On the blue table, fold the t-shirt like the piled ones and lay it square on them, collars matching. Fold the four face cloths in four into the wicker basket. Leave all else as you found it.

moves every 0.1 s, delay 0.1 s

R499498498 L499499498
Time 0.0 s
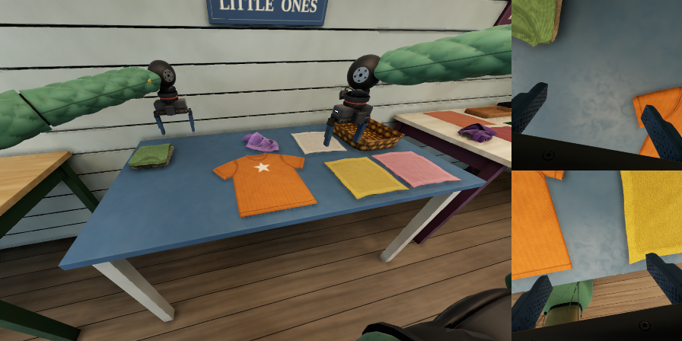C537 R576578384500600500597500524110e664495296 L417584419500600500597500524110e349543313

R500498498
hold
R501499498 L500498499
R503499498500501500500
R505498497
R506498496501502500500
R507499496501502500500
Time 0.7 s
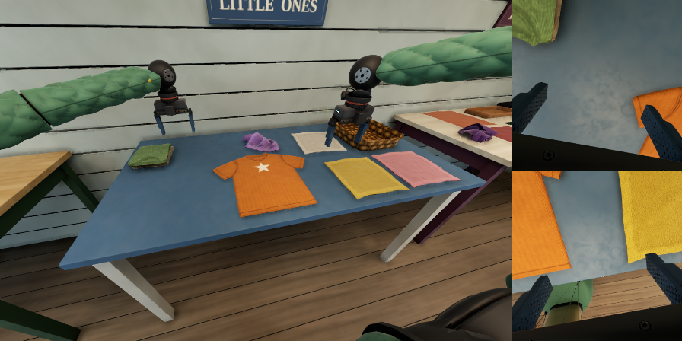C537 R577578384500600500597500523110e665496295 L417584420500600500597500524110e350543313

R508499496500502500500e499500501
R509499496500503500500
R509499495500503500500
R511500494500503501500e504505498
R512501494500503501500e504504497
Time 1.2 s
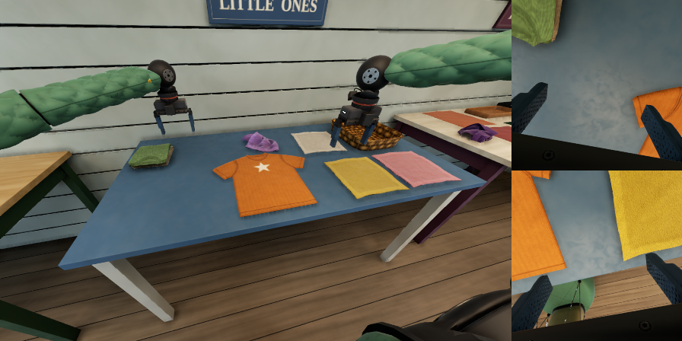C537 R582579382499600500598501519110e668498291 L417584420500600500597500524110e349543313

R512501494500503500500
R512501493500504500500
R513502492500504501500
R513503492500504501500
R512504492500504501500
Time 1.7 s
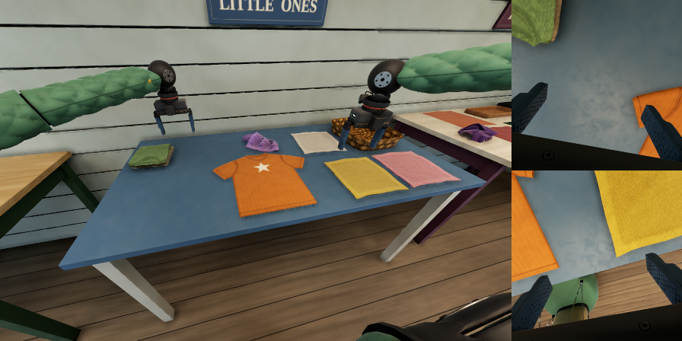C537 R590581379497600500599503511110e675506284 L417584420500600500597500524110e349543313

R511504491500503501500
R511505491499503501500
R510506491499504502500
R509507491499504502500
R509508490499504502500e507516497
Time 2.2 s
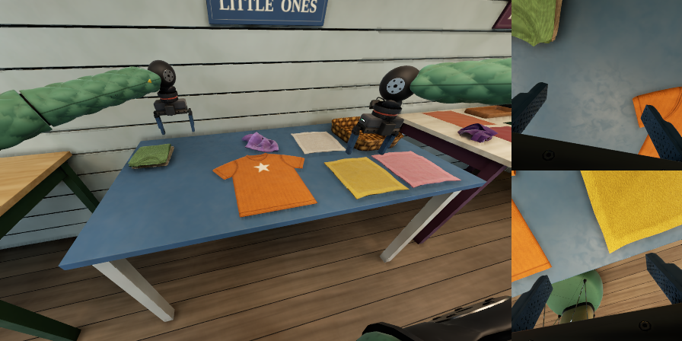C537 R596585375494600500600506504110e680513278 L417584420500600500597500524110e349543313

R507508490499504501500e508519498
R505509491500503502500e508522498
R504510491499503502500e507524501
R502510491499502502500e507527503
R499511491499502502500e507529504
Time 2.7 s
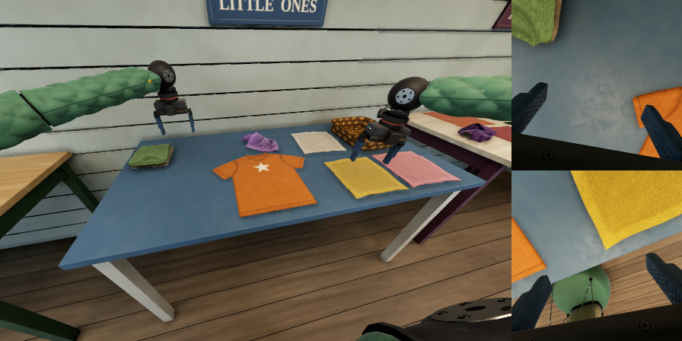C537 R599591371490599498599510498110e684524273 L417584420500600500597500524110e349543313

R498512491499502502500e507532505
R496512492499502502500e507534506
R494511493499501502500e506537509
R492511493498501502500e505538511
R490511494498500502500e504539513
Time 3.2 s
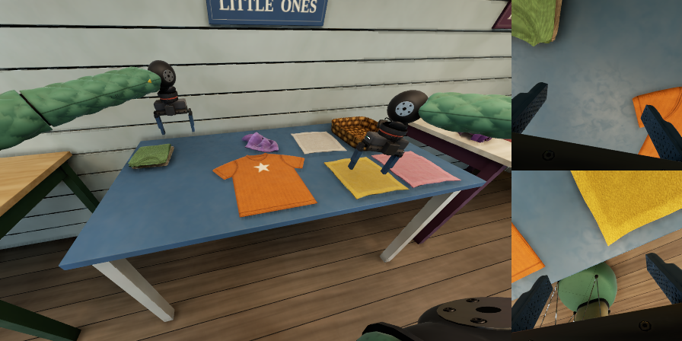C537 R597598368485599496599514494110e687536273 L417584420500600500597500524110e349543313

R488511495499500502500e502536514
R486511495499500502500e502537514
R485510495499499502500e500536516
R483508496e499534518
R481508496499499501500e497532520
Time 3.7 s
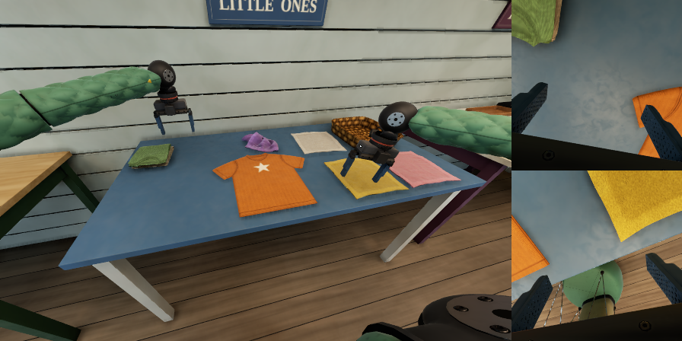C537 R590604366482598494598518495110e688550278 L417584420500600500597500524110e349543313

R480507496499498501500e495528521
R481506497
R480505497500498500500
R479505496500497500500e492524523 Le506503505
R479504497500497500500e493519524
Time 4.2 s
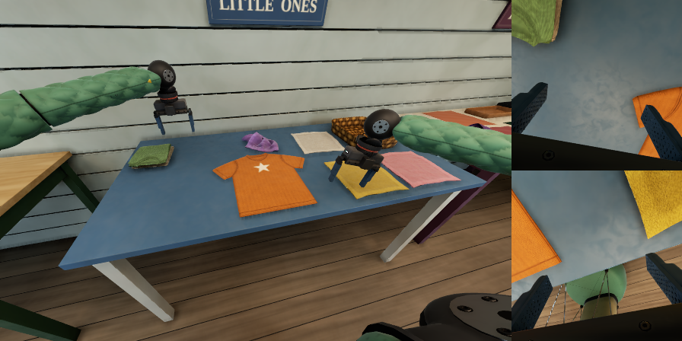C537 R581608364481598492598519497110e686560285 L417584420500600500597500524110e349543313

R476503497500497500500e491518526
R473503497500496500500e488519530
R474501497500496499500e487517530
R478500497501497498500e489511526 L499499499
R480499497501497499500e487509525
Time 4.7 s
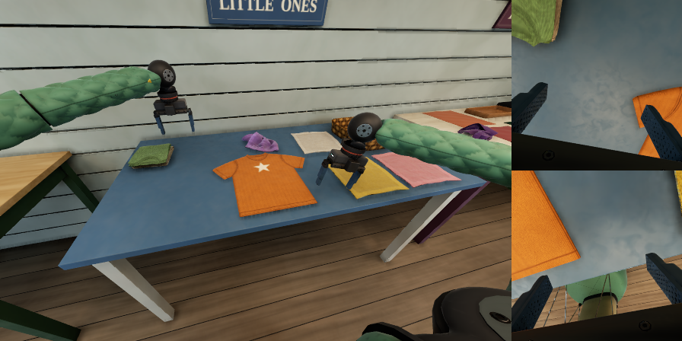C537 R568611363483598491598518504110e681567298 L417584420500600500597500524110e349543313

R480498497501497499500e488508524
R480499496501497498500e487506525
R482498497501497498500e487503524
R483497497501497498500e487503523
R484497497502497498500e488501521
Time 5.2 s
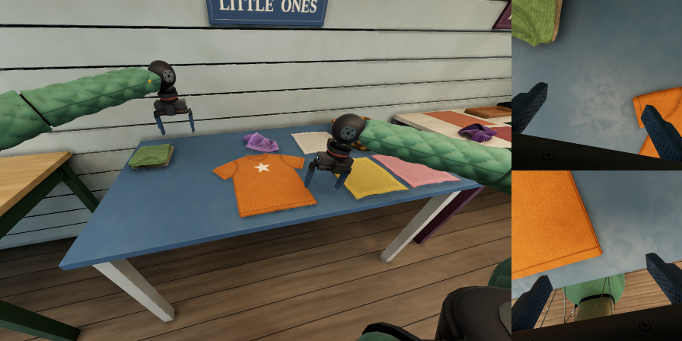C537 R558611362486599492599514509110e676569309 L417584420500600500597500524110e349543313

R484497497502497498500e486500522
R485496497502497497500e488499521
R487496497502497497500e487499520
R488496497501497498500e488498518
R488496497501498498500e489497517
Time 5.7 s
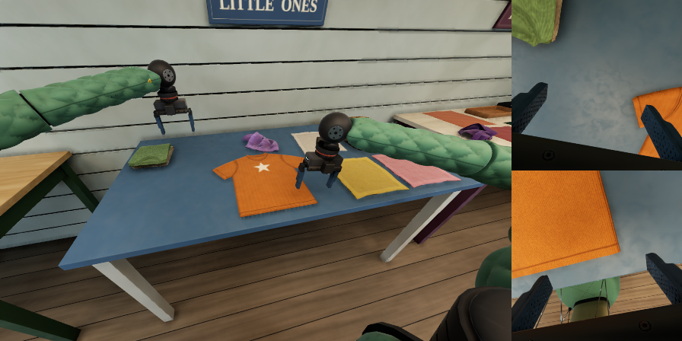C537 R551610361491599495598509515110e672568316 L417584420500600500597500524110e350543313

R490496498502498498500e490497515
R491496498502498498500e490496514
R492497497502498497500e491497514
R492496497e491496513
R492496498501499498500e491497513
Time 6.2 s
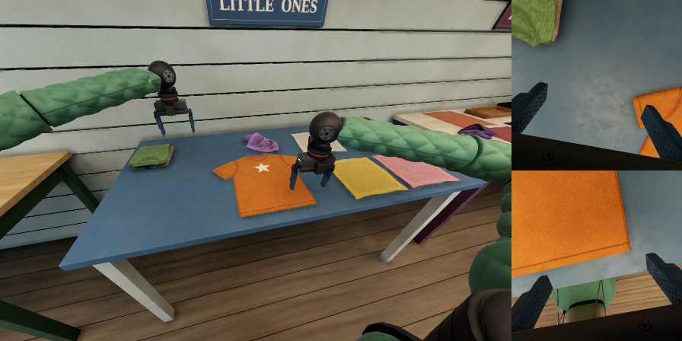C537 R546609360496600497598505519110e667565323 L417584420500600500597500524110e349543313

R494496499501499498500e492497511
R495497498501499498500e493498510
R495497497501499499500e494498508
R496497498501499499500e494499507 Le505503505
R497497499501499499500e494498507
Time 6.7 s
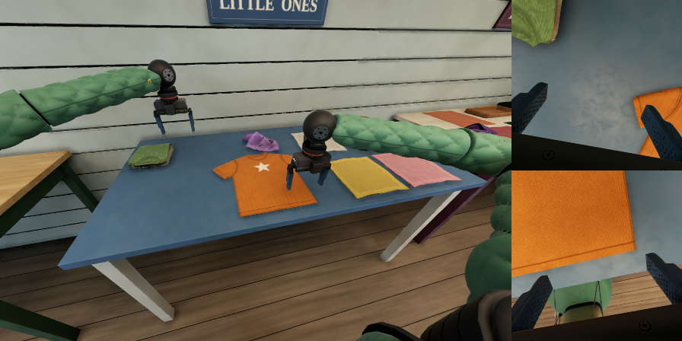C537 R543608360499600499598501521110e664563327 L417584419500600500597500524110e350543313

R498499498e494501506
R498498499
hold
hold
hold
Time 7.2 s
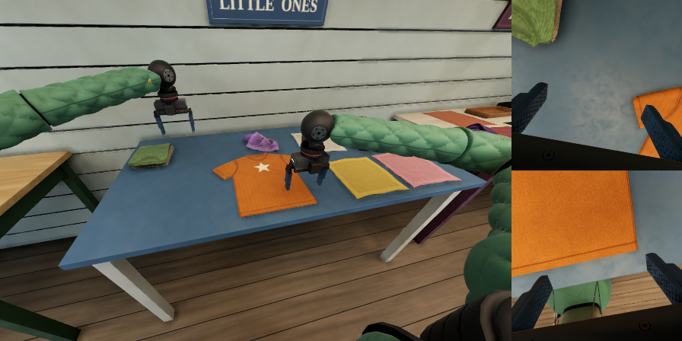C537 R542607360500600500598500522110e663562328 L417584420500600500597500524110e350543313

hold
hold
R499497498
R499497497
hold
R499498499
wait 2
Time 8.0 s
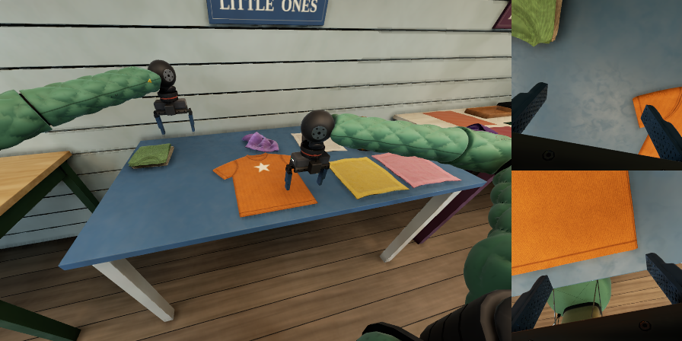C537 R542607359500600500598500522110e663562328 L417584420500600500597500524110e350543313

L507499500
R499498498500500500495 L516499502500500500495
R500499499 L526499504
R500500499500500500490 L534499505500500500490
L541500507
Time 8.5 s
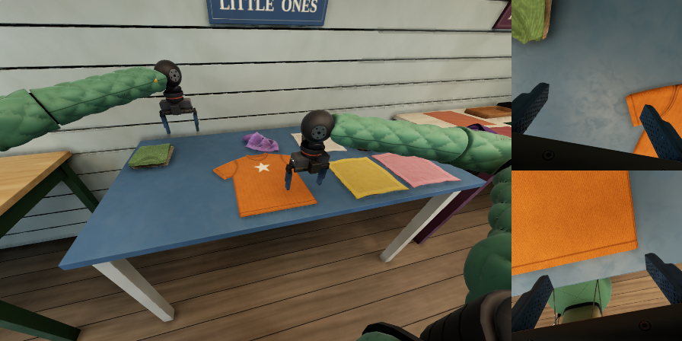C537 R542607359500600500598500522105e664562328 L424584421500600500597500524105e354543316

R499500499501500499495 L545501508501501500495
R499501499 L546502508
R499501498500500500495 L545503507500500499495
R499501498 L544504507500500499500e536501522
R499502499500500500495 L543505507501500500495e536502521
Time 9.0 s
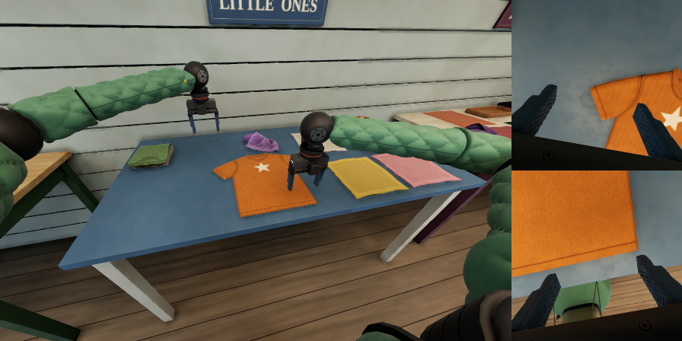C537 R542608359500600500598500522090e663562328 L448586426500600500597500524090e368543327

R499503499 L541505506
R499503499500500500495 L541506506500501500495
R499504499 L541508507
R499504499500500500495 L540508506500500499495
R499504499 L539508506
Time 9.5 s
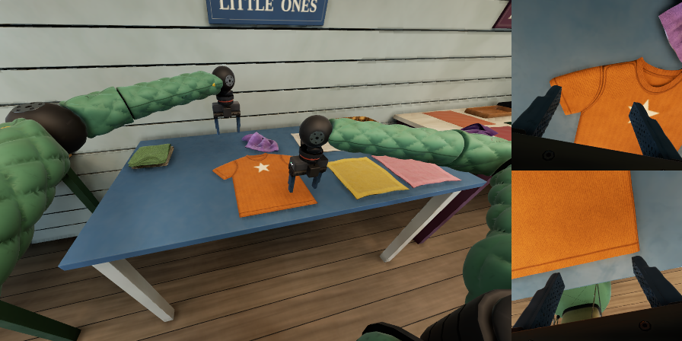C537 R541611359500600500598500522075e663563328 L473591430499600499597501523075e389545338

R499504498501500500495 L539508506501500500495
R500504498 L538509505501501500500
R500505499500500500495 L536510505501501500495
R499505499 L536511505
R499505499500500500494 L535512505500500500494
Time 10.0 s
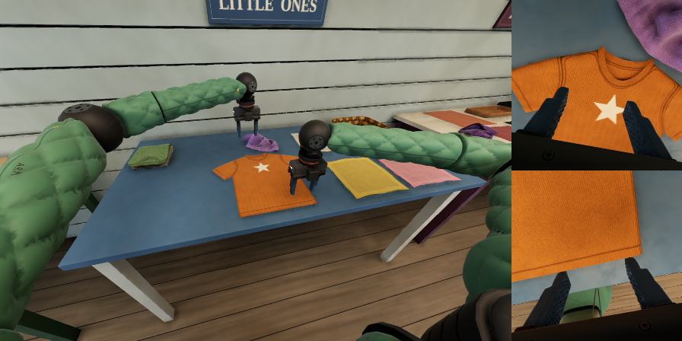C537 R541614359500600500598500522065e663564328 L492596434500600500597500522065e403547343

R499505499 L535512505
R499505499500500500494 L535513505501500499494
R499506499 L536517505
R499507499501500500493 L536523505500500500493
R499508499 L532529504
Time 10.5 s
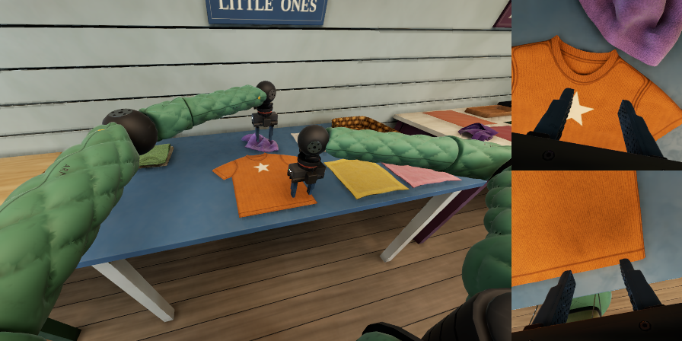C537 R541618359500600500598500522046e662566328 L514606438500600500597500522046e426553348

R499509498 L525531503
R499511498 L513532500
R499511499 L503528499
R499509499 L499523499
R499507499 L499516498
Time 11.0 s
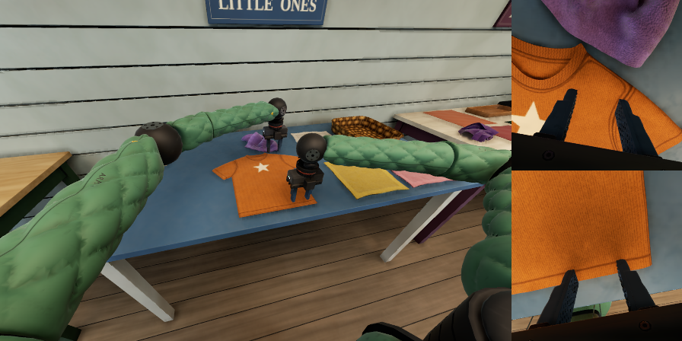C537 R541625359500600500598500522046e662568327 L523623439500600500597500522046e433562348

L499508498
R500500499
L500498499
hold
hold
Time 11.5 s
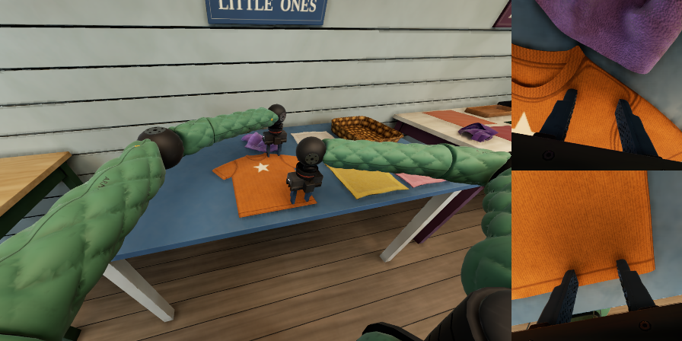C537 R541626359500600501598500522046e662569327 L523627439500600500597500522046e434563349

R499500499 L499499499
L499501499
R499501499 L499501498
R499501499 L499501498
R499501499 L499501499
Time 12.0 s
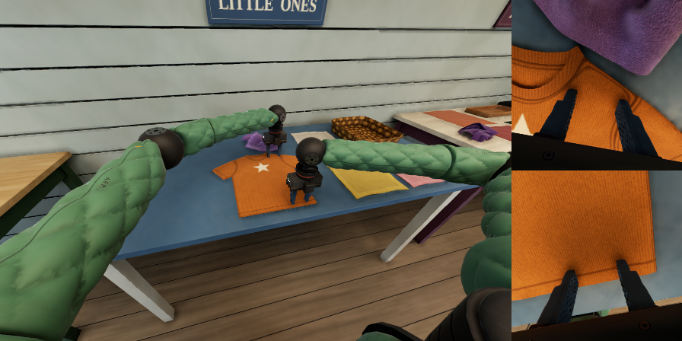C537 R541627359500600500598500522046e662569327 L523627439500600500597500522046e433564348

R500501499 L499501499
R500501499 L499501498
R499501498500500500497 L499502498
R499501498 L500501499500500500497
R499501499 L500501499
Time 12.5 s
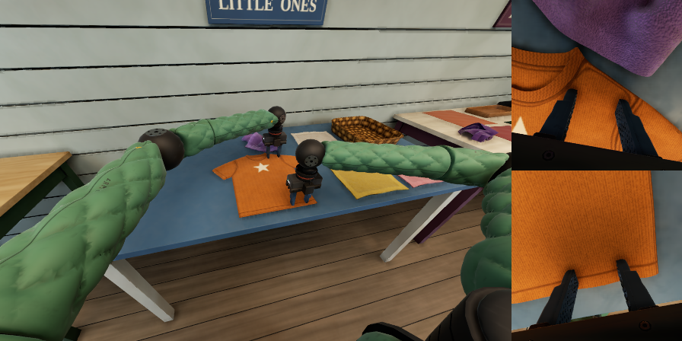C537 R541629359500600500598500522046e662570327 L523629439500600500597500522046e434564349

hold
hold
hold
hold
R500501499500500500494 L499501498500500500494
hold
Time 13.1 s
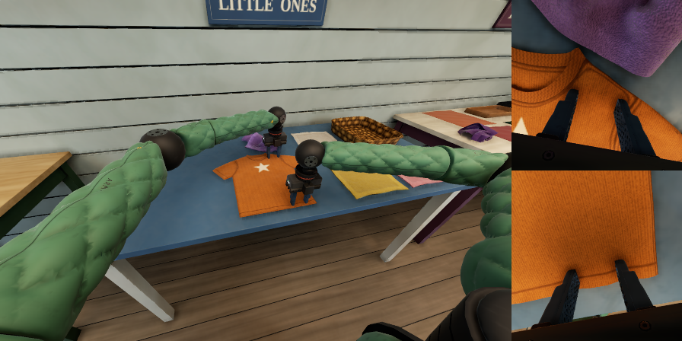C537 R541629359500600500598500522038e662570328 L523629440500600500597500522043e434565349

hold
hold
R499500499500500499495 L499501499500500500496
hold
R499501499
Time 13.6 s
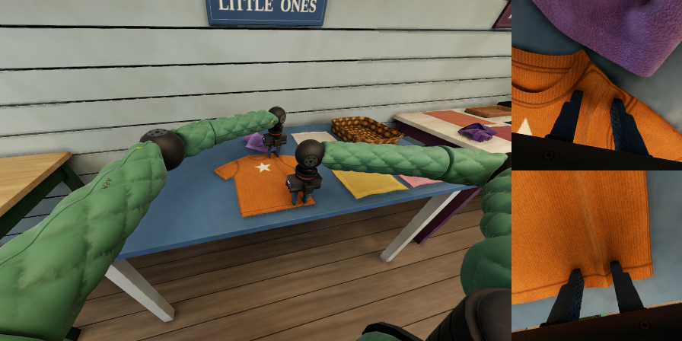C537 R541629359501600500598499522032e662570328 L523629440500600500597500522033e434565349

hold
R499501499500500500496 L499501499501500499494
hold
L499502499500500500500
hold
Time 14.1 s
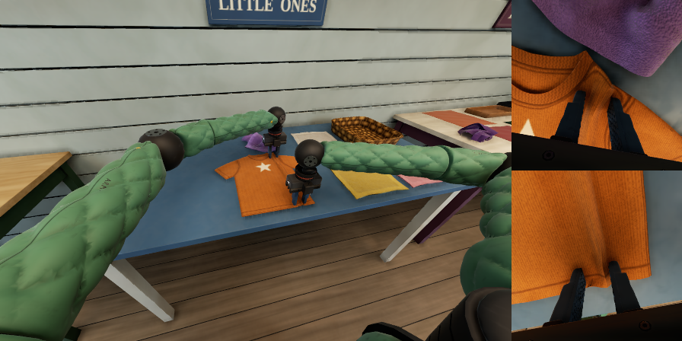C537 R541629360501600500598499522029e662570328 L523629440500600500597500522028e434565349

R500501499500500500495 L499501498500500500496
hold
L499501499
hold
R499501498500500500495 L499501499500500500495
hold
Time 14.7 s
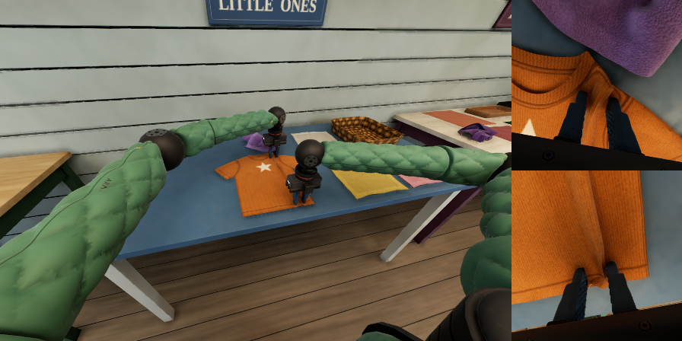C537 R541629360500600500598500522024e662570328 L523629440500600500597500522024e434565349

hold
hold
R499501499500500500495 L499501498500500500495
hold
hold
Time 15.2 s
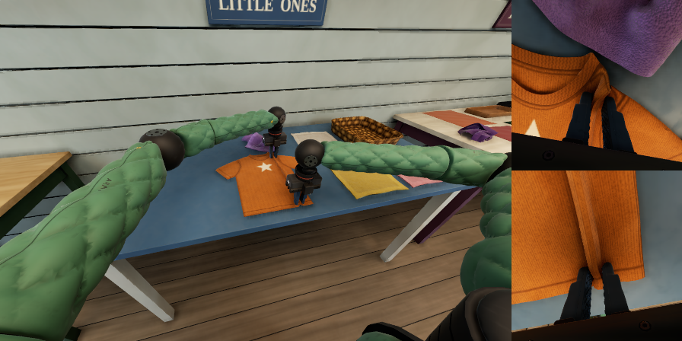C537 R541629360500600500598500522014e662570328 L523629439500600500597500522014e434565349

hold
R500501499500500500495 L500501499500500500496
hold
hold
R499501498
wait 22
L499502498
hold
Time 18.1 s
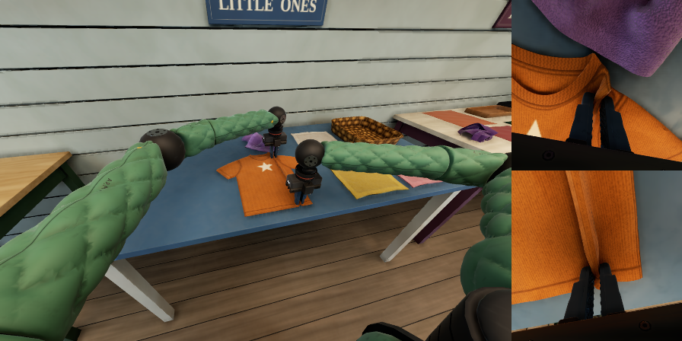C537 R541629359500600500598500522009e662570328 L523629440500600500597500522010e434565349

L499501499
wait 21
R499502499500499500497 L499502499500500500497
hold
R500501498 L499501498
hold
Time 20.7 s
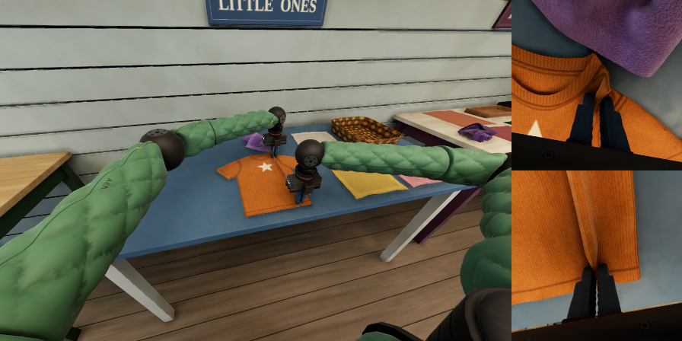C537 R541629360500600500597500523005e662570328 L523629440500600500597500522005e434565349

hold
L499502499
L499501499
hold
hold
hold
hold
hold
L499502499
hold
L499501499
R499502499
hold
hold
R499501498
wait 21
L499502498
hold
L499501499
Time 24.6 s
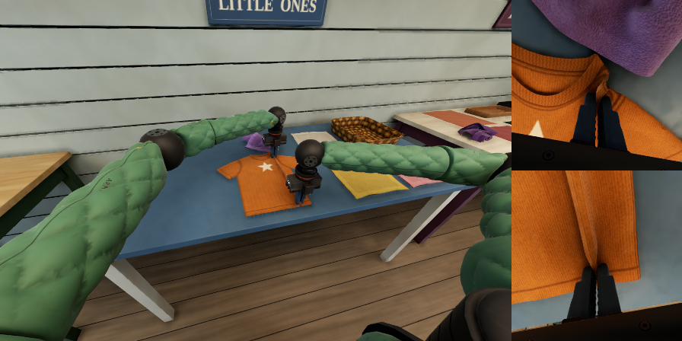C537 R541629360500600500597500523005e662570328 L523629440500600500597500522005e434565349

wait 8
L499502499
hold
L499501499
R500502499
hold
hold
hold
R499497498 L499497498
R499492497 L499491497
R499484495 L499483496
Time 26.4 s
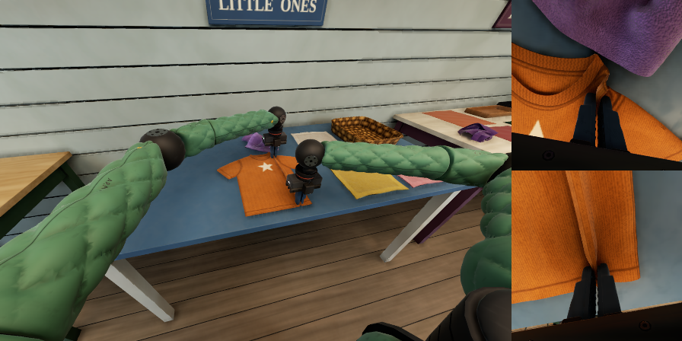C537 R541628359500600500597500523005e662569328 L523628439500600500598500522005e434564349

R499476494500501500500 L499475495
R498471495 L499470495501500499500
R498469495 L498468495
R498468496 L498468496
R498468497 L498468497
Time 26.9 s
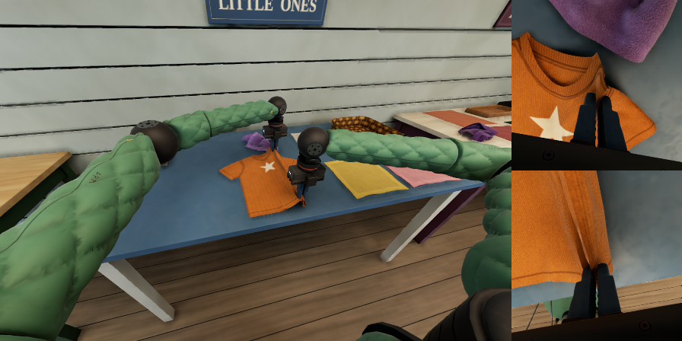C537 R540615357500600500598500522005e662565328 L522615437500600500597499522005e430556348

R498468497 L498467497
R498468496e496488504 L498468496
R497469496 L498468497
R497467496 L497467497
R497468497 L497467496
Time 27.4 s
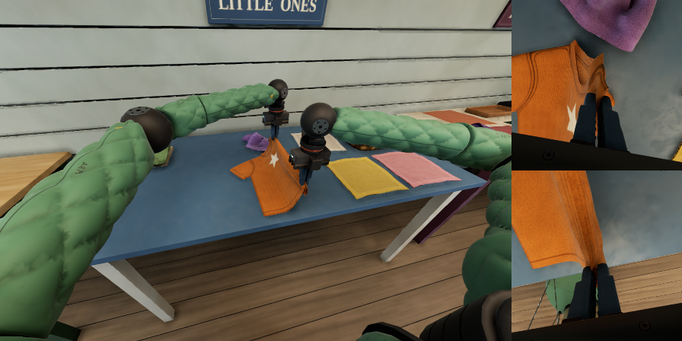C537 R540598356500600500598500522005e661559330 L522598436500600500597499522005e429547348

R498468497 L498468496
R498468497 L497468497
R497469497 L497468497
R497468497 L497468497
R497468497 L497468497
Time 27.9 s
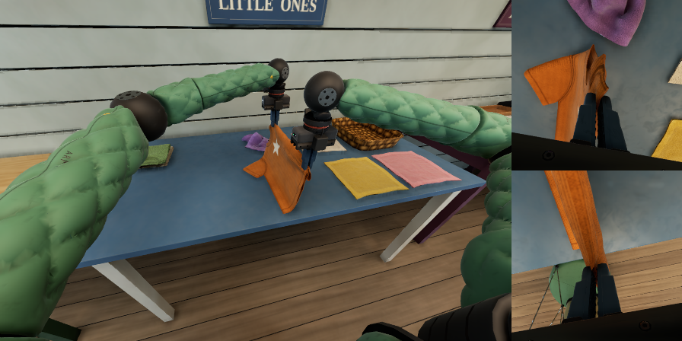C537 R539583355500600500598500522005e658554332 L521583435501600500597499522005e429540347

R497468497e493488505 L498467497
R497468497e493488505 L498467496
R497468497e494490505 L497467497
R496467497e493490506 L496467497
R496467498 L496468497
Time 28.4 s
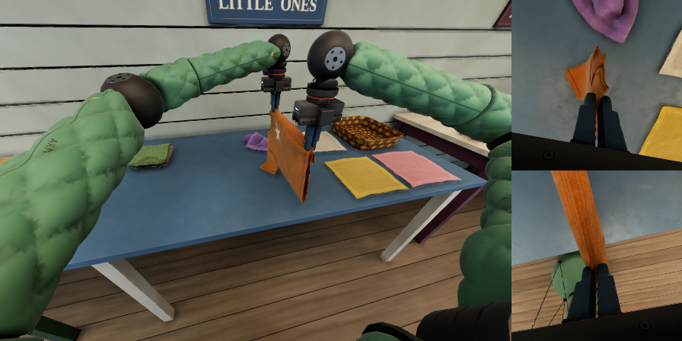C537 R538564354500600500598500522005e654545335 L520563434501600500597499522005e431529345

R496468498 L497469497
R497472497e495486502 L497471498
R497474498e498480498 L497474498
R498480498e498485498 L498481497
R498486498 L498486497
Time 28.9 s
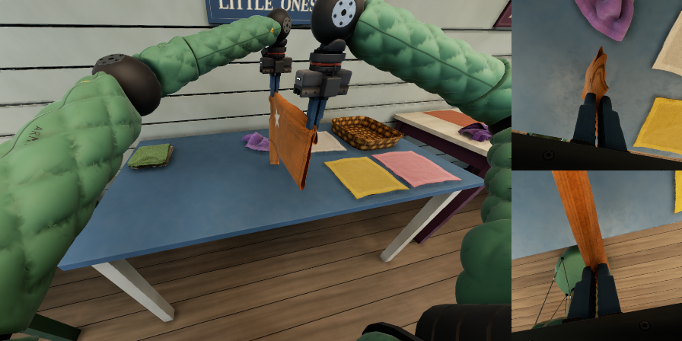C537 R536549354500600500598500522005e652536336 L518549434501600500597499522005e433522343

hold
R499497499
L499499499
hold
hold
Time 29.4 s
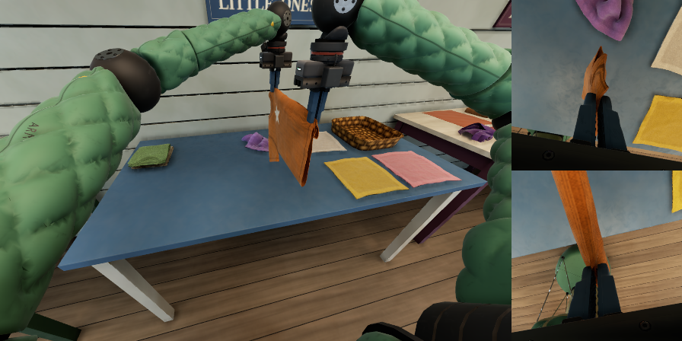C537 R536546354500600500598500522005e651535336 L518547434500600500597500522005e433521343

hold
L499498497
R498499498 L499497497
L499497497
hold
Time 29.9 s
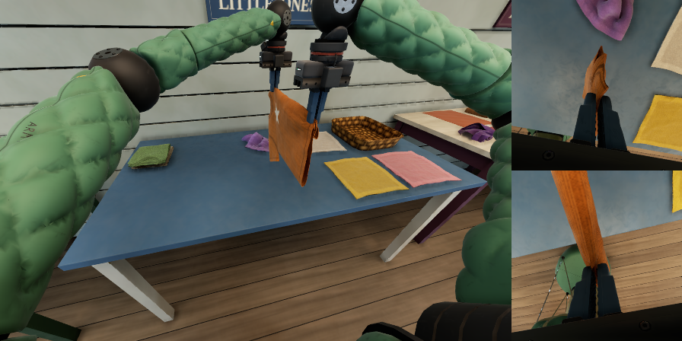C537 R536547353500600500598500522005e651535337 L518546433500600500597500522005e433521343

hold
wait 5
L498499498
R498501498500500499500 L497502498
R495505497 L495505498500500499500
R492510497501500498500 L492510498500500498500
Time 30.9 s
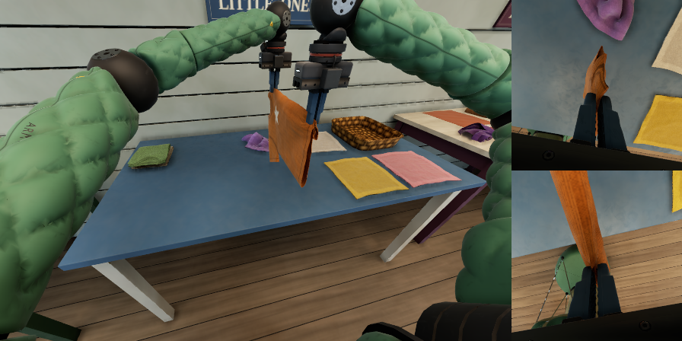C537 R535548353501600500598499522005e650535337 L517548433501600500597499522005e431522343

R490514497501500497500 L489514497501500498500
R487516496501500497500e494499506 L486517496501501497500
R485517494501500497500e493493505 L484518495500501497500
R483517493501500497500e488495509 L483518494500500497500
R483516494501500497500e485500513 L483516494501500496500
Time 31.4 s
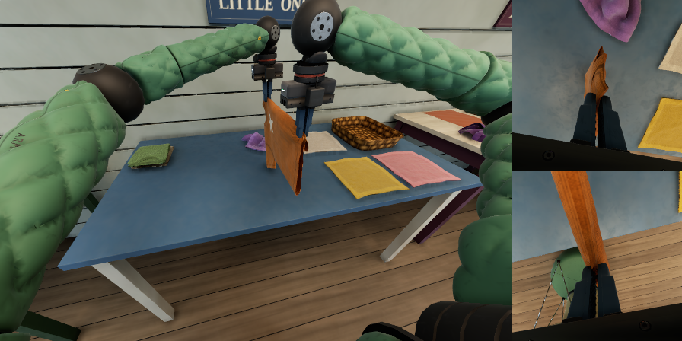C537 R529557351507600502597493522005e646532341 L510557432506600501597494522005e419528343

R481516494501500497500e482503516 L481516494501500496500
R479515494501500497500e480502517 L479515494501500497500
R479515494500500497500 L479514494500500497500
R479514493501500497500 L479514493500500496500
R479514493501500497500e477493514 L479514493501500496500
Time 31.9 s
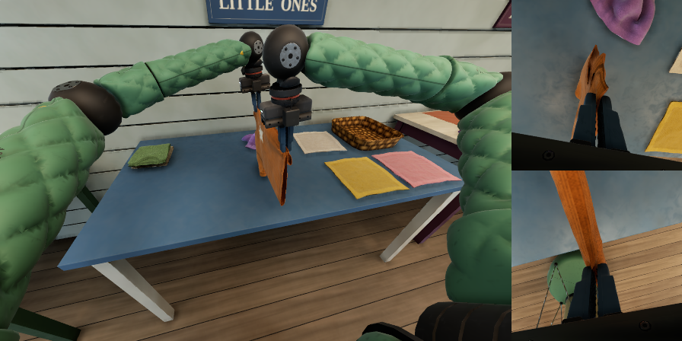C537 R518567349513599503597487522005e634531350 L500567429512599502597487521005e403536341

R479515493501500497500e478487511 L479513493501500497500
R479515493501500497500e477490512 L479514494501500497500
R480515494501500496500 L480515494501500497500
R480516494500500496500 L480516494501500496500
R481516494500500497500 L480516495500500496500
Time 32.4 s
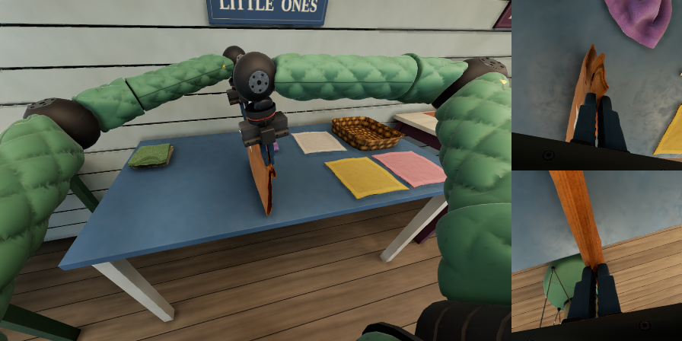C537 R508575346519598505596480521005e624525356 L490575427518598504596482521005e391542338

R481516494501500497500 L481516495500500496500
R481516494501500496500 L482516493501500496500
R480516494501500496500 L480516493501500496500
R481516494501500497500e471503512 L480516494501500496500
R481517494501500497500e470494509 L481517495501500496500
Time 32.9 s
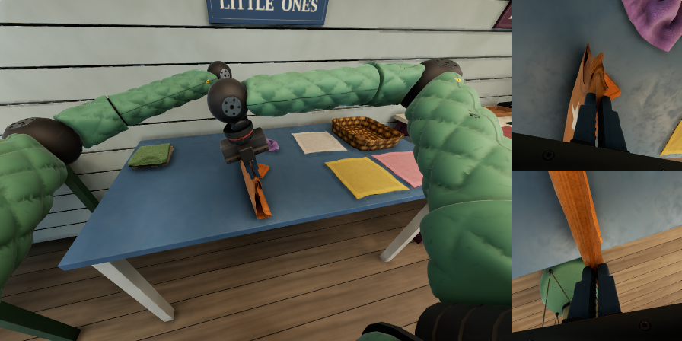C537 R498585344526597506594474521005e609526364 L480585424525597505594474521005e379551333

R482516494501500496500e470487507 L482516494501500496500
R482516494501500496500e469493508 L482516494501500496500
R482516494501500497500e471504510 L482515494501500497500
R481518494501500497500e468509511 L481517494501500497500
R482518494501500496500 L482517495501500496500
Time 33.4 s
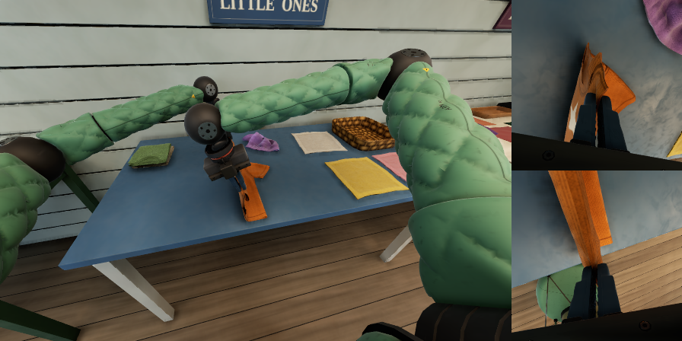C537 R488596341533594507592466520005e589522369 L469595421532594507592467520005e366562326

R482517494501500496500 L481518495500500496500
R482516495501500497500 L482517494501500496500
R483517494501500497500 L483517494501500496500
R483518494501500496500 L483517495501500496500
R482518495501500496500 L483517495501500496500
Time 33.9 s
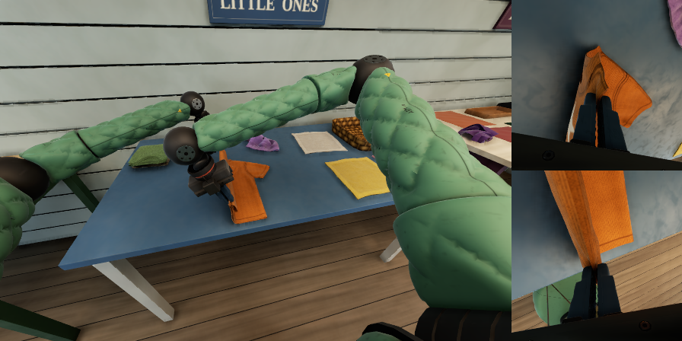C537 R478606339540591509589459520005e572526373 L460606419539591508589460520005e356571319

R483518495501500497500 L482518495501500497500
R484518495501500497500 L483518495501500497500
R484518494501500496500e468510503 L484518495501500496500
R484518494501500497500e468500500 L485517495501500496500
R485518495501499498500e468492497 L485518495501500497500
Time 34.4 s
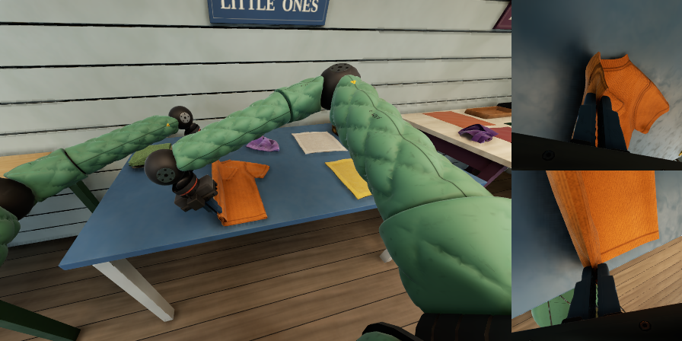C537 R470616336546588510586453519005e558530375 L451616417545589510587454519005e350578312

R488517496500500498500e474498498 L488516496500500498500
R490514497500500498500 L490514497500500498500
R493510498 L493511498
R495507498 L495508498
R498503498500500500500 L498502498
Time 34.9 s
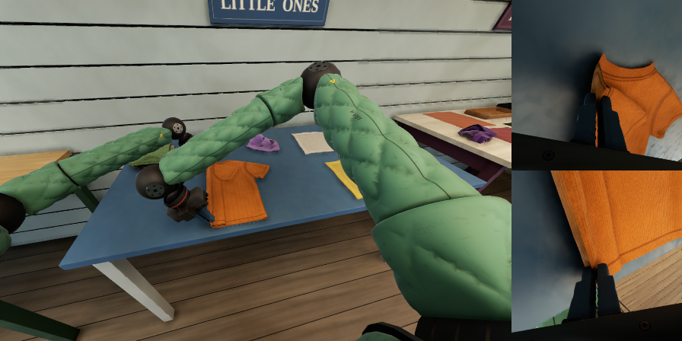C537 R463625335549587511584450519005e544529374 L445624415549587510585450519005e346584306

hold
hold
R501499499
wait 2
R502499500 L502498500
R503499500 L503498501
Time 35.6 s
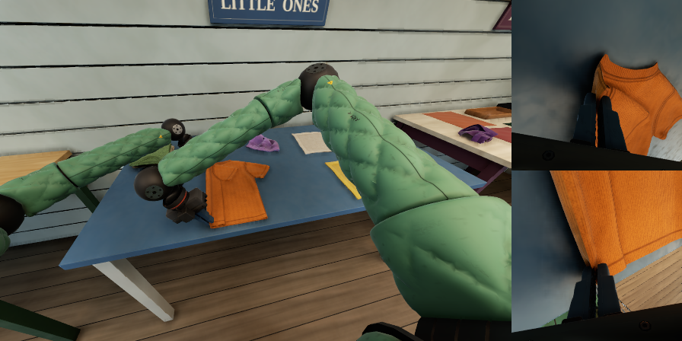C537 R463625335549587511584450519005e544530374 L444625415549587510585450519005e346585306

R503499500
hold
hold
R501499499500500500520 L501499499501500500519
hold
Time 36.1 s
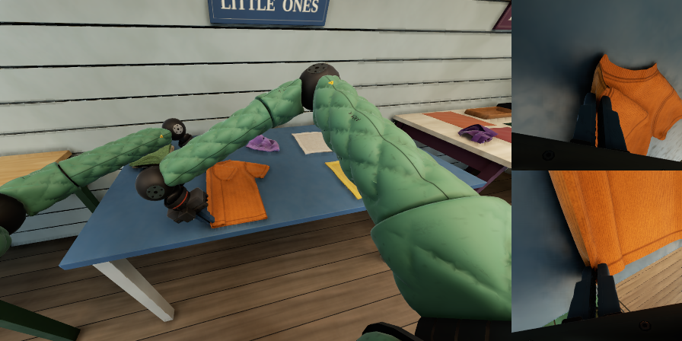C537 R464625335549587511584450519013e544530374 L445625415549587511585450518005e346585306

hold
hold
hold
R498496499 L498495499
R495492498 L495491498500499500500
R492486497 L492486497
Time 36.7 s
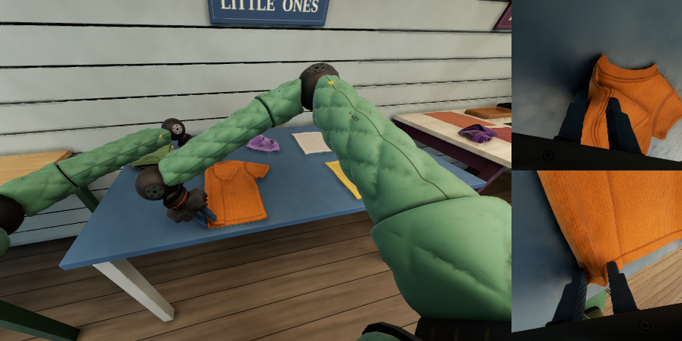C537 R462624335549587511584450519025e543529374 L443623415549587511585450519024e345584305

R490481496 L490481496500500500503e497492499
R492477497500500503500 L493477497500500502500
R499475499499500506505 L500475497499500506506
R509474501498500510500 L512474497497500510500
R517474502497500513508 L522474497497500513503
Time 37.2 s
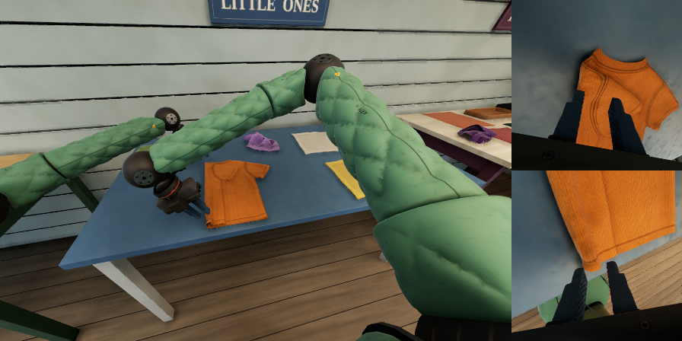C537 R461612334542590510588457520026e550524373 L442612414542590510588457520030e345575307

R523476504497500515500 L529477496497500515500
R525481505497500515500e561503499 L530482495496500515500
R524488505497500512500 L529489496497500513500
R523495504498500509500 L527494497498500509500
R523500504498500506500 L527498497498500506500
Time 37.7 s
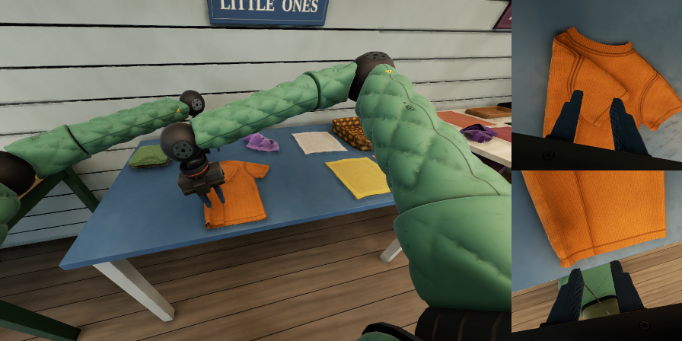C537 R471604337520598505595480522033e574523372 L455604412520598505595480522033e355563318

R524500505499501505500 L528499497499500506500
R525499505499500505500 L530499497499500506500
R527499505499500505500 L531498497499500505500
R527501506499500505500 L532498497499500505500
R527502506499500505503e544514488 L532498497499500505503
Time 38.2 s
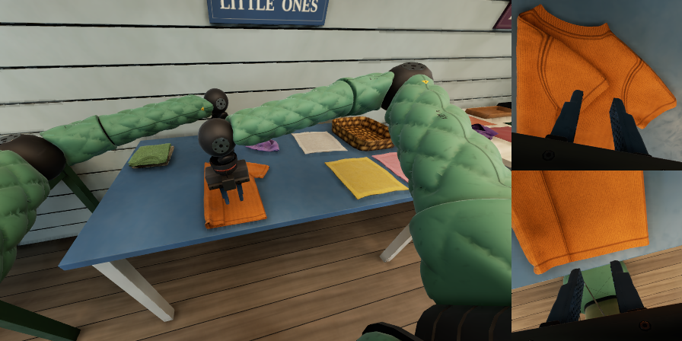C537 R486605341508600502597491522033e602530367 L473604411508600502597491522033e371558330

R525502505499500505500e541513487 L530498497499500505500
R522502504499500504500e536514488 L526498498499500504500
R518502504499500503500e530513489 L521498499499500503500
R513501502499500502500e522508491 L515499499500500502500
R507500501500500501500 L508499498500500501500
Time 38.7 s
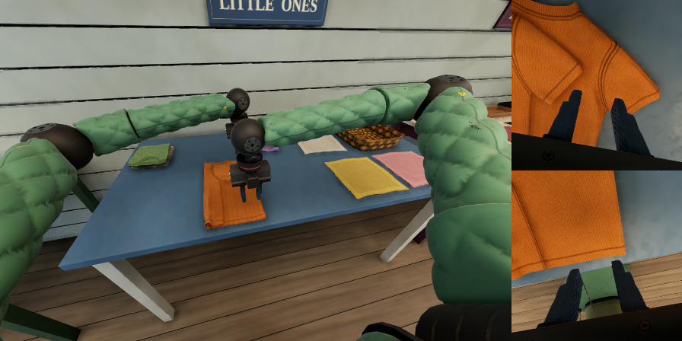C537 R498607343501600500598499522036e620535360 L486604411501600500597499522036e383555336

L502498498
R499499499500500500500 L500498499
hold
hold
hold
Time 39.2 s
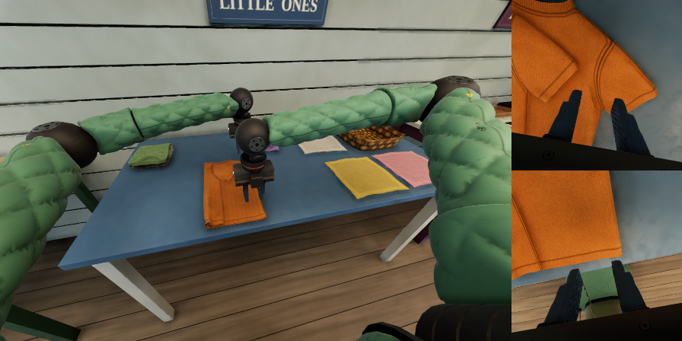C537 R498607344500600500598500522036e621535360 L487604411501600500597499522036e384555336

hold
R498498498 L498498498
L497498498
hold
hold
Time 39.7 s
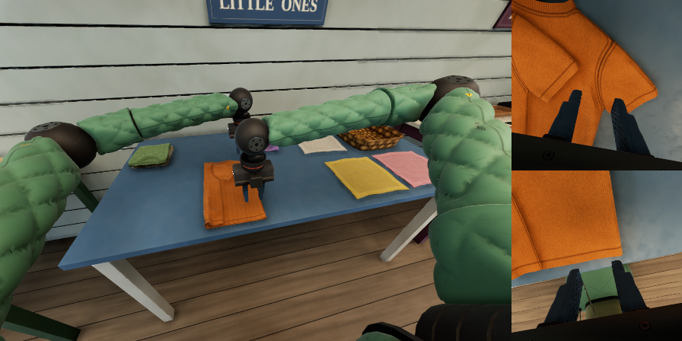C537 R498607344500600500598500522036e621535360 L486604410501600500597499522036e384555336

L501499499
R502499499 L507500499500500501500
R504499499 L514501499
R506501499500500501500 L522503500500500501500
R508504499500500502497 L528506500500500501500
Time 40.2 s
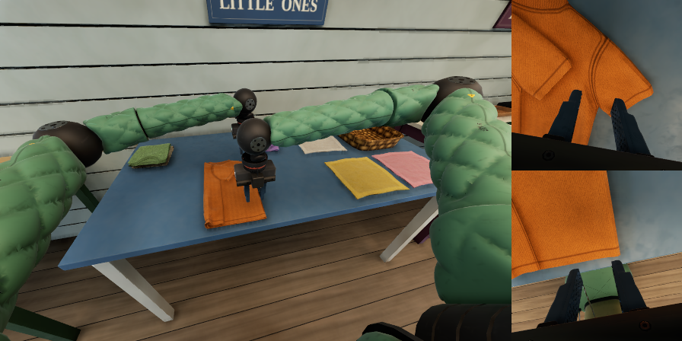C537 R500607344500600500598500522036e623536359 L492605411499600500597501522036e389555339

R509508499 L532510500500500502500
R509511499500500501500 L530513501
R507514499499500502500 L526517500500500501500
R505516499 L521519500500500502500
R503517499500500501500 L515519499
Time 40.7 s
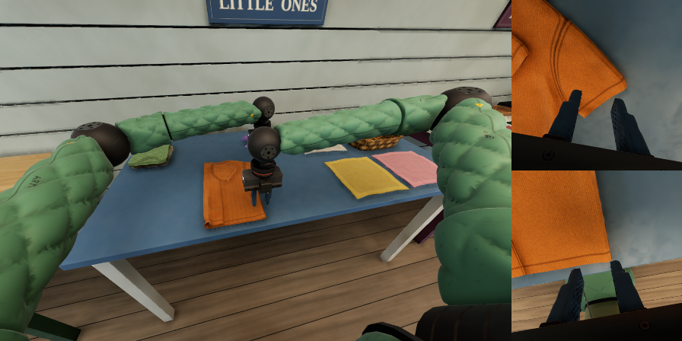C537 R504614344496600499597504522033e629542356 L507614412496600499597504522036e403558344

R502519498500500501500 L508520499500500501500
R500520499500500501500e504512500 L502521499
R499520499 L500520499
R499517499 L499516499
R499512499 L499511499
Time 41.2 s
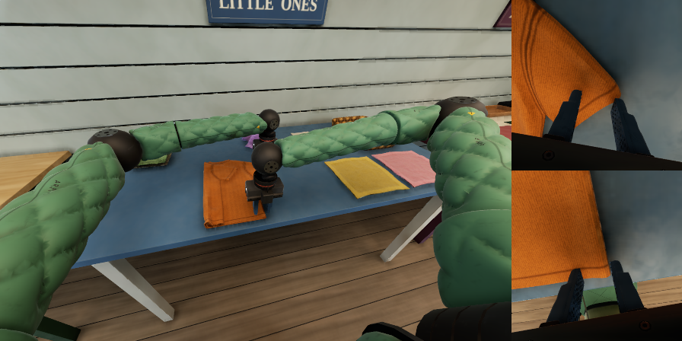C537 R505625344495600499597505522033e630547356 L510625412495600499597505522036e406564344

L500506498
R499500498
L499498499
R500499499
hold
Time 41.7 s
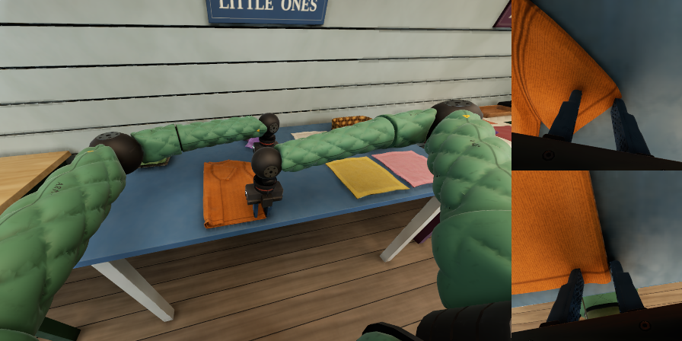C537 R505627344495600499597505522033e630548357 L510627412495600499597505522036e406565344

hold
R499499499 L500499499
R499500499 L500500498
R499501499 L499501498
R499501499 L499502499
R499501498 L499502499
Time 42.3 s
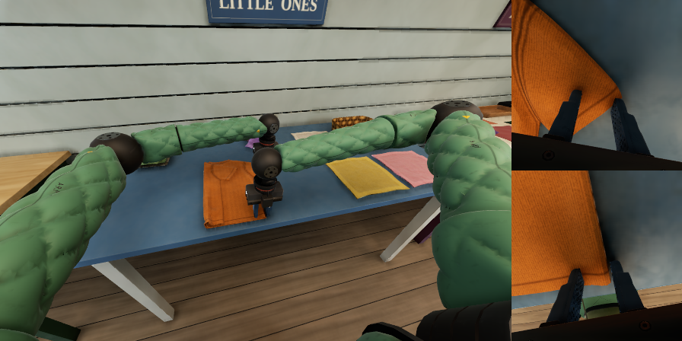C537 R505627344495600499597505522033e630548357 L510628412495600499597505522036e406565344

R499501498 L499502499500500500497
R499501499
R499502500 L499501499
R499502499500500500496 L498501499500500501497
R498502499
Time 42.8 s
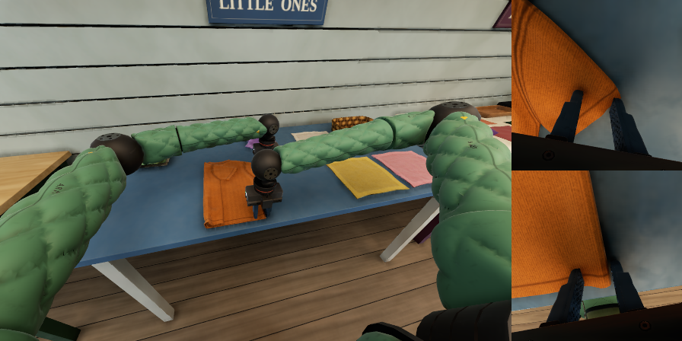C537 R505628344495600499597505522033e629549357 L510628412495600499597505522030e406566345

R498502499500500500492 L497502498500500501497
R498501499 L496501498
R498501498500500500496 L496501498500500500496
R497501498
R498501498500500500497 L497501498499500500496
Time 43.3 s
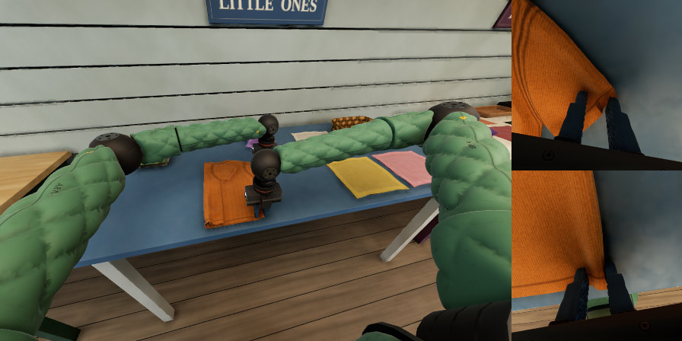C537 R504628344494600499597506522021e629549358 L509628412495600500597505522023e405566344

R498501498 L497501498
R498501499501500499496 L496501498500500501496
R498501499
R498501498500500500497 L497501498500500500496
R498500498 L497501498
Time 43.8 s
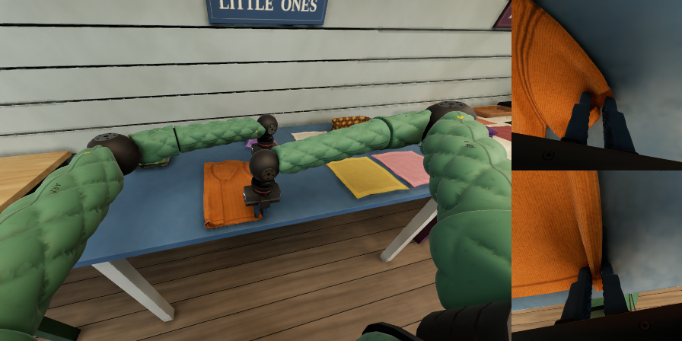C537 R503628344495600499597505522011e628549358 L508628412495600499597505522012e404566344

R498501498500500500497 L497501498500500500497
R497501498 L497501498
R497501498500501499497 L497501498500500501497
L497501498
R498501499 L497501499
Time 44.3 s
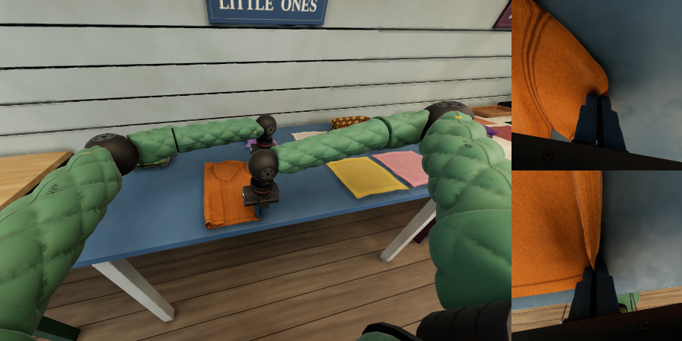C537 R502628343495600499598505522003e627549359 L507628411494600500597505522004e403565344

R497501498 L497501499
L497501498
hold
hold
hold
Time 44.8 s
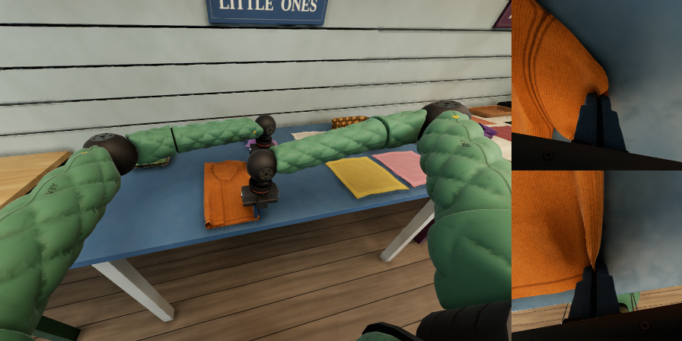C537 R501628343495600499598505522003e626549359 L506628411494600500597506522004e402565344

hold
R499499499 L498498498
R499498499 L497494498499500499500
R499496498501499499500 L495488498
R498493498 L493483497500499498500
R498492498500500498500 L491480496501499498500
R498492498500500498500 L489479496501500498500
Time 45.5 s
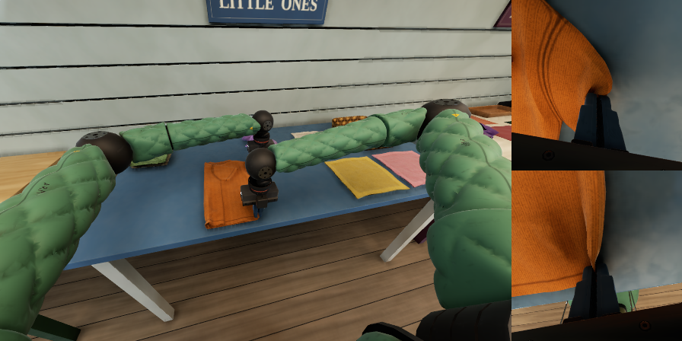C537 R501626343497600499597503522003e625548360 L503622410497600499597503523004e398563342

R497492498501500498500 L489480496500500498500
R497493498501500498500 L488482496500500498500
R497494498501500497500 L487483496500500497500
R496494498501500495500 L485484496501500495500
R495493498501500493500 L483485495501500493500
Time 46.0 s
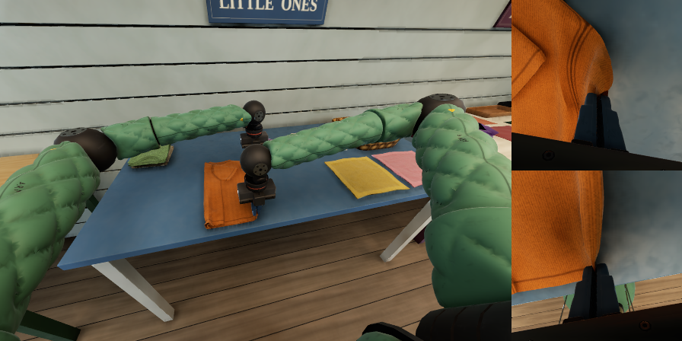C537 R500623342502600501597498522003e619544362 L496613408502600500597498522004e389560339

R495493498502500493500 L482486495501500493500
R495494498502500492500 L481486495502500492500
R495495498502500492500e476491510 L480488495502500492500
R494496498502500492500e474491510 L479489494502500492500
R494496497502500492500e473492509 L480491494502500492500
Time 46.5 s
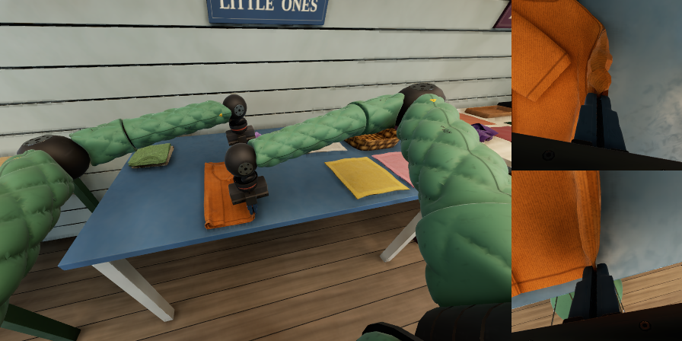C537 R498621342516599504596483522003e607539367 L487607406517599504596483522004e374563332

R494497497502499491500 L479495494502500491500
R494498498502500491500 L480497495502500491500
R493499498502500491500 L479500495502499491500
R493500497502500490500 L480504494502500491500
R494500497502500490500 L480507494502500491500
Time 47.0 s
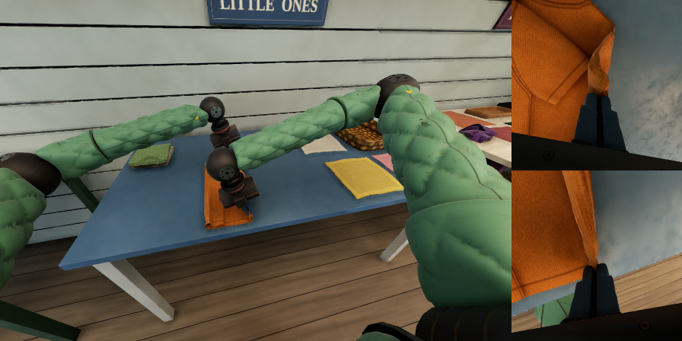C537 R495621341531595507592468522003e595535371 L477607404531595507592468522003e362568324

R494501498503500491500 L480509495502500490500
R494502498503500491500 L481510495502500490500
R494502498502500490500 L482511495502500490500
R495502497502500491500e469493503 L483511495502500491500
R496502498502500492500e468487500 L484512495502500492500
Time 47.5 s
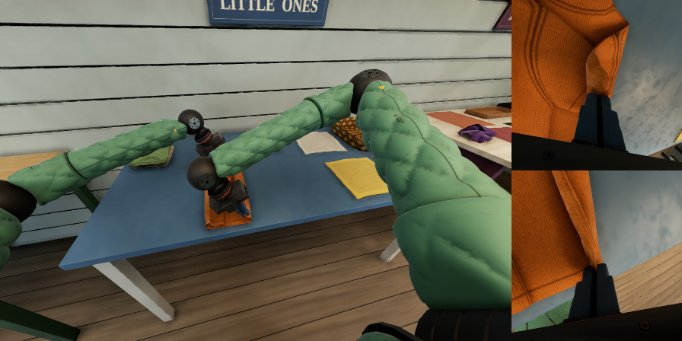C537 R492622340549586512584450520003e575531374 L466613401549586511584450520003e348582309

R496501498502500492500e470486500 L485513495502500492500
R497501498502500493500e471489499 L487514496502500492500
R498502498502500493500 L488513497502500493500
R498502500501500494500 L491511497501500494500
R499502499501500496500e484498500 L494509498501500496500
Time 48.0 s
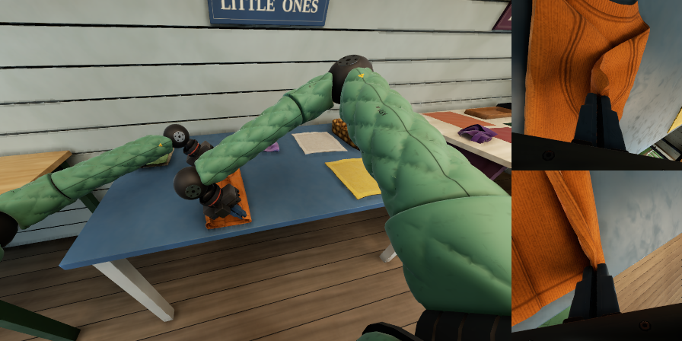C537 R490624340560579514577439518003e563525374 L459620400560579513577439518003e342590301

R500501499501500498500e487492498 L497506499501500497500
Re491495498 L499502498
R501499499500500499500
hold
L501499500
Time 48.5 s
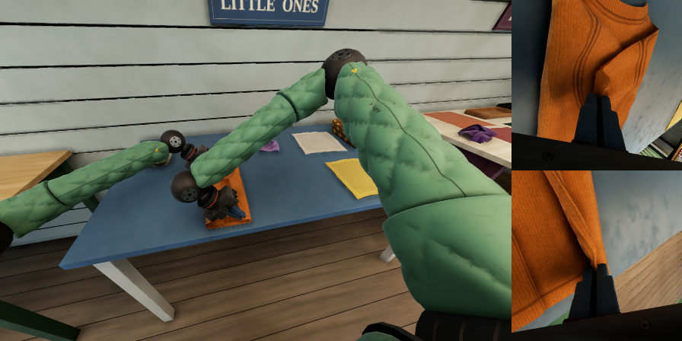C537 R490624340563576515574436517003e558522373 L457623400563576514574435517003e340594297

hold
hold
R501499499
R502499499 L502498500
hold
R502499500
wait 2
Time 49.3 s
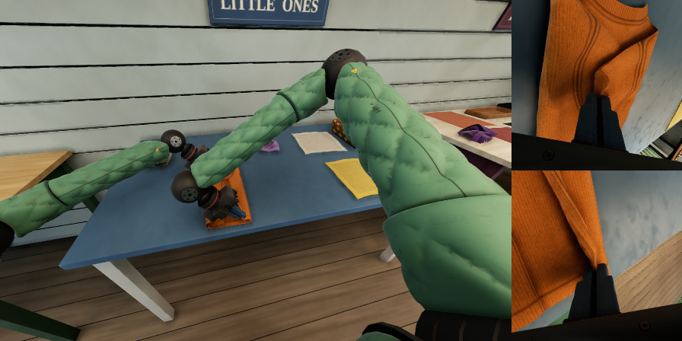C537 R490625340563576515574436517003e558522373 L457623400563576514574436517003e340594298

R501499499500500500518 L501499499500500500518
hold
hold
hold
hold
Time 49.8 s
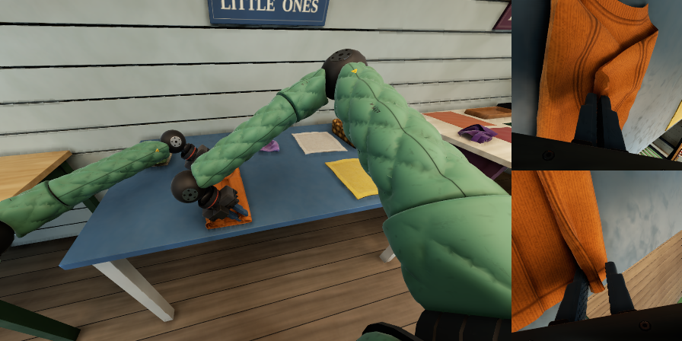C537 R490625340563576515574436517021e558522373 L457623400563576514574435517003e340594298

hold
hold
hold
hold
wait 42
R500497499 L500497499
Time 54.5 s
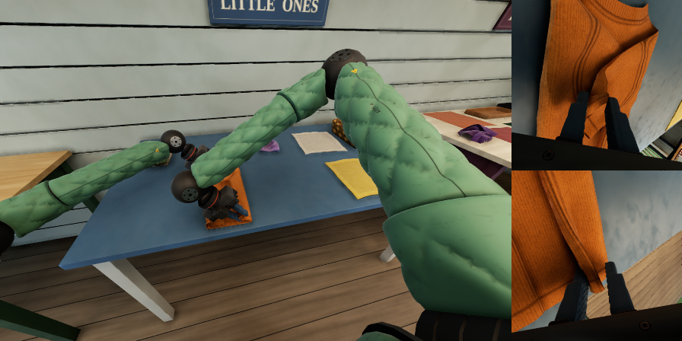C537 R490625340563576515574436517021e558522373 L457623400563576514574435517021e340594298

R498496499 L499495499
R496494498 L497493498
R495492498500500501503 L495492498
R494490498 L494490498
R493488497500500500500 L493488497500500500503
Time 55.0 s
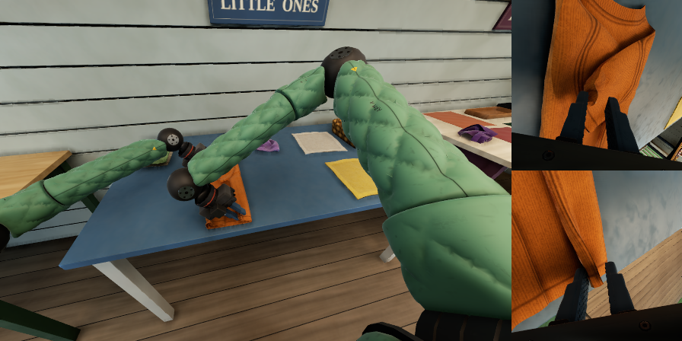C537 R487621340562577515575436517024e557520372 L455620399563576514574435517021e339592296

R493488497e492494498 L493488497
R493490497e489488496 L494490497
R495492498e489486495 L496492498
R497494499e491487495 L497493499
Re494493497
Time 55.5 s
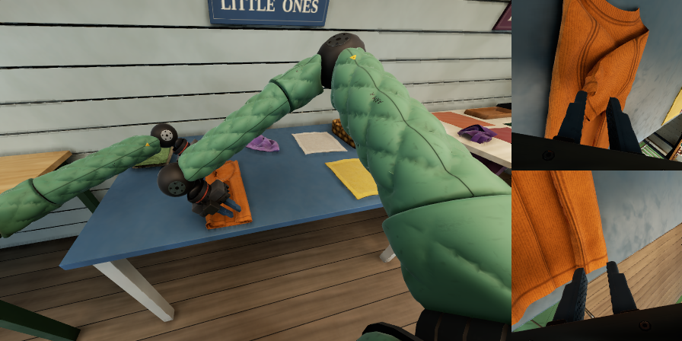C537 R484617339563577515575436517024e553514370 L452616398563576514574435517024e337591295

R501498499
hold
hold
L501498499
R501496499 L501496499
R501491499e499496501 L501491499e502492503
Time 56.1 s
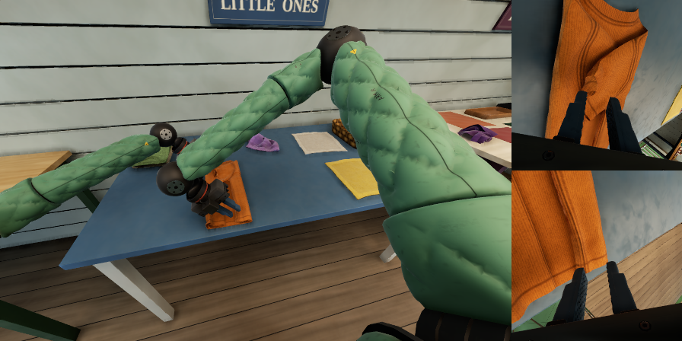C537 R484617339563577515575436518024e552511369 L451615398563576514574435518024e337590295

R501485499e498489502 L501484499e502485503
R501479499e499484502 L501477499e503481503
R501474499e500482501 L501474498e503481503
R501473499e501482501 L501473499e503481504
R501476499e500483501 L501475500e503482504
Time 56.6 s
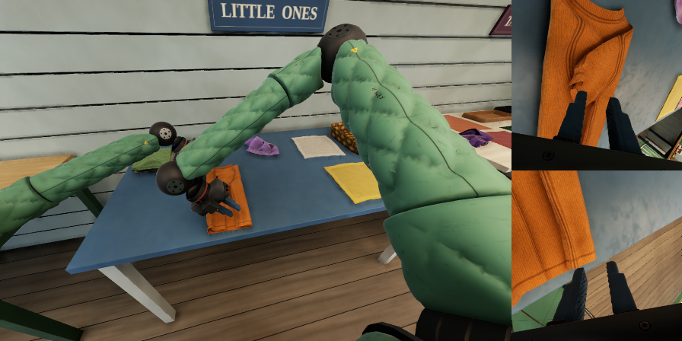C537 R484615339562577515575436517024e552509369 L451614398563576514574435517024e337588295

R501480500e499486502 L501480500e504484503
R501479500e499484502 L501479499e503483503
R501478499e499483502 L501477499e503482503
R501478498e499483502 L502477499e503482503
R501477499e499483502 L502477499e504482503
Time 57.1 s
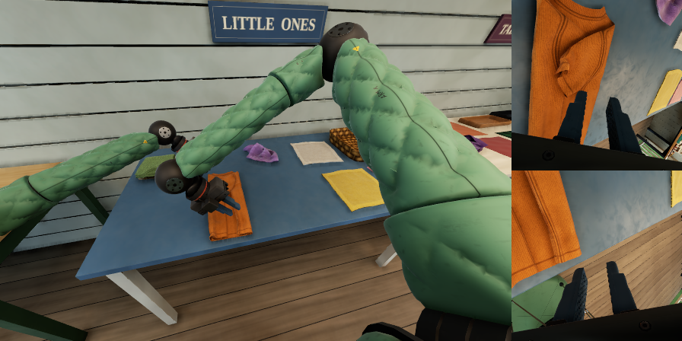C537 R484615339562577515575436518024e552510368 L451614398563576514574435518024e337589294

R501477499e499483502 L501477499e503482503
R501477499e499483502 L501477499e503481503
R501479499e499484502 L501479499e503482503
R502484499e498487503 L501483499e504485503
R502490499e497493503 L501489499e504491503
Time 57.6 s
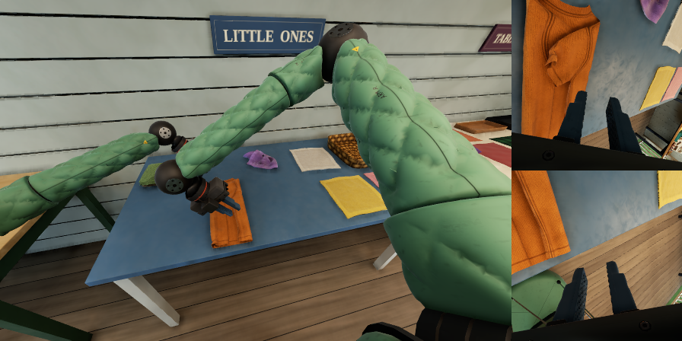C537 R484616339562577515575436517024e552510369 L451614398563576514574435517024e337588294

hold
hold
R501498500
hold
hold
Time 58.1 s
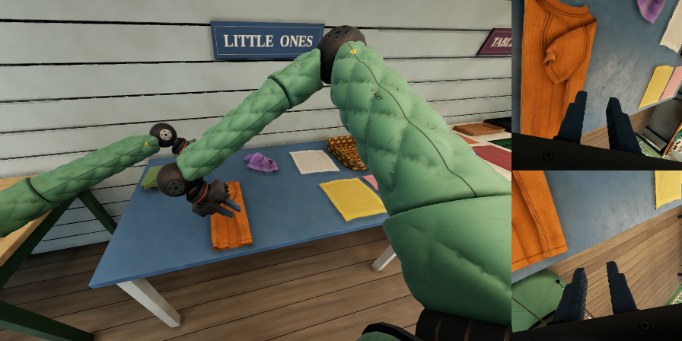C537 R484617339563577515575436518024e552511369 L451616398563576514574435518024e337590294

R502498504499498501500 L500498500499498501500
R503499511498496502500 L497499501497496502500
R505500519496494504500 L494500502496494503500
R506501524495491505503 L492501503495491503503
R506502529494489506500 L491502504493489504500
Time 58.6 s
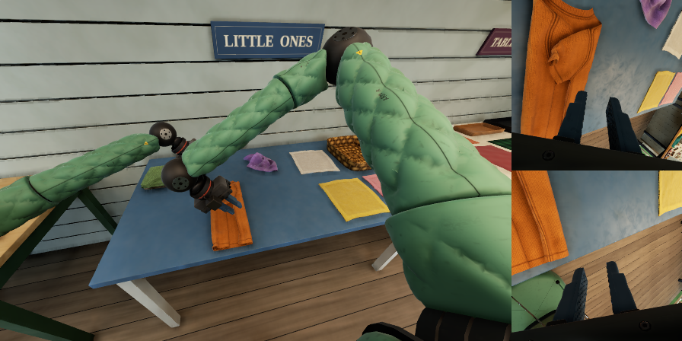C537 R485617344559579515575439524024e557512370 L450616399560578514575438524024e337588294

R506502533493488506504 L490503504492488504504
R506503534492487507500 L490504504492488505500
R505504532492487507500e530513501 L490504504492488505500
R504505532493487507500 L492504505492488504500
R503505531493488507500 L493505505492488504500
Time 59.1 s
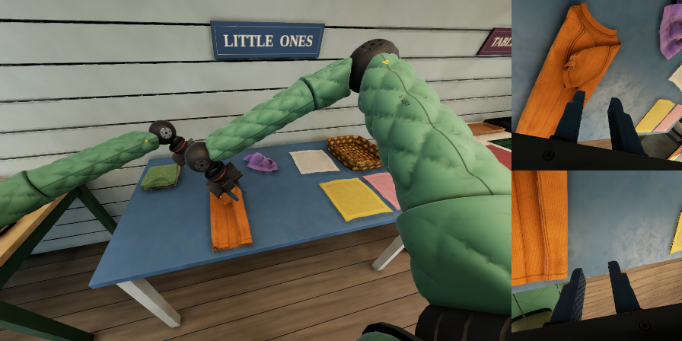C537 R487619361546588515574453549028e575517370 L443618401551585515571449548028e336584295

R503506530493488507503 L493506505492488505500
R502506530493487507504 L494506505492488505504
R501506529493487507500e516516501 L495507505492488505500
R500506528493488507500 L496507505493488504505
R499507528493488507500 L496507505493488504500
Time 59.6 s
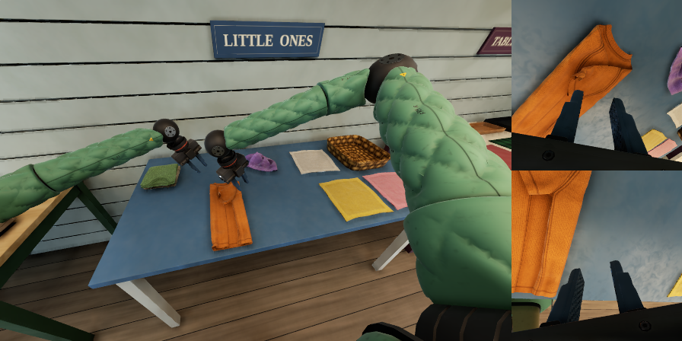C537 R488623378531594511564471571032e588525370 L439623404540591512561464571032e338581299

R499508528493487507500 L496508505492488505500
R499508526493487506500 L497508506492488505500
R497508525493487507504 L498508506492488504503
R496509525493488507500e501520504 L498509505492488504500
R496509525493488507500e499519504 L498509506492488505500
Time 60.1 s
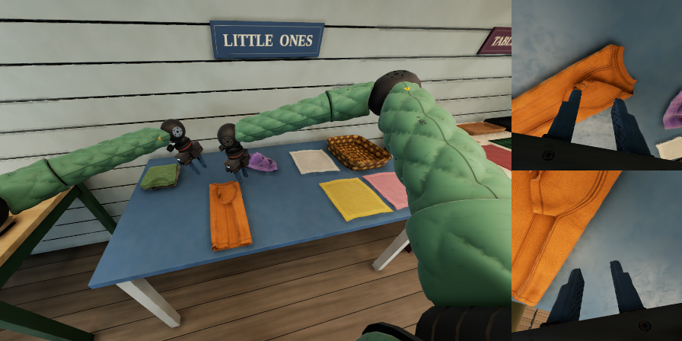C537 R486629395515599502546491589034e596536370 L437629408530595505543482589036e343579305

R494508525495486506500 L499509506493487505500
R493509525497485506500 L500510506495486504500
R490509525498486505500 L502509507495486504500
R488510526498486505500 L505509509495486505500
R487511526498485505500e481520507 L506511510496485505500e520500518
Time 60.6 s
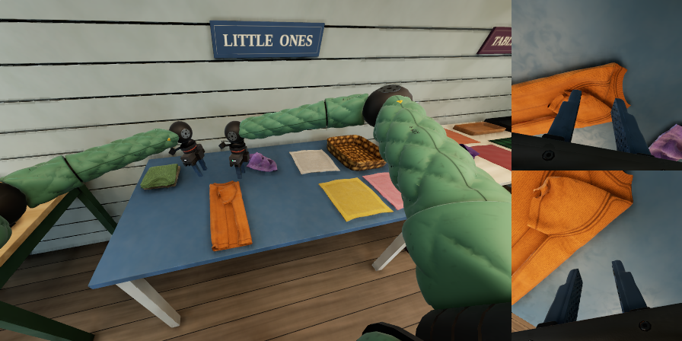C537 R482635409505600496521503598036e594545372 L437635412522598500519496598036e350578311

R488513525498485505500e480521507 L507513509496485505500
R487513523498485506500e479522507 L506513508496485504500
R488516520498485506503 L507515507496485504503
R491518515499485505500 L505518505495485505500
R494519509499486505500 L504519503496487505500
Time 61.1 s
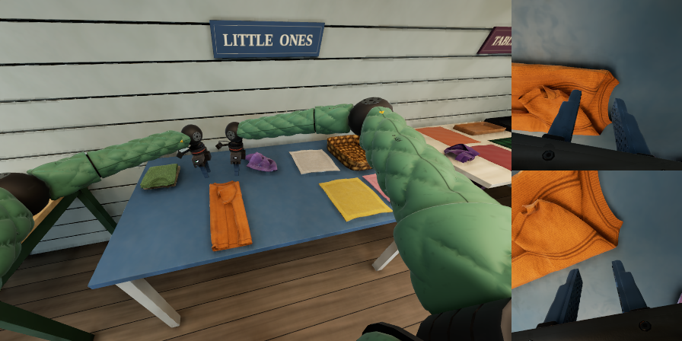C537 R475643422497600491492508599039e587554374 L440643417514599496491505599039e358579318

R497521505499490504500 L502521501497490503500
R499523501500494502500 L501522500499495501500
R499520499e489517502 L500520499500498501500
R500516498e489513502 L500516499e510511505
R500507499 L500508499500500500500e509508504
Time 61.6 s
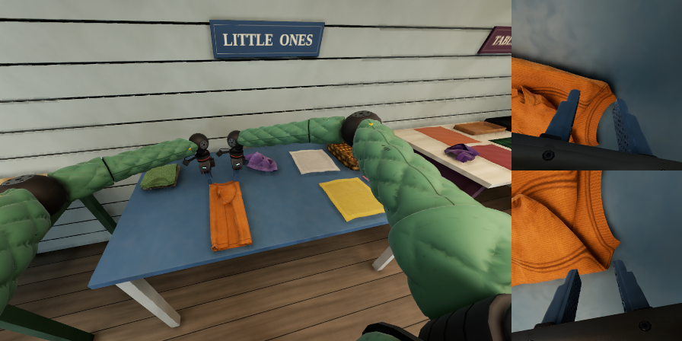C537 R473655424494599489478509597039e585561375 L441655418510599494478508597039e361583320

L499501499
hold
hold
hold
hold
R499498499
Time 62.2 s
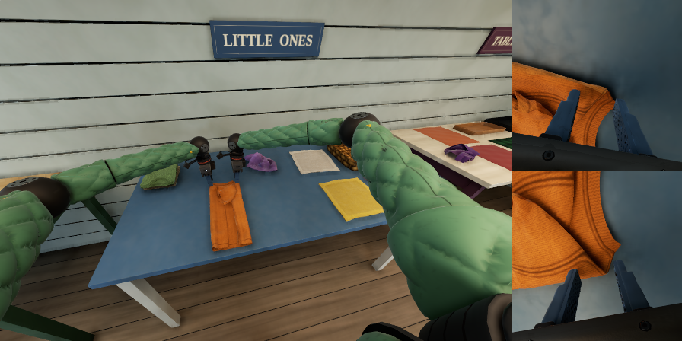C537 R474657424494599490478509597039e585562375 L441657418510599494478508597039e361584319

L499498499
hold
hold
hold
R500503499 L499503499
R501508500 L498507499
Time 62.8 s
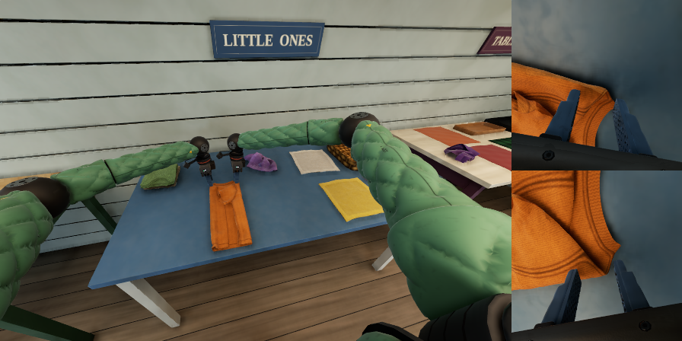C537 R473658425494599490478509597039e585562375 L440658418510599494478508597039e361585319

R501510500 L498509500500500499500
R500509500 L498508500
L499505499
R500500499500500500500
hold
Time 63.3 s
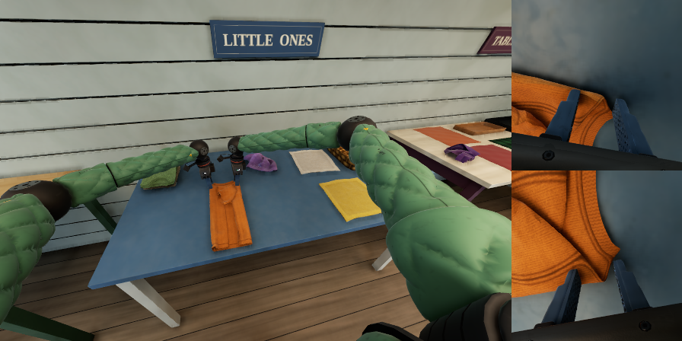C537 R474662425494599489478509597039e584565375 L440662419511599494478509597039e361587319

hold
hold
L500499499
R500499499 L500500499
R500501499 L500501499
R500501498 L500502499
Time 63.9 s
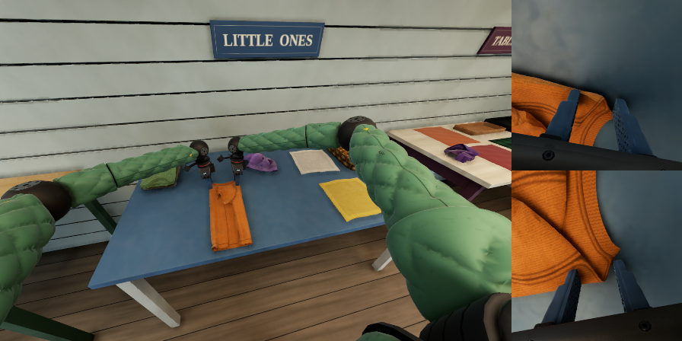C537 R474662425494599489478509597039e584565375 L440662419511599494478509597039e362587319

R500501498 L501502499
R500502499 L501501498
R500502499 L500501498
R500502498500500500497 L500502499
R500501498500500500504 L501502499500500500495
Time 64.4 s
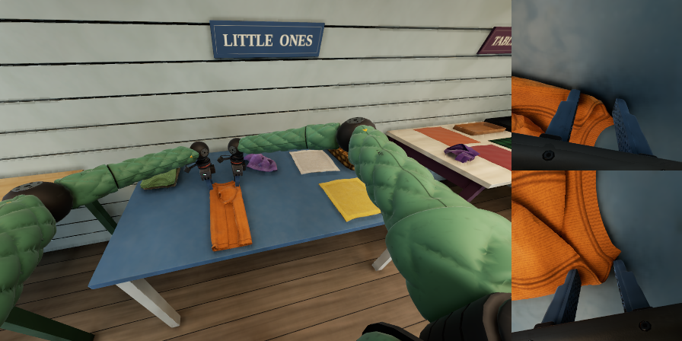C537 R473663425494599489478509597039e584566375 L440664419511599494478509597039e362588319

L501502498
R501502498500500500496 L501502497500500500494
R501502497 L501502497
R501502496500500500495 L501502496500500500494
R501501495 L501501495
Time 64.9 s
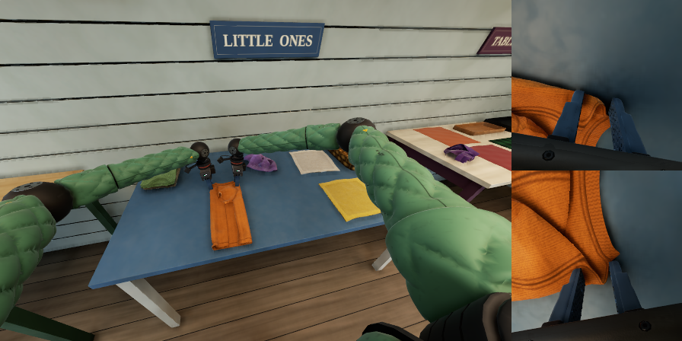C537 R474664424494599489478509597025e584566375 L440664418510599494478508597025e361588319

R501501496500500500496 L501501496499500500496
R501502496
R501502496500500500495 L500501497500500500496
R501501496 L501501496
R501501497500500500496 L500501497500500500495
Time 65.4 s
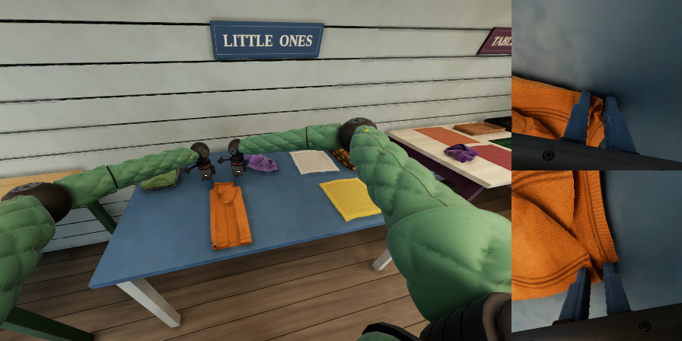C537 R474663423494599489478509597016e585566375 L440664417510599494478509597017e361588319

R501502497 L500501497
R501502497500500500496 L500502497501500500497
R501501496 L500501496
R501502496500500500497 L500501496500500500497
R501501496
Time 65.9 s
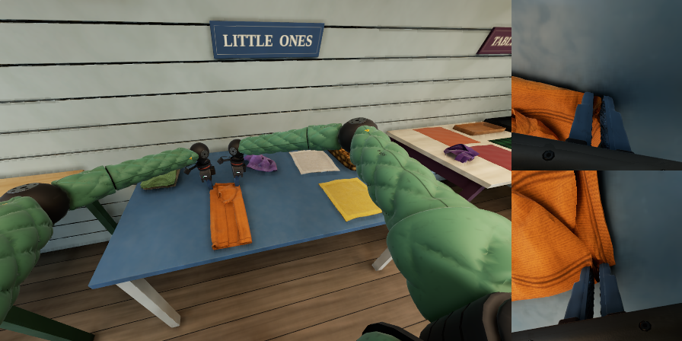C537 R474663422493599489478509597004e586566375 L440664416511599494478508597006e360588318

R502501496 L501502497
R502502496 L501501496
L501501496
R501501497
hold
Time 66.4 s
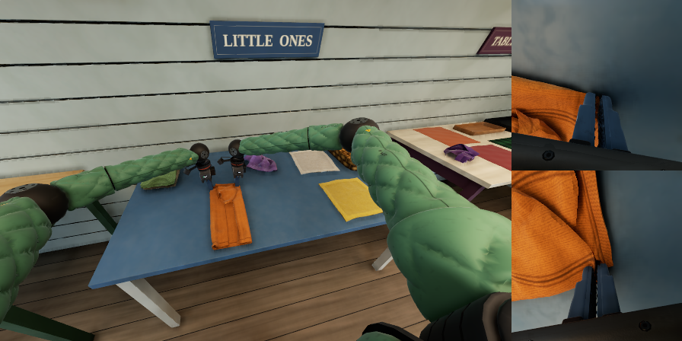C537 R474663421493599489478509597004e586566375 L441664415511599494478508597006e360588318

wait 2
R501498497501500500500 L500497498
R501493496 L501493496501500500500
R502487495502500500500 L501487494502500501500
R502481493503500501500 L502481492503500501495
R502476490504500501500 L502476490504500501500
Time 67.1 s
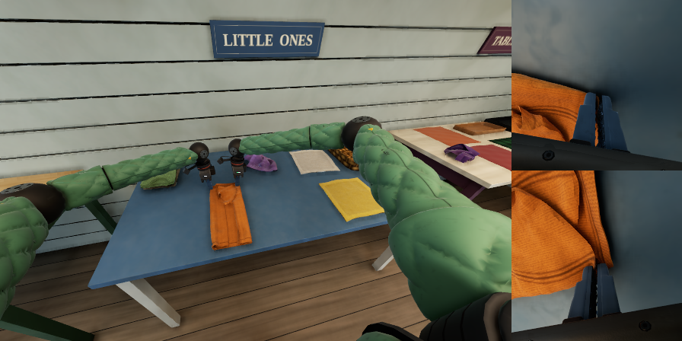C537 R475660419493599491478507597004e590563374 L441660413510599496478507597005e357585316

R502475489504500501500e503489500 L502475488504500501500
R502475488504500501500 L503474487504500501500
R502476487504500501500 L503476487504500501500
R503477485505500501500 L503476486504500501500
R504476484505500501500 L504476484505500501500
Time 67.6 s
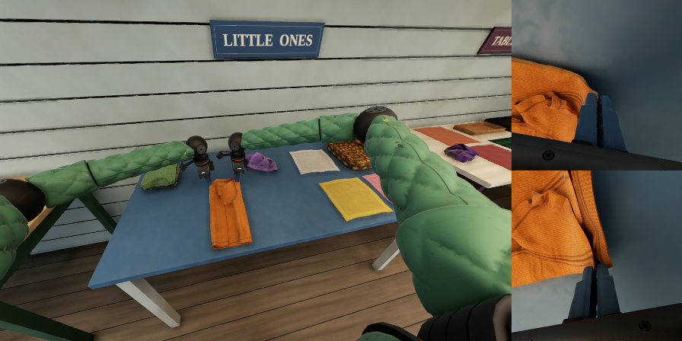C537 R476648414491600498478500598004e595556373 L442648408508600503478499597003e352580313

R504478482504500501500 L504478482505500501500
R504479482505500501500e508491497 L504480481505500501500
R504480480505500501500e507490497 L504480481505500502500
R504480479506500501500e507491497 L504480481506500502500
R505481479506500502500e509493496 L505481479506500501500
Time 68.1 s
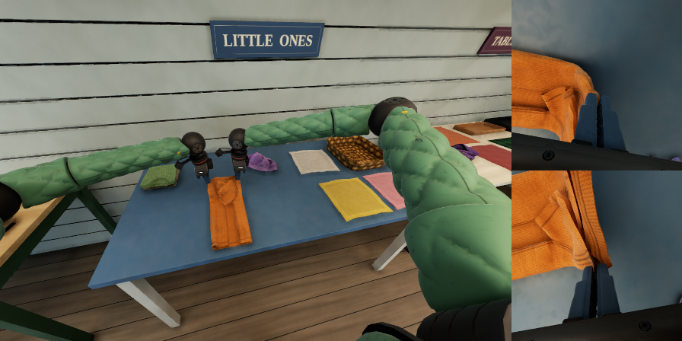C537 R478636404489599509478488597004e604548369 L445636398505599514478488597003e345574307

R505481477506500502500e508493496 L505481477506500501500
R505482476505500501500e508493496 L505482476505500502500
R505482476505500501500e508493496 L506481476506500502500
R506485476506500501500e508494496 L506484476506500501500
R506486475506500501500 L506487475506500501500
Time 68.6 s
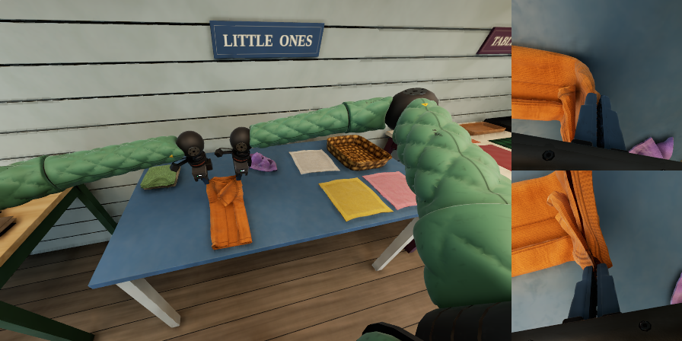C537 R481626392486597520479477595004e611541366 L447626386503597525478476595003e340569303

R505489475506500502500 L506490475506500502500
R505493476506500502500 L505493476506500502500
R505498476506500501500 L505497476506500501500
R505501476506500501500 L505501476506500501500e496501495
R505505475507500502500 L506505476507500502500e498504497
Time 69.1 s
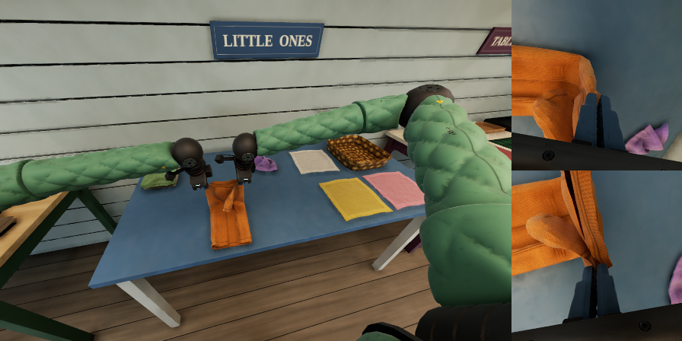C537 R484623379483593532479465591004e615541364 L450623373500593536479465591003e336569299

R506508475507500502500 L506508475507500502500e499510497
R506511474507500502500 L506511474508500502500e498513496
R505513475508500502500 L505513475508500502500e500514497
R505515475508500501500 L505515475507500502500e501515498
R505515476507500501500 L505516477507500502500e502515499
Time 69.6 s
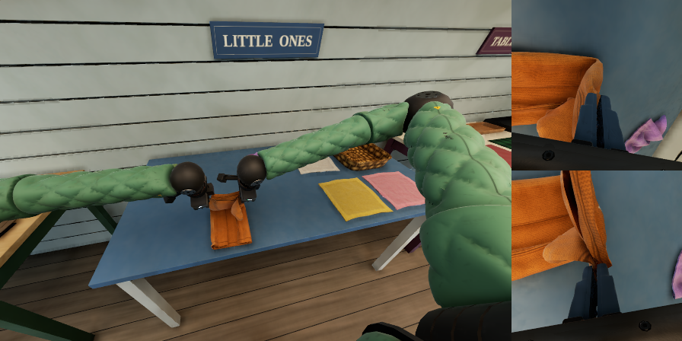C537 R487629367480588543481453586004e617545364 L453628361497588548480453586003e335573298

R505516478507500502500 L505516478507500502500
R504516479507500502500 L505516479507500502500
R504516480506500501500e492518505 L505516480507500502500
R504516481506500501500e492517505 L505516481506500502500
R504518482506500501500e493521504 L504518482505500501500e503510501
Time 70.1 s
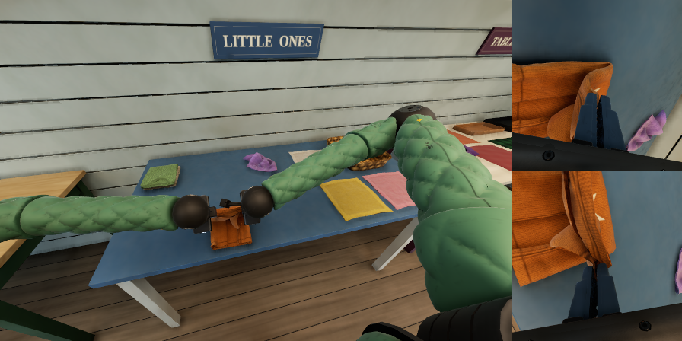C537 R489638356477581554483442579004e613555367 L456638350494581559482441579003e336582297

R504520482506500501500e493524503 L504520483505500501500e502520498
R504521484505500501500e493525503 L504521484505500502500e502526497
R503522485505500501500e493525502 L504522484506500502500e503524498
R503520487505500501500e493523502 L503520487505500501500e504515499
R502518488504500501500e493521501 L503519489504500501500e507497509
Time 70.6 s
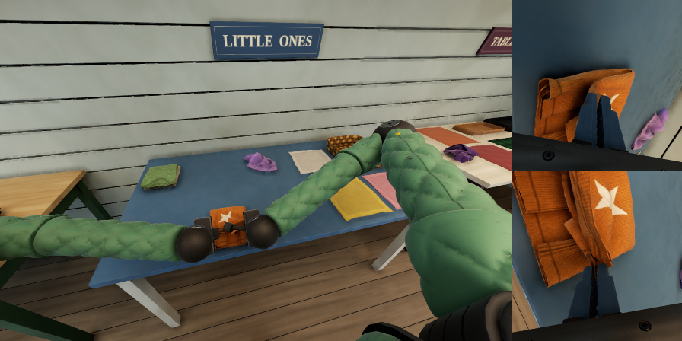C537 R491650347475574563484433572004e608570369 L458650340492574567484432572003e339594297

R502514491503500501500e496515500 L504513491503500501500e513467527
R502509495502500501500 L502508494502500501500e518450534
R502504497 L500504497e512461523
R501500498501500500500 L499500499
hold
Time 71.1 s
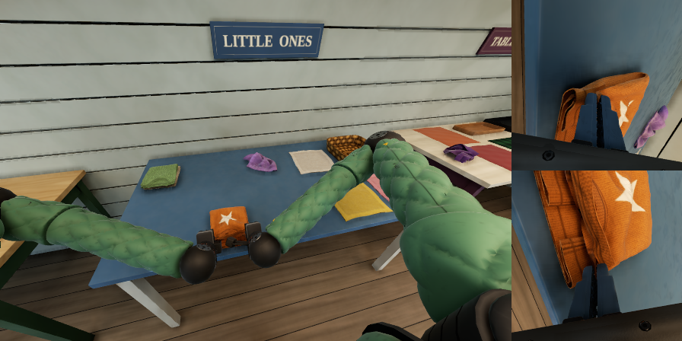C537 R492656344474571566485430570004e606575369 L459656337491570570485429569003e345578308

hold
hold
hold
hold
hold
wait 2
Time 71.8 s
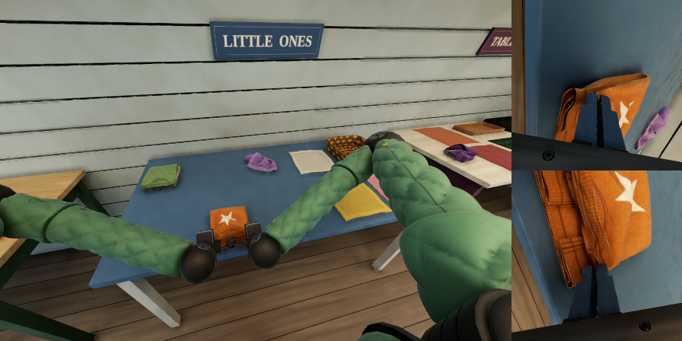C537 R492656344475570566485429569004e606575369 L459656337491571570485429569003e345578308

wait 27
R500499499500500500520 L500499499501500500520
hold
L500499499500500500500
hold
R499499499500500500497
R499499499500500500490
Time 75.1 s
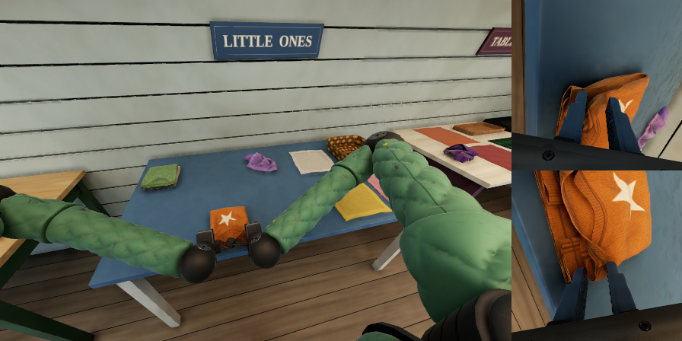C537 R492656344475570566485429569024e606575369 L459656337491571570485429569023e345578308

hold
R500499499500500500510
hold
hold
R500498499500500500497
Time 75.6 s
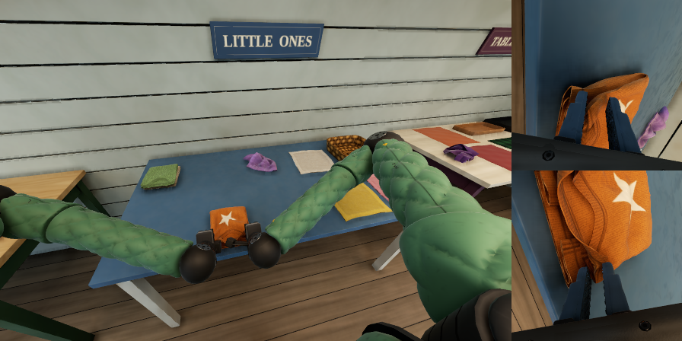C537 R492656344475571566485430569024e606575369 L459656337491570570485429569023e345578308

R500498499500500500490
R500499499500500500490
R500499499500500500510
hold
hold
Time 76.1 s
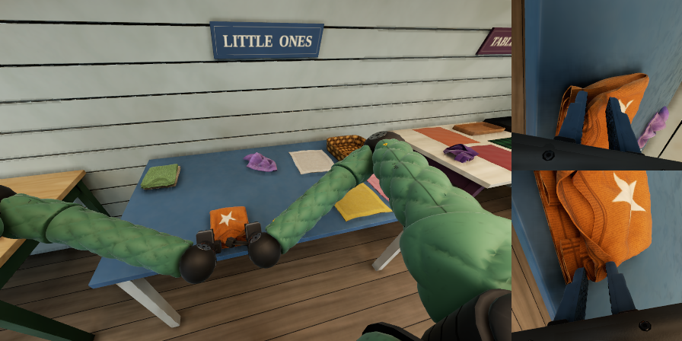C537 R492656344474571566485430570024e606575369 L459656337491570570485429569023e345578308

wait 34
R500499498
R500499497499500499500 L501499498498500499500
R501499497496500499500 L501499496496500499500
R501498496494500498500 L501498495494500499500
R502497495492500498500 L501497495492500498503
R501496494490500498500 L501497494490500497503
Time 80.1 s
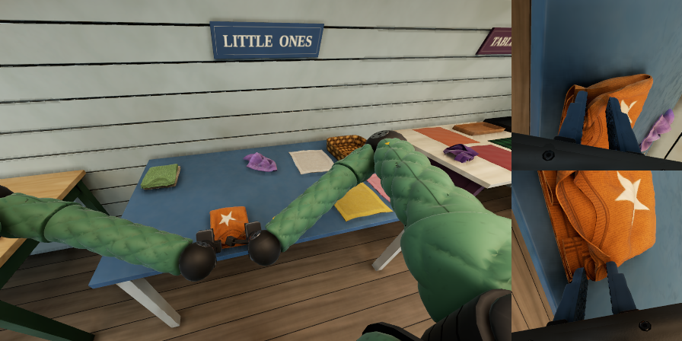C537 R492656343476575561484435574024e608573369 L459656336492575565484435574023e344576307

R501496493489500497503 L501496493490500497500
R501496493489500497500e505485499 L501495493490500497500e494487496
R501495493489500497505e507484500 L502495493489500497500
R501494493489500497500e505486499 L502494494489500497500
R502494493489500497503e506488498 L502494493488500497505
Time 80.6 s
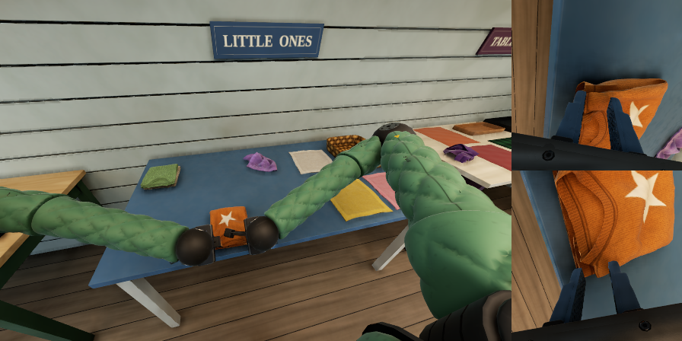C537 R493654340480586546481450585029e610567368 L460654333496586551481449584026e342571306

R501492494489500498500e507485498 L502493493488500497500
R501491494489500498507e507486498 L501491494489500497507
R501490496489500497500 L500490496490500498500
R500489500491500497507 L500488499491500498508
R499490502492500498500 L500489501492500498500
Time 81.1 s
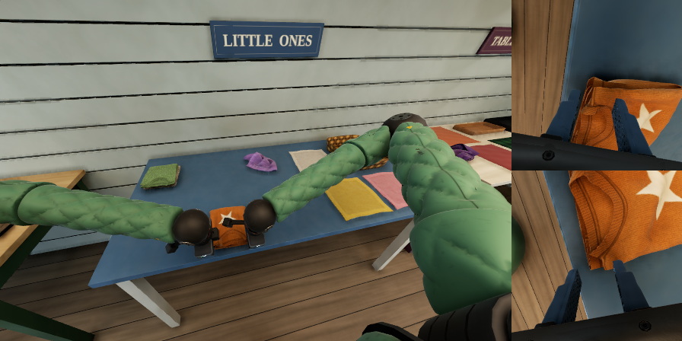C537 R494650337484595527479470593039e613559367 L460650331501595532479469593038e339565304

R499490504494500498504 L499490503494500498503
R499492504495500499500 L499492503496501499500
R499493503 L499494502497500499500
R500496501499500500500
L500498500
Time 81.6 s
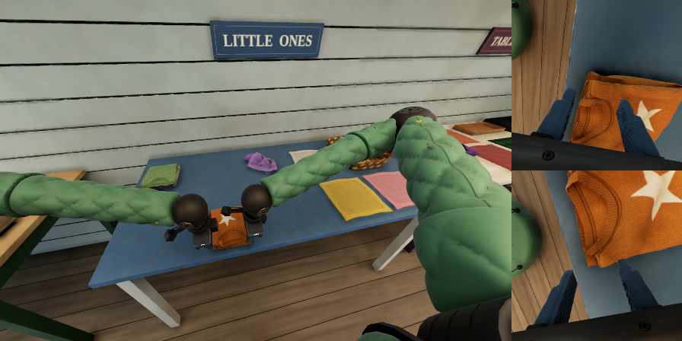C537 R493646339487598516478481596050e615555366 L460646332504598521478480596049e338561302

hold
hold
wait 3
L500500498
R500500499
L500499499
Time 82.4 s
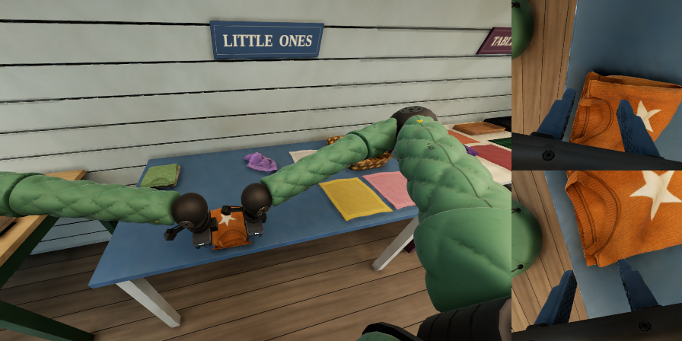C537 R493646339487598516478481596050e615555366 L460646332504598521478480596049e338561302

hold
hold
R499500499 L501501500500501500500
R498503500500500500496 L501504501499501500495
R497508500499501500500 L500508502499501500500
R496512501499502500494 L500512503499502500491e502506502
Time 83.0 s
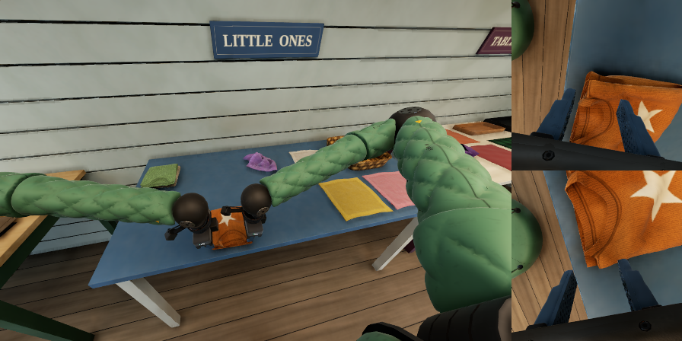C537 R493647340487598516478481596050e614555366 L460647333504598520479481596049e338562302

R496516500 L500516503e501508502
R497518500499501500500 L500518502499502500500e503512502
R499517500 L500518500e503512502
R500516499 L500516499
R500512498 L500513498
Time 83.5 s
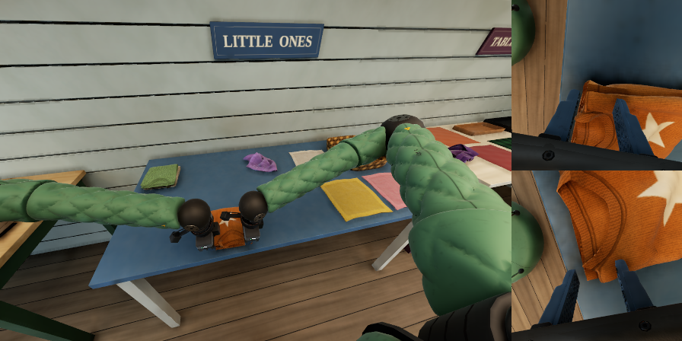C537 R491657340487598514481483597044e612563368 L460657334505598519482483597040e339568303

R500508499 L500508499
L500504499
R500501499
hold
hold
hold
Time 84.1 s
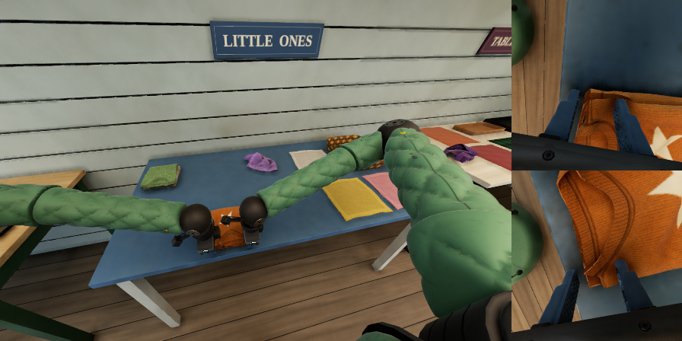C537 R491661340487598515481483597044e611565368 L460661334505598519482483597040e339569303

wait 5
R500500499 L501500499
R500501499 L501501499
R500502499 L500502500
R500502500 L500502500
L500502499
R500501499 L501502499
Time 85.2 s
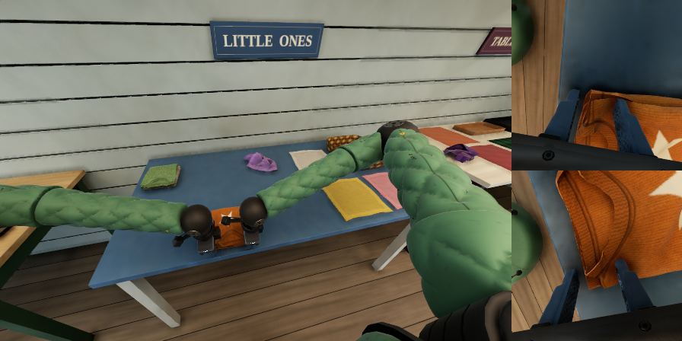C537 R491662341487598515481483597044e611566368 L460662335505598519482483597040e340570303

R499502499
L500501500
R500501499 L500501500
R500502500500500501495 L500502500500500500496
hold
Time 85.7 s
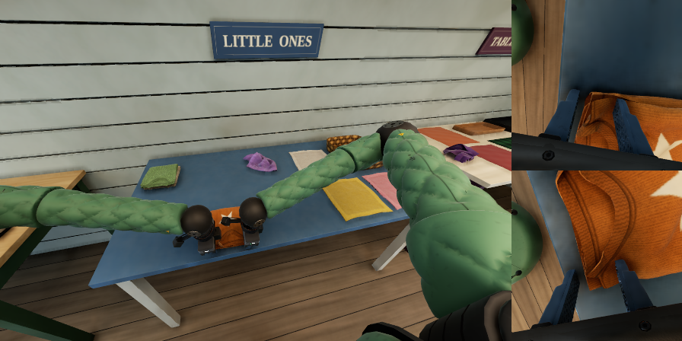C537 R491663341487598514480483597044e611566368 L460663335505598518482483597040e340571304

R499501502500501500491 L499501502501500500491
R499501502 L499501503
R499501502500500500493 L499501502500500500495
R499501502 L500501502
R499500501500500500496 L500500502500500500495
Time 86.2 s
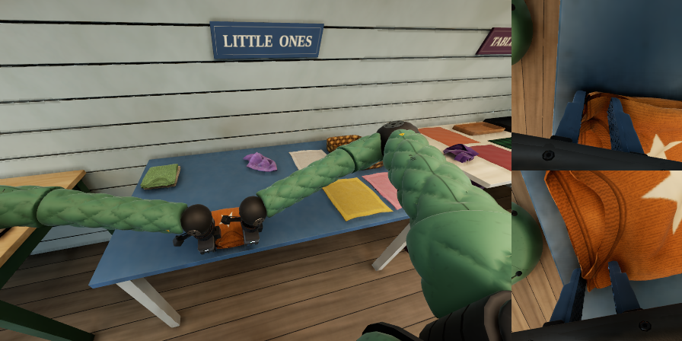C537 R491663342487598514481484597028e611566368 L460663336505598519482482597027e340571304

R499501501 L500501502
R500501501500500500494 L499501502500500500495
R500501502 L499501502
R499502502500500500495 L499501501500500500495
R499501502 L499501502
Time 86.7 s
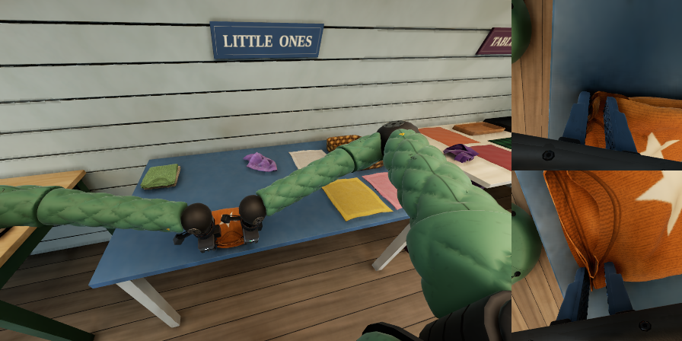C537 R490663343487598515481483597015e611566368 L460663338506598519482482597014e339571303

R500501501500500500494 L499502502500500501495
R500501502
R500502502500500500496 L500502501499500500496
R500502502 L499501502
R500502502 L499502502
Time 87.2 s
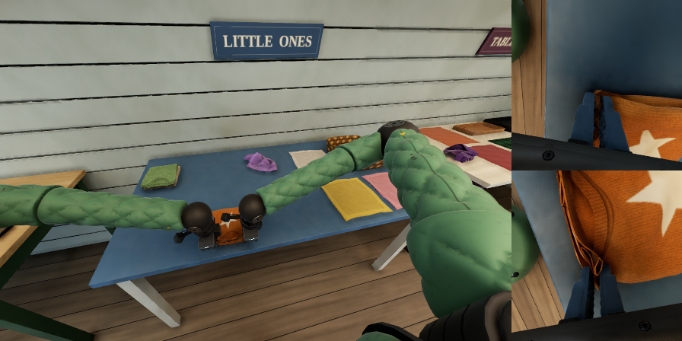C537 R490662345487598515481483597009e611566368 L459663339506598519482482597008e339570304

R500502502 L499502502
R500502502
R500501501 L500501500
hold
hold
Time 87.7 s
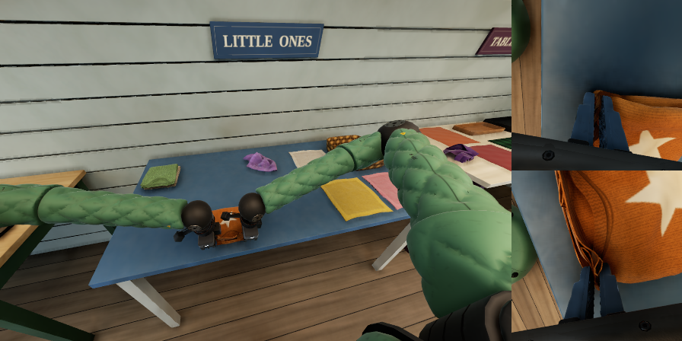C537 R490662346487598515481483597008e611566368 L459662340506598519482482597008e340570304

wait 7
R500497500 L499497500501499501500
R500492501501500500500 L499492501
R500485503502500501500 L499485502502499501500
R500480504503499501500 L499479502503499501500
R499475506504499501500 L498474504504499501500
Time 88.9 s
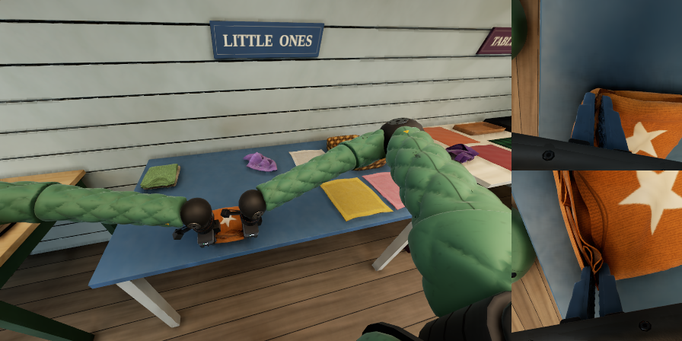C537 R490658346486598517481481596007e612564367 L459658340504598521481480596007e340569303

R497472507504499501500e501483500 L497472507505499501500e498483499
R497472509504499501500e501481500 L497472508505499501500e499483501
R497474511505500501500 L497473509505500501500e499485499
R497475513505500501500 L496475512504500501500
R496475515504500501500 L496475515504500502500
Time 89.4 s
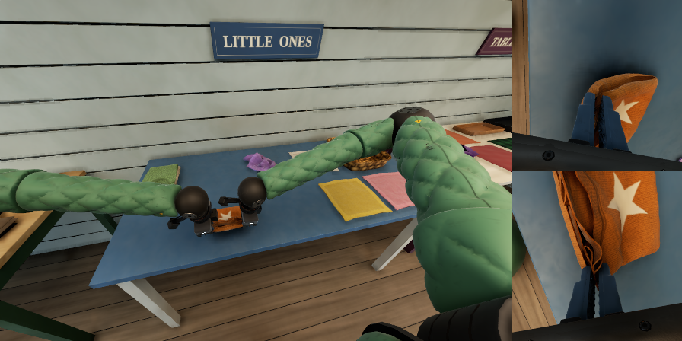C537 R489645352484596524480473594007e614555366 L458645345502595530480471594007e338560302

R495476517504500501500 L496476516505500502500
R495476518505500501500 L495475518505500501500
R494476519505500501500 L494476519505500501500e498488497
R494477519505500501500 L494478519505500501500e499487498
R494478520505500501500 L494478520505500501500e499488498
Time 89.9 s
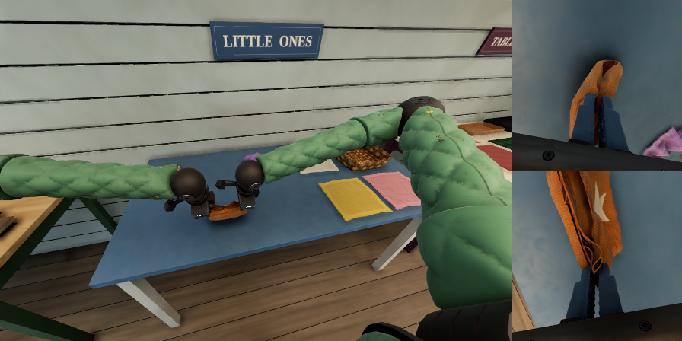C537 R486630363482593533480464591007e615546365 L454630356500592538481462591007e337550301

R494480520505500501500 L494479521505500501500
R493482520504500501500e496491501 L494481520504500501500
R492482520504500501500 L493482520504500501500
R491482520504500501500 L491482520504500501500
R489484519503500501500 L489483519503500501500
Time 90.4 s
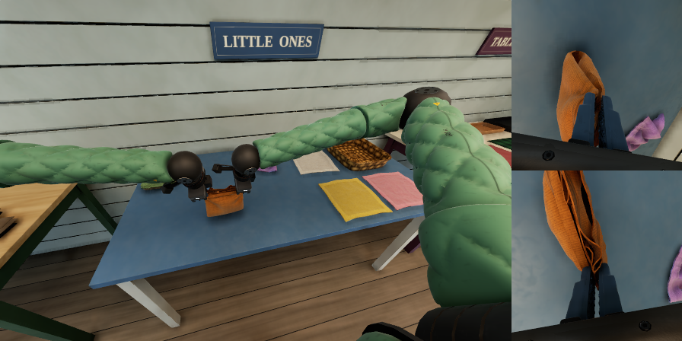C537 R481621375480590540481457588007e614541365 L450621368498589545482456588007e337546299

R487484519503500501500 L488483519503500501500
R486484519503500501500 L486485519503500501500
R484485519503500501500e484494505 L484486519503500501500e496496494
R483485520503500501500 L482485520504500501500e497495494
R482486520504500500500 L482485519
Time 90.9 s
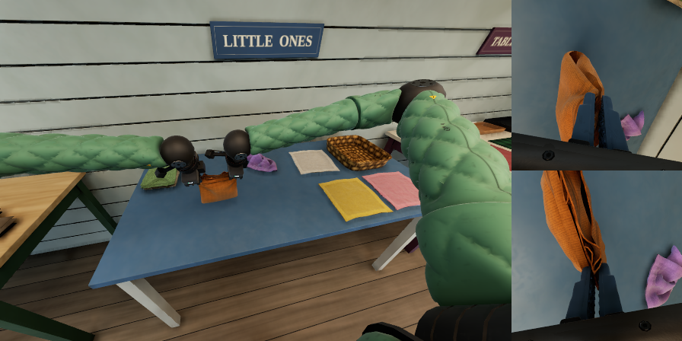C537 R474614385479588543482453586007e609537366 L443613378497587549482451586007e335542296

R481487519504500501500 L482487519503500500500
R482490518503500501500 L482489518503500500500
R485491515 L484491515503500501500
R489492511502500500500 L489492511
R492494508 L493494508
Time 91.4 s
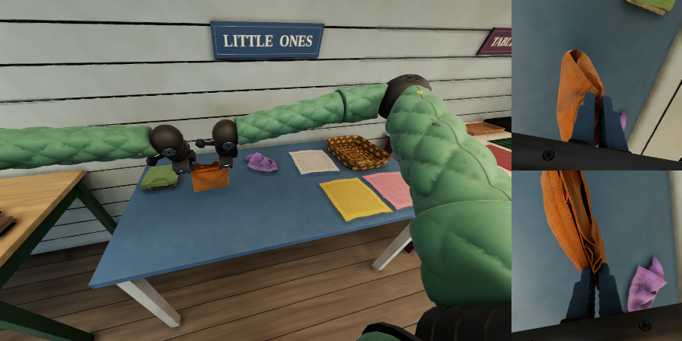C537 R465609395478585547482449584007e601535369 L434608387496585553483447583007e332541291

R497497503501500501500 L497496503
L500498500501500500500
hold
R501498499
hold
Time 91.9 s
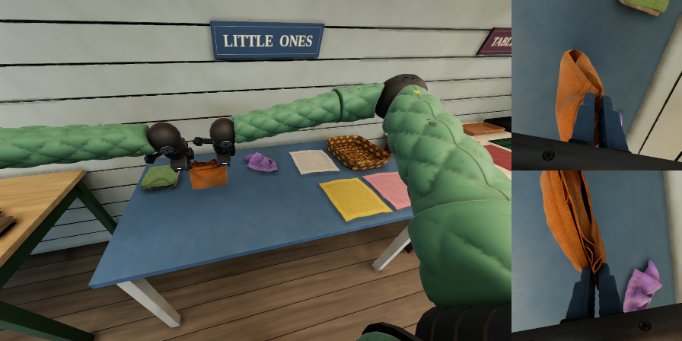C537 R463608396478585548482448583007e599535369 L432607389496584554483446583007e331541290

hold
hold
R502498499 L502498499
hold
hold
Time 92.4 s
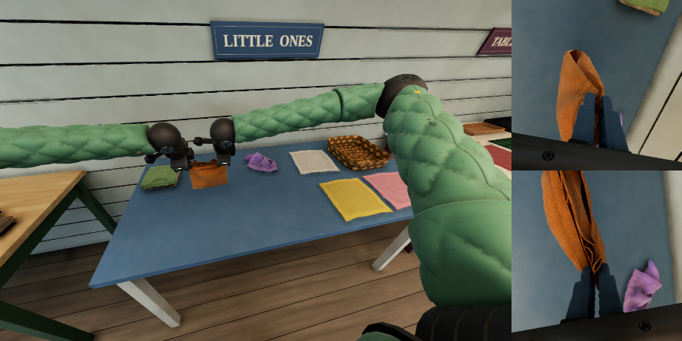C537 R464608396478585548483448583007e600535369 L433607389496584554483446583007e331541290

hold
hold
hold
hold
hold
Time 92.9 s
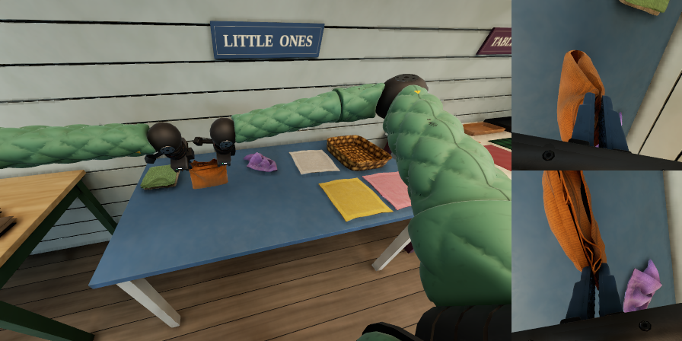C537 R464608396478585548483448583007e600535369 L433607389496584554483446583007e331541290

hold
hold
hold
hold
B501502500
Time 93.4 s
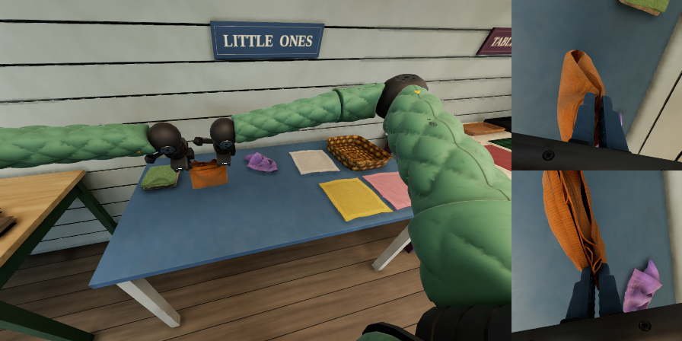C537 R464608396478585548483448583007e600535369 L433607389496584554483446583007e331541290

B505507500
B511515500
B516524499
B520531499
B524535500
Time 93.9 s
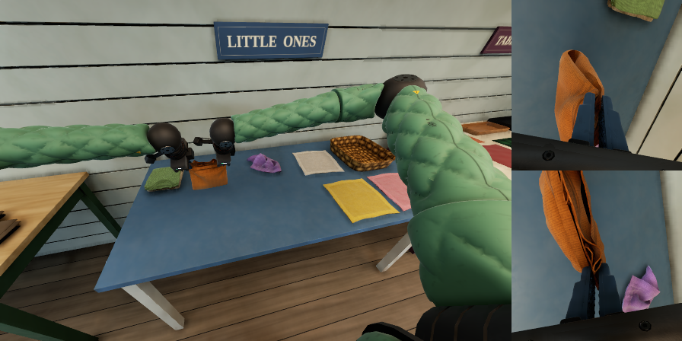C537 R463608397477585548483448583007e599535369 L432607390496584554483446583007e332541290

B526538500
B526539499
B526538499
B523534500
B520529500
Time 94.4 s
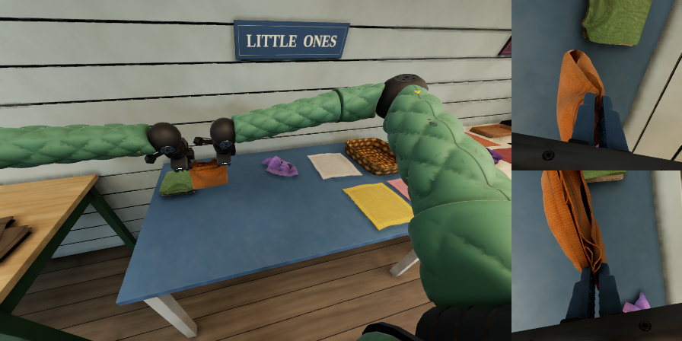C537 R464608396478585548482448583007e601535369 L433608389496584554483447583007e332541290

B516524500
R502498499 B510515500
hold
hold
hold
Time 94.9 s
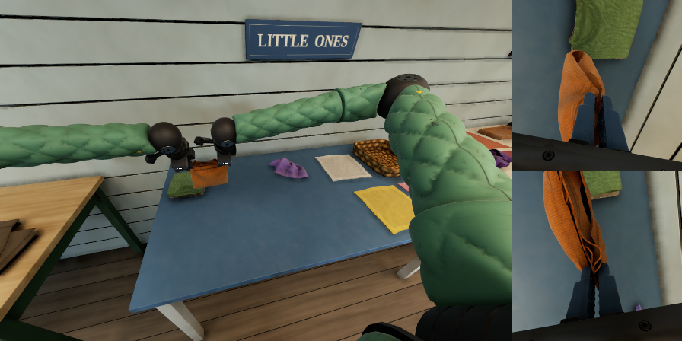C537 R465608396478585548483448583007e602535369 L434607389496584554483446583007e333541290

hold
hold
hold
hold
hold
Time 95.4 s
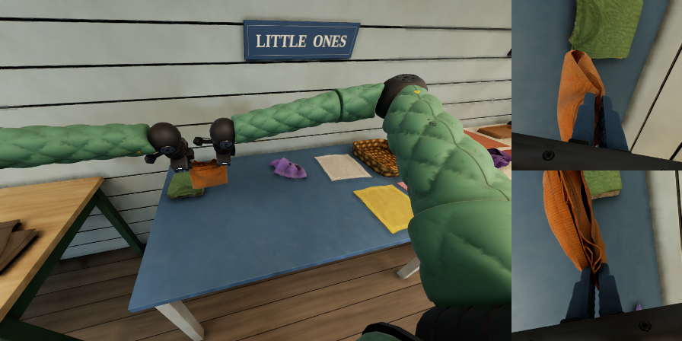C537 R464608396478585548482448583007e600535369 L433608389496584554483447583007e332541290

hold
hold
hold
hold
hold
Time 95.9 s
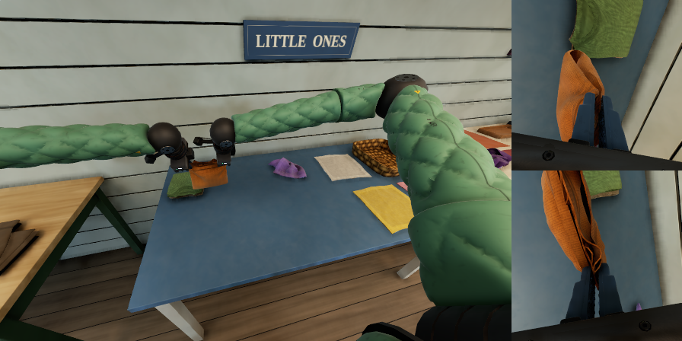C537 R464608396478585548483448583007e600535369 L433607389496584554483446583007e331541290

hold
R498498501 L498498501
R495498503 L495498503
R491498506 L491498505
R487498508 L487498507
R484498509 L484498510
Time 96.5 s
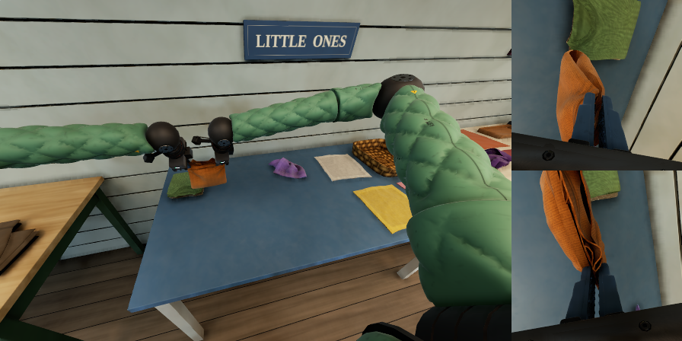C537 R460608399478585548483448584007e595535371 L429607391496584554483446583007e330542289

R483498511 L483498511500499500500
R483498512501499500500 L483498511
R484498512 L483498512
R484497512e479502505 L484498512
R484497511 L485498512
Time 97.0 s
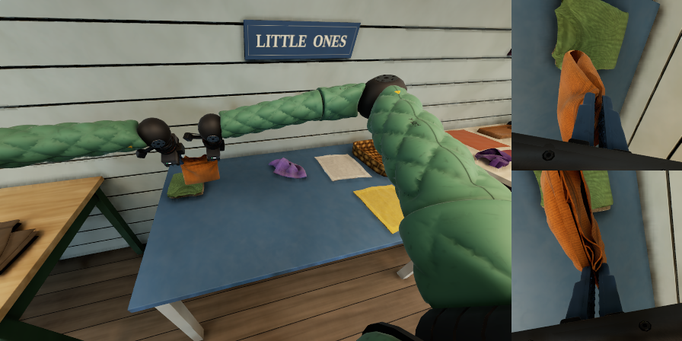C537 R451607405478585549482447583007e586536373 L420607398496584553482447583007e328543286

R484497512 L484498512501499499500e501501501
R485499513 L484498512e501503502
R486498513501499500500 L486497512e501505503
R485498513 L485497513e502503504
R485498513 L485498513e503504505
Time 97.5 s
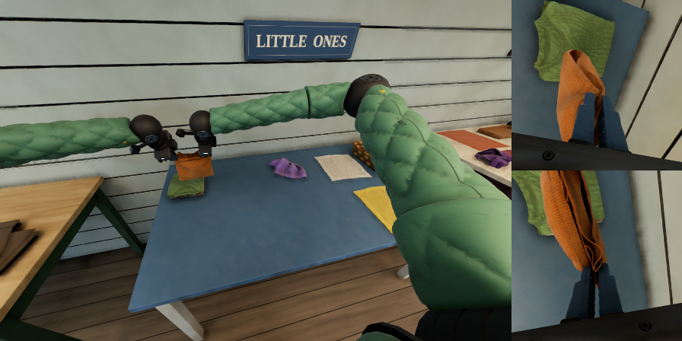C537 R442607413477584549481447583007e577536375 L411607405496584554481447582007e327543284

R485497513500500500500 L486497513
R486498512 L486498512500499500500
R487498513 L486498513
R486498513501499500500 L487498513
R487498514 L487498513
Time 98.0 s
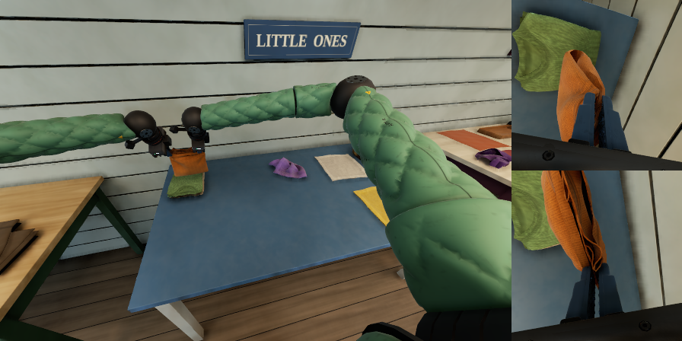C537 R434607420478585548481448583007e570537375 L403607412496584554480447582007e327543284

R487499514e478505502 L486499514
R486501515 L486501516
R485503516 L485503517
R485507516 L486506517
R488508516 L488508515
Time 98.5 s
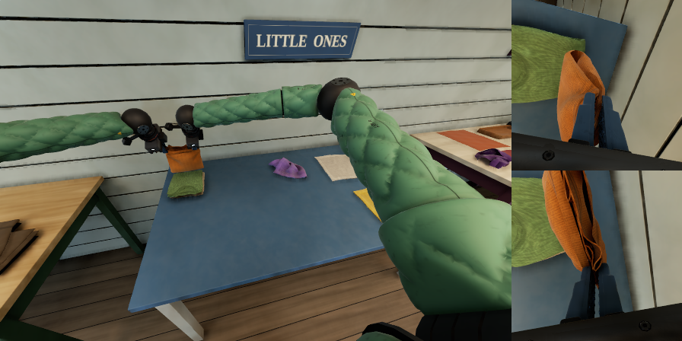C537 R425609429478585548480447583007e559540376 L394608422496584554480447582007e329546286

R491509512 L491510511
R496512505501500500500 L495512505e505509509
R499515499502500500500 L499514499502500500500e503509506
R502515494503500501500 L502515494503500501500
R503515491504500502500 L503515491504500501500
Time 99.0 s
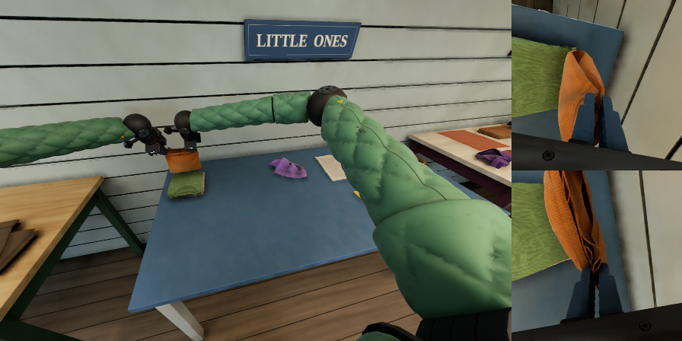C537 R421616433478584550480446582007e556545377 L390616425496584555480446582007e329549287

R505514487505500502500 L505513487505500501500
R506513482506500501500e498509501 L505512482506500501500
R506510480506500501500e498507501 L506510481506500502500
R506510480506500501500e499510501 L506511480506500502500
R506513482506500502500e499512501 L507512482506500501500
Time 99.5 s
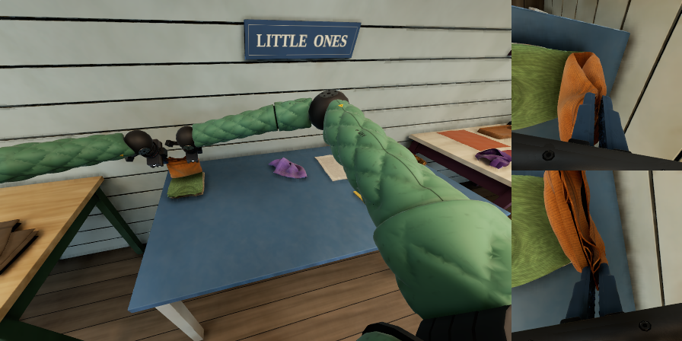C537 R423624426476578557481438576007e558547377 L392624419494578562481438576007e325554282

R505514484506500502500 L505514484506500501500
R504513487506500501500 L505514487506500502500
R505516486506500501500 L505517486506500502500
R504517486506500502500 L504516486506500502500
R504517488506500502500 L503516487506500502500e499517497
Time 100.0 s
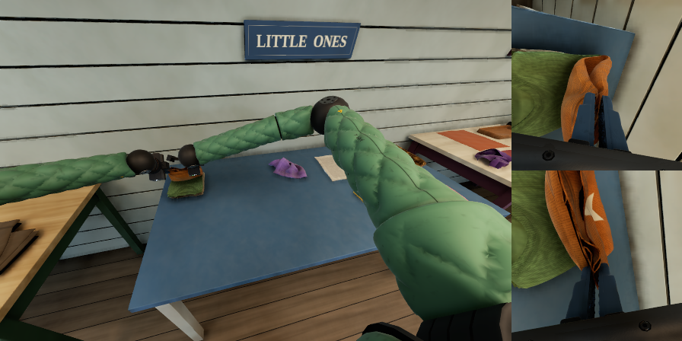C537 R425633417473570566483429568007e560553378 L394633410492570571484429568007e321563275

R504517489506500502500 L504517489506500501500e501517500
R504518490506500502500 L504517491506500501500e501518500
R503519491506500501500 L503519492506500502500e502521501
R502518493506500501500 L502518493506500502500
R502517494505500501500e492517499 L502517493505500501500
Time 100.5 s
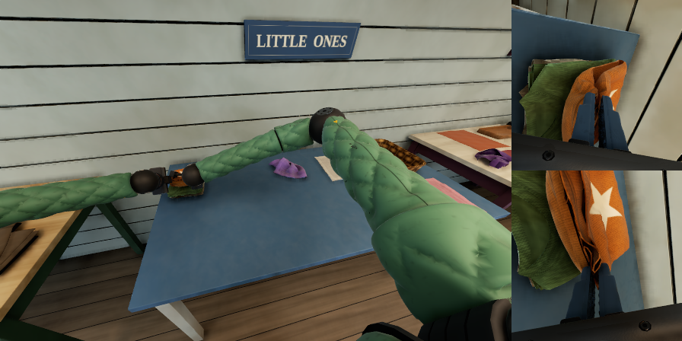C537 R426643412471561574485421560007e559562378 L396643405490561578486421560007e320571272

R503514495504500501500e493514500 L504514495505500501500e503520501
R502508496503500501500 L510508499504501501500e504535499
R502506498 L513506500502502500500e505550494
R501498500 L509498501e507552490
R502501499 L502501499501500500500e507553486
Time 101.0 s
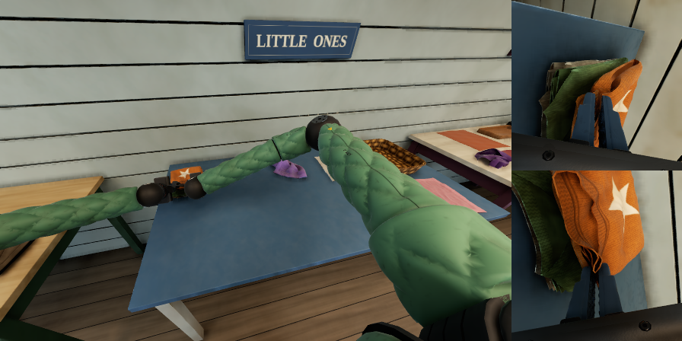C537 R427649411471557577487418555007e558566378 L399649404491556582487417555007e321590268

R501501499501500501500 L495501497501499501500e508551483
R501501499 L490502496e508545482
L492501497501499501500e506527489
L497499498e504511498
hold
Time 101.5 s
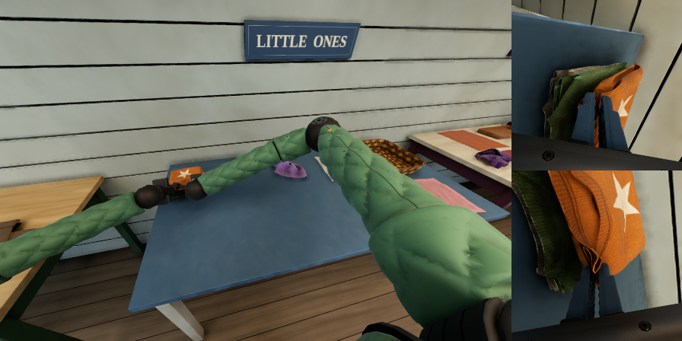C537 R427650411470556577487417555007e558567378 L396651403489556582487417554007e324607260

L501499499500500500500
hold
hold
hold
R501498499500500500523 L501498500500500500523
hold
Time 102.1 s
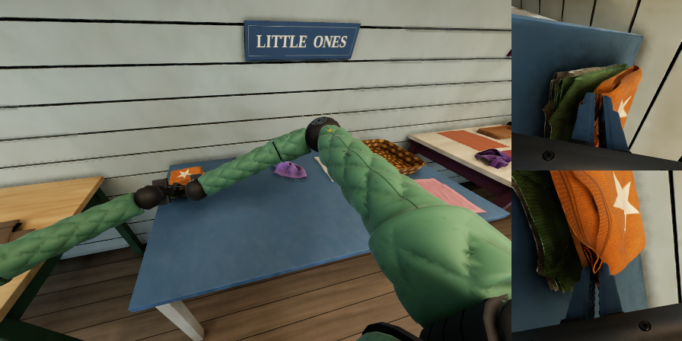C537 R427651411470556577487417555007e558567378 L396651403489556582487417554007e323607260

hold
hold
hold
hold
R501499498 L502498498
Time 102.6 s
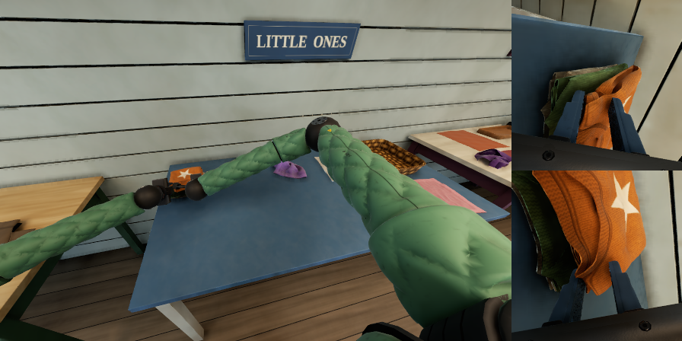C537 R427650411470556577487417555030e558567378 L396651403489556582487417554030e323607260

R502499495 L503498494
R504498490500500500503 L504498490499500500503
R505496485 L505497486
R505495482499500499504 L506495483498499500503
R506494480497500499500 L506493479497499499500
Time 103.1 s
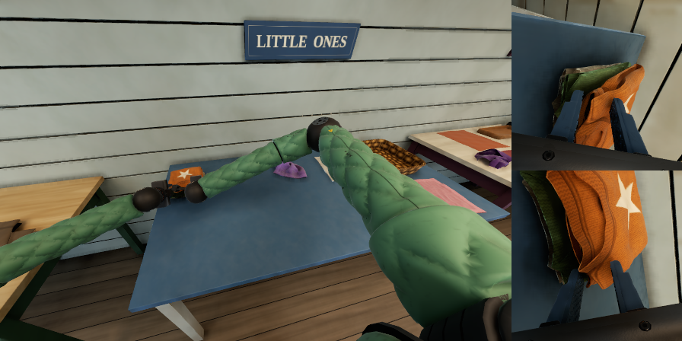C537 R428650405470557577487418555034e559567378 L398650397489557581487418556034e322607257

R507492477495500499500e499495500 L506491477496500499500
R506490477495500498500 L506490478495500499500
R505488480494501498500 L507488480494500499500
R506488483493501498500 L506487483492501500500
R508486486492501497503 L505486485491501500503
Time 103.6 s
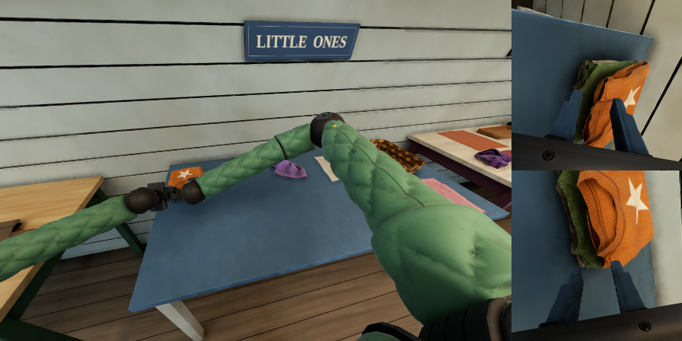C537 R431645395473564572485424563034e561563379 L400645387490564576485424563034e320603254

R509486488491501496500 L504486487490501501500
R511486489491501497500 L505486487490502501500
R513485490491501497500e507487499 L505485488490502501500e500495507
R516485491491501496500 L504485488490501501500e499486510
R518484492492502496500 L504484489490501501500
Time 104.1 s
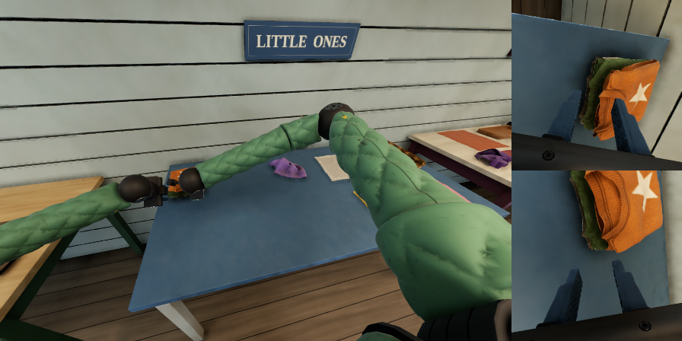C537 R436638389478577561481436574037e565556378 L402638380491577563488436576037e318597256

R521484493491502496500 L503483490490502501500
R521484495491501497500 L504484490490502501500
R523483497491501497500 L503483492491501501500
R525482499491501496500 L503482493491501501500
R525482500492501496500 L502482494490501501500
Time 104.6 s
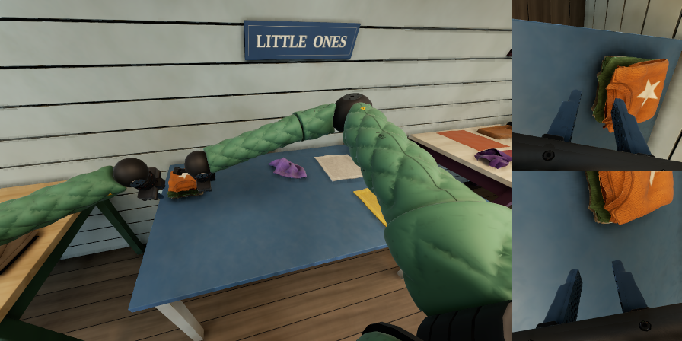C537 R449629387486588546479452585037e578547377 L403629375491588547492452587037e318588262

R523484501493501497500 L501483496491501501500
R520486502494501497503e514493497 L501486498493501501503
R515489502495501498500e510495498 L502489498495501501500
R510492501497501499500e506499499 L502492498497501500500
Re500502500
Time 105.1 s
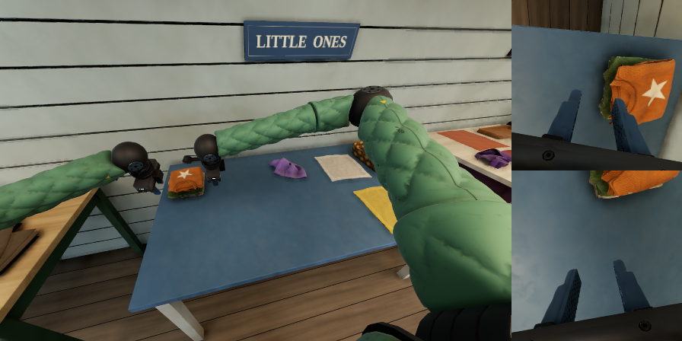C537 R457624388491592537479462590040e585543375 L403624374491592537494462592040e319585266

R502498499
hold
L501498500
hold
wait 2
B500499500
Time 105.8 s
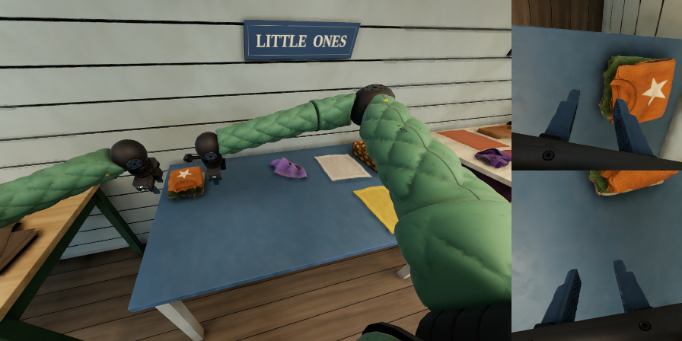C537 R458623388491593537479462590040e586542374 L403623374491593537494463593040e319584266

B500493500
B501484500
B501475501
B501467501
B501458500
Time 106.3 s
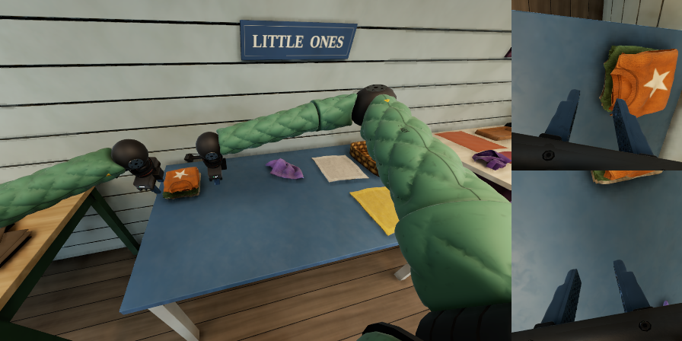C537 R459623388491593537479462590040e588542374 L404623375491593537494463593040e321584267

B501450500
B501444500
B501440500
B501437500
B502433500
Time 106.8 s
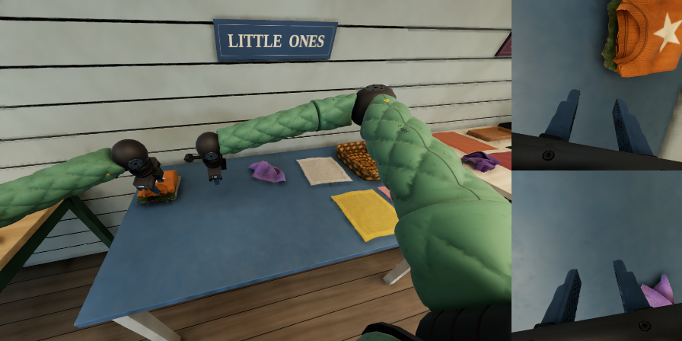C537 R458623388491593537479462590040e583542373 L404622374491593537494463593040e316584266

B502432500
B501434499
B501435499
B502438500
B502442500
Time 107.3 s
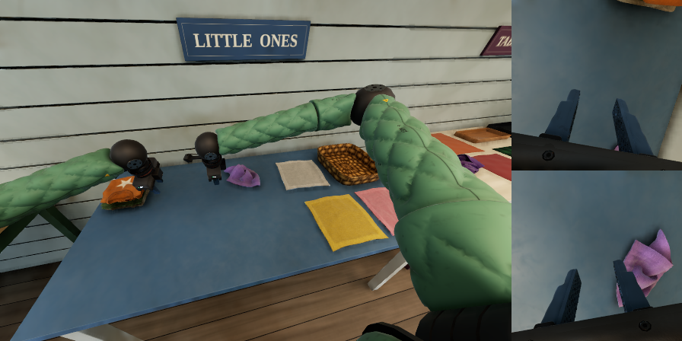C537 R458622388491593537479462590040e585542374 L403622374491593537494463593040e318584266

B501448500
B501456500
B501462500
B501471500
L498499498500500500500 B500479500
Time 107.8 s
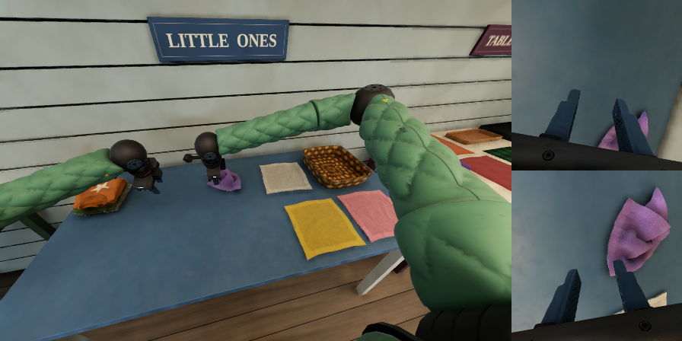C537 R457623388491593537479462590040e583542374 L403622374491593536494463593040e316584265

B500489500
hold
hold
hold
hold
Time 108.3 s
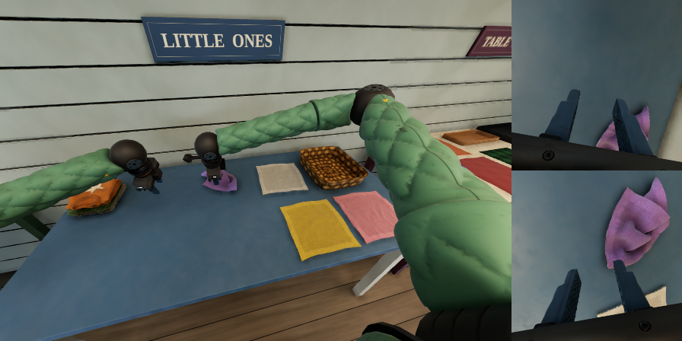C537 R458623388491593537479462590040e586542375 L403623374491593536494463593040e319584266

hold
hold
hold
hold
hold
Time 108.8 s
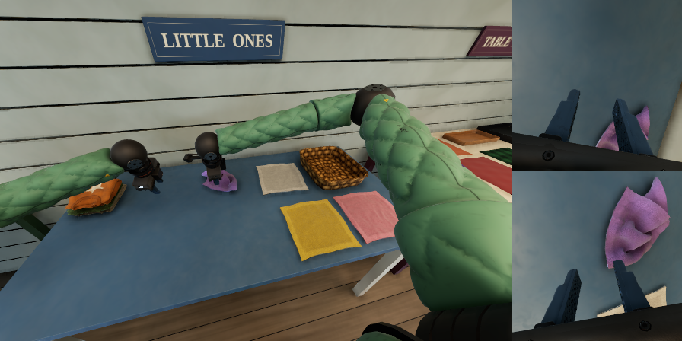C537 R458623388491593537479462590040e586542374 L403623374491593536494463593040e319584266

R503500502499500500500 L503500504499502500500
R505502505497501500500 L507501510498504500500
R507504508496502500500 L510503516496507500500
R509505511494502500500 L513505522495509500500
R510507514493503500500 L514507527494511500500
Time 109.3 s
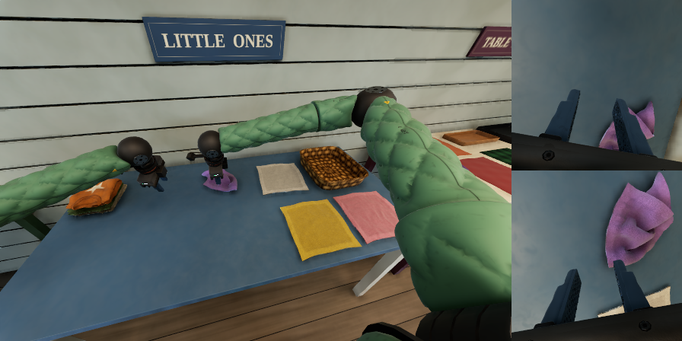C537 R460624391492594532480467592040e587543374 L406624380494594533502467595040e321585271

R511508515492503500500 L516507529493512500500
R511507515492503500500 L516507530492513500500
R511507516492503500500 L516507530493513499500
R511508516492503500500 L516507530493512499500
R511508516492503500500 L516508531493513500500
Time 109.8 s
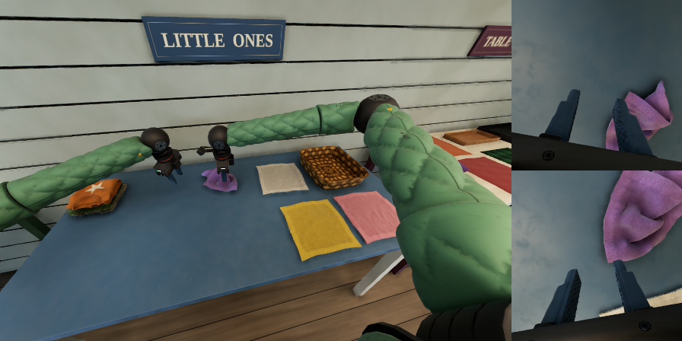C537 R466630400494599516486483598040e592550373 L414630398502598518526482595040e333587291

R511507516492503500500e499510501 L516507531493513500500
R511508515492503500500 L516507531493513500500
R510507514493503500500 L514506527494511500500
R509506512494502499500 L513505523495510500500
R506503508495501499500 L510503517496508500500
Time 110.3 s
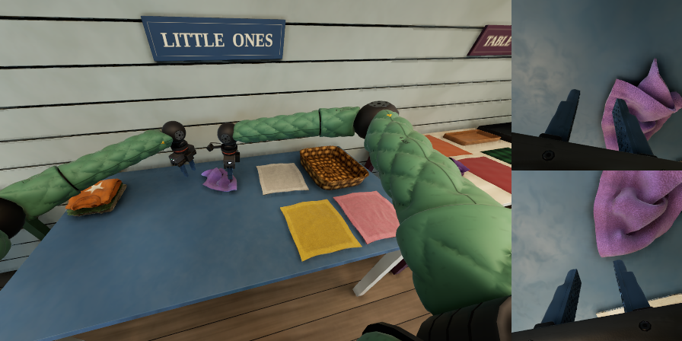C537 R471634408495600502491498600040e593554373 L422634414505600504547494588040e347587307

R504502505497501500500 L506502511497505500500
L502500505
hold
R500498499500500500500
hold
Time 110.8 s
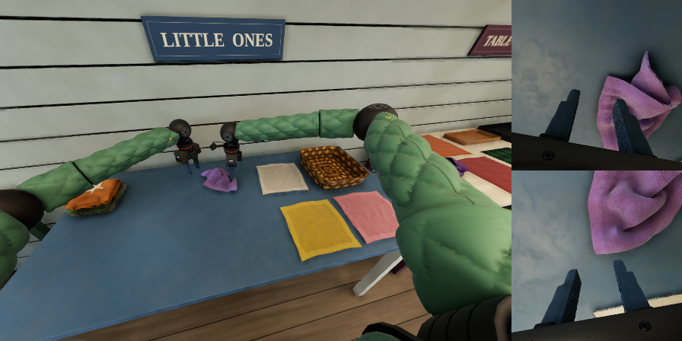C537 R472635410495600499492501600040e593555373 L423635417505600501551496586040e351586310

R500499499 L501500499
L504503501
L508506503501500500497
L511511505502500500500
L513516506502500500496
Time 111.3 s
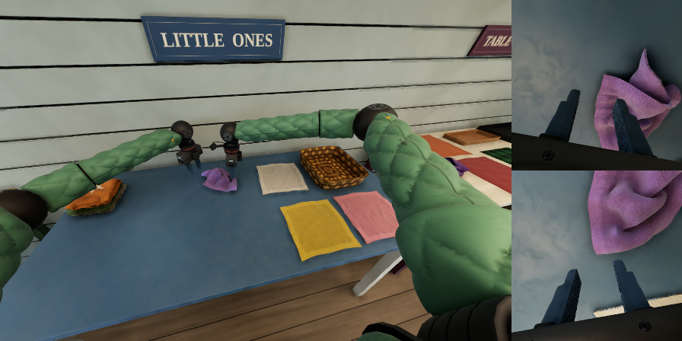C537 R472635410495600499492501600040e593555373 L426639419505600503551495586039e353588312

L515521506503500500500
L514525505503500500500
L509526503503500500500
L505527501
L502525500502500500500
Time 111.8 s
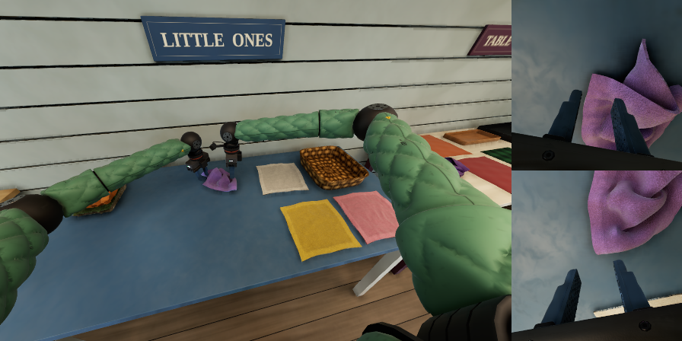C537 R472635410495600499492501600040e593555373 L432653421505600507551492586036e357595313

L501522499
L500516499
L500511499
L500505499
hold
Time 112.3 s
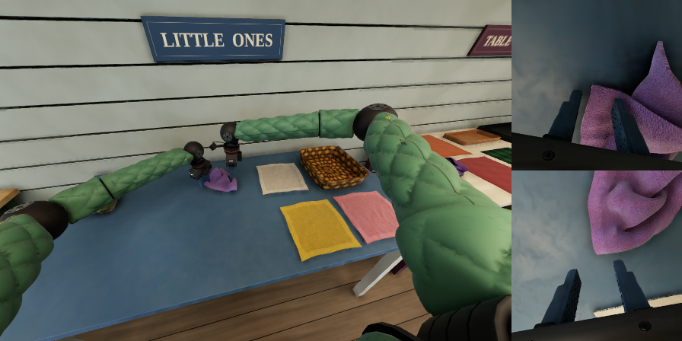C537 R472635410495600499492501600040e593555373 L432662421505600508551491586036e358599312

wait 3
L500499499
L500500499
L500501499
L500502499
L501502499
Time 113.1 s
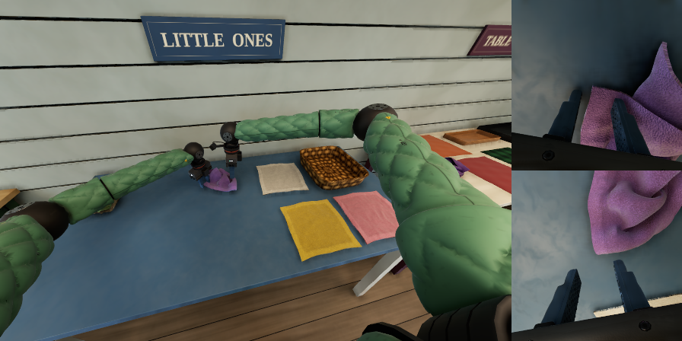C537 R472635410495600499492501600040e593555373 L432663421505600508551491586036e358599312

L501501500
L500501500
L500502499
L500502499500500500495
L501502500
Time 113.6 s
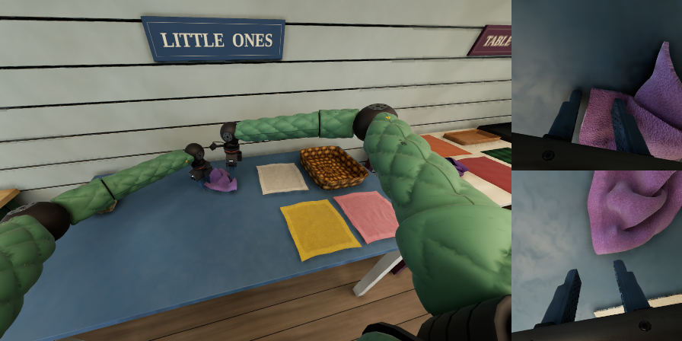C537 R472635410495600499492501600040e593555373 L432664422505600508551491586036e358600313

L501502500500500500491
L501502501
L501502501500500500495
L501501501
L501501501500500500496
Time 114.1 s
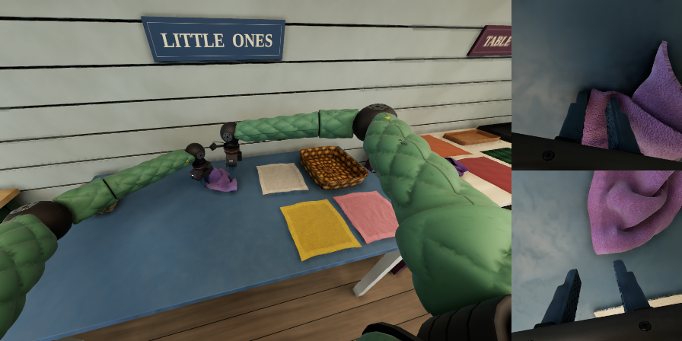C537 R471635410495600499492501600040e593555373 L432664423505600508551491586023e359600313

L501501501
L501501500500500500496
L501501500
L501501500500500500495
L502501501
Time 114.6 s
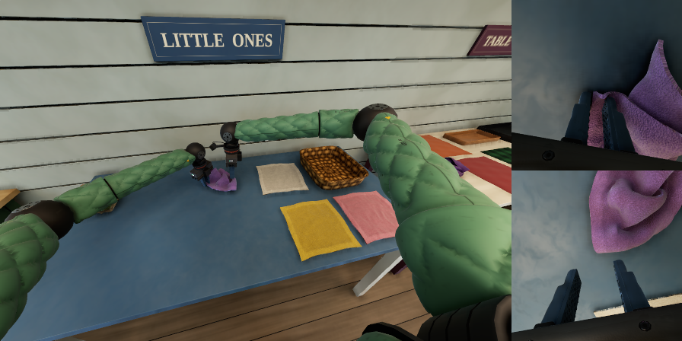C537 R472635410495600499492501600040e593555373 L433664424505600508551491586011e360600314

L502501500500500500497
L502502500
L501501500500501500497
L501501501
L502502501
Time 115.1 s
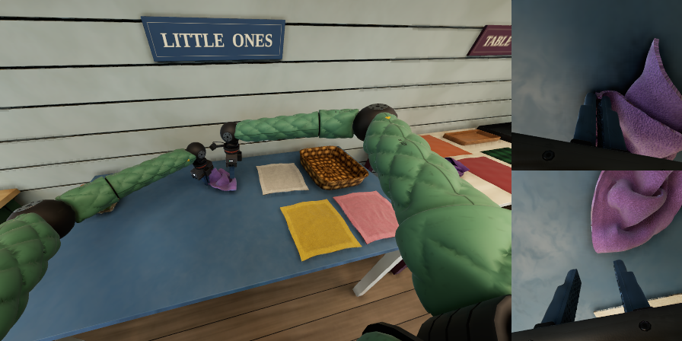C537 R472635410495600499492501600040e593555373 L433664425505600508551491585004e360599315

hold
L501501500
hold
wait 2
L499497497499499501500
L499496496498497501500
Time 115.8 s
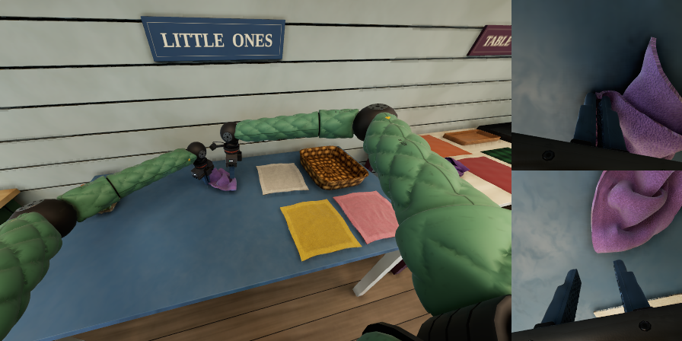C537 R472635410495600499492501600040e593555373 L434663425505600508551491585004e361599315

L497493494497495502500
L495489492496494502500
L493487490496492502500
L492488488496491502500
L491491486497489502500
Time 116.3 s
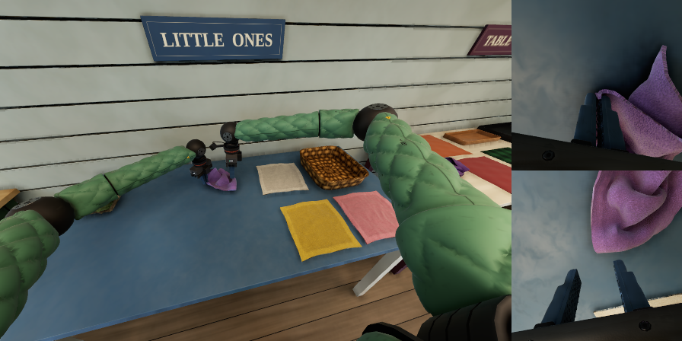C537 R472635410495600499492501600040e593555373 L431660422501600502543497590004e360597315

L490494486498488501500
L489495486499487500500
L489495486500487500500
L489496485500487500500
L489496485500487500500
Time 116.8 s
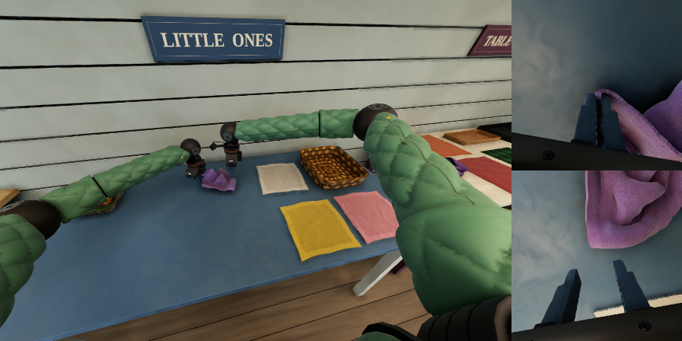C537 R472635410495600499492501600040e593555373 L426657415500600500521500598004e354596310

L489497486500488500500
L490497488500490500500
L493498490500493500490
L494498492500495500500
L497499496500497500500
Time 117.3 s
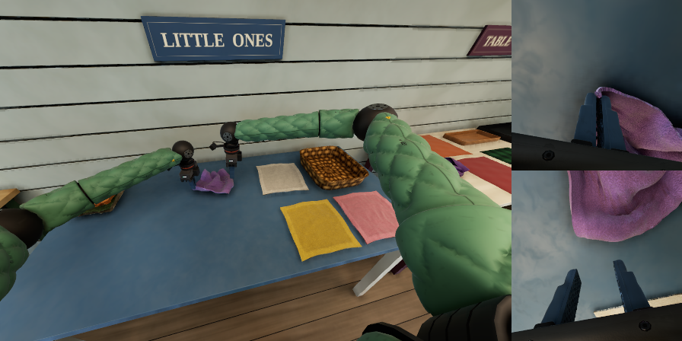C537 R472635410495600499492501600040e593555373 L421656408500600500502500600004e348597304

hold
hold
L501498499
hold
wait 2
L500494498500499500500
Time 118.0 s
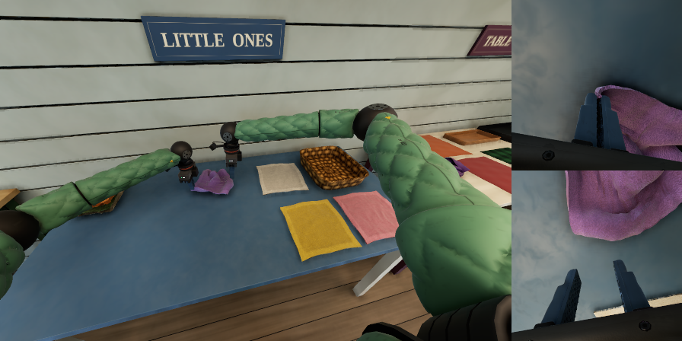C537 R472635410495600499492501600040e593555373 L420656407500600500499500600003e347597303

L500488498
L501480497500499500500
L501475496500498500500
L500470495500497500500
L499467495
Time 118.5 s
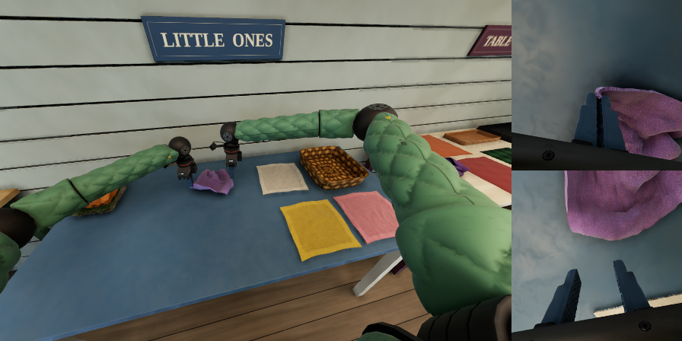C537 R472635410495600499492501600040e593555373 L420647406500600500497500600003e345593303

L500465495500498500500
L500466495500497500500
L500466494500497500500
L501466494500498500500
L501465495500498500500
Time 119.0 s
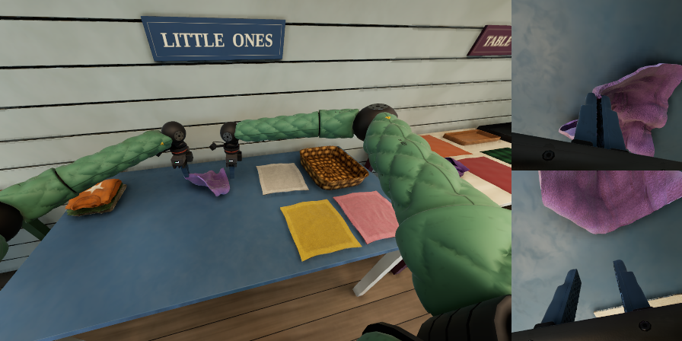C537 R472635410495600499492501600040e593555373 L419629403500600500493500600003e343585303

L500465495500497500500
L501466494
L500465494500498500500
L500466495500497500500
L500466495500497500500e502479506
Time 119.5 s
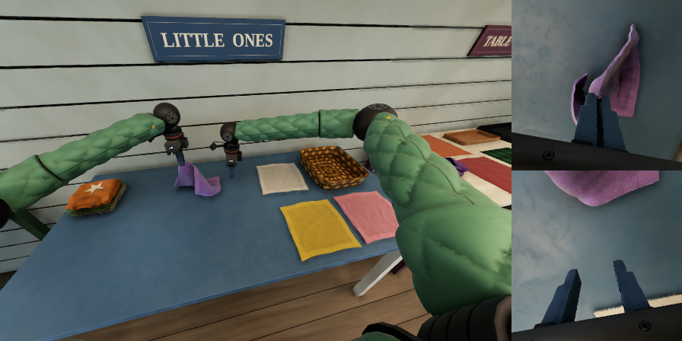C537 R472635410495600499492501600040e593555373 L419611401500600500489500599003e342578303

L501466494500498500500e499471503
L501466494500498500500e501476504
L501468495500498500500e501476503
L501473496500498500500
L500478497500498500500e502482503
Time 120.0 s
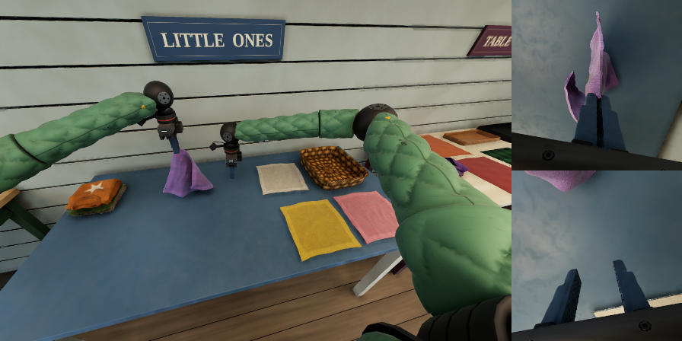C537 R472636410495600499492501600040e593555373 L419594399500600500485500599003e340563303

L501487497e503490504
L501491498e504496504
L501496499
hold
hold
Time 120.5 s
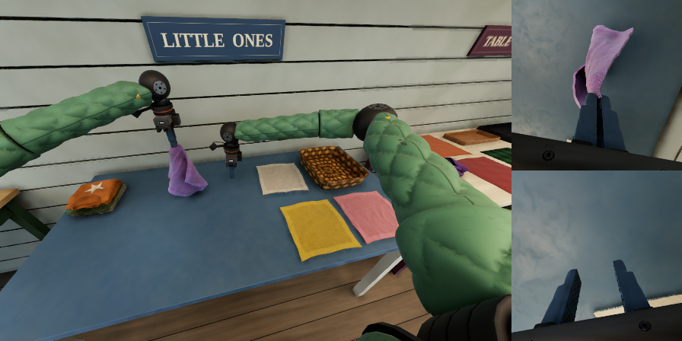C537 R472636410495600499492501600040e593555373 L419589398500600500484500599003e340559303

hold
hold
hold
hold
hold
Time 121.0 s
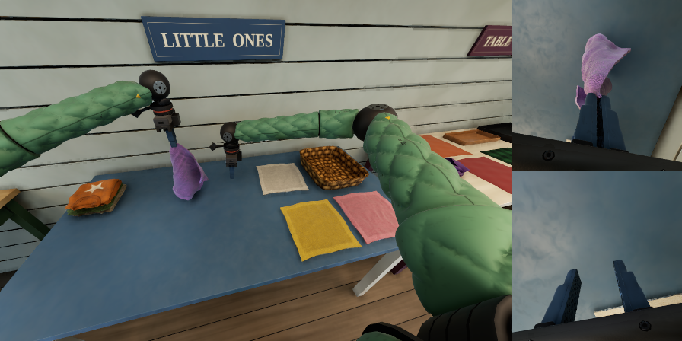C537 R472636410495600499492501600040e593555373 L419589398500600500484500599003e340559303

hold
hold
hold
hold
hold
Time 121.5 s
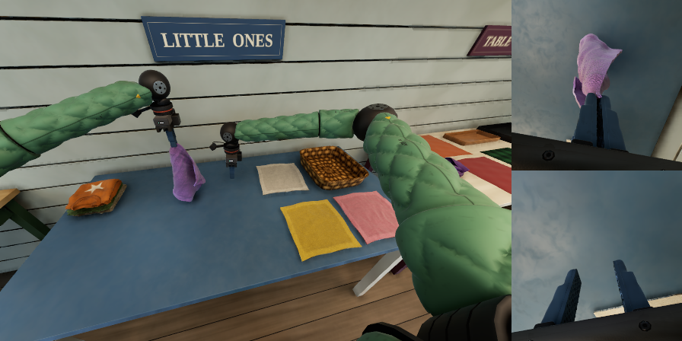C537 R472636410495600499492501600040e593555373 L419589398500600500484500599003e340559303

hold
hold
hold
hold
hold
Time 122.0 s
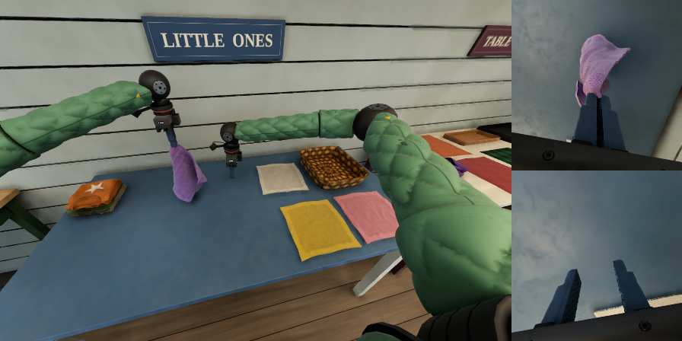C537 R472636410495600499492501600040e593555373 L419589398500600500484500599003e340559303

hold
hold
hold
hold
hold
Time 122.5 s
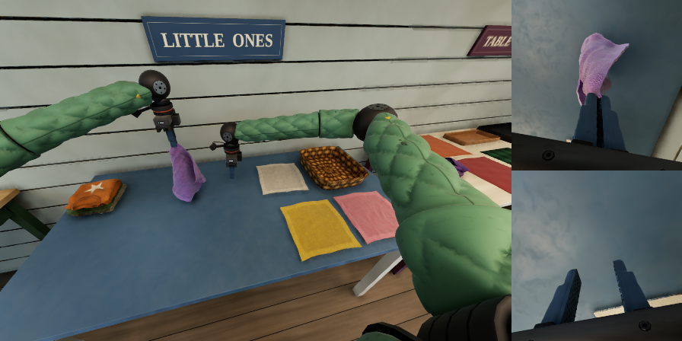C537 R472636410495600499492501600040e593555373 L419589398500600500484500599003e340559303

hold
hold
hold
hold
hold
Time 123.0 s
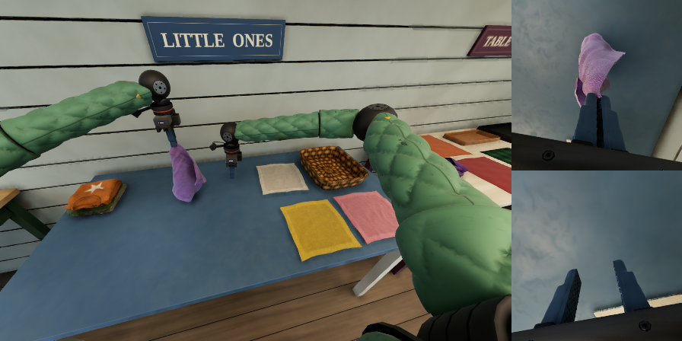C537 R472636410495600499492501600040e593555373 L419589398500600500484500599003e340559303

hold
hold
hold
hold
hold
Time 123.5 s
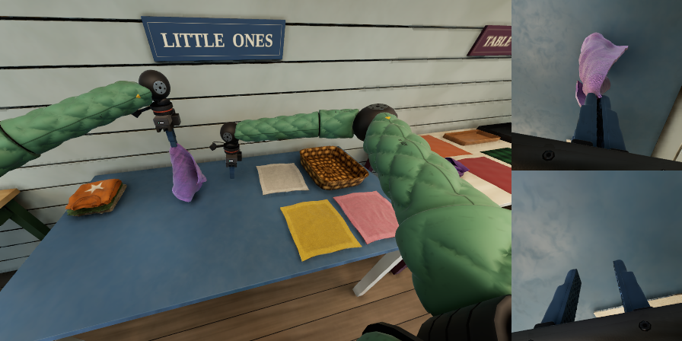C537 R472636410495600499492501600040e593555373 L419589398500600500484500599003e340559303

hold
hold
hold
hold
hold
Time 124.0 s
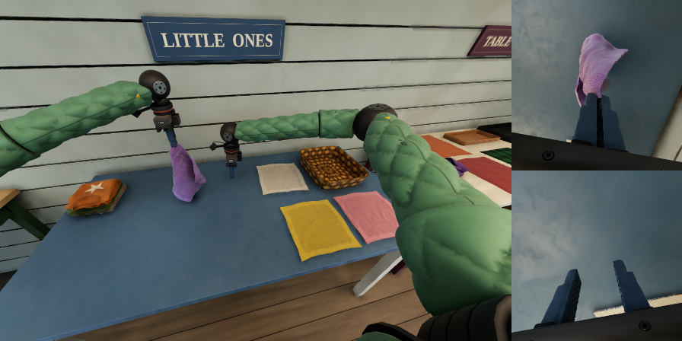C537 R472636410495600499492501600040e593555373 L419589398500600500484500599003e340559303

hold
hold
hold
hold
hold
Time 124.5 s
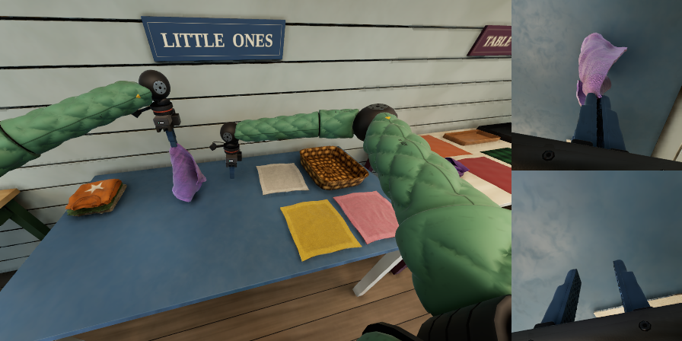C537 R472636410495600499492501600040e593555373 L419589398500600500484500599003e340559303

hold
hold
hold
hold
hold
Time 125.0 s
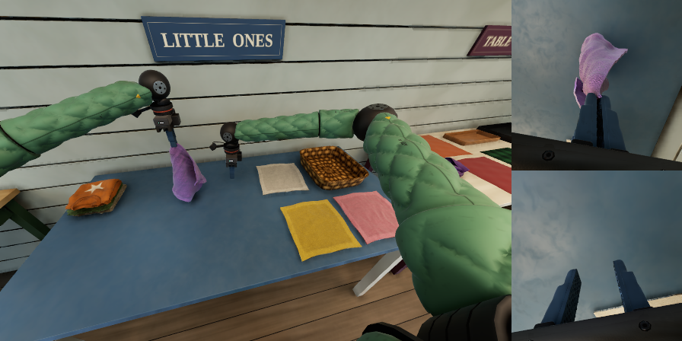C537 R472636410495600499492501600040e593555373 L419589398500600500484500599003e340559303

hold
hold
hold
hold
hold
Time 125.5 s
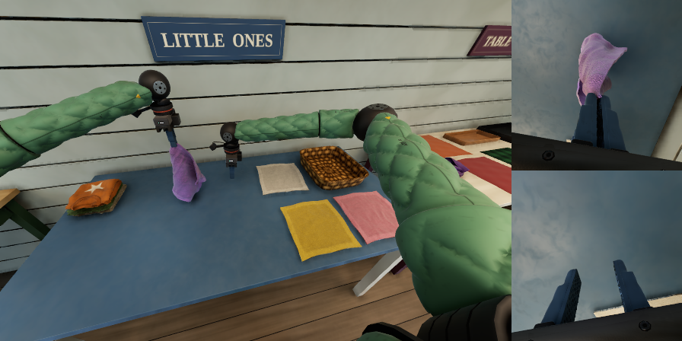C537 R472636410495600499492501600040e593555373 L419589398500600500484500599003e340559303

hold
hold
hold
hold
hold
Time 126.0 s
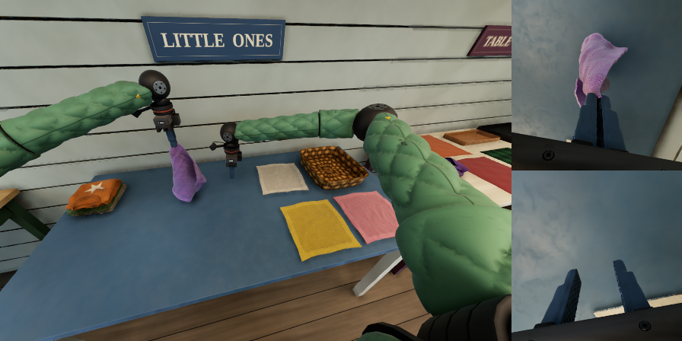C537 R472636410495600499492501600040e593555373 L419589398500600500484500599003e340559303

hold
hold
hold
hold
hold
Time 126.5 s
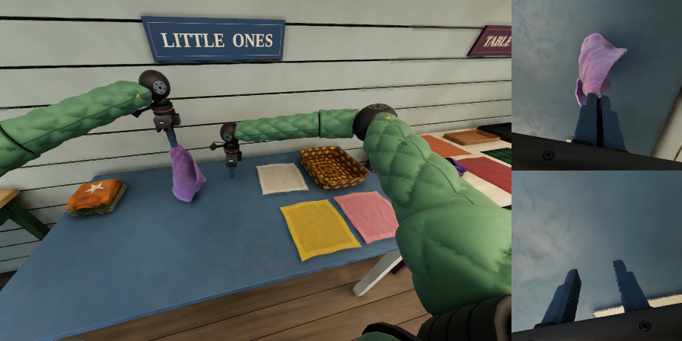C537 R472636410495600499492501600040e593555373 L419589398500600500484500599003e340559303

hold
hold
R500497495500503502500
R499496491501505503500
R498494487502507505500
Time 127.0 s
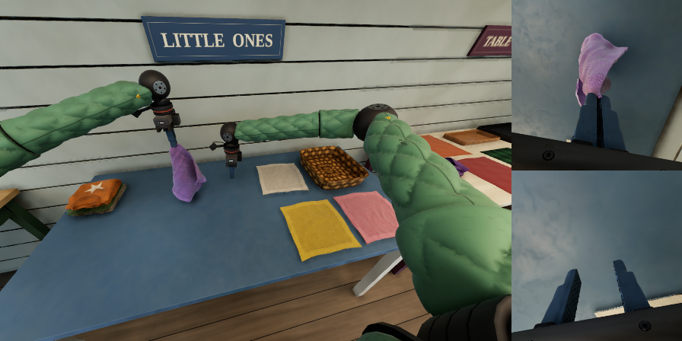C537 R471635409493600499495501600040e595555373 L419589398500600500484500599003e340559303

R496492483503510507503
R495492480503512509500
R495491478503514510504
R494491478503514510500
R493492479503514511500e509506497
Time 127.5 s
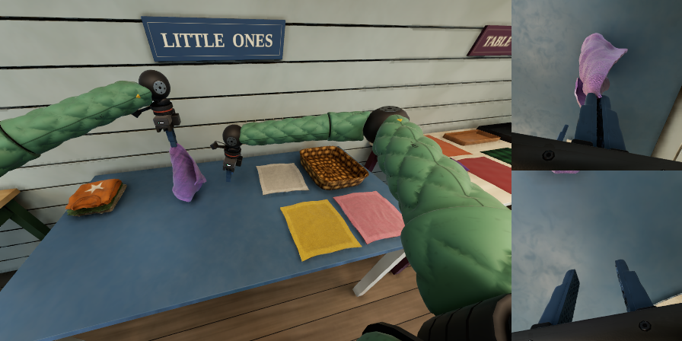C537 R469632400481598507514496599044e602556371 L419589398500600500484500599003e340559303

R493493480503514511500e508505497
R492492481504514510500
R492494483503514510500
R491492485503515511504
R491495486503514510500
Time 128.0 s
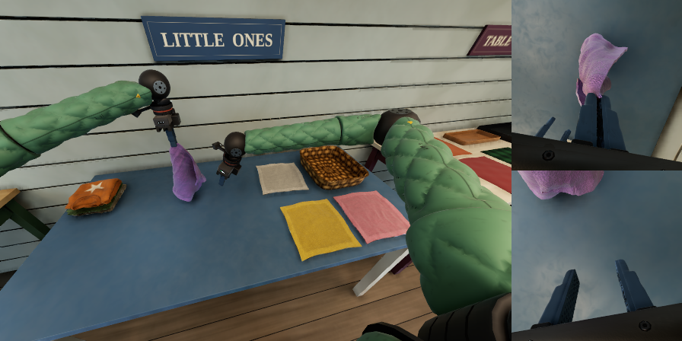C537 R464628390464591522544496590044e609559368 L419589398500600500484500599003e340559303

R490495488504514510504
R489496491504514510500
R488497492505515510500e491517503
R487497494507515507500e484514506
R487498496509514505500e478516507
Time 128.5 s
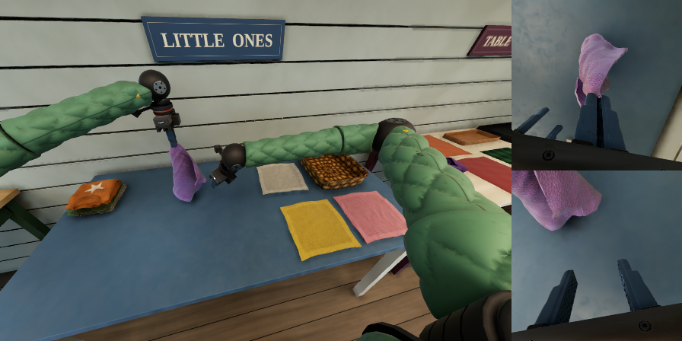C537 R458626385457581540567499574049e605566369 L419589398500600500484500599003e340559303

R487498496510514505500e476518507
R487498496510514505500e474515508
R487498496510514505500
R487497496510515504500
R487497496510515504500
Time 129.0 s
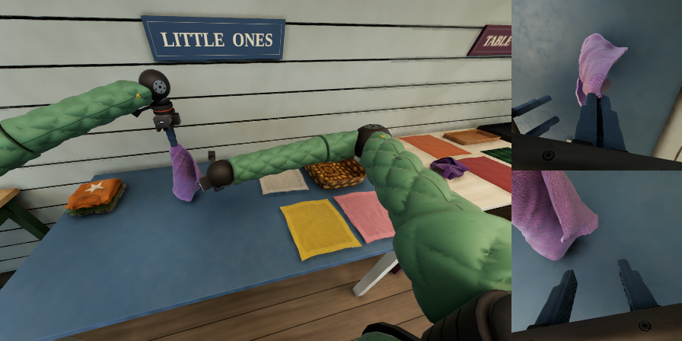C537 R451625383464568564585495553049e590573374 L419588398500600500484500599003e340559303

R487498497510514505500
R487498497510514505500e463515504
R487498497509515504500e461513504
R486497498510515504500e458516502
R486498498510514505500e462515501
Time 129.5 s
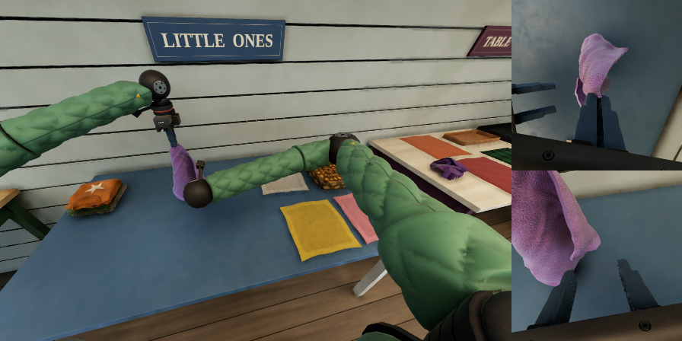C537 R443625382480552583596495526049e570582376 L419589398500600500484500599003e340559303

R488498499509513505500
R490498499508511504500
R492499499506508502500
R495499500504506501500
R499498499502503501500
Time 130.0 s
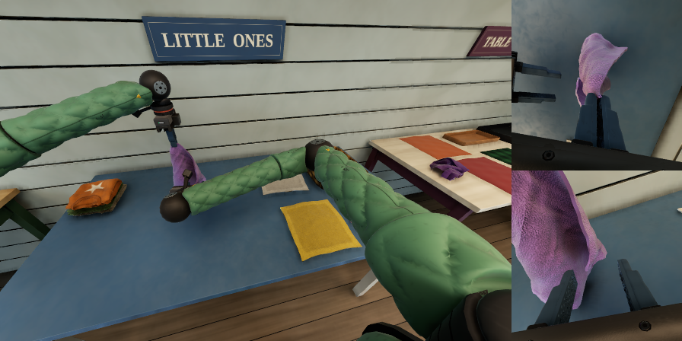C537 R437625382494539592600499506049e557586376 L420589398500600500484500599003e341559303

hold
hold
R501499500
hold
hold
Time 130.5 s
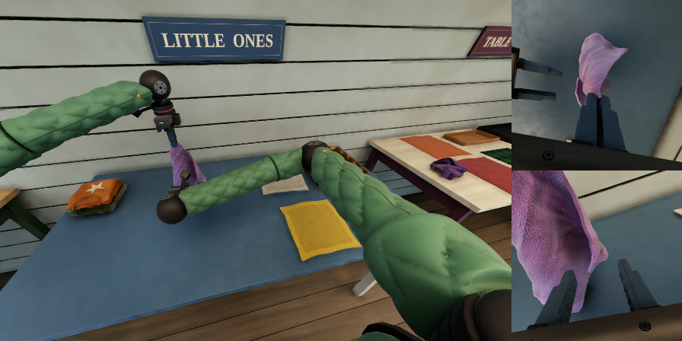C537 R437625382497538593600500504049e555587375 L420589398500600500484500599003e340559303

R500500501
R499502503
R498505506
R498506509e499501500
R498507512
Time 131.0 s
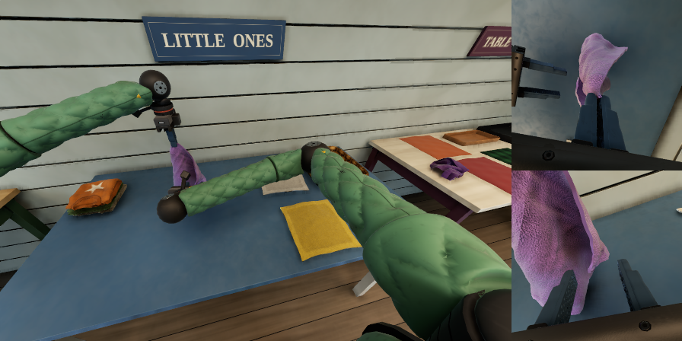C537 R435628385497538593600500504049e555587375 L419589398500600500484500599003e340559303

R498507514
R499507514
R500506515
R501505514
R502504513e503500500
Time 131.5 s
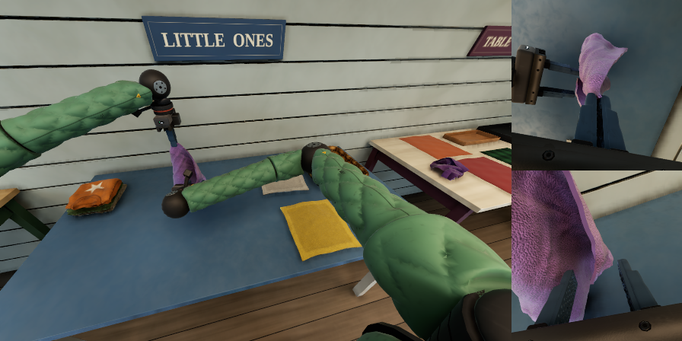C537 R434632394497538593600500504049e556589375 L420589398500600500484500599003e341559303

R502502510
R501500506
hold
R502498500
R502498500500500500460
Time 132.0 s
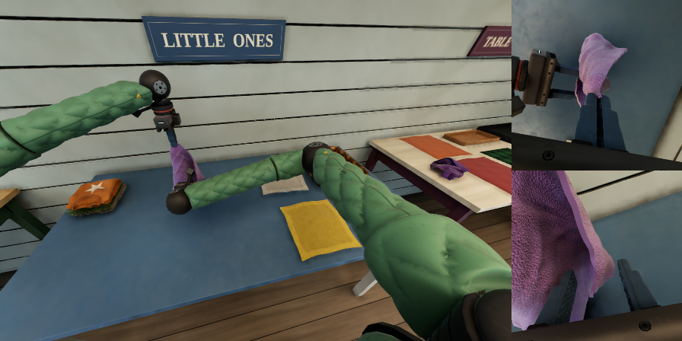C537 R435633397496538593600500504049e557588375 L419589398500600500484500599003e340559303

R501499500500500500460
R501499499500500500460
R501498499500500500461
R501498499
hold
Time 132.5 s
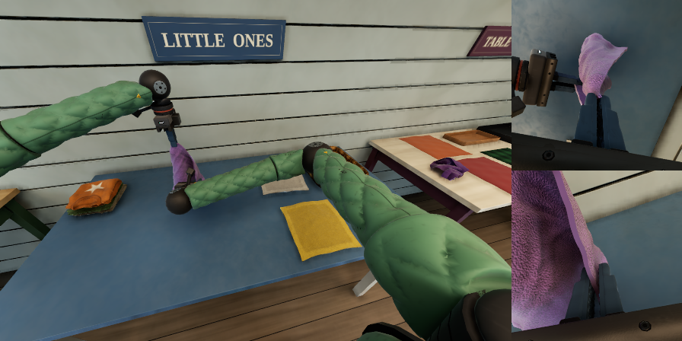C537 R435633397497538592600500504004e557588375 L419589398500600500484500599003e340559303

hold
hold
hold
hold
hold
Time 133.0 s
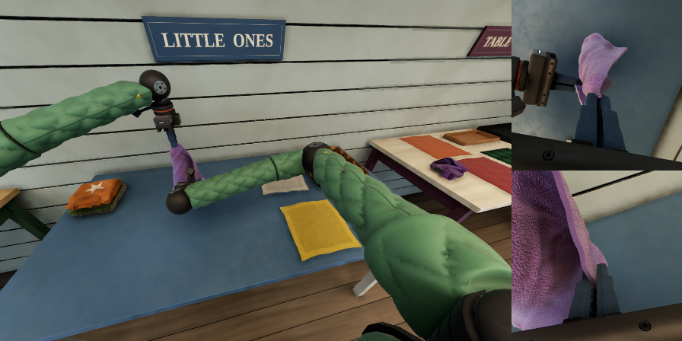C537 R435633397497538592600500504003e557588375 L419589398500600500484500599003e340559303

hold
R503498499500499499500 L502498498
R506497498499497498500 L502498497
R508495498497495497500 L503498496500499500500
R510495497496493496500 L503498495
R512494496495491494500 L503498493
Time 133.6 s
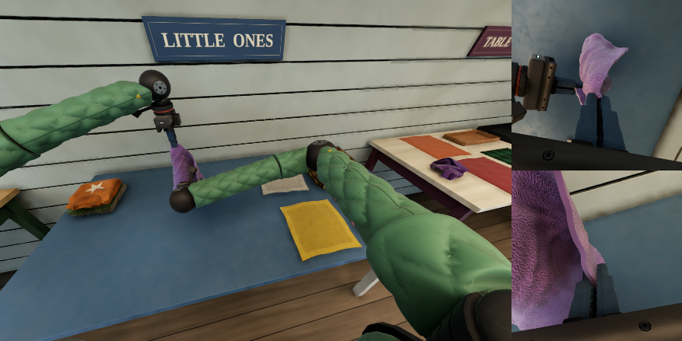C537 R438632396492541591599496511003e562585376 L420589397500600500483500599003e340559303

R514494496495490493500e523484502 L503499492500499500500
R514493496495490493500 L503499492
R514493495495490493500 L503498492
R513493495495490493500 L504498492500499500500
R513493495495490493500 L504498492
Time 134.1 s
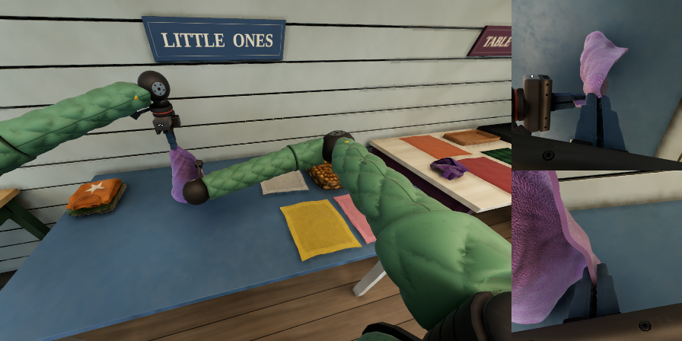C537 R444629394482551584594485530003e575576376 L421589393500600500482500598003e338559301

R514492495494489493500 L504498491500499500500
R514492495494489493500e522482498 L504498490
R513492494495490493500e519483498 L504498490500499500500
R513491494495490493500e518485497 L504498490
R513492493494490493500e520484497 L504499490
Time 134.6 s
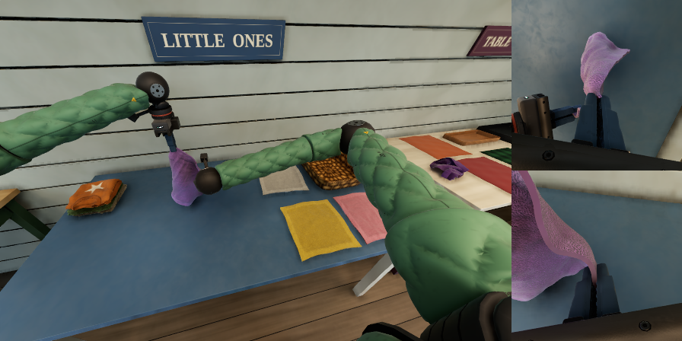C537 R451626392474562574584476549003e586567375 L422590389500600500481500598003e337560299

R514492493494490493500 L504499490500499500500
R514492493495490494500 L505499490
R514491493495490494500 L505498489
R513492492495490493500 L505499488499499500500
R513491492495490493500 L504500488
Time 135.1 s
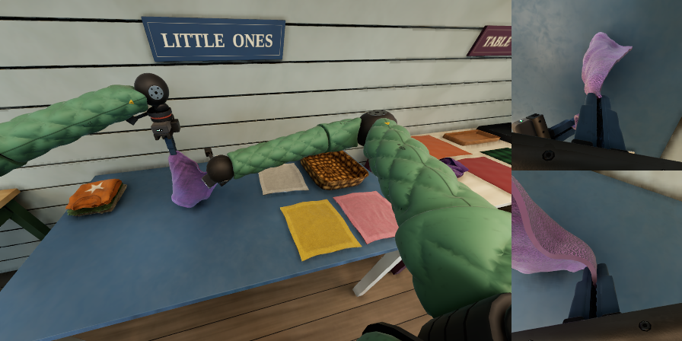C537 R457623389470572563571473565003e595560373 L424589384500600500480500598003e335560298

R513491491494490493500 L504501488500499500500
R514490491494490493500 L505501487
R514490490495490493500e513483495 L505501486500499500500
R513490490495490493500 L505501487
R513490490494489492500 L505502486500499500500
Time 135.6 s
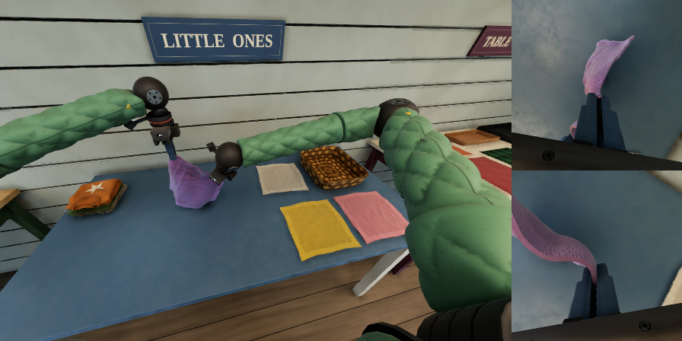C537 R464618384469581550554472579003e603551370 L426591377500600500479500598003e334561296

R513490490495490493500 L505502486
R512490489495490493500 L505501486500499500500
R512490489494490493500 L505501486
R512490489494490493500 L505502486500499500500
R511489489495490493500 L506502486
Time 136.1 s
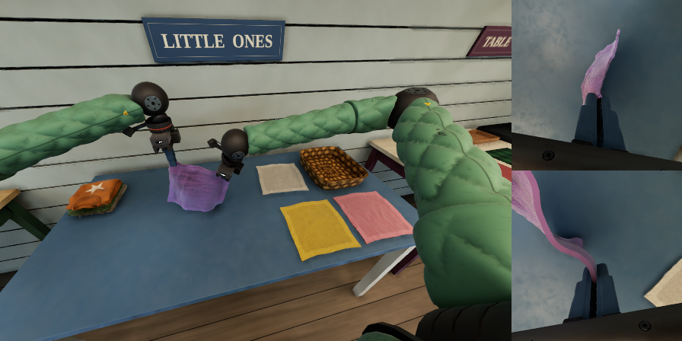C537 R471613378473590534532475592003e610541366 L428593369500600500477500597003e331563293

R511489488495490493500 L505501486
R511489488495490493500e503489497 L505501485
R511489488495489493500 L505501485500499500500
R510489488494489493500 L505501485
R510488488494490493500 L505501485
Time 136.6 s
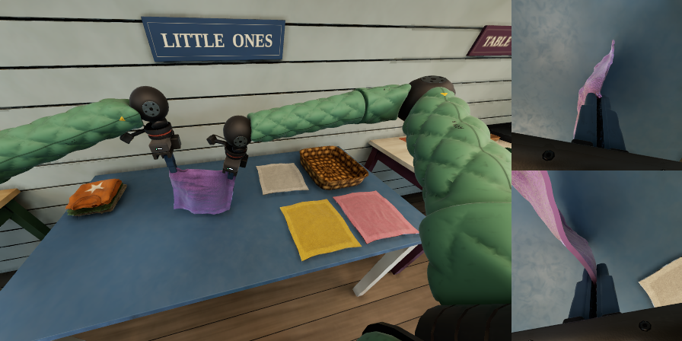C537 R477607373480596520510481598003e613535364 L431594362500600500477500597003e330563291

R510488488495490492500 L505502485e500501499
R509488487495490493500 L505501485500499500500e499500499
R509488487495490493500 L505501484
R510489487495490493500 L505502484
R509486487495490493500e493492502 L505499486
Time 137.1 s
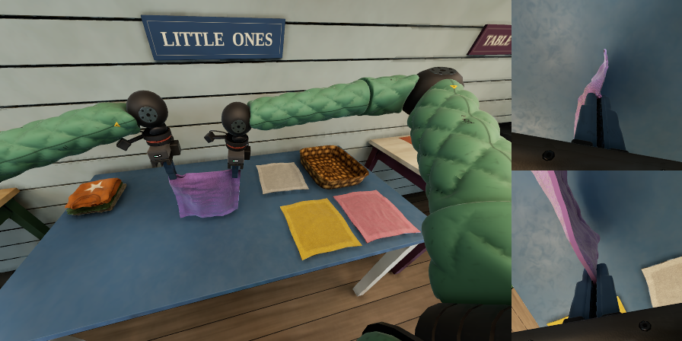C537 R482600366490599508489491599003e613530363 L433594354500600500476500597003e328562289

R508489487495491493500e493494503 L505502486
R507490489496492494500e494495502 L504501487500499500500
R505493492497494496500 L504501490
R504494494497496497500 L503499493
hold
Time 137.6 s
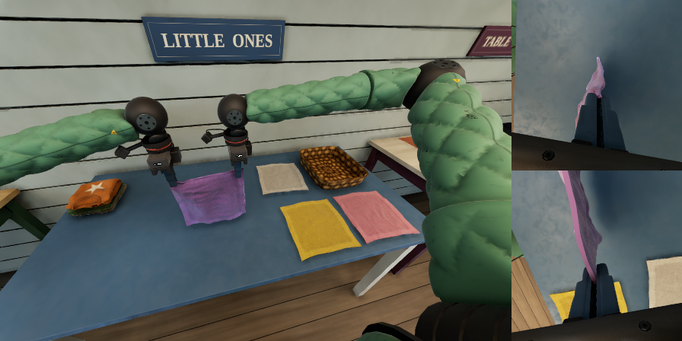C537 R485597361499600500476500597003e611527363 L435596349500600500475500597003e328563288

hold
L501499499
hold
R501498499500499500500
hold
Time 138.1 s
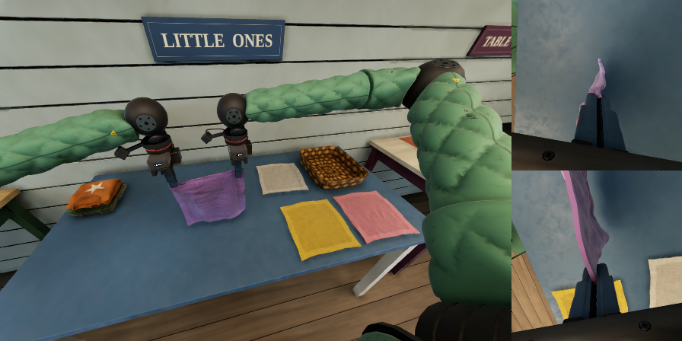C537 R485597361500600500476500597003e611527363 L435597349500600500475500597003e328563288

hold
hold
hold
hold
hold
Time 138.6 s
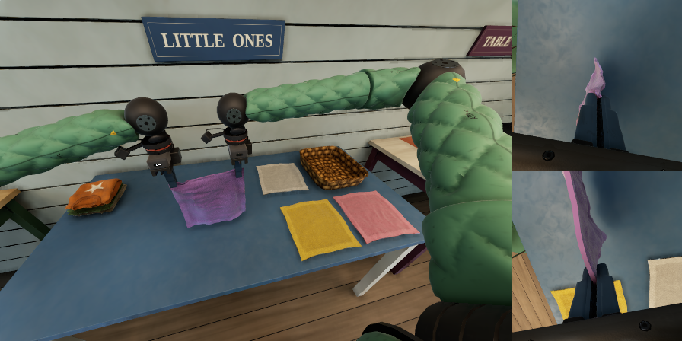C537 R485597361500600500475500597003e611527363 L435597349500600500475500597003e328563288

hold
hold
hold
hold
hold
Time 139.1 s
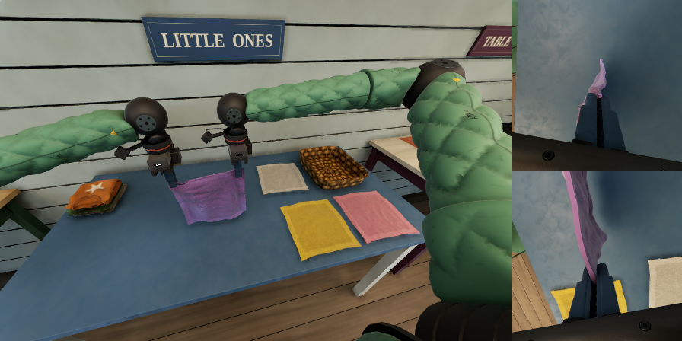C537 R485597361500600500475500597003e611527363 L435597349500600500475500597003e328563288

hold
hold
hold
hold
hold
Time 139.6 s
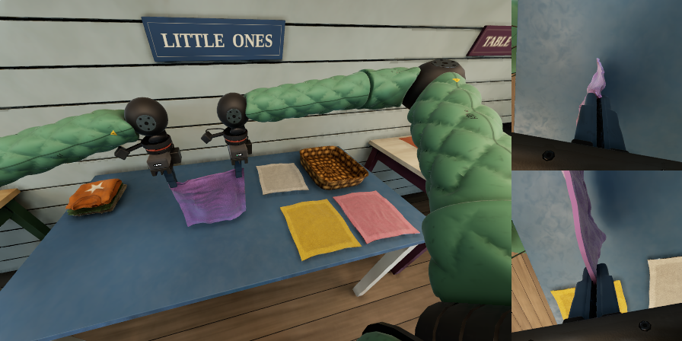C537 R485597361500600500475500597003e611527363 L435597349500600500475500597003e328563288

hold
hold
hold
hold
hold
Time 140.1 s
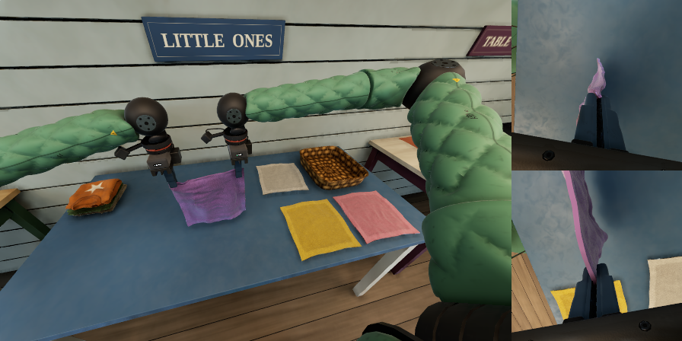C537 R485597361500600500475500597003e611527363 L435597349500600500475500597003e328563288

hold
hold
hold
hold
hold
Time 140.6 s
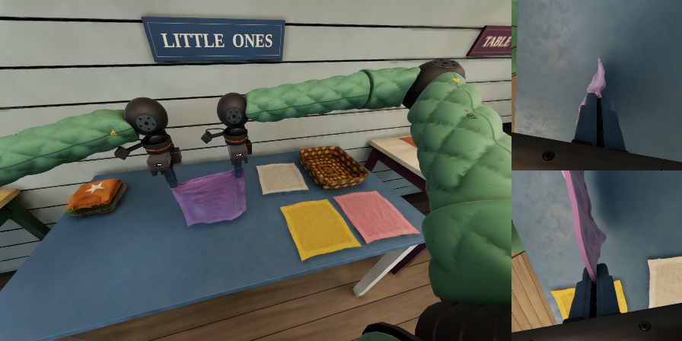C537 R485597361500600500475500597003e611527363 L435597349500600500475500597003e328563288

hold
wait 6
R500501501 L500501501
R499504503 L500504503
R499508506 L499508506
R498510509 L498510509
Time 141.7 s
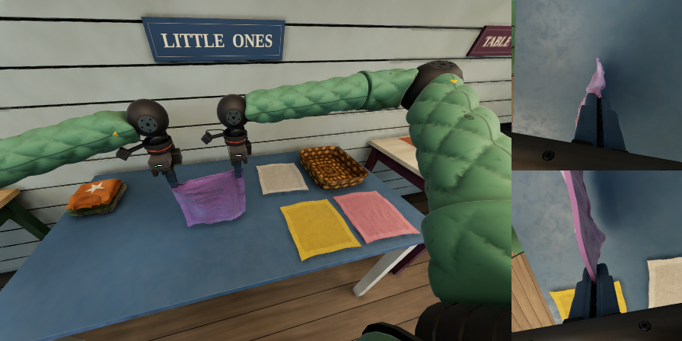C537 R485599363500600500475500597003e610528364 L435599350500600500475500597003e328564288

R497511512 L497512512
R497512514 L497513514
R496512514501499500500 L497512514
R496511515e491509506 L496511515
R496509516e492507505 L496510516
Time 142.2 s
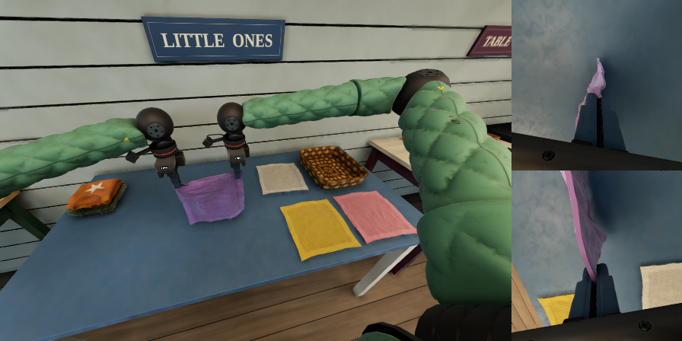C537 R482606371500600500475500597003e607533366 L433606358500600500475500597003e329568289

R496509518e492508505 L496509517
R496509518e491511506 L497509518
R496508518e492508505 L496508519
R496509517 L496509518
R496509517 L496509517
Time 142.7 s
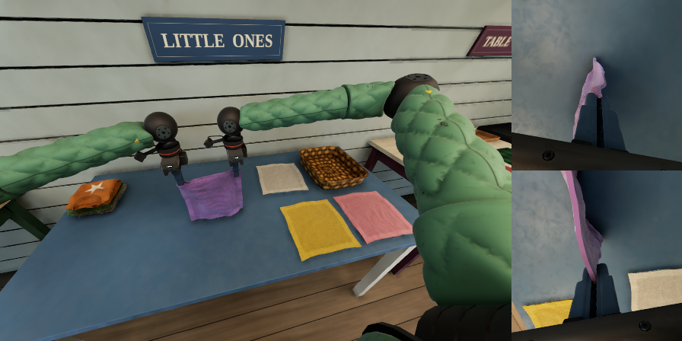C537 R480612381500600500475500597003e604535368 L430612368500600500475500597003e331571292

R496509517 L496509517
R497510517 L496510516
R497510517 L496511517
R496511516 L497510517
R496511516 L496510516
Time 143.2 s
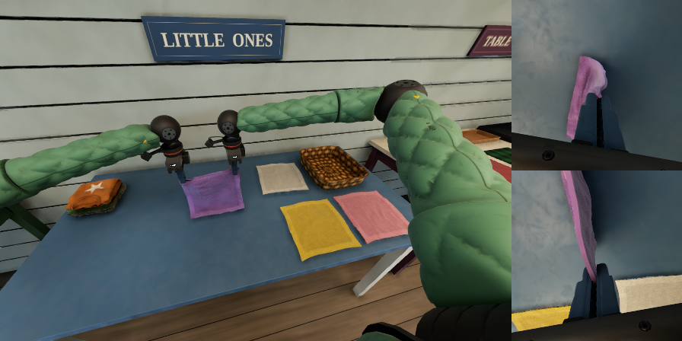C537 R477618391500600500475500597003e600539370 L428618378500600500475500597003e334574295

R496512516e486510506 L496511516
R497512515e489509505 L497513515
R497512514e489511505 L497513513
R497514513e489513505 L497514513
R497514513 L497514513
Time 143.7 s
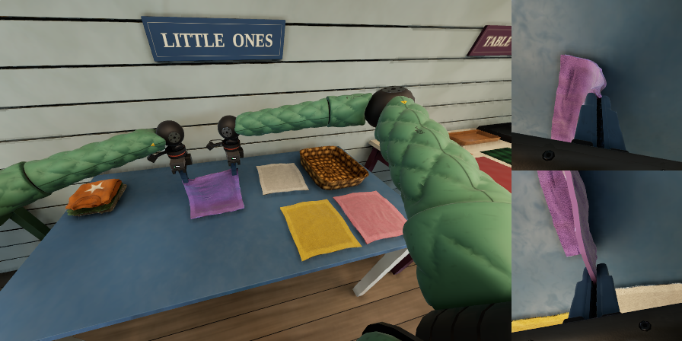C537 R475626399500600500475500597003e596543371 L426626387500600500475500597003e336577297

R497513511 L497513511
R498512509 L498512509
R499509506 L499509506
R500505504 L500506504
R501502501
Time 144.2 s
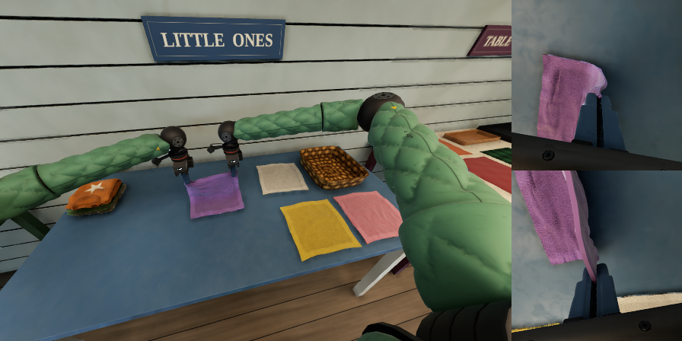C537 R474632404500600500475500597003e594547372 L424633391500600500475500597003e338580299

R501500499
hold
hold
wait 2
R501499497502500501500 L501499497502500501500
R502500494504500501500 L502500494504500501500
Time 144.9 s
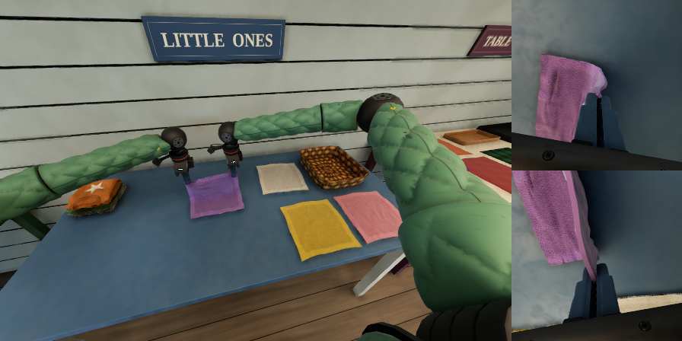C537 R474633404500600501475499597003e594548373 L424633392500600500475500597003e338580299

R503501491506500502500 L503501491506500502500
R504502490508500502500 L503502489508500502500
R505504488510500502500e504501499 L504504487510500503500
R504506487512500503500e504501499 L504506486512500503500
R504507487512500503500e504504499 L505507486512500503500
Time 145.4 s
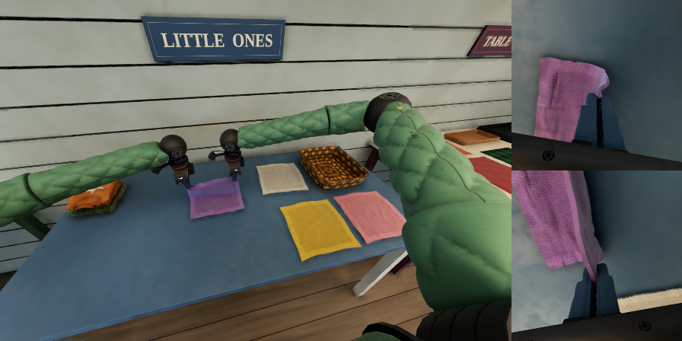C537 R475635399496599515476484596003e598547371 L426635386496599515476484596003e335581294

R505508487512500503500e504506499 L504508487512500503500
R504509487512500503500e503507500 L504509487512500503500
R503510487511500503500e503509500 L504510487512500503500
R503512487511500503500e501512501 L503512487511500503500e497512492
R504513489511500503500e500514501 L503513488511500503500e498511493
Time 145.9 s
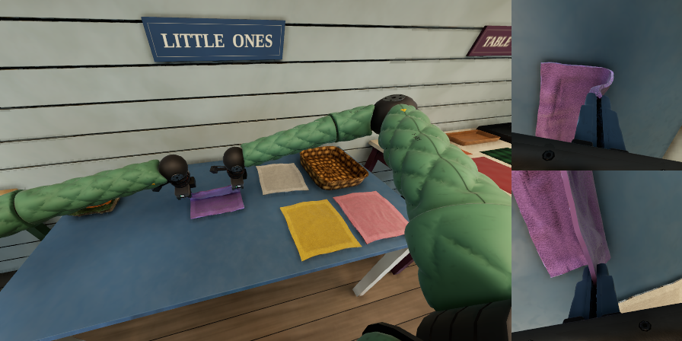C537 R477641392490592538477460589003e602549371 L428641379490592538478461589003e330585287

R504513489512500503500 L503513488512500503500e498510492
R504516489511500503500 L503515488511500503500
R503515490511500503500 L503515489511500503500
R502514491511500503500 L503514491511500503500
R502515491512500503500 L503516491511500503500
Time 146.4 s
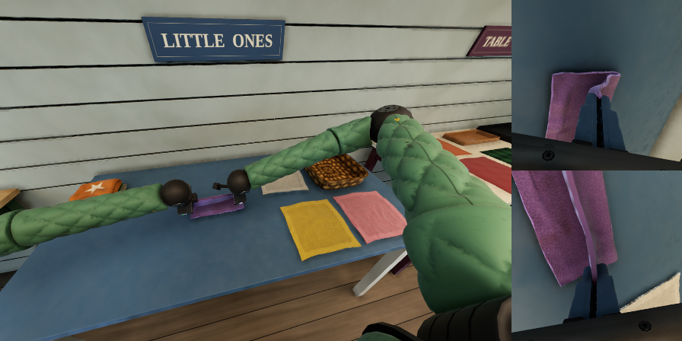C537 R479649388486582555480443580003e603555371 L429649374486582555480443580003e328590282

R503515492511500503500 L503514491511500503500
R502514493510500502500 L503514492510500503500
R502512495509500502500e494515502 L502512494509500502500
R501509496507500502500 L501509495507500501500
R501505497504500501500 L501505497505500501500
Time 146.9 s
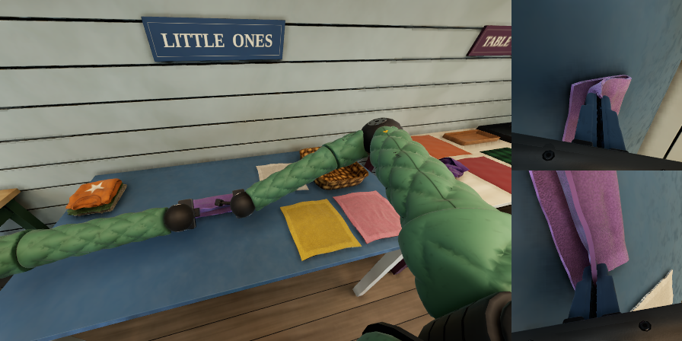C537 R479657384482569570483428567003e601566372 L430657370483570570483428568003e328600277

R501502498502500500500 L501502498
hold
hold
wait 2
R501498499500500500518 L501498500500500500518
hold
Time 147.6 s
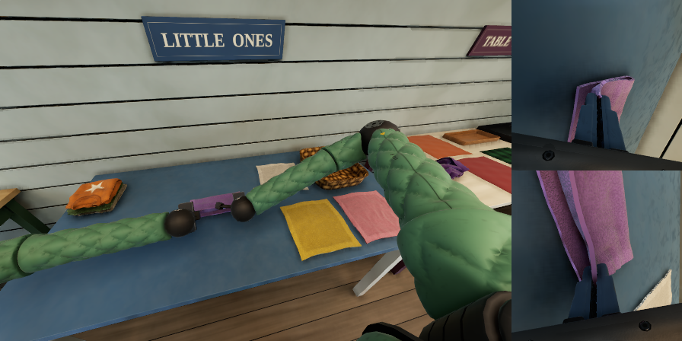C537 R479658384482569571483427566003e600567372 L430658370482569571483427567011e328601277

hold
hold
L501499498
R502498494 L502498494
R504495487499500500503 L503496490499500500503
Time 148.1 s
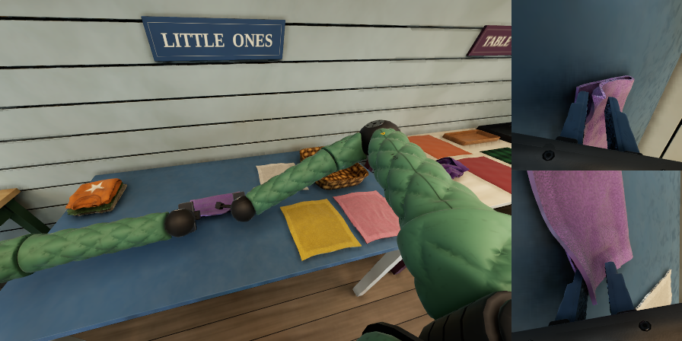C537 R480658383482569571483427566021e600567372 L431658369482569571483427566021e328601277

R505492481 L504493485498500500500
R506490480498501500500 L504490482497499500505e499494501
R503487484494504502500 L501487483494500499500
R500485492490508504503 L496484487491500498500
R496482495488510504500 L488480487489500497500
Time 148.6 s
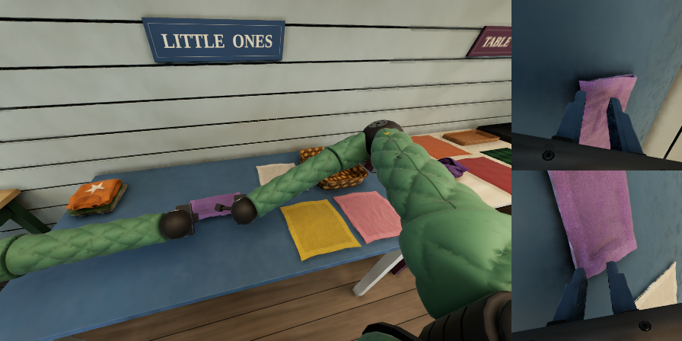C537 R481654376484573566487432572027e602567371 L431654362483574565482432572026e327598276

R493480496488511505500e496493501 L480476487488500497503
R490480496488511505500e493493502 L474474487488500497500
R488482495488511505503 L471475487488500497500
R488485495487511505500 L470476488487500497500
R487487496488512505500 L471478490488500497500
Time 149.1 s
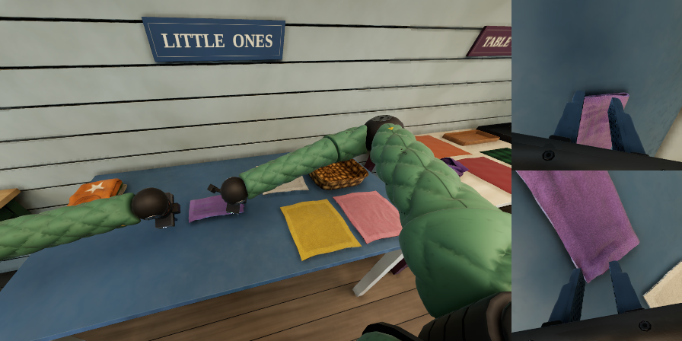C537 R476643373489587549511452587030e601563372 L417641355488588545479453586029e317583263

R487491496489513505500 L475481492489500497500
R486495497491514504500 L478485493491500498503
R484497499492515503500 L479487495493499499500
R482498501493516502503e474506507 L480488496494499499500e495490489
R480498502494517502500 L481488496494500499500e496490491
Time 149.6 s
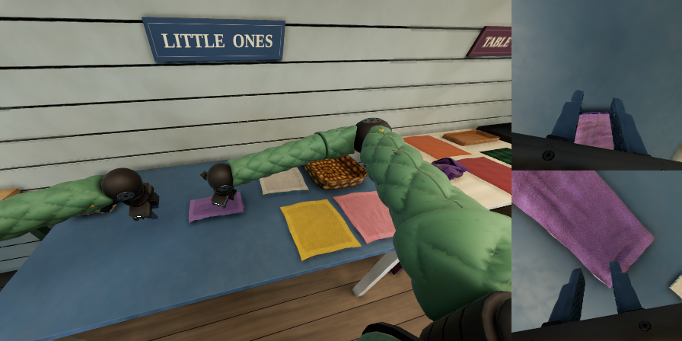C537 R467641373495593535539469587033e592566374 L404633352492595530476469592032e312575253

R478497503494517502500 L481489496495500499500e496492490
R477498505493517502500 L481490496495500499500
R476497506494516502500 L483490497494500499500
R476498506494516502500 L483490498494500499500
R475498506494516502500 L484491498495500499500
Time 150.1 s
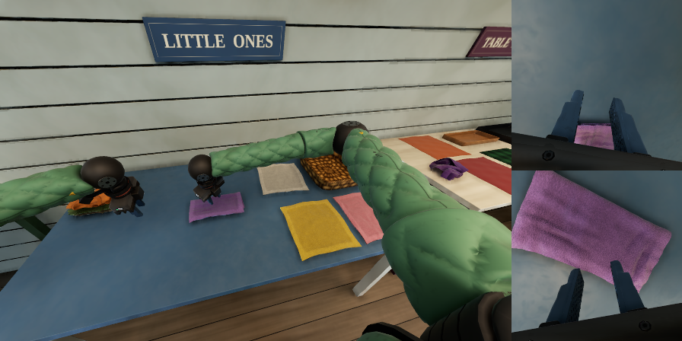C537 R455641375501597526563480575033e580569377 L394629350494598521476478595032e311572248

R474498506493517503500 L484491497494500499500
R475497505494516503503e472511501 L484491496494500499500
R476498505494516502500e472509501 L486491496495500498500
R476499504494516502500e471508501 L487491496495500499500
R476502503495517500500e469511500 L488492496494500499500
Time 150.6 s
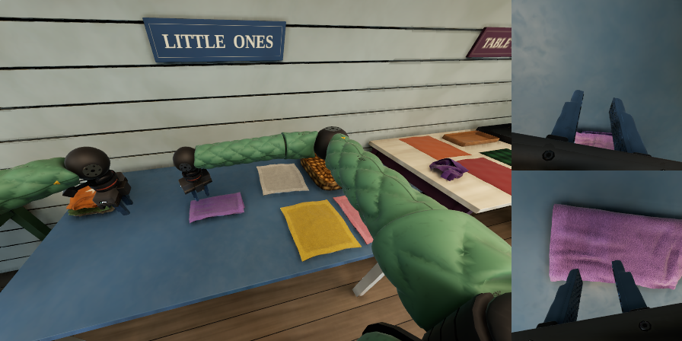C537 R439640379503599511586492551036e564575378 L384624349497599510476490596032e310569243

R478504503496517498500 L490492497494500499500
R480509501497515498500 L491493497495500499500
R483512500498513498500 L493495497496500499500
R487509499498510498500 L495495498497500499500
R492505499499507499500 L498496499498500500500
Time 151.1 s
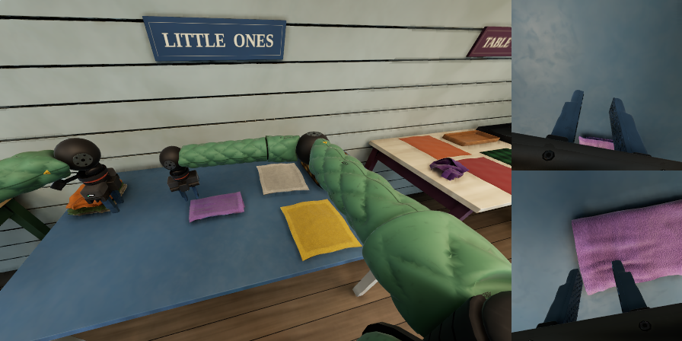C537 R429645380509599503596490527036e551580377 L380622347500600501476499597032e310568242

R497502499
L501498499
R501498500500500500500
L501498499
R501500499
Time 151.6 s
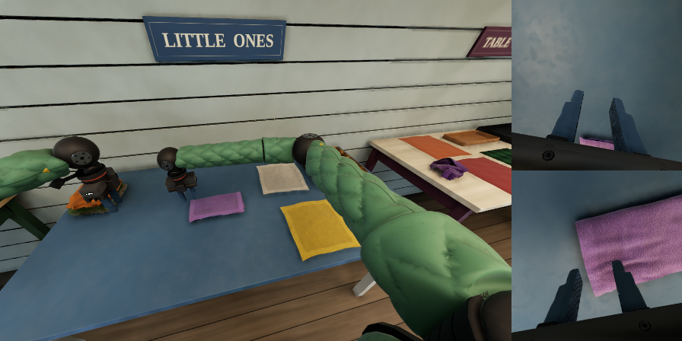C537 R428646380510599503596490524036e549580377 L379621347499600500476500597032e310567242

R500506497500500499500
R499512495
R499515494501500498500
R500514495
R500514497500500499500e489508497
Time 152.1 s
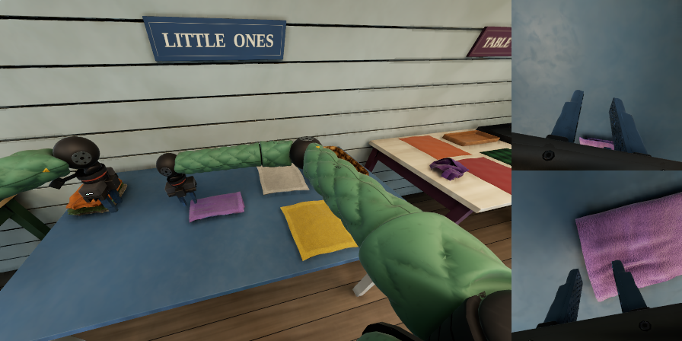C537 R427653378513599503596487524036e546584376 L379621347499600500476500597032e310567242

R501515499500500499500e490508497
R501515499e492510497
R501514499e493512497
R501508499e494507498
hold
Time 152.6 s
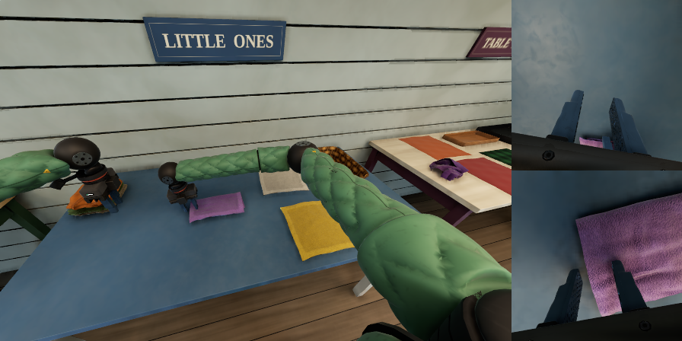C537 R427661378514599503596486524036e545587375 L379622347499600500476500597032e310568242

hold
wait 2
R501499500
R502501500
R502502499
R501501499
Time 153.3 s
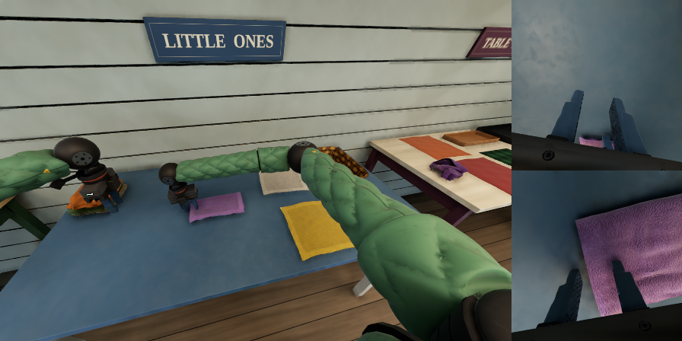C537 R427662378514599503596486524036e545588375 L379622347499600500476500597032e310568242

R501501499
R502501499
R502501499
R502501500500500500494
R502501500
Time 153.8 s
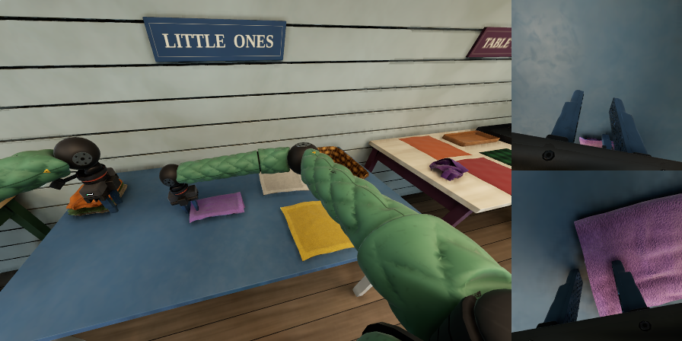C537 R427663378514599503596486524036e545588375 L379622347499600500476500597032e310568242

R503501500500500500491
hold
R503501500500500500495
R503501500
R503501500500500501496
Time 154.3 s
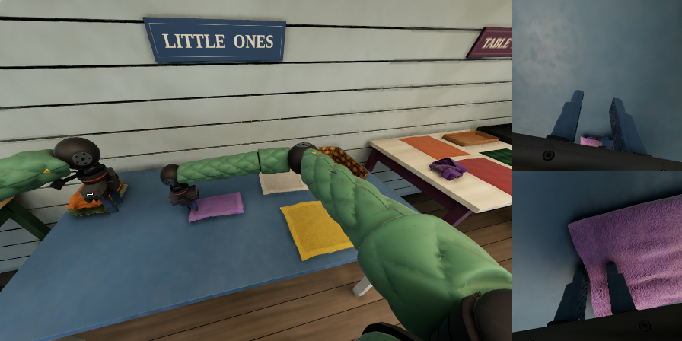C537 R428663378514599503596486524023e546588375 L379622348499600500476500597032e310568243

R504501500
R504501500500500500495
hold
R503501499500500500494
R504501499
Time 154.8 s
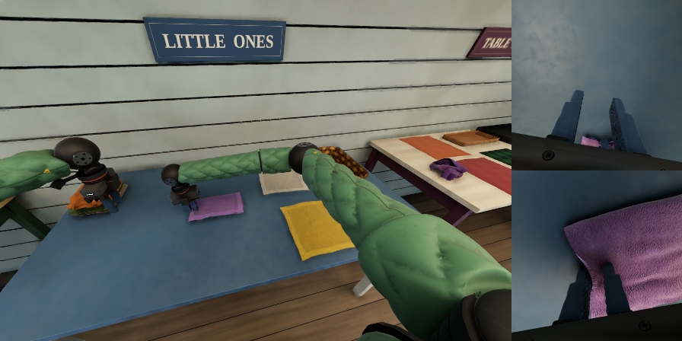C537 R429663379514599503596486524012e547588375 L379622348499600500476500597032e310568243

R503501500500500500497
R503501500
R503501500500500500496
R503501500
R503502500
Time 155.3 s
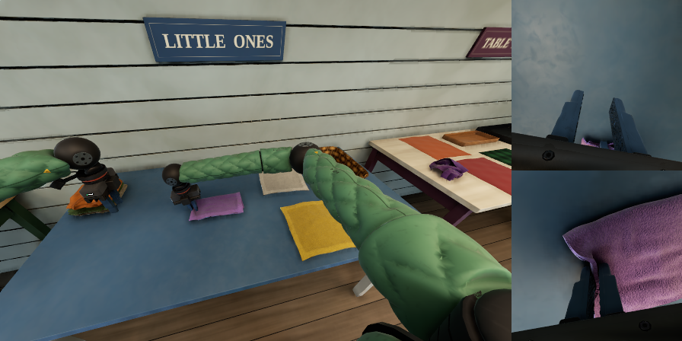C537 R430663379514599503596485524007e547588375 L379622348499600500476500597032e310568243

R503502500
R504501499
R503501499
hold
hold
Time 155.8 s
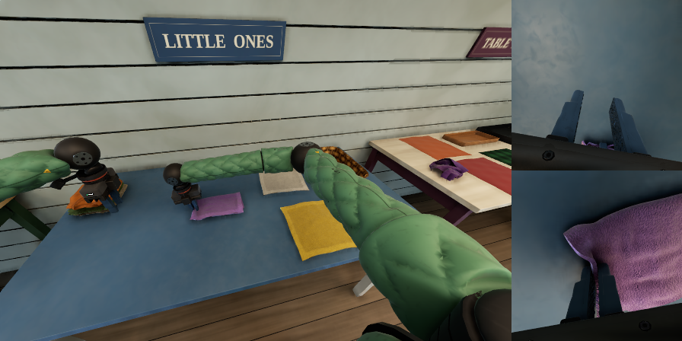C537 R430663379514599503596486524007e548588375 L379622348499600500476500597032e310568243

hold
R501498499
R502497499500500501500
R504496500500500503500
R505491500499500504490
R507486500499500505500
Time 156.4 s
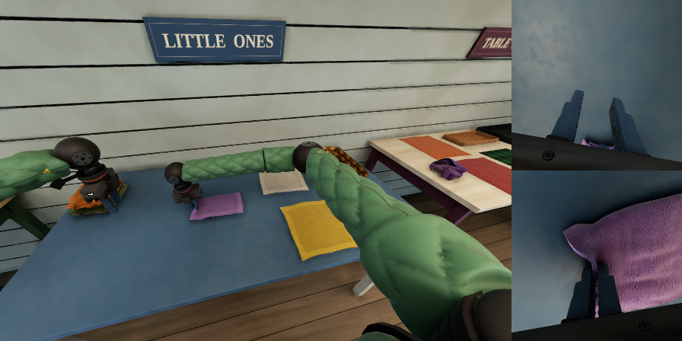C537 R432661379511599503596489524005e551588376 L379622348499600500476500597032e310568242

R508483501499500506500
R509482501499500506500
R510483502498500506500
R511483502498500507500
R513485502498500507500
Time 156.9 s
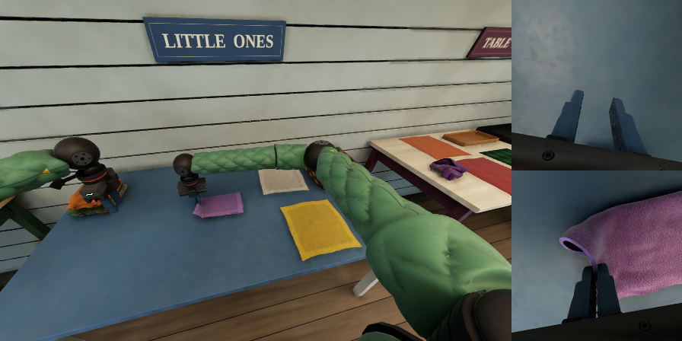C537 R436653380501600500597499524004e560587376 L379622347499600500476500597032e310568242

R514485502498500507500
R516486503498500508500e524501498
R516486503498500508500
R518487503498500508500
R519489503498500508500
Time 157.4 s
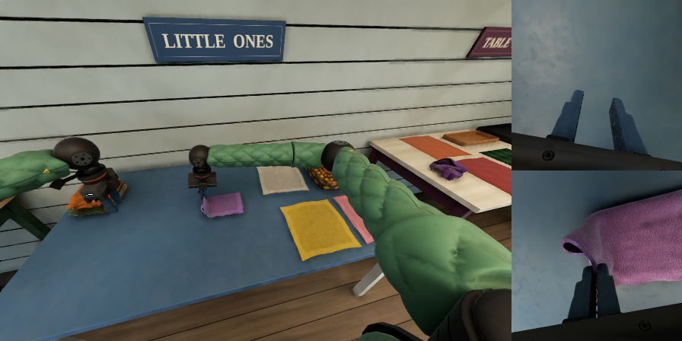C537 R444645382485599497596515524004e579587375 L379622347499600500476500597032e309568242

R519490504498500509500
R518493504498500509500
R518496504497500509500
R519499504497500509500
R519501504498500510500
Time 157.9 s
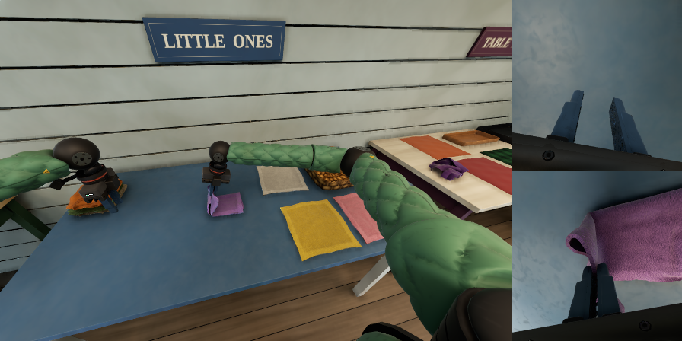C537 R454642385469595492592532523004e596591370 L379622347499600500476500597032e309568242

R519504503498500511500e529514487
R519506504497500511500e528515486
R519506504497500511500e527516485
R518507503497500511500e524516485
R518508503497500511500
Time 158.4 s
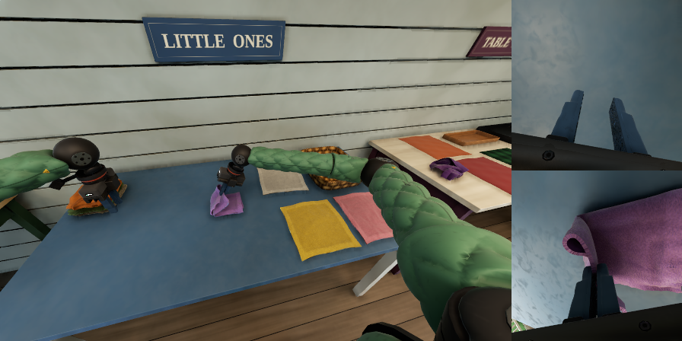C537 R463645387453587488585549521004e610597363 L379622347499600500476500597032e309568242

R517509503497500511500 L501498499
R515510503498500511500
R514512503498500511500
R513513503497500510500
R511513502497500509500
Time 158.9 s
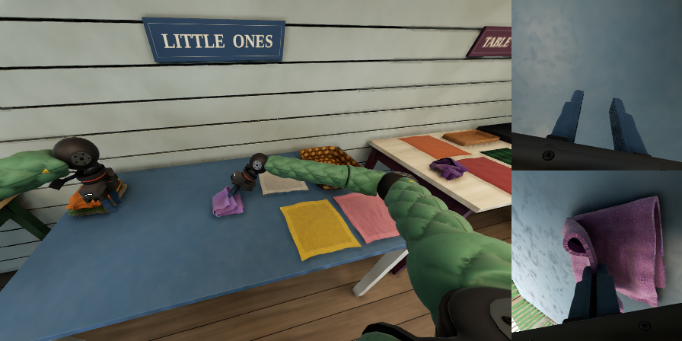C537 R471653389435574483572567518004e625607352 L378621348499600500476500597032e309568242

R509512501498500508500
R507509501499500507500
R505506500499500505500
hold
hold
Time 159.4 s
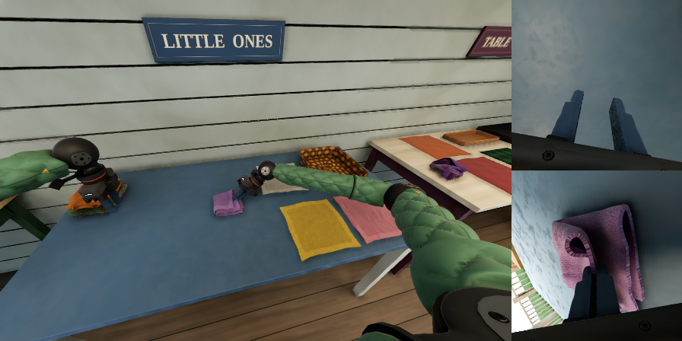C537 R474657390428567482565574517003e628612347 L378622348499600500476500597032e309568242

hold
hold
R503499500500500501500
R506499501500500502500
R507499501
R507499501500500502500
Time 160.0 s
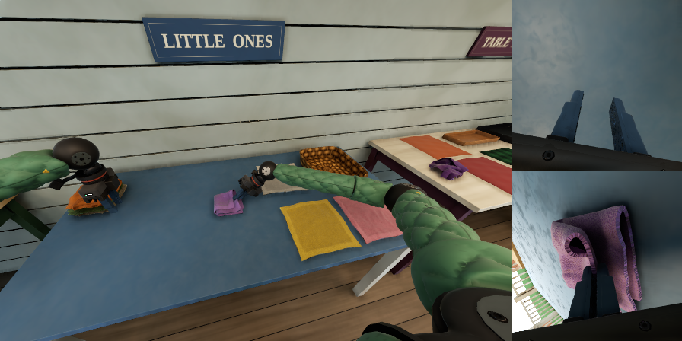C537 R475657390427566482564575517003e629612346 L378622348499600500476500597032e309568242

R506499502499500502500
R506499502
R504499501500500501500
hold
hold
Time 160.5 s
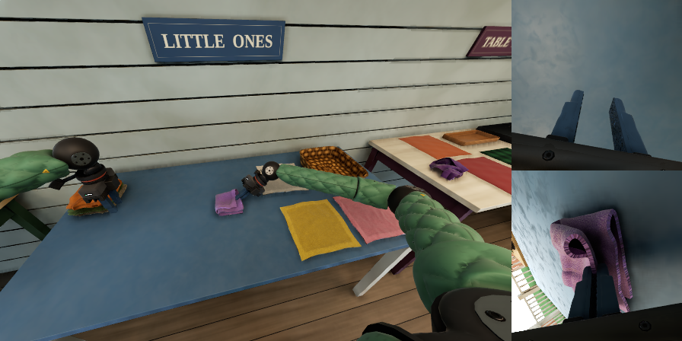C537 R477658392426564481562577516003e631613345 L378622348499600500476500597032e309568242

hold
R501498499500500500519
hold
R501499499
hold
hold
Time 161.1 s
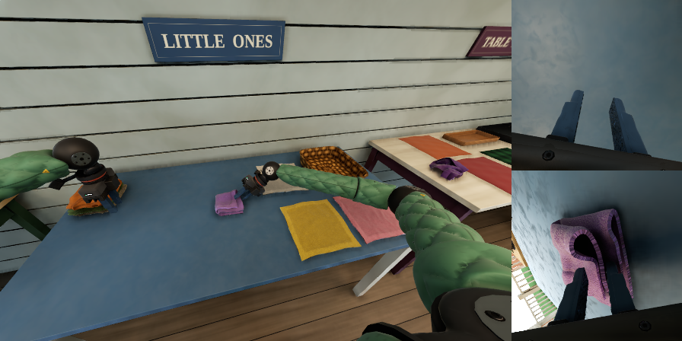C537 R477658391426564481562577516022e631613345 L378622348499600500476500597032e309568242

hold
R503498500
R506497501500500499500
R510497501501500497503
R514496502501500496500e503491502
R515494503501500495504e504488503
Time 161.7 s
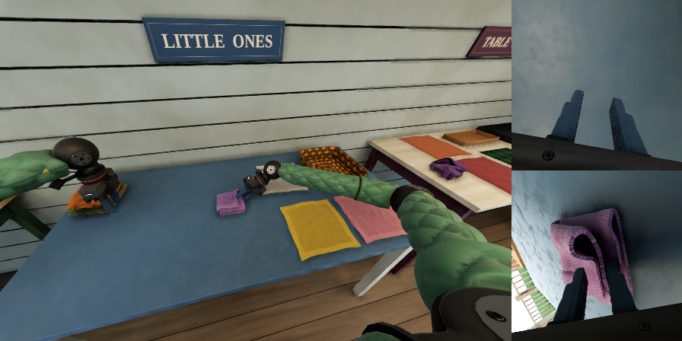C537 R480657392428566482564575516025e632612344 L378622348499600500476500597032e309568242

R513493503502500493500
R509492501503500490503
R506490500503500488500
R505489501503500487503
R504490500503500486500
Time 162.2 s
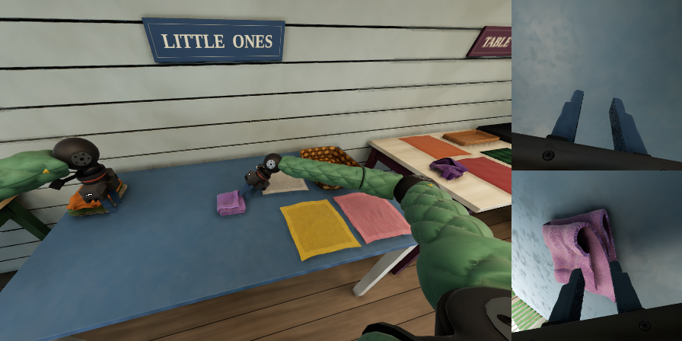C537 R486653394442580485578560519034e633602349 L378622348499600500476500597032e309568242

R502490500504500486504
R501490499504500486500
R499490498503500486504
R495490497503500487500
R492490497504500487503
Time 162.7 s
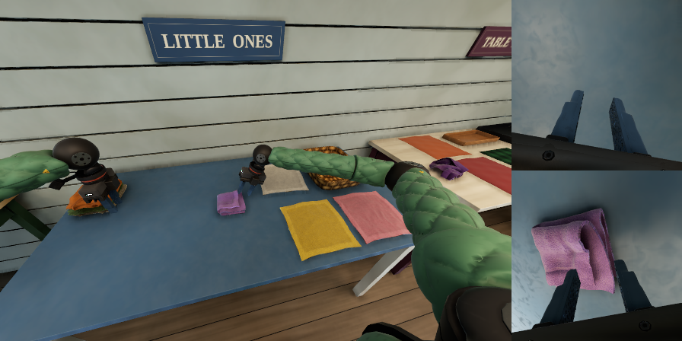C537 R485649393462592490589539522042e627595355 L378622348499600500476500597032e309568242

R491492496503500488500e473488518
R493493496502500491500e476489515
R495495497502500493500
R497496498
R500498499500500499500
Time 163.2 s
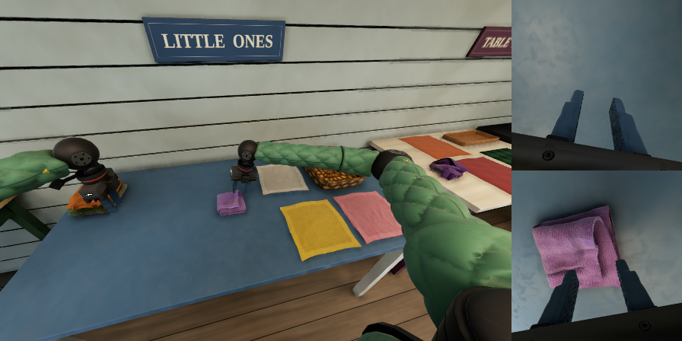C537 R481646392479598495595521524045e616589363 L378622347499600500476500597032e309568242

hold
hold
hold
R500501498501500498504
R499504496501500496509
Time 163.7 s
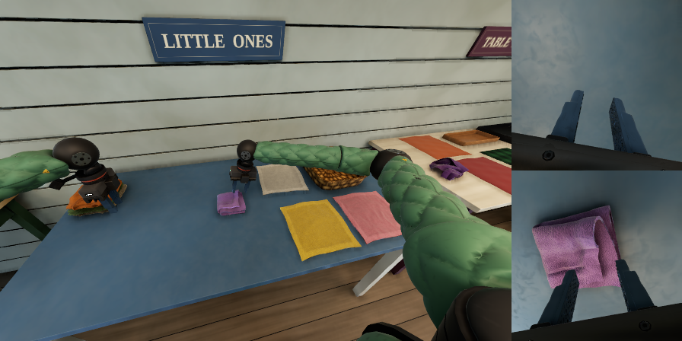C537 R481646392480598495595521524045e615588363 L378622347499600500476500597032e309568242

R498507494501499494500
R497509494502499493516
R498512494503500491500
R499513495503500490500
R499514497502500493500
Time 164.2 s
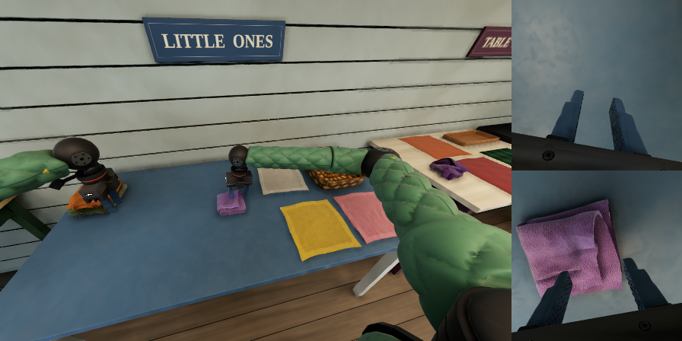C537 R479652389496600499597504525061e606588367 L378622347499600500476500597032e309568242

R501515499
R502515499
R502512499
R501509499
R500506499
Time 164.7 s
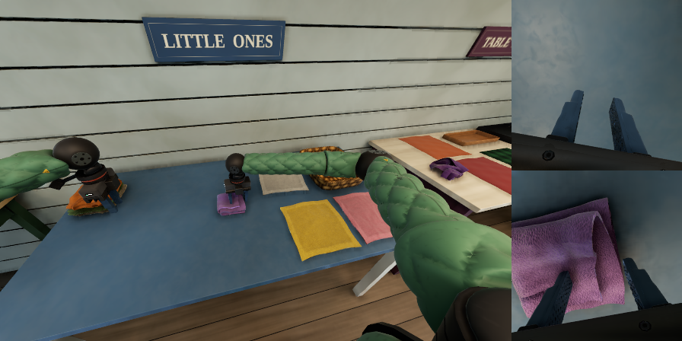C537 R479660389498600500597502525061e604592367 L379622347499600500476500597032e309568242

hold
R501500499500500500493
R500500499
R499500499500500500492
R499499499
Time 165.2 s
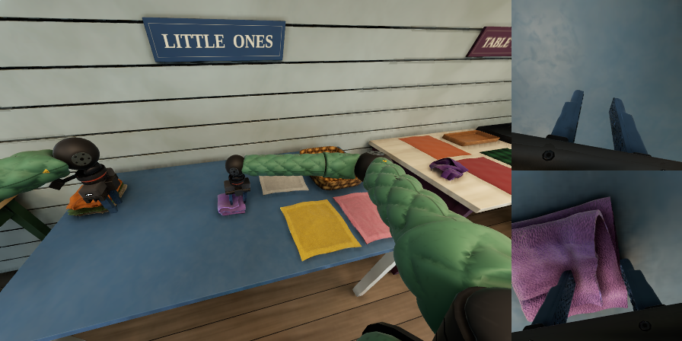C537 R479661389498600499597502525047e604592367 L379622347499600500476500597032e309568242

R499499499500500499495
R498499499
R498499498500500500494
R498499498
R498500498500500500494
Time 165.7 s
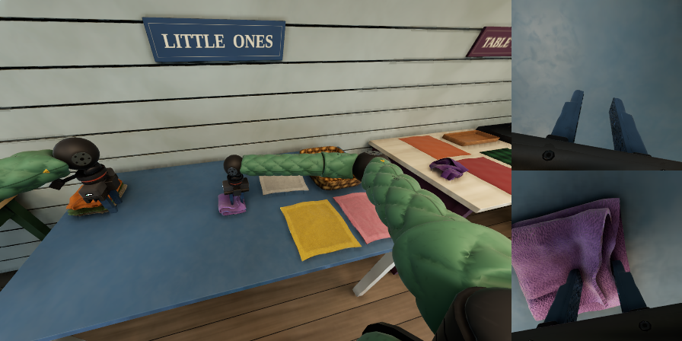C537 R477661388499600499597502525036e603593367 L379622347499600500476500597032e309568242

R498499499
R498499499501500500493e493498503
R498499498
R498499498500500500494
R498500498
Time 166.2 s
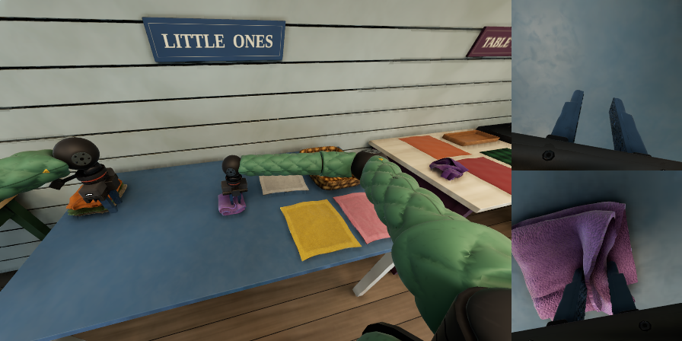C537 R476661388499600500597501525019e601591368 L379622347499600500476500597032e309568242

R498500499500500500492
R498500499
R498500499500500500492
R498500498
R498500498500500501493
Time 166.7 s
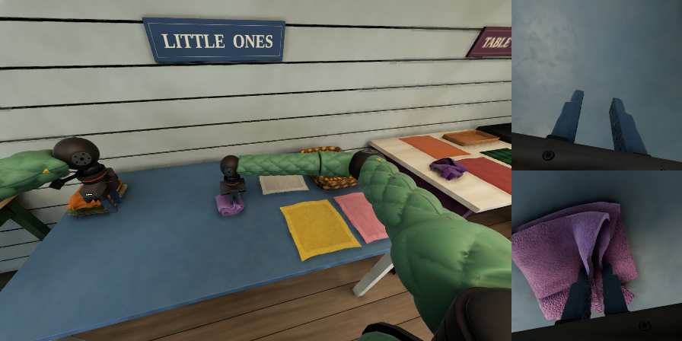C537 R474660388499600500597501525013e599592369 L379622348499600500476500597032e309568242

R498500498500500501493
R499501499500500500494
R499501499
hold
hold
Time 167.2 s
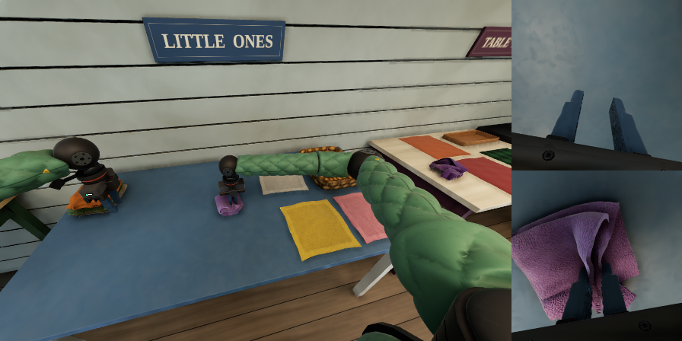C537 R473660387499600500597501524012e598592369 L379622348499600500476500597032e309568242

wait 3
R500498499500499500500
R499494499
R497491498500500499500
R495487497501500498500
R494484497501499498500
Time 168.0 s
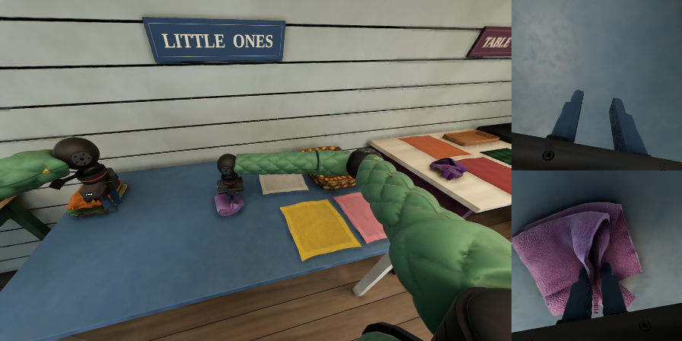C537 R472657387501600500597499525012e596590370 L379622347499600500476500597032e309568242

R493483497501499498500
R492484497500500498500
R491484497500500497500
R489486497501500496500
R489487496502500495500
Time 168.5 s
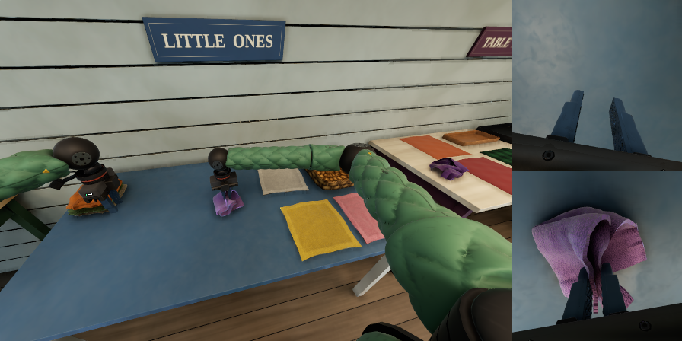C537 R466649386506600501597494525012e589586373 L379622347499600500476500597032e309568242

R488488495502499495500
R487489496501499495500e475492506
R487490496501500496500e473491506
R489491496501500496500e478496504
R492494496501500497500e481499503
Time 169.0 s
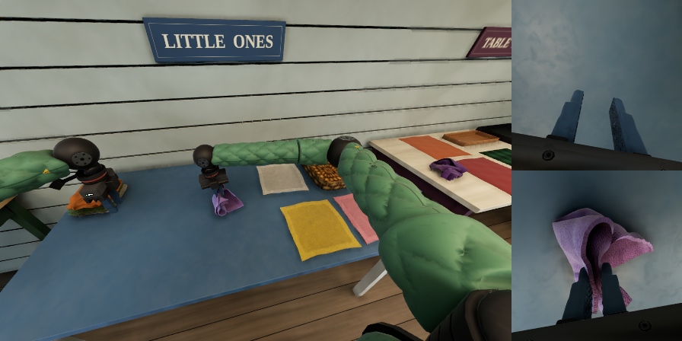C537 R459645383514599503596485525011e578582376 L379622347499600500476500597032e310568242

R495495498501500498500
R498498499
R500498499
hold
hold
hold
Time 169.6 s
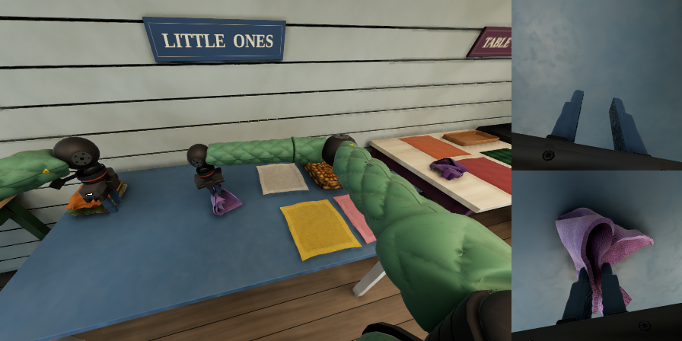C537 R457643383516599504595483525011e575581376 L379622347499600500476500597032e309568242

hold
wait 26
R499499498501500498500
R495499497501500496500
R491500496502500494500
R489501495502500492500
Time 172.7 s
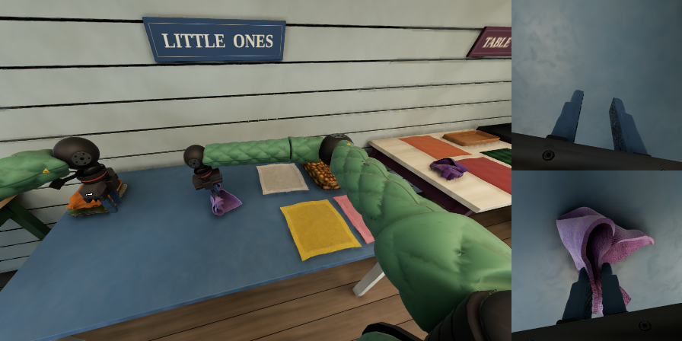C537 R455644382521598506594478524011e570580377 L379622347499600500476500597032e309568242

R486502494502500491500e462488503
R485503494503500490500e457477503
R486503495503500489500e454473502
R487505494503500489500e456474500
R487505494503500490500e454476497
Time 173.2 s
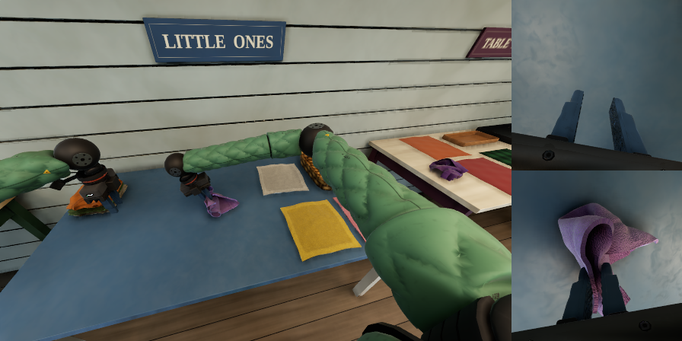C537 R447647379540591510588459523011e549568378 L379622347499600500476500597032e310568242

R488506495503500490500e454479495 Le501501505
R489510495502500491500e453481494
R490513495502500491500e457490492
R491508497502500492500e462497492
R494511496502500493500e468507493
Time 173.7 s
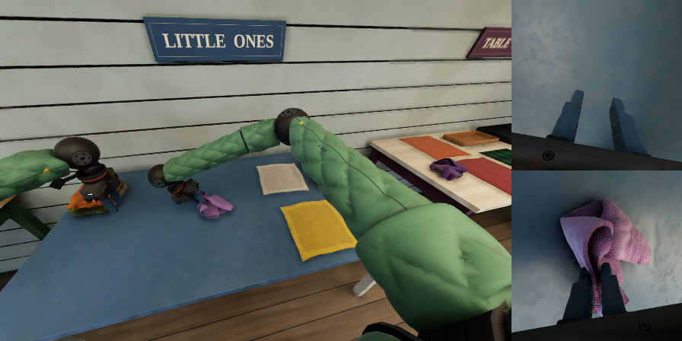C537 R441653377555582514580443520011e529559375 L379622347499600500476500597032e310567242

R496509497502500494500e474506493
R497504498501500496500e477500494 Le501503504
R499501498e484501496
Re491504497
hold
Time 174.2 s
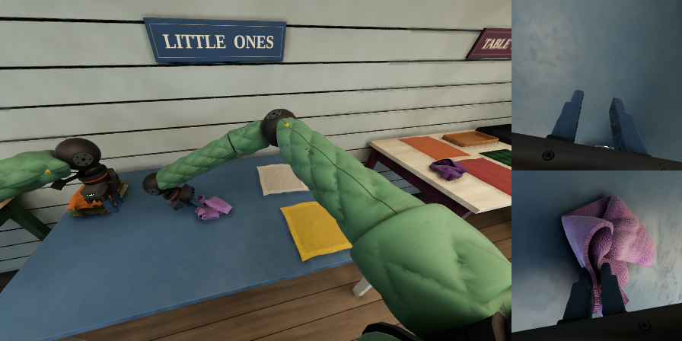C537 R439657377560579515576438519011e522559373 L380623347499600500476500597032e310568242

hold
hold
hold
hold
R501499500500500500525
hold
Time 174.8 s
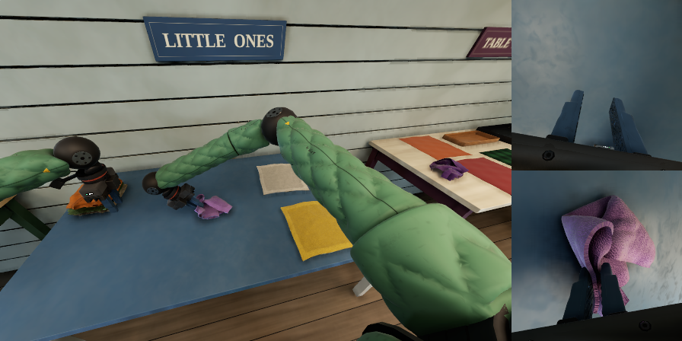C537 R439656377560579515576438519011e521557373 L380621347499600500476500597032e310567242

hold
hold
hold
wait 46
R499497498
R494495497
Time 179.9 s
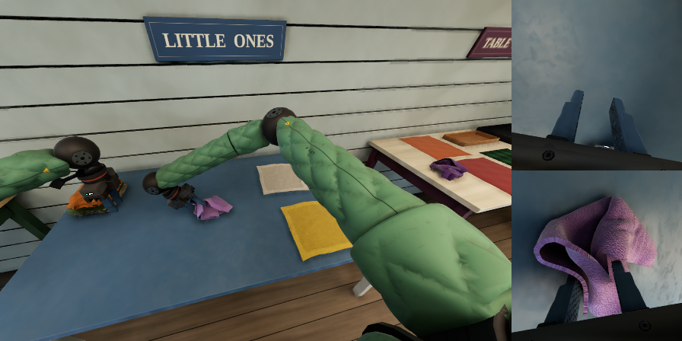C537 R439656377560579515576438519036e521557373 L380621347499600500476500597032e310567242

R488493496500499501500
R483491495500499502503
R482486494500500503500
R486482495499500504500
R491478497498500508500e503494501
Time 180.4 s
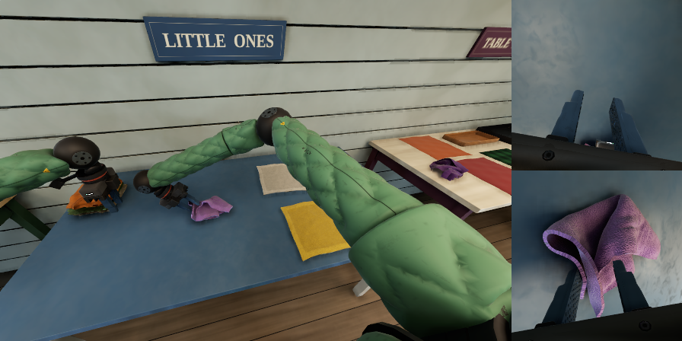C537 R432652375558580515578440520039e517557372 L380621347499600500476500597032e310567242

R496474497497500512500e517492505
R498472498496500515500e526493507
R500475498496500516500e527496507
R501478500496498514500e525498506
R503484500496494510500
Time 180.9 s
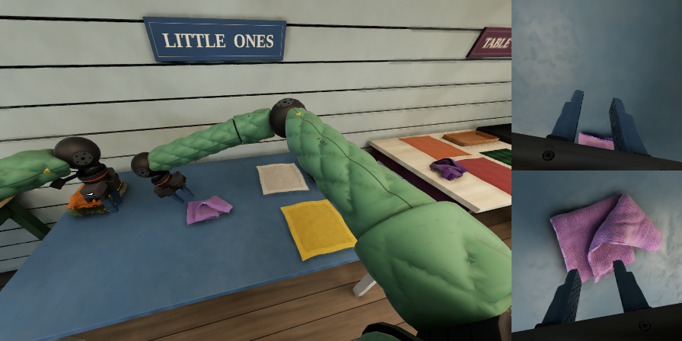C537 R429639374538592510589460523039e529551375 L380622347499600500476500597032e310567243

R507489500496492508500
R512490500497491507500
R518491501497491507500
R523491502496491506497
R527492504496491507500
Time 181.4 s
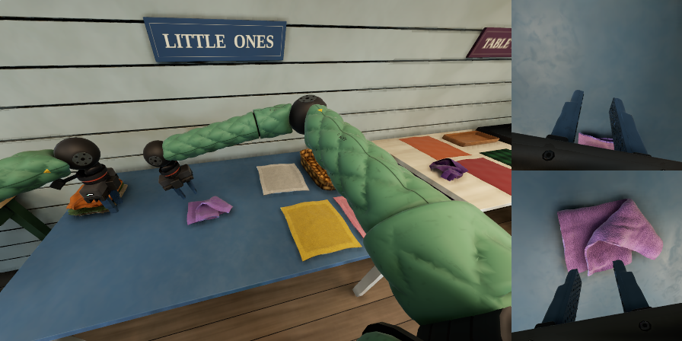C537 R433633374522597508589477538039e545550377 L379622347499600500476500597032e310568242

R530493504496491507500
R534494504497491506500e541504500
R537494505497491507500e546504499
R539495505496491506500e549507497
R536496504497492505500e540509496
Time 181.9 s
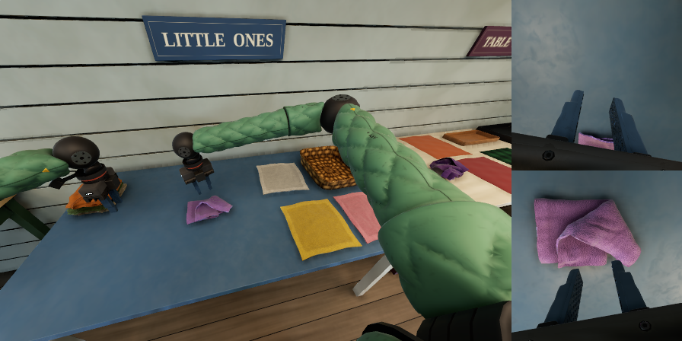C537 R452630377507600503582493556036e576552377 L379622347499600500476500597032e310568242

R530500503498494504500e533510495
R522497503498496503500e524505496
R514500501498497502500
hold
R502500499500500500500
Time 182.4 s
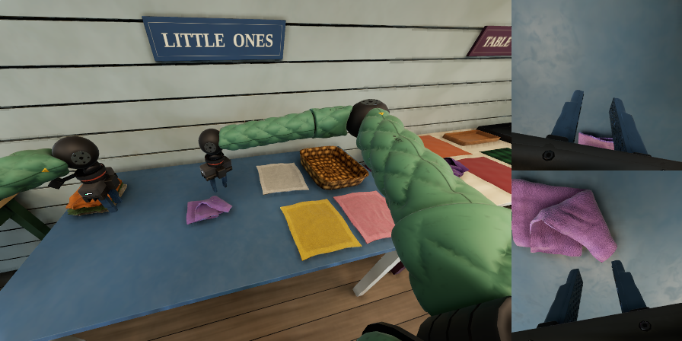C537 R464629379500600500577500564036e589553375 L379621347499600500476500597032e309568242

hold
hold
R503498499501500500500 L506499500
R507497500502500501500 L512500502501500500500
R511495501503500503500 L521502504
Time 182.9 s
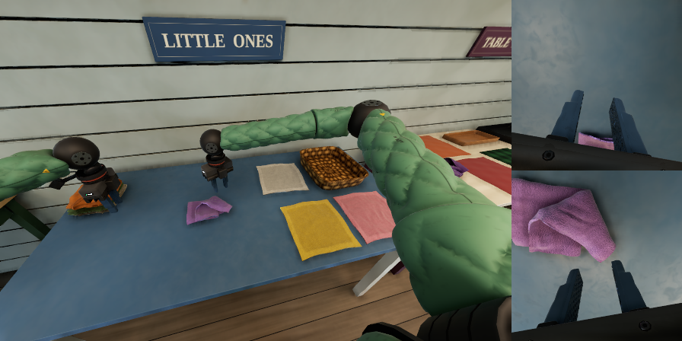C537 R464629379500600501577500564036e589553375 L379622348499600500476500597032e310568242

R515494502504500504503 L529504506502500501500
R517493501505500505500 L534507507503500501500
R519493500507500505505 L537511508503500500500
R519493499507500505500 L537514509503500500500
R518493498507501506500e524500492 L537516508503500501500e512510533
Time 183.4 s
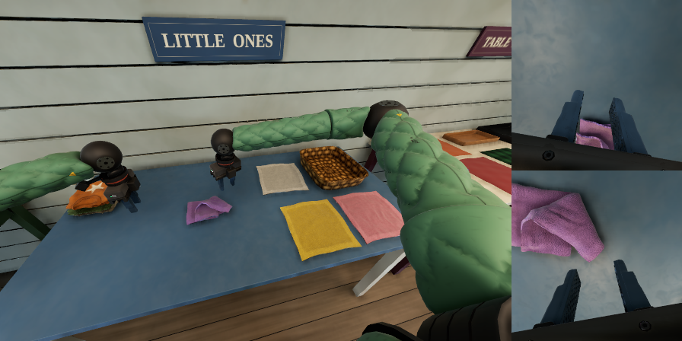C537 R472626380492599511577499564041e603552371 L396627352499600505475495597032e313572257

R518494496507501506500e524501491 L534517507503500501500
R517495495507500506500e522503491 L533519508504500501497
R516497494506500505500 L531521507504500501500
R515497494506500505505 L529521507503500500500
R514498493507500506500 L528523506503500500500
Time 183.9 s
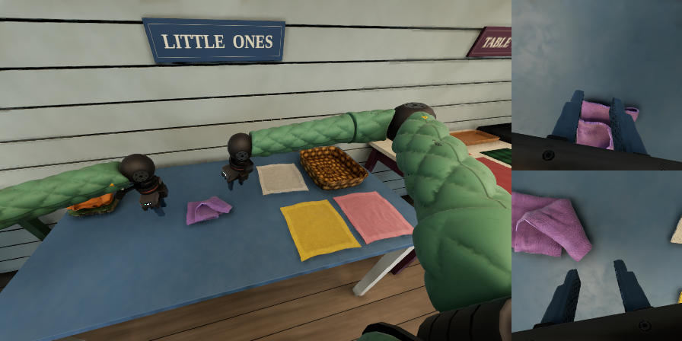C537 R480625378482596522578500563041e614553366 L412637356497599510475489596029e318577268

R513498492508501507506 L526524505
R512498491508502506500 L523524505502500500500
R510499489508503506500 L519525504501500500500
R507499490506503505500 L513520503
R505499492504502503500 L509516501
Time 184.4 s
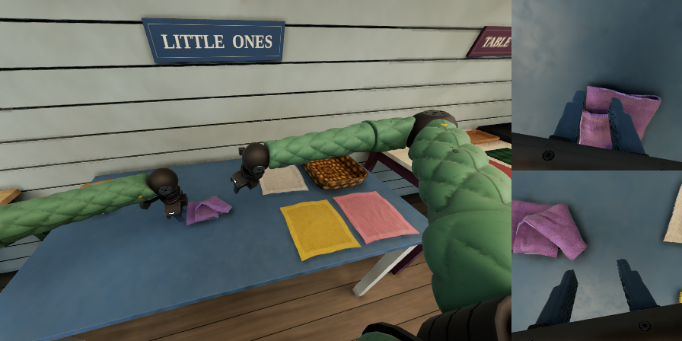C537 R487625374472588537580500560048e627557360 L426652359497599513475486596029e325588279

R503498495503501502500 L505509500
R501499497
L500499500
hold
L500499499
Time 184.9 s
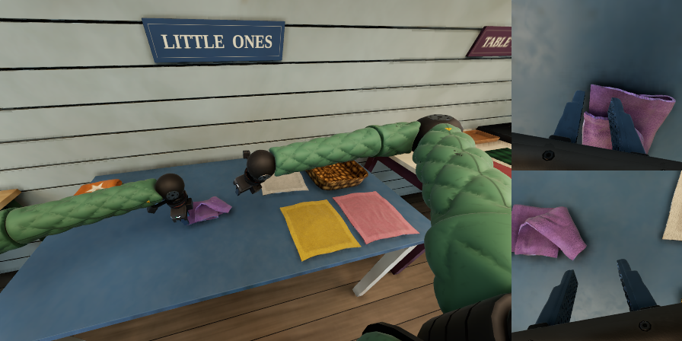C537 R488625372470586541581500559048e628558359 L427656360497599513475486596029e327589281

hold
hold
L499498498
hold
L500499499
hold
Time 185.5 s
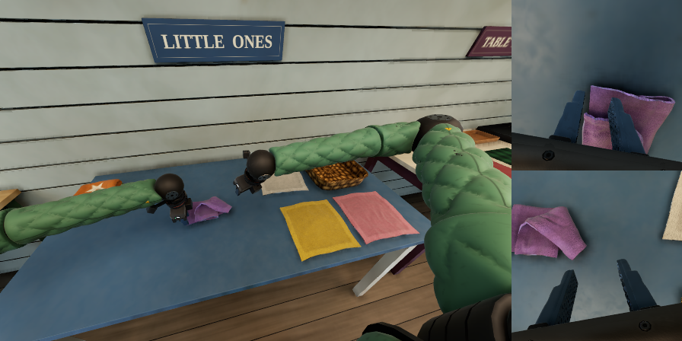C537 R488625372470586541581500559048e628558359 L427656360497599513475486596029e326589280

hold
L501504500
L501510501
L501513502
L501511502
L500506501
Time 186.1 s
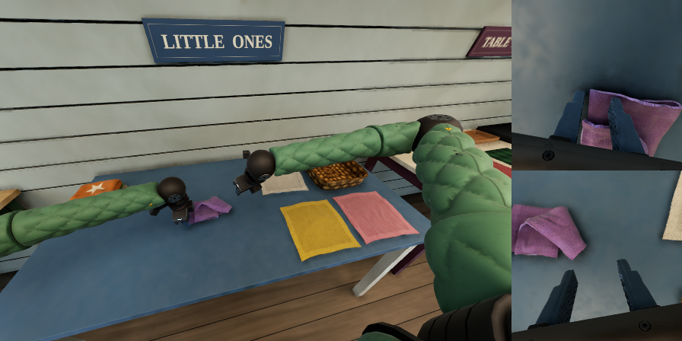C537 R488625372470586541581500559048e628558359 L427661361497599513475486596029e327592281

hold
hold
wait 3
L501499500
hold
hold
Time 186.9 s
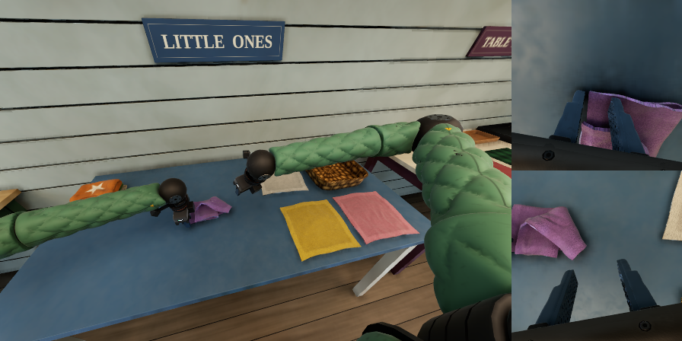C537 R488625372470586541581500559048e628558359 L427662361497599513475486596029e328592281

L500498499
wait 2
L500500499
L500501499
L500502500
hold
L501501499
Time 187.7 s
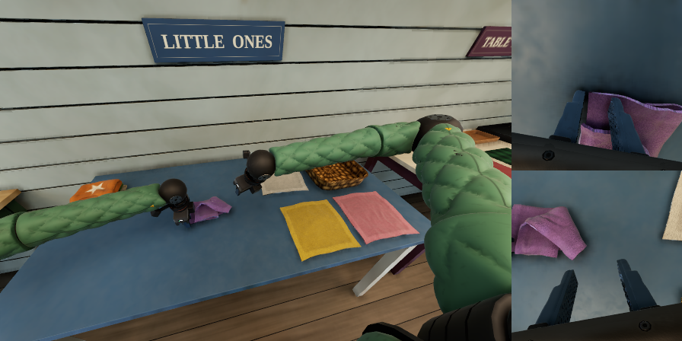C537 R488625372470586541581500559048e628558359 L427663362497599513475486596029e328592281

L501502499
L500502499
L500501500500500500497
L500502500
L500501500500500500494
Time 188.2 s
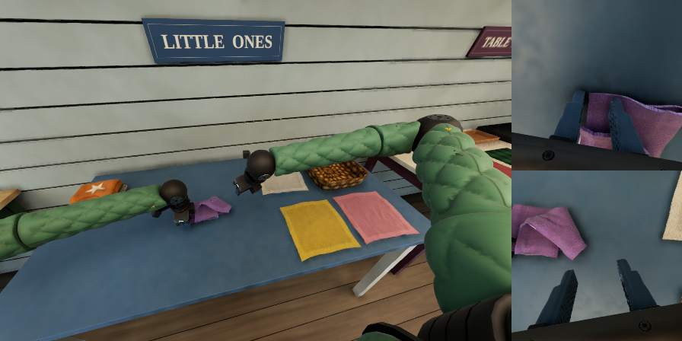C537 R488625372470586541581500559048e628558359 L427664362497599513475486596028e328593281

L500501501
L500501501500500500496
L500501501
L500501500500500500497
L500501500
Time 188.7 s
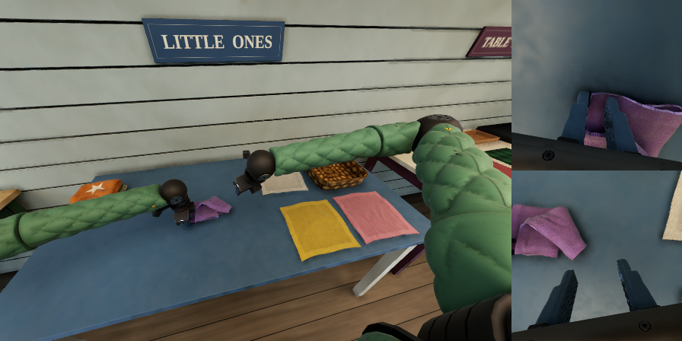C537 R488625373470586541581500559048e628558359 L427664363497599514475486596018e328593281

L500502500500500500495
L500501501
L500501500499500501497
L500502501
L500502501500500500497
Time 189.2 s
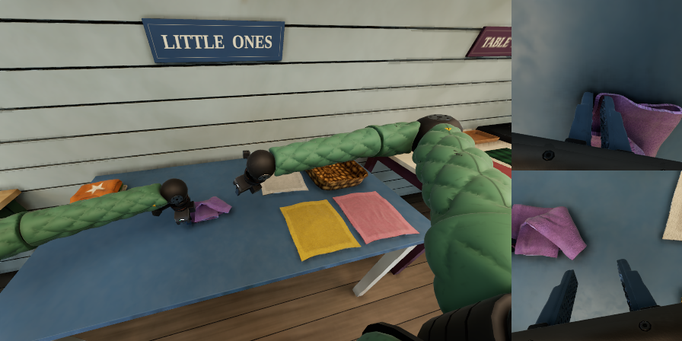C537 R488625373470586541581500559048e628558359 L427664364496599514475486596010e328593282

L499501500
L499501500499500500497
hold
L500501501500500500500
L500502501
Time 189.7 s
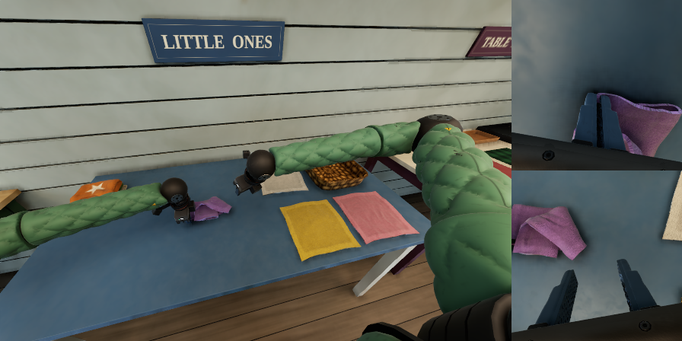C537 R488625373470586541581500559048e628558359 L427664364497599513476486596003e328593282

L500501501
L500501500
hold
hold
L500496500
L499492500499500500500
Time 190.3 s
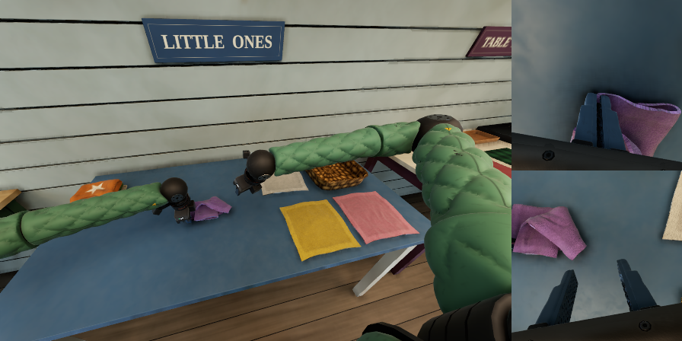C537 R488625373470586541581500559048e628558359 L427664365497599514476486596003e328593282

L499485501498500500500
L499479502497500499500
L499473503497500499500
L499471503497500499500
L499470504497500500500
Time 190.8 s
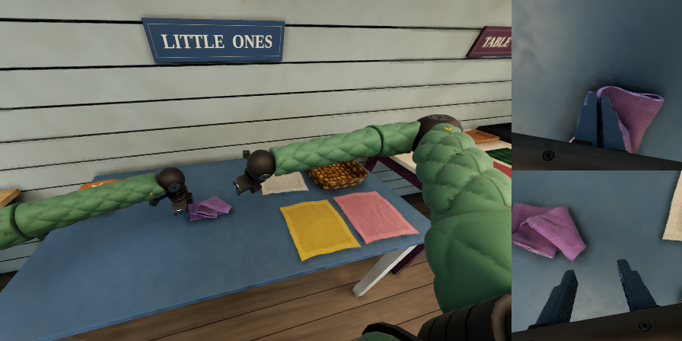C537 R488625372470586541581500559048e628558359 L426654366498600510475490596003e328589283

L499471505497500500500
L499471505
L499471505499500500500
L498471505499501500500
L499471506498501499500e503488508
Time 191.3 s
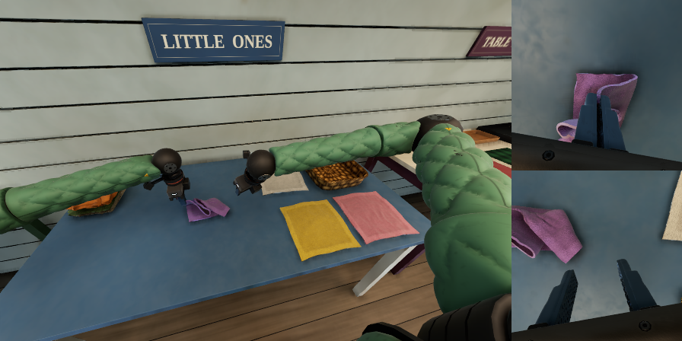C537 R488625372470586541581500559048e628558359 L425639369498600506476494597003e328583286

L499471507e503485509
L498471507e504487509
L498471507499501500500
L499471507
L499472508499500500500
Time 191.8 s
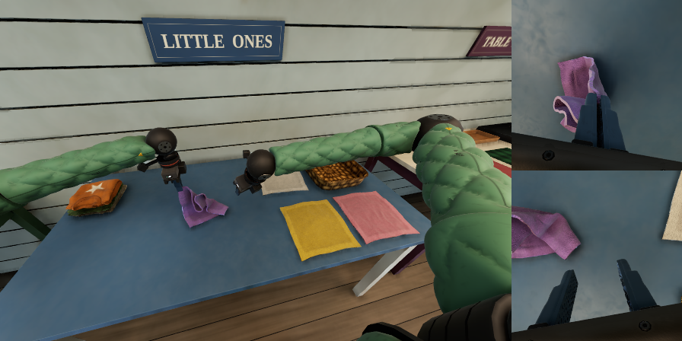C537 R488624372470586541581500559048e628558359 L424622374499600503477496597003e329573289

L499471508499500500500
L499471509
L498472509499501500500
L498471510
L498471510499500500500
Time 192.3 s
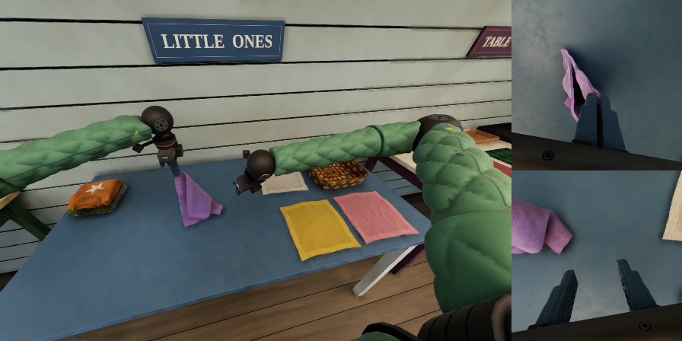C537 R488625372470586541581500559048e628558359 L423607379499600502478498597003e332567293

L498472511499500500500
L499473510499501499500
L499475509
L499478509
L499483507
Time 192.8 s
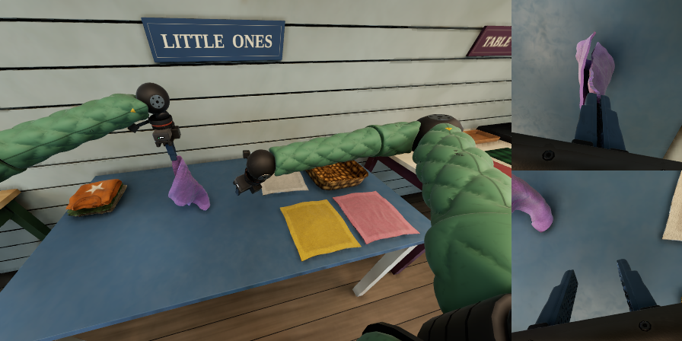C537 R488625372470586541581500559048e628558359 L422594385500600500479500598003e334562296

L499488504499500500500
L500493501
L500497499
hold
hold
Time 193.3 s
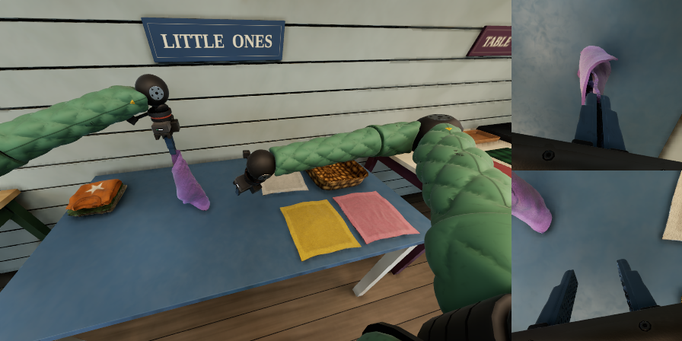C537 R488624372470586541581500559048e628558359 L422590387500600499479501598003e335560298

hold
hold
hold
hold
hold
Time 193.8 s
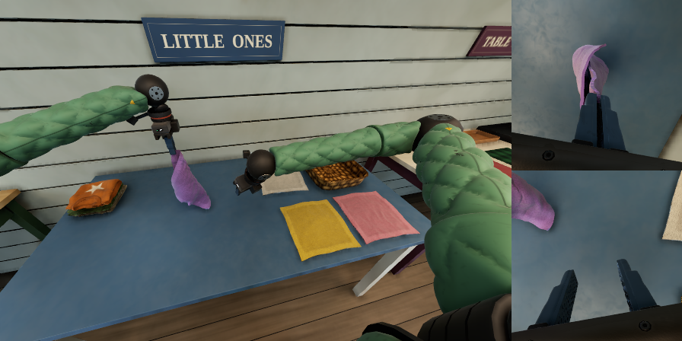C537 R488624372470586541581500559048e628558359 L422590387500600499479501598003e335560298

hold
hold
hold
hold
hold
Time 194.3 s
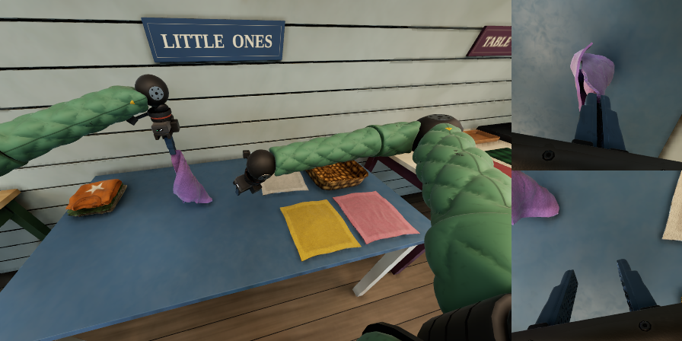C537 R488624372470586541581500559048e628558359 L422590387500600499479501598003e335560298

hold
hold
hold
hold
hold
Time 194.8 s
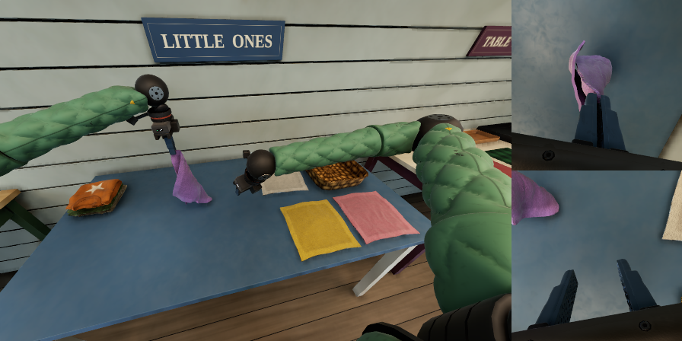C537 R488624372470586541581500559048e628558359 L422590387500600499479501598003e335560298

hold
hold
hold
hold
hold
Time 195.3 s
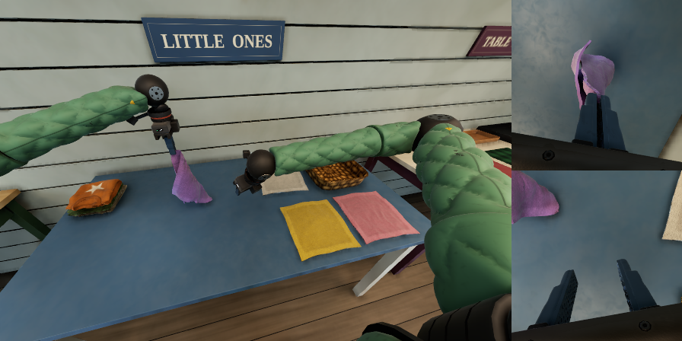C537 R488624372470586541581500559048e628558359 L422590387500600499479501598003e335560298

hold
hold
hold
hold
hold
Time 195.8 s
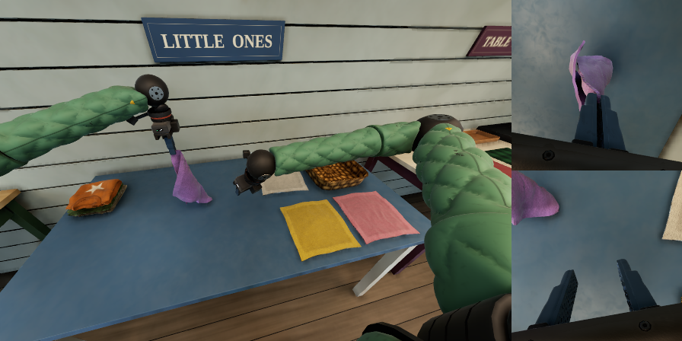C537 R488624372470586541581500559048e628558359 L422590387500600499479501598003e335560298

hold
hold
hold
hold
hold
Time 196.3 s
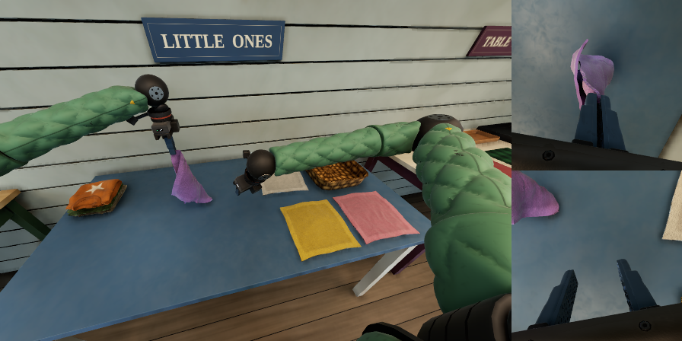C537 R488624372470586541581500559048e628558359 L422590387500600499479501598003e335560298

hold
L501497499500498500500
L501494500500496500500
L501491501500493500500
L501489501500491500500
L502487501501489500500
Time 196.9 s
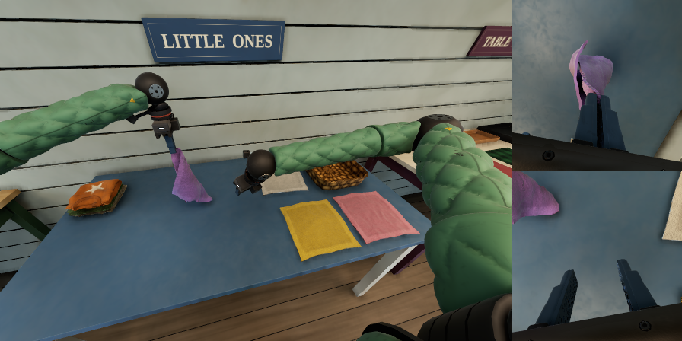C537 R488625372470586541581500559048e628558359 L422588387500600499471501596003e336558299

L502486501501488500500e505494506
L502486501500487500500e506492507
L502487501500487500500e505486505
L502490501500487500500e504481503
L502490502500487500500e505484504
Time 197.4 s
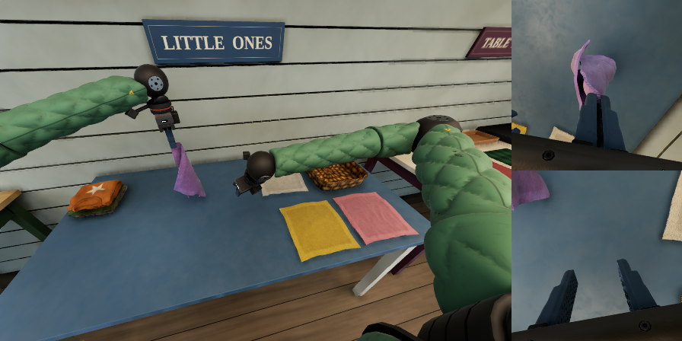C537 R488625372470586541581500559048e628559359 L423583388500600500452500588003e337554300

L502491502501487500500
L501495501501487500500
L501496501500487500500
L501497501500487500500
L501497501500487500500
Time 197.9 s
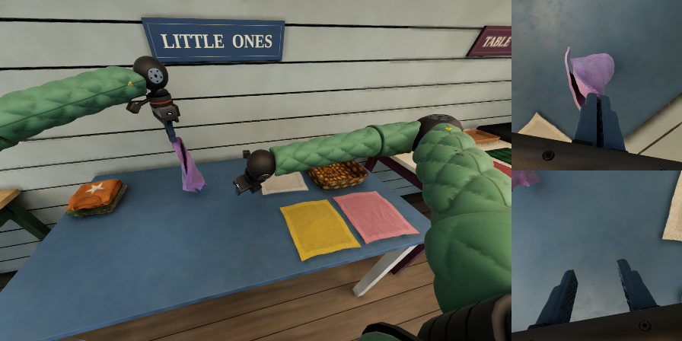C537 R488624372470586541581500559048e628558359 L424579390500600500432500573003e338548300

L500497501500487500500
L500496501500487500500
L501497501500487500500
L501497501500487500500
L501497501500487500500
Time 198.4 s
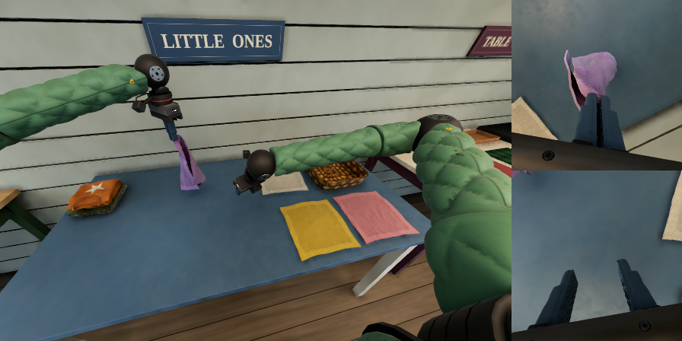C537 R488624372470586541581500559048e628558359 L425579391500600500415500552003e339547302

L501497501500487500500
L501497500501487500500
L500497501501487500500
L500497501500487500500
L501498501500487500500
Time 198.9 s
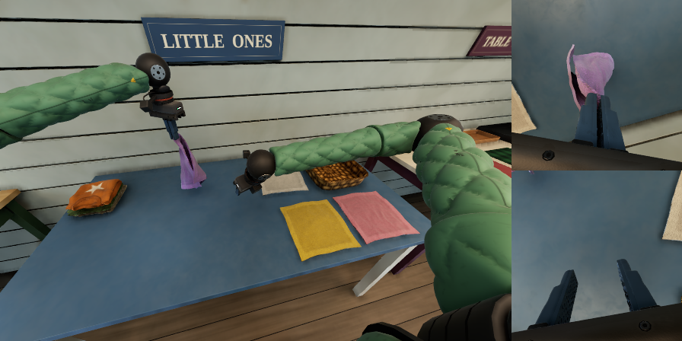C537 R488624372470586541581500559048e628558359 L425578393500600500404499530003e340546302

L501498501500487500490
L500497501500487500500
L500497500500487500500
L500498500500487500500e504498504
L500498500501487500500
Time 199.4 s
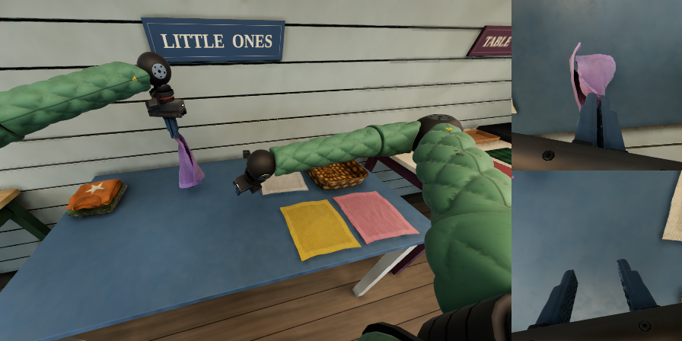C537 R488624372470586541581500559048e628558359 L425577394499600500400499505003e340545303

L500498501501487499500
L500499501500487499500
L500499500500488500500
L500498500500490500500
L500498500500492500500
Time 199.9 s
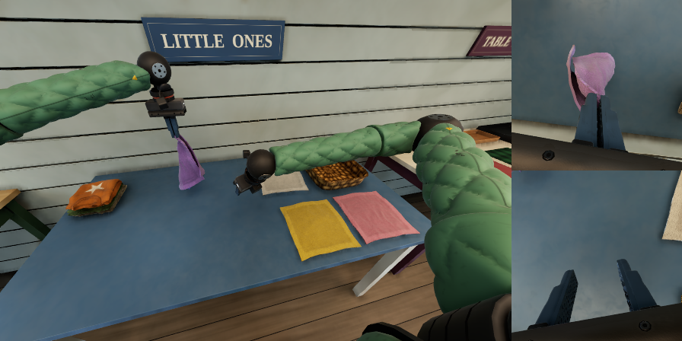C537 R488624372470586541581500559048e628558359 L425577395500600500401500484003e340544303

L500498499500495500500
L500499499
L500499499500499500500
hold
hold
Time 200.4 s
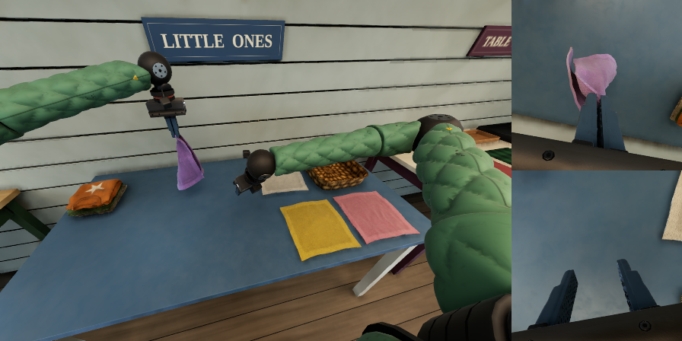C537 R488624372470586541581500559048e628558359 L425577395500600500403500476003e341544303

hold
L499498498
hold
hold
hold
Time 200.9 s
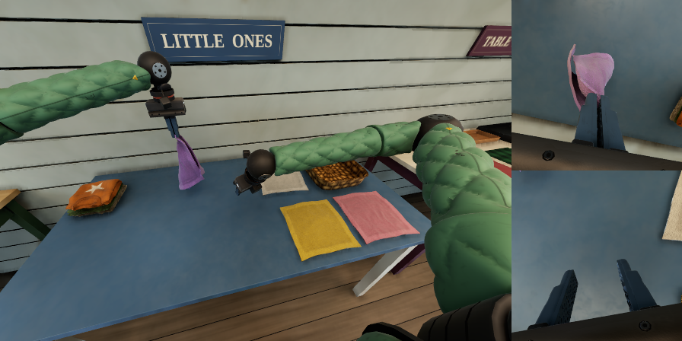C537 R488624372470586541581500559048e628558359 L425577395500600500403500476003e341544303

hold
hold
hold
hold
hold
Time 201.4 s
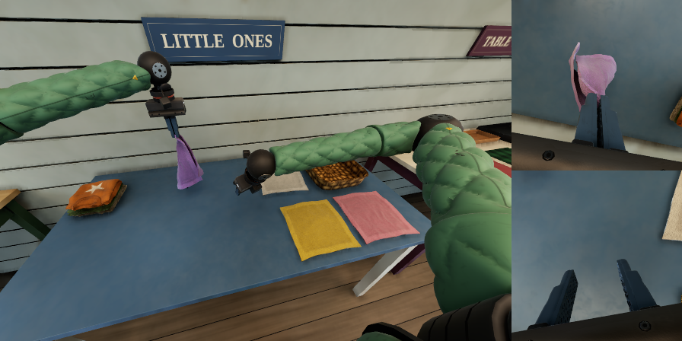C537 R488624372470586541581500559048e628558359 L425577395500600500403500476003e341544303

hold
hold
hold
hold
hold
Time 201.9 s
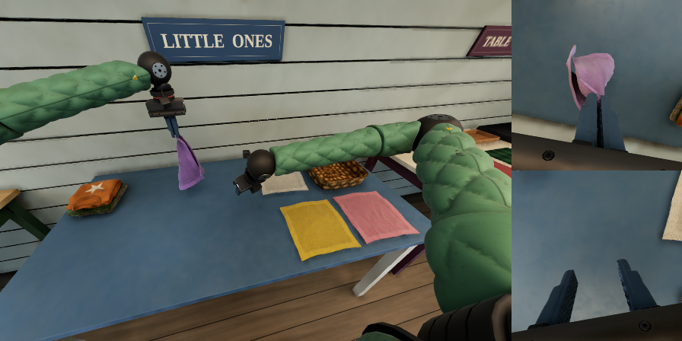C537 R488624372470586541581500559048e628558359 L425577395500600500403500476003e341544303

hold
hold
hold
hold
hold
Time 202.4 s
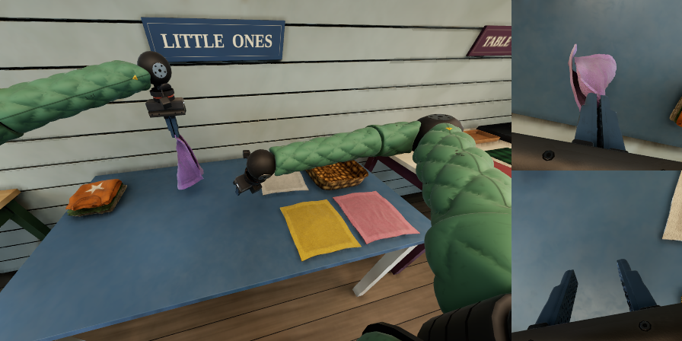C537 R488624372470586541581500559048e628558359 L425577395500600500403500476003e341544303

hold
hold
hold
hold
hold
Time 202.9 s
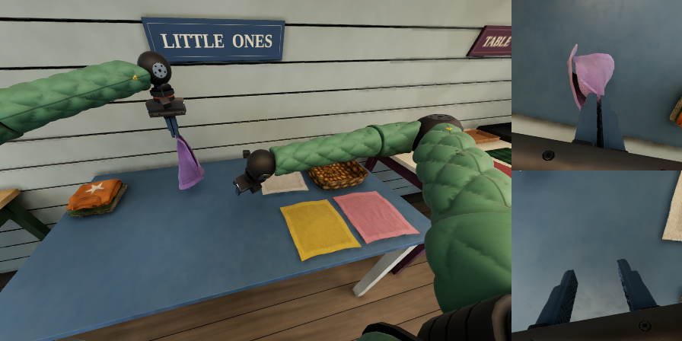C537 R488624372470586541581500559048e628558359 L425577395500600500403500476003e341544303

hold
hold
hold
hold
hold
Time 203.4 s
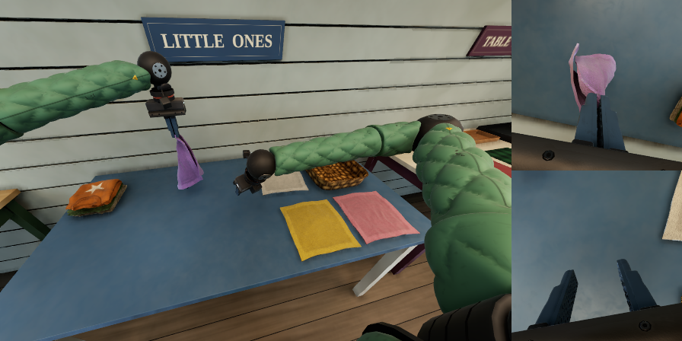C537 R488624372470586541581500559048e628558359 L425577395500600500403500476003e341544303

hold
hold
hold
hold
hold
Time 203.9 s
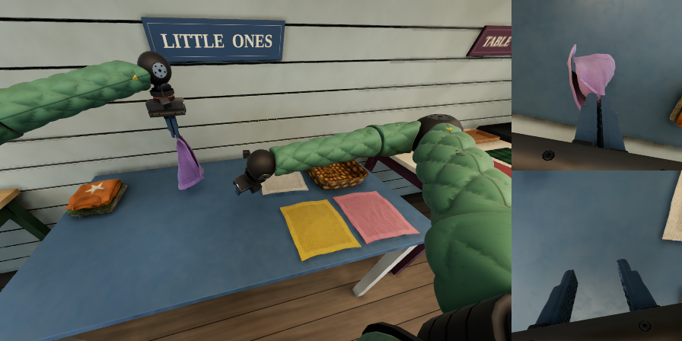C537 R488624372470586541581500559048e628558359 L425577395500600500403500476003e341544303

hold
R495498500502502501500
R489496502503503502500
R481495503505504502500
R476494504508505503500
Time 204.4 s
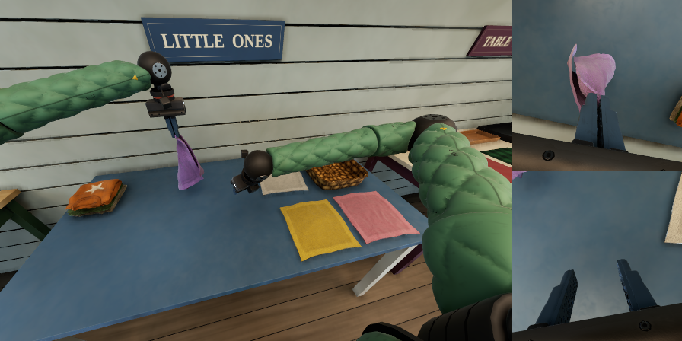C537 R483623373470584546583499556048e623559362 L425577395500600500403500476003e340544303

R471493505510507504500e465506518
R468492506510508505500e460506518 Le503504504
R465492507511508505500e457509518 Le503503504
R466492507511508505497e456511516 Le503503504
R466492506511508505500e456511515
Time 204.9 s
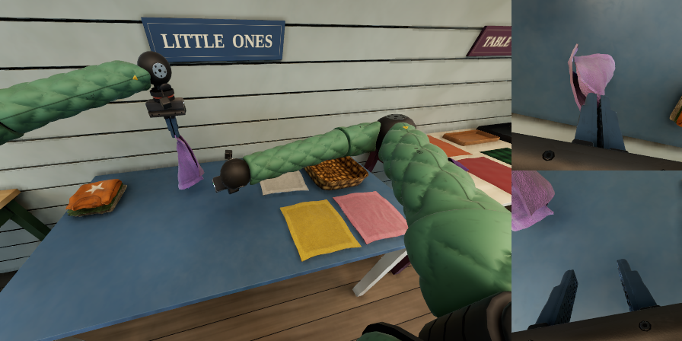C537 R466621377471571564590497543048e603563371 L425577395500600500403500476003e341544303

R466492506511508505500e454512513
R466492507512508505500e456511512
R468492507511507505500e457509509
R472494506510507505500e462509507
R475493505509506504500
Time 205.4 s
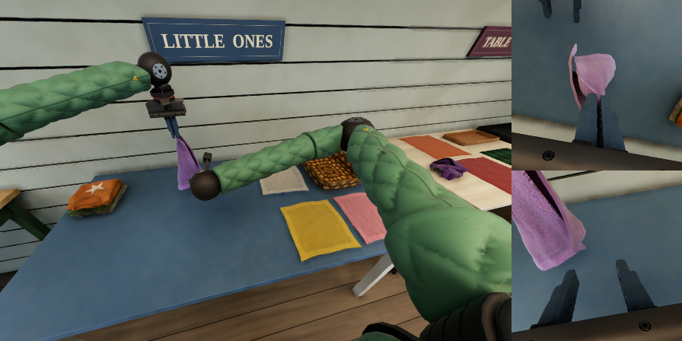C537 R448617381476554581596499529045e579566376 L425577395500600500403500476003e341544303

R481495503507504503500
R488495502505503502500
R495497501
hold
hold
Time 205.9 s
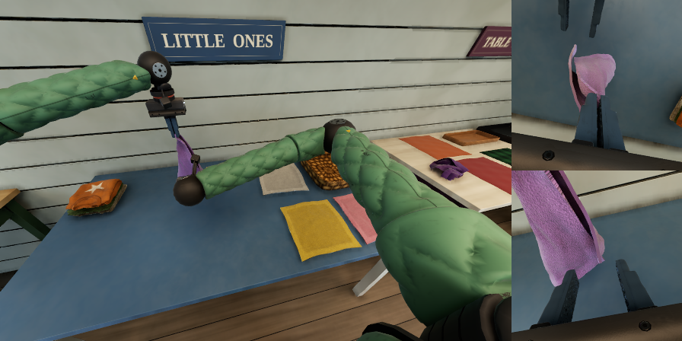C537 R442616383479547586597499524045e570568377 L425577395500600500403500476003e341544303

hold
R501499499500500500497
R501500501500500500497
R500501504
R500502508500500501497e500502499
R499504510500500501495
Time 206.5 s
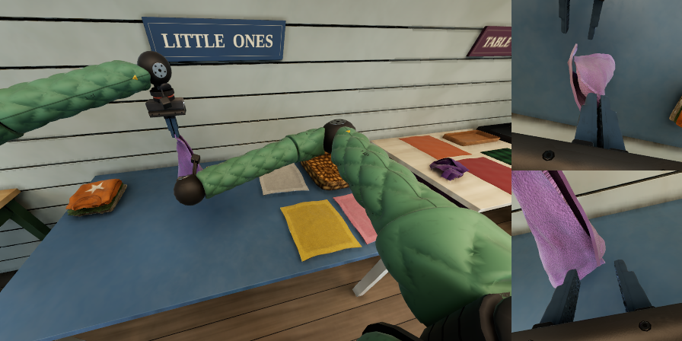C537 R441617385479547586597500524041e570569377 L425578395500600500403500476003e341544303

R499505513500500500500
R498506513
R498505513
R498504511500500500496e499503500
R499502508
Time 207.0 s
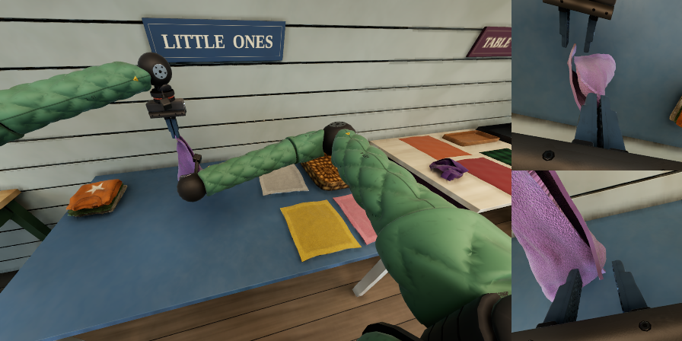C537 R440621392479547586597500524033e571570377 L425578395500600500403500476003e341544303

R500501505
R501500503
R501499500
hold
R501498499500500500467
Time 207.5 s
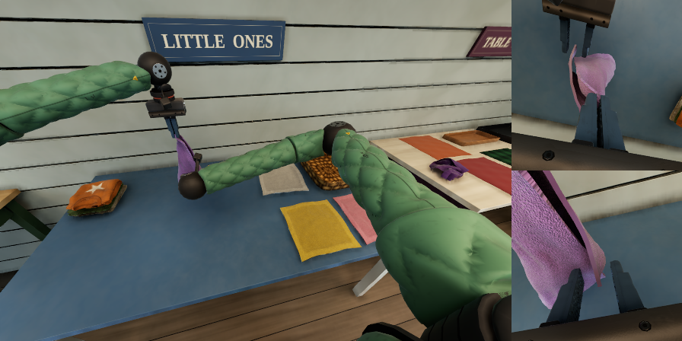C537 R440621394479547586597500524033e571570377 L425578395500600500403500476003e341544303

R501498499
hold
hold
hold
hold
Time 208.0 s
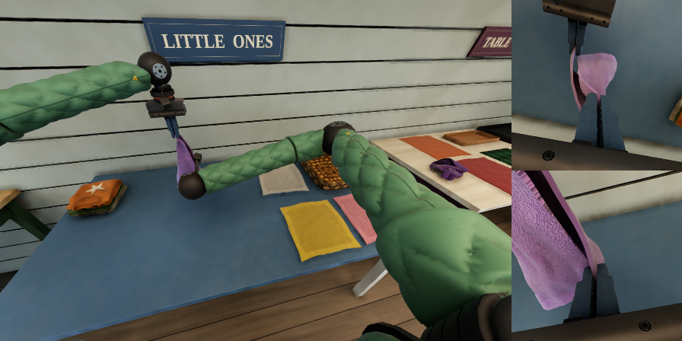C537 R440621394479547586597500524003e571570377 L425578395500600500403500476003e341544303

hold
hold
hold
hold
hold
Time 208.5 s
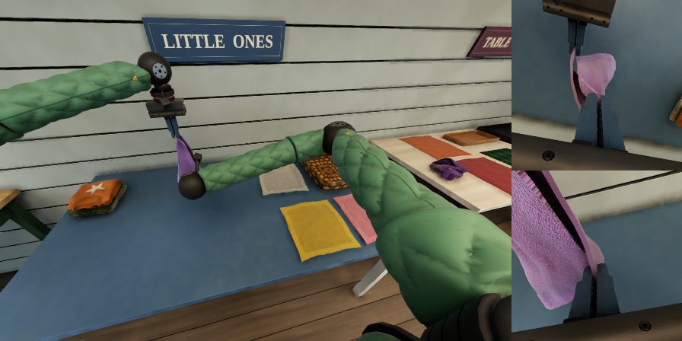C537 R440621394479547586597500524003e571570377 L425578395500600500403500476003e341544303

hold
R503498499500498499500 L501498498500502500500
R506498499499497498500 L501498497500504500500
R509498498498495497500 L502499496500506500500
R511497498497493495500 L503500495500508500500
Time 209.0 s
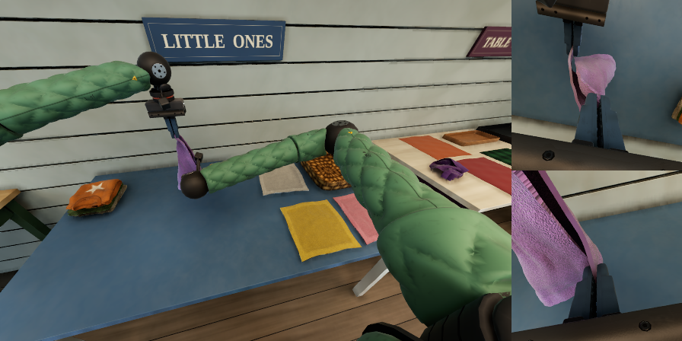C537 R441621394477549584596498527003e573569377 L425578394500600500402500480003e341544302

R514496498496491494500e521486498 L503500495500510500500
R515496497495490493500 L502500494500512500500
R515496496495490493500 L502500493500513500500
R515495496496490493500 L502500492500513500500
R515496496496490492500 L502501492500513500500
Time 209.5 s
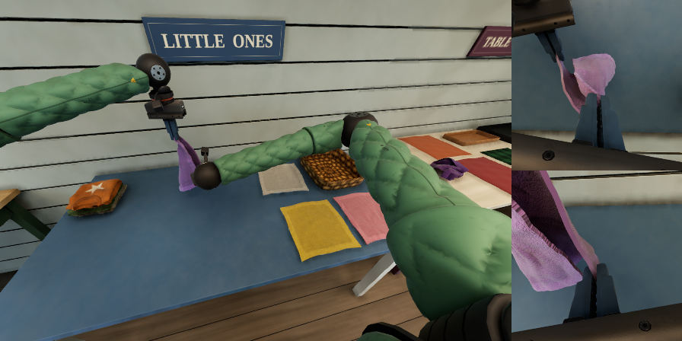C537 R449619392469559575588488546003e586560375 L426579391500600500400500503003e339546301

R514496496495490492500 L503501491500512500500
R514495495495489493500 L503501491500513500500
R514495494496490493500e517485495 L502501491500513500500
R514494494496490493500e516483495 L503502491500512500500
R514495494495490493500 L503502490500512500500
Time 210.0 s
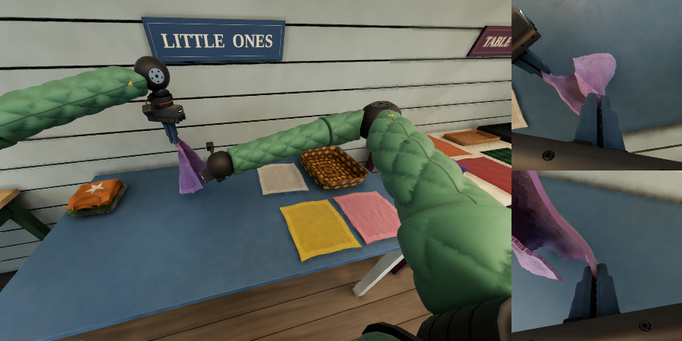C537 R456618390465569563576481563003e597551372 L426580387500600500404500527003e338547299

R514495493495489492500 L503502490500513500500
R514495493495489492500 L503503489500512500500
R514493493495490493500 L503503488500512500500
R513494491496490493500 L503504488500512500500
R513494491496490492500 L503504487500512500500
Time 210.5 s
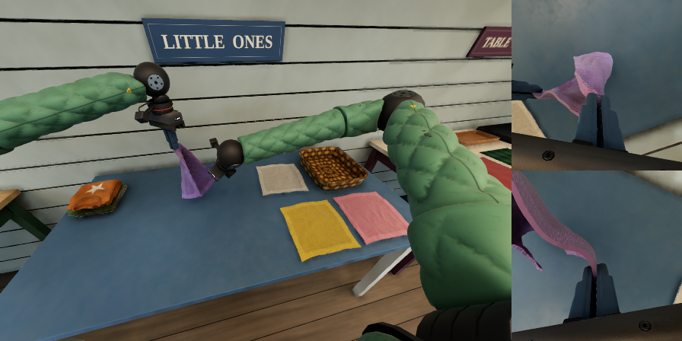C537 R462616387464578551561478576003e604545369 L427583382500600500411500546003e336549298

R513493490495490492500e507485495 L503504486500511500500
R513493490495490493500e508485494 L503505486500511500500e498504499
R514493490496489493500 L504506485500512500500
R514492489496489492500 L504505485500512500500
R513492488495490492500 L504505485500511500500
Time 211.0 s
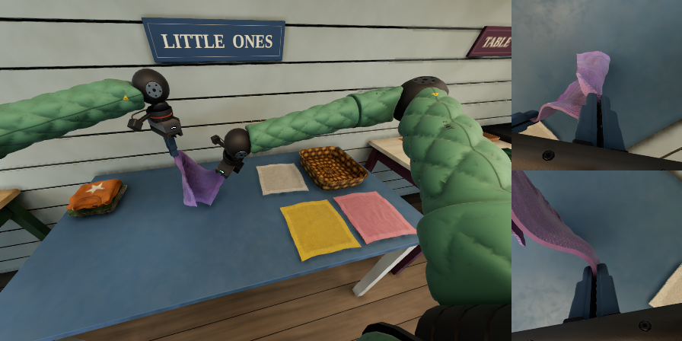C537 R470612382468587537539477589003e611535365 L429586374500600500425500566003e333551295

R512493488495490492500 L504506484500512500500
R511493489496490493500 L504506485500512500500
R511492489496490493500 L504505485500511500500
R511491489495490493500 L504505485500511500500
R511491488495490492500 L504505484500511500500
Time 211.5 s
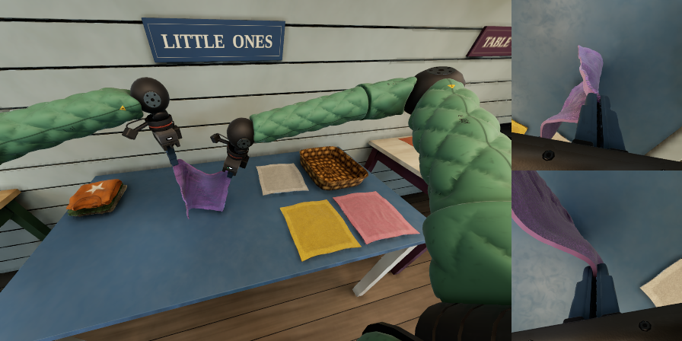C537 R476608376474594523519481596003e614529363 L431590366500600500441500580003e331554292

R510491487496490492500 L504504484500510500500
R509490487496489492500e496492500 L504504484500509500500
R510490487495490493500e496491499 L504505485500509500500
R510490487495490493500e496495500 L504505484500510500500
R510489487496490492500 L504505484500510500500
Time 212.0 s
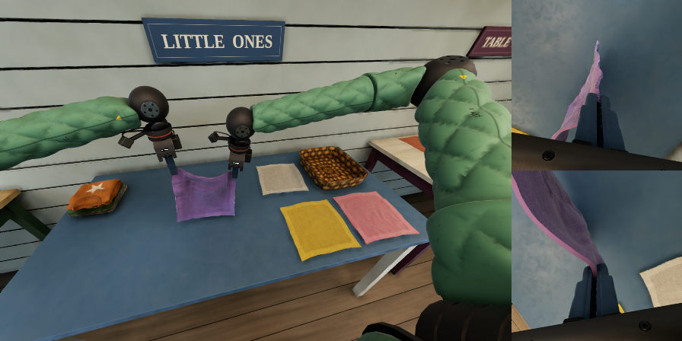C537 R482604369485598511498488599003e614524361 L433593358500600500456500590003e329556289

R509489487496489492500 L505505484500510500500
R508489486495490493500 L504505484499510500500
R508490487496491494500 L504504485499509500500
R507491489497492494500 L504503487500507500500
R505492492497494495500 L503502489500505500500e498501498
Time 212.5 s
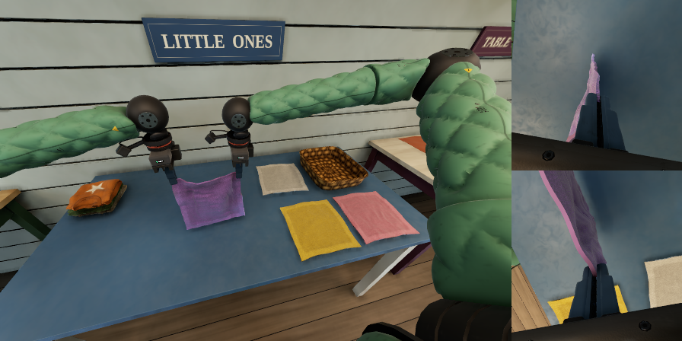C537 R486599363497600502479497598003e612521361 L435597350500600500472500596003e327558287

R503494494498496497500 L502501492500504500500
R502497496
L501500498500501500500
hold
R501498499 L501498499
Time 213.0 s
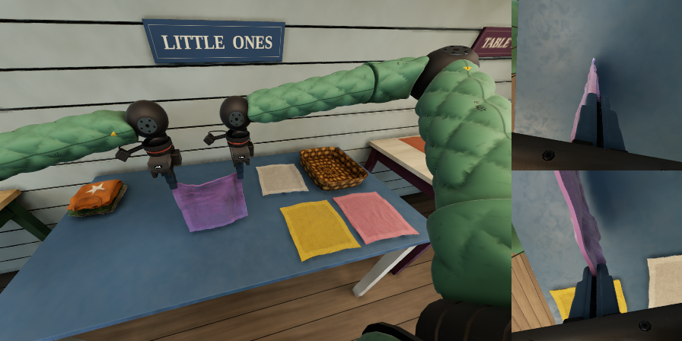C537 R487598362499600500476499597003e611520361 L435598349500600500475500597003e327558286

hold
hold
L502499499
hold
hold
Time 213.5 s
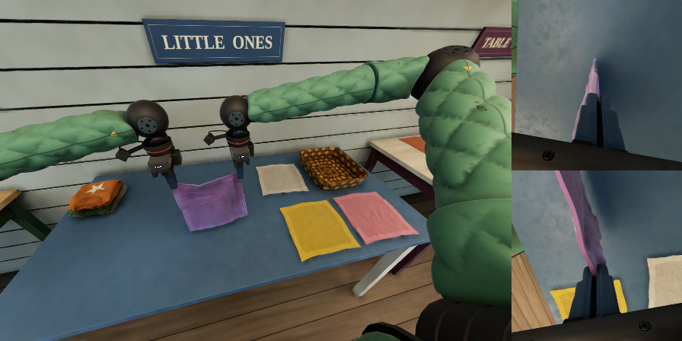C537 R487598362499600500476499597003e611520361 L435598349500600500475500597003e327558287

L501498499
hold
hold
hold
hold
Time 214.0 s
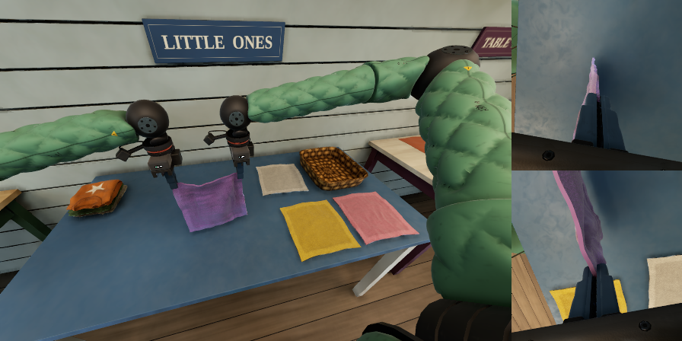C537 R487598362499600500476499597003e611520361 L435598349500600500475500597003e327558287

hold
hold
hold
hold
hold
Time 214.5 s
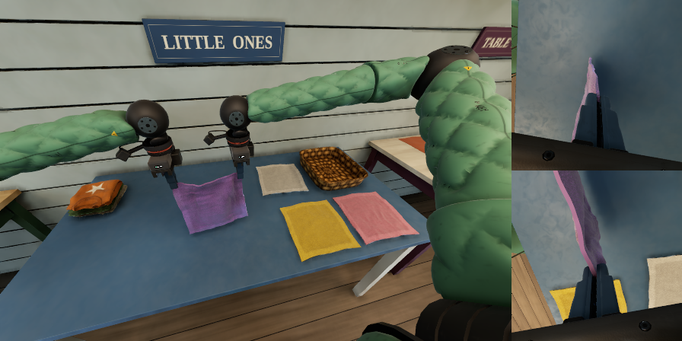C537 R487598362499600500476499597003e611520361 L435598349500600500475500597003e327558287

hold
hold
hold
hold
hold
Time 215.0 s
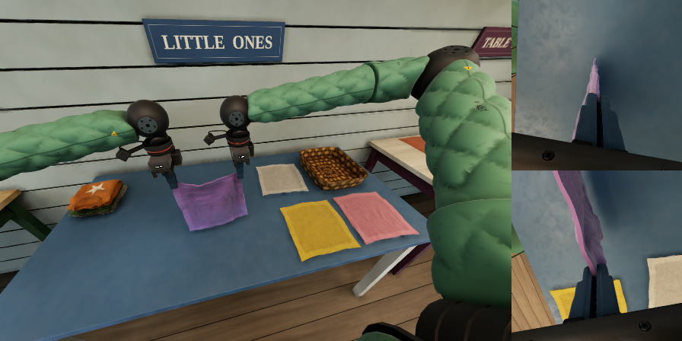C537 R487598362499600500476499597003e611520361 L435598349500600500475500597003e327558287

R501501501 L500501501
R501504504 L499504504
R501506508 L497507507
R501508510499499499500 L496509509
R500510513 L495510512
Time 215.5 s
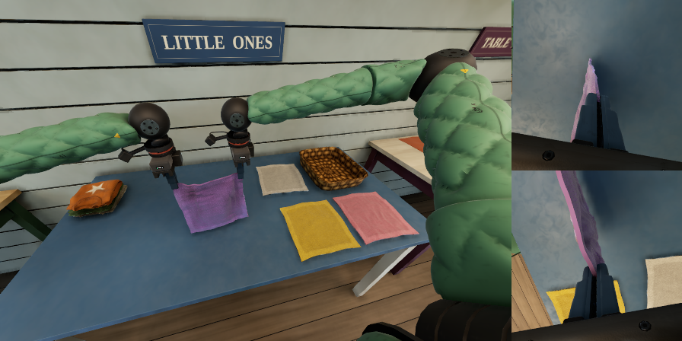C537 R487601365500600500475500597003e611522362 L434601352500600500475500597003e327560287

R499511515e493508505 L495510514
R498511515 L496510515
R497510516 L496510516
R496509516 L496509516
R496509517 L496509517
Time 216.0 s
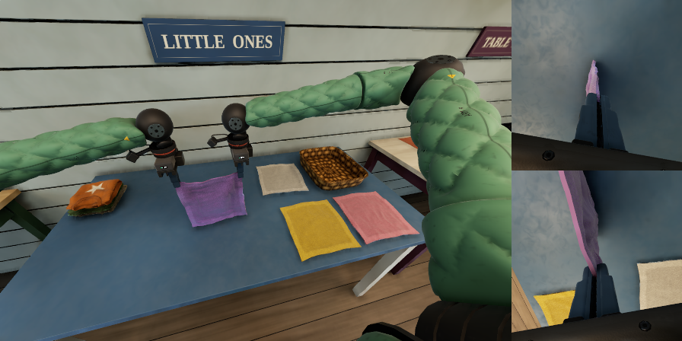C537 R485607374500600499475501597003e608526364 L431607361500600500475501597003e328563289

R496509517 L496508517
R496508518 L496508518
R496508517e488507506 L496509517
R496509517 L496510517e507505509
R496509516 L496509517e507505509
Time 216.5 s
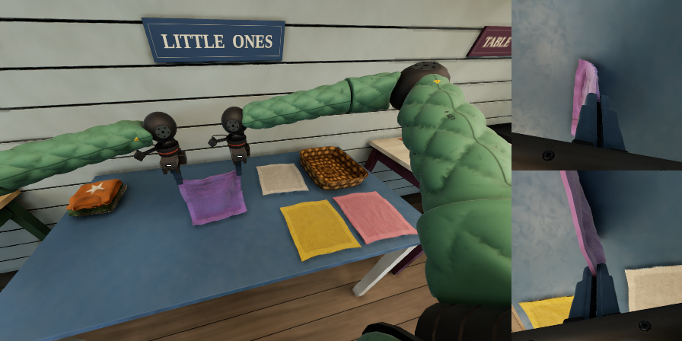C537 R483613384500600499475501597003e604529366 L429613371500600499475501597003e331566292

R497511516 L497509516e507506509
R497512516 L497511516e507509509
R496510516 L496510517e508508510
R496511516 L496511516e508508510
R496512515 L497511515e507507509
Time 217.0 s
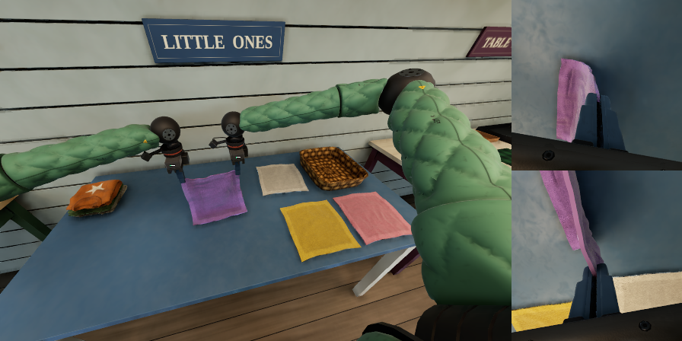C537 R480619393500600499475501597003e601532368 L426619379500600499475501597003e333568294

R497511514 L497511515
R497512514 L497512514
R497514513 L497514513
R497514513 L498514512
R498513510 L498513511
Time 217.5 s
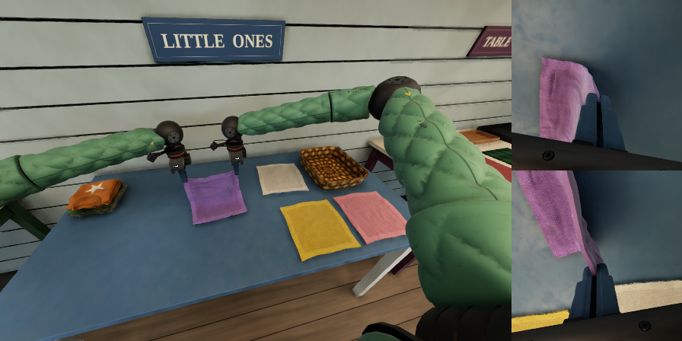C537 R478627401500600499475501597003e597537370 L424626387500600499475501597003e335570297

R499512508 L498511508
R499509506 L498509506
R499505504 L499506504
hold
hold
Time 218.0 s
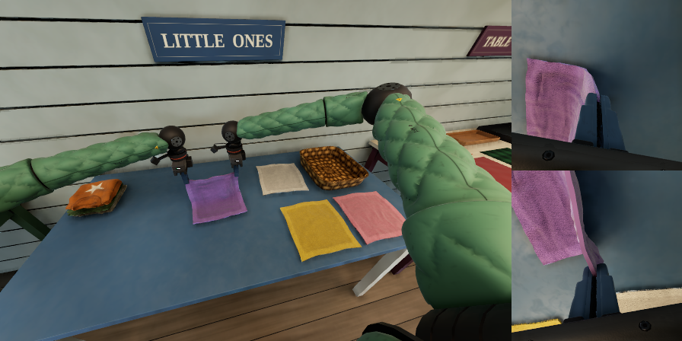C537 R477632405500600499475501597003e595541371 L423632391500600500475500597003e337573299

R501499499
Re493501502
hold
hold
hold
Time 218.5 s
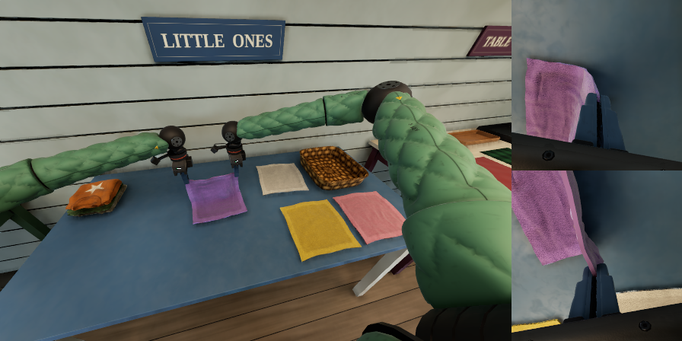C537 R477632405500600500475501597003e594540371 L423632391500600500475500597003e337573299

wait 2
R501499496502500500500 L502499496502500501500
R502500494504499501500 L503501493505500501500
R504501491507499502500 L504502490507500501500
R505502488509499502500 L504503488509499502500
R506505486511499502500 L505505486511499503500
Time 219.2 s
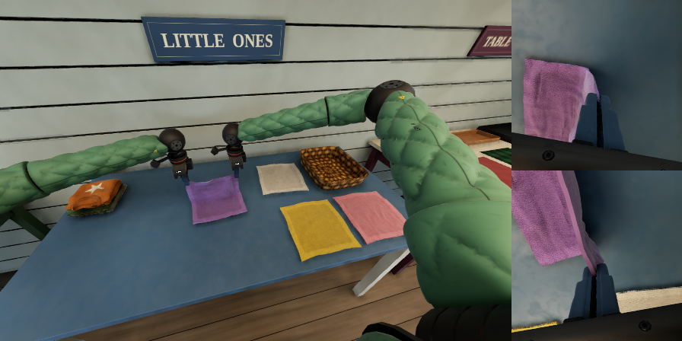C537 R478633402498600507475492596003e598538370 L424633388498600508475492596003e334574295

R506507485512498503500 L506507485512499503500
R506508486512498503500 L506509485512498503500
R506509486513499503500 L506510484513498503500
R505510486512499503500 L506510485513499503500
R505510486511500503500e500508501 L505510486511500503500
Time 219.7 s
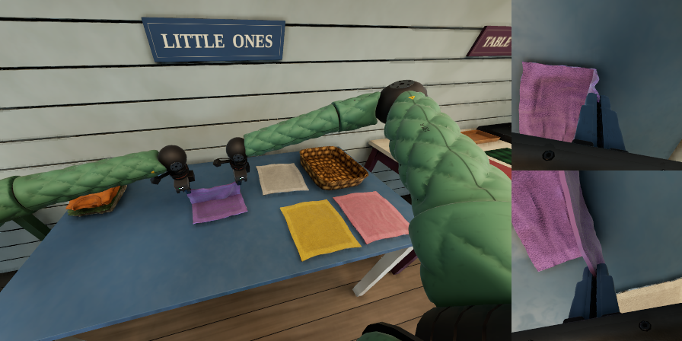C537 R481638396493596528473472592003e602539369 L427638382493596528473471592003e331577290

R505512486511500503500 L506513486511500503500
R505513487511500503500 L505514486511500503500
R505514488511500503500 L505514487511500503500
R505514488511500502500 L505514487511500503500
R505515489511500502500 L505514488511500503500
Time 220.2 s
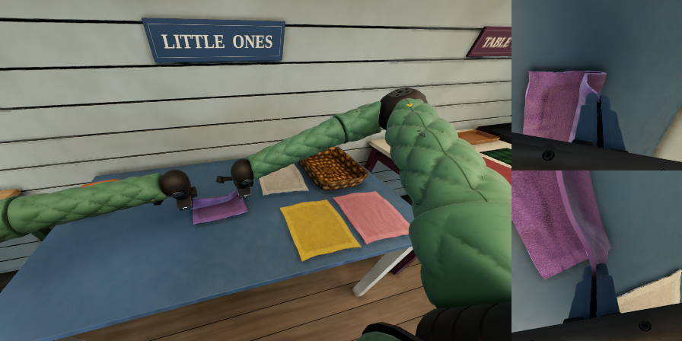C537 R483646389488587548475450583003e604546370 L430647374487586549475449583003e328585284

R504515490511500503500 L504515489511500503500e501513497
R504516490511500503500e496521503 L504516490511500503500e501514497
R504516491511500503500e495521503 L504515491511500502500
R503513492510500503500 L503514491509500502500
R503513493509500502500 L503513492508500502500
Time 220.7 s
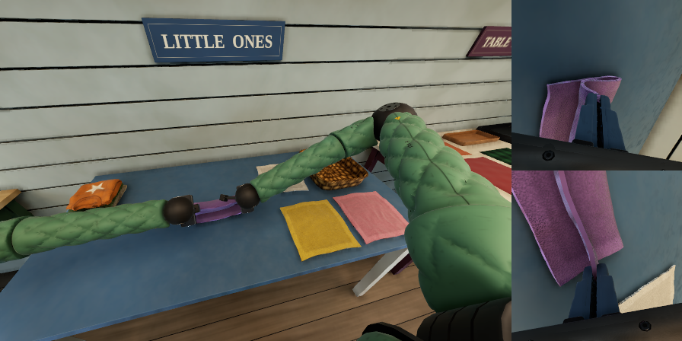C537 R485654384484576563478435573003e604554371 L431654369484575564478434572003e328591282

R502510496507500501500 L503509495507500502500e504499506
R501507497504500501500 L502506497505500502500e504483514
R501502498502500501500 L501502499e503486511
Le501496504
hold
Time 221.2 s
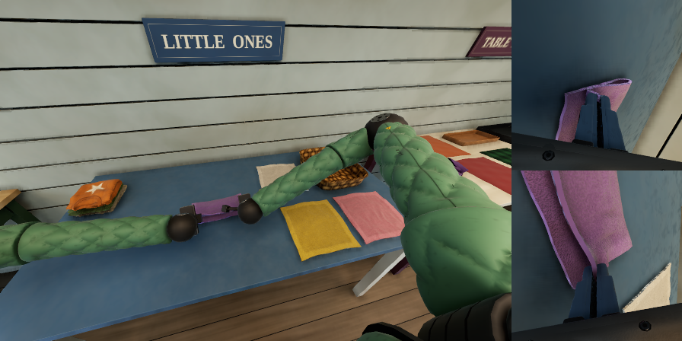C537 R486659382482569571480427566003e602562371 L432660367482568571480427565003e329590284

hold
L500499499
hold
hold
L500499500
hold
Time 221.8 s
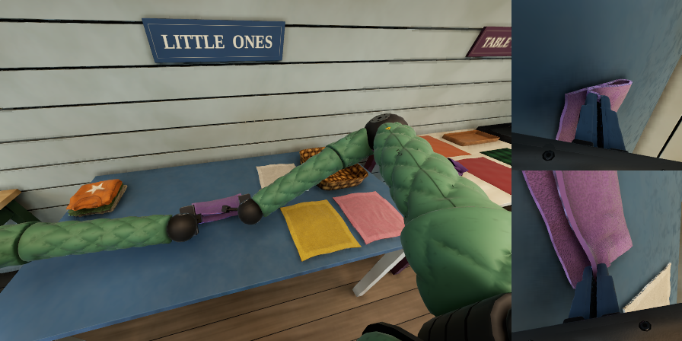C537 R486659382482569571480427566003e603562371 L432660367482568571480427565003e329590284

L500499499
hold
hold
R501499499501500500518 L501499499500500500518
hold
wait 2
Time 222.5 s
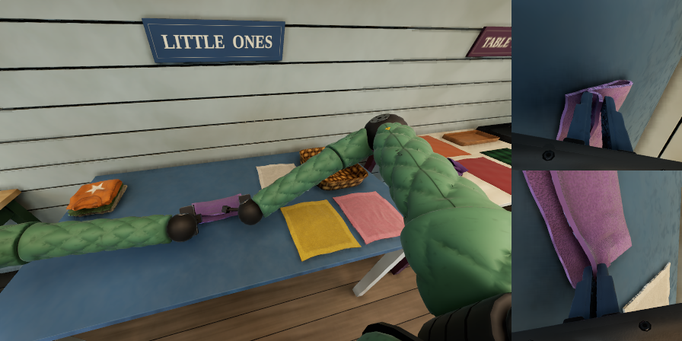C537 R486659382482568571480427565013e603562371 L432660367482568571480427565021e329590284

hold
R501497495499500500500 L501497496
R503496490499500500503 L503496490500500499503e500497501
R505493484499500500500 L504494485499500499500e499496500
R506491480498500500503 L505491481497500499500
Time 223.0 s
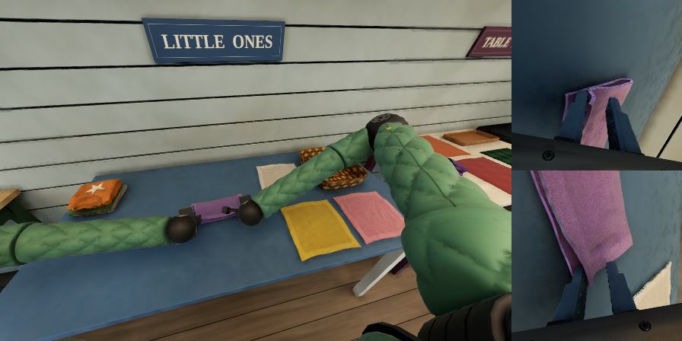C537 R487658378483569570479428566024e604561371 L433659364482569570479427566024e328589283

R504488483495503501500 L502487484494500499500
R501486491492507503504 L498484490492501498504
R497484496489510505500 L490481494490501498500
R495484497488512506503 L481479492488501498500
R494484497488511505500 L476476491488501498500
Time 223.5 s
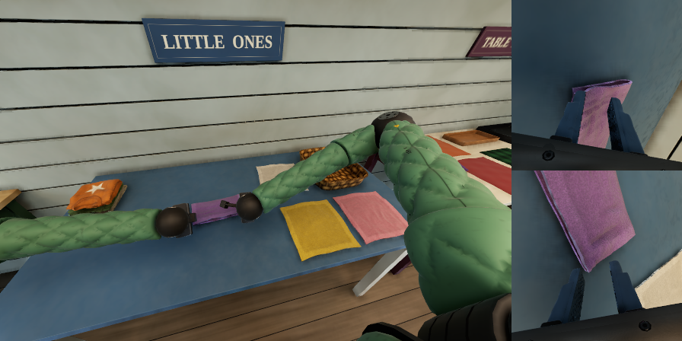C537 R486651374487579560494439579034e606559370 L429650358486580559478440577028e323580278

R493483496488511505503 L473475491488501497503
R492484497488512506500e497493501 L472476491488501497500e486473476
R492487497488512506503 L473478492488501498500
R491490498489512505500 L475480493489501498500
R492494497490513504503 L480483494490500498500
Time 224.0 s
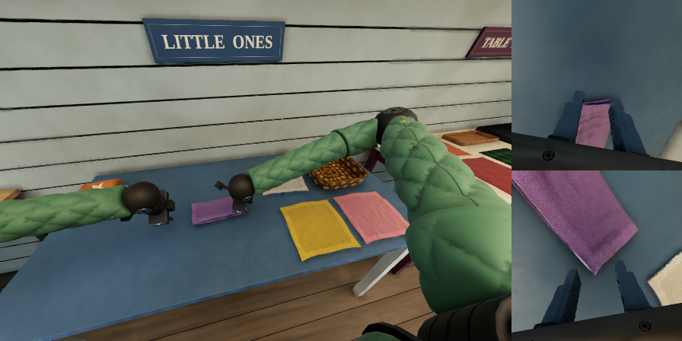C537 R482644372490589544518458589040e606557370 L414639354491591540477459588031e315567264

R491496499491514504500 L483484496492500499500
R490496501492515503503 L484485498493500499500
R489496503493515503500 L485486498494500499500
R487496504493516503503e484506506 L484487499494500499500
R487497505493516502500e482505506 L484488500495500499500
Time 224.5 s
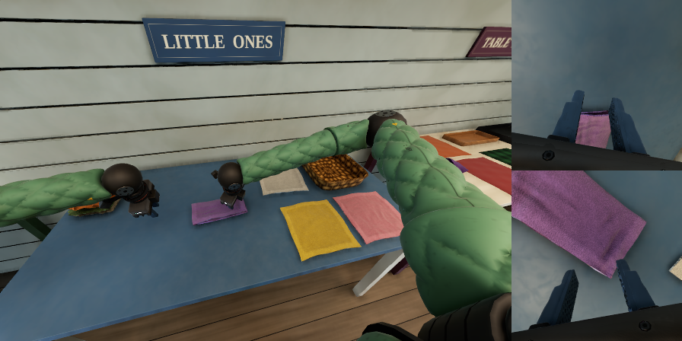C537 R476643373495595532545474585049e600560372 L405632353493596527477472593031e313562257

R485496507492516503500e482507505 L485487502495500499503e499497499
R485497507492516503500 L486488502494500498500e499495499
R486497507493515503505 L487488502494500498500e500494501
R486497507493516503500 L487488503494500499500
R487499507493516503503 L488491502494500499500
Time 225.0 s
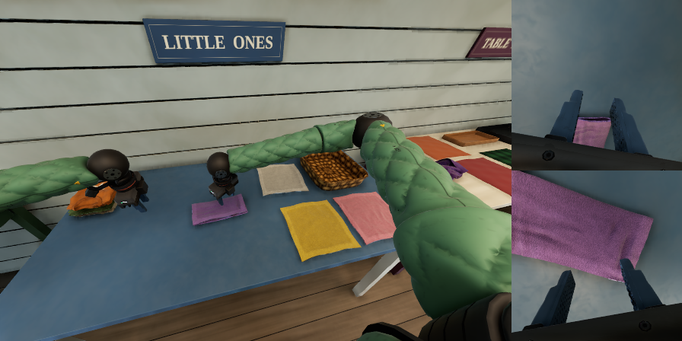C537 R467643378498598518571488570054e592563375 L396627354497599517476483596034e312560254

R487498506493515503500 L489491503495500499500
R488498504493515502500 L490491503495500499500
R489500502494516501500 L492491503494500499500
R490502502494516501503 L494491503494500499500
R491504502495515500500 L495493503495500499500
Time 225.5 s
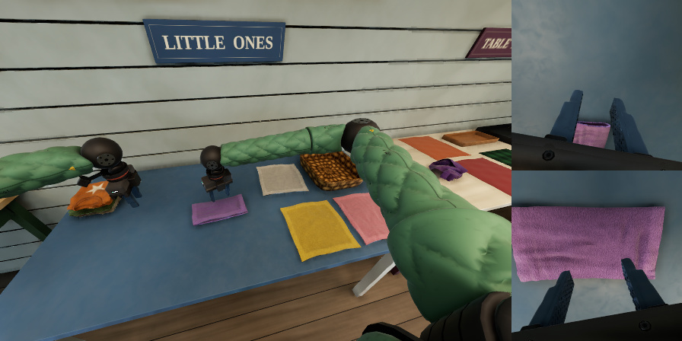C537 R460643380499600506589498547060e586568376 L391623356499600506476494597034e312558254

R493506501496514500500 L496494502496500499500
R495505499497511500500 L497495502497500499500
R497503499498507500500 L499496501498500500500
R499501499499504500500 L500497500
hold
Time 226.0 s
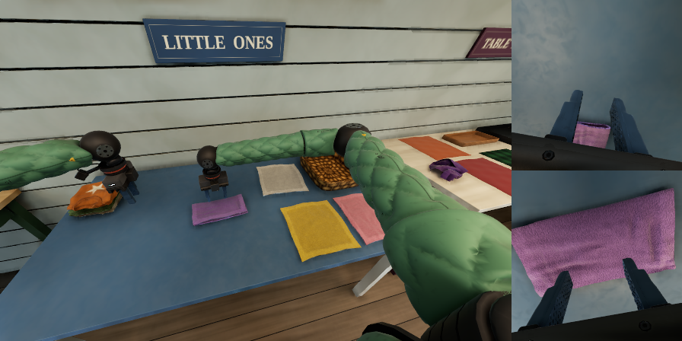C537 R457646380500600501595500530060e583571376 L389621357500600501476499597034e313557256

hold
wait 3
L502498500
hold
hold
R501502500
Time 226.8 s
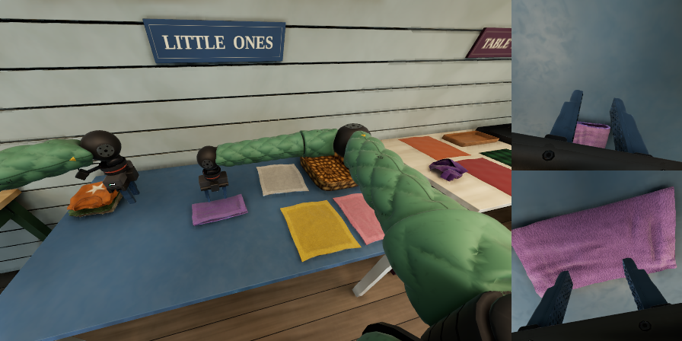C537 R457646380500600501595500530060e583571376 L389621357500600501476499597034e313557256

R501506500
R501511499
R500515499e495511500
R500519500e494512500
R500521500499500500500e493513500
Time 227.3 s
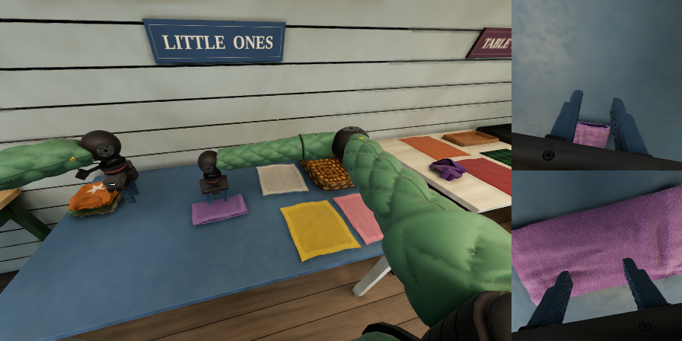C537 R457652381500600501595500530060e582574376 L389621357500600501476499597034e313557256

R500519500e493513500 Le502499506
R500517499e493511500
R501512499e496511499
R501507499e497510499
R501503499e496506500
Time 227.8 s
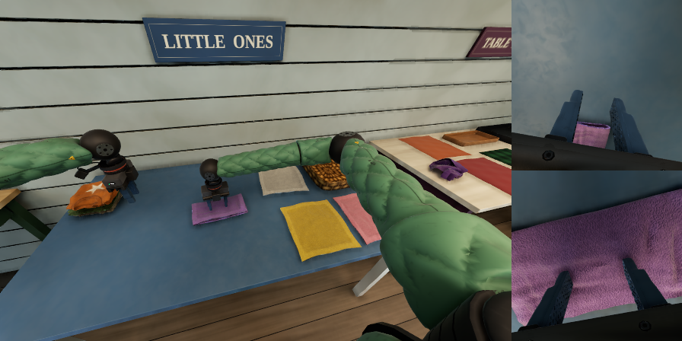C537 R457661381500600500595500530060e581579375 L389620357500600501476499597034e313556256

hold
hold
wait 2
R501500499
R501501499
R501502499
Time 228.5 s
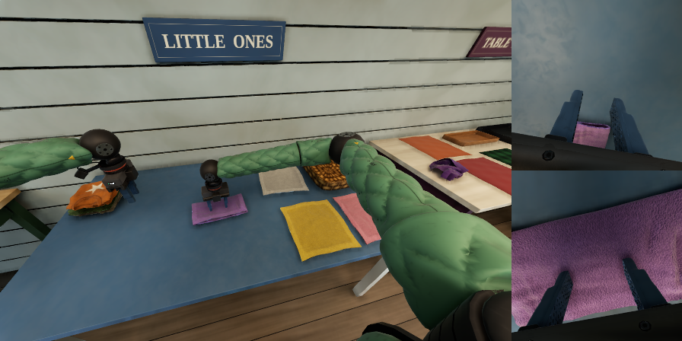C537 R457662381500600500595500530060e580579375 L389620357500600501476499597034e313556256

R501502500
R501502500
R501501499
R501501499
R501501499500500501494 L501498499
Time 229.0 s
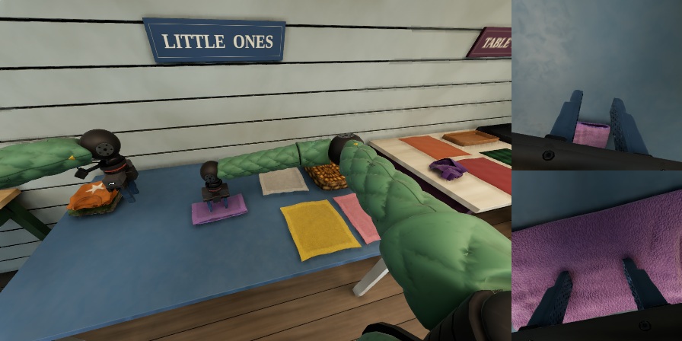C537 R457663381500600500595500530060e580580375 L389620358500600501476499597034e313556256

hold
R501501499500500500500
hold
R501501499500500500495
hold
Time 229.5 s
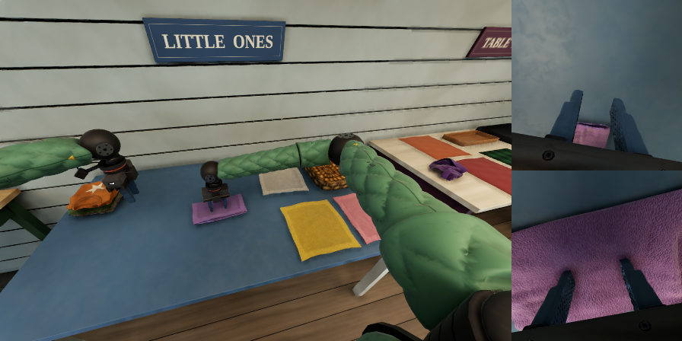C537 R457663381500600500595500530049e580580375 L389620358500600501476499597034e313556256

R501501499500500500494
hold
R501501499500500500494
hold
R502502499500500500495
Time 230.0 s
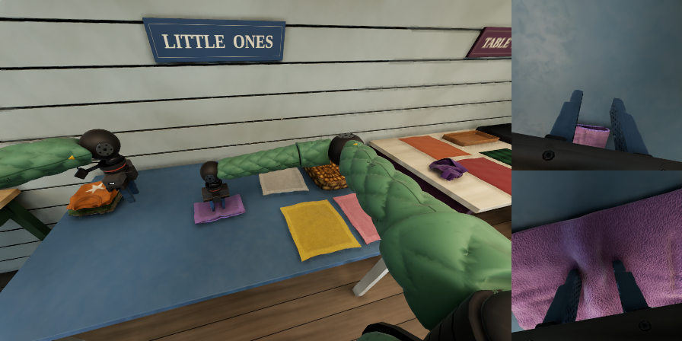C537 R457663381500600500595500530038e580580376 L389620358500600501476499597034e313556256

hold
R501501499500500500494
hold
R502501499500500500494
hold
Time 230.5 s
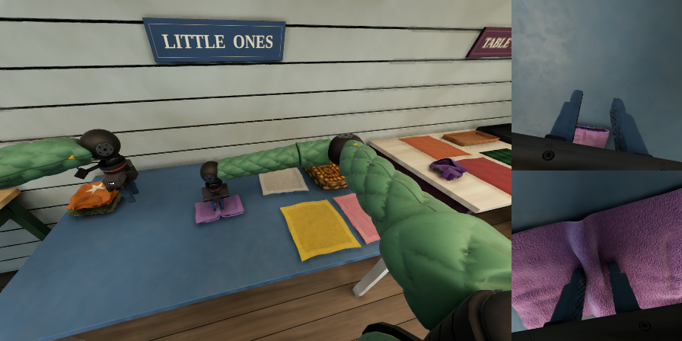C537 R457663381500600500595500530022e580580376 L389620358500600501476499597034e313556256

R501501499500500501494
hold
R502502498500500500493
hold
R501501499500500500495
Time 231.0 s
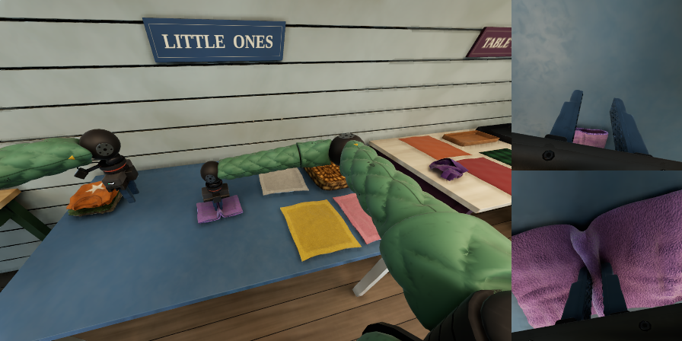C537 R457663381500600500595500530013e581580375 L389620358500600501476499597034e313556256

hold
R501502499500500500495
R501501499500500500495
R501501499500500500495
R501502499500500500495
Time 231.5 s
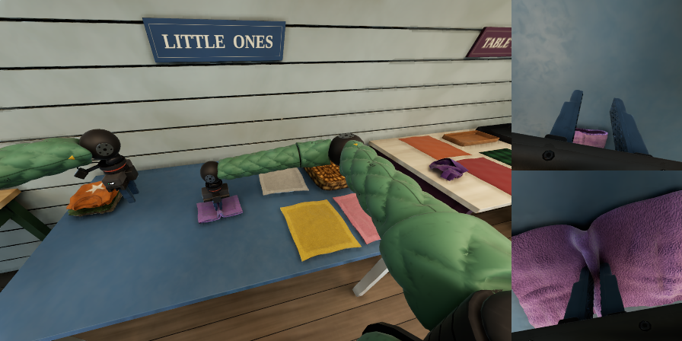C537 R457663381500600500595500530009e580580375 L389620358500600501476499597034e313556256

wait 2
R501496499
R501492499
R501487499
R502481498
R502476498
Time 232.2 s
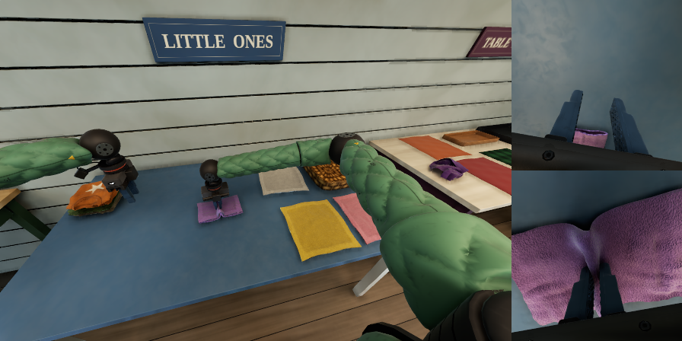C537 R457659380500600500595500530009e581578375 L389620357500600501476499597034e313556256

R501474499
R501473500e497487502
R501472500
R502472501
R504474502499500500500
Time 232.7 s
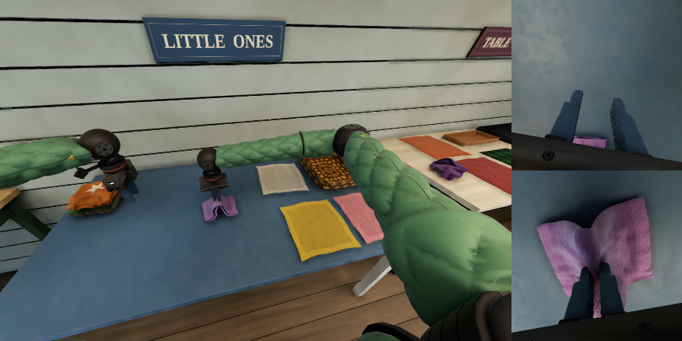C537 R457646381500600500595500530009e582571376 L389620357500600501476499597034e313556256

R505474503
R505473504
R506473505
R507474506e502489500
R507476506e502488500
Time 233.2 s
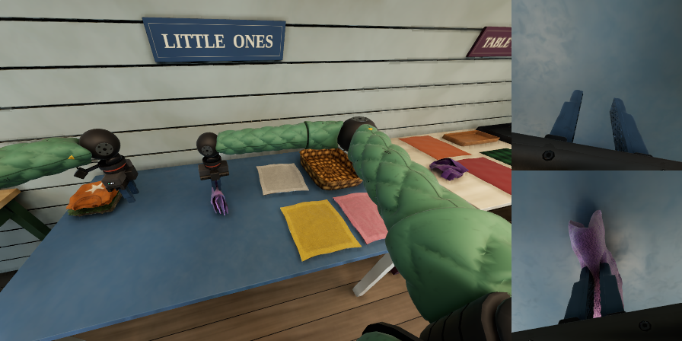C537 R459631383500600499595500530009e586563376 L389620357500600501476499597034e313556256

R507480506
R506484505
R505489503
R503494501
hold
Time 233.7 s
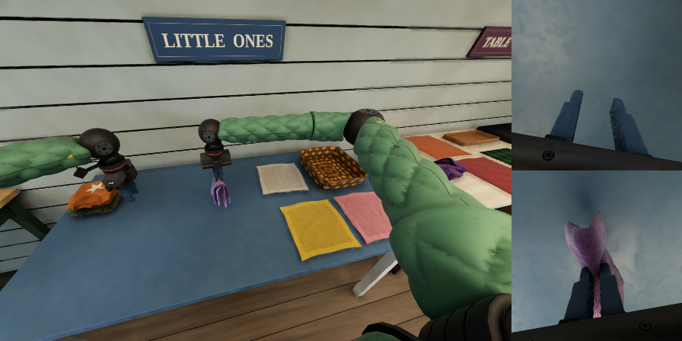C537 R462623386500600499595500530009e588559375 L389619357500600501476499597034e313556256

hold
hold
hold
hold
hold
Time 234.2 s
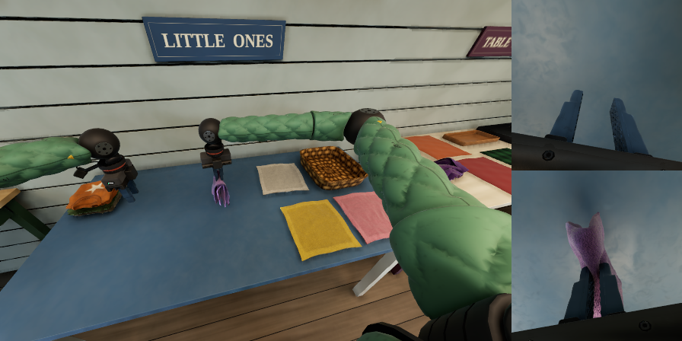C537 R462623386500600499595500530009e588559375 L389619357500600501476499597034e313556256

hold
hold
hold
hold
hold
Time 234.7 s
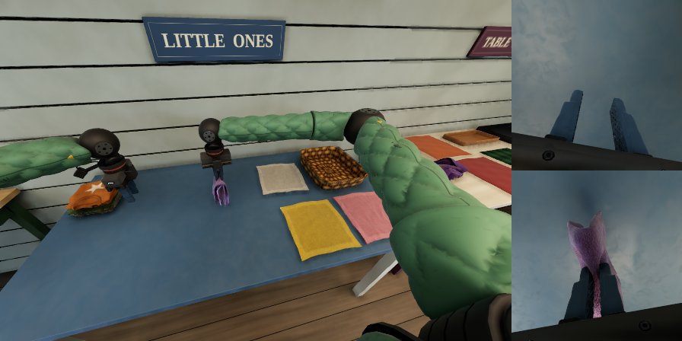C537 R462623386500600499595500530009e588559375 L389619357500600501476499597034e313556256

hold
hold
hold
hold
hold
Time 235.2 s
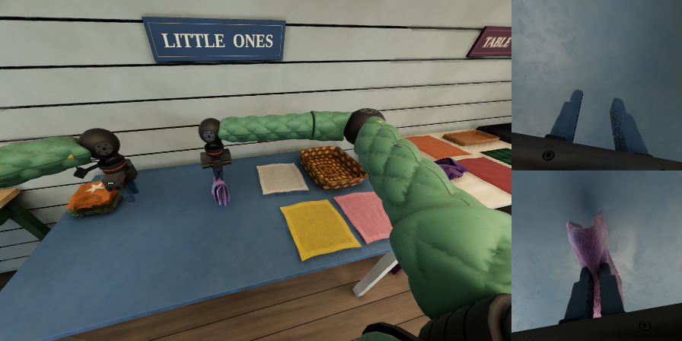C537 R462623386500600499595500530009e588559375 L389619357500600501476499597034e313556256

hold
hold
hold
hold
B500495500
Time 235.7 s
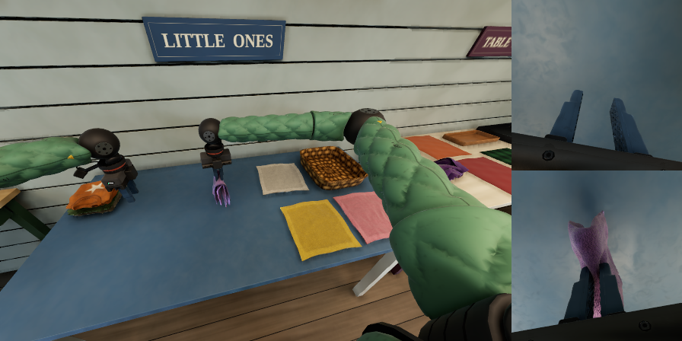C537 R462623386500600499595500530009e588559375 L389619357500600501476499597034e313556256

B500487500
B500478500
B500470500
B500462500
B500454500
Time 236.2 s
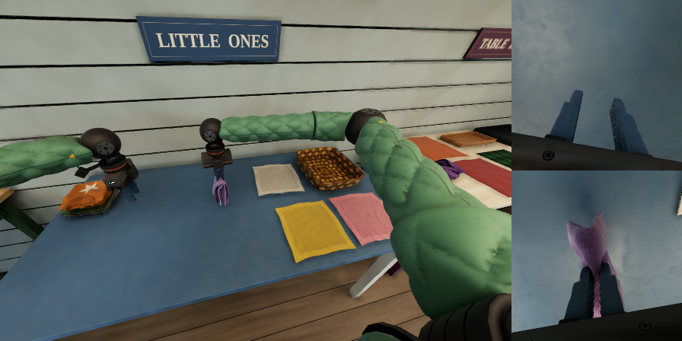C537 R463623386500600499595500530009e590559375 L390619358500600501476499597034e315555257

B500447499
B500443499
B500437499
B500435500
B500432499
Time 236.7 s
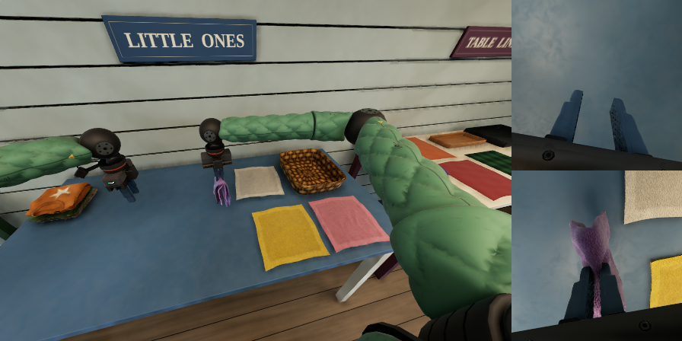C537 R462623386500600499595500530009e592559376 L389619357500600501476499597034e317556257

B500431499
B500433499
B500433499
B500435499
B500439499
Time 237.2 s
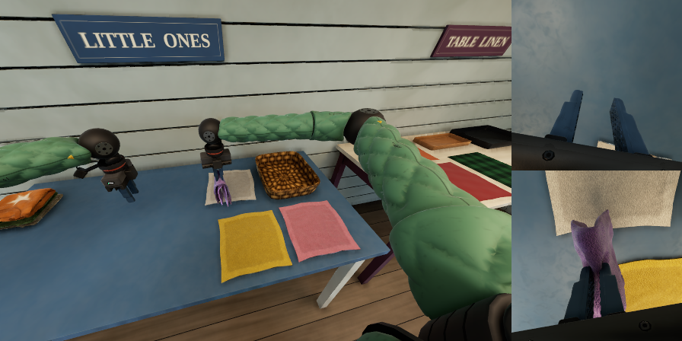C537 R462623386500600499595500530009e591559376 L389619357500600501476499597034e316556257

B500445499
B500452500
B500458500
B500467500
B500474499
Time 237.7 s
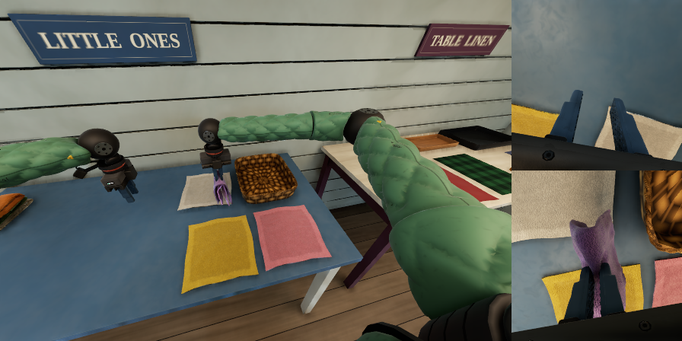C537 R461623386500600499595500530009e588559376 L388619357500600501476499597034e313556256

B500484500
B500492500
hold
hold
hold
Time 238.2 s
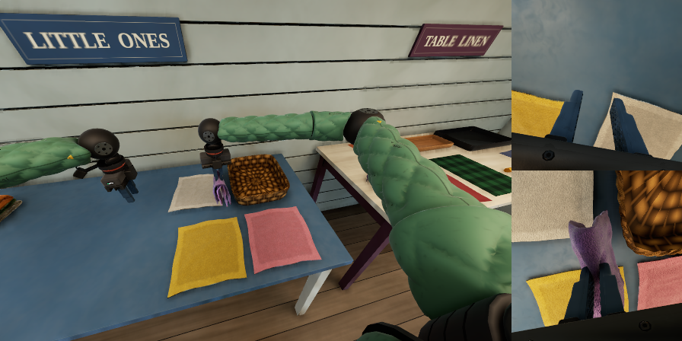C537 R461623386500600499595500530009e587559375 L388619357500600501476499597034e312556256

hold
hold
hold
hold
hold
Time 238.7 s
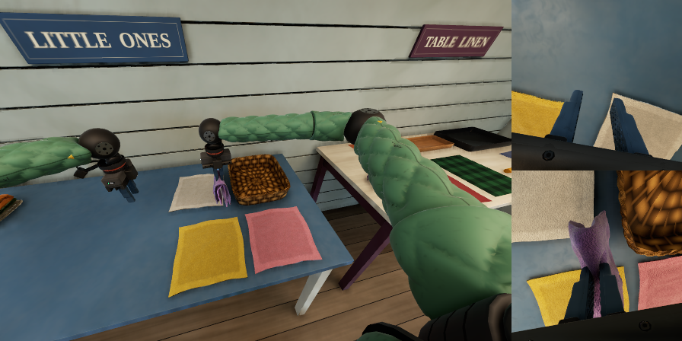C537 R462623386500600499595500530009e588559375 L389619357500600501476499597034e313556256

hold
hold
hold
hold
hold
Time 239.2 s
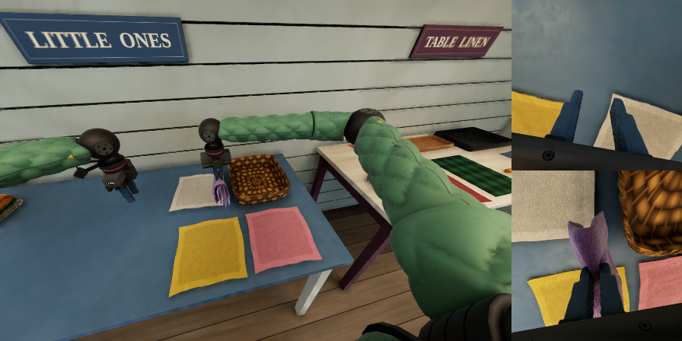C537 R462623386500600499595500530009e588559375 L389619357500600501476499597034e313556256

hold
hold
R503497501501498500500
R505496503502496500500
R508494506503493500500
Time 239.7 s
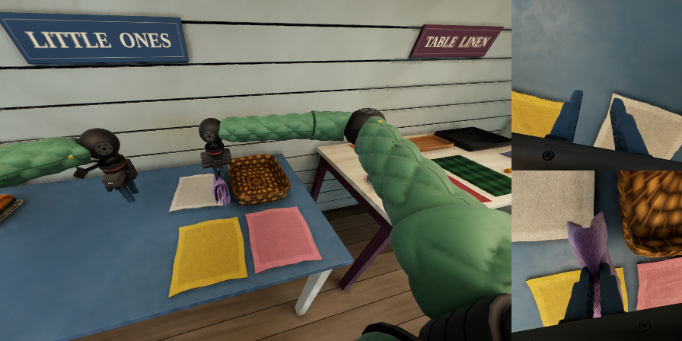C537 R463622387500600501594500533009e589558375 L389619357500600501476499597034e313556256

R510493508504490500500
R511492511505488500500
R512492512505487500500
R513492513505486499500
R513493513506486499500
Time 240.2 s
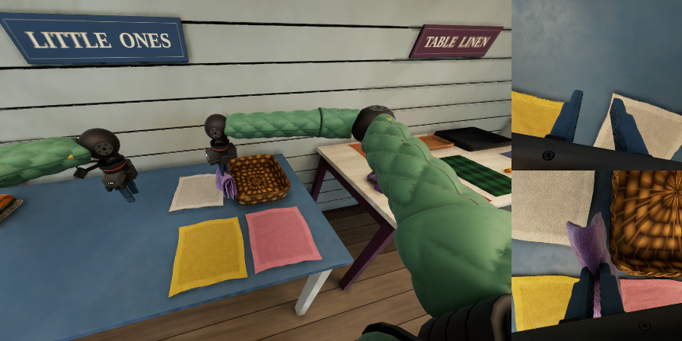C537 R468619393500600509585495553009e594556374 L389619357500600501476499597034e313556256

R513493514506486499500
R513493514506486500500e510496497
R513494514506486500500e509496497
R513495514506486499500
R513496515506486499500
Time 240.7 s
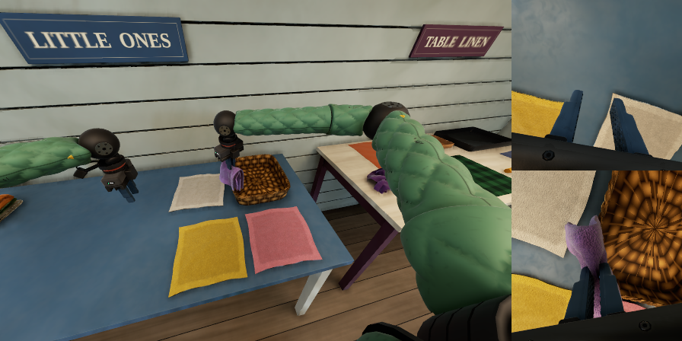C537 R475616401497598520568488572008e601553371 L389619357500600501476499597034e313556256

R513496515506486500500
R513497516506486499500
R514498516507486497500
R514499517508487497500
R514499518509488497500
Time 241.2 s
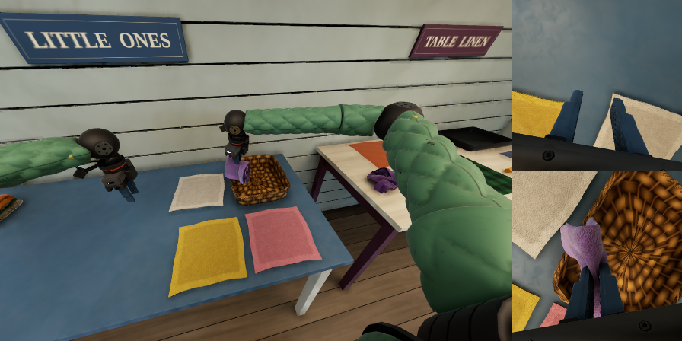C537 R481616411494595530547476585008e609552369 L389619357500600501476499597034e313556256

R514499518509488496500e504497498
R514499518509488496500
R515500519508488496500
R515501519508488496500
R514500519509488496500
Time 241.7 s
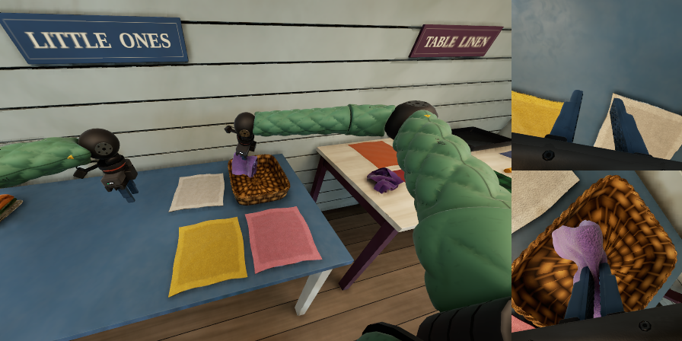C537 R488616421492590543525460588008e615551366 L389619357500600501476499597034e313556256

R514500519509488496500
R513501519509488496500
R511501518508488497500
R510502517508488497500
R510503516509488496500e504501498
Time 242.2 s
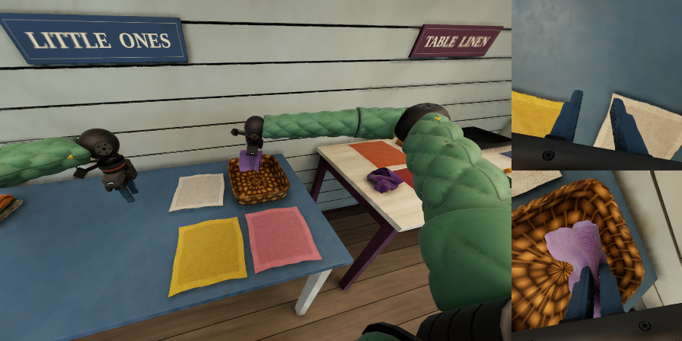C537 R494618432487583554503446584008e621552363 L388619357500600501476499597034e312556256

R508507515509489495500
R507511514508491495500
R506516512507493496500
R505517511507494497500
R503514508505495497500
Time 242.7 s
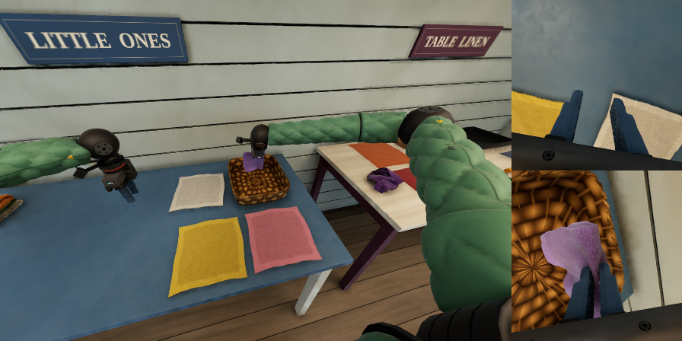C537 R497625440484576563485435574008e623555362 L388619357500600501476499597034e312556256

R502509505504496498500
hold
R502500499
hold
hold
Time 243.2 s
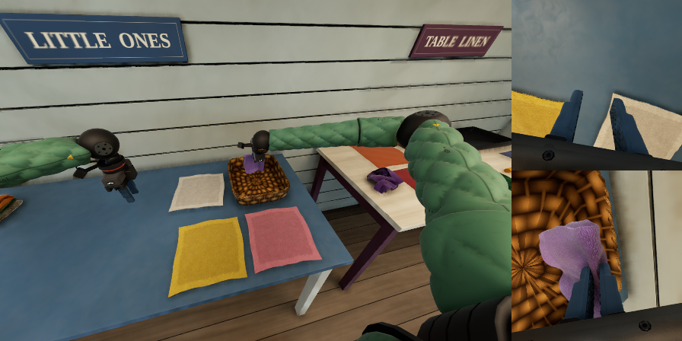C537 R498628441483574565481433572008e623557362 L388619357500600501476499597034e312556256

hold
hold
hold
hold
hold
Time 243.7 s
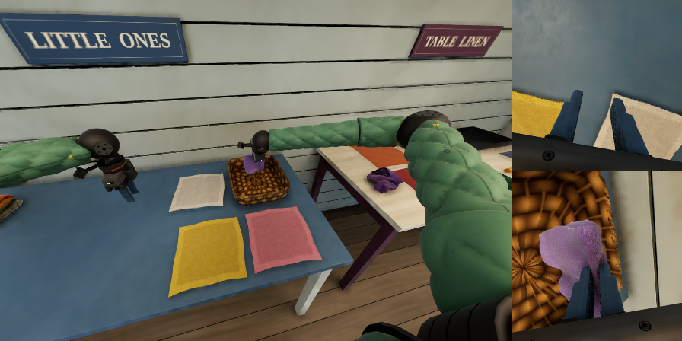C537 R498628441483574565481433572008e623557362 L388619357500600501476499597034e312556256

hold
R500499503
R499499507
R498500510
R497502512
R497504513
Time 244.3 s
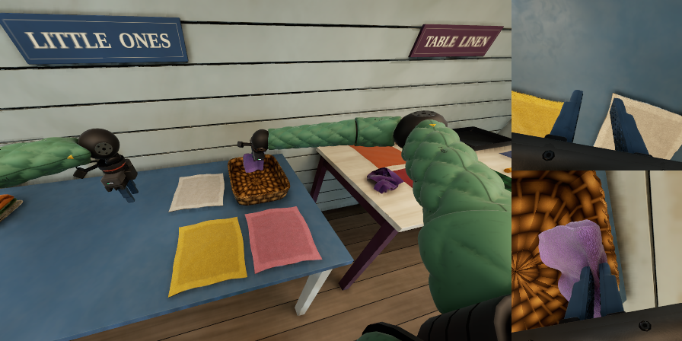C537 R497629445483574565482433572008e621557363 L388619357500600501476499597034e312556256

R497504513e484504508
R498505511e486503507
R499507507
R500509502
R501510500
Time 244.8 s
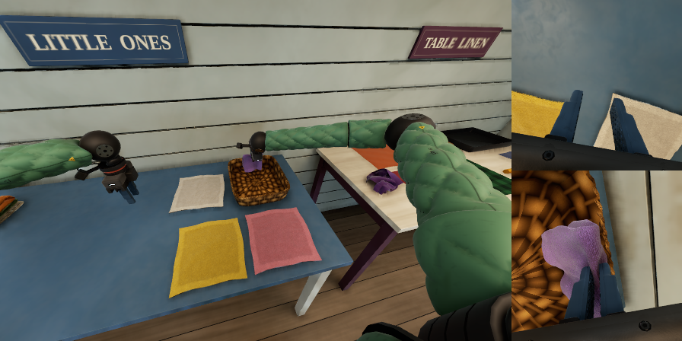C537 R495635451483574565481433572008e617560365 L388621357500600501476499597034e313556256

R502511498501499500500
R502513495502499500500
R502513493502500500500
R503512493502500500500
R503510491503500500500
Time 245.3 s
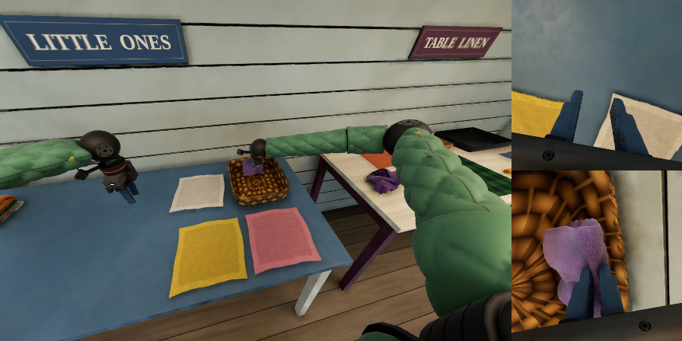C537 R496642449483573566481431570008e617565365 L388621357500600501476499597034e312556256

R503510489504499501500
R504509488504499501500e502508499
R505508488503500501500
R504508487503500501500
R504507487504500501500
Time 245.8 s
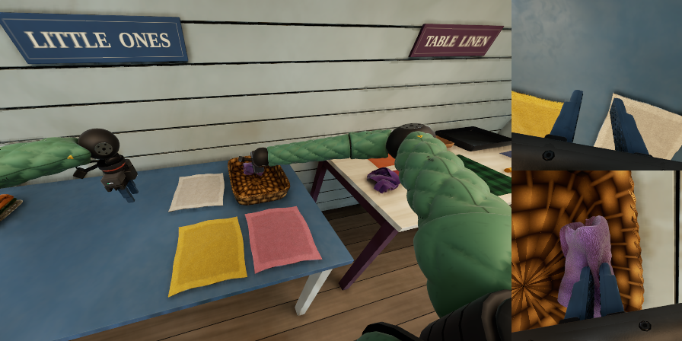C537 R497646443481569570483427566008e621567363 L388619357500600501476499597034e312556256

R504508487504500501500
R504509488504500501500
R504509488505500501500
R504508489505500501500
R504508489505500501500
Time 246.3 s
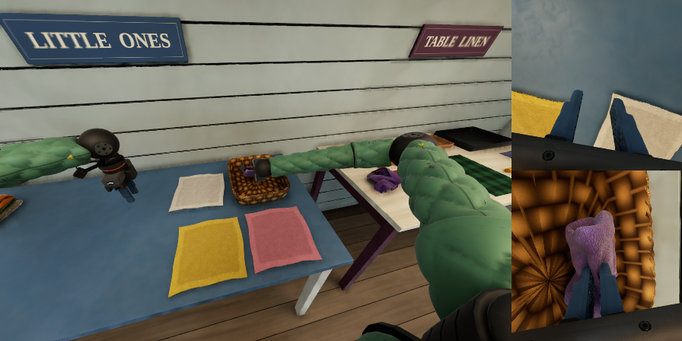C537 R499651437481563575484422561008e624572361 L388619357500600501476499597034e312556256

R503505491504500501500
R502504493503500501500
R502503495
hold
R501499498501499500500
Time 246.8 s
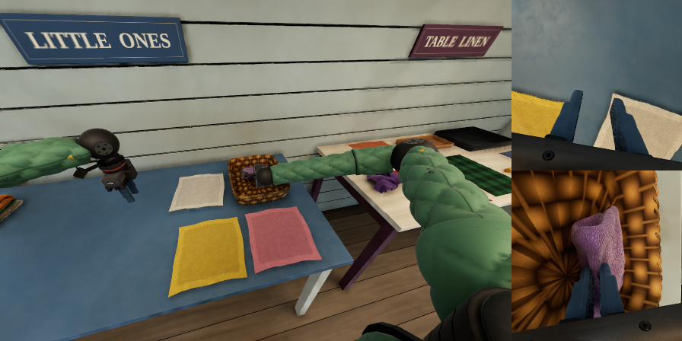C537 R500654434480559578485419557008e626577359 L388619357500600501476499597034e312556256

hold
R501499499501500500500
hold
R501498500
R501494500499500500500
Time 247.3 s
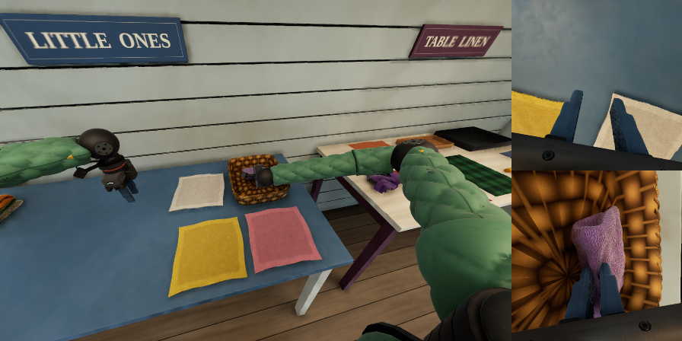C537 R500654434480559578485419557008e626577359 L388619357500600501476499597034e312556256

R500490500498500499500
R500485501497500499500e494487505
R499481502496500499500
R498477503494500499500
R498475504493500498500
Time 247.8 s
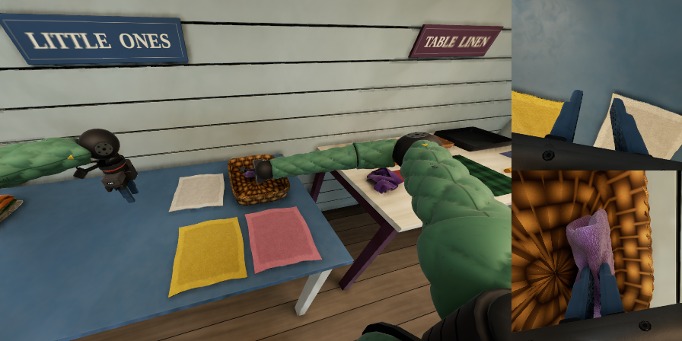C537 R499647435481565574484424563008e625570361 L388620357500600501476499597034e312556256

R498475506493500498500
R497475507493500498500
R497476508493500498500
R496477508493500498500e486482508 Le502501506
R496478508493500499500e486483507 Le502500506
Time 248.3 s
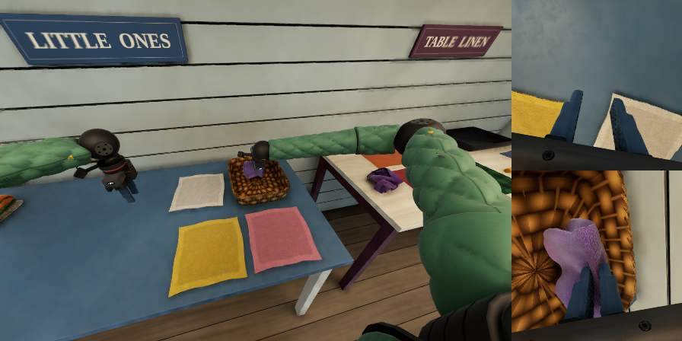C537 R497635439483574566481432571008e623562362 L388620357500600501476499597034e312556256

R497478510495501499500
R496477511496500499500
R494476513497500499500
R494478514498500499500
R494479516498500499500
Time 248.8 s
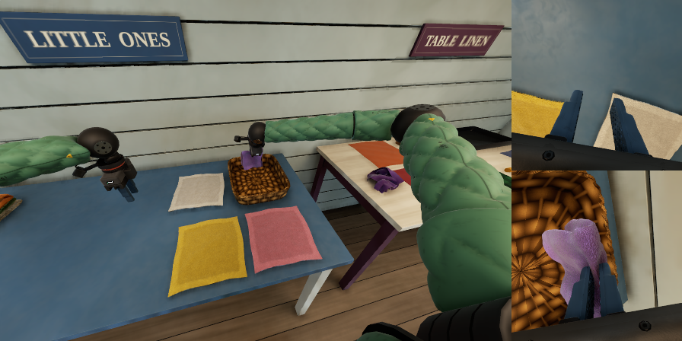C537 R494622446485579560480439576008e617552365 L388619357500600501476499597034e312554256

R493481517497500500500e479491509
R493484517497500500500e479493509
R493488518498500499500 Le502505507
R493494519
R493497522
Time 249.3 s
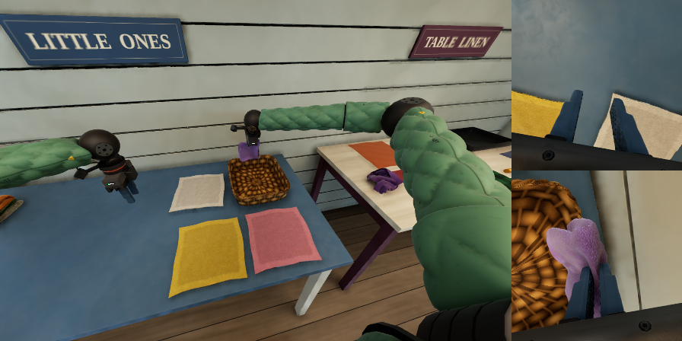C537 R489617457486581556480442579008e609549368 L389621357500600501476499597034e313557256

R492499523
R492498526501500501500
R492499527502500501500
R492500525502500501500
R493500522502500500500
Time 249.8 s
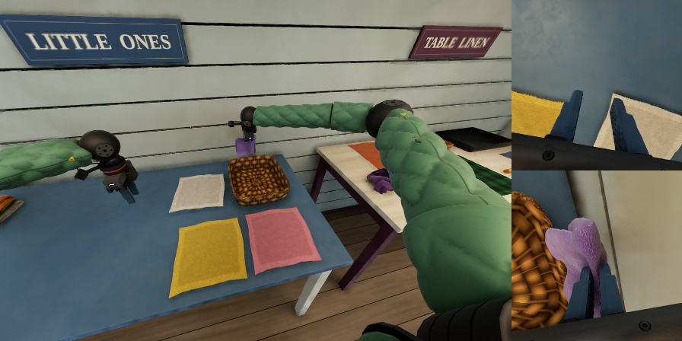C537 R485617470485580558480440578008e601551371 L389621357500600501476499597034e313557255

R495500516502500500500
R498502510503500501500
R499510505505500502500e490510503
R501519502506500502500
R501524500506500501500
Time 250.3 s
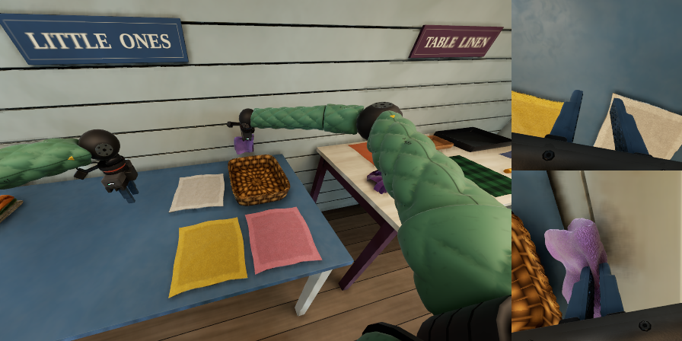C537 R482622477484576563481435573008e596554373 L389619357500600501476499597034e313557255

R501524499506500501500
R502522494505500502500
R504518489504500502500
R505514483504500501500
R507513478504500501500e506510498
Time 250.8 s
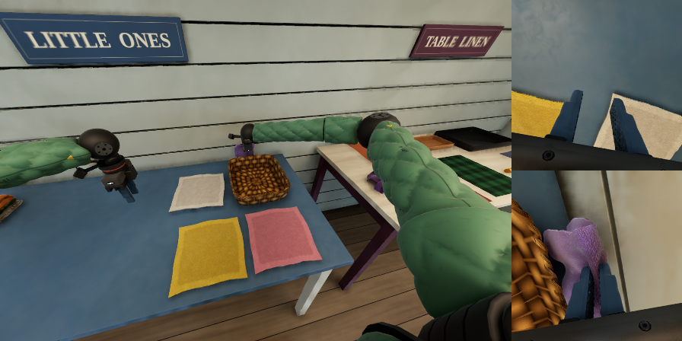C537 R483633473482570569483428568008e600562372 L389620357500600501476499597034e313557255

R507514477504500501500e508512497
R506513478503499501500e506513497 Le504499508
R506513479502500500500
R506511480503500501500
R506513481
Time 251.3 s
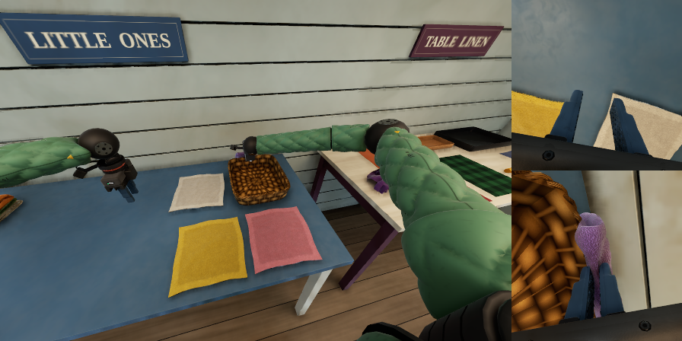C537 R486641461481566573484424563008e607567369 L389620357500600501476499597034e313556255

R506510484502500500500
R504506488501500500500
R502504491
R502501495
hold
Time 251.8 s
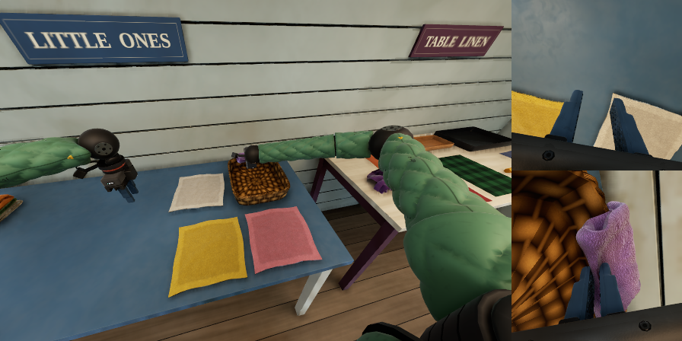C537 R487645456481564574484424562008e610570368 L388619357500600501476499597034e312556256

hold
hold
hold
hold
R502498499
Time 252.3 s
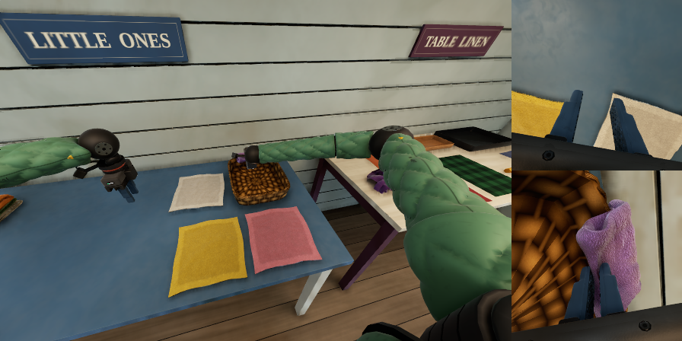C537 R488645456481564574484424562008e610570368 L389619357500600501476499597034e313556256

hold
hold
R501499500
hold
hold
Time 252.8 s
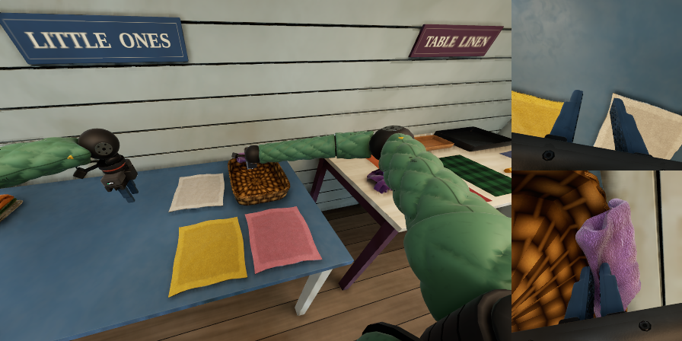C537 R488645456481565574484424563008e610570368 L389619357500600501476499597034e313556256

R502500497
R502502495501500500500
R503504492
R503506490502500500500
R504507488502500501500
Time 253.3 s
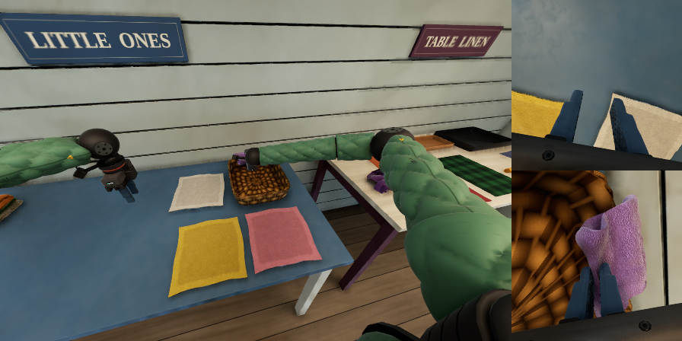C537 R488647453481563575484423561008e611572367 L389619357500600501476499597034e313556256

R504508487502500501500e500509499
R504509486e501506499
R504508486502499500500
R504507485502500500500
R504506484503500501500
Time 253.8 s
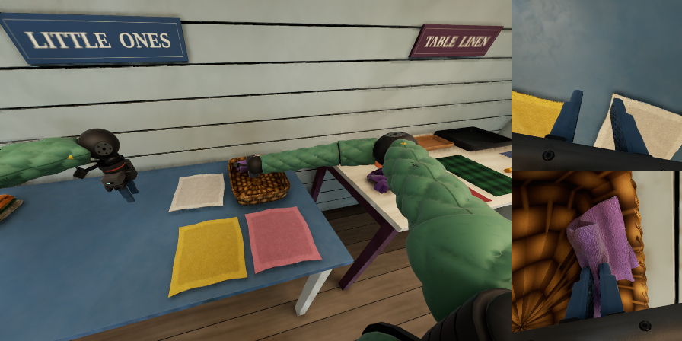C537 R490652446480561577484421559008e614575365 L388619357500600501476499597034e312556256

R505506485503500501500
R506506484503500501500
R505503485
R504502484
R504501485501500500500
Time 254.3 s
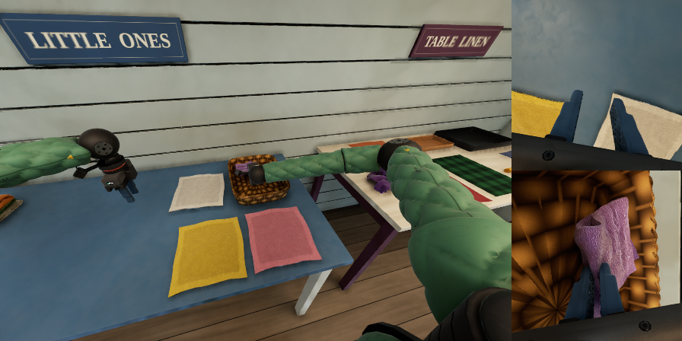C537 R492655438480558579485419557008e618579363 L388619357500600501476499597034e312556256

R504500487502500500500e502502499
R504499491
R503499493
hold
R501499498
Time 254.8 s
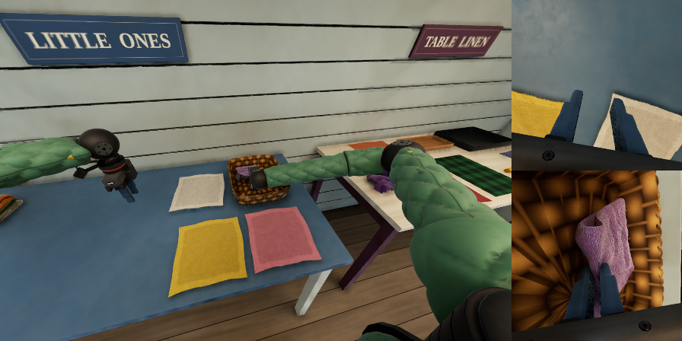C537 R494656433480557579485418555008e620580362 L388619357500600501476499597034e312556256

hold
hold
R501497500500500500521
R501496499500500500522
R501497497499499500500
R502498495497499500500
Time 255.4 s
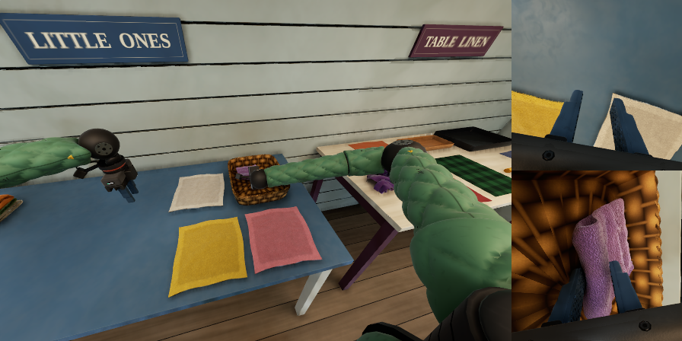C537 R494655432480558579485419556030e621579362 L388619357500600501476499597034e313556256

R503496493494500499500
R503495491491500498503
R503493488489500497500
R504490486488500497500
R505487485488500497500
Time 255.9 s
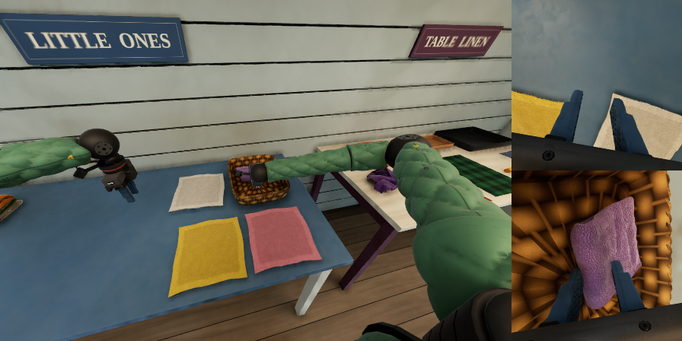C537 R495653427482571568482430569033e622573362 L388619357500600501476499597034e312556256

R505484486488500497500e498479503
R504483491488500497500
R502481496488500497500
R500480499487500497500
R499478500487500496500
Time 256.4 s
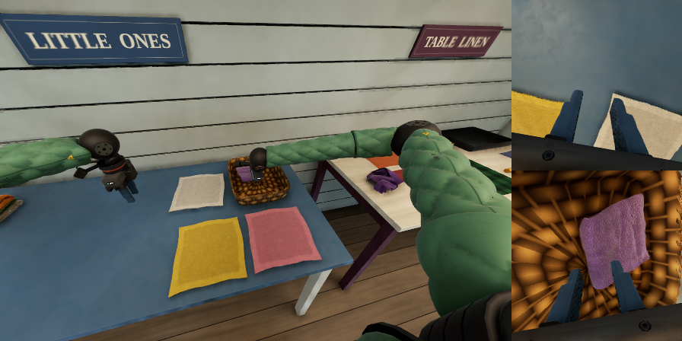C537 R496644424486586549478449583033e621562363 L388620357500600501476499597034e312556256

R499477500488500496500
R498476500489500497500
R498478500489500497500
R498480502489501497500
R495482503489501498500e479491509
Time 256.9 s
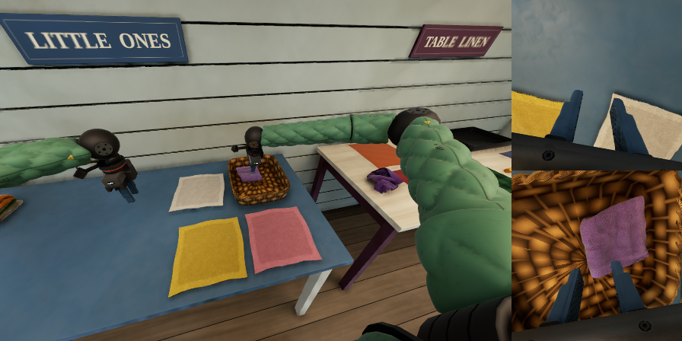C537 R494632424493595530476470592033e616555366 L388620357500600501476499597034e312556256

R492482505490501498500
R491482508491501498500
R489484510492501498500
R487485513492501498500
R485486514491501498500
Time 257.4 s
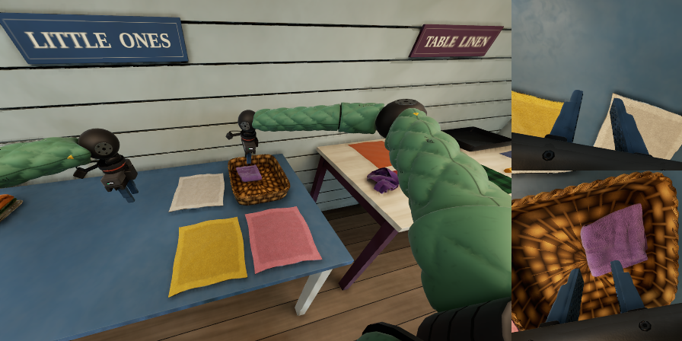C537 R488624429497599512477487596033e605550370 L389619357500600501476499597034e313556256

R486488513492501498500
R488490512494501498500
R490491509495501499500
R493493506497500500500
R498496503499500500500
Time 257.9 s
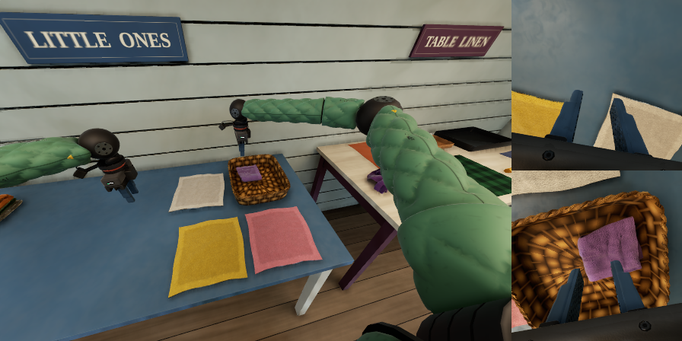C537 R482619435499600501478499598033e594550373 L389619357500600501476499597034e313556255

hold
R501499499
hold
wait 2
R497499500e488502503 L502498507
R492499500e481501505 L503498517
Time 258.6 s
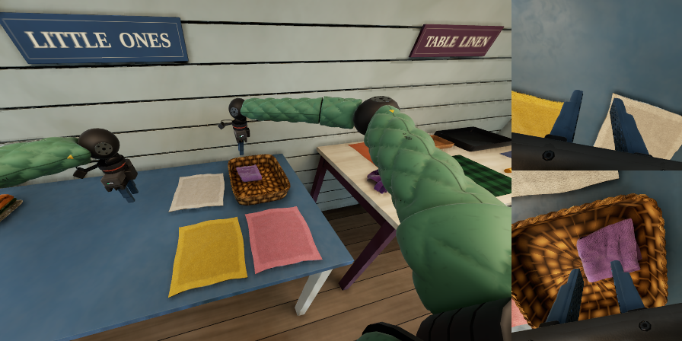C537 R481619436500600500478499598033e593550374 L389619357500600501476499597034e313556255

R487499502499501500500 L504499527499501500500
R483499503 L503501536
R479500503499501500500 L504502543499501500500
R478501503 L505502545499502500500
R477502502499501500500 L505503546e523503545
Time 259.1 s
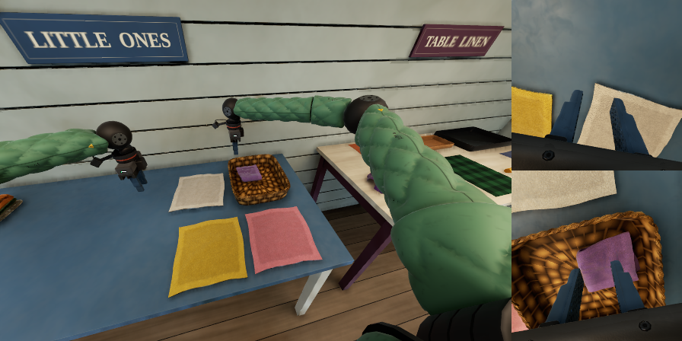C537 R473619437500600499479501598033e584550375 L390620373501600499477501597034e318556269

R479502502499501499500 L504504544500501500500e524503543
R481502502499501499500 L504505541499501500500e525503541
R481504502e468510503 L505507540499501500500
R483504503499501500500 L505506539500501500500
R484504503 L504508536500502500500
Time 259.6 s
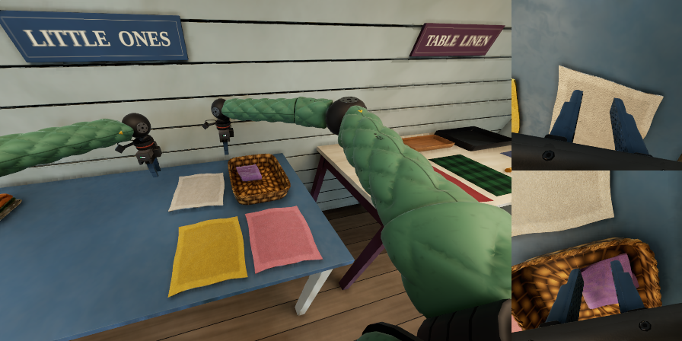C537 R461621439501600497481504598033e571551377 L392623398501600496479504598034e330555289

R486507502499501500500 L503511534
R486507502499501500497 L504511532499501501497
R488508503499501500500 L504511530499501501500
R490509502499501500500 L504512528499502500500
R493510503 L504513525
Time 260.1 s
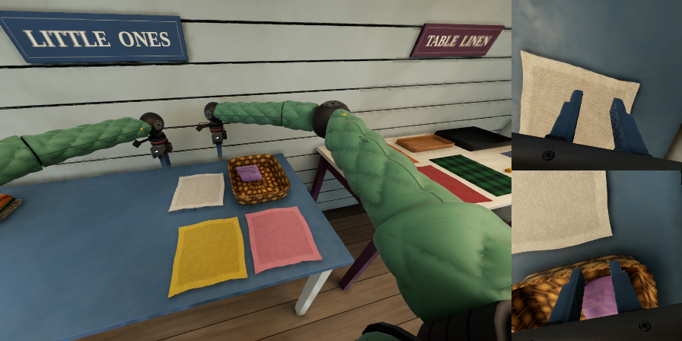C537 R452627441502600494483506598030e559555377 L393631418501600494482506598031e344560306

R493514502 L504515523
R494524502500500500500e476518499 L503521522
R495533502 L503525519
R496536502 L503528516
R497535502 L502526513
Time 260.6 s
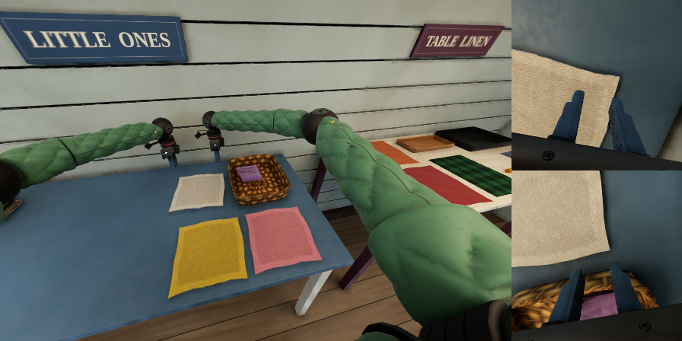C537 R448641442502600493483507598030e552564377 L395643430501600493483507598031e354568315

R499527501 L503520509
R500518499 L502513504
R501507499e485510498 L502504501
hold
L501498499
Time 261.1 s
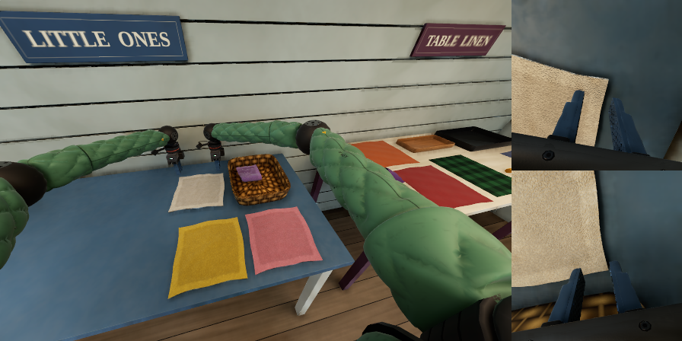C537 R447652443502600493483507598030e550568376 L395652434501600493483507598031e357571317

hold
R501499499
R501501499 L501500499
R501502499 L501503499
R502505498 L500506499
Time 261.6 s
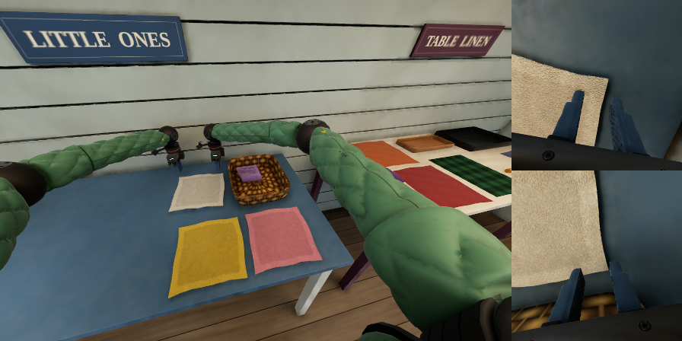C537 R447653443502600493483507598030e550569377 L395652434501600493483507598031e357572318

R502508498 L500508499
R502510498 L499510498
R502511498500500501500 L499511498
R502511498 L499510499
R502509498 L501508499
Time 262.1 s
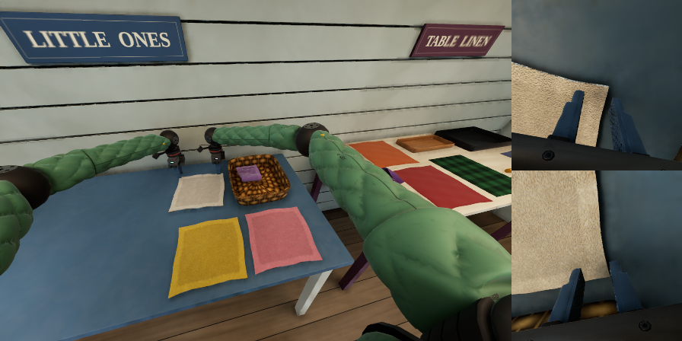C537 R447659442501600493483507598030e550573376 L394659434501600493483507598031e358575318

R502506498 L501506498
R502503498 L500504498500501500500
L500501499
R501499499
hold
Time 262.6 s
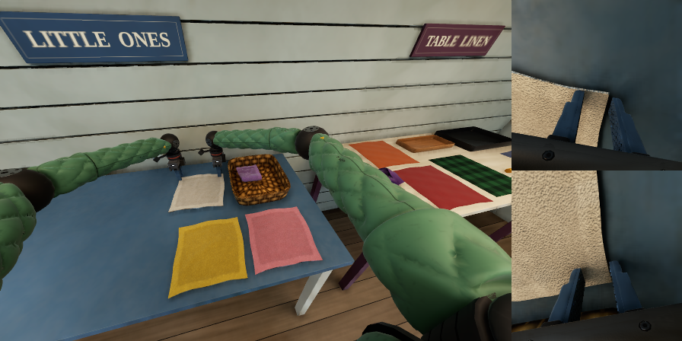C537 R448662442501600493483507598030e550574376 L394662434501600493484507598031e358576318

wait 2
R501500499 L501500499
R501501499 L501501499
R501502499 L501501499
R501502499 L501501499
R502501499 L501502499
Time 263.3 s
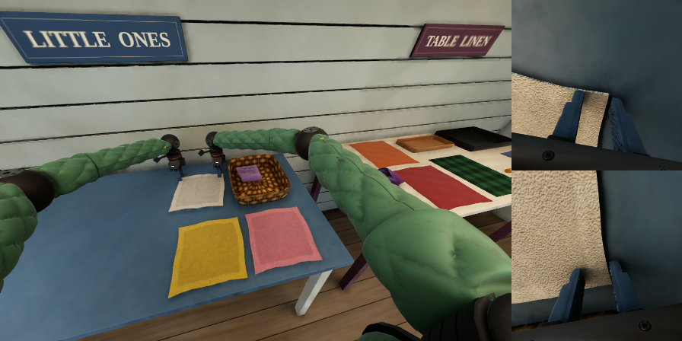C537 R448663442501600493483507598030e550575376 L394663434501600493484507598031e358577318

R502501499 L501501499
L501501499
R501500499500500500497 L501502498500500500497
R501501498
R501501498500500500493 L501501498500500500494
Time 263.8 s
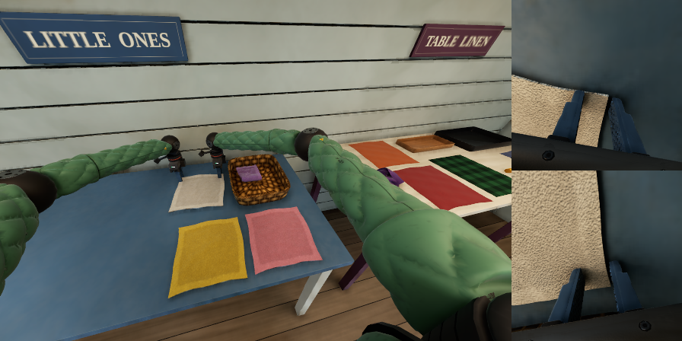C537 R448664442501600493483507598030e550576376 L394664434502600493484507598030e358578318

R501501498 L502501497
R501501498500500500496 L501501497500500501496
R502501497 L501501497
R502502497500501500495 L501502498500500500495
R502501497 L501501497
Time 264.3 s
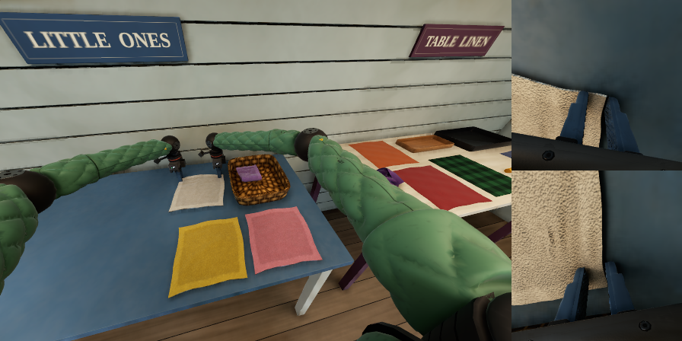C537 R448664441501600493483507598018e550576377 L394664433501600493484507598017e358578318

R502501497500500500496 L501501497500500500496
L501501497
R502501498500500500497 L501501497500500501497
R502501497 L501501497
R502501497501500500497 L501501497500500500497
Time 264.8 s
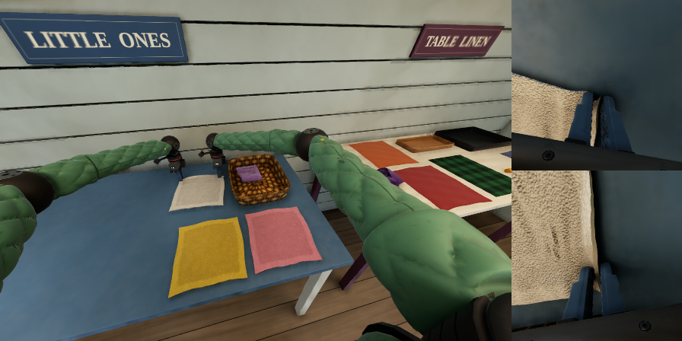C537 R448664441501600492484508598011e551576377 L394664433501600493484507598011e358578318

R502501497 L501501496
R502501497500500500497 L501501497500500500497
R502501497 L501501497
R502501497
R502501497 L501501497500500501500
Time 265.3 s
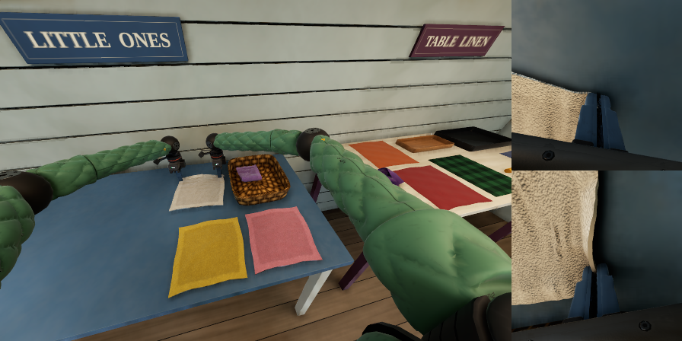C537 R448664440501600493484507598004e552576377 L394664432502600493484507598003e357578317

R502501497 L501501496
R502501497500500500490
hold
hold
R501498498501500500500 L501498498501500500500
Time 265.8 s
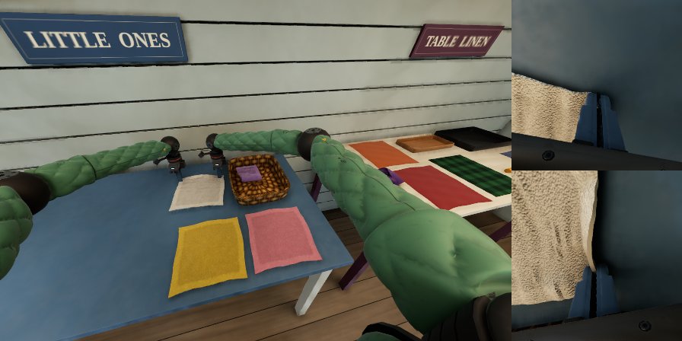C537 R448663439501600493484507598003e552576377 L394664431501600493484507598003e356577317

R501494498502500500500 L501494497502500501500
R502488497503500500500 L501488496504500501500
R503482496505501501500 L502481495505501501500
R502479493508501501500 L502478492507501501500
R502477491510500501500 L503477491510500502500
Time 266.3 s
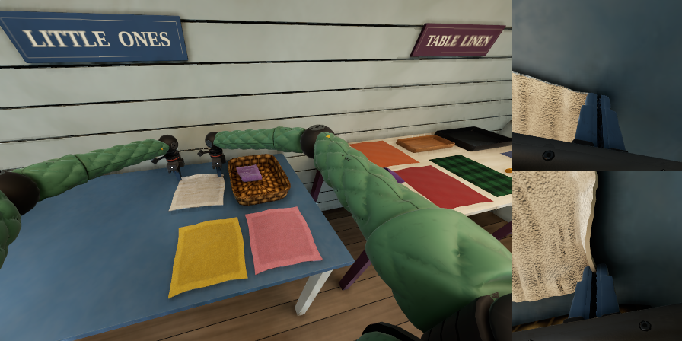C537 R449658437500600499484501599003e558571377 L395658429500600499484501599002e350573311

R502478490511500502500e509487501 L502478490511500502500
R503479487512500502500 L503479488512500502500
R503481486512500502500 L503481486512500502500
R503482485512500502500 L503481485513500502500
R504483483512500502500 L504483483513500502500
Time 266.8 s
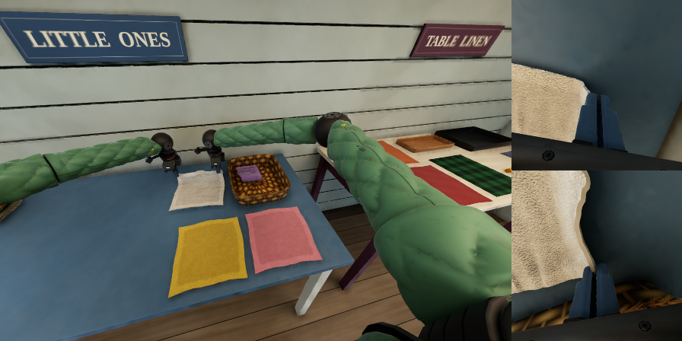C537 R449647432497598521485479596003e568560377 L396648423496598521485479596002e338568300

R504484481513500502500 L504485481513500502500
R504488480513500502500e508492499 L504488480512500502500
R504492479512500502500e506493499 L504491480512500502500
R504495478512500502500 L505495478513500502500e487503481
R505497477512500502500 L504497477513500502500e488505481
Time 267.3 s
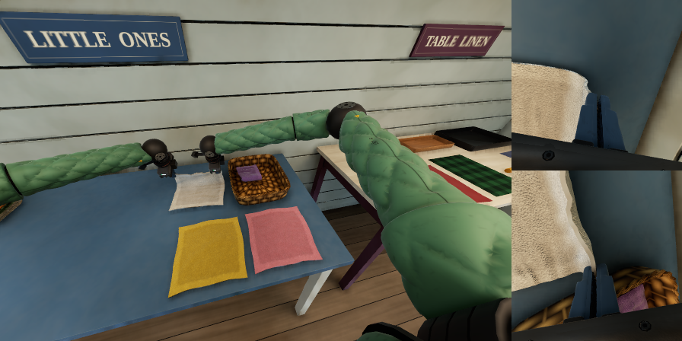C537 R451641423494591542486458590003e574554377 L397641414493591542486458589002e330567289

R505497477512500502500 L504497477512500502500
R505499477512500502500 L505500477511500502500
R504503478511500501500 L505503478510501501500
R504508478510500501500 L504507478510501501500
R504511479509500502500 L504511479509500502500
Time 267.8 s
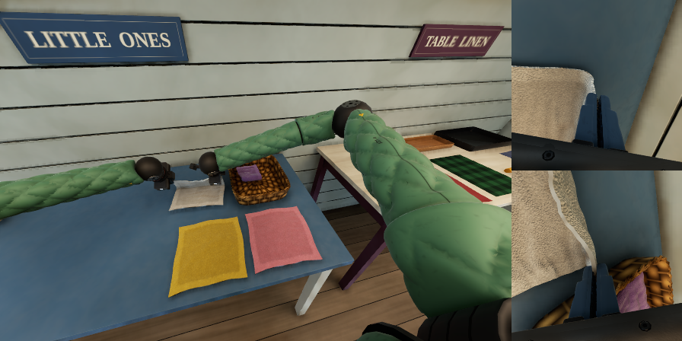C537 R453642410490578562488437577003e576555377 L399642401490578562488437577002e321572275

R504513480508500502500 L505513480508500502500
R504514481507500501500 L504514482506500501500
R504514483505500500500e492513501 L504514483504500500500e499511494
R504516484503500500500e492513501 L504515484503500500500e501505499
R503517485502500500500e493515501 L503516484503500501500e501514496
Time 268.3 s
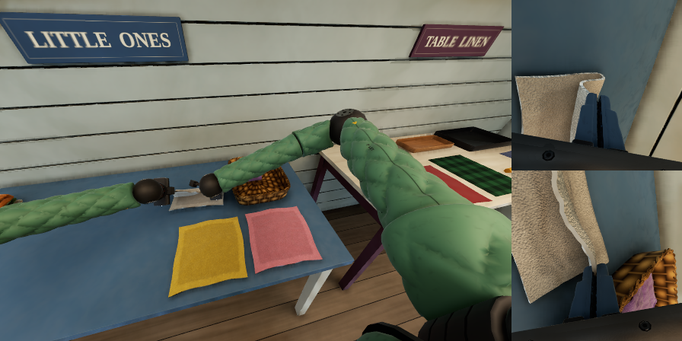C537 R454649401489570571489428569003e575560377 L401649392489570570489429569002e319578269

R503516487e494515500 L502516487e501515497
R503514489501500500500e495513500 L502514489e502513499
R502510493e496511500 L502509493e502508501
R502507495e496509500 L502507495
R501503497e496506500 L502503497
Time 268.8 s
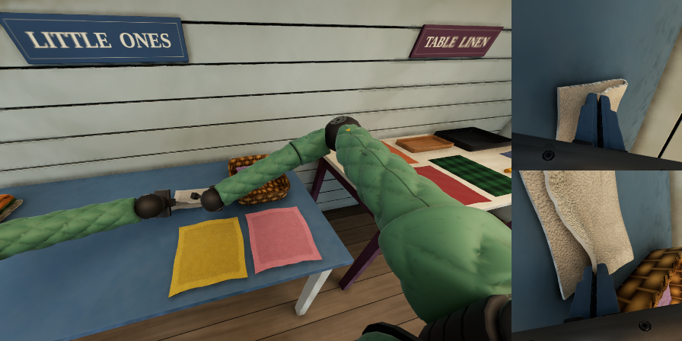C537 R455658395489568572489427567003e574566378 L402658386489568572490427568002e319583266

Re496505500
hold
hold
hold
R501498500500500501518 L501498499501500500519
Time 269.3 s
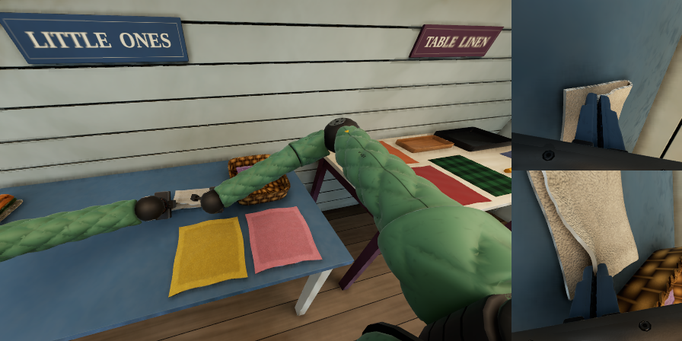C537 R455659394489568572489427567003e573567378 L402659386489568572490427568002e319583266

hold
hold
L501499500
R502499497 L501499498
R503498492 L502497493499500500500
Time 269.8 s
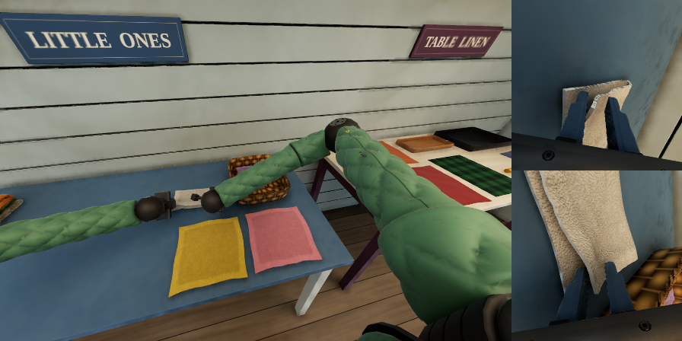C537 R455659394489568572490427567021e574567378 L402659386489568573490427567021e318584265

R503495487499500500500 L503494488498500500500
R504491483498500500500 L504491483498500500500
R503486481496500500504e499494500 L504487480497500499500
R501477483492500499500e500485500 L502479480494499499500
R499470487489500499508e503481500 L501474482491499499503
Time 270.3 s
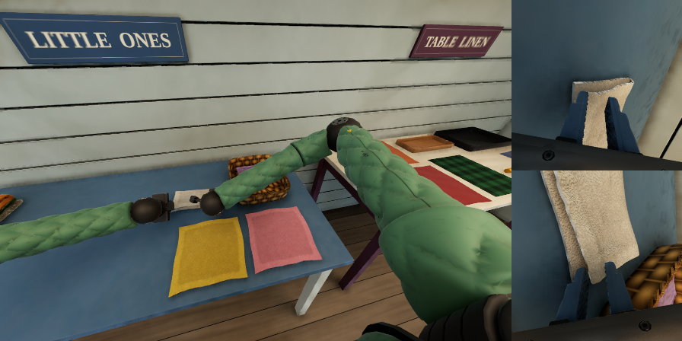C537 R456655386489572569489430571025e575564377 L403655378489571569489430570021e316579261

R497473491488503500500 L500475485491500499500
R495480495488505501503 L499478487491501498504
R492482499490509503500 L498478490492500498500e498483499
R492488501491512505503 L498483490493500499500e499484501
R492491502491513506500 L498486491493500500500e499489501
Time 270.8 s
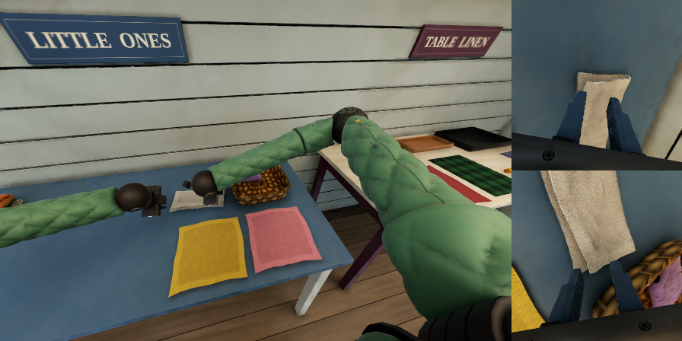C537 R453643384493584553499446584035e575559378 L402643371491582557487442581025e314570258

R492491503491513506503 L497486491493500499500
R492492504492513506500 L497487492493500499503
R491493505492513505503 L497488492493500499500
R491494505491513505500 L497488493494500499500
R491495506491513506503 L497489493494500499500
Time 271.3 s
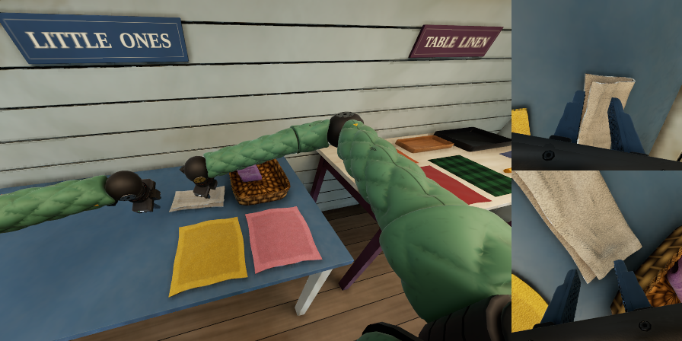C537 R448639386495592540525462589041e573564378 L400637367493588546486453587028e313565256

R491495506492513506500e492510500 L497490492493500499500
R491496505492513506503e492509501 L497490492493500499500
R491497504492513505500 L497491491493500499503
R492498504493513504500 L497492491493500499500
R491496505494514503500 L497488493494499500500
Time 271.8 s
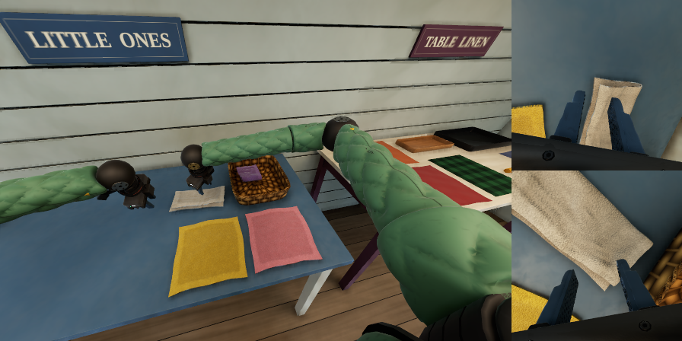C537 R442637389494596526550480584047e571567378 L397631362495594534485465593031e312562254

R493500504495515502504 L498491491494499499500e501493504
R493500504495516501500 L497491491494499499500
R492500503495516501500 L496490492494499499500
R492501503496515501500 L497492492494499499500
R493501504496516501504 L497492491494499499500
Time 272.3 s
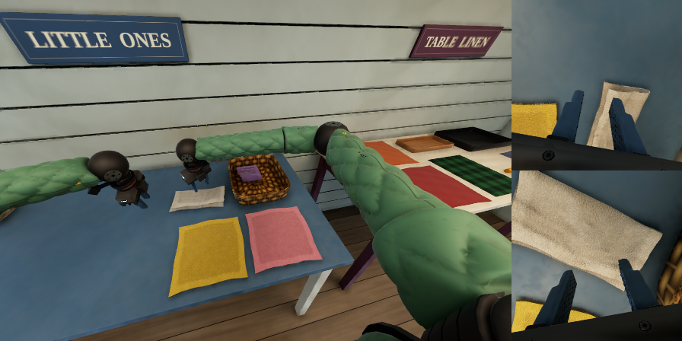C537 R438638392498598518571489569051e565571378 L395628359496597525483475595031e312559253

R493501504495516502500 L497492491494499499500
R493502503495515502500e486510499 L497492492494499499500
R493503503496515501500e484509499 L498492492494498499500
R493503504496516501504e483509499 L497492492493498499500
R493505504495516501500 L496493492493499499500
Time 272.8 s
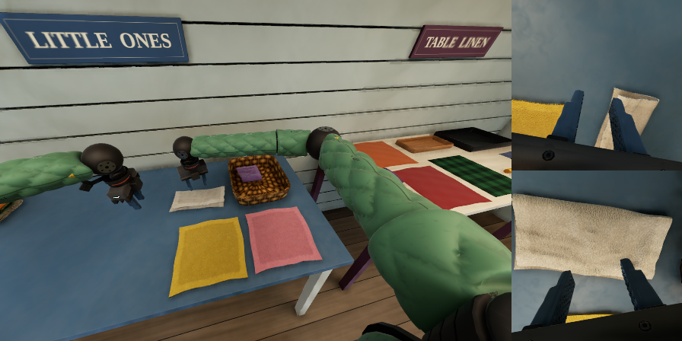C537 R433641394500600509590496543059e559576378 L393625354498599512480488597031e312557252

R493504504495515501500 L497493492494499499500
R494505502496514501500 L498494492495499499500
R495503502497511501500 L498495494496499499500
R497502501498508501500 L499497495496500500500
R498501501499505501500 L499498496497500500500
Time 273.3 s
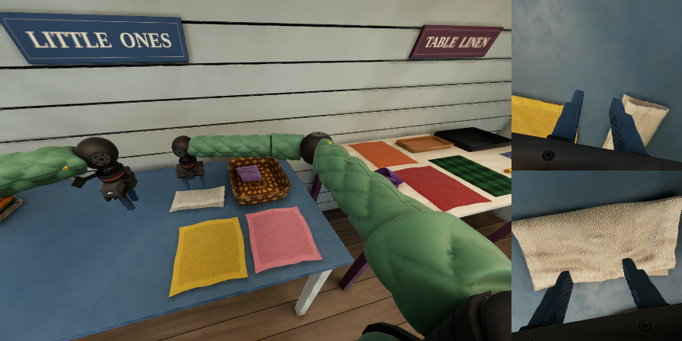C537 R429643396500600501598500519059e555580377 L391622351500600502478498598031e312556252

R500500500499503500500
R501499499 L501498499
hold
hold
R501501499
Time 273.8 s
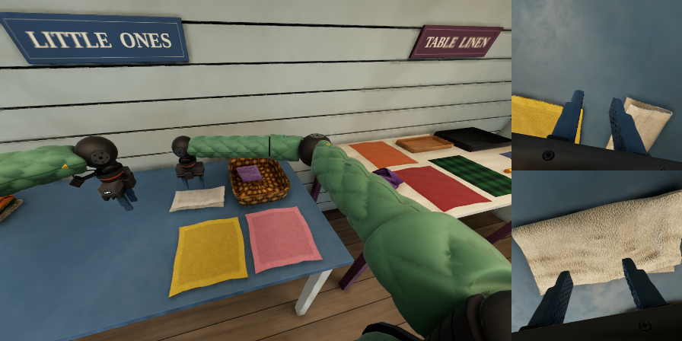C537 R429644396500600500599500515059e554581377 L391622350500600500478500598031e312556251

R501504499
R501508499
R502511500
R502514500
R502515499501501500500e494509498
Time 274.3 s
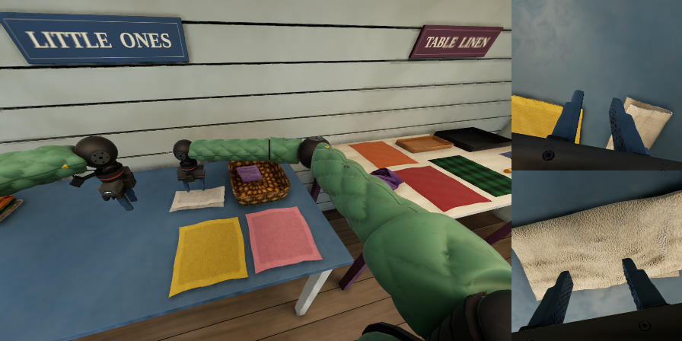C537 R429650397500600500599500515059e554584376 L391622350500600500478500598031e312556251

R502517499e493509498
R502517499500501500500e492510498
R501514499
R501512499
R502509499
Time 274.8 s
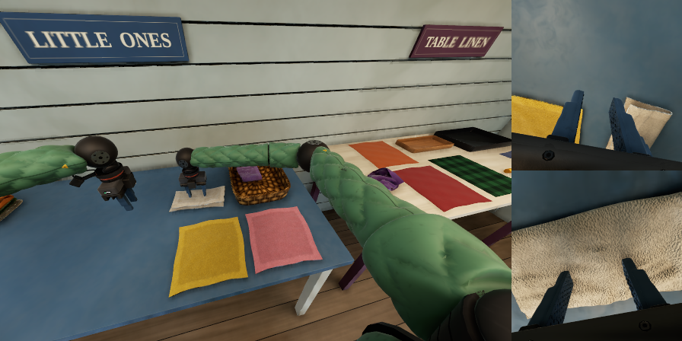C537 R429658396500600500599500514059e554587376 L391622350500600500478500598031e312556251

R502505499
R501502499
hold
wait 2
R502499500
R502500500
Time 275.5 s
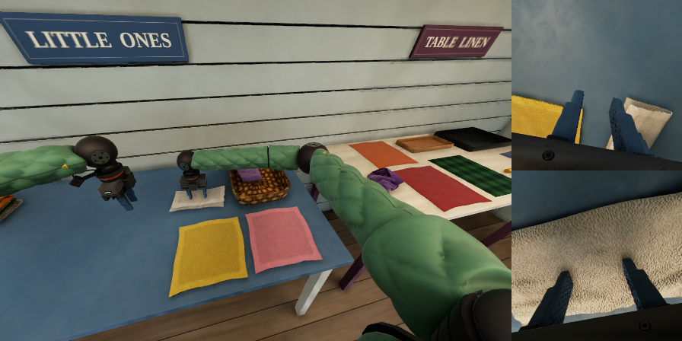C537 R429661396500600500599500514059e554589375 L391622350500600500478500598031e312556251

R501501499
R501502499
R501502499
R501502499
hold
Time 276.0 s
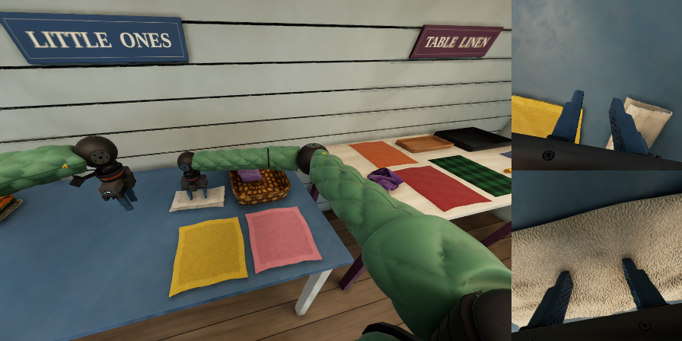C537 R429662396500600500599500514059e554589375 L391622350500600500478500598031e312556252

R501500499500500500503
R501501499500500500496
hold
hold
R501501499
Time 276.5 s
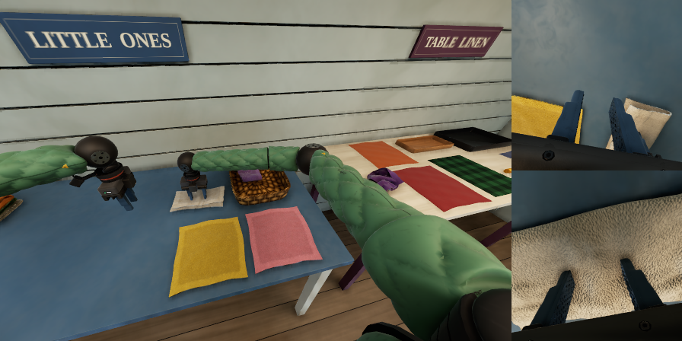C537 R429662397500600500599500514055e554590375 L391622350500600500478500598031e312556252

R501501499500500500494
hold
hold
R501502499
R501501499500500500494
hold
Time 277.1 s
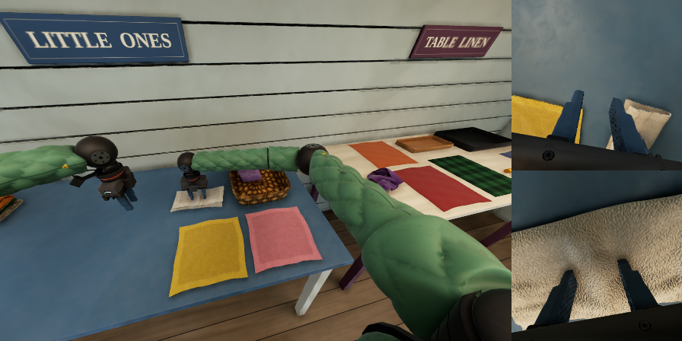C537 R429662397500600500599500514043e553590375 L391622350500600500478500598031e312556252

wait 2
R502502499500500500494
hold
R501501499
hold
R502501499500500500495
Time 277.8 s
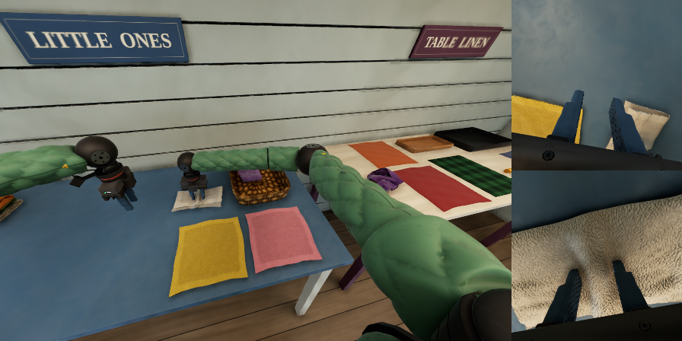C537 R429662397500600500599500514038e553590375 L391622350500600500478500598031e312556252

hold
hold
hold
R501501498500500500494
hold
hold
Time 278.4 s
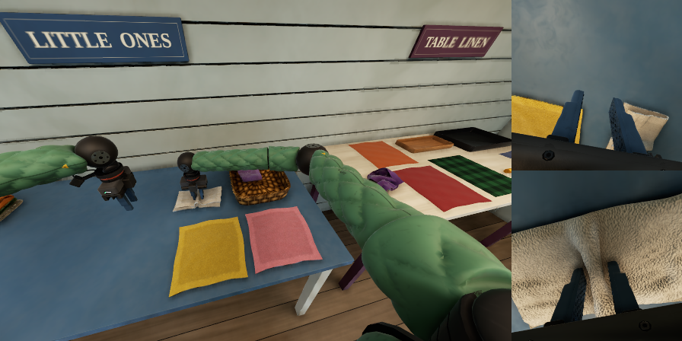C537 R429662397500600501599500514027e553590375 L391622350500600500478500598031e312556252

hold
R501502499500500500494
hold
R502501499
hold
R501501499500500500494
hold
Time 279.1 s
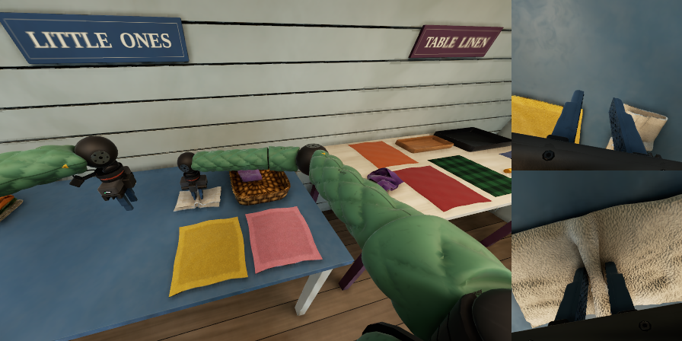C537 R429662397500600501599500514017e553590375 L391622350500600500478500598031e312556252

R502502498
hold
R501501499499500500493
hold
hold
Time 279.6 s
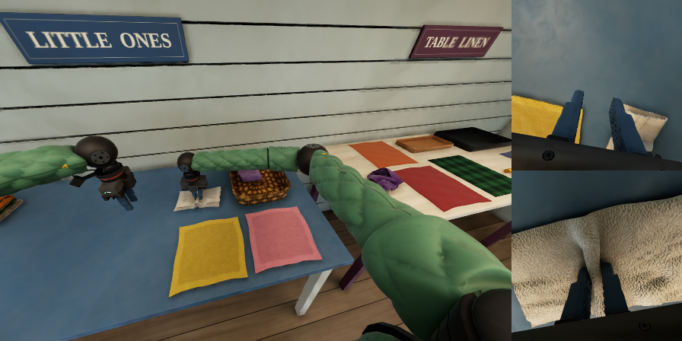C537 R429662397500600500599500514014e553590375 L391622350500600500478500598031e312556252

hold
R502501499500500500493
hold
R502502499500501500494
R502501498500501500494
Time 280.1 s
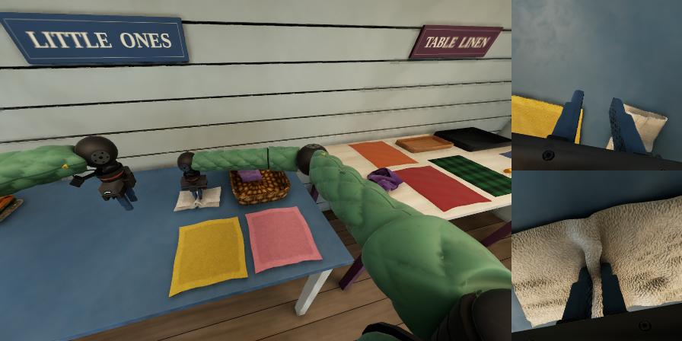C537 R429662397500600500599500514011e554590375 L391622350500600500478500598031e312556252

R501501498500500500494
R501502499
hold
hold
R501497499
R502494499
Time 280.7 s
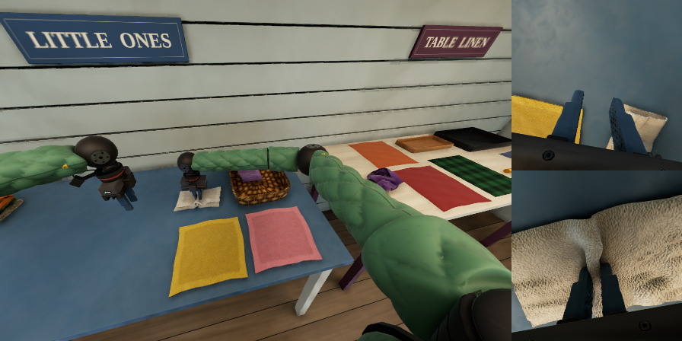C537 R429662396500600500599500513011e553590375 L391622350500600500478500598031e312556252

R502490499
R502484499
R501479499
R501477499
R501475499
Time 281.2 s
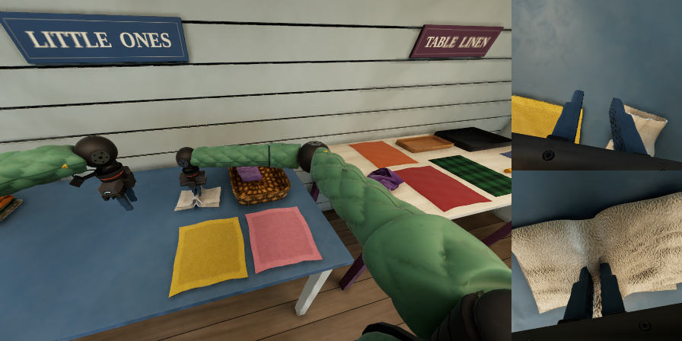C537 R430655396500600500599500513010e554587376 L391622350500600500478500598031e312556251

R501475499e495488502
R501475499
R502475499
R503474499500499500500
R503475498
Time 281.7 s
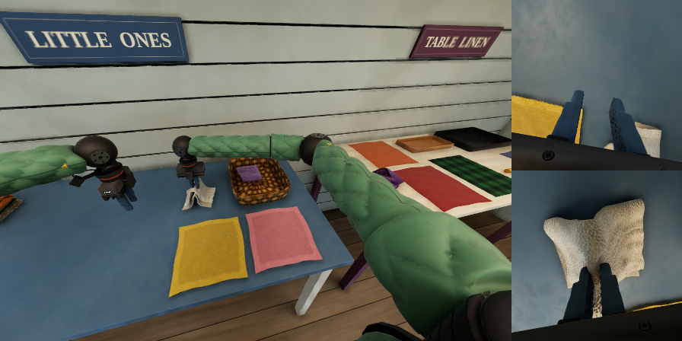C537 R430641396500600500599500514010e556579377 L391622350500600500478500598031e312556251

R503478498
R505481499500499501500
R508484499500497503500
R511487499499496505500
R516488499499496505500
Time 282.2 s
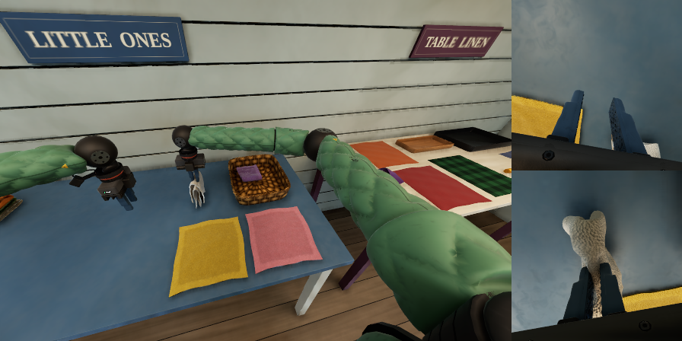C537 R433632396496600500598504518010e561576377 L391622350500600500478500598031e312556252

R521489500499496506500e523502499
R522492500499496506500e525504498
R521494500499496505500e520504498
R516496499499497503500e514505498
R511497499499498502500
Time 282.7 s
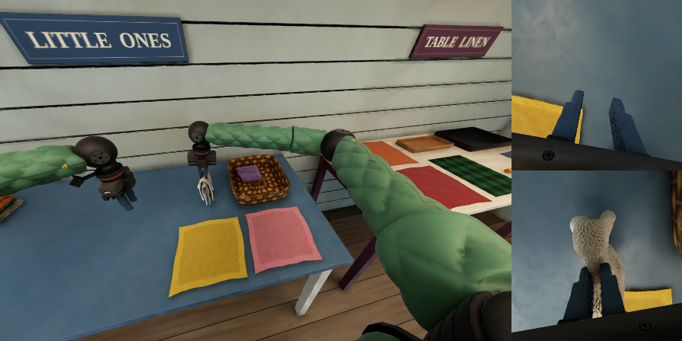C537 R443628396487599497596513525010e575577376 L390622350500600500478500598031e311556251

R507498499
R503498499
hold
hold
hold
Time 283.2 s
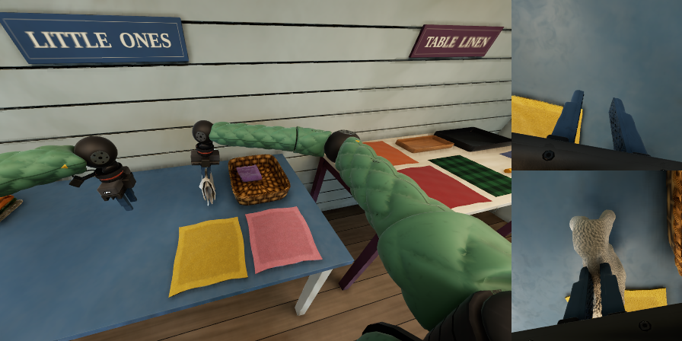C537 R444628396487599497596514525010e577577376 L390622350500600500478500598031e312556251

hold
hold
hold
hold
hold
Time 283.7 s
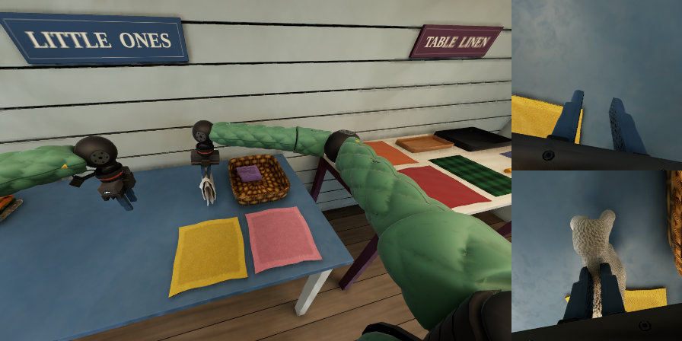C537 R444628396487599497596514525010e577577376 L390622350500600500478500598031e312556251

hold
hold
hold
hold
hold
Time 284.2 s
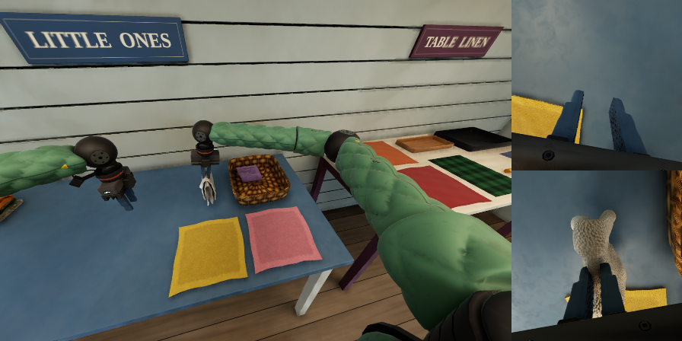C537 R444628396487599497596514525010e577577376 L390622350500600500478500598031e312556251

hold
hold
hold
R504499500500500502500
R506499501499500504500
R510499502498500506500
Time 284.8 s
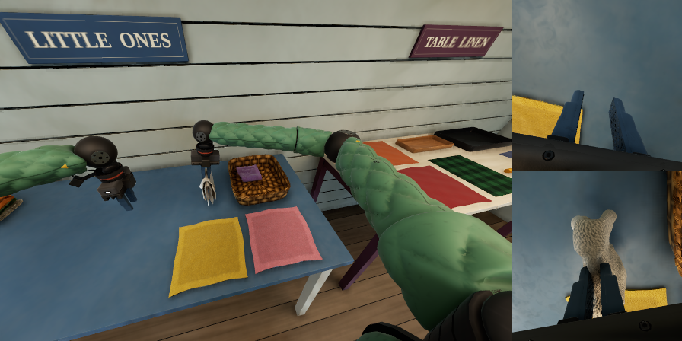C537 R445628396485599497596515525010e579578376 L390622350500600500478500598031e312556251

R513499503498500508500
R515500503498500509500
R517500504498500510500
R517500504497500511500
R517501504497500511500
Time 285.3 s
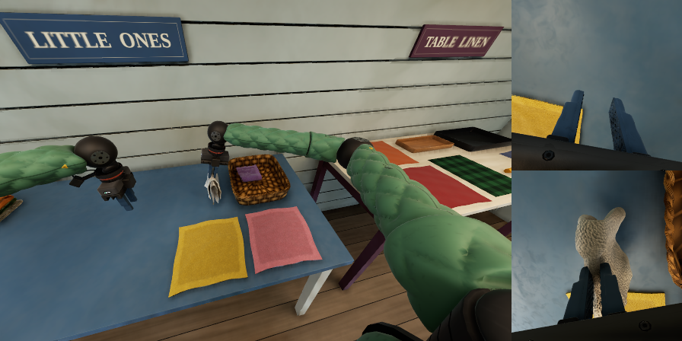C537 R452629398470595493592531524010e593585372 L390622350500600500478500598031e311556251

R517502504497500511500
R517502503497500511500
R517502503497500510500e522514489
R517503504498500510500
R517505504498500509500
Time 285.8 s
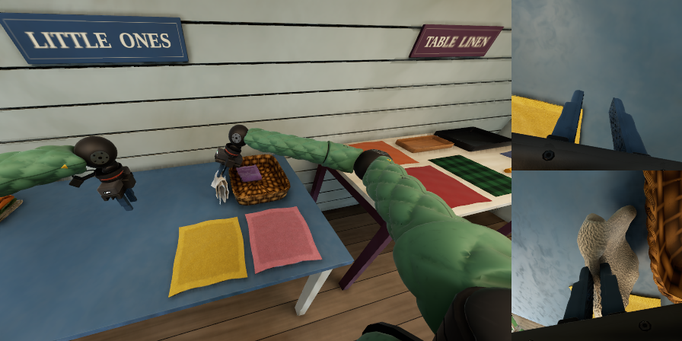C537 R461631401452587488584550522010e608592365 L390622350500600500478500598031e311556251

R517507503498500508500
R517508504498500508500
R517510503498500508500
R517510503498500508500
R517510503498500508500
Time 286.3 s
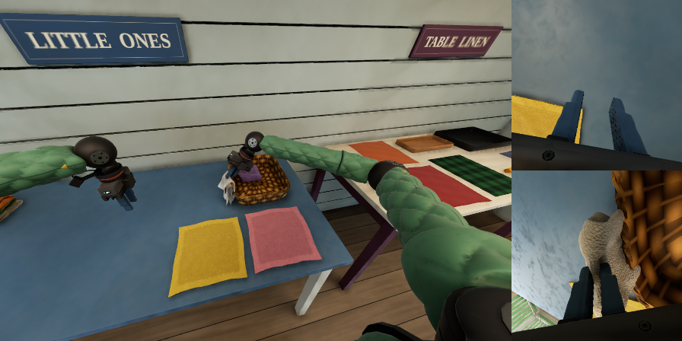C537 R469636403440578484576562520010e619600358 L390622350500600500478500598031e311556251

R517510504498500507500
R517509504499500505500
R517510503499500504500
R516509503499500504500e507507493
R516509503499500504500
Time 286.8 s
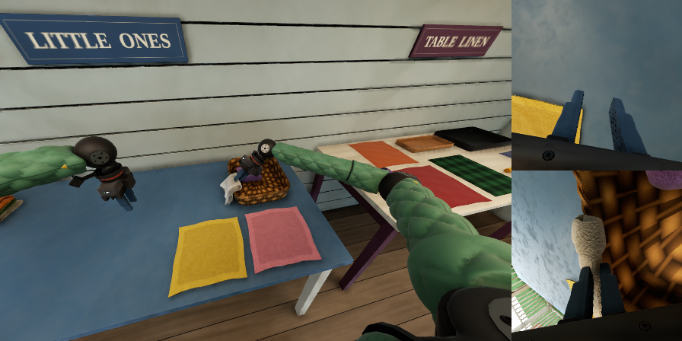C537 R478642405432571482568571518010e626605352 L390622350500600500478500598031e311556251

R516509503499500503500
R516510503
R517510504
R517510503
R516509503
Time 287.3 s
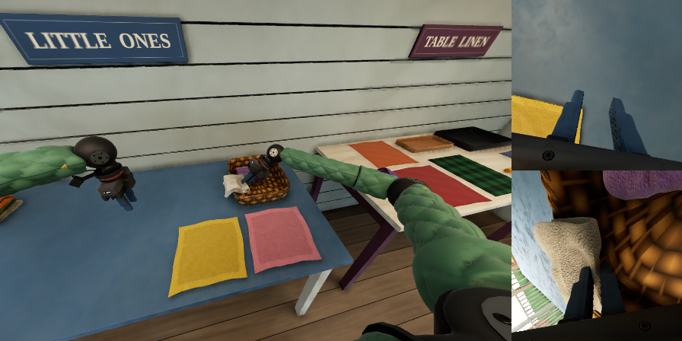C537 R486648408429568482566573517010e631608347 L390622350500600500478500598031e311556251

R516509503501500499500
R517508503501500498500
R517507504501500497500
R518506504501500496500
R518505504501500495500
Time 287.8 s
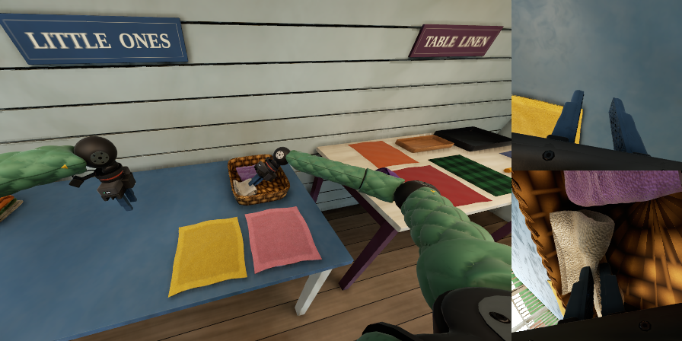C537 R495653410432571482568571518010e635607344 L390622350500600500478500598031e311556251

R518504504501500495500e501494502
R516503503501500496500e501494502
R515502503501500496500
R511501502501500496500
R507500501
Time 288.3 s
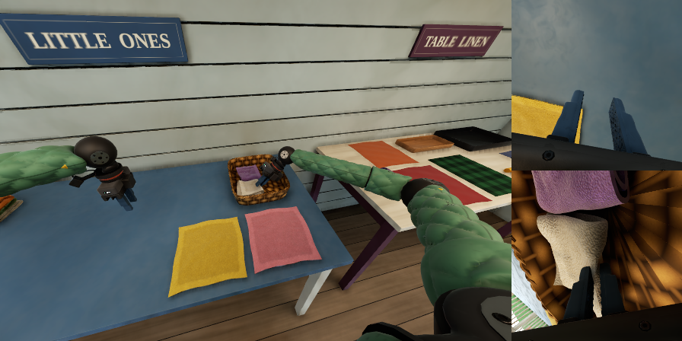C537 R504656412438576484574565519010e638604344 L390622350500600500478500598031e311556251

R504499500
hold
hold
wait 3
R499498499
hold
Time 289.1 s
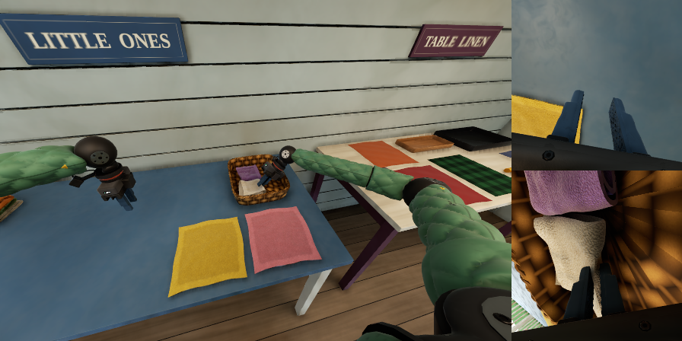C537 R505656413439577484575564519010e638603344 L390622350500600500478500598031e311556251

hold
hold
R501499499501500500520
hold
hold
hold
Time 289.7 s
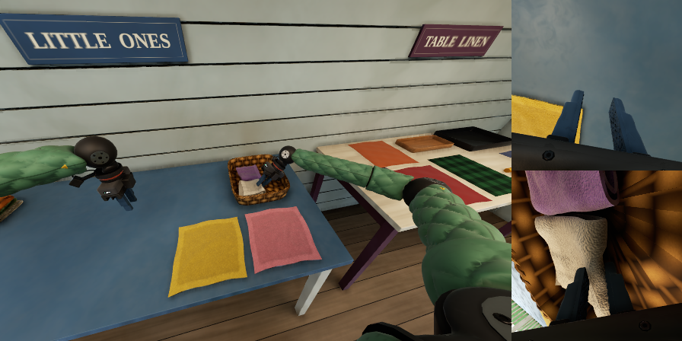C537 R505656413439577484575563520030e639603343 L390622350500600500478500598031e311556251

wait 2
R502497500500500499500
R505495500500500497500
R509492501501500495500
R512489502502500493500
R514487503503500491500
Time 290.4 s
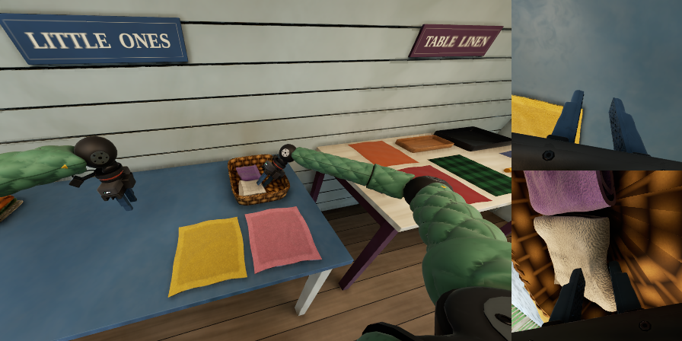C537 R507654413443581485578559520030e639600344 L390622350500600500478500598031e311556251

R513485502503500489500
R509482501503500488500
R505479500504500487500
R502478498504499487500
R501476497503500487500
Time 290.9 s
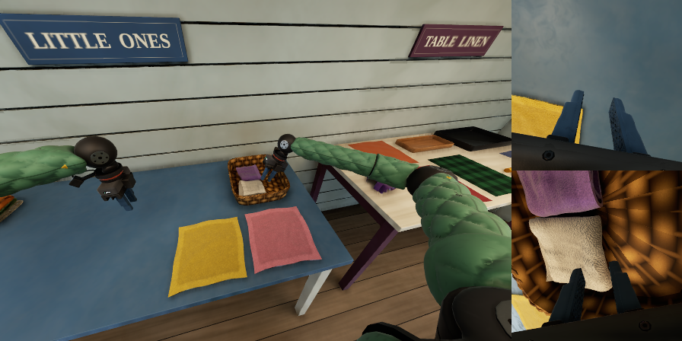C537 R512645414462592491589539523030e638591348 L390622350500600500478500598031e311556251

R502475496503500487500e486482515
R501476494503498488500e485482515
R499476493503497490500
R497475491502497491500
R496476489502497492500
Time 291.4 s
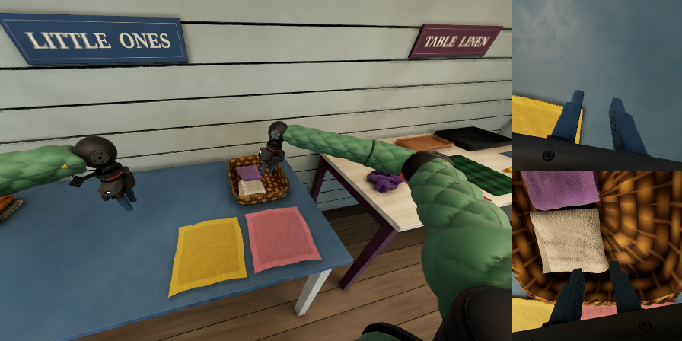C537 R512634412481598495594519527030e634583353 L390622350500600500478500598031e311556251

R494476486503496492500
R493477484503496492500
R493479485502497493500
R495483487501498494500
R496487490501498496500
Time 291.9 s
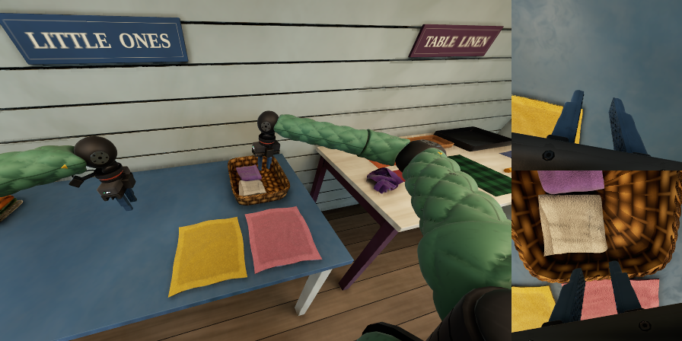C537 R509621405497600500594503534030e627576359 L390622350500600500478500598031e311556251

R498492494
R499496497500499499500
hold
R501499499500500500500
hold
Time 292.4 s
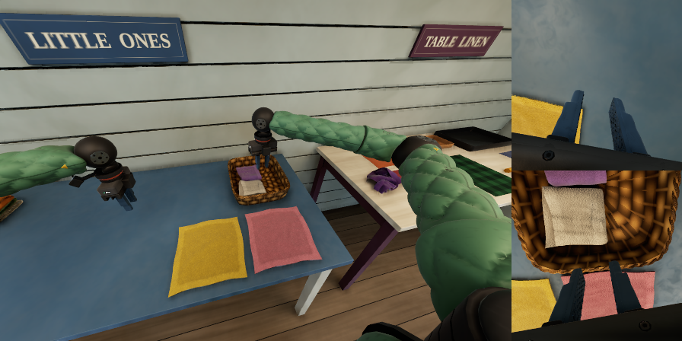C537 R507618403501600500593499536030e626575360 L390622350500600500478500598031e311556251

B497501500
B486504500
B472509500
B460513500
B452515501
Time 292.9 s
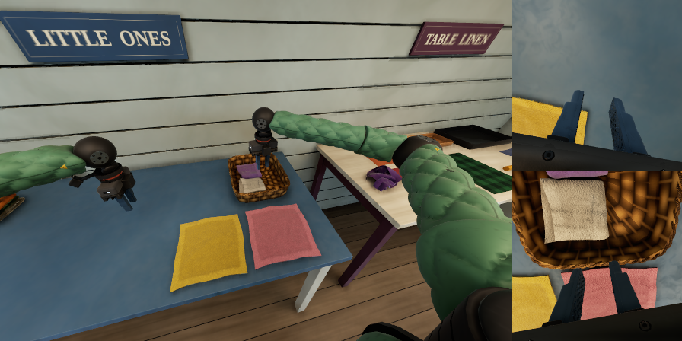C538 R508619401500600500593500536030e626574356 L390622348500600500478500598031e311556248

B446517501
B447517500
B451515500
B460512501
B471509501
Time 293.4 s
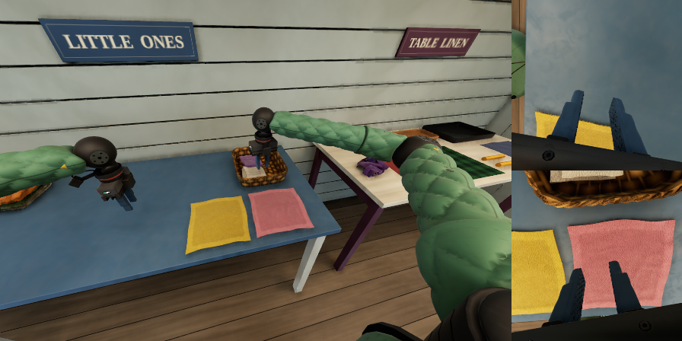C537 R508618404500600501593499536030e626575360 L390622351500600501478500598031e311557251

R502500502 B485505500
hold
hold
hold
hold
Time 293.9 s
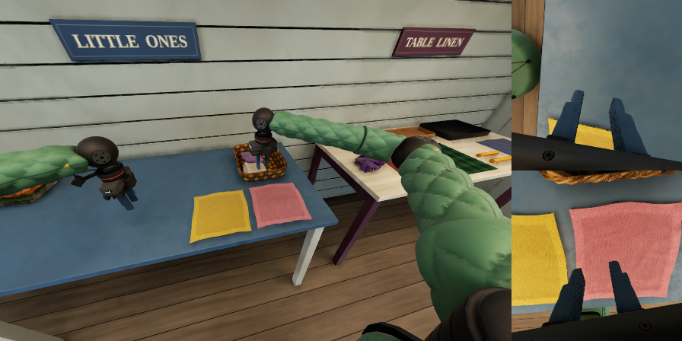C537 R508619404500600500593500536030e626575360 L390622351500600500478500598031e311557252

hold
hold
hold
hold
hold
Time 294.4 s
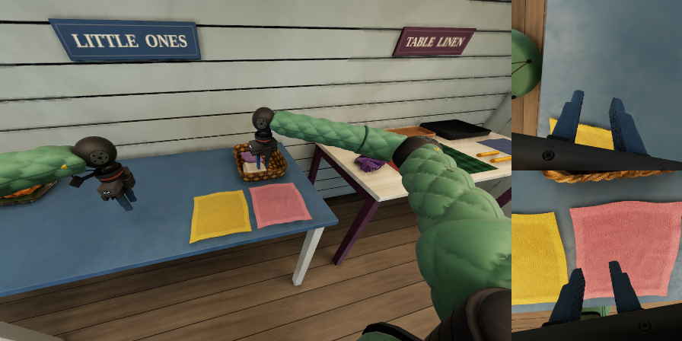C537 R508618403500600500593499536030e626575360 L390622350500600500478500598031e311556252

R499499499500498500500 L503499502
R497499499500495500500 L506499505
R495500500500491500500 L508500509
R493502501500488500500 L511502514499500500500
R491504502500486500500 L513504517
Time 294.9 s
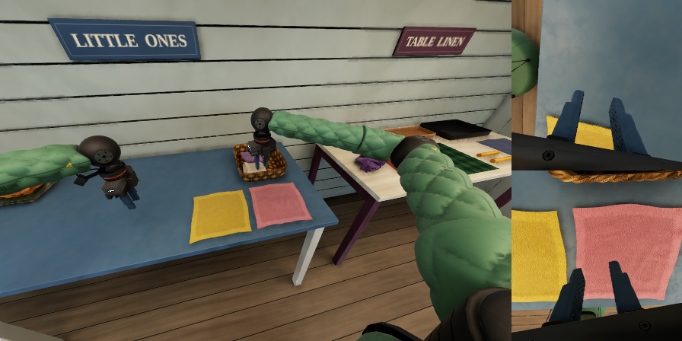C537 R506619403501600500589499545030e624575361 L392623354500600500478500598031e313557257

R489505502500484500500 L514505519499500500500
R489506501500483501500 L514505518499500500500
R489506500500483501500 L515505518499500500500
R489507500500483500500 L516507518
R489509501501484500500 L516508518499500500500
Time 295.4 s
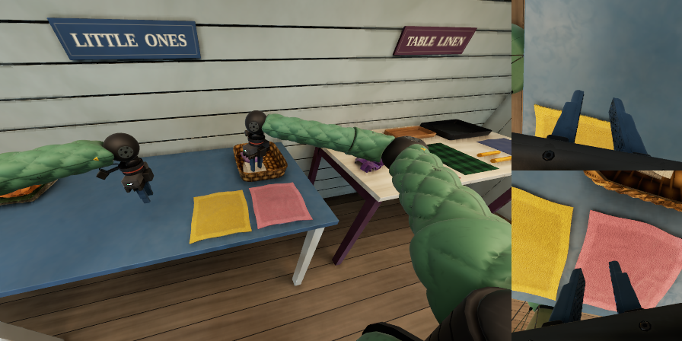C537 R499622404500600500571500570030e618577363 L399626364500600497478503598031e318558271

R489511502501484500500e486504506 L515509518e516503528
R489511501500483500500e486504506 L516509518499500500500
R489511501500483500500e485506506 L516509518
R489512501500484500500e484507506 L515510517499500499500
R489512501500484500500 L516510517
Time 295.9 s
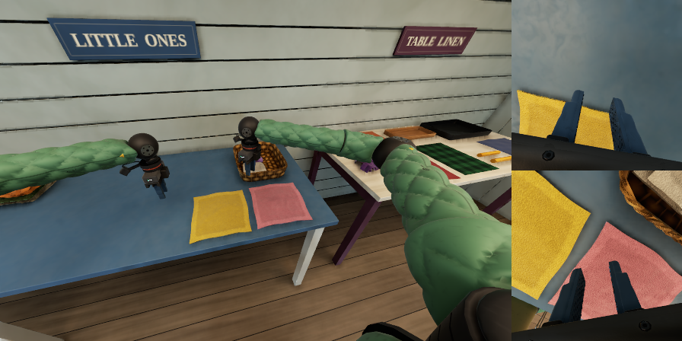C537 R493628405500600500549500587030e614578365 L407632373501600495478505597031e324559281

R489512500500484501500 L516510517500500500500
R489513500500483501500 L516511517499500500500
R489513501500483500500 L516512517
R489514501499484500500 L517513517
R489516501498484500500 L517514517
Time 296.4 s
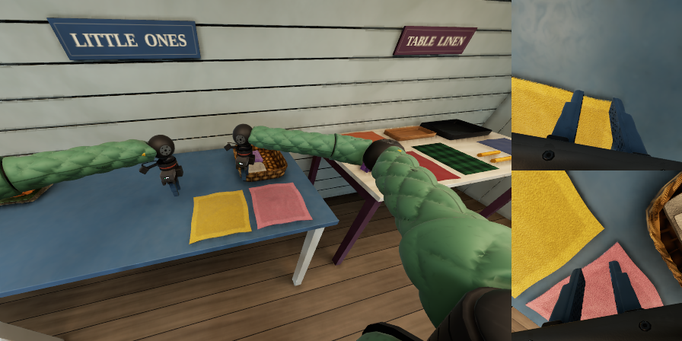C537 R486637406500600499516501599030e606582367 L416640384501600493478507597031e333564295

R489519501497483500500 L517515517
R489520500497484500500 L516516516
R490520500498486500500e483509504 L515516514
R491517500498487500500 L514514512
R494512500499490500500 L510510508
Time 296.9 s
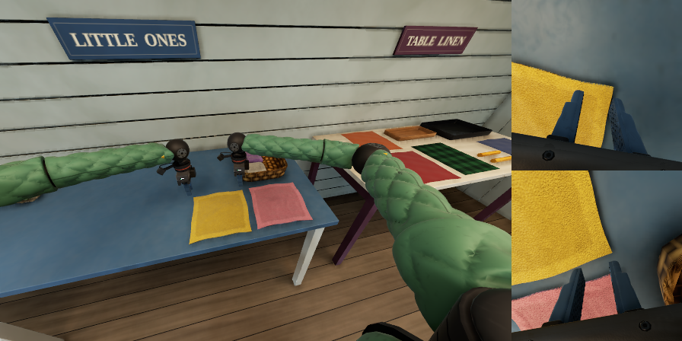C537 R480648407501600494487506599030e599586369 L424649393501600493478507597031e342569304

R496508499499494500500 L507506505
R498503499500497500500 L504502502
hold
hold
hold
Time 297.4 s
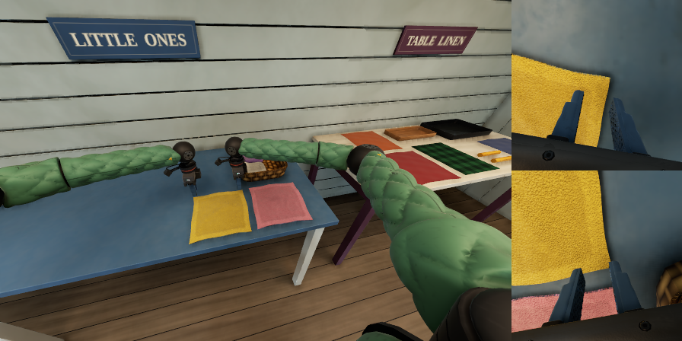C537 R479652407502600493478507597030e597587369 L427652395501600493478507597031e343570306

hold
L499499499
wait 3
R500500499 L500500499
R500503499 L500502499
R500506500 L500506499e506503506
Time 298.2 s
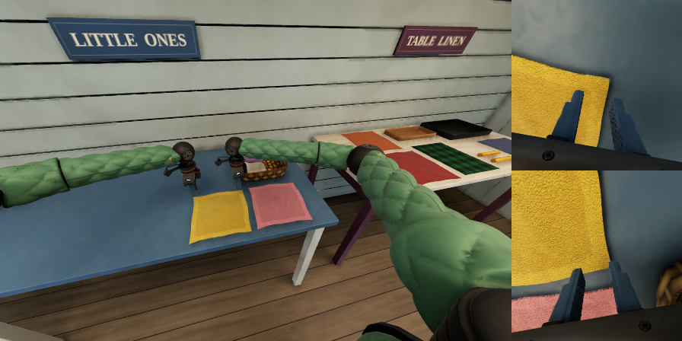C537 R478652407502600493478507597030e597588369 L427652395501600493478507597031e343571306

R500508500 L500509500e507504507
R500510500500500501500 L500510500e507509506
R500512500 L499511500
R501511499 L499510500
R500509499 L500509499
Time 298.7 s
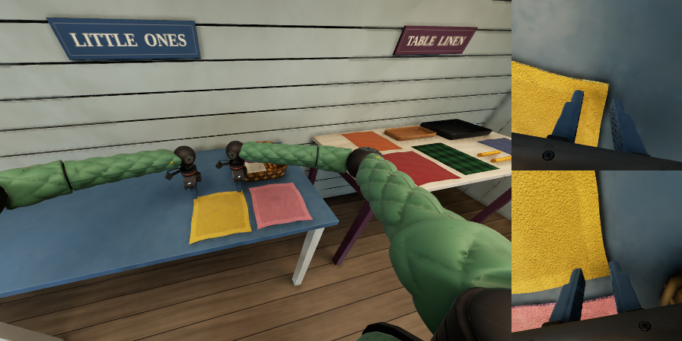C537 R478658407501600493478507597030e597590369 L426658396502600493478507597031e344572306

R500506500 L500506499
R500504499 L500504499
L500501500
hold
hold
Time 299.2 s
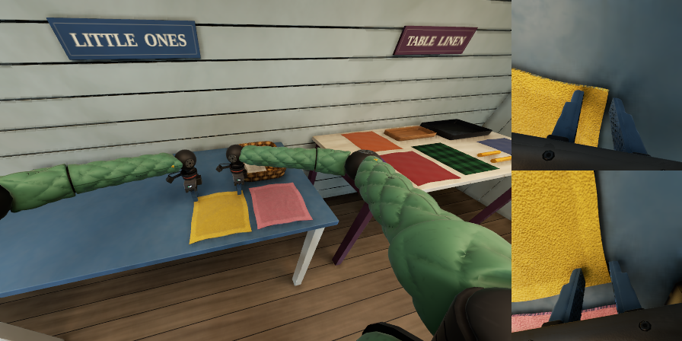C537 R478662407501600493478507597030e597592368 L426662396501600493478507597031e344574307

hold
R500500499 L500499499
R500501499 L500501499
R501501499 L500502498
R501501499 L501501498
R501502499 L501501499
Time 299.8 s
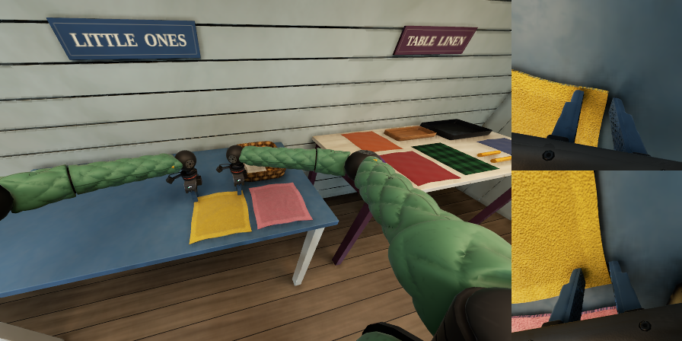C537 R478662407501600493478507597030e597593368 L426662396502600493478507597031e344575307

R500502499 L500502499
R500501499 L500502499
R500501499 L500502499
R501501499500500500497 L501502498500500500496
R501501498 L501502498
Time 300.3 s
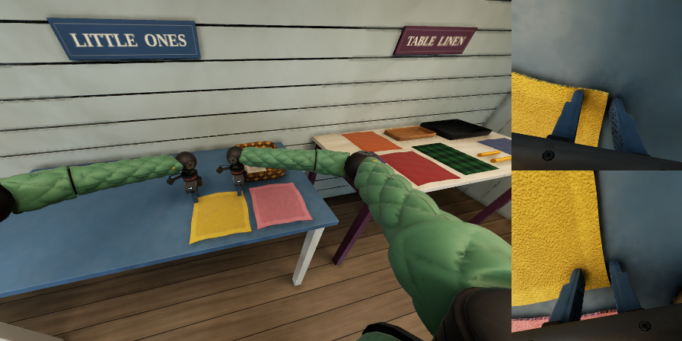C537 R478664407501600493478507597030e596593368 L426664396502600493478507597031e344576307

R501501498500500500494 L501502497500500500493
R501501498
R501501498500500500496 L500502497500500500496
R501501497
R501502497500500500495 L500502497500500500496
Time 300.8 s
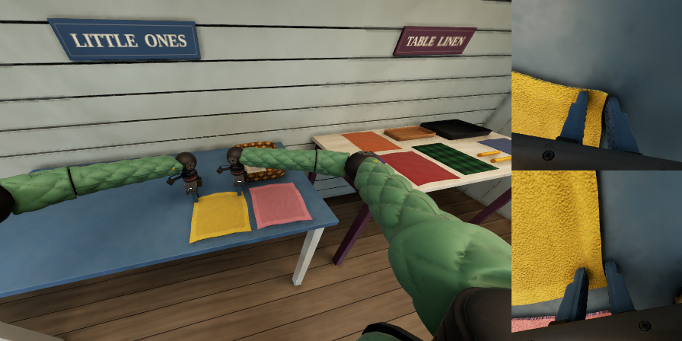C537 R478664407501600493478507597021e597594368 L426664395502600493478507597021e344576307

R501501497 L501502496
R501501497500500500495 L501502496500500501494
R501501497
R501501497500500500496 L500501497500500500496
R501501497 L500501497
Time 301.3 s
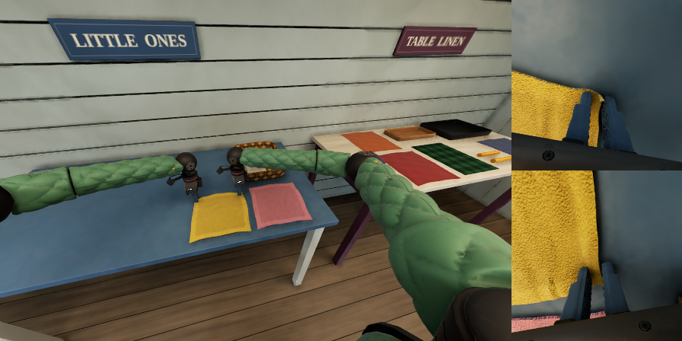C537 R479664406501600493478507597012e597594368 L426664394501600493478507597012e344576307

R501501497500500500497 L500502497500500500497
R501501497 L501502496
R501502497500500500497 L501502496500500501497
R501501496
L500502497
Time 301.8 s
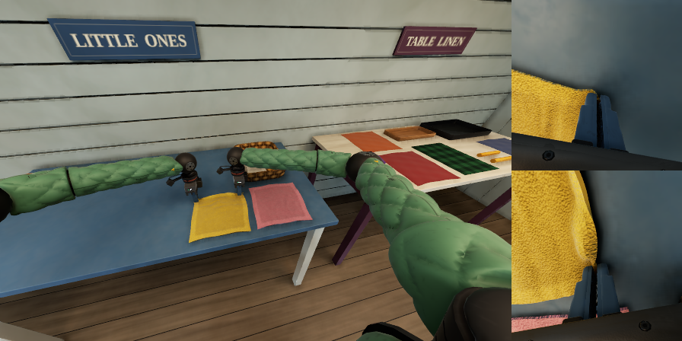C537 R479663405501600493478507597004e598594368 L427664394501600493478507597003e344576306

R500502497 L500501497
R500501497 L501502497
L501502497
R501501498
hold
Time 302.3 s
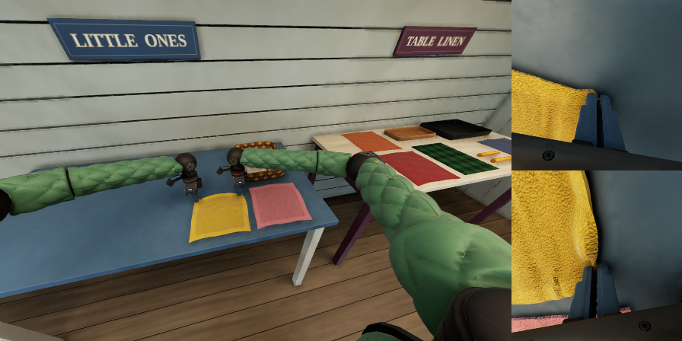C537 R479663405501600493478507597004e598594368 L427664393501600493478507597003e344576306

hold
R501498498501499500500 L500498498501500500500
R501494498503499500500 L500494497502500500500
R501488497504500500500 L501488496503500501500
R501483496505500500500 L501482496505500501500
R501479494507499501500 L502478494507500501500
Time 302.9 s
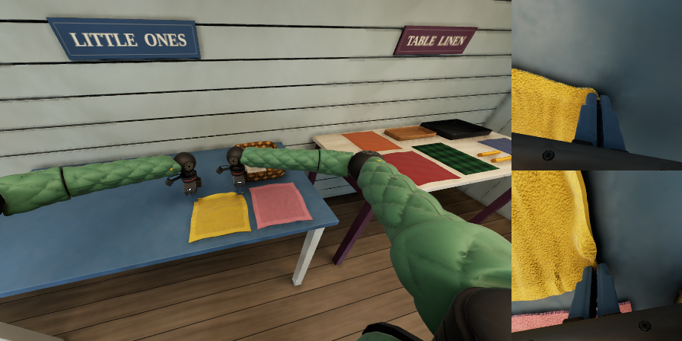C537 R479660404501600497478503597004e599593367 L427661392501600497478503597003e342574304

R502478492510499502500 L502477492509500502500
R502478490511500502500 L503478489511500503500
R503480488512500503500 L503479488512500503500
R503481486513500503500 L503480487513500503500
R503483484512500503500 L504483485513500503500
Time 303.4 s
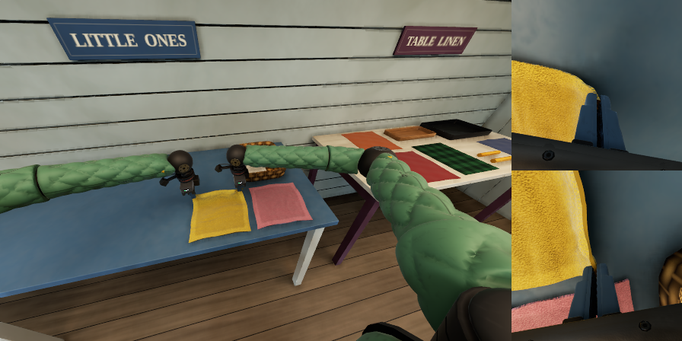C537 R480648398496598520478480595004e607587366 L428648386496598519478481596003e335568297

R504484483512500503500 L504485483512500503500
R505485481513500503500e510495497 L505485481512500503500
R505488479512500503500 L504488480513500503500e492497490
R505491479512500503500 L505492479513500503500
R505495478513500502500 L505495478512500503500
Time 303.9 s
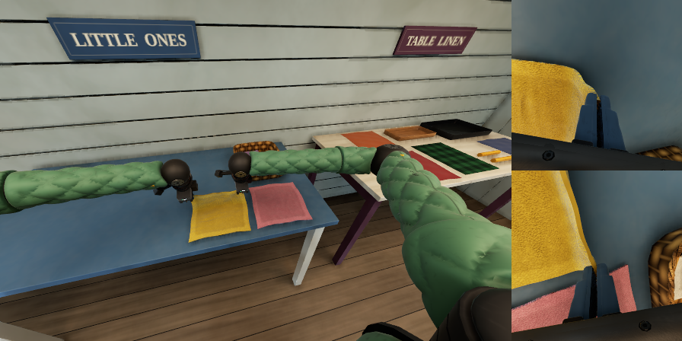C537 R483641388490590542479457588004e614585364 L430641377491590542480457588003e330565291

R505497478513500502500 L505497477512500503500
R505499477512500503500 L505499476512500503500
R506500476511500503500 L506500476512500503500
R506503477510500502500 L506503478511500502500
R505507479509500502500e501511496 L505507479509500502500
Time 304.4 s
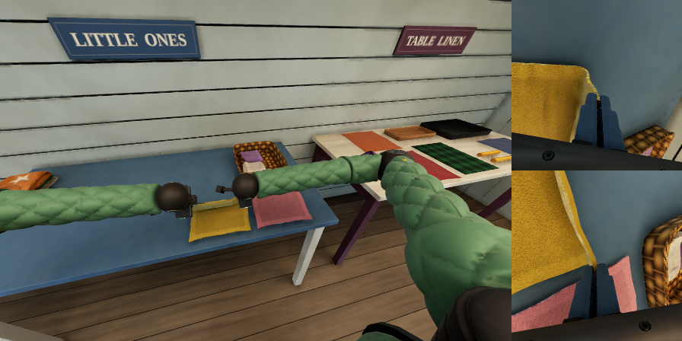C537 R485641377486578561482438576004e617589362 L433641365487579560483438577003e327571286

R505511479508500502500e500512496 L505510479508500502500
R505513480508500502500e500513496 L505512479508500502500
R504514481506500501500e500514497 L505514481506500501500
R504514481504500501500e499515496 L505514482505500501500
R504515483503500501500 L504515483503500501500e503510502
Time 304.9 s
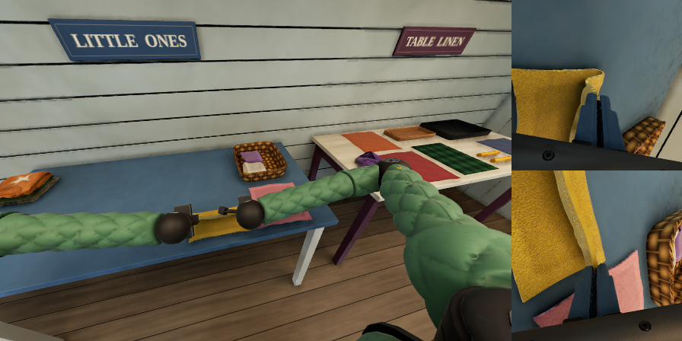C537 R487648367484570569484429568004e617596360 L435648355485571569484429569003e327578284

R504516484502500500500 L504515484502500501500e506492512
R504513487 L505513487e512466527
R504510490501500500500 L505510491e521446539
R503508492e500502499 L503508493500500500500e528439541
R502507493e500507498 L501507494e530445537
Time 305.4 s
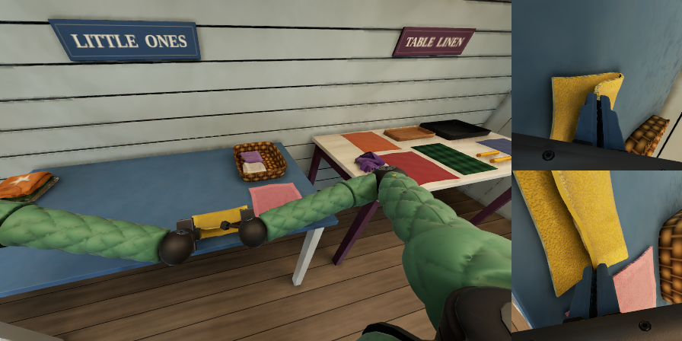C537 R489657360484568572484427566004e616603358 L437657348485568572485427566003e335562299

R502505494 L500505495e528456530
L499501497e516475516
R500499498 Le507491506
hold
hold
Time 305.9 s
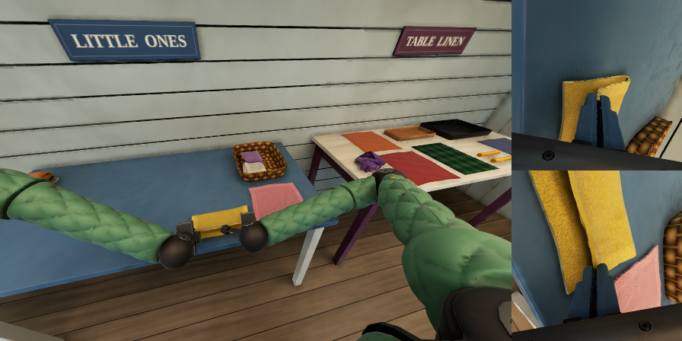C537 R490658359484568572484427566004e616604357 L437658347484568571485427567003e343549307

hold
hold
hold
R500499497 L500499497e502497502
R501499496500500500517 L500499495500500500518e508492506
Le505495504
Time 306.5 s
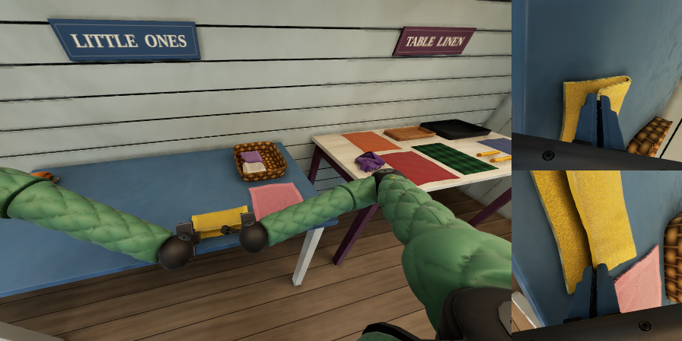C537 R490658358484568571484427566004e617604357 L437658346484568571485427567005e344547308

hold
hold
R500498498 L501498498
R501497493499500500500 L502497493499500500500e494509495
R503495487497500500500 L504495488498499500500e486518489
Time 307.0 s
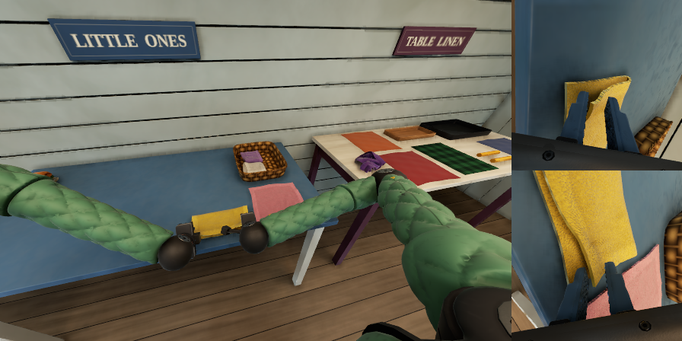C537 R490658357484569571484427567021e616604357 L437658345484569571485428567021e343548307

R503492483495500499500 L504492483496499499500e482519484
R503488483493500499504 L503489483494500499503e481515481
R500481488490500498500 L501484488490500498500e481505478
R498477493486500497503 L499481493487500497500e483496477
R496475497484500496500 L498478496487500497500e485485480
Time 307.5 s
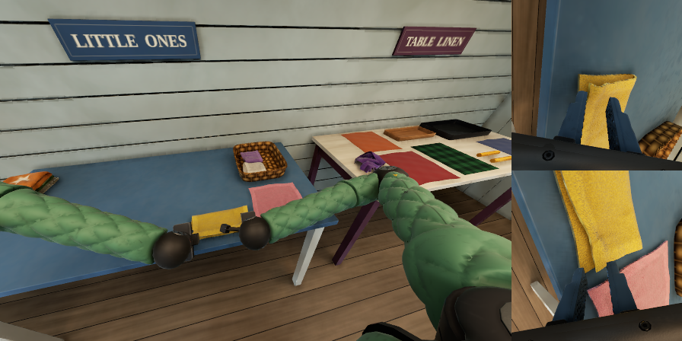C537 R491650350486580559482440578028e616600359 L438651339486579559482439577024e334553297

R496477498484501496503 L498478497487500497500e490476485
R495483499487506500500 L497481499489500497500
R494489500491511503500 L496484501493500498500
R492493501493514503500 L494486502494500499503
R490494502493515503505 L492488504494500499500
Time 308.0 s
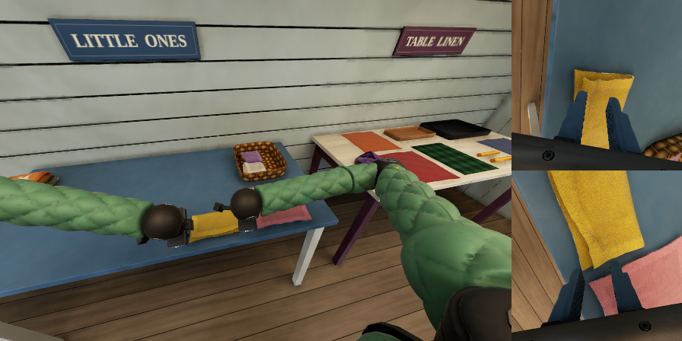C537 R488643350492590542492458590031e614596362 L436642338490589545480454586024e330544290

R489494503493515504500 L490489506495500498500
R489494505493514504503 L489489506495500498500
R489495506493514504500 L488489507495500499500
R489496506493514503503 L488490509495500499500e498489492
R488496506493514503500 L488490510494500499500e498490493
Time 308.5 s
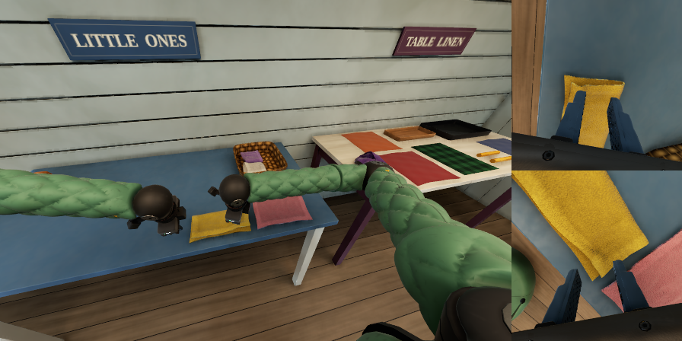C537 R481640354496596529523472593042e605601364 L430636343492593535479464591027e326537282

R488496506494514504503 L488491511494500499504e498493494
R489497506494515504500 L487491511495500499500
R490498505493515504503 L487491510495500499500
R490498503494515503500 L488490510495500499500
R491499503495515502500 L488490510495500499500
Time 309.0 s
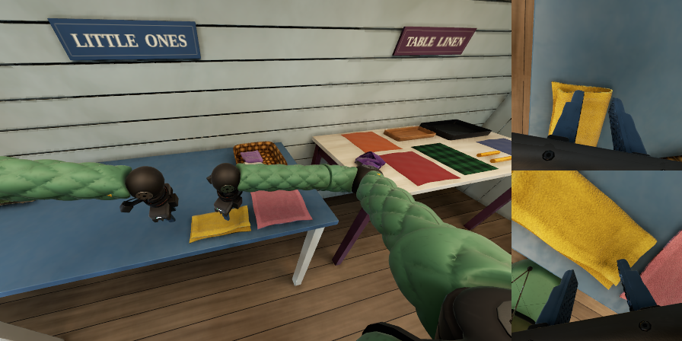C537 R476639357496598519547485587048e601605364 L423633349494596526478474594031e325534277

R491499503496515502500e489504502 L488491511495500499500
R492500502496516501504e490497505 L488491511495500499500
R492500502496516501500e489496505 L488491511495500499500
R492500502496516501500e490495505 L488491512495500500500
R493501502497516501500e490499503 L488491513496500500500
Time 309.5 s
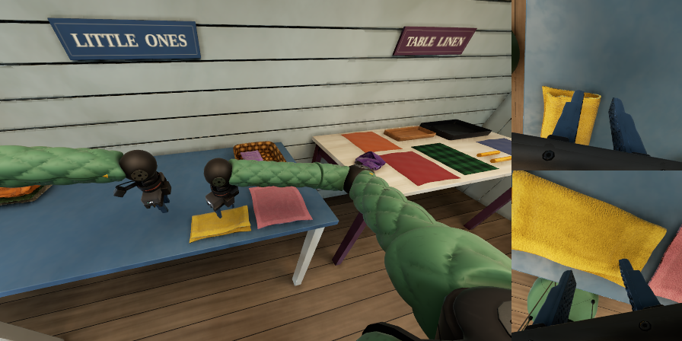C537 R470640358499599511573493568052e594605366 L415628356497599515478485596031e324531274

R493502502497516501504 L487491513496500499500
R493502501497516501500 L487491513495500499500
R492502501497516501500e490501502 L487492514495500499500
R493504501496516500500e491499503 L487492514495500499500
R493504501496516500504 L486492514496500499500e505498508
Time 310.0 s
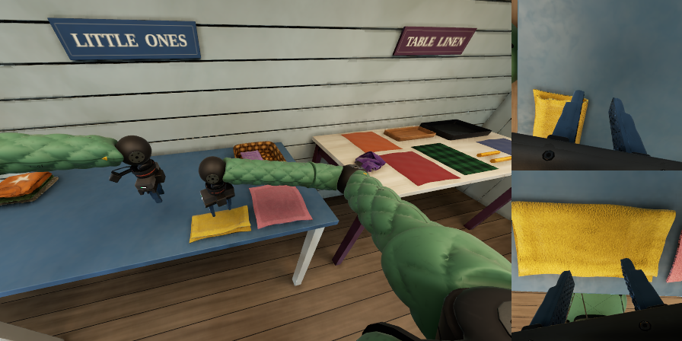C537 R465642360500600505590498543056e589606367 L407624364499600506478494597031e324530274

R494504501497514501500 L487493514496500499500e505499509
R496503500498512501500 L489493512497500500500
R497502500498510501500 L492495509497500500500
R498501500499506501500 L495496505
R499500499499503500500 L498497502
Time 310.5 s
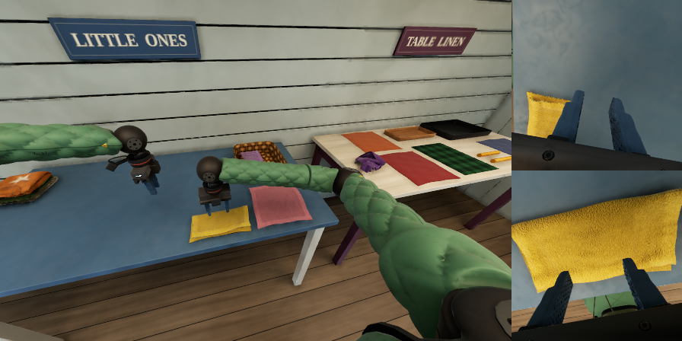C537 R463644360500600500597500523060e587610366 L402622369500600500478500598031e325530275

R500499499500501500500
R501498499 L501498499500500500500
hold
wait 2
L502499500
hold
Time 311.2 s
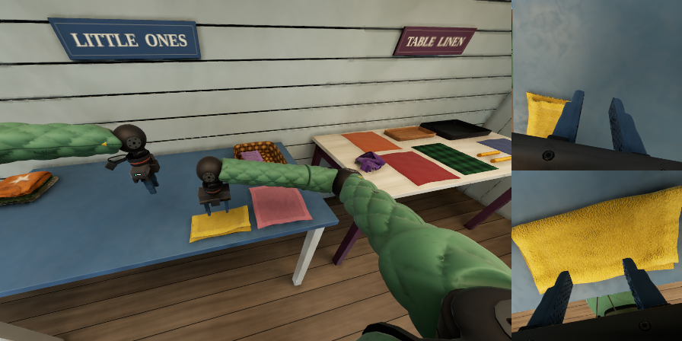C537 R462644360500600500597500522060e586610366 L401622370500600500478500598031e325530276

hold
L502498499
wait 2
R501501499
R501505499
R501509500
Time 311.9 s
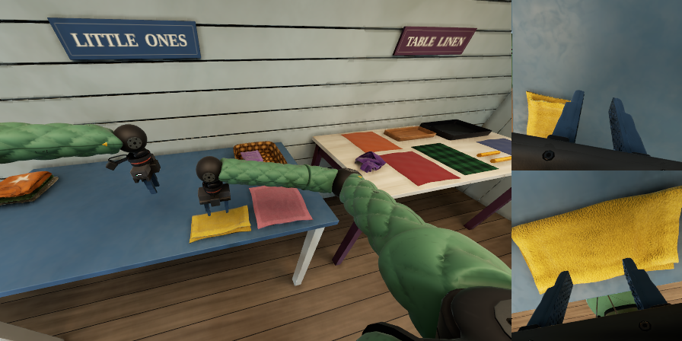C537 R462645360500600500597500522060e586610366 L402622370500600500478500598031e325530276

R501511500
R501513500
R502515500
R502517500500501500500
R501517500
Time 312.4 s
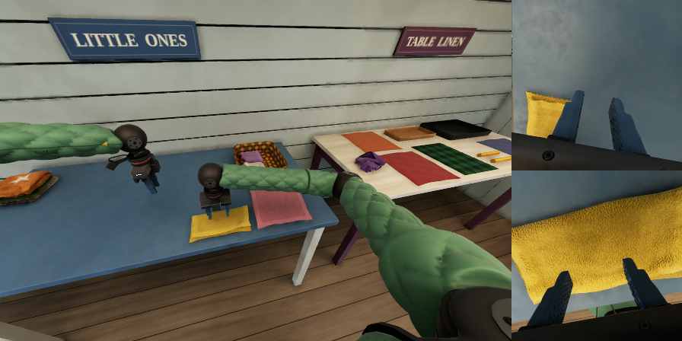C537 R463653360500600500597500522060e588615364 L402622370500600500478500598031e325530276

R501514500
R501512500
R501509500
R501506499
hold
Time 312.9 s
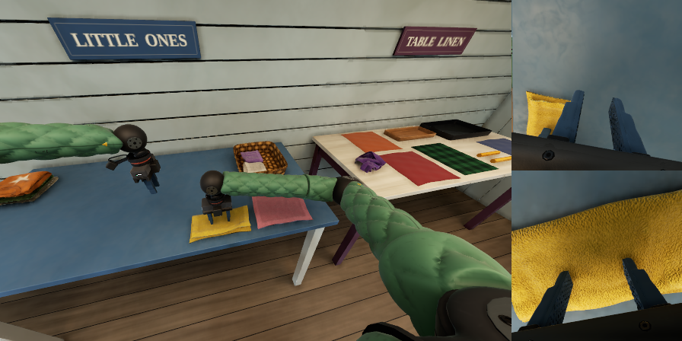C537 R462660361500600500598500522060e588617362 L402622370500600500478500598031e325530276

hold
R501499500
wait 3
R501499499
R501500499
R501501499
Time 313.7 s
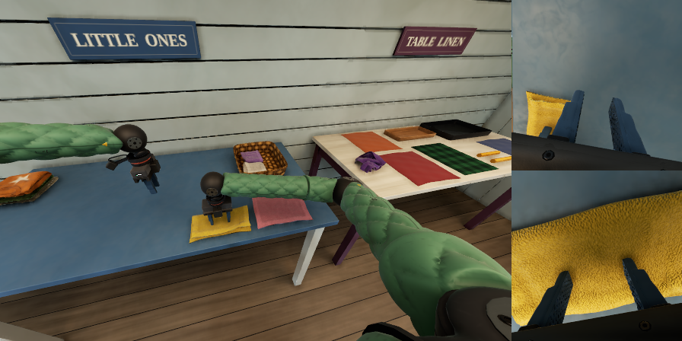C537 R463661361500600500598500522060e588618362 L402622370500600500478500598031e325530276

R501501499
R501501499
R501502499
R501502500
hold
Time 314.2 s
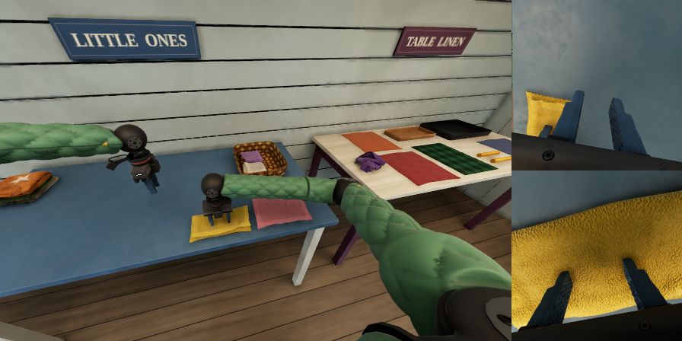C537 R463662361500600500598500522060e588619362 L402622370500600500478500598031e325530276

R501500499500500500495
R501501499
hold
hold
R501501499500500500494
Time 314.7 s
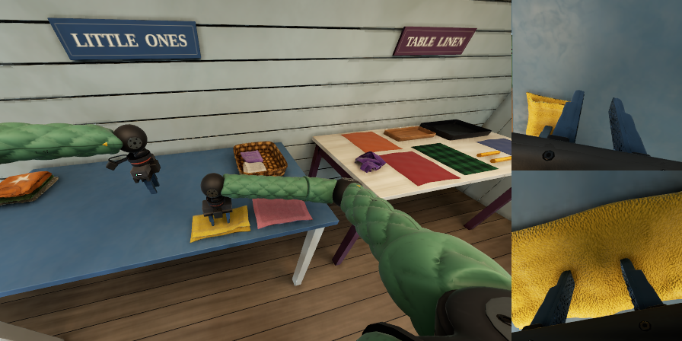C537 R462662361500600500598500522055e588619362 L402622370500600500478500598031e325530276

hold
hold
hold
R501501499500500500494
hold
hold
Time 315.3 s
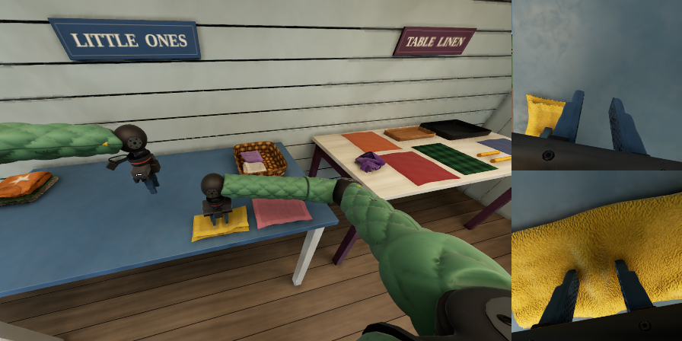C537 R462662361500600500598500522043e588619362 L402622370500600500478500598031e325530276

hold
R501501499500500500494
hold
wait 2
R501501499500500500495
hold
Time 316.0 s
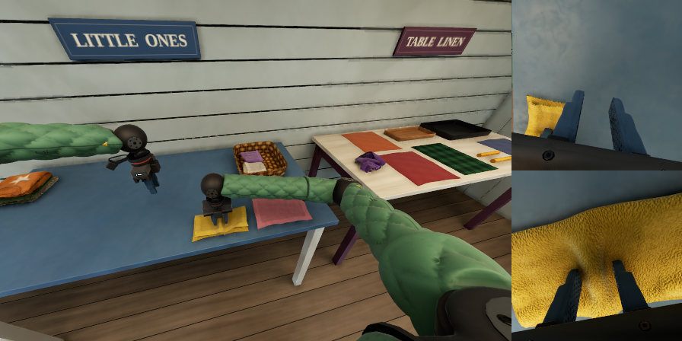C537 R462662361500600500598500522033e588619362 L402622370500600500478500598031e325530276

hold
hold
R501501499500500500494
hold
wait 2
R501501499500500500494
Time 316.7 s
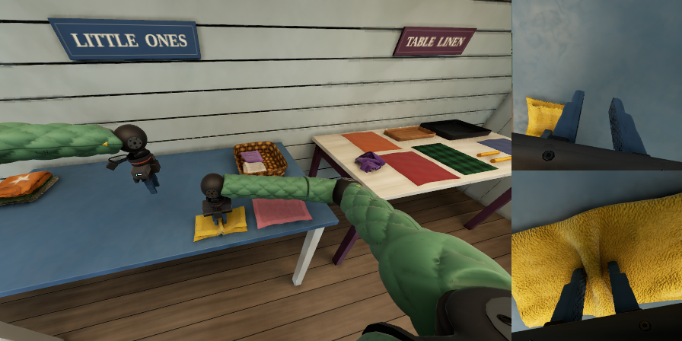C537 R462662361500600500598500522027e588619362 L402622370500600500478500598031e325530276

hold
hold
hold
R501501499500500500494
hold
hold
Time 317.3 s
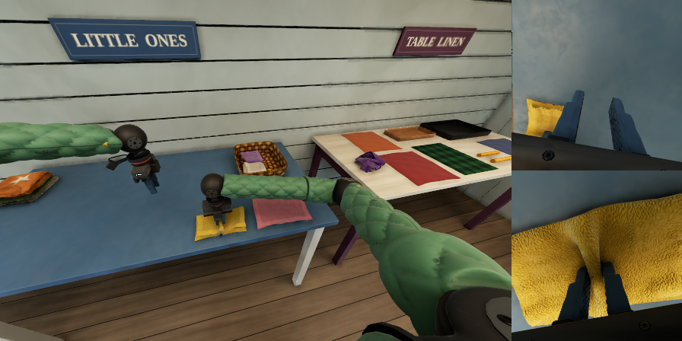C537 R462662361500600500598500522017e588619362 L402622370500600500478500598031e325530276

hold
R501501499499500500493
hold
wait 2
R502501499500500500493
hold
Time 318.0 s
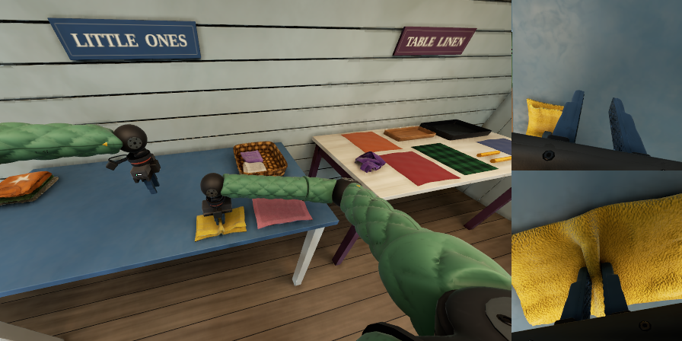C537 R462662361500600500598500522014e588619362 L402622370500600500478500598031e325530276

hold
hold
R501501499500500500494
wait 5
R501495499
R501490498
R501482498501501500500
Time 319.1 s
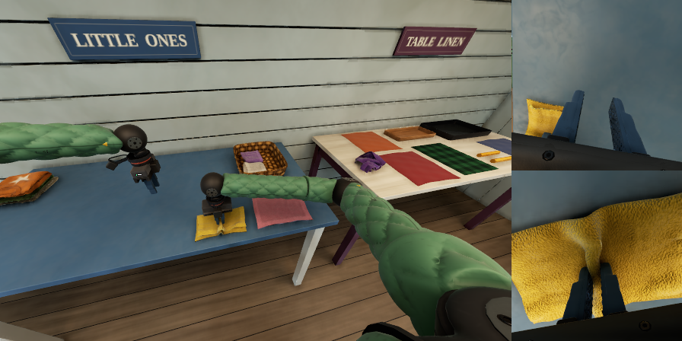C537 R462661361500600499598500522011e588618362 L402622370500600500478500598031e325530276

R501474499
R501468499
R501463500e496482509
R501460502e498465515
R501461504e498462515
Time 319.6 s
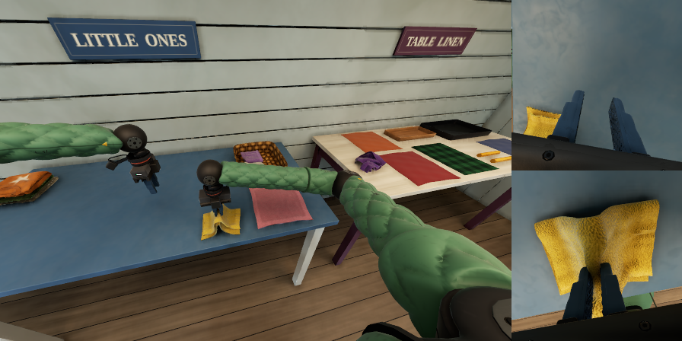C537 R462644361500600501598500521011e587607367 L402622370500600500478500598031e325530276

R500464506e497474510
R500470509e496485506
R499478516500500501500
R498484523500500502500
R498488530500499502500
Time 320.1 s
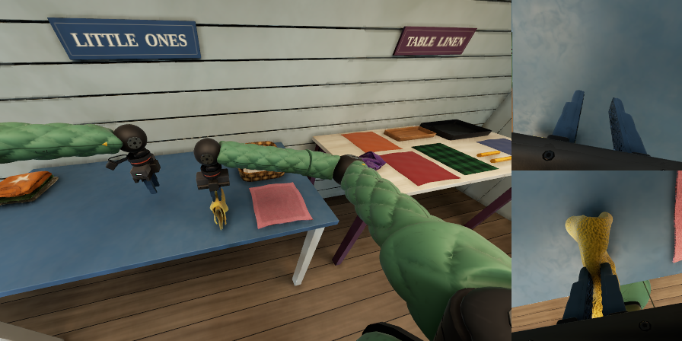C537 R462630368499600500598501522011e586597370 L402622370500600500478500598031e325530276

R497489536
R496492539500500501500
R495494539500500502500
R495496538500499502500
R495497535500499502500e490495503
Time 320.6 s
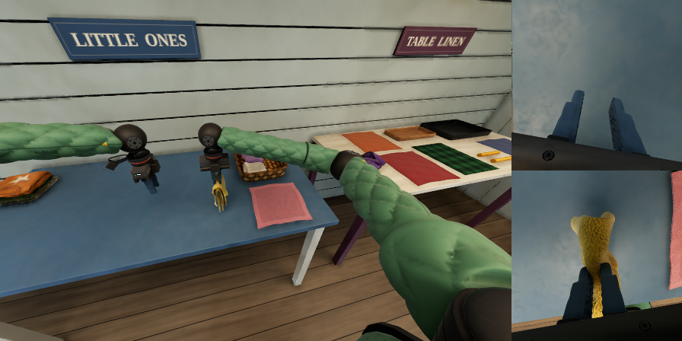C537 R459626387497600499597503523011e584594371 L402622370500600500478500598031e325530275

R495498534e489495503
R495498534501500502500e487497503
R494498533500500502500e485498503
R494498534500500502500
R494498534500500502500
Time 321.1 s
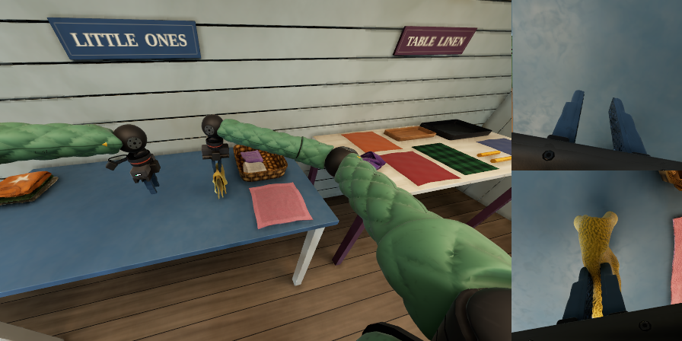C537 R455626407494600498597506523011e580592373 L402622370500600500478500598031e325530275

R494498534500500502500
R493498534501499502500
R494498533501499502500
R494498533500500503500
R494498534e475495503
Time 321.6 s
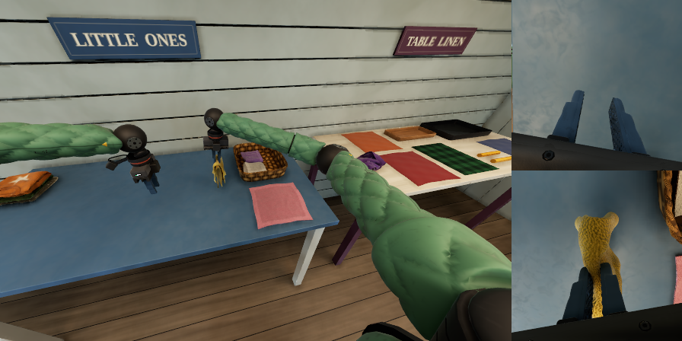C537 R451626426491600498597510524011e572590374 L402622369500600500478500598031e325529275

R494498534500500502500e474492503
R494498534
R495498534501500502500
R495498533501500503500
R497498533500500504500
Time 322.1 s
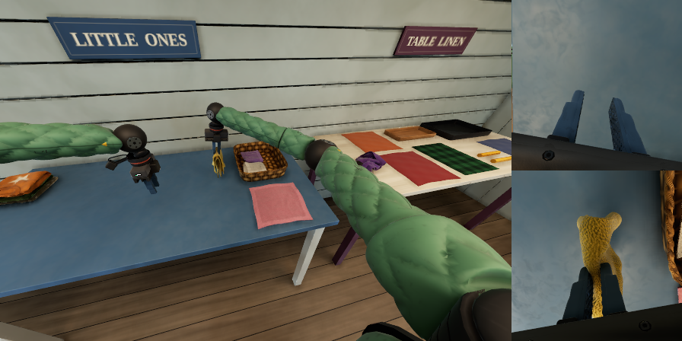C537 R448626445487599497596513524011e561586375 L402622369500600500478500598031e325529275

R497499533499500505500
R498501534499500506500
R499501534499500506500
R500501531500500505500
R501501525500500505500
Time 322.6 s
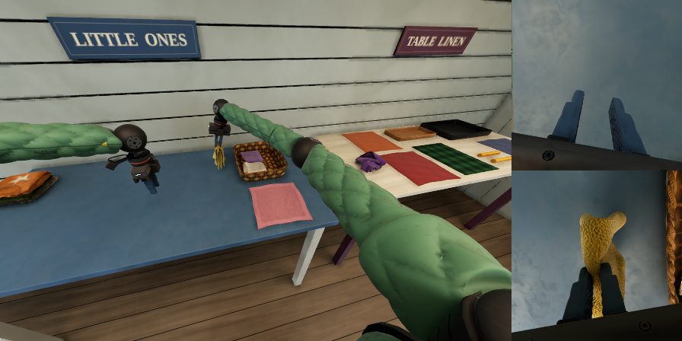C537 R446627465477597494594524524011e545583375 L402622369500600500478500598031e325529275

R501500519500500504500
R501499512
R501499505500500501500
hold
hold
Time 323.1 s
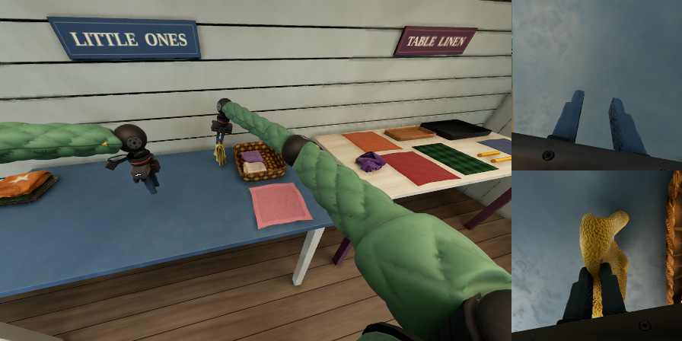C537 R446628472474596493593527524011e539581375 L402622369500600500478500598031e326529275

hold
hold
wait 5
R504498499500501502500
R507498500499501504500
R511499502499500506500
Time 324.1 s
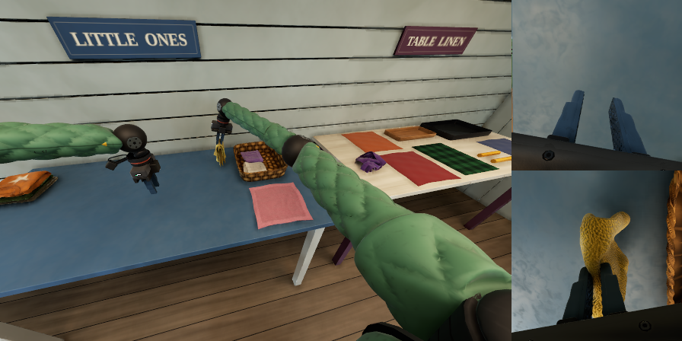C537 R446628472472596493593529523011e541582375 L402622369500600500478500598031e326529275

R513499502498500508500
R516500502498500509500
R516501503498500510500
R517503503497500511500
R517503502497500510500
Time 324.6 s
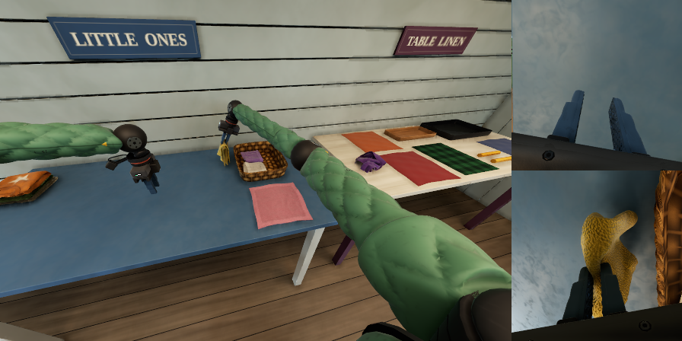C537 R453629474457590490587544522011e550588375 L402622369500600500478500598031e325529275

R518505503498500509500
R517505503498500509500
R516507502498500509500
R517509502498500508500
R517509503498500508500
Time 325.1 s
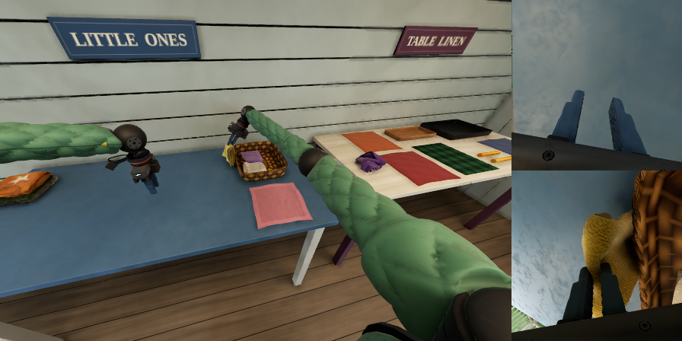C537 R462633476443581486578559520011e557596373 L402622369500600500478500598031e325529275

R517509502498500508500
R517509502499500507500
R517508502499500506500
R517508502499500505500
R517507503499500504500
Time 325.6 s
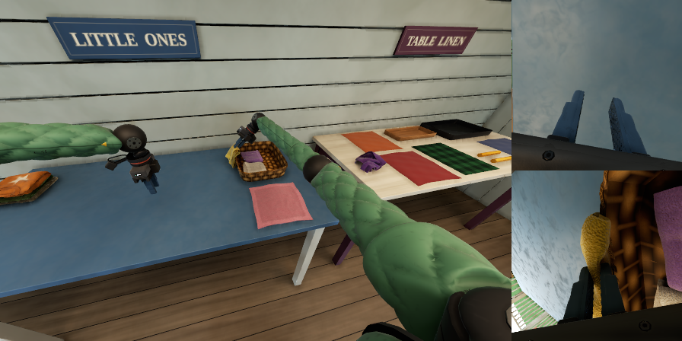C537 R471639479433572483570569518010e561601371 L402622369500600500478500598031e325529275

R517506503499500503500
R518507502499500503500
R518507501
R519507502
R519506502
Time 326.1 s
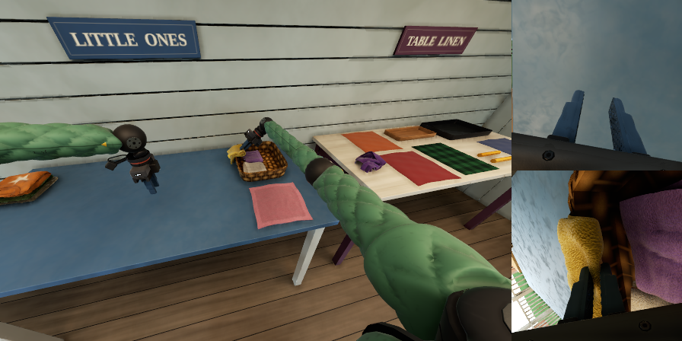C537 R479644481429569482566573517010e563603371 L402622369500600500478500598031e325529275

R518505502
R518505502500500499500
R519504502501500498500e487486504
R519503502501500498500
R520503503501501497500
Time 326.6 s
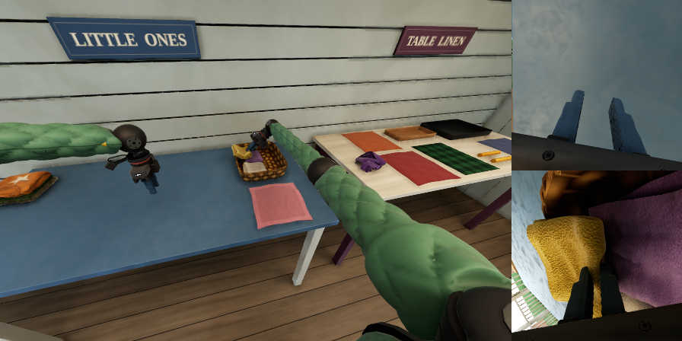C537 R489648483431570482568571518010e566601371 L402622369500600500478500598031e325529275

R519503502501500496500
R519502501501500496500
R519501501501500496500
R519502502501500495500
R517500502501500495500
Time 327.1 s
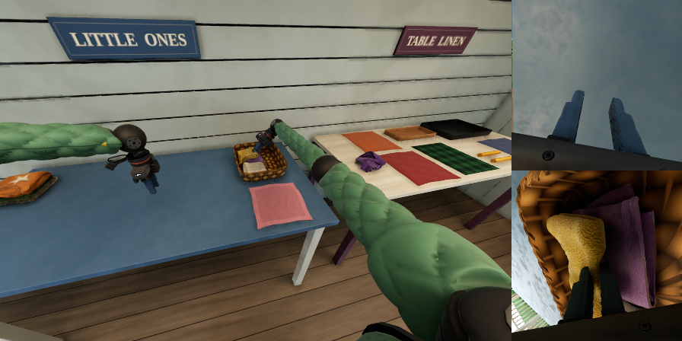C537 R498650485435574483572567519010e568600372 L402622369500600500478500598031e325529275

R515500500502500496500
R512500499
R509500499501501498500
hold
R502498497
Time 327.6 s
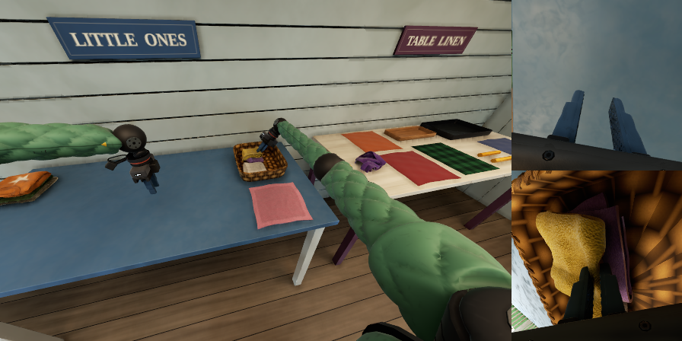C537 R505651487440579485576562520010e570598372 L402622369500600500478500598031e325529275

hold
hold
R502501497
R502503497500500500520
hold
hold
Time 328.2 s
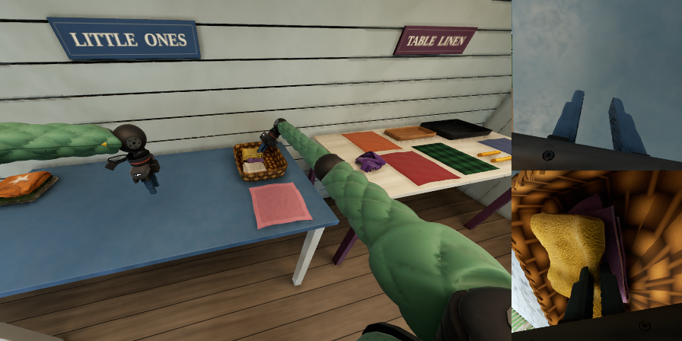C537 R505652487440579485576562519016e570598372 L402622369500600500478500598031e325529275

hold
hold
R504496498500500499500
R508493499501500497500
R511489499501499494500
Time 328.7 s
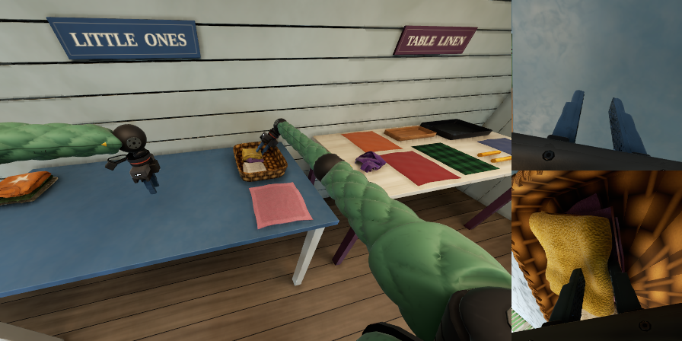C537 R506651488441580485577561520030e570597372 L402622369500600500478500598031e325529275

R514487500502499491500
R513484500503500490500
R513483499503500489500
R510480498503500488500e491480505
R506478496504499488500
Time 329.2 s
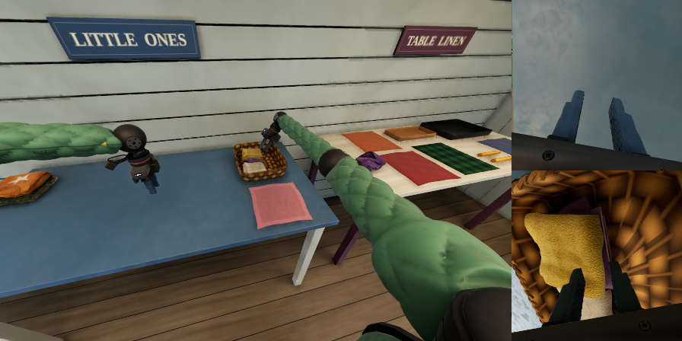C537 R512645489457589488587545523030e576591373 L402622369500600500478500598031e325529275

R505474495504498488500
R504475492504498488500
R504474491504497489500
R505477489503496490500
R504478486502495491500
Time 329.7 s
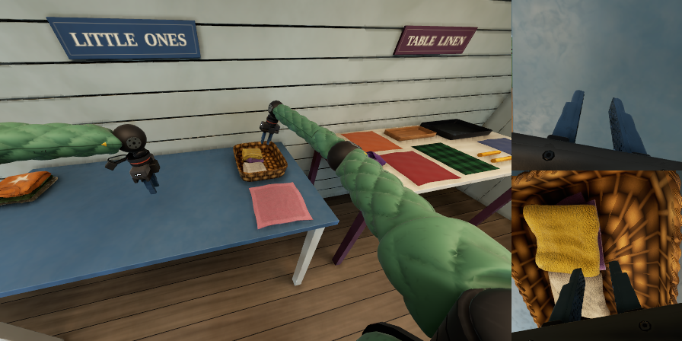C537 R514633486476597494593524528030e582586373 L402622369500600500478500598031e325529275

R505479484503494492500
R507480482503494493500
R506482479502494493500e506490501
R506483479502494493500e506491500
R506485481502495494500
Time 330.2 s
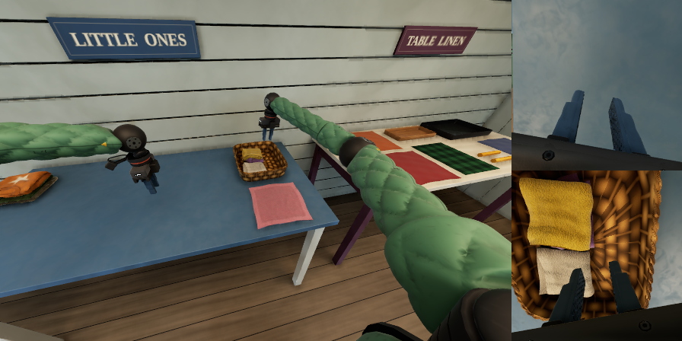C537 R517623478492600498592508539030e591581372 L402622369500600500478500598031e325529275

R505489485501497496500
R503493489500498498500
R502496494500498499500
hold
hold
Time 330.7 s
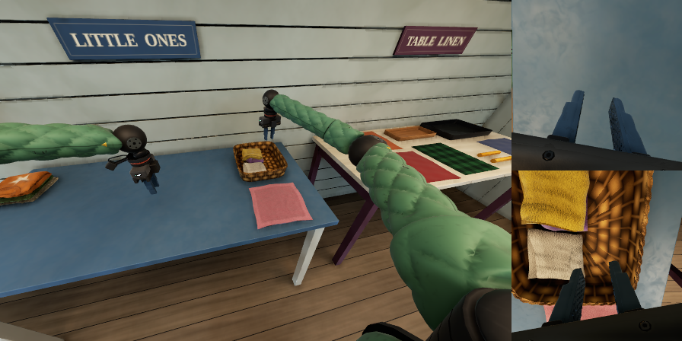C537 R519618471499600500589501545030e597579371 L402622369500600500478500598031e325530275

R502498495500498500500 L506499501
R505498491500496500500 L513499505
R508499487500493500500 L522498509
R511499483500489500500 L530499512499501500500
R513499480500487500500 L536500514e526499539
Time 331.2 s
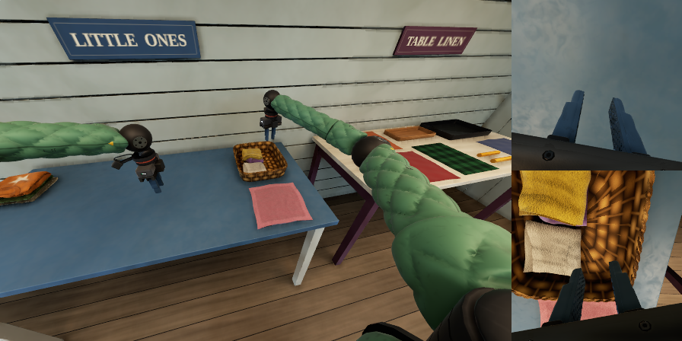C537 R521618467500600500585500552030e603580369 L408622373500600500478500598031e329529283

R513500477500486500500 L539500516499500500500
R514501477499486500500 L539500516499500500500
R514501477499485500500e516501493 L540502516
R512501478500485500500e515501493 L538503516499501499500
R512500477500485500500 L538503516
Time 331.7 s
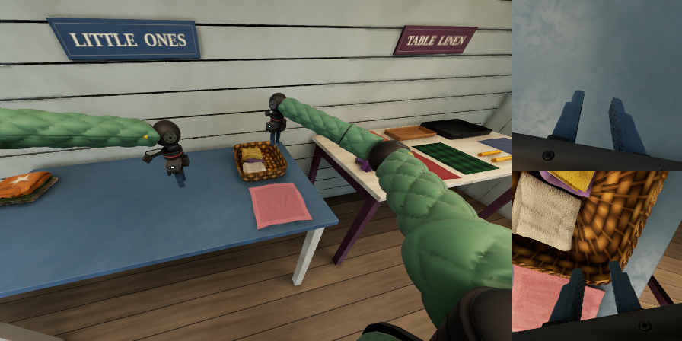C537 R528619455500600500568500573030e616581363 L429623382500600497479503598031e343528301

R512501478500485500500 L537503516499500500500e533506535
R511502479500485500500 L537504516499500500500e534506534
R511503479499486500500 L537504516e533510532
R511503479499486500500 L537505516499501499500e534511531
R511503479500485500500 L537505515
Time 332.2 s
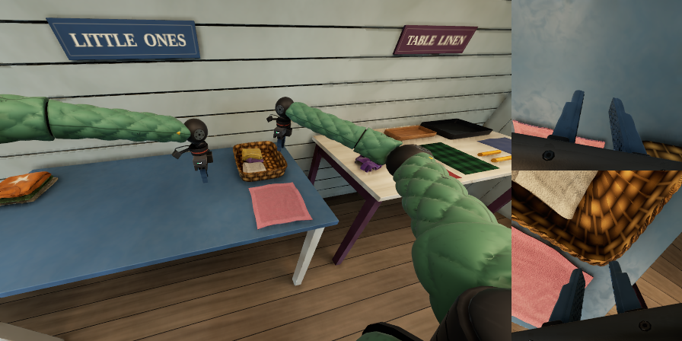C537 R534621444500600500545500589030e627582357 L450626391501600495480505598031e360530317

R511503480500485500500 L536504515
R511505479500485500500 L537506516500500500500
R511508478500485500500 L538509517
R512512478500486500500 L538511516
R512514479500485500500 L539512516e542517525
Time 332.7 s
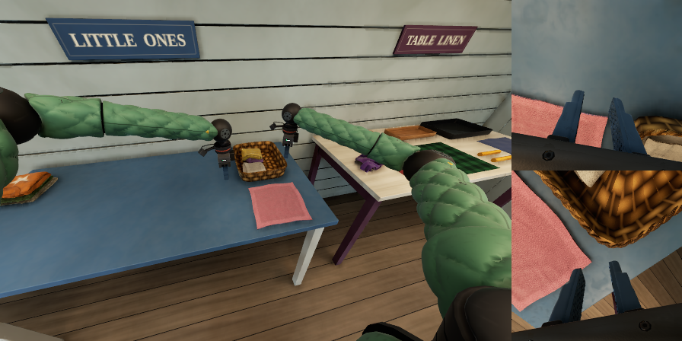C537 R541626433500600500518500598030e637584349 L470631401501600493480507598031e378535330

R511517481499485500500 L536515516e541519523
R509521482499485500500 L534517515e540521521
R507524486499486500500 L529519513
R504526490498488500500 L524521511
R503529493497491499500e495511501 L519523509
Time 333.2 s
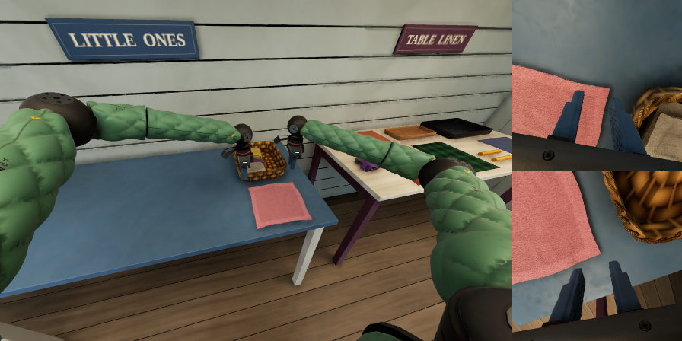C537 R545636425500600499492501600030e642586344 L487639409501600493480507598031e392540338

R502529495497494499500e493510503 L514524506
R501524496497496499500e492510504 L509520504
R500517498498497500500 L505515501
R499507499 L502505500
R499501498500499500500 L500500499
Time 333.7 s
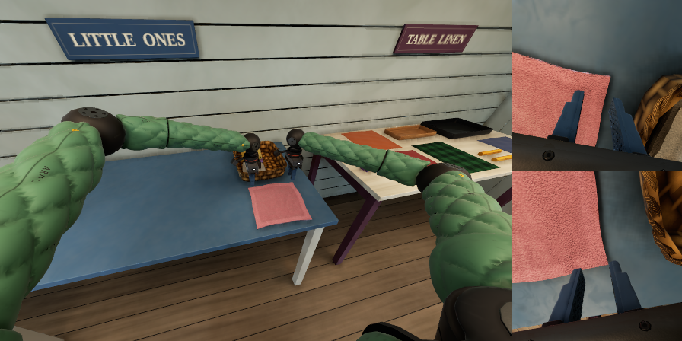C537 R547651423501600494481506598030e642590343 L495652412501600494480507598031e401549342

hold
hold
hold
hold
R499498500 L499498499
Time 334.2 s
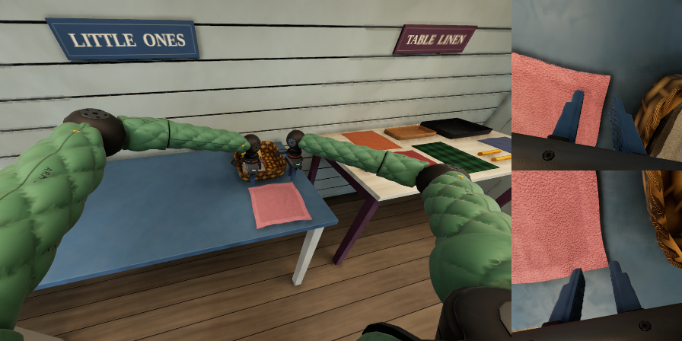C537 R547651423501600494480506598030e642590343 L495652413501600494480506598031e401549342

R498498499 L498498499
hold
hold
hold
R500500499 L499500499
R500502499 L499503499
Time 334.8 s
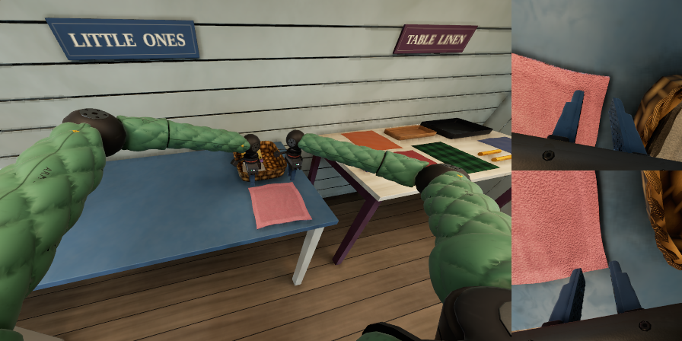C537 R546651423501600494480506598030e642590344 L494652413501600494480506598031e401549342

R499505499 L498506499
R499508498 L498508499
R500511498 L498510498
R500511498 L499511498
R499510498 L499510499
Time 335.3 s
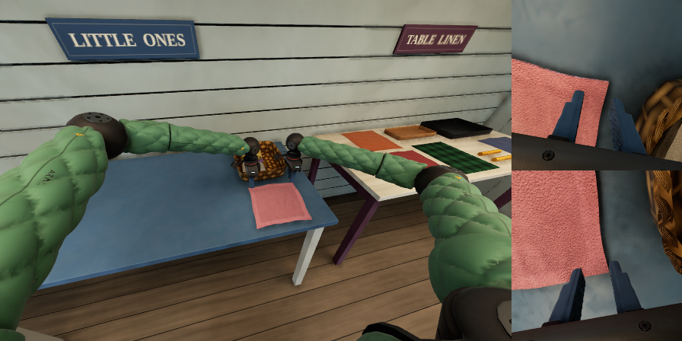C537 R547656423501600494480507598030e642592343 L494656413501600494480506598031e401552342

R499508499 L499508499
R500506499 L498506498
R500504498 L499504498
L499502499
R500499499
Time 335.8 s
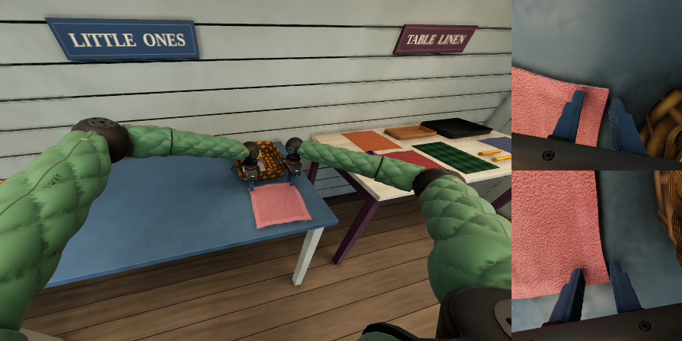C537 R547661423501600494480507598030e641594343 L494661413501600494480506598031e402555342

hold
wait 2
R499499499 L499499498
R499501498 L499501498
R499502498 L500502499500500499500
R500501499 L500501499
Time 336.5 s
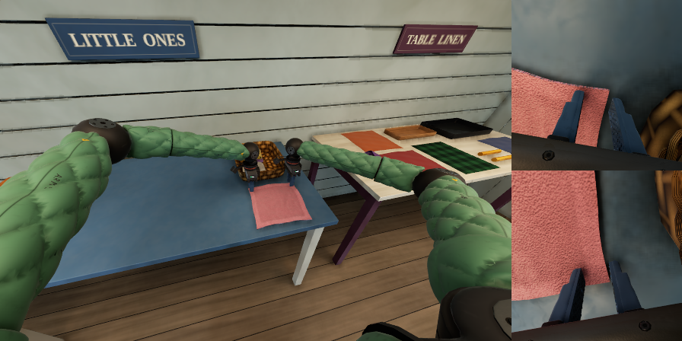C537 R547662422501600494480507598030e641594343 L493662412501600494480506598031e401556342

R500501499 L499501499
R499501499 L499501498
R499501499 L500501498
R499501499501500500497 L499501499500500500497
R500501498 L499502498
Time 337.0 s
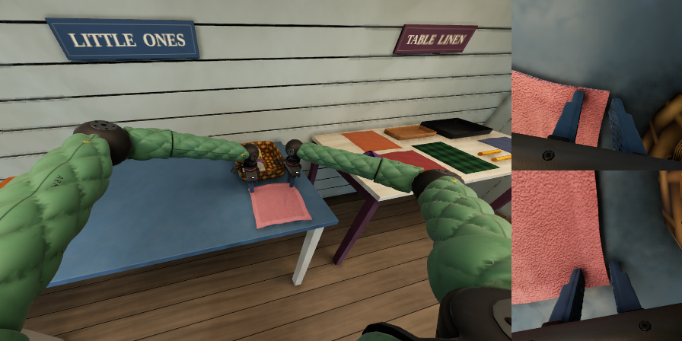C537 R547663423501600494480507598030e641595343 L494663412502600494480506598031e401557342

R500501497500500500494 L500502498501500500493
L500501497
R500501498500500500496 L499502497500500500496
R500501497 L499502497
R500501497500500500496 L500501497500500500496
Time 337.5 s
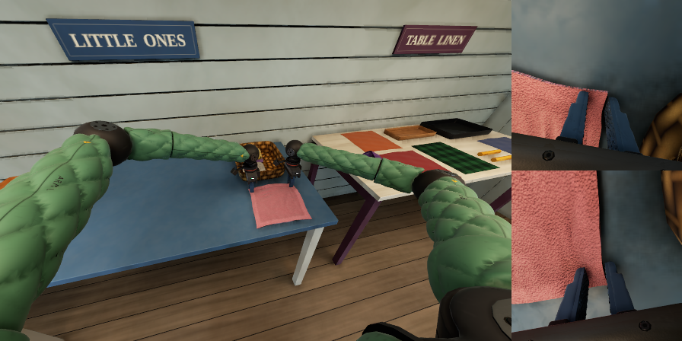C537 R547663422501600494480506598021e641595343 L494663412502600494480506598021e401557343

R500501497
R500501497501500500494 L499502497500500501495
R500501496 L499501496
R500501496500500500496 L500501496500500500496
hold
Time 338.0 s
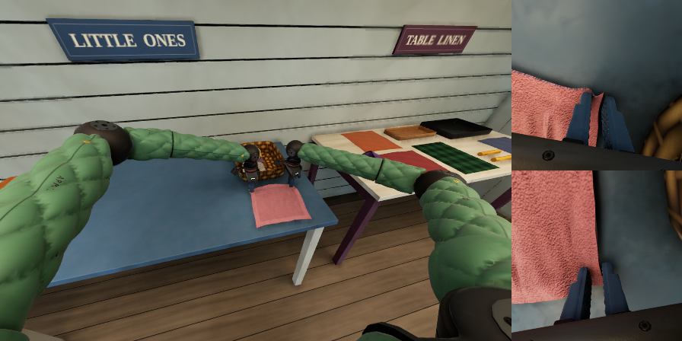C537 R547663422501600494480506598013e642595342 L494663411501600494480507598011e401557343

R500502497500500499496 L499501497501500500497
R500501496 L499501496
R499501496500500500497 L499502496500500500497
R499501496
L499501497
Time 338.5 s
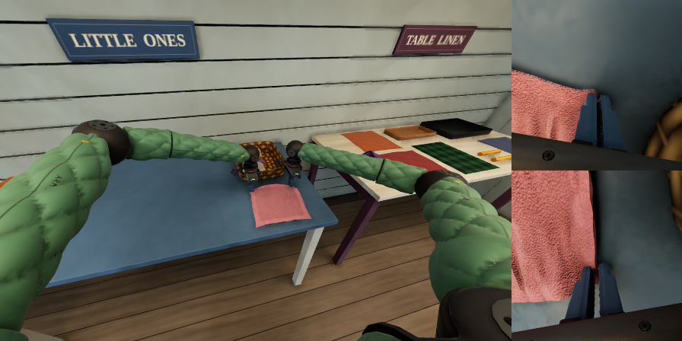C537 R547663421501600494480506598007e643595342 L494663411502600494480506598003e401557343

R500502497 L499501496
R500501496
R500501497500500500490 L499501497
R499501498
hold
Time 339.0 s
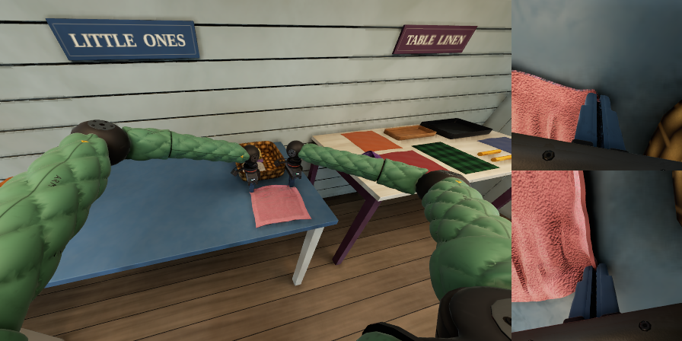C537 R547663420501600494480506598003e643595341 L494663410502600494480506598003e400556343

hold
hold
R499498498501500499500 L499498498
R499494498502500500500 L500494498502500501500
R499488498503500500500 L500488497503501501500
R499482496504501500500 L500482495504501501500
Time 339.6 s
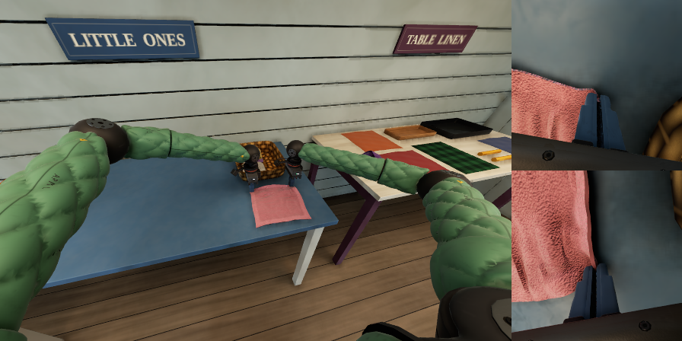C537 R547661419501600497481504598003e644594340 L494661409501600496481504598003e400554342

R499477494507501501500 L500478494507501501500
R499476493509500502500 L501477492509501502500
R501477490511500502500 L502478489511500502500
R502478487512500502500 L502479487512500502500
R502480485512500502500 L502481486512500502500
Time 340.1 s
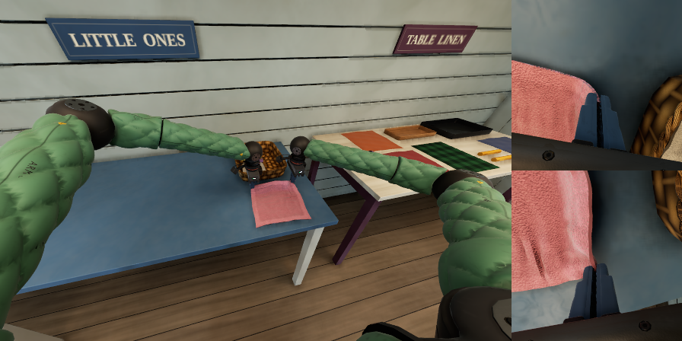C537 R548649415498599514482486597003e652590334 L495650405498599514482486597003e397540340

R501481484512500503500 L502482485512500503500
R502482483512500503500 L502483483512500503500e507478498
R503483481512500502500 L503485482512500502500e508479498
R503488480512500502500 L503489481512500502500e507486499
R503492479512500502500 L503492480512500502500e507490500
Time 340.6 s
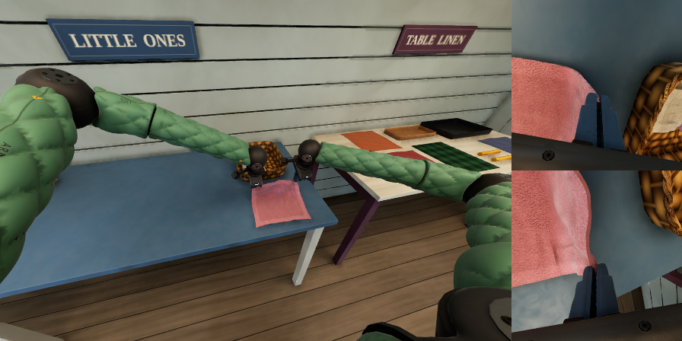C537 R549641406494593536483463591003e662585324 L497642397493593536483463592003e398527338

R503495477511500502500 L503494479511500502500
R503497476510500502500 L503496478510500502500
R503498477509500502500 L503497479510500502500
R504498477509500502500 L503498479510500502500
R504500477508499501500 L502501479510499502500
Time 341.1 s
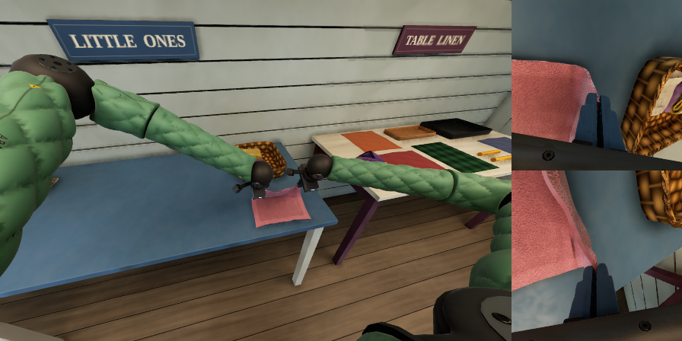C537 R551640394491584553485446583003e670583313 L499641386490584554485445582003e402523338

R503503476507499501500 L503503479509499502500e515505506
R503506478506500501500 L503506480507500502500e516506506
R503509478506500501500 L503509480506500502500e515510507
R503511479506500501500 L502511480506500501500e514513507
R502512480505500501500 L502511481506500501500
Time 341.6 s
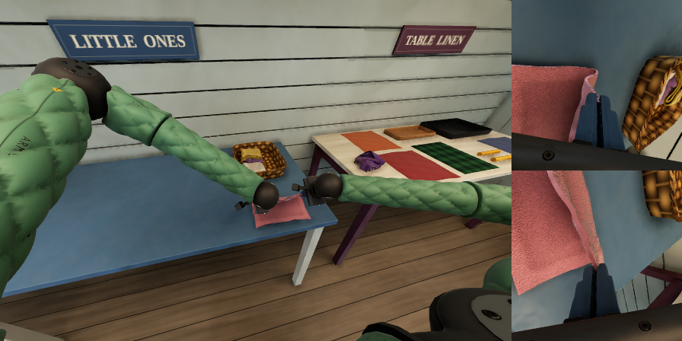C537 R553644384489578562485437576003e675581306 L500645376488576564486435575003e407525340

R503514481504500501500 L502512482505500501500
R503513483503500501500 L502513483
R503515483502500500500 L502514483502500500500
R502516483502500500500 L502514485502500500500
R501515486 L502513487
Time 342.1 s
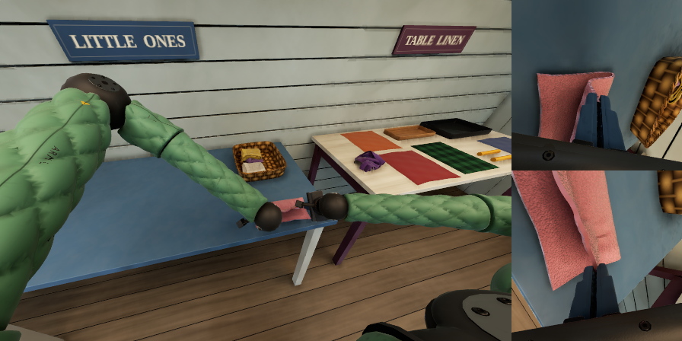C537 R555653374488574567486432572003e678582300 L502653367487571569487430570003e413533344

R501513489 L502511489501500500500e511511504
R501509491e498501501 L501508492
R501506493 L500505494
R500502496 L499502497
hold
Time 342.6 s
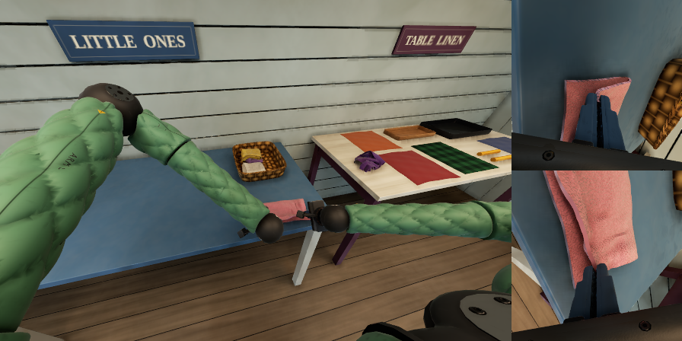C537 R556658370488573567486432572003e678582299 L503658363487571569487429570003e416537345

hold
hold
R499498499501500500518 L500498499500500500518
hold
hold
hold
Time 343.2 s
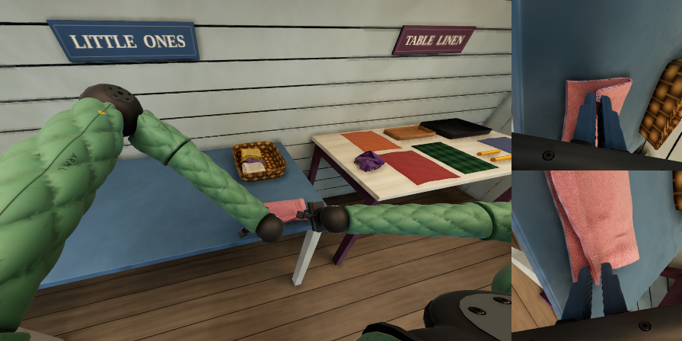C537 R556658370488573567486432572021e678582299 L503658363487571569487430570015e416537345

hold
hold
R500498496499500500500 L500498495
R501496491497500499500 L501496489498500500500
R502492488495500499500 L502493484496500499500
R502488487493500499500 L502489482494500498500
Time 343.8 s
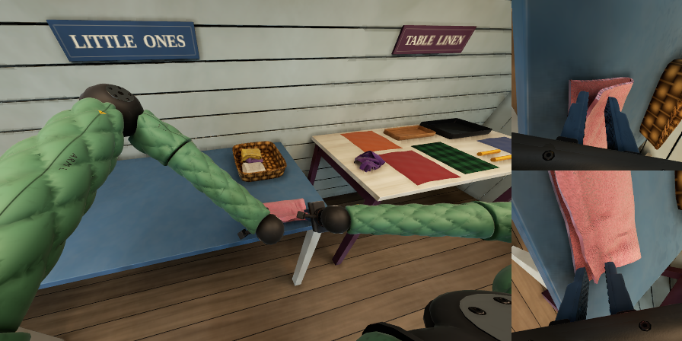C537 R556658368488575565486434574021e679581298 L503657360487572568487431571021e416536345

R500483489490501498504 L500484485492500498504
R497476494486501497500 L498477490489500498500
R495474498485501497508 L496475494488500498507e479479491
R494477498485501498500 L494475497489500498500e479480490
R493482498487505500500 L493477498490500498506e478484490
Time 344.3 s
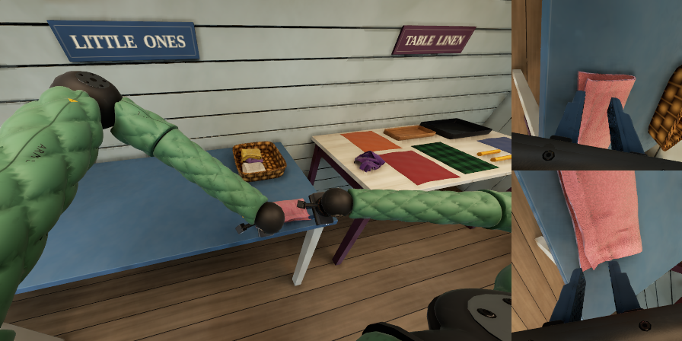C537 R555647364492588546485453587029e677578302 L503647355490584554485445582028e406527341

R493487499491510502500 L490481499492500498500e478488490
R492490501493513503506 L485483500494500499507
R491492504494515503500 L481485500494500499500
R490493506494515503500 L479487501494500499506
R489494506493515503500 L476488502494500499500
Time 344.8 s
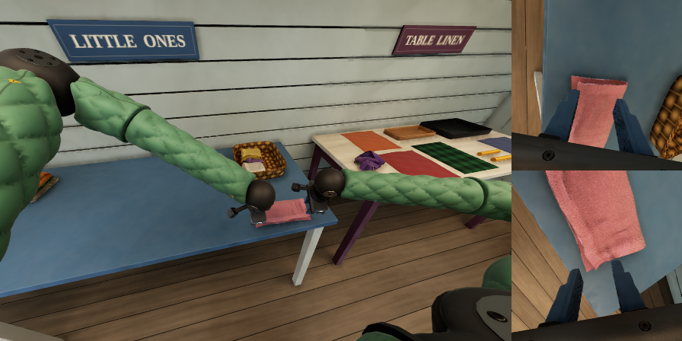C537 R551641366496594533506467594035e672581311 L495638355492591541484458589047e392520334

R489494507494514503506 L474488502494500499506e472493486
R489495507494514503500 L473488502494500499500e472493485
R489496507494514503500 L472488501495500499507e471495484
R490496507494514503500 L471489500495500499500e471497483
R490496506494515503506 L471488499494500499506
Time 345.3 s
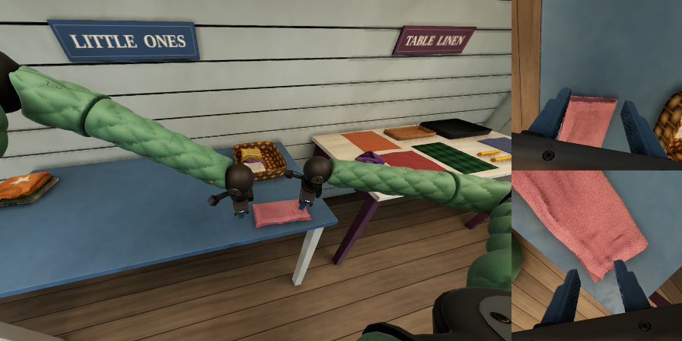C537 R546640370497598521533481592041e666586319 L481632357494595531483468593060e375515324

R489497505494514503500 L471488497494500499500
R489498504495515503500 L471487496495500499506
R490499503496515502500 L471487494495501499500
R491499502497515501504e488506513 L472487493495501500507e476497480
R491499502498516500500 L471487493496502500500e477496479
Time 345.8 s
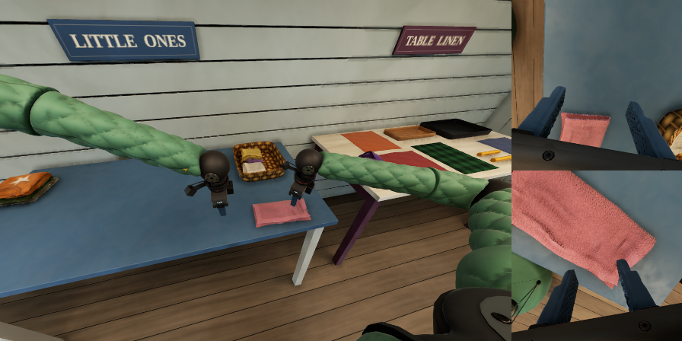C537 R541639373497599512559491580051e661589325 L466626355497598521483478596079e359513311

R491500502498516500500 L469487492496502500506e475498477
R491501502497515500500 L467488491495502499500e473501475
R491501502497515501504 L467487492495502499506
R491501502498515501500 L466486492496502500500
R491502501498516500500 L465487491496502500506
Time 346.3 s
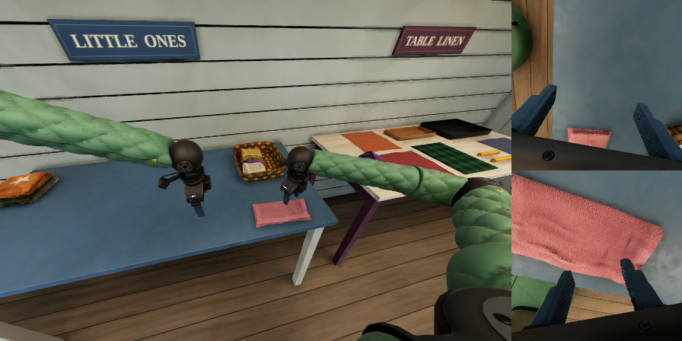C537 R537640374499600508578495562055e657592330 L451620352498599514487486598091e347511299

R490502501497516500500 L464487490495501500500e475504471
R491502501497516500504 L463487490495501500507e476503470
R491503501498516500500 L462487490496502499500e478505469
R491504501498515501500 L463487490496502499504
R493503500498513501500 L466488490496502500500
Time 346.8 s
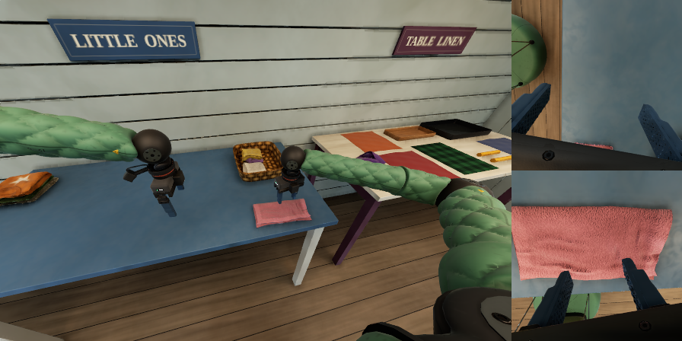C537 R532643376501600503594498533059e651597335 L429613347500600505490495599108e330513276

R494503499499510500500 L472491492497501500500
R495502499499507500500 L481493494498501500500
R497501500499505500503 L488495496
L495497498
R501499499
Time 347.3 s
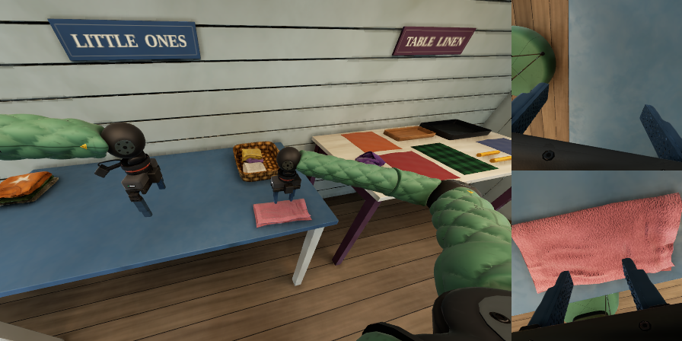C537 R530644376501600500598499518059e649599336 L418609344500600501492499600108e324516267

hold
hold
hold
L500499499
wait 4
L501499499
R501499498
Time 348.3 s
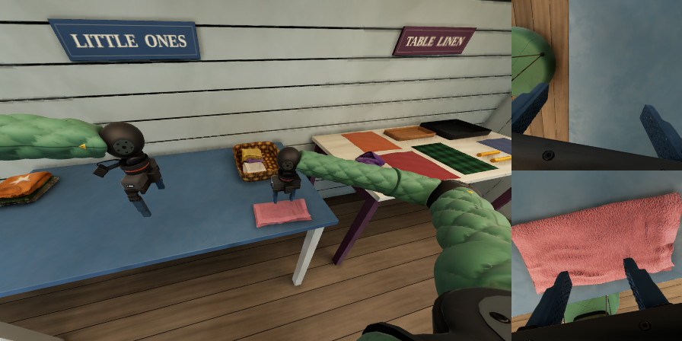C537 R530644376501600500598499518062e649599336 L418609344500600501492499600108e324516267

hold
hold
hold
R499501499
R499504499
R500508500
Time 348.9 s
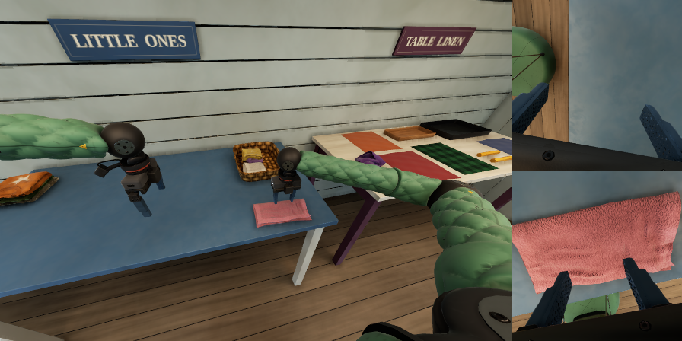C537 R530645376501600500598499518062e649600336 L418609344500600501492499600108e324516268

R500511500500501500500
R499514499
R499515499500501501500
R499516499
R499516499
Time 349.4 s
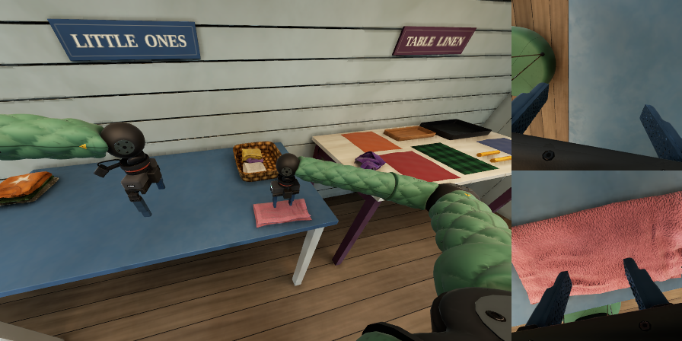C537 R530652376500600500599500517062e649602335 L418609344500600501492499600108e324516268

R499514499501501500500
R500512499
R500509499
R499506499
hold
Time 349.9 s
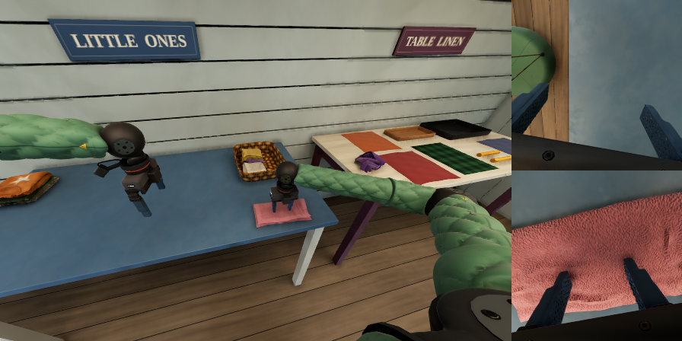C537 R530660376500600500599500516062e649606333 L418609344500600501492499600108e324516268

hold
hold
R500499499
R500500499
R500501499
R500501499
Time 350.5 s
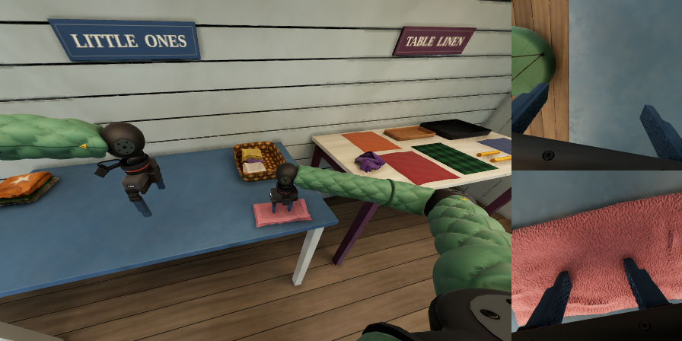C537 R529661376500600501599500516062e648606333 L418609344500600501492499600108e324516268

R500501499
R500501499500500500497
R500502499500500500509
hold
R500501499500500500494
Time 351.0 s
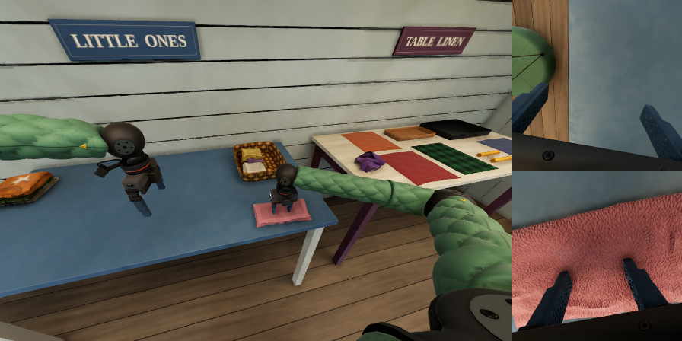C537 R529662376500600500599500516060e648606333 L418609344500600501492499600108e324516268

hold
hold
hold
hold
R500501499
R500501499500500500494
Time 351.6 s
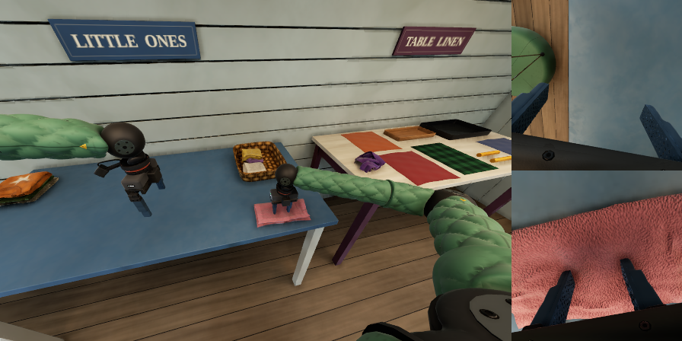C537 R529662376500600500599500516055e648607333 L418609344500600501492499600108e325516268

hold
hold
hold
R500501499500500500494
hold
hold
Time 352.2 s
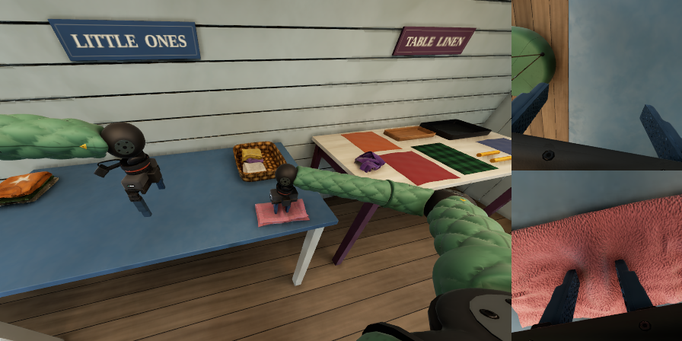C537 R529662377500600500599500516043e648607333 L418609344500600501492499600108e325516268

hold
R500501499500500500495
hold
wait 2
R500502499500500500494
R500501499
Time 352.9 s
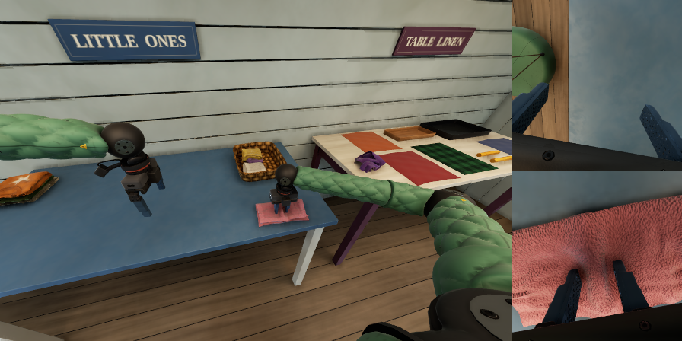C537 R529663377500600500599500516033e648607333 L418609344500600501492499600108e325516268

hold
hold
R500501499500500500494
hold
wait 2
R500501498500500500494
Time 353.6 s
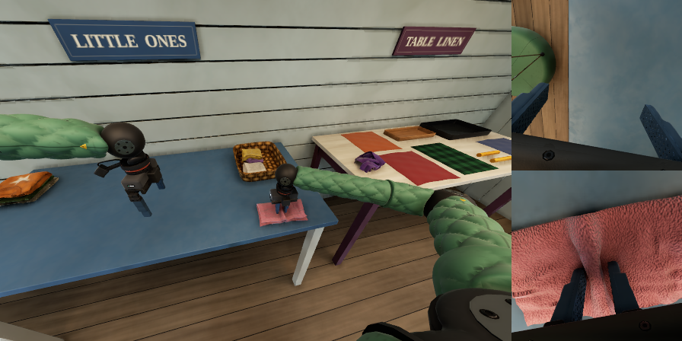C537 R529662377499600500599500516027e648607333 L418609344500600501492499600108e325516268

hold
hold
hold
R501501499500500500494
hold
hold
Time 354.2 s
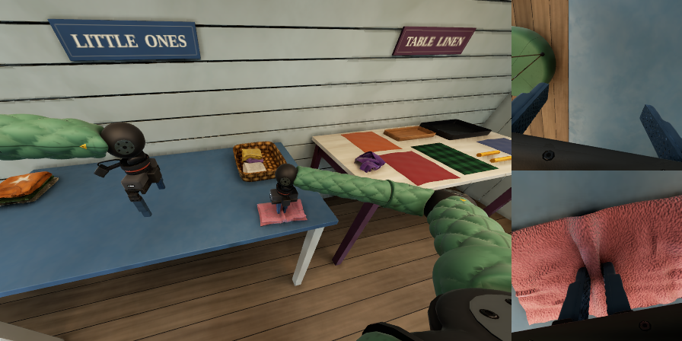C537 R529662376499600500599501516017e649607333 L418609344500600501492499600108e325516268

hold
R500502499500500499493
hold
R500501498
hold
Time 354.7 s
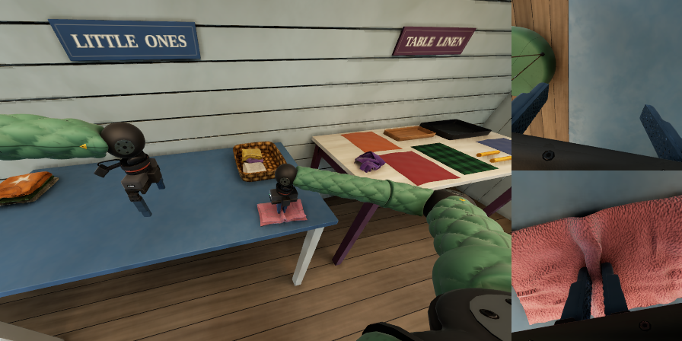C537 R529663376500600500599500516014e648607334 L418609344500600501492499600108e325516268

R501501499500500500493
hold
hold
hold
R500501499500500500494
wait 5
R500495499
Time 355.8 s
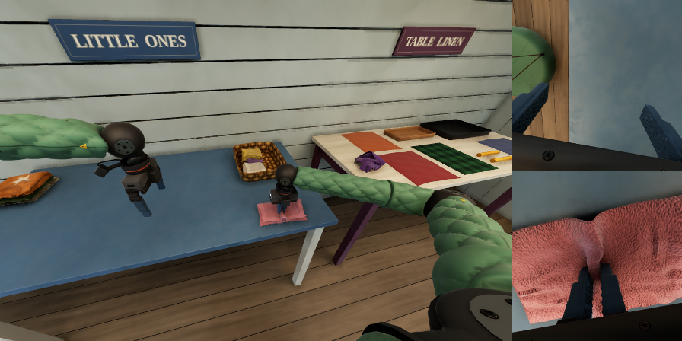C537 R529662376500600500599500516011e648607333 L418609344500600501492499600108e325516268

R500490499
R501482499
R500474498
R500468499
R499463500
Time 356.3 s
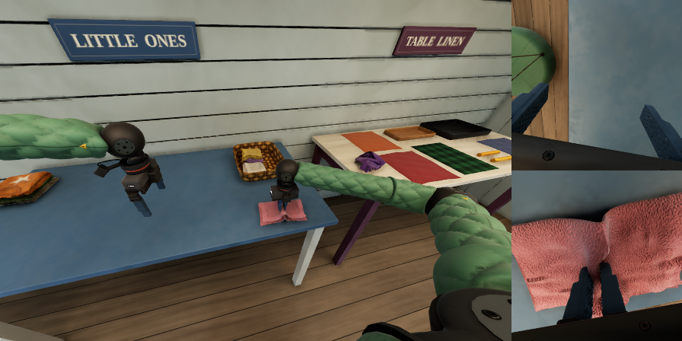C537 R529654376500600500599500516011e649603334 L418609344500600501492499600108e324516267

R498461500
R496460501
R493464503
R490472504e487493515
R485479506499499500500
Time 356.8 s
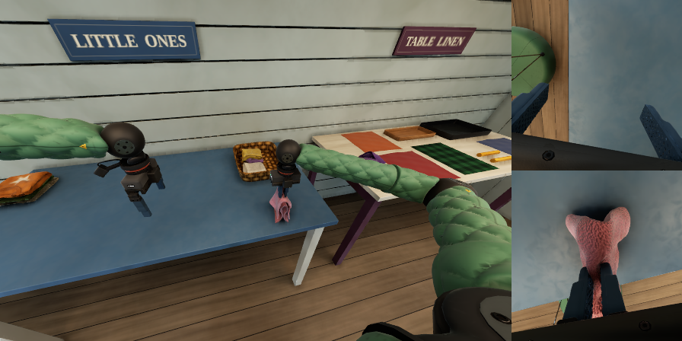C537 R528636377500600500599500516011e647599338 L418609344500600501492499600108e324516268

R481484508
R473487511500499500500
R468489513501499500500
R463491515e463495528
R462493516501499500500e465486528
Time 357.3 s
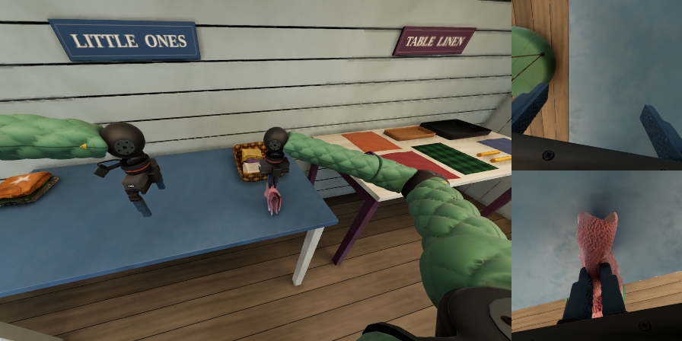C537 R514627383500600500598500518011e631597352 L418609344500600501492499600108e325516267

R463494517e464491525
R465495517500499500500
R468497516500498501500
R469498516500499502500
R469499517500499502500
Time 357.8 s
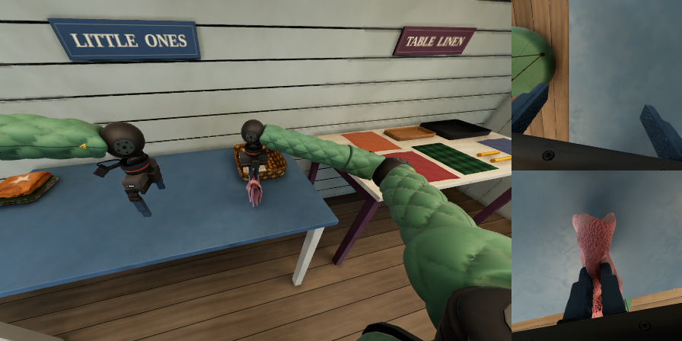C537 R496625392500600499598500520011e616595361 L418609344500600501492499600108e325516267

R469499517500499502500
R469498518500499502500
R471498518500499502500
R471499520500499503500
R473499521
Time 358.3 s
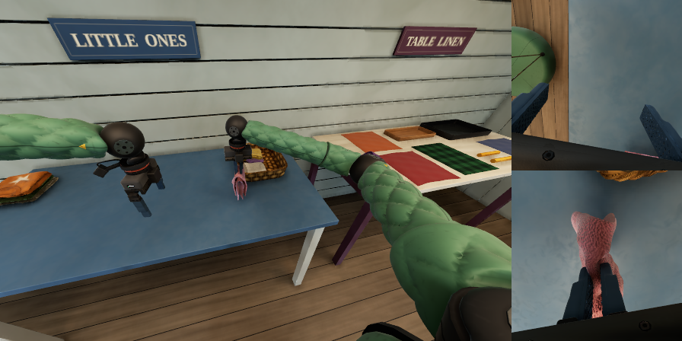C537 R477626403496600498598504522011e596596368 L419609343500600501492499600108e325516267

R475498522500499502500e470497509
R477498523500499503500
R479498525500499504500
R480500526500499505500
R480500528500499506500
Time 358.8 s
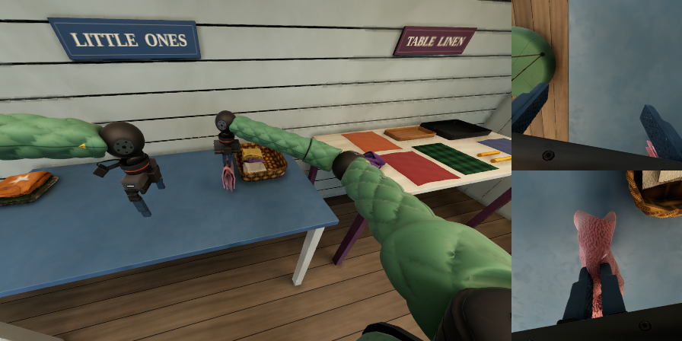C537 R464625417491600497597509523011e583595372 L419609343500600501492499600108e325515267

R481501531499500506500
R484501531499500505500
R489501530500499506500
R495501528500499508500e485500502
R501502525499500508500
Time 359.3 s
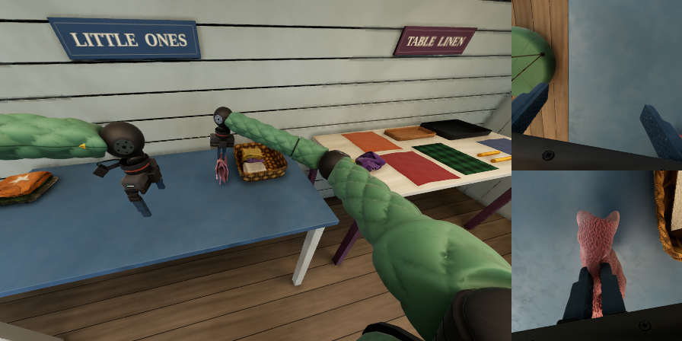C537 R455627432482598495595518524011e574595373 L419609343500600501492499600108e325515267

R504501520499500507500
R504501513499500505500
R502500506499500503500
R501499501
hold
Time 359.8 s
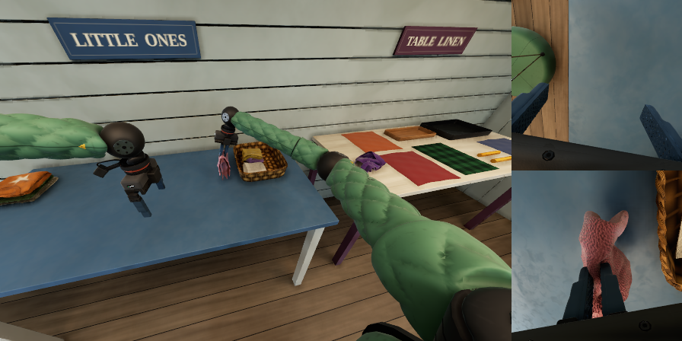C537 R455629441472596492593529524011e573597372 L419609343500600501492499600108e325515267

hold
hold
hold
R502498499
hold
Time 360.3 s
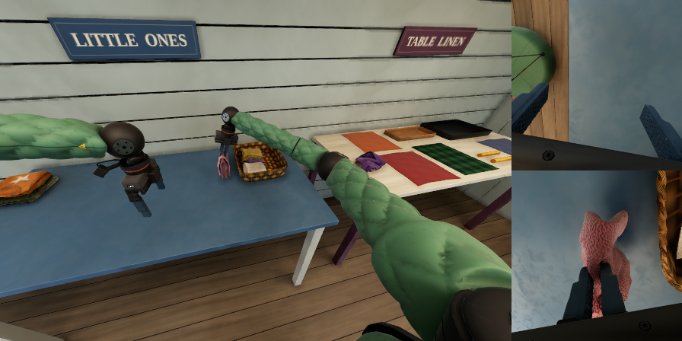C537 R456628441472596492593529524011e573597372 L419609343500600501492499600108e325515267

hold
hold
hold
hold
hold
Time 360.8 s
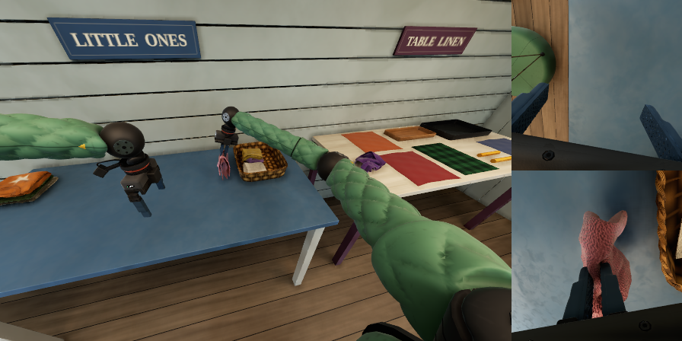C537 R456628441472596492593529524011e573597372 L419609343500600501492499600108e325515267

hold
hold
hold
hold
hold
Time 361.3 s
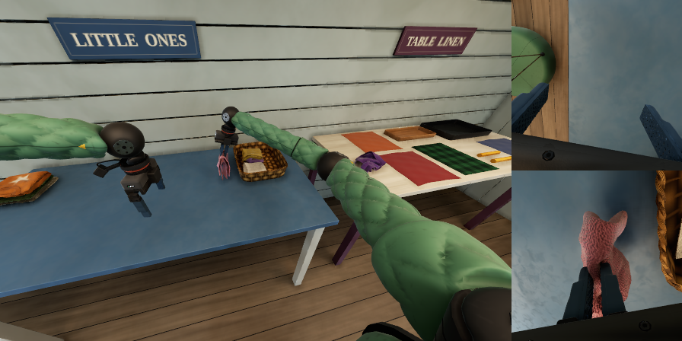C537 R456628441472596492593529524011e573597372 L419609343500600501492499600108e325515267

hold
hold
hold
hold
R504498500500500502500
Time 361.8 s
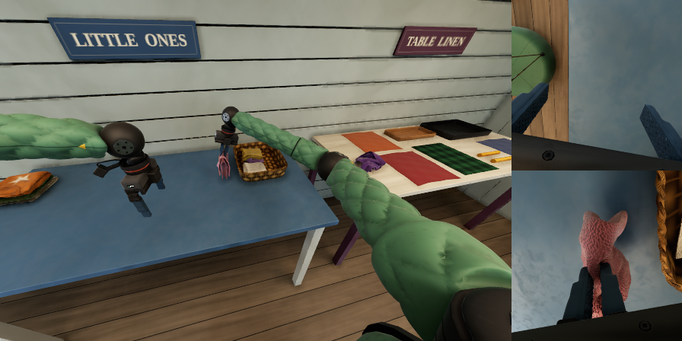C537 R456628441472596492593529524011e573597372 L419609343500600501492499600108e325515267

R507498500499500504500
R510499501499500506500
R512500501498500508500
R515501502498501510500
R516502502498501511500
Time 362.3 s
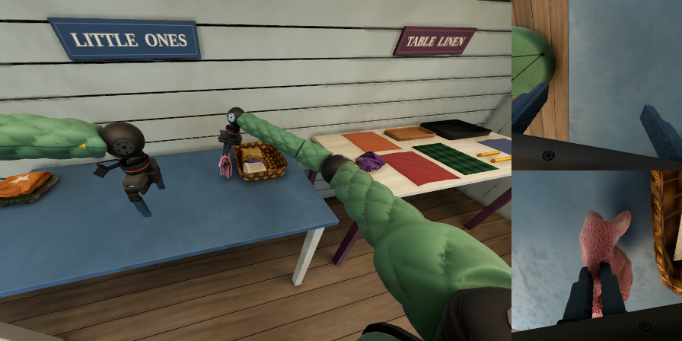C537 R460629442462592490589539523011e581601370 L419609343500600501492499600108e325515267

R516503502498500511500
R516504502497500510500
R517505503497500509500
R517506504498500509500
R517509503498500509500
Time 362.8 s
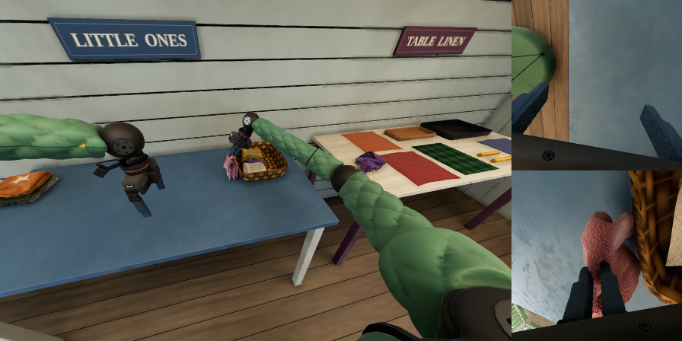C537 R467631444447584487581554520011e588608366 L419609343500600501492499600108e325516267

R518509503498500509500
R518508503498500508500
R518508503498500507500
R517507504499500506500e504507496
R518507504499500505500
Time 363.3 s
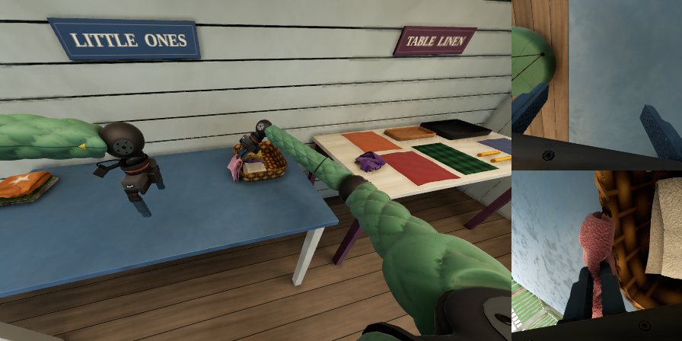C537 R477637446434574484571568518011e596616360 L419609343500600501492499600108e325516267

R519506504499500504500
R518505503499500504500
R519505503499500503500
R519505503500500502500
R519504504500500501500
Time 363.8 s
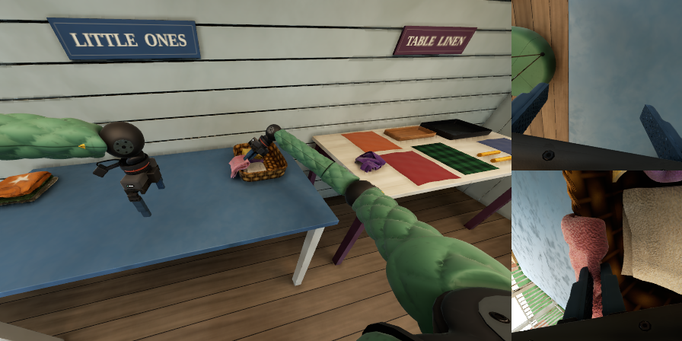C537 R487641449429568482566573517011e602619357 L418609343500600501492499600108e325515267

R519504504
R519504504
R519504504
R519504504500500498500
R518504503501500497500
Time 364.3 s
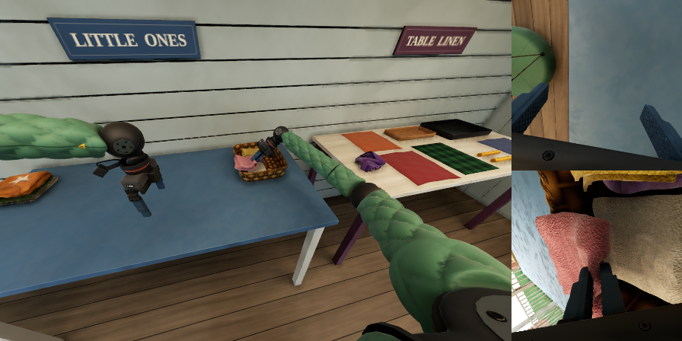C537 R497644452429568482566573517011e606619355 L418609343500600501492499600108e325515267

R519504503501500497500
R518505503501500497500
R518506504501500496500e499493503
R517507504501500494500
R515507503502500494500
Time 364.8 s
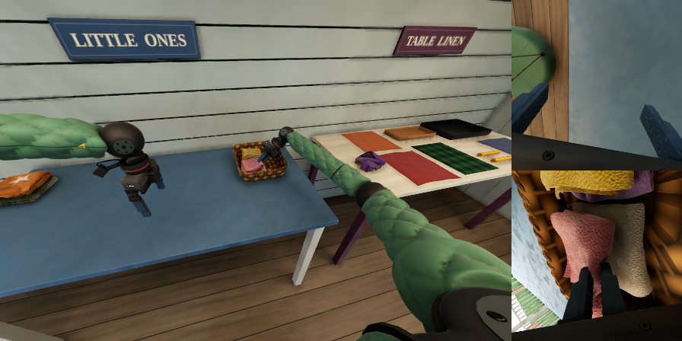C537 R507648454434573483571568518011e610617355 L418609343500600501492499600108e325516267

R511508501502500495500
R507506501501500496500
R504504500501500496500
R502502499
hold
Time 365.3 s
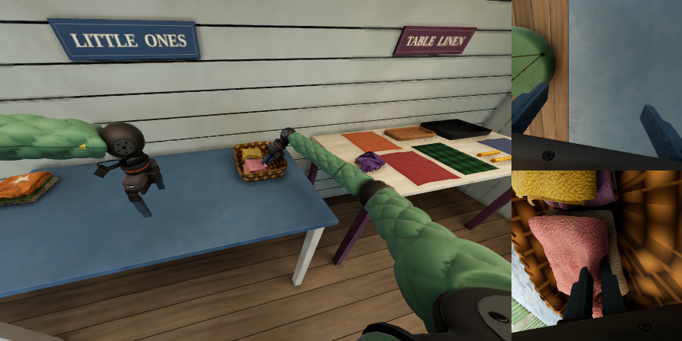C537 R511652455440578485576562520011e610616355 L418609343500600501492499600108e325516267

R500498499
hold
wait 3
R499499499
hold
hold
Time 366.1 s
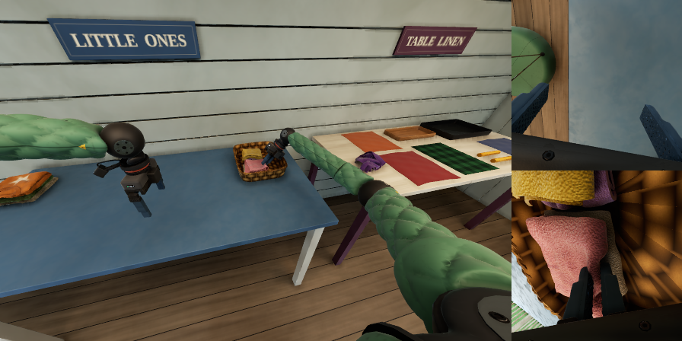C537 R511652455440579485576562520011e610616355 L418609343500600501492499600108e325516267

hold
R500498499500500500519
hold
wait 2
R502497499
R505494500500500498500
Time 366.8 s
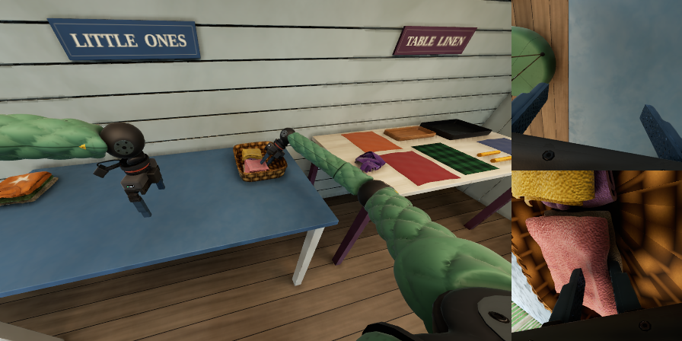C537 R511652455440579485576562520030e610616355 L418609343500600501492499600108e325516267

R509491501501500496500
R512489502502500494500
R514487502502500491500
R513484502503500489500
R511480502504500487506
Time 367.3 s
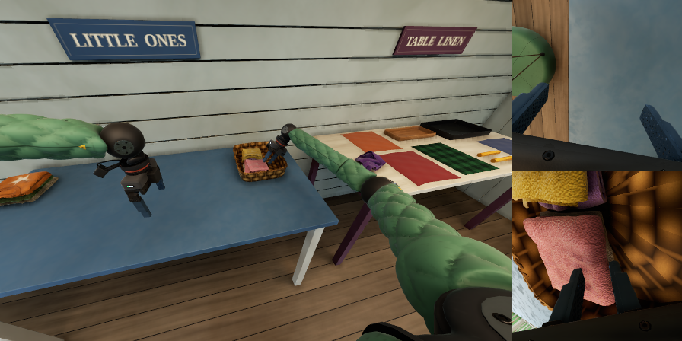C537 R517648457450585487583552521030e613609357 L418609343500600501492499600108e325516267

R506478500503500487500
R503474498503500487513
R502473496503500487500
R502474495503499488514
R500473495503498489500e490479511
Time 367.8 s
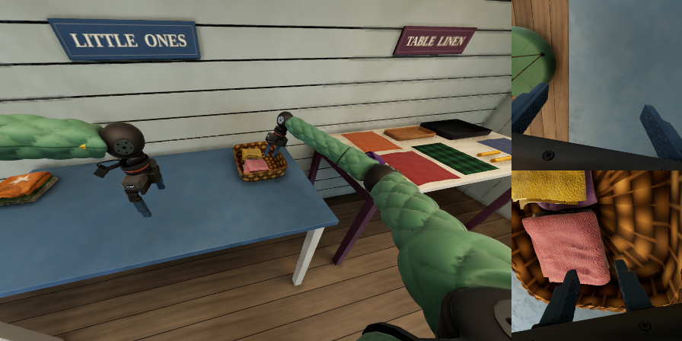C537 R520637457469595492592532523043e613601360 L418609343500600501492499600108e325516267

R498474493503497490517
R496475490503496491500
R493476487503495492517
R490476485502495492500
R489478484502495493513
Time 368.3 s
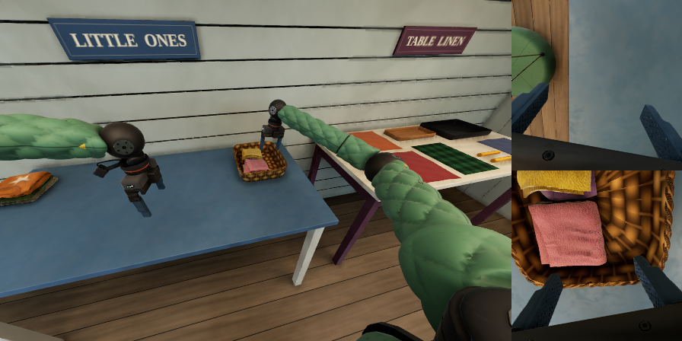C537 R518623452489599497594511532091e611590364 L418609343500600501492499600108e325516267

R488480485502496494500
R490484487502497495506
R492488489501497496500
R496493493500498497500
R499496497
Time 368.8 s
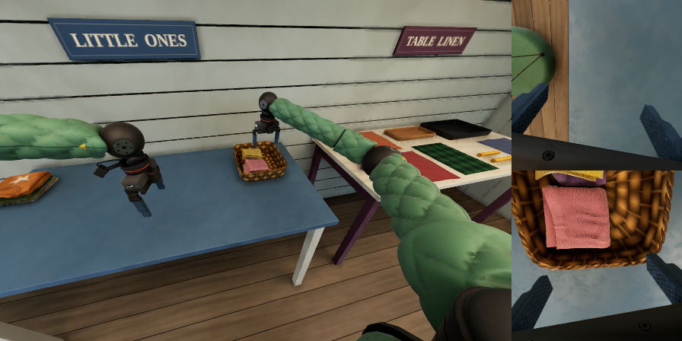C537 R512615445499600500592501538110e608586366 L419609343500600501492499600108e325516267

hold
hold
hold
hold
R497500502501501500491
R494502507501501500473
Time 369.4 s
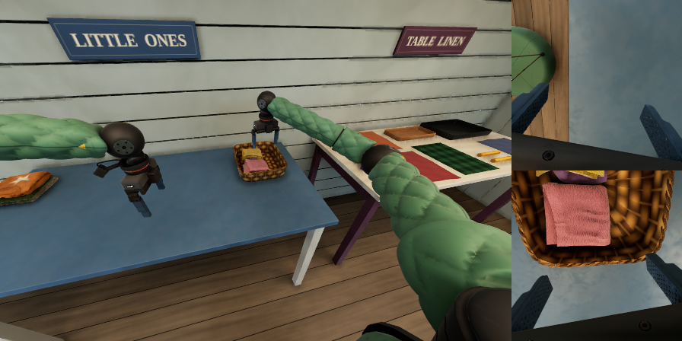C537 R512614445500600499592500538110e608586366 L418609343500600501492499600108e325516267

R490504513500501500500
R487506517500502500471
R484509520
R484512522501502500471e467501510
R484514522501503500500e467500509
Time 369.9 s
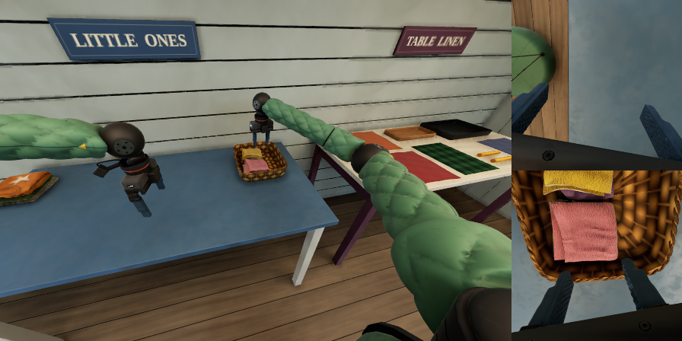C537 R505619454500600500593500535048e596586370 L419609343500600501492499600108e325516267

R485515520501503500477
R486516520501502501500
R488518519500502501495
R488521518500503500500
R490522516501504500500
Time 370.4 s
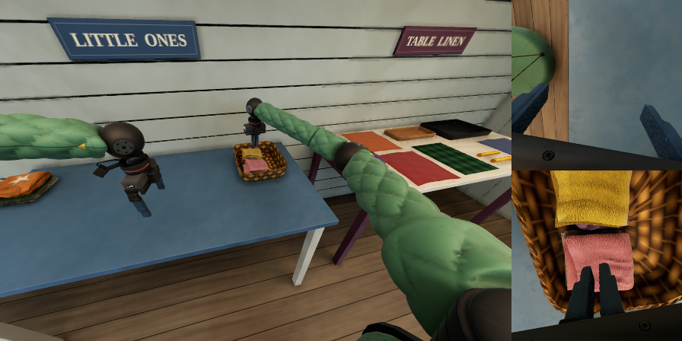C537 R497628466499600500595501531008e582588373 L419609343500600501492499600108e325515266

R492521514501504500500
R494519511501503500492
R496514507501502500500
R498510505
R499504502
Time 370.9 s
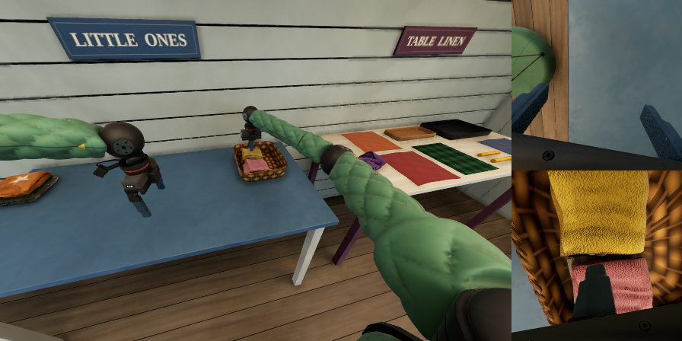C537 R493639472500600500597500525000e574590374 L419609343500600501492499600108e325515266

hold
hold
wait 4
R502498499
hold
hold
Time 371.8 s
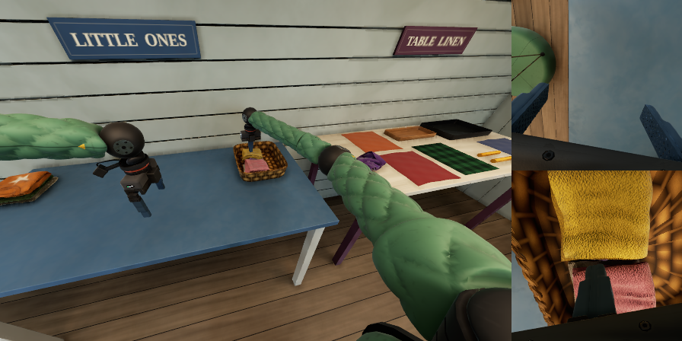C537 R493640473500600501597500525000e573591374 L419609343500600501492499600108e325515266

R501499499
hold
R501500499
R501502499
R500504499500501500500
R500504499
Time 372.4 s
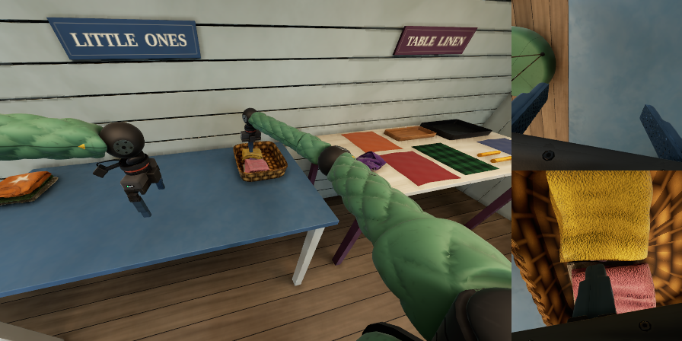C537 R493641473500600501597500525000e573591374 L419609343500600501492499600108e325515266

R500504499
R500504499
R500504498
R500504498499500500500
R500504499
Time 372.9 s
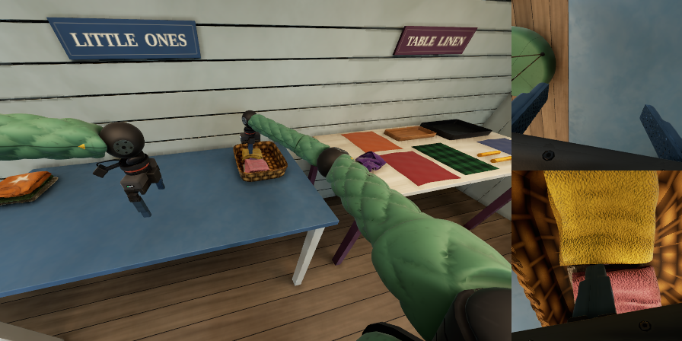C537 R492645473500600500597500524000e572593373 L419609343500600501492499600108e325515266

R500504499
R501504499e487500501
R501504499e488498501
R500503499e487500500
R500504498
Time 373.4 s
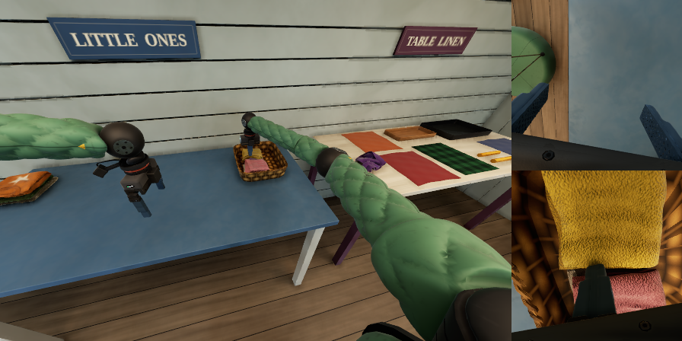C537 R491648473500600500597500524000e571593373 L419609343500600501492499600108e325515266

R500504498
R500504499
R500504499
R500504499
R500504499
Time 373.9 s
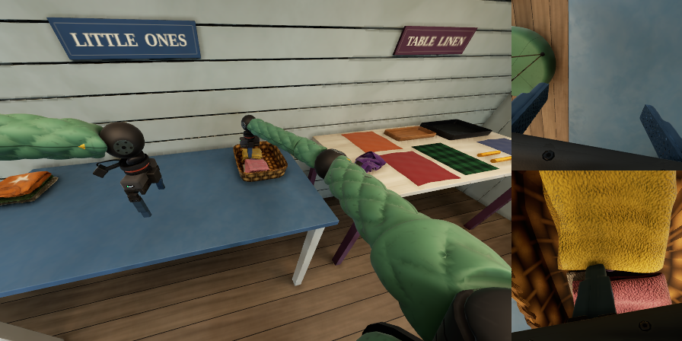C537 R491651473500600500597500524000e571594373 L419609343500600501492499600108e325515266

R500504498
R500504498
R500504499
R499504499
R499505498
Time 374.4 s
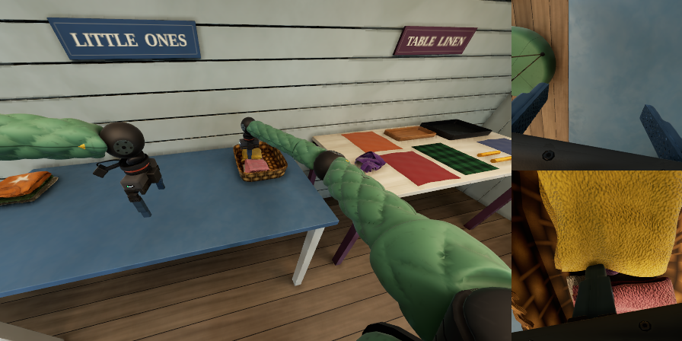C537 R490654473500600500597500524000e570596373 L419609343500600501492499600108e325515266

R500505498
R500505499
R500505499
R499505498
R501498499
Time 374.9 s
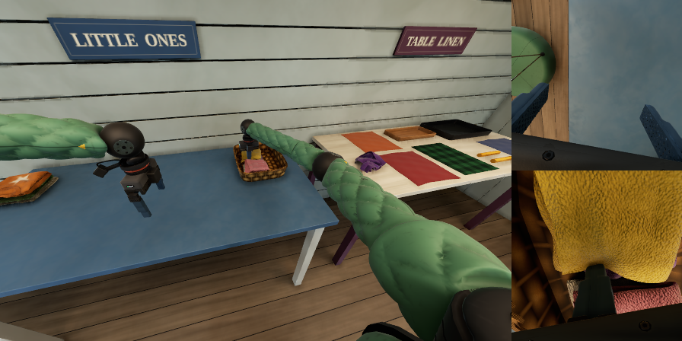C537 R490656473500600500597500524000e569597373 L419609343500600501492499600108e325515267

hold
hold
hold
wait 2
R501496498
R501493499
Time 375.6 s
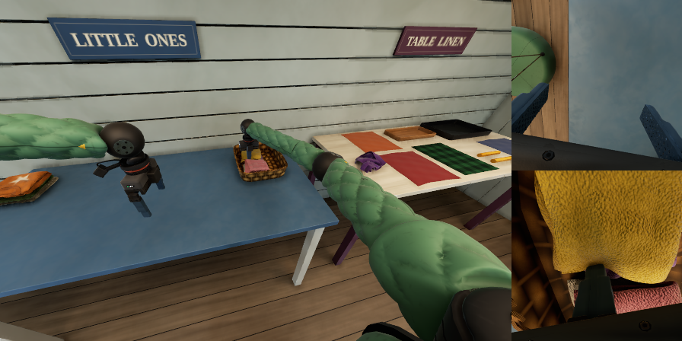C537 R490656473500600500597500524000e569597373 L419609343500600501492499600108e325515267

R502489499
R502485499
R501481499
R501479498501499501500
R502479497
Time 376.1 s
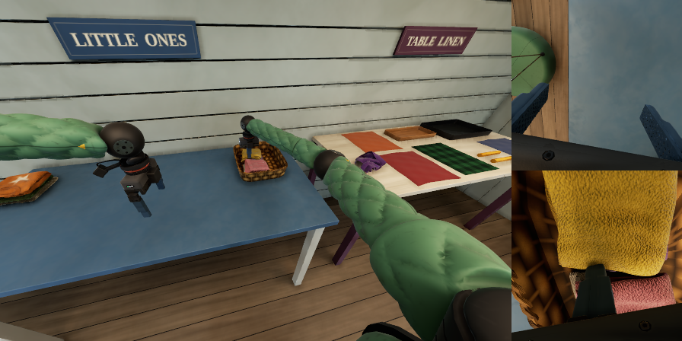C537 R490649473500600500597500525000e571594373 L419609343500600501492499600108e325515266

R503479497
R503481496
R504484495
R504488495
R502491496
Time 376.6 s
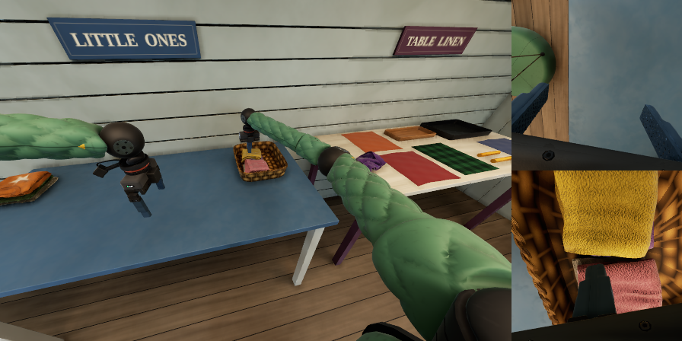C537 R491639471500600501597500525000e574591374 L419609343500600501492499600108e325515266

R502495498
hold
hold
hold
R502493496500500500510
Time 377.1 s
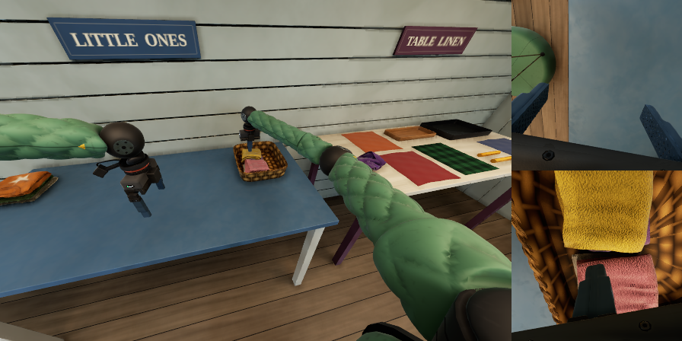C537 R491638471500600500597500525000e574591374 L419609343500600501492499600108e325515266

R504486492501500500516e500495501
R507478487502499501500e509493501
R509473483502498501525
R510471478502498501500
R510472475503498500513
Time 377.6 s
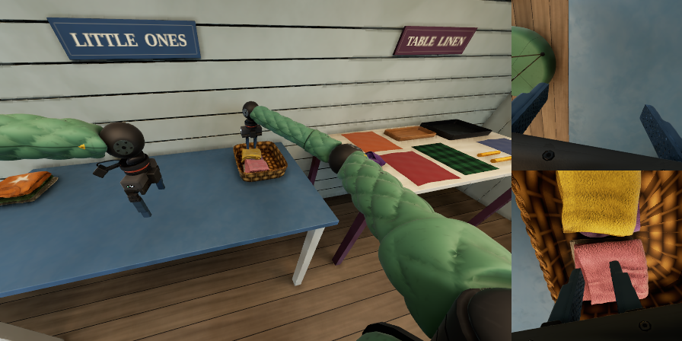C537 R494627463499600504596500527031e585588372 L419609343500600501492499600108e325516266

R512475473504498500500
R513476470503498501513
R513478468503498501500
R513479467503498501513e524498493
R514481466503498501500e525497492
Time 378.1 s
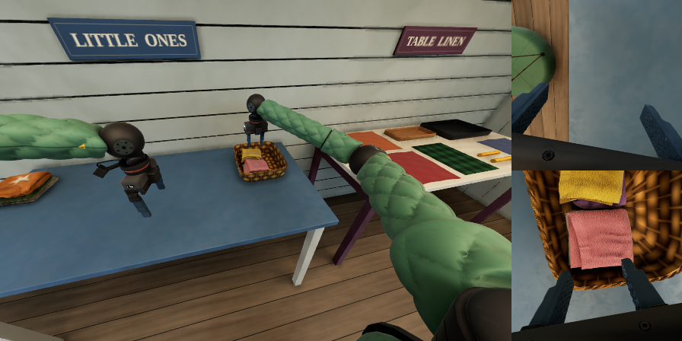C537 R501615447498599511595499531070e602587368 L419609343500600501492499600108e325516267

R515481464503497501513
R515483462503497501500
R515485461503498501513
R516487459504498501500
R516489458504498500510
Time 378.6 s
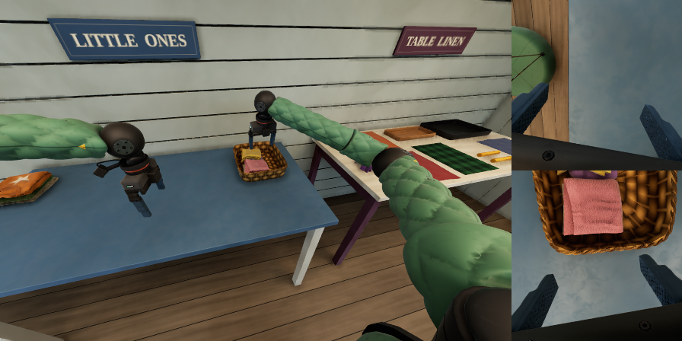C537 R509606427495598519594498535096e620587361 L418609343500600501492499600108e325516267

R514492461503498500500
R512495465502499501504e519500489
R509497473501499501500
R507498481501499500500
R504499489
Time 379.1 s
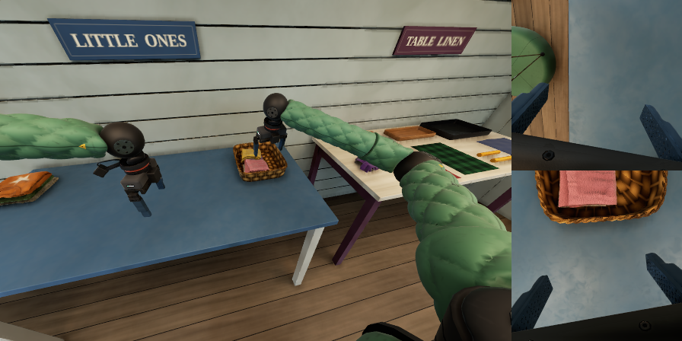C537 R514604411494597523593497537110e631586355 L418609344500600501492499600108e324516267

hold
hold
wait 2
R500498499
R499498499
R499498499
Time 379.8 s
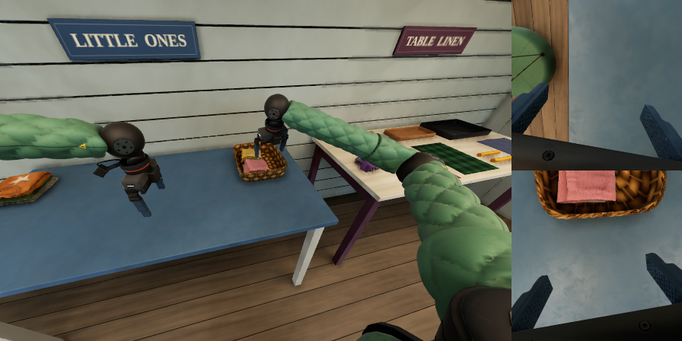C537 R515604410494597523593497538110e631586354 L418609344500600501492499600108e325516267

hold
hold
hold
hold
hold
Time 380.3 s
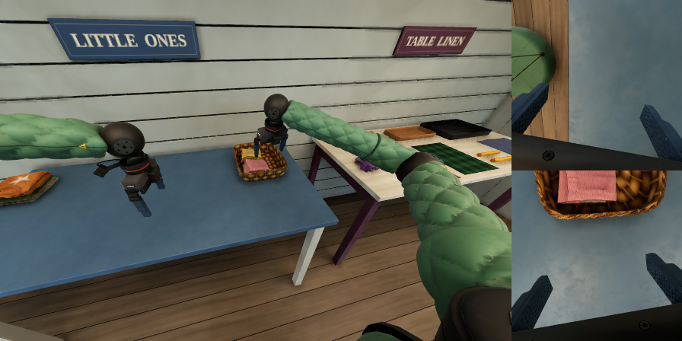C537 R514604410494597523593497538110e631586354 L418609344500600501492499600108e325516267

hold
hold
hold
hold
hold
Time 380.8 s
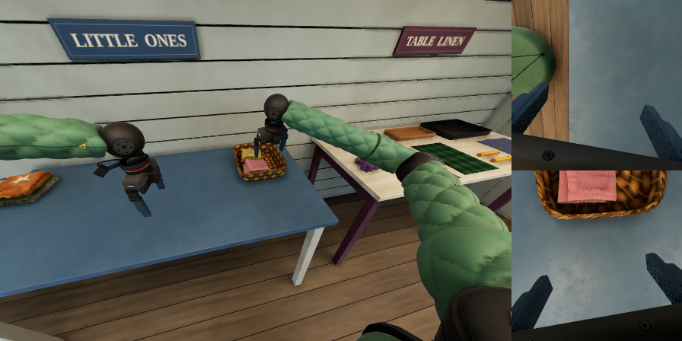C537 R514604410494597523593497538110e631586354 L418609344500600501492499600108e325516267

done
